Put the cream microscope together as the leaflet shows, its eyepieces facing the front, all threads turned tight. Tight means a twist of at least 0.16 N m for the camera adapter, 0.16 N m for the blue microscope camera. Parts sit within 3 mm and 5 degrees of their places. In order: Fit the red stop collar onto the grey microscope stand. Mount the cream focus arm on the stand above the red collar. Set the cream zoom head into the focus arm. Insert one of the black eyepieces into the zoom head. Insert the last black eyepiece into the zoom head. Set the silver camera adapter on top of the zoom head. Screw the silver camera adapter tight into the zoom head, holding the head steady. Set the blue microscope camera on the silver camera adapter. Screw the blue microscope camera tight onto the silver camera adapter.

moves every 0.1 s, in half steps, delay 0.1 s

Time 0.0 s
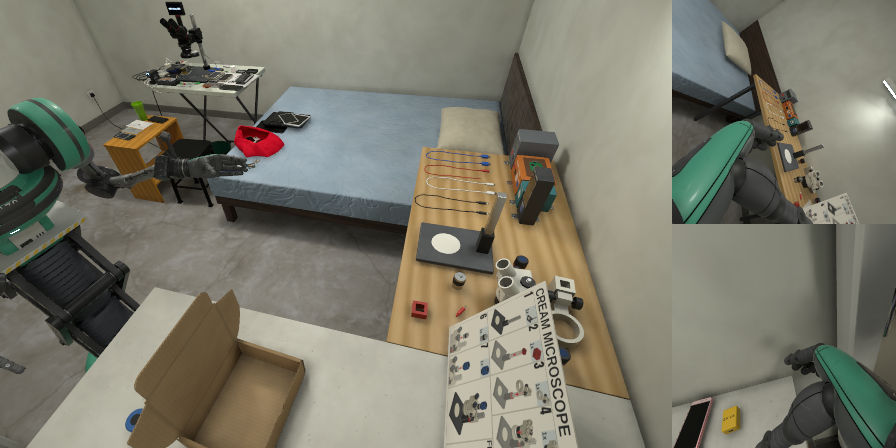C543 R318669315560564452435503424096t515488623i521606624m504606625r487607622l472604602e233680365 L412645472583491444444478420096t515512623i521394624m504394625r487393622l472396602e282674499

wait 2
Li501500500r500511501l500502501
Li502500500m501500500r500542494l502524507
Lm502500500r502564467l506554496
Lr503552448l507561468
Li501500500l504538454
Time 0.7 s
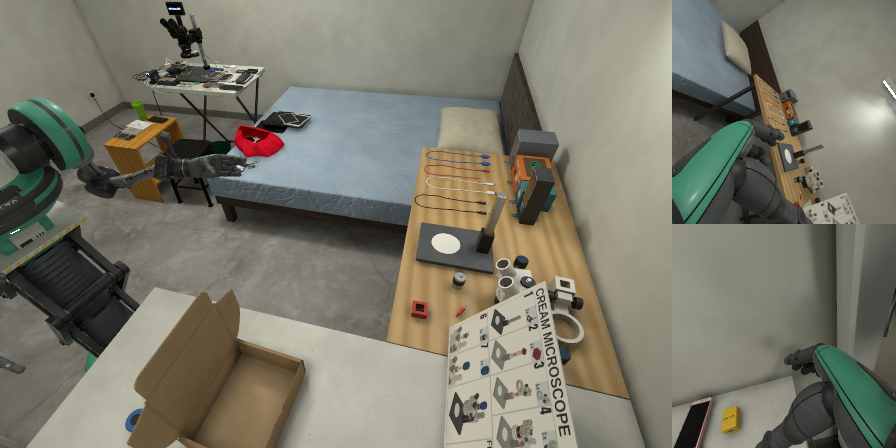C543 R318669315560564452435503424096t515488623i521606624m504606625r487607622l472604602e233680365 L412645472583491444444478420096t515512623i523395624m505394625r488436614l474422609e282674499

Ll502512463
Ll501500486
Lr500499495l501500495
Ll500500497 B500501499
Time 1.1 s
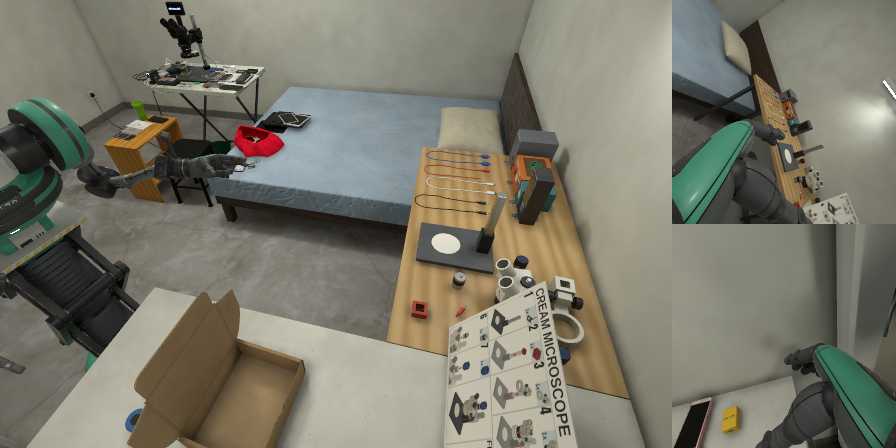C543 R318669315560564452435503424096t515488623i521606624m504606625r487607622l472604602e233680365 L412645472583491444444478420096t515512623i524395624m506394625r490461571l479461563e282674499

Ll500500498 B500503497
Ll500500499 B500507495
B500512492
B499516489
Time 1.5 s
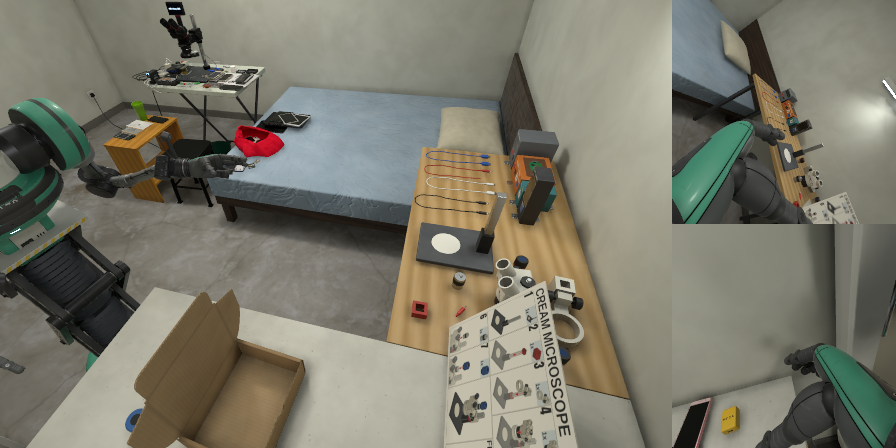C543 R317669315560564451435504424096t515488623i521606624m504606625r487607622l472604602e233680366 L413645471582491444443478421096t515512623i524395624m506394625r490460567l479461560e284674500

B499519485
B499522483
B500526480
B500530478
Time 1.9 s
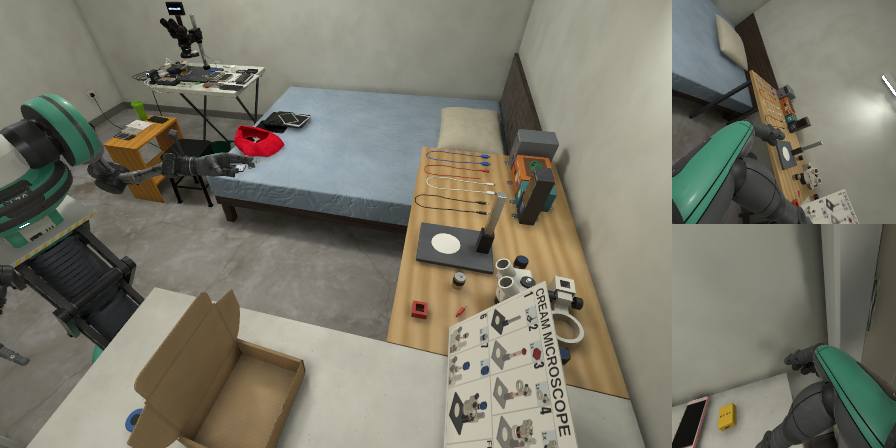C543 R316669321558564449432503427096t515488623i521606624m504606625r487607622l472604602e234680374 L418645473580491441440478423096t515512623i524395624m506394625r490460566l479461560e290674506

B500533475
B499537473
B499540470
B499543468
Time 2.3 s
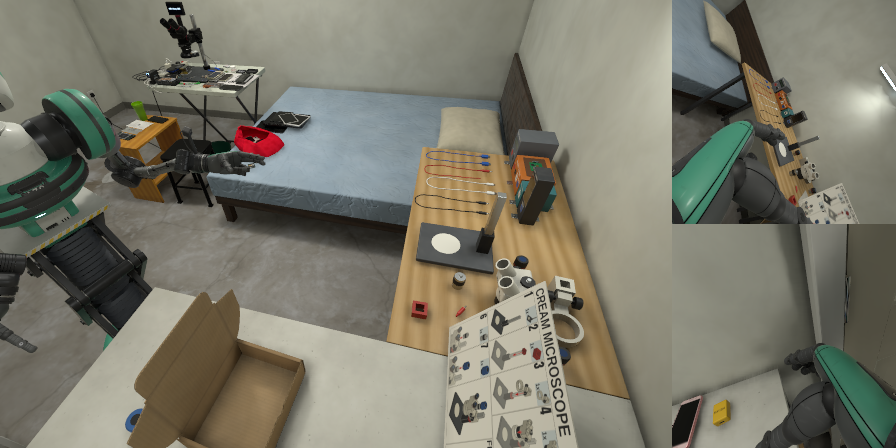C543 R315669329554564445427504432096t515488623i521606624m504606625r487607622l472604602e236680388 L427645474576491436435478427096t515512623i524395624m506394625r490460566l479461560e301674516

B500545466
B500548464
B500550462
B500552461
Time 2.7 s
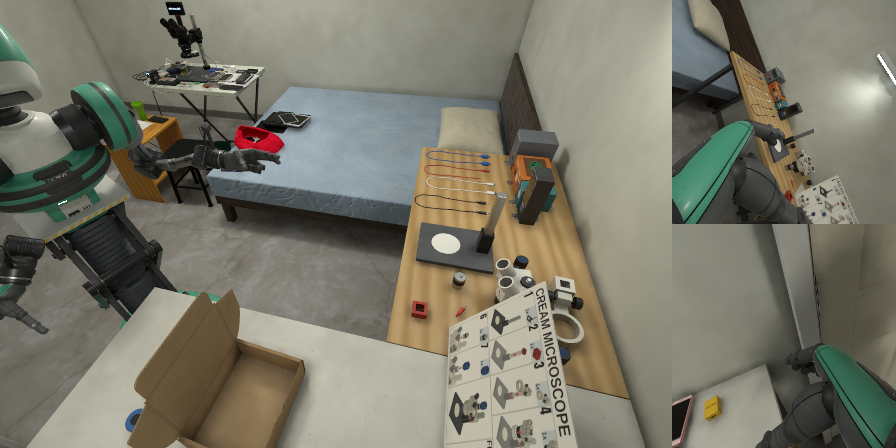C543 R314669341549564441421504439096t515488623i521606624m504606625r487607622l472604602e242680408 L439645475569491429429478433096t515512623i524395624m506394625r490460566l479461560e318674529

B500554459
B500557458
B500558456
B500560456
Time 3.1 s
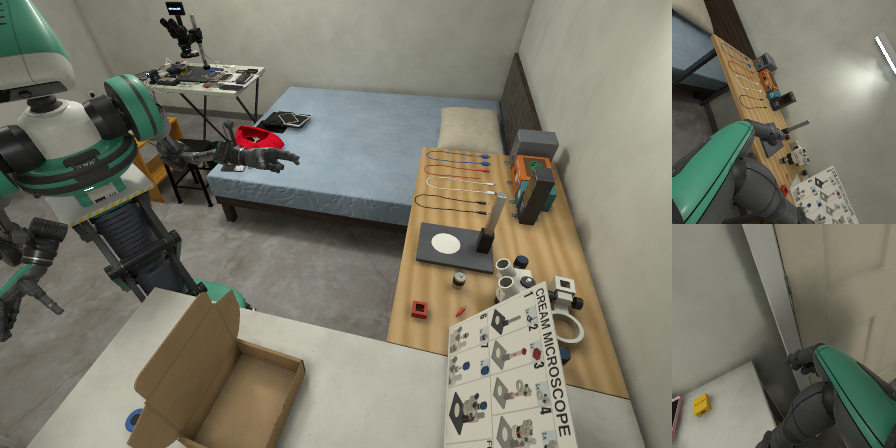C543 R315669356542564435414504448096t515488623i521606624m504606625r487607622l472604602e250680430 L454645475561491421422478442096t515512623i524395624m506394625r490460566l479461560e340674542

B500561454
B500562454
B501562453
B501562453
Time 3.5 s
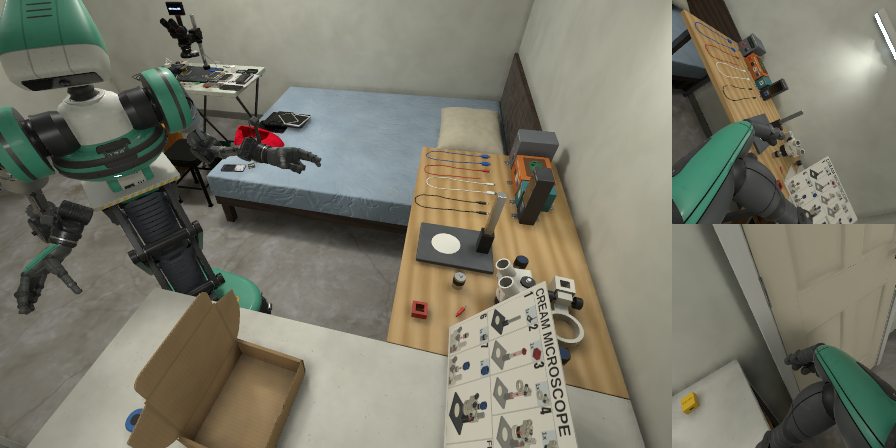C543 R317669372533564431409503460096t515488623i521606624m504606625r487607622l472604602e263680454 L470645472550491414415478452096t515512623i524395624m506394625r490460566l479461560e366674553

B500562453
B500562453
B500562454
B500562454
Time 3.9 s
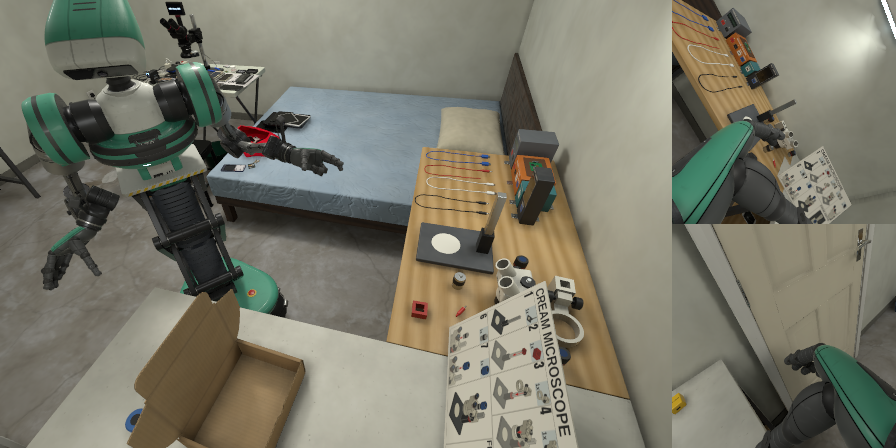C543 R322669388524564427404503472096t515488623i521606624m504606625r487607622l472604602e278680476 L487645467539491408409478464096t515512623i524395624m506394625r490460566l479461560e394674561

B500561455
B500560455
B500558456
B500557457
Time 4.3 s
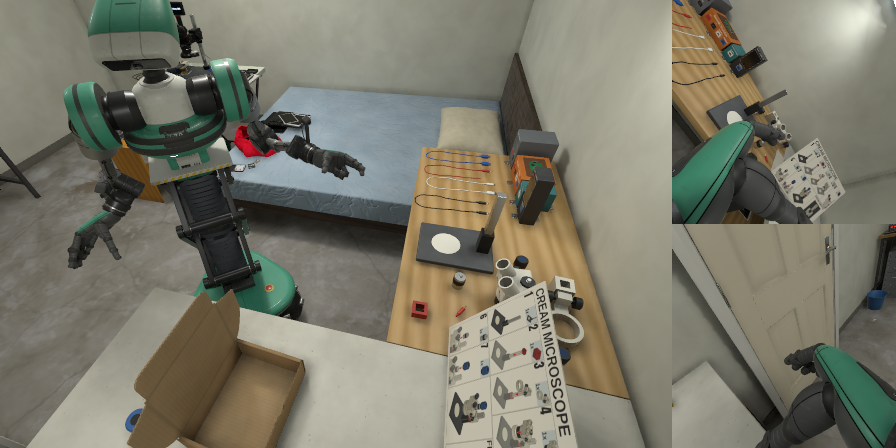C543 R329668403514564424401503484096t515488623i521606624m504606625r487607622l472604602e297680496 L503645461527491404406478476096t515512623i524395624m506394625r490460566l479461560e422674566

B500555458
B500553460
B500551462
B500549464
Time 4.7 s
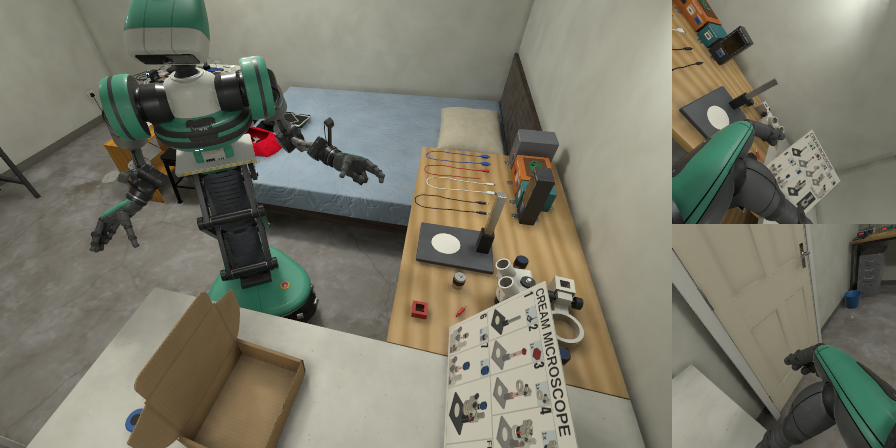C543 R337668416505564423400503496096t515488623i521606624m504606625r487607622l472604602e316680512 L516645453515491402403478487096t515512623i524395624m506394625r490460566l479461560e448674566

B500546465
B500543467
B499541470
B499538472
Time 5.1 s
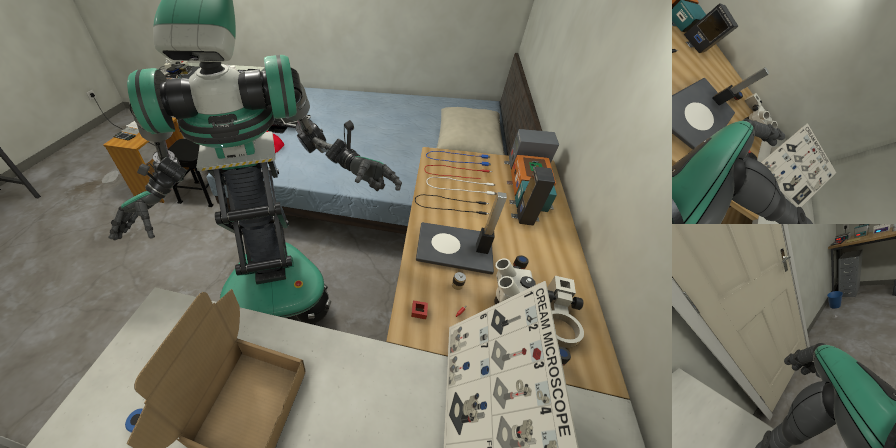C543 R344668426498564423400503506096t515488623i521606624m504606625r487607622l472604602e333680523 L526645445505491401403478497096t515512623i524395624m506394625r490460566l479461560e470674565

B499534474
B500530477
B500527480
B500524482
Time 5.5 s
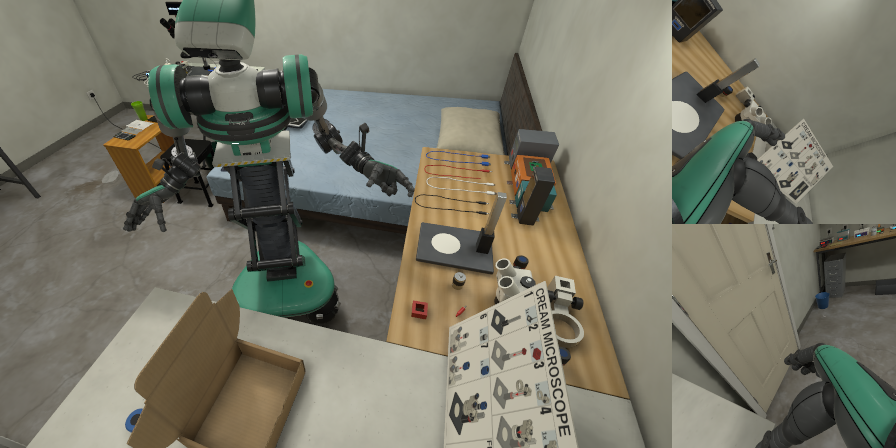C543 R351668433492564423401503513096t515488623i521606624m504606625r487607622l472604602e346680531 L534645438498491400403478504096t515512623i524395624m506394625r490460566l479461560e486674562

B499520485
B499516488
B499513491
B500509493
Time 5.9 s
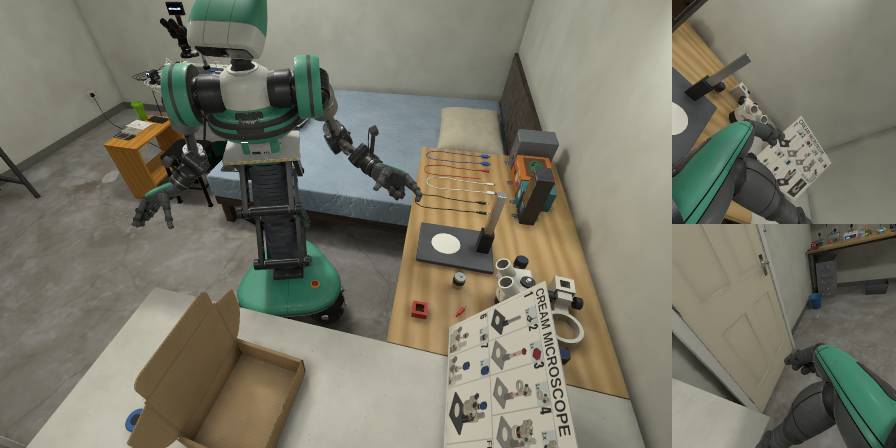C543 R355668437488564424402503518096t515488623i521606624m504606625r487607622l472604602e355680535 L538645434494491401403478508096t515512623i524395624m506394625r490460566l479461560e496674560

hold
hold
hold
hold
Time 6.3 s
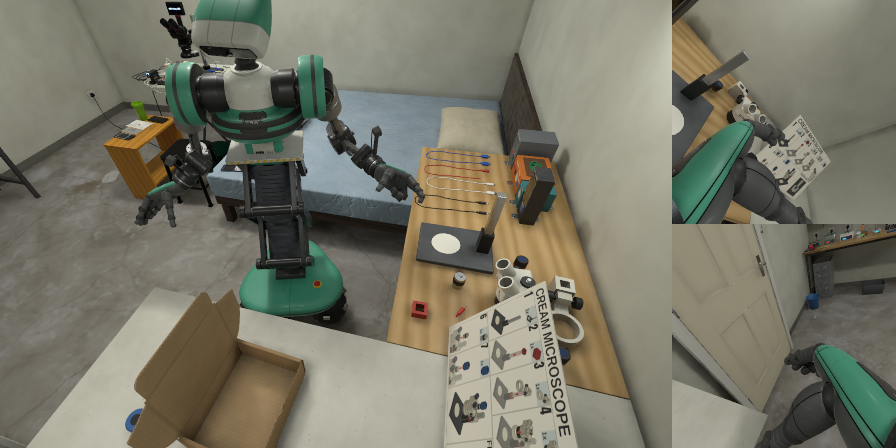C543 R356668438488564424402503519096t515488623i521606624m504606625r487607622l472604602e357680536 L539645433492491401403478509096t515512623i524395624m506394625r490460566l479461560e499674559

hold
hold
hold
hold
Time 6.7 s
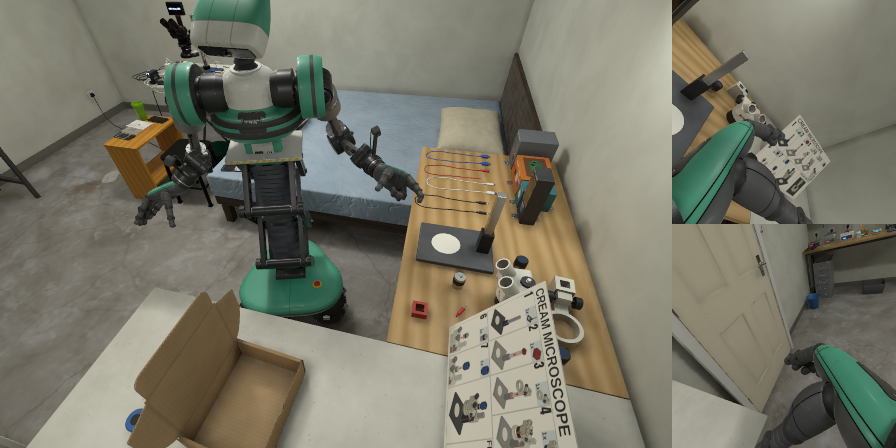C543 R356669438488564424402503519096t515488623i521606624m504606625r487607622l472604602e357680536 L539645433492491401403478509096t515512623i524395624m506394625r490460566l479461560e498674559

hold
L503510493505502498500t500495501i500509501m500506500
L508524484513504494500t500489501i500514501m500511500
L518546466525506491500t500489501i500514500m500512500
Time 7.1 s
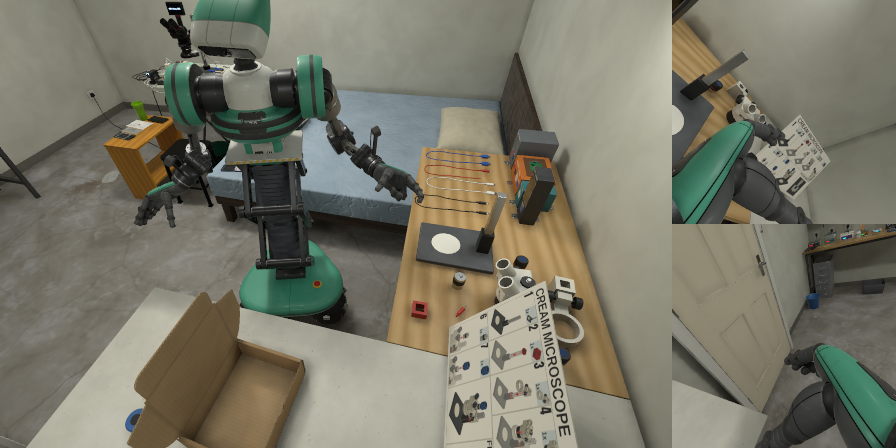C543 R356669438488564424402504519096t515488623i521606624m504606625r487607622l472604602e357680536 L539646433492492401403478510096t515511623i524397625m506395625r490460566l479461560e499674559

L524568449537508487500t500487500i500509500m500512500e587476476
L532588435548512482500t500495500m500505500e610464462
L535598428554514478500t500494500m500505500e614454446
L536604424556516477500t500496500i500503500m500501500e608450429
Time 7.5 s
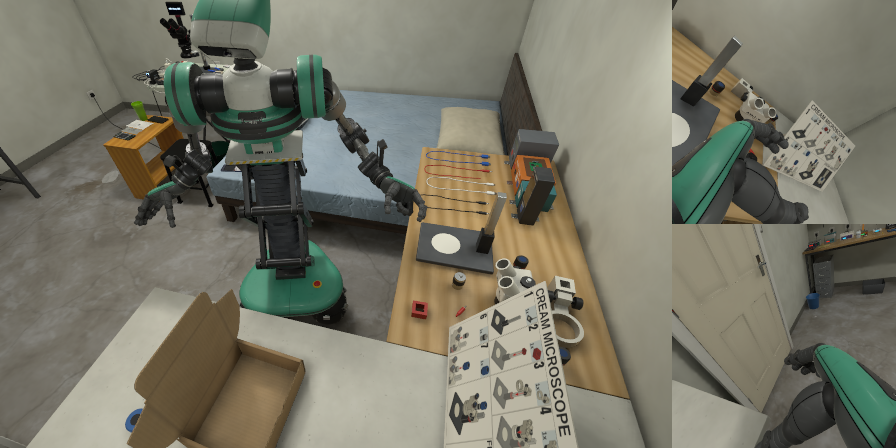C543 R356669438488564424402503519096t515488623i521606624m504606625r487607622l472604602e357680536 L543659423487516402402485511071t515497624i524412625m506409625r490460566l479461560e515670554

L536604424559516476500t500490500i500505500m500504500r500500498l500500498e594446415
L536606424559514476500t500498500i500501500m500501500r500500499l500500499e576450401
L536602424556514477500t500501500i500498500m500501500
L530596430546510482500r500500501l500500501
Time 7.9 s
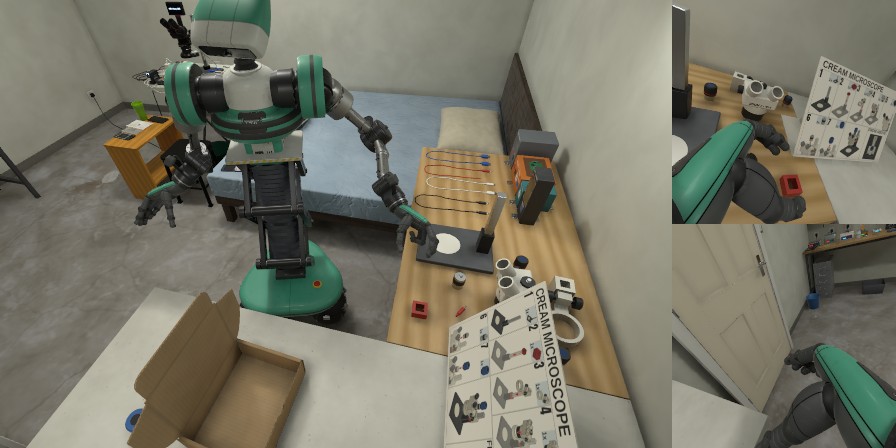C543 R356668438488564424402503519096t515488623i521606624m504606625r487607622l472604602e357680536 L550681408482553417402495518061t515490624i524416625m506412625r490460565l479461559e533660537

L520584439533508487500
L504564457520504493500
L497540471
L493518486
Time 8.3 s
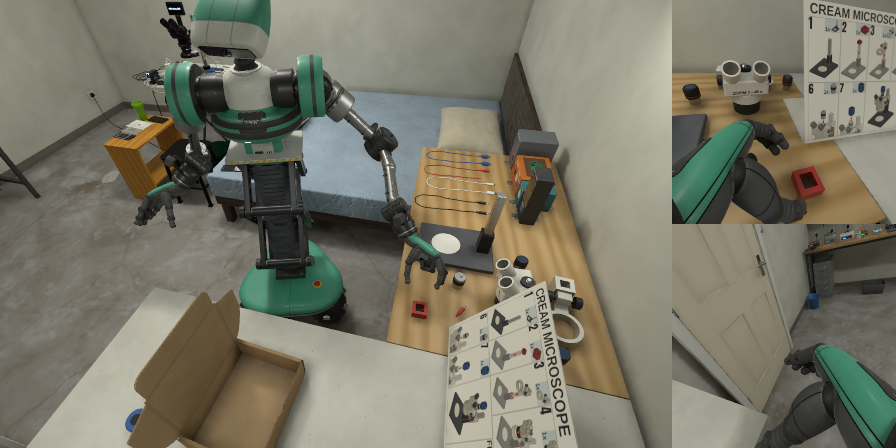C543 R356669437488564424402503519096t515488623i521606624m504606625r487607622l472604602e357680536 L554699396484574434403500523066t515493624i524413625m506412625r490460566l479461560e534659520

L496506494
hold
hold
hold
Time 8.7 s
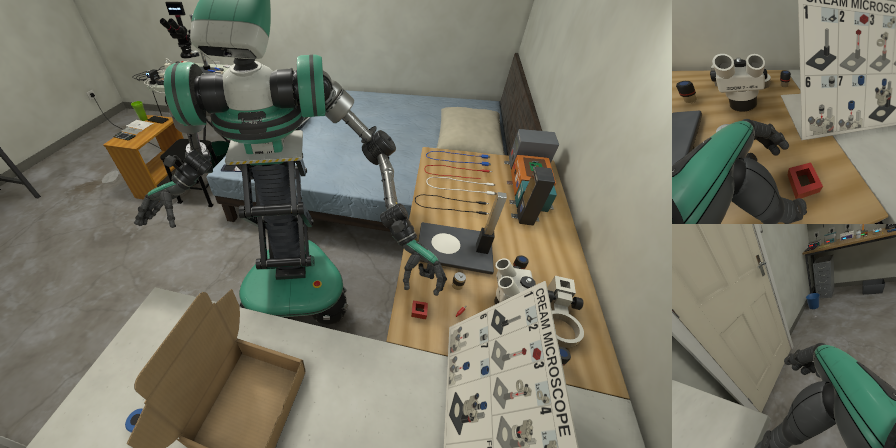C543 R356669438488564424402503519096t515488623i521606624m504606625r487607622l472604602e357680536 L553702395484574435403500523066t515493624i524413625m506412625r490460566l479461560e532660517

L498506495
L498514488
L497524480499500502500
L496532473499498502500t500497500i500502500m501503500
L496534473499498502500t500495500i500505500m501505500
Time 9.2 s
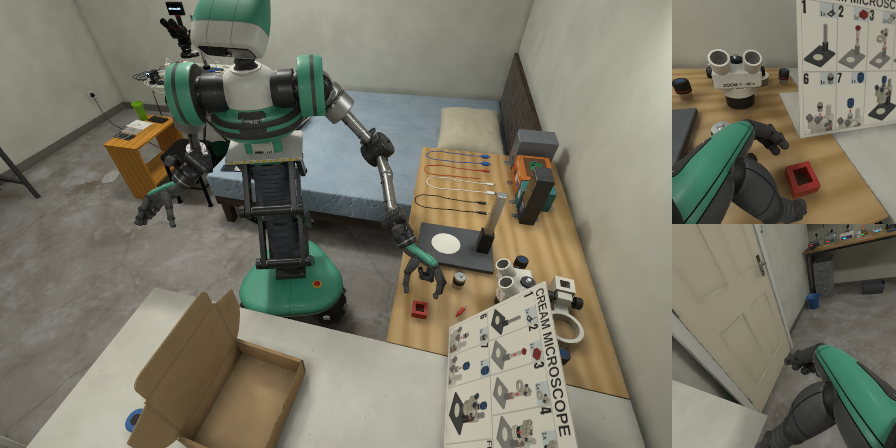C543 R356669438488564424402503519096t515488623i521606624m504606625r487607622l472604602e357680536 L553705393484574435403500524066t515493624i524413625m506412625r490460566l479461560e530661515

L494532476t500495500m500505500
L497526481t500496500i500505500m500504500
L496520488t500493500m500503500r500500499l500500499
L498510493t500499500r500499500l501500500
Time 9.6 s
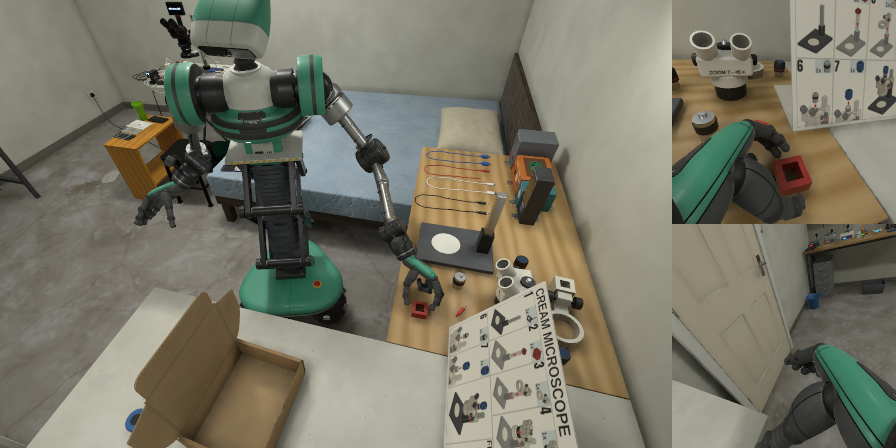C543 R356669437488564424402503519096t515488623i521606624m504606625r487607622l472604602e357680536 L552711387484574435403499523056t515488624i524418625m506417625r490460566l479461560e525663509

Lt500494500i500503500m500504500r500500499
Lt500502500i501500500m499500500r500500501
Lt500499500i500502500m500502500
Lt500494500i500507500m500507500
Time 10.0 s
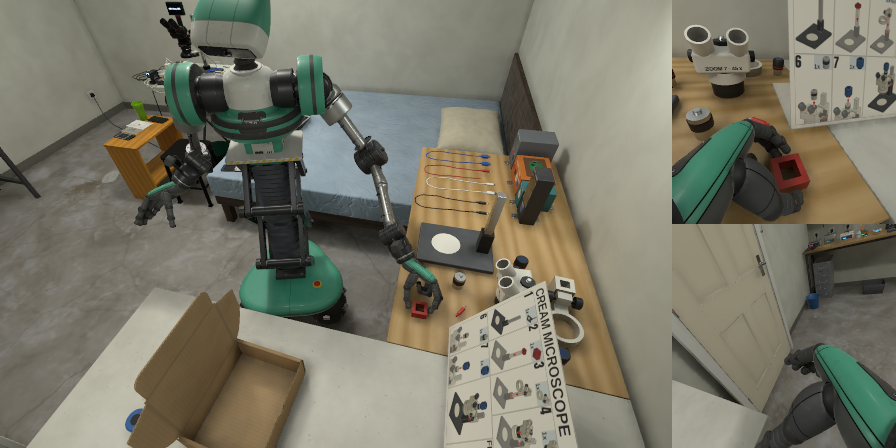C543 R356669438488564424402503519096t515488623i521606624m504606625r487607622l472604602e357680536 L551713387484574434403499523049t515484624i524420625m506420625r490460566l479461559e524663508

Lt500489500i500512500m500512500
Lt500496500i500502500m500502500r500500499
Lt501486497i499505499m500505498r500500497l500500498
Lt502474493i498510497m500510496l500500497
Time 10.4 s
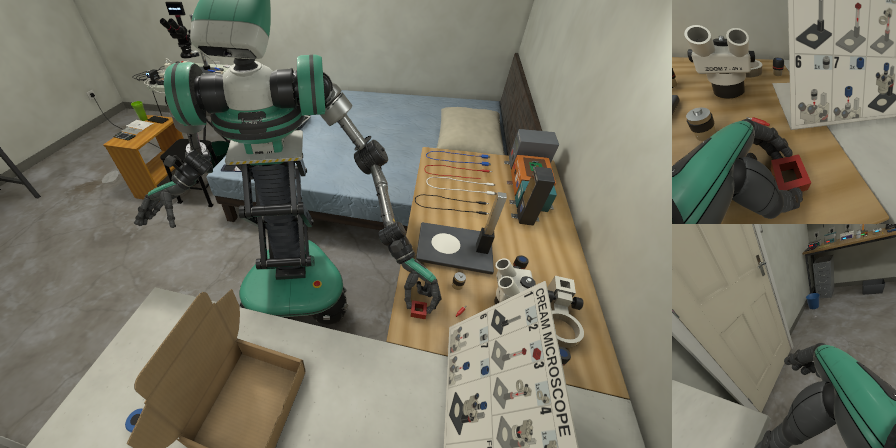C543 R356669438488564424402503519096t515488623i521606624m504606625r487607622l472604602e357680536 L551713387484574434403499523040t515481625i524426626m506426626r490460566l479461560e524663508

Lt503470490i498515496m499514495r500500497
Lt502472491r500500497l501500497
Lt502470491i499517496m499516495r500500497
Lr500500497l501499498
Lm500516495r500500497l500500498
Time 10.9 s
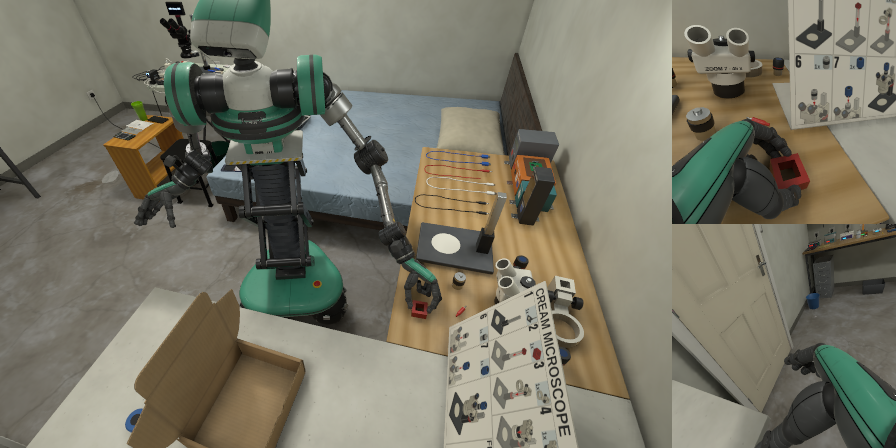C543 R356669438488564424402503519096t515488623i521606624m504606625r487607622l472604602e357680536 L551713387484574434403499523036t515477624i523426625m506426625r491460562l480461555e524663508

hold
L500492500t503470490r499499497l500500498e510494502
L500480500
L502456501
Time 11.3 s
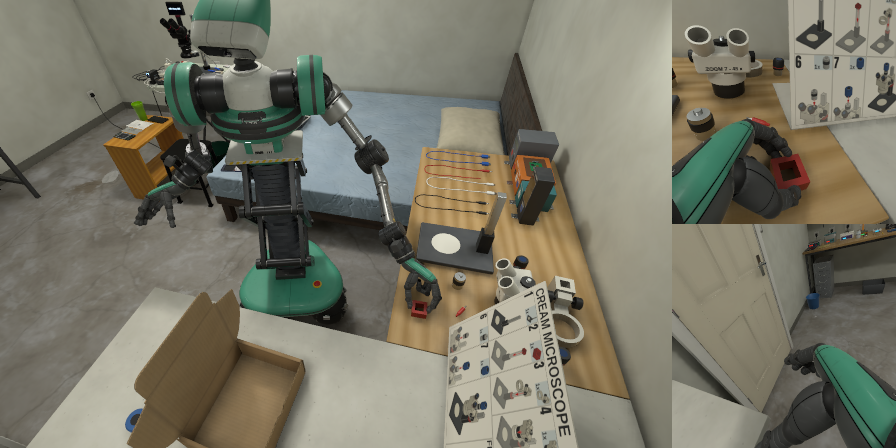C543 R356669438488564424402503519096t515488623i521606624m504606625r487607622l472604602e357680536 L552712387484574434403499523036t515478624i524427625m506427625r490460558l479461553e525663508

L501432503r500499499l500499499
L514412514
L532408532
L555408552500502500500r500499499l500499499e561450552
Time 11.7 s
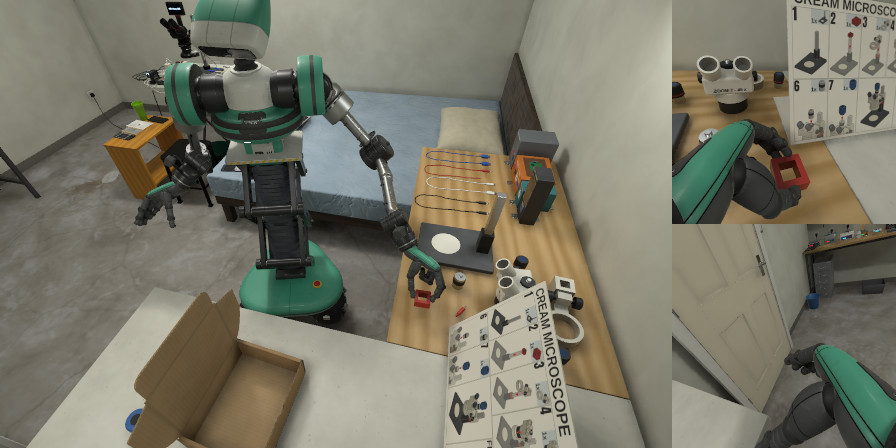C543 R356669437488564424402503519096t515488623i521606624m504606625r487607622l472604602e357681536 L553698388484574434403499522030t516474624i523432624m506427625r490459557l479459552e529660510

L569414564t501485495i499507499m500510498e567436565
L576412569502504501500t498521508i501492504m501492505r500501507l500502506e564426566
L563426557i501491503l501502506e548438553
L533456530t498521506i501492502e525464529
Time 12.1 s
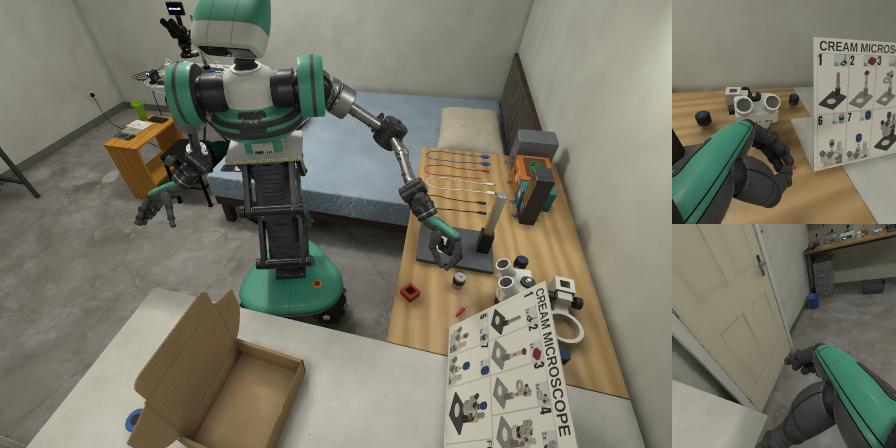C543 R356669438488564424402503519096t515488623i521606624m504606625r487607622l472604602e357680536 L568680401483574435403499524006t516459621i523438624m506438624r490460560l478460554e542649522

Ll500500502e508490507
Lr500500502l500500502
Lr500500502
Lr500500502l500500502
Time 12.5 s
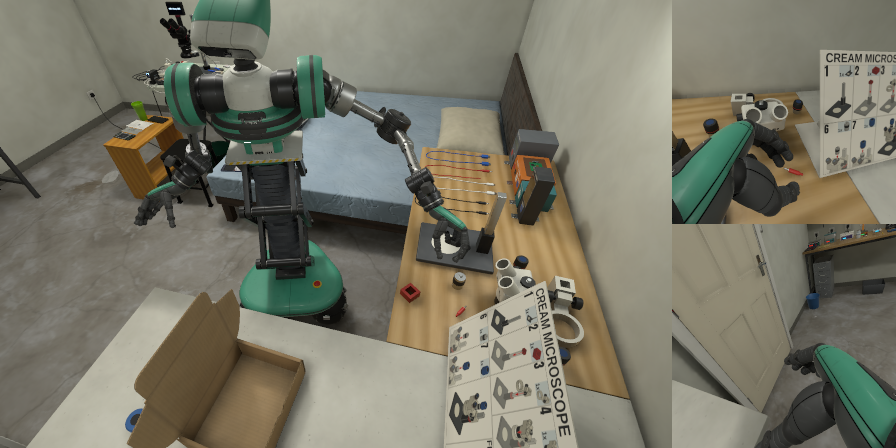C543 R356669437488564424402503519096t515488623i521606624m504606625r487607622l472604602e357681536 L570677403483574435403499524026t515474624i524433625m507433626r490460564l478461558e545644526

Lt500501500i500499500m500498500
L495502502500496500500t500507500i500493500m500493500
L486508503500490500500t500512500i500488500m500488500
L471520508498478499500t500516500i500484500m500484500
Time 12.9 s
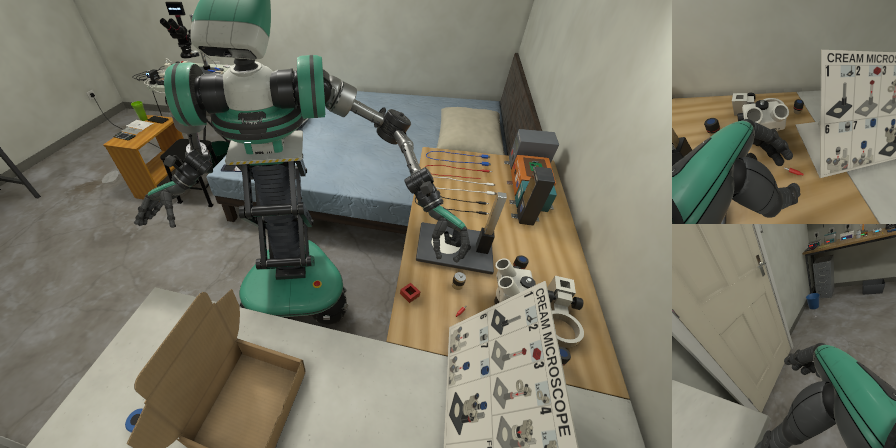C543 R356669438488564424402503519096t515488623i521606624m504606625r487607622l472604602e357681536 L569677403484574435403499523034t515477624i524429625m507429626r490460566l478461560e545645526

L454532514496466499500t500514500i500486500m500486500
L436550520496452499500
L422566519494444498500
L416570516494440498500e421576454
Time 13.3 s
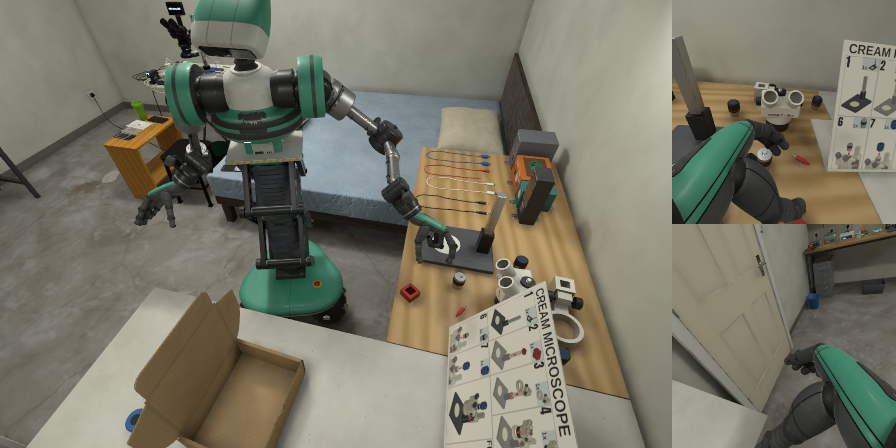C543 R356669438488564424402503519096t515488623i521606624m504606625r487607622l472604602e357681536 L560685406501573432400499497065t515493624i524413625m507413626r490460566l478461560e538654524

L418560513496442499500
L430538509500446500500
L441518507504452501500
L457510500504460501500
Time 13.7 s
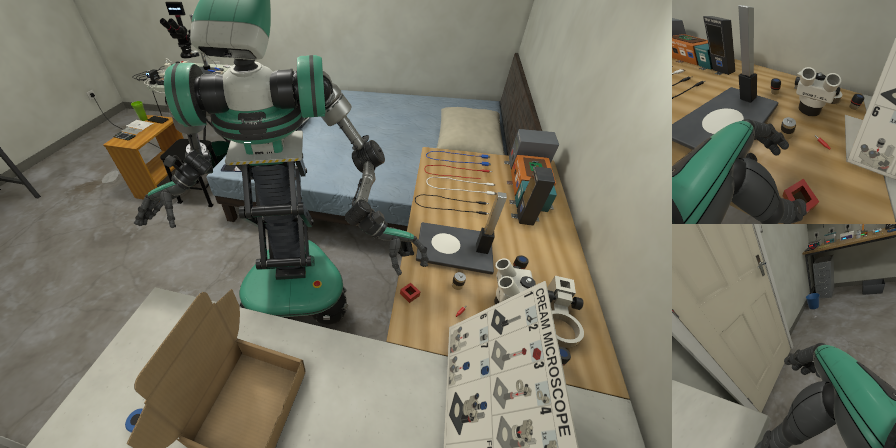C543 R356669437488564424402503519096t515488623i521606624m504606625r487607622l472604602e357681536 L546696409527572436408499460066t515494624i524413625m507413626r490460566l478461560e523668515

L472516493504468501500
L490524487504480501500
L501528486502490501500
L506520490
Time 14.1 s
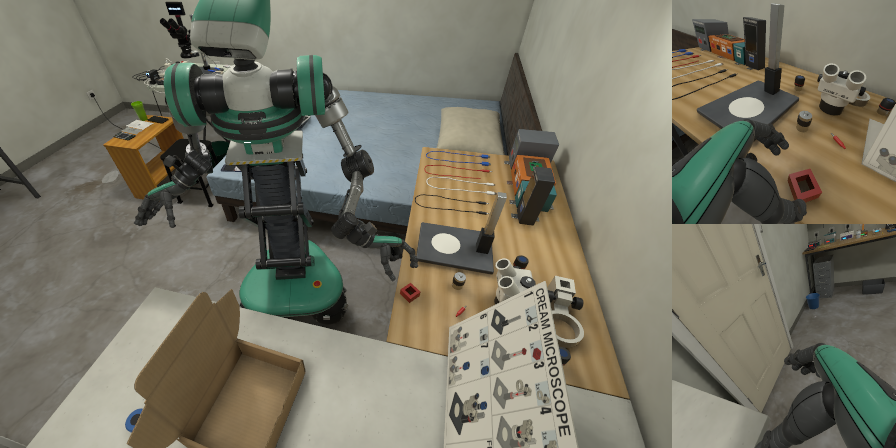C543 R356669437488564424402503519096t515488623i521606624m504606625r487607622l472604602e357681536 L541699408538574445418500443066t515494624i524413625m507413626r490460566l478461560e513670505

hold
L500500500500500500500
hold
hold
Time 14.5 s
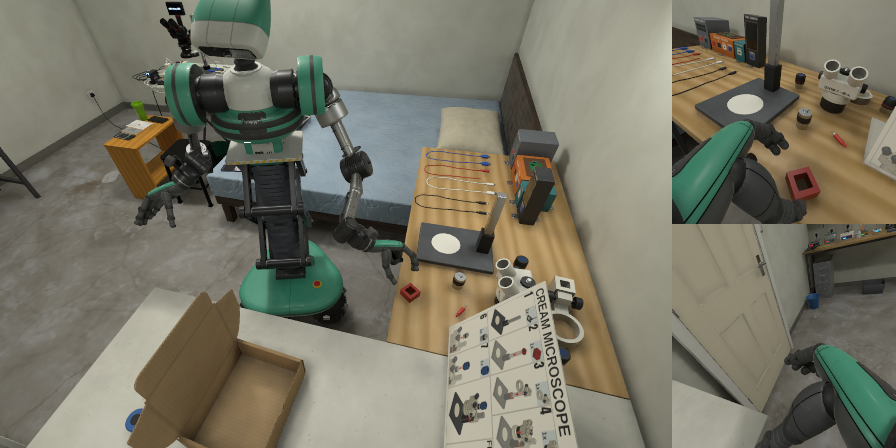C543 R356669438488564424402503519096t515488623i521606624m504606625r487607622l472604602e357681536 L542701407539574445418500442066t515494624i524413625m507413626r490460566l478461560e511670503

L502508494
L506518491
L508530484501500503500
L512536481t500496500i500503500m500503500
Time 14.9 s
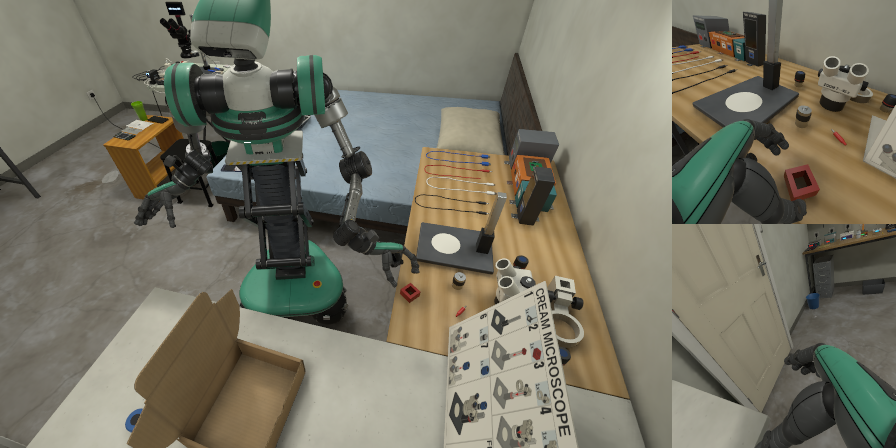C543 R356669438488564424402503519096t515488623i521606624m504606625r487607622l472604602e357681536 L543704406539574445418500442066t515494624i524413625m507413626r490460566l478461560e511670502

L513538479t500494500i500505500m500505500
L512534481t500494500i500505500m500505500
L510526485i500501500m500501499
L508520490t501488499i500505500m500505499r500500498l501500498
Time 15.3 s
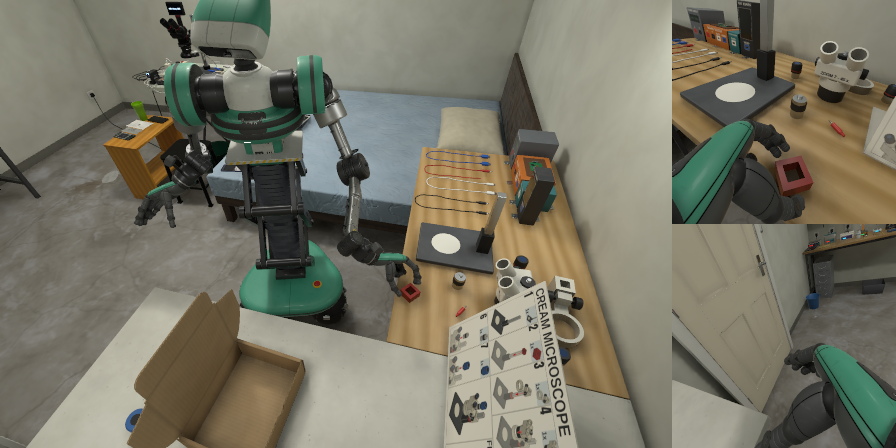C543 R356669438488564424402503519096t515488623i521606624m504606625r487607622l472604602e357681536 L545711402538575446418499442056t515488624i524417625m507417626r490460566l478461560e508669498

L504510495t500498500i500502500m500502500r499500500l501500500
L501504498t500492500i500506500m500506500r500500499l501500499
Lt500505501i500499500m500499501r500500501l500500501
Lt500499500i500502500m500502500
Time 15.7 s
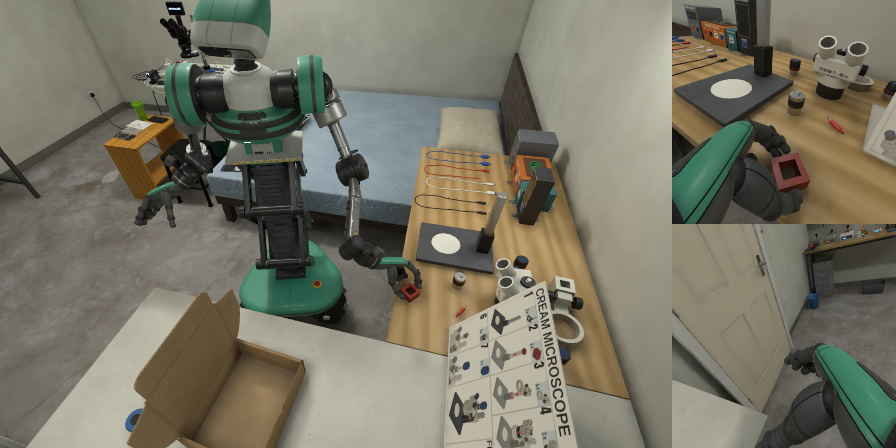C543 R356669438488564424402503519096t515488623i521606624m504606625r487607622l472604602e357681536 L546713401538575446418499442045t515481624i524421625m507421625r490460565l479461559e508668496

Lt500497500i500507500m500506500
Lt500492500i500512500m500512500
Lt500497500i500501500m500501500
Lt501487497i499503499m499504498r500500498l500500499
Lt502474493i499508497m499508496r500500497l501500497
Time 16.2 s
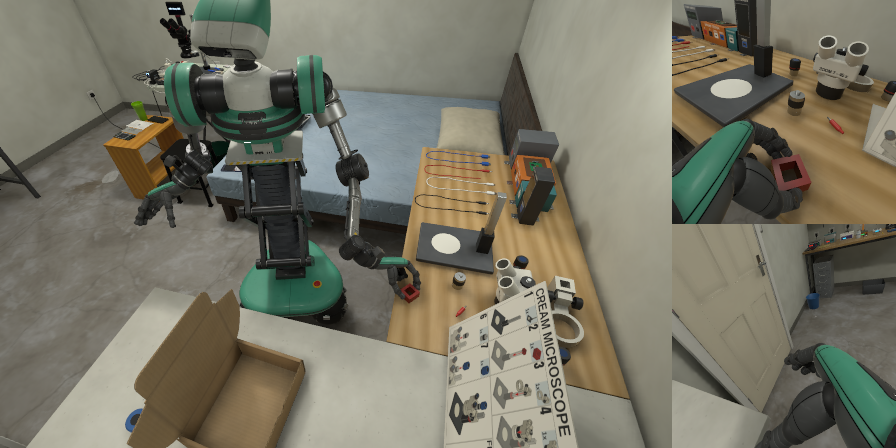C543 R356669438488564424402503519096t515488623i521606624m504606625r487607622l472604602e357681536 L546713401538575446418499442039t515481625i524427626m507427626r490460566l479461560e508668496

Lt503469490i499515496m499514495
Lt502472491r500500497l501499497
Lt502471491i499516497m500516495r500500497l501500497
hold
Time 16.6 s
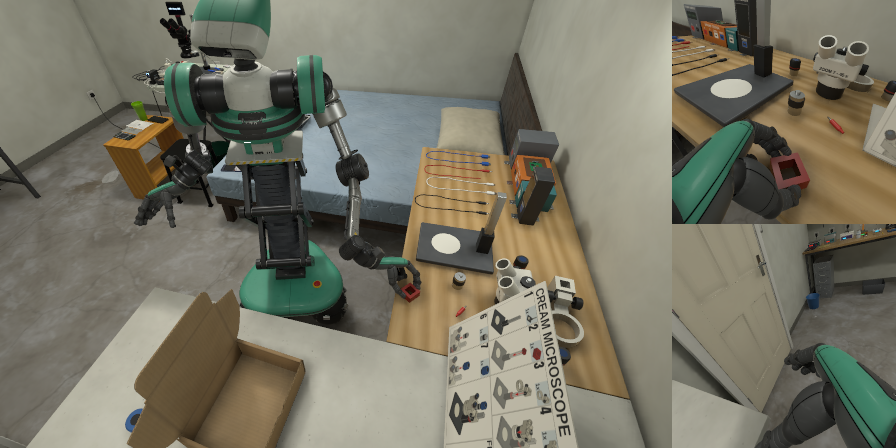C543 R356669438488564424402503519096t515488623i521606624m504606625r487607622l472604602e357681536 L546713401538575446418499442036t515477624i524426625m506426625r490460563l479461556e508668496

Lr500500497l500500498
hold
L500492500r500499497l500499498
L500480500e511494500
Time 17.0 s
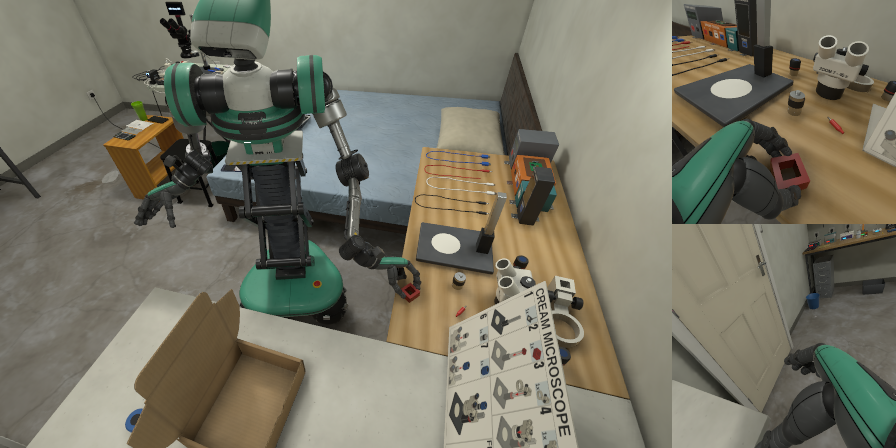C543 R356669438488564424402503519096t515488623i521606624m504606625r487607622l472604602e357681536 L546713401538575446418499442036t515477624i524427625m507426625r490460559l479460554e508668496

L502458501
L502434501t503470490r499499499l500499499
L514418508500502500500
L535410520500506500500
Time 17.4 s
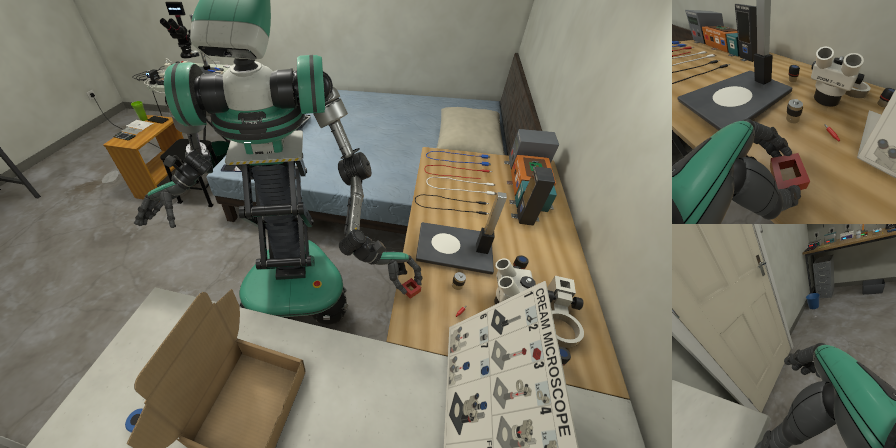C543 R356669437488564424402503519096t515488623i521606624m504606625r487607622l472604602e357681536 L546706401538575446418499442036t515477624i524427625m507426625r490459557l479459552e510667497

L564410534501510498500t504470490r500499499l500499499
L584414544501514496500e572480557
L594416550501518496500e580472568
L595416553501524496500e579464577
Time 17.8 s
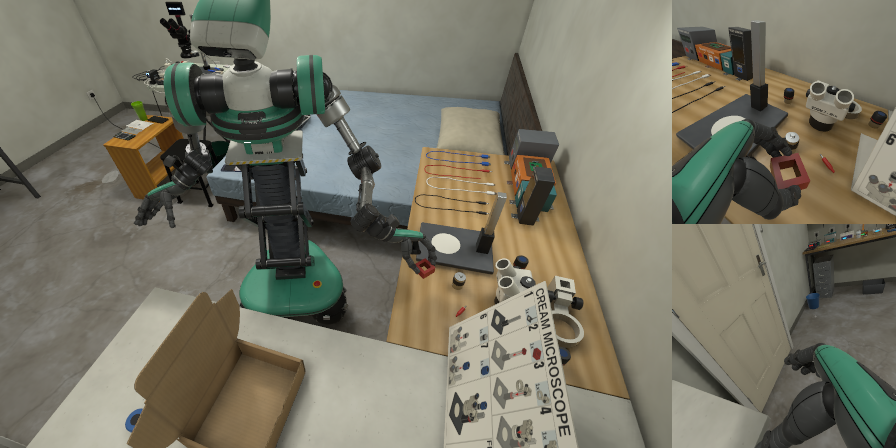C543 R356669437488564424402503519096t515488623i521606624m504606625r487607622l472604602e357681536 L557688406535575443415500447036t515477624i524426625m507426625r490458556l478458551e521665504

L591412553501532496500e574456585
L589408552503538497500e570448590
L585406553503546497500
L583404552506552496500
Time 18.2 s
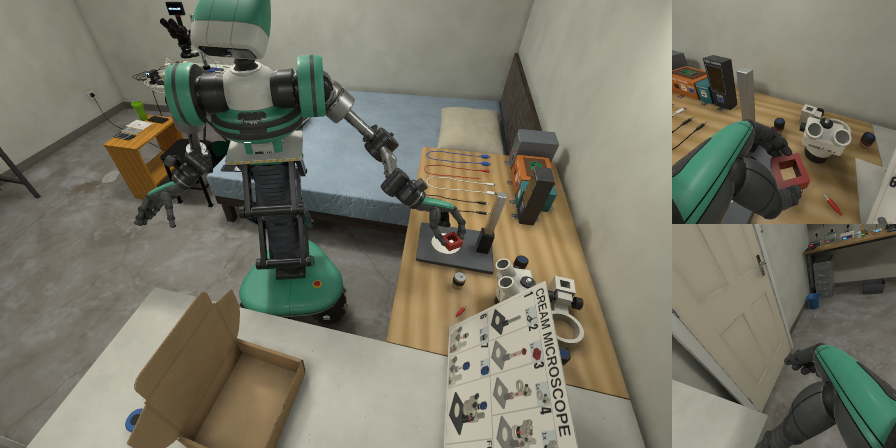C543 R356669437488564424402503519096t515488623i521606624m504606625r487607622l472604602e357681536 L576671417524575438406503466036t515477624i524426625m507426625r490458556l478458551e536657521

L582404554505554498500
L589408557503552499500
L592418560501546503500
L593432563500538504500
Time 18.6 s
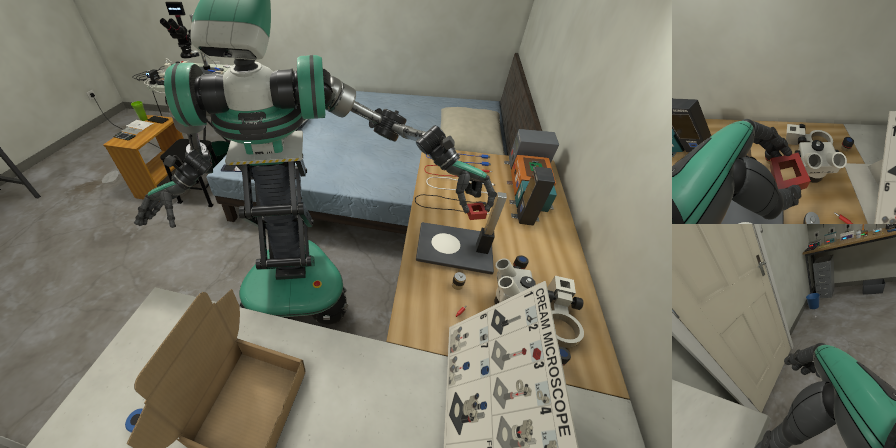C543 R356669438488564424402503519096t515488623i521606624m504606625r487607622l472604602e357681536 L592652427502576435400504502036t515477624i524426625m507426625r490458556l478458551e543647536

L585458557500528504500
L568488546499520504500
L544512530499512504500
L521526517e500500506
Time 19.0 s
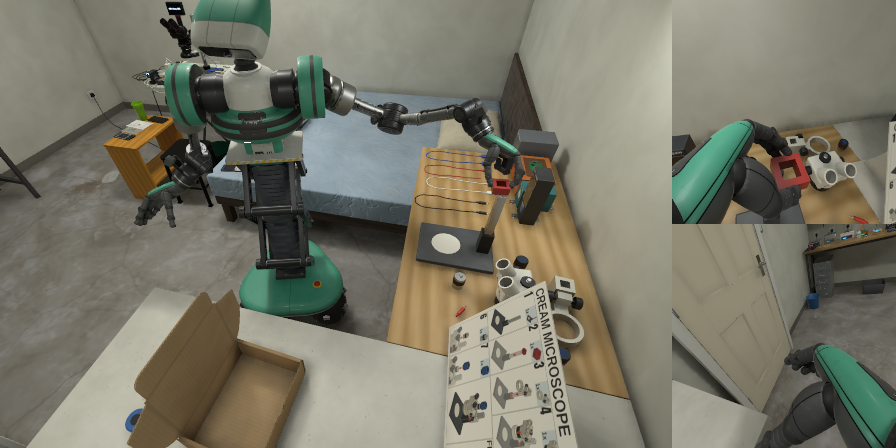C543 R356669438488564424402503519096t515488623i521606624m504606625r487607622l472604602e357681536 L609643439486575436403502523036t515477624i524426625m507426625r490458556l478458551e546643538

L506526507e497504507
hold
L500502500500500500500
hold
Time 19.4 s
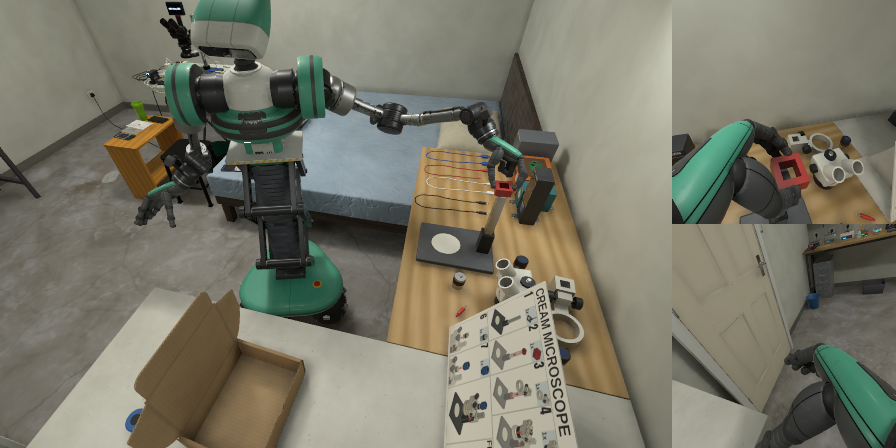C543 R356669438488564424402503519096t515488623i521606624m504606625r487607622l472604602e357681536 L612648441484575436403501525036t515477624i524426625m507426625r490458556l478458551e545644539

hold
L500500500
L502502501499500502500
L506504502
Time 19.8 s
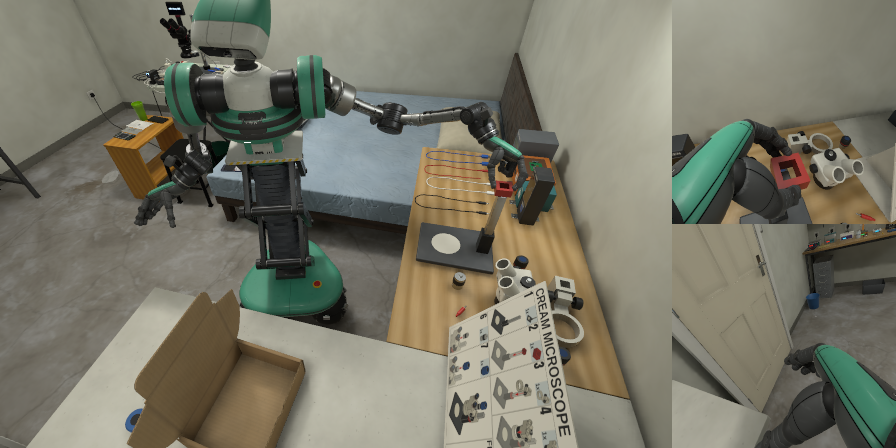C543 R356669438488564424402503519096t515488623i521606624m504606625r487607622l472604602e357681536 L612648441484575436403501526036t515477624i524426625m507426625r490458556l478458551e545644539

L506506502497502503500
L504508501
L502510501500500500500
L500510500
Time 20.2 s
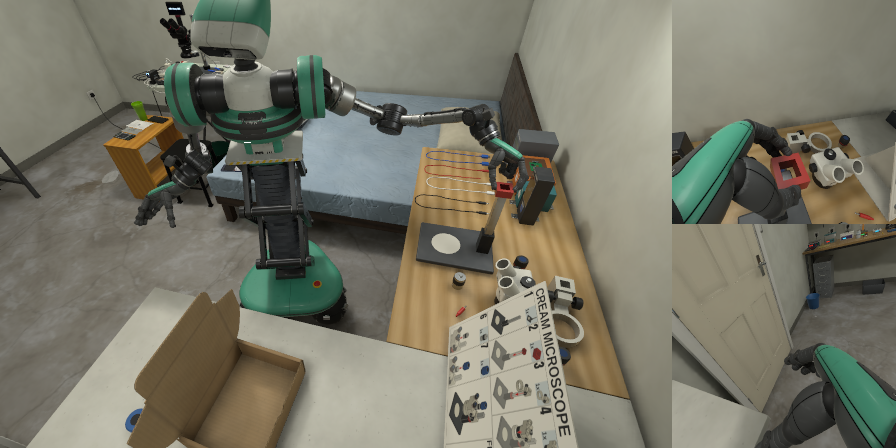C543 R356669438488564424402503519096t515488623i521606624m504606625r487607622l472604602e357681536 L613649441482574435404499526036t515477624i524426625m507426625r490458556l478458551e545644539

L498510499
L499510502
L499510502
L500510500
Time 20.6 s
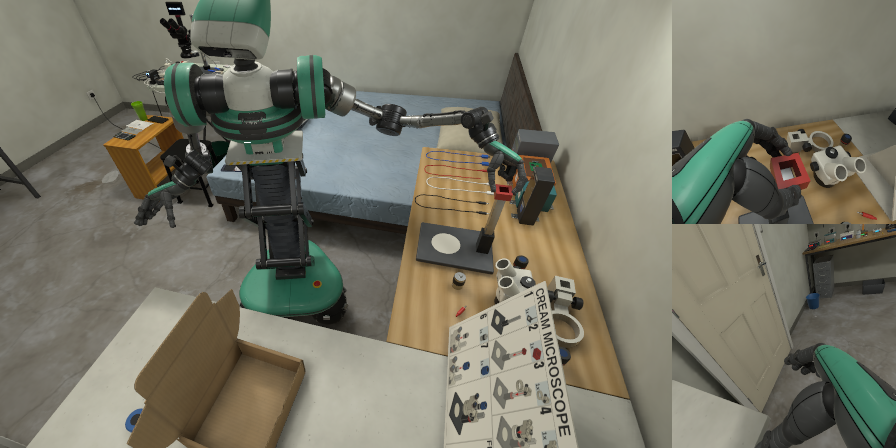C543 R356669438488564424402503519096t515488623i521606624m504606625r487607622l472604602e357681536 L613651441482574435403500526036t515477624i524426625m507426625r490458556l478458551e544645539

hold
L500498500
hold
hold
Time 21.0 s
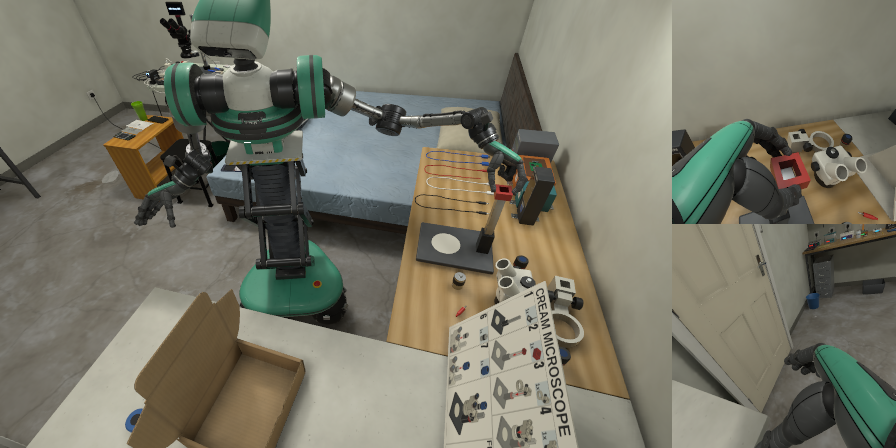C543 R356669438488564424402503519096t515488623i521606624m504606625r487607622l472604602e357681536 L613651441482574435403500526036t516477624i524426625m507426625r490458556l478458551e544645539

L498500499
hold
hold
L498498499i498516496m499515496r500499500
L498492499
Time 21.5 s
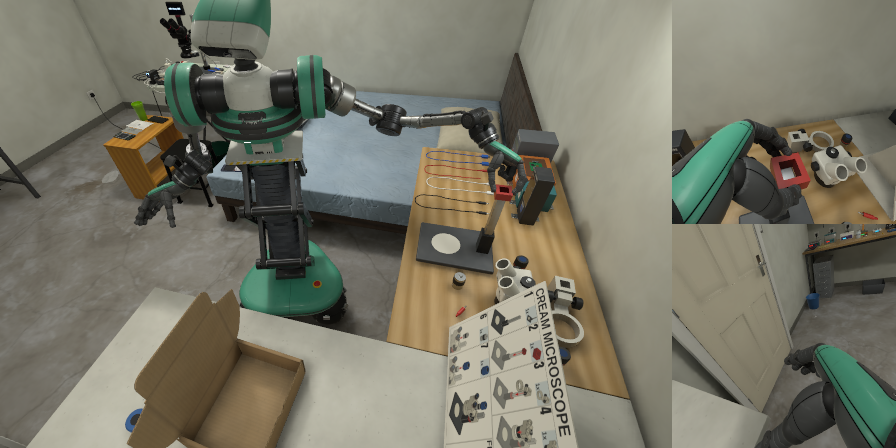C543 R356669438488564424402503519096t515488623i521606624m504606625r487607622l472604602e357681536 L613651441482574435403500526036t516477624i524426625m507426625r490458556l478458551e544645539

L498488499
L498490499496500500500
L499496502493500502500
L499504502
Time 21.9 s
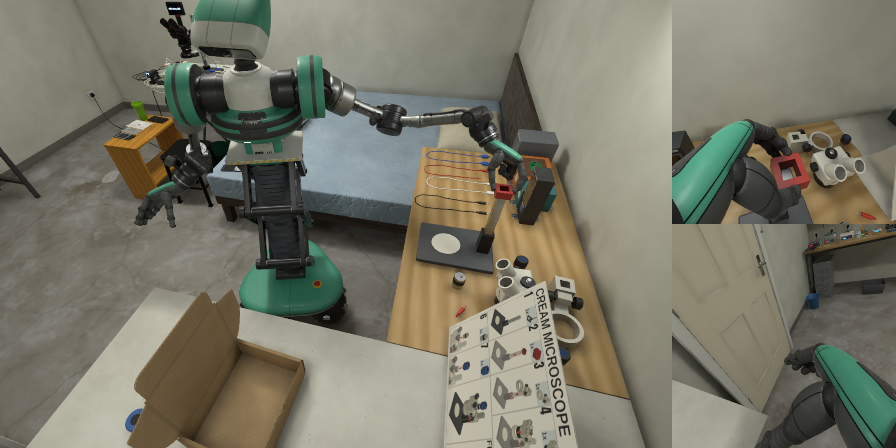C543 R356669438488564424402503519096t515488623i521606624m504606625r487607622l472604602e357681536 L613650441482574435403500526036t516477624i524426625m506426625r490457556l478458551e544645539

L500508500
L500510500
L500510500
L500512500
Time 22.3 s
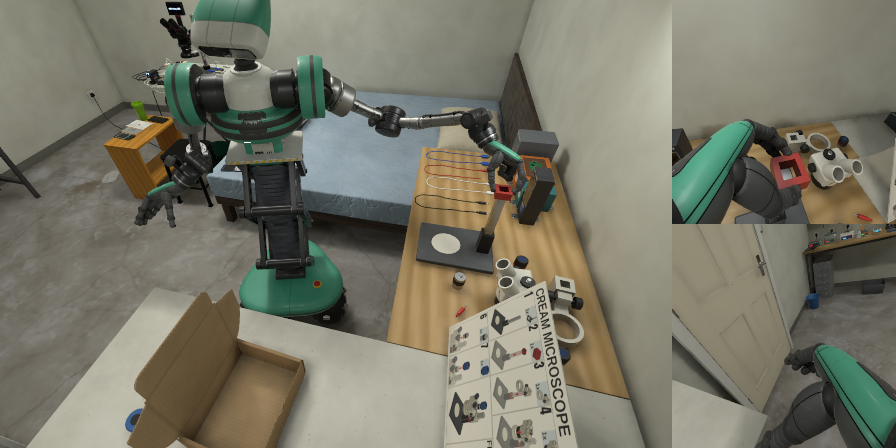C543 R356669438488564424402503519096t515488623i521606624m504606625r487607622l472604602e357681536 L612651441482572433403500526036t516477624i524426625m506426625r490457556l478458551e544646539

L500498500
hold
hold
hold
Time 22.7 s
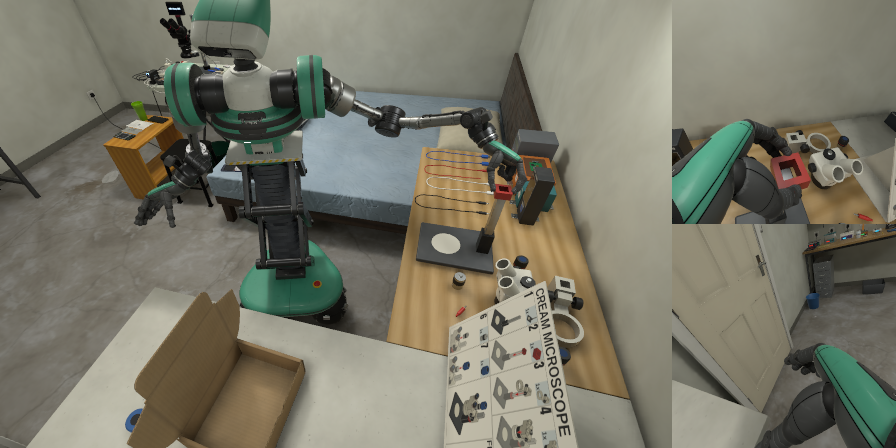C543 R356669438488564424402503519096t515488623i521606624m504606625r487607622l472604602e357681536 L612651441482572433403500526036t516477624i524426625m506426625r490457556l478458551e544646539

hold
hold
hold
L502496501
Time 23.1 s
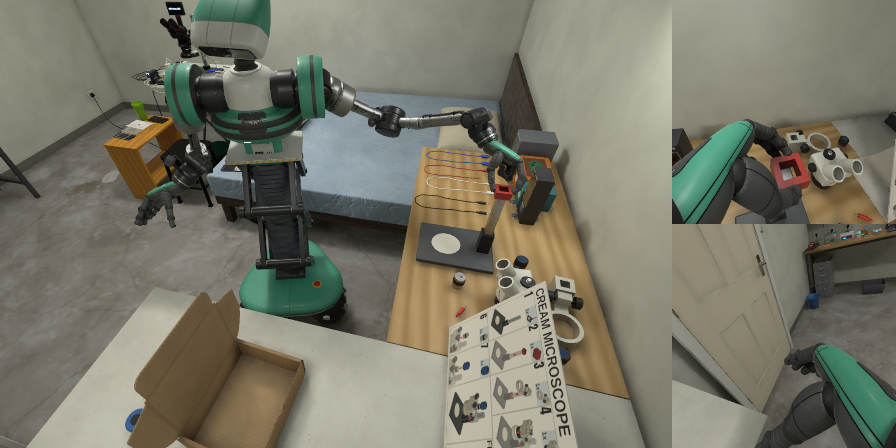C543 R356669438488564424402503519096t515488623i521606624m504606625r487607622l472604602e357681536 L612651441482572433403500526036t516477624i524426625m506426625r490457556l478458551e544646539

L501496503t501470490i498516496
L503496503501502498500
L501500503501502496500
L501502503
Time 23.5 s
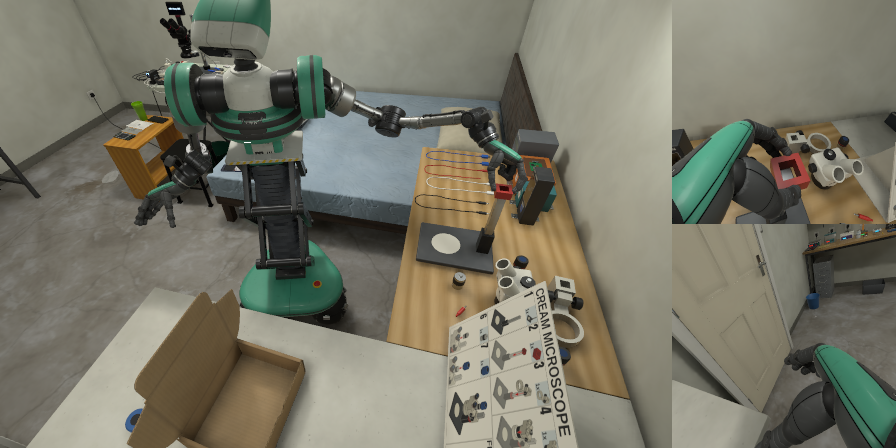C543 R356669438488564424402503519096t515488623i521606624m504606625r487607622l472604602e357681536 L613650441482572433404500526036t515477624i523426625m506426625r490457556l478458551e544646539

L499508502
L500508500
L500510500
L500508500
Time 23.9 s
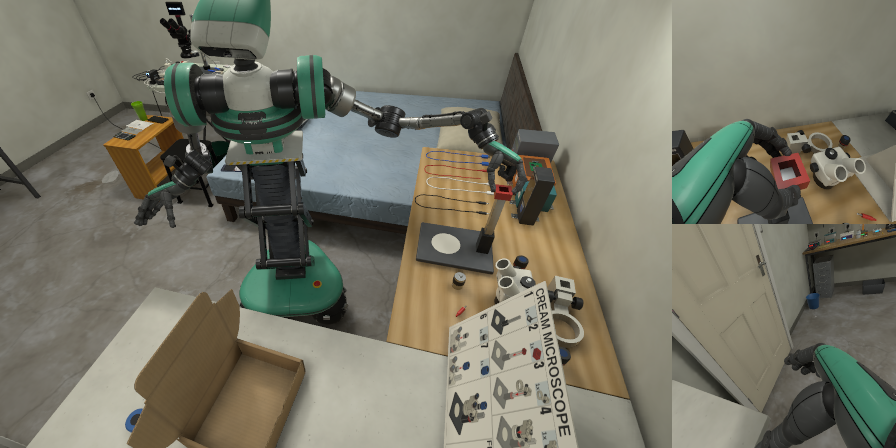C543 R356669438488564424402503519096t515488623i521606624m504606625r487607622l472604602e357681536 L613652442482573434404501527036t515477624i523426625m506426625r490457556l478458551e543647539

L500508500
hold
hold
hold
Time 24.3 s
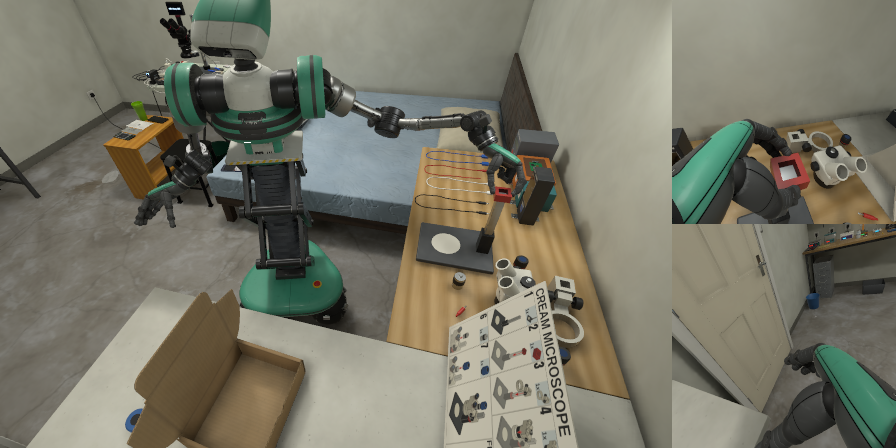C543 R356669438488564424402503519096t515488623i521606624m504606625r487607622l472604602e357681536 L613653442482573434404501527036t515477624i523426625m506426625r490457556l478458551e543647539

L499508502
L499518502
L500538500
L500552500
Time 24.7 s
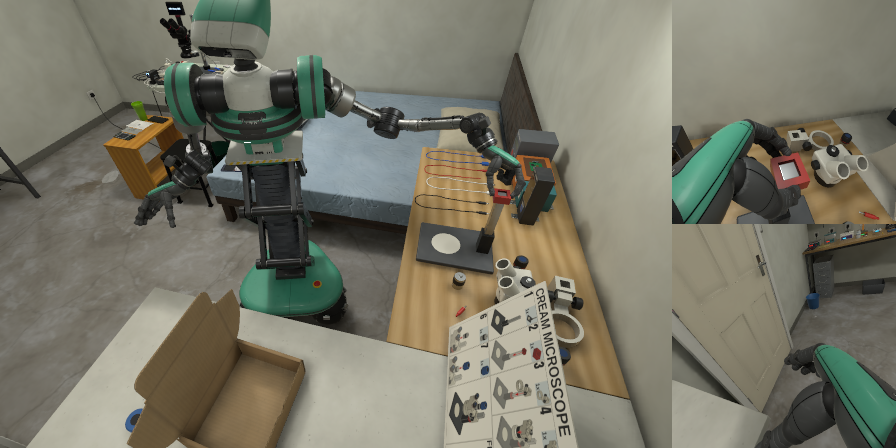C543 R356669438488564424402503519096t515488623i521606624m504606625r487607622l472604602e357681536 L613656442482573434404501527036t515477624i523426625m506426625r490457556l478458551e543648539

L500562500
L500564500
L500564500
L500564500
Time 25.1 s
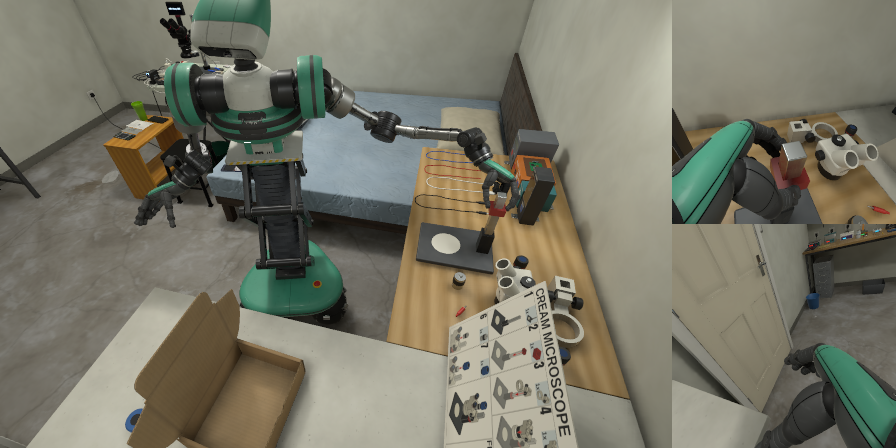C543 R356669438488564424402503519096t515488623i521606624m504606625r487607622l472604602e357681536 L613668442482573434404501527036t515477624i523426625m506426625r490457556l478458551e540652540

L500564500
L500564500
L500558500e492510499
L500552500
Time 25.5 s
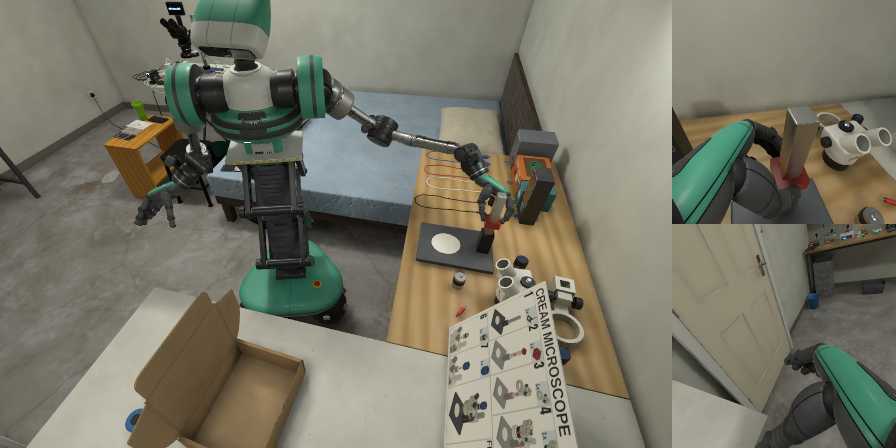C543 R356669438488564424402503519096t515488623i521606624m504606625r487607622l472604602e357681536 L613681442482573434404501527036t515477624i523426625m506426625r490457556l478458551e537656539

L502538501
L502524501
L500510500
hold
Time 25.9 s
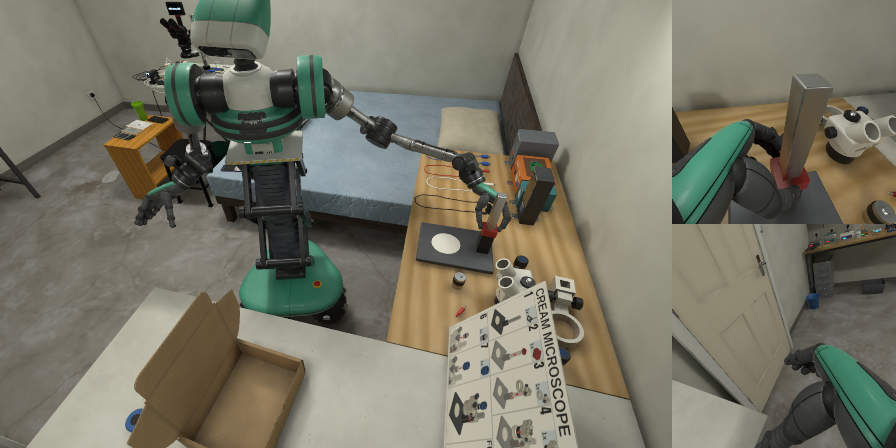C543 R356669438488564424402503519096t515488623i521606624m504606625r487607622l472604602e357681536 L613688442483573434404501527036t515477624i523426625m506426625r490457556l478458551e536657538

hold
Lt501485497i499508499m500508498
Lt499500500i500501500m500501500
Lt500501500i500499500m500499500
Lt500501500i500498500m500498500
L500502500t500501500i500498500m500498500
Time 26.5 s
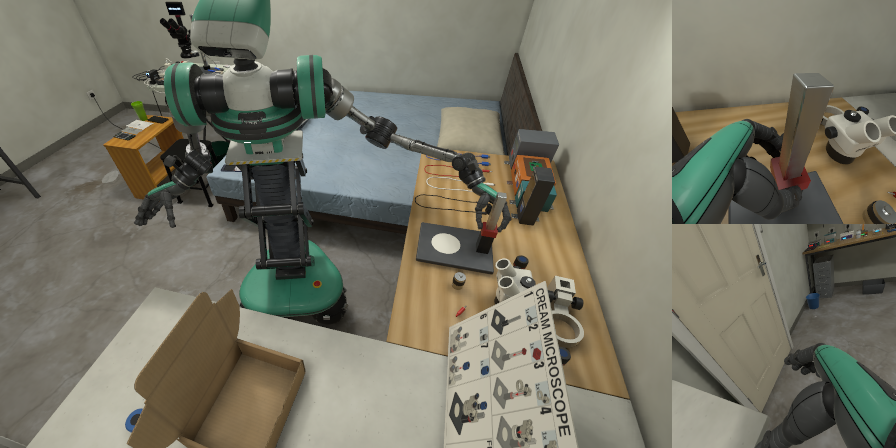C543 R356669438488564424402503519096t515488623i521606624m504606625r487607622l472604602e357681536 L613688442483573434404501527039t515479624i523425625m506425626r490457556l478458551e536657538

Lt500502500i500497500m500497500
Lt500506500i500496500m500496500r500501502l500501503
Li500497500m500498500r500502506
Lt500503500i501500500r500501505l501502506
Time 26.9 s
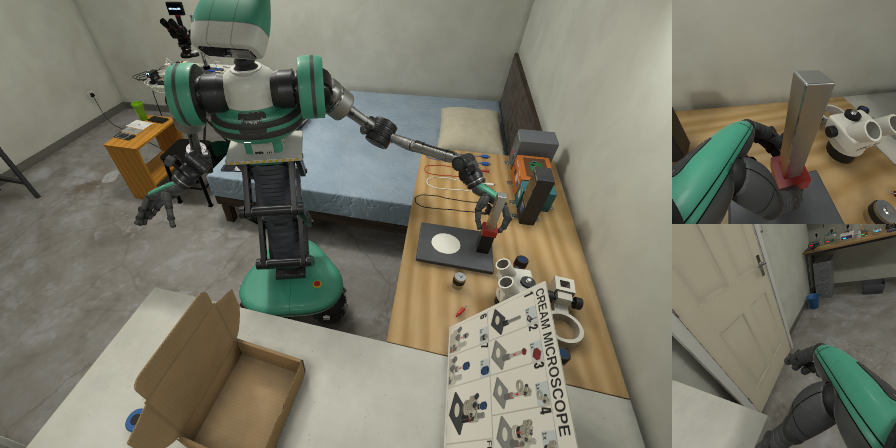C543 R356669438488564424402503519096t515488623i521606624m504606625r487607622l472604602e357681536 L613689442483573434404501527045t515482624i524422625m507422626r490457557l478458551e536657538

Li500501500r500501503l500501503
L500492504t500505500i500496500m500495500r500500502l500500503
L502484512t500508500i500493500m500493500r500500502l500500502
L505468521t500505500i500495500m500496500r500500502
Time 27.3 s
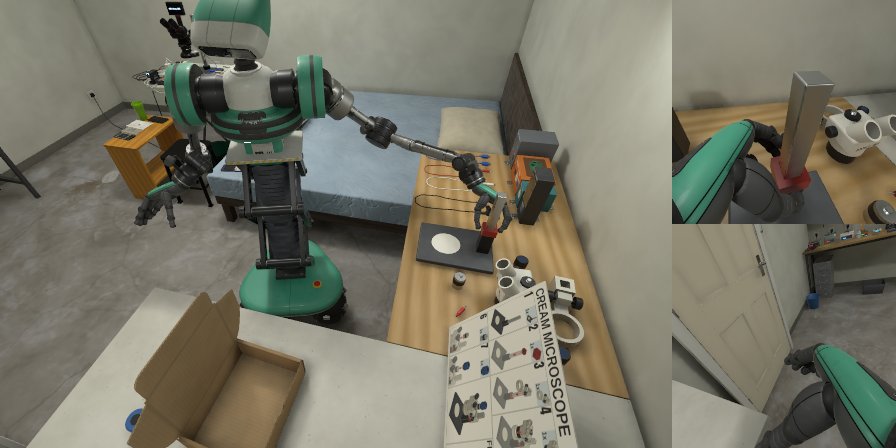C543 R356669438488564424402503519096t515488623i521606624m504606625r487607622l472604602e357681536 L613688442483573434404501527051t515486624i524421625m507420626r490459562l478460556e536657539

L506452533t500507500i500493500m500493500r500500502
L505444532500494500500t500511500i500489500m500489500r500500502l500500501
L495452524499486497500t500515500i500485500m500484500
L484462513500474496500t500512500i500491500r500501501
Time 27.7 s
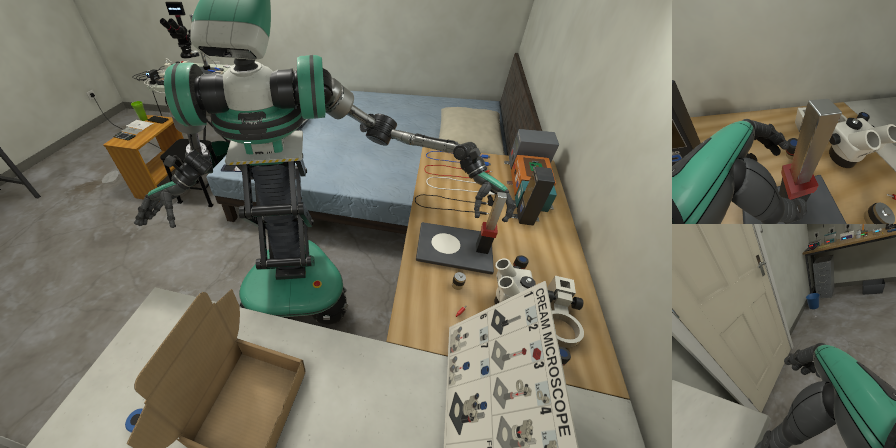C543 R356669438488564424402503519096t515488623i521606624m504606625r487607622l472604602e357681536 L614680447484573434403501525070t515495624i524410626m507411626r490459564l478460558e536656543

L476466506498462493500i500494500r500501501l501501501
L469458503498452493500
L463446507500444494500
L460430514503440499500
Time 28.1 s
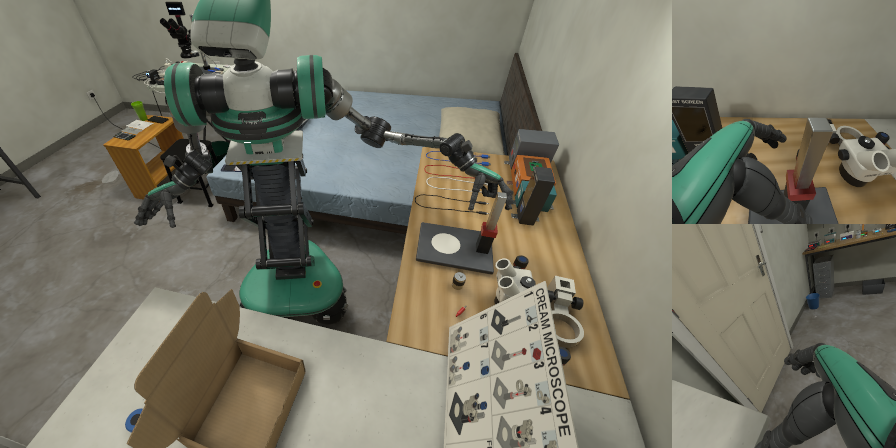C543 R356669438488564424402503519096t515488623i521606624m504606625r487607622l472604602e357681536 L611673449503573432400505502094t515508624i524399626m507399626r490460566l479461559e531661545

L459416522506440502500e503506460
L461412528508444507500e523488458
L465414529509450510500e535474454
L473428526506460511500e534470458
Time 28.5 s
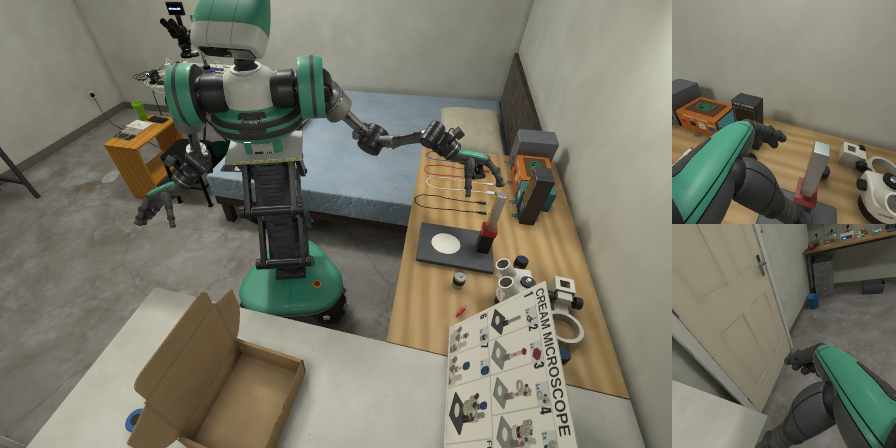C543 R356669438488564424402503519096t515488623i521606624m504606625r487607622l472604602e357681536 L604657454528575440407505463094t515508624i524399626m507399626r490460566l479461560e529664538

L481448521505474509500
L489470513504486506500
L496488505
hold
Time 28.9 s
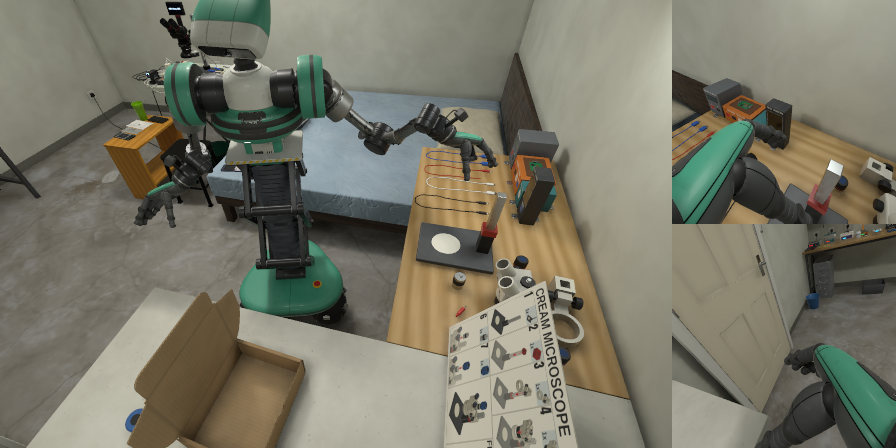C543 R356669438488564424402503519096t515488623i521606624m504606625r487607622l472604602e357681536 L600646459535579450417501444094t515508624i524399626m507399626r490460566l479461560e534659532

hold
hold
hold
B504503500
B510507500
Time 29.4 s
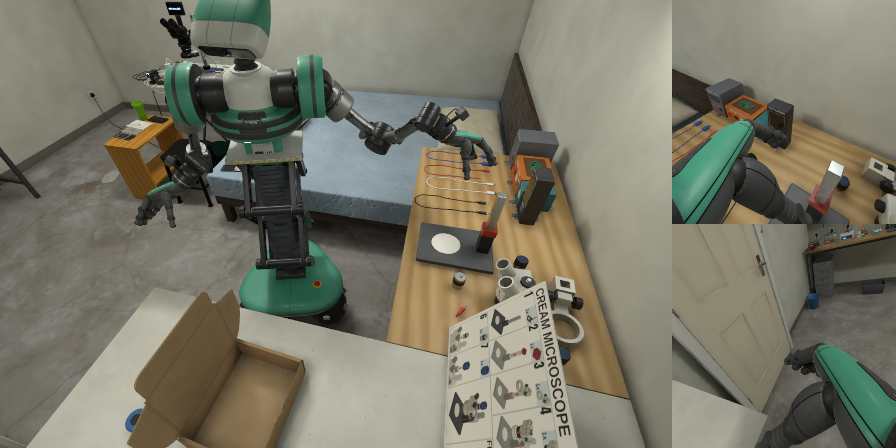C543 R356669438488564424402503519096t515488623i521606624m504606625r487607622l472604602e357681536 L600646459535579450417501444094t515508624i524399626m507399626r490460566l479461560e535659532

B518512500
B524517500
B531523500
B537527500
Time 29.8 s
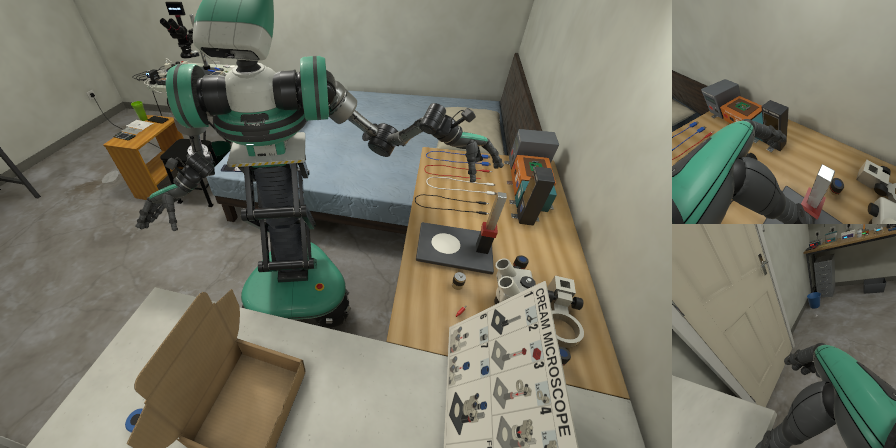C543 R360669432488564424402504519096t515488623i521606624m504606625r487607622l472604602e362681530 L604645453535579450417501444094t515508624i524399626m507399626r490460566l479461560e539659526

B542530500
B545532500
B547533499
B548534499
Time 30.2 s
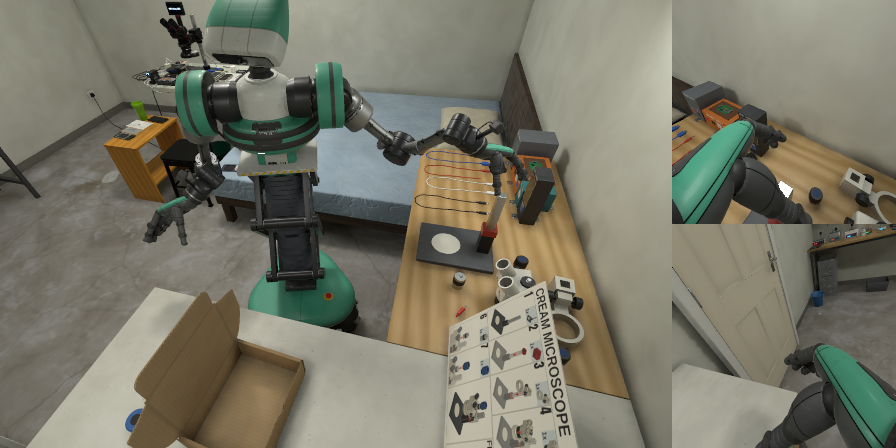C543 R373669416488564424402503519096t515488623i521606624m504606625r487607622l472604602e374681515 L617646437535579450417501444094t515508624i524399626m507399626r490460566l479461560e552659510

B548534500
B547534500
B545532500
B541529500
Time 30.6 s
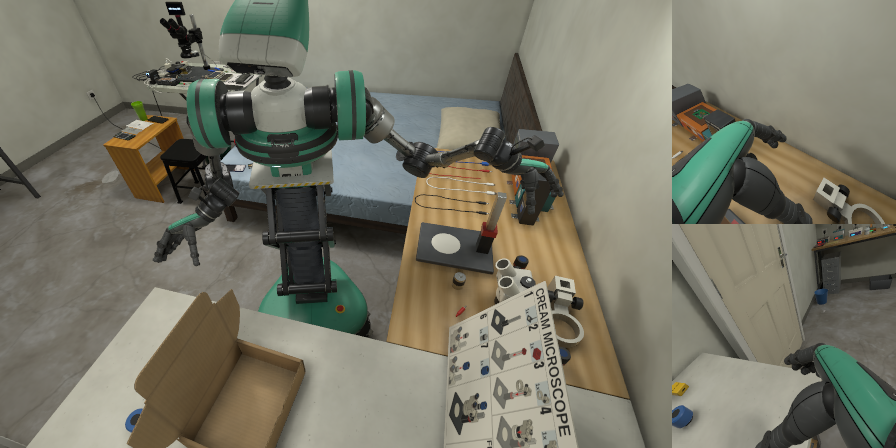C543 R387669398488564424402503519096t515488623i521606624m504606625r487607622l472604602e389681496 L631646418535579450417501444094t515507624i524399626m507399626r490460566l479461560e566659491

B536526500
B530522500
B524517500
B517511500
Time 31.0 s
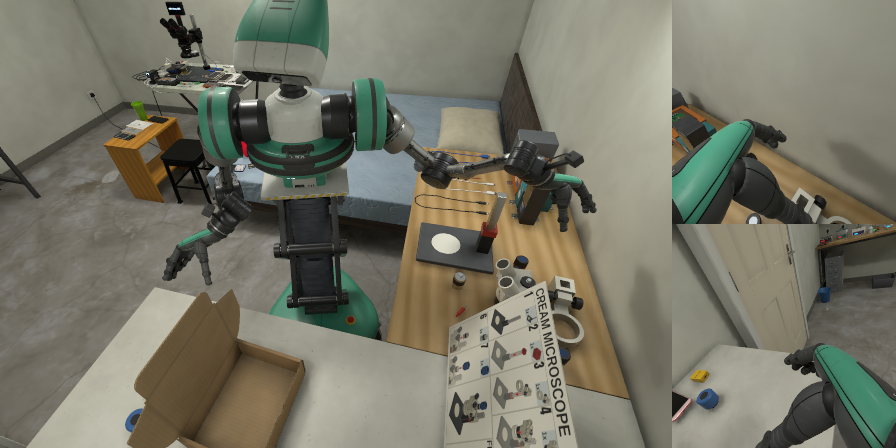C543 R399669383487564424402503519096t515488623i521606624m504606625r487607622l472604602e400681482 L643646403535580450417501444094t515508624i524399626m507399626r490460566l479461560e578659477

B509506500
L494494504500500500500
hold
L498496506
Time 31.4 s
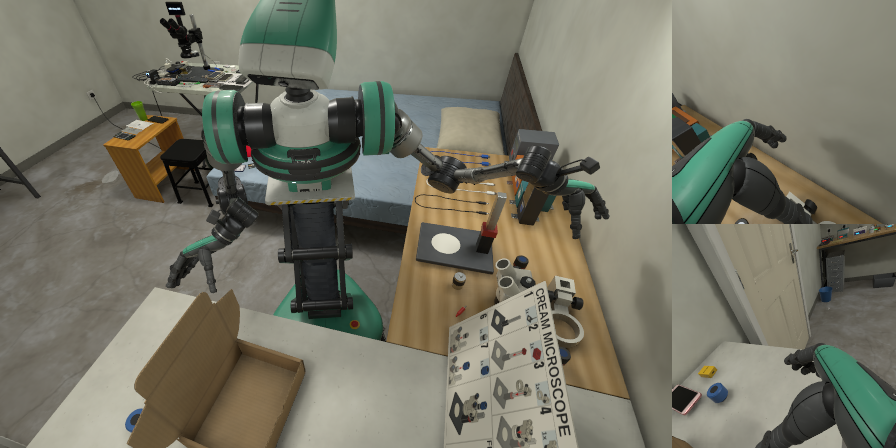C543 R402669378487564424402503519096t515488623i521606624m504606625r487607622l472604602e404681477 L646646399535580451417501444094t515508624i524399626m507399626r490460566l479461560e581659472

hold
hold
hold
hold
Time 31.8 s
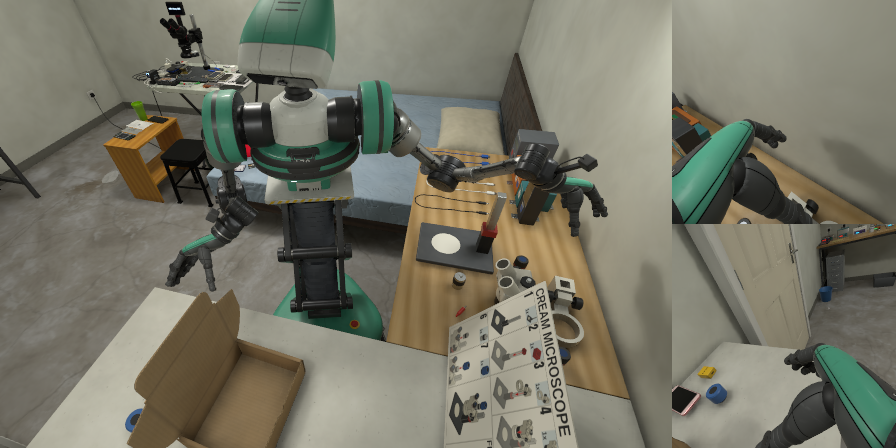C543 R402669379488564424402503519096t515488623i521606624m504606625r487607622l472604602e403681477 L646646400535580450417501444094t515508624i524399626m507399626r490460566l479461560e581659473

hold
R492488499500502500500 L494506500502494501500
R481472493501504503500 L491516496504488501500
R464444483505506504500 L481534493509478504500
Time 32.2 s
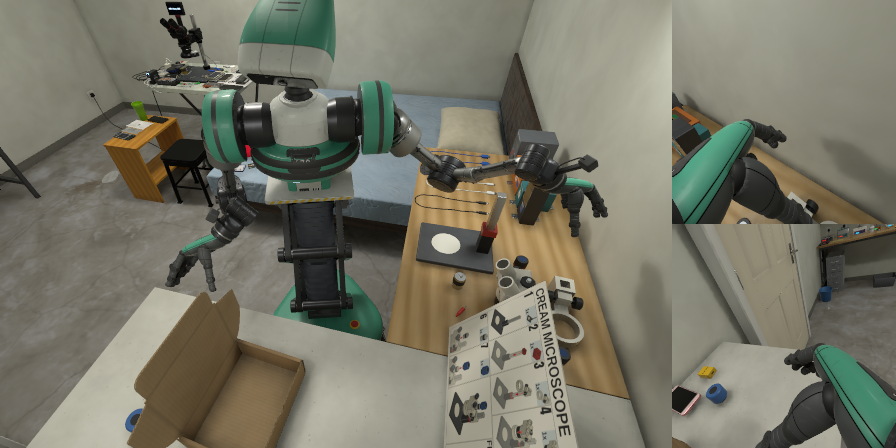C543 R401668379487564424402503519096t515488623i521606624m504606625r487607622l472604602e404681477 L646646400535580451418501443094t515508624i524399626m507399626r490460566l479461560e581659472

R447420477507510505500 L476548490512468507500
R436394477510518502500 L477554493515466512500
R432378477512524498500e558486342 L483552500513468516500e492506456
R434368482514532491500e630460319 L491544505510474519500e447538421
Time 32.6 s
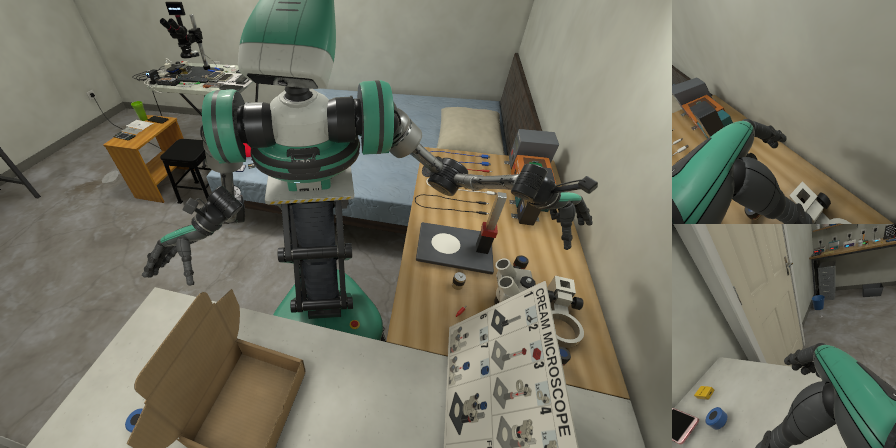C543 R392653376480567428404500527096t515488623i521606624m504606625r487607622l472604602e405681460 L642655399539585465430503429094t515508624i524399626m507399626r490460566l479461560e581659467

R439370491517536485500e655420314 L493544506509476521500e423548401
R441382498514534486500e608400336 L494558504512474524500e418534392
R430398503507530492500e537406379 L497572503516468526500e430510399
R419432509493520506500e473458442 L509584493509466516500e440498407
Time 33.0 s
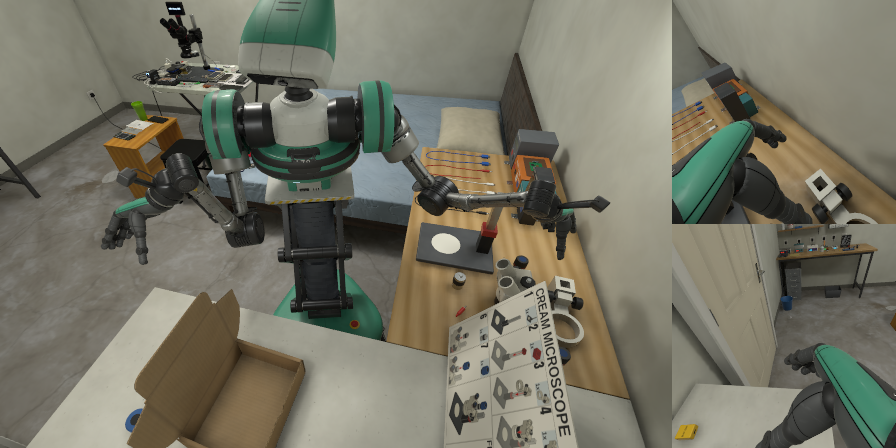C543 R379629374473576441412505547096t515488623i521606624m504606625r487607622l472604602e428668424 L640665400532592478443499417094t515507624i524399626m507399626r490460566l479461560e569665450

R415464514481508521500e434510498 L527588481501468503500e450488420
R429486515480500524500e437536529 L538590474497476490500e464488443
R451490511484498519500e461526528 L540582475495484485500
R477494504 L534564484496492488500
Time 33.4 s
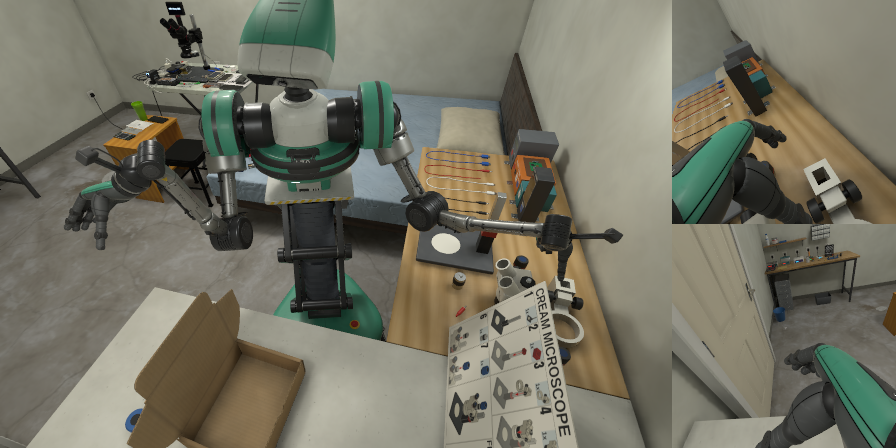C543 R363619376462569438416502554096t515488623i521606624m504606625r487607622l472604602e420665419 L643683397529595487461499408094t515508624i524399626m507399626r490460566l479461560e559664434

R493498502 L524546492
L512522498499500497500
L504508500
hold
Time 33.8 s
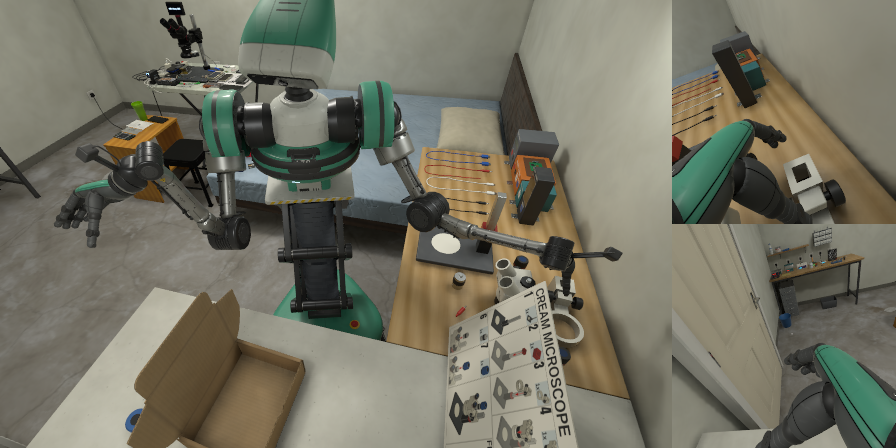C543 R360618377459565435415500553096t515488623i521606624m504606625r487607622l472604602e418667421 L648693394535593487465500406094t515508624i524399626m507399626r490460566l479461560e559663433

hold
hold
L501508498
L502520494
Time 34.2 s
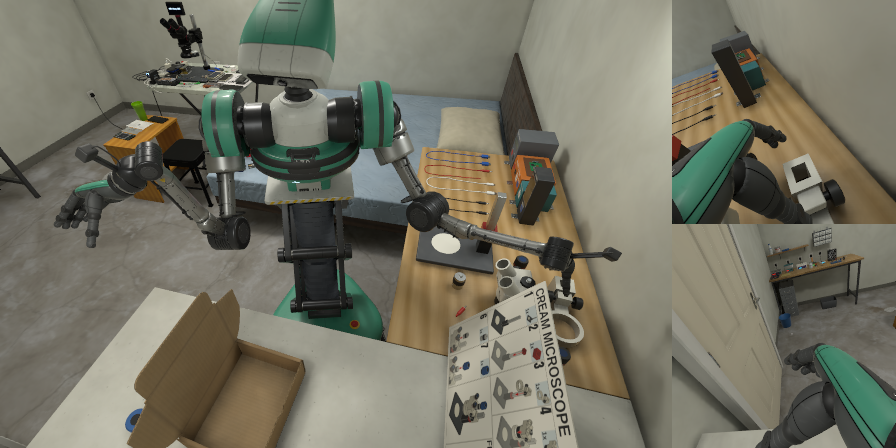C543 R359618377459565435415500553096t515488623i521606624m504606625r487607622l472604602e418667421 L648693394535593487465500406094t515508624i524399626m507399626r490460566l479461560e559663433

L506534491
L508542490t500498500i500501500m500502500
L510546491t500496500i500503500m500504500
L511542494t500496500i500503500
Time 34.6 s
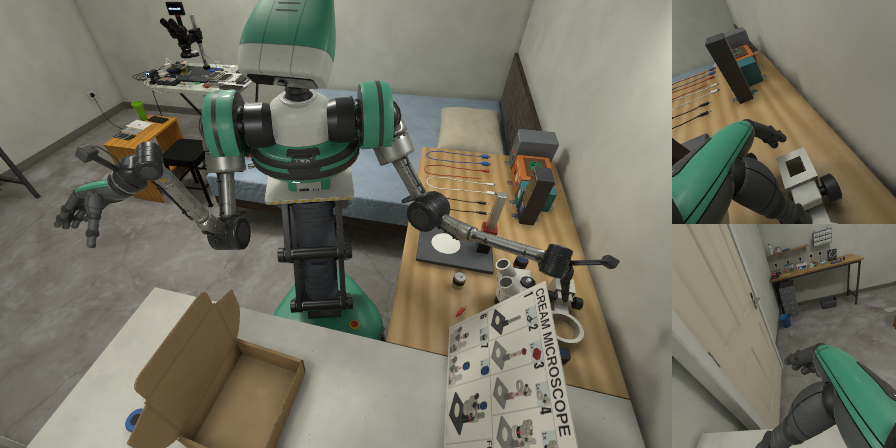C543 R359618377459565435415500553096t515488623i521606624m504606625r487607622l472604602e418667421 L649699393535593487465500406093t515507625i524399626m507399626r490460566l479461560e560662432

L510532496t500497500i500503500m500503500
L507522498t500498501i499500500m500501500
L503512499t500489501i500504501m500505500r500500498l500500498
Lt500501500i500500499m500499500r499500500l500500501
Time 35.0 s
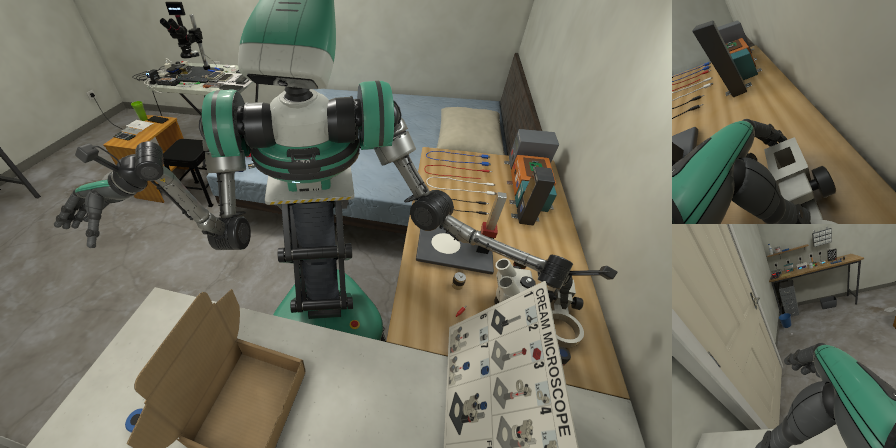C543 R360618377459565435415500553096t515488623i521606624m504606625r487607622l472604602e418667421 L651706392535593487465500406085t515503625i524403626m507403626r490460566l479461560e562660432

Lt500494500i500503500m500503500r500500499l500500499
Lt500505499i500498499r500500501l500500501
Lt500497499i500504500m500508500
Lt500493499i500509500m500511500
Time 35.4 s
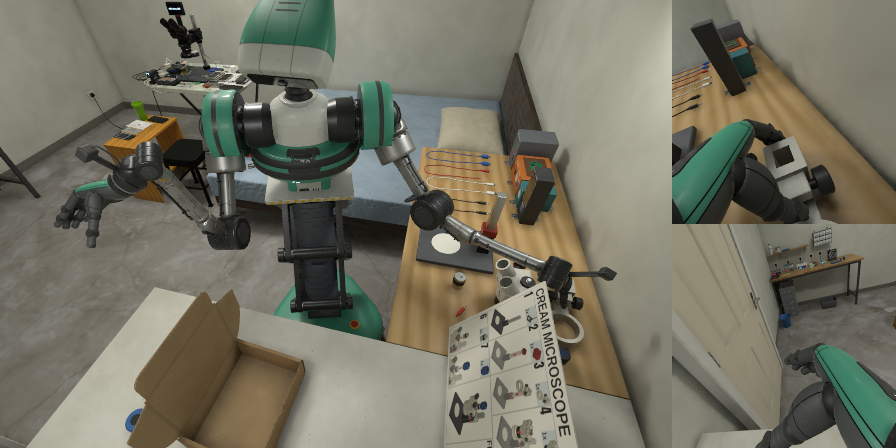C543 R359618377459565435415500553096t515488623i521606624m504606625r487607622l472604602e418667421 L651707391535593486465500406078t515498625i524405626m506406626r490460565l479461559e562660432

Lt500491500i500511500m500510500
Lt500499500i500499500m500501500
Lt500489500i500501500m500504499r500500499l500500499
Lt501476498i499508500m500510498r500500497l501500497
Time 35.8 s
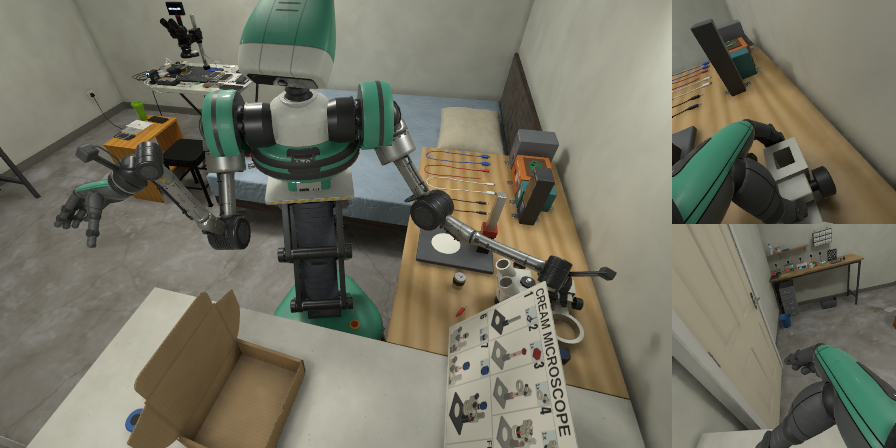C543 R360618377459565435415500553096t515488623i521606624m504606625r487607622l472604602e418667421 L651707392535593487465500406069t515496625i524411626m507412626r490460566l479461560e562660432

Lt501468496i499514500m499515497
Lm499516497r500500497
Lt502468495i499517499m499519497r500500497l501500497
Lm500519497
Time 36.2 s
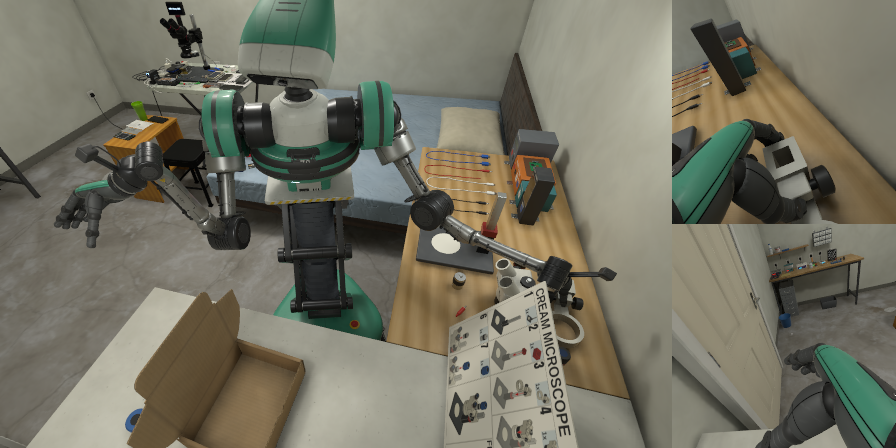C543 R359618377459565435415500553096t515488623i521606624m504606625r487607622l472604602e418667421 L651707391535593486465500407067t515493625i523411626m506411625r490460563l479461557e562660432

Lr500500497
Lr500500497l500500498
hold
L500492500
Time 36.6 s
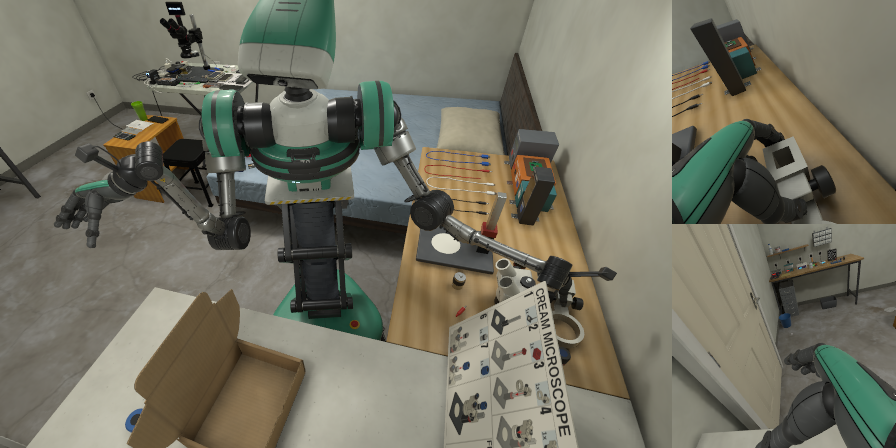C543 R360618377459565435415500553096t515488623i521606624m504606625r487607622l472604602e418667421 L651707391535593486465500406066t515493625i523412626m506412625r490460559l479461553e562660432

L500476500t501467495r500499498l500499499
L500448500
L500412500498500499500
L499386504492508503500t505467495i499514500r499499499l500499499
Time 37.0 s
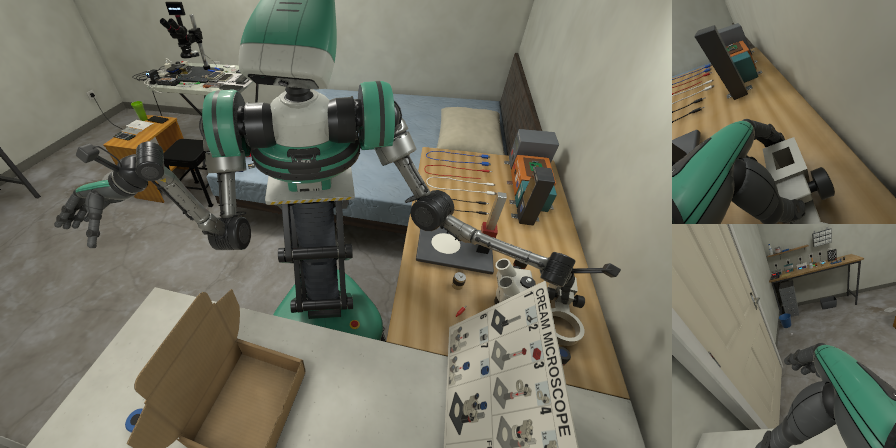C543 R360618377459565435415500553096t515488623i521606624m504606625r487607622l472604602e418667421 L651701391535593487465500407066t513493625i523412626m506412625r491460557l479460552e562660431

R497500503 L501380509480520507500
L505390515470532512500
L510404517463540513500i499515499r500498499l500499499
L511412515460544514500
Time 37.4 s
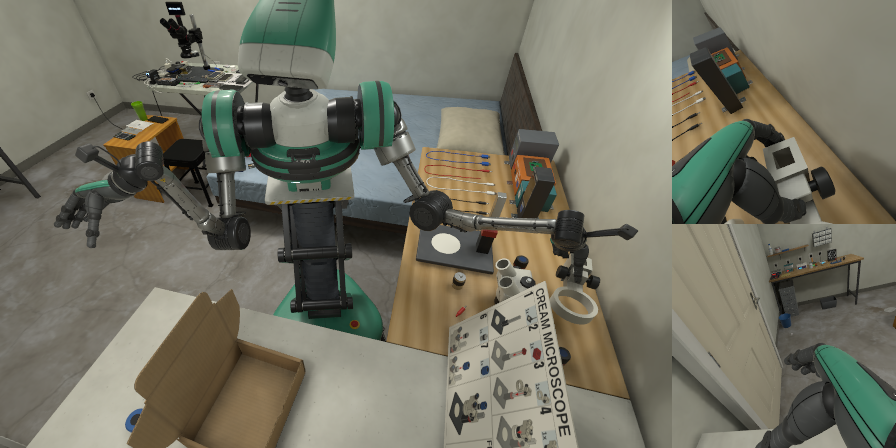C543 R360618377459565435415500553096t515488623i521606624m504606625r487607622l472604602e418667421 L652680392526591469451484414066t514493625i523412626m506412625r490459556l478459551e561661432

L509420514457546515500
L498422510460548514500
L479424505463552511500
L455426495467556506500
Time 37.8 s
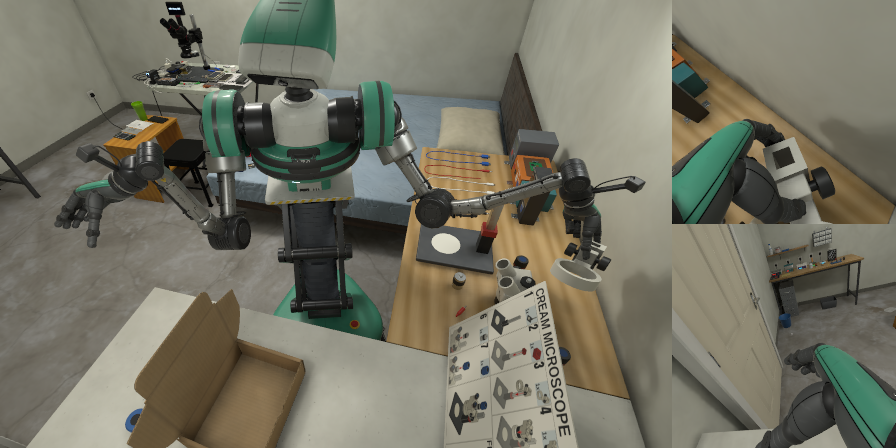C543 R360618377459565435415500553096t515488623i521606624m504606625r487607622l472604602e418667421 L652664393502580440430458442066t514493625i523412626m506412625r490457556l478458551e564659433

L432428488471558502500e497498497
L409432479477558497500
L393436473483558493500t506467494
L397446472488550491500e477512493
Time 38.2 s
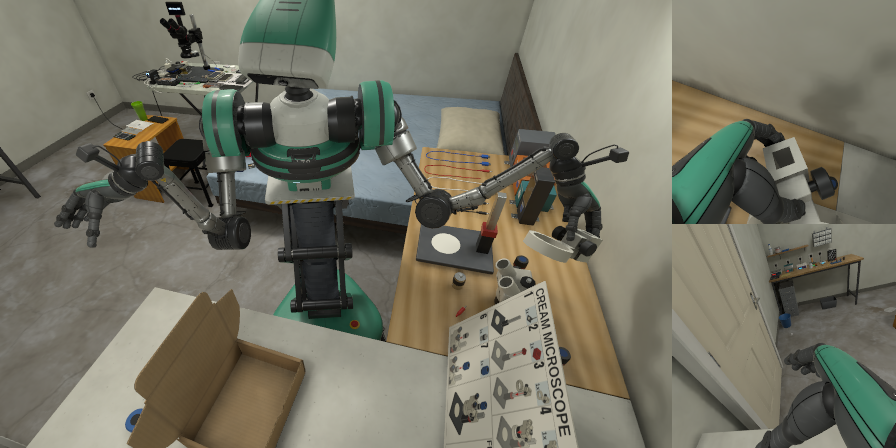C543 R360618377459565435415500553096t515488623i521606624m504606625r487607622l472604602e418667421 L637650390476568431415451481066t513493625i523412626m506412625r490457556l478458551e564659432

L416460478492538493500e508526544
L425470479494532493500e533532584
L416472478497534492500e536528588
L397468472496538490500t505469495i499515499m499518497e524518565
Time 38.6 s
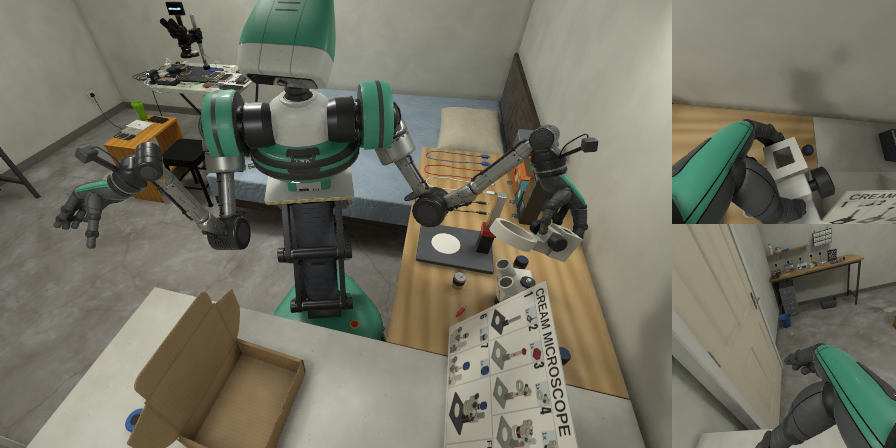C543 R360618377459565435415500553096t515488623i521606624m504606625r487607622l472604602e418666421 L619642385463567435410457508066t514493624i523412626m506412625r490457556l478458551e564663439

L378466467496542488500t505471496i499514499m499517497e515510545
L367464462498544484500t505472497i499513500m499516498e519502538
L363464461498544482500t505473497e536492544
L373468463498540484500i499512500e551478546
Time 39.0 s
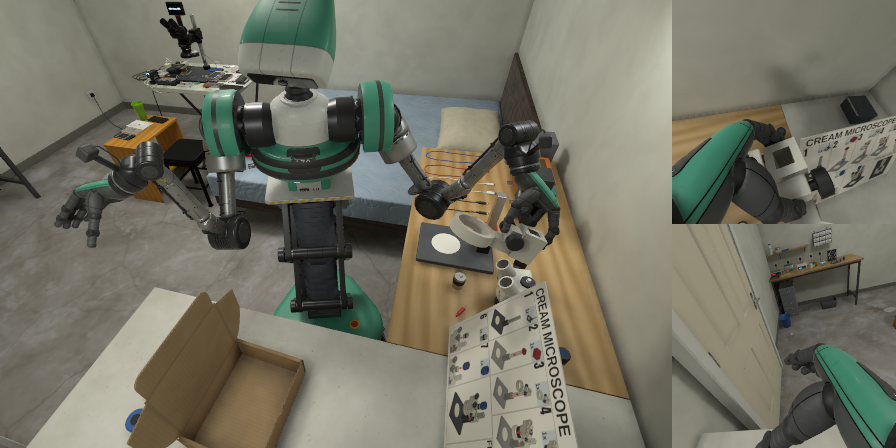C543 R360618377459565435415500553096t515488623i521606624m504606625r487607622l472604602e418666421 L594635380454571446411469534066t515493625i523412625m506412625r490457556l478458551e568666450

L386474468499534487500t505471496i499513499e558464544
L409480475499526491500t505468495i500515499m500517497e554460532
L434486482498518495500t505467495m500518497e544462526
L461492489499512497500e528474515
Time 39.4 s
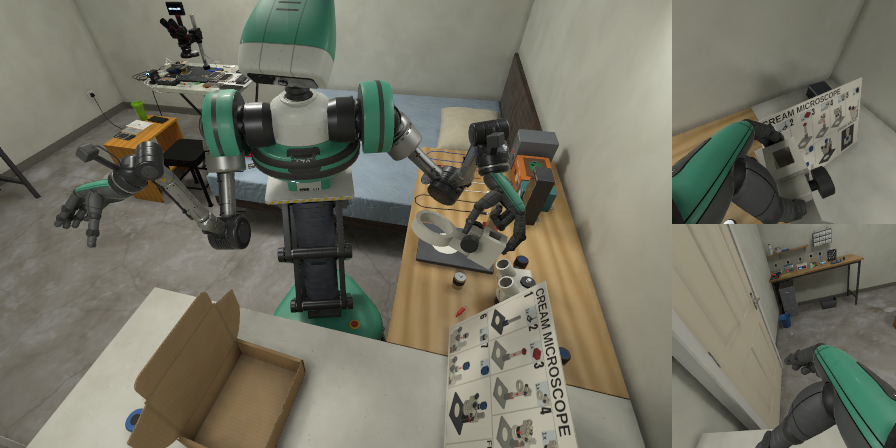C543 R360618377459565435415500553096t515488623i521606624m504606625r487607622l472604602e418666421 L573630374451575456418478554066t515493624i523412625m506412625r490457556l478458551e579659458

Le514486508
L498496499t505468495
hold
hold
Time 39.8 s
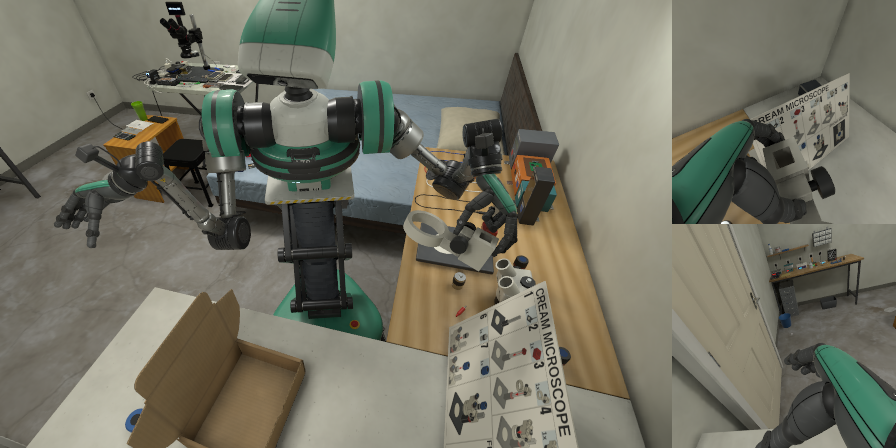C543 R360618377459565435415500553096t515488623i521606624m504606625r487607622l472604602e418667421 L569630373450576457420480557066t515493625i523412625m506412625r490457556l478458551e582656460

hold
B500500503
L500496500501500503500 B500500509
B500500518
B500500525
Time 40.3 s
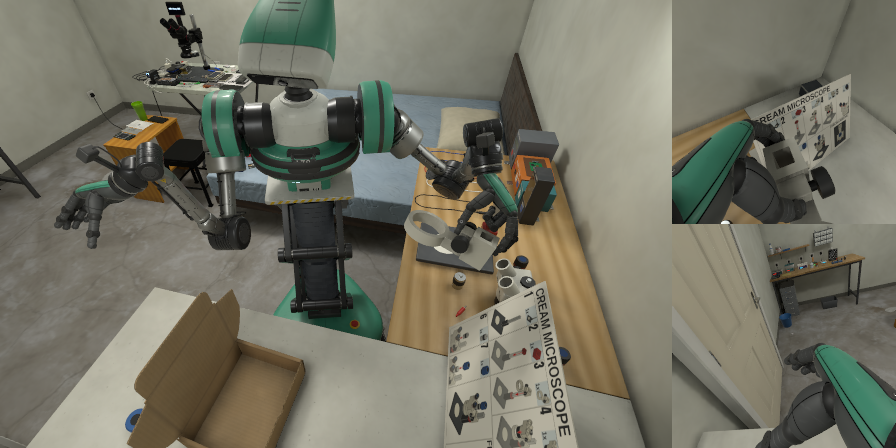C543 R360618376460565435415500553096t515488623i521606624m504606625r487607622l472604602e418667420 L570630374451575457420479556066t515493625i523412625m506412625r490457556l478458551e583656461

B500500532
B499500539
Lt505469496i499514500m500517498 B499500546
B499500552
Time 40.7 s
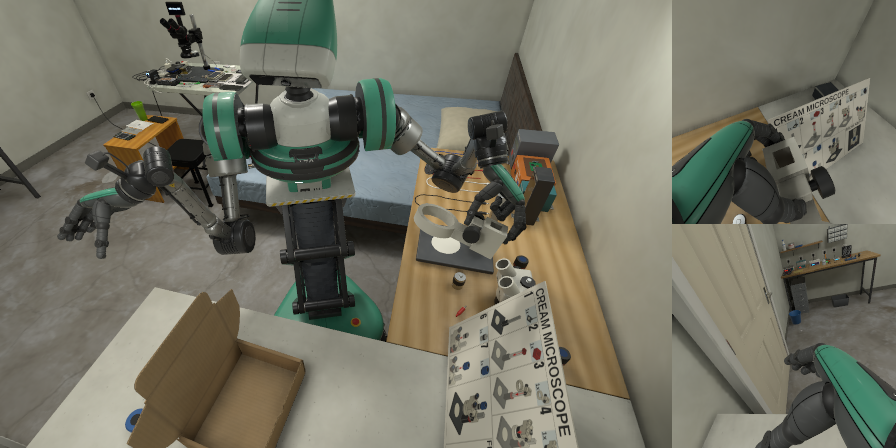C543 R369618367466565432411500545096t515488623i521606624m504606625r487607622l472604602e423667416 L578630383454575453415479549066t515493625i523412625m506412625r490457556l478458551e583656471

B500500558
B500500564
Lt505468495i499516499m500518497 B500500569
B499500574
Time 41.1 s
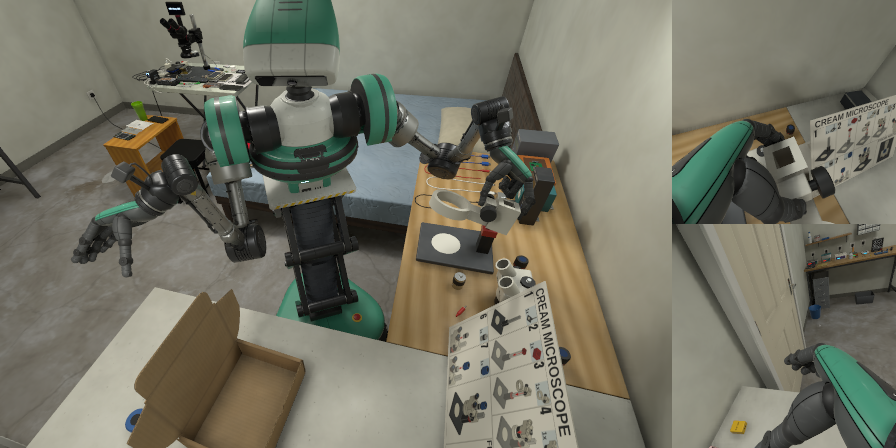C543 R388618352477565427405500530096t515488623i521606624m504606625r487607622l472604602e433667409 L592630401462575446409479535066t515493625i523412626m506412626r490457556l478458551e583656489

B499500578
B499500582
B499500585
B499500587
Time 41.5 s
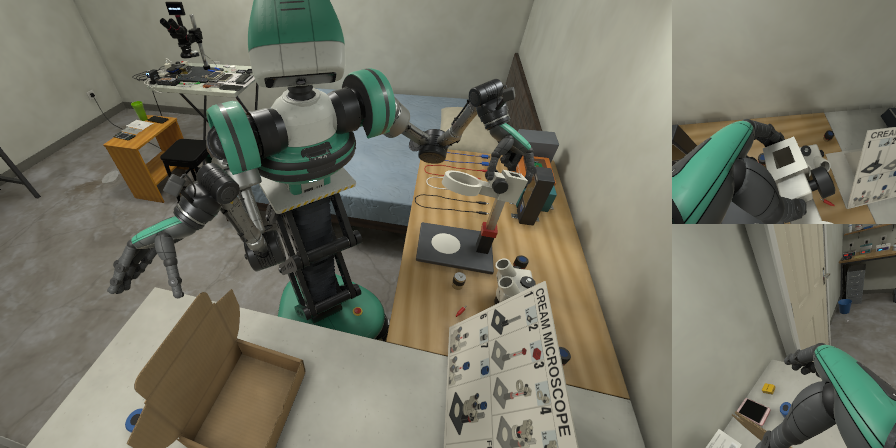C543 R416618337493565424400500509096t515488623i521606624m504606625r487607622l472604602e448667403 L605630429474575439403479515066t515493625i523412626m506412625r490457556l478458551e577656512

B499500589
B499500591
B499500592
B499500591
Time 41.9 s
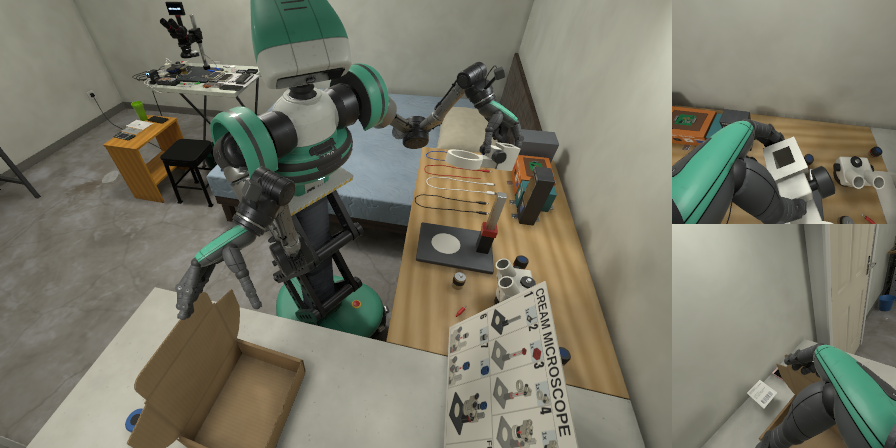C543 R452618328512565425401500485096t515488623i521606624m504606625r487607622l472604602e466667400 L612630463490575435403479490066t515493625i523412626m506412625r490457556l478458551e565656538

B499500591
B499500590
L497496501 B500500588
B500500585
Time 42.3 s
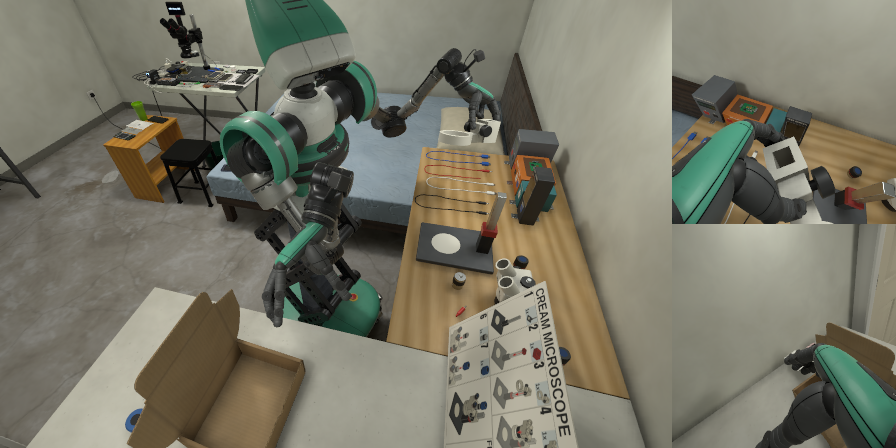C543 R489618328530565430408500460096t515488623i521606624m504606625r487607622l472604602e486667401 L610630500507575435408479466066t515493625i523412626m506412625r490457556l478458551e546656559

B499500583
B499500579
B499500575
B499500570
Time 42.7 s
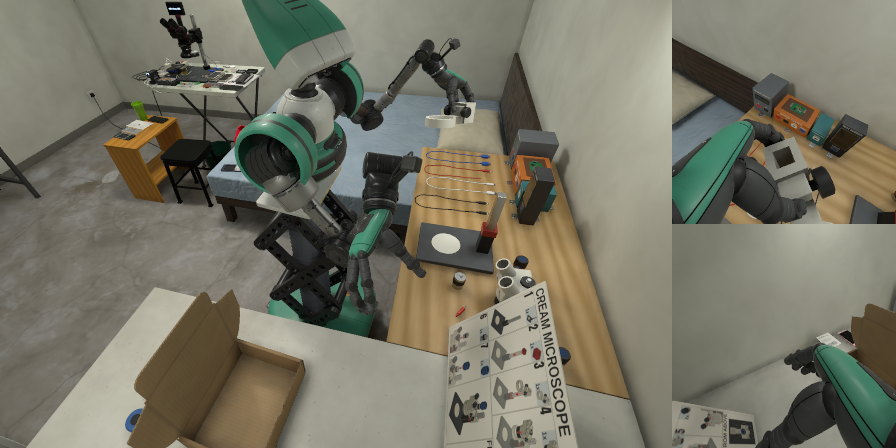C543 R523618337546565439420500440096t515488623i521606624m504606625r487607622l472604602e502667407 L601630532522575438419479446066t515493625i523412626m506412625r490457556l478458551e524656575

B499500566
B500500560
B500500554
B500500548
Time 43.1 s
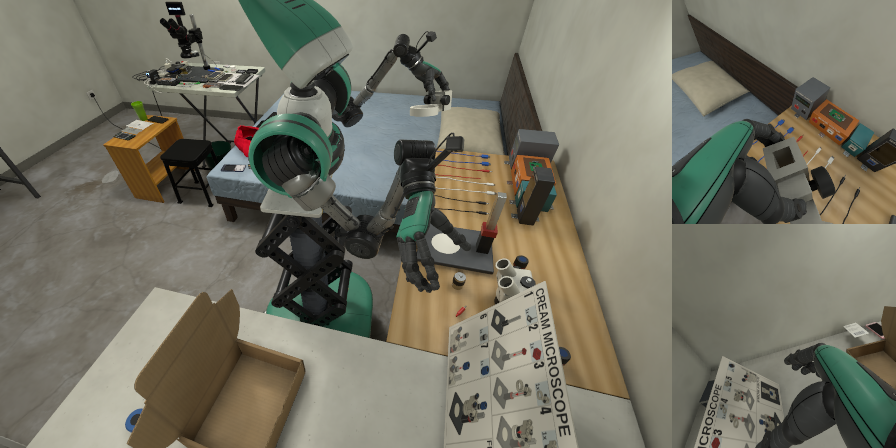C543 R548618349556565449433500426096t515488623i521606624m504606625r487607622l472604602e514667414 L588630555533575443430479431066t515493625i523412626m506412625r490457556l478458551e505656583

B499500541
B500500534
B500501527
B500500520
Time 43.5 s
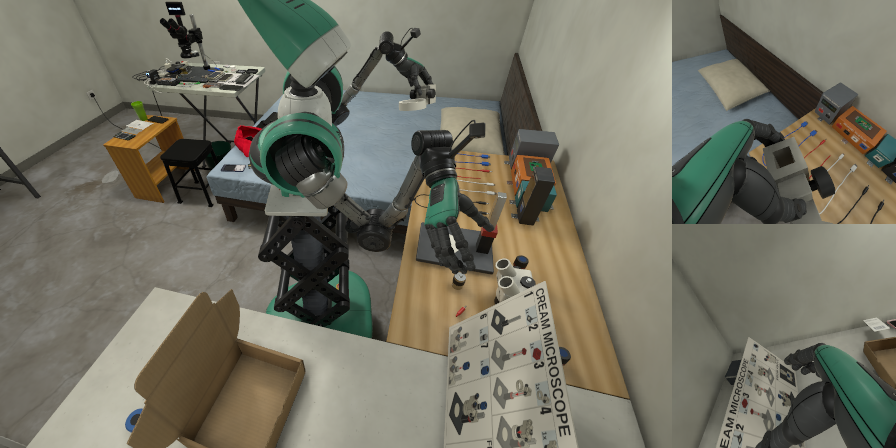C543 R562618359562565456442500419096t515488623i521606624m504606625r487607622l472604602e521667420 L577630569540575448439479424066t515493625i523412626m506412625r490457556l478458551e491656586

B499500512
hold
hold
hold
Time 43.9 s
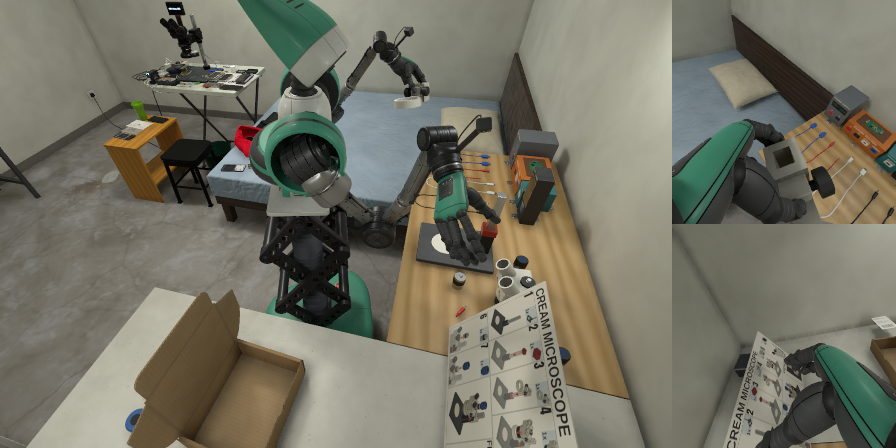C543 R567618363564565458445500416096t515488623i521606624m504606625r487607622l472604602e524667422 L574630573542575449442479421066t515493625i523412626m506412625r490457556l478458551e487656587

hold
L501496498
L503496488500504500500e491492512
L505498472501508498500e486480518
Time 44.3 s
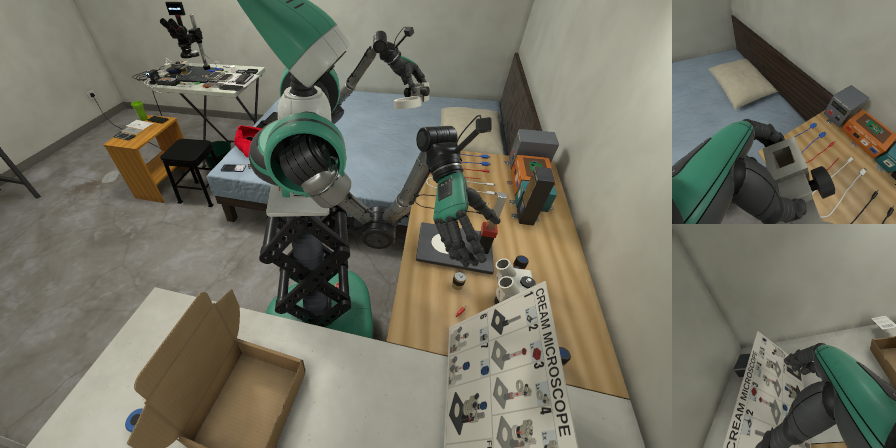C543 R567618363564565458445500416096t515488623i521606624m504606625r487607622l472604602e524667422 L574630573542575449442479421066t515493625i523412626m506412625r490457556l478458551e487656587

L514500443503516499500e500480517
L522500416505522498500e520484510
L532500392508530497500e536482506
L535502378508534497500e549480502
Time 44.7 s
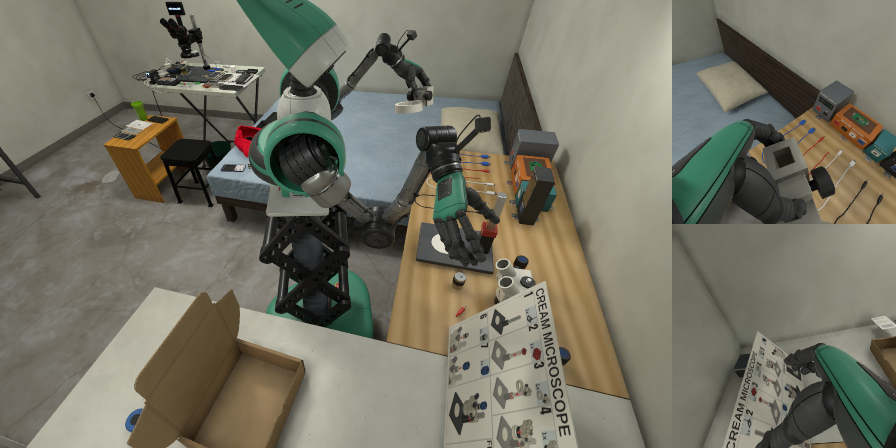C543 R566618363564565458445500416096t515488623i521606624m504606625r487607622l472604602e524667422 L576631562538576447434482427066t515493625i523412626m506412625r490457556l478458551e487652590

L537502373509538495500e562482495
L538504371510540496500e574488482
L538504371510544496500e582494468
L541504370512546496500
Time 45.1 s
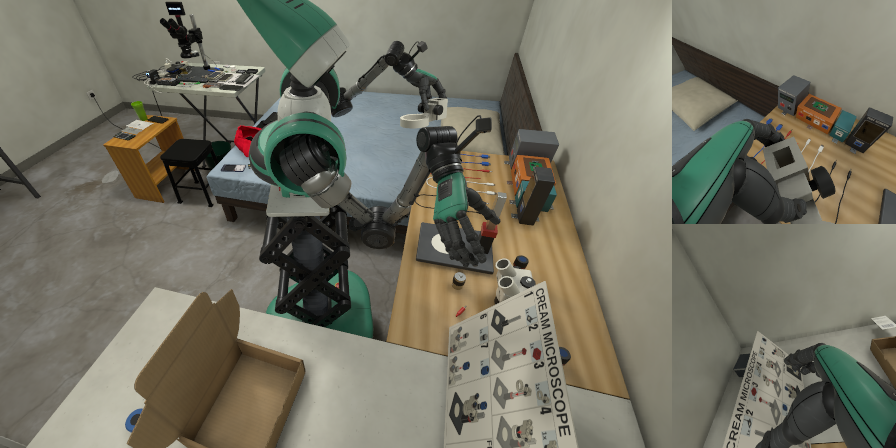C543 R567618363564565458445500416096t515488623i521606624m504606625r487607622l472604602e523667422 L583632537526580445418489444066t515493625i523412626m506412625r490457556l478458551e499649589

L541506368512548496500
L541506368515546495500
L540504367512544496500
L540500367512540496500
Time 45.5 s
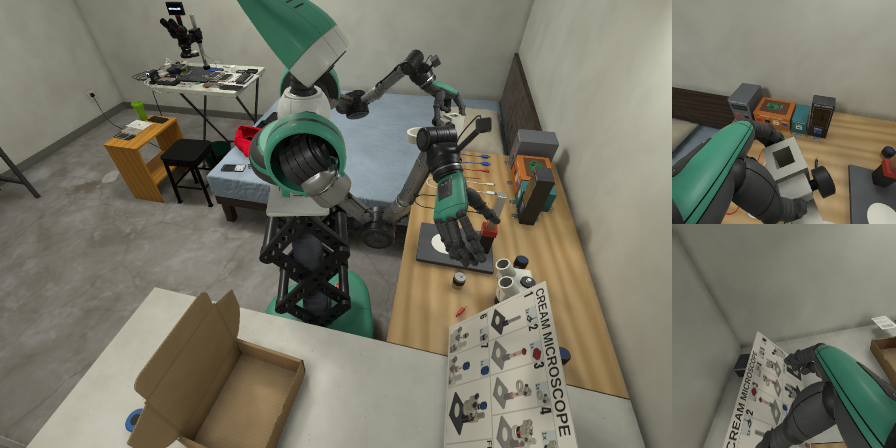C543 R567618363564565458445500416096t515488623i521606624m504606625r487607622l472604602e523667422 L591634511511584448404496472066t515493625i523412626m506412625r490457556l478458551e516648578

L540496365510538497500
L540494365510534497500
L540492365510530497500
L539490369508528497500
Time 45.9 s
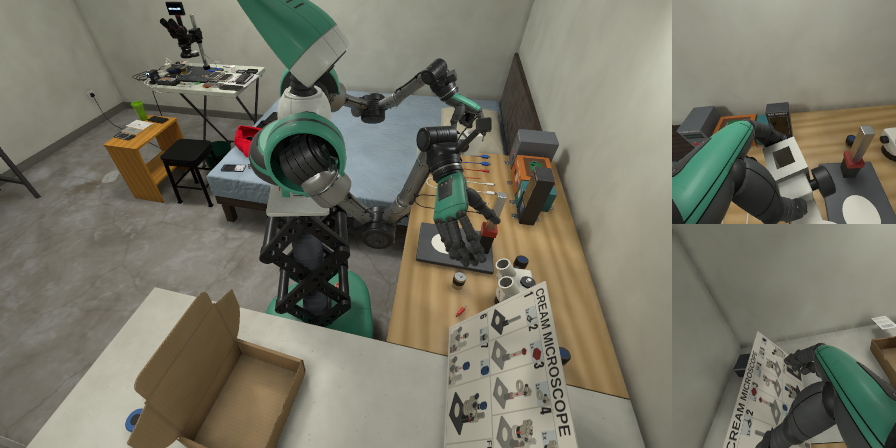C543 R567618363564565458445500416096t515488623i521606624m504606625r487607622l472604602e523667422 L598636484500589454400499498066t516493625i523412626m506412625r490457556l478458551e531644561

L533490380507524498500e547460413
L528490397505520498500e541448434
L521490426503512499500e528454455
L514492454501508498500e516472470
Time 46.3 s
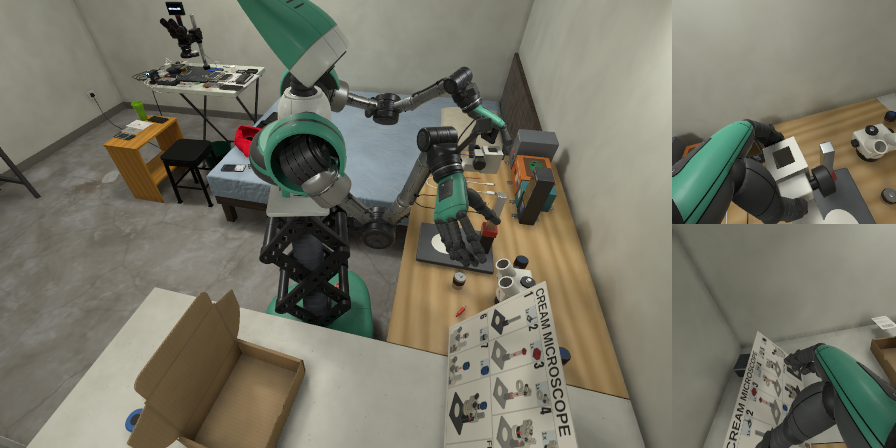C543 R567618363564565458445500416096t515488623i521606624m504606625r487607622l472604602e523667422 L605635460493591460401500515066t517493625i523412626m506412626r490457556l478458551e541636545

L504494478t502467494
L500494494500502500500
hold
hold
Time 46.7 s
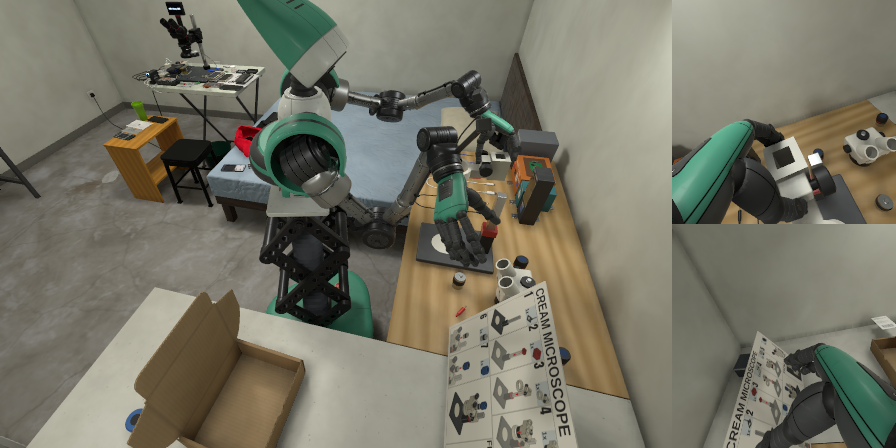C543 R567618363564565458445500416096t515488623i521606624m504606625r487607622l472604602e524667422 L606635454493592461402501519066t516493625i523412626m506412626r490457556l478458551e543633541

Lt503468495i500514499
Lt503469496m499517498
Lt502470496m499516498
L496494500t502471496i499513500
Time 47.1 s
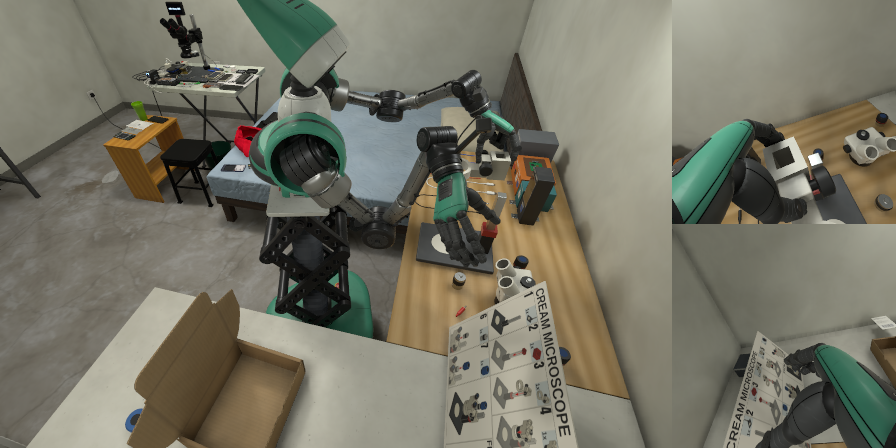C543 R567618363564565458445500416096t515488623i521606624m504606625r487607622l472604602e524667422 L607635454493592461402500519066t516493625i524412625m506412626r490457556l478458551e543633541

Lt503472497i499512500m500515498
hold
hold
L502496490502502501500t504469495i499514499m500517497
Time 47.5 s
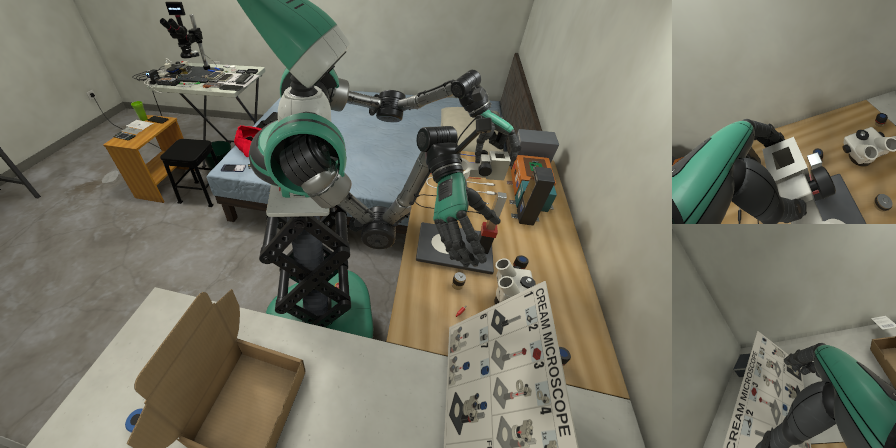C543 R567618363564565458445500416096t515488623i521606624m504606625r487607622l472604602e524667422 L606635454493592461402501519067t515494625i523412625m506412626r490457556l478458551e543633541

L506496479502504501500t504467495
L512498458502506501500i499515500
L518502445504510501500
L516504444504510501500
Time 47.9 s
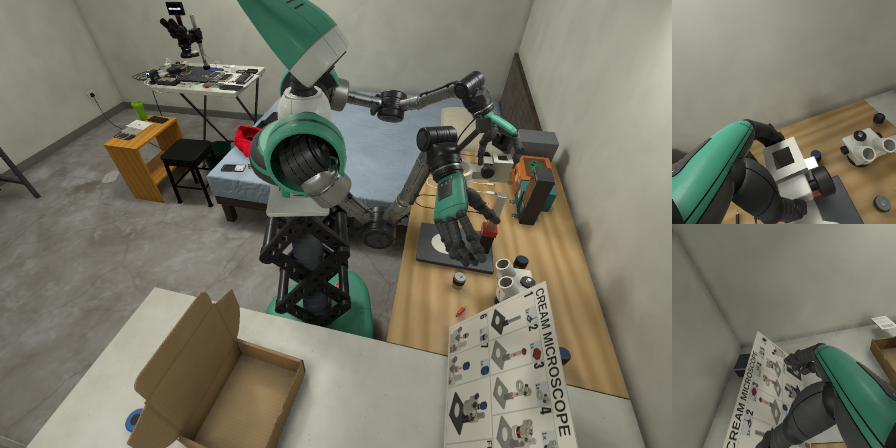C543 R567618363564565458445500416096t515488623i521606624m504606625r487607622l472604602e524667422 L608635450492592462402500521066t515493625i523412625m506412626r490457556l478458551e544631537

L513506456502508501500
L508510475
L502514490
L498510499500500500500
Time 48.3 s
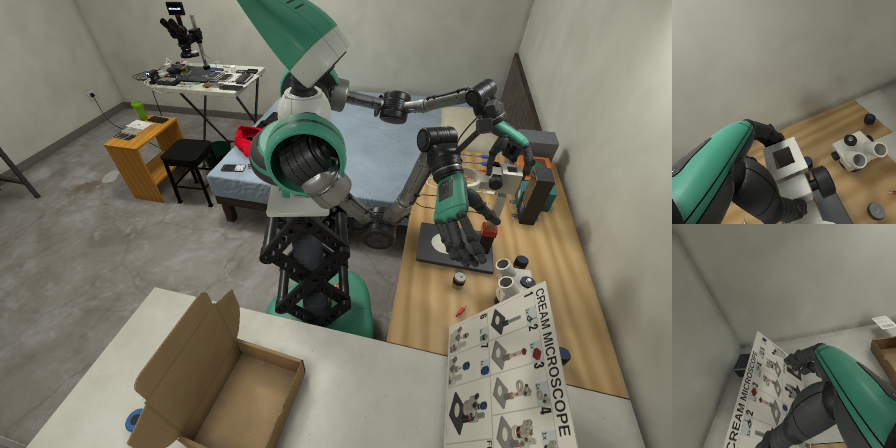C543 R567618363564565458445500416096t515488623i521606624m504606625r487607622l472604602e524667422 L610637441489593464404499527066t515493625i523412626m506412626r490457556l478458551e545628528

hold
hold
hold
hold
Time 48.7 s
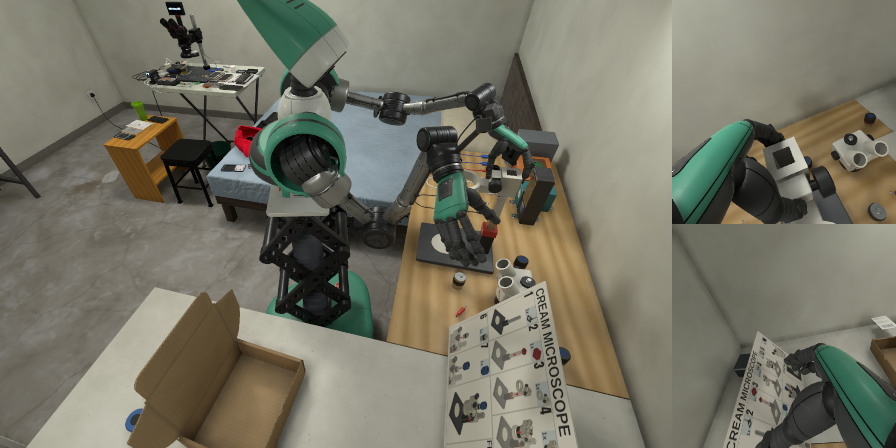C543 R567618363564565458445500416096t515488623i521606624m504606625r487607622l472604602e524667422 L610639440490593464404500527066t515493625i523412626m506412626r490457556l478458551e545629528

L497498501497500501500
L496502499497500503500
L496504499497500503500
L496506499t502467495
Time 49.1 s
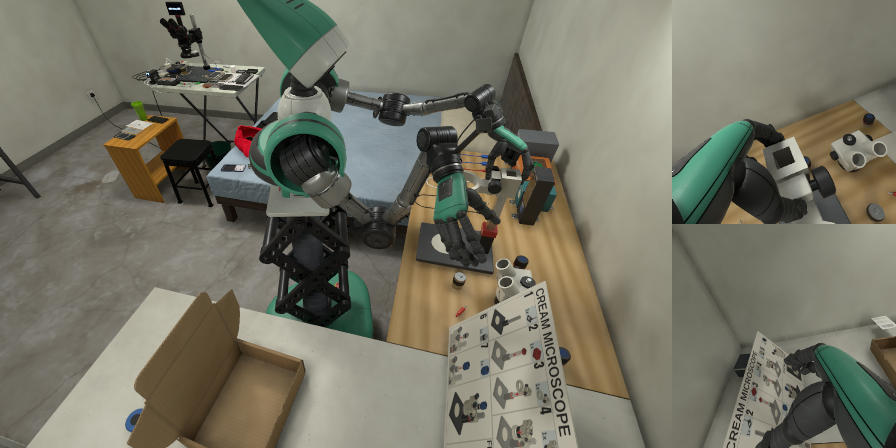C543 R567618363564565458445500416096t515488623i521606624m504606625r487607622l472604602e524667422 L610640440489592463404500527066t515493625i523412626m506412626r490457556l478458551e545630528

L497506501
L499506502
L499504502
L499506502
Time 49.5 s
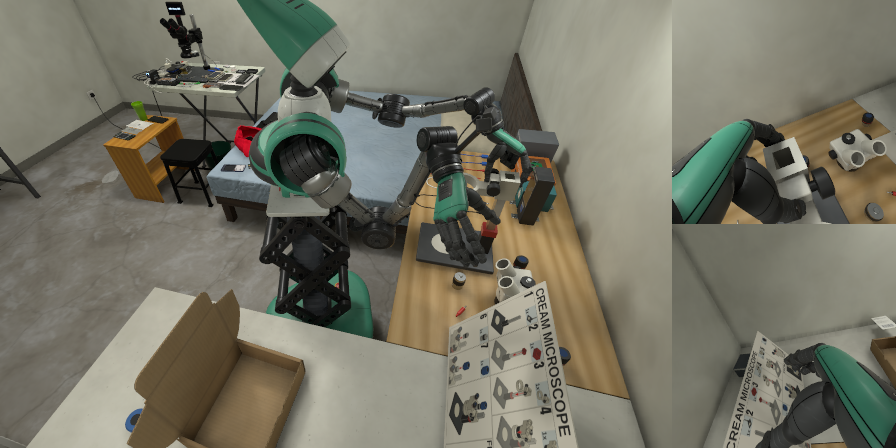C543 R567618363564565458445500416096t515488623i521606624m504606625r487607622l472604602e524667422 L610642440489592462404500527066t514493625i523412626m506412626r490457556l478458551e544632529

L497506501
L499508502
L500494500
hold
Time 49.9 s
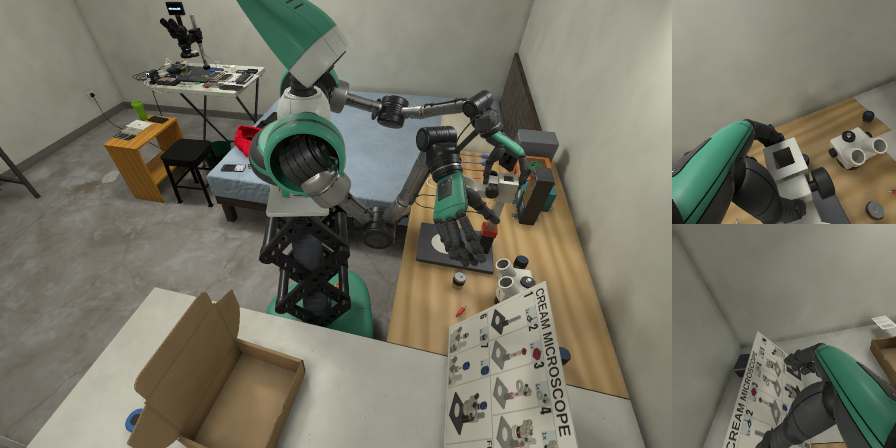C543 R567618363564565458445500416096t515488623i521606624m504606625r487607622l472604602e524667422 L610644440489592462404499527066t514493625i523412626m506412626r490457556l478458551e544633529

Lt505466495
hold
hold
hold
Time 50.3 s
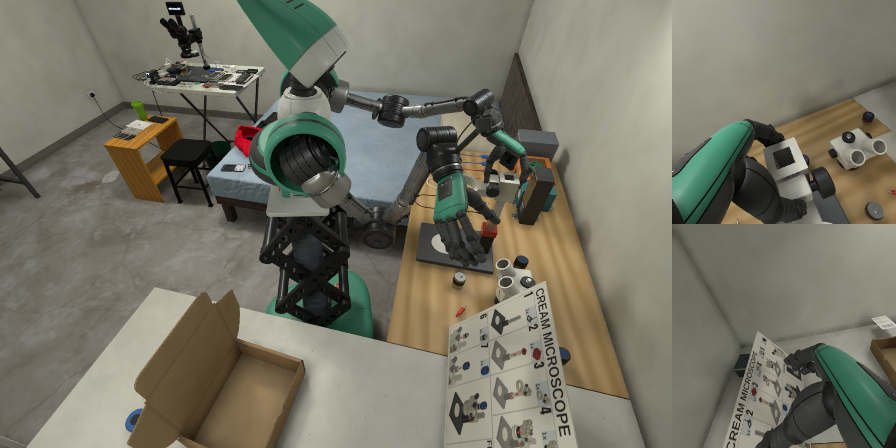C543 R567618363564565458445500416096t515488623i521606624m504606625r487607622l472604602e524667422 L610643440489592462404499527066t515493625i523412626m506412626r490457556l478458551e544632529

L500494500
L499490502
L500488500
L499488497497502501500
L497494497
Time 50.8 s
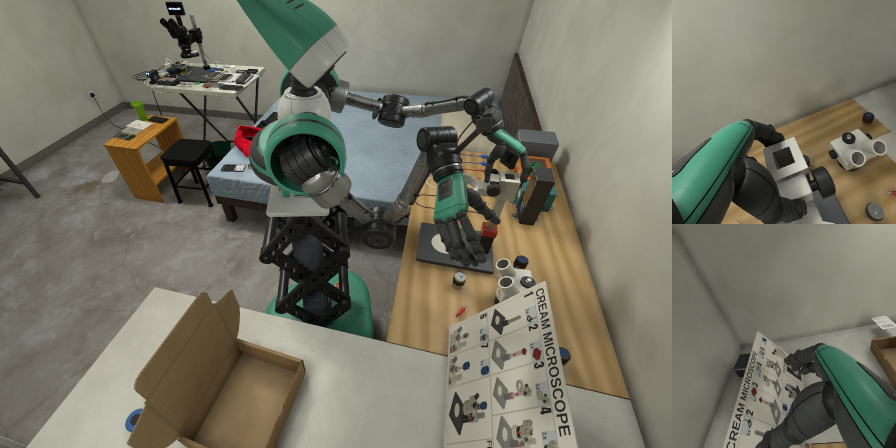C543 R567618363564565458445500416096t515488623i521606624m504606625r487607622l472604602e524667422 L610642440489592462404499527066t515493625i523412626m506412626r490457556l478458551e544632529

L496500499
L498504499
L500506500
L499508502
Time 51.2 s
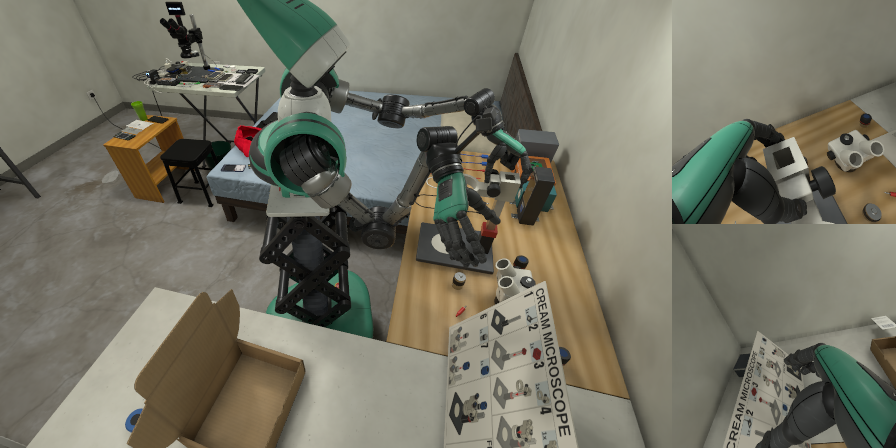C543 R567618363564565458445500416096t515488623i521606624m504606625r487607622l472604602e524667422 L610642439489591461404500528066t515493625i523412626m506412626r490457556l478458551e544632528

L499496502
hold
Lt501466494
hold
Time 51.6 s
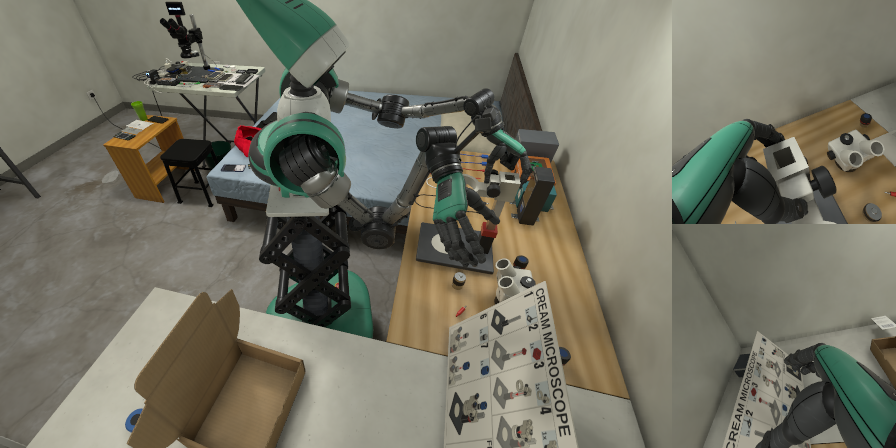C543 R567618363564565458445500416096t515488623i521606624m504606625r487607622l472604602e524667422 L610642439489591461404500528066t516494625i523412626m506413625r490457556l478458551e544632528

hold
hold
hold
L499494502
L499490502
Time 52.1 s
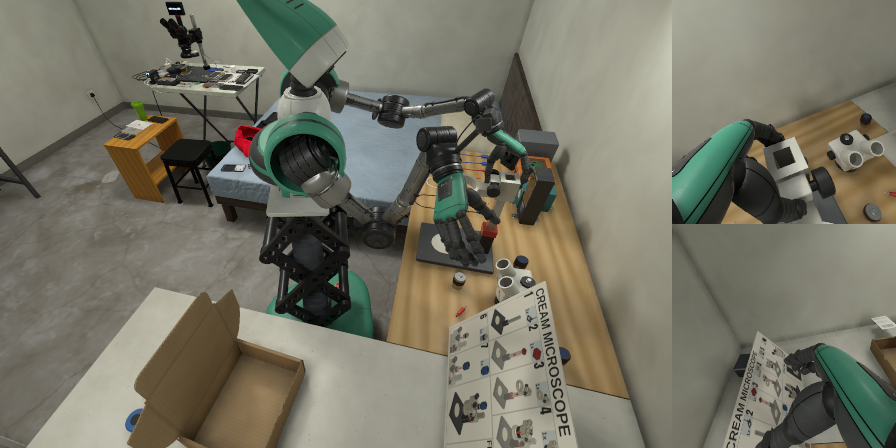C543 R567618363564565458445500416096t515488623i521606624m504606625r487607622l472604602e524667422 L610642439488591461404500528066t515493625i523412626m506412625r490457556l478458551e544632528

hold
L497492501
L495498502499498502500
L495502502
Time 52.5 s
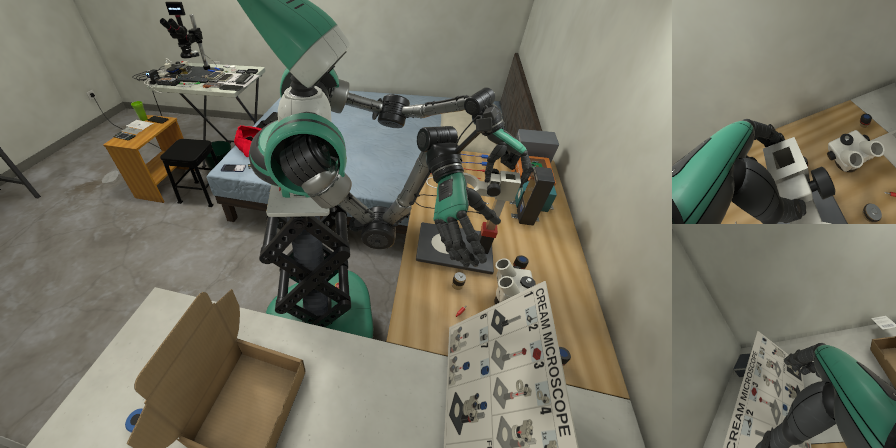C543 R567618363564565458445500416096t515488623i521606624m504606625r487607622l472604602e524667422 L610642440488591461404500528066t514493625i523412626m506412626r490457556l478458551e544632528

L497504501
L500506500
L499508502
L499494502
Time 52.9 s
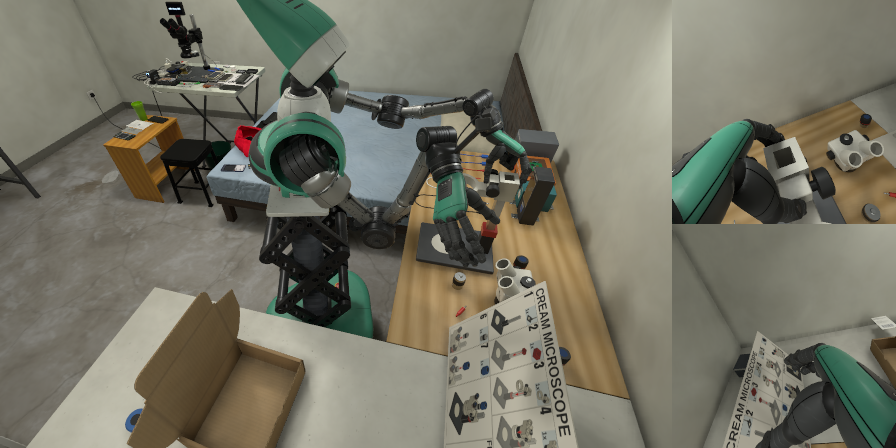C543 R566618363564565458445500416096t515488623i521606624m504606625r487607622l472604602e524667422 L609642439489591460404500527066t515493625i523412626m507412625r490457556l478458551e544633529

L501494503
hold
hold
hold
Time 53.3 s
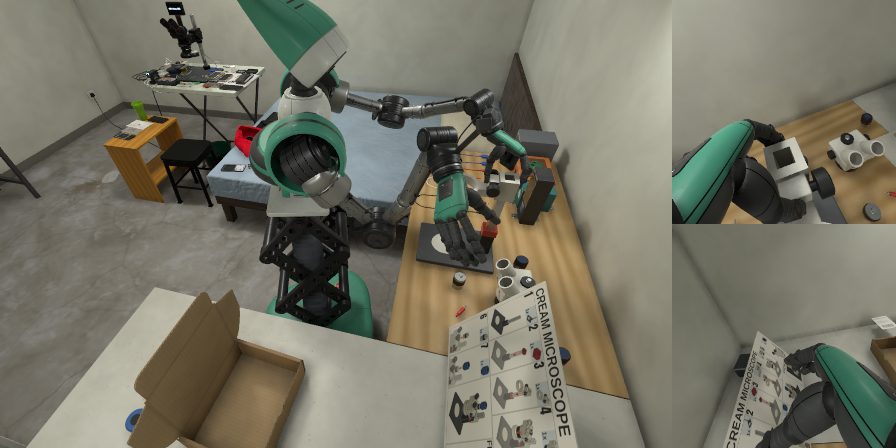C543 R567618363564565458445500416096t515488623i521606624m504606625r487607622l472604602e524667422 L610642440488591461404499527066t514493624i523412626m506412625r490457556l478458551e544633529

Lt505467495i500515499m499518497
L498492499
L500488500
L498486499
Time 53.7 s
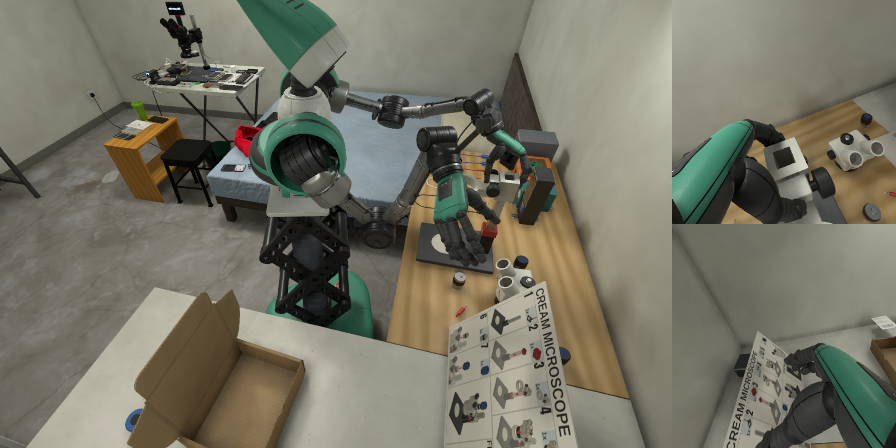C543 R567618363564565458445500416096t515488623i521606624m504606625r487607622l472604602e524667422 L610642440488591461404499527066t515493625i524412626m506412626r490457556l478458551e544632529

L496490499497500501500t504468495i499514499m499517497
L496496499496500500500
L497500501
L499504502t503469496i500513500m500516498
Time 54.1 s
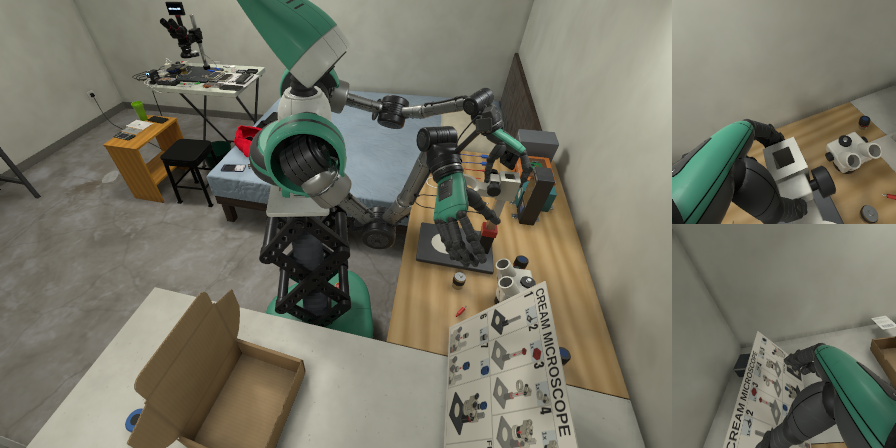C543 R567618363564565458445500416096t515488623i521606624m504606625r487607622l472604602e524667422 L609641439489591459404500527066t516493625i523412625m505412626r490457556l478458551e544633529

L499504502
L499506502
L499508502
L499494502
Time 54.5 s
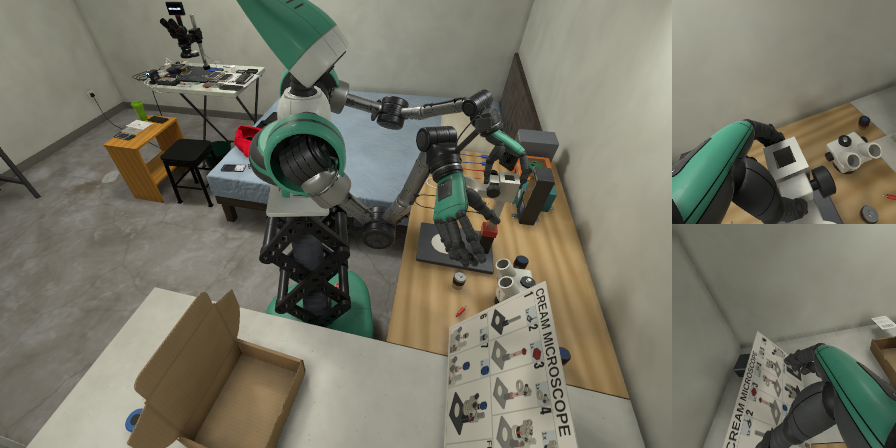C543 R566618363564565458445500416096t515488623i521606624m504606625r487607622l472604602e524667422 L609642439489590459404500527066t517493625i524412626m506412626r490457556l478458551e544633529

hold
Lt500469495i499514499
hold
hold
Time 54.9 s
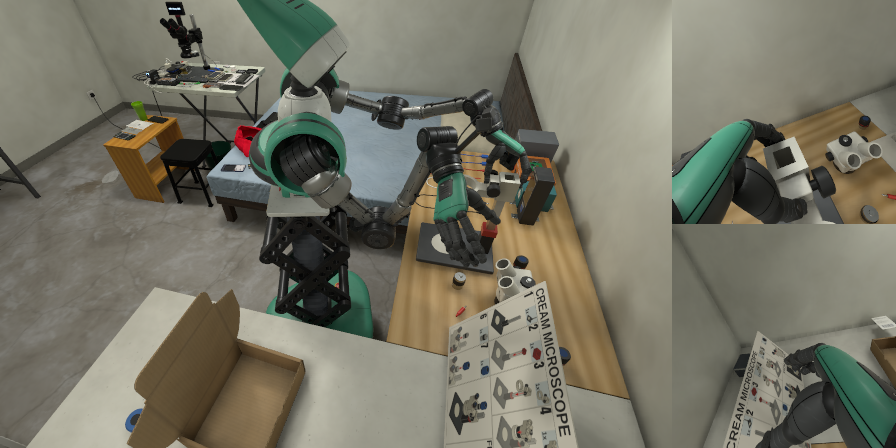C543 R567618363564565458445500416096t515488623i521606624m504606625r487607622l472604602e524667422 L610642439488590459404500527066t515493625i524412626m506412626r490457556l478458551e544633529

hold
L500498500t504467495i499515500m499518497
L500500500
L499502502
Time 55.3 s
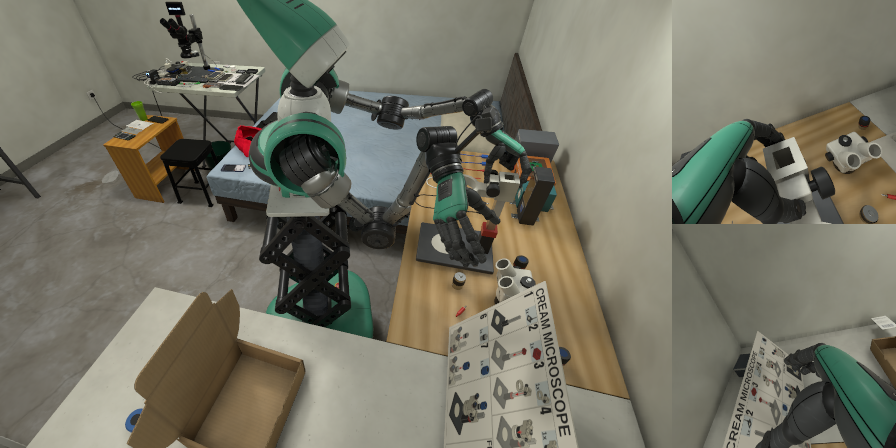C543 R567618363564565458445500416096t515488623i521606624m504606625r487607622l472604602e524667422 L609642439489590459404500527066t514493625i524412626m506412626r490457556l478458551e544633529

L499502502
L499502502
hold
hold
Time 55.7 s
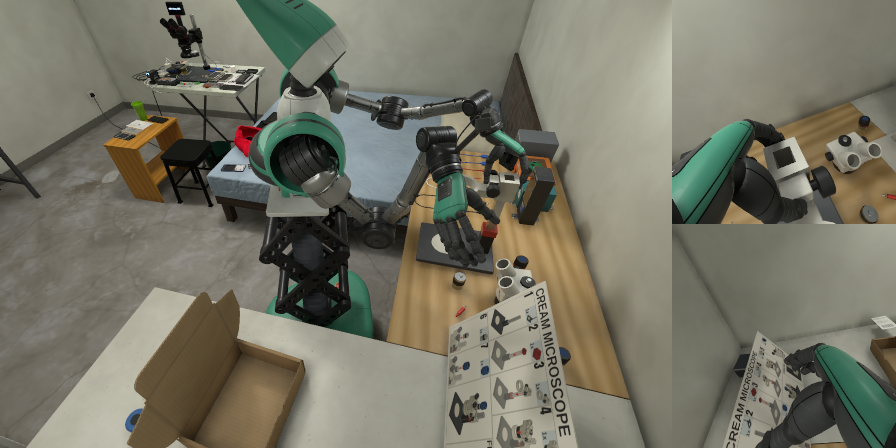C543 R566618363564565458445500416096t515488623i521606624m504606625r487607622l472604602e524667422 L609642439489590459404500527066t516493625i523412626m506412625r490457556l478458551e544633529

L502498501
hold
L501496503
hold
L501496503
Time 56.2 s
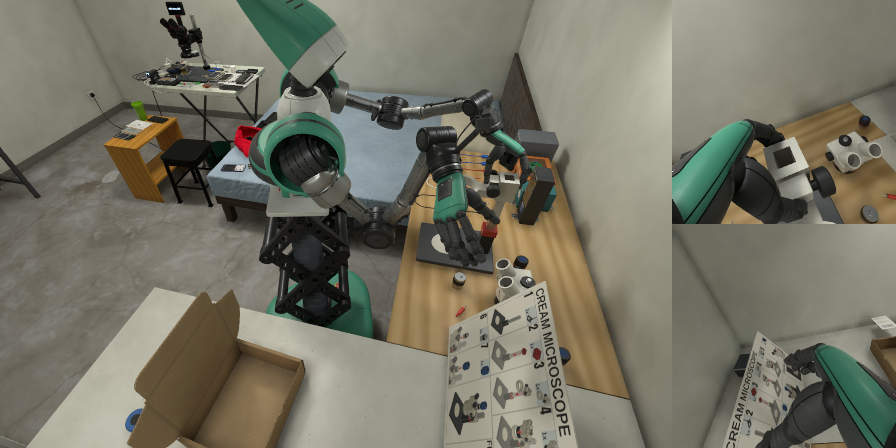C543 R567618363564565458445500416096t515488623i521606624m504606625r487607622l472604602e524667422 L609642439489591459404500527066t516493625i523412626m506413625r490457556l478458551e544633529

L502494501
L501494498
L499496497
L499500497
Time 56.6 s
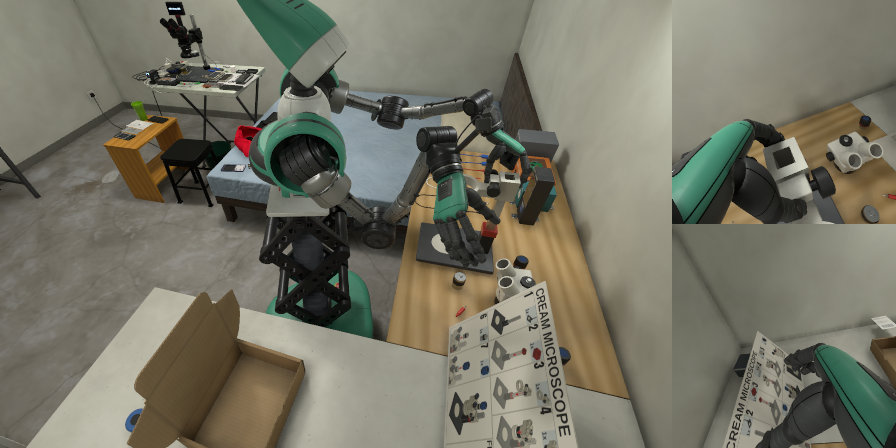C543 R567618363564565458445500416096t515488623i521606624m504606625r487607622l472604602e524667422 L610642439489591459404500527066t515493625i523412626m505412625r490457556l478458551e544633529

hold
hold
L499502502t501467495m500517498
L499502502
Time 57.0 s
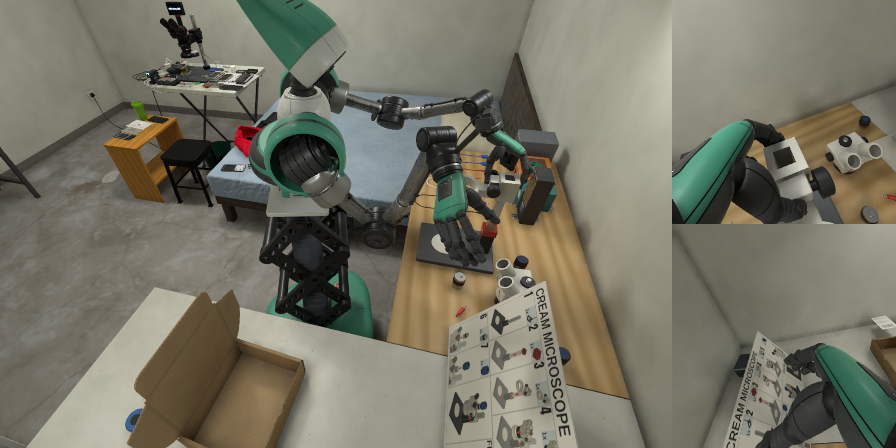C543 R566618363564565458445500416096t515488623i521606624m504606625r487607622l472604602e524667422 L610642439489590459404500527066t515493625i523412626m506412625r490457556l478458551e544633528

L499498502
L500498500
hold
L500496500
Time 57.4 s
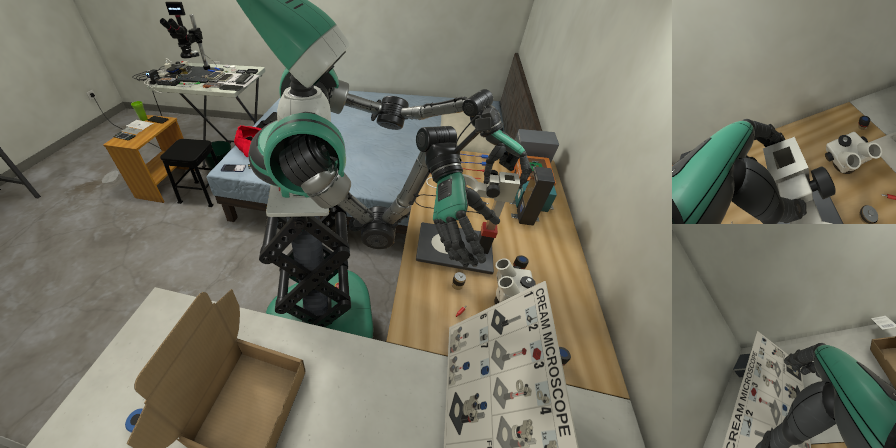C543 R566618363564565458445500416096t515488623i521606624m504606625r487607622l472604602e524667422 L609642439489590459404500527066t515493625i524412626m506412626r490457556l478458551e544633528

L498496499
L497496501
L497494503
L497496503
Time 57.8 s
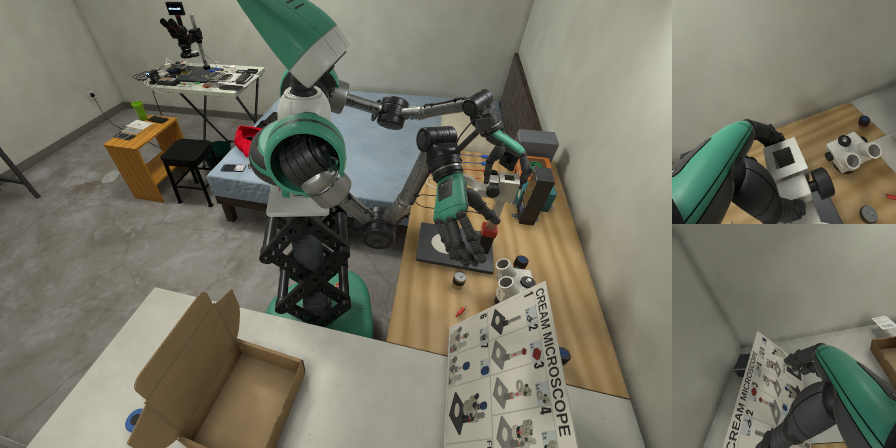C543 R567618363564565458445500416096t515488623i521606624m504606625r487607622l472604602e524667422 L609642439489590459404500527066t514493625i524412626m506412626r490457556l478458551e544633528

L496500500
L498500499t505467495i499515499m500518497
hold
L499502502
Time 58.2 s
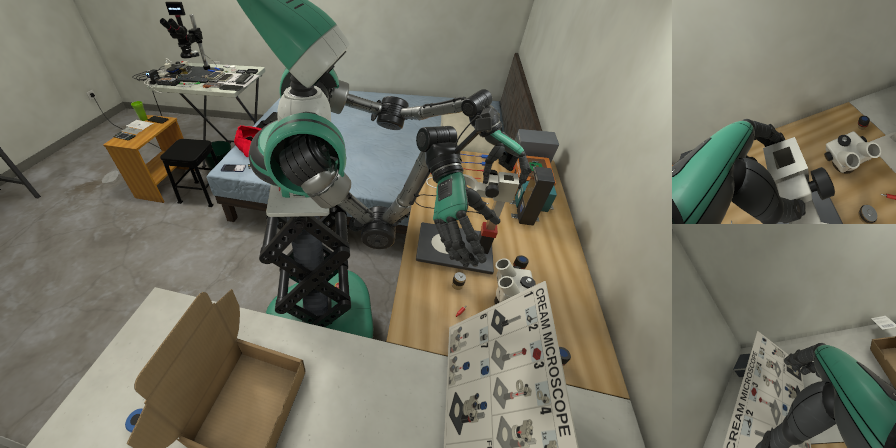C543 R567618363564565458445500416096t515488623i521606624m504606625r487607622l472604602e524667422 L609642439489590459404500527066t514493625i524412626m506412626r490457556l478458551e543634529

hold
L500498504
L501498503
L500500500
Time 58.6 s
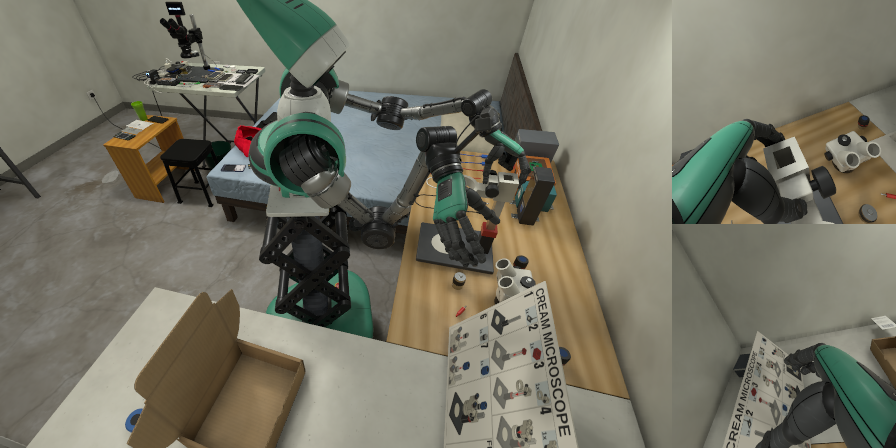C543 R566618363564565458445500416096t515488623i521606624m504606625r487607622l472604602e524667422 L609642439489590459404500527066t516493625i524412626m507412626r490457556l478458551e543634529

hold
L500502500
hold
hold
L502500505
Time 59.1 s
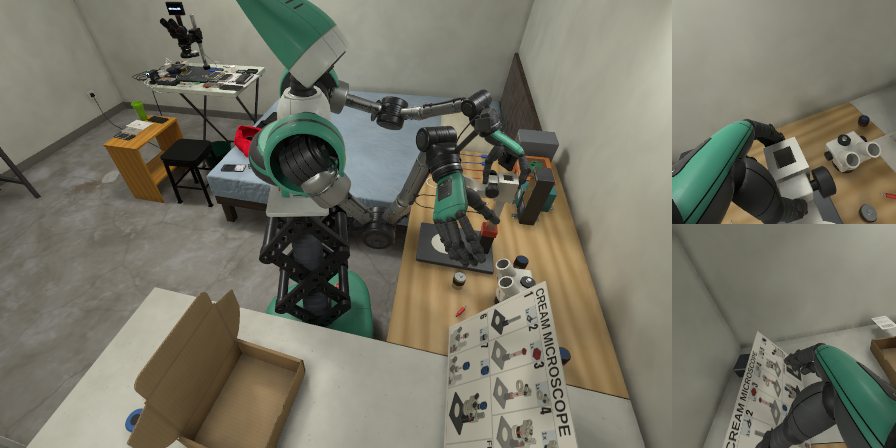C543 R566618363564565458445500416096t515488623i521606624m504606625r487607622l472604602e524667422 L609642439489590459404500527066t516494625i524412626m507413625r490457556l478458551e543634529

L503500503
L502500501
hold
hold
L500502500
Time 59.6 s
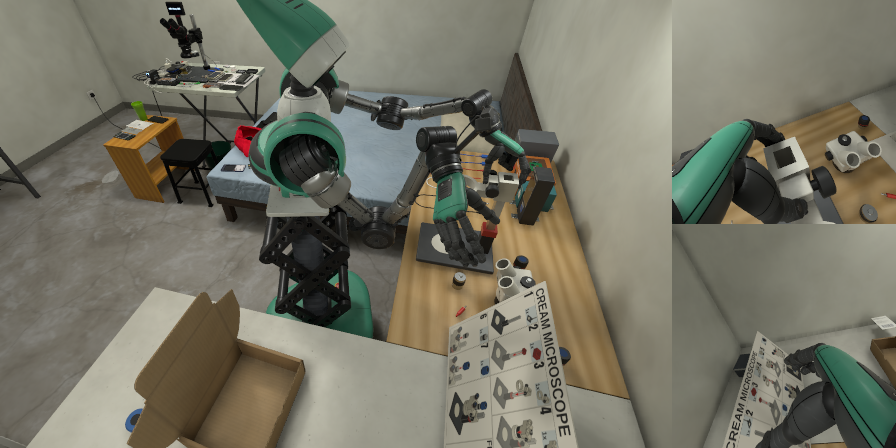C543 R566618363564565458445500416096t515488623i521606624m504606625r487607622l472604602e524667422 L609642439489590459404500527066t516494625i524412626m507413625r490457556l478458551e543634529

L502500501
L504498501
Lt500467495
L500500500
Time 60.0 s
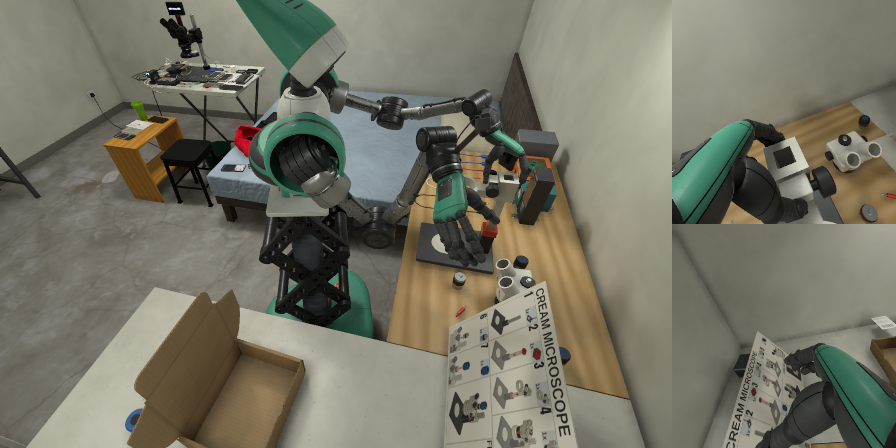C543 R566618363564565458445500416096t515488623i521606624m504606625r487607622l472604602e524667422 L609642439489591459404500527066t516494625i524412626m507413625r490457556l478458551e543634529

hold
L499502502
hold
L504500501
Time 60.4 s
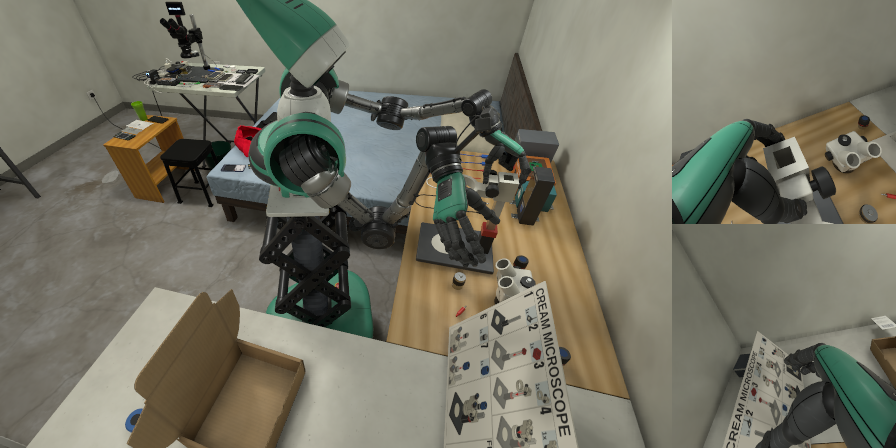C543 R566618363564565458445500416096t515488623i521606624m504606625r487607622l472604602e524667422 L609642439489590459404500527066t515494625i524413626m507413625r490457556l478458551e543634529

L507498503
L508498501
L506496500
L503496497
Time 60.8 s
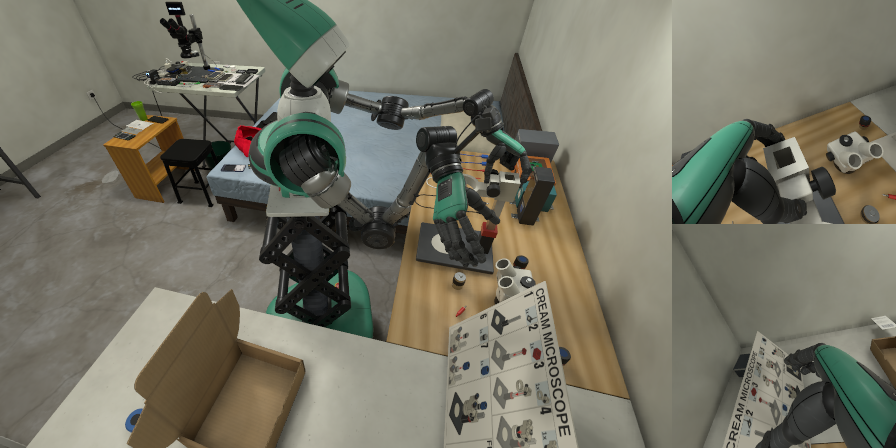C543 R567618363564565458445500416096t515488623i521606624m504606625r487607622l472604602e524667422 L610642439488590459404500527066t515494625i524413626m507413625r490457556l478458551e544633529

L499496497
L498494495
L496494494t504467495
L497498497
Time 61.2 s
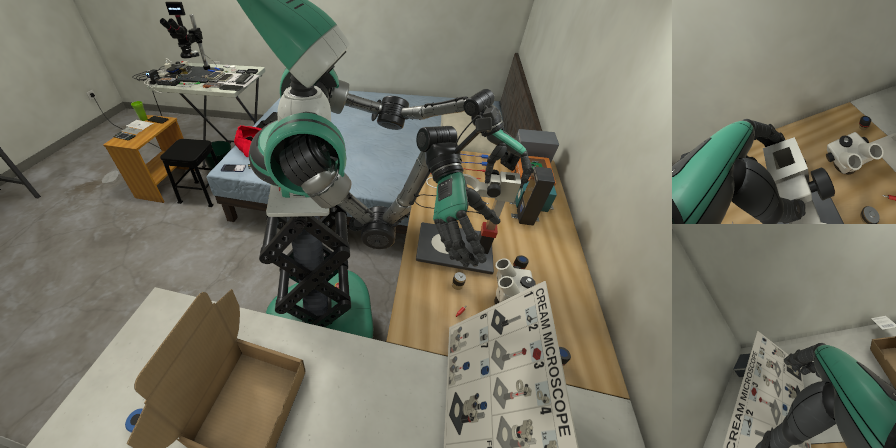C543 R567618363564565458445500416096t515488623i521606624m504606625r487607622l472604602e524667422 L610642439488591459404500527066t513493624i524413626m507412626r490457556l478458551e544633528

L496500500
hold
L499502502
L500502504
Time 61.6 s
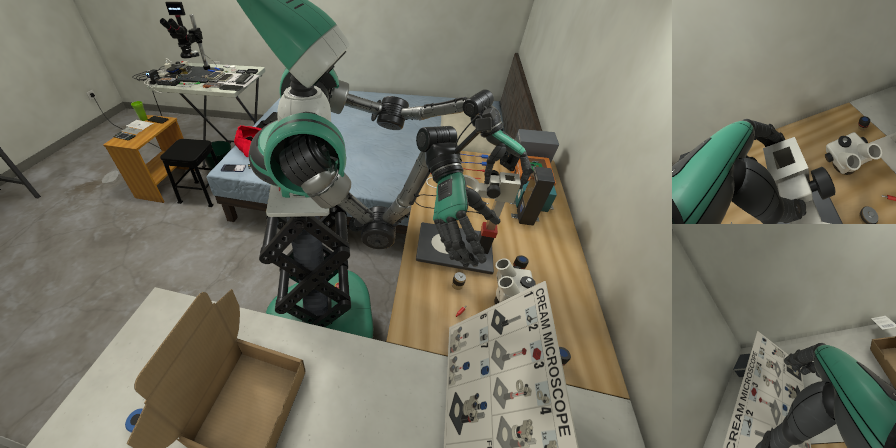C543 R567618363564565458445500416096t515488623i521606624m504606625r487607622l472604602e524667422 L610642438489590459404500527066t514493625i524412626m507412626r490457556l478458551e544633528

L501500503
L500498500
hold
L500496500
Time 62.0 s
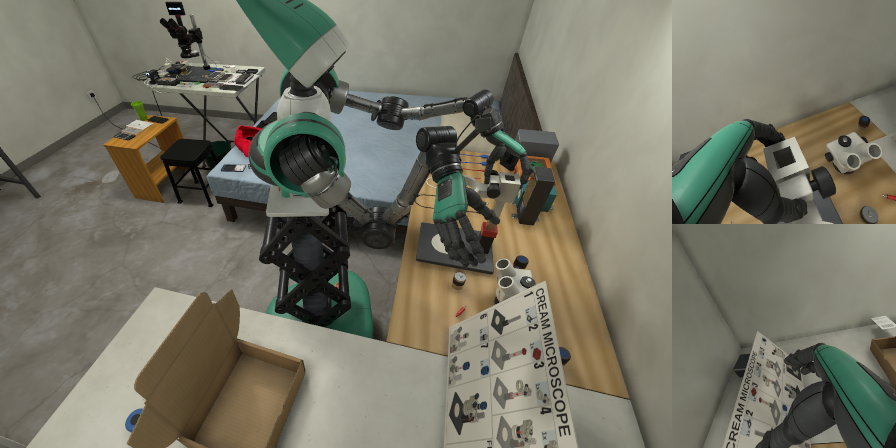C543 R566618363564565458445500416096t515488623i521606624m504606625r487607622l472604602e524667422 L610642439489590459404500527066t516494625i524412626m507412626r490457556l478458551e544633528

L497494501
L498496499
L496494499
L494494500
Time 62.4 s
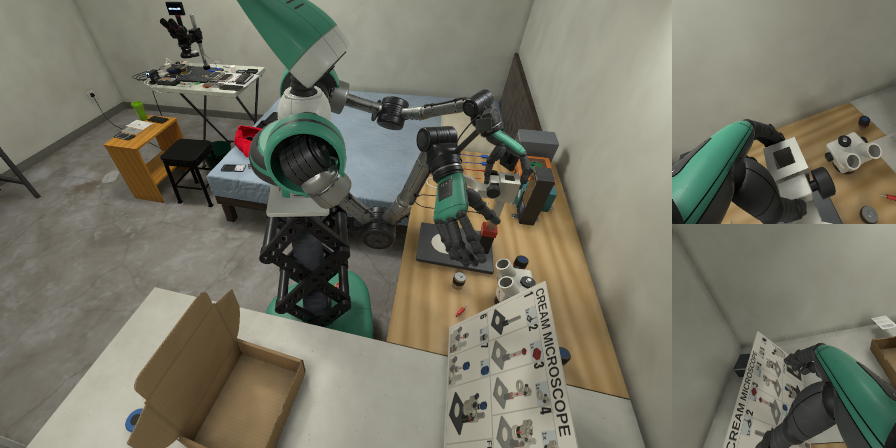C543 R567618363564565458445500416096t515488623i521606624m504606625r487607622l472604602e524667422 L609642438488590459404500527066t515493625i524413626m507412626r490457556l478458551e544633528

L495496502
L497500503
L499502502t505467494
L499504502
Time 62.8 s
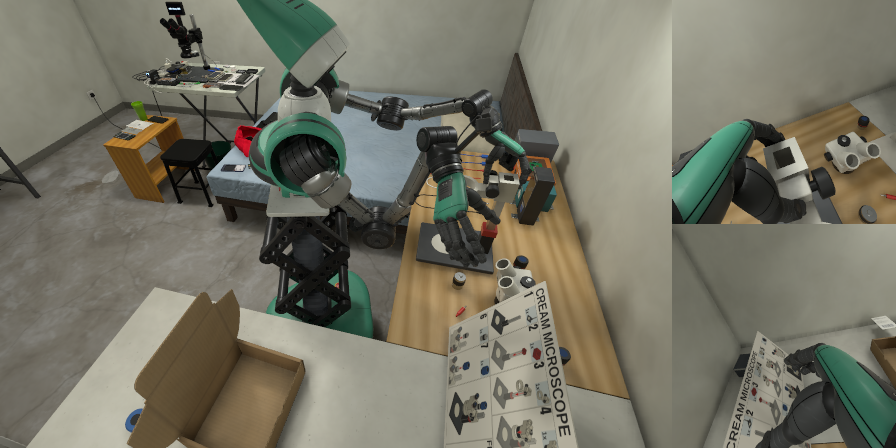C543 R567618363564565458445500416096t515488623i521606624m504606625r487607622l472604602e524667422 L609642438489590459404500527066t515493625i524412626m507412626r490457556l478458551e543634528

hold
L502502501
L501500503t501469496i499514500m499516498
L499498502t501470496i499513499m499515498
L497500501t501472497i499512500m499514499
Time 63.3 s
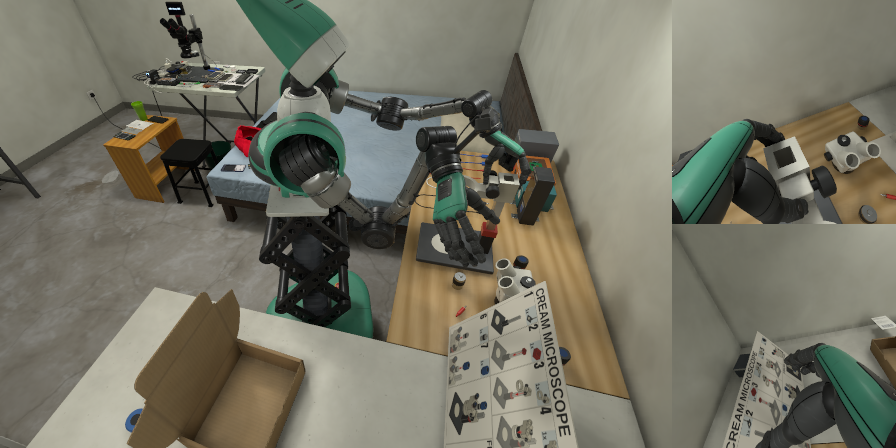C543 R566618363564565458445500416096t515488623i521606624m504606625r487607622l472604602e524667422 L609642439489590459404500527066t517494624i524412626m507413625r490457556l478458551e543634528

Lt501473497i499511500
L499502502t501474497m500513499
Lt501472497
Lt501470496i499512500m500515498
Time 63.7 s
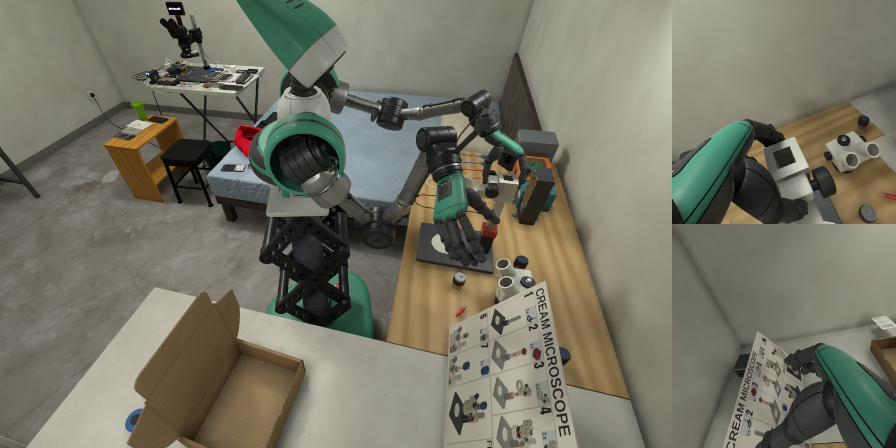C543 R566618363564565458445500416096t515488623i521606624m504606625r487607622l472604602e524667422 L608642439489590459404500527067t516494624i524412626m506413626r490457556l478458551e543634529

L502500501t501468496i499513500m499516498
L503498503t501467495i499514499
hold
L504496506t502466495m499517497
Lt502467495
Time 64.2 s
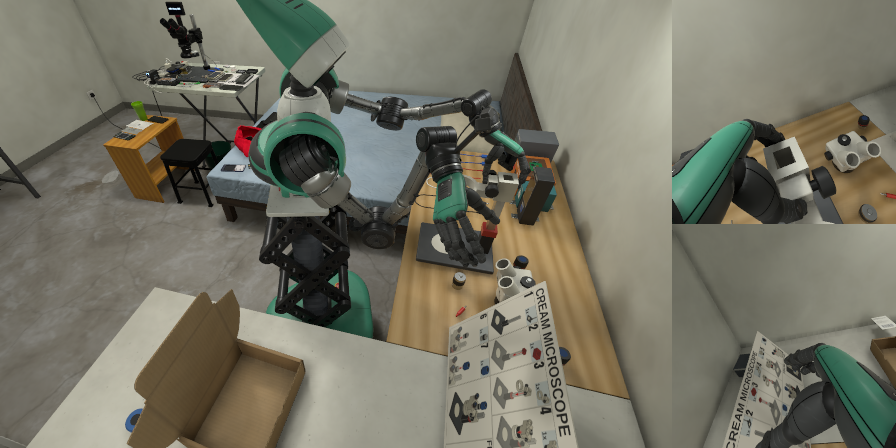C543 R567618363564565458445500416096t515488623i521606624m504606625r487607622l472604602e524667422 L609642439489590459404500527066t516494624i524413626m506413626r490457556l478458551e543634529

L499496502t502468496m500516498
L497494501
Lt502470496i499512500m500515498
L499498502
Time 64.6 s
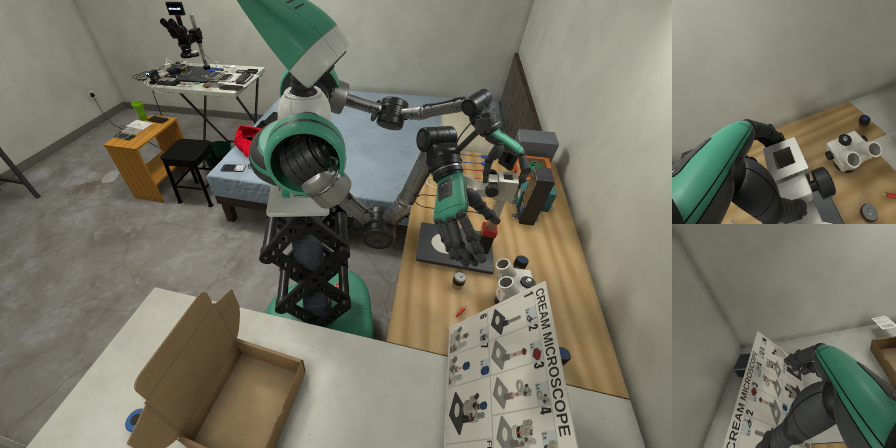C543 R567618363564565458445500416096t515488623i521606624m504606625r487607622l472604602e524667422 L609642440489591459404500527066t515494624i524413625m507413626r490457556l478458551e543634529

L498500499t503467495i499514499m499517497
L498500499
L499502502
hold
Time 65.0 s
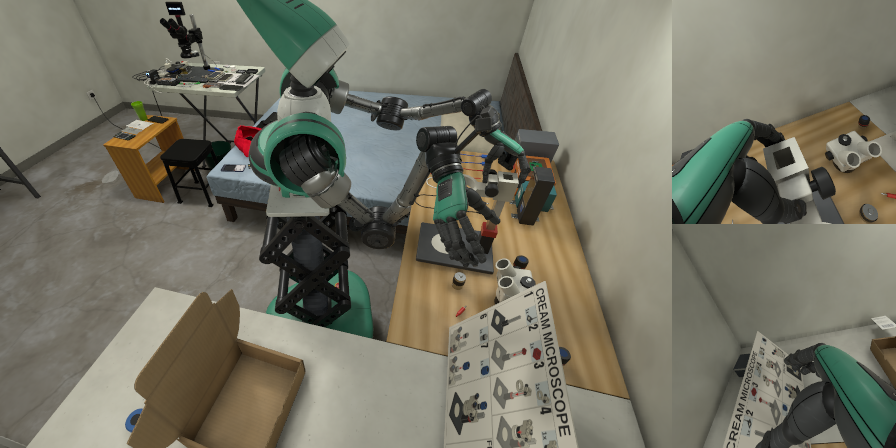C543 R567618363564565458445500416096t515488623i521606624m504606625r487607622l472604602e524667422 L609642440489590459404500527066t515494624i523413625m506413626r490457556l478458551e543634529

L501500503
L505498504
hold
L506496502
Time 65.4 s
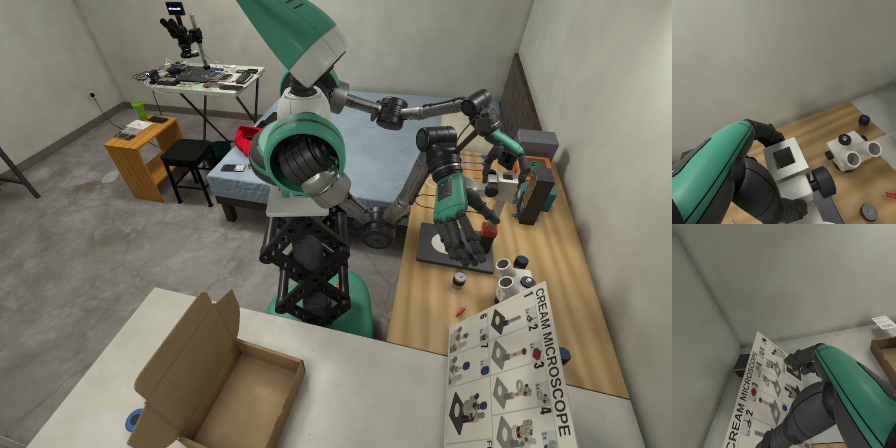C543 R566618363564565458445500416096t515488623i521606624m504606625r487607622l472604602e524667422 L609642440489590459404500527066t516494624i523413625m506413626r490457556l478458551e543634529

L504496500
hold
L499492497
L496490499
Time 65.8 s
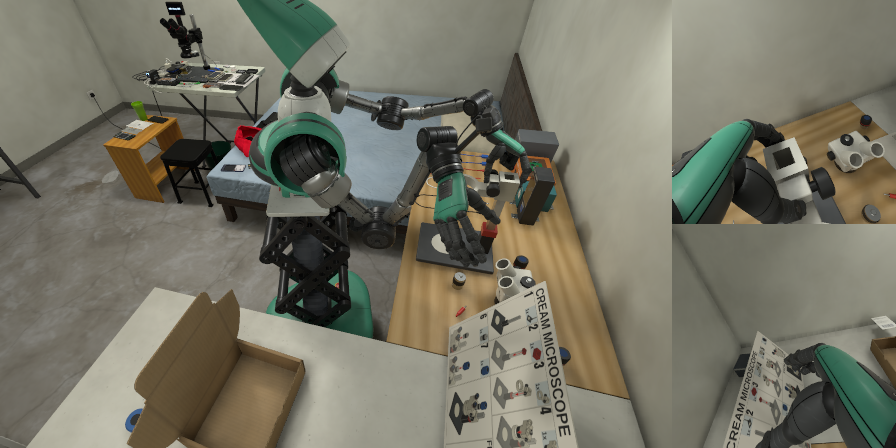C543 R567618363564565458445500416096t515488623i521606624m504606625r487607622l472604602e524667422 L610643440488590459404500527066t514494624i523413625m506413626r490457556l478458551e543634529

L496494499
L498500499
L499504502
L499506502
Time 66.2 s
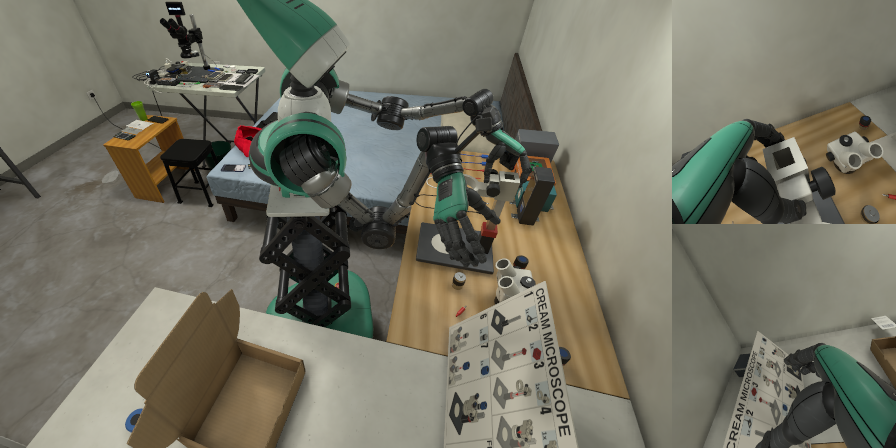C543 R567618363564565458445500416096t515488623i521606624m504606625r487607622l472604602e524667422 L610642440489590459404500527066t515494624i523413625m506413626r490457556l478458551e543634529

hold
L503504503
L506502502
L503500499
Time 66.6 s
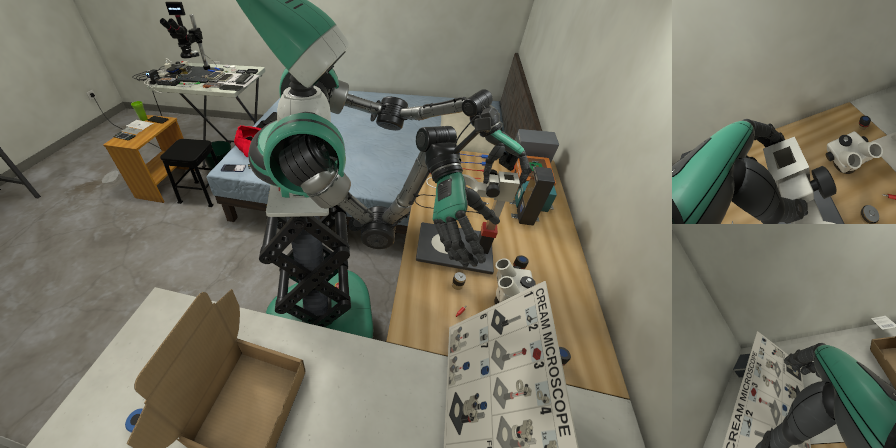C543 R566618363564565458445500416096t515488623i521606624m504606625r487607622l472604602e524667422 L609642440489590459404500527066t516494624i523413625m506413625r490457556l478458551e543634529

L501502498
hold
Lt500467495i499513500m500515498
hold
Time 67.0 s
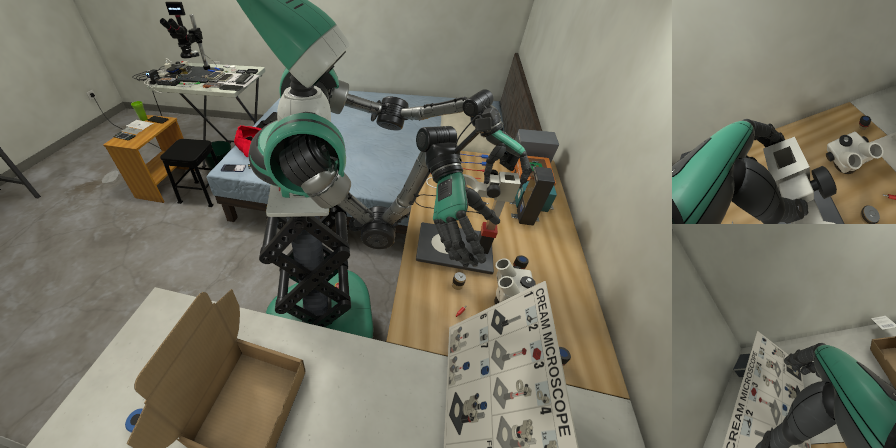C543 R567618363564565458445500416096t515488623i521606624m504606625r487607622l472604602e524667422 L610642439489590459404500527066t516494625i523413625m506413625r490457556l478458551e543634528

L502500501
L504498500
hold
L500500500
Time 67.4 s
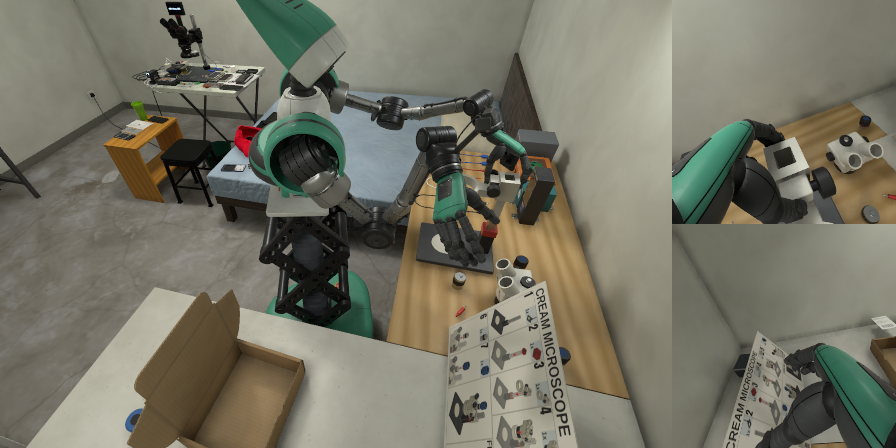C543 R566618363564565458445500416096t515488623i521606624m504606625r487607622l472604602e524667422 L610642439488591459404500527066t515494624i523413626m507413626r490457556l478458551e543634528

hold
hold
hold
L503498499
L503496497
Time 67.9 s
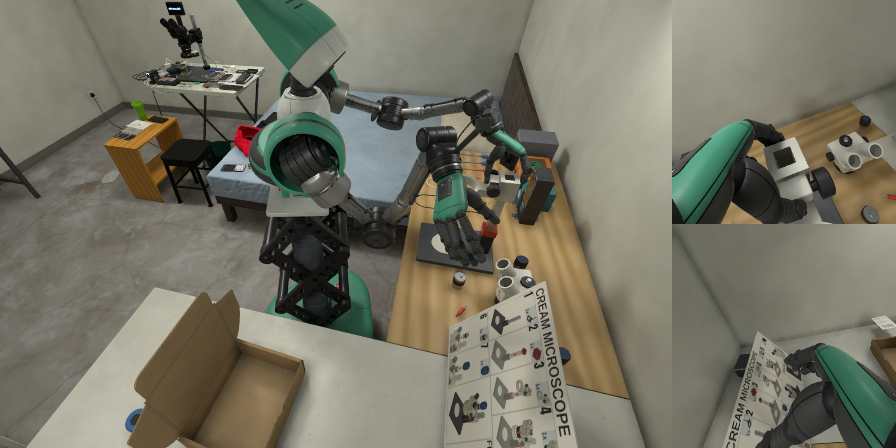C543 R566618363564565458445500416096t515488623i521606624m504606625r487607622l472604602e524667422 L610642439489590459404500527066t515494624i524413626m507413626r490457556l478458551e543634528

L505498498
L501496498
L501494498
L501496498
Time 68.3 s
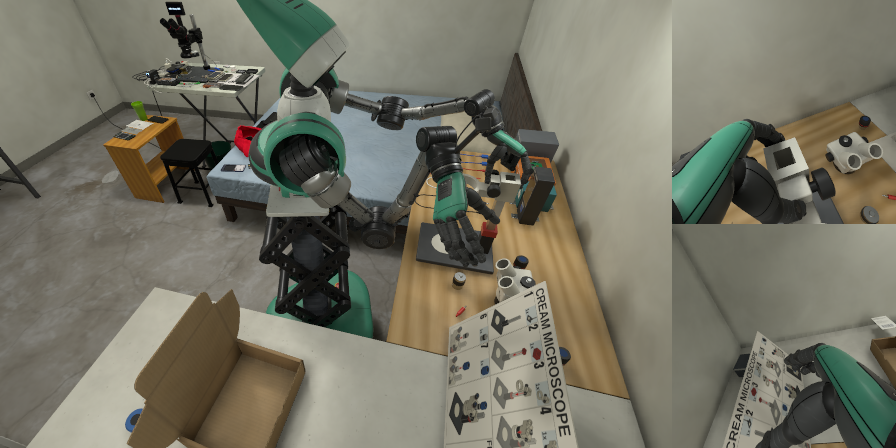C543 R566618363564565458445500416096t515488623i521606624m504606625r487607622l472604602e524667422 L610642439488591459404500527066t514494624i523413626m506413626r490457556l478458551e544633528

L500500500t504466494i499514499m499517497
hold
L499502502t504468495
L500504500
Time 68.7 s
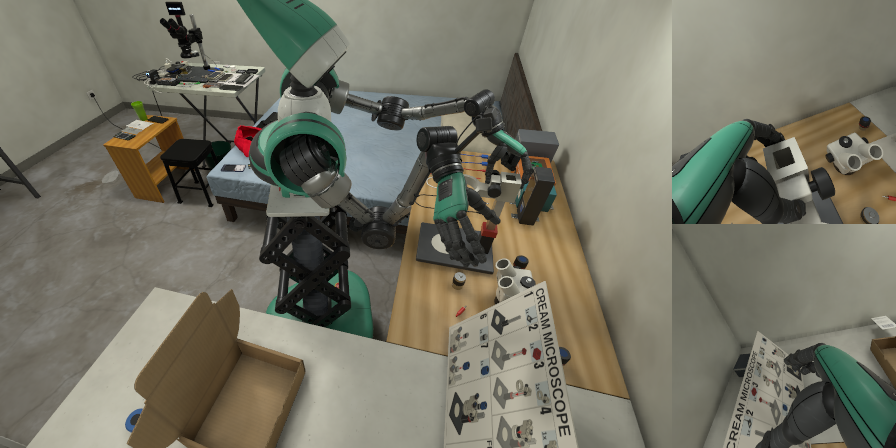C543 R567618363564565458445500416096t515488623i521606624m504606625r487607622l472604602e524667422 L610642439489590459404500527066t514493624i523412626m506412626r490457556l478458551e544633528

L500502500t503470496i499513500m500516498
L497500497
Lt503472497i499511500m500514499
L498498495
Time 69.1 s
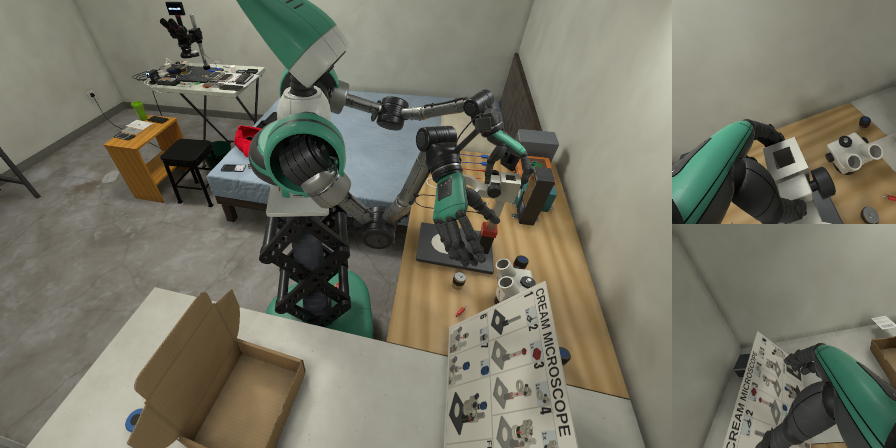C543 R567618363564565458445500416096t515488623i521606624m504606625r487607622l472604602e524667422 L610642439489590459404500527066t515494624i523412626m506412626r490457556l478458551e544633528

L497494497t503471496i499512499m499515498
L500496500
L499498502t503469496i499513500m500516498
L499500502
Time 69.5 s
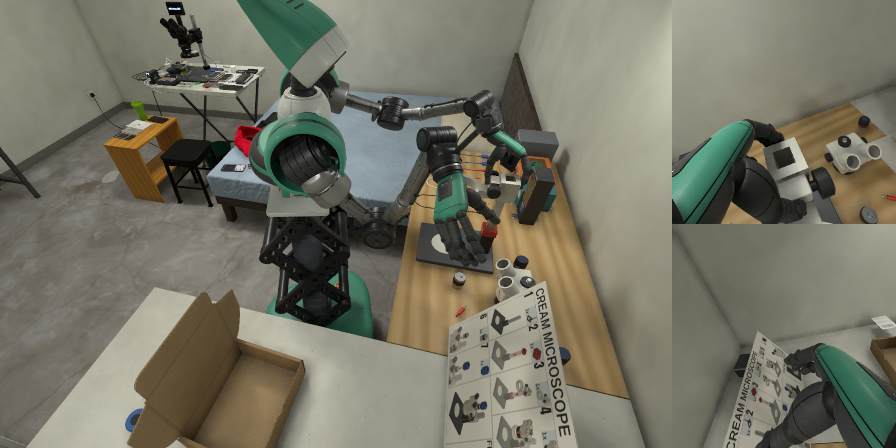C543 R567618363564565458445500416096t515488623i521606624m504606625r487607622l472604602e524667422 L610642438489591459404500527067t515494624i523412625m506412626r490457556l478458551e544633527

L499502502
hold
L499500502t502468495i499514499
L497498501
hold
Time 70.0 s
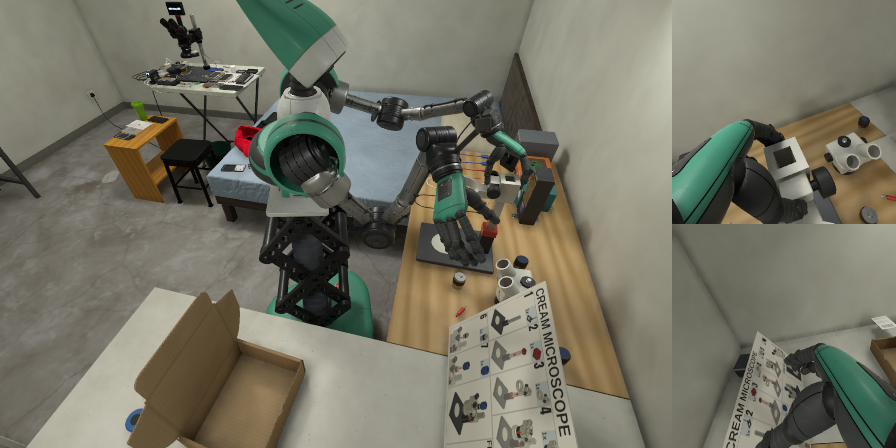C543 R566618363564565458445500416096t515488623i521606624m504606625r487607622l472604602e524667422 L609642438489590459404500527066t516494624i523412626m507412626r490457556l478458551e543634527

L499498504
L497496503
Lt501469496i499513500
L496494499
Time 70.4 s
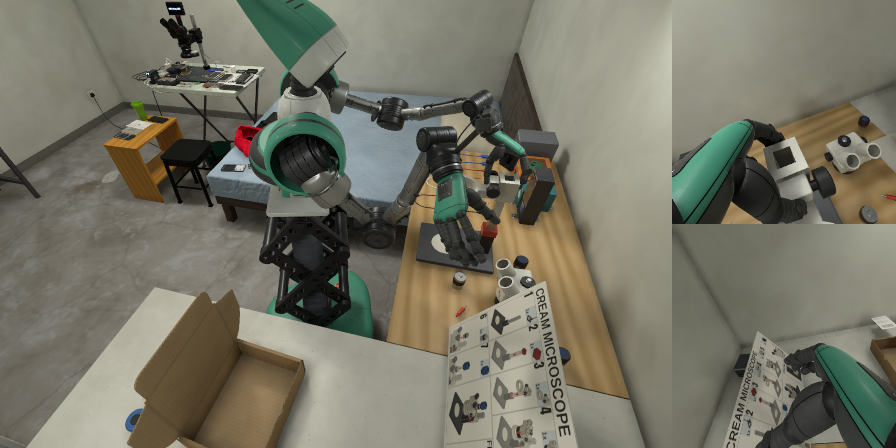C543 R567618363564565458445500416096t515488623i521606624m504606625r487607622l472604602e524667422 L609642438489591459404500527066t515493624i523412626m507412626r490457556l478458551e543634528

L496494500t502470496
L496496500
L497500501
Lt505469496m499517497
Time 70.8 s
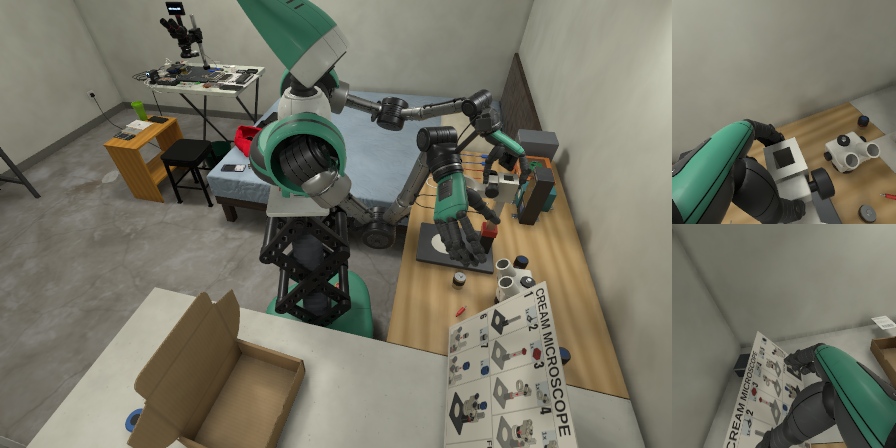C543 R567618363564565458445500416096t515488623i521606624m504606625r487607622l472604602e524667422 L609642438489590459404500527066t513493624i523412626m507412626r490457556l478458551e543634528

L499502502
hold
L502502501
hold
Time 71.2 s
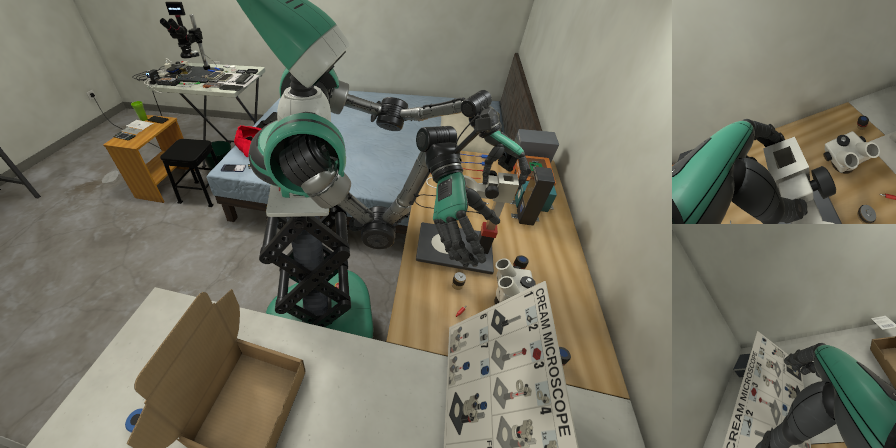C543 R567618363564565458445500416096t515488623i521606624m504606625r487607622l472604602e524667422 L608642438489590459404500527066t516494624i523412626m506413626r490457556l478458551e543634528

L500498504
L499498504
L497500501t501468495m500515498
hold
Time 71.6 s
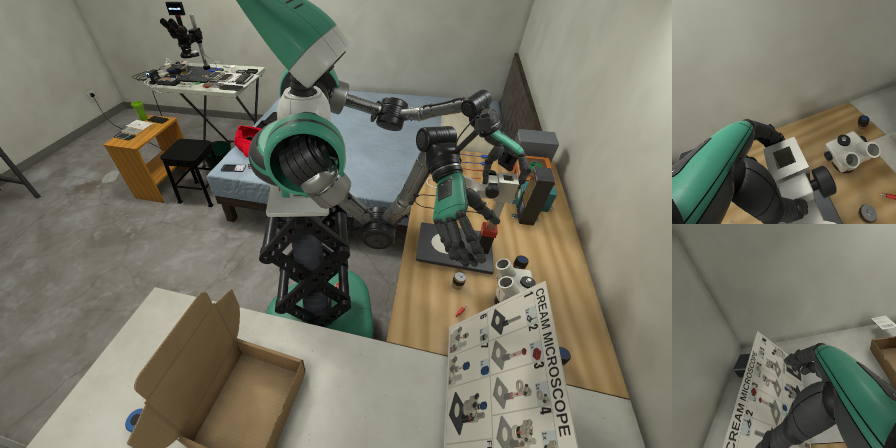C543 R567618363564565458445500416096t515488623i521606624m504606625r487607622l472604602e524667422 L608642439489590459404500527066t516494624i523412626m506413626r490457556l478458551e543634528

L498502499
hold
hold
hold
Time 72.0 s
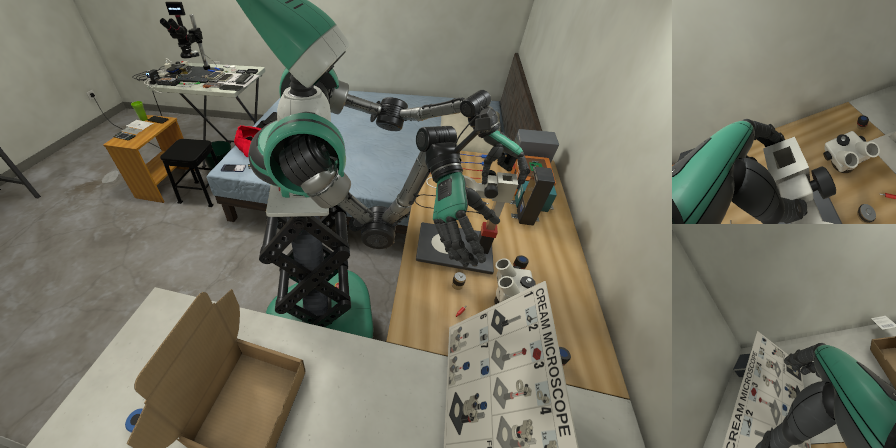C543 R566618363564565458445500416096t515488623i521606624m504606625r487607622l472604602e524667422 L608642439489590459404500527066t516494624i523412626m507413626r490457556l478458551e543635528

L502500501
L503498499
L504498500501500503500
L507498503501502503500
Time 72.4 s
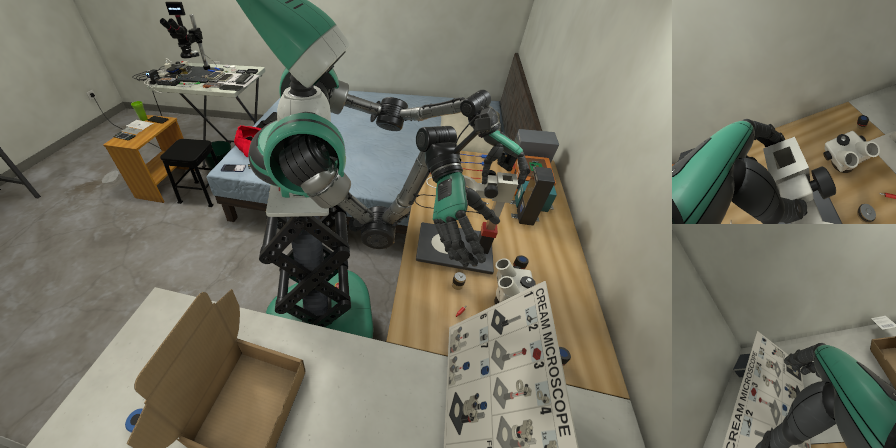C543 R566618363564565458445500416096t515488623i521606624m504606625r487607622l472604602e524667422 L608642439489590459404500527066t515494624i523412626m507413626r490457556l478458551e543634528

L510498506501502503500
L509500506
L506504502
L502508501
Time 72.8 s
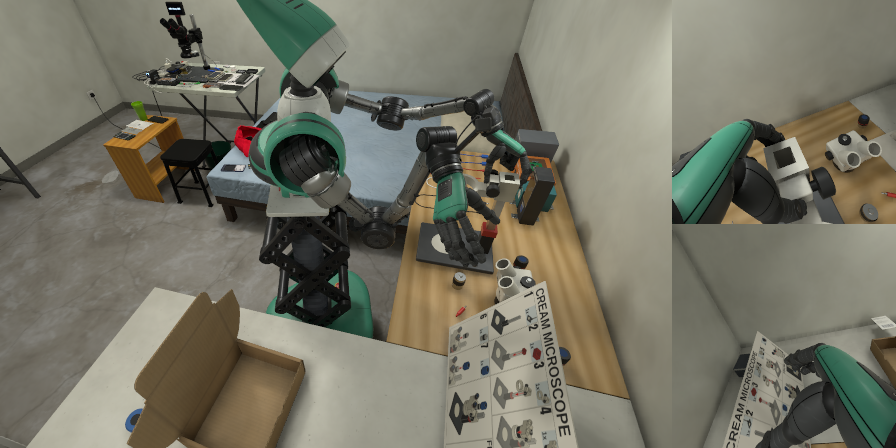C543 R567618363564565458445500416096t515488623i521606624m504606625r487607622l472604602e524667422 L610642439488591460404499528066t515494624i524412626m507412626r490457556l478458551e543634528

L501510503
L502496501
hold
Lt501469496
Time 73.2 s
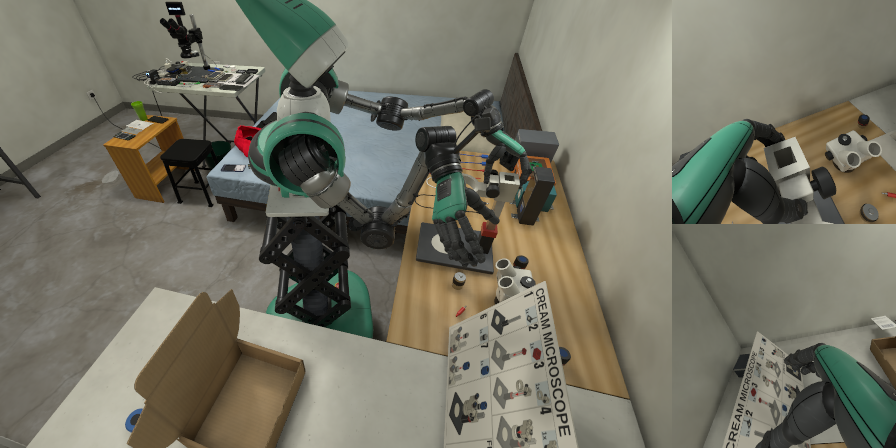C543 R566618363564565458445500416096t515488623i521606624m504606625r487607622l472604602e524667422 L610642439488591460404499528066t515494624i523412626m507412626r490457556l478458551e543634528

hold
hold
L499498502
hold
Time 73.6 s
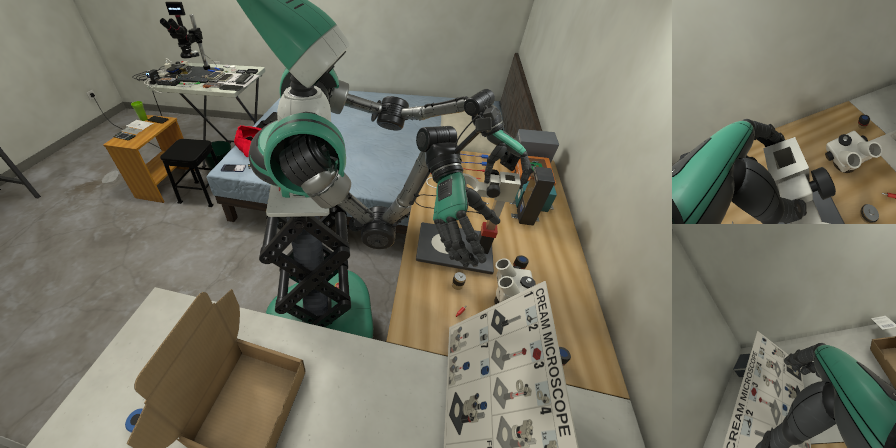C543 R567618363564565458445500416096t515488623i521606624m504606625r487607622l472604602e524667422 L610642439488591460404499528066t515494624i523413626m507412626r490457556l478458551e544633528

L499500502t503468495m499516497
L499502502
hold
L501498503
L502498501501500503500
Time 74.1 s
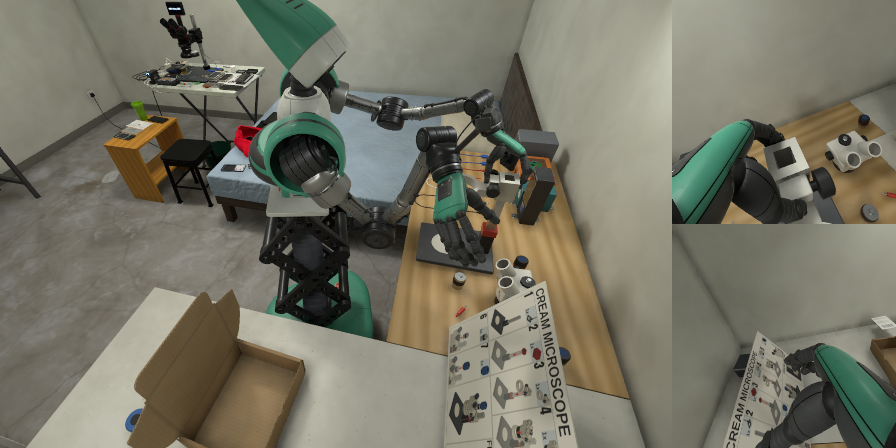C543 R566618363564565458445500416096t515488623i521606624m504606625r487607622l472604602e524667422 L610642439488591459404499528066t515494624i523413626m506413625r490457556l478458551e543634528

L502498501
L502496501
L504496500
L503496499
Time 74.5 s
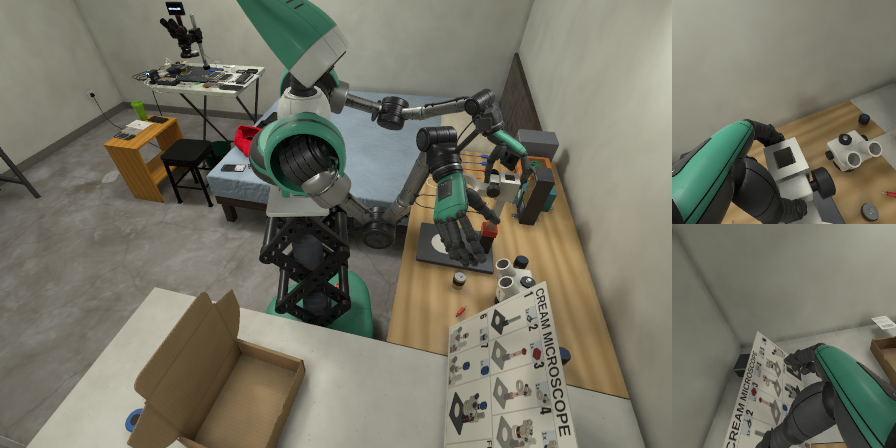C543 R567618363564565458445500416096t515488623i521606624m504606625r487607622l472604602e524667422 L610642439487591460404499528066t515494624i523413626m506413625r490457556l478458551e544633527

L497492497
L495494496
L498498495
L499502497
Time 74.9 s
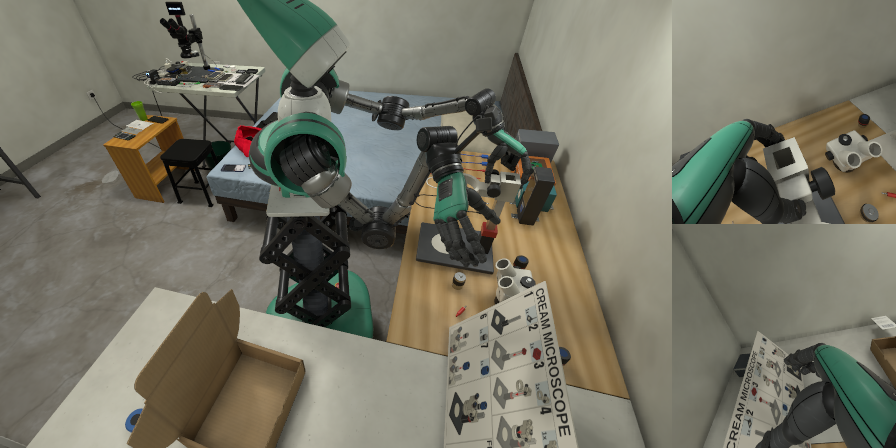C543 R567618363564565458445500416096t515488623i521606624m504606625r487607622l472604602e524667422 L610642439487591460404499528066t514494624i523412626m506412625r490457556l478458551e544633527

L497504501
L499504502
L501504503
L503504503
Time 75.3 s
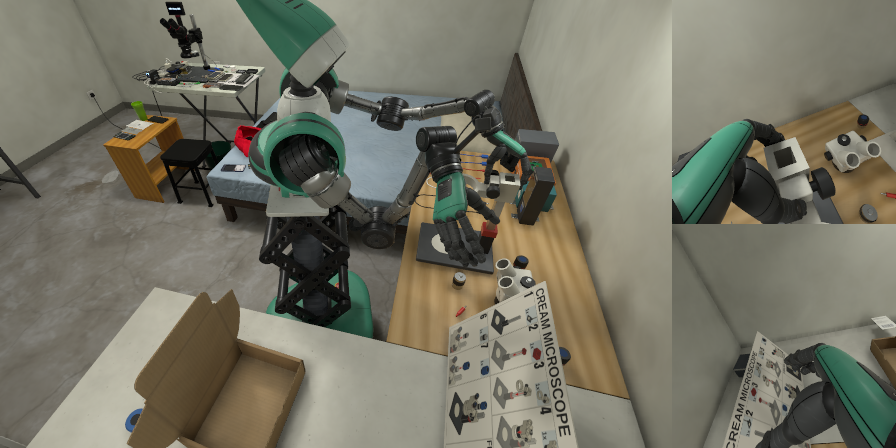C543 R566618363564565458445500416096t515488623i521606624m504606625r487607622l472604602e524667422 L610642438487591460404499528066t515494624i523413626m506413625r490457556l478458551e543633527

hold
L501504503
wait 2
L501504503
hold
L501504503502500501500
L503502503t501469495m500515498
L504500506
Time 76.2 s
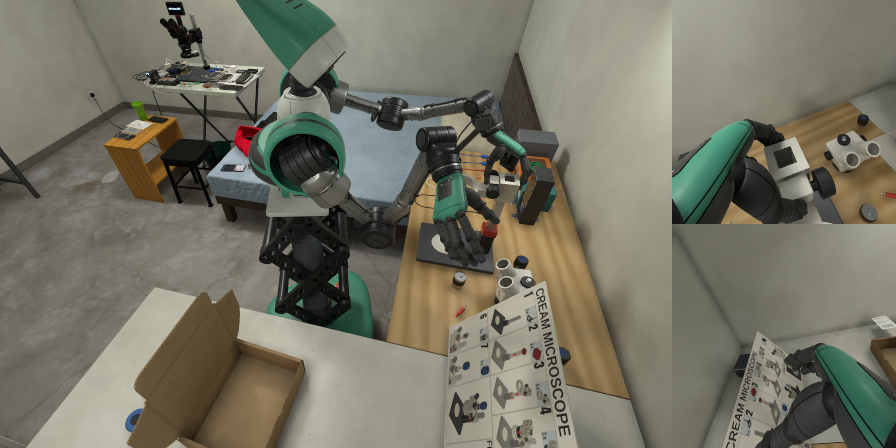C543 R566618363564565458445500416096t515488623i521606624m504606625r487607622l472604602e524667422 L609642438488591460404500528066t516494624i523413626m506413625r490457556l478458551e543634527

L503500508
L502498505
L499496504
hold
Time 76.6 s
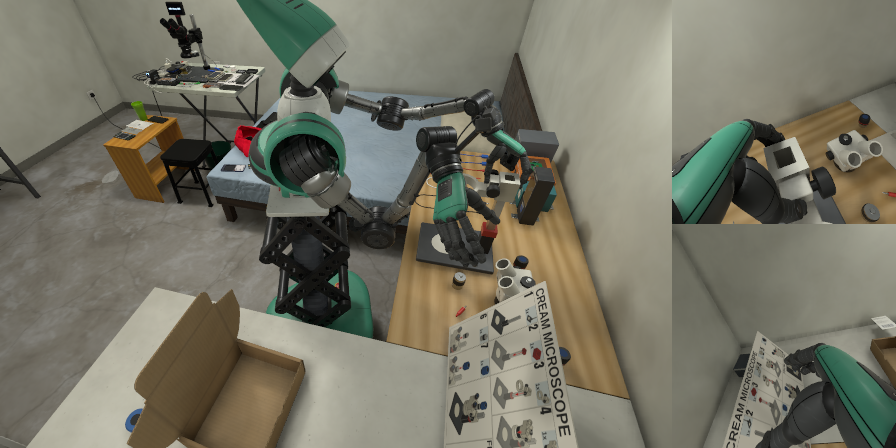C543 R567618363564565458445500416096t515488623i521606624m504606625r487607622l472604602e524667422 L610642439488591460404499528066t515494624i524413626m507413625r490457556l478458551e544633528

Lt502470496i500512499
L499496502
hold
L500498500t502472497
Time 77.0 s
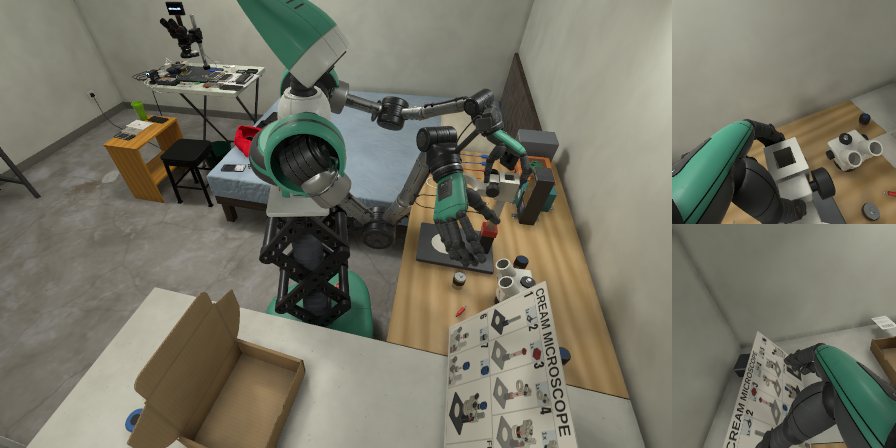C543 R567618363564565458445500416096t515488623i521606624m504606625r487607622l472604602e524667422 L610642440488591460404499528066t515494624i524412625m507412625r490457556l478458551e544633528

L501500498t502473497i499511500m499514499
Li499510500
L499502502t503473497
Lt503472497i499511500m499514498
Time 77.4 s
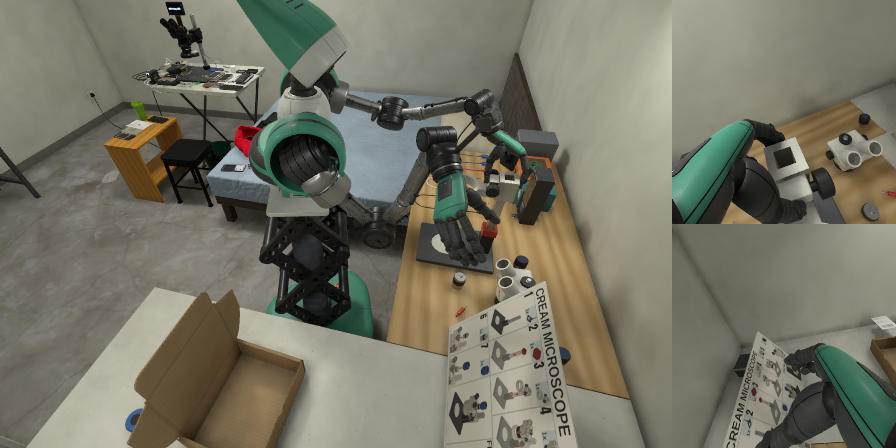C543 R567618363564565458445500416096t515488623i521606624m504606625r487607622l472604602e524667422 L610642439488591460404499528067t515494624i524412625m507412626r490457556l478458551e544633528

L503500503
L506498502t502470496i499512500m499515498
hold
L503494499t502467495i499514499m500517497
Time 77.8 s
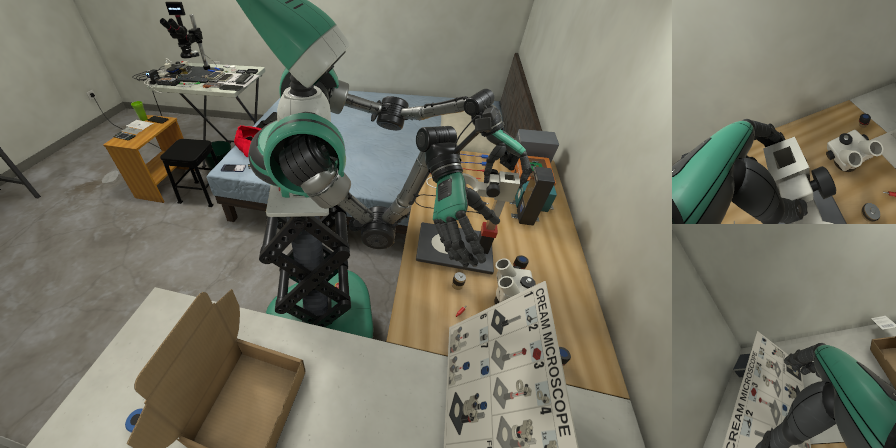C543 R566618363564565458445500416096t515488623i521606624m504606625r487607622l472604602e524667422 L610643440488591460404499528067t515494624i524412625m506412626r490457556l478458551e544633528

L501494498m500517498
L499496497t503466495
L498498499t503468496m499516498
L498500499
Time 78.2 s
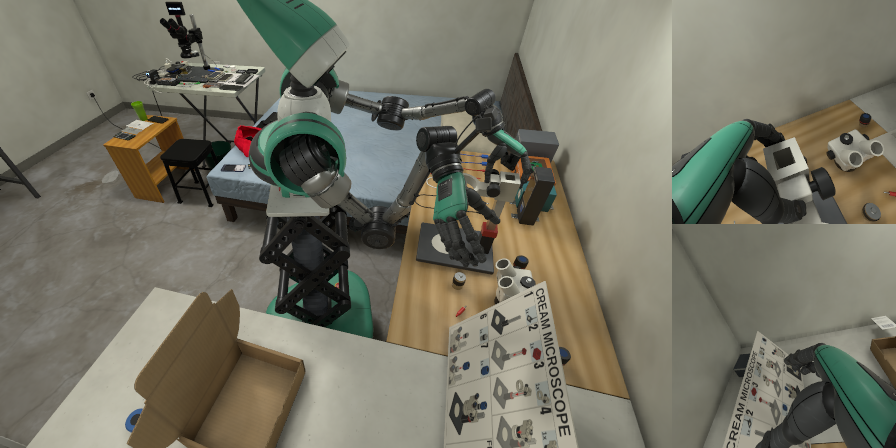C543 R567618363564565458445500416096t515488623i521606624m504606625r487607622l472604602e524667422 L610642440487591460404499528066t514494624i523413625m506413626r490457556l478458551e544633527

L498502499t504470496i499512500m500515498
L501502498
Lt504467496m500516498
L501498496t503466495i500513500
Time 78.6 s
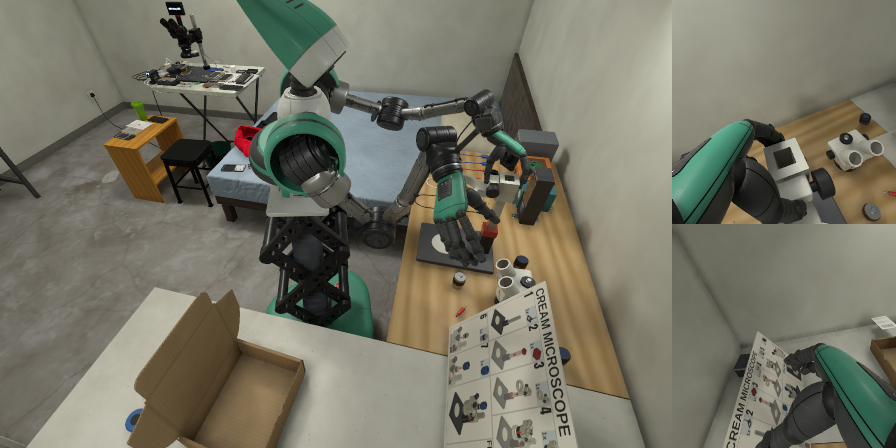C543 R567618363564565458445500416096t515488623i521606624m504606625r487607622l472604602e524667422 L610643440488591460404499528067t515494624i523413626m506413626r490457556l478458551e543634528

L502494494
L501494498499500502500
L499496502501500503500
L499500502502500505500
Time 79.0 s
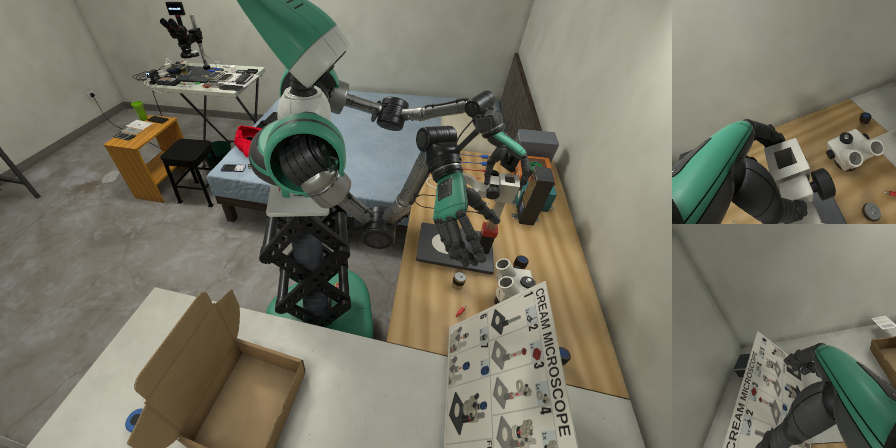C543 R567618363564565458445500416096t515488623i521606624m504606625r487607622l472604602e524667422 L610644439487591461404498528066t515494624i523413626m506413626r490457556l478458551e543633527

L498502499502498507500
L498502499502498505500
L498502499
L497502501501500503500
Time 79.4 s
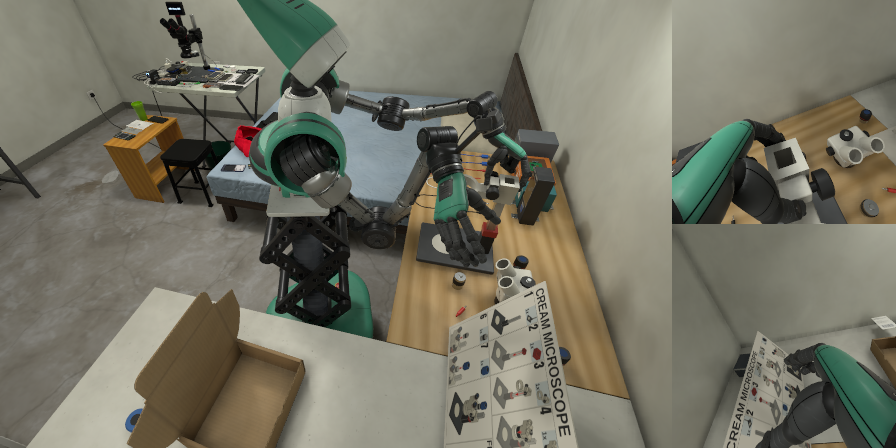C543 R567618363564565458445500416096t515488623i521606624m504606625r487607622l472604602e524667422 L610645439485591462404495527066t514494624i524413626m506413626r490457556l478458551e544633526

L497502501
L497504501501500503500
L498504499t505467495i499514499m499518497
L496504500501498503500
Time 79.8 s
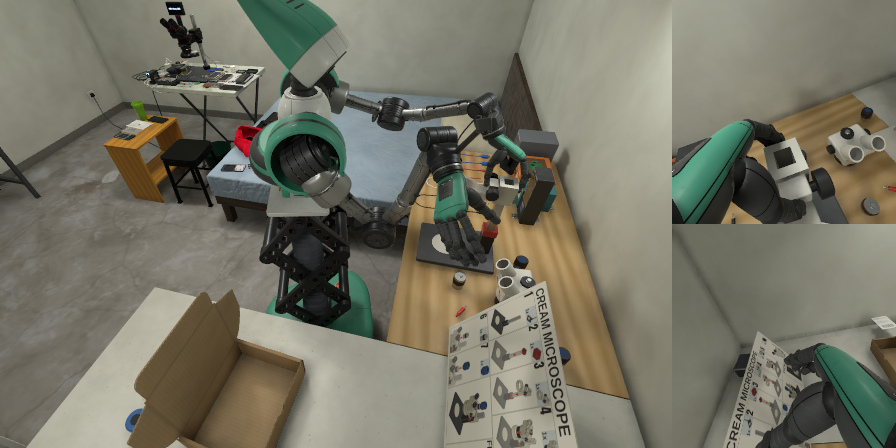C543 R567618363564565458445500416096t515488623i521606624m504606625r487607622l472604602e524667422 L610646440484591462404494526066t514493624i524412626m506412626r490457556l478458551e543633526

L497502501500498500500
L497500501500498500500
L497500501
L497502501499500497500
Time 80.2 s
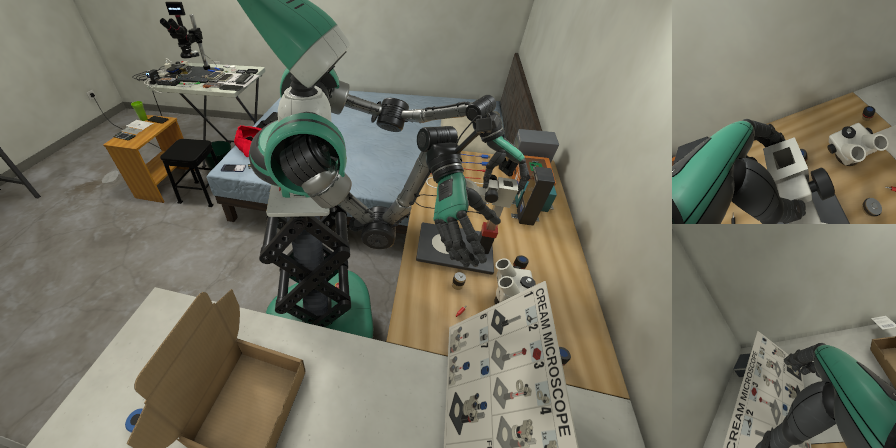C543 R567618363564565458445500416096t515488623i521606624m504606625r487607622l472604602e524667422 L610647440485591462403495525066t514493624i524412626m506412626r490457556l478458551e543634526

L497504501
L497504501499502497500t506468495m500517497
L500502500500502500500
L500500500
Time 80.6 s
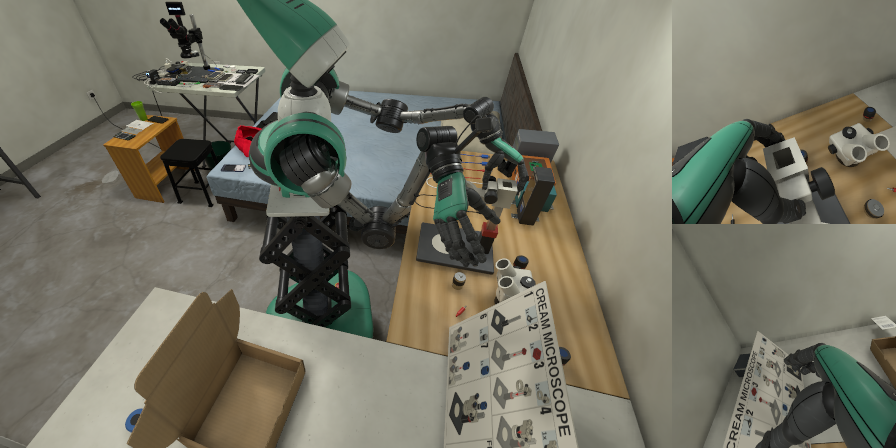C543 R567618363564565458445500416096t515488623i521606624m504606625r487607622l472604602e524667422 L610649440487591462403497526066t514493624i523412626m506412626r490457556l478458551e543636527

L500498500499502502500
L500500500499502502500
L500502500
L498502499501502503500t505469495i499513499m500516497
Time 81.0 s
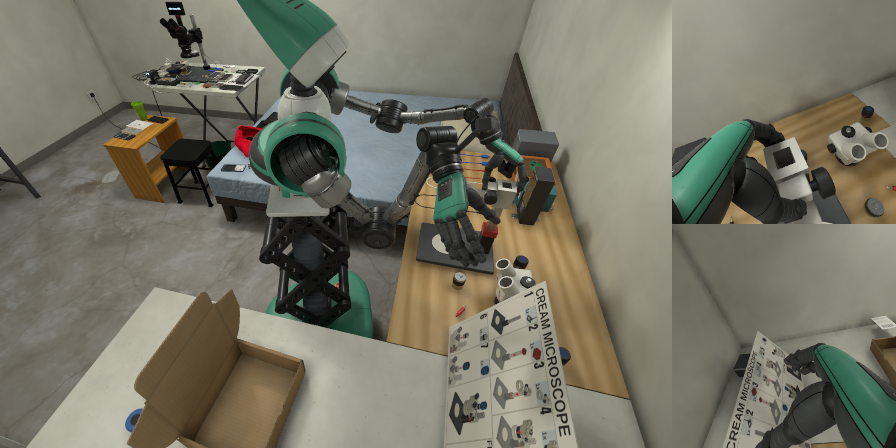C543 R567618363564565458445500416096t515488623i521606624m504606625r487607622l472604602e524667422 L610649440486591462404497527066t515494624i523413626m506412626r490457556l478458551e543636528

L497500501t505467495i499514499m500517497
L497500501
L497500501t504468495m500516497
L498502499t504470496i499513500
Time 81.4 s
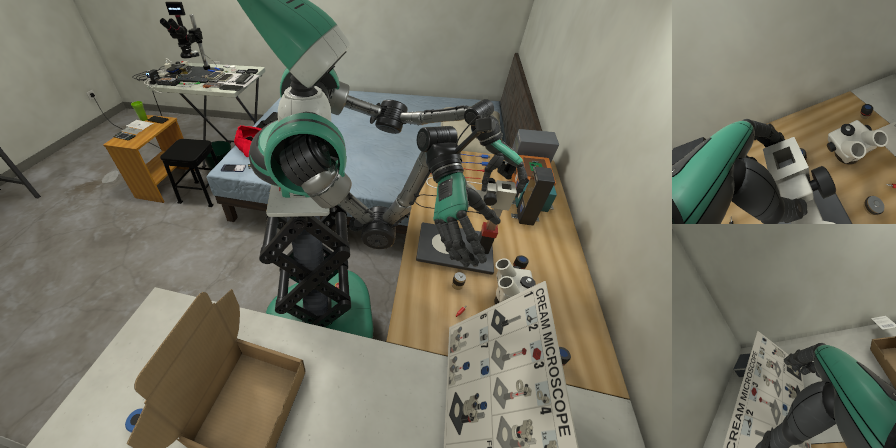C543 R567618363564565458445500416096t515488623i521606624m504606625r487607622l472604602e524667422 L610650440485591462404496528066t516493625i523412625m506412626r490457556l478458551e542636528

L497502501498500499500
L497504501
L497504501499498497500
L498504499
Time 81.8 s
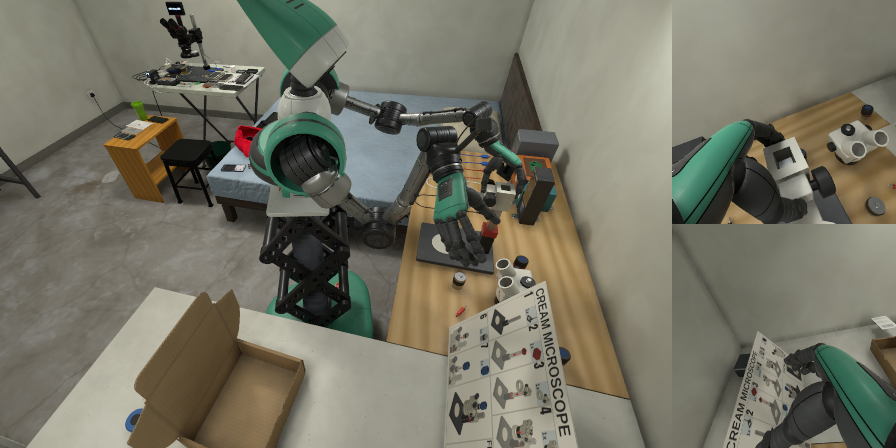C543 R567618363564565458445500416096t515488623i521606624m504606625r487607622l472604602e524667422 L610652440486591461404498528066t516493625i523412625m506412626r490457556l478458551e542638529

L498504499
L500504500
L499504502
L499504502499502502500t503469496
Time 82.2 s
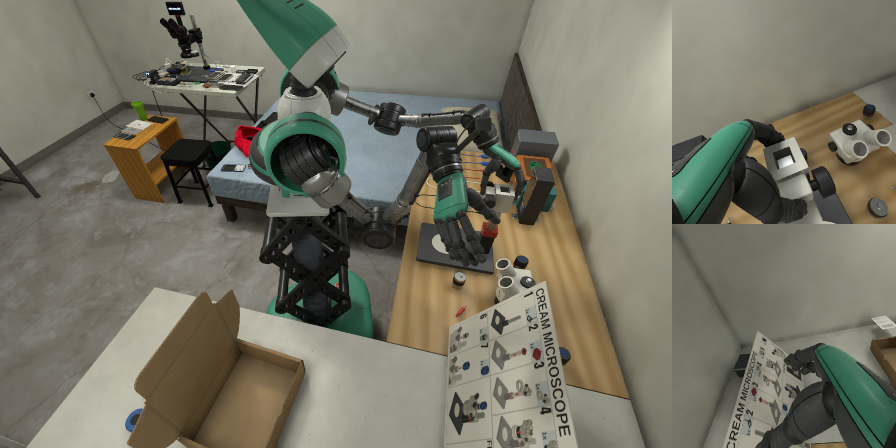C543 R567618363564565458445500416096t515488623i521606624m504606625r487607622l472604602e524667422 L610653440488591461404499527066t516494625i523412626m506412626r490457556l478458551e541639529

L500504500
L500502500
L497502501499500502500t503467495i499514499
L497502501
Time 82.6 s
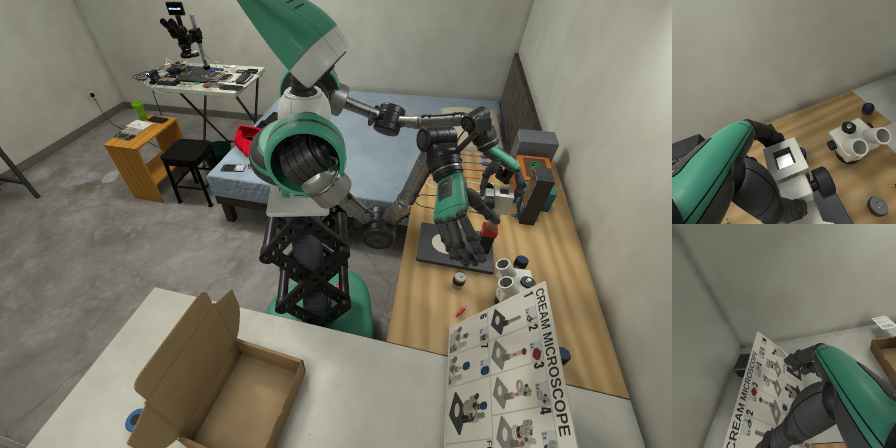C543 R567618363564565458445500416096t515488623i521606624m504606625r487607622l472604602e524667422 L610655440487591461404499528066t516494625i523412626m506413626r490457556l478458551e541640529

L499504502500500504500
L499504502
L497502501
L497504501
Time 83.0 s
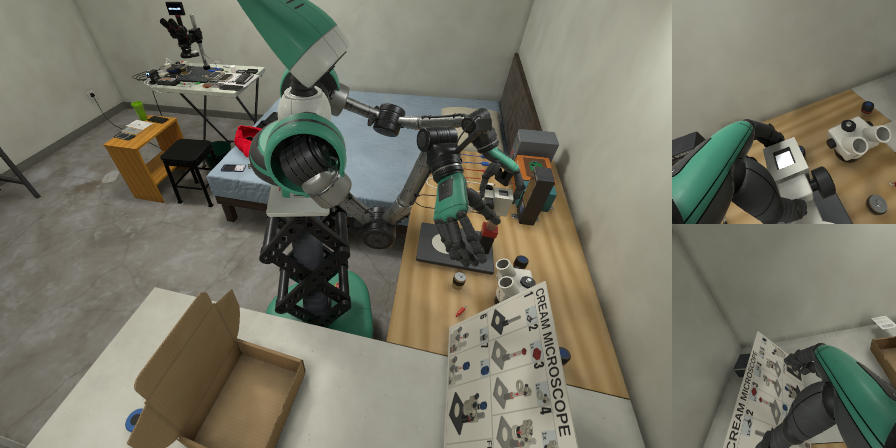C543 R567618363564565458445500416096t515488623i521606624m504606625r487607622l472604602e524667422 L610656440486591460404497528066t515494625i523412625m506412626r490457556l478458551e541640529

L497504501500498500500
L497504501498498499500
L497504501
L499502502
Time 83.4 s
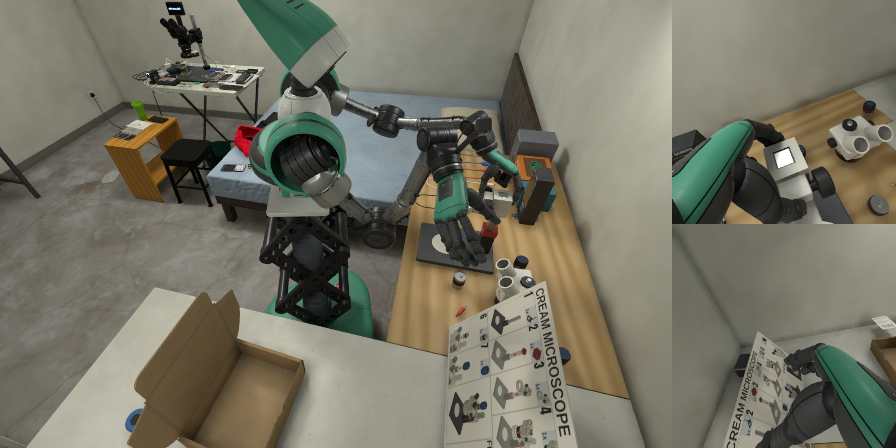C543 R567618363564565458445500416096t515488623i521606624m504606625r487607622l472604602e524667422 L610658440487591460404498527066t515493625i523412625m506412626r490457556l478458551e540641529

L499502502
L500502500
L498504499
L497504501499500502500
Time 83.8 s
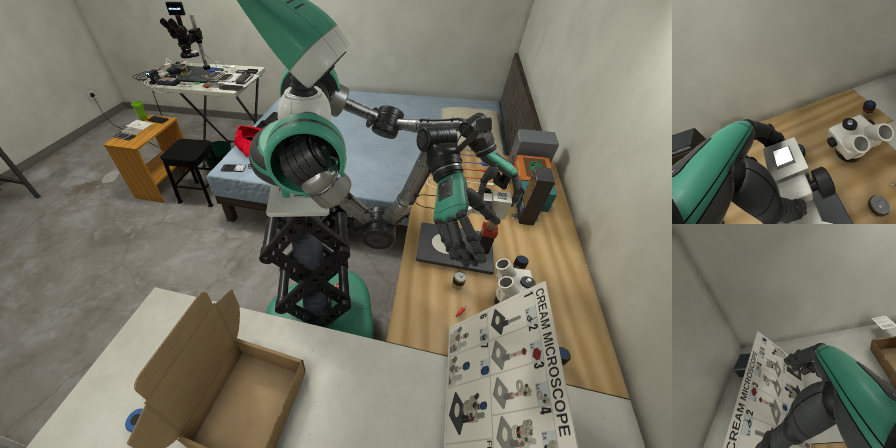C543 R567618363564565458445500416096t515488623i521606624m504606625r487607622l472604602e524667422 L610660440487590460404498527066t515493625i523412625m506412626r490457556l478458551e540642530

L499504502
L499504502
L498502499
L497502501
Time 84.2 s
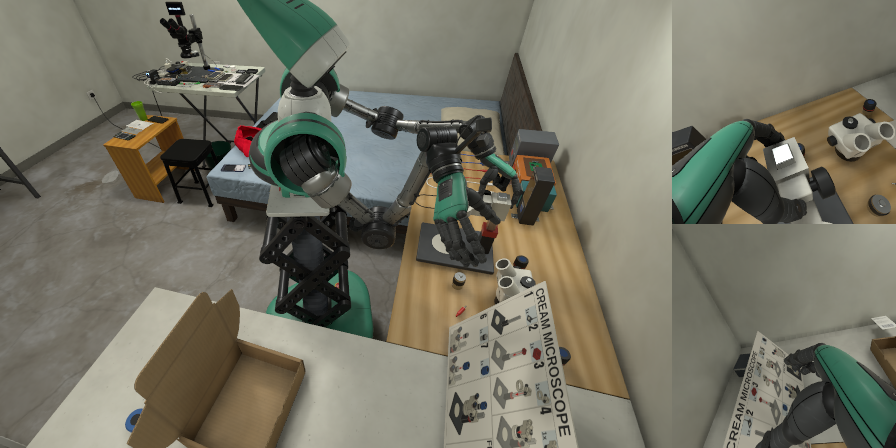C543 R567618363564565458445500416096t515488623i521606624m504606625r487607622l472604602e524667422 L610661440487590459404498527066t515493625i523412625m506412626r490457556l478458551e540643530

L499502502499500502500
L499500502
hold
L498494499501500503500
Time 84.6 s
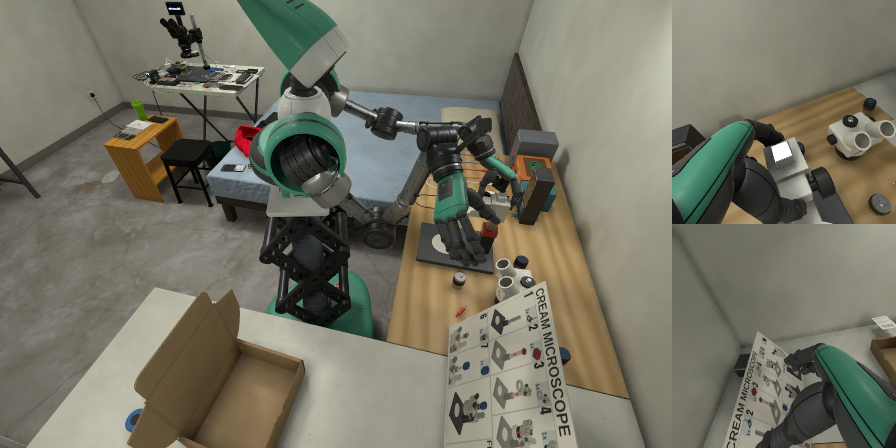C543 R567618363564565458445500416096t515488623i521606624m504606625r487607622l472604602e524667422 L610663440486590459404498527066t515493625i523412625m506412626r490457556l478458551e539644530

hold
Lt504467495m499517498
L499494502499500502500
hold
hold
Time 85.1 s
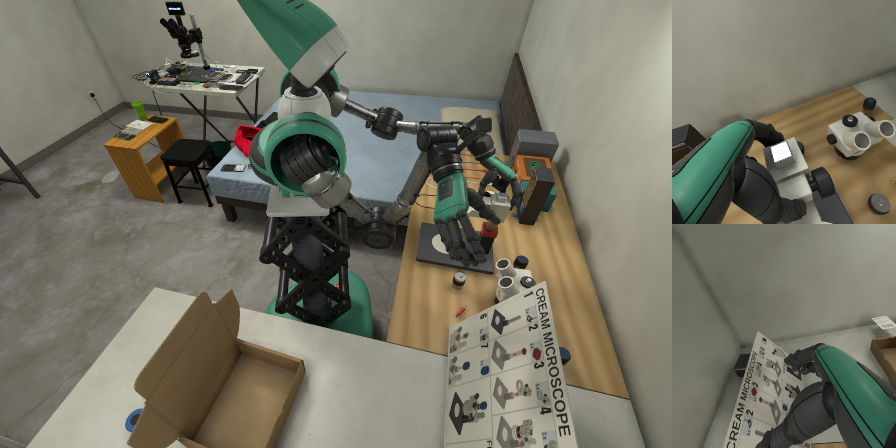C543 R567618363564565458445500416096t515488623i521606624m504606625r487607622l472604602e524667422 L610663440486590459404497527066t515493625i523412625m506412626r490457556l478458551e539643529

L497496501500498500500
L497496501498498499500
L497496501499500497500
hold
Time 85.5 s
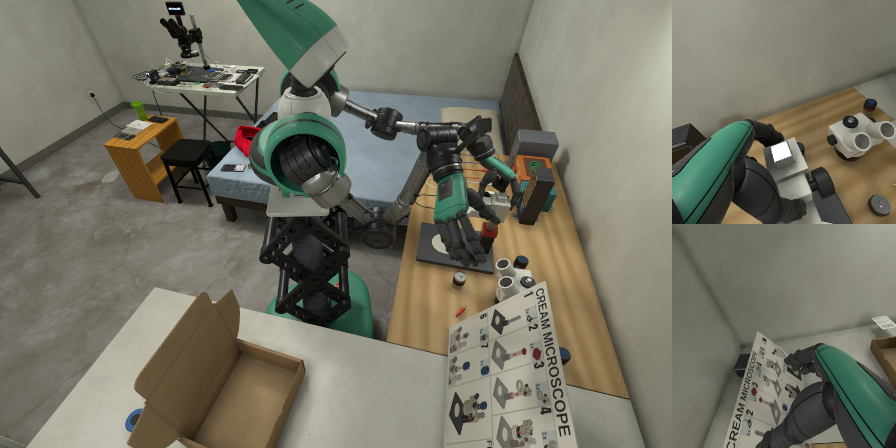C543 R567618363564565458445500416096t515488623i521606624m504606625r487607622l472604602e524667422 L610663440487590458404498527066t514493625i523412625m506412626r490457556l478458551e539644530

L497494501
hold
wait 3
L500494500502500501500
L500496500
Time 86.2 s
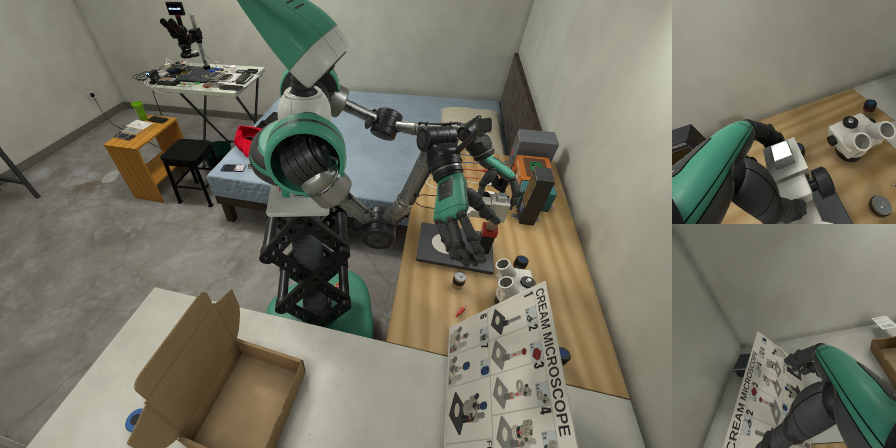C543 R567618363564565458445500416096t515488623i521606624m504606625r487607622l472604602e524667422 L610663440488590458404499527066t515493625i523412625m505412626r490457556l478458551e539644530

L500500500
L499504502
L499506502
L499506502
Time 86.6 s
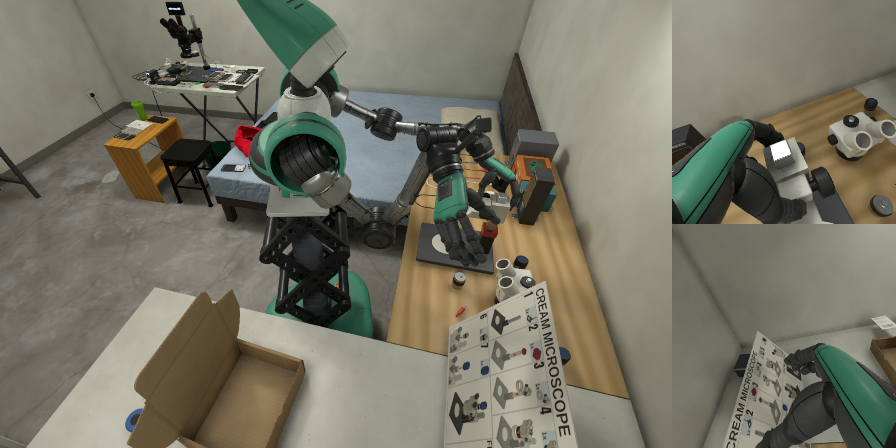C543 R567618363564565458445500416096t515488623i521606624m504606625r487607622l472604602e524667422 L610664440488590459404499527066t515493625i523412625m505412626r490457556l478458551e539644530

L498506499
L498504499
hold
L499496502
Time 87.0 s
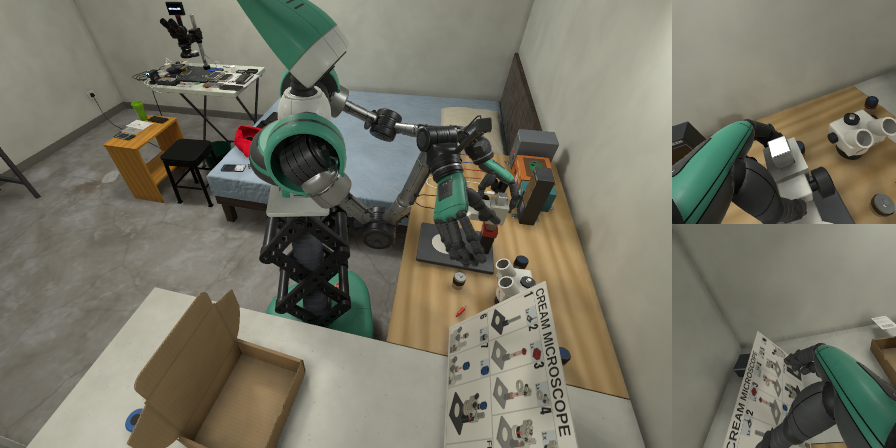C543 R567618363564565458445500416096t515488623i521606624m504606625r487607622l472604602e524667422 L610666440488590459404499527066t515493625i523412625m505412626r490457556l478458551e538645530

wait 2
L497504501
L497514501
L499528502
L500534500
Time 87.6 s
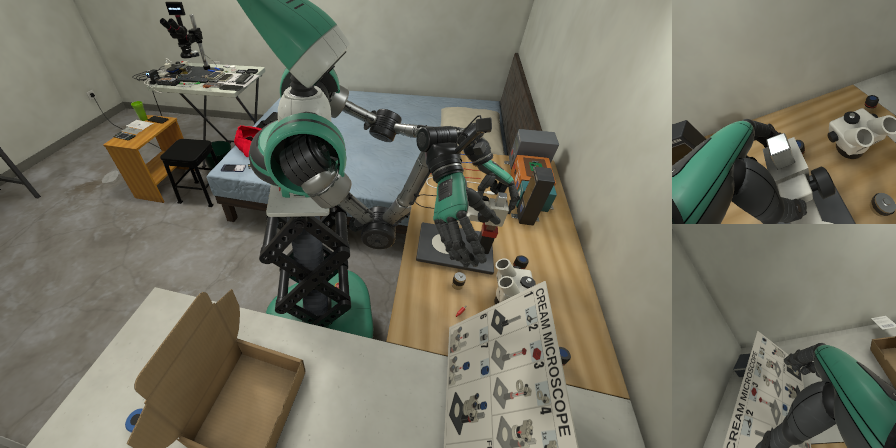C543 R567618363564565458445500416096t515488623i521606624m504606625r487607622l472604602e524667422 L610667440488590459404499527066t515493625i523412625m505412626r490457556l478458551e538646530

L498530499
L497520501
L500508500
hold
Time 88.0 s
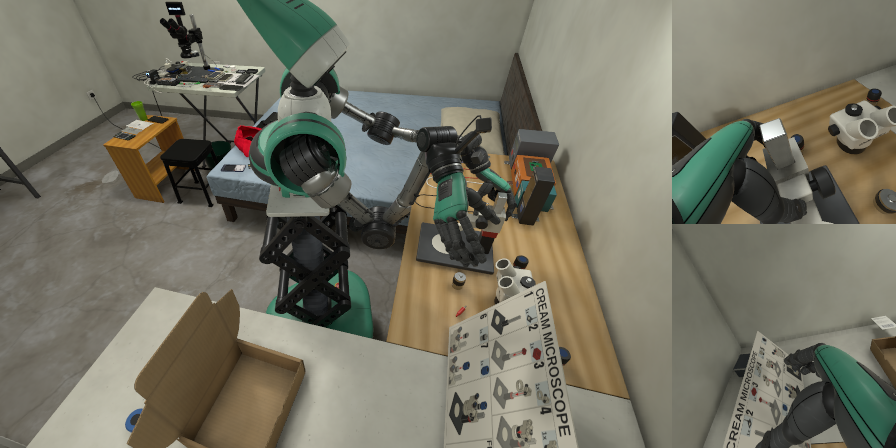C543 R567618363564565458445500416096t515488623i521606624m504606625r487607622l472604602e524667422 L610674440488590459404499527066t515493625i523412625m505412626r490457556l478458551e536648530

hold
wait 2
Rr500499500
Ri501500500m501500500r500480501l501492504
Ri502500500m502500500r501448487l503463506
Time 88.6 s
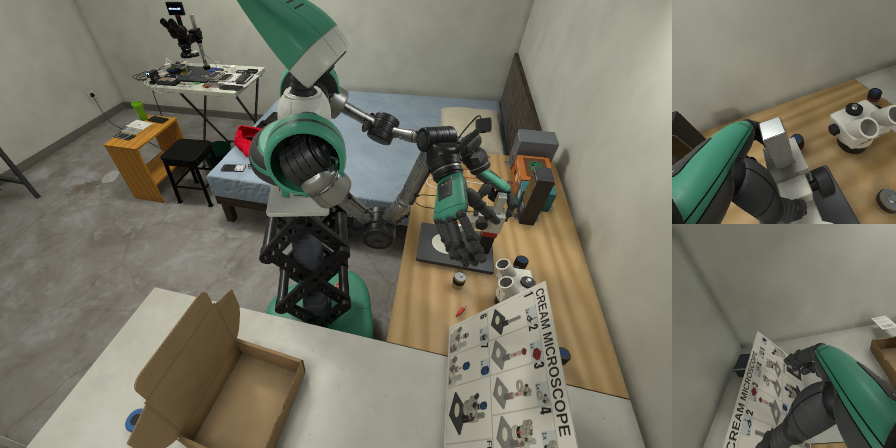C543 R567618363564565458445500416096t515488623i521606624m504606625r487606622l472604602e524667422 L610674440488590459404499527066t515494625i523412625m505412626r490457556l478458551e536648530

Rr502437457l507439486 Lt503466495m501517497
Ri502500500r502457447l506445457
Rr502485460l504473453
Rr501499486l501496471
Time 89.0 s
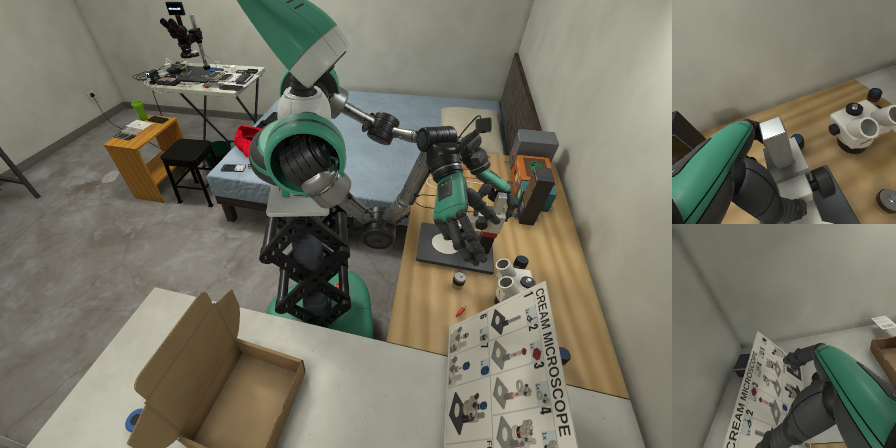C543 R567618363564565458445500416096t515488623i523605624m506606625r489540576l479538578e524667422 L610674440488590459404499527066t515494625i523412625m506412626r490457556l478458551e536648530

Rr500500498l500501493
Rr500500497l501501497 L498500499t502474497i499511500m500513498
Rr500500498 Lt500491500i500504500m500505500
Rr500500498 Lt500501500i500499500m500499500
Rr500500499 Lt500501500i500499500m500499500
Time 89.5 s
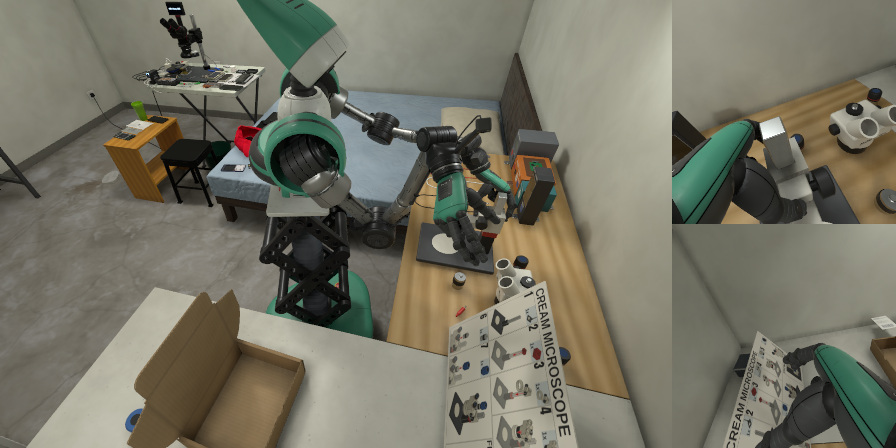C543 R567618363564565458445500416096t515488623i524605624m506606625r490540567l479539560e524667422 L610674440488590459404499527067t515494625i523412625m507412626r490457556l478458551e536648530

Lt501501500i500498500m500498500
Lt501502500i500498500m500498500
Lt501506500i500494500m500495500r500501502l500501501
Lt500505500i500496500r500503503
Lt500502500i500498500m500498500r500502506l501502505
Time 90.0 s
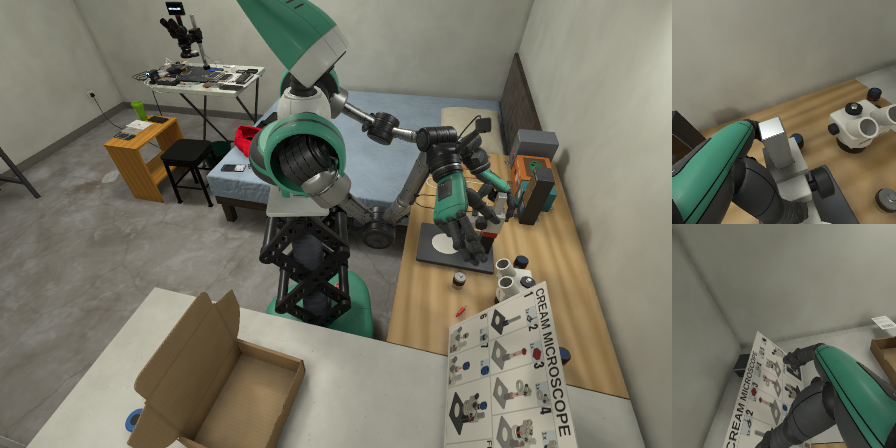C543 R567618363564565458445500416096t515488623i524605624m506606625r490540567l479539559e524667422 L610674440487590459404499527075t515498624i523408625m507408626r490458556l478458551e536648530

Li500501500m500500499r500501504l501501504
Rt500501500m500499500 L499498502t500503500i500497500m500497499r500500503l501501506
R503502499501506496500 L500486504t500507500i500492500m500492500r500500502
R505506498503514493500 L504470512i500493500r500500502l500501504
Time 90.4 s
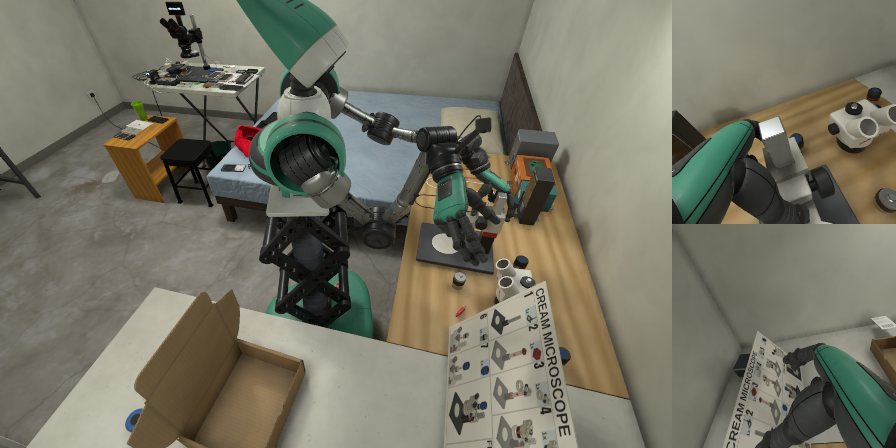C543 R567618363564565458445500416096t515488623i524605624m506606625r490540567l479539559e524667422 L610674440487590459404499527081t515501624i523406625m507406625r490460561l479460556e536648530

R510512496505526487500 L506442522r500500502l500500502
R514518493507538481500t501500500e503496499 L506426533r500500502
R520524488510548476500e510492497 L504430545r500500502
R522526487510556474500t500499500e516486498 L499448556r500500502
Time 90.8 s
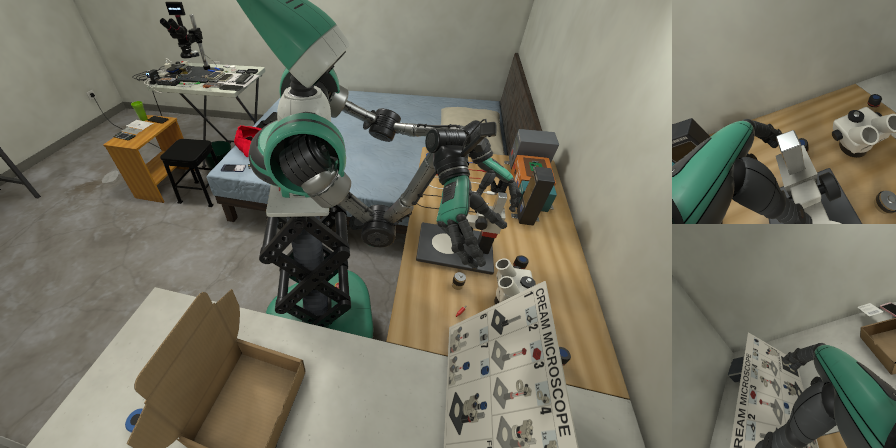C543 R568621362562561450433508426096t515489623i524605624m506606625r490540567l479539559e524666423 L611664444488590459404499527094t515508624i524399625m507398626r490460564l478461559e538645532

R525528486511558472500t499500500e525480497 L495458571
R525524486512558470500e529474498 L496458580
R525526486512556470500e534468511 L496470569
R524524488512556470500e539458526 L495478545
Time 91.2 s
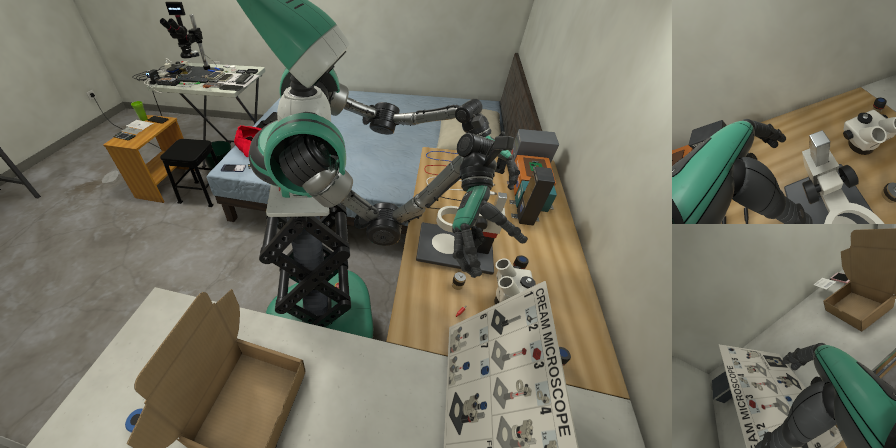C543 R573626358549554432413527459096t515489623i524605624m506606625r490540567l479539559e528663422 L611655458488590459404499527094t515508624i524399625m507398626r490460566l479461560e538644542

R525524486512556470500e541450531 L496490522
R524522484512558470500e544442530
R523522485512558470500e544436524
R521522485512556470500e541434516
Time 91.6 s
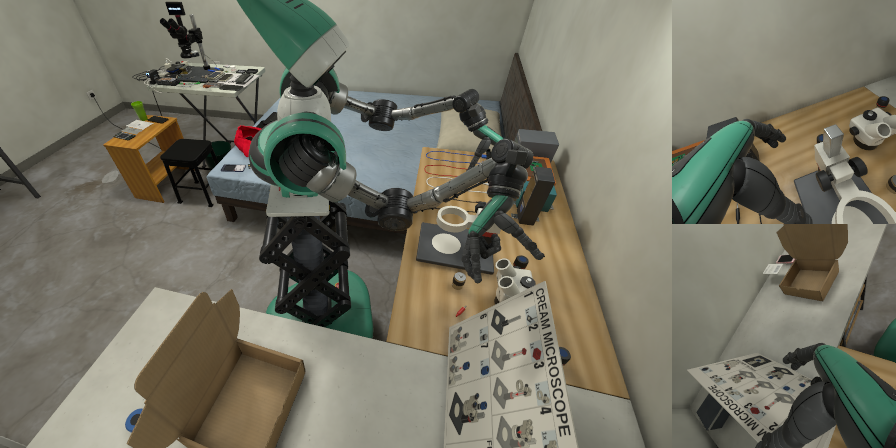C543 R577631354531552420412547497096t515489623i524605624m506606625r490540567l479539559e536653427 L610652464488590459404499527094t515508624i524399625m507398626r490460566l479461560e538644546

R521518485512556470500e538430507
R519518484512556470500e536428497 L500500500
R519518484512556470500e532428489
R519518484511556472500e527432481
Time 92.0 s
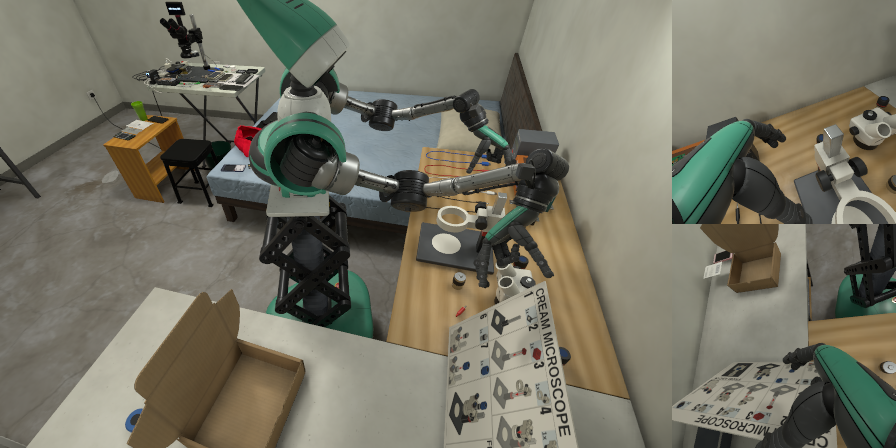C543 R581636351508554417429562534096t515489623i524605624m506606625r490540567l479539559e544639429 L610652464487590459404499527094t515508624i524399625m507398626r490460566l479461560e538644546

R517516483510552474500e521442474
R514514486510546476500e515454472
R509510488505532481500
R505506493503520486500
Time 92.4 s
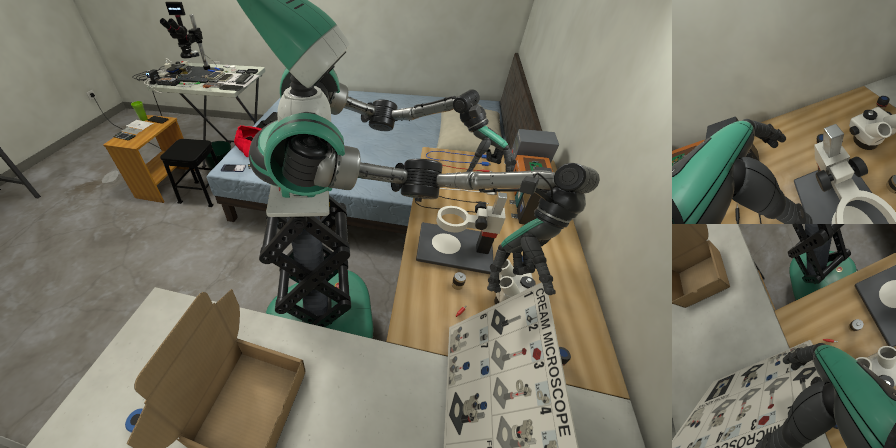C543 R584640348488560421459569559096t515489623i524605624m506606625r490540567l479539559e549627424 L610652464487590459404499527094t515508624i524399625m507398626r490460566l479461560e538644546

R501502496502510494500
hold
hold
hold
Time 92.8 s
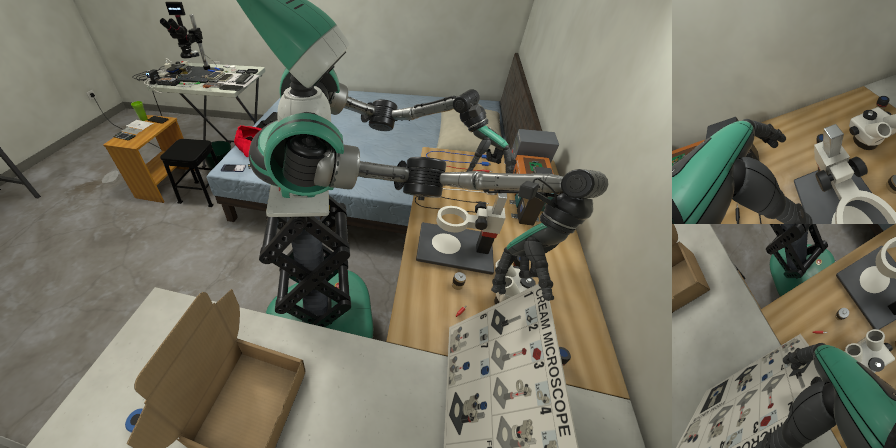C543 R584641348484563424469570564096t515489623i524605624m506606625r490540567l479539559e550625422 L610652464487590459404499527094t515508624i524399625m507398626r490460566l479461560e538644546

hold
hold
L500500500
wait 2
B500502500
B501510500
B503523500
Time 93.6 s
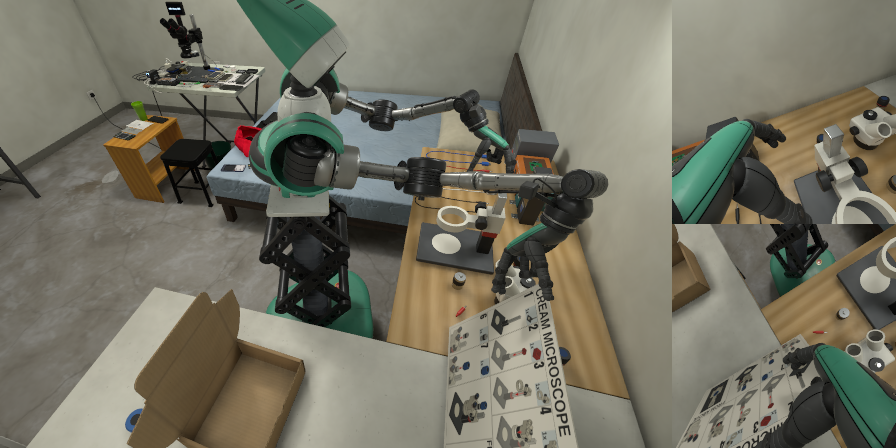C543 R584641348484563424468570564096t515489623i524605624m506606625r490540567l479539559e550625422 L611652464487590459404499527094t515508624i524399625m507398626r490460566l479461560e538644546

B506537500
R502494516498500499500 B508549500
B509559500
B509565500
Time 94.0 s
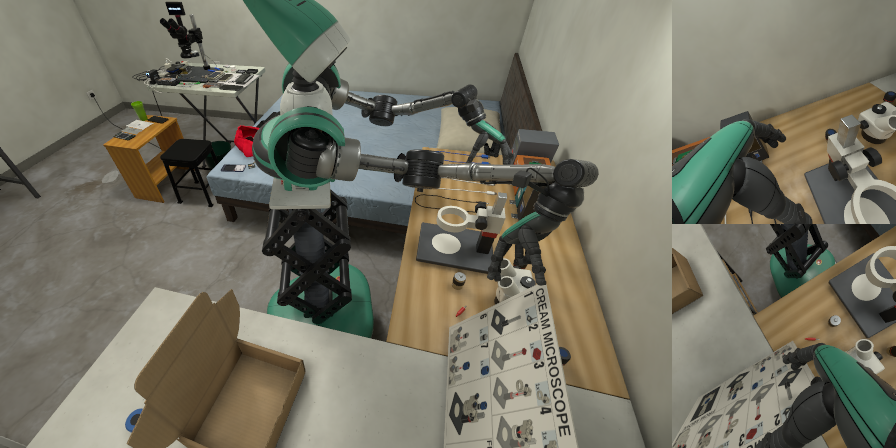C543 R586641360484563424469570564096t515489623i524605624m506606625r490540567l479539559e551625435 L612652476487590459404499527094t515508624i524399625m507398626r490460566l479461560e539644559

B509567500
L498498499 B509565500
B509561500
B508554500
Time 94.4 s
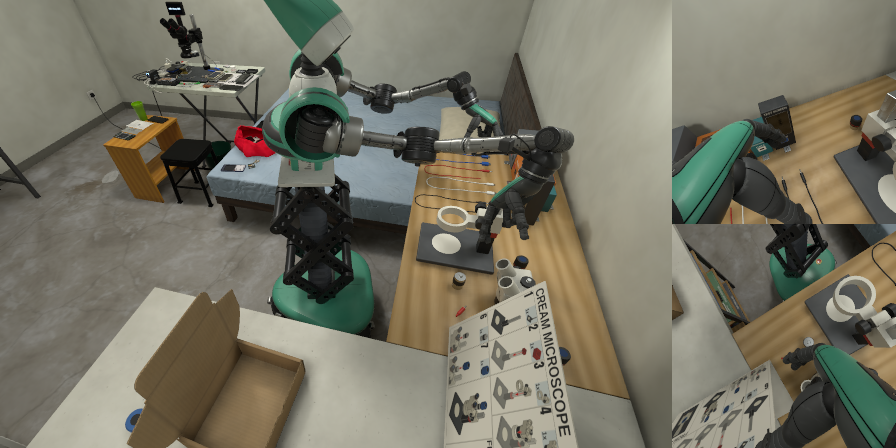C543 R589641388485562423469570564096t515489623i524605624m506606625r490540567l479539559e554625462 L615652504487590459404499527094t515508624i524399625m507398626r490460566l479461560e542644586

B507545500
B505532500
B503518500
R498502488
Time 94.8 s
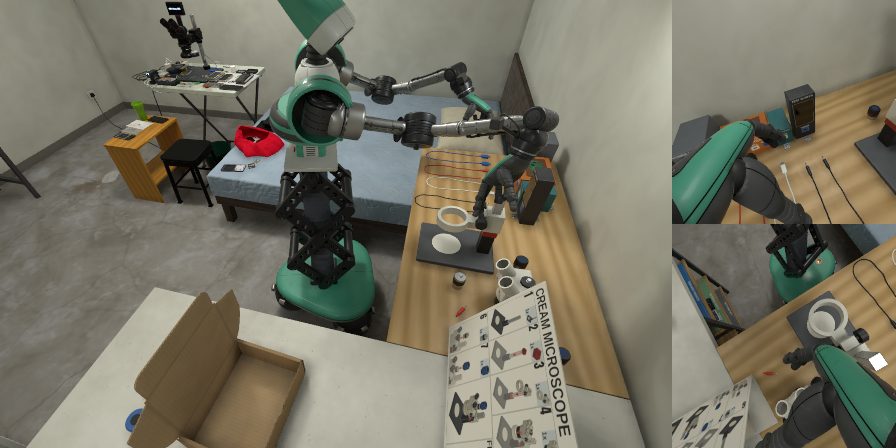C543 R591640408484562423469571563096t515489623i524605624m506606625r490540567l479539559e556625481 L617652523487590458404499527094t515508624i524399625m507398626r490460566l479461560e544644604

hold
hold
hold
hold
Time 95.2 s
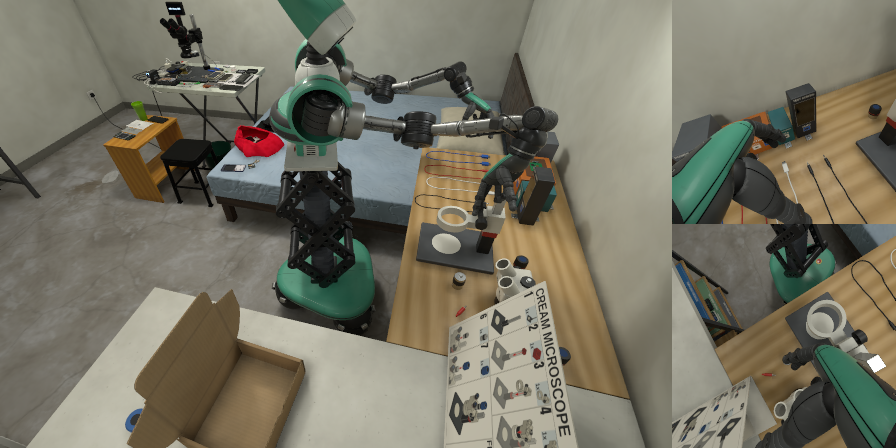C543 R591641407484563424469570564096t515489623i524605624m506606625r490540567l479539559e556625482 L617652523487590459404499527094t515508624i524399625m507398626r490460566l479461560e544644606

hold
hold
hold
hold
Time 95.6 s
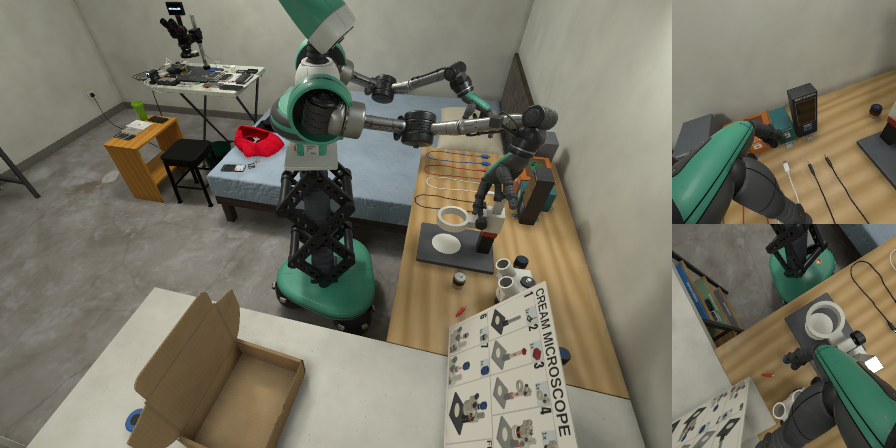C543 R591640408485562423469570564096t515489623i524605624m506606625r490540567l479539559e557625482 L617652524487590459404499527094t515508624i524399625m507398626r490460566l479461560e545644606

hold
hold
hold
R503502499501506496500
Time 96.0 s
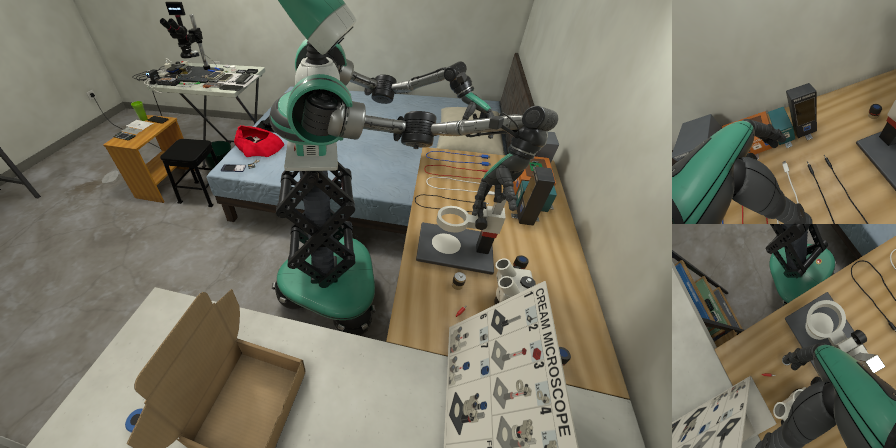C543 R591641407484563424469570564096t515489623i524605624m506606625r490540567l479539559e557625482 L617652524487590459404499527094t515508624i524399625m507398626r490460566l479461560e545644606

R507506494503514493500
R511512487505526487500e505468483
R517516483507536481500e506458474
R524520482510546474500
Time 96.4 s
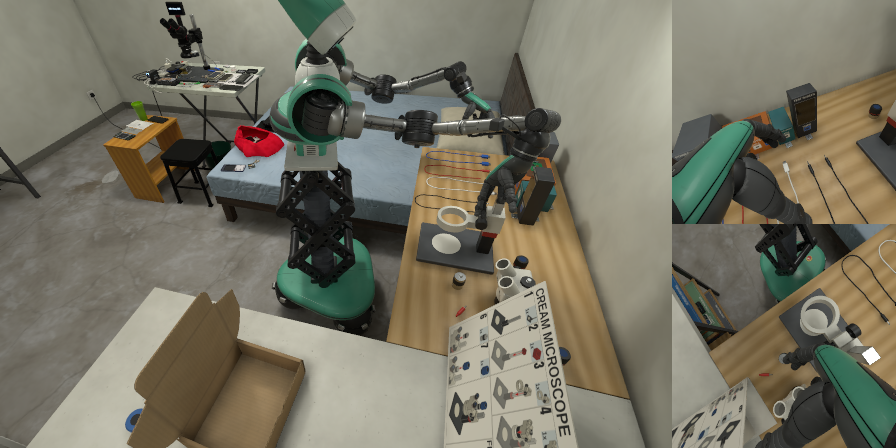C543 R592642406480565426478570568096t515489623i524605624m506606625r490540567l479539559e557622480 L617652524487590459404499527094t515508624i524399625m507398626r490460566l479461560e544644606

R526524478512552470500
R527526476512556470500
R527530474512556470500
R527530474512554468500
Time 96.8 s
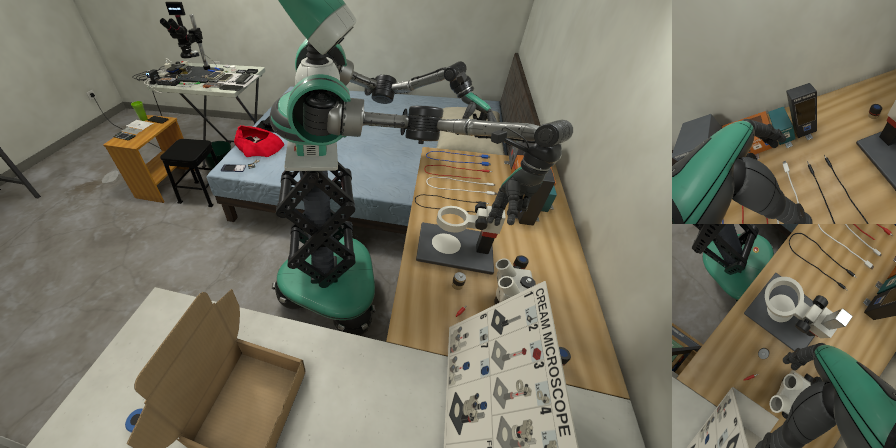C543 R597647403469574440516566574096t515489623i524605624m506606625r490540567l479539559e557614471 L617652524487590459404499527094t515508624i524399625m507398626r490460566l479461560e545644606

R527530474512554468500
R526532474512556468500
R526532474512556468500
R526530474512556468500
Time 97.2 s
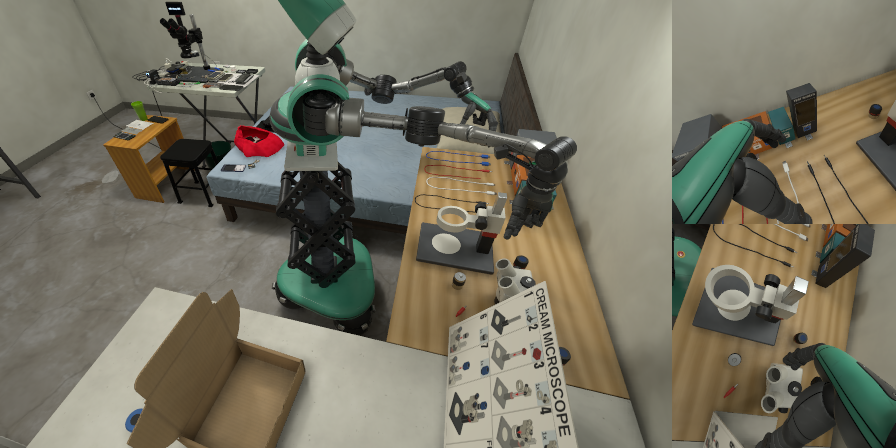C543 R603654399466585460556553564096t515489623i524605624m506606625r490540567l479539559e555611462 L617652524487590459404499527094t515508624i524399625m507398626r490460566l479461560e545644606

R525528475512554468500
R523526475510556470500
R522522477510556470500
R521518478509554471500
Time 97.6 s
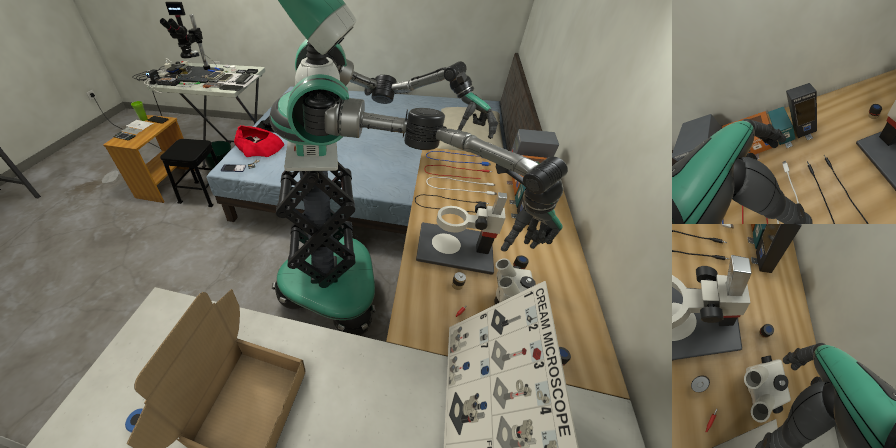C543 R608660394473594479586533540096t515489623i524605624m506606625r490540567l479539559e555612459 L617652524487590459404499527094t515508624i524399625m507398626r490460566l479461560e545644606

R520514478509554471500
R518514481508552473500
R517514483508548473500
R514522486509542478500e503518519
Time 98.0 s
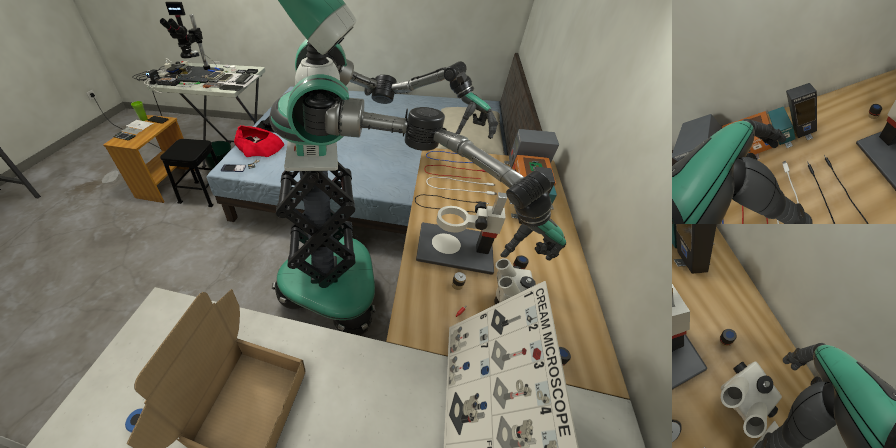C543 R612664390487599494599513505096t515489623i524605624m506606625r490540567l479539559e555613462 L617652524487590459404499527094t515508624i524399625m507398626r490460566l479461560e545644606

R511532487507536483500
R507538492504524489500
R506534496500512494500
R503522499499504497500
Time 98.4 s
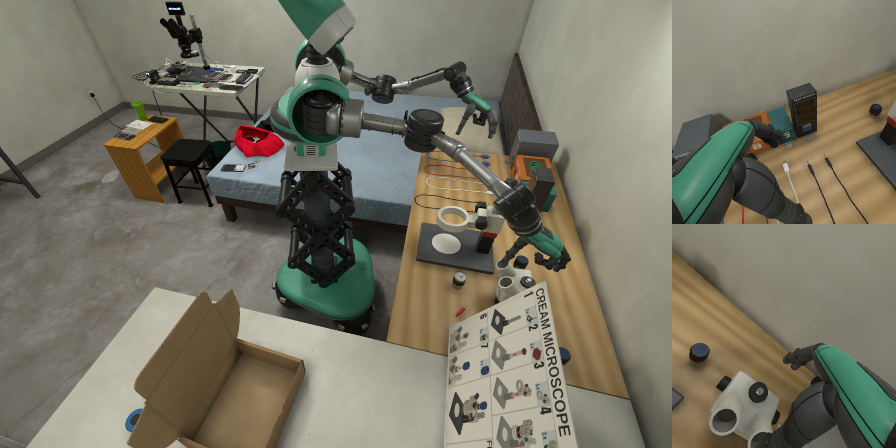C543 R615670388499600500598501480096t515489623i524605624m506606625r490540567l479539559e556617465 L617652524487590459404499527094t515508624i524399625m507398626r490460566l479461560e545644606

hold
hold
hold
hold
hold
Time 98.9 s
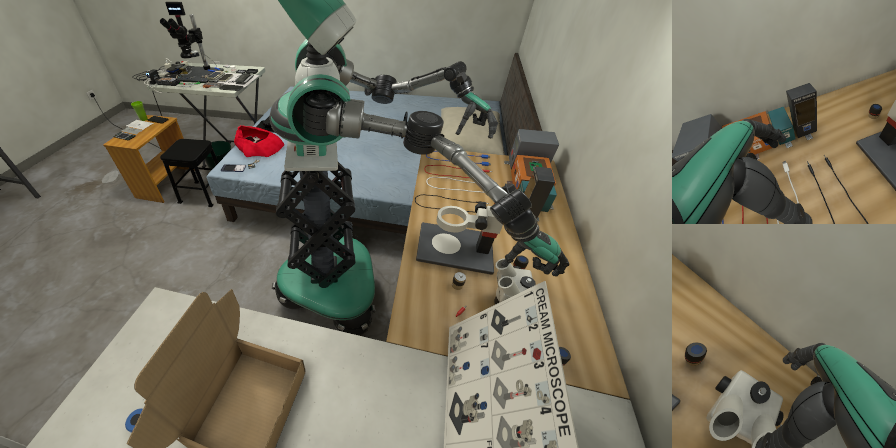C543 R615673388500600500598500479096t515489623i524605624m506606625r490540567l479539559e556618465 L617652524487590459404499527094t515508624i524399625m507398626r490460566l479461560e545644606

R500498500
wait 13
R499498502
hold
hold
hold
hold
hold
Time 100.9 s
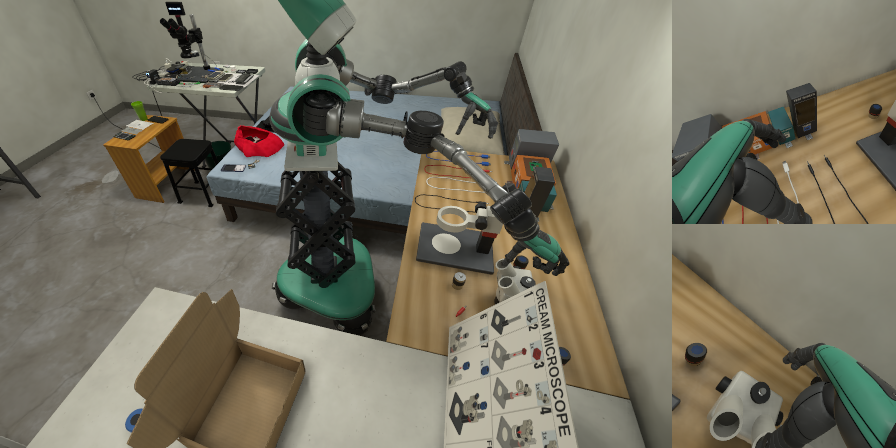C543 R615673388500600500598500479096t515489623i524605624m506606625r490540567l479539559e556618465 L617652524487590459404499527094t515508624i524399625m507398626r490460566l479461560e545644606

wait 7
R497508501
R497522503
R496540505502502501500
R497552507
R498556506
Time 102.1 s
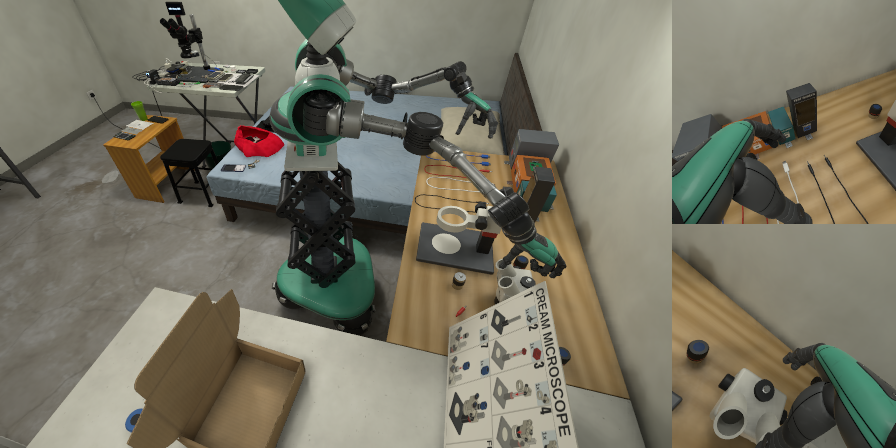C543 R615677389500600500598500478096t515489623i524605624m506606625r490540567l479539559e556620466 L617652524487590459404499527094t515508624i524399625m507398626r490460566l479461560e545644606

R499552504
R497546501
R499542502t500505501i500494501m500497500
R499534502m500495500
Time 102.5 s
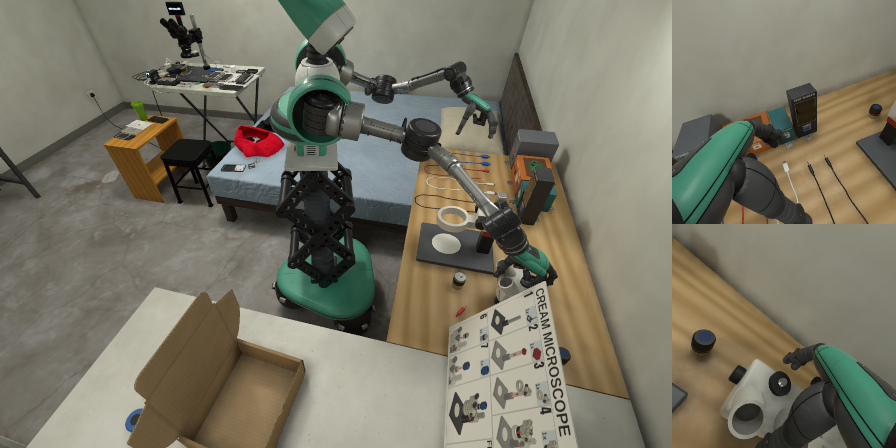C543 R615687389499600501597501478096t515489623i524605624m506606625r490540567l479539559e555624465 L617652524487590459404499527094t515508624i524399625m507398626r490460566l479461560e545644606

R500526500m500495500
R500514500
hold
hold
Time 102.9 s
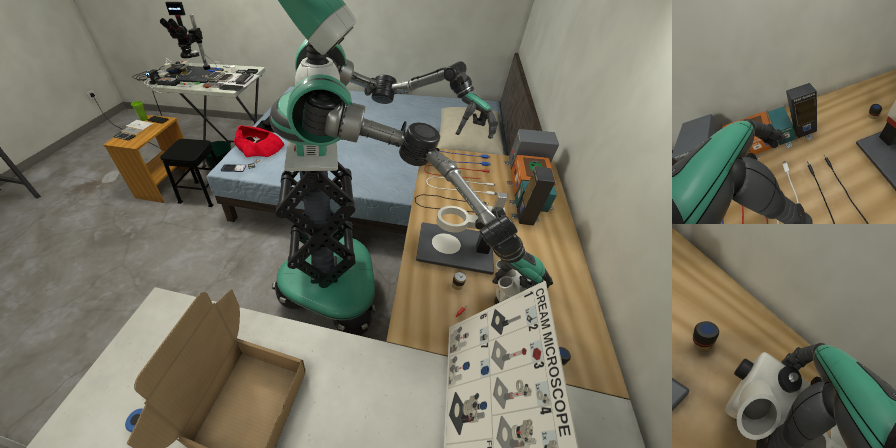C543 R615693390499600501597501478091t515494624i524599625m506600625r490540567l479539559e554627464 L617652524487590459404499527094t515508624i524399625m507398626r490460566l479461560e545644606

Rt500504500i500497500m500497500
Rt500509500i500491500m500492500
Rt500513500i500488500m500488500
Rt500502500i500499500m500499500
Rt501513501i499495501m500495500r500501498l500500499
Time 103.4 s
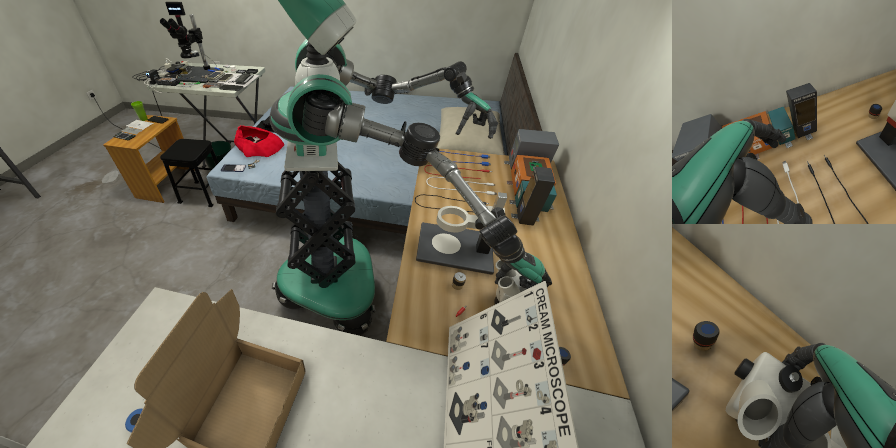C543 R615693390500600500597501478080t515500624i524595625m506595625r490540567l479539559e554627464 L617652524487590459404499527094t515508624i524399625m507398626r490460566l479461560e545644606

Rt501526501i499489502m500490500r500500497l500500497
Rt501533499i499484501m500485499r500500497
Ri499483501r500500497
Rt501532497i499480500m500481498r500500497l501501498
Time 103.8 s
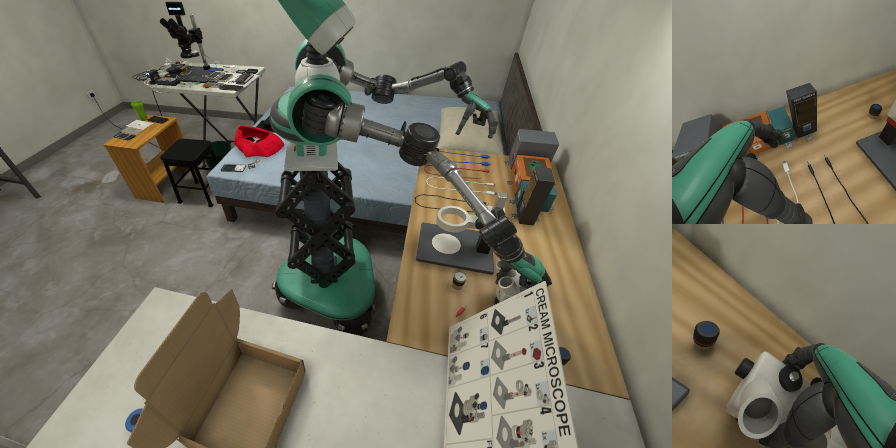C543 R615693390500600500597501478078t515502625i524596625m506596625r490540564l479539557e554627464 L617652524487590459404499527094t515508624i524399625m507398626r490460566l479461560e545644606

Rr500500497l501501498
Rt502532497r500500497l500501498
Ri499481501r500500497l500500498
R496500499e501492498
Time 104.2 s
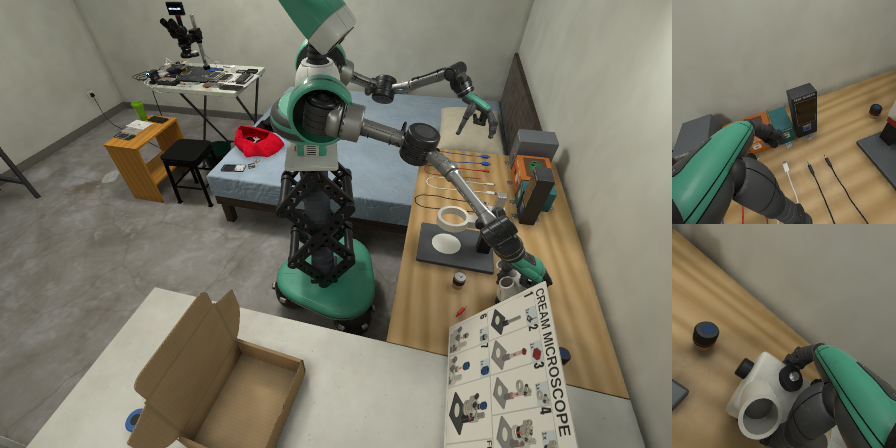C543 R615693390499600500597501478078t515502625i524595625m506595625r490540561l479540555e554627464 L618652524487590459404499527094t515508624i524399625m507398626r490460566l479461560e545644606

Rm500482499r500501497l500500498e504470495
R497498497e504450489
R497498497500502500500e505442483
R495498496r499501499l500501499e501440481
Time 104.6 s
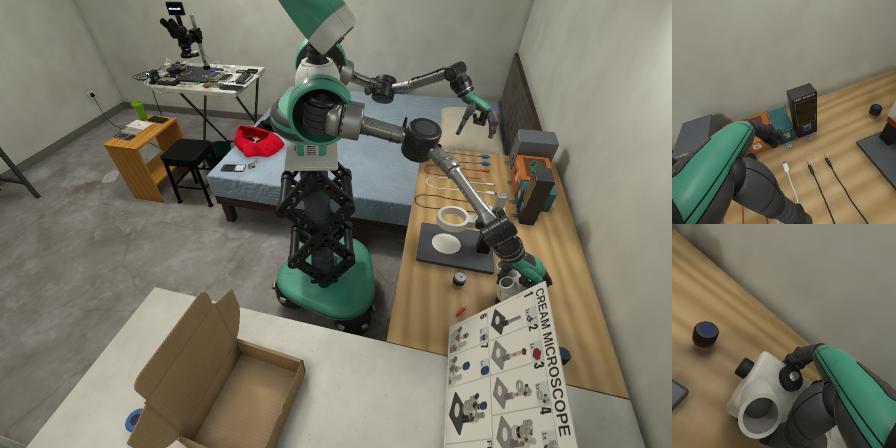C543 R615693390500600501597501478078t515503625i524596625m506596625r490541557l479541552e555622463 L618652524487590459404499527094t515508624i524399625m507398626r490460566l479461560e545644606

Re498442478
Re494444472
R497496497r500502499e490448470
R496488499e492458482
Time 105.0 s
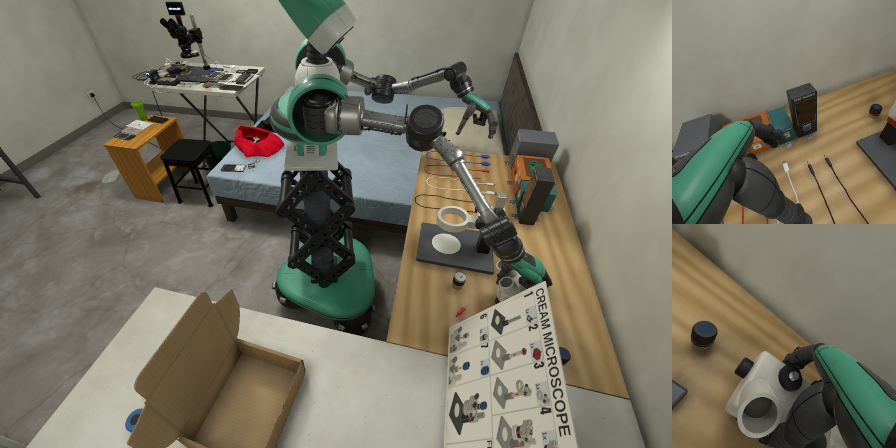C543 R615693390499600501597501477078t516503625i524596625m507596625r490541556l478542551e554610459 L618652524487590459404499527094t515508624i524399625m507398626r490460566l479461560e544644606

R496474499e499474497
R498448499e501468509
R500420504499500497500
R493396517
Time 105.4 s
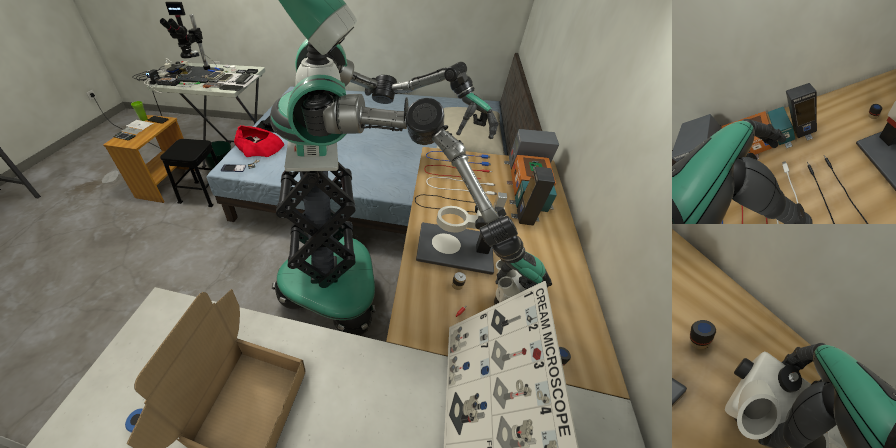C543 R614691389499600501597502477078t516502625i524595625m506595626r490543556l478542551e554604457 L618652523487590459404499527094t515508624i524399625m507398626r490460566l479461560e545644606

R481396531e496416543
R469400550498502499500
R457410565
R448414572500502500500
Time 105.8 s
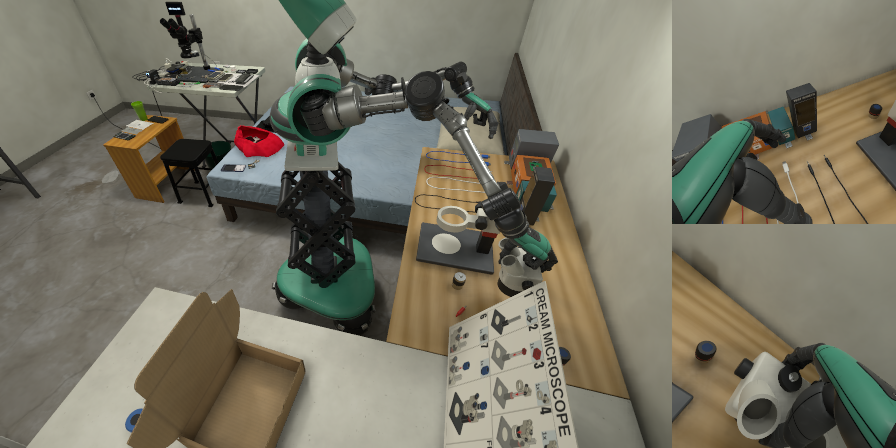C543 R612673394500600500597500477078t516502625i524595625m506595626r490543556l478542551e553589465 L618652523487590459404499527094t515508624i524399625m507398626r490460566l479461560e544644606

R441412567500502500500e468412571
R438410559500504500500e446396550
R436408554500504500500e427388531
R435412550502504501500e415392520
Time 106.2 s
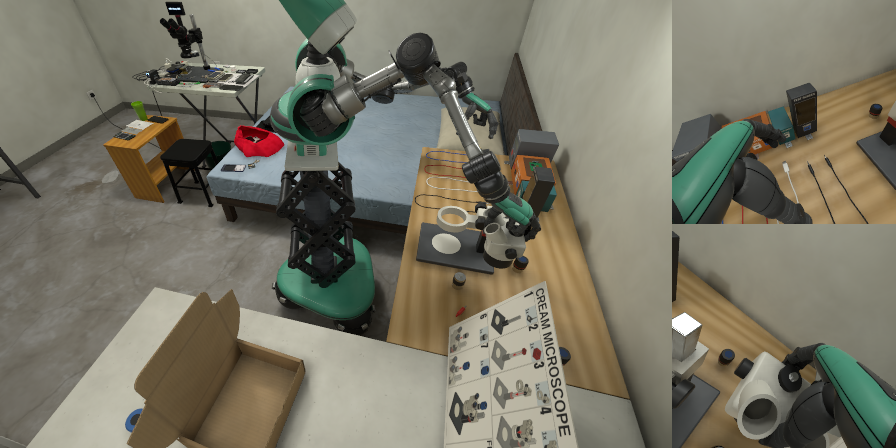C543 R601658408500600499597500475078t516502625i524595625m506595626r490543556l478542551e547571479 L618652524487590459404499527094t515508624i524399625m507398626r490460566l479461560e545644606

R440422547502504501500e411406514
R453442544e423430510
R467458539e442454511
R479472532e460472510
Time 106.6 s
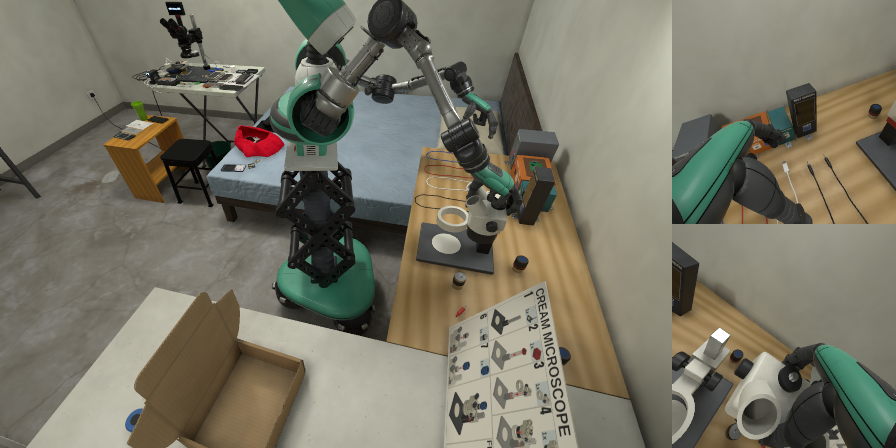C543 R590644417500600500596500472078t516502625i524595626m506595626r490543556l478542551e531552483 L617652523487590459404499527094t515508624i524399625m507398626r490460566l479461560e545644606

R484480530e464478509
R479486552500502500500e449470510
R474490578503502499500e429462511
R474502599e419460498
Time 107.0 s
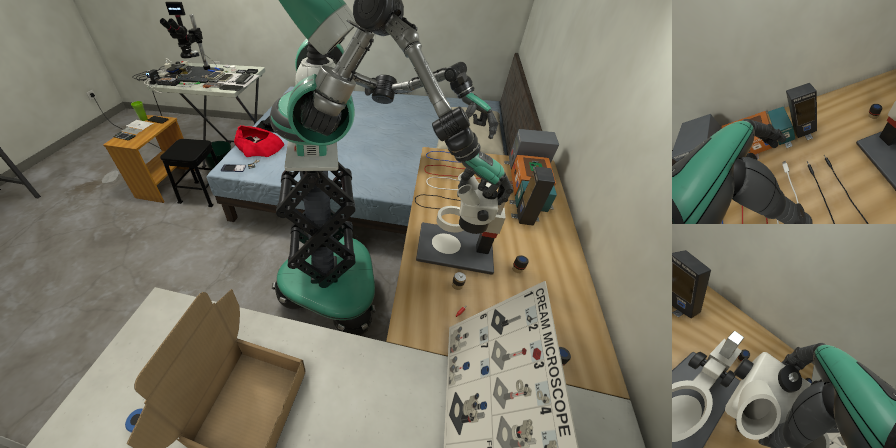C543 R586641424500600500596500472078t515502625i524595626m506595626r490543556l478542551e522546485 L618652523487590459404499527094t515508624i524399625m507398626r490460566l479461560e545644606

R479518603e447480514
R487534587e500508554
R495544562e542532585
R501538535498500499500e544536567
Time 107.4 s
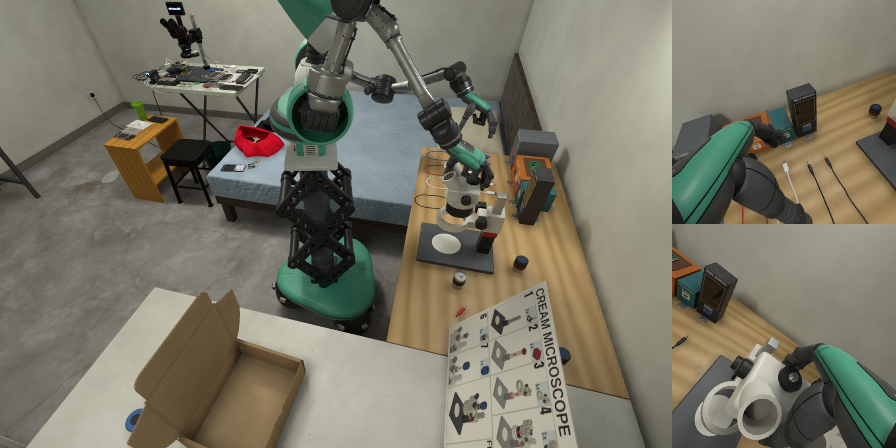C543 R582645443500600501596500472078t516502625i524595626m506595626r490543556l478542551e512541489 L617652523487590459404499527094t515508624i524399625m507398626r490460566l479461560e544644606

R500526515e531526531
R499508504
hold
hold
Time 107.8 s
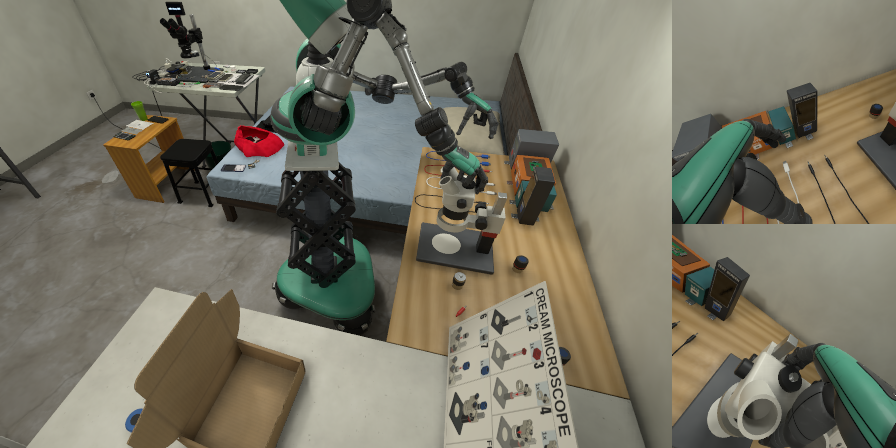C543 R582653448500600500596500472078t516502625i524594626m506595626r490543556l478542551e519547498 L618652524487590459404499527094t515508624i524399625m507398626r490460566l479461560e545644606

hold
Rt500533497
hold
hold
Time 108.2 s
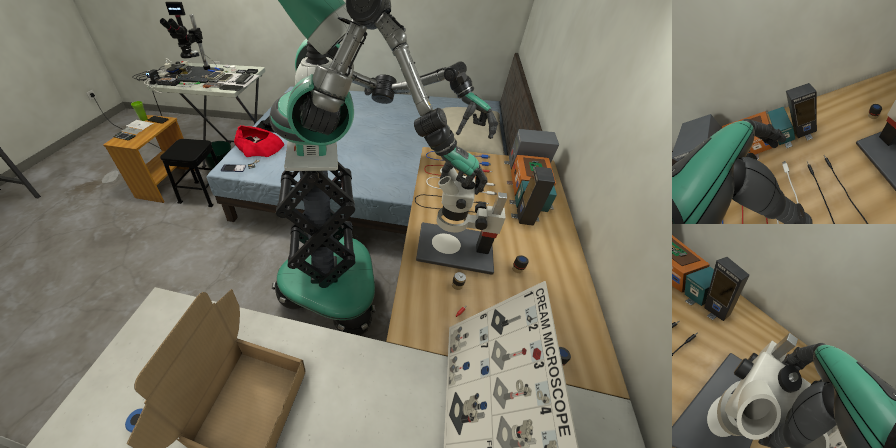C543 R582653447500600500596500472078t516502625i524594626m506595626r490543556l478542551e519547498 L618652523487590459404499527094t515508624i524399625m507398626r490460566l479461560e544644606

R497492503
hold
hold
hold
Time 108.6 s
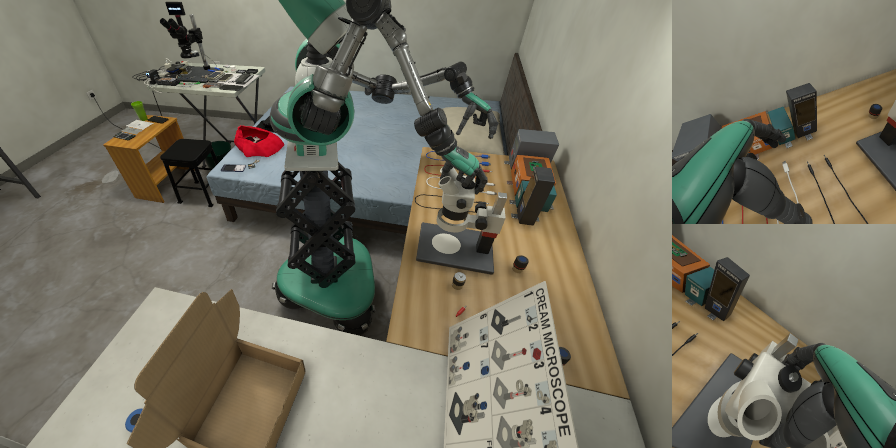C543 R582653448500600500596500472078t515502625i524594626m506595626r490543556l478542551e519547499 L618652523487590459404499527094t515508624i524399625m507398626r490460566l479461560e544644606

hold
R498496506500498500500e504508510
R499498508e510514519
R499502508497498501500e510514517
R500502504e507508505
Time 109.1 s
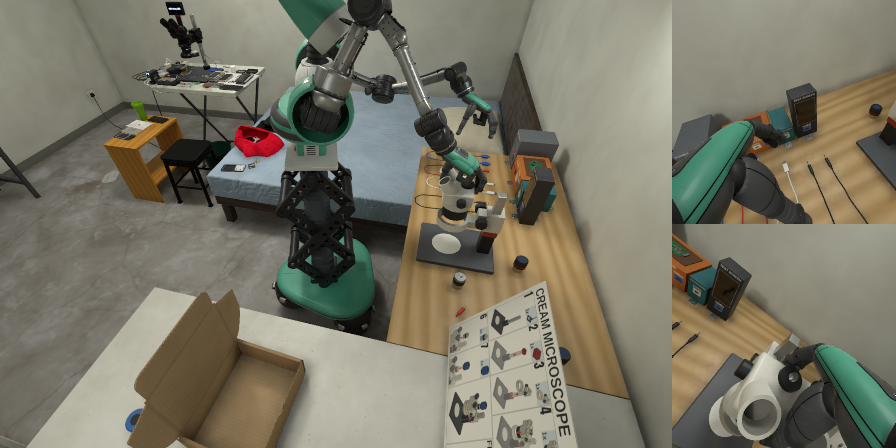C543 R582653448500600500596500473078t515502625i524594626m506595626r490543556l478542551e520548501 L618652523487590459404499527094t515508624i524399625m507398626r490460566l479461560e544644606

R499504502
R498504499
R497504501
R497504501
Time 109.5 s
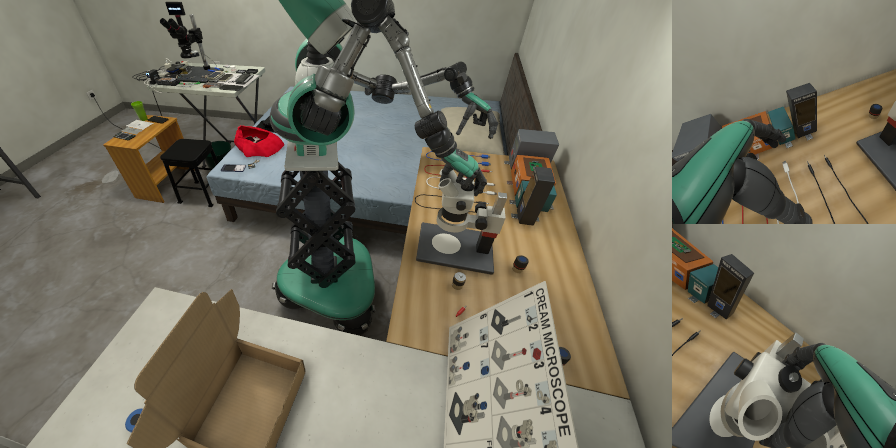C543 R582656449499600499596500473078t515502625i524594626m506595626r490543556l478542551e522549501 L618652524487590459404499527094t515508624i524399625m507398626r490460566l479461560e544644606

R497504503
R499504502
R497504501
R499504502
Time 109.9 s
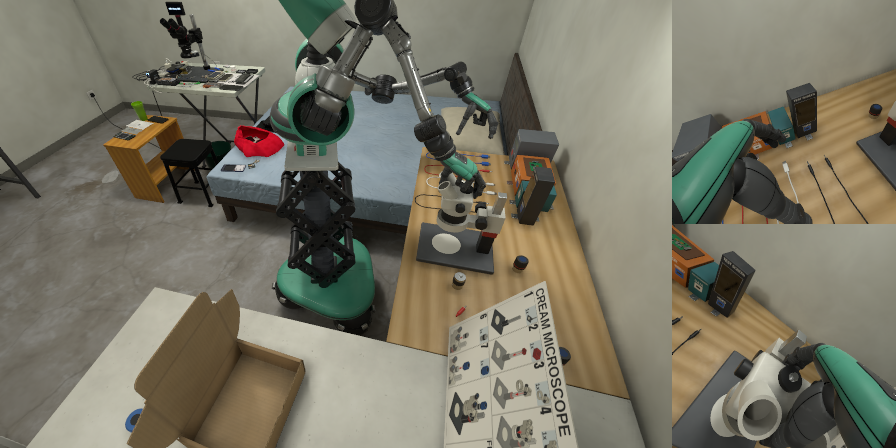C543 R582658449499600499596500473078t515502625i524594626m506595626r490543556l478542551e524551502 L618652524487590459404499527094t515508624i524399625m507398626r490460566l479461560e545644606

R497504501
R499504502
R497504501
R497504501t502533497m499483498
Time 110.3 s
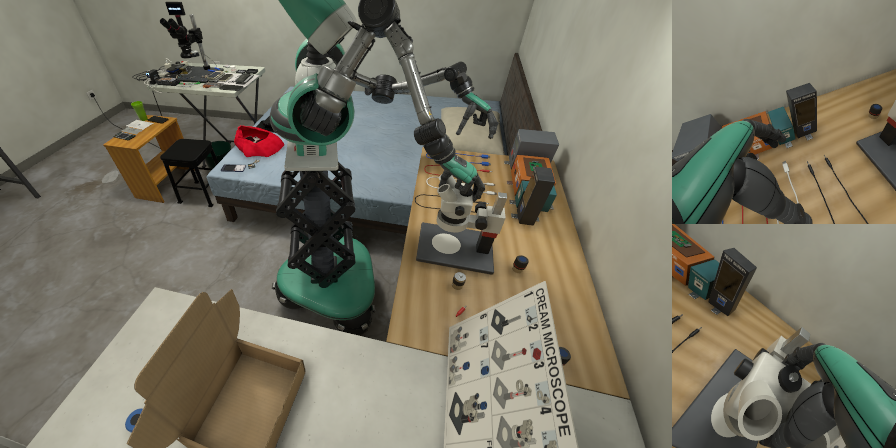C543 R582661449499600499596500473078t515502625i524594626m506595626r490543556l478542551e526552502 L618652523487590459404499527094t515508624i524399625m507398626r490460566l479461560e544644606

R497504501
R497504501e507506494
R497504501e507506494
R499502502e507506494
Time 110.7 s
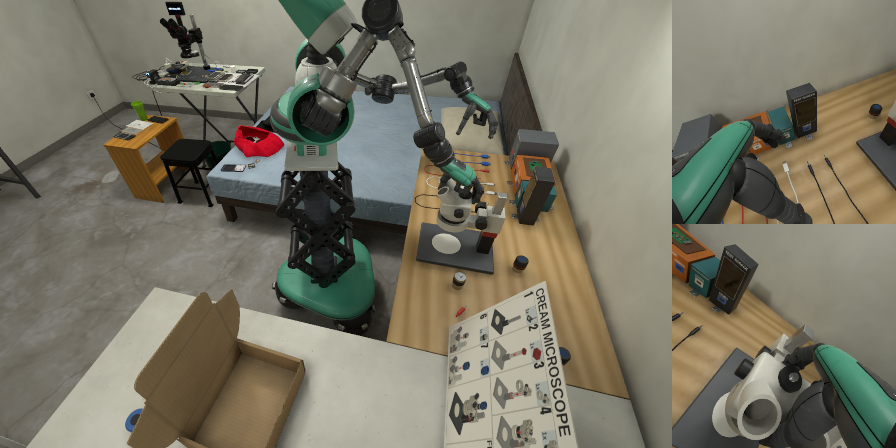C543 R582663449499600499596501473078t515502625i524594626m506595626r490543556l478542551e528554502 L618652523487590459404499527094t515508624i524399625m507398626r490460566l479461560e544644606

R499504502e505506498
R499504502e506508496
R497504501e506508496
R497500501e505508498
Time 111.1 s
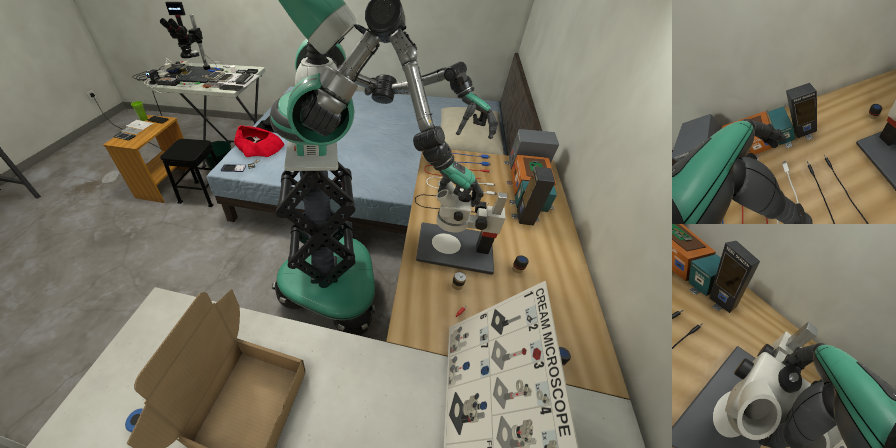C543 R582666449499600499596501473078t515502625i524594626m506595626r490543556l478542551e530556502 L618652524487590459404499527094t515508624i524399625m507398626r490460566l479461560e544644606

R497498501e503506497
Re501502498
hold
hold
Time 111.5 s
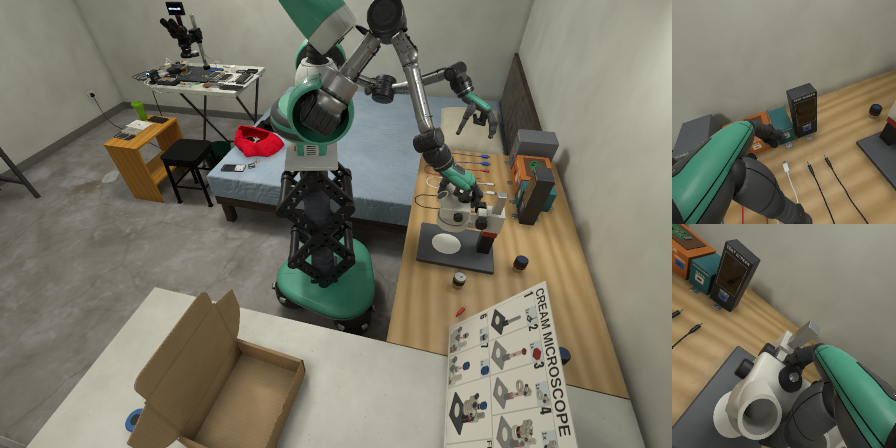C543 R582666449499600499596500473078t515502625i524594626m506595626r490543556l478542551e531556502 L618652524487590459404499527094t515508624i524399625m507398626r490460566l479461560e545644606

hold
R497492501
hold
hold
hold
R497492501
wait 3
R499498502t501523499i500487501m500488499
Rt500507500i500496500m500497500
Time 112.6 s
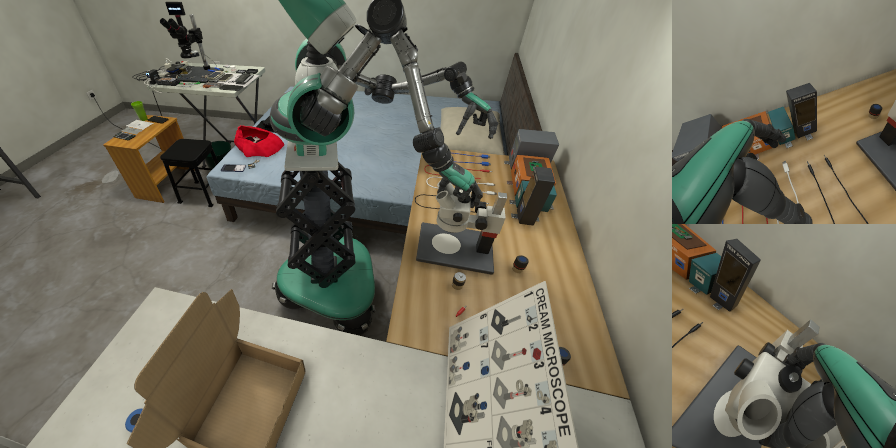C543 R582666449499600499596501473078t515502625i524594626m506595626r490543556l478542551e531556502 L618652524487590459404499527094t515508624i524399625m507398626r490460566l479461560e544644606

Rt500499500i500501500m500501500
Rt500499500i500502500m500502500
Rt500499500i500502500m500502500
hold
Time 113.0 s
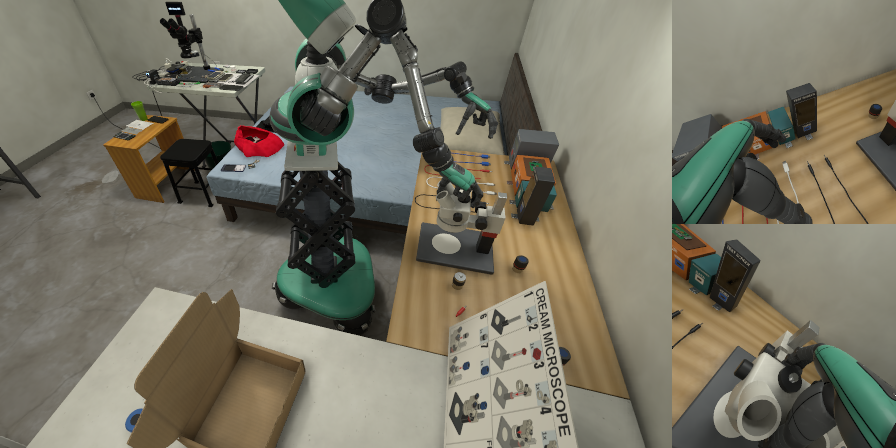C543 R582666449500600499596500473083t515499624i524596625m506596626r490543556l478542551e531556502 L617652524487590459404499527094t515508624i524399625m507398626r490460566l479461560e544644606

R498498499t500498500i500503500m500503500
R498486499t500491499i499504500m500508500r500499502l500499503
R500468500t500491499i499504500r500498506
R500442500t500493499i500503500r500499504l501497504
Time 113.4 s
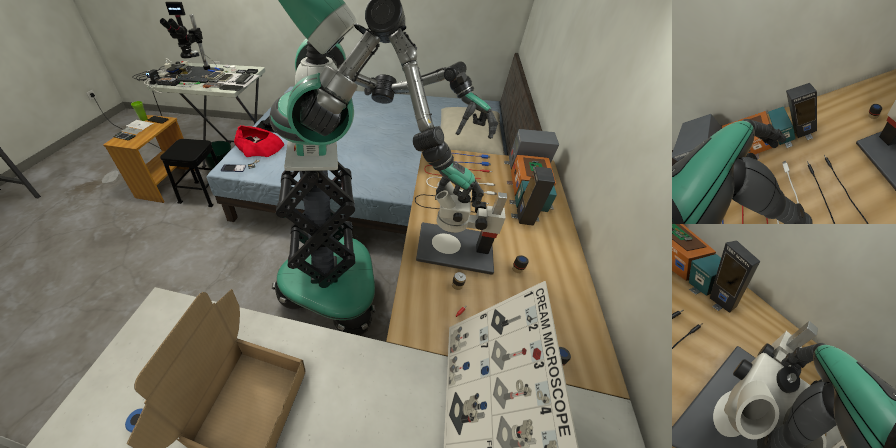C543 R582665449499600499596500473093t515493624i524601625m506602626r490542557l478541553e530556502 L617652524487590459404499527094t515508624i524399625m507398626r490460566l479461560e544644606

R503424497500498500500i500504500r500499503l501499505
R524420488495490502500r500498504
R553426474486478507500e476476463
R584434451474466516500r500499503l500500502e514498458
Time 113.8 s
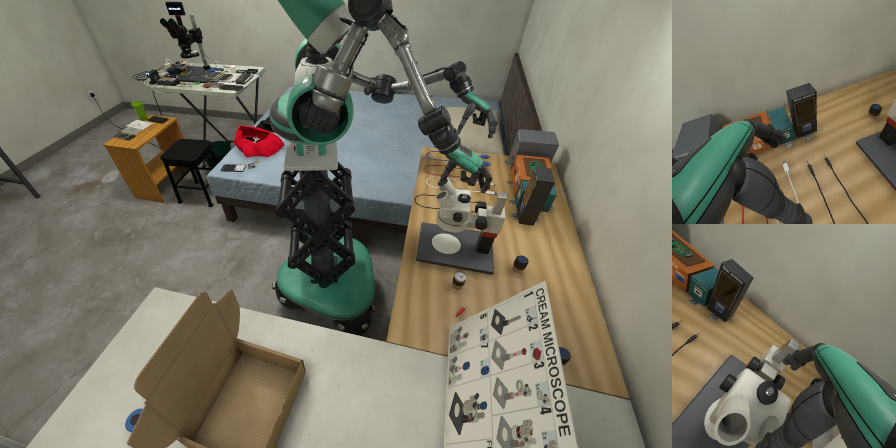C543 R585650447499600497597500477096t515489623i524604625m506605626r490540563l479539558e521548500 L617652524487590459404499527094t515508624i524399625m507398626r490460566l479461560e544644606

R602438433463458524500t500508501i500497500m500497499r500501503e546520465
R604446421452454535500t500513501i500492500m500492499r500501502e571544479
R594452415443456542500t500515501i500490500m500488500e579556480
R579458402433464544500t500512500i500493499m500487500e577564479
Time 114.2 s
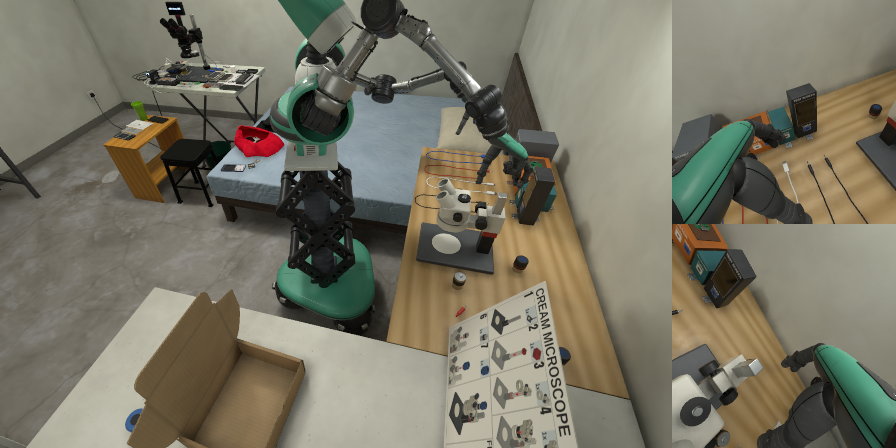C543 R605638432485594469598517504085t515498624i523597627m506600625r490540566l478539559e528551493 L617652524487590459404499527094t515508624i524399625m507398626r490460566l479461560e544644606

R565458390427472542500t500506500i500491499m500488500e569564473
R552462381425480537500t500504500i500496500m500495500e560564468
R544460373424482530500i500495500m500497500e552562467
R540460372422482527500t500505500i501500500e544562464
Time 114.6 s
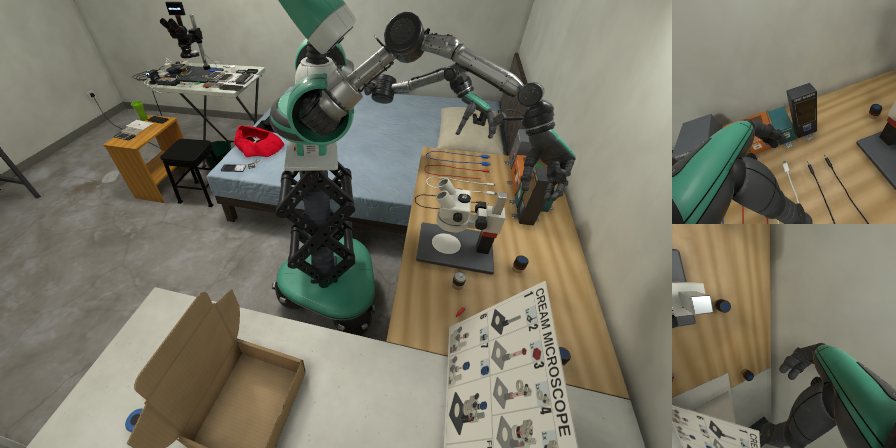C543 R617629408471562427588547505066t515507624i523588625m506587625r490540566l478539559e542564487 L617652524487590459404499527094t515508624i524399625m507398626r490460566l479461560e544644606

R539458374421480525500t500509500i500498500m500497500r500500498l501500498e544568464
R538456375421474527500t500499500m500499500r499500500l501500500
R539456380420470529500r500500501
R538460393418464532500t500495500i500499500r500500501l500500501
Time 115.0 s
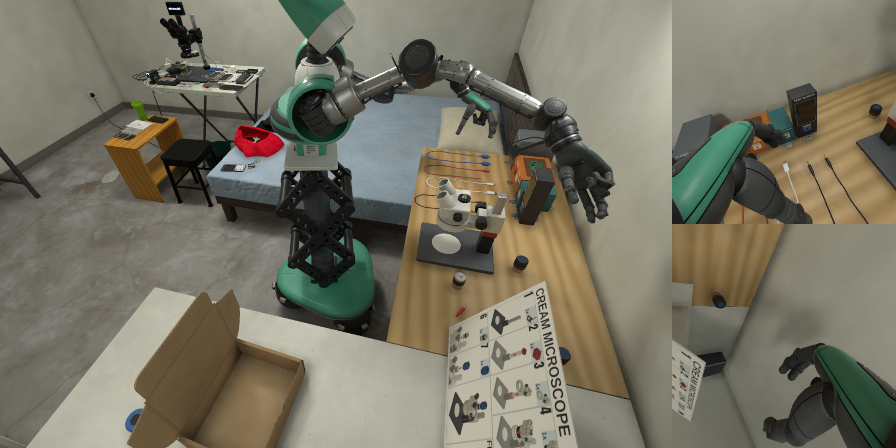C543 R625619381477511403578561489059t515511624i523586625m506585625r490540565l479539559e551578479 L617652524487590459404499527094t515508624i524399625m507398626r490460566l479461560e544644606

R538464403421462536500
R535474417424458539500
R531484428430458541500
R524498445437460544500
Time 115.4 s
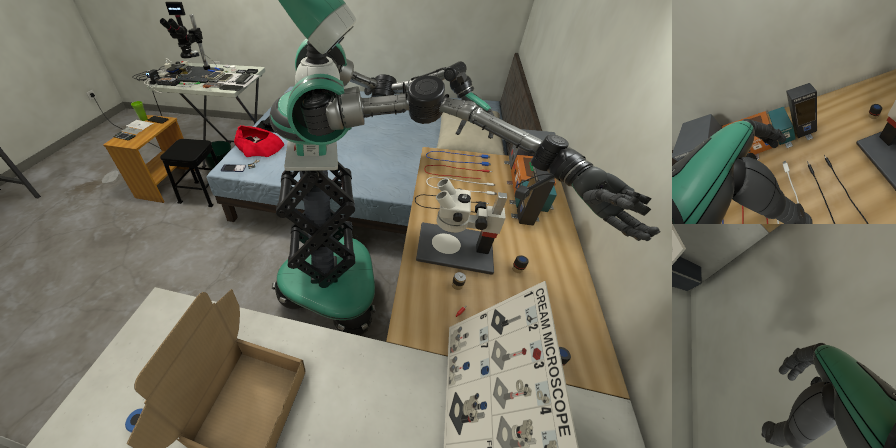C543 R633610362506458409567569473063t515508624i523586625m506586625r490540566l479539559e557598473 L617652524487590459404499527094t515508624i524399625m507398626r490460566l479461560e544644606

R516504455444464543500
R510512465446464543500e458648426
R503514471447464546500e438634407
R494510476447460548500e419610390
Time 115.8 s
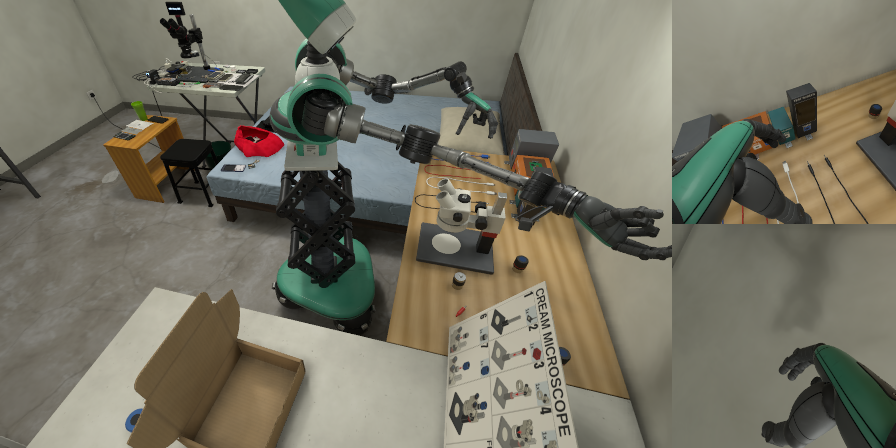C543 R636610354542436435553575460063t515508624i523586625m506586625r490540566l479539559e554625463 L618652524487590459404499527094t515508624i524399625m507398626r490460566l479461560e544644606

R484500485444456549500e400584377
R484494507443452551500e393554378
R492498538443450551500e405528402
R504512566444450549500e425512429
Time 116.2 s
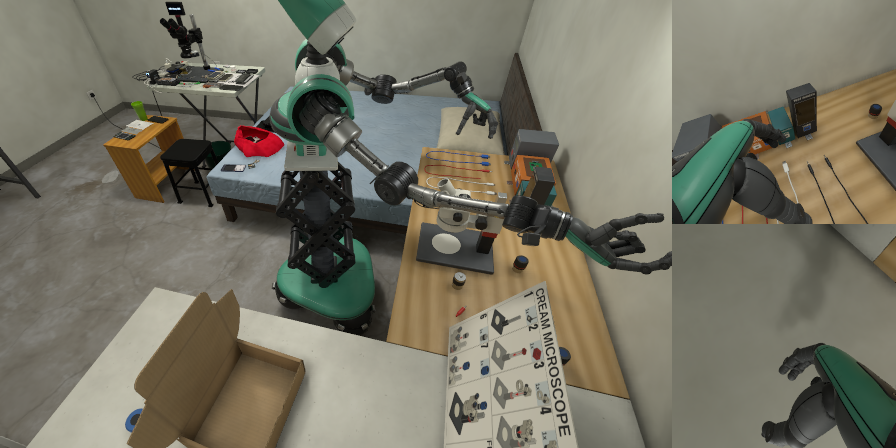C543 R636611353577441476541574447063t515508624i523586625m506586625r490540566l479539559e536643441 L617652523487590459404499527094t515508624i524399625m507398626r490460566l479461560e545644606

R513536587442450550500
R516564596440452549500
R513584598441452546500
R508596594441454541500
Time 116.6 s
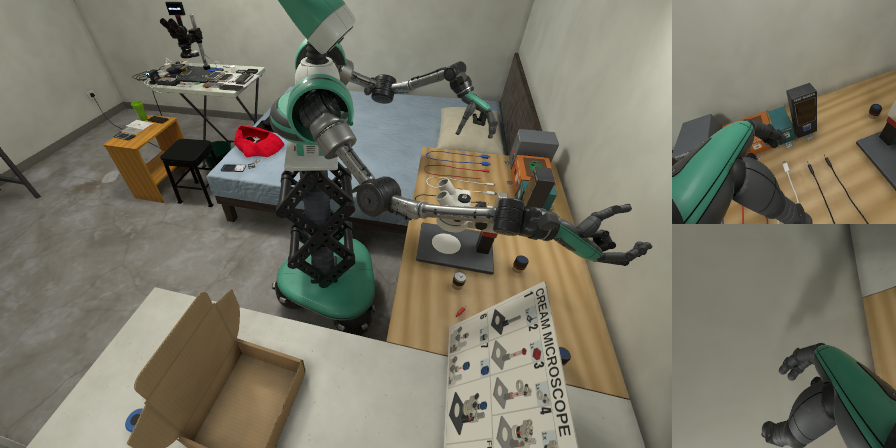C543 R639622371593471521536564432063t515508624i523586625m506586625r490540566l479539559e524645431 L617652524487590459404499527094t515508624i524399625m507398626r490460566l479461560e544644606

R500602586438454536500
R496608582439454530500
R489612577438454525500
R483618571438454521500
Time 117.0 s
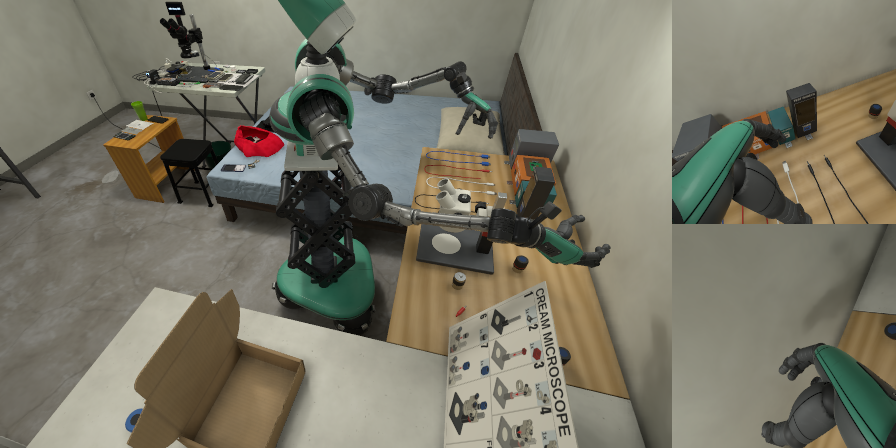C543 R639645389584509553545543422063t515508624i523586625m506586625r490540566l479539559e518648429 L617652524487590459404499527094t515508624i524399625m507398626r490460566l479461560e544644606

R477620564438454516500
R473622563441454513500
R469622561444454510500
R469620557448456507500
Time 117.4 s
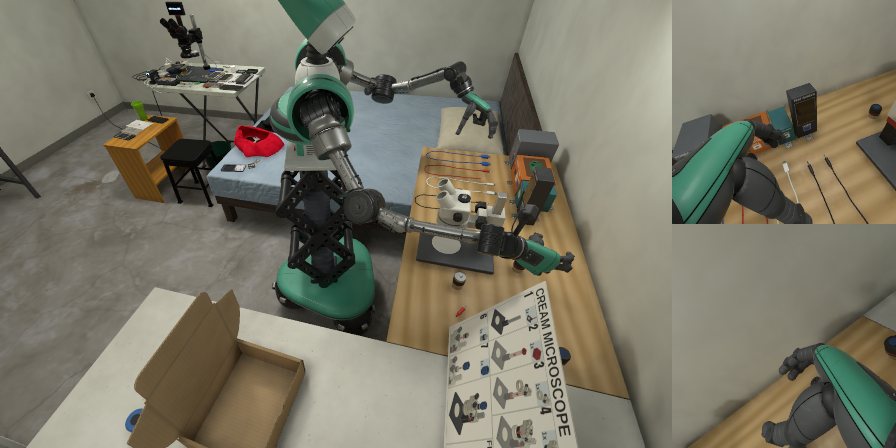C543 R634671403562543565565517426063t515508624i523586625m506586625r490540566l479539559e514653430 L617652524487590459404499527094t515508624i524399625m507398626r490460566l479461560e544644606

R473612552457460505500
R482594545469470503500
R491568533480482501500
R498540521489492500500
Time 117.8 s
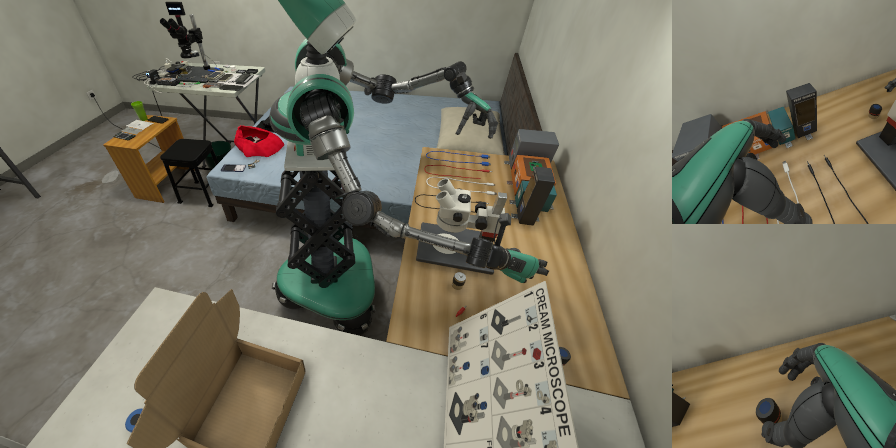C543 R629693413545563564581501442063t515508624i523586625m506586625r490540566l479539559e512658434 L617652524487590459404499527094t515508624i524399625m507398626r490460566l479461560e544644606

R501516509
hold
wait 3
R501498498
R501498496
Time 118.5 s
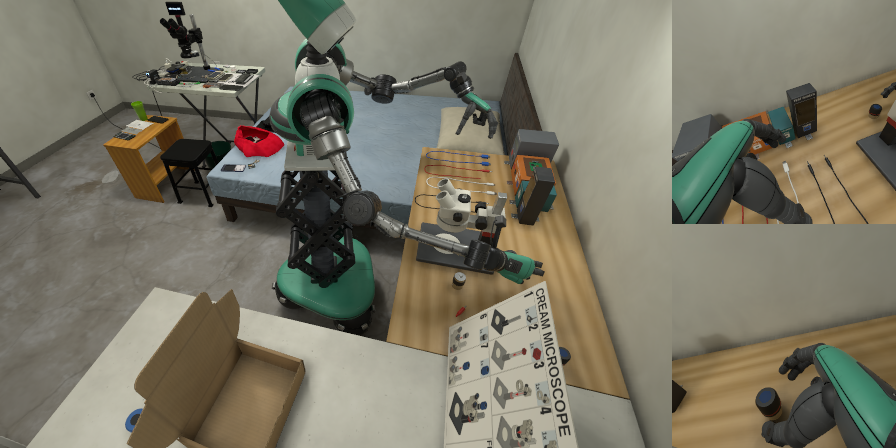C543 R629697414543564563582500443063t515508624i523586625m506586625r490540566l479539559e513659435 L617652524487590459404499527094t515508624i524399625m507398626r490460566l479461560e544644606

hold
hold
hold
R503504503
R510512508
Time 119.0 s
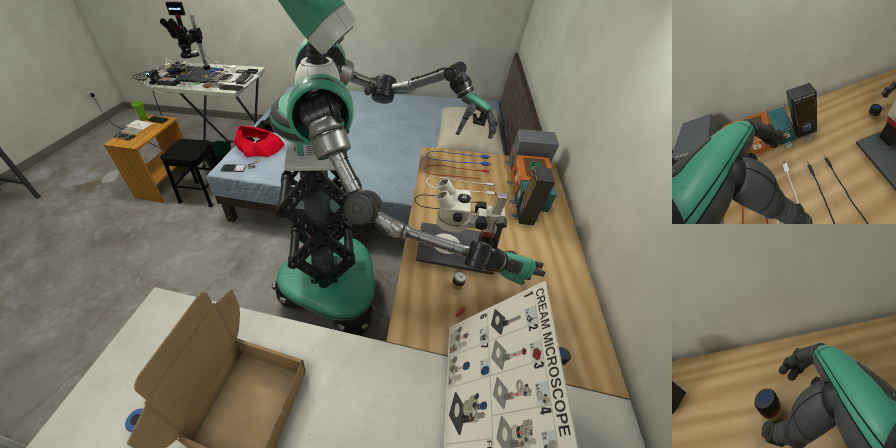C543 R629697414543564563582500443063t515508624i523586625m506586625r490540566l479539559e513659435 L617652524487590459404499527094t515508624i524399625m507398626r490460566l479461560e544644606

R518522516
R522530521502500501500t500503500i500497500m500497500
R519532523t500505500i500495500m500495500
R515530521500500500500i500495500
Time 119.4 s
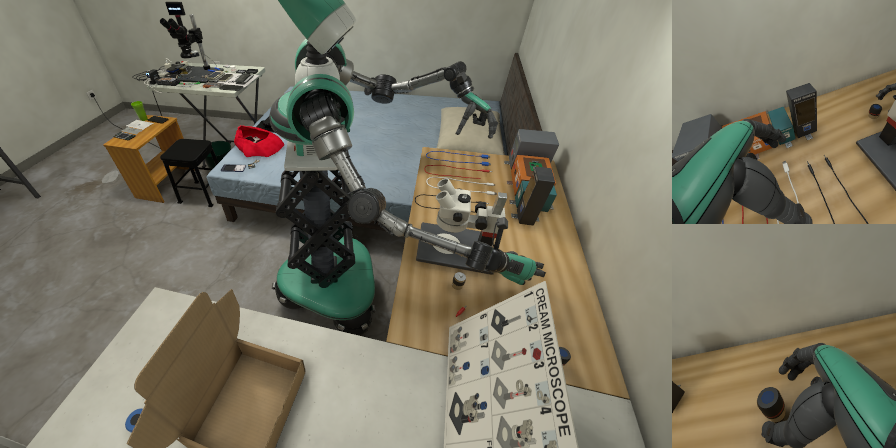C543 R632701416543564563583500444062t515508624i523585625m506585625r490540566l479539559e517659438 L617652524487590459404499527094t515508624i524399625m507398626r490460566l479461560e544644606

R512522518t500504500i500495500m501495500
R507518514t500503500i500498500m500498500
R504508506t500513498i500494499m500494499r500500498l500500498
R501504503t500501500i500499500m500499500r500501500l500499500
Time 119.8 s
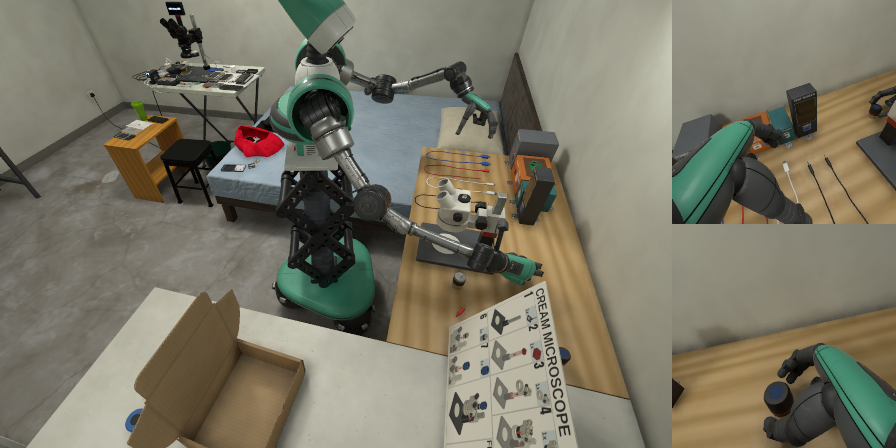C543 R635706420543564564583500444051t515514624i523579625m506579625r490540566l479539559e521659441 L617652524487590459404499527094t515508624i524399625m507398626r490460566l479461560e544644606

Rt500509499i500495499m500495499r500500499l500500499
Rt500499501i500499501m500499501r500500501l500500501
Rt500506500i500493500m500493500
Rt500502501i500490501m500490501
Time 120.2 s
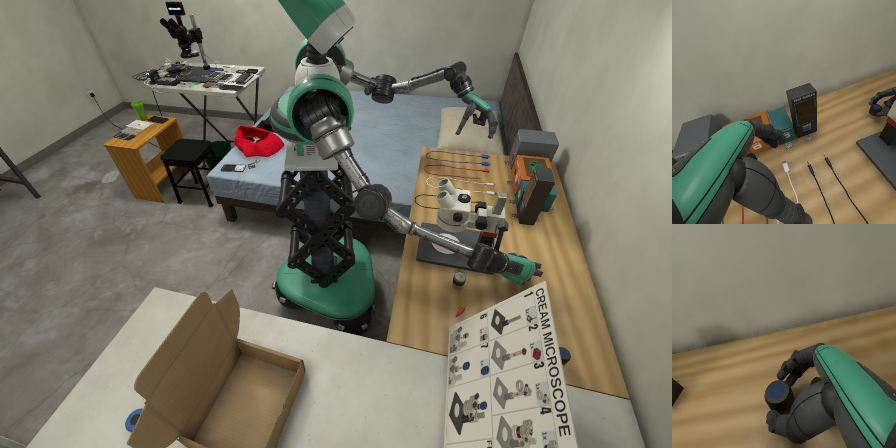C543 R635706420543564563583500444039t515522624i523575625m506575625r490540565l478539559e521659441 L617652524487590459404499527094t515508624i524399625m507398626r490460566l479461560e544644606

Rt500504500i500495500m500493500
Rt499500500i500500499m500501500
Rt501514497i500497499m500498498r500500499l501500499
Rt502525493i499490497m500491496r500500497l501500497
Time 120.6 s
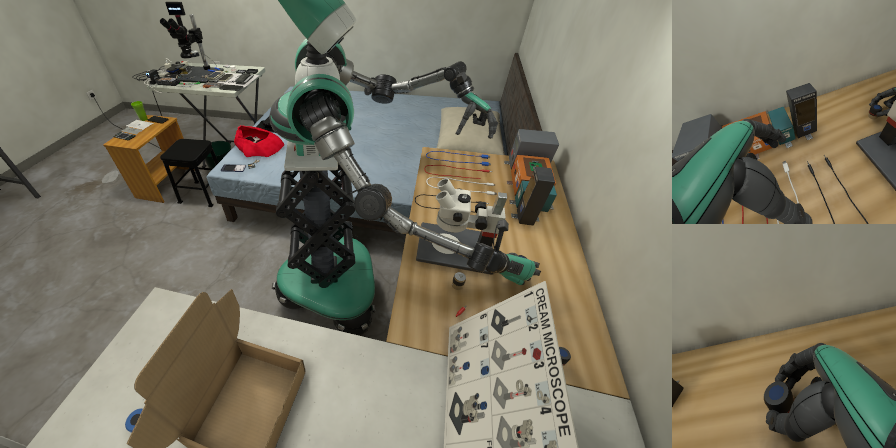C543 R635706420543564563583500444034t515521625i524570626m506570626r490540566l478539559e521659441 L617652524487590459404499527094t515508624i524399625m507398626r490460566l479461560e544644606

Rt503531489i498485496m499485494
Rt503529490r500500497
Rt503529490i498483496m499484495r500500497l501501498
Rl501501498
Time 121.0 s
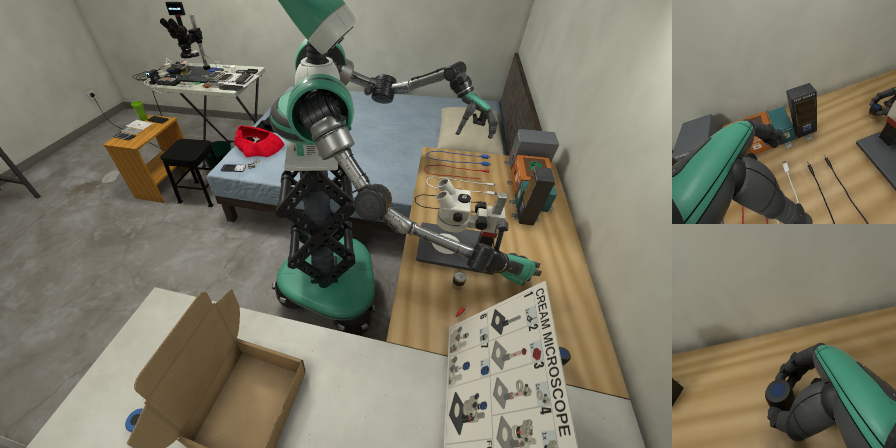C543 R635706420543564563583500443030t516525624i523570625m505570625r490540563l479539557e521659441 L617652524487590459404499527094t515508624i524399625m507398626r490460566l479461560e544644606

Rt502529490r500500497l500501498
hold
Ri498484495r500501497l500500498
hold
Rm500486495r500501498l500501498
R500502500
Ri498485496r499501498l500501499
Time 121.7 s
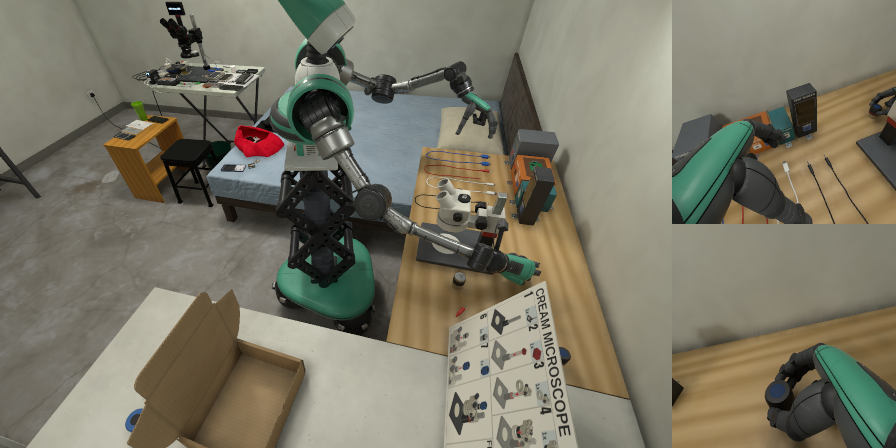C543 R635706420543564563583500443030t515525624i524569625m505570625r490541558l479540553e521659441 L617652524487590459404499527094t515508624i524399625m507398626r490460566l479461560e544644606

hold
hold
R500488500
R500472500
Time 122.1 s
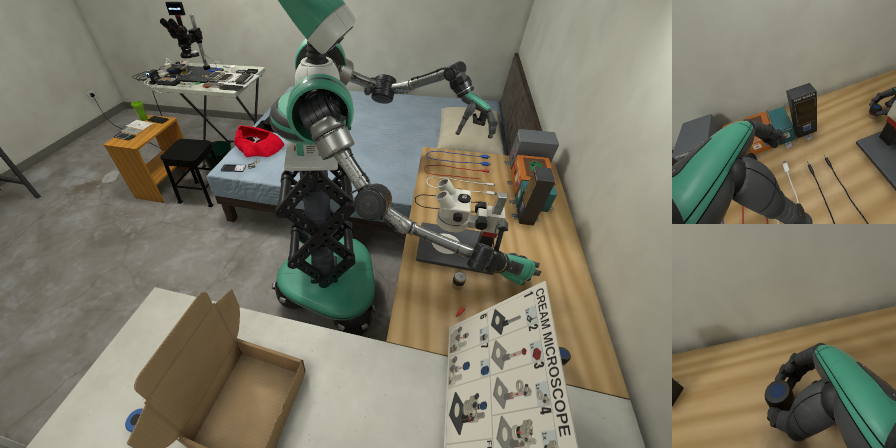C543 R635706420543564563582500443030t515525624i524569626m505570625r490542556l478541552e521659441 L617652524487590459404499527094t515508624i524399625m507398626r490460566l479461560e544644606

R500448500
R497434501
R486426499495494496500
R471428497490488492500e456496465
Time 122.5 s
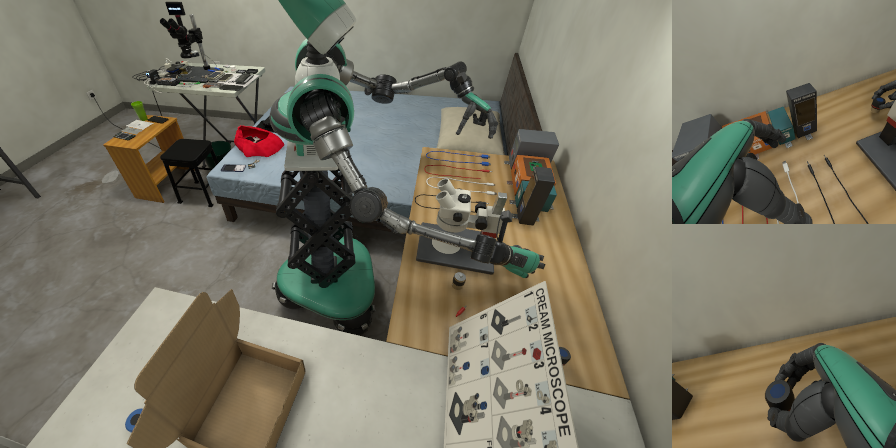C543 R635696420543564563583500444030t515525624i524569626m505570625r490542556l478541552e518659438 L617652524487590459404499527094t515508624i524399625m507398626r490460566l479461560e544644606

R447422492481478488500
R428418493474470483500
R414414494469464481500
R410416499469460481500
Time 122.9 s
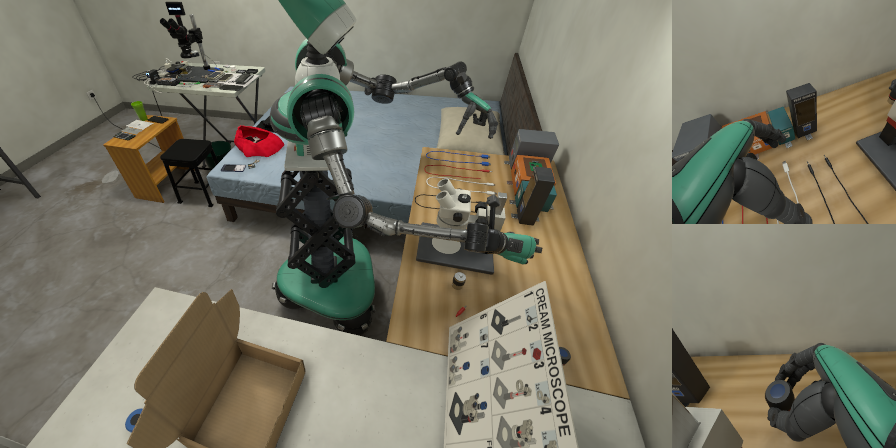C543 R623681419539570560590485458030t515525624i524569626m505570625r490542556l478541552e506658431 L617652524487590459404499527094t515508624i524399625m507398626r490460566l479461560e545644606

R412414504470456484500
R416414510472454485500
R421412520474452490500
R425410531477452493500
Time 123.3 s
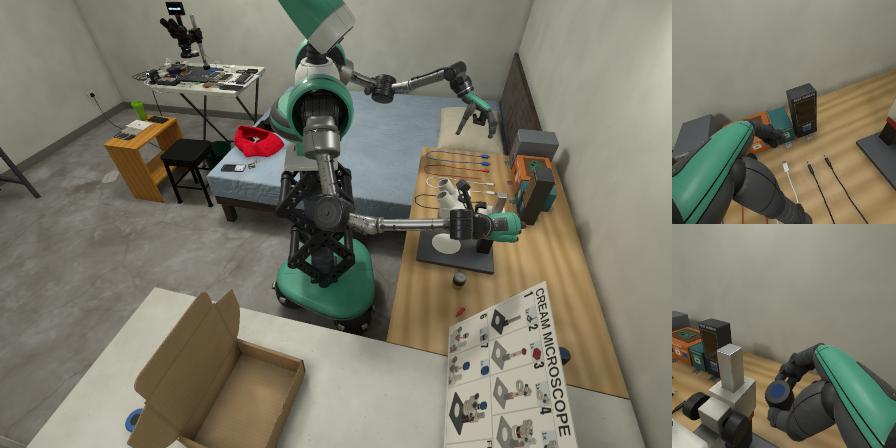C543 R606665421531579553595469491030t515525624i524569626m505570625r490542556l478541552e493655425 L617652524487590459404499527094t515508624i524399625m507398626r490460566l479461560e544644606

R433406540481450499500
R440408549483450504500
R442412559484450507500
R444422566484450507500
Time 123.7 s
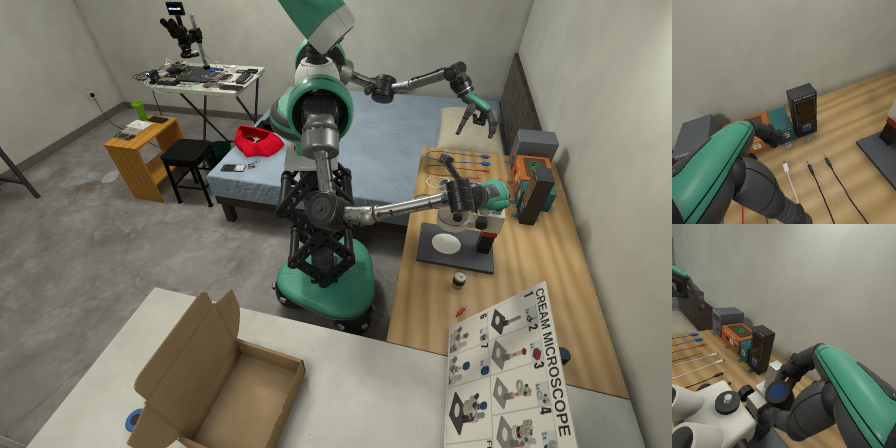C543 R592647429513586549592471526030t515525624i524569626m505570625r490542556l478541552e491648419 L617652524487590459404499527094t515508624i524399625m507398626r490460566l479461560e544644606

R442434570487450506500t502528490r500501499l500500499
R439450573488450504500
R433468577487450499500
R429488577489452496500e494502500
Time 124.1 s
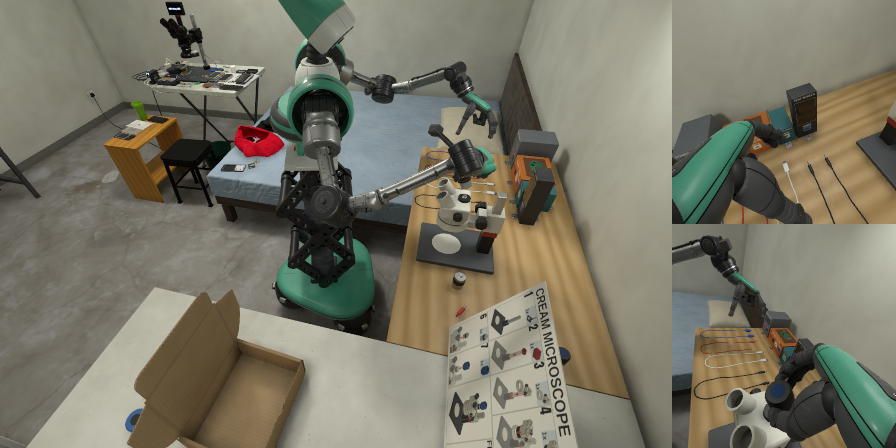C543 R579636444495591541578478558030t515525624i524569626m505570625r490542555l478541551e493641416 L617652524487590459404499527094t515508624i524399625m507398626r490460566l479461560e544644606

R432506574490458492500
R442520565492462493500
R464530548496472494500
R484536530497480497500
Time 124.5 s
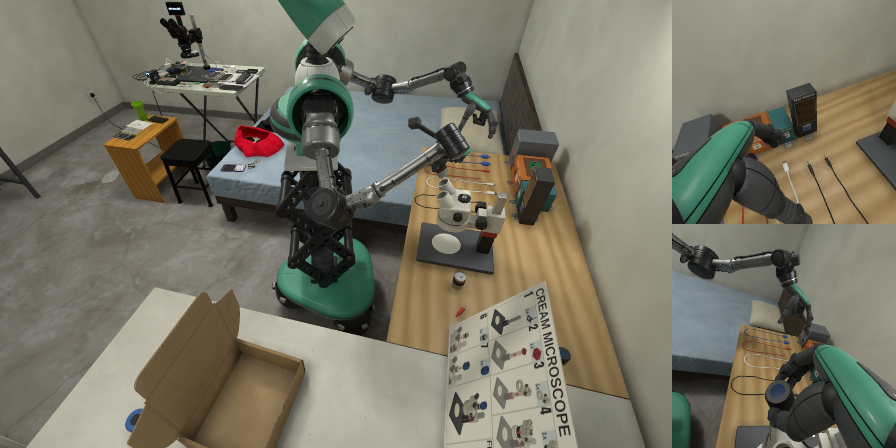C543 R567638458489594531558481579030t515525624i524569626m505570625r490543555l478541551e492643416 L617652524487590459404499527094t515508624i524399625m507398626r490460566l479461560e545644606

R501532513499490497500
R507524505
R506512500
R503504499
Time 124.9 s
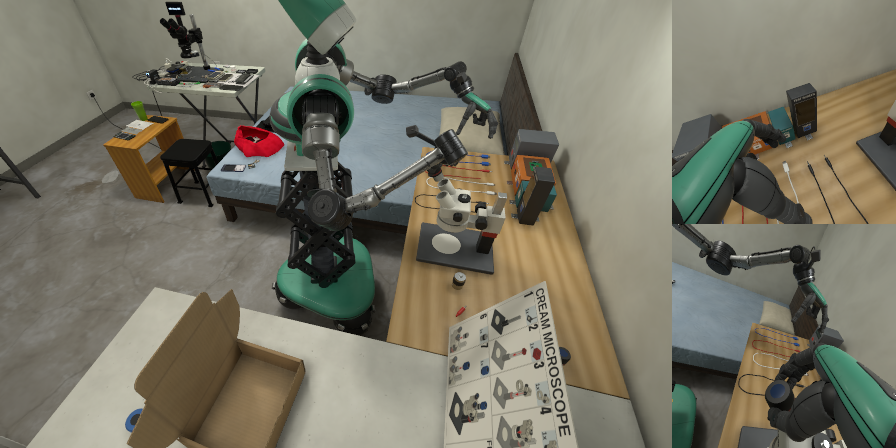C543 R567644460488595529552481583030t515525624i524569626m505570625r490543555l478541551e491645418 L617652524487590459404499527094t515508624i524399625m507398626r490460566l479461560e545644606

hold
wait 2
R500498500499500497500
R503500499496500494500
R504502500496502494500
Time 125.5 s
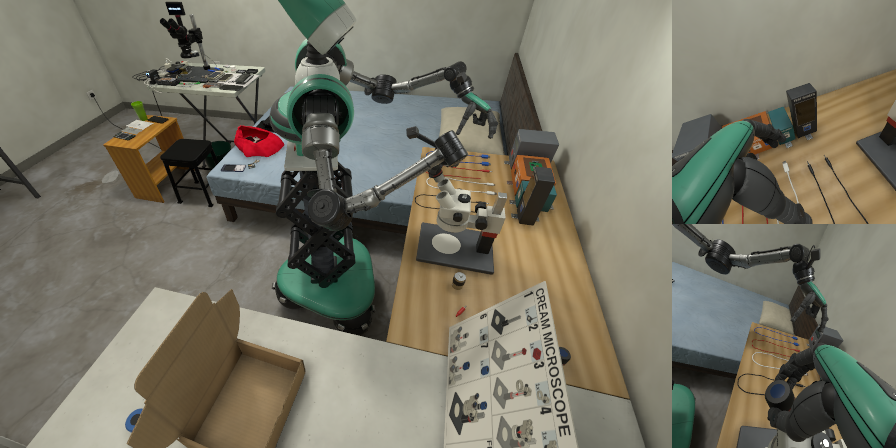C543 R567645460489595529552481583030t515525624i524569626m505570625r490543555l478541551e491646418 L617652524487590459404499527094t515508624i524399625m507398626r490460566l479461560e545644606

R507506498497502497500
R507508498
R507508498
R505508498
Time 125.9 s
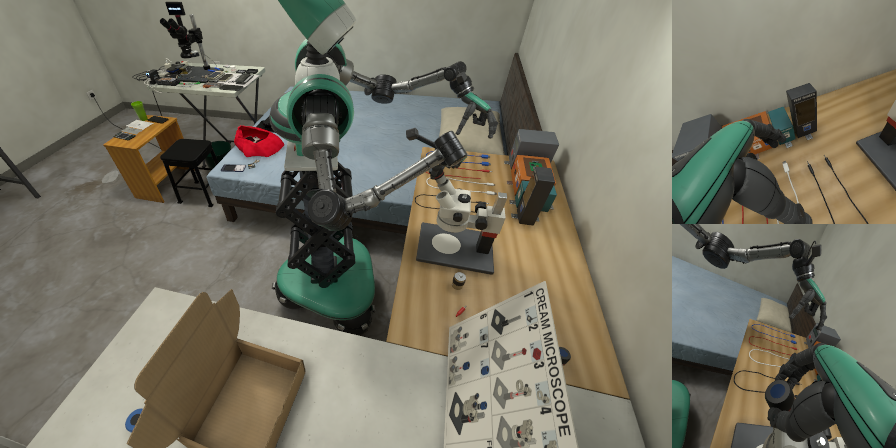C543 R568646460491596527552481583030t515525624i524569626m505570625r490543555l478541551e491646418 L617652524487590459404499527094t515508624i524399625m507398626r490460566l479461560e545644606

R505506498
R505508498
R507508498
R507508498t502529490i498484495m501486495
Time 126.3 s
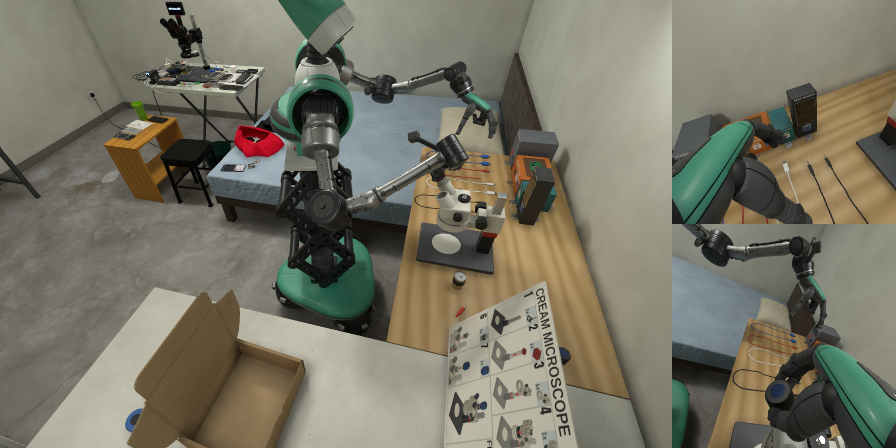C543 R569648459491596527552481583030t515525624i524569626m505570625r490543555l478541551e491646418 L617652524487590459404499527094t515508624i524399625m507398626r490460566l479461560e545644606

R507508498
R505508498
R505508498
R505508498
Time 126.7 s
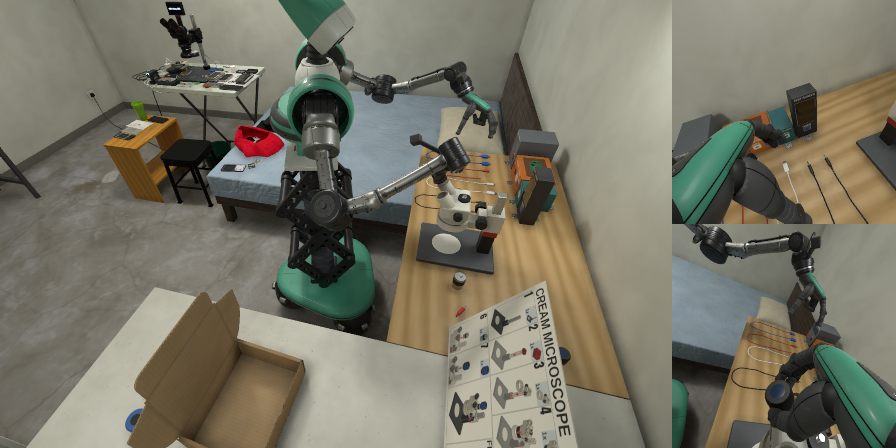C543 R571650459491596527552481583030t515525624i524569625m507570625r490543555l478541551e492646418 L617652524487590459404499527094t515508624i524399625m507398626r490460566l479461560e545644606

R505508498
R507508498
R507508498
R504506500
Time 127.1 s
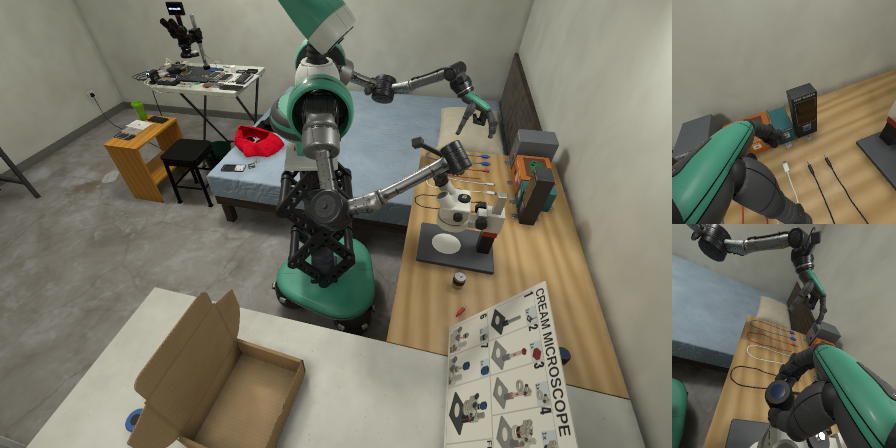C543 R572651458491596527552481583030t515525624i524569625m507570625r490543555l478541551e492646418 L617652524487590459404499527094t515508624i524399625m507398626r490460566l479461560e545644606

hold
hold
Rt503528491m499486495
hold
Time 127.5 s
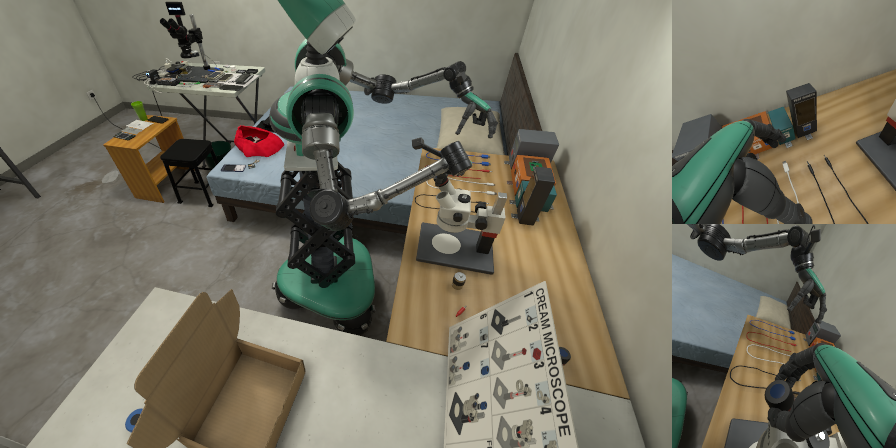C543 R572652458492596527552481583030t515525624i524569625m507570625r490543555l478541551e492646418 L617652524487590459404499527094t515508624i524399625m507398626r490460566l479461560e545644606

hold
R501502498497502497500
R501500498495502496500
R501502498494502498500
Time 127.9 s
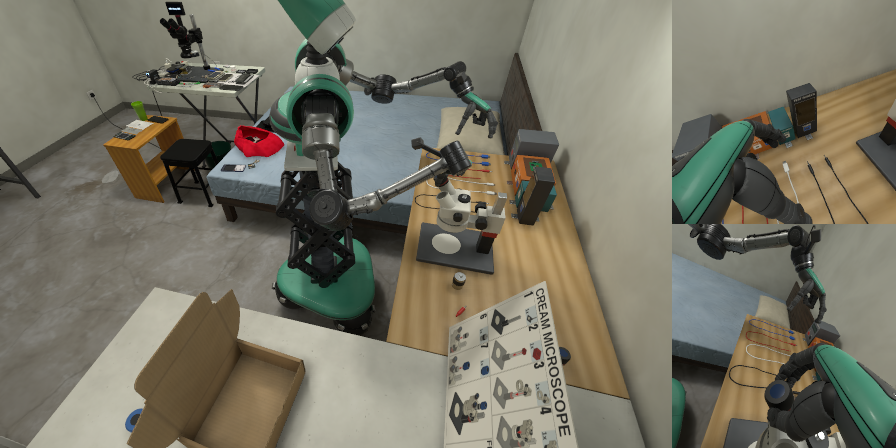C543 R572652458493596527553481583030t515524624i524569625m507570625r490543555l478541551e492647419 L617652524487590459404499527094t515508624i524399625m507398626r490460566l479461560e544644606

hold
hold
hold
R501502496496502499500
R501502496494504498500
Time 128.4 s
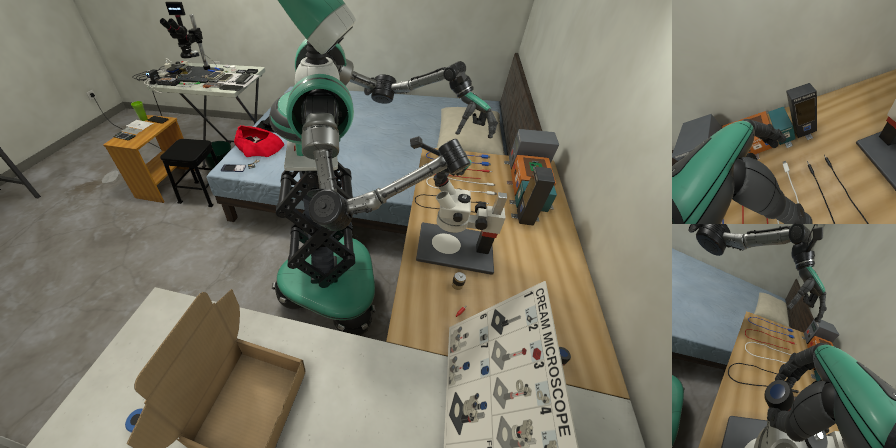C543 R572652458494597525553482583030t515524624i524569625m507570625r490543555l478541551e491646418 L617652524487590459404499527094t515508624i524399625m507398626r490460566l479461560e544644606

hold
R503504497
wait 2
R501500498500500500500
Rt503529490i498486496
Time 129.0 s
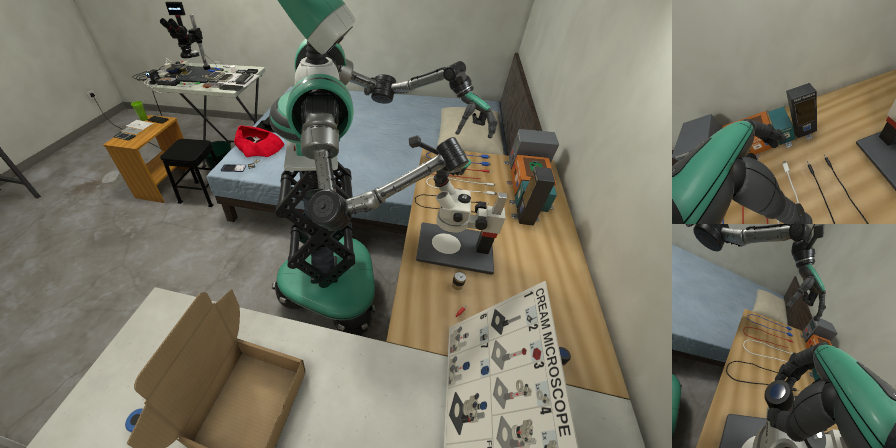C543 R572652458495597523554483583030t515524624i524569625m507570625r490543555l478541551e491646418 L617652524487590459404499527094t515508624i524399625m507398626r490460566l479461560e545644606

hold
hold
R500500500500500500500
hold
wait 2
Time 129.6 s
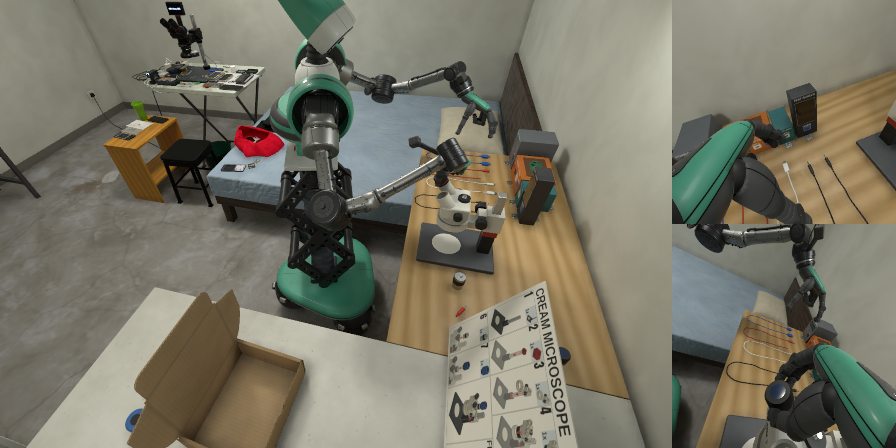C543 R572652458495597524553482583030t515524624i524569625m507570625r490543555l478541551e491647419 L617652524487590459404499527094t515508624i524399625m507398626r490460566l479461560e545644606

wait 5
Rt502517496i498492498m499492497
Rt500502500i500499500m500499500
Rt500499500i500501500m500501500
R500500500t500499500i500501500m500502500
Rt500499500i500502500m500502500
Rt500498500i500502500m500502500
Rt500494500i500506500m500505500r500499502l500499501
Rt500495500i500505500m500504500r500498506l501498505
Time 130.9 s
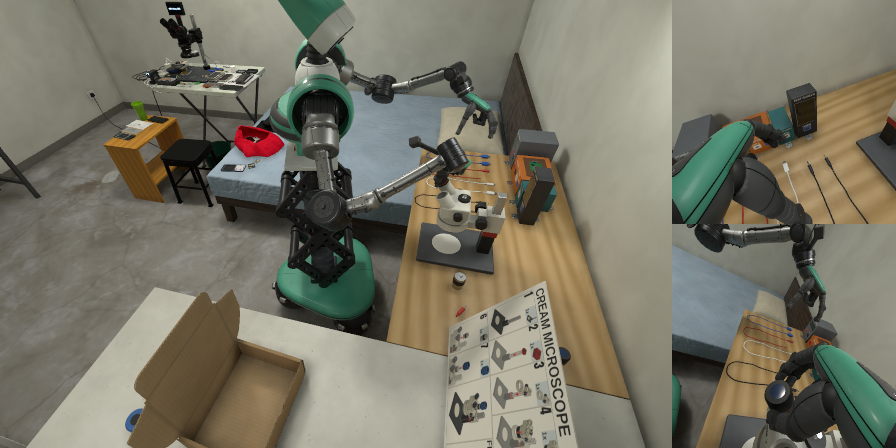C543 R573652458495597524553483583036t515521625i524572625m507573625r490543555l478541551e491647419 L617652524487590459404499527094t515508624i524399625m507398626r490460566l479461560e545644606

Rt500497500i500503500m500502500r500499505l501499504
Rr500499507l501499506
R501494498t500496500i500504500m500504500
R500482494497502501500t500493500i500508500m500508500r500499504l500499504
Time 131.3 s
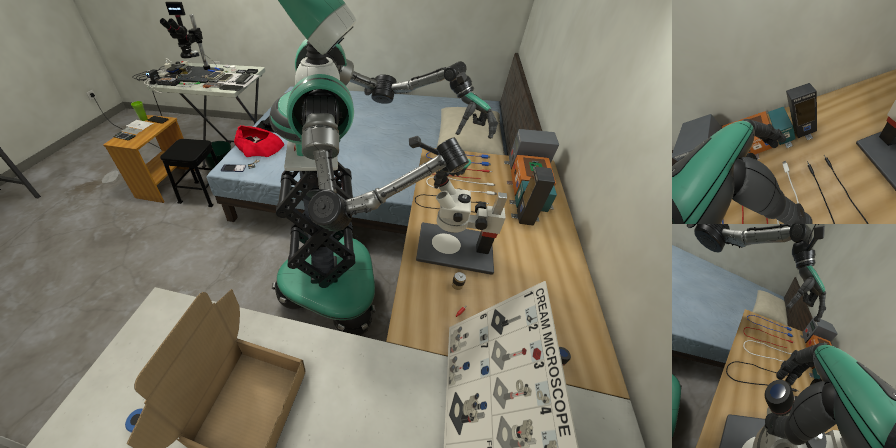C543 R573652458495597524553483583044t515517625i524576625m507576625r490541561l478540555e491647419 L617652524487590459404499527094t515508624i524399625m507398626r490460566l479461560e545644606

R500466489t500496500i499504500m500504500r500500502l500500502
R498448488
R497440486503504499500r500500501
R498446482504514500500i500499500
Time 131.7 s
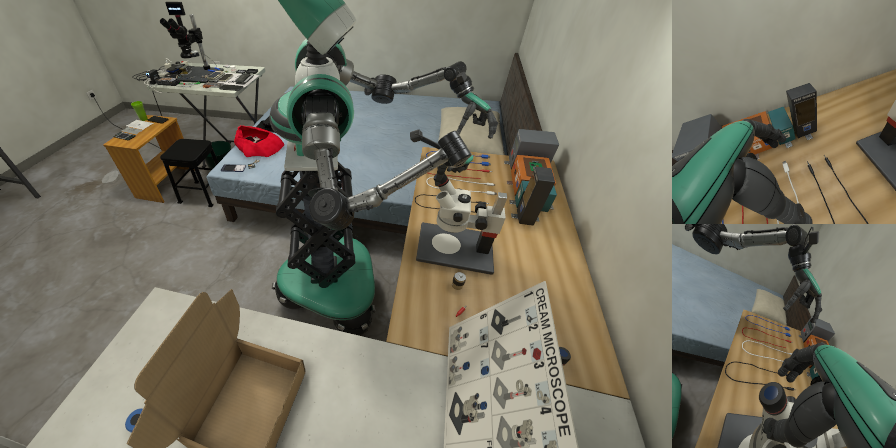C543 R572646457495597522554484582054t515512625i524582625m507582625r490540565l478539559e493644417 L617652524487590459404499527094t515508624i524399625m507398626r490460566l479461560e545644606

R503460477509528499500
R505472470512542498500
R509482467513550499500
R512490464515556500500
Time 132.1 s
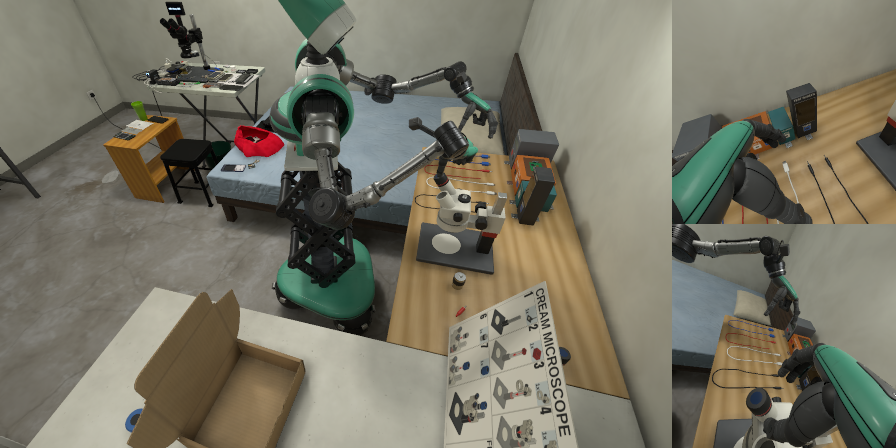C543 R573637452500596528568479571054t515512625i523581625m507581625r490540566l478539559e491644417 L617652524487590459404499527094t515508624i524399625m507398626r490460566l479461560e545644606

R514496465515558500500
R519502462516558498500
R525508463514558497500
R534514462514558497500
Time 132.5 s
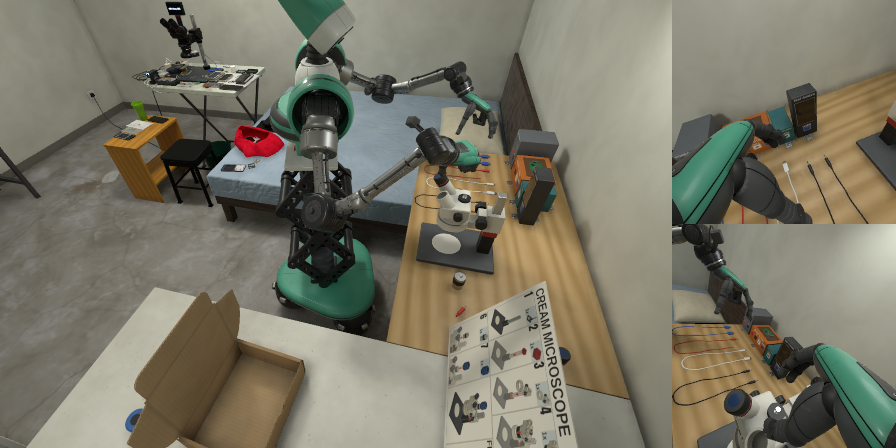C543 R576636445514592536589472536054t515512625i523581625m507581625r490540566l478539559e486652422 L617652524487590459404499527094t515508624i524399625m507398626r490460566l479461560e545644606

R541518460514558497500
R548524459515558495500
R556530457513558494500
R563536456513558494500
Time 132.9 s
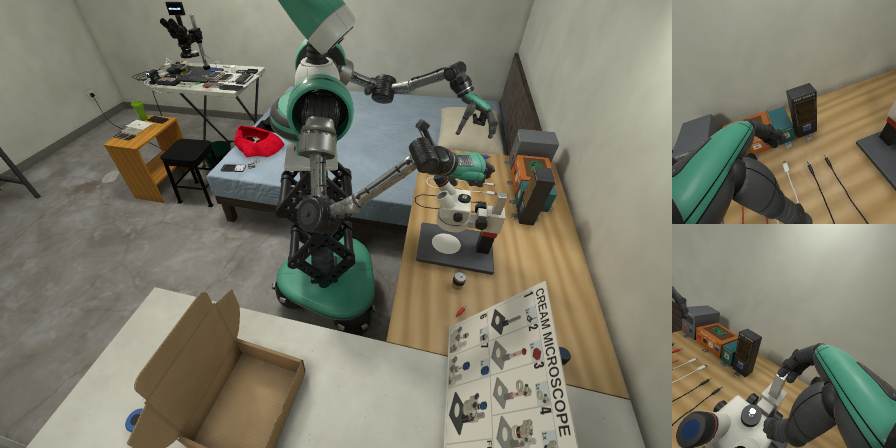C543 R585639437531588536595468495054t515512625i523581625m507581625r490540566l478539559e482657426 L617652524487590459404499527094t515508624i524399625m507398626r490460566l479461560e545644606

R566540457511556494500
R567542462511552494500
R560536468509542495500
R546526477505530498500
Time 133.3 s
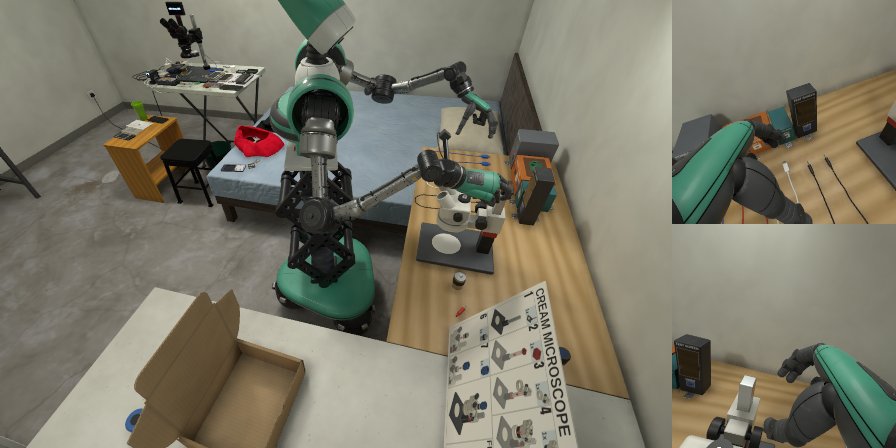C543 R598646428547583529584467457053t515512625i523581625m507581625r490540566l478539559e484661430 L617652524487590459404499527094t515508624i524399625m507398626r490460566l479461560e545644606

R527516487501518498500
hold
hold
hold
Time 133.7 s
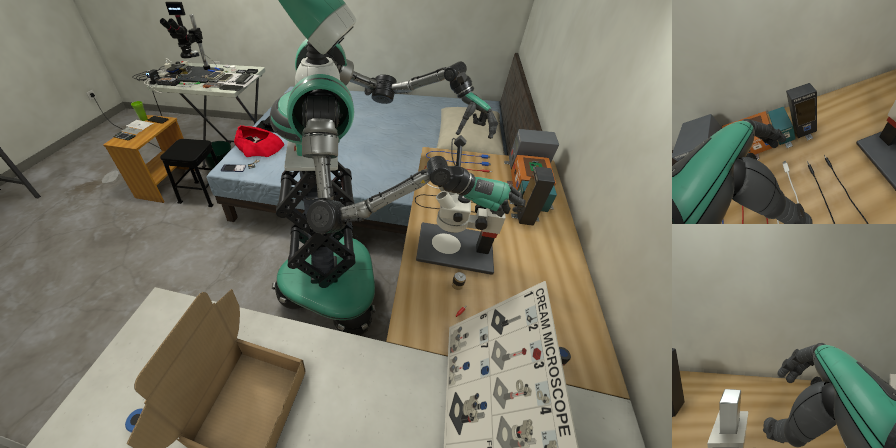C543 R605650424553582524576467444053t515512625i523581625m507581625r490540566l478539559e488663431 L617652524487590459404499527094t515508624i524399625m507398626r490460566l479461560e545644606

R502500501
R502500501
B503494500
B510482500
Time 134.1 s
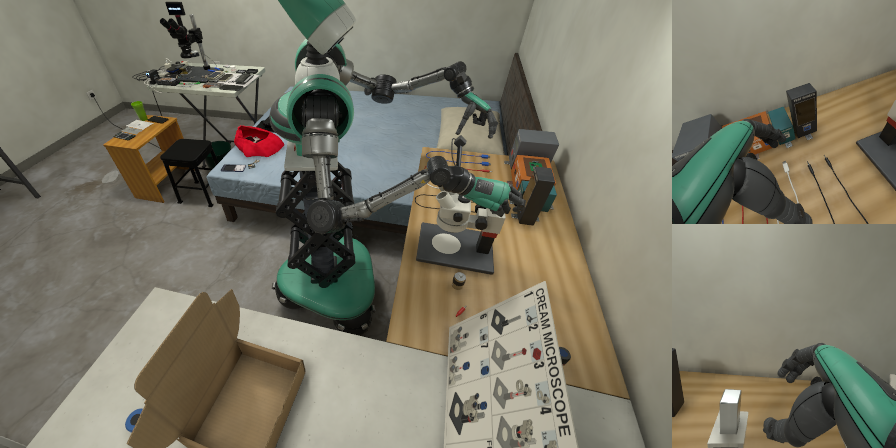C543 R605650424553582523576467445053t515512625i523581625m507581625r490540566l478539559e488663431 L617652524487590459404499527094t515508624i524399625m507398626r490460566l479461560e545644606

B518467500
B524455500
B527447500
B529445500
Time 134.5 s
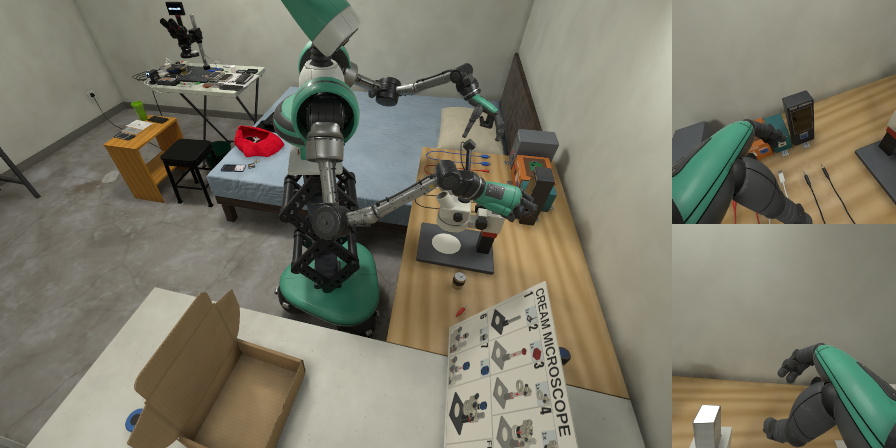C543 R610649414553582523576466445053t515512625i523581625m507581625r490540566l478539559e494663421 L623652514488590458404499527094t515508624i524399625m507398626r490460566l479461560e551644595

B528447500
B524454500
B518465500
B511479500
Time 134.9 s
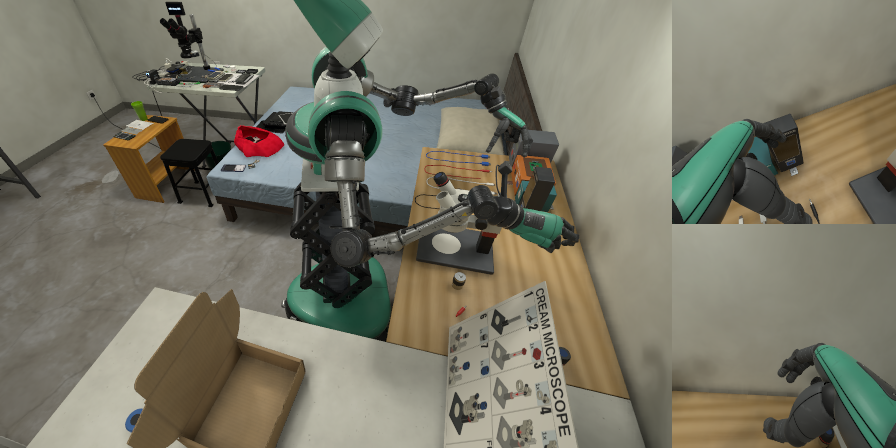C543 R623650391553582524576467445053t515512625i523581625m507581625r490540566l478539559e506663400 L636652491487590459404499527094t515508624i524399625m507398626r490460566l479461560e563644574

hold
hold
hold
hold
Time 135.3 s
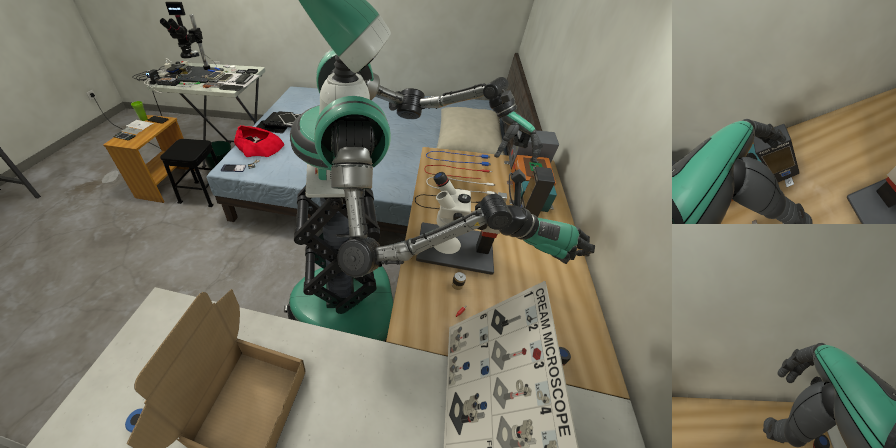C543 R626650386553582524576467445053t515512625i523581625m507581625r490540566l478539559e509663394 L639652486487590459404499527094t515508624i524399625m507398626r490460566l479461560e566644569

R501502496502500501500
hold
hold
hold
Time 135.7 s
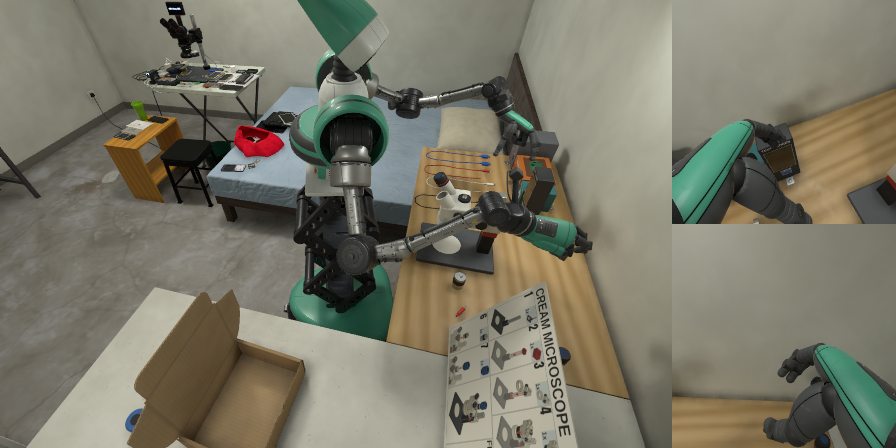C543 R626650387553582524576467444053t515512625i523581625m507581625r490540566l478539559e509663394 L638652486487590459404499527094t515508624i524399625m507398626r490460566l479461560e565644569

hold
hold
R506508496502506501500 L496504511498494499500
R513518490503514499500 L490510524497486497500
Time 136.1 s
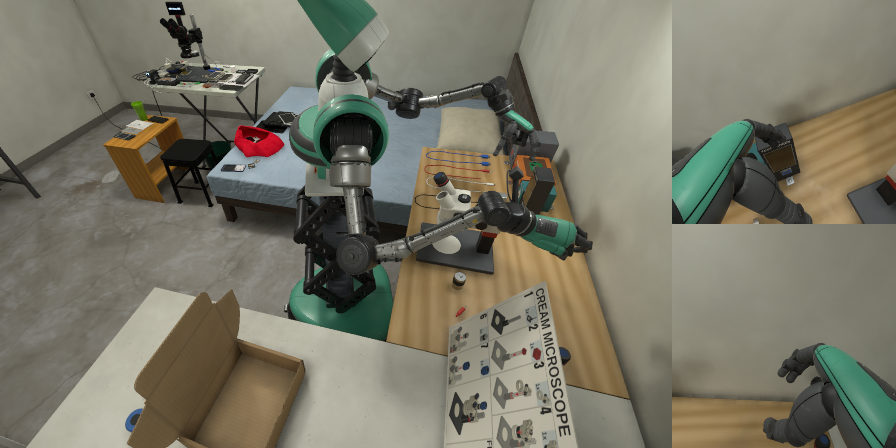C543 R626650387553582524576467444053t515512625i523581625m507581625r490540566l478539559e509663394 L638652487487590459404499527094t515508624i524399625m507398626r490460566l479461560e565644569

R526534482505526498500 L478520551493474495500
R536546475508538497500 L466528575491462494500
R547558467510550496500 L457538597488450493500
R550566460513556494500 L453542608487444490500
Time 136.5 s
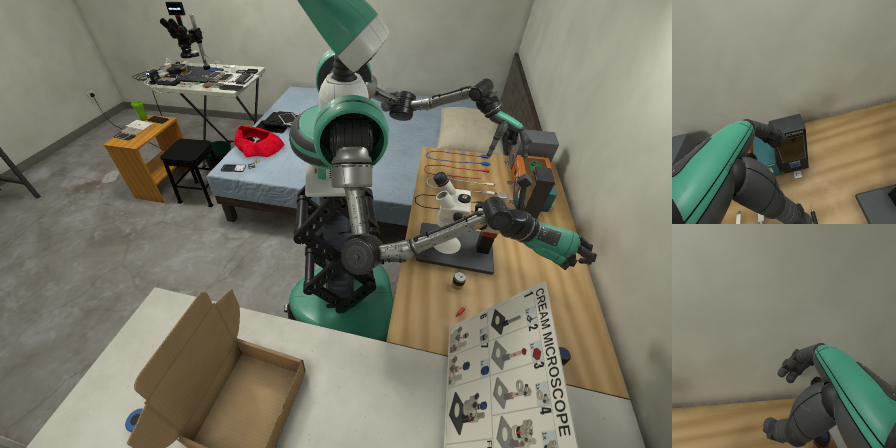C543 R630656383557580518566469432053t515512625i523581625m507581625r490540566l478539559e512666399 L635656496497589454401502510094t515508624i524399625m507398626r490460566l479461560e558650578

R547566447513560490500 L451546612487442490500
R537560435511560487500 L451544612487442490500
R522552427510560485500 L450544609487440490500
R506546425512560485500e546508553 L450544609487440490500
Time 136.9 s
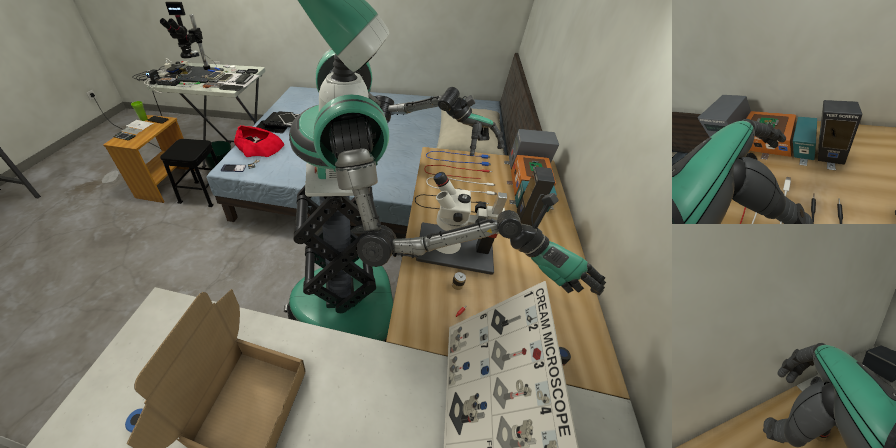C543 R639668372566575501532473409053t515512625i523581625m507581625r490540566l478539559e523673412 L627664518522583449405508471094t515508624i523399625m507398626r490460566l479461560e538660593

R490544432515560489500 L452546610487440490500
R477540439520558493500 L454546611487440490500e398508530
R469540449524558494500 L452546610485438490500e403506522
R466542454524556494500 L455546609485438490500
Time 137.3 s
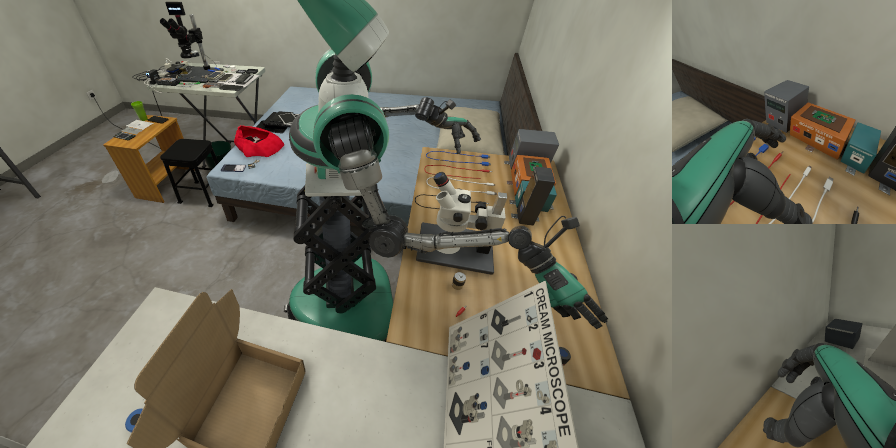C543 R638677358568571482492483402053t515512625i523581625m507581625r490540566l478539559e532674421 L619673541547576456425509434094t515508624i523399625m507398626r490460566l479461560e517664602

R470550462520548497500 L455546609487438490500
R476554469518538498500 L457544608487440490500
R487550480511524500500 L459542598488444491500e435504489
R494540489504512500500 L465538587490452492500e451504487
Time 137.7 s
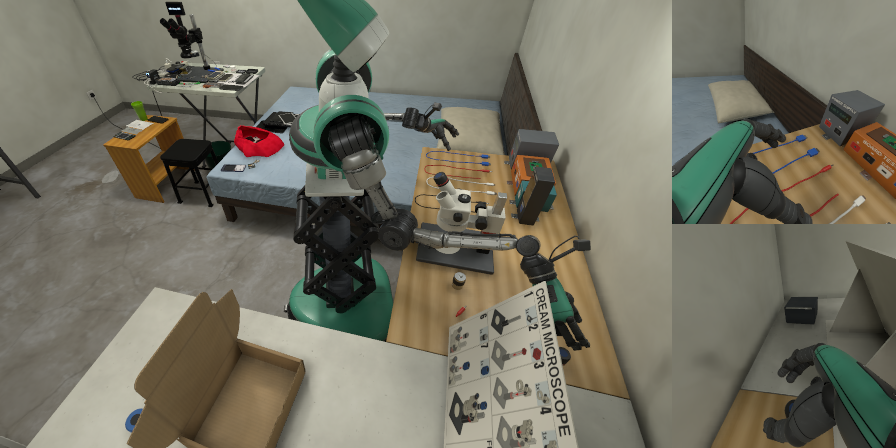C543 R632687350562573471460498408053t515512625i523581625m507581625r490540566l478539559e539672426 L610682563567569473459504409094t515508624i523399625m507398626r490460566l479461560e499665603

R499522497 L475528563493464495500e468506488
L484520541495476496500e483506489
L495508519498488499500e494504493
hold
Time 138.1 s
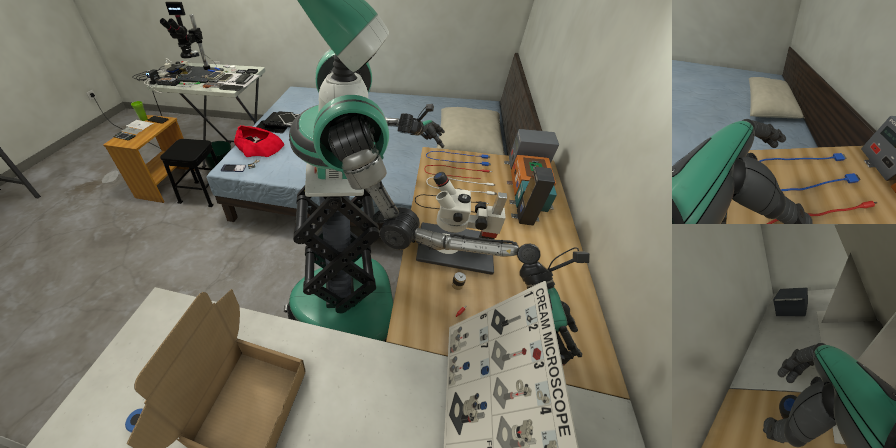C543 R631692348561573469455499411053t515512625i523581625m507581625r490540566l478539559e539672426 L605687577576564487483500401094t515508624i523399625m507398626r490460566l479461560e492665601

L499500502500498500500
hold
hold
hold
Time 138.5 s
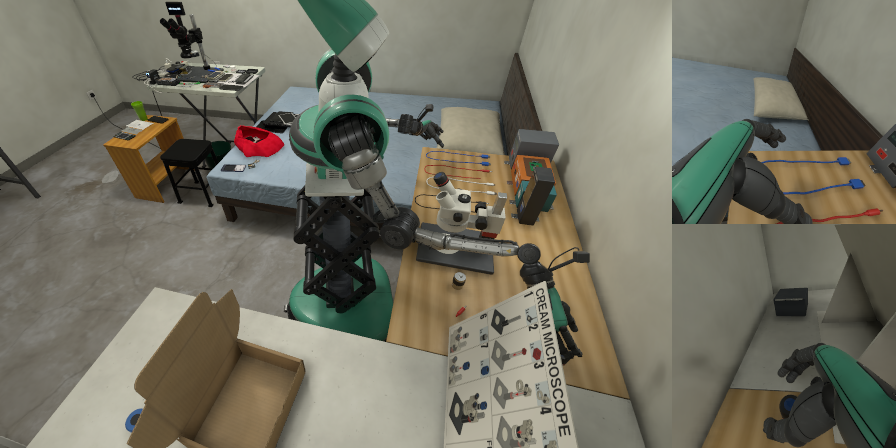C543 R631692348561573469455499411053t515512625i523581625m507581625r490540566l478539559e539672426 L605688578576564489486500401094t515508624i523399625m507398626r490460566l479461560e491666601

R494508498
R491518496502502501500
R486534492
R484542492t500503500i500498500m500497500
R488548493501500498500t500505500
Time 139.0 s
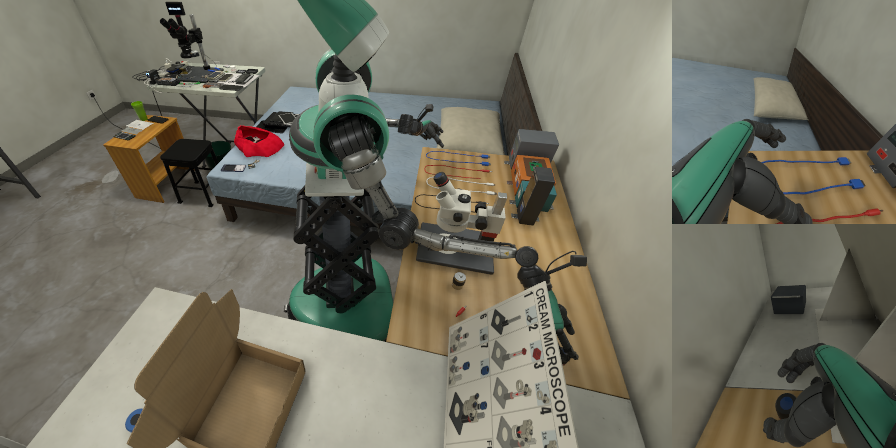C543 R630696348560573469455500411053t515512625i523581625m507581625r490540566l478539559e538672426 L605688578576564489486500401094t515508624i523399625m507398626r490460566l479461560e491666601

R495544496t500502500
R501536498t500506499i500496499m499497499
R500526500t500499500i500499500m499500500
R500514500t500499500m500501500
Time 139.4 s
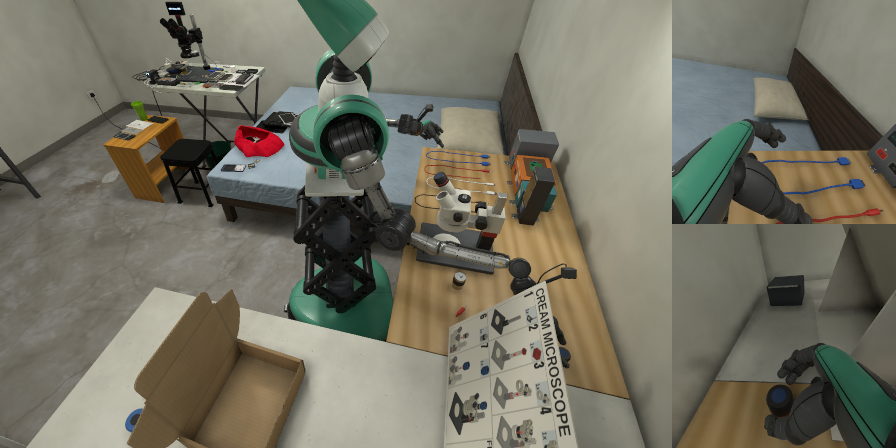C543 R628705346561573469455501411047t515516624i523578625m507578625r490540566l478539559e537673426 L605688578576564489486500401094t515508624i523399625m507398626r490460566l479461560e491666601

hold
hold
Rt500503500i500497500m500497500
Rt500509500i500491500m500491500
Rt500512500i500488500m500488500
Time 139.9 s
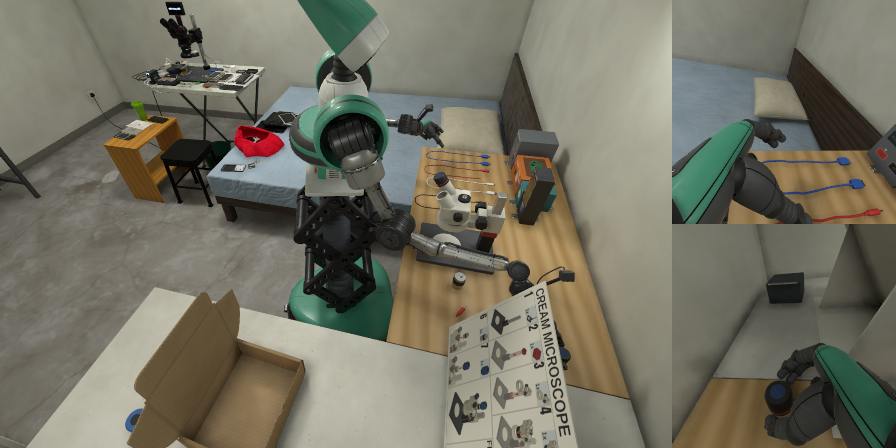C543 R628706346561573469455501411047t515516624i523577625m506578625r490540566l478539559e537673426 L605688578576564489486500401094t515508624i523399625m507398626r490460566l479461560e491666601

Rt500502500i500499500m500499500
Rt501512497i499495498m500496498r500500498l501500499
Rt502523493i499490497m499491496r500500497l501500497
Rt503530490i499485496m499486495
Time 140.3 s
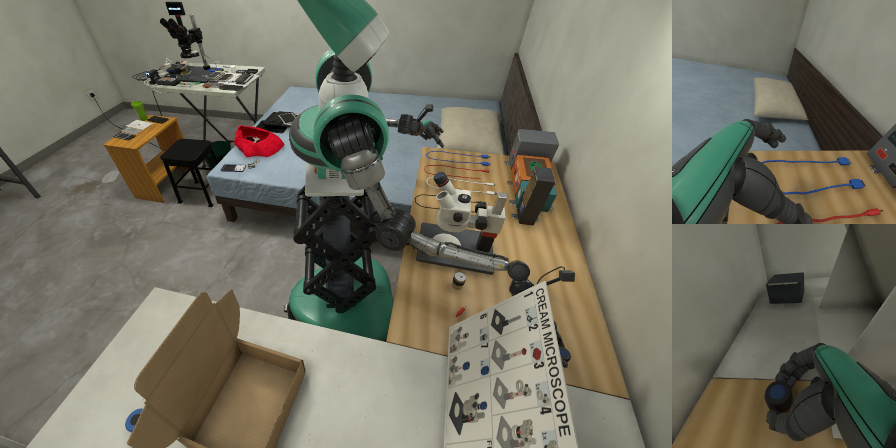C543 R628706346561573469455501411033t515523624i523571625m506572625r490540566l478539559e537673426 L605688578576564489486500401094t515508624i523399625m507398626r490460566l479461560e491666601

Rt503527491r500500497l501500497
Rt503528491i498483496m500485495r500500497l501500498
Rl501500498
Rt503528490r500500497l500500498
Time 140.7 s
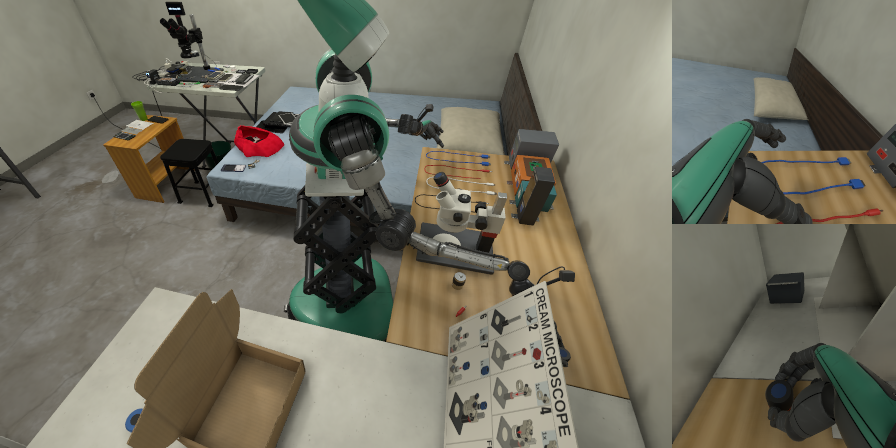C543 R629706346561573469455501411030t515525624i524570625m506570625r490540562l479539556e537673426 L605688578576564489486500401094t515508624i523399625m507398626r490460566l479461560e491666601

Rt503529490i498485496l500500498
R500490500
R500476500r500501498l500501498
R502454501
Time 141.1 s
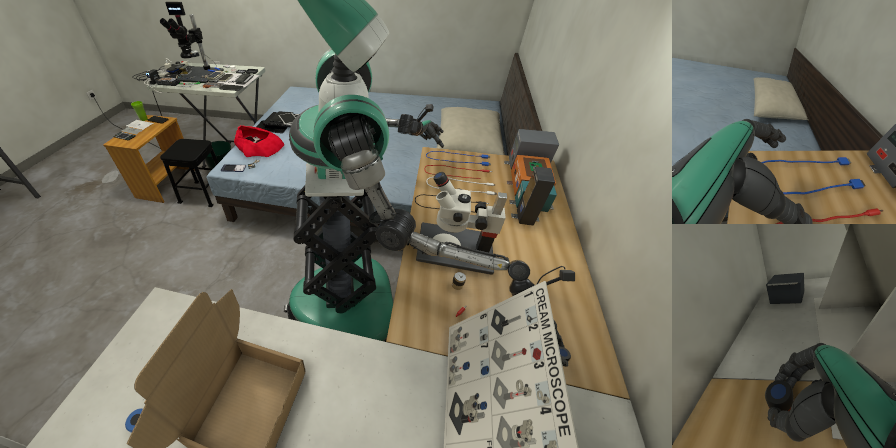C543 R628705346561573469455500411030t515525624i524569625m506570625r490540559l479539553e537673426 L605688578576564489486500401094t515508624i523399625m507398626r490460566l479461560e491666601

R501434503500498500500e502498494
R505422521496490499500r500501499l500501499e489506500
R508420550493478495500e465516497
R513430587491462490500e442522494
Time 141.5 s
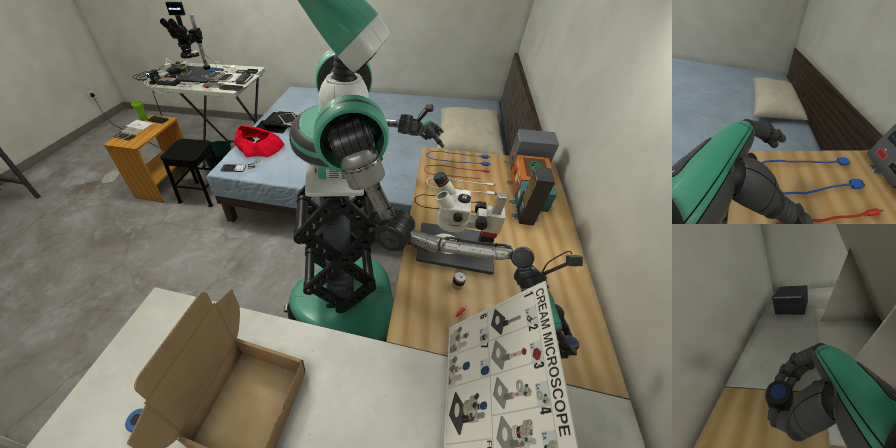C543 R629693349563572471459500409030t515525624i524569625m506570625r490541557l478541552e536673426 L605688578576564489486500401094t515508624i523399625m507398626r490460566l479461560e491666601

R516438612488450487500r499501499l500501499e426524497
R513446625486442486500e422524501
R507448630486440486500e421520499
R497450632485438488500e422514495
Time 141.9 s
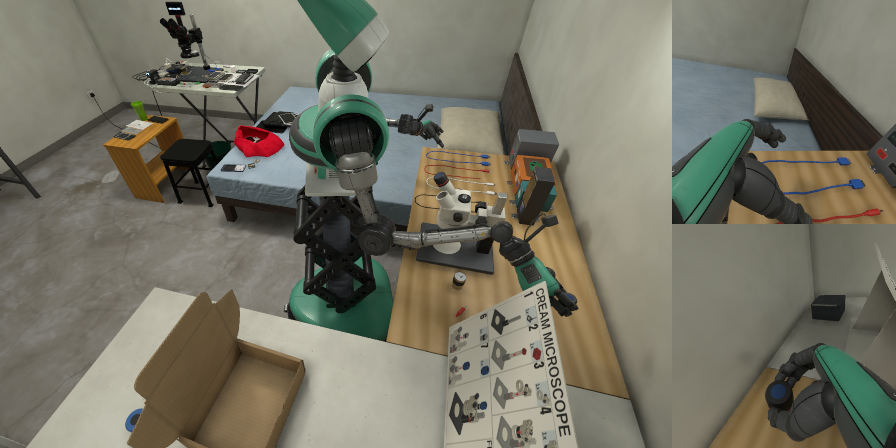C543 R633680372575565489491493401029t515525624i524569625m506570625r490542556l478542551e524678426 L605688578576564489486500401094t515508624i523399625m507398626r490460566l479461560e491666601

R487450630485436488500e423508489
R479454623485440490500e428500476
R476458611486446492500
R478466588490456494500
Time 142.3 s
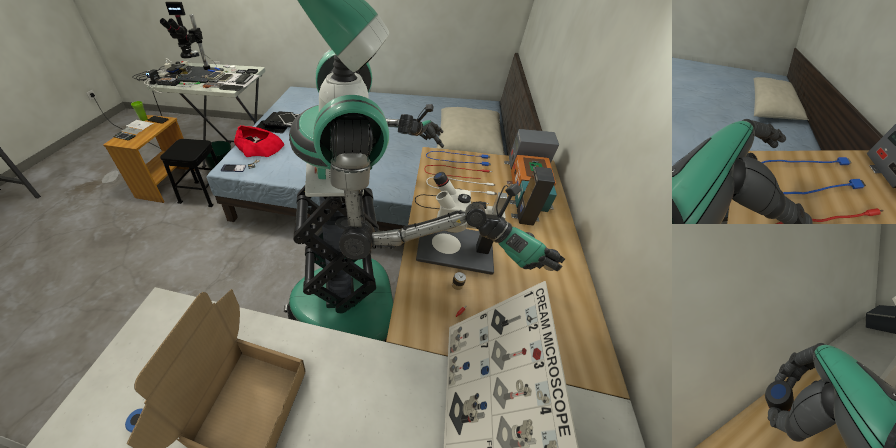C543 R631670398579560514530482406029t515525624i524569625m506570625r490542556l478542551e509680424 L605688578576564489486500401094t515508624i523399625m507398626r490460566l479461560e491666601

R483476560495468496500
R491486533497482497500
R497494514498492499500
hold
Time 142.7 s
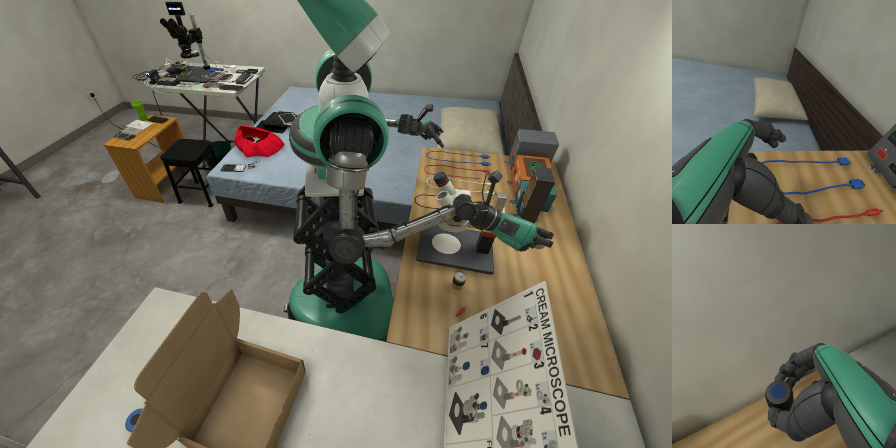C543 R628666410576559526547477415029t515525624i524569625m506570625r490542556l478542551e502678419 L605688578576564489486500401094t515508624i523399625m507398626r490460566l479461560e491666601

hold
hold
B499501497
B495503487
B489506472
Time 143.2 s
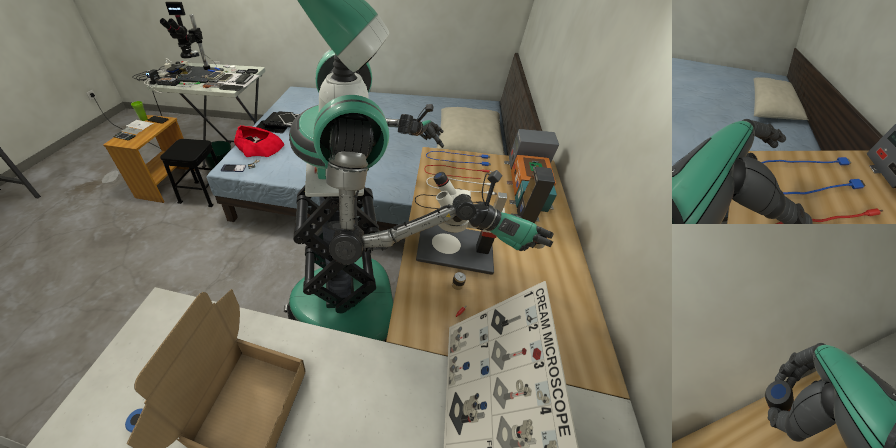C543 R628666410576559527547477415029t515525624i524569625m506570625r490542556l478542551e501678418 L605688578576564489486500401094t515508624i523399625m507398626r490460566l479461560e491666601

B484510456
B479514443
B475517433
B472519426
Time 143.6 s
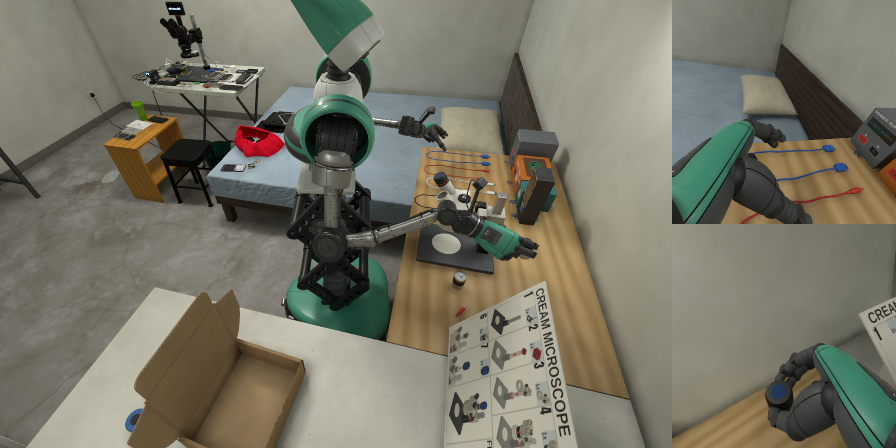C543 R612666399579559518538477410029t515525624i524569625m506570625r490542556l478542551e487678422 L607688569574564481475500403094t515508624i523399625m507398626r490460566l479461560e497666604

B471520422
B471520421
B473519424
B475518430
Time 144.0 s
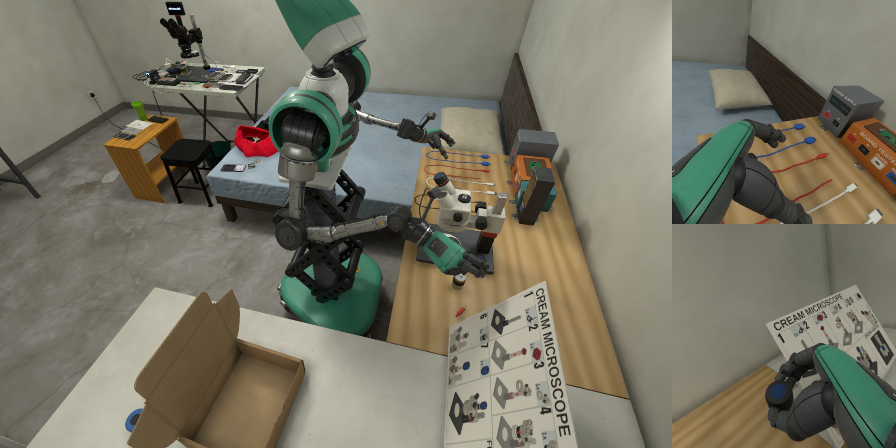C543 R576666386581559501518477404029t515525624i524569625m506570625r490542556l478542551e459678434 L608688553569564465455500411094t515508624i523399625m507398626r490460566l479461560e508666610

R502500501 B478516439
B482512451
B487508465
B492504480
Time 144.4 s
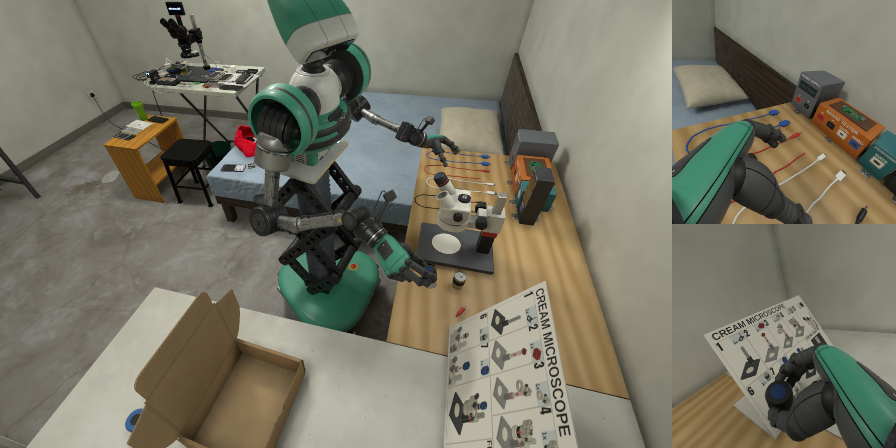C543 R546665381580559487501477403029t515525624i524569625m506570625r490542556l478542551e439678448 L606688539561564454440500420094t515508624i523399625m507398626r490460566l479461560e518666613

hold
hold
hold
hold
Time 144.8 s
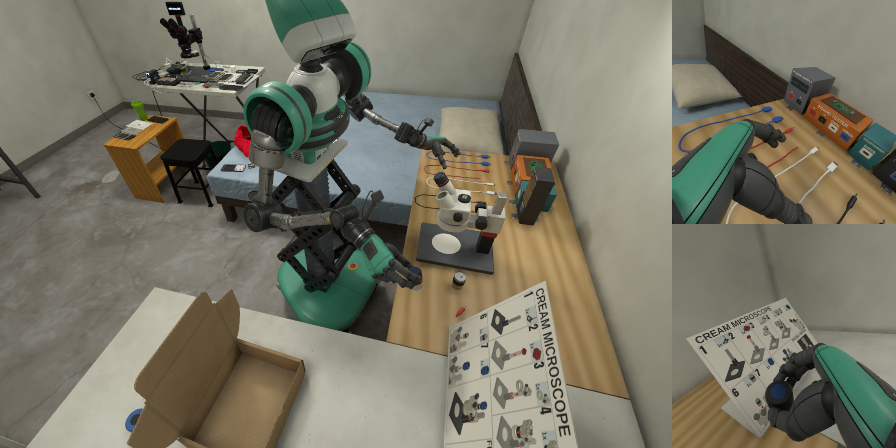C543 R540666380579559484498477403029t515525624i524569625m506570625r490542556l478542551e435678451 L606688536560564452437500422094t515508624i523399625m507398626r490460566l479461560e520666613

Rt504529489i498484495m499487496r500501499
hold
hold
hold
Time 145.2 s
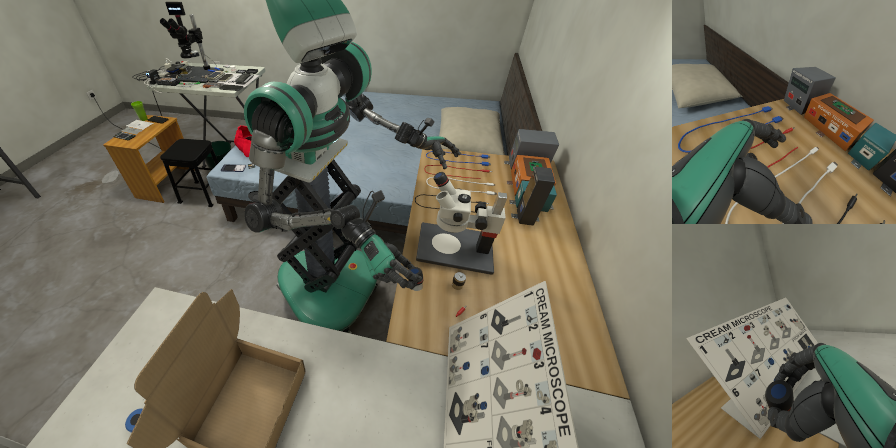C543 R540666380579559484498477403029t515525624i524569625m506570625r490543556l478542550e435678451 L606688536560564452437500422094t515508624i523399625m507398626r490460566l479461560e520666613

R502496512498494499500
R506488528496488499500
R511478554492474499500
R517470576487464499500
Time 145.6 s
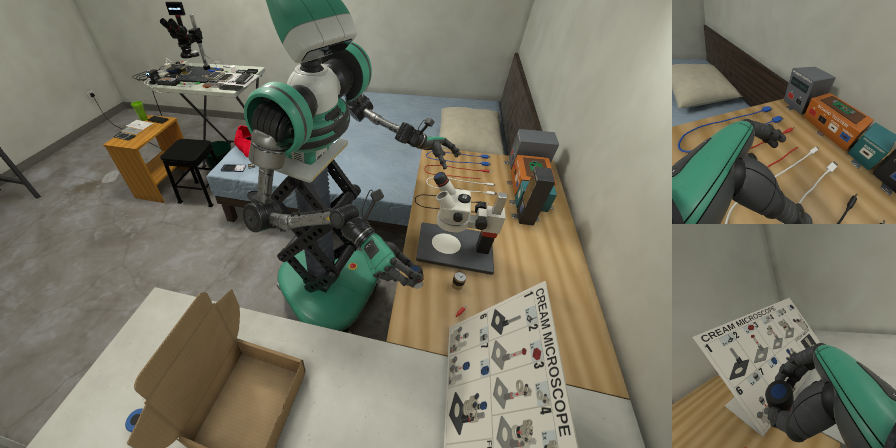C543 R541665382580559487501476403029t515525624i524569625m506570625r490543556l478542550e434678451 L606688536560564452437500422094t515508624i523399625m507398626r490460566l479461560e520666613

R523466599484452498500
R528464614483446495500e444460456
R529466623481444495500e450454446
R530466626481444493500e464450438
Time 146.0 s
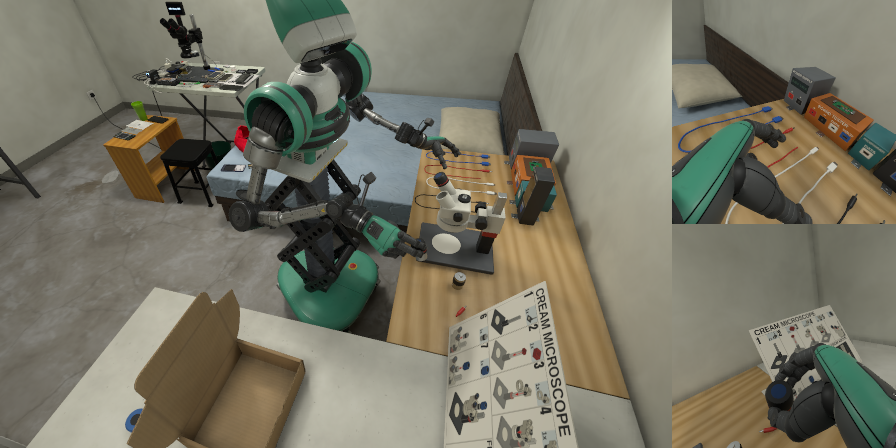C543 R545658401582557505529466411029t515525624i524569625m506570625r490543556l478542550e424672446 L606688536560564452437500422094t515508624i523399625m507398626r490460566l479461560e520666613

R531462624481444493500
R531452618482444491500
R528444608485448490500
R526444596487454489500
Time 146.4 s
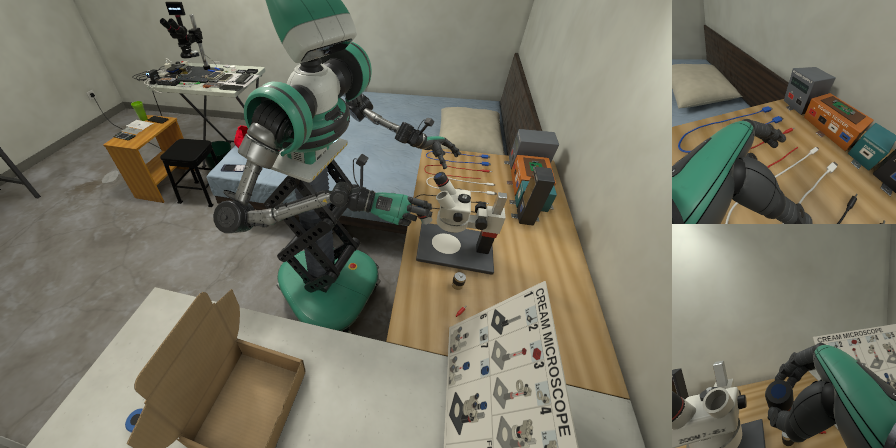C543 R552651427578556528558453433029t515525624i524569625m506570625r490543556l478542550e420662433 L606688536560564452437500422094t515508624i523399625m507398626r490460566l479461560e520666613

R528460576491462490500
R531480553493472491500
R529502524496484494500
R523514507499492497500
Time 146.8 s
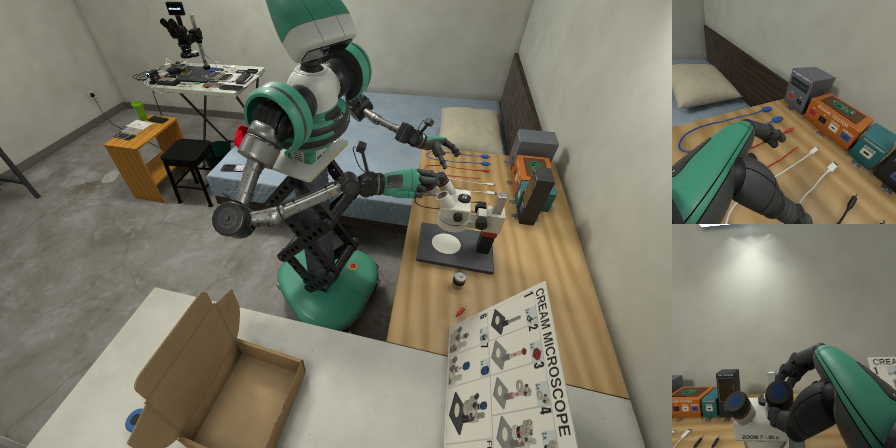C543 R558643444572554544570445454029t515525624i524569625m506570625r490543556l478542550e426654420 L606688536560564452437500422094t515508624i523399625m507398626r490460566l479461560e520666613

R513514499
hold
hold
hold
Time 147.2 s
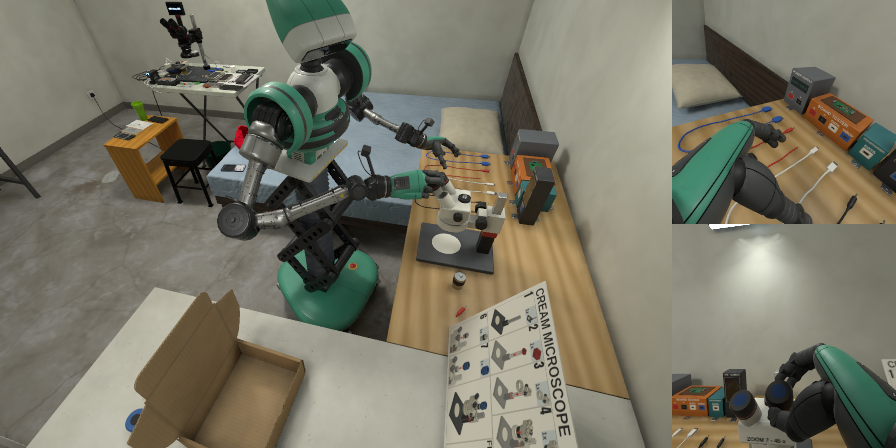C543 R561645444571553547571444457029t515525624i524569625m506570625r490543556l478542550e429654418 L606688536560564452437500422094t515508624i523399625m507398626r490460566l479461560e520666613

R502500501
R507500503497502501500
R510502502
R508504501t503529490i497483495m500487495
R505508498498500499500
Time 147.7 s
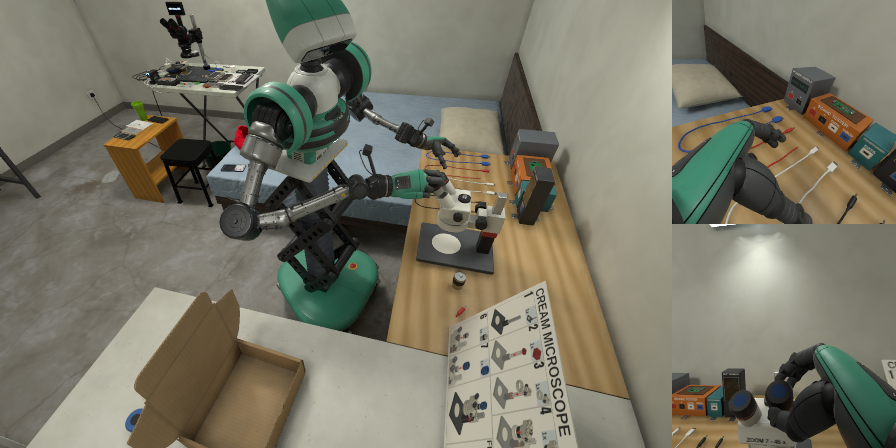C543 R562645445571554545570444457029t515525624i524569625m506570625r490543556l478542550e430656419 L606688536560564452437500422094t515508624i523399625m507398626r490460566l479461560e520666613

R505508498
R507510498
R507508498
R507508498
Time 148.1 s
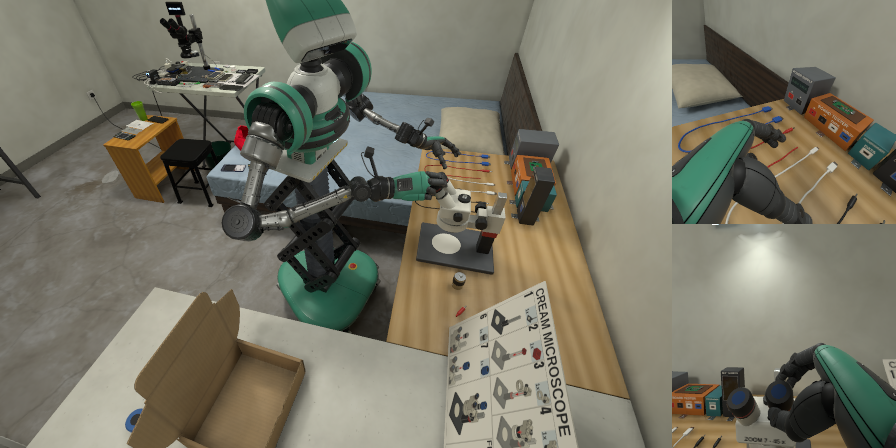C543 R563647444571554545570443457029t515525624i523569625m506570625r490543556l478542550e431656419 L606688536560564452437500422094t515508624i523399625m507398626r490460566l479461560e520666613

R505510498
R508512497
R500500500t500529490i498483495m500488496
hold
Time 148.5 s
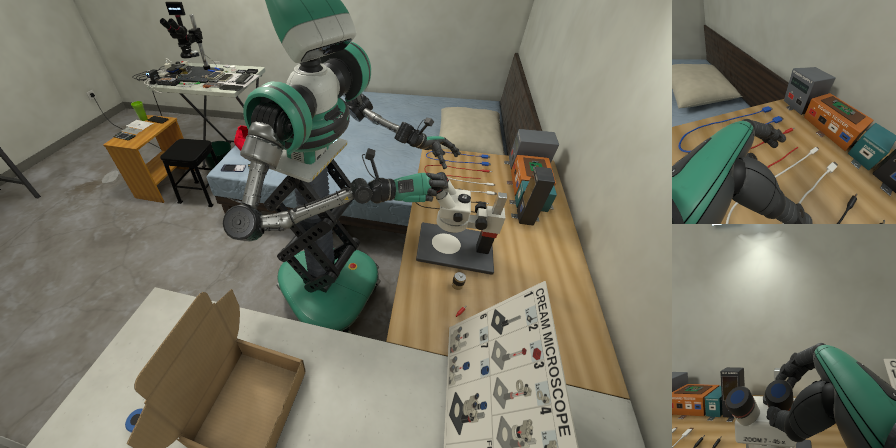C543 R564648444571553545570443457029t517525624i523570625m506569625r490543556l478542550e432657419 L606688536560564452437500422094t515508624i523399625m507398626r490460566l479461560e520666613

hold
hold
hold
hold
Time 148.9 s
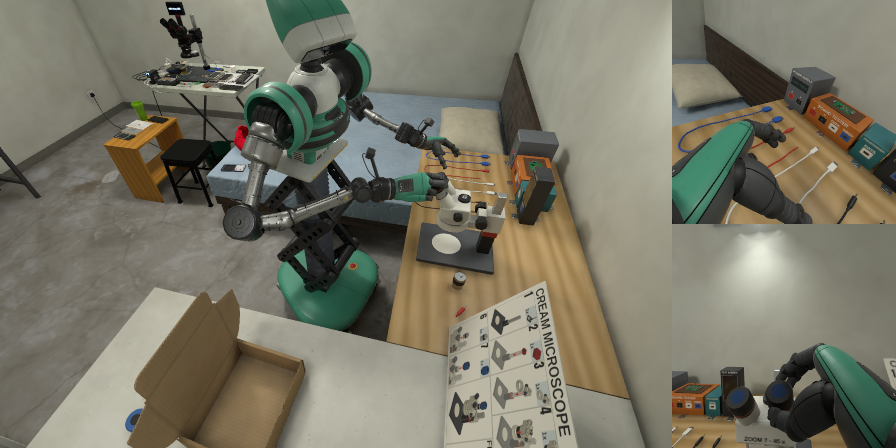C543 R564648444571554545570443457029t515525624i523570625m506569625r490543556l478542550e432657419 L606688536560564452437500422094t515508624i523399625m507398626r490460566l479461560e520666613

hold
R503504499
R505508498
R508512497
R510514497
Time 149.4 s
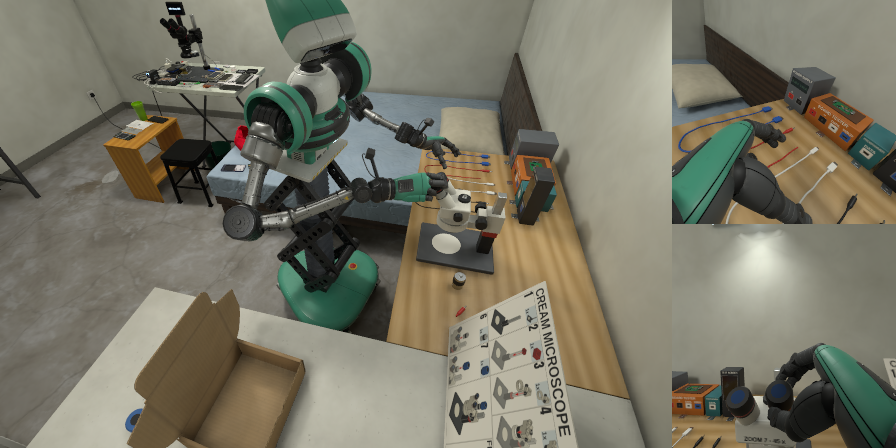C543 R564648444571554545570443457029t516525624i523570625m506570625r490543556l478542550e432657419 L606688536560564452437500422094t515508624i523399625m507398626r490460566l479461560e520666613

R512518498
R503502499500500500500
Rt498528491
hold
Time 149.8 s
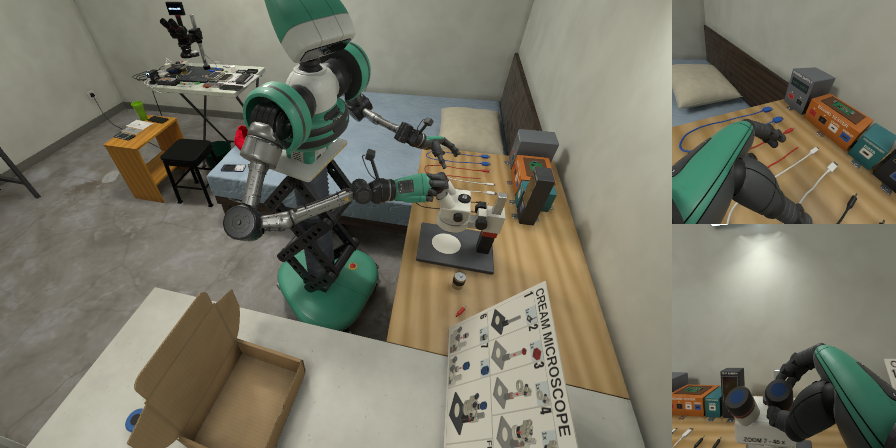C543 R564648444571553545570443457029t517525624i523570625m506570625r490543556l478542550e432656419 L605688536560564452437500422094t515508624i523399625m507398626r490460566l479461560e520666613

hold
hold
hold
R503504499499502502500
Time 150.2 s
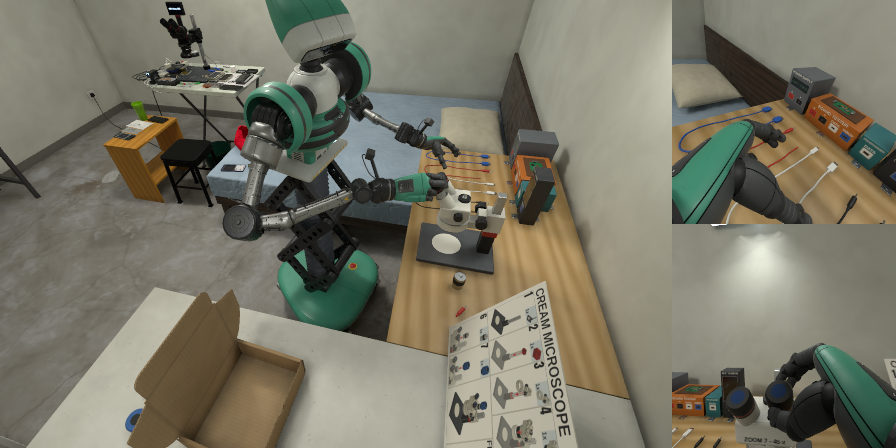C543 R564648444571553545570443457030t515525624i523570625m506569625r490543556l478542550e432656419 L606688536560564452437500422094t515508624i523399625m507398626r490460566l479461560e520666613

R500500500
R497498501
R497496501
R498498499501498496500
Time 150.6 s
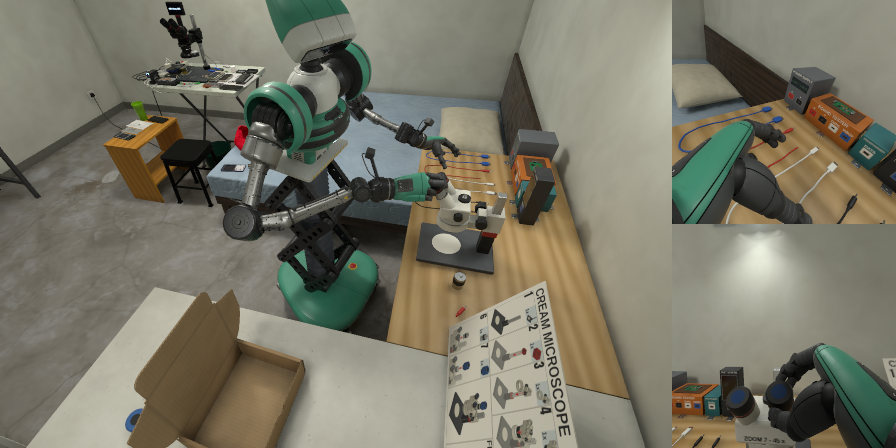C543 R564648444571554545570443457030t514525624i523569625m506570625r490543556l478542550e431657420 L606688536560564452437500422094t515508624i523399625m507398626r490460566l479461560e520666613

R501502498
R503506499
R504508500t504529490i499485495
R505510498498500499500
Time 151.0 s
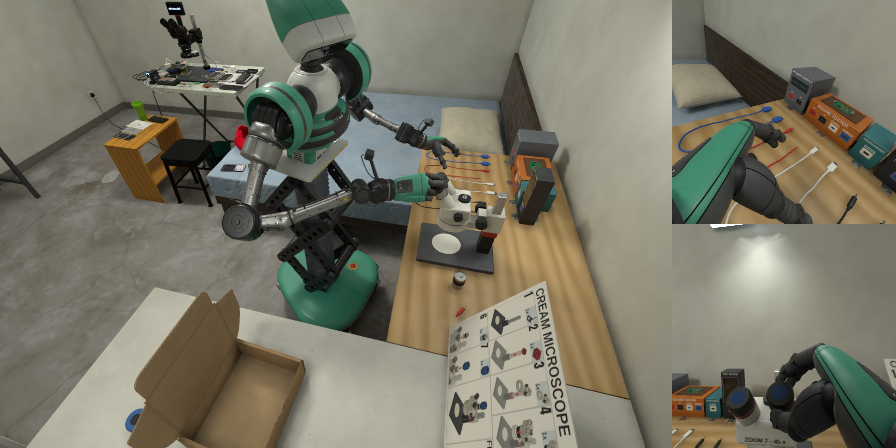C543 R564648444572553546570442457029t512525624i523569625m506570625r490543556l478542550e431657420 L606688536560564452437500422094t515508624i523399625m507398626r490460566l479461560e520666613

R505510498
R505510498t506529490
R505508498
R505508498
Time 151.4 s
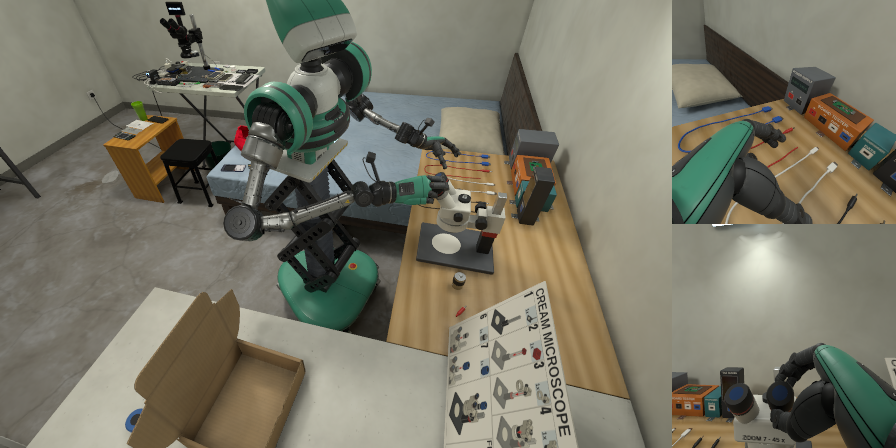C543 R565650444572553545569442458029t512525624i524568625m506570625r490543556l478542550e432657420 L606688536560564452437500422094t515508624i523399625m507398626r490460566l479461560e520666613

R505510498
R507510498
R505510498
R505508498
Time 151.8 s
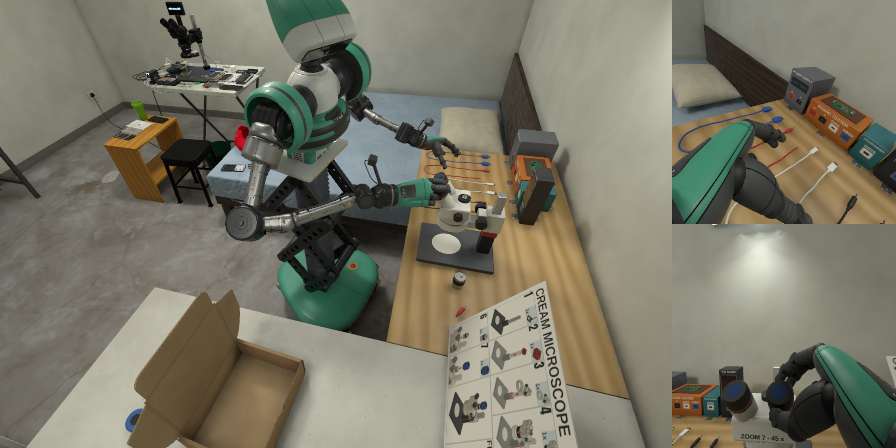C543 R566652443572553545569442458029t513525624i524569625m506570625r490543556l478542550e433658420 L606688536560564452437500422094t515508624i523399625m507398626r490460566l479461560e520666613

R503508499
hold
hold
R501500498500500500500t504528491i497482495m500486495
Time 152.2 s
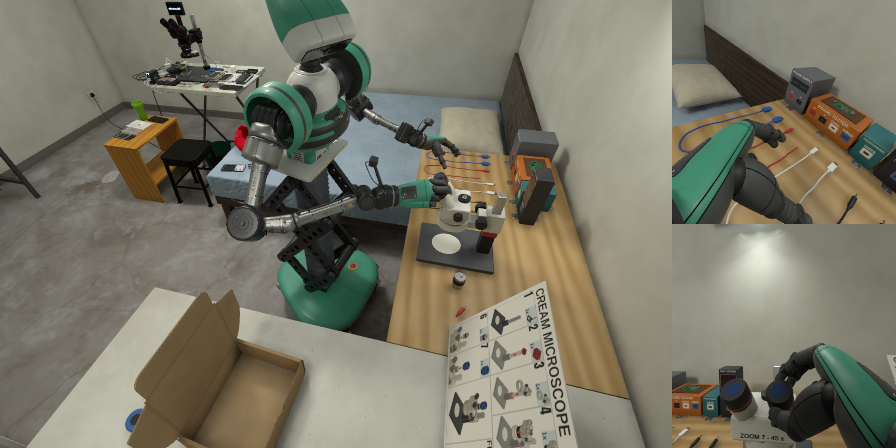C543 R567652443572552545569441458029t515526624i524570625m506570625r490543556l478542550e433658420 L606688536560564452437500422094t515508624i523399625m507398626r490460566l479461560e520666613

hold
hold
hold
hold
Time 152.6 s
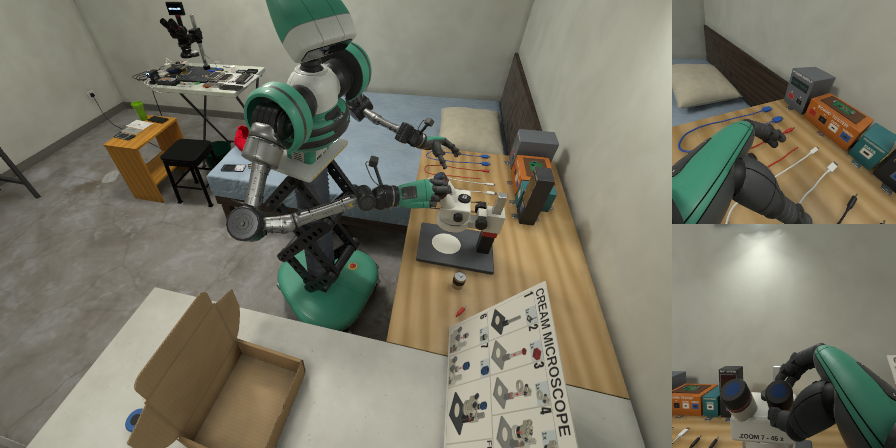C543 R567652443572552545569441458030t515525624i524570625m507570625r490543556l478542550e433658420 L606688536560564452437500422094t515508624i523399625m507398626r490460566l479461560e520666613

R500500500
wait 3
Rt502519494i498489497m499491497
Rt500505499i500497499m500498499
Rt500499500i500501500m500501500
Rt500499500i500501500m500501500
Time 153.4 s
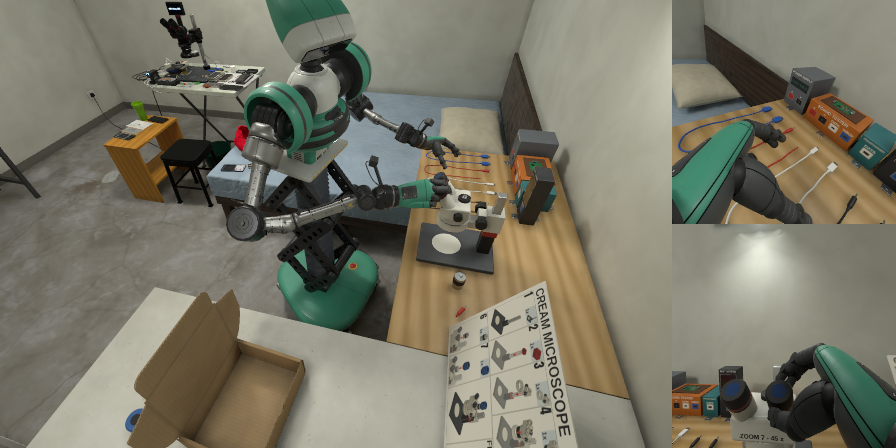C543 R567652443572552545569441458031t515524624i524571625m507571625r490543556l478542550e433658420 L606688536560564452437500422094t515508624i523399625m507398626r490460566l479461560e520666613

Rt500498500i500502500m500502500
Rt500498500i500502500m500502500
Rt500493500i500505500m500505500r500499502l500499501
Rt500495500r500498506l501498505
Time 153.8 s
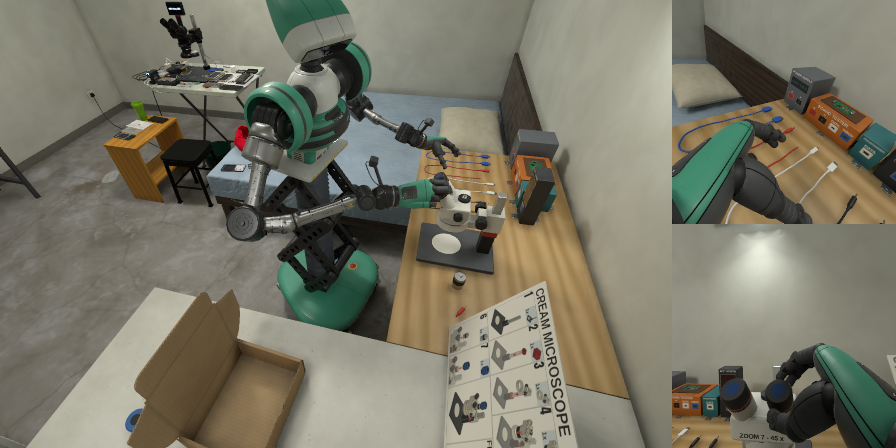C543 R567652443572552545569441458036t515522624i524573625m507573625r490543556l478542550e433658420 L606688536560564452437500422094t515508624i523399625m507398626r490460566l479461560e520666613

Ri500502500m500502500r500499504l500498504
Rr500499503l501498506
R497496501t500496500i500503500m500503500r500499505
R490488503t500492500i500507500m499507500l501500504
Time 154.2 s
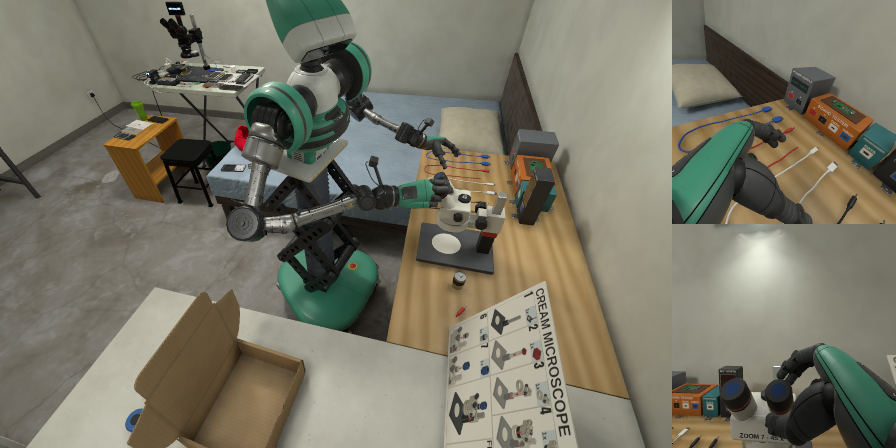C543 R567652443572552545569441458044t515518624i524577625m507577625r490541561l478539556e433658420 L606688536560564452437500422094t515508624i523399625m507398626r490460566l479461560e520666613

R480476503t500496500i500503500m499503500r500500504l500500502
R466458504502500501500t500495500i500505500m500505500
R461452502501502503500m500503500r500500501l500500501
R470470490503506503500
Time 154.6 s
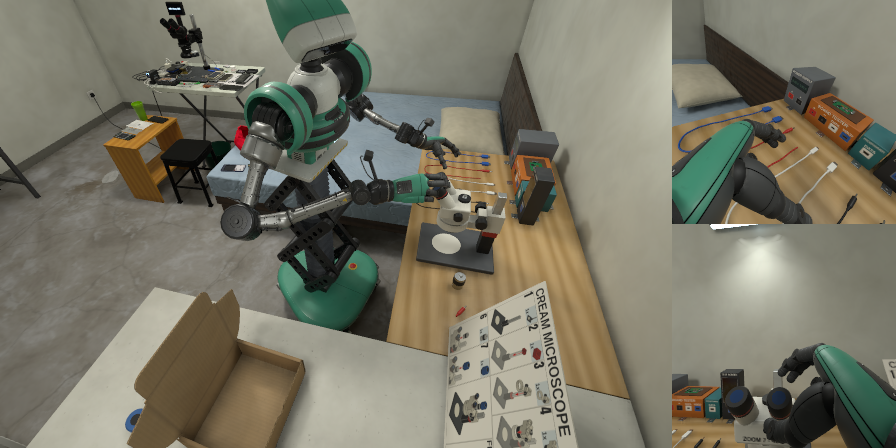C543 R562646444572552545569442457056t515511624i524582625m506582625r490540565l478539559e430656419 L606688536560564452437500422094t515508624i523399625m507398626r490460566l479461560e520666613

R486504475509510506500
R506542457513516510500
R518574443516522515500
R526596429520530521500
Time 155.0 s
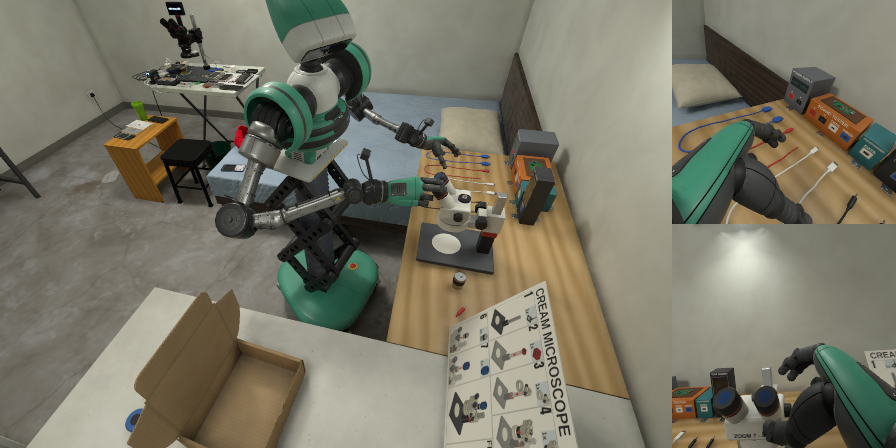C543 R560649438573553543568448448060t515510624i524584625m506584625r490540566l478539560e426656422 L606688536560564452437500422094t515508624i523399625m507398626r490460566l479461560e520666613

R529608421525538525500
R530612419529542529500
R530612417531544531500e558556555
R528608412530544533500
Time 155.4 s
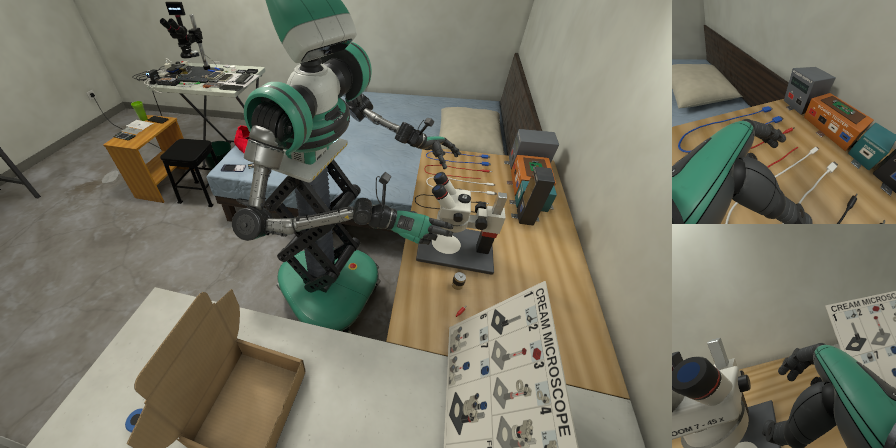C543 R565671421573559534559472424060t515510624i524584625m506584625r490540566l478539560e432668432 L606688536560564452437500422094t515508624i523399625m507398626r490460566l479461560e520666613

R528604412529542531500
R529594427523534524500
R531582450515526517500
R529558477507516509500
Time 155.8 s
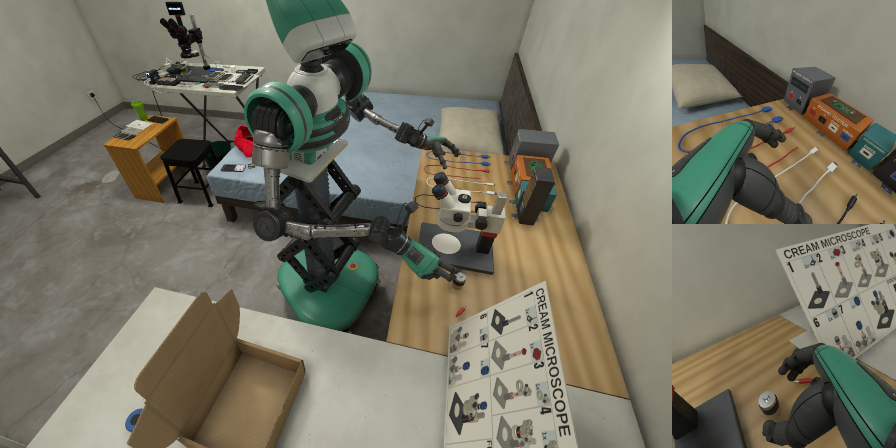C543 R571691405570566528540497408060t515510624i524584625m506584625r490540566l478539560e445675439 L606688536560564452437500422094t515508624i523399625m507398626r490460566l479461560e520666613

R522536494
R511516500499502502500
hold
R500498500500500500500
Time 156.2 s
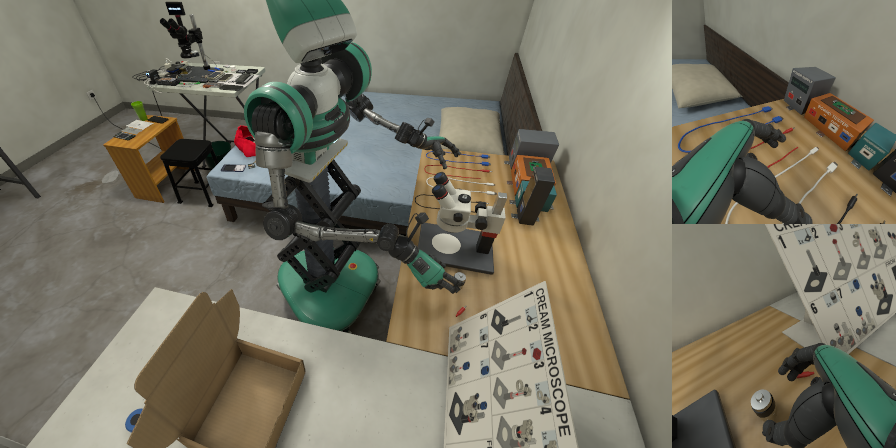C543 R574698403569568526535500406060t515510624i524584625m506584625r490540566l478539560e452677442 L606688536560564452437500422094t515508624i523399625m507398626r490460566l479461560e520666613

hold
hold
R504504501
R511510504
R520520510
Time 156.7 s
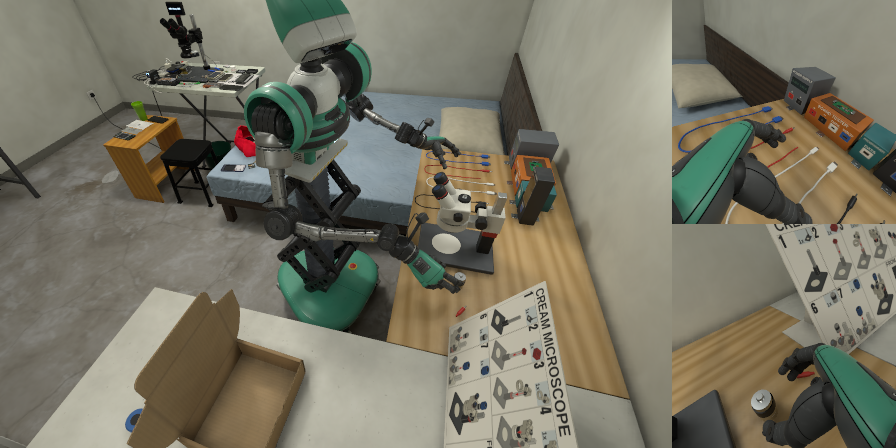C543 R575699403569568526535500406060t515510624i524584625m506584625r490540566l478539560e452677442 L606688536560564452437500422094t515508624i523399625m507398626r490460566l479461560e520666613

R527528513t500502500i500499500m500499500
R527534513t500506500i500495500m500495500
R526530510499500497500
R520526508i500495500m500495500
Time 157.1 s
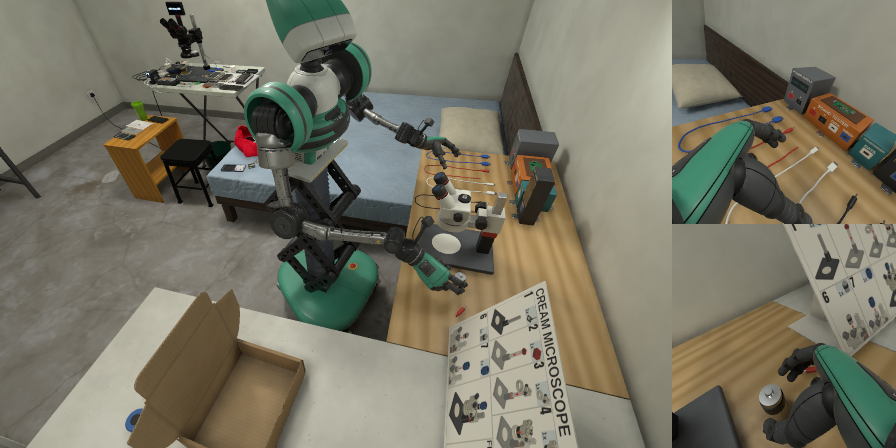C543 R580705406569568526535500406054t515513624i524582625m506582625r490540566l478539560e457677444 L606688536560564452437500422094t515508624i523399625m507398626r490460566l479461560e520666613

R517520507t500505500m500498500
R509512504t500499500i500499500
Rt500503500i500498500m500498500
Rt500499500i500499500m500499500
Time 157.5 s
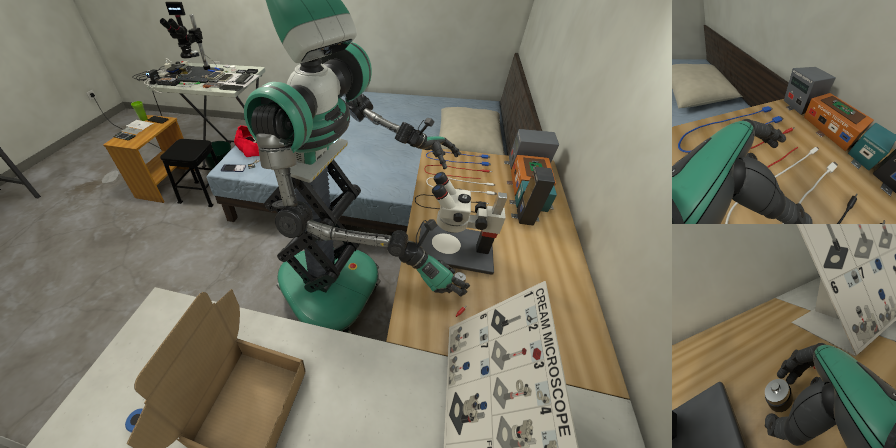C543 R583708407570567526536499407047t515516624i524578625m506579625r490540566l478539560e460678446 L606688536560564452437500422094t515508624i523399625m507398626r490460566l479461560e520666613

Ri500499500
Rt500505500i500494500m500495500
Rt500511500i500488500m500489500
Rt500511500i500488500m500488500
Rt500502500i500499500m500500499
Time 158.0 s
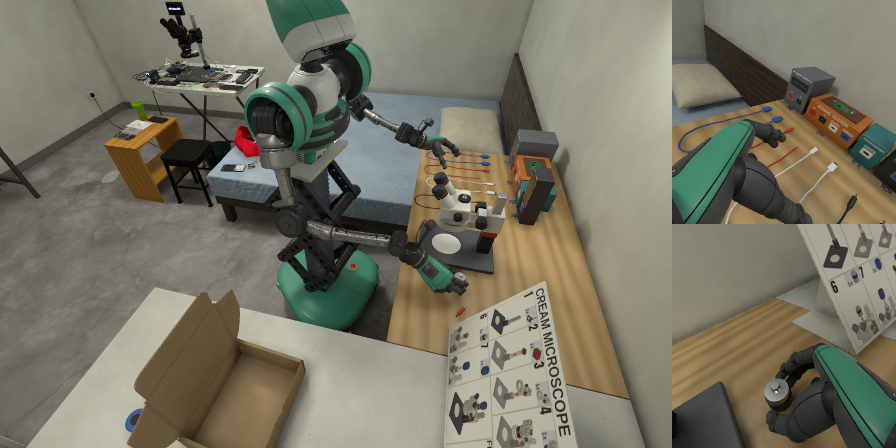C543 R583708407570567526535499406033t515523624i524570626m506570625r490540566l478539560e460678446 L606688536560564452437500422094t515508624i523399625m507398626r490460566l479461560e520666613

Rt501512497i499497498m500498498r500501498l501500498
Rt502524492i498491496m500493496r500500497
Rt503527491i498487496m500489496l501500497
Ri498486496m500488496r500500497
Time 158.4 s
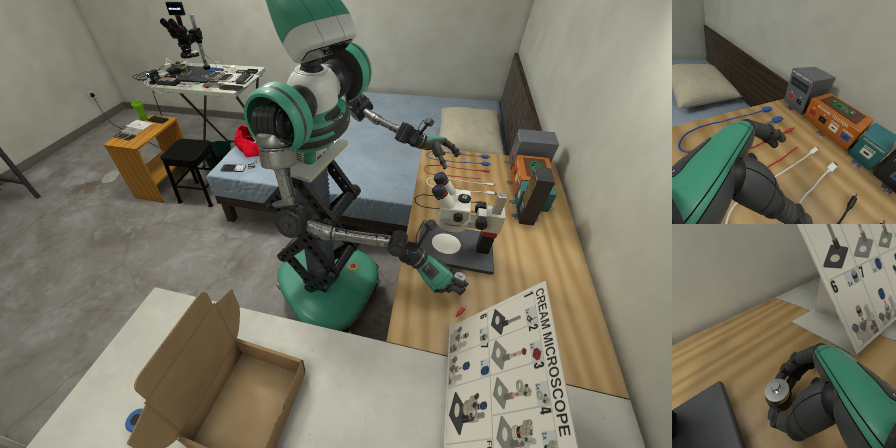C543 R583708407570567526535499406029t515526624i524571625m506570624r490540564l479539558e460678446 L606688536560564452437500422094t515508624i523399625m507398626r490460566l479461560e520666613

Rt503526491i498482496m499485495r500500497l501500497
hold
Rt502527491r500500497l500500498
Rt502528490i498484495m500487496l500500498
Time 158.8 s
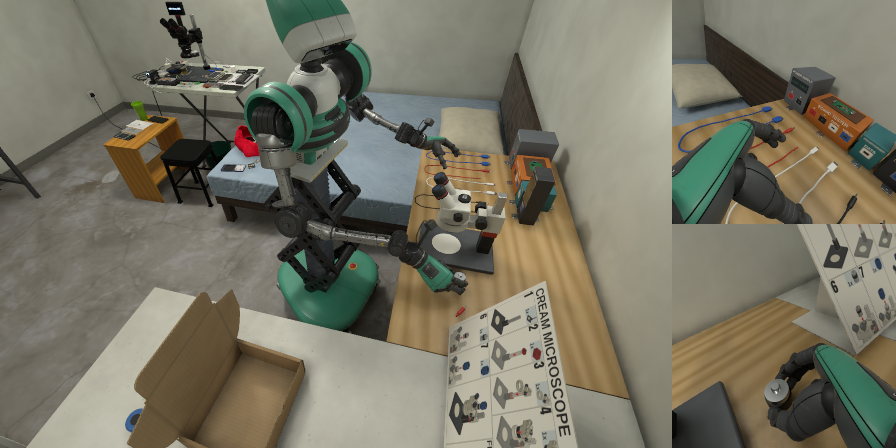C543 R583708407570567526535499406029t515525624i524569625m506569624r490540561l479539555e460678446 L606688536560564452437500422094t515508624i523399625m507398626r490460566l479461560e520666613

hold
R500496500r500501498l500501498 L499498497500502500500t500504499i500496499m500496499
R500484500 L497492486500506500500
R500464500e496494488 L493484469498516499500
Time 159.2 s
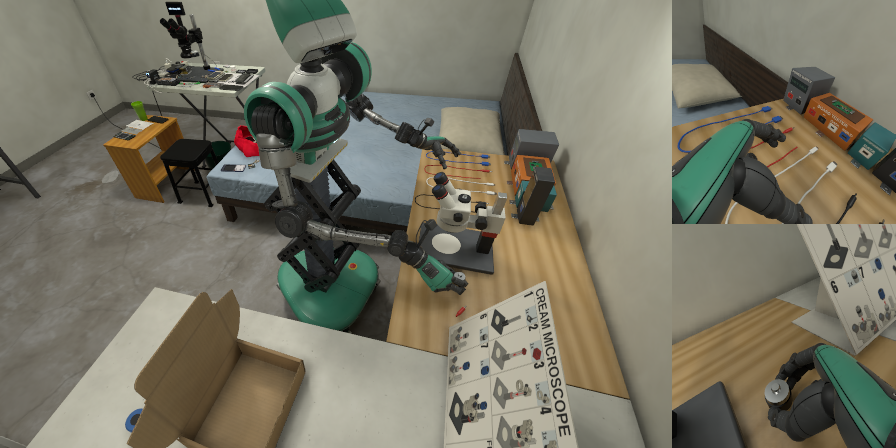C543 R583708407570567526535500406029t515525624i523569625m506569625r490540558l479540553e460678446 L606688536559564451437500423096t515509624i524397625m507396625r490460566l479461560e520666613

R500434500r500501499l500501499 L487474445496528499500
R500406504 L483462422494542498500
R503382514499498502500 L481452402492552499500e544484502
R506370524499494502500r499501499l500501499 L479446391492558499500e556482499
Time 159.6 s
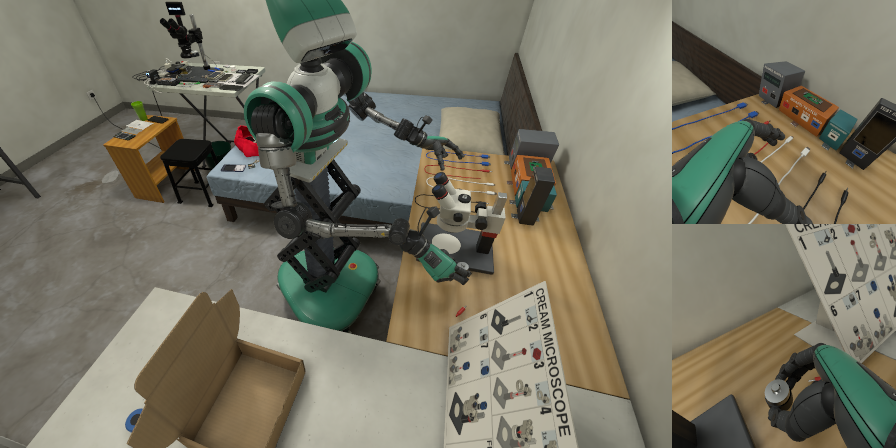C543 R583694407570567526535499406029t515525624i523569625m506569625r490541557l478541552e460677444 L603682523548562438421499438096t515511623i524395624m507395625r490460566l479461560e522665613

R505364530499492504500 L481446385493562497500e565482489
R505366536499492504500 L482446381493562497500e567484477
R505368543499492502500 L482446383493562497500e573484469
R506376550500490500500 L479444384493562497500e576482461
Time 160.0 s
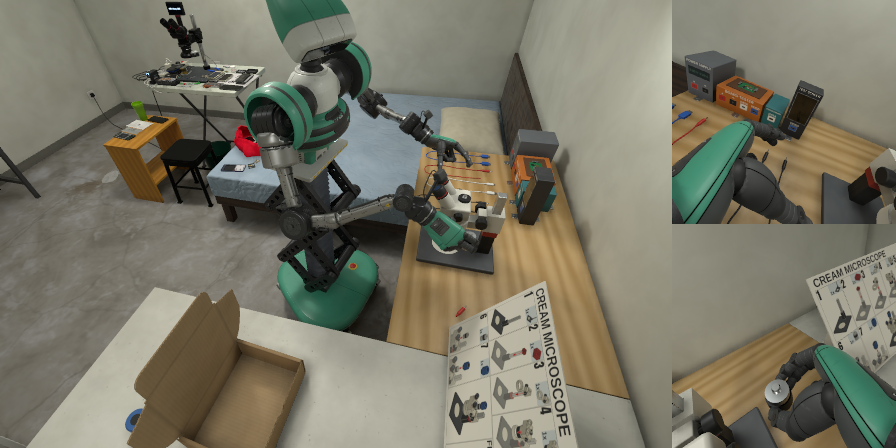C543 R584667414567569528539499408029t514525624i523569625m506569625r490542556l478542551e465674439 L598671499519558421403498475096t515511623i524395624m507394625r490460566l479461560e535662611

R507398559502486501500 L478446386493562497500e578478455
R508422566500484500500 L477450390493558497500
R508456572501482498500 L478470399495548496500
R508476576501482496500 L478490414497536497500
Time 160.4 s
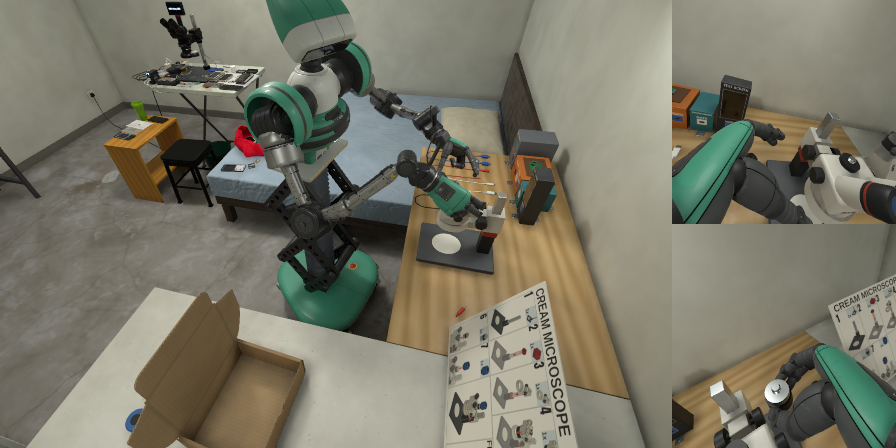C543 R585649426564569534548499412029t514525624i523569625m506569625r490542556l478542551e475670436 L592660476487554417401500515096t515511623i524395624m507394625r490460566l479461560e549659601

R509476581503480497500 L484504438498520499500
R510468577501482498500 L489510463
R509482559500486500500 L495510485
R506502539500490500500
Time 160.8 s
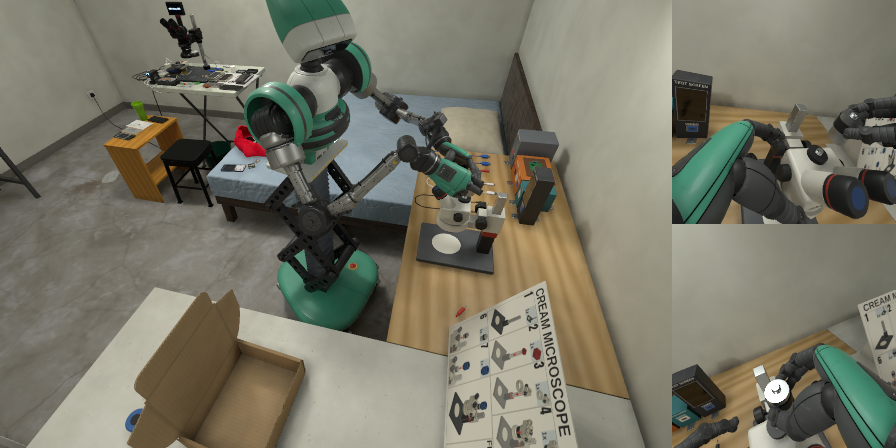C543 R587644442560567542558499419029t514525624i523569625m506569625r490542556l478542551e479669439 L588661465477553418404501527096t515511623i524395624m507394625r490460566l479461560e554660592

R503522519e489506500 L500500500
R500524506
R499518502
hold
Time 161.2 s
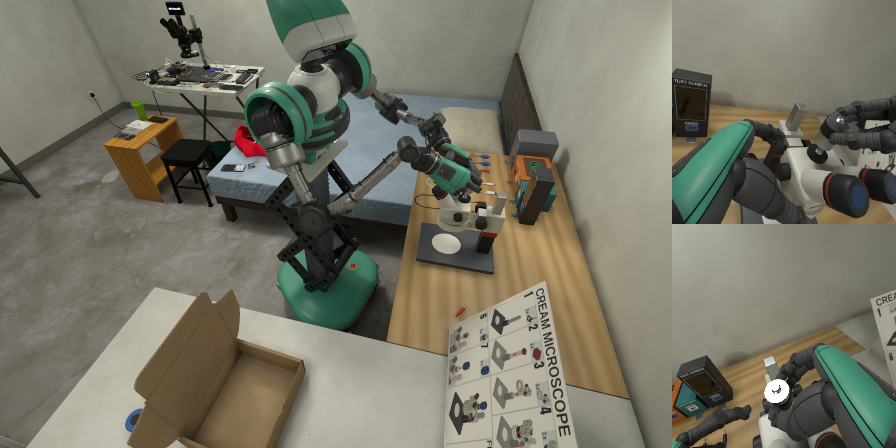C543 R588647445559568545561500420029t514525624i523569625m506569625r490542556l478542551e479670440 L588661465478553418404501527096t515511623i524395624m507394625r490460566l479461560e554660591

hold
R500498500
hold
R497500497501498503500
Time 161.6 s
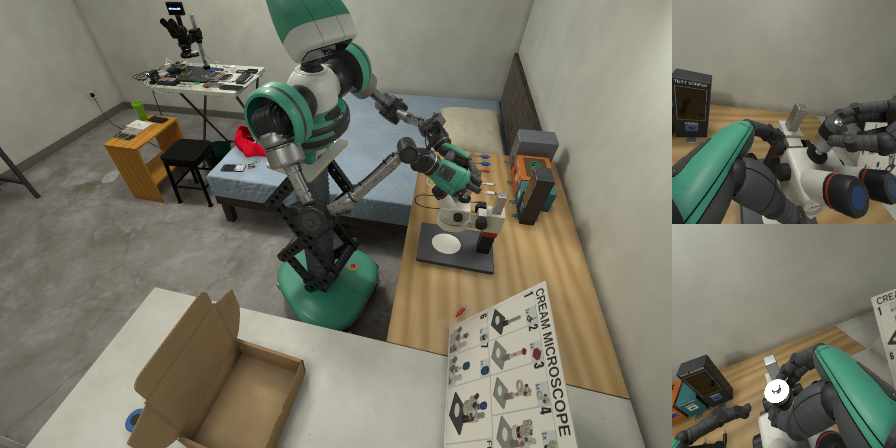C543 R588648446559568545561500420029t514525624i523569625m506569625r490542556l478542551e478670440 L588661465478553418404501527096t515511623i524395624m507394625r490460566l479461560e554660591

R496502494504498506500
R496506494504500506500
R497508497
R498510499t504528490i499485496r500501500
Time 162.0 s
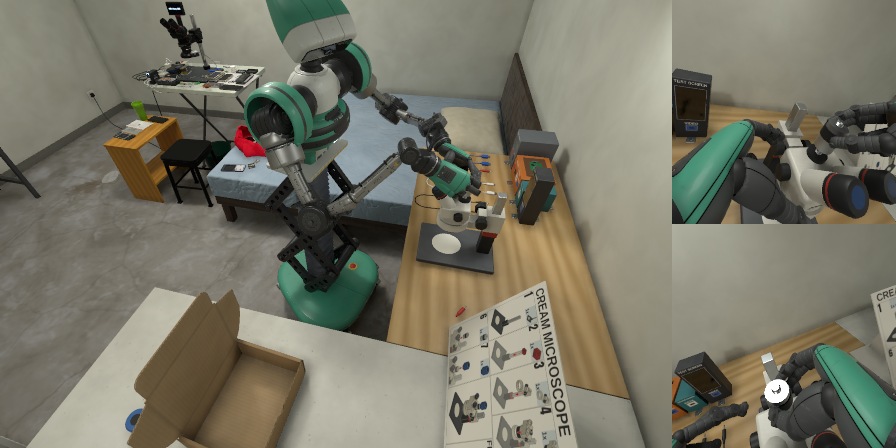C543 R587649445556568546561503421029t514525624i523569625m506569625r490542556l478542551e479670439 L588661465478553418404501527096t515511623i524395624m507394625r490460566l479461560e554660591

R500510500
R500510500
R499510502
hold
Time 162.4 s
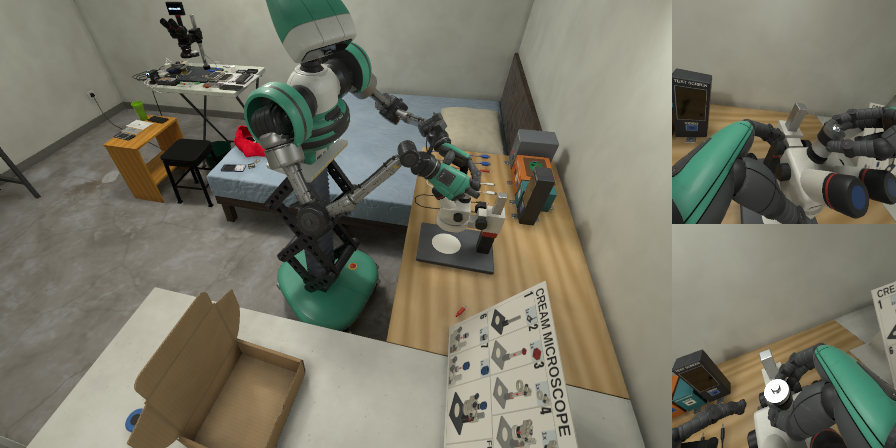C543 R587651445556568546561503421029t515525624i524569625m506569625r490543556l478542551e478671440 L588661465478553418404501527096t515511623i524395624m507394625r490460566l479461560e554660591

R500502500
R500502500
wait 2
Rt503519495i498490498m499491497
Rt501505499i500498499m500498499
Rt500499500i500501500m500501500
Rt500499500i500501500m500501500
Rt500499500i500502500m500502500
Rt500498500i500502500m500502500
Rt500493500i500506500m500507500r500499502l500499501
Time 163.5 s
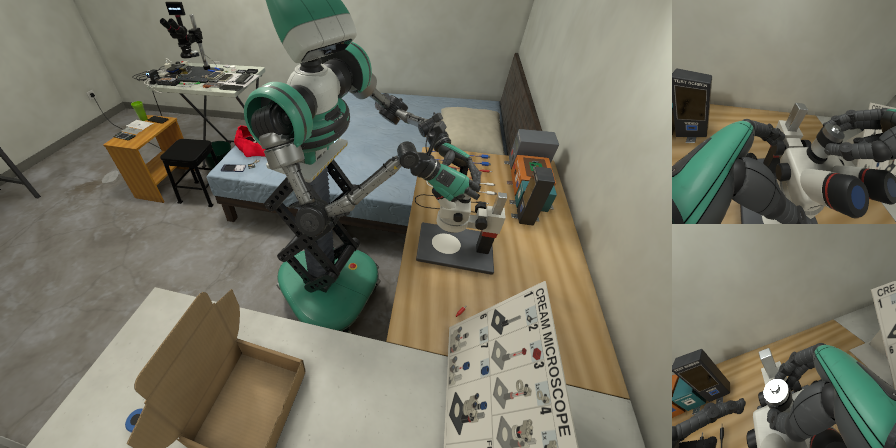C543 R587652445556568546561503421034t515523624i525571625m507571625r490543556l478542551e477671440 L588661465478553418404501527096t515511623i524395624m507394625r490460566l479461560e554660591

Ri499505500m500506501r500500504l501497503
Rt500496500i499503500m500503500r500499504l500499504
Rr500498506l500499503
R500498500497494501500t500497500i500503500m500503500r500498505l501499506 L499502497
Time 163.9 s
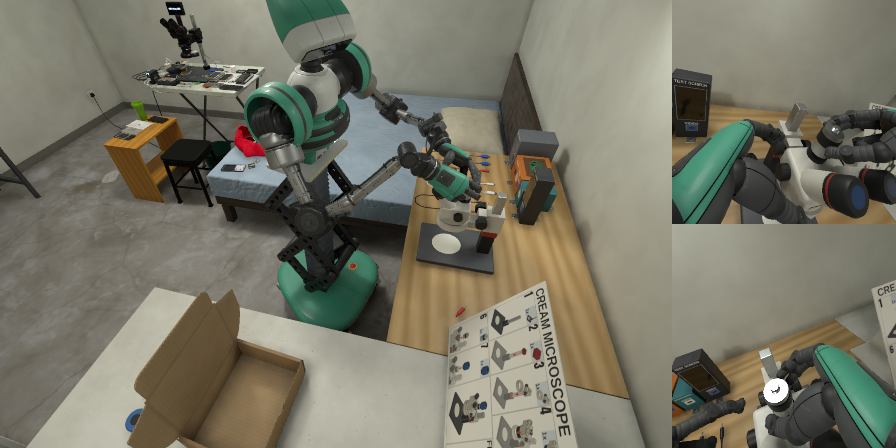C543 R587652445556568546561503421045t515517624i524576625m507577625r490542560l478540554e477671440 L588661465478553418404501527096t515511623i524395624m507394625r490460566l479461560e554660591

R503498499491476507500t500494500i500507500m500507500r500499504 L500510489498500499500
R506498496483452515500 L501518481
R509496495472428521500r500500502 L500524472497500501500
R510494496464412520500 L497524469
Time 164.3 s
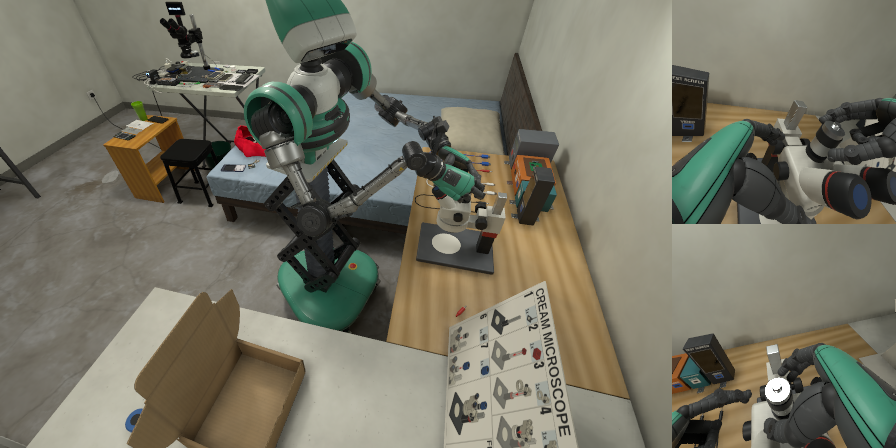C543 R587652445541576551577502436056t515512624i524582625m507583625r490540565l479539559e479668436 L588664462478552418404502527096t515511623i524395624m507394625r490460566l479461560e553661589

R511494500460404514500 L495522474
R507494503460402508500 L494516483t500495501i500507501m500505500
R506494507461402502500 L497506492t500490501i500513501m500511500
R504494506463402496500 L499502497t500487501i500514501m500513501
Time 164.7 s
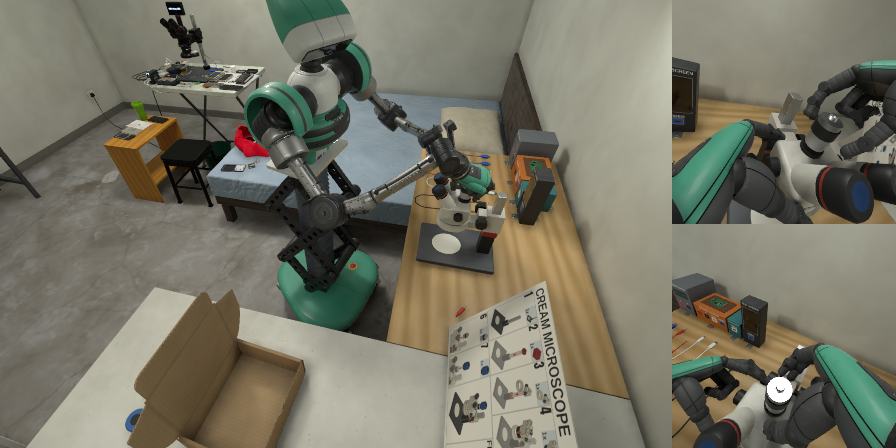C543 R588651445501591541600501496057t515511624i524583625m507584625r490540566l479539559e490653426 L587668457477552417404501527096t515510624i523399625m507397625r490460566l479461560e552664585

R502496505466402489500 Lt500498501i500498500m500513501
R500496504470402484500 Lt501488504i500503501m500502500r500500499
R500498504475400482500 Lt501475506i499511502m499508500r500500497l500500498
R499498504480400479500t500503500i500496500m500496500 Lt500465503i499520501m499513499l501500497
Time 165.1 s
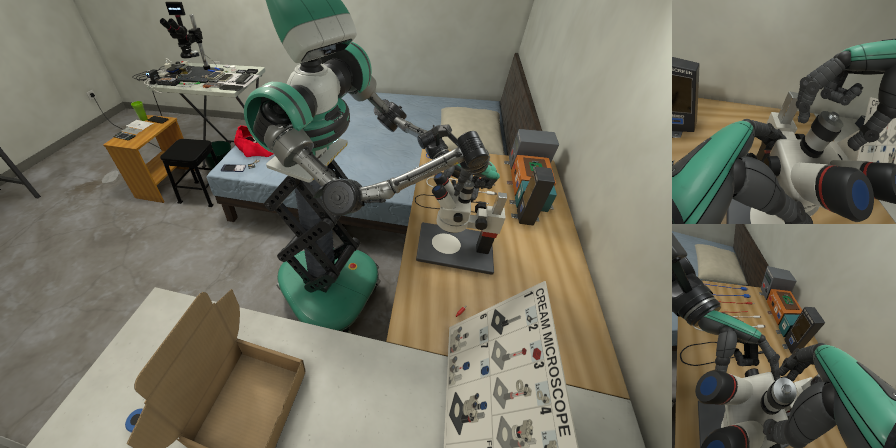C543 R588651445489598514580501560057t515511624i524583625m507584625r490540566l479539559e500641426 L587668457478552417404502527088t516506625i524402625m507404625r490460566l479461559e552664584

R499498504487400480500t501506500i500498500m500498500e537444515 Li499518501m499515499r500500497
R497498501490406481500t500501500i500499500m500500501e533436509 Lt500470500i499519501m500517499r500500497l501499497
R499498497495424485500t500502500i500499500m500499500e528434505 Lt500472500r500500497
R499500497499446491500t501509499i499494500m500494499r500500498l500501499 Lr500500497l500500498
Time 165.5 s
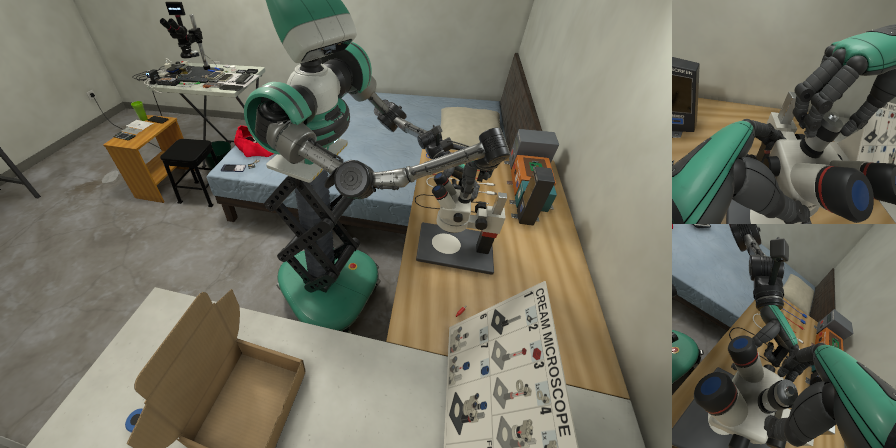C543 R588651445498600500525501597052t515514624i524581625m507582625r490540566l479539559e508630428 L587668457478552417404501527080t515500626i523405626m507405625r490460562l479460556e552665584

R499500497501472496500t500499500i500499500m500499500r500499500l500501500e512470507 Lr500500497l500500498
Rt500498500m500499500r500500501
R500498500500498500500i500502500r500500501l500500501 Lr500499498l500499498
hold
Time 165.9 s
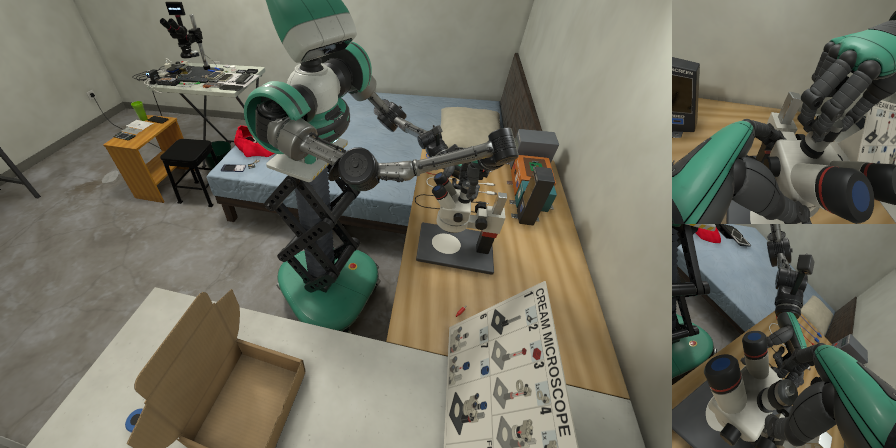C543 R588651445500600500507500600049t515515624i524579625m507579625r490540566l479540559e511623429 L587668457478552417404502527079t516500626i523406626m507406625r490460558l479460553e552664584

hold
R502498501t500501500i500499500m500499500 Lt499473500r499499499l500499498
R506498502t500507500i500493500m500494500
Rt500511500i500489500m500489500
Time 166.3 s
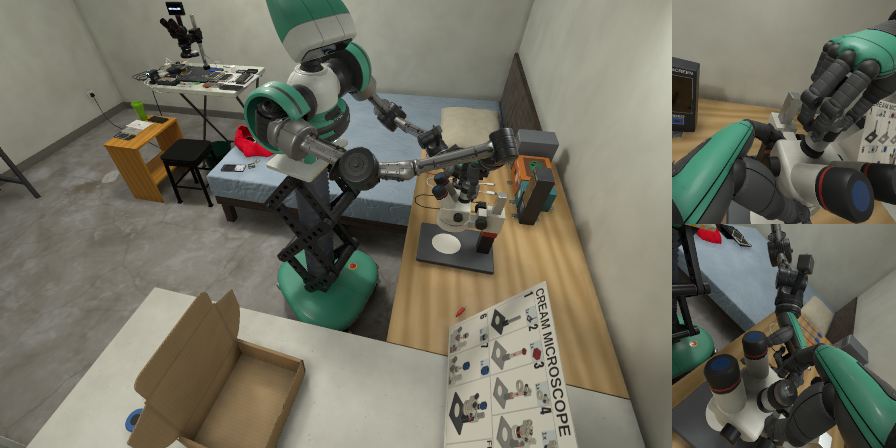C543 R588651445500600500507500600049t515515624i524579625m507579625r490540566l479539560e511622430 L587668457478552417404502527079t516500626i523406626m507406625r490459557l478459551e552664584

Rt500505500i500498500m500498500r500500499l500500499 Lr500499499
Rt500499500i500499500m500499500r500500499l501500500
R498500499t500503500r500501500
Rt500503500i500499500m499500500r500500501
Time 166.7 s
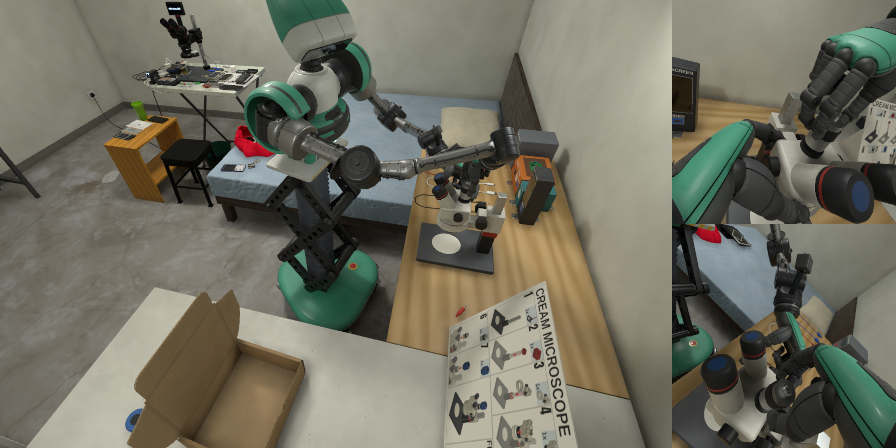C543 R589651446500600500507500600038t515521624i524574626m507573625r490540566l479539559e512622430 L587668457478552417404501527079t515500625i523406626m507406625r490458556l478458551e552664584

Rt500504500
Rt500503500i500497500m500498500r500500499
Rt501508498i499494499m500495499r500500497l500500498
Rt501515496i499490498m500491498l500500497
R500500500498504499500t501512497i499492498m500493498r500500497
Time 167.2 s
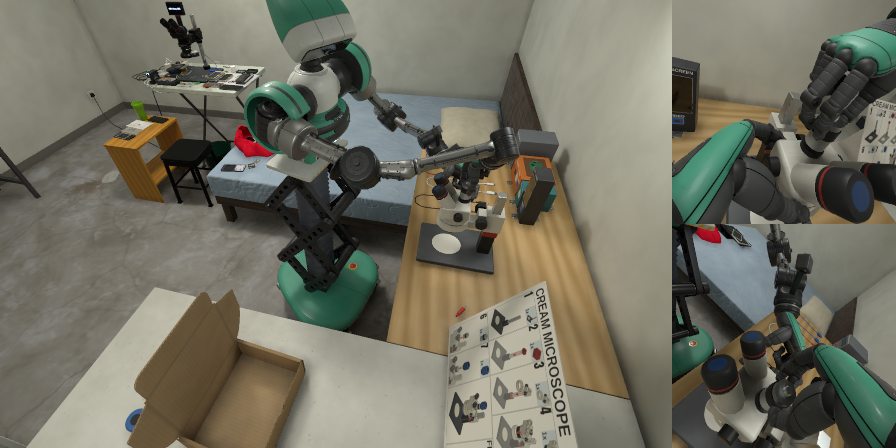C543 R589651446500600500507500600031t515526624i524572625m506572625r490540565l479539559e512622430 L587668457478552417404501527079t515500625i523406626m507406625r490458556l478458551e552664584

R500498500500516500500t501512497i499491498m500492498r500500497l500500497e486508481
R500498500500534500500r500500497
R500500500500570500500t501514496r500500497l501501498
R500500500500600500500t501515496i499491498m500492498r500500497l501501498 Lt498474501i499519501r500499500
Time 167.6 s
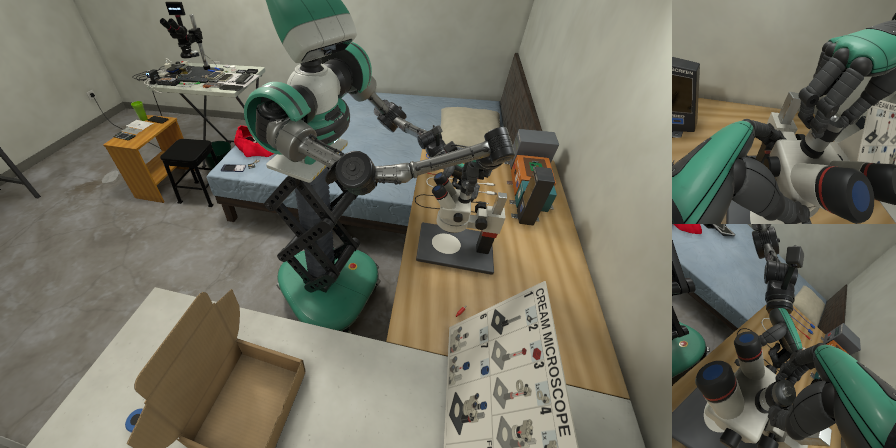C543 R589651446500600500523500597029t515526624i524571625m506571625r490540561l479540555e509624427 L587668457478552417404501527079t515500625i524406626m507406625r490458556l478458551e552665584

R498500499501618498500l500501498
R498500499501622498500r500501497l500500498
R500500500501622498500
R499500502501620498500l500501498
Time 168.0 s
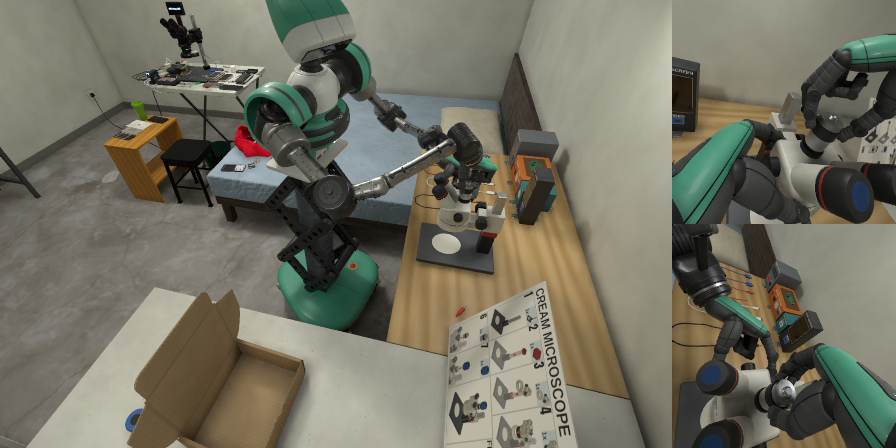C543 R588651446500600499586500551029t516526624i524571625m507570625r490541558l479540553e495634417 L587668457478552417404501527080t515500626i524406626m507406625r490457556l478458551e552665584

R502500501500620500500
R502500501500622500500m499493498r499501499
R502500501498622499500
R502498501498614499500t500511497i499495499m500496498
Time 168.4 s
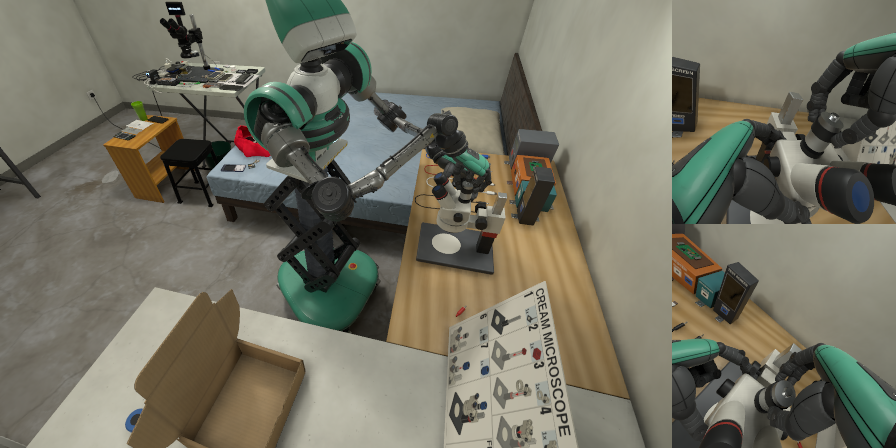C543 R588651446500600500596500471029t516526624i524570625m506570625r490541557l478542551e493635417 L587668457478552417404501527080t515500626i524406626m507406625r490457556l478458551e552665584

R501498498498576499500t500504500i500498500m500499500r501500500
R501498498t501500500i500501500m501501500
R499498497499508502500t501499500i500502500m500501500
Rt501499500i500503500m500502500
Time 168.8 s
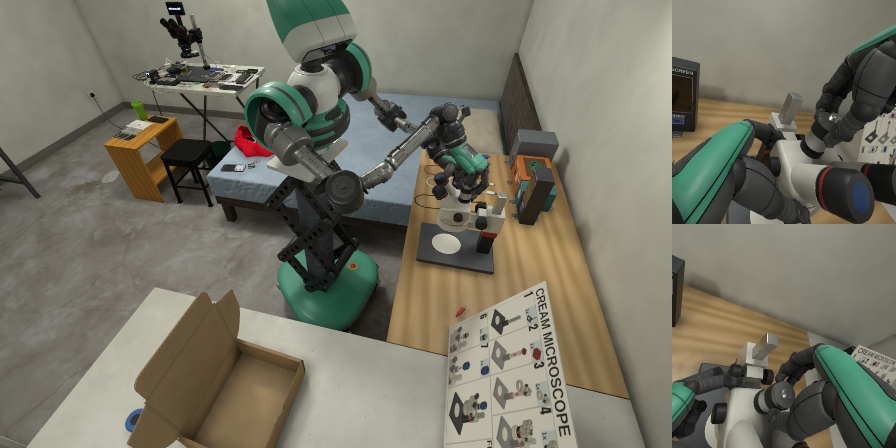C543 R588651446501600500574499433032t515523625i524570625m507570625r491542557l478542551e501635423 L587668457478552417404501527080t515500626i524406626m507406625r490457556l478458551e552665584

R500500500t500499500i500503500m500503500
R502500501500498500500t500497500i500503500m500504500
Ri500501500
Rt500498499
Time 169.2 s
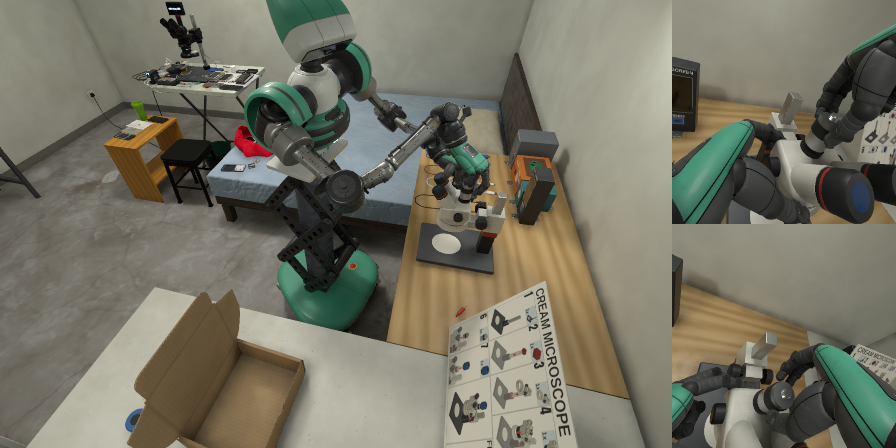C543 R589651446500600500574500433038t515521625i524574625m506574625r491542557l478542551e501635423 L587668457478552417404501527080t515500626i524406626m507406625r490457556l478458551e552665584

Rr499499502l500499501
Rt500499500i500501500r499499504l500499504
Rl500499503
Rr500500506l500499505
Rl500500503
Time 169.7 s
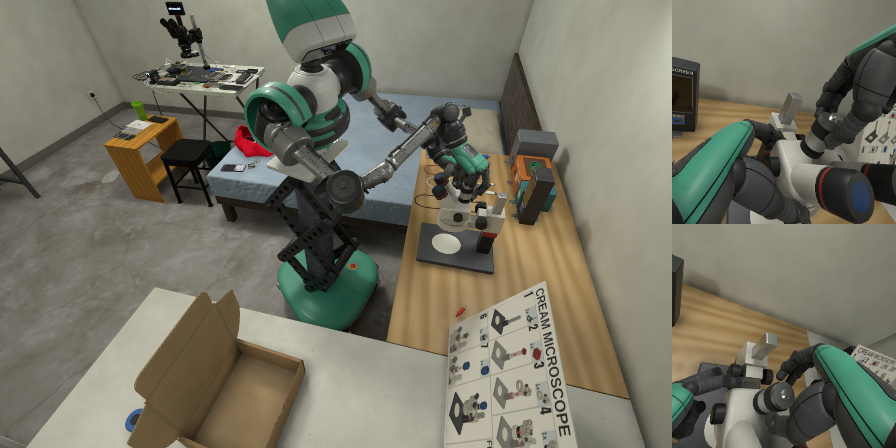C543 R589651446500600500574500433041t515519624i524575625m506575625r490540560l478540554e501635423 L587668457478552417404501527080t515500626i524406626m507406625r490457556l478458551e552665584

Rr500500504l500500503
Lt498474500
R497500501500492500500t500498500i500502500m500502500r500500502
R497500503500478500500l501500501
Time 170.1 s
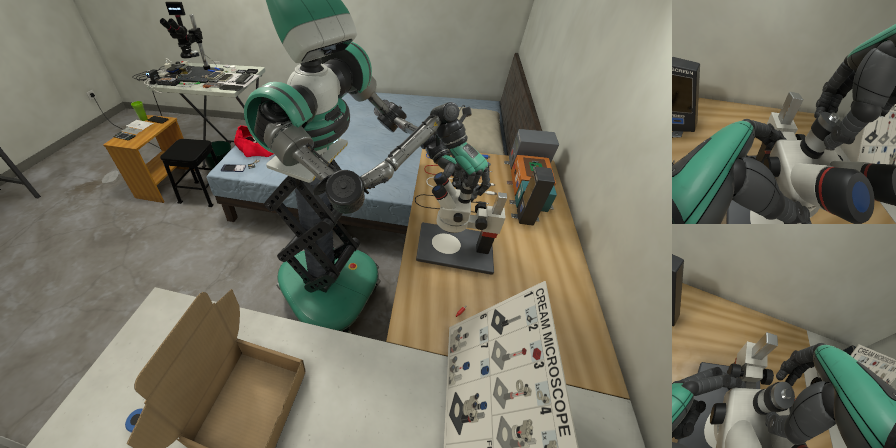C543 R589651446500600500574500433041t515519624i524575625m506575625r490540565l478540558e501635423 L587668457478552417404501527080t515500626i524406626m507406625r490457556l478458551e552665584

R497502503500448500500e471498471
R498502499502414501500
R499500497502390501500l500499501
R499498497502380501500
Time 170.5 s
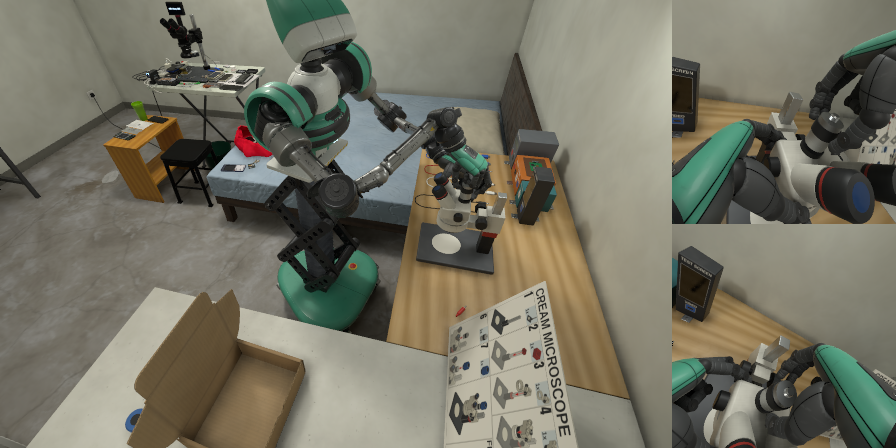C543 R588651446500600500592500461045t515517624i524577625m506577625r490540566l479540559e496635418 L587668457478552417404501527079t515500625i524406626m507406625r490457556l478458551e552665584

R501498498500378500500
R501498498501380498500
R503496499503380499500
R503498499502378501500
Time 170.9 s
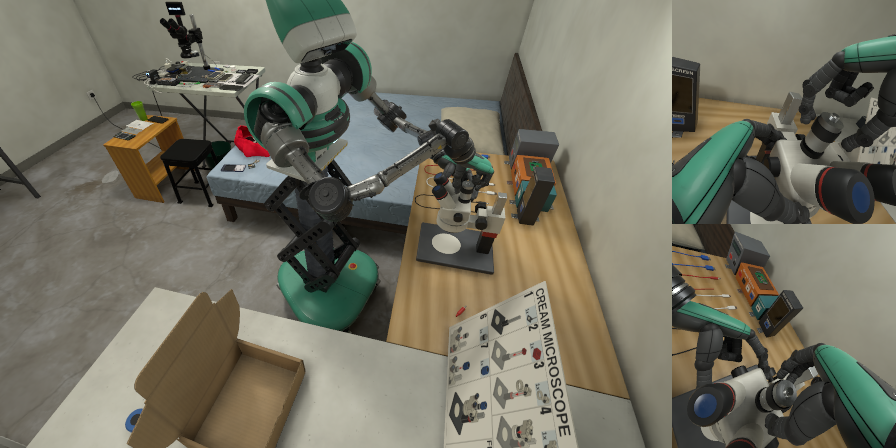C543 R588651446499600499591501542045t515517624i524577625m506577625r490540566l478539559e492634415 L587668457478552417404501527079t515500625i524406626m507406625r490457556l478458551e552665584

R503496499502380501500t500501500i500499500m500499500
R502498501500382500500t500505500i499498500m500498500r500500499
R499496502501400498500i500496500m500496500r500499500e573432561
R499498502500436500500t500505500i500495500m500495500r500499500
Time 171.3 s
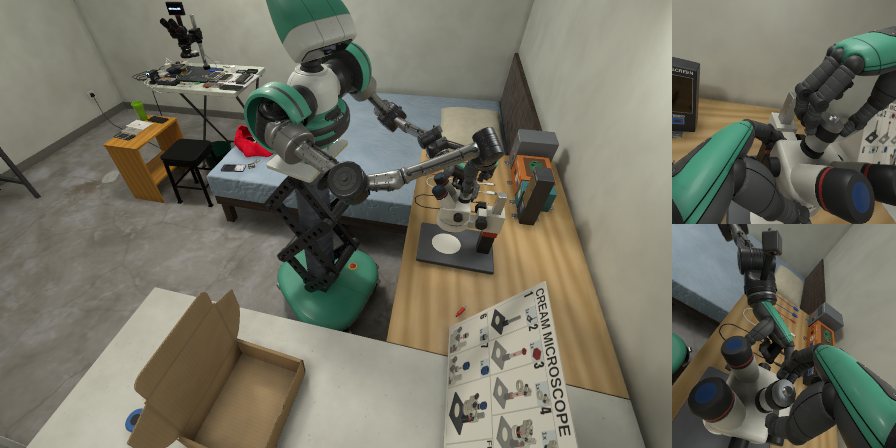C543 R589651446500600500531500595043t515518624i524576625m506576625r490540566l478539559e506626424 L587668457478552417404501527079t515500625i524406626m507406625r490457556l478458551e552665584

R499498497500480500500t500504500i500496500m500495500r500500501
R499500497498522499500t500504500i500496500m500495500
R497502497498560499500t500501500i500499500m500499500r500501500
R496502499500592500500t501507498i499497499m500497499r500501498l500500499
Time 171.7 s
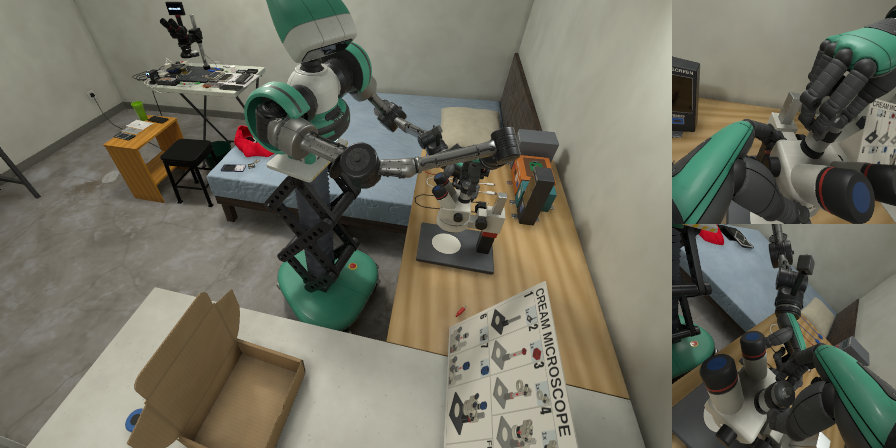C543 R589651446500600500509500600033t515523624i524571625m506570625r490540566l478539559e510621428 L587668457478552417404501527079t515500625i524406626m507406625r490457556l478458551e552665584

R496502499501612498500t501513497i499494499m500494498r500500497l501500497
R498500499501620498500t501516496i499492498m499492497r500500497
R497498501501622498500i499491498m499491497r500500497
R499498502501622498500r500500497l501501498
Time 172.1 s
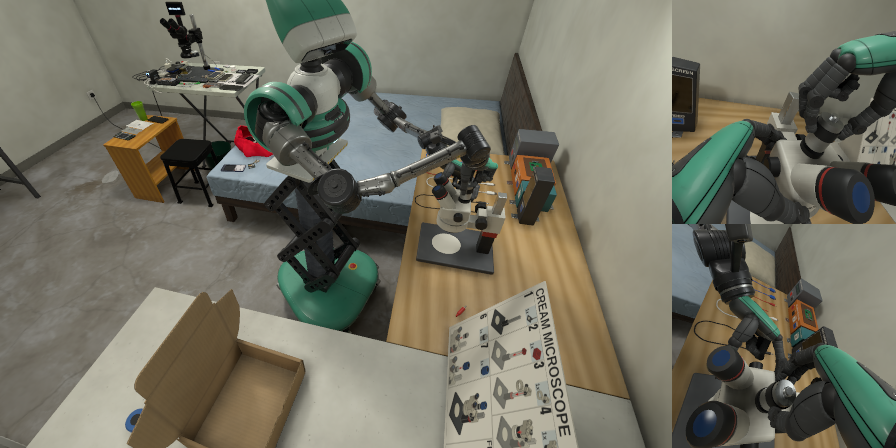C543 R588651446500600499571501570030t515526624i524571625m506570625r490540564l479539557e496631417 L587668457478552417404501527079t515500625i524406626m507406625r490457556l478458551e552665584

R499498502501622498500t502515496m500492498r500500497l501500498
R499498502501620498500r500500497l500500498e509494504
R501498503500622500500r500500497l500500498
R501498503498622499500
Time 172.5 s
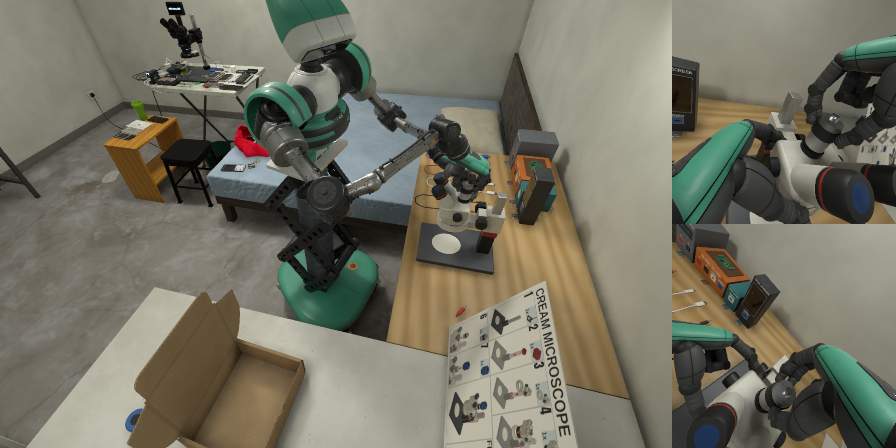C543 R588651446500600500600500494029t515525624i524570625m506569625r490540560l479539555e491632414 L587668457478552417404501527079t515500625i524407626m507406625r490457556l478458551e552664584

R501498503498602499500t501509498i499496499m500496499r500500499
R502498501498560499500t500501500i500499500m500499500r500500501l500500501
R502498501499514502500t500499500i500501500m500501500
R501498498499478502500t501499500i500502500m500502500
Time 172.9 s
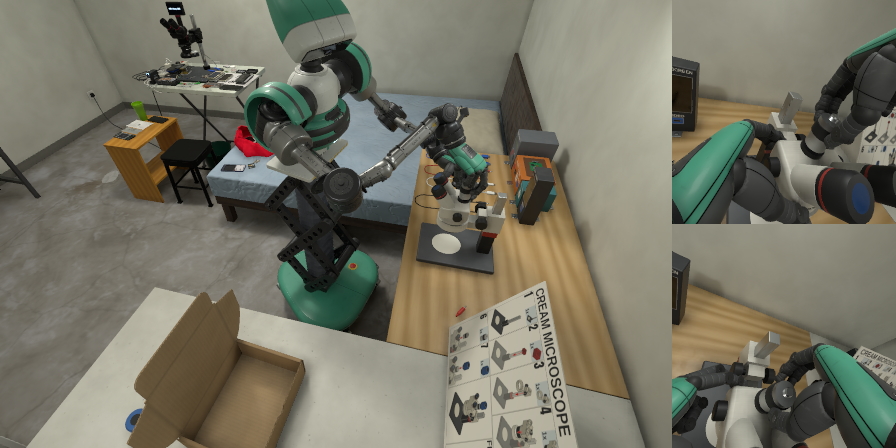C543 R588651447501600500575499433030t514524624i524570625m506569625r491540559l479540553e500632421 L587668457477552417404501527079t514501625i524407626m507407625r490457556l478458551e552664584

R499498497499446502500t501499500i500503500m500503500
R499500497502414501500t501499500i500504500m500503500e453498460
R498500499502390501500t500495500i500505500m500505500r500500502l500500502
R499500497502380501500t500495500r500501503l501499502
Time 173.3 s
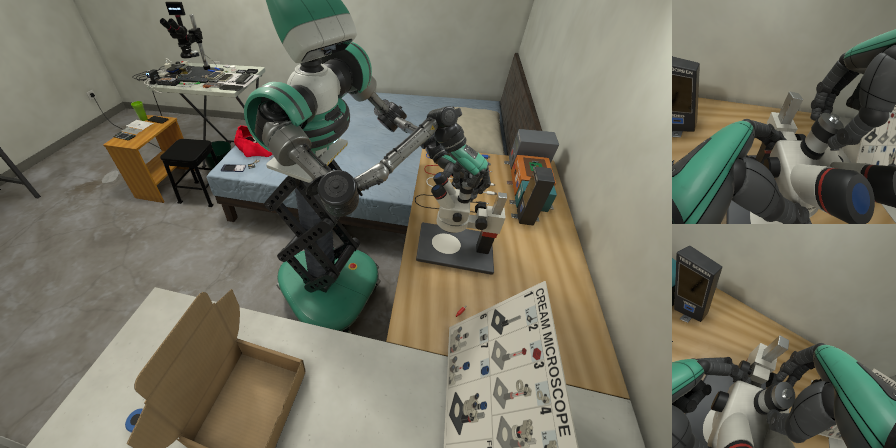C543 R588651446500600499592500461036t515522624i524573625m506572625r491540560l479540554e496632417 L587668457477552417404501527079t514501625i524407626m507407625r490457556l478458551e552664584

R499500497502378501500m500503500r500500504l501499503
R501498498502378501500r499500503 Lt500475501
R503498499503378499500l500500502
R504498500503378499500r500500502
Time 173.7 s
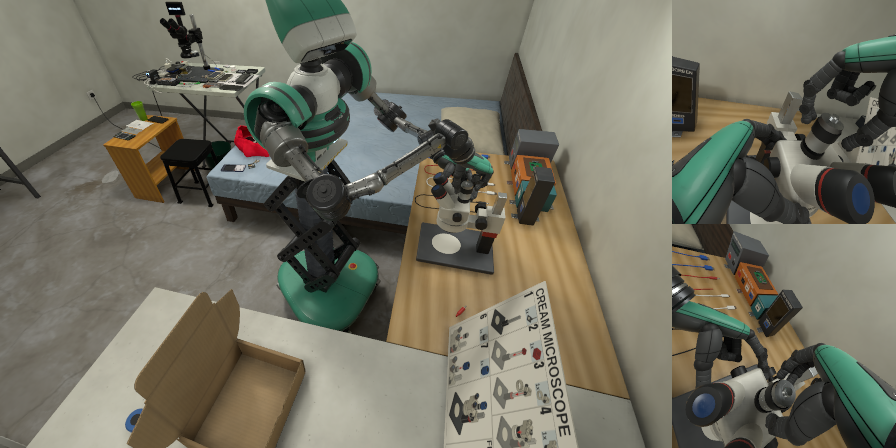C543 R588651446499600499591501541044t514517624i524576625m506576625r490540564l479539557e492631414 L587668457478552417404501527079t514501625i524407626m507407625r490457556l478458551e552664584

R503500499502380501500t500504500i500496500m500497500r500500502l500500502
R502498501500382500500t501505499i500499500m500498499r500500501l500500501
R499498502500404500500t500501500m500499500
R499498502500446500500t500501500i500500501m500499500
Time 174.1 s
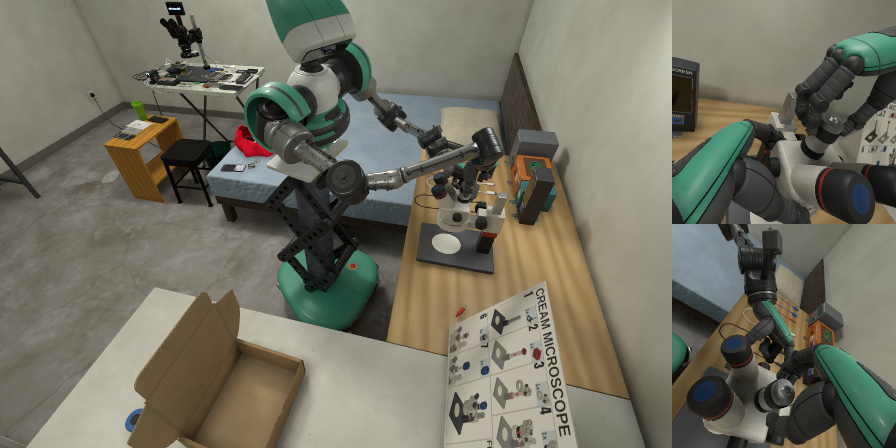C543 R589651446500600500531500595040t515520624i524574625m506574625r490540566l479539559e505625423 L587668457478552417404501527079t515501625i524407626m507407625r490457556l478458551e552664584

Rt501507500i499496500m500496500r500500498l500501499
Rt500499500i500501500m501500500r500500501l500501500
Rt500506499i500497499m500497499r500500499
R501498498500500500500t500497500i501500500m500501500r500500501l501500501
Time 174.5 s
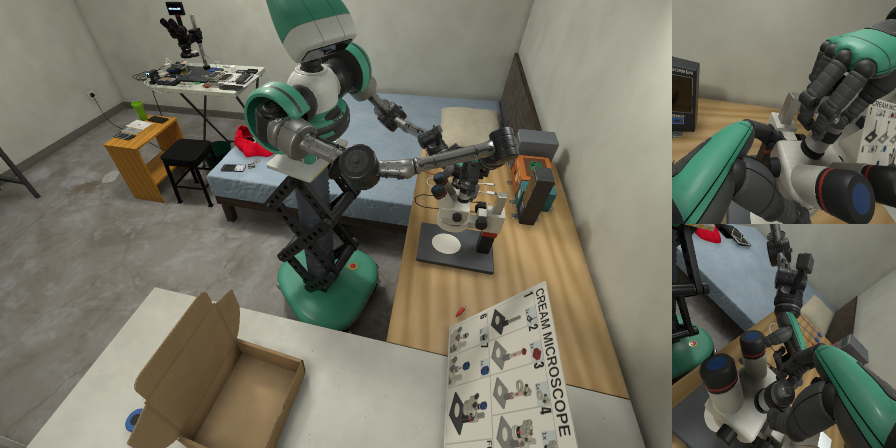C543 R589651446500600500507500600034t515524624i523573625m506572625r490540565l478539559e511621429 L587668457478552417404501527079t515501625i524407626m507407625r490457556l478458551e552664584

Ri500499500
R500500500500496500500t500502501i500497501m500497501
R500500500500490500500i500496500
R500502500498498499500i500498500m500496500
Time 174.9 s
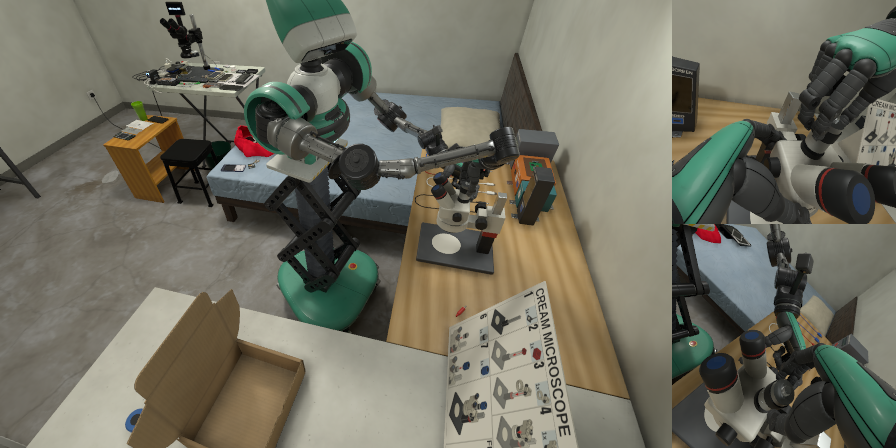C543 R589651446500600500506500600035t515522624i524573625m506572625r490540566l479539560e511620429 L587668457478552417404501527079t515501625i524407626m507407626r490457556l478458551e552664584

R500502500500524500500t500503499i499498499m500499499r500500499l500500499
R498502499500558500500t500510497i499495499m500497498r500500497l500500497
R499500497500590500500t501514496i499493498m500495498e426546432
R498500499501612498500t502514496r500500497
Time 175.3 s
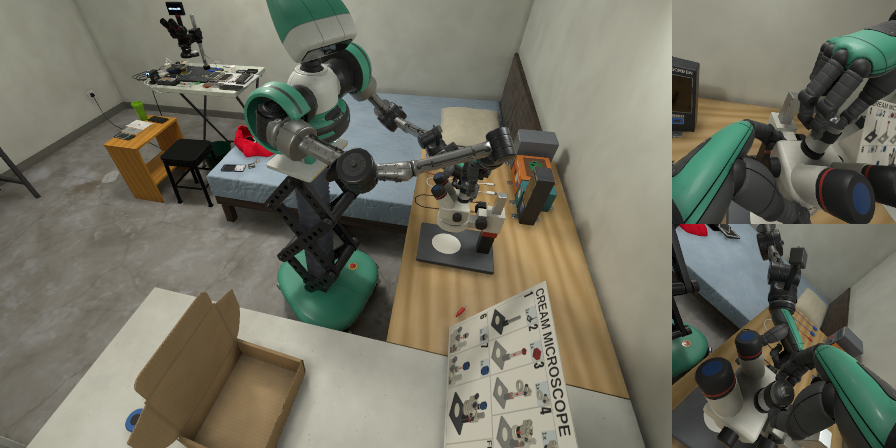C543 R589651446500600499521501598030t515525624i524571625m506570625r490540565l479539559e508623426 L587668457478552417404501527079t515501625i524407626m507407626r490457556l478458551e552664584

R497500501501620498500t502515496i499490498m500492498r500500497l501500498
R497500503501620498500l501501498
R499500504501620498500m500493498r500500497l501501498
R499500504501620498500r500500497l500500498
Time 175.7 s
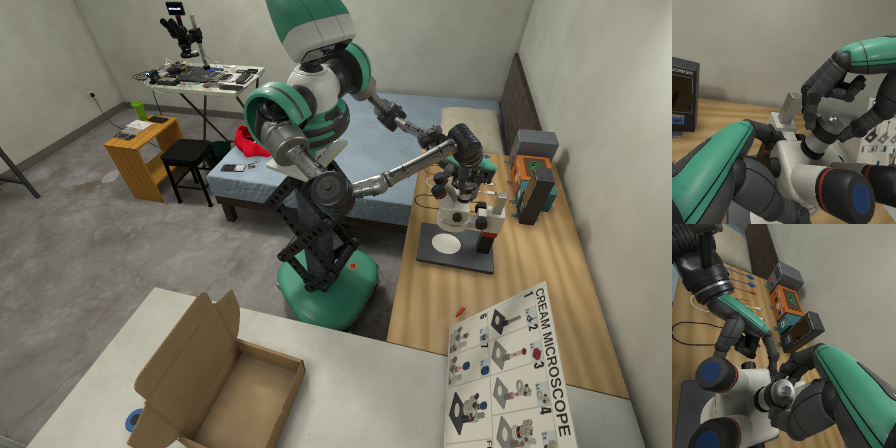C543 R588651446500600499585501553029t515526624i525570625m506569625r490540561l479540556e493630414 L587668457478552417404501527079t515501625i524407626m507407626r490457556l478458551e552664584

R500500504500622500500t503516496l500500498
R500500504500622500500i498492498r500501497l500500498
R502498505500622500500
R503498503498602499500t502509498i499496499m500497499r500500499
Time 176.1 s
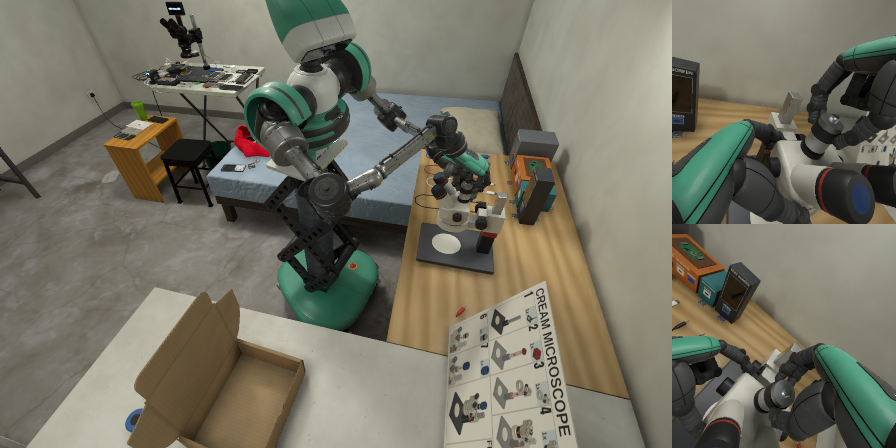C543 R588651446500600500596500473029t514525624i524570625m506568625r490540558l479540553e493631414 L587668457478552417404501527079t515501625i524407626m507407626r490457556l478458551e552664584

R503498503498560499500t500501500i501500500m500499500r500499501l500500501
R502498501499514502500t501500500i501501500m500501500
R500498500499478502500t501499500i500502500m500502500r500500501
R499500497499446502500t502499500i500503500m500503500e472494474
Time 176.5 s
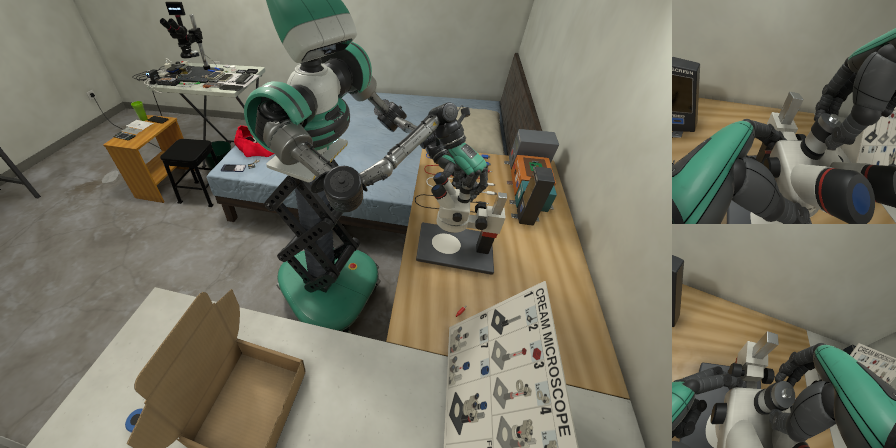C543 R588651446501600500575499433031t512523624i525570625m506569625r491540558l479540553e500631420 L587668457478552417404501527079t515501625i524407626m507407626r490457556l478458551e552664584

R498502499501414503500t501499500i500504500m500503500 Lt501474501m499515500
R499500497501390503500t501495500i500505500m500505500r500500502l500500502
R499500497501380503500t501494500m500505500l500499504
R501498496502378501500t501496500i499502500r499501504
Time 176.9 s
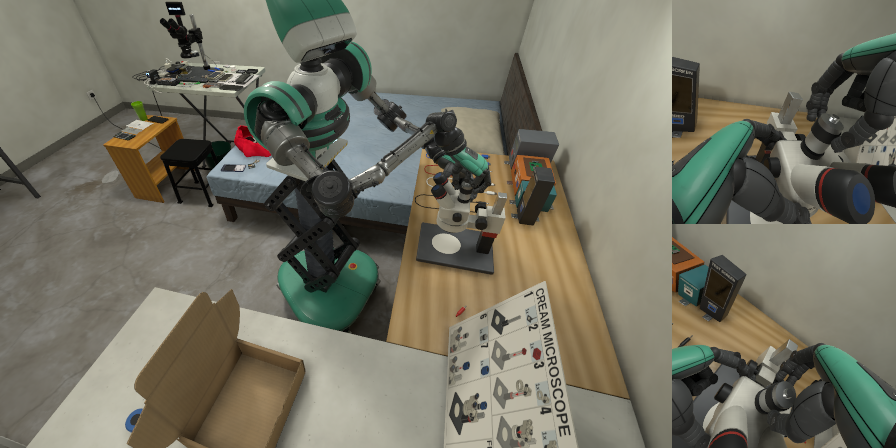C543 R588651446500600499598500480037t514521624i525574625m506573625r491540559l478540554e493630414 L587668457478552417404501527079t515501625i524407626m506407626r490457556l478458551e552664584

R503498499502378501500r500500504l501499504
R503498499503378499500r500500504l500500502
R503498499502378501500r500500502l500500502
R503498499502380501500t500504500i500497500m500496500r500500502l500500501
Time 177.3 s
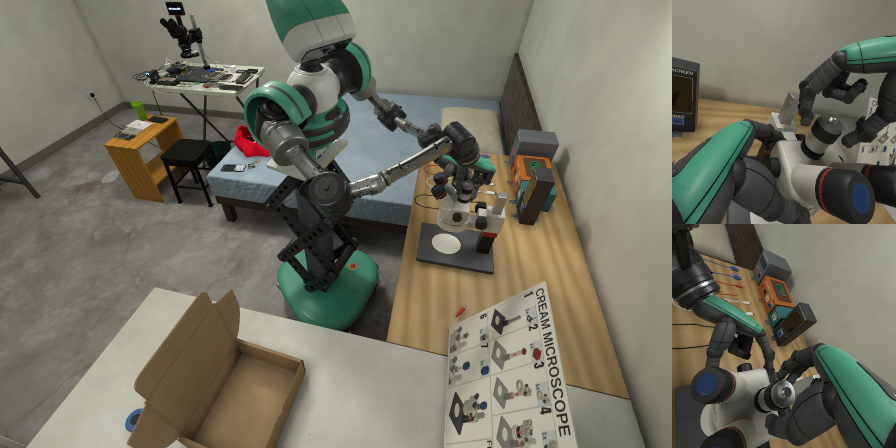C543 R588651446499600499580501560044t515517624i524576625m506577625r490540564l479539559e493629414 L587668457478552417404502527079t515501625i524407626m506407626r490457556l478458551e552664584

R502498501502382501500t501505500i500499500m500498500
R499498502500400500500t500501500m500499500
R499498502500434500500t500504500i500496500m500496500
R498498499498478499500t500504500
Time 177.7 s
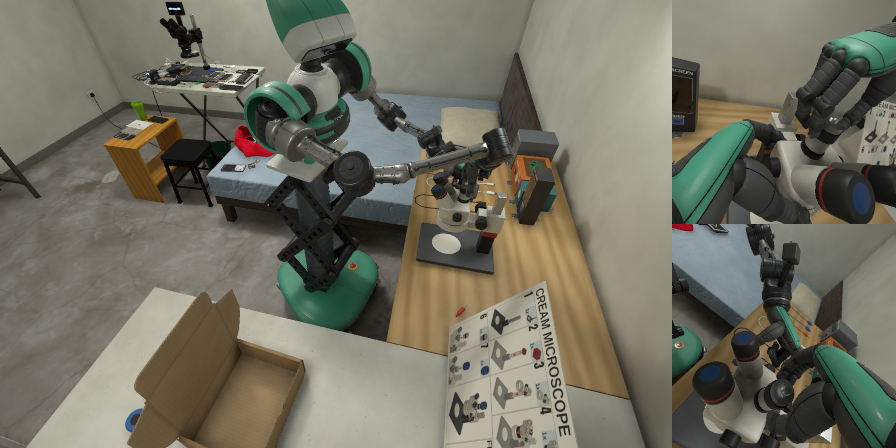C543 R589651446500600500514500599039t515520624i524575625m506574625r490540566l478539560e509621427 L587668457478552417404502527079t515501625i524407626m506407626r490457556l478458551e552664584

R499500497500522500500m500496500
R499502497500560500500t500504500i500496500m500496500e449536445
R499502497500592500500t500504499i500499500m500499500
R496502499500612500500t501510498i499496499m500496499r500500498l501500498
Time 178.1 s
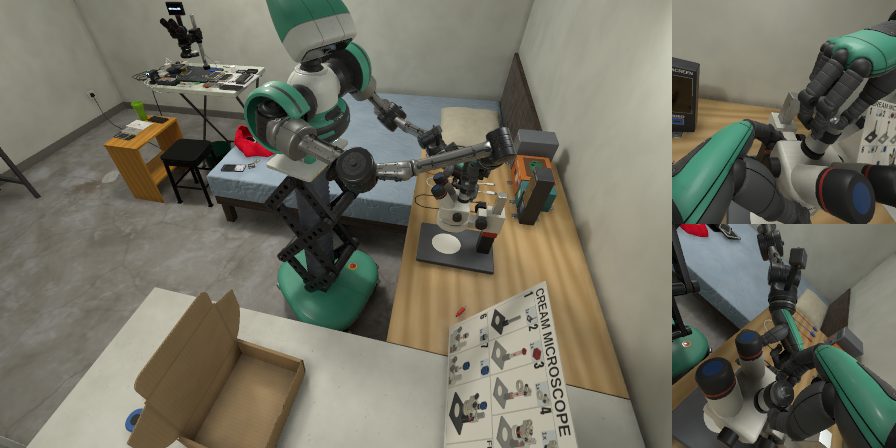C543 R589651446500600500521500598032t515524624i524571625m506570625r490540566l478539560e507622425 L587668457478552417404502527079t515501625i524407626m506407626r490457556l478458551e552664584

R496500499501620498500t502516496i499493499m500494498r500500497
R497500501501622498500t503514496i499492498l501500497
R499500504499622497500t503515496i499490498m500492497r500500497
R499500504499622497500r500500497l501500497
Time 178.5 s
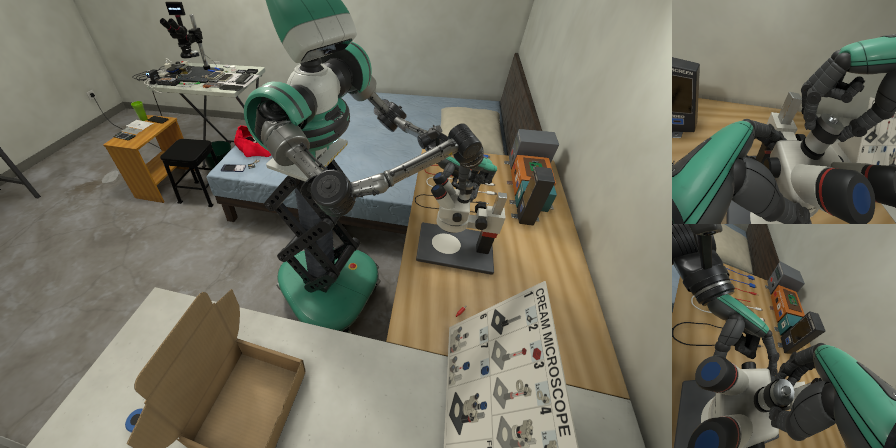C543 R588651446499600499585501553029t514526624i524571625m506569625r490540563l479539557e492629414 L587668457478552417404502527079t515501625i524407626m506407626r490457556l478458551e552664584

R500498504499620497500
R500498504501620498500t504515496m499493498r500500497l500500498
R502498505500622500500t505516496l500500498e555490539
R503498503498602499500r500501497l500500498
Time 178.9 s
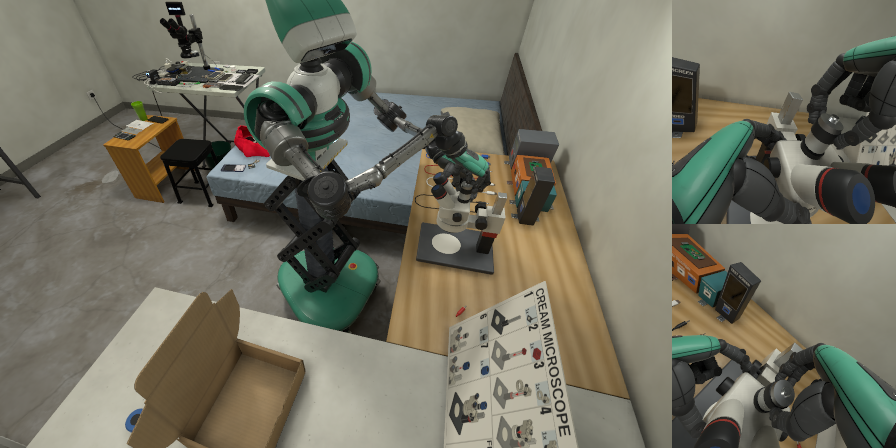C543 R588651446500600500596500473028t513526624i524570625m506568624r491540560l479539555e493630414 L587668457478552417404502527079t515501625i524407626m506407626r490457556l478458551e552664584

R503496503496558499500
Rt506515497i499493499r499501498l500501499
Rt506514497m500495499r499501499l500501499
hold
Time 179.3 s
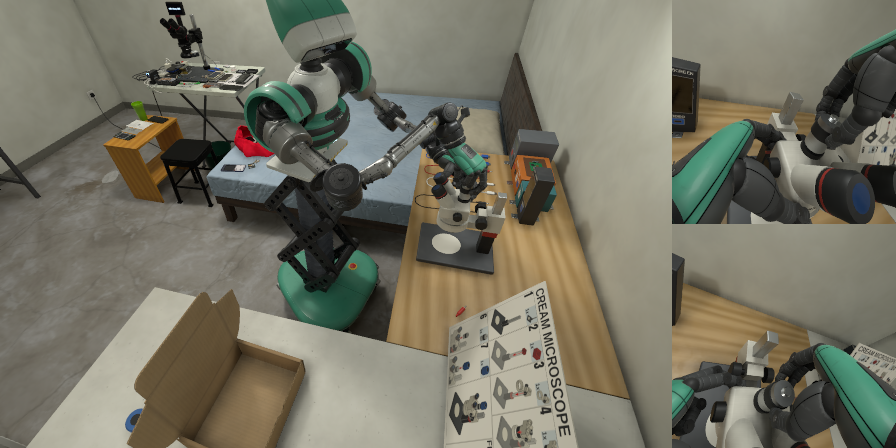C543 R588651446501600500574499433028t513525624i524570625m506568625r491541557l479539553e500628419 L588668458478552417404502527079t515501625i523407626m506407626r490457556l478458551e552664584

R500500500500500500500t505513498i499494499m500496499r500502499l500501499 Li499519501
Rt505513497
Rl500501499
Ri499493498
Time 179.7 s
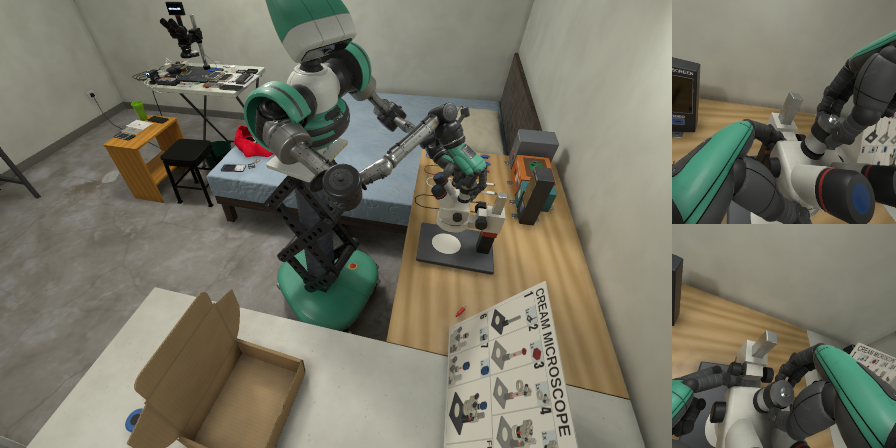C543 R588651446501600500574499433029t514525624i524570626m506567625r490542556l478541551e500628419 L587668457478552417404502527079t515501625i523407626m506407626r490457556l478458551e552664584

Rt504511497i499494498
Rt502505499i499497499m500498499
R504498501499502502500t500500501i500501500m500501500
R504498501499490502500t500499500
R504498501499468502500t500499500i500502500m500502500
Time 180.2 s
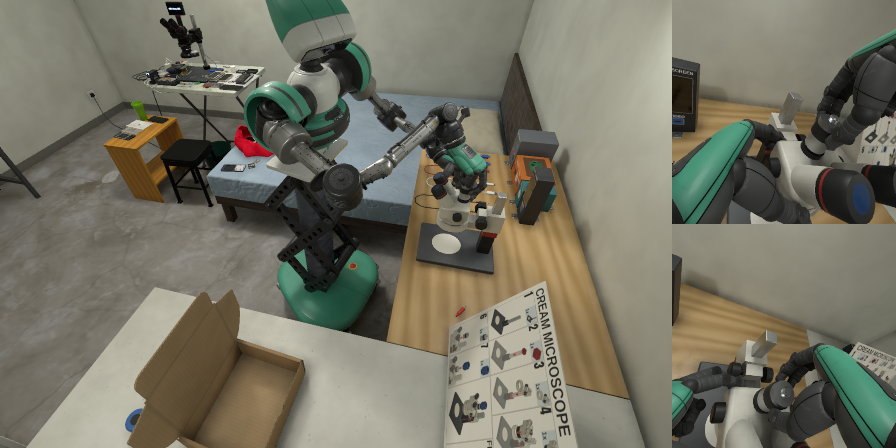C543 R588651446501600500574499432031t513523625i524570625m506568625r490543556l478541551e500628419 L587668457478552417404502527079t515501625i523407626m506407626r490457556l478458551e552664584

R503500499501434503500t501499499i500503500m500502500
R499500497501404503500t501497500i500505500m500504500
R497500497502386501500t501494500i500505500m500507500r500500503l500499504
R500498496503380499500r500499504l500499503
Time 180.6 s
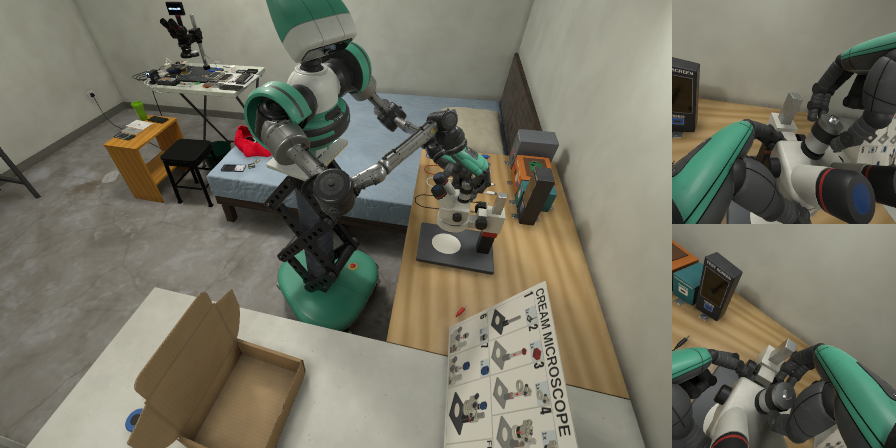C543 R588651446499600499597501476038t514521624i524574625m506572625r490543556l478541551e494629415 L587668457478552417404502527079t515501625i523407626m506407626r490457556l478458551e552664584

R501500496503378499500t501497500r500498507l501498506
R503498497501378498500m501501500r500499504l500500503
R503498499502378501500r500501503l500500503
R503498499502380501500t500502500i500499500m500499500r500499504l500500503
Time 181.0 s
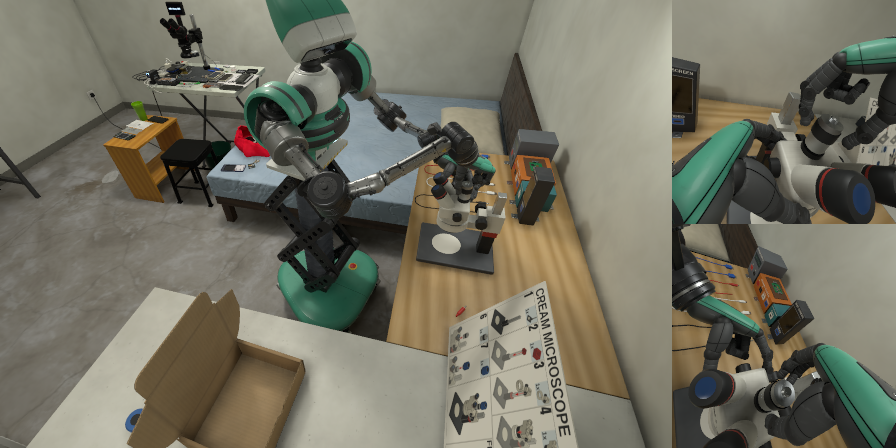C543 R588651446500600499583501556045t515517624i524577625m506577625r490541563l478540557e492629413 L587668457478552417404502527079t515501625i523407626m506407626r490457556l478458551e552664584

R502498501502380501500l501499503
R502498501500382500500t500507500i500497500m500497500r500499501l501499501
R500496500500408500500t500503500i500497500m500497500r500500501l501500501
R498498499500448500500t500504500i500495500m500495500
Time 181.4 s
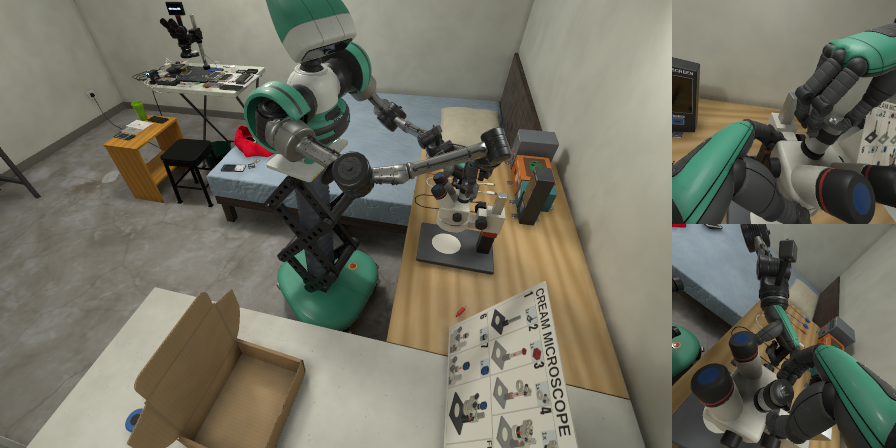C543 R589651446500600500516500599039t515521624i524575625m506575625r490540566l479539559e507623424 L587668457478552417404502527079t515502625i523407626m506407626r490457556l478458551e552664584

R499500497498494499500t500504500i500495500m500495500
R499500497498532499500i500495500m500495500e470518467
R497502497498570499500t500501500i500499500m500499500
R497502497500600500500t500506498i499497499m500498499r500500498l500500498
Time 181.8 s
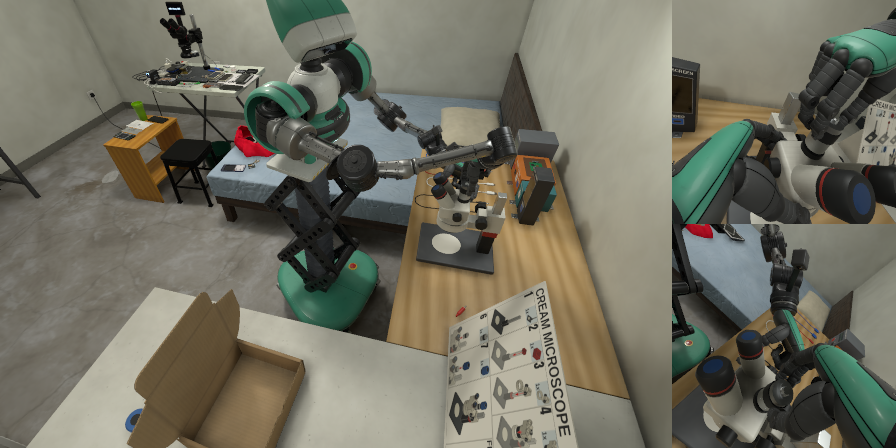C543 R589651446500600499517501599032t515524624i524571626m506570625r490540566l479539560e510620427 L587668457478552417404502527079t515502625i524407626m506407626r490457556l478458551e552664584

R497502497501618498500t501513497i499494499m500495498r500500497
R498500499501622498500t501515496i499492498m500493497l500500497
R497498501501622498500t502515497i499490498m500492498r500500497e440506457
R499498504501620498500r500500497l501500497
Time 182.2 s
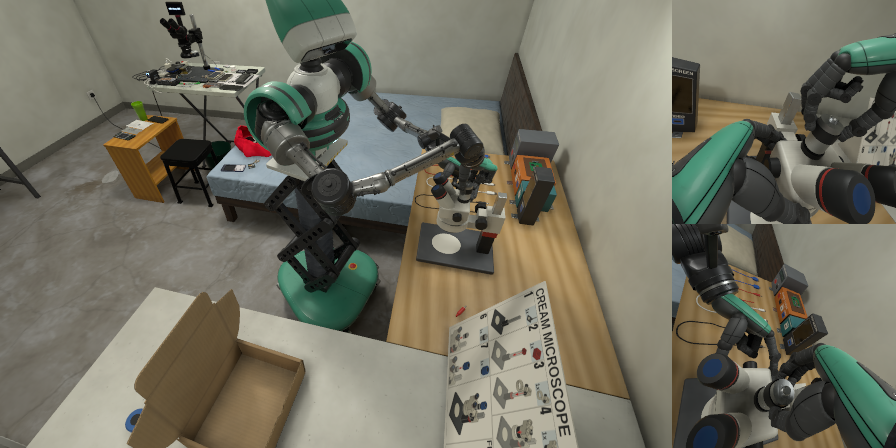C543 R588651446499600499582501557029t514526624i524571625m506569624r490540564l479539557e494628415 L587668457478552417404502527079t515502625i524407626m506407626r490457556l478458551e552664584

R499498504501620498500t503515496
R500500504501622498500t503514496m500494498r500500497l501501498
R500498504499622497500t504513497i499493499m500495499l500500498
R503498503498620499500t503511498i499494499m500496499l500500498
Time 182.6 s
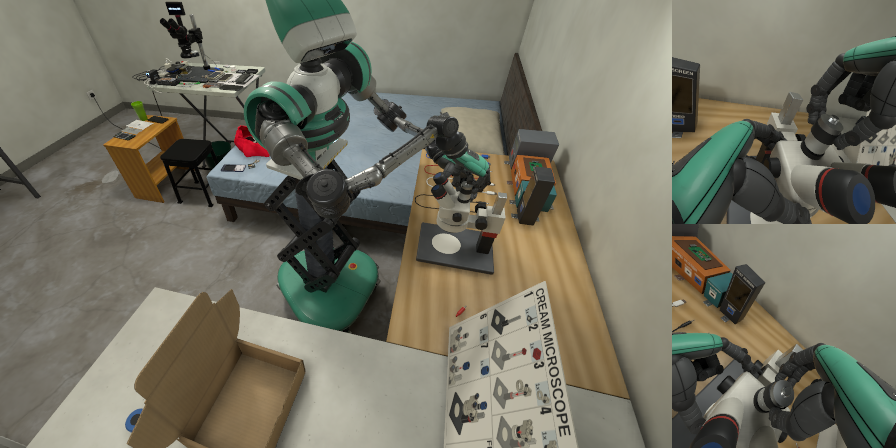C543 R588651446500600500597500477028t513525624i524569625m506568625r491540560l479540555e491627412 L587668457478552417404502527079t515501625i524407626m506407626r490457556l478458551e552664584

R503498503498590499500t502505499i499498499m500498499l500499500
R503498503500548500500t500501500i500501500m500501500r500500501l500500501
R502498501500502500500t501500500i500502500
R501498498499470502500t502500500i500503500m500502500
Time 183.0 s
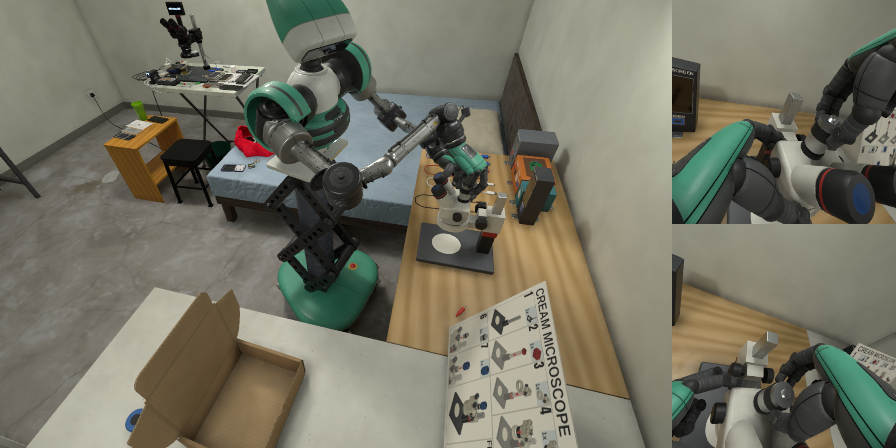C543 R588651446501600500574499432031t512523624i524570625m506568625r491540560l479539554e500627419 L587668458478552417404502527079t515502625i524407626m506407626r490457556l478458551e552664584

R499500497499434502500t502499500i500503500m500503500e463498468
R498502499501404503500t501498500i500504500m500504500
R499500497501386503500t501494500i500505500m500506500r500500502l500500502
R500500496502380501500t501495500m500505500r499501504l500499504
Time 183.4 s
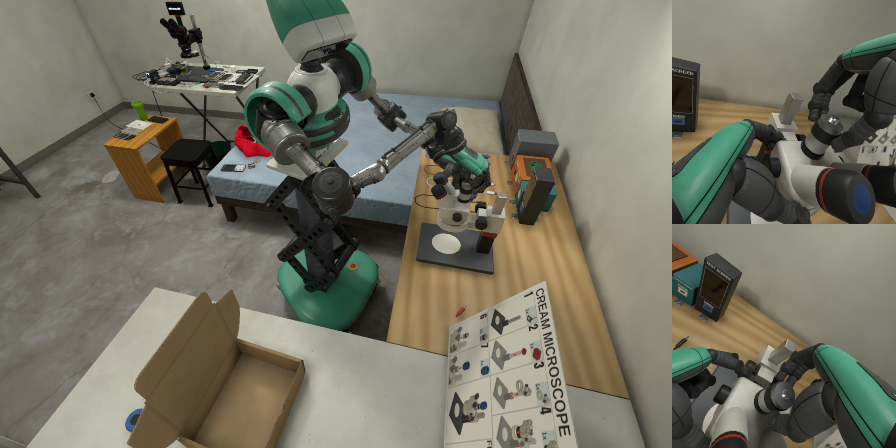C543 R588651447500600499597500476037t513521624i524574625m506572625r491540561l479540555e494627414 L587668457478552417404502527079t515502625i524407626m506407626r490457556l478458551e552664584

R501500496502378501500i500502500
R501500498502378501500t501499500r500500502l500500502
R503498499502378501500m500501500r500500502l500500501
R503498499502378501500t501502500i500499500m500499500l500500501 Lt500474501i498519500m500514499
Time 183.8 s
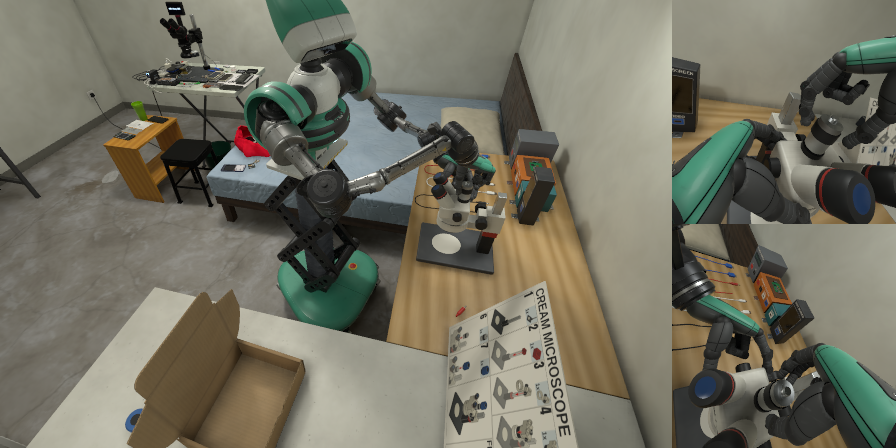C543 R588651446499600498583501556045t515517624i524577625m506576625r490540564l478539558e491628412 L587668457478552417404502527079t515502625i524407626m506407626r490457556l478458551e552664584

R502498501502380501500i499500500m500499500
R500498500502384501500t501507499i500497500m500497499r500500499l501500500
R499498502502416501500t500503500m500497500r500500501l501500500
R500498500500458500500t500504500i500498500m500498500r500499500
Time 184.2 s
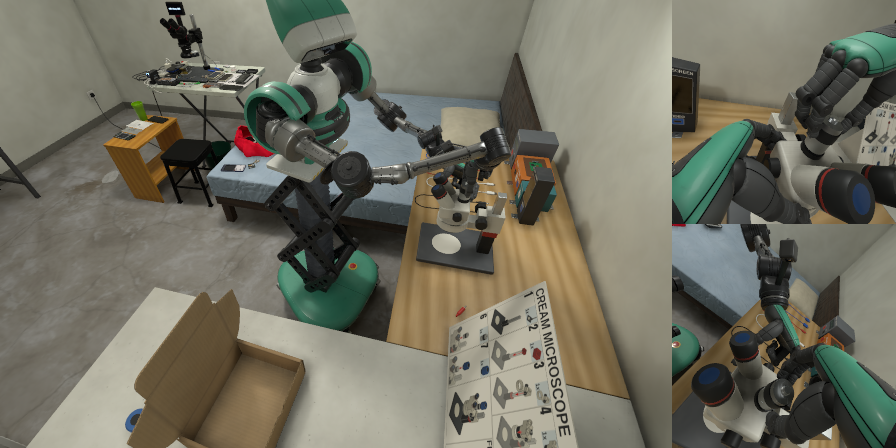C543 R589651446500600500517500599039t515521624i524575625m506575625r490540565l479539559e506622423 L587668457478552417404502527079t515502625i523408626m507407626r490457556l478458551e552664584

Rt499498500m500501500r500500501
R497500497t500502500i500499500m500499500
Rt500499500m500499500
hold
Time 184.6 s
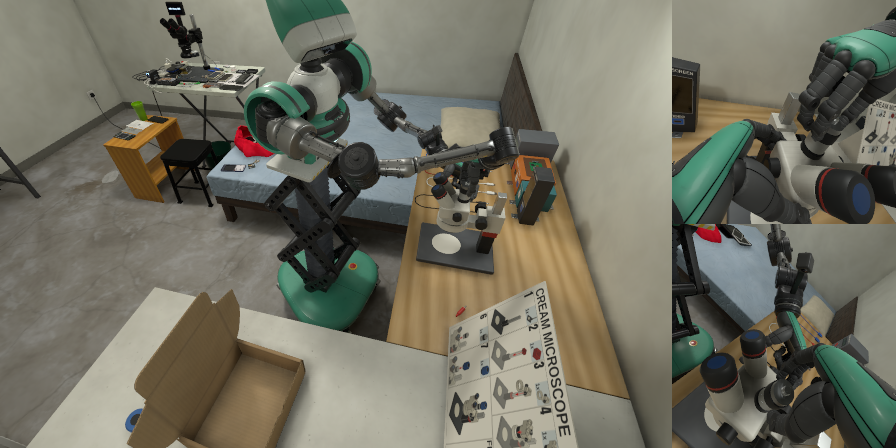C543 R589651446500600500507500600037t515522624i524574625m506573625r490540566l479539559e511619428 L587668457478552417404502527079t515502625i523408626m507407626r490457556l478458551e552664584

R500500500500498500500t500502500i500497500m500497500
R501500498500492500500t500504500i500496500m500496500
Rt500501500i500501500m500499500
R499500497500518500500t500503500i500499500m500499500r500500499
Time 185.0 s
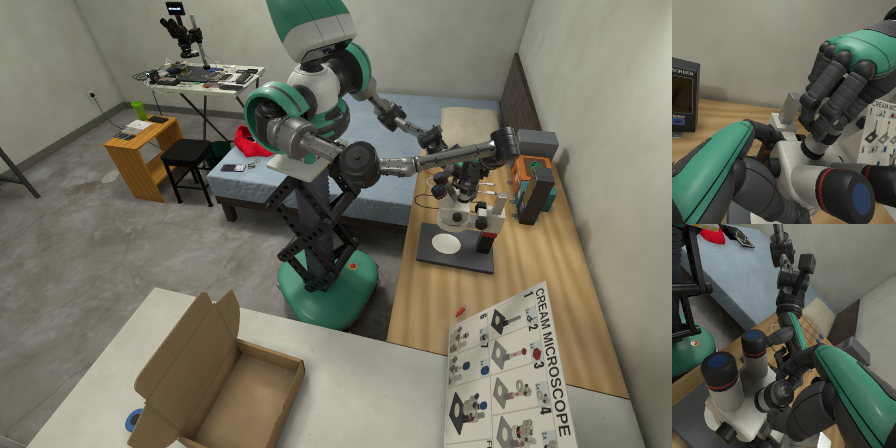C543 R589651446500600500504500600032t515524624i524572625m506571625r490540566l479539559e511619429 L587668457478552417404502527079t515502625i523408626m507407626r490457556l478458551e552664584

R499502497500552500500t501509498i499496499m500497499r500500497l500501498e453526449
R497502497500586500500t501515496i499492498m500493497l500500497
R496500499501608498500r500500497
R497500501501620498500t502514496i499490498m500492498r500500497l501500498
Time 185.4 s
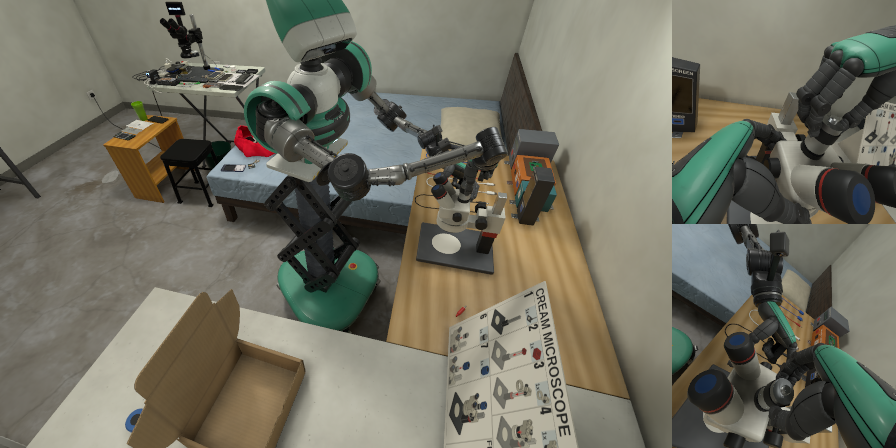C543 R589651446499600499543501590029t515527624i524572625m506570624r490540563l479539557e504623421 L587668457478552417404502527079t515502625i523408626m507407626r490457556l478458551e552664584

R497498501501622498500r500500497l501501498
R499500504501620498500r500500497l501501498
R499500504501620498500r500500497l500500498
R499500504501620498500m499494498l500500498
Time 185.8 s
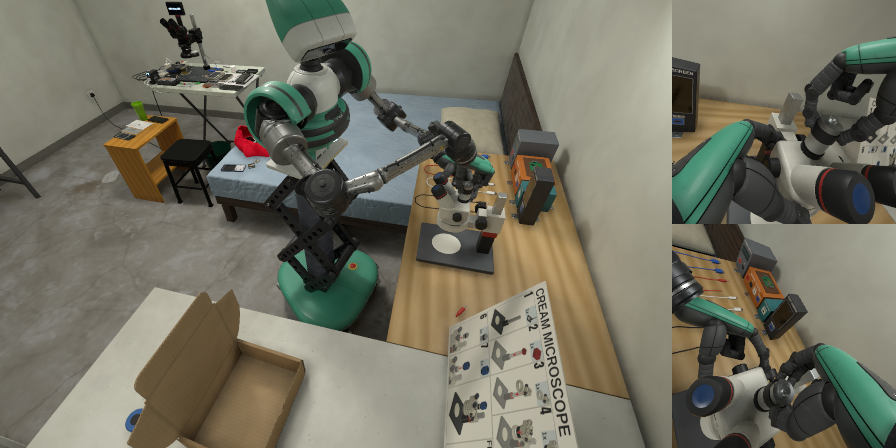C543 R588651446499600499596501529028t514526624i524570625m507568624r490540560l479540554e490627412 L587668457478552417404502527079t515502625i523408626m507407626r490457556l478458551e552664584

R501500503501622498500t504515496i499493499r500501497l500500498
R501498503500622500500e553488534
R503498503498610499500t503510498i499495499m500497499r500500499
R504498501498570499500t501503500i500499500m500499500r500499501l500500501
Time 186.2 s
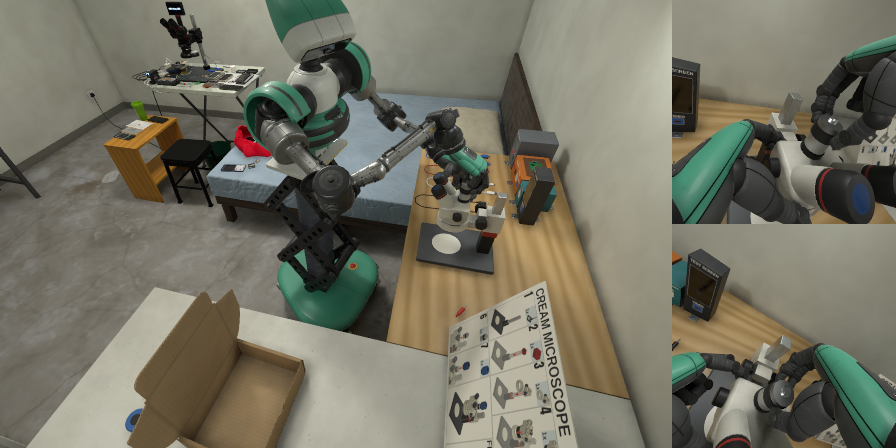C543 R588651446500600501586500449028t514526624i524570625m506568624r490541557l479540552e494626414 L587668457478552417404502527079t515501625i523408626m507407626r490457556l478458551e552664584

R504498501498524499500t501500500i500501500m500501500
R501498498499484502500t501500500i500502500m500502500r500500501
R501500498501454503500t501499500i500503500m500503500
R501502498501420503500t501499500i500504500m500503500
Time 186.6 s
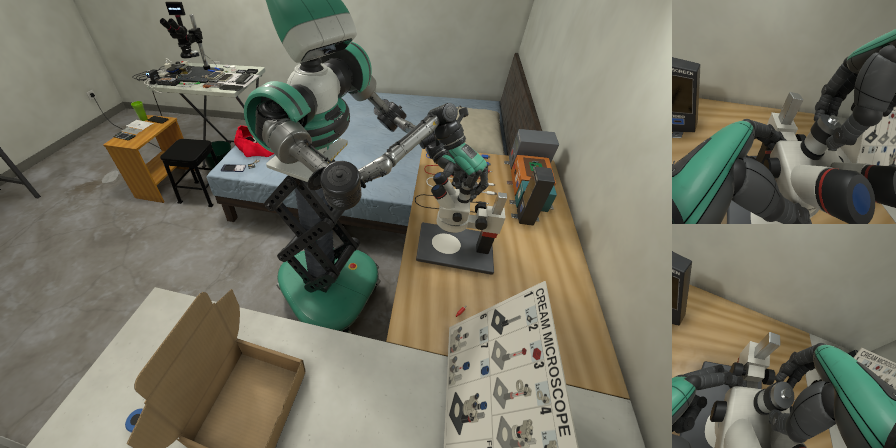C543 R588651446501600500580499439032t513523624i524571625m506569625r491540559l479540553e499626417 L587668457478552417404502527079t515502625i523408626m507407626r490457556l478458551e552664584

R499502497501394503500t501495500i500505500m500506500r500500502l500500502
R500500496499380502500t501495500i500503500l501499502e456498470
R500498496502378501500i500502500m501504500l501498503
R501498496502378501500t501498500r500500502l501499503
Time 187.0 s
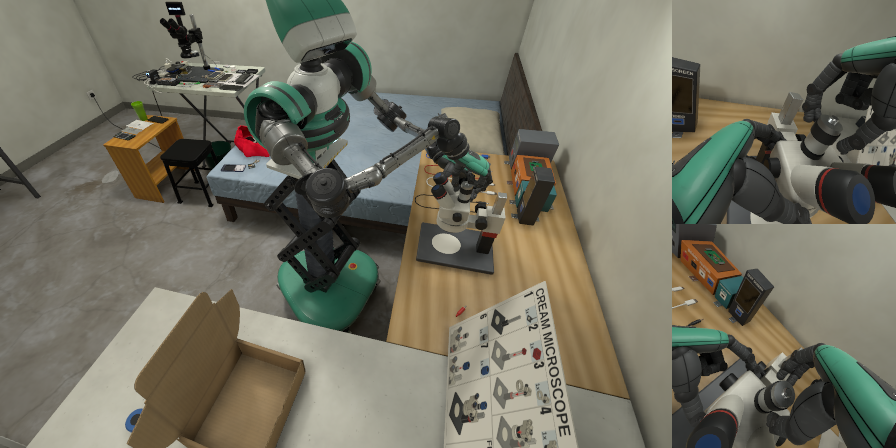C543 R588651446499600499600501507042t514518624i524576625m506575625r491540560l479539555e491626411 L587668457478552417404502527079t515502625i523408626m507407626r490457556l478458551e552664584

R501500498502378501500l500500502
R503498499502378501500r499500502l500500502
R502498501502380501500t500504500i500497500m500497500r499500504l500501503
R502498501502380501500i500499500m500499500l500501502
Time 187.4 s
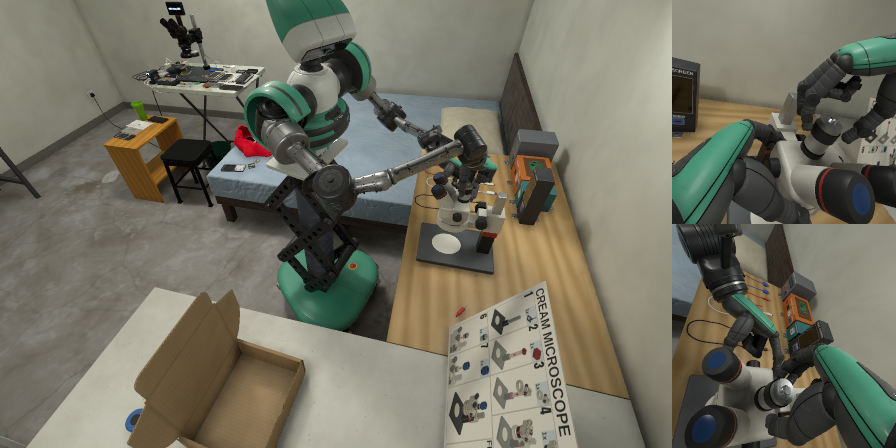C543 R588651446499600499562501579044t515517624i524576625m507576625r490540563l479538558e495626414 L587668457478552417404502527079t515502625i523408626m507407626r490457556l478458551e552664584

R502498501502394501500t501500500m500500501
R500496500501428498500t500504500i500496500m500496500
Rt500504500m500496500
R497500497498514499500i500496500m500495500
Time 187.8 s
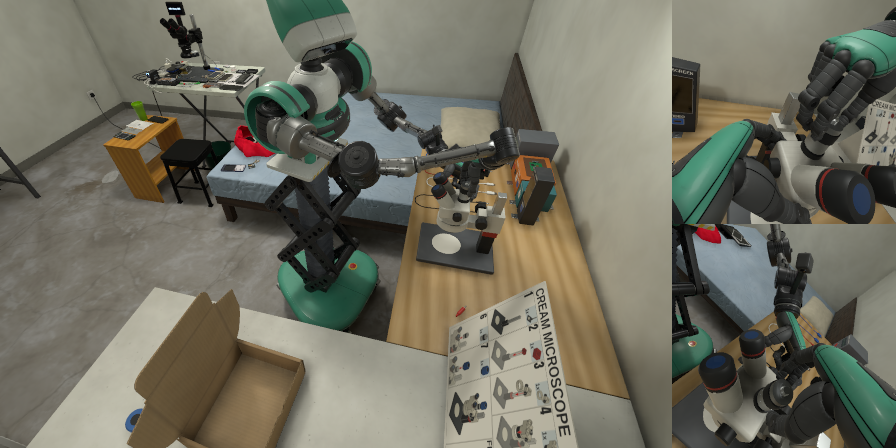C543 R589651446501600500504500600037t515521624i524573625m507573625r490540566l479539559e510618428 L587668457478552417404502527079t515502625i523408626m507407626r490457556l478458551e552664584

R499502497499550502500t500504500i500501500m500496500
R499502497500586500500i499498500m500499500e429536429
R499502497500610500500t501509498i499495499m500496498r500501498l500500498
R496500499501620498500t502514496i499491498m499494497r500500497
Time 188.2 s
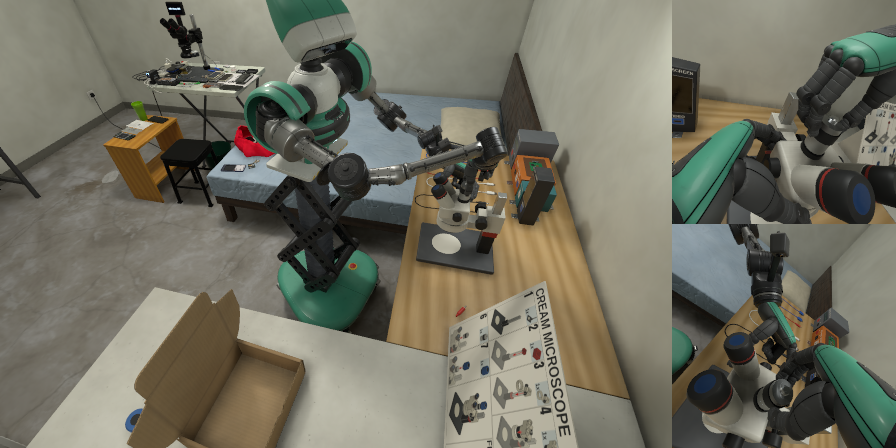C543 R589651446500600499542501591032t515525624i524572625m507570625r490540566l479539559e504622421 L587668457478552417404502527079t515502625i523408626m507407626r490457556l478458551e552664584

R496500500501622498500t502514496l501500497
R497500501501620498500t502515496i499490498m500493498r500500497
R499498504501618498500r500500497l501501498
R499498504499618497500m500494499l501500498
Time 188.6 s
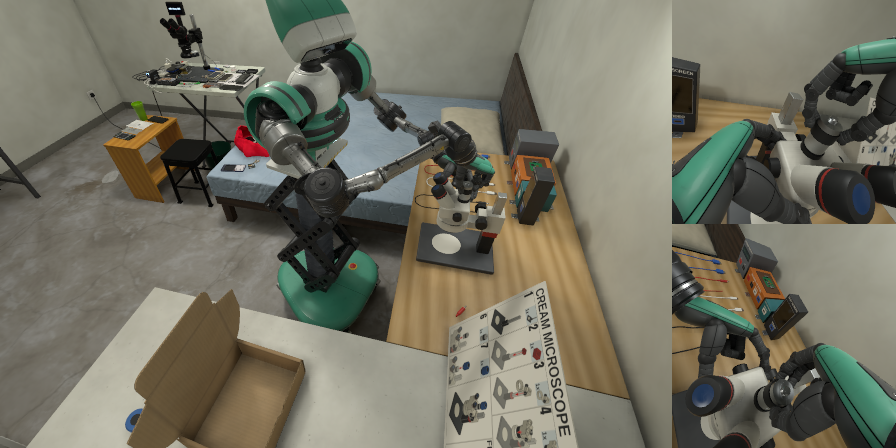C543 R588652446499600500596501530028t513526624i524571625m506568624r490540562l479539556e490626411 L587668457478552417404502527079t515502625i523408626m507407626r490457556l478458551e552664584

R500498504499620497500t504515496r500500497l500500498
R501498503499620497500
R503498503498610499500r500501497l500500498e560490543
R503498503498572499500
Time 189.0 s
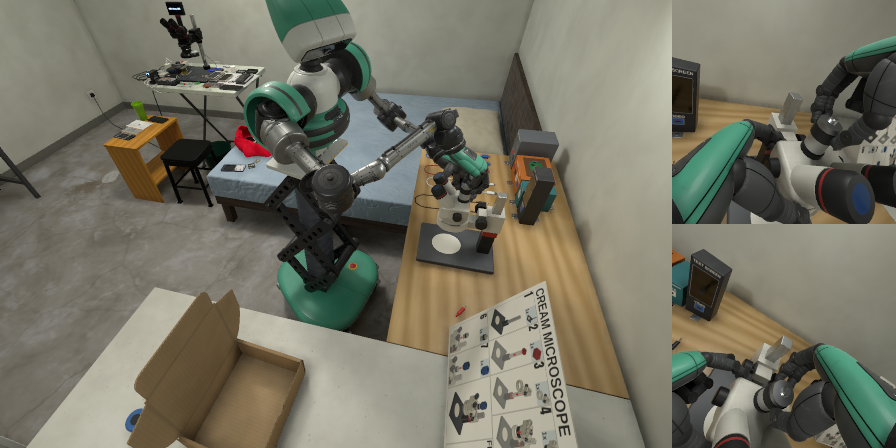C543 R588652446500600500587500451028t513526624i524570625m506567624r490540559l479540554e494625413 L587668457478552417404502527079t515502625i523408626m507407626r490457556l478458551e552664584

R504496501t506515497i498493499m500496499r500501498l500501498 Li500518501
hold
L497500497
Rt506513497i499494499m500497499r500501499l500501499
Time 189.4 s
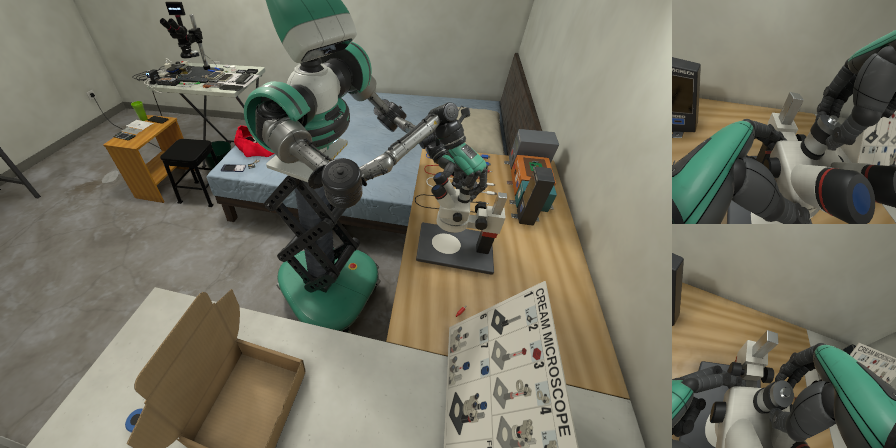C543 R588651446501600500574499433028t513525624i523570625m506567625r490541557l478541552e499624417 L588668457478552417404502527079t515501625i524407626m507407626r490457556l478458551e552664584

R502498501500502500500t503506499i500497500m500499500
R504500501t499500500i501500500m500501500r500500501l500500501
R502500501500490500500t500499500i500501500r500499501l500499501
R502500501499470502500t500499500i500502500m500502500
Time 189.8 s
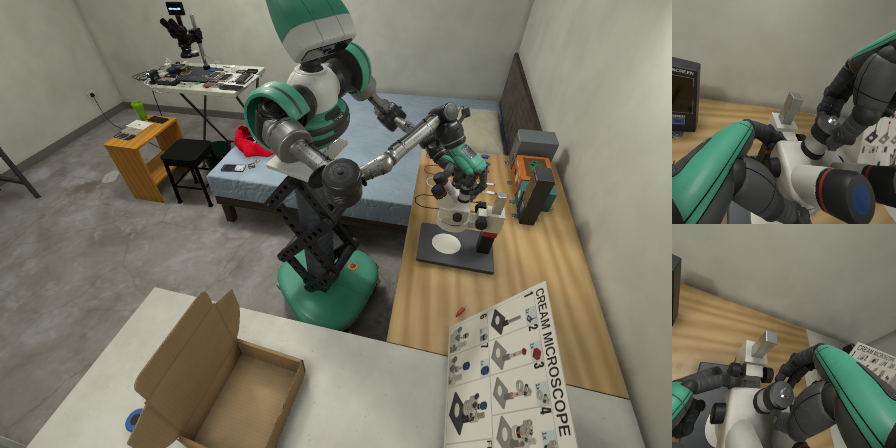C543 R588651446501600500574499432031t512523624i524570626m506568625r490541557l478541552e499624417 L587668457478552417404501527079t515501625i524407626m507407626r490457556l478458551e552664584

R501502498501440503500t501499500i499503500m500502500
R499502497501408503500t501498500i500504500m500503500
R497502497502386501500t502494500i500505500m500506500r500500503l501500502e447502464
R500498496500378500500m500506500r500500504
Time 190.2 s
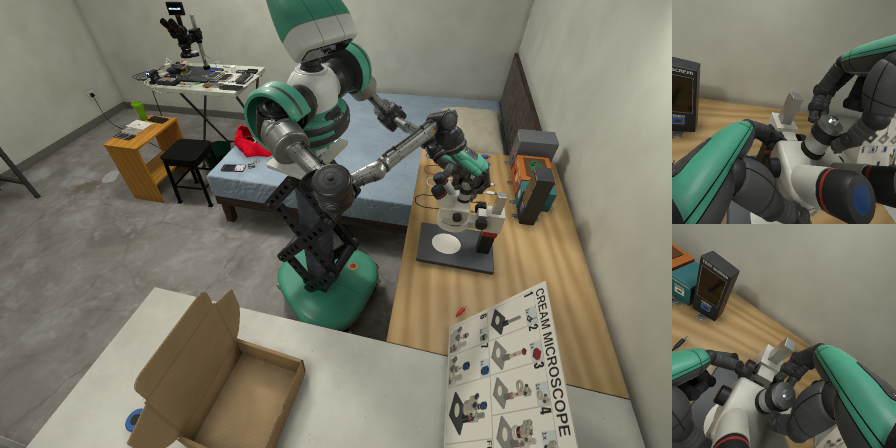C543 R588652446499600500596501474036t512521624i524574626m506571625r490541557l478540552e494625413 L587668457478552417404501527079t515502625i524407626m507407626r490457556l478458551e552664584

R501498496501380498500t502497500l501499505
R503500499503382499500r500501504
R503500499502382501500r500501504l500499504
R503498499502382501500r500500502l500500502
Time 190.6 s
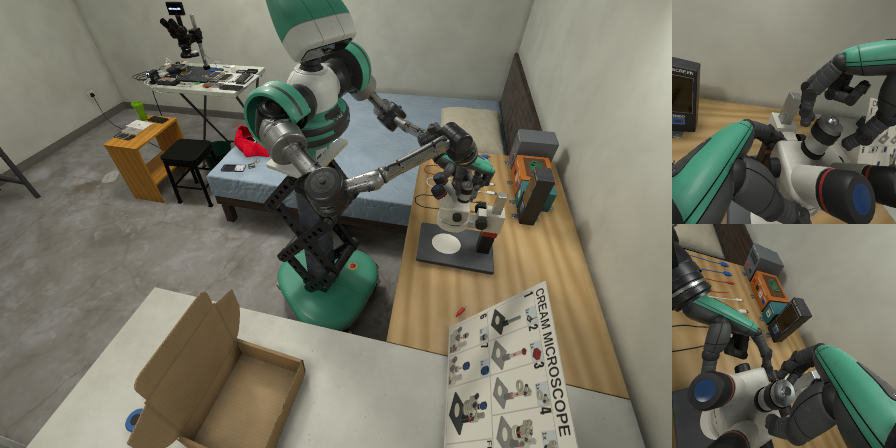C543 R588652446500600499585501553045t515517624i524576626m506576625r490541563l479539557e490625411 L587668457478552417404501527079t515502625i524407626m507407626r490457556l478458551e552664584

R503498499502380501500t500501500i500499500r500499503l500500502
R500498500500382500500t501506500i500497500m500498500r500499501l500500501
R499496502500402500500t500502500r500499502
R499496502500438500500t500505500i500494500m501496500
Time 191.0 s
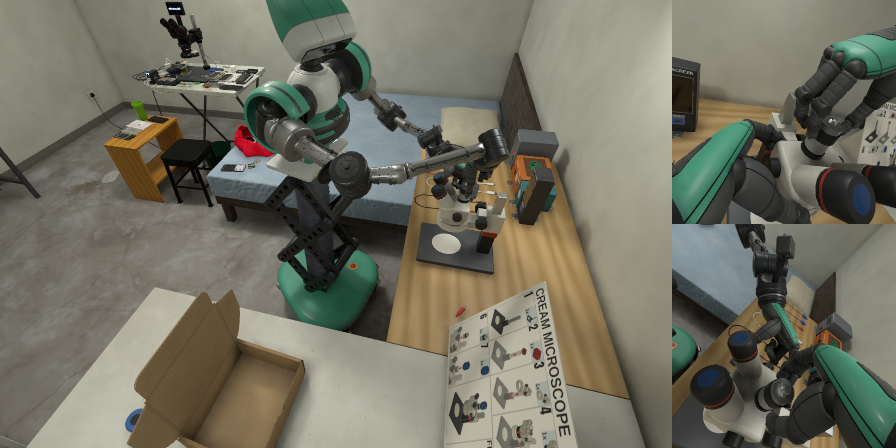C543 R589652446500600500520500598040t515520624i524575626m506576625r490540565l478539559e505621422 L587668457478552417404501527079t515502625i524408626m507407626r490457556l478458551e552664584

R498500499500484500500t500504500i500494500m501496501
R497500497498526499500m500496501
R498502495498564499500t500504500i500500499m500495500e445528437
R500500496498594499500t500504499i499496499m500498499r500500499 Lt501474501i498518500
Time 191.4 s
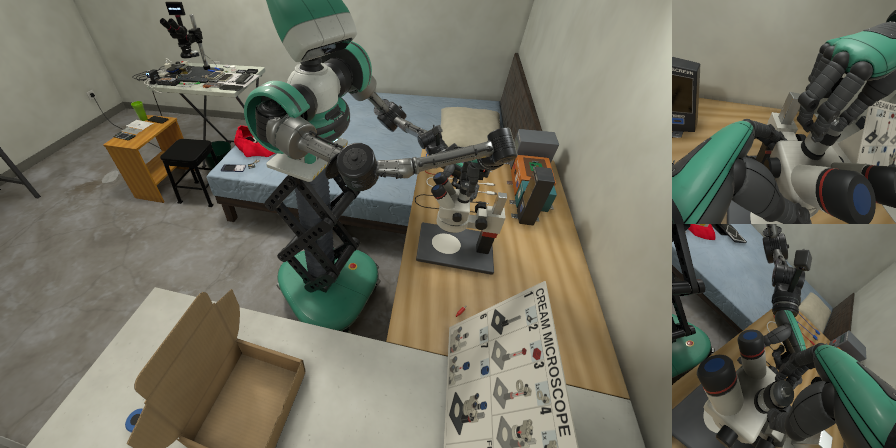C543 R589651446500600500515500599033t515523624i524571626m506571626r490540566l478539559e509619427 L587668457478552417404501527079t515502625i524408626m507407626r490457556l478458551e551664584

R497502497500614500500t501510498i499492498m500496498r500500497l501500498
R496500499501622498500t502515496i499488498m500494497
R497500501501622496500i499489498r500500497l501501497
R497500503501618496500t503515496i498488497m499494498r500500497
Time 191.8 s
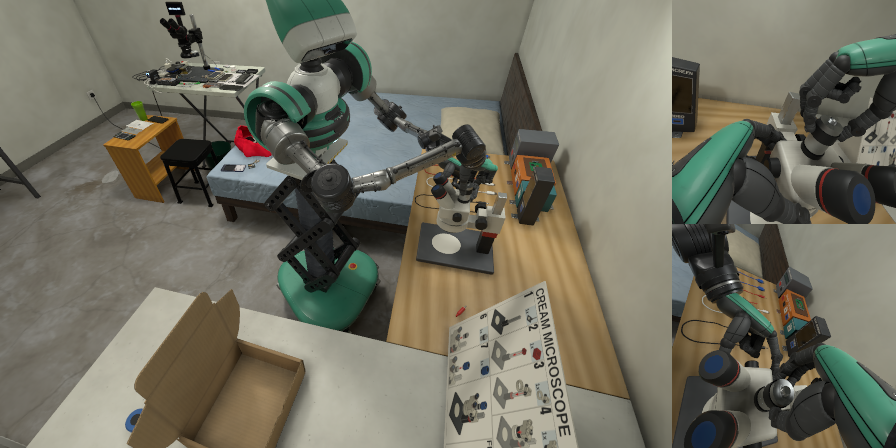C543 R588652446499600499580501560028t514526624i525570625m507569624r491540564l479539558e494624413 L587668457478552417404502527079t515502625i523408626m507407626r490457556l478458551e552664584

R499500504501616498500i498489498l500500498
R499498504501618498500t504514497m500495499r500500497l500500498
R500498504498620499500m500496499r500500497l500500498
R500498504498622499500t505513497i499491498l500501498e558488538
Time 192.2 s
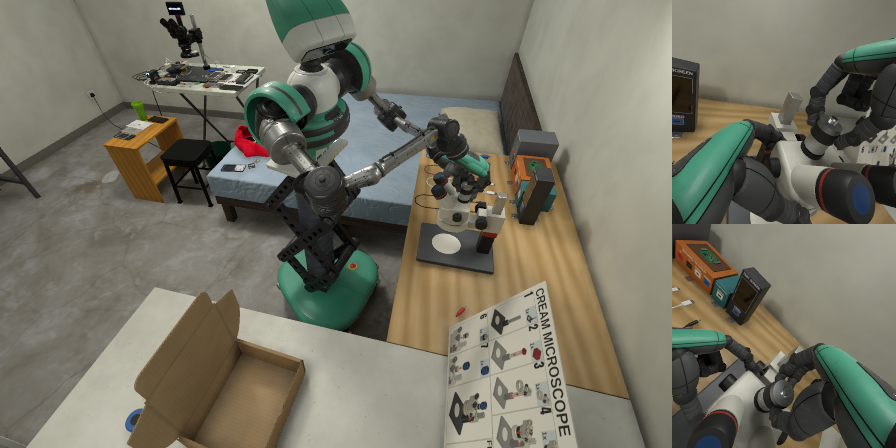C543 R588652446500600501599500483028t513525624i524569626m506568624r491540561l479540555e490624410 L587668457478552417404502527079t515502625i523408626m507407626r490457556l478458551e552664584

R502498505498602499500t503508499i499495499m500498500r500500499l500500499
R503498503496560499500t500501500i500499500m500500499r500500501l500500501
R501498503498514499500t501500500i500501500m500501500r500500502
R500498500500478500500t501499500i500502500m500502500
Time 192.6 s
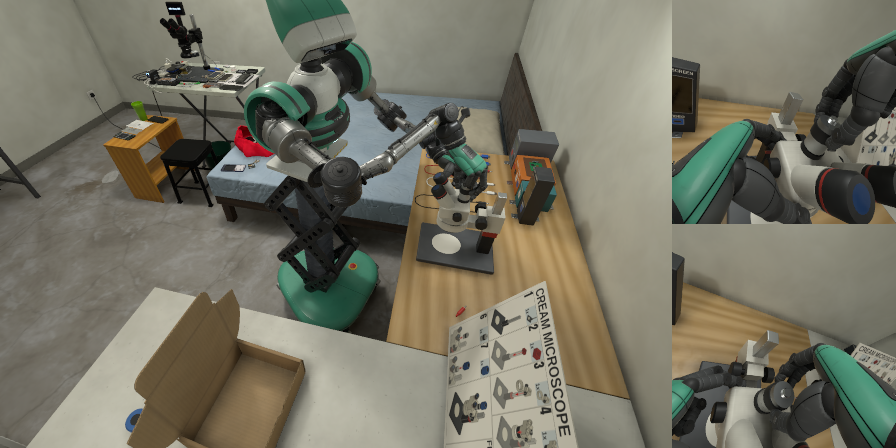C543 R588652446500600500574500432030t511523624i524569626m506568624r491540560l479540554e499622417 L587668457478552417404502527079t515502625i523408626m507407626r490457556l478458551e552664584

R501500498499446502500t502499500i500503500m500503500
R501500498499412502500t501498500i500504500m500503500
R499500497499390502500t502494500i500507500m500506501r500500502l500500501e447500464
R500498496502384501500t502494500i500505500m500505501r500500503l500499503
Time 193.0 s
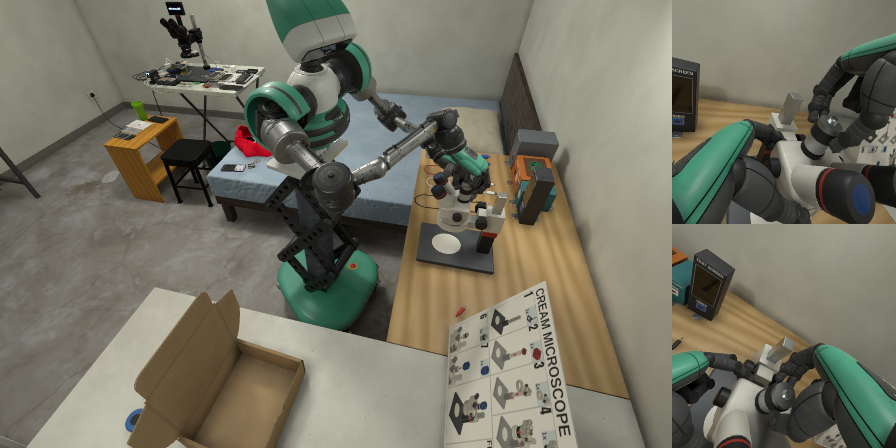C543 R588652447500600499595500470036t513521624i524573626m506571624r491540561l479540555e494623413 L587668457478552417404502527079t515502625i523408626m507407626r490457556l478458551e552664584

R500498496503384499500t502496500r499501503
R501500498503384499500m500502500r500500502l501499503
R503500499503384499500r500500502l500500502
R503498499502382501500r500500502
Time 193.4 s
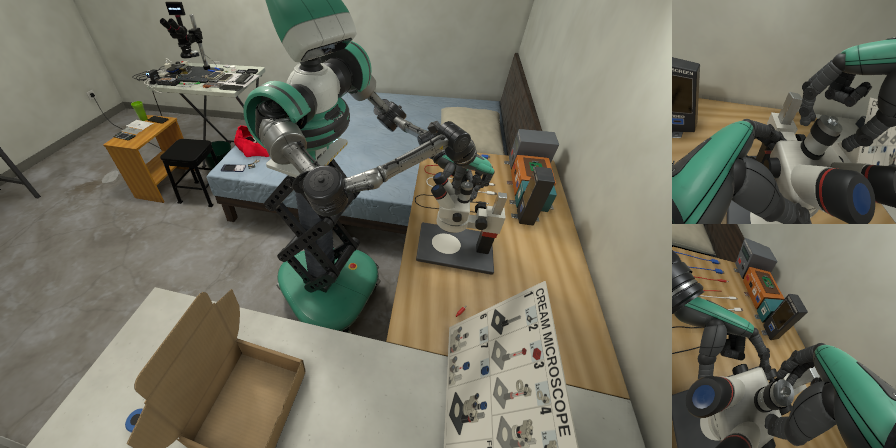C543 R588652446500600499588501548045t515516624i524577626m506576625r490540564l479539558e490624410 L587668457478552417404502527079t515502625i523408626m507407626r490457556l478458551e552664584

R503498499500380500500t500503500i499498500m500499500l500500501
R502498501500380500500t500507499i499495499m500497499r500501499l501500499
R501498503500396500500t500501500i500498500m501500500r499500500l501500500
R499498502500436500500t500499500m500499500
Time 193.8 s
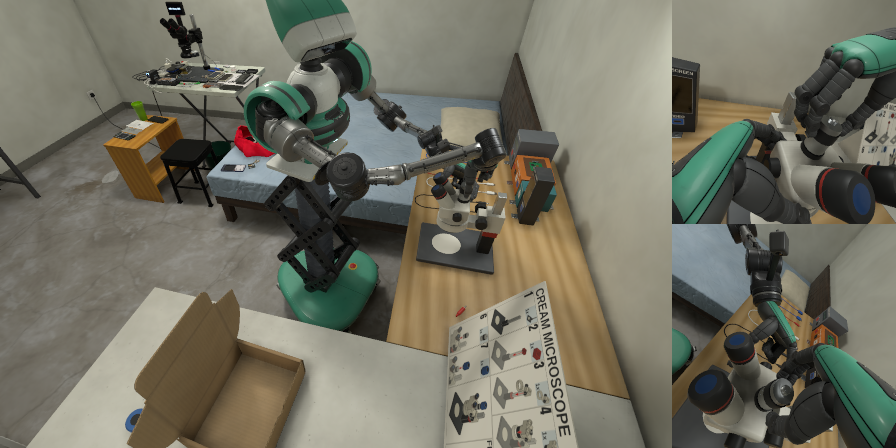C543 R589652446500600500525500597039t515520624i523574625m506575625r490540565l479539559e503621420 L587668457478552417404502527079t515502625i523408626m507407626r490457556l478458551e552664584

Rt500498500i500501500r500500501l500500501
hold
hold
hold
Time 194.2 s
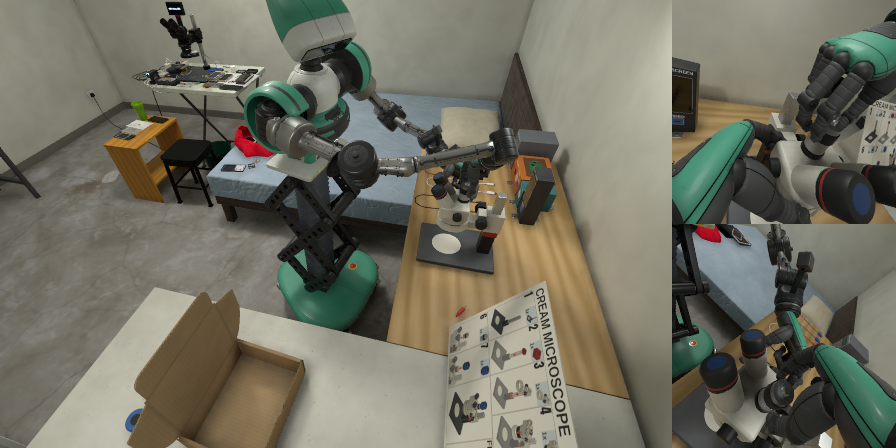C543 R589652446500600500507500600041t515519624i524574625m506575625r490540566l479539560e510618427 L587668457478552417404502527079t515502625i523408626m507407626r490457556l478458551e552664584

hold
R497500501
R496498500t500506500i500497500m500498500r500500499l500500499
Rt500502500i500498500r499500500l500500499
Rt500506500i500493500m500493500r499500500l501500500
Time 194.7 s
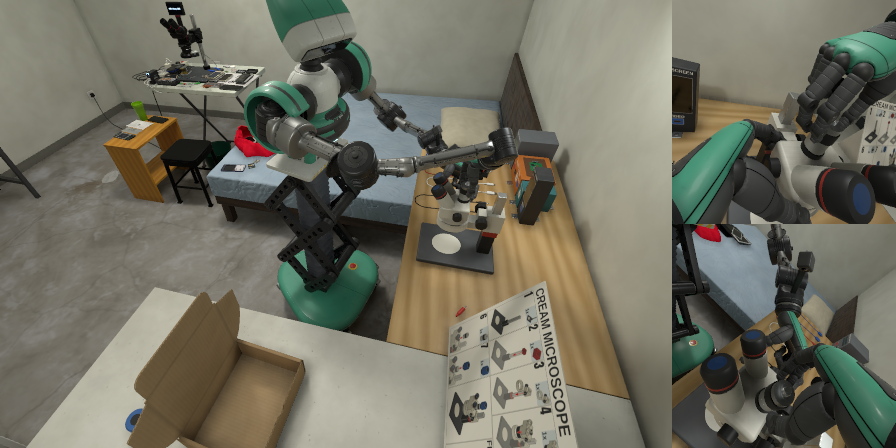C543 R588652446500600500507500600039t515520624i524574625m506574625r490540566l479539560e510618427 L587668457478552417404502527079t515502625i523408626m507407626r490457556l478458551e552664584

Ri500495500m500496500r500500501l500500501
Ri501500500m500499500
Rt500501500i500498500m500499500
Rt501512497i499492498m500493498r500500498l500500498
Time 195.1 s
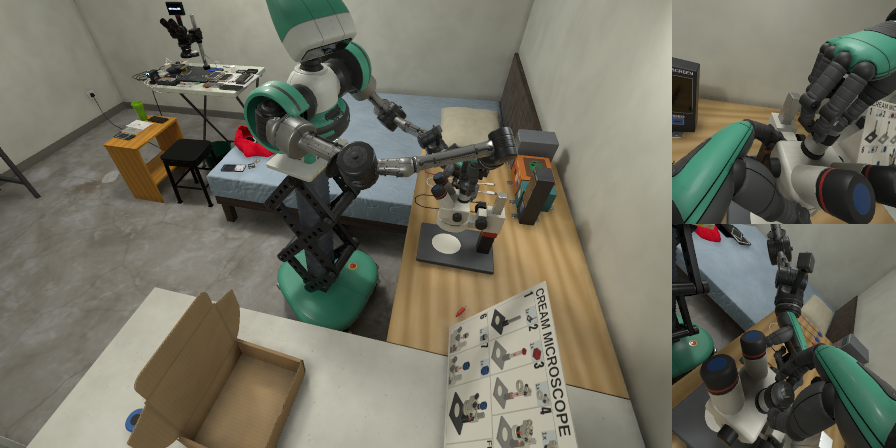C543 R588651446500600500507500600032t515524624i524571626m506571625r490540567l478539560e510618427 L587668457478552417404502527079t515502625i523408626m507407626r490457556l478458551e552664584

Rt502523493i498485496m500487495r500500497l501500497
R500500500500502500500t503528490i498483495m500484494
R498500499500518500500r500500497l501501497
R498500499500538500500t503528490i498484495r500500497e465518463
R499500497501568498500l501500498
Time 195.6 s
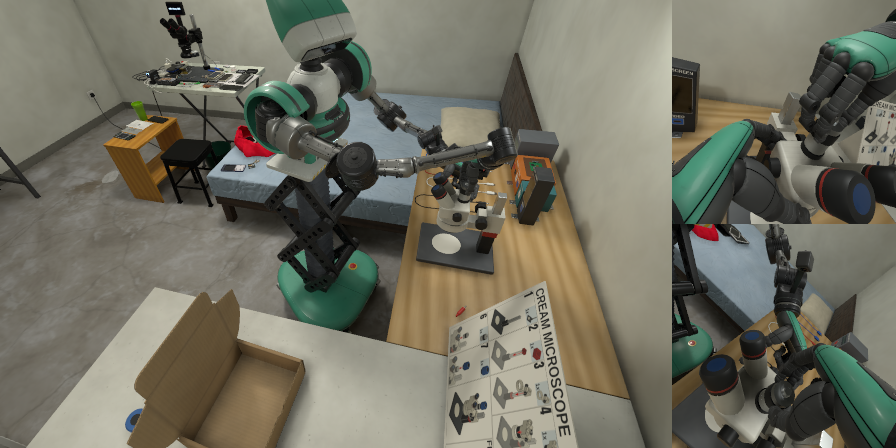C543 R588652446500600499511501599028t515526624i525569625m506569625r490540563l479539557e509619426 L587668457478552417404502527079t515502625i523408626m507407626r490457556l478458551e552664584

R499500497501594498500r500500497l500500498
R496500499501608498500i497484496l500500498e420518436
R498500499501612498500
R498502499501610498500r500501497l500501498
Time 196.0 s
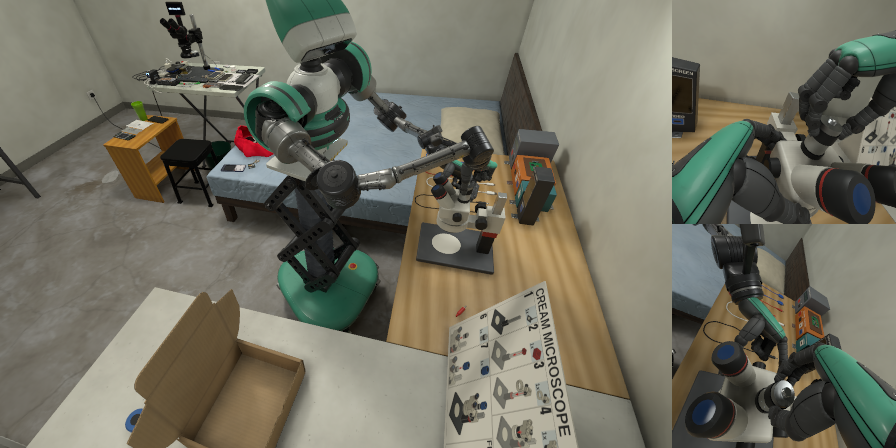C543 R588651446500600499564501577027t515526624i525569625m507569625r490540560l479540554e496624414 L587668457478552417404502527079t515502625i523408626m507407626r490457556l478458551e552664584

R497502501501610498500
R497500501500610500500
R499500502500612500500t504528490i497484495r500501499l500501499
R499500502500612500500
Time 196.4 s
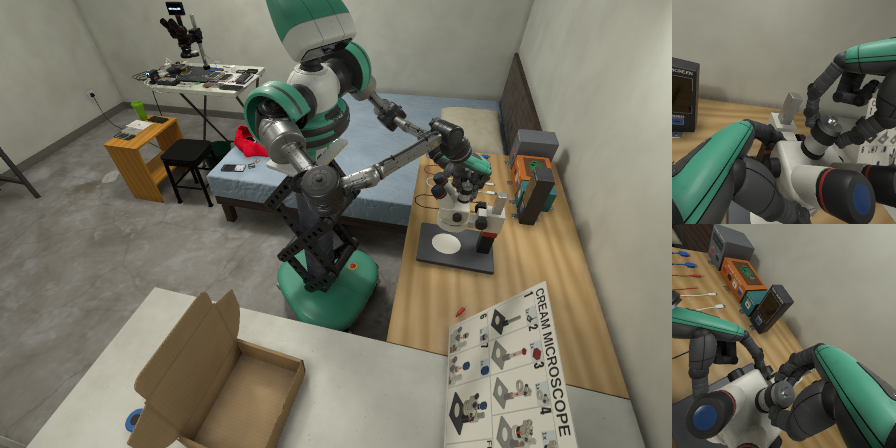C543 R588651446500600500599500512028t515526624i525569625m507569625r490541557l478541552e488623409 L587668457478552417404502527079t515502625i523408626m507407626r490457556l478458551e552664584

R499500502500608500500e548488530
R499500502498582499500r499501499l500500499
R500500500497552501500
R498500499499528502500
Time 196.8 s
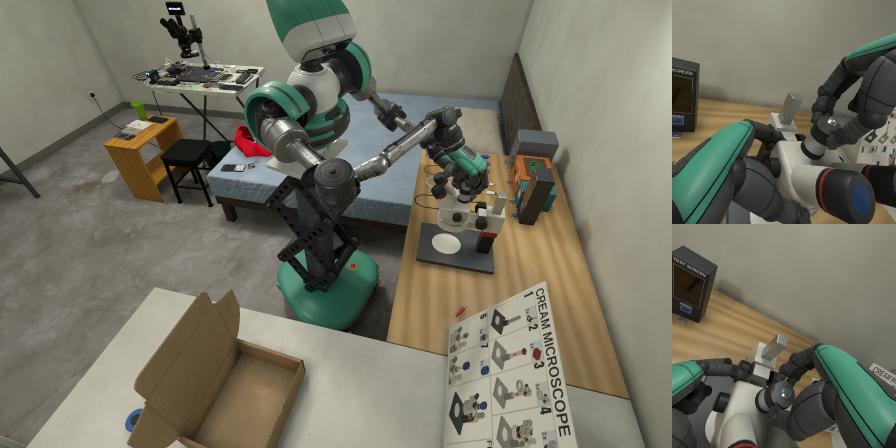C543 R588651447501600500584499445028t515526624i524569625m507569625r490542557l478542551e496621414 L587668457478552417404502527079t515502625i523408626m507407626r490457556l478458551e552664584

R498500499499518502500
R498500499499510502500
R500500500499506502500
hold
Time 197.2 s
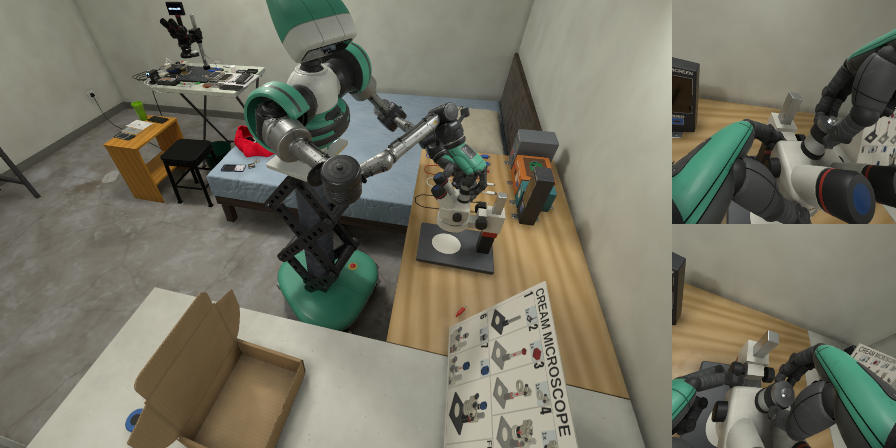C543 R588652447500600500574500433028t515526624i524569625m507569625r490542556l478542551e499621416 L587668457478552417404502527079t515502625i523408626m507407626r490457556l478458551e552664584

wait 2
Rt502515496i499492498m499493498
Rt500501500i500499500m500499500
Rt500499500i500501500m500501500
Rt500499500i500502500m501502500
Rt500499500i500502500m500502500
Rt500498500i500503500m500503500
Rt500492500i499506500m500507500r500500503l500499503
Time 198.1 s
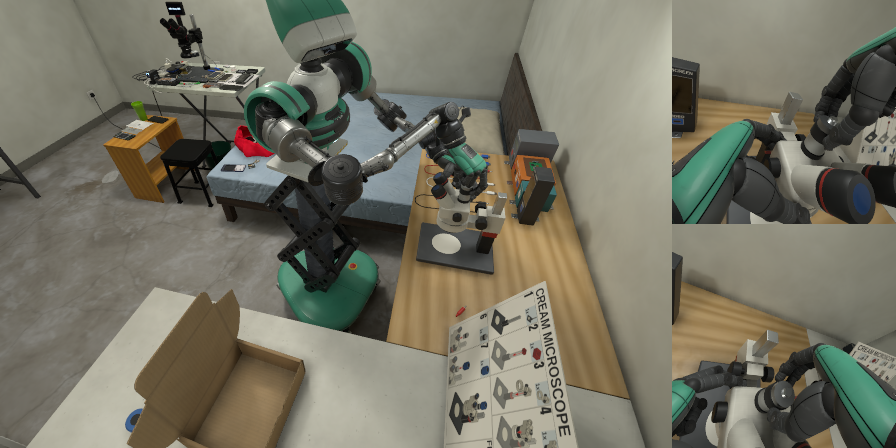C543 R588652447500600500574500432033t515524624i525571625m507571625r490542556l478542551e500621417 L587668457478552417404502527079t515502625i523408626m507407626r490457556l478458551e552664584

Rt500493500i499505500m500505500r500499504
Rt500495500r501497504l501498506
Rr500499505l501499504
R498498499500490500500l500500503
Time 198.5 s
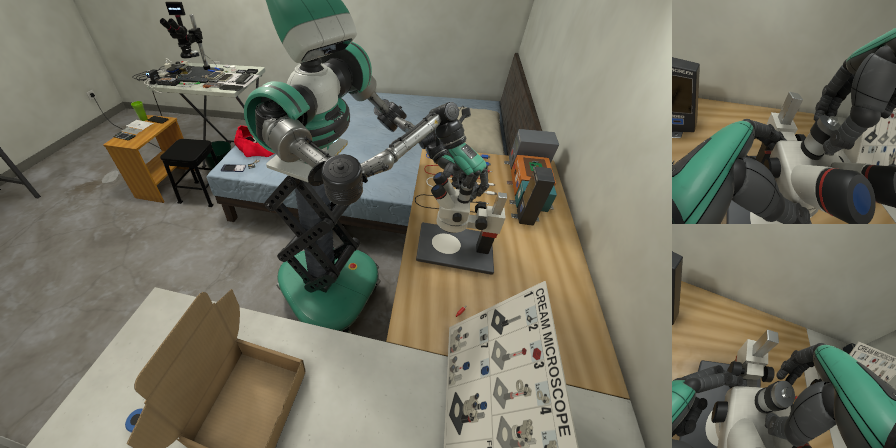C543 R588652447500600500574500432045t515517624i524577626m507577625r490541560l478540554e500621417 L587668457478552417404502527079t515502625i523408626m507407626r490457556l478458551e552664584

R498498499500472500500r500500504l500500502
R498500499500448500500r500500502
R498500499502426501500r500500502l501500501
R499500497502412501500r500500502l501500501
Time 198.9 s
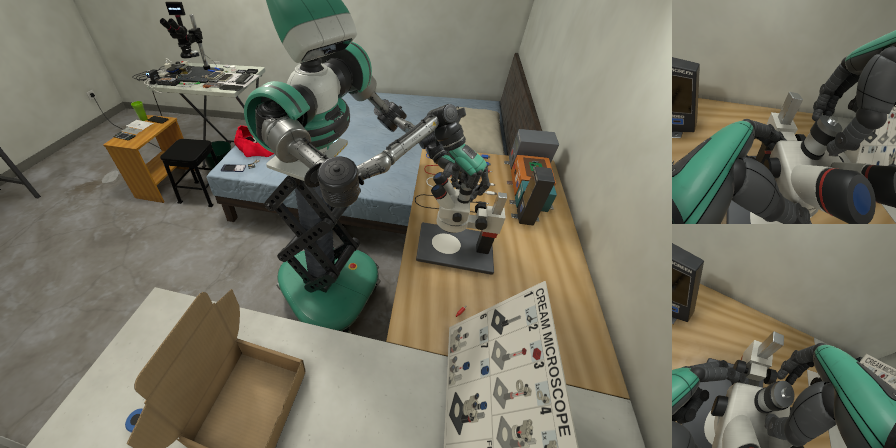C543 R588652447500600499585500447045t515516624i524577626m507577625r490540564l478540558e496621414 L587668457478552417404502527079t515502625i523408626m507407626r490457556l478458551e552664584

R499498497503406499500e459500473
R500500500501404498500
R501498498501406498500l500499501
R501498498502406501500t500502500i500499500m500499500
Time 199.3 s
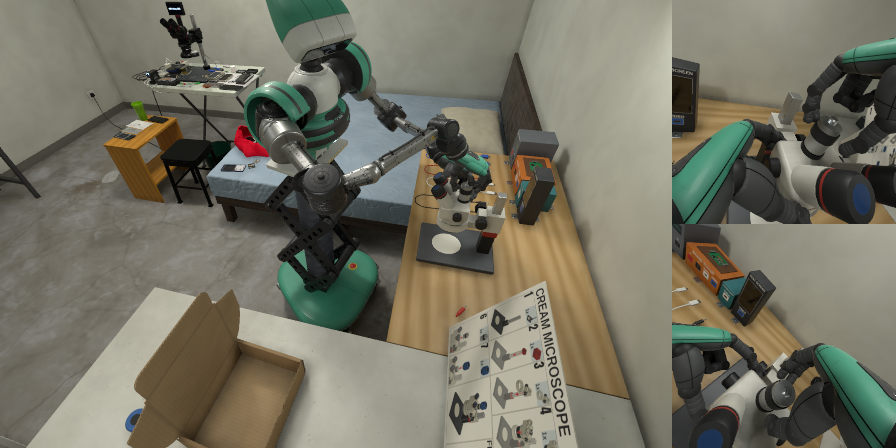C543 R588652446500600499600500507045t515516624i524577626m506577625r490540566l479540559e489622409 L587668457478552417404502527079t515502625i523408626m507407626r490457556l478458551e552664584

R503498499502406501500t500507499i500496499m500496499r500500499l500500499
R502498501501424498500t500502500i500499500m500499500r500500499l501500500
R500500500501460498500t500507499i500496499m500496499r500500498l500500499
R498498499500488500500t500498501i500500501m500500501r500500501l500500501
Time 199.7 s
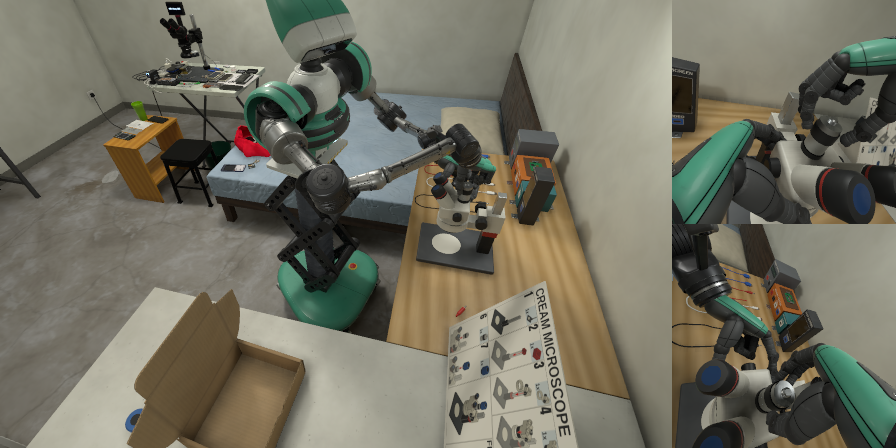C543 R588652446500600500578500563039t515521624i524574625m506574625r490540566l479539559e492623412 L587668457478552417404502527079t515502625i523408626m507407626r490457556l478458551e552664584

Rr500500501
hold
Rt500501500i500498500m500499500
Rt500501500i500499500
R498502499t500503500i500495500m500496500
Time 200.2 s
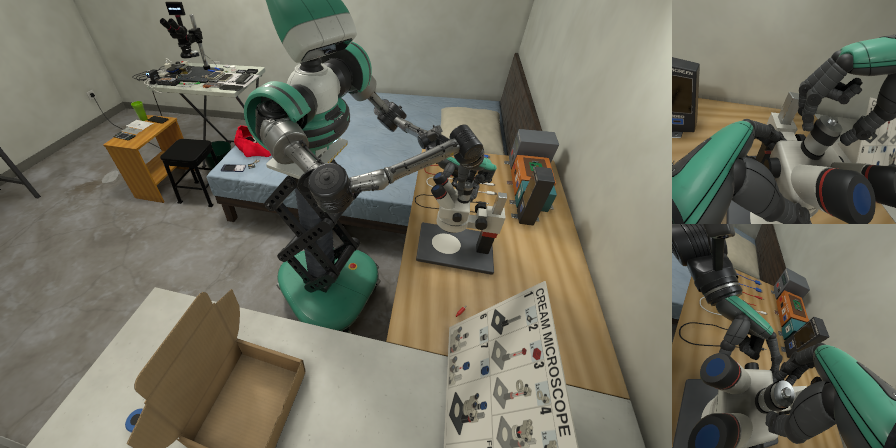C543 R588651446500600500574500567039t515520625i524573626m507574626r490540566l478539560e493623412 L587668457478552417404502527079t515502625i523408626m507407626r490457556l478458551e552664584

Rt500505500i500493500m500494500
Rt500505500m500494500
Rt500505500i500498499m500499499
R498500499t500501500i500496499m500498499
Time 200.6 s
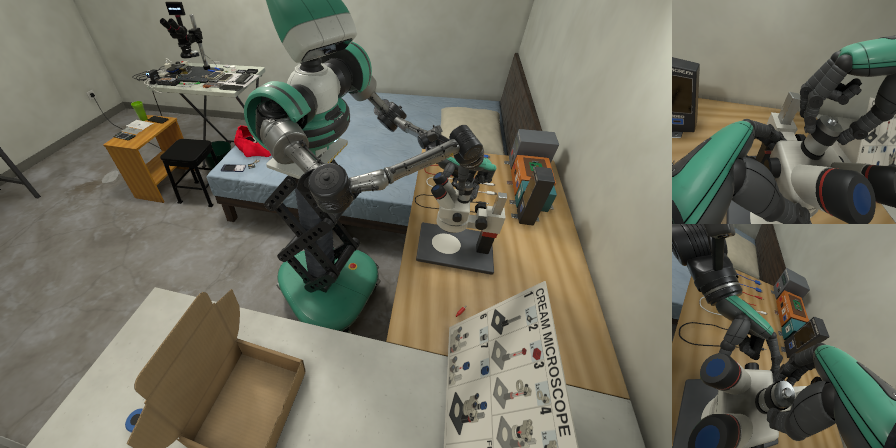C543 R588652446500600500574500567032t515524625i524570626m507571626r490540566l478539560e493623412 L587668457478552417404502527079t515502625i523408626m507407626r490457556l478458551e552664584

Rt501512497i499490498m500493498r500500498l501500499
Rt502523493i498484496m499486496r500500497l501500497
Rt503531489i497481495m499483494
R498498499500502500500t503530489i497482494r500500497l501500497
R498498499500512500500t503530489i497481494m500484494r500500497l501500497
R498498499500522500500
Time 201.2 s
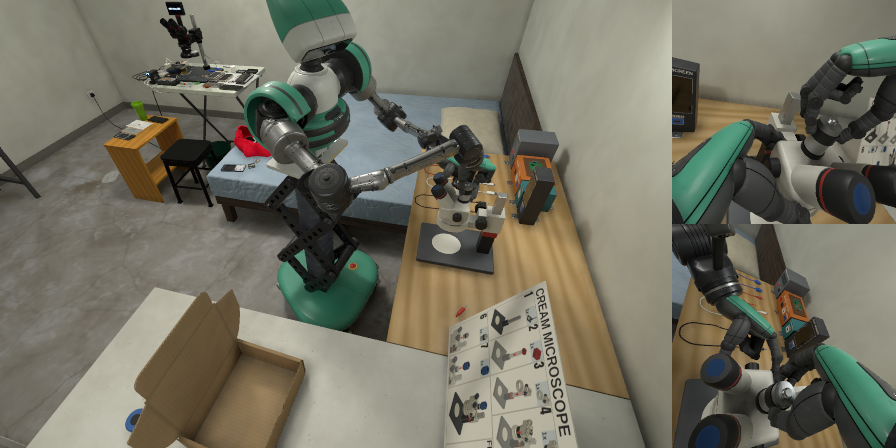C543 R588652446500600500574500567028t515526624i524568626m506569626r490540563l479539557e492623412 L587668457478552417404502527079t515502625i523408626m507407626r490457556l478458551e552664584

R498498499500528500500r500500497l500500498
R498498499500530500500t504529490i497482495l500500498
R498498499500532500500t504528490m499485494r500501497l500500498
R498498499500530500500t504526491i498483495l500501498
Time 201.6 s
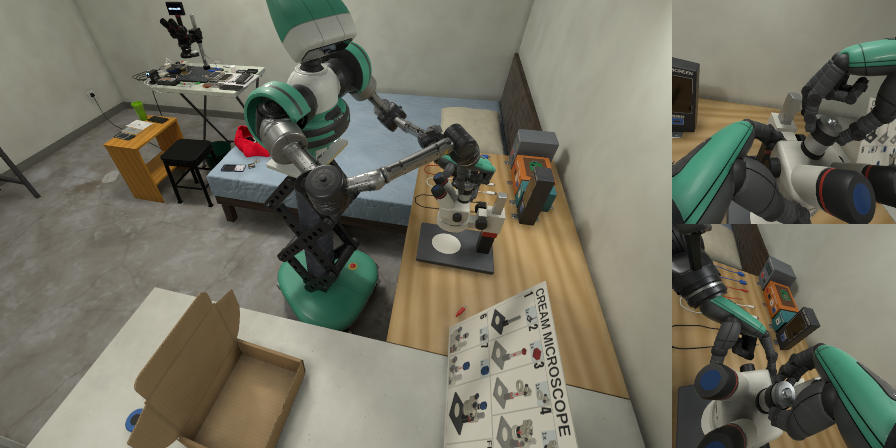C543 R588652446500600500585500553028t514526624i524568626m507569626r490540560l479539554e490623410 L587668457478552417404502527079t515502625i523408626m507407626r490457556l478458551e552664584

R498498499500530500500t503525492i498484495m499486495r500501498
R498498499498530499500t503524492m500487495r499501498e492490493
R498498499498530499500t503523493i497485496l500501499
R498498499500530500500r499501499
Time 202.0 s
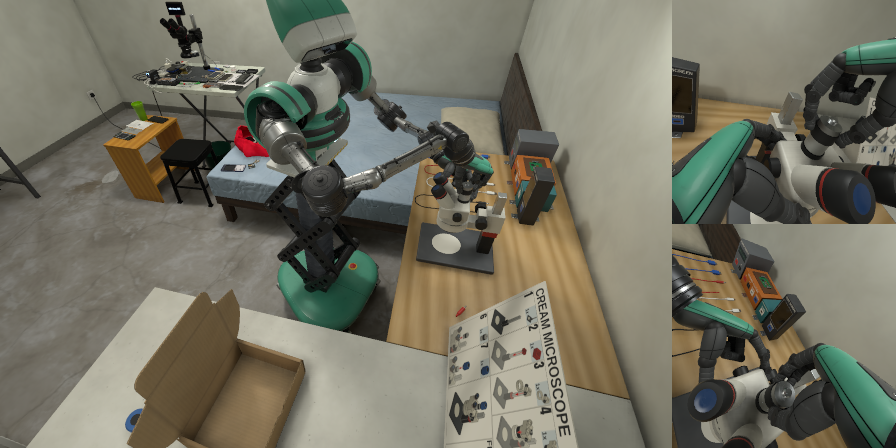C543 R588652446500600500594500534028t515526624i525568626m506569626r490541557l479540552e488623409 L587668457478552417404502527079t515502625i523408626m507407626r490457556l478458551e552664584

R498498499500530500500r500502499l500501499 Li500518500m498514498
R498498499500530500500
R498498499500530500500
R497498501500530500500
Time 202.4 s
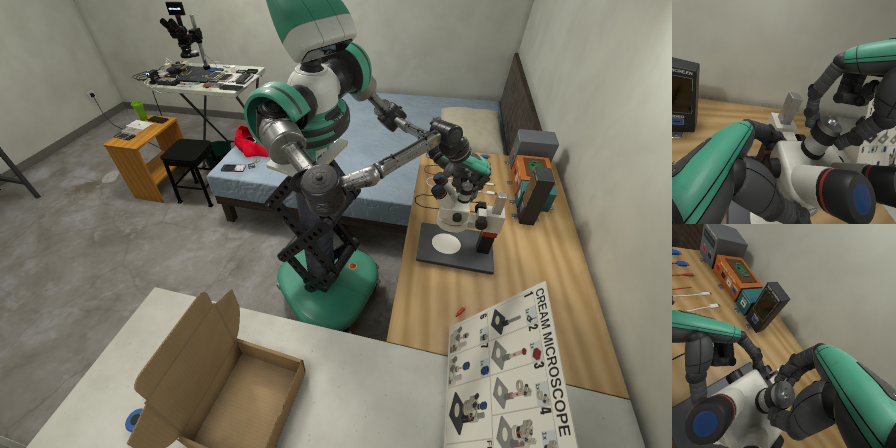C543 R588652446500600500599500514028t515525624i524569626m507569626r490543556l478541551e488622409 L587668457478552417404502527079t515502625i524408626m506408626r490457556l478458551e552664584

R497498501500530500500t503524492
R497498501500530500500
R497498501499530502500
R497498501499530502500t503525492i498483495m499486495
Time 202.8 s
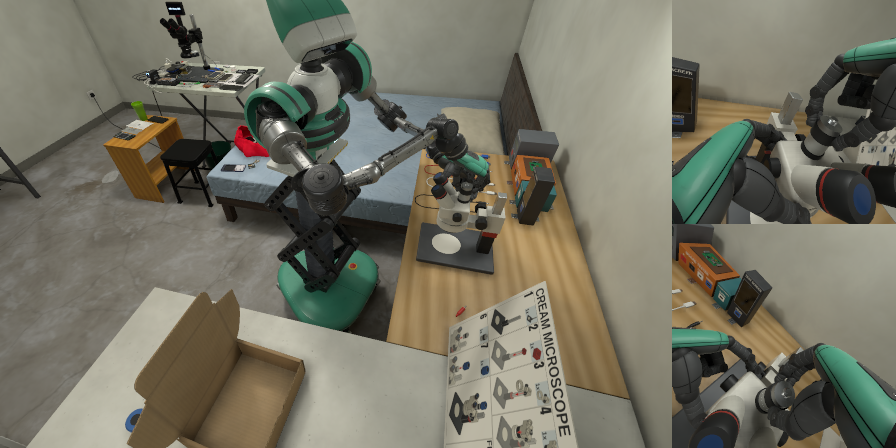C543 R588652446501600500600499493028t515525624i524569626m507569626r490543556l478541551e489622409 L587668457478552417404502527079t515502625i524408626m506408626r490457556l478458551e552664584

R497498501498530499500
R497498501498528499500
R498498499500522500500
R498498499499516502500e506490502
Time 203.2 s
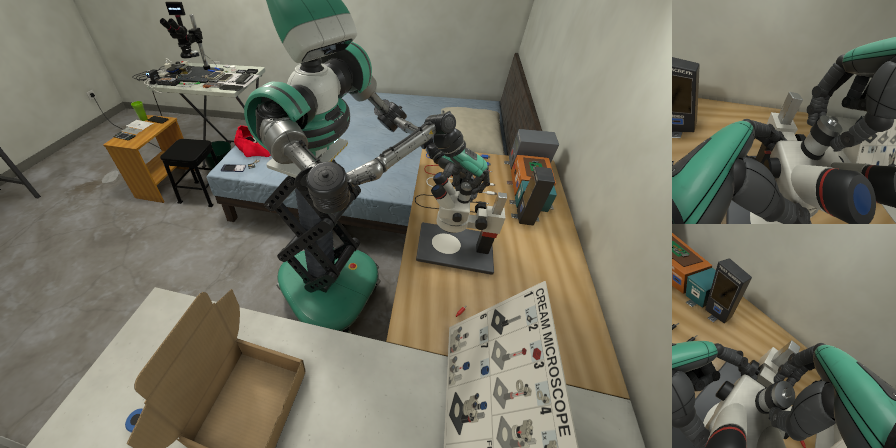C543 R588652447501600500596499473028t513526624i525568626m507569626r490543556l478541551e491621411 L587668457478552417404502527079t515502625i524408626m506408626r490457556l478458551e552664584

R496498499499512502500t507525492i496485496
R496498499500512500500
R496498499500510500500t508524493m499486495
R496498499500510500500
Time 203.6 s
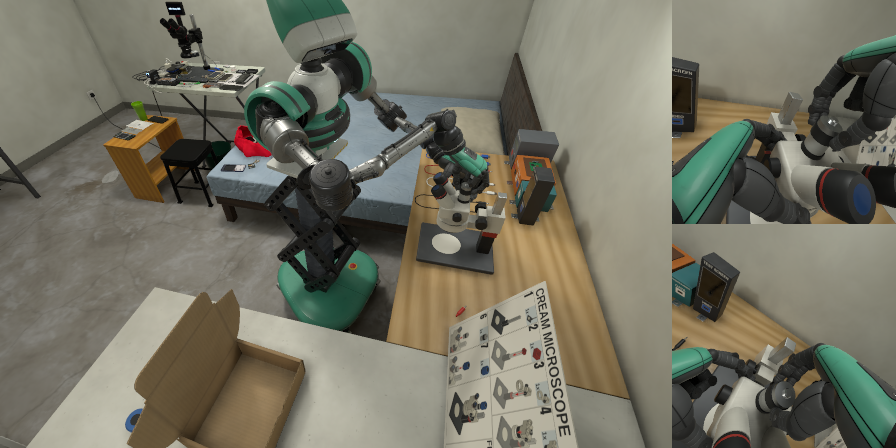C543 R588652447501600500593499464028t513526624i525568626m507569626r490543556l478541551e493620411 L588668457477552417404502527079t515502625i524408626m506408626r490457556l478458551e552664584

R498498499499510502500
R498498499499512502500
R496498499500512500500t508523493m500487496
R496498499500512500500i497486496m500488496
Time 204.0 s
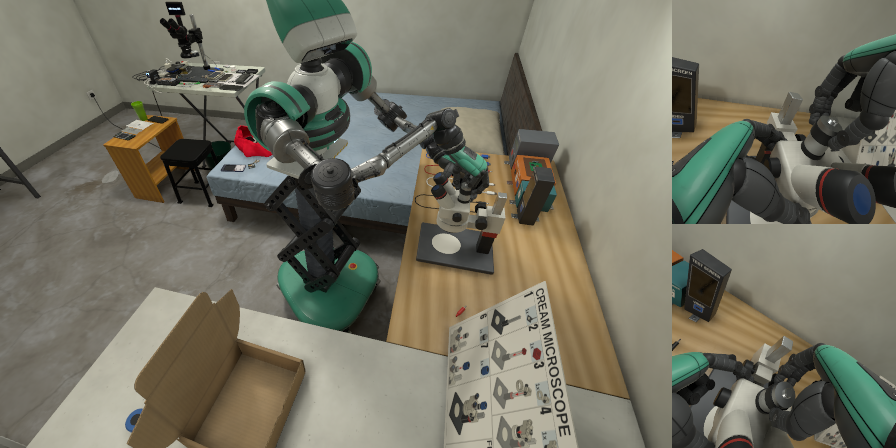C543 R588652447500600500591500458028t513525624i525568626m506569626r490543556l478541551e494620412 L588668457477552417404502527079t515502625i524408626m506408626r490457556l478458551e552664584

R496498499500510500500t509523493
R496498500499510502500 Li498518500m500514499
R496498500499510502500t509522493
R498498499500498500500
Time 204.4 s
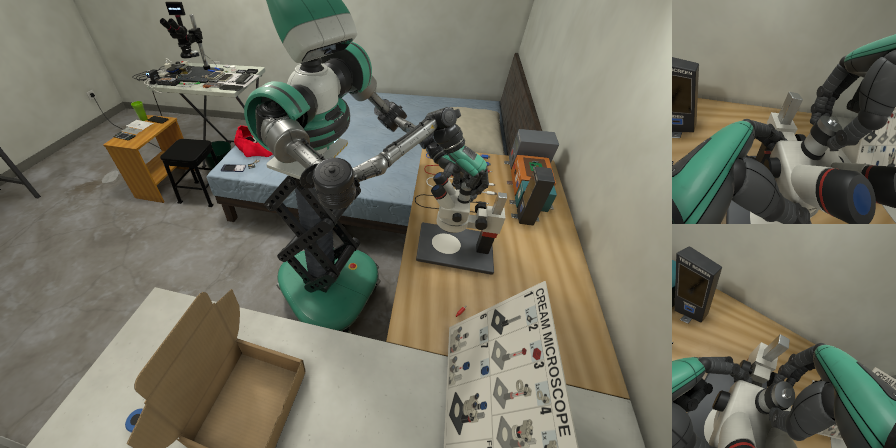C543 R588652447501600500588499452028t513525624i525568626m507569626r490543556l478541551e495620413 L588668457477552417404502527079t515502625i524408626m506408626r490457556l478458551e552664584

hold
L498498499
hold
hold
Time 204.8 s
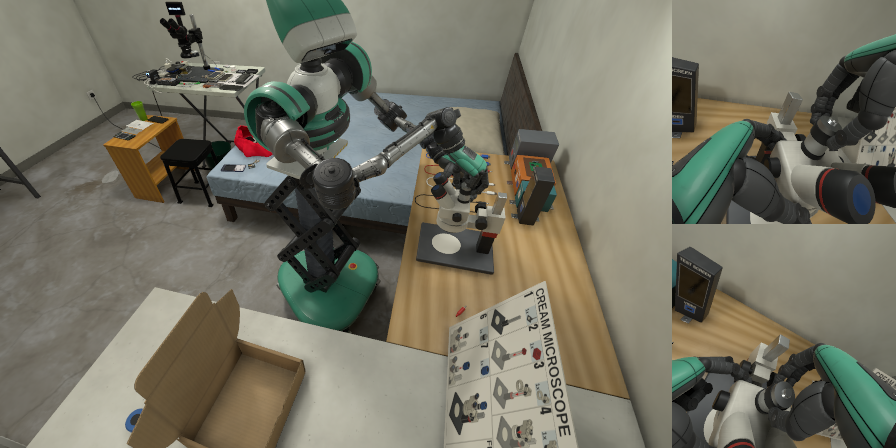C543 R588652447501600500588499453028t514525624i525568626m507569626r490543556l478541551e495620413 L588668457477552418404501527079t515502625i523408626m507408626r490457556l478458551e552664584

R497498501500510500500t509524492i497485495m499488495
R497498501500518500500
R497498501500516500500
Rt509525492i497484495m499487495
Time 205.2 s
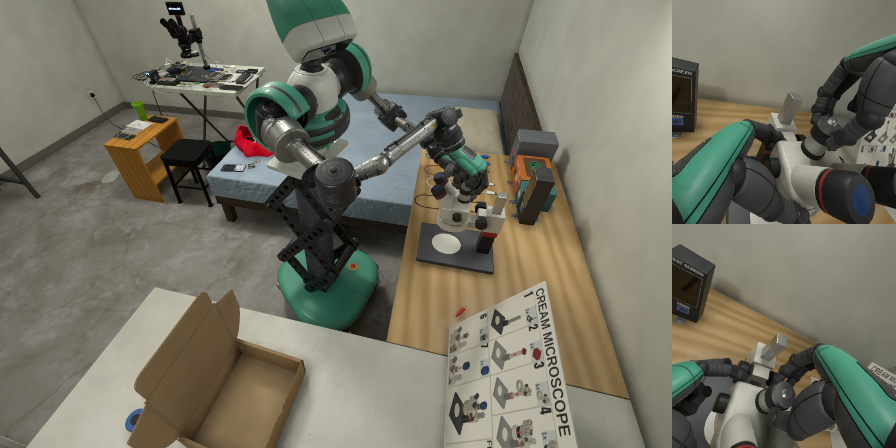C543 R588652447501600500585499447028t514525624i524568626m506569626r490543556l478541551e495620413 L588668457477552417404501527079t514502625i523408626m507408626r490457556l478458551e552664584

R498498499500504500500t509526491m499486495
Rt509527491i497483495
hold
hold
Re502516505
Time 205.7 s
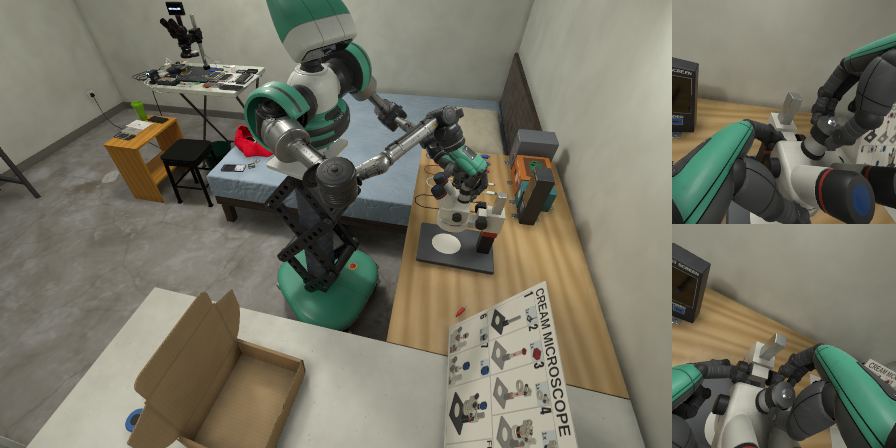C543 R588652447501600500584499445028t514525624i525568626m505568626r490543556l478541551e496620414 L588668457477552418404501528079t514502625i523408626m507407626r490457556l478458551e552664584

R497498501e505546515
Re507570526
R499498504500500500500t509526492i497484495m500487495e511580539
Re511580547
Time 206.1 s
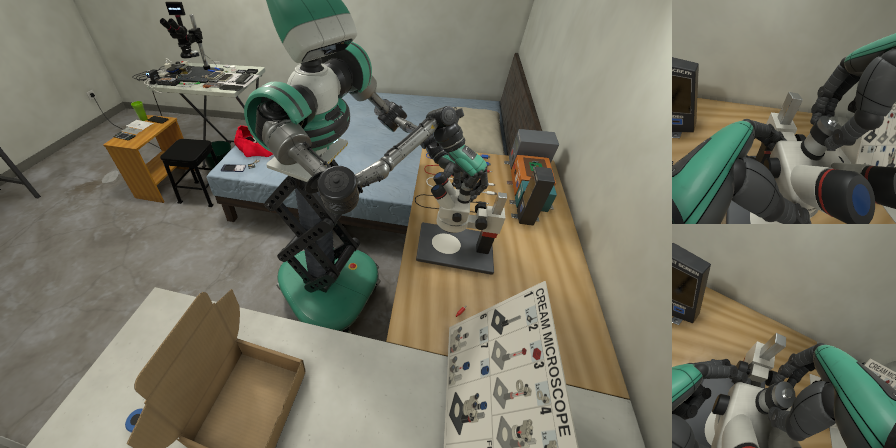C543 R588652446501600500584499445028t514525624i525568626m505568626r490543556l478541551e497628416 L588668457477552418404501528079t514502625i523408626m506408626r490457556l478458551e552664584

Re513578555
Rt510525492e513574561
R499496504e514568568
R500496506e514560574
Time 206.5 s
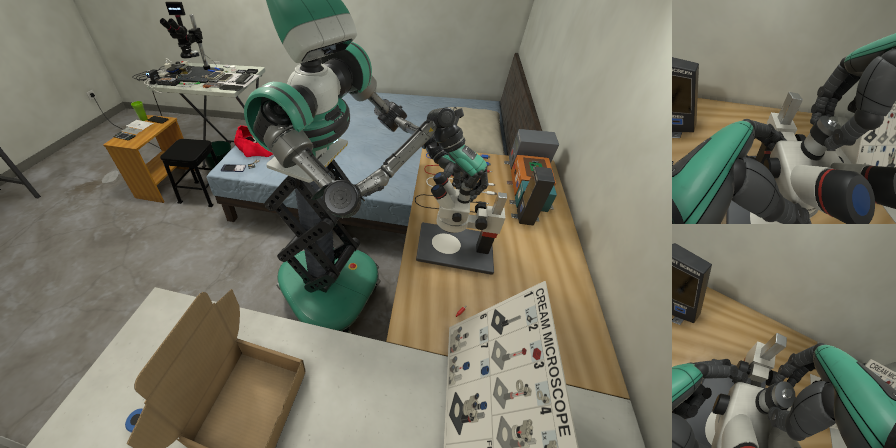C543 R588652446501600500584499445028t515525624i525568626m506568626r490543556l478542551e499644426 L588668457477552417404501527079t514502625i523408626m506408626r490457556l478458551e552664584

Re512552578
Re510534558
Rt509524492m500488495
hold
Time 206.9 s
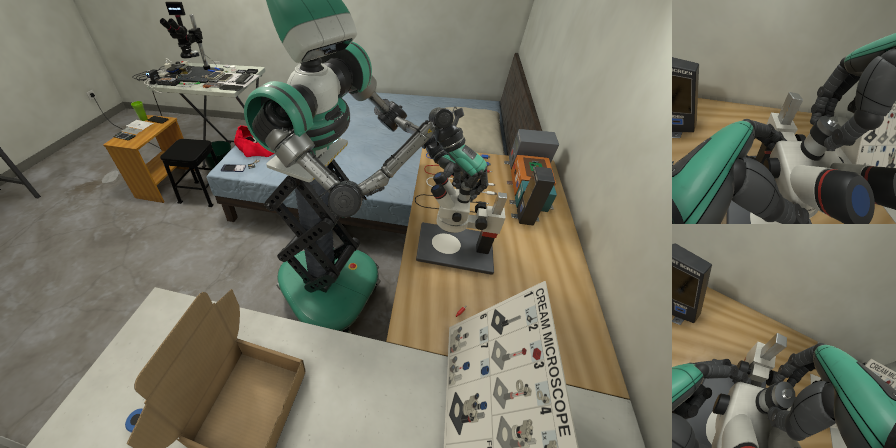C543 R588652446501600500584500445028t515525624i525568626m505568626r490543556l478542551e501654440 L588668457477552417404501527079t514502625i523408626m506408626r490457556l478458551e552664584

R499496504
hold
R499496504t509523493i497485496m500488496 Lt503473501
Rt504510498i498493499m500495499
Rt500499500i500501500m500501500
hold
Rt500498500i500501500m500501500
Rt500498500i500502500m500501500
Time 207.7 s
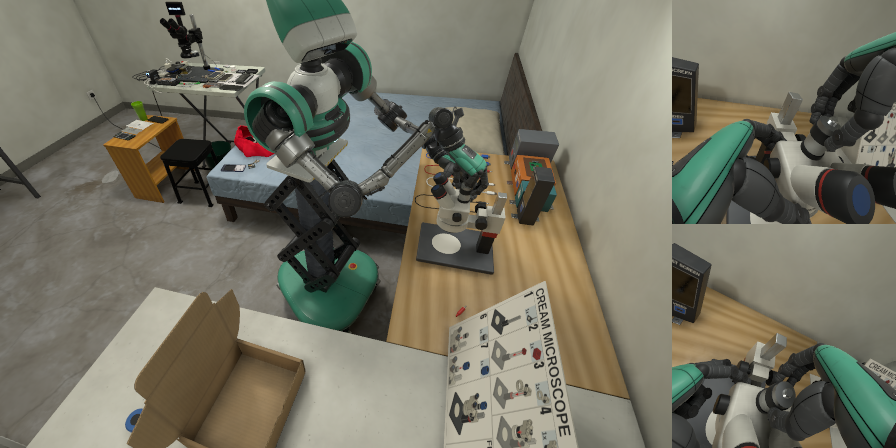C543 R588652446501600500583499445031t515524624i525570626m505571626r490543556l478542551e501654441 L587668457477552417404501527079t514502625i523408626m506408626r490457556l478458551e552664584

Rt500496500i500503500m500503500
Rt500494500i499507499m500506499r500498504l500499504
Rt500496500i499505499m501506499r500499504l500499503
Ri499502499m501502499r500498507l501498506
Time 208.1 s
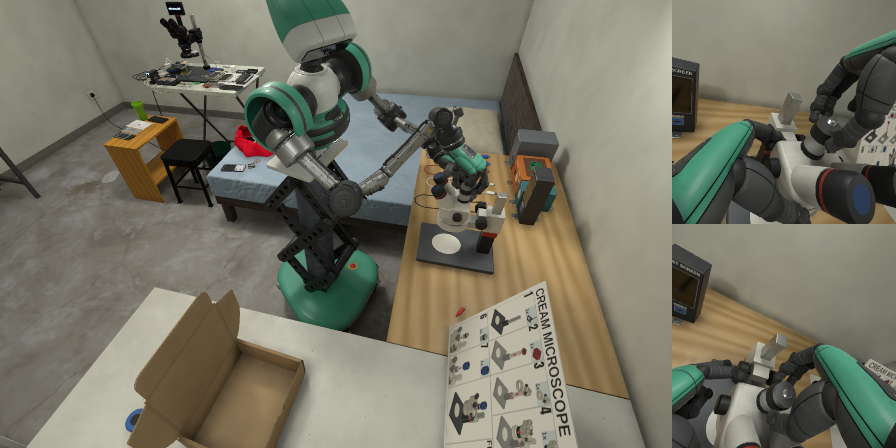C543 R588652447501600500583499445038t515520624i525573626m505574626r490542557l478541551e502654441 L587668457478552417404502527079t515502625i523408626m506408626r490457556l478458551e552664584

Ri499500500l500500503
R500490500t500494500i500505500m500504500r500500504l500500503
R500476500t500498500i500501500m500500501r500500502l500500502e507478481
R498456499t501494500i500506500m500505500r500500502e511458466
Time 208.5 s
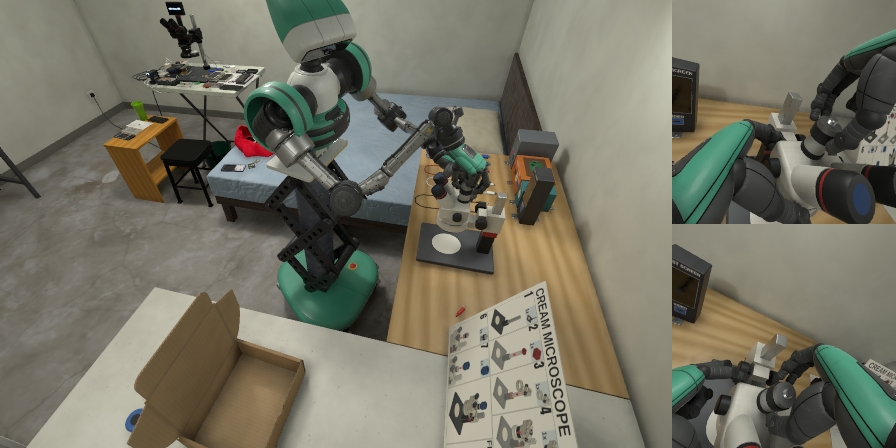C543 R588651447501600500583499445045t514517624i524577625m506577625r490541563l478540557e502654441 L587668457478552417404502527079t515502625i523408626m506408626r490457556l478458551e552664584

R497440497t501490500i500509500m500509500e514444458
R483440489501502498500t500488500i500512500m500511500r500500502l501500501e503450454
R460454476501504498500i500508500m500508500e485474455
R429466457501506496500t500496500
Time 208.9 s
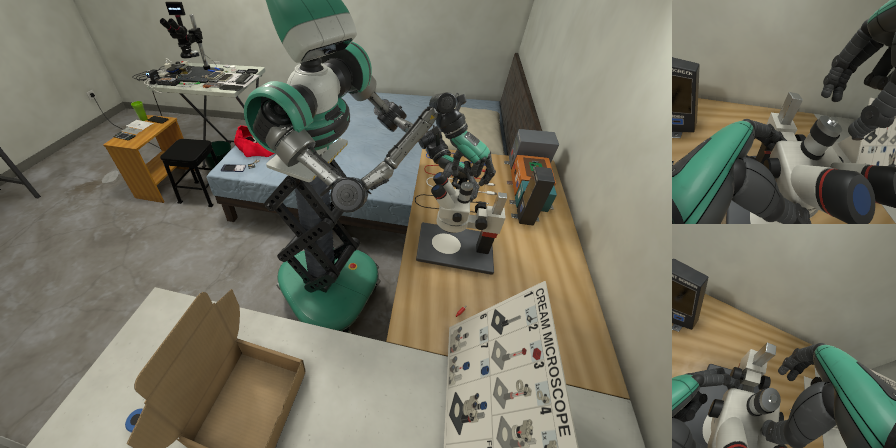C543 R587641446501600500583499445064t515507624i524587626m506587625r490541565l478540558e504645433 L587668457478552417404502527079t515502625i523408626m506408626r490457556l478458551e552664584

R405472441501506496500l500499501
R389478428502508494500e421518439
R380484422502510494500e400506426
R378488422502510494500e377488415
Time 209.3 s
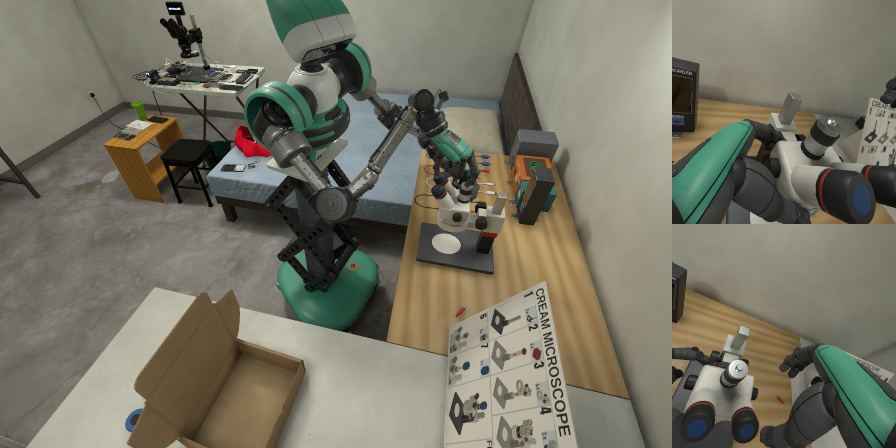C543 R570635436505600500581496441072t515503624i524590626m506590625r490541566l479539560e493647423 L587668457478552417404502527079t515502625i523408626m506408626r490457556l478458551e552664584

R376488421501510496500e352464411
R376492423501510496500e326444418
R374492422502510494500e315446446
R383494430502510494500e329464480
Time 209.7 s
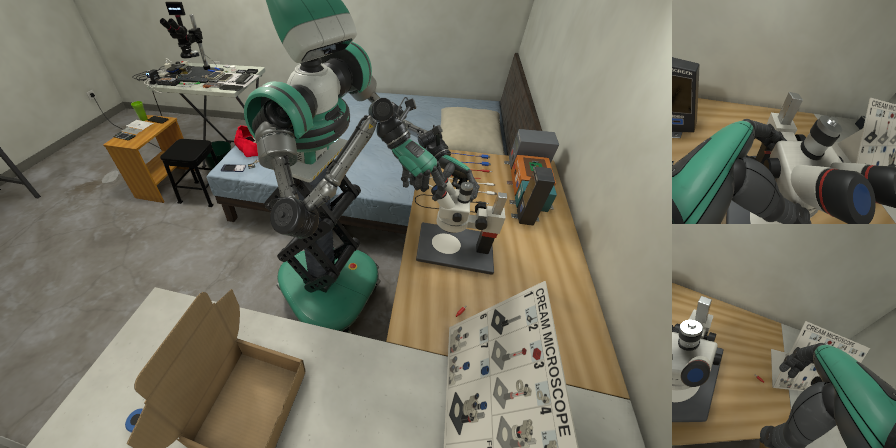C543 R546633421509600500576493435072t515503624i524590626m506590625r490541566l479539560e464641406 L587668457478552417404502527079t515502625i523408626m506408626r490457556l478458551e552664584

R398494442502510494500e362488508
R407496448502510494500
R403496447500510494500
R392498440500514494500e437574561
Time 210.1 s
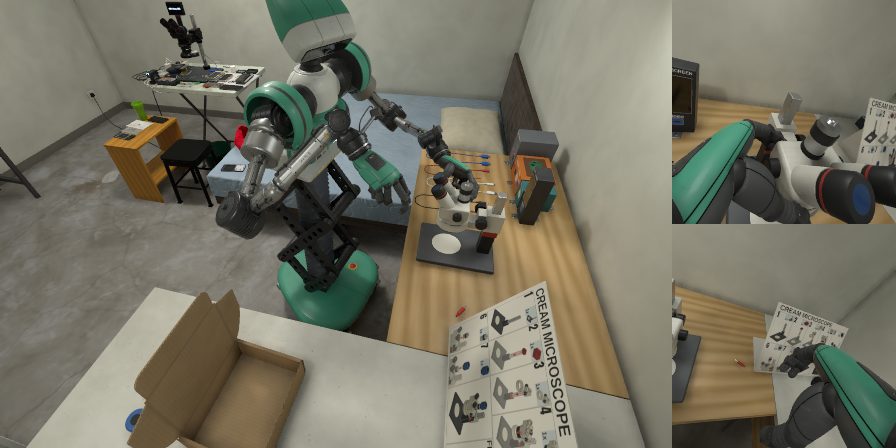C543 R524632409514599500571490430072t515503624i524590626m506590625r490541566l479539560e434638407 L587668457478552417404502527079t515502625i523408626m506408626r490457556l478458551e552664584

R379500437501518492500e436574574
R370504436502520490500e431564582
R365506440500522489500e432556591
R361508443500526489500e437546593
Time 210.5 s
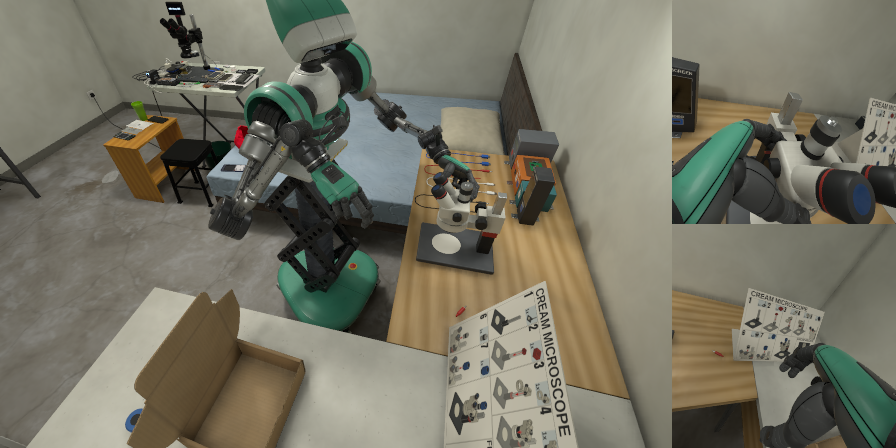C543 R502631397521598499563486423072t515503624i524590626m506590625r490541566l479539560e421653421 L587668457478552417404502527079t515502625i523408626m506408626r490457556l478458551e552664584

R359510449501530487500e460548596
R359514455502532484500e475548596
R357520465503536482500e479544603
R356524473501542481500e491542604
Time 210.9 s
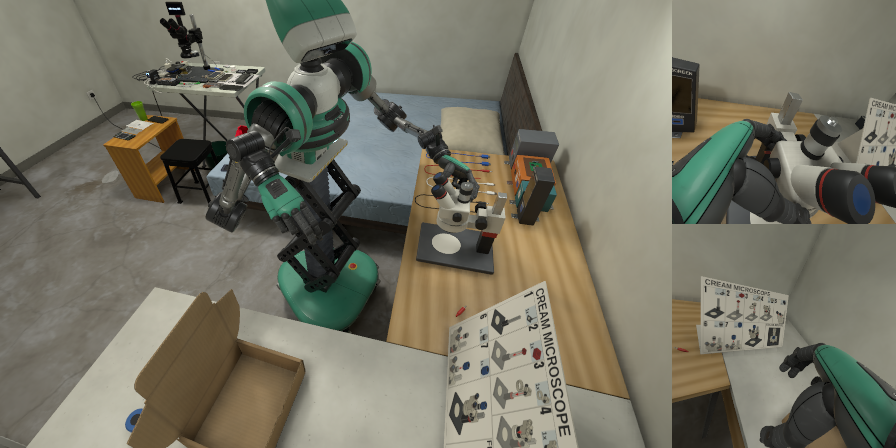C543 R475633388530595494546480413072t515503624i524590626m506590625r490541566l479539560e413662440 L587668457478552417404502527079t515502625i523408626m506408626r490457556l478458551e552664584

R353530485500548478500
R354538494501552475500
R357546491502554473500
R364554480504552474500e553536557
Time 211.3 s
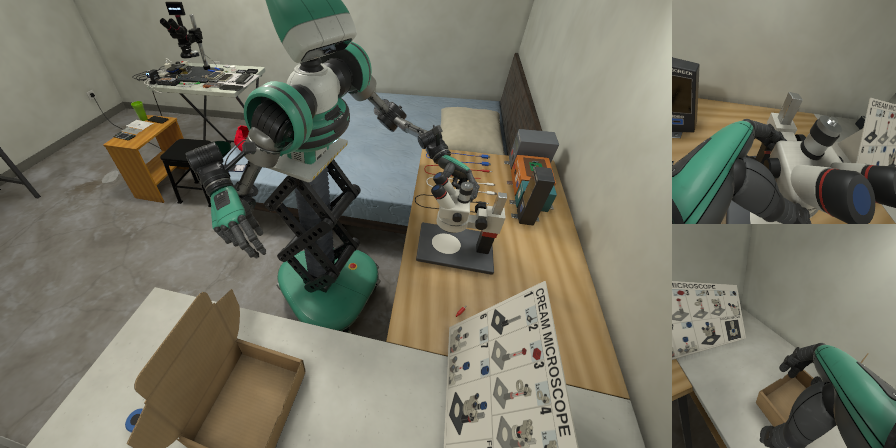C543 R447637384541589483514475404072t515503624i524590626m506590625r490541566l479539560e415671460 L587668457478552417404502527079t515502625i523408626m506408626r490457556l478458551e552664584

R370562466503550475500e550528532
R377568451505546476500e542520514
R384574441504544478500e528510500
R392576431504540480500
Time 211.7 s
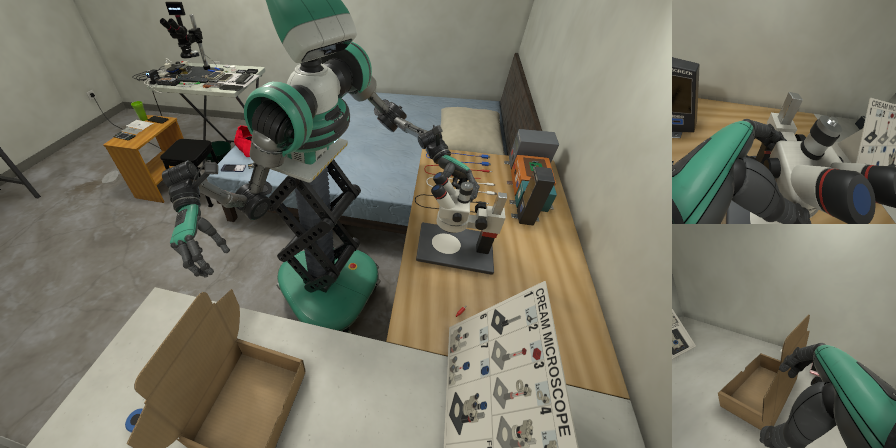C543 R421647378549581469477477405072t515503624i524590626m506590625r490541566l479539560e424677468 L587668457478552417404502527079t515502625i523408626m506408626r490457556l478458551e552664584

R401580424505538483500
R408580418505534483500
R414582412504532484500e494492461
R419584410504530484500e489488457
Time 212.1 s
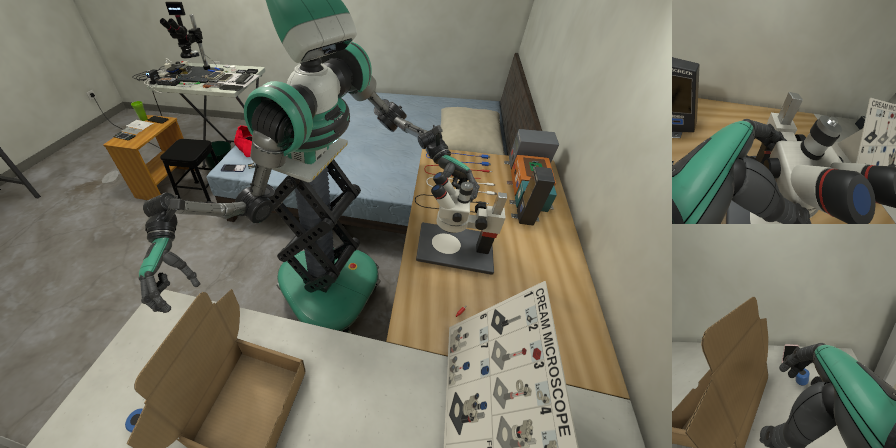C543 R401660363551575458452484414072t515503624i524590626m506590625r490541566l479539560e425677463 L587668457478552417404502527079t515502625i523408626m506408626r490457556l478458551e552664584

R425584408503528486500
R428586405503528486500
R433588403505526487500
R437590404505526487500
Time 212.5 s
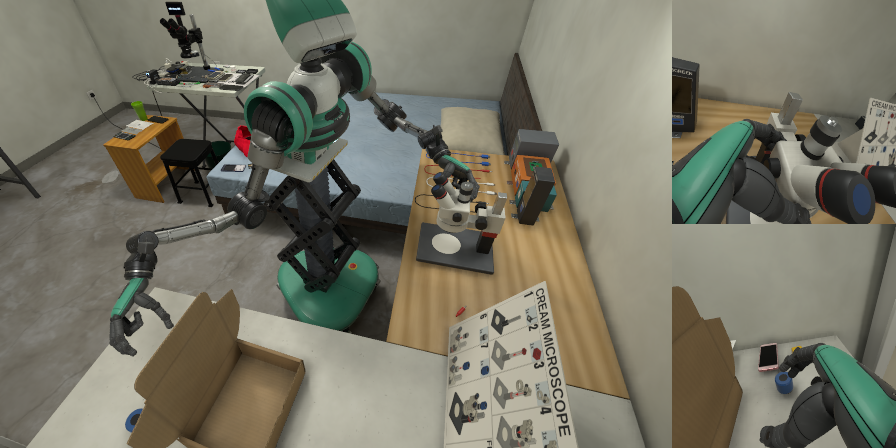C543 R385675344550570449436491424072t515503624i524590626m506590625r490541566l479539560e423673452 L587668457478552417404502527079t515502625i523408626m506408626r490457556l478458551e552664584

R447586410504524489500
R462582423504520491500
R480568443504514495500
R494552465
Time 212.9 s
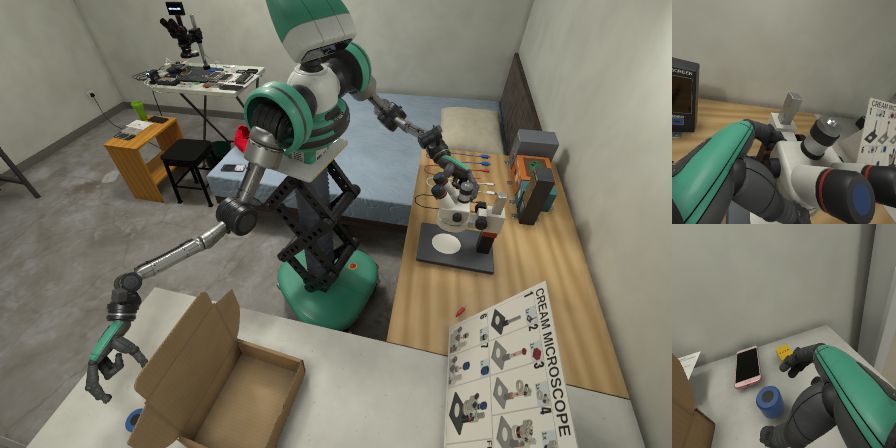C543 R374690326549566443425499434072t515503624i524590626m506590625r490541566l479539560e419665437 L587668457478552417404502527079t515502625i523408626m506408626r490457556l478458551e552664584

R502532484
R503518497502502501500
R502506501
hold
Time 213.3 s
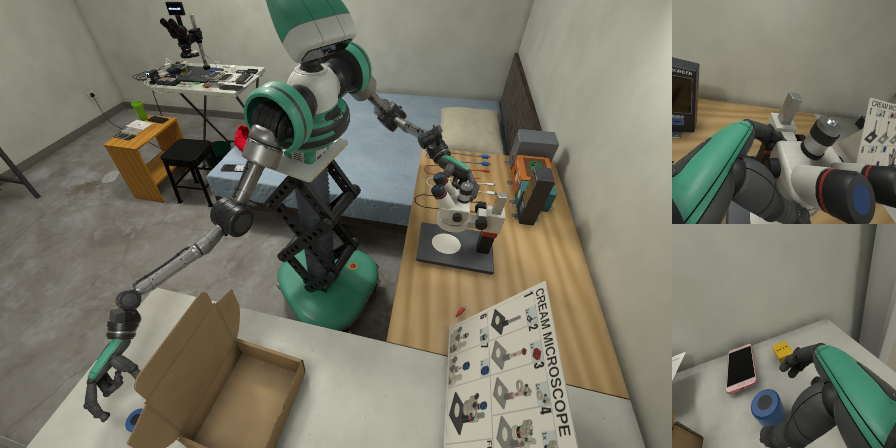C543 R373696321548566442423500436072t515503624i524590626m506590625r490541566l479539560e419661432 L587668457478552417404502527079t515502625i523408626m506408626r490457556l478458551e552664584

hold
hold
hold
R500502500
R500504500
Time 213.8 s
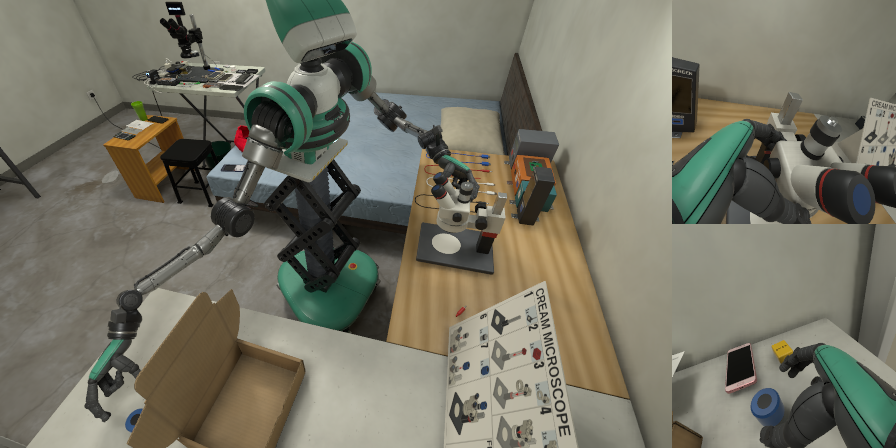C543 R373696321547566442423500437072t515503624i524590626m506590625r490541566l479539560e419661432 L587668457478552417404502527079t515502625i523408626m506408626r490457556l478458551e552664584

R500502500
hold
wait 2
R506512496
R511524489t500503500i500498500m500497500
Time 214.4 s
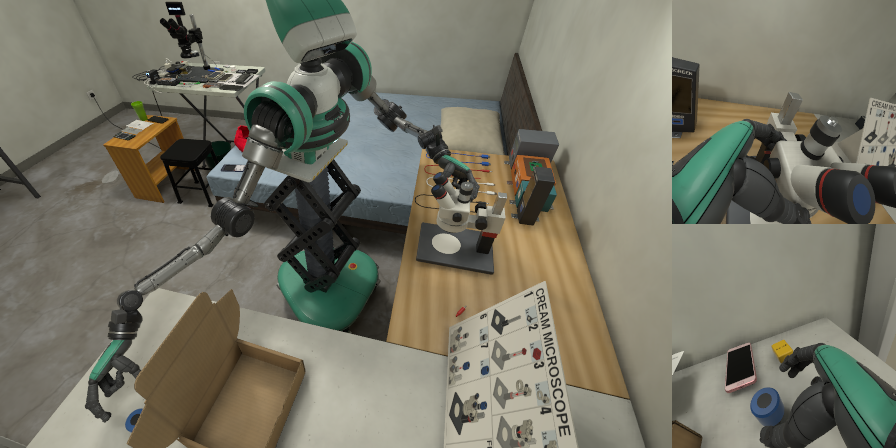C543 R373697321547566442423500437072t515503624i524590626m506590625r490541566l479539560e419661432 L587668457478552417404502527079t515502625i523408626m506408626r490457556l478458551e552664584

R518536481501500503500t500505500i500496500m500495500
R520538476i500496500m500495500
R520536478t500504500i500496500m500496500
R514528482t500507500i500497500m500497500r500500499l500500499
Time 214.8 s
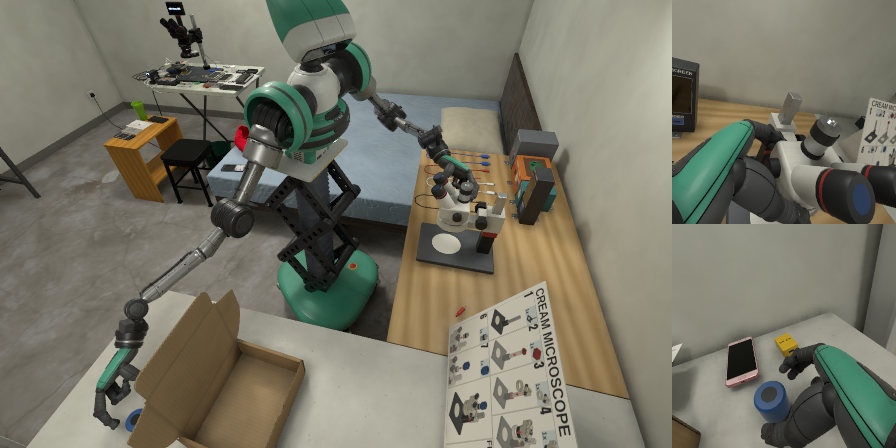C543 R376703318547567443423500436064t515507624i524587626m506586625r490541567l479539560e420660429 L587668457478552417404502527079t515502625i523408626m506408626r490457556l478458551e552664584

R508516490t500501500m500499500l501500500
Rt500506500i500497500m500496500l500500499
Rt500498500i500499500m500501500l500500501
Rt500502500i500498500m500497500
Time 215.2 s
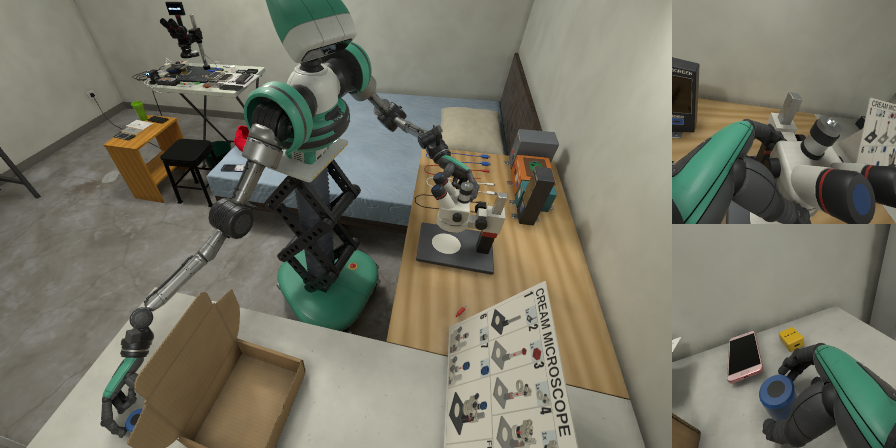C543 R378707315547567443423500437055t515512625i524583626m506582626r490540566l479539559e420658427 L587668457478552417404502527079t515502625i523408626m506408626r490457556l478458551e552664584

Rt500506500i500493500m500493500 Lt501473501
Rt500511500i500488500m500488500
Rt500502500i500496500m500496500l501500500
Rt500505499i499499499m500499499l501501499
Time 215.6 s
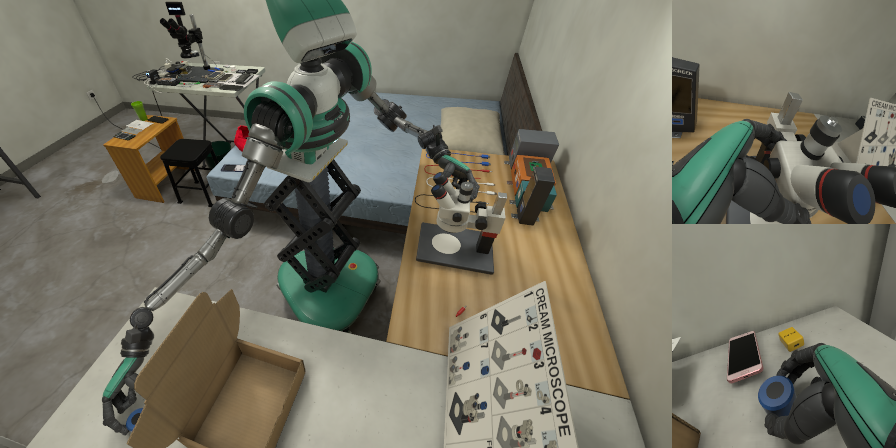C543 R378707315547567443423500437043t515517625i524576626m506575626r490541566l478539560e420658427 L587668457478552417404502527079t514502625i523408626m506408626r490457556l478458551e552664584

Rt501518496i499495498m500495497r500500497l501500497
Rt502529493i499488498m500488496
Rt502527493i499487498r500500497l501500497
Rt503529492i499483497m499483496r500500497l501500497
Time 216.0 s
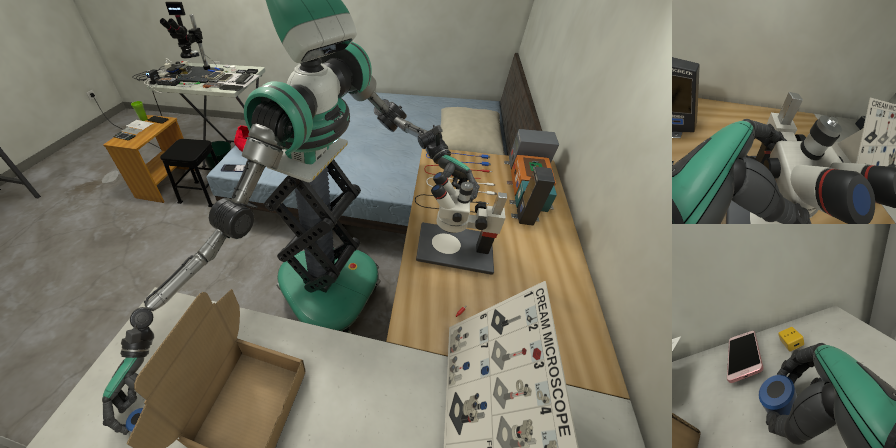C543 R378707315547567443423500437041t515520624i524577625m506576625r490540563l479539557e420658427 L587668457478552417404502527079t514502625i523408626m506408626r490457556l478458551e552664584

Ri498482496m499483495
Rt503529491r500500497l500500498
Rt503530491i498484497m500484495r500500497l500500498
hold
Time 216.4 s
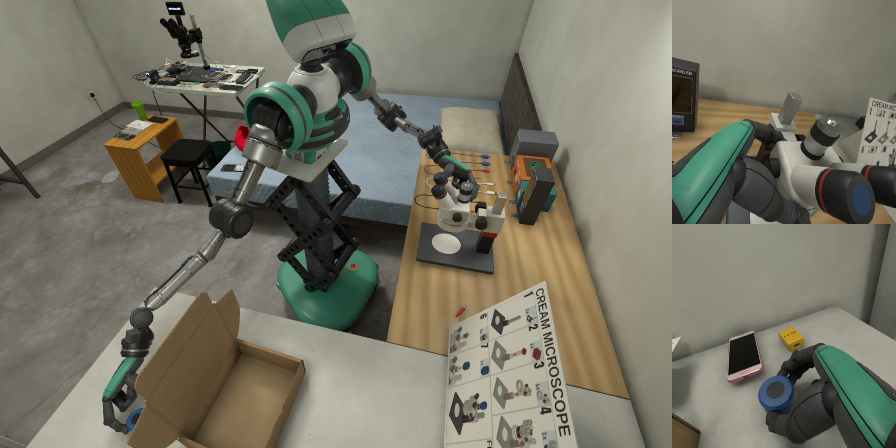C543 R378707315547567443423500437040t515520624i523576625m506575625r490540560l479539555e420658427 L587668457478552417404502527079t514502625i523408626m506408626r490457556l478458551e552664584

Rr500501498l500501498
hold
hold
R498496499t502529492i499485497m499486496r499501499l500501499
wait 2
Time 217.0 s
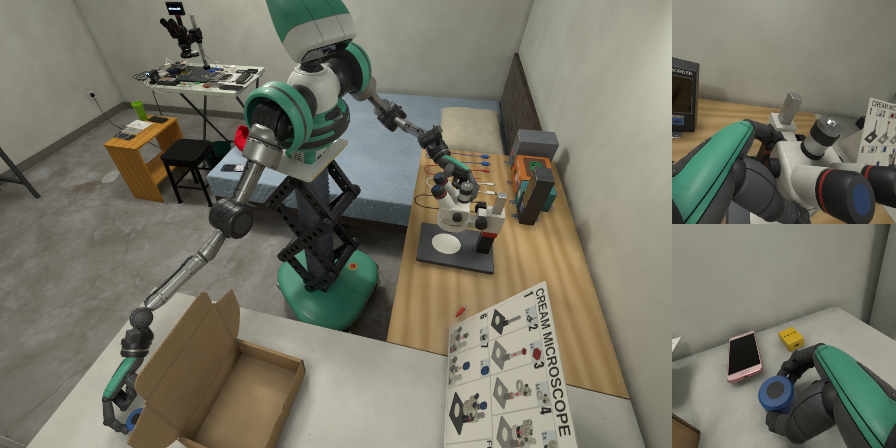C543 R378707315547567443423500437040t515520624i524576625m506575625r490541557l479541552e420658427 L587668457478552417404502527079t514502625i523408626m506408626r490457556l478458551e552664584

Rt502528492r500501499l500501499
Rt502527492i499486497m500486496
Rr500501499
R500492500
R500478500
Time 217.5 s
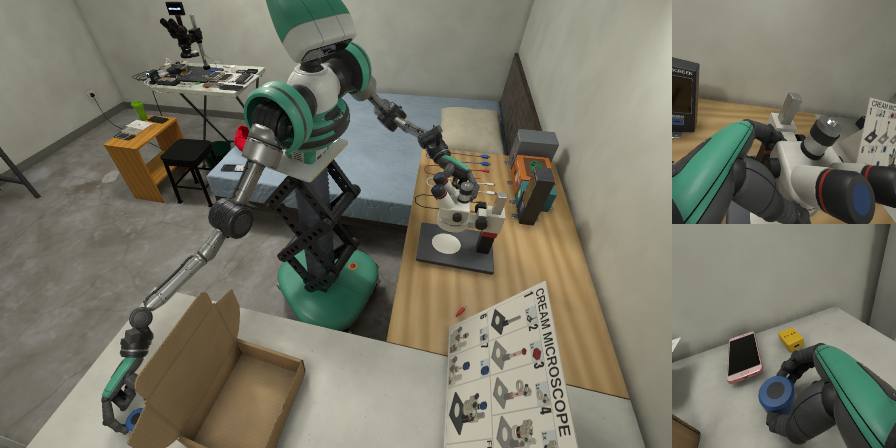C543 R378707315547567443423500437040t514520624i524575625m506575625r490543556l478542551e420657427 L587668457478552417404502527079t514502625i523408626m506408626r490457556l478458551e552664584

R499458502
R499436502
R507422514500498500500
R519412529501492498500
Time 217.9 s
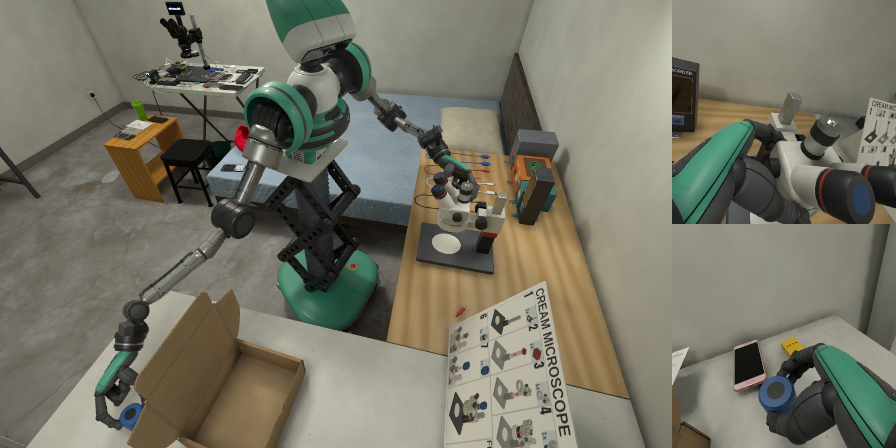C543 R378697315547567443423500437040t514520624i524575625m506575625r490543556l478542551e421660429 L587668457478552417404502527079t514502625i523408626m506408626r490457556l478458551e552664584

R531408551501486498500
R541400566503482499500
R547398577503480499500
R549396582503478497500
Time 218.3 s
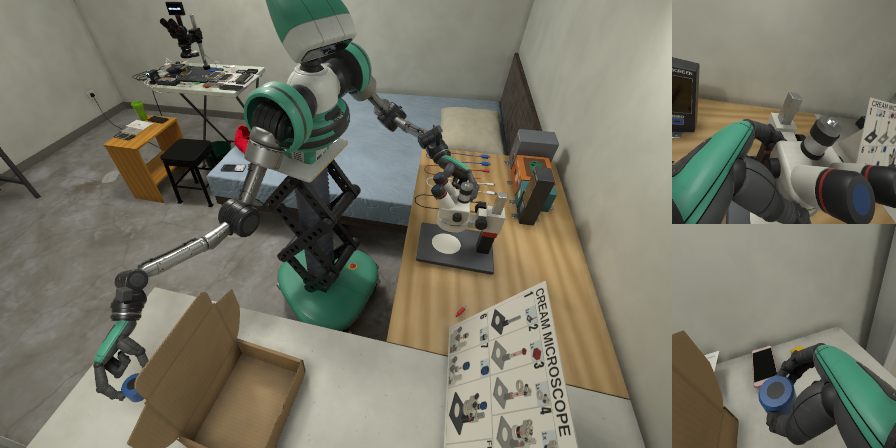C543 R385679326551568448428501430040t514520624i524575625m506575625r490543556l478542551e422666437 L587668457478552417404502527079t514502625i523408626m506408626r490457556l478458551e552664584

R549400584503476497500t504527492
R550400584503476497500
R555402584503474497500
R557404585503472497500
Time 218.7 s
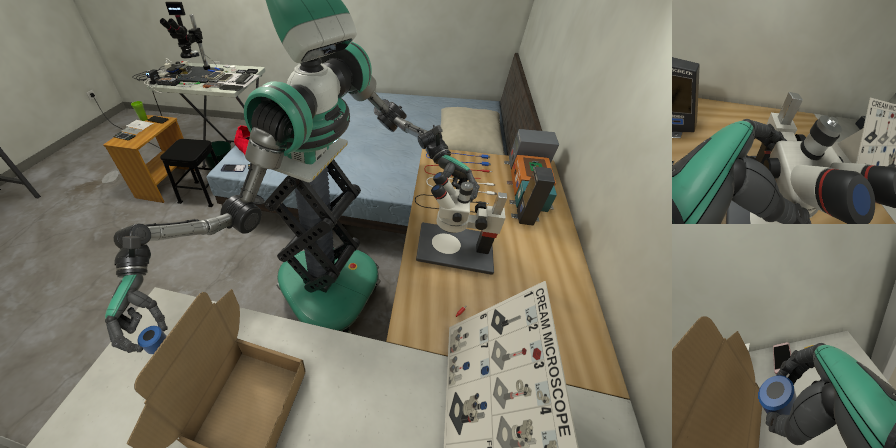C543 R395659343559569457439503421040t515520624i524575625m506575625r490543556l478542551e421670444 L587668457478552417404502527079t514502625i523408626m506408626r490457556l478458551e552664584

R561406584503470499500
R566408582503468499500
R573414581503466497500e476486501
R581420579501462496500e449476521
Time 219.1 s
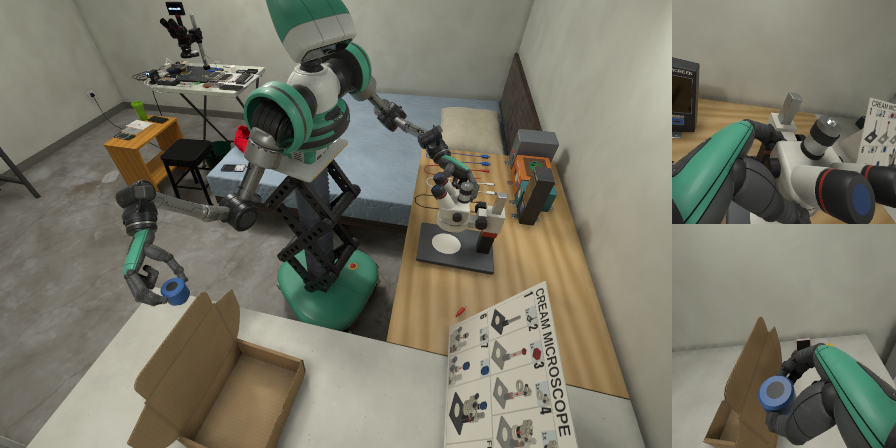C543 R409641360566569470455504411040t515520624i524575625m506575625r490543556l478542551e418669446 L587668457478552417404502527079t514502625i523408626m506408626r490457556l478458551e552664584

R590430577501456496500e430468541
R601442570501452496500e423460547
R614458560500448496500e445466530
R626480550498442495500e480484503
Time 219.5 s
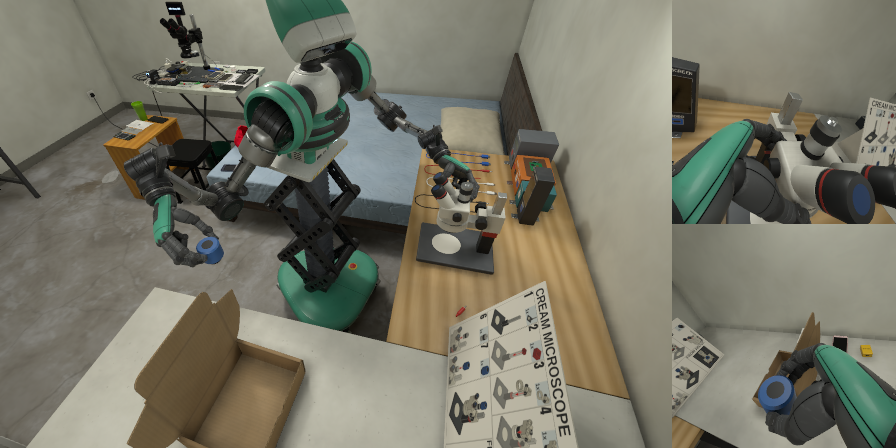C543 R428628375572569491483506402040t516520624i524575625m506575625r490543556l478542551e406663453 L587668457478552417404502527079t514502625i523408626m506408626r490457556l478458551e552664584

R633498538496440494500
R635512528496442494500
R636520526496446494500t502528492i498485497
R636518530496452494500
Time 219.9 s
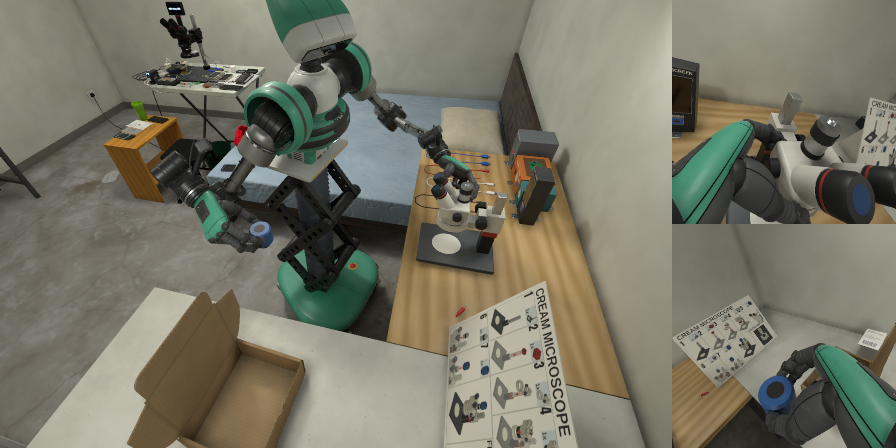C543 R455629383572567518522504402040t516520624i524575625m506575625r490543556l478542551e405662451 L587668457478552417404502527079t514502625i523408626m506408626r490457556l478458551e552664584

R637512539496460494500
R635508545497466497500
R633504550497470497500
R631502554497474497500e526500461
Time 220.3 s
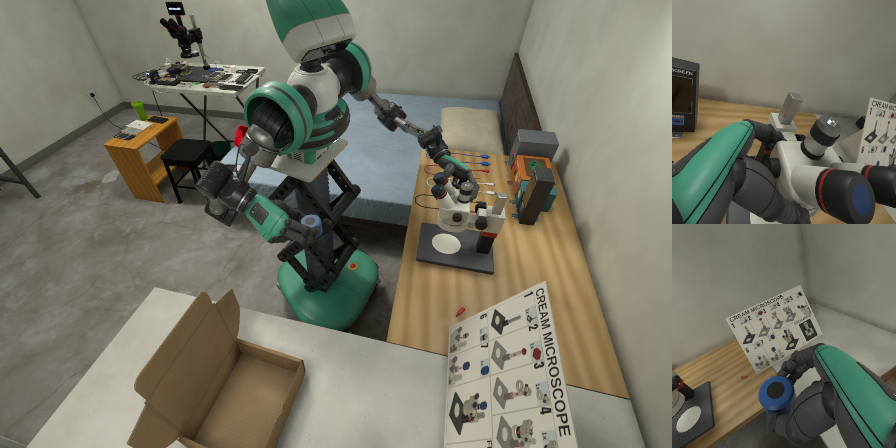C543 R482632392565567536547501412040t515520624i523575625m506575625r490543556l478542551e410663446 L587668457478552417404502527079t514502625i523408626m506408626r490457556l478458551e552664584

R631500556499478497500e526494456
R630496558499482497500
R629494560498484499500
R628494563498484499500
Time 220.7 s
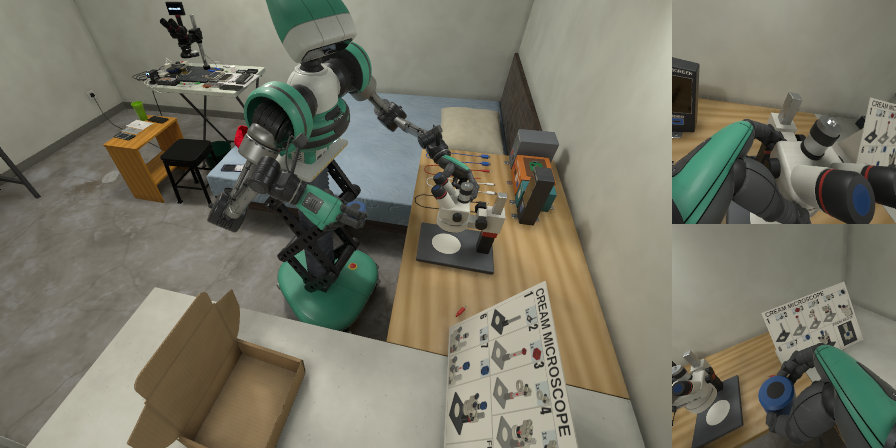C543 R508632403560566545560500420040t515520624i523575625m506575625r490543556l478542551e414662437 L587668457478552417404502527079t514502625i523408626m506408626r490457556l478458551e552664584

R627492565498486499500
R627490565499488497500
R621490563501492498500
R612490559501492498500e547404413
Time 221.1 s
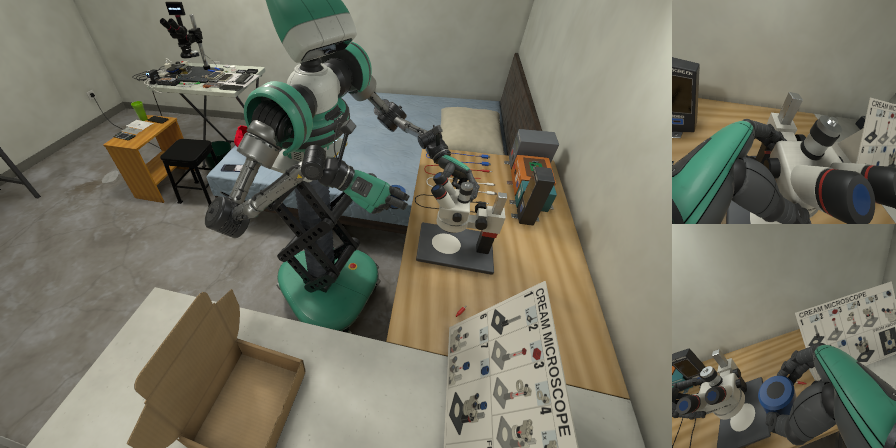C543 R533631417555567550568500426040t515520624i523575625m506575625r490543556l478542551e420652421 L587668457478552417404502527079t514502625i523408626m506408626r490457556l478458551e552664584

R596490551500494500500e547400424
R575492538
R567492531499498497500e571484472
R579494540499496497500e605532490
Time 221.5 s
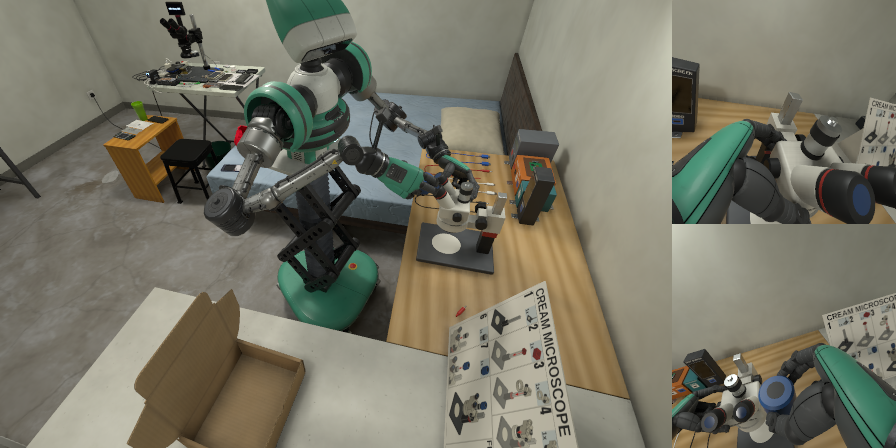C543 R551630427552567552571500429040t515520624i523575625m506575625r490543556l478542551e430634406 L587668457478552417404502527079t514502625i523408626m506408626r490457556l478458551e552664584

R598496552500494500500
R615496563500494500500
R617502568498494499500
R608510564498494499500
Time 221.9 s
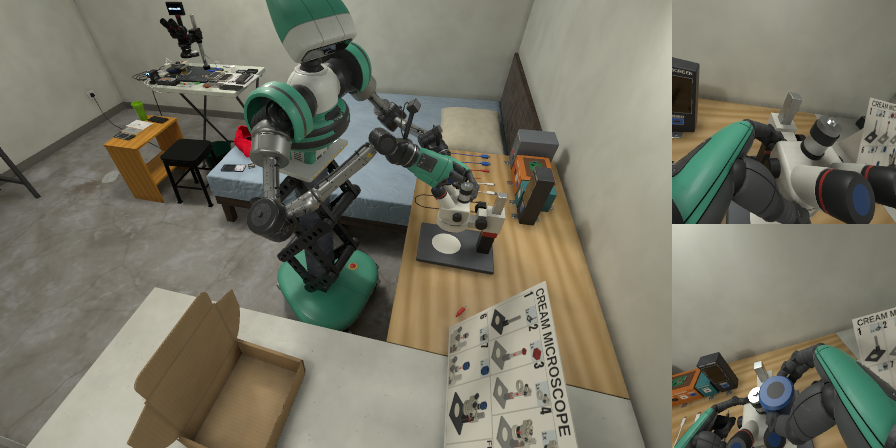C543 R571629437550567555574500432040t515520624i523575625m506575625r490543556l478542551e455642406 L587668457478552417404502527079t514502625i523408626m506408626r490457556l478458551e552664584

R586518549498494499500
R555522528
R528522511
hold
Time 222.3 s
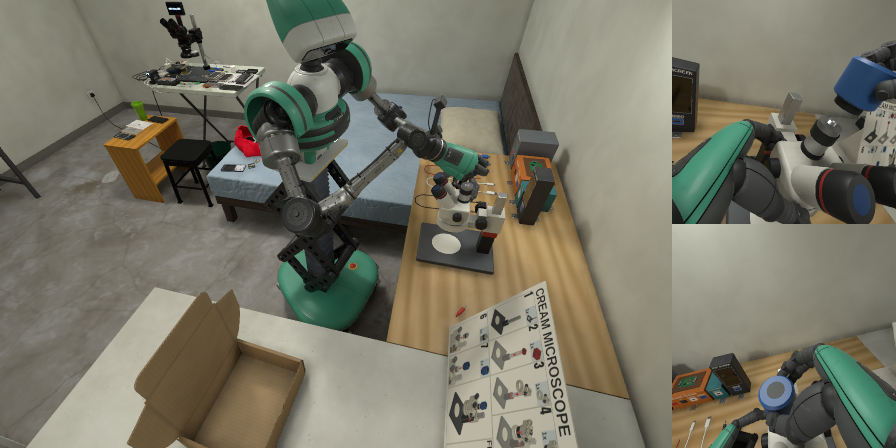C543 R586633446548568556576500435040t515520624i523575625m506575625r490543556l478542551e474645412 L587668457478552417404501527079t514502625i523408626m506408626r490457556l478458551e552664584

hold
hold
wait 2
R499502497
R496504494
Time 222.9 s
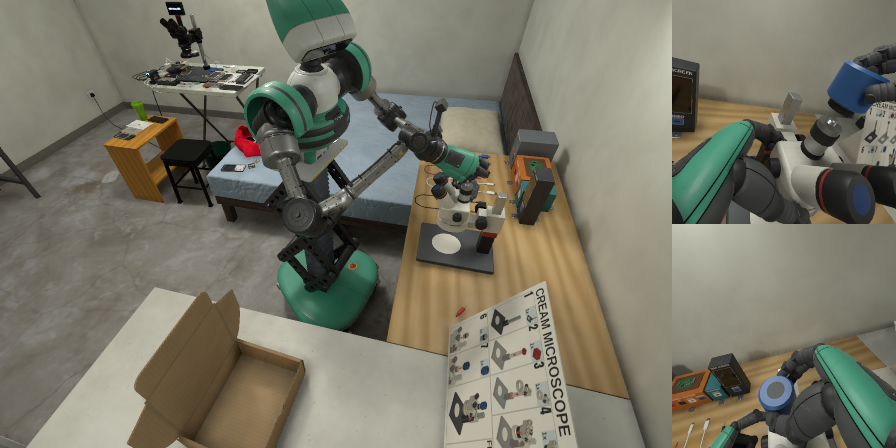C543 R587634446549567556576500435040t515520624i523575625m506575625r490543556l478542551e475646412 L587668457478552417404502527079t514502625i523408626m506408626r490457556l478458551e552664584

R496506494
R497508497
R499510497
R500510500
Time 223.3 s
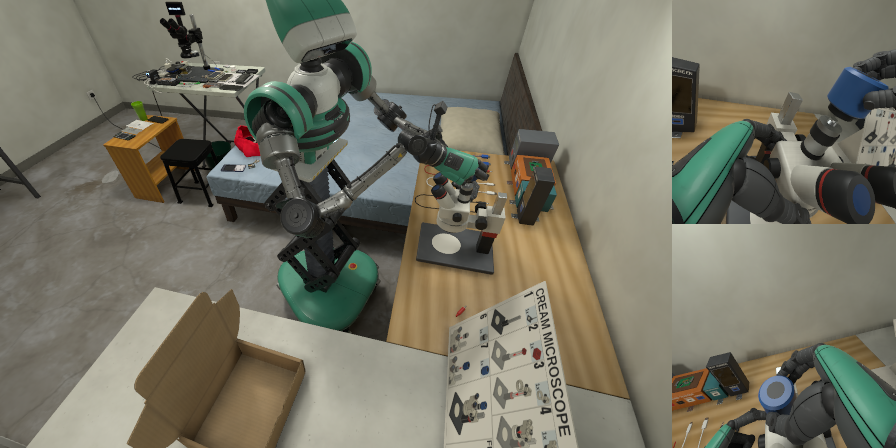C543 R586636445549567556576500435040t515520624i523575625m506575625r490543556l478542551e473647412 L587668457478552417404502527079t514502625i523408626m506408626r490457556l478458551e552664584

R500510500
R500510500
R498510499
R498510499
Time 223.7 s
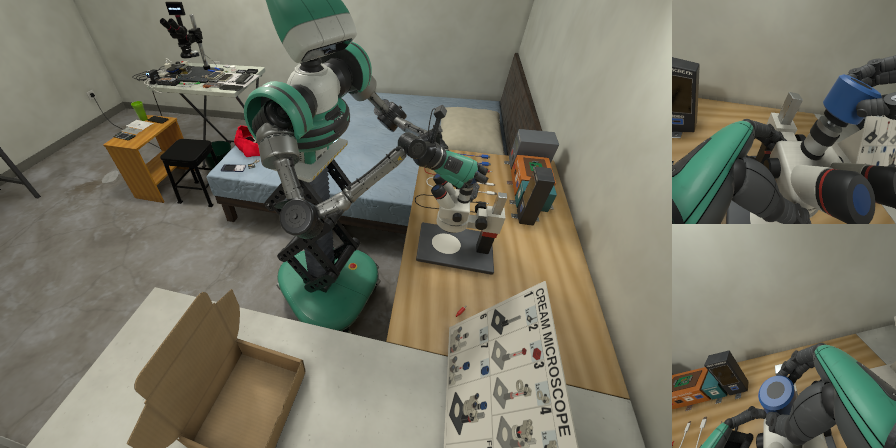C543 R587638445549567556576500435040t515520624i523575625m506575625r490543556l478542551e472648412 L587668457478552417404502527079t514502625i523408626m506408626r490457556l478458551e552664584

R500508500
hold
R498498499
hold
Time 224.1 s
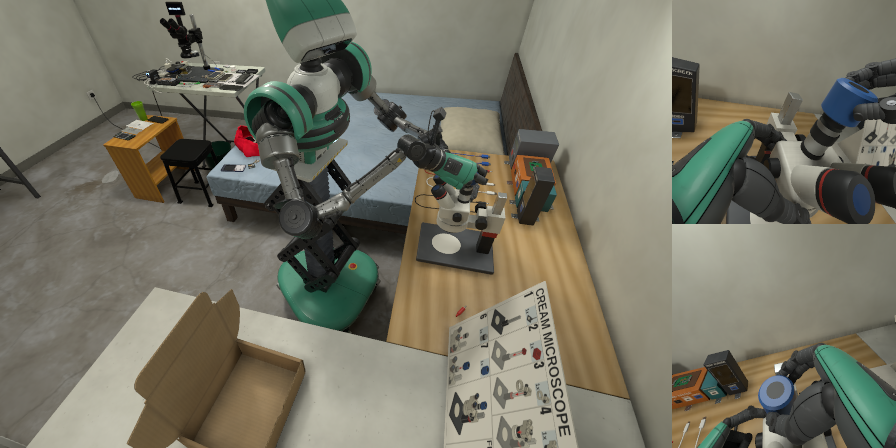C543 R587639445549567556576499435040t515520624i523575625m506575625r490543556l478542551e472648413 L587668457478552417404502527079t514502625i523408626m506408626r490457556l478458551e552664584

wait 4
Rt501521495i499489498m500489497
Rt500507499i500496499m500496499
Rt500499500i500501500m500501500
Rt500499500i500501500m500501500
Rt500499500i500502500m500502500 Lt503473501
R499500502t500498500i500502500m500502500
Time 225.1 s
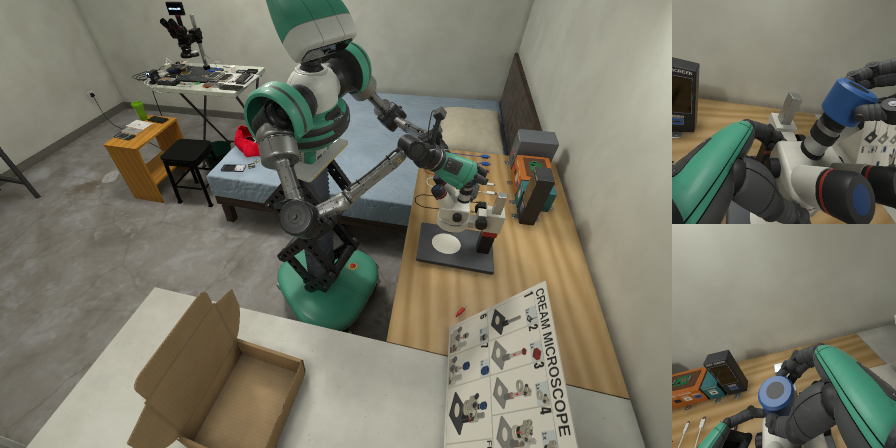C543 R586639445549567556576499435045t515517624i524578625m506577625r490543556l478542551e472648413 L587668457478552417404502527079t514502625i523408626m506408626r490457556l478458551e552664584

Rt500493500i500506500m500506500r500499501l500499501
Rr500497503
Ri500503500r500498506l501498505
Rt500499500m500501500r500499504l501499504
R500498500499496502500t500498500i500501500m500502500r500500503
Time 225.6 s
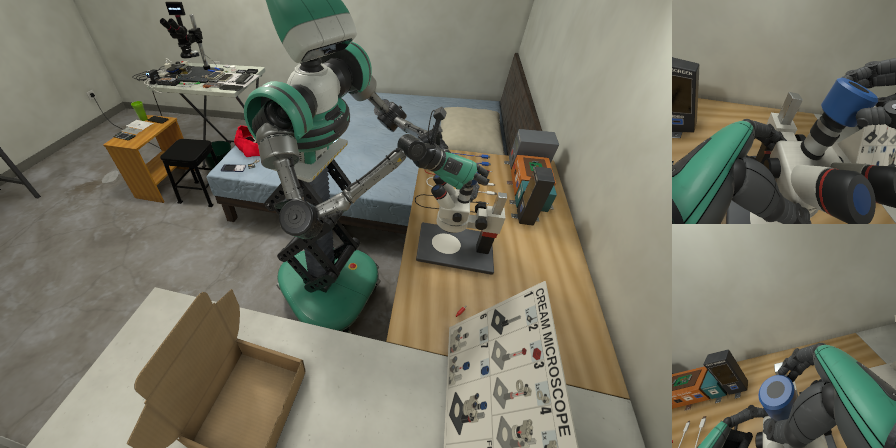C543 R587639445549567556576500435057t515511624i524583625m506582625r490540559l478540553e472648413 L587668457478552417404502527079t515502625i523408626m506408626r490457556l478458551e552664584

R501498498493484506500t500493500i500506500m500507500r500500502l501499503
R505496498486468509500t500494500r500500502
R507496498476450512500r500500502l500499503
R508494501469434513500r500500502
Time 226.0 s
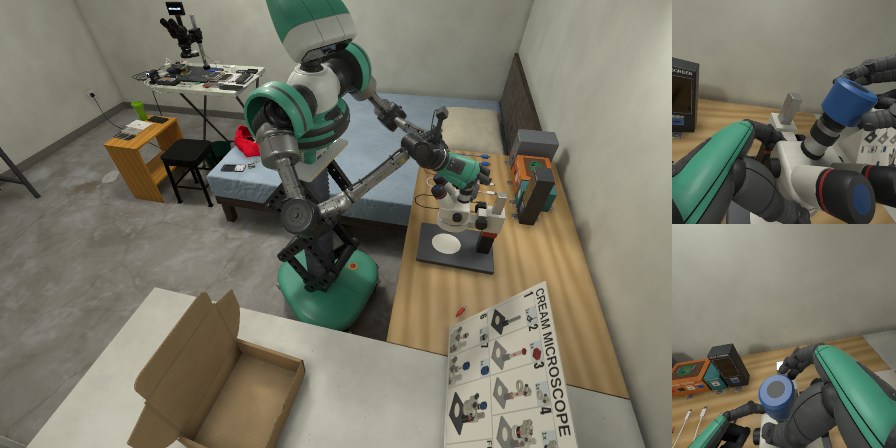C543 R587639445540571557582500443067t515506624i524588625m506588625r490540563l479539557e474646412 L587668457478552417404502527079t515502625i523408626m506408626r490457556l478458551e552664584

R510494502463424511500r500500502
R509492504460418508500r500500502l500501501
R507494505459414501500
R503494508459412495500
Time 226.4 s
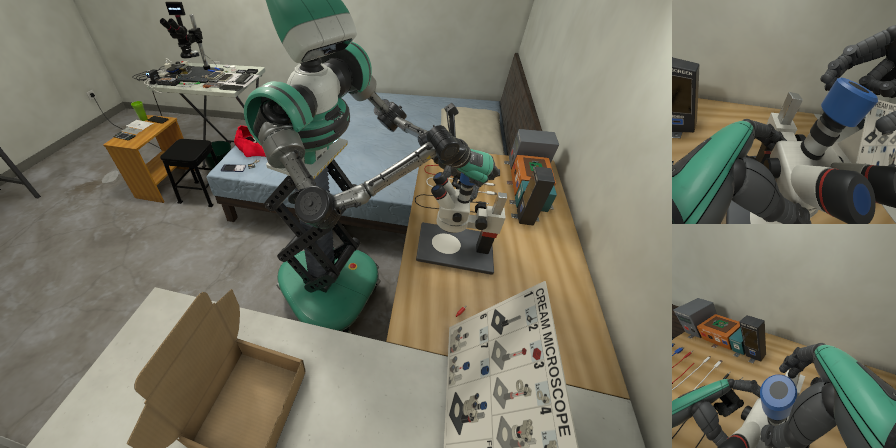C543 R587639445506587550599499490069t515505624i524589625m506589625r490540565l478539559e486636412 L587668457478552417404502527079t515502625i523408626m506408626r490457556l478458551e552664584

R503496508461410489500
R502496507464408483500
R500498506469404479500
R498498506475402477500t500503500i500497500m500497500
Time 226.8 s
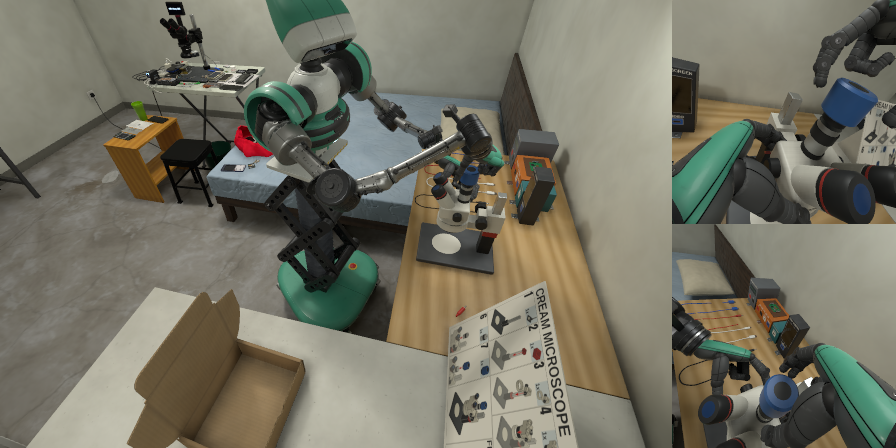C543 R587638445488597522587499550070t515505624i524589625m506589625r490540566l478539559e498628417 L587668457478552417404502527079t515502625i523408626m506408626r490457556l478458551e552664584

R496498505481402477500t500505500m500498500
R497498503485404477500t501513500i500493500m500494499r500500498l501500498
R497498501492418482500t500502500i500499500m500499500r500500501l501500500
R498498499496438488500m500499500r500500501e528462526
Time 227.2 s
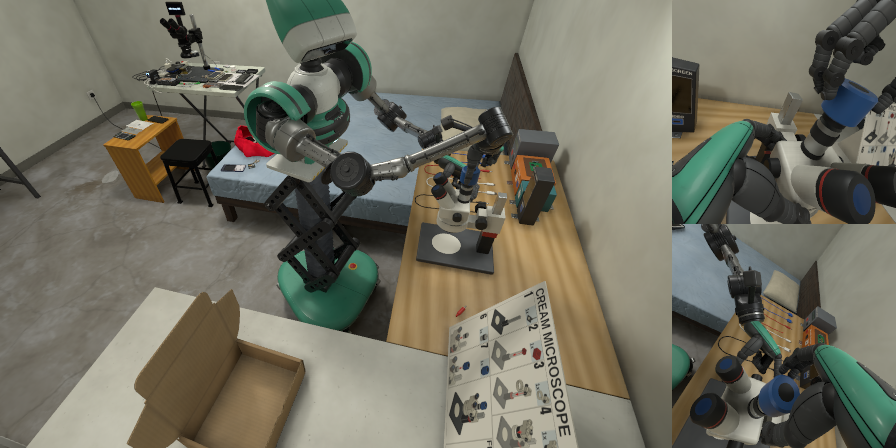C543 R587638446496600502536499593061t515510624i524585625m506586625r490540566l479539559e507621424 L587668457478552417404502527079t515502625i523408626m506408626r490457556l478458551e552664584

R498498499500466496500t500495500i500502500r500500501
hold
hold
hold
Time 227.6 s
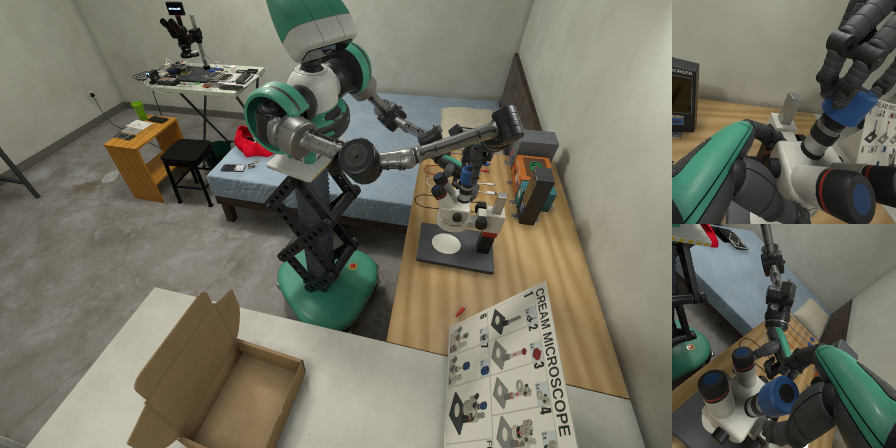C543 R587638446501600501507499600062t515509624i524585625m506586625r490540566l479539559e511616428 L587668457478552417404502527079t515502625i523408626m506408626r490457556l478458551e552664584

R502500501t500503500i500497500m500497500
R504502501t500507500i500492500m500492500e500492500
R504500501498500499500t500502500i500496500m500495500
Rt500506500i500498500m500498500r500500499 Lt501473501
Rt500501500i500498500m500498500r499500500
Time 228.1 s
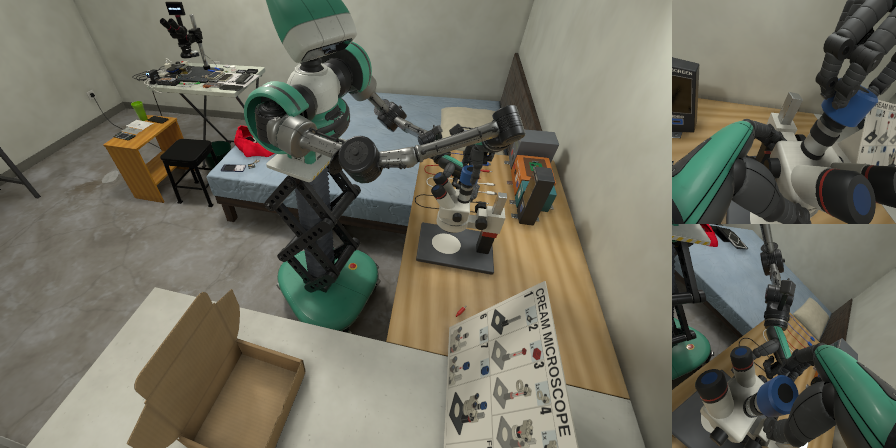C543 R588638446501600500508500600052t515513624i524580625m506580625r490540566l479539559e511614428 L587668457478552417404502527079t515502625i523408626m506408626r490457556l478458551e552664584

Rt500504500i500495500m500495500r499500500
Rt500504500r500500501
Ri500496500m500499500
R498500499t500502500i500499500m500499500r501500500
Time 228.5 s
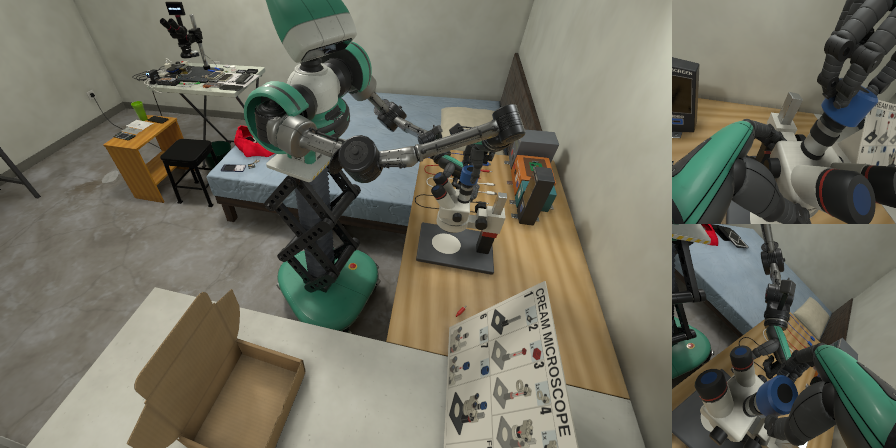C543 R588638446501600500508500600046t515516624i524577625m506577625r490540566l479539559e511614428 L587668457478552417404502527079t515502625i523408626m506408626r490457556l478458551e552664584

Rt500508499i499496500m500496499r500501498l500500498
Rt501514497i499493499m500492498r500500497
R498500499500502500500t501515497i499491499m500491498r500500497l500500497
R500500500500516500500t501516497i499489498m500489498r500500497
R500500500502536501500t501515497m500490498r500500497l501501498
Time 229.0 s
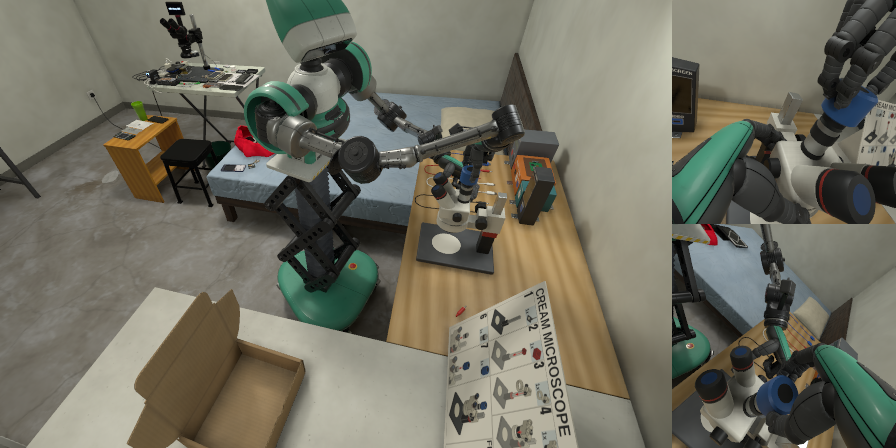C543 R588638446501600500509500600042t515520624i524576625m506576625r490540563l479539557e511615428 L587668457478552417404502527079t514502625i523408626m506408626r490457556l478458551e552664584

R498500499500570500500i499491498r500500497l501501498
R499500497500600500500t501513498i499492499m499492498r500500497l501501498
R498500499501616498500t501512498i499493499l500500498
R498500499503620499500m500493498r500501497l500500498e433522448
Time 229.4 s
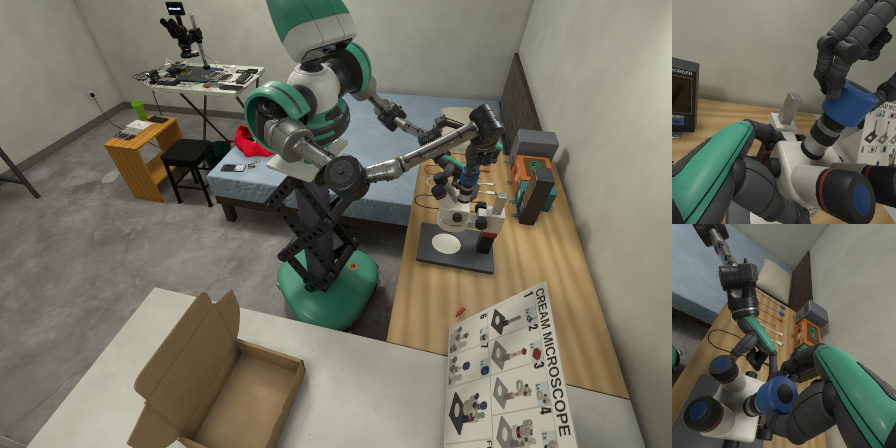C543 R588638446500600499558500581041t515519624i524575625m506576625r490540560l479540554e502622420 L587668457478552417404502527079t515502625i523408626m506408626r490457556l478458551e552664584

R497502501503622499500t500511498l500500498
R497502501501622498500t500510498i500494499r500501498
R497500501501620498500r499501498l500501498
R497500501500620500500t501510499
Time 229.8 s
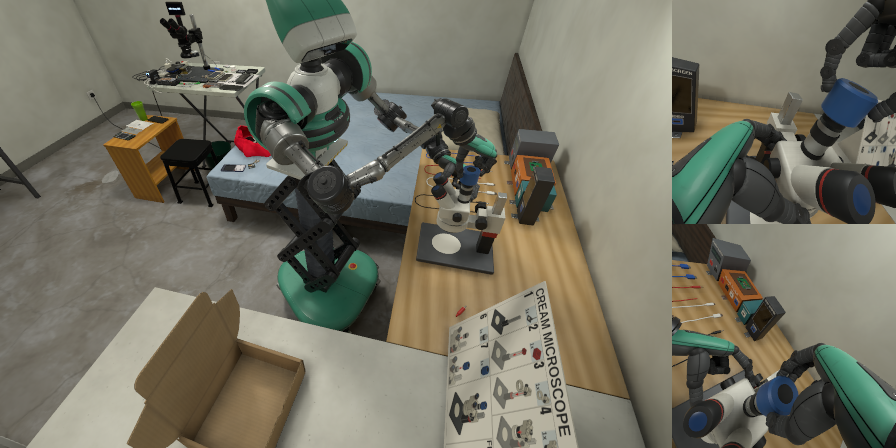C543 R588638446501600500599499512042t515519624i524575625m507576625r490541557l479541552e492625412 L587668457478552417404502527079t514502625i523408626m506408626r490457556l478458551e552664584

R499500502502622501500t502512498i499493499r499501499
R499500502500616500500t501509499i499495499m499494499
R497498501498576499500t500503500i500498500m500498500
R497498501497532501500t500499500i500501500m500501500r500500501
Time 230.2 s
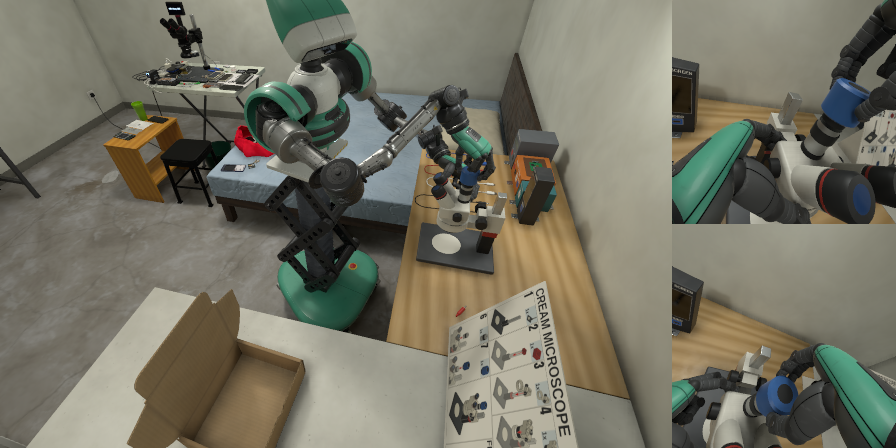C543 R588638446502600501578499437042t515519624i524575625m506576625r490542556l478541551e499623417 L587668457478552417404502527079t514502625i523408626m506408626r490457556l478458551e552664584

Rt500499500i500501500m500501500
Rt500498500i500502500m500502500
Rt500498500i500502500m500502500
Rt500496500i500504500m500504500
Rm500503500
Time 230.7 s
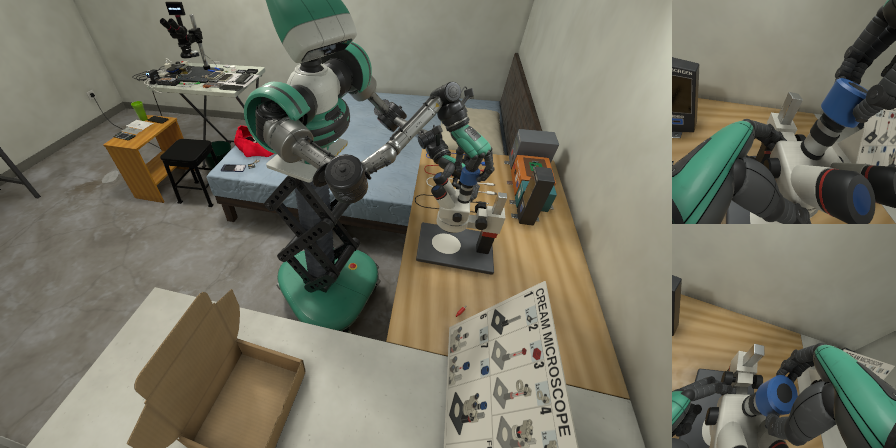C543 R587638446501600500574499432047t515516624i525578625m507579625r490542557l478541551e502622419 L587668457478552417404502527079t514502625i523408626m506408626r490457556l478458551e552664584

Rt500497500r500498503l500499501
Ri499501500r501497504l501498505
Rr500499506l500499504
Rl500499503
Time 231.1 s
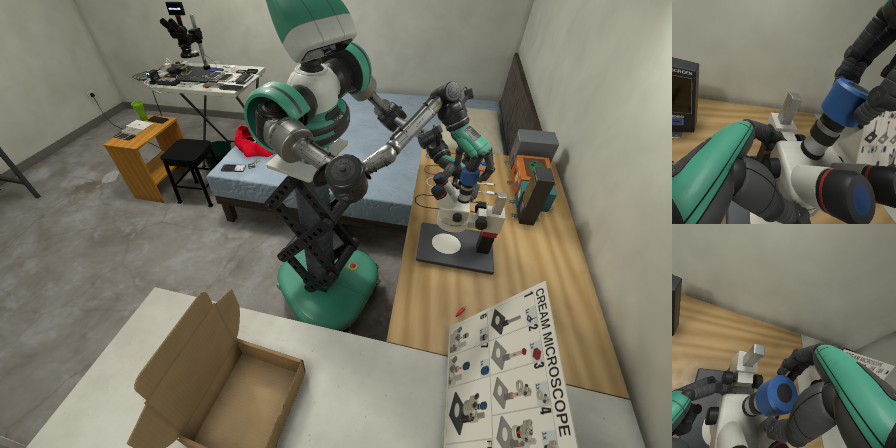C543 R587638446501600500574499433053t514513624i524581625m507581625r490540559l478540552e502622419 L587668457478552417404502527079t514502625i523408626m506408626r490457556l478458551e552664584

Rr500500503l500500502
Rr500500502
Rr500500502l500500502
hold
R500500500500492500500t501498500i500501500m500501500r500500502l500500502
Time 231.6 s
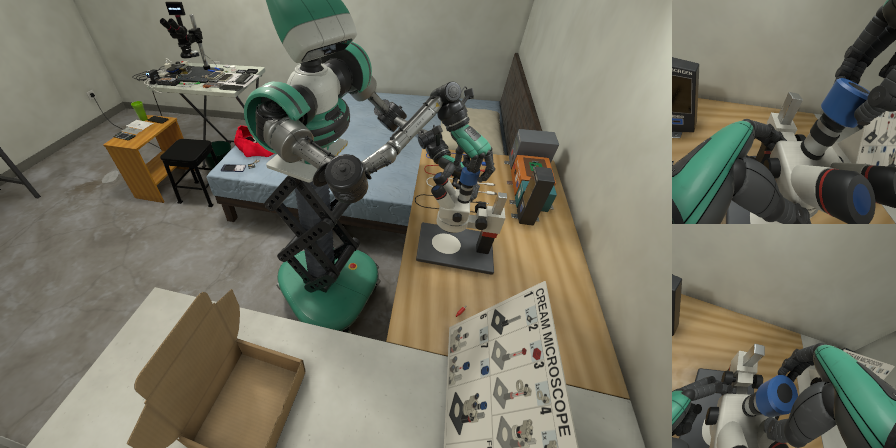C543 R587638446501600500574499433054t514513624i524581625m507581625r490540565l478540557e502622419 L587668457478552417404502527079t514502625i523408626m506408626r490457556l478458551e552664584

R499500502500478500500
R500502500500448500500
R498502499500414500500t500499500i500501500l501500501
R499500497500390500500e448508462
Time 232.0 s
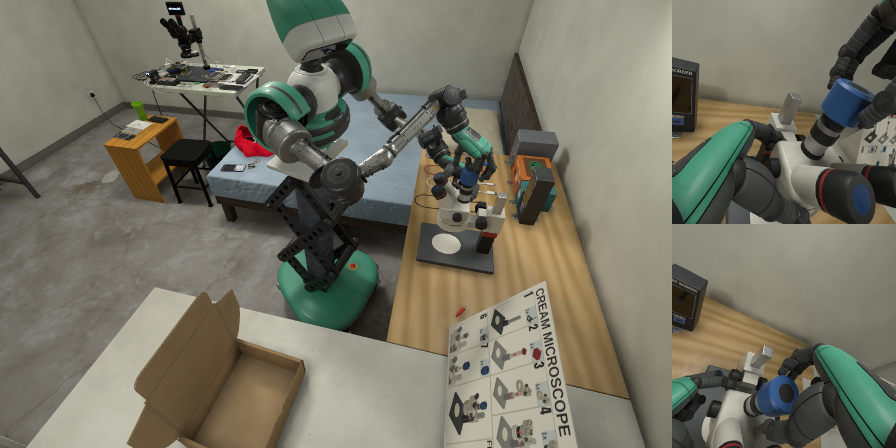C543 R588639447501600500588499452056t515511624i524582625m507582625r490540566l478540559e500623417 L587668457478552417404502527079t514502625i523408626m506408626r490457556l478458551e552664584

R499498497500380500500
R501496498500378500500
R501498498500378500500
R503498499501380498500
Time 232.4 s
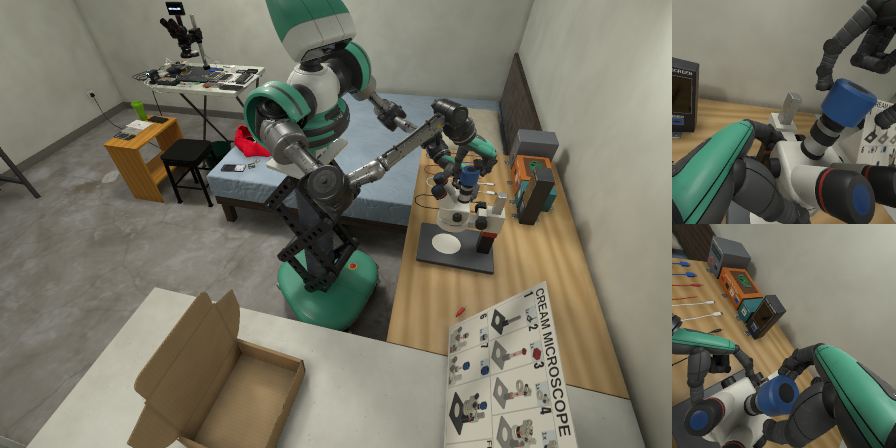C543 R587639446500600499595500532057t515511624i524583625m507582625r490540567l479539559e492624412 L587668457478552417404502527079t514502625i523408626m506408626r490457556l478458551e552664584

R503498499503380499500
R502498501500380500500t500501500i500499500m500499500
R502498501498378499500t500506500i500497500m500497500r500501499
R499498502498398499500t500503500i500498500m500498500
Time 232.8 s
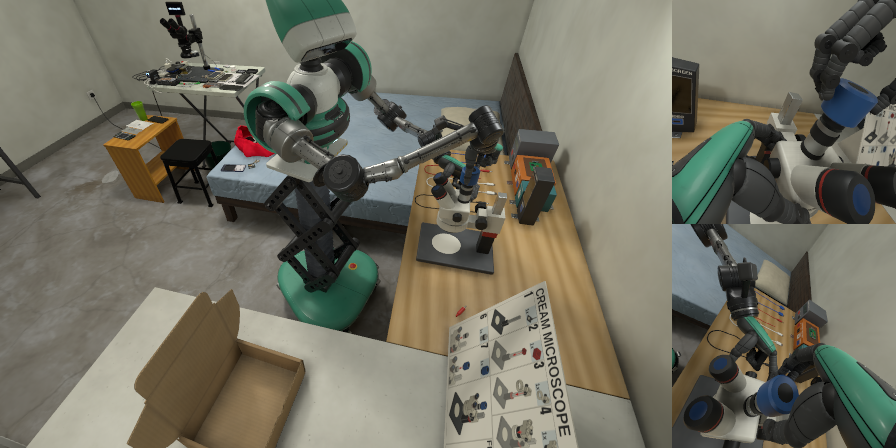C543 R588639446501600500540500591056t515511624i524582625m507582625r490540567l479539559e502621419 L587668457478552417404502527079t514502625i523408626m506408626r490457556l478458551e552664584

R500498500500436500500t500505500i500495500m500495500
R498498499500484500500t500504500i500495500m500495500
R499500497500526500500i500495500m500495500
R497500497498564499500t499500500i500499500m500499500
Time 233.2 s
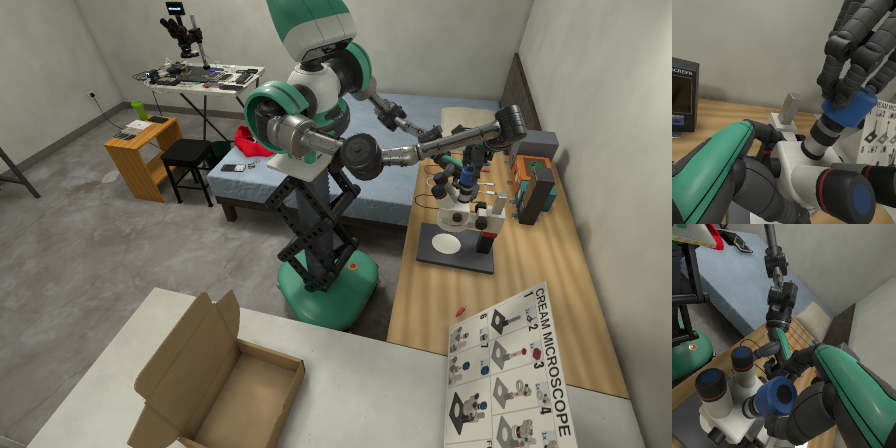C543 R588638446501600501506499600045t515516624i524577625m507576625r490541566l479540559e512614429 L587668457478552417404502527079t514502625i523408626m506408626r490457556l478458551e552664584

R497502497500594500500t500505499i500498499m500498499e430548427
R496500499500614500500t501512498i499495499m499494498r500500497l500500497
R496500500503622499500t502517497i499492499m499492498
R497500501503622499500t502514498m500492498r500500497
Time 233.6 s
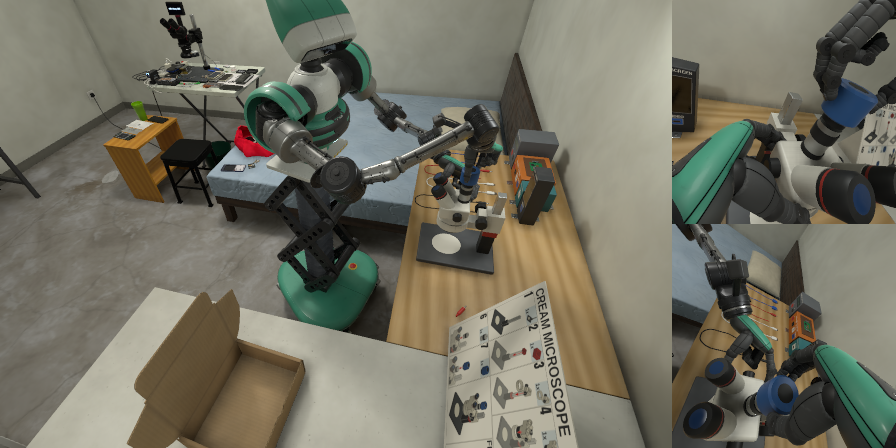C543 R588639446500600499566500575042t515519624i524576625m506576625r490541564l479540558e500622417 L587668457478552417404502527079t514502625i523408626m506408626r490457556l478458551e552664584

R497500501503622499500t501515497i499490499m500490498r500500497l501501498
R499500504501620498500l501501498
R499500504501620498500r500500497l500501498
R499498504500622500500t502513498i499492499m500491498r500500497l500500498
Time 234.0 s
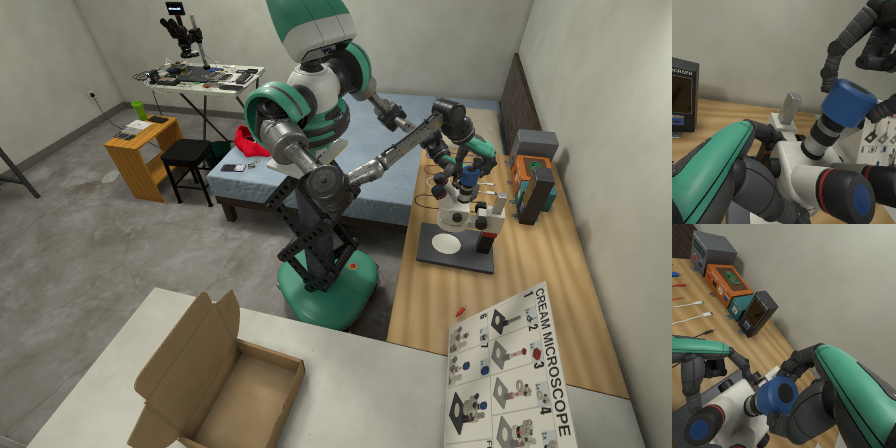C543 R588639446501600500600499502041t514520624i524575625m506575625r490541561l479540555e492624412 L587668457478552417404502527079t514502625i523408626m506408626r490457556l478458551e552664584

R499498502500622500500t502512498m500492498l500500498
R499498502498598499500t501506499i499496499m500496499r500500499l500500499
R499498502497556501500t499500500i499500500m499500500r500500502l500500501e533486526
R497498501499510502500t500499500i500501500m500501500r500500502
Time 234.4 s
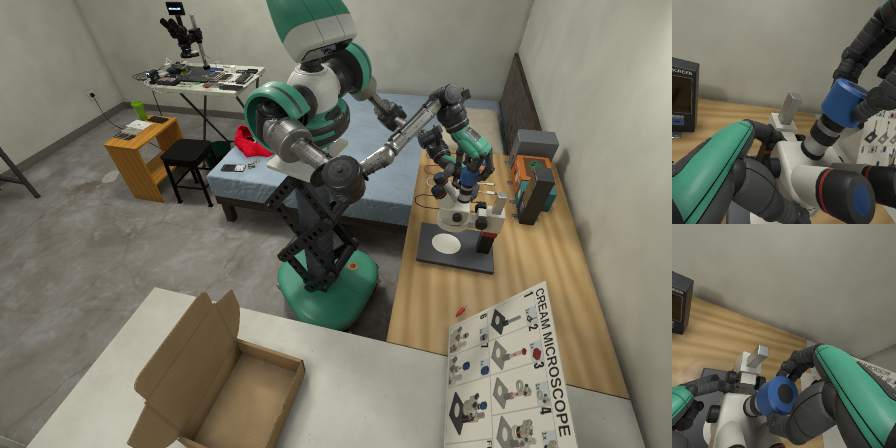C543 R588639447502600501575499434042t514519624i524576625m506576625r490540559l479541553e500622418 L587668457478552417404502527079t514502625i523408626m506408626r490457556l478458551e552664584

R498498499499476502500t500499500i500502500m500502500
R496500499500442500500t500498500i500502500m500502500
R498500499500408500500t500498500i500503500m500503500
R499500497500388500500t500494500i500505500m500505500r500500502l500500502
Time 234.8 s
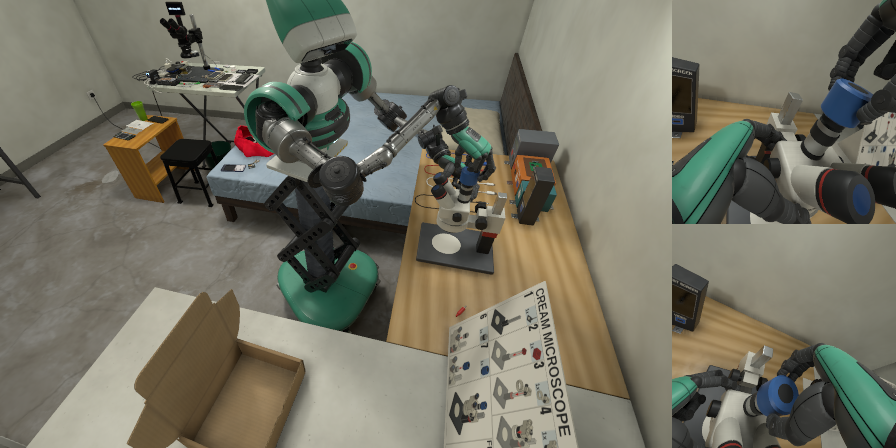C543 R587639447501600500588499453046t514517624i524578625m506578626r490540560l479541554e499621416 L587668457478552417404502527079t514502625i523408626m506408626r490457556l478458551e552664584

R500500496500380500500t501494500l501498503
R500498496500378500500r500499503
R501498498501378498500r500500502l500499503
R503498499501378498500r500500502l500500502
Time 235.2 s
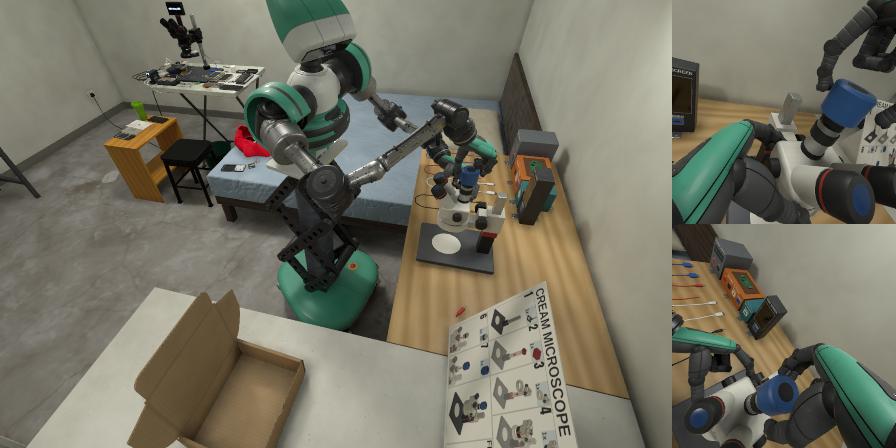C543 R587639446500600500594500533057t514511624i524583625m506583626r491540563l479539557e492624412 L587668457478552417404501527079t514502625i523408626m506408626r490457556l478458551e552664584

R503500499500380500500r500500502
R503498499498380499500t501502500i500499500m500499500l500500501
R502498501498382499500t501507500i500497500m500497499
R499496502501406498500t500503500i500498500m500498500r499500501
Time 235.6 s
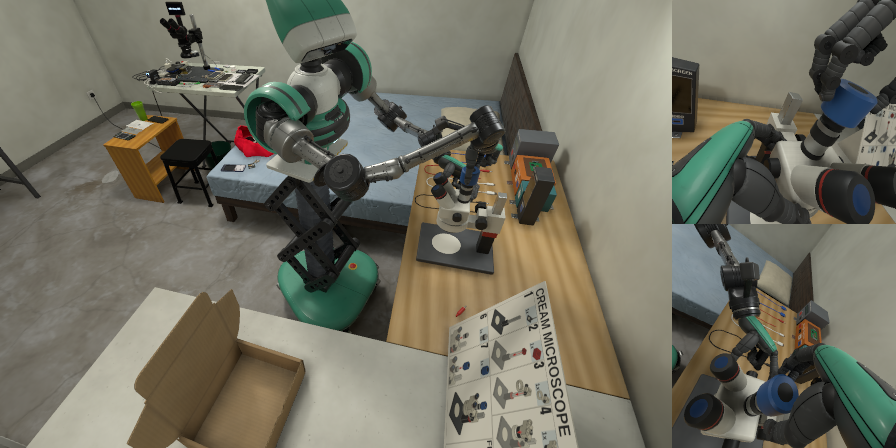C543 R588639446501600500539500592056t515512624i524582625m506583626r491540565l479539559e502621419 L587668457478552417404501527079t514502625i523408626m506408626r490457556l478458551e552664584

R499498502500450500500t500504500i500498500m500498500
Rt500509499i499495499m500495499r500501498l500501498
Rt500501500i500499500m500499500r500501500l501500500
Rt500498500i500499500m500499500
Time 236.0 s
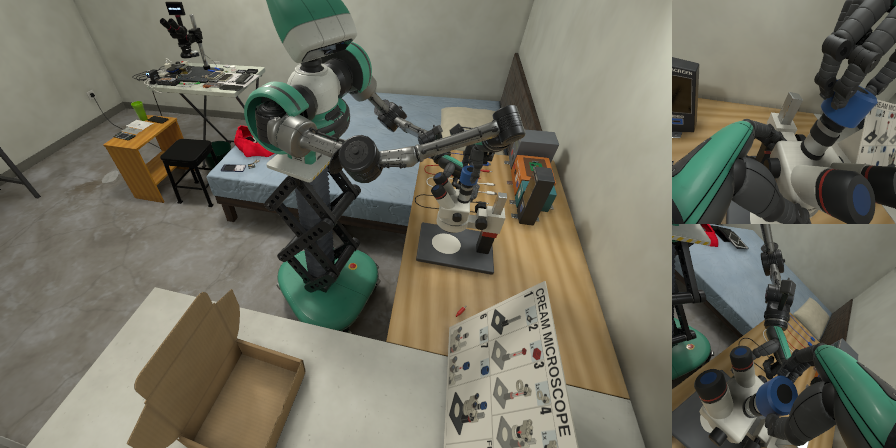C543 R588639446501600500508500600045t515518624i523578625m506578625r490540565l478539558e511614428 L587668457478552417404501527079t514502625i523408626m506408626r490457556l478458551e552664584

R500498500500500500500t500498501m500498501
R500500500500492500500t500502500i500499500m500499500e500488504
R498500499500490500500t501510499i500496500m500496499r500500499l500500499e503484503
R498500499500512500500t500503500i500495500m500497500r500500501l500500501e485502483
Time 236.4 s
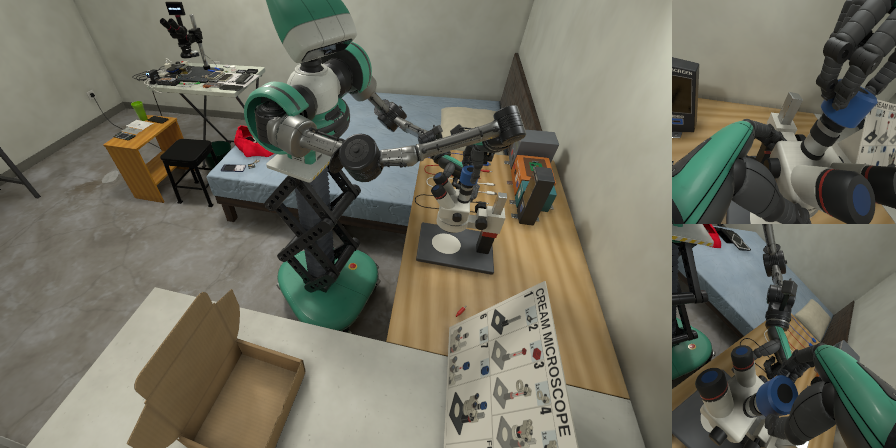C543 R588639446501600500504500600045t515517624i524578625m506577625r490540566l479539559e512614429 L587668457477552417404501527079t514502625i523408626m506408626r490457556l478458551e552664584

R498500499500544500500t500504500i500498500m500497500r500499500l499500500
R499500497501580498500t501511498i499495499m500494499r500500498l500501498
R497502497501606498500t502518497i499493499m500492498l501500497
R496500499503618499500t502516497r500500497l501501497
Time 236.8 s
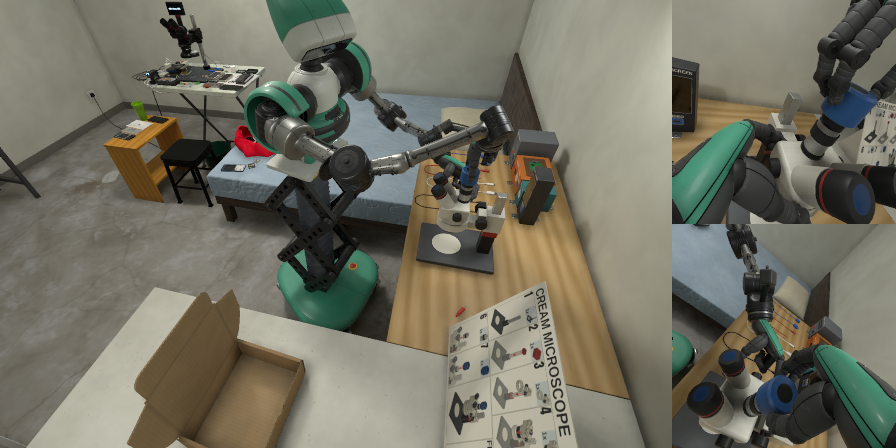C543 R588639446501600499540500592042t515519624i524577625m506576625r490540565l478539558e505617422 L587668457478552417404501527079t514502625i523408626m506408626r490457556l478458551e552664584

R497500501503620499500t502516497i499491499m500491498r500500497l501501498e431512447
R497500501503620499500t502514497l501500498
R497500503501622498500i499492499m500492498r500500497l500500498 Lt503473501i499517500m499514499
R499500504502622501500t501512498i499493499r500500497l500500498
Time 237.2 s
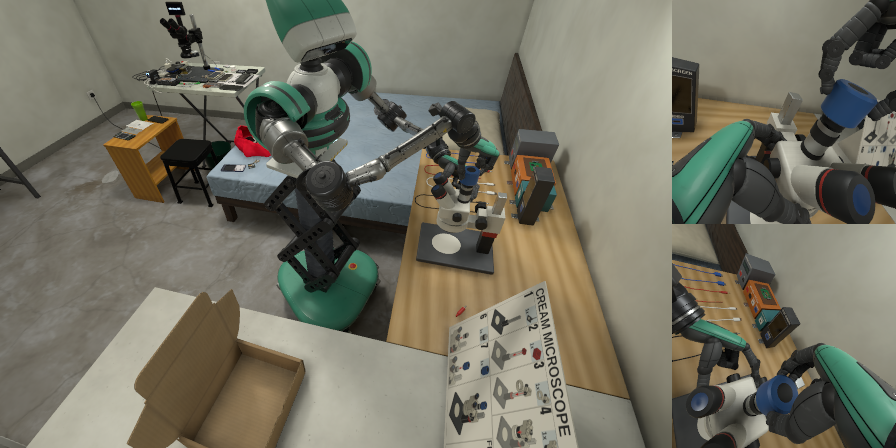C543 R587639446501600500595499532041t515520624i524577625m506576625r490540561l479540555e492621411 L587668457478552417404502527079t514502625i523408626m506408626r490457556l478458551e552664584

R499500502502622501500m500493498l500500498
R499500502500622500500t502511498r500501497l500501498e547474529
R499500502498614499500t501508499i500495500m500495499r500501498
R499498502498578499500t500503500i500498500m500498500r500500501l500500501
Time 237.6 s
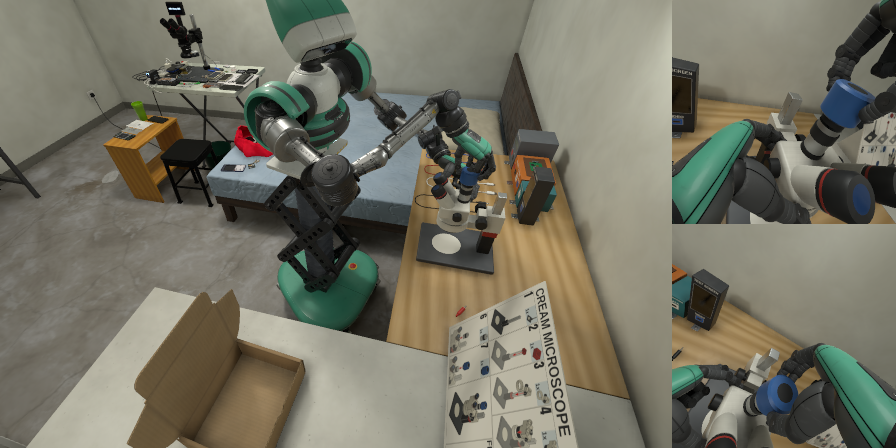C543 R587639447501600501587499452041t515520624i524577625m506576625r490541558l479541553e495618413 L587668457478552417404502527079t514502625i523408626m506408626r490457556l478458551e552664584

Rt499500500i500501500m500501500
R498500499499490502500t500499500i500502500m500501500
R498500499499460502500t501499500i500502500m500502500e478498480
R499500497499424502500t501498500i500502500m500502500
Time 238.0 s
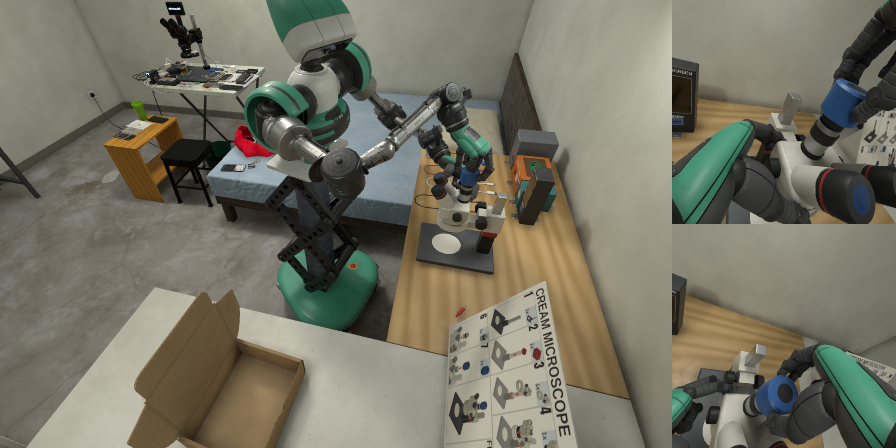C543 R587639447502600500578499438045t514518624i524578625m506577625r490540559l478540554e500616416 L587668457477552417404502527079t515502625i523408626m506408626r490457556l478458551e552664584

R499500497499398502500t500493500i500505500m500506500r500500501l500500501
R499500497500382500500t500493500i500504500r500500503l501499502
R501498498500380500500m500503500r500500504l500499504
R501498496501380498500r500500504l500499504
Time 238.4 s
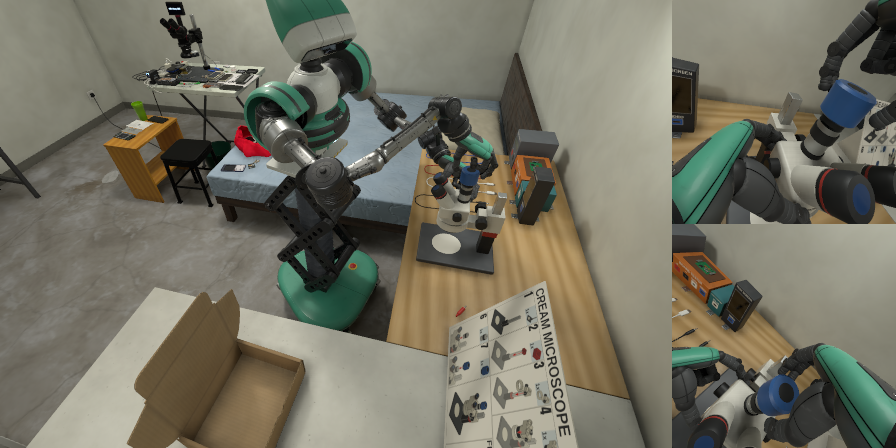C543 R587639446500600499600500503056t514512624i524583625m506583625r490540561l479540555e492618410 L587668457478552417404502527079t514502625i523408626m506408626r490457556l478458551e552664584

R503498499501378498500r500500503l500499502
R503498499500378500500l500500502
R503498499500380500500t501503500i500497500m500497500r500500502
R502498501500382500500i499498500m500498500
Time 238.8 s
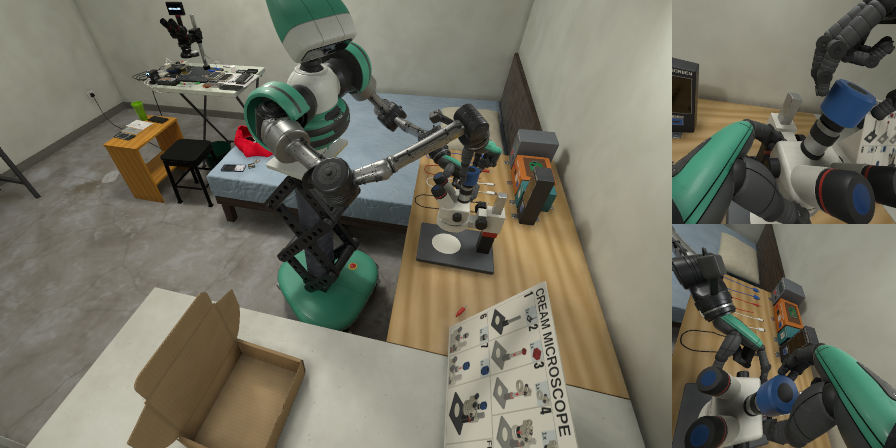C543 R588639446501600500565500576057t514511624i524583625m506583625r491540565l478539559e495620413 L587668457478552417404502527079t514502625i523408626m506408626r490457556l478458551e552664584

R500498500500388500500t501508499i499496499m500496499r500501499l501500499
R499498502498420499500t500504500i500496500m500496500r499500500l501500500
R500498500498460499500t500504500i500495500m500495500
R499500497498506499500t500503500i500496500m500496500r500500501
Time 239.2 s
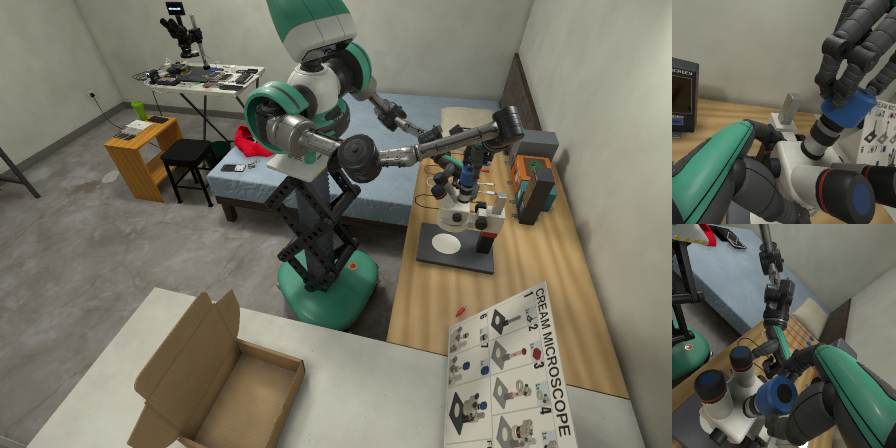C543 R588639446501600501506499600047t515517624i524578625m506578625r490540565l479539559e510613427 L587668457477552417404502527079t515502625i523408626m506408626r490457556l478458551e552664584

R497500497500544500500i500499500m500499500e465516454
R497500497500580500500t500509499i500496500m500497499r500500498l500500498
R496500499500606500500t501515497i499493499m500494498r500500497
R498500499503620499500t501515497i499491499m500492498l501500497
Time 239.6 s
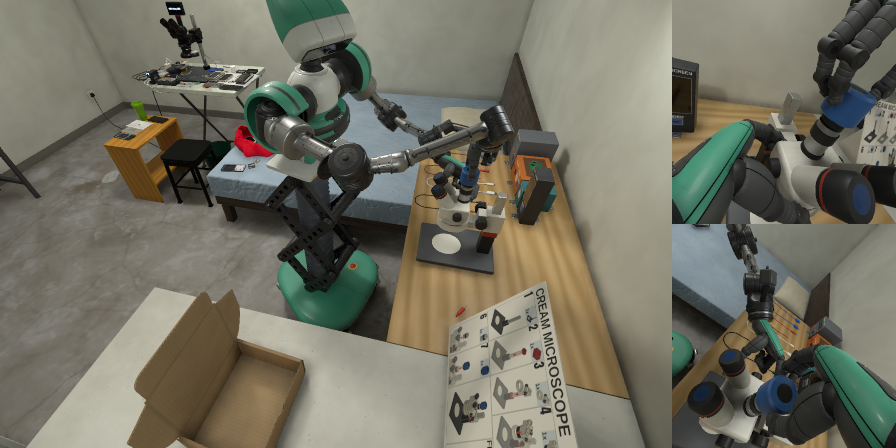C543 R588639446501600499539500592042t515519624i524577625m506577625r490540565l479539558e505615421 L587668457478552417404502527079t515502625i523408626m506408626r490457556l478458551e552664584

R497500501503622499500t502516497i499489498m500491498r500500497
R497500501501622498500m500491498r500500497l501501497
R497500501501620498500t502515497i499490498
R497500501503620499500t502514498i498491499r500500497l500500498
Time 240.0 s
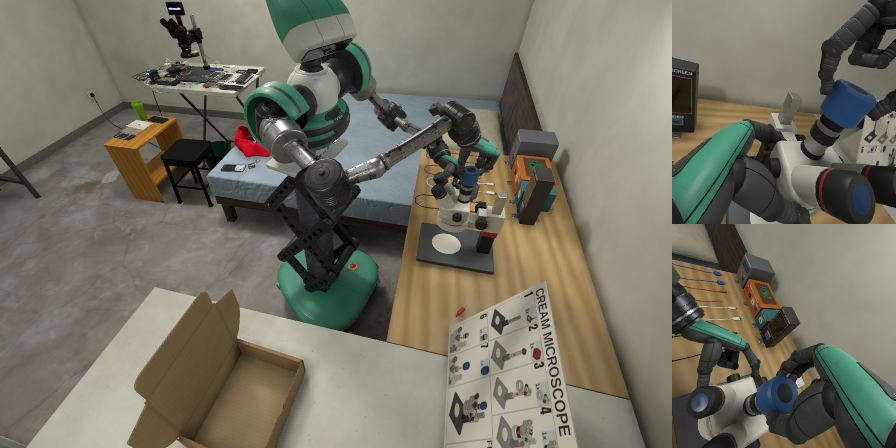C543 R588639446501600499595500532041t515520624i524576625m506576625r490540561l479540555e491619410 L587668457477552417404502527079t515502625i523408626m506408626r490457556l478458551e552664584

R499500502503622499500t502513498i498492499m500493499l500500498 Lt501473501
R499500502500622500500t502512498r500501497l500500498e550478532
R499498502500614500500i499492499m500494499l500501498
R499498502500576500500t502511498i499493499
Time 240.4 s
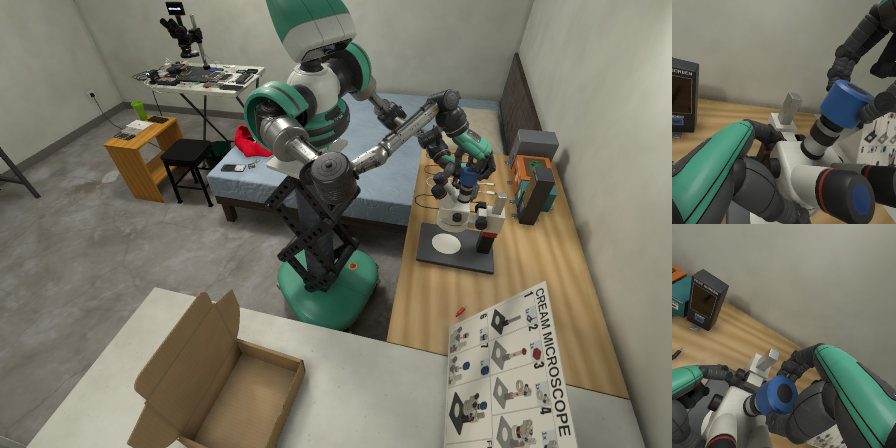C543 R587639446501600501588499452041t515520624i524576625m506575625r490540558l479540553e495616412 L587668457478552417404502527079t514502625i523408626m506408626r490457556l478458551e552664584

Rt502510498r499501498l500501499
Ri499494499m500495499l500501499
R498498499499502502500t502509499r500501499
Rr500502499
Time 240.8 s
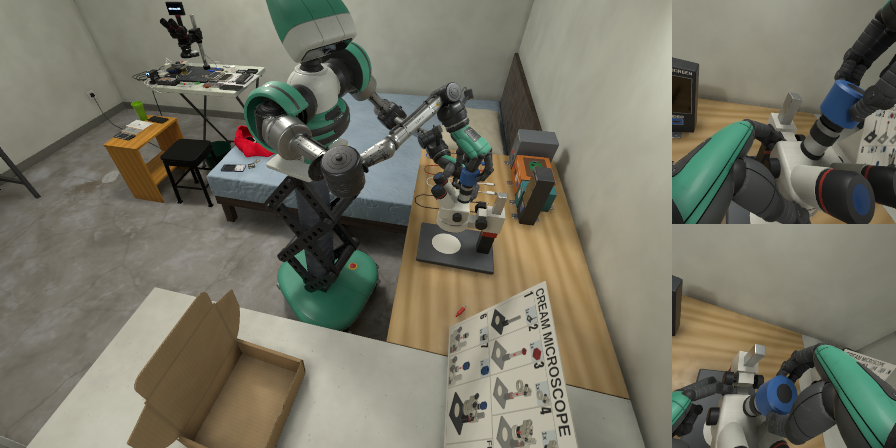C543 R587639447502600501574499433041t516519624i524576625m506575625r490541556l478541551e500614416 L587668457478552417404502527079t514502625i523408626m506408626r490457556l478458551e552664584

Rt501510499
hold
Rt500505499i500497499m500498499
R499500502500502500500t500499500i500499500m500499500r500499500
R499502502500492500500i500501500m500501500
R500502500500474500500t500498500i500502500m500502500
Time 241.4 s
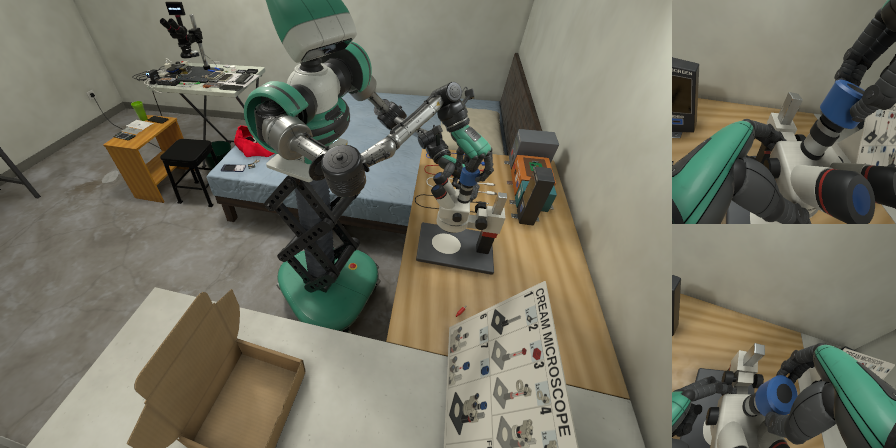C543 R587639447501600500573499432043t516518624i524576625m506576625r490543556l478542551e501614417 L587668457478552417404502527079t514502625i523408626m506408626r490457556l478458551e552664584

R498502499500442500500t500498500i500502500m500502500
R499500497500410500500t500497500i500503500m500503500e447506460
R499498497500388500500t500494500i500505500m500506500r500500503l500499503
R499498497500380500500m500505500r500499503
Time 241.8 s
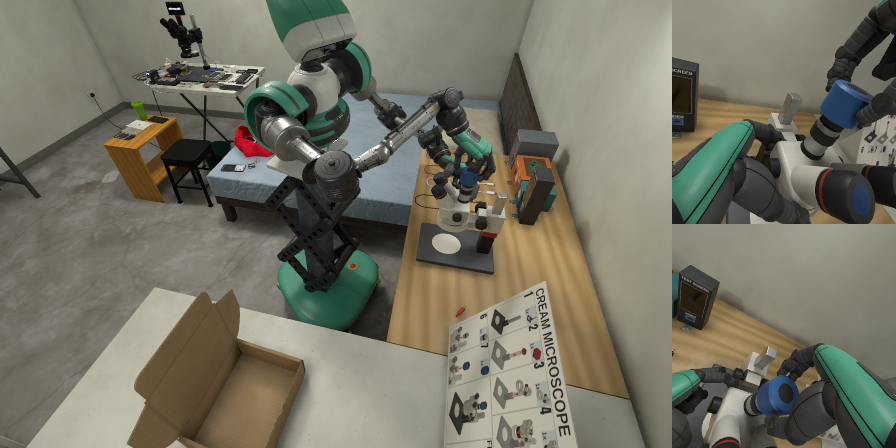C543 R588639447500600500593500462048t516516624i524579625m506578625r490542556l478542551e495616412 L587668457478552417404502527079t514502625i523408626m506408626r490457556l478458551e552664584

R499500497501378498500r500498507l501497504
R501498496501380498500r500499505l501499504
R503498497501380498500l500500503
R503498499500378500500t499500500r500501503l500500503
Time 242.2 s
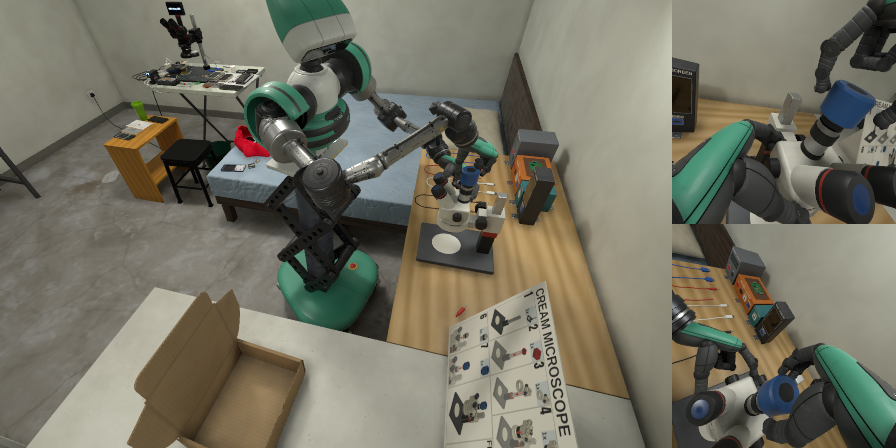C543 R587639446500600500590500543057t516511624i524583625m506583625r490540562l479539556e491618410 L587668457478552417404502527079t514502625i523408626m506408626r490457556l478458551e552664584

R502500501500380500500t499501500i499499500m500499500r500500503l500500503
R502498501498382499500t500506500i499497500m500497500l501500502
R502498501499402497500t500502500m500498500
R499498502498438499500t500505500i500495500m500495500
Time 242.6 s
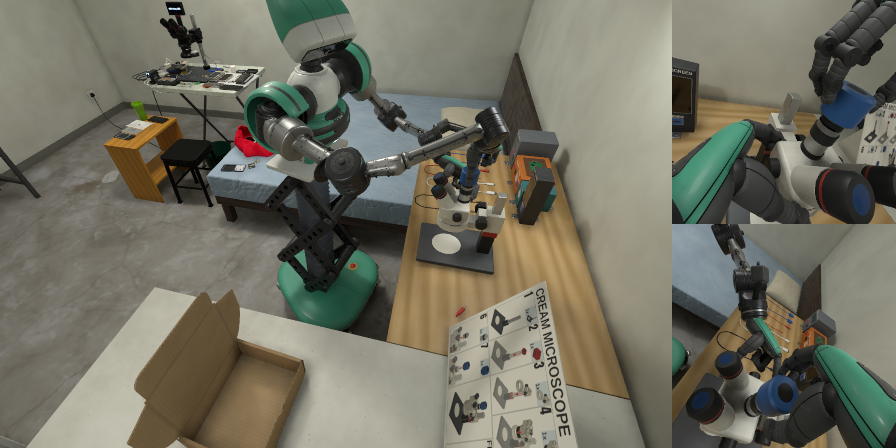C543 R588639446501600500530500595055t515512624i523582625m506582625r490541566l479539559e505616421 L587668457478552417404502527079t514502625i523408626m506408626r490457556l478458551e552664584

R498498499498484499500t500504500i500495500m500495500
R499498497500526500500i500495500m500495500
R499500497500564500500t500499500i500499500m500499500e448526441
R497502497500594500500t500505499i500497500m500498499r500500499
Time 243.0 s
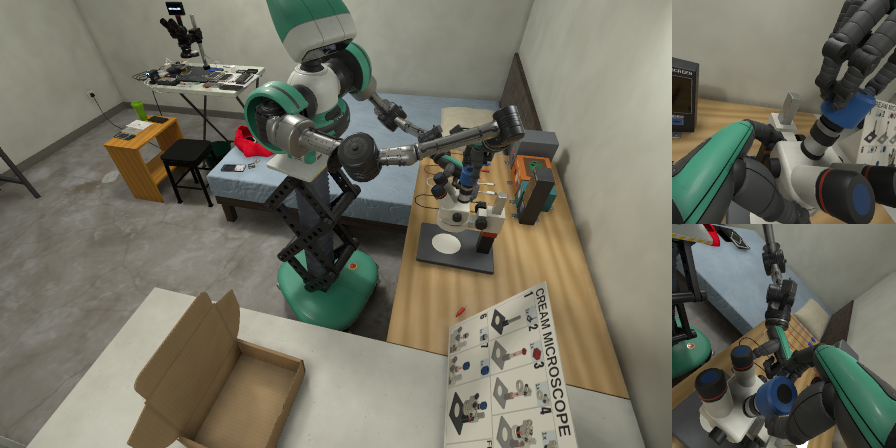C543 R588639446501600500511500599045t515517624i523577625m506577625r490541566l479539559e510613426 L587668457478552417404502527079t514502625i523408626m506408626r490457556l478458551e552664584

R496502499500614500500t501512498i500494499m500495498r500500497l500500497
R496502499503622499500t501517497i499492499m500492498
R497500501503622499500t501514497r500500497
R497500501503622499500t502515497i499490498m500491498r500500497l501500498
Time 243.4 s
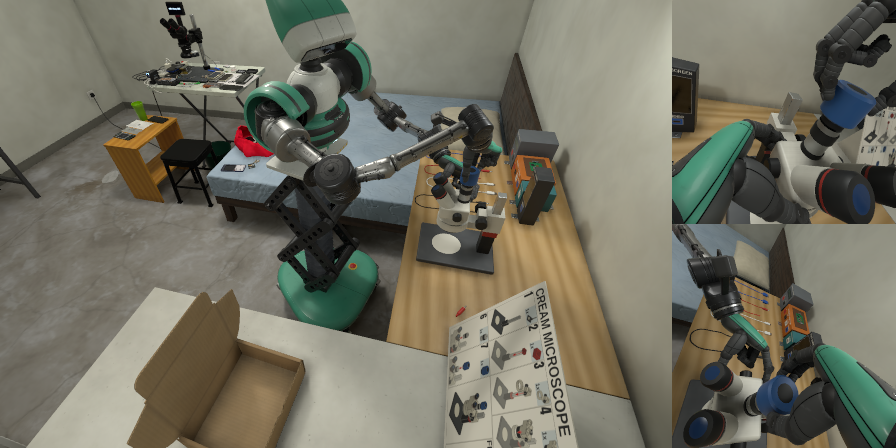C543 R588639446500600499574500568042t515520624i524577625m506576625r490541563l479540557e495618413 L587668457478552417404502527079t514502625i523408626m506408626r490457556l478458551e552664584

R497500501501620498500l501501498e485480488
R499500502501620498500r500500497l501501498
R499498502501622498500r500500497l500500498
R499498502500622500500e559476541
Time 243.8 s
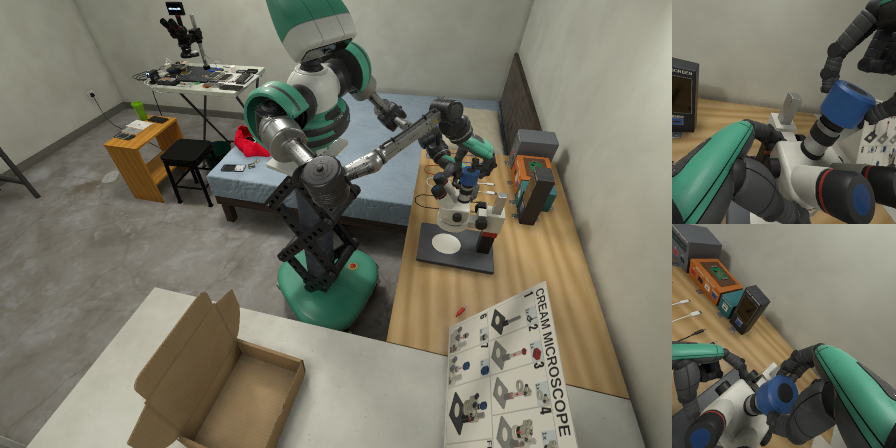C543 R587639446501600500600499491041t515520624i524576625m506576625r490541560l479540555e491616410 L587668457478552417404502527079t514502625i523408626m506408626r490457556l478458551e552664584

R499498502500598500500t501507499i499495499m500496499r500500499l500500499
R499498502498556499500t500501500i500501500m500501500r500500502l500500501
R498498499498510499500t500499500r500500502
R498498499499476502500t500499500i500502500m500502500
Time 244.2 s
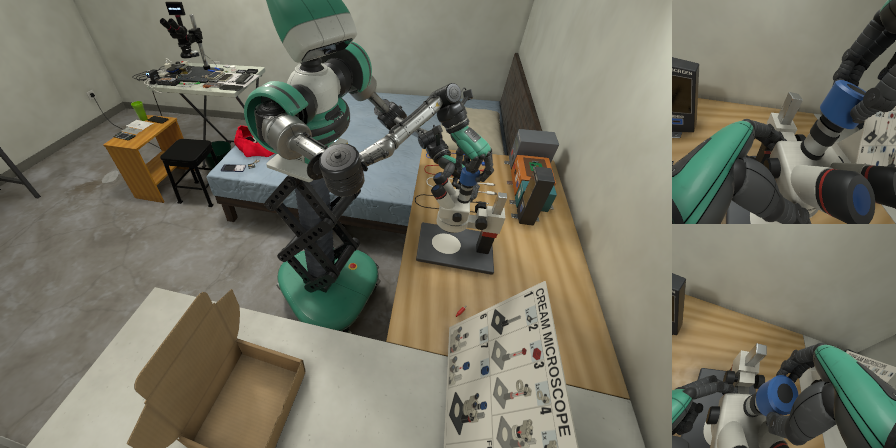C543 R588639447502600501574499432042t514519624i524577625m506576625r491540559l479540553e500613416 L587668457477552417404502527079t514502625i523408626m506408626r490457556l478458551e552664584

R499500497499442502500t500498500i500502500m500502500
R500500500499408502500t500498500i500503500m500503500
R499500497500388500500t500494500i500504500m500505500r500500502l500500502e447514464
R499498497500380500500t500494500m500504500l501499502
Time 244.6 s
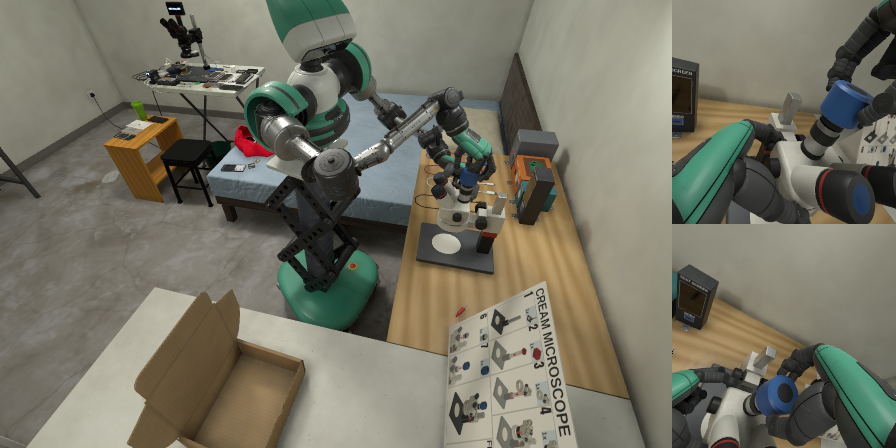C543 R587639447500600500592500462047t515517624i524579625m506579625r491540560l479540554e495614412 L587668457478552417404502527079t514502625i523408626m506408626r490457556l478458551e552664584

R500498496501378498500i499502500l501499503
R503500499501378498500r500500502
R503500499501378498500l500500502
R502498501500380500500r499500502
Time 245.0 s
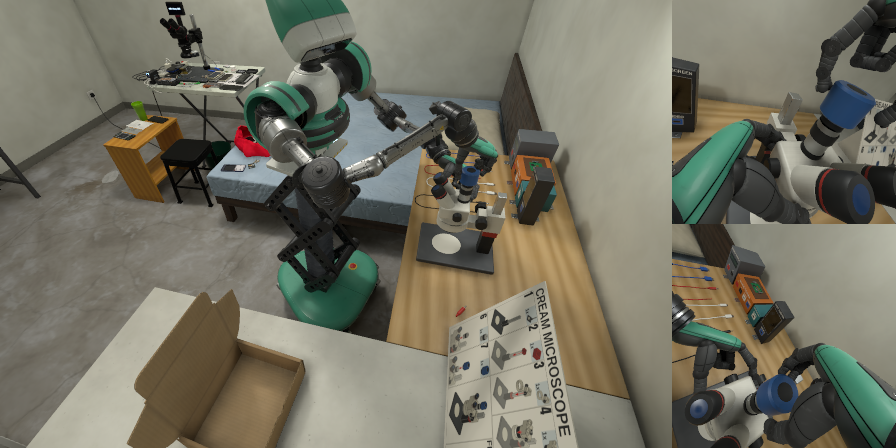C543 R587639446500600499590500543056t514511624i524582625m506583625r491540563l479539557e491617410 L587668457478552417404502527079t514502625i523408626m506408626r490457556l478458551e552664584

R502498501500380500500t501502500i500499500r499500502l500500502
R502498501500382500500t501507500i500497500m500498500l500500501
R501498503500406500500t500503500l500500501
R499498502498450499500t500503500
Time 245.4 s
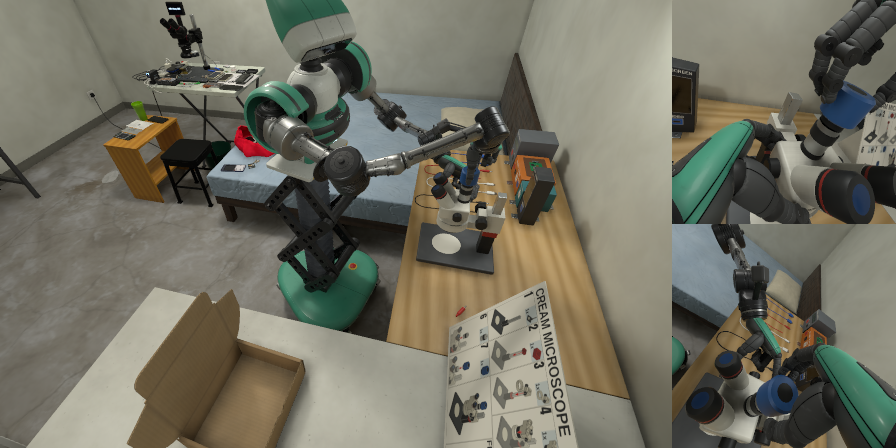C543 R588639446501600500530499596054t515513624i524582625m506582625r490540565l479539559e505615421 L587668457478552417404502527079t514502625i523408626m506408626r490457556l478458551e552664584

R498498499498484499500t500508499i500495500m500495499r500500499l500500499
Rt500501500i500499500m500499500r500500501l501500500
Rt500498500m500499500
Rt500498501i500500501m500498501l500500501
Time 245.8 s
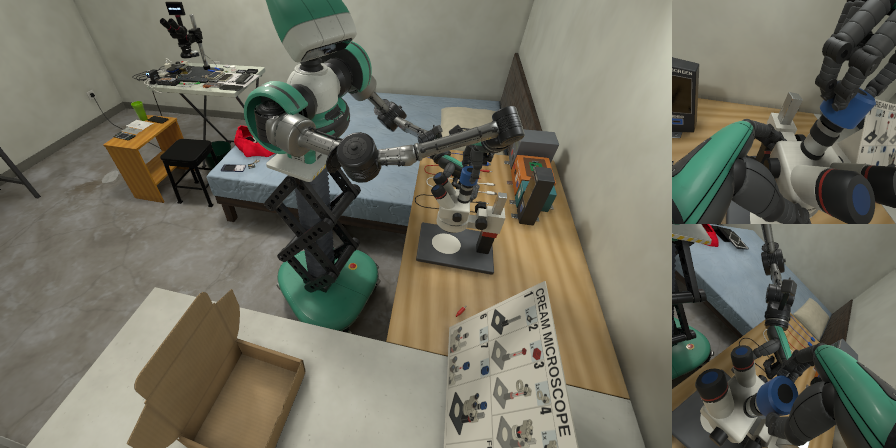C543 R588639446501600501507499600045t515518624i524578625m506578625r490540565l479539559e510612427 L587668457478552417404502527079t514502625i523408626m506408626r490457556l478458551e552664584

R502500501498494499500m500496500
R501500498498490499500i501500500m500495500
R500500500500512500500t500505499i500497499m500499499r500500499l500500499
R498502499502544501500t501511498i500494499m500496499r500500497l501500498e465518454
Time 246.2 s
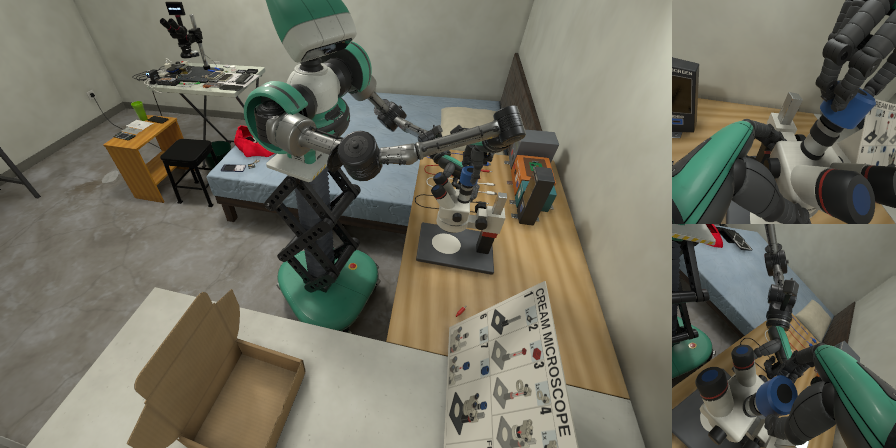C543 R588639446502600500504500600046t515516625i524578626m506577625r490540566l478539560e511611428 L587668457478552417404502527079t514502625i523408626m506408626r490457556l478458551e552664584

R497502497502580501500t501517497i499492499m500493498l501500497
R497502497502604501500t502516497i499492499r500500497
R496500499501618498500t502516497i499490498m500491498r500500497l501501497
R496500500501622498500r500500497
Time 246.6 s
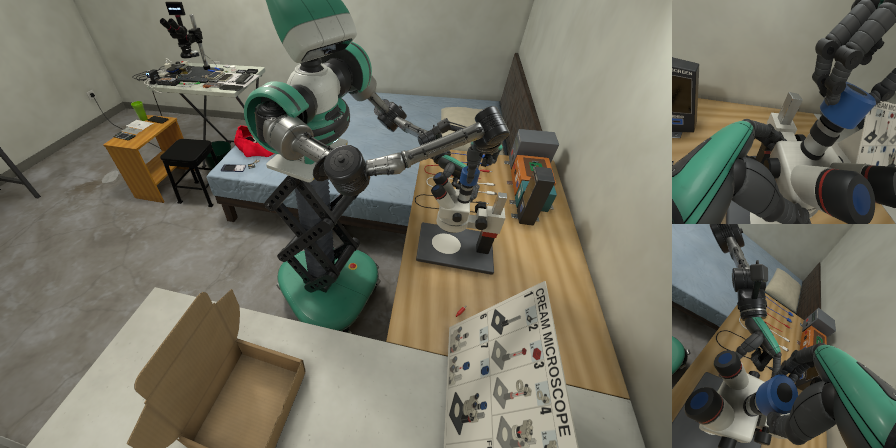C543 R588639446500600500549500587041t514520624i524576625m506576625r490540563l479539557e500616417 L587668457478552417404502527079t514502625i523408626m506408626r490457556l478458551e552664584

R497500503503622499500r500500497l501501498
R497500503503622499500t503515497i498491499m500492498r500500497l500500498
R497500503501620498500e499476497
R499500504500622500500t504513498i498492499m500493499r500501497l500500498
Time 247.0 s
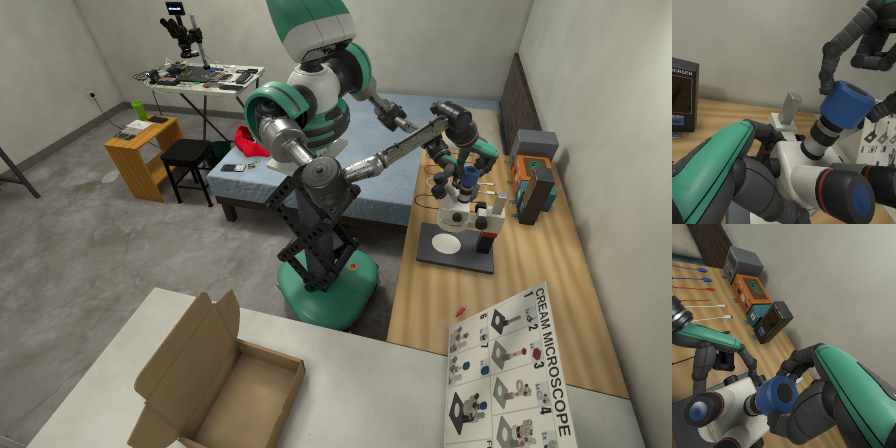C543 R588639446501600500598499522041t513520624i524576625m506576625r490540560l479540554e490616409 L587668457478552417404502527079t514502625i523408626m506408626r490457556l478458551e552664584

R499500504500622500500l500501498
R501498503500616500500t502509499i499494499m500495499
R501498503498578499500t500503500i500498500m500498500r500500501l500500501e546484535
Rt499500500i500501500m500501500
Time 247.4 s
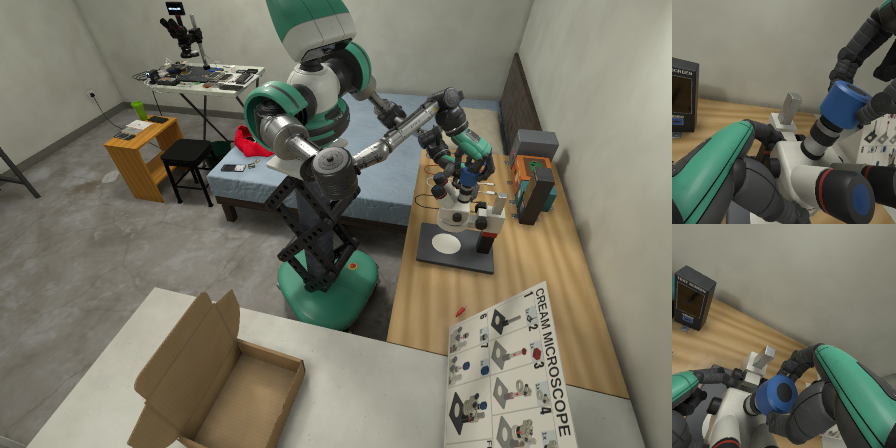C543 R587639447501600501583499444041t515519624i524576625m506576625r490541557l478541552e497613414 L587668457478552417404502527079t514502625i523408626m506408626r490457556l478458551e552664584

R498498499497490501500t500499500i500502500m500502500r500499501
R498500499499460502500t501499500i500502500m500502500
R499500497499424502500t501498500i500503500m500502500
R499500497500398500500t500494500i500505500m500505500r500500501l500499501
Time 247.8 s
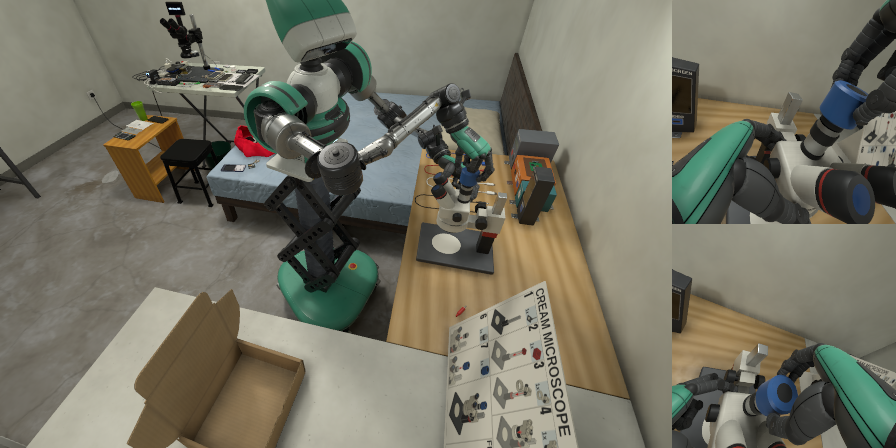C543 R587639447501600500581499441045t514518624i524578625m506578625r490540559l478540553e498612414 L587668457478552417404502527079t514502625i523408626m506408626r490457556l478458551e552664584

R499498497500382500500t501494500m500505500r500500503l500500502
R501498498500380500500i500502500m500503500r500500504l500500502
R501498496501380498500r500499503e496514499
R503500497501380498500t500499500r500500502l500500502
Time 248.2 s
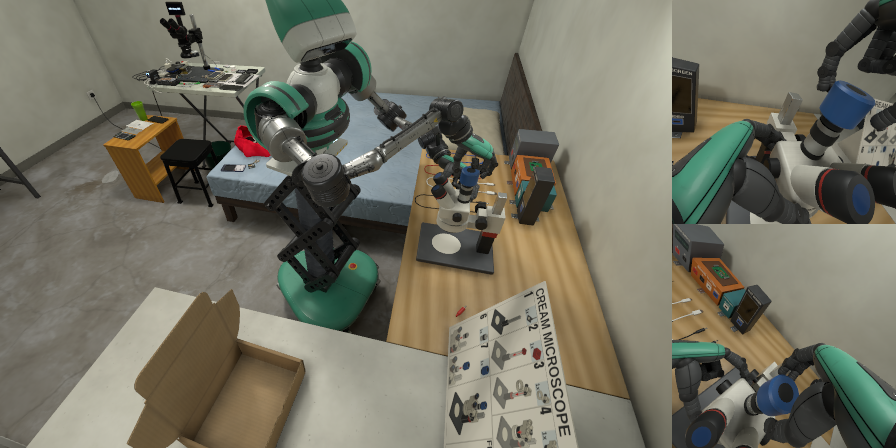C543 R587639446500600499599500513056t515512624i524583625m506583625r490540561l478540555e490615409 L587668457478552417404502527079t514502625i523408626m506408626r490457556l478458551e552664584

R503498499500378500500t500499500r500500502
R502498501500378500500t500503500i500497500m500497500r500501503l501499504
R502498501500380500500t500504500i500498500m500499500l501499503
R502498501500388500500t500509500i500496500m500497500r500501500l501500500
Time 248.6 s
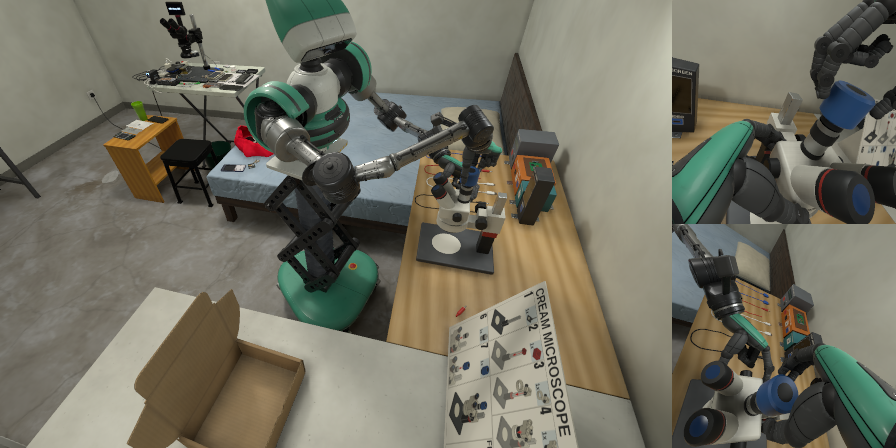C543 R588639446501600500557500582056t515512624i524582625m506582625r490540564l478540557e498617415 L587668457478552417404502527079t514502625i523408626m506408626r490457556l478458551e552664584

R501498503498420499500t500504500i500496500m500496500r500500501l500500501
R499498502498460499500t500504500i500495500m500495500
R499500497498506499500t500499500i500495500m500495500
R497500497500544500500t500503500i500499500m500499500e465514454
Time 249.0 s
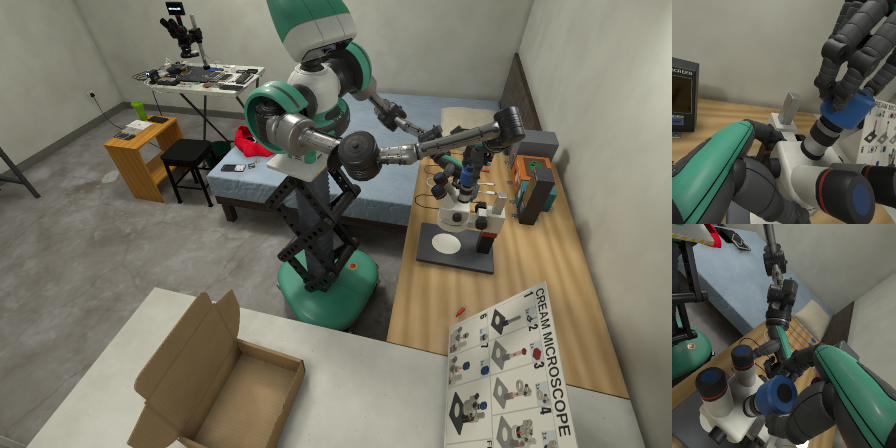C543 R588639446501600500504499600045t515517624i524577625m506577625r490540566l479539559e511611428 L587668457477552417404502527079t514502625i523408626m506408626r490457556l478458551e552664584

R497500497500580500500t501510498i499497499m500498499r500501498l500500498
R497500497500606500500t501516497i499493499m500494498r500500497l501500497
R498500499503620499500t502515497i499492499m500492498
R497500501503622499500t501515497i499489499m500490498r500500497l501501497
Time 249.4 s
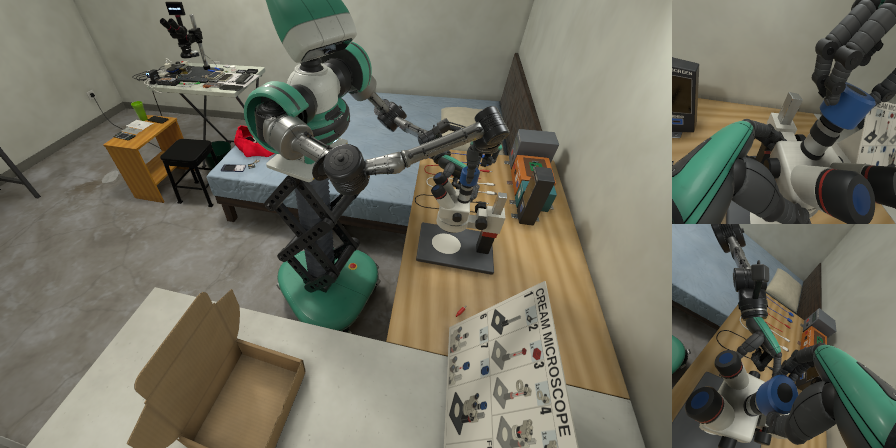C543 R588639446501600499549500587042t515520624i524577625m506577625r490541564l479539558e500615416 L587668457478552417404502527079t514502625i523408626m506408626r490457556l478458551e552664584

R497500501503620499500r500500497
R497500501501616498500m500491498l500500498
R497500503501618498500t501514497i499491498m500492498r500500497l500500498e499476497
R499500504500620500500t501513498i499492499m500493499l500500498
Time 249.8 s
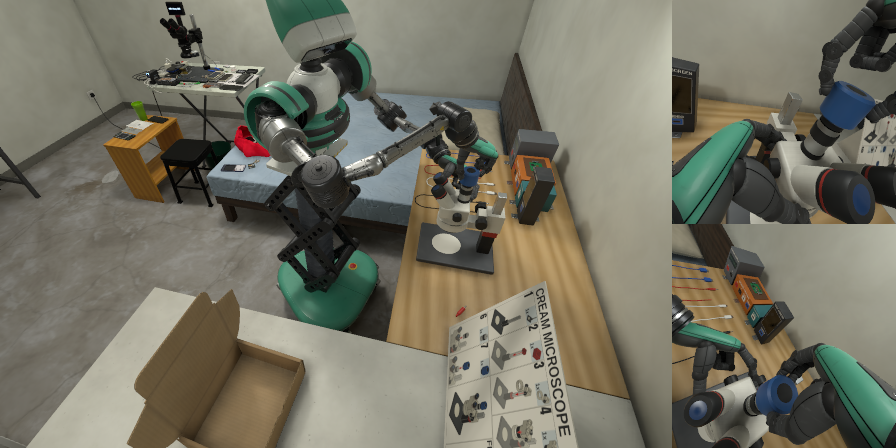C543 R588639446501600500597499523041t515520624i524576625m506576625r491540561l479540555e489615409 L587668457478552417404502527079t514502625i523408626m506408626r490457556l478458551e552664584

R499498502502622501500t501512498r500500497l500501498
R499498502502616501500i499493499r499501497l500501498e562476544
R499498502500580500500t502511498m500494498l500501498
R499498502498536499500
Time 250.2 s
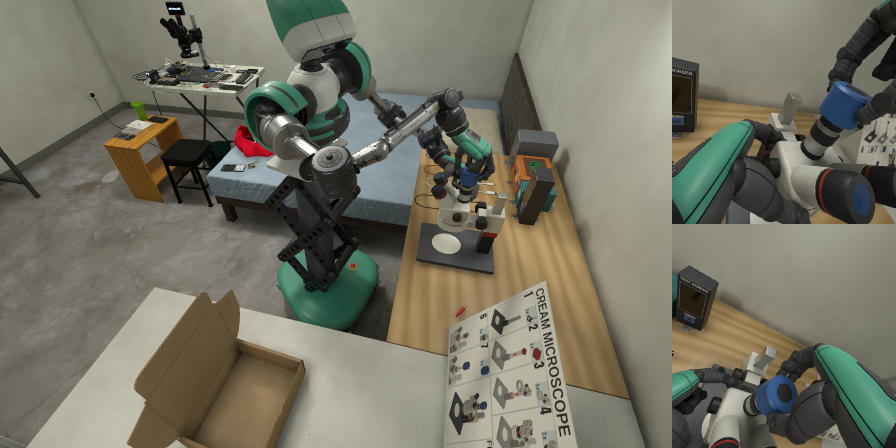C543 R587639447501600501583500445041t514519624i524576625m506576625r490540558l479540553e497611413 L587668457478552417404502527079t514502625i523408626m506408626r490457556l478458551e552664584

Rt502510498i499494499r500502499l500501499
Rm500495499
Rt501511498
Rt501512498
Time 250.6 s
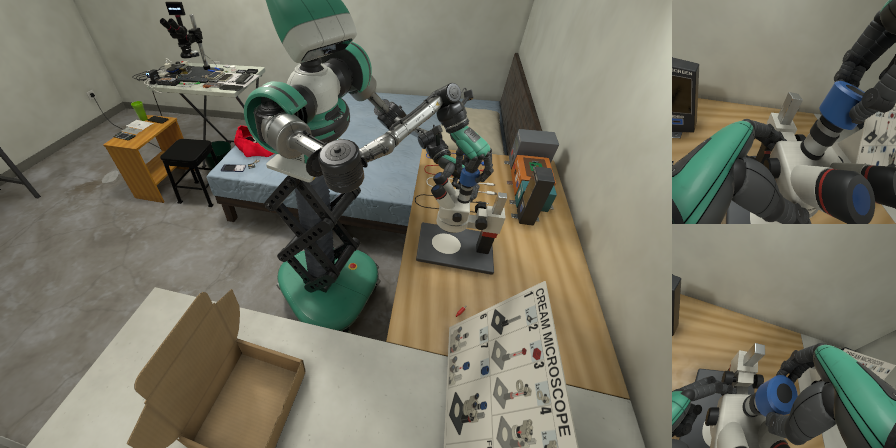C543 R587639447502600500574499432042t515519624i524576625m506576625r490542556l478542551e499610415 L587668457478552417404502527079t514502625i523408626m506408626r490457556l478458551e552664584

Rt501513498i499493499m500494498
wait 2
R499498502500502500500t501507499i499496499m500497499
Rt500501500i500499500m500499500
R499500502500484500500t500499500i500501500m500501500 Lm501513499
R500500500500460500500t500498500i500502500m500501500
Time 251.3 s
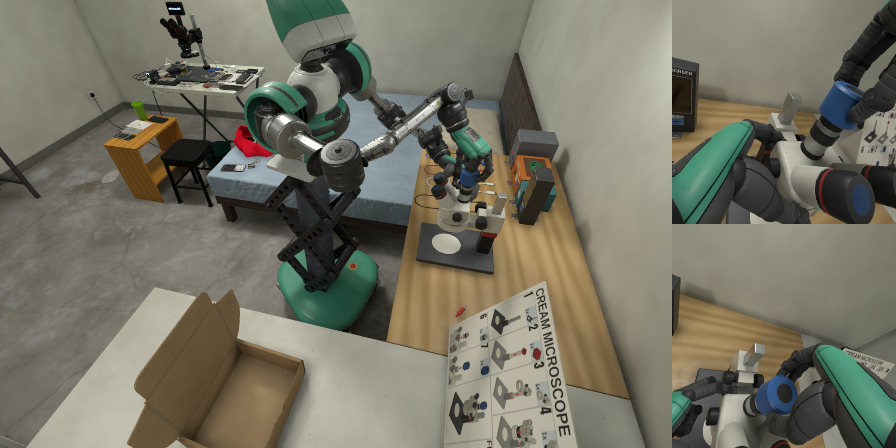C543 R588639447501600500574499432043t515518624i524577625m506576625r490543556l478542551e500610416 L587668457478552417404502527079t514502625i523408626m506408626r490457556l478458551e552664584

R498500499499424502500t500498500i500502500m500502500
R497500497499398502500t500497500i500503500m500503500
R497500497500382500500t500494500i500505500m500506500r500498502l500499501e450516468
R500500496501380498500i500504500r500498506l500499503
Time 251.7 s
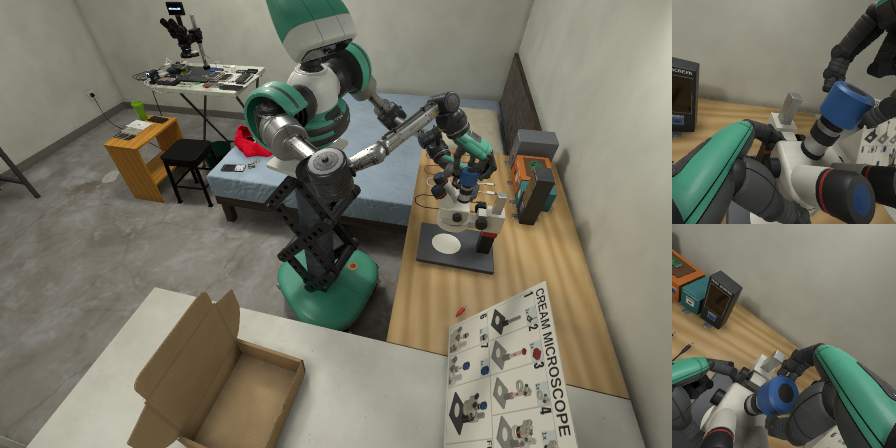C543 R587639447500600500598500481049t515516624i524580625m506579625r490543556l478542551e493612411 L587668457478552417404501527079t514502625i523408626m507408626r490457556l478458551e552664584

R501498496501382498500m500503500r500500505l500499503
R503498499500384500500r500499503l501498506
R503498499500382500500r500500502
R503500499500380500500t500503500i500498500m500498500r500499505l501499505
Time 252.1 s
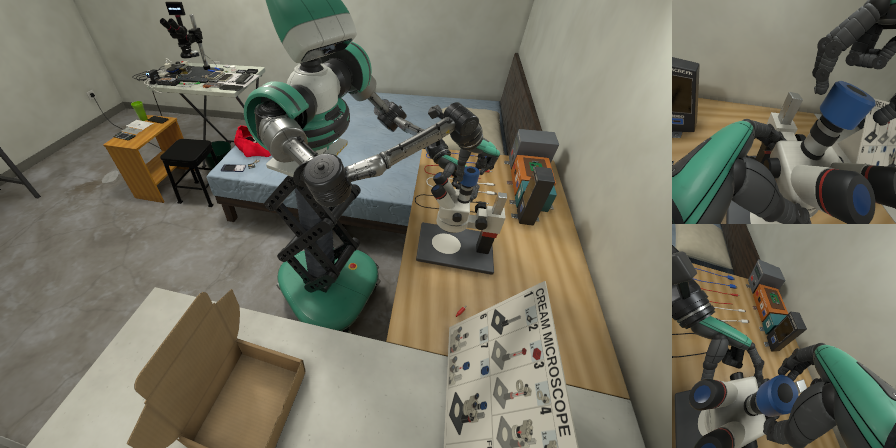C543 R588639446500600499581500559057t515511624i524583625m506583625r490541561l478539556e491615410 L587668457478552417404501527079t514502625i523408626m507408626r490457556l478458551e552664584

R502500501500380500500i500499500m500499500
R501498503500386500500t501508500i499496500m500497500r500500501l500501500
R499498502500416500500t500503500i500496500m500496500r500500501l500500501
R500498500498456499500t500504500i500495500m500495500l500500501
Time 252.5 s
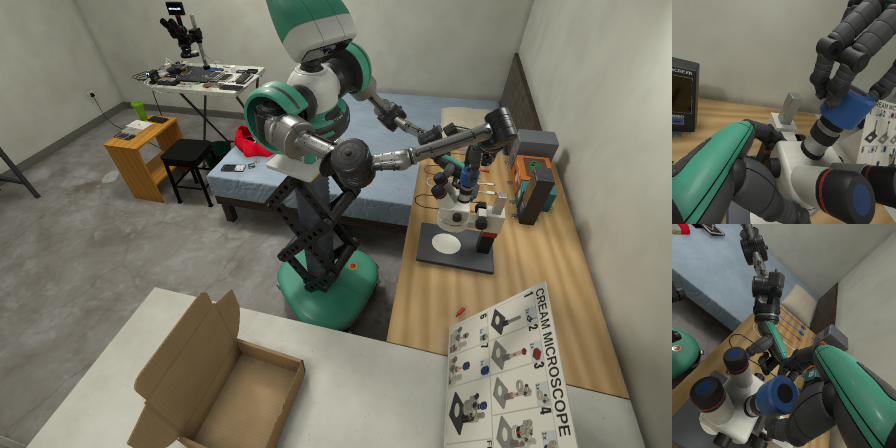C543 R588639446501600501514499599050t515516624i524580625m506581625r490540565l479539559e506613422 L587668457478552417404501527079t514502625i523408626m507408626r490457556l478458551e552664584

R499500497498502499500t500499500i500495500m500495500l500500501
R499500497498540499500i500496500m500495500e465514458
R497500497500578500500t500505500i500498500m500499500r500500499l500500499
R497500497500604500500t501512498i499496499m500497499r500500497l500500497
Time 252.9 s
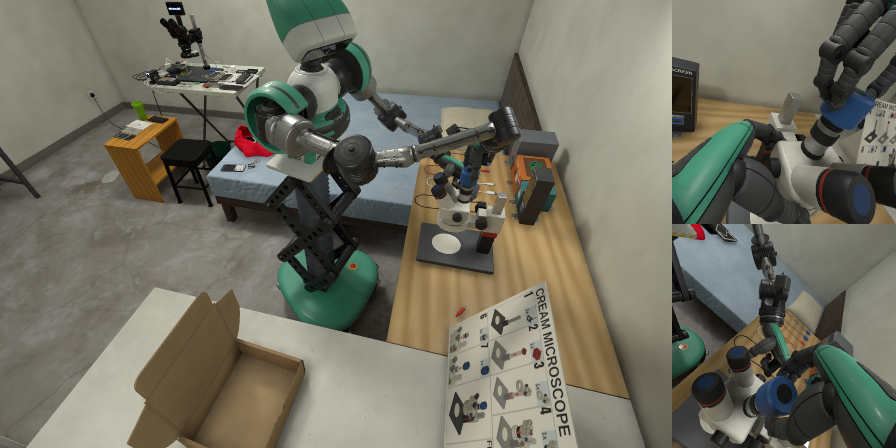C543 R588639446501600500521500598045t515516624i524576625m506576625r490540566l479539560e508612424 L587668457478552417404501527079t514502625i523408626m507408626r490457556l478458551e552664584

R496500499503618499500t501517497i499493499m500494498l501500497e413516427
R496500500503622499500i499492499m500493498r500500497
R497500501503620499500t501516497i499489498m500491498r500500497l501501497
R499500504501616498500t502515498
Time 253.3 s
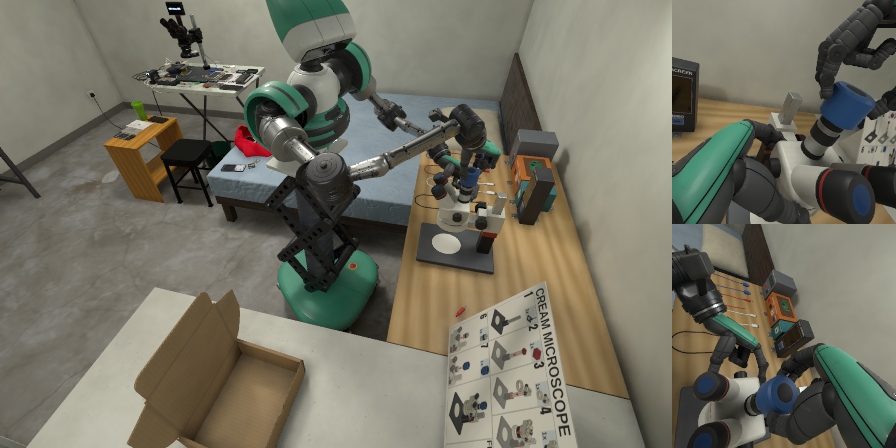C543 R588639446500600500585500553041t514520624i524576625m506576625r490540563l479539557e492615411 L587668457478552417404501527079t514502625i523408626m507408626r490457556l478458551e552664584

R499498504501616498500t502514498r500500497 Lt503473501m499514499
R497498503500620500500t503514498i499491499r500500497l500500498
R499498504500622500500t503513498i499492499m500492498l500500498e545472528
R499498504500620500500t502510498i499493499m500494498
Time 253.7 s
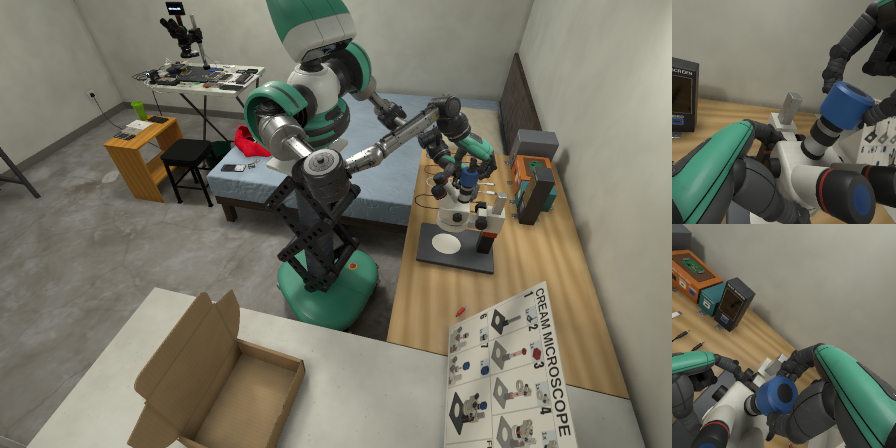C543 R587639447501600501597500474041t514520624i524576625m506576625r490540559l479540554e490612409 L587668457478552417404502527079t515502625i523408626m506408626r490457556l478458551e552664584

R499498502498586499500t501504500i499497500m500497500l501500500
R499498502498542499500t499500500i500500499m500501500r500500501l500500501
R498498499497496501500t500499500i500501500m500501500
R498498499499466502500t500499500i500502500m500502500l500500501
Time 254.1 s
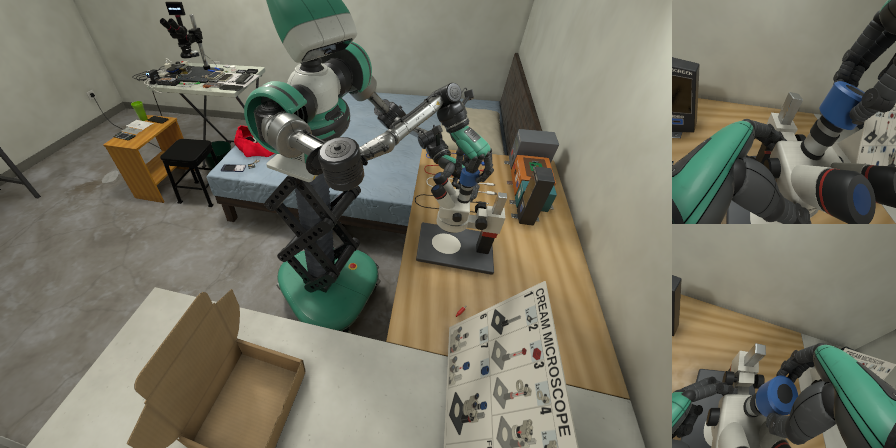C543 R588639447502600500573499432044t513518624i524577625m507577625r491540559l479540554e499609415 L587668457478552417404502527079t515502625i523408626m506408626r490457556l478458551e552664584

R498500499499432502500t500498500i500502500m500502500
R498500499500402500500t500495500i500504500m500504500r500500501e446512462
R499500497500386500500t501493500i500505500m500506500r500500503l500499502
R500498496500384500500t501495500i500503500m500504500r500501503l501498503
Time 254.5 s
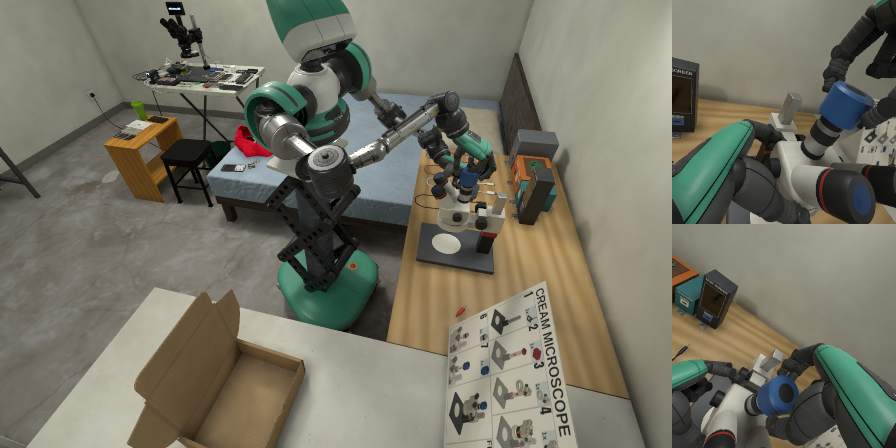C543 R587639447501600500597499477051t514515624i524580625m507580625r491540560l479540554e493610411 L587668457478552417404502527079t515502625i523408626m506408626r490457556l478458551e552664584

R501500496500384500500m500501500r500501503
R503498497501384498500r499501503l500500502
R503498499501384498500r499500502l500500502
R502498501500382500500t500501500i500499500r500499503l500501502
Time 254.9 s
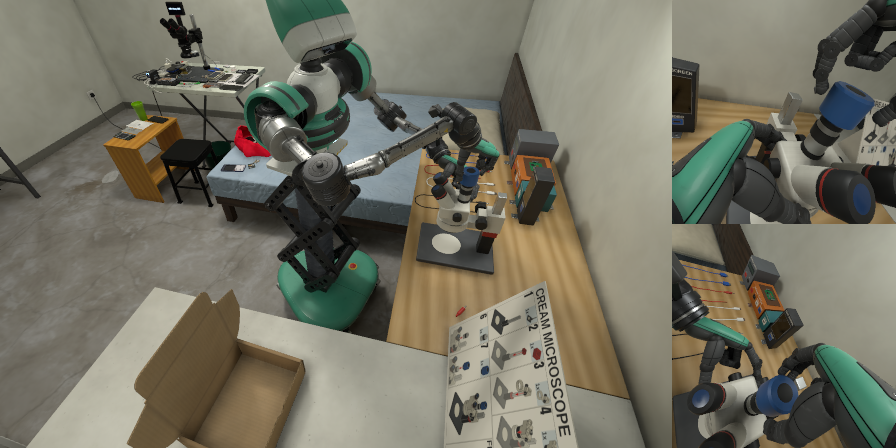C543 R588639446501600500584500554056t515511624i524582625m507583625r490541564l479539558e490614409 L587668457478552417404502527079t515502625i523408626m506408626r490457556l478458551e552664584

R502500501500380500500t501503500m500499500r500499502
R502498501500380500500t501508499i499496500m500497499r500500499l500501500
R499498502500410500500t500503500i499498500m500498500r500501500
R499498502498454499500t500499500i499500500l500500501
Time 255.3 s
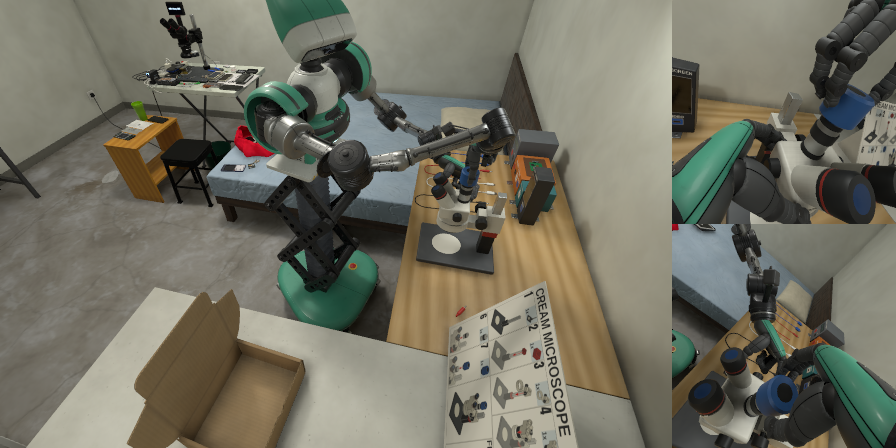C543 R588639446501600501518499598050t515516624i524580625m507581625r490540565l479540559e505613421 L587668457478552417404502527079t515502625i523408626m506408626r490457556l478458551e552664584

Ri500501500r500500501l500499501
hold
hold
Lt501473501
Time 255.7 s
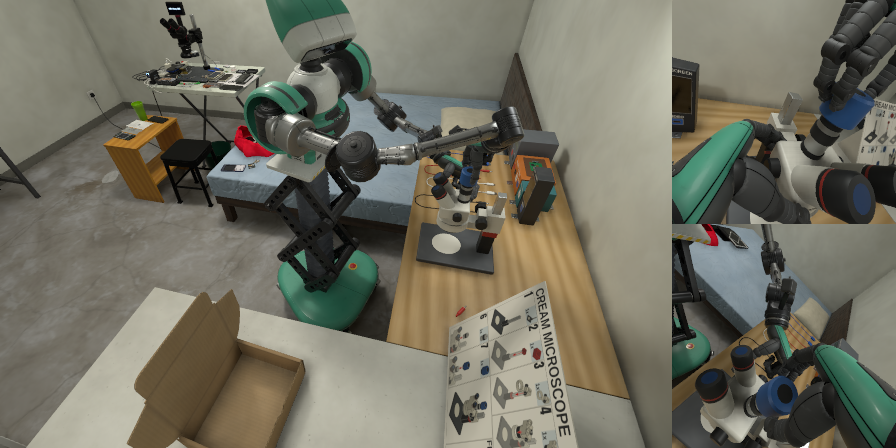C543 R588639446501600500508500600052t515513624i523580625m507581625r490540566l478539560e510611426 L587668457478552417404502527079t515502625i523408626m506408626r490457556l478458551e552664584

hold
R501500498
hold
hold
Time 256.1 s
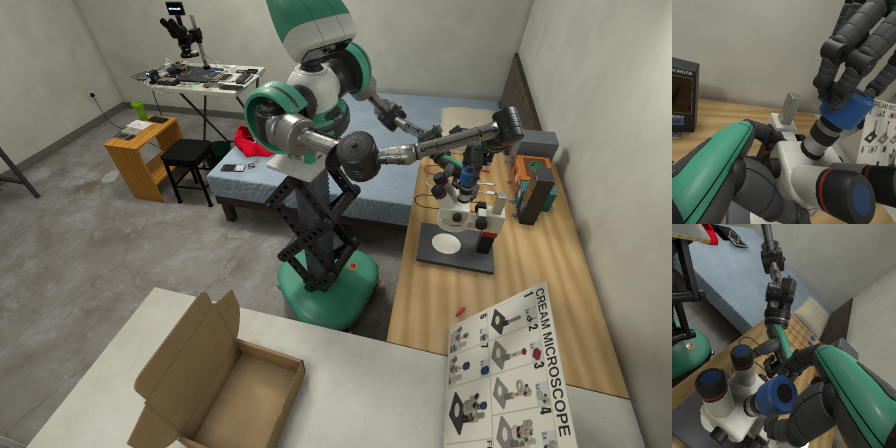C543 R588639446501600500508500600052t515513624i523580625m507581625r490540566l478539560e510611426 L587668457478552417404502527079t514502625i523408626m506408626r490457556l478458551e552664584

hold
Rt500502500i500499500m500499500
Rt500503500i500497500m500497500
Rt500508500i500492500m500492500
Rt500505500m500495500
Rt500504500i500501500m500499500
Rt500505499i500498499m500497499
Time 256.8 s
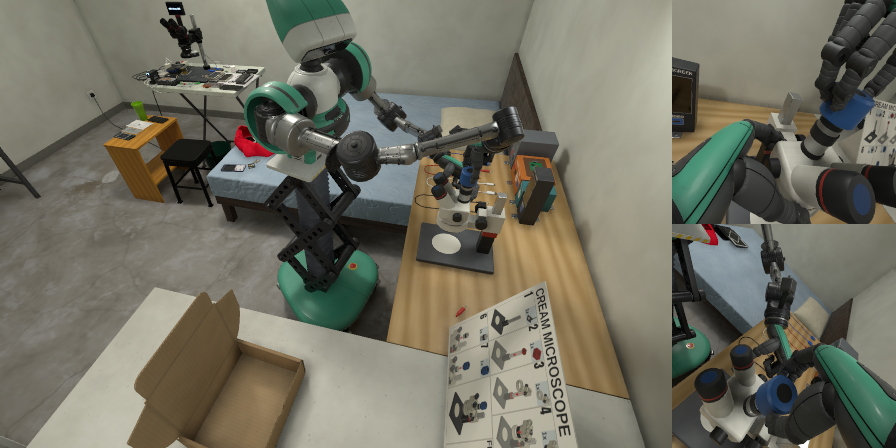C543 R588639446501600500508500600043t515518624i524576626m507576626r490540566l478539560e510611426 L587668457478552417404502527079t514502625i523408626m506408626r490457556l478458551e552664584

Rt501517497i499491499m500491498r500500498l501501498
Rt502527493i499484498m499485496r500500497
Rt503529492i498483497m499484495l501501497
R498500499500504500500t503531491i498482496m499483495r500500497
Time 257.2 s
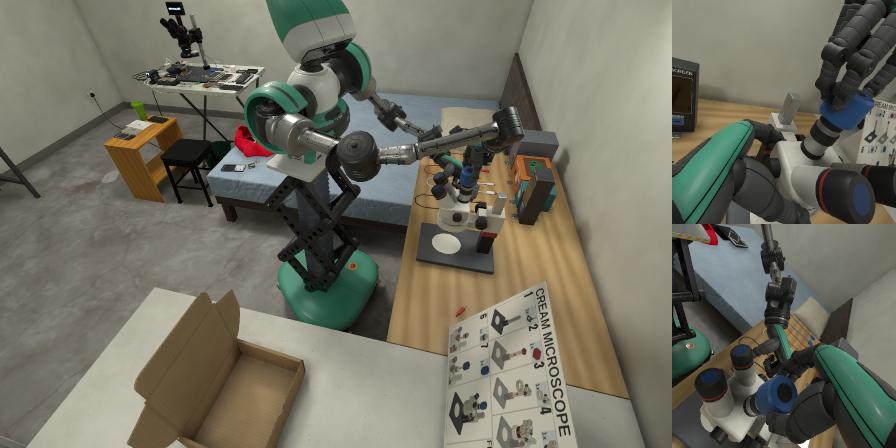C543 R588639446501600500508500600040t515520624i524576626m506575625r490540564l479540558e510611426 L587668457478552417404502527079t514502625i523408626m506408626r490457556l478458551e552664584

R498500499500518500500r500500497l500500498e483504478
R498500499500538500500r500500497l500500498
R499502497500568500500m500484495r500500497l500500498
R499502497503594499500
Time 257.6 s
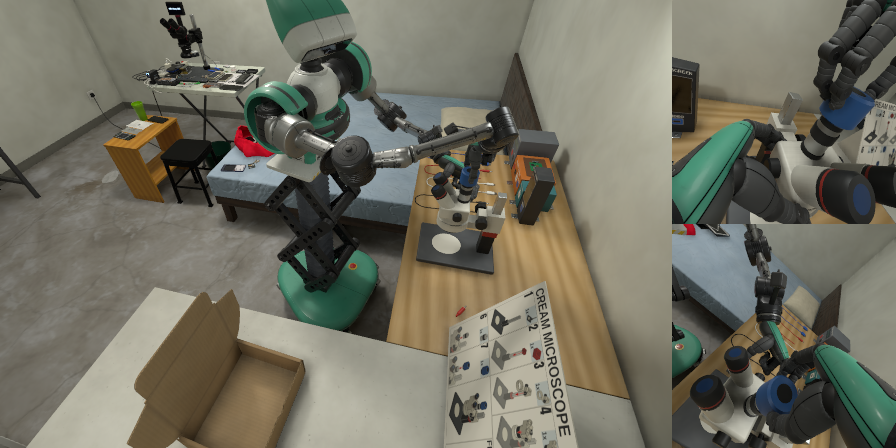C543 R588639446501600500525500597040t515520624i524575625m506574625r490540561l479540555e507612422 L587668457478552417404502527079t514502625i523408626m506408626r490457556l478458551e552664584

R498502499503608499500r500501497l500501498e421512434
R498502499503610499500
R497502501501610498500t503530491i498484496m500485495r500501498l500501498
R497502501501612498500
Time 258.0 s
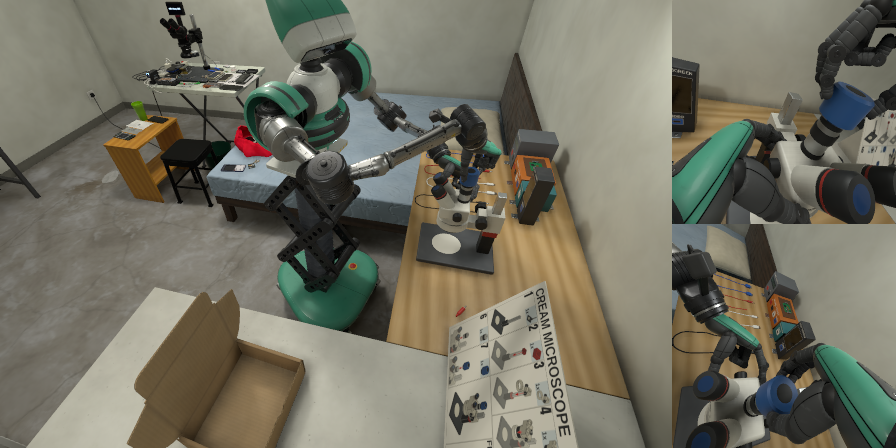C543 R588639446501600500583499555040t515520624i524575625m506574625r490541558l478541553e493614411 L587668457478552417404502527079t514502625i523408626m506408626r490457556l478458551e552664584

R497502501500612500500t503529492i498484497r500501498l500501498
R499502502502612501500
R499500502500612500500e536474523
R499500502500606500500
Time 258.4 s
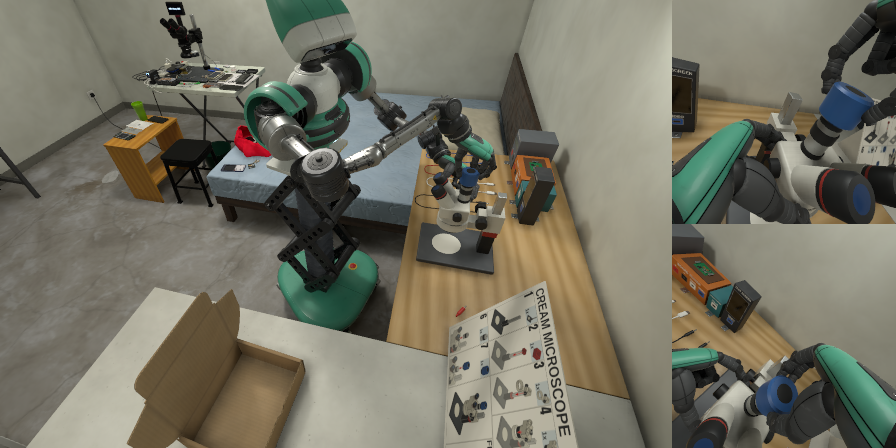C543 R588639447501600501598499482040t514520624i524575625m506575625r490542556l478542551e490611409 L587668457478552417404502527079t514502625i523408626m506408626r490457556l478458551e552664584

R499500502498580499500
R499500502498552499500
R498500499499530502500t504528492i498485497m500486496r499501500
R498500499499518502500
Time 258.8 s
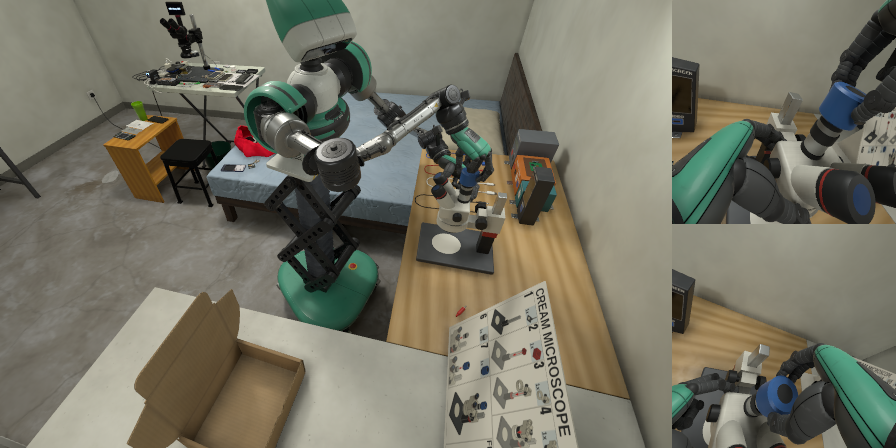C543 R588640447502600500578499437040t513520624i524575625m506575625r490542556l478542551e497608414 L587668457478552417404502527079t514502625i523408626m506408626r490457556l478458551e552664584

R498500499499510502500
Rt506527493
R498500499500502500500
hold
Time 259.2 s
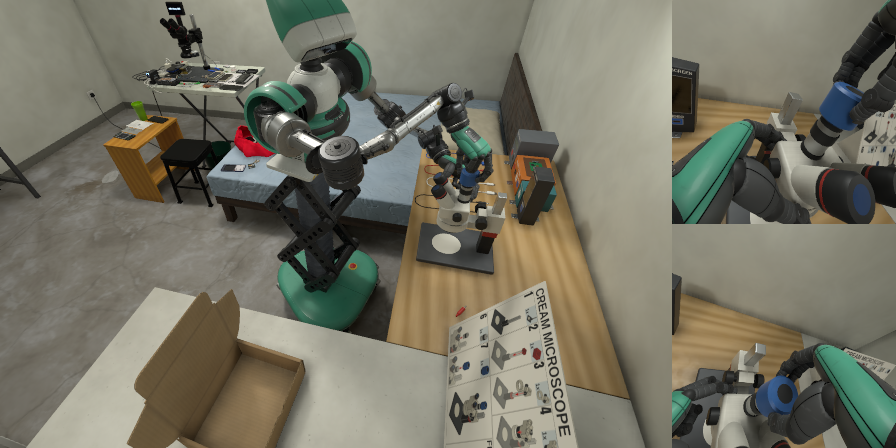C543 R588640447501600500574499432040t513520624i524575625m507575625r490543556l478542551e499608415 L587668457478552417404502527079t514502625i523408626m506408626r490457556l478458551e552664584

R500500500500502500500
hold
Rt507526493i498486497
hold
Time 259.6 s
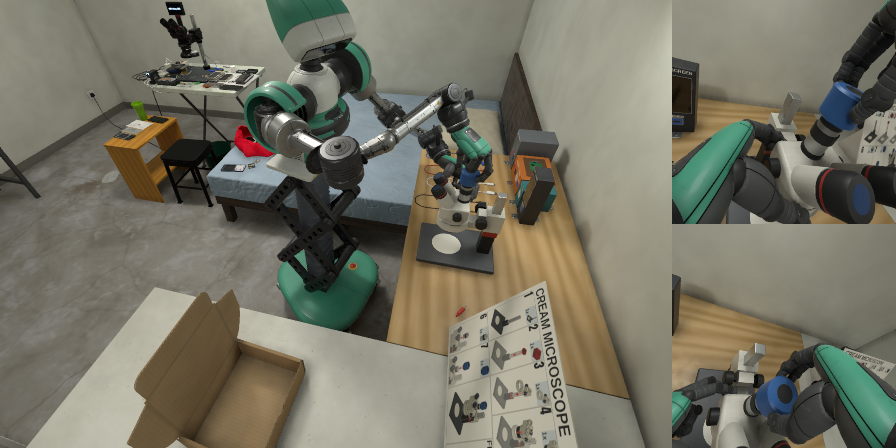C543 R588640447501600500573499432040t513520624i524575625m507575625r490543556l478542551e499608415 L587668457478552417404502527079t514502625i523408626m506408626r490457556l478458551e552664584

hold
R498500499500512500500e505492504
R499500502500520500500
R499500502500516500500
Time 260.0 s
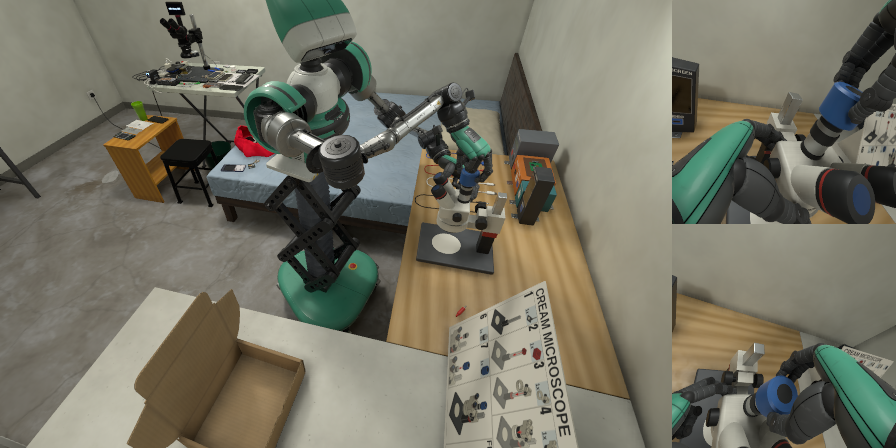C543 R588640447501600500570499429040t514520624i524575625m507575625r490543556l478542551e500607416 L587668457478552417404502527079t514502625i523408626m506408626r490457556l478458551e552664584

hold
hold
R498500499500510500500
R500500500500516500500
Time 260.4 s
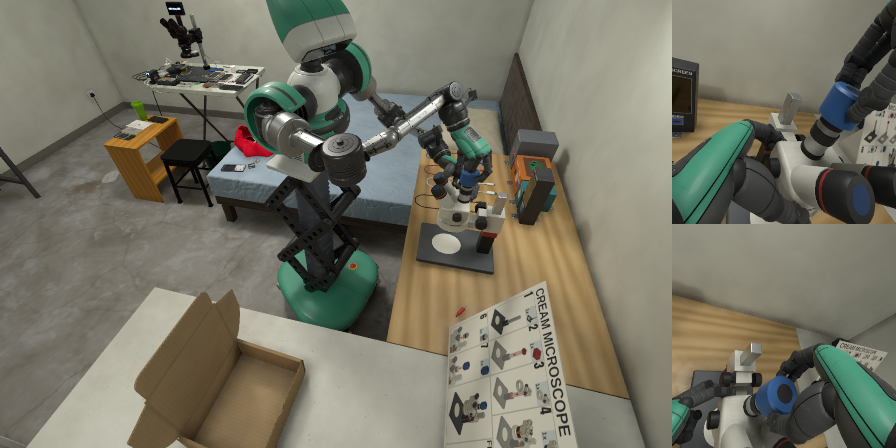C543 R588640447501600500567499426040t513520624i524575625m507575625r490543556l478542551e501607417 L587668457477552417404501527079t514502625i523408626m506408626r490457556l478458551e552664584

R499500502500514500500t508526493m499486496
hold
hold
R498500499500508500500
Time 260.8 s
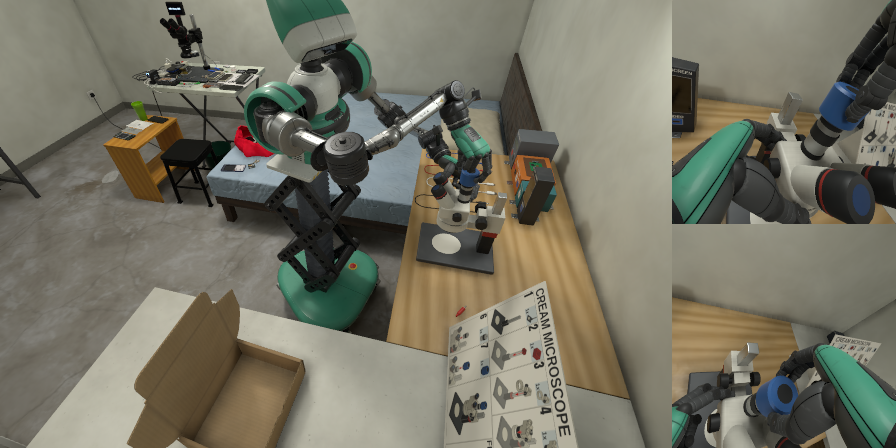C543 R588640447501600500562499421040t513520624i524575625m506575626r490543556l478542551e502607418 L587668457477552417404501527079t514502625i523408626m506408626r490457556l478458551e552664584

R498500499500514500500t509526493i497486497
R500500500500512500500
hold
hold
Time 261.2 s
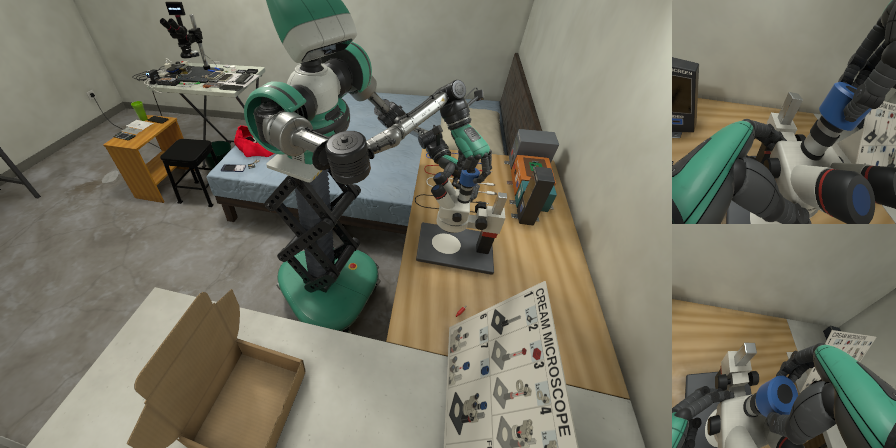C543 R588640447501600500557500418040t514520624i524575625m506575626r490543556l478542551e503606419 L588668457477552417404501527079t514502625i523408626m506408626r490457556l478458551e552664584

Rt507520495i498489498m500490497 Lt502480502i499513501m500510500
Rt503507499i499496499m500496499 Lt501493501i500504501m500504500
Rt500499500i500501500m500501500 Lt500501500i500499500m500499500
Rt500499500m500501500 Lt500501500i500499500m500499500
Rt500499500i500502500m500502500 Lt500501500m500499500
Rt501498500i500502500m500502500
Rt501494500i500506500m500505500r500499501l500499501
Rt501494500i500506500m500505500r500497503
Rt501496500i500503500m500503500r500498506l501498505 Lt501498501
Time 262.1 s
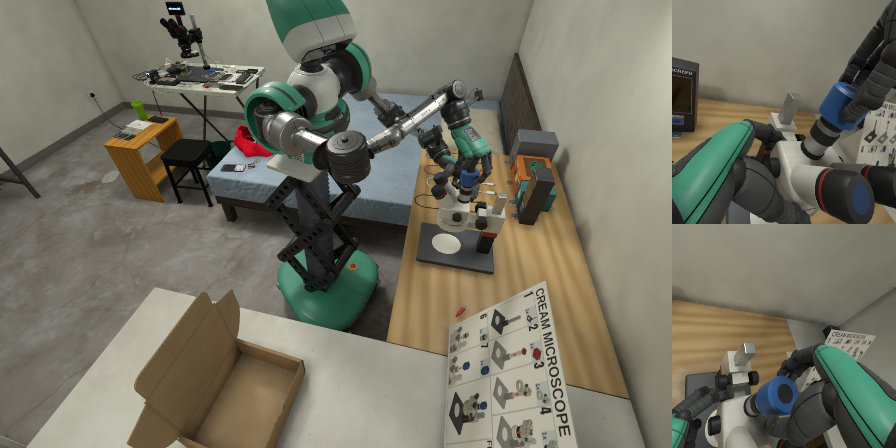C543 R588640447501600500557499418048t514516624i524579625m506579626r490542556l478542551e503607419 L587668457477552417404501527085t513505625i523405626m506405626r490457556l478458551e552664584

Rt501499500r500499504l501499503
R498496499t501498500i500501500m500502500r500500503l501499506 L499498502t501500500i500498500m500498500
R498484499t500492500i500507500m500508500r500500502 L503492510t502504499i500491499m500489499r500502503l500501503
R500468500t500493500l500499504 L506482522t503506499i500490499m500488499r500503504
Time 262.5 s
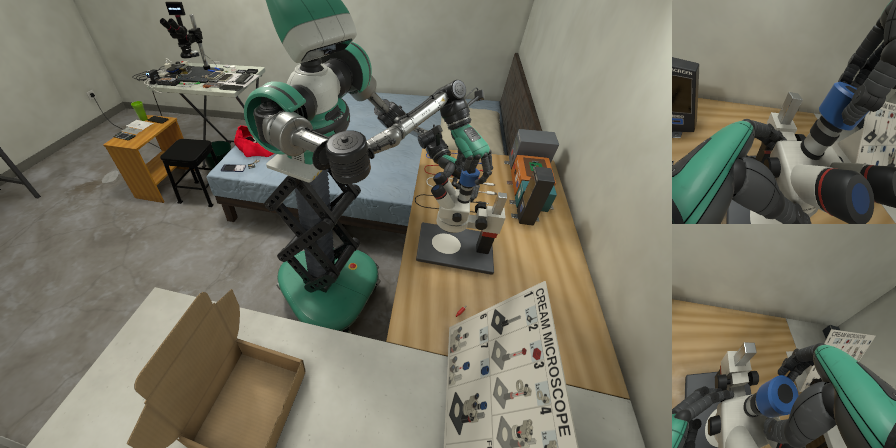C543 R588640447501600500557499417056t515512624i524582625m506582626r490540561l478540555e503606419 L587668457477552417404501527087t513506625i523404626m506404626r490457556l478458551e552664584

R500446500r500500502l500500502 L511464543t502506498m500492499r500502506l501502506
R496436499501502498500r500500502 L515454560t500503500m500498500r500500504l500501503
R482448486502506490500r500500502 L521462566i501500500m500501500r500500503
R462476470505512481500r500500502l501500500e454498458 L525482562r500500502l500500502
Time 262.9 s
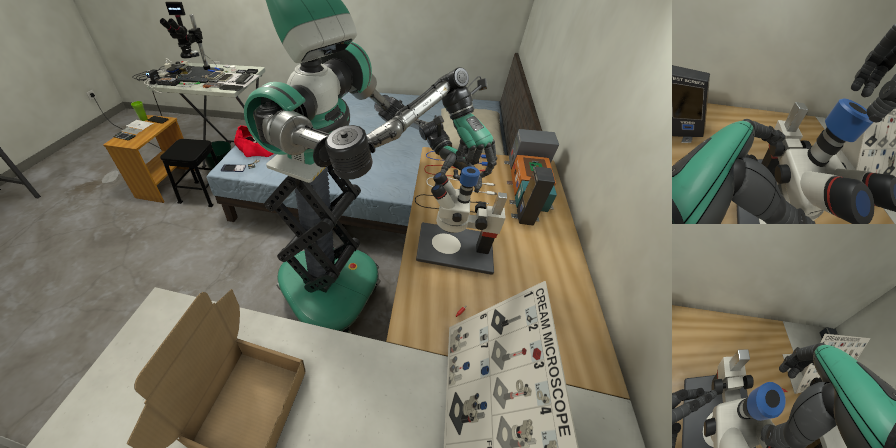C543 R587630446502600501556499417069t515505624i524589625m506590626r490540564l478539559e504603420 L590661465478552417404502527096t516512623i523396625m506394625r490460562l479460556e553660591

R438514445508518469500 L531498562r500500502
R417542426512524458500 L537506564r500500502
R408566418515528452500 L532508556r500500502l500500502e498456553
R407580420518530449500 L523506539
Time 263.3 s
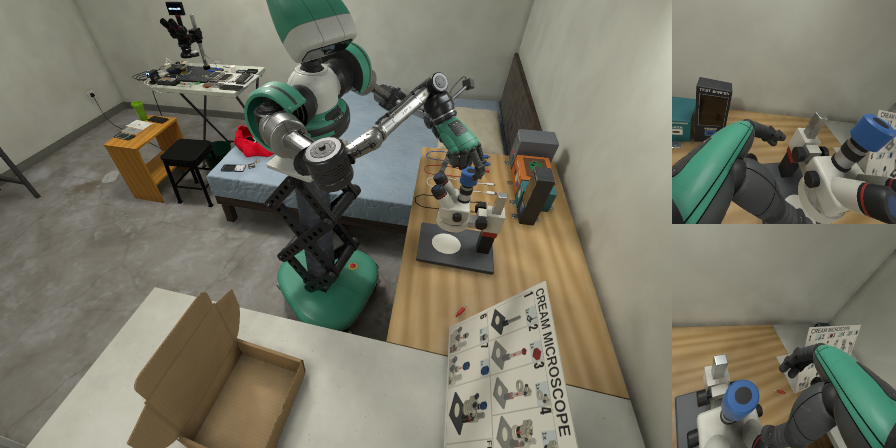C543 R577631437522597504545493411070t515505624i524589625m506590626r490540566l479539559e489607408 L596660478478552417404502527096t515512623i524396625m506395625r490459564l478460558e554653603

R412592429518532449500 L512502520
R415602436520532450500 Ll501501501
R421610443522532451500
R428616448525532452500 L500500500
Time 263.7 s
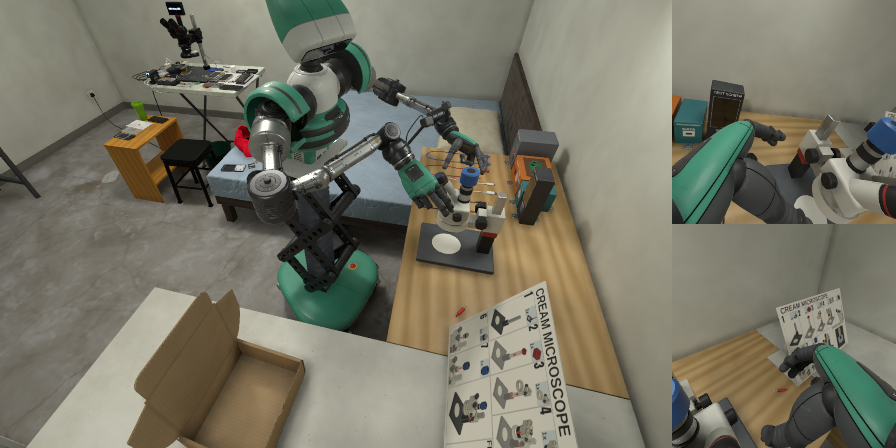C543 R561648423557582506522492403070t515505624i524589625m506590626r490540566l479539559e456619399 L599661483478551417404502527096t515512623i524396625m506395625r490460566l478461559e554648608

R436616455524530456500
R444606463522528461500e442508511
R461576474515520472500
R476544484509512482500
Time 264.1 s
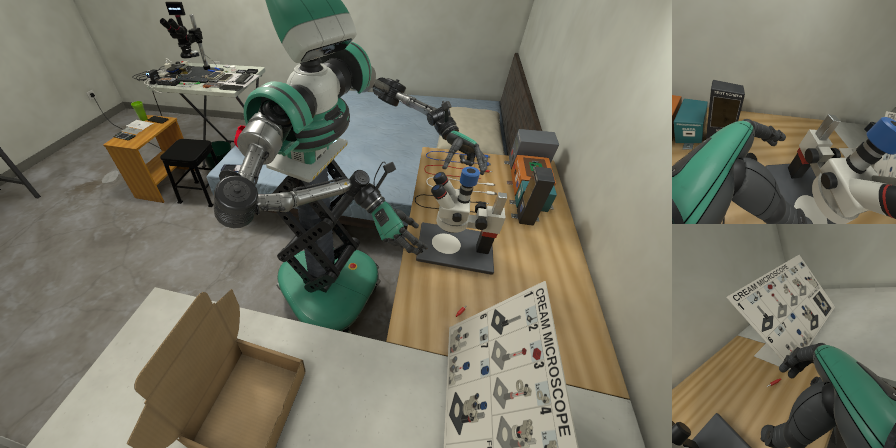C543 R549670414580560503501504400070t515505624i524589625m506590626r490540566l479539559e437622401 L599661483478552417404502527096t515512623i524396625m506395625r490460566l479461560e554648608

R487528490504508489500e489518506
R488524491503508493500e483532510
R488526493505508493500e476546518
R486526492505508493500e471550523
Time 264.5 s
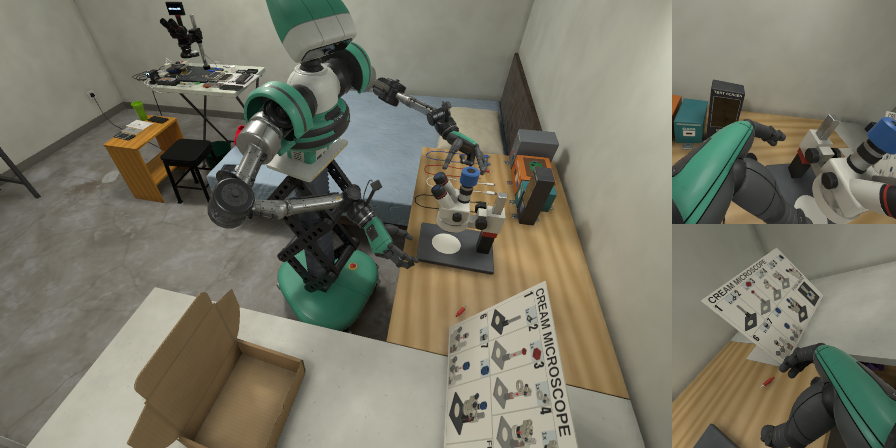C543 R545677411586552500494509401070t515505624i524589625m506590626r490540566l479539559e433625403 L599661483478552417404502527096t515512623i524396625m506395625r490460566l479461560e554648608

R482530491505510493500e468550526
R477536489505512493500e465556534
R473538487501514496500e466556538
R469534486498516506500e476548534
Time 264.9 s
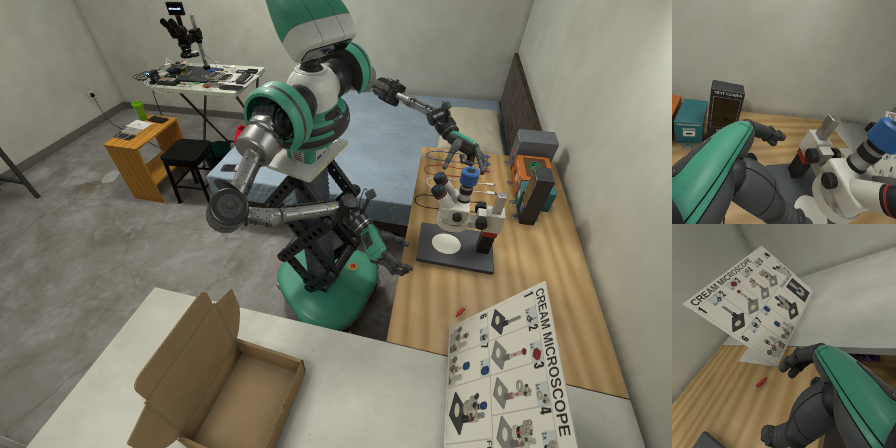C543 R542683409588547496489513401070t515505624i524589625m506590626r490540566l479539559e427635408 L599661483478552417404502527096t515512623i524396625m506395625r490460566l479461560e554648608

R470520488493518517500e489542528
R473510492491520529500e500548528
R476504495490518530500e506550528
R483502495492514525500e511540521
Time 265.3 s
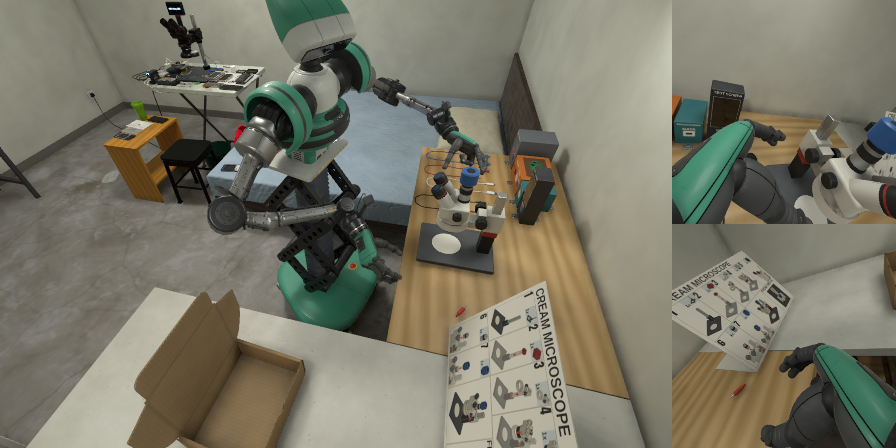C543 R535688406582555484476508403070t515505624i524589625m506590626r490540566l479539559e424645414 L599661483478552417404502527096t515512623i524396625m506395625r490460566l479461560e553648608

R488502497493510517500e511524511
hold
hold
hold
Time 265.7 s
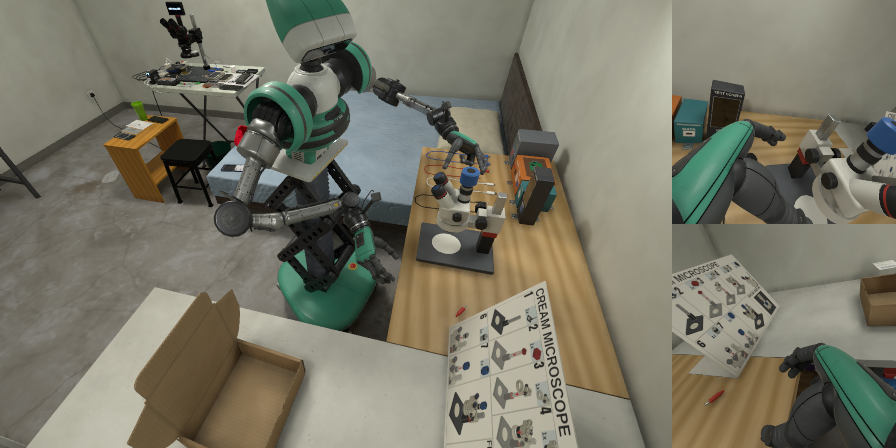C543 R532688405572565475468500405070t515505624i524589625m506590626r490540566l479539559e426650417 L599661483478552417404502527096t515512623i524396625m506395625r490460566l479461560e554648608

hold
hold
hold
hold
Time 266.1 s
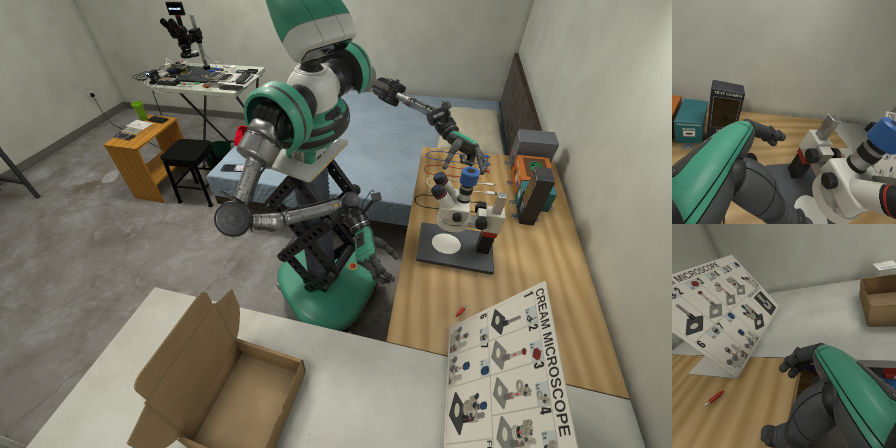C543 R532689405572565475468500405070t515505624i524589625m506590626r490540566l479539559e426650417 L599661483478552417404502527096t515512623i524396625m506395625r490460566l479461560e554648608

hold
hold
hold
hold
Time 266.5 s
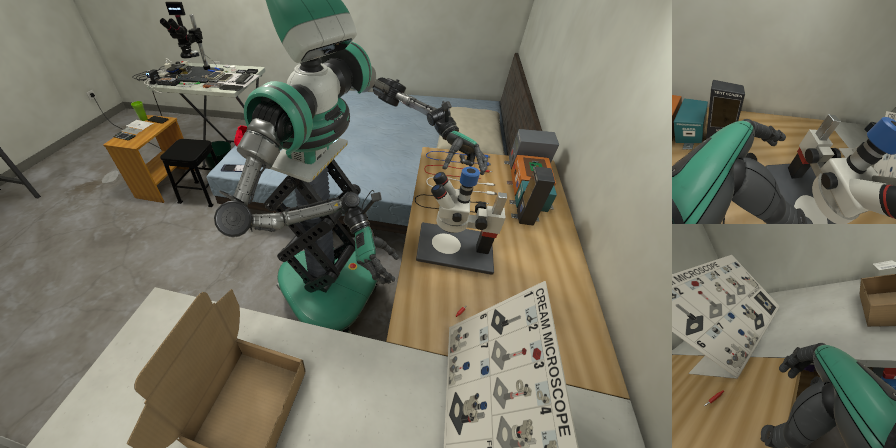C543 R532689405572565475468500405070t515505624i524589625m506590626r490540566l479539559e426650417 L599661483478552417404502527096t515512623i524396625m506395625r490460566l479461560e554648608

done
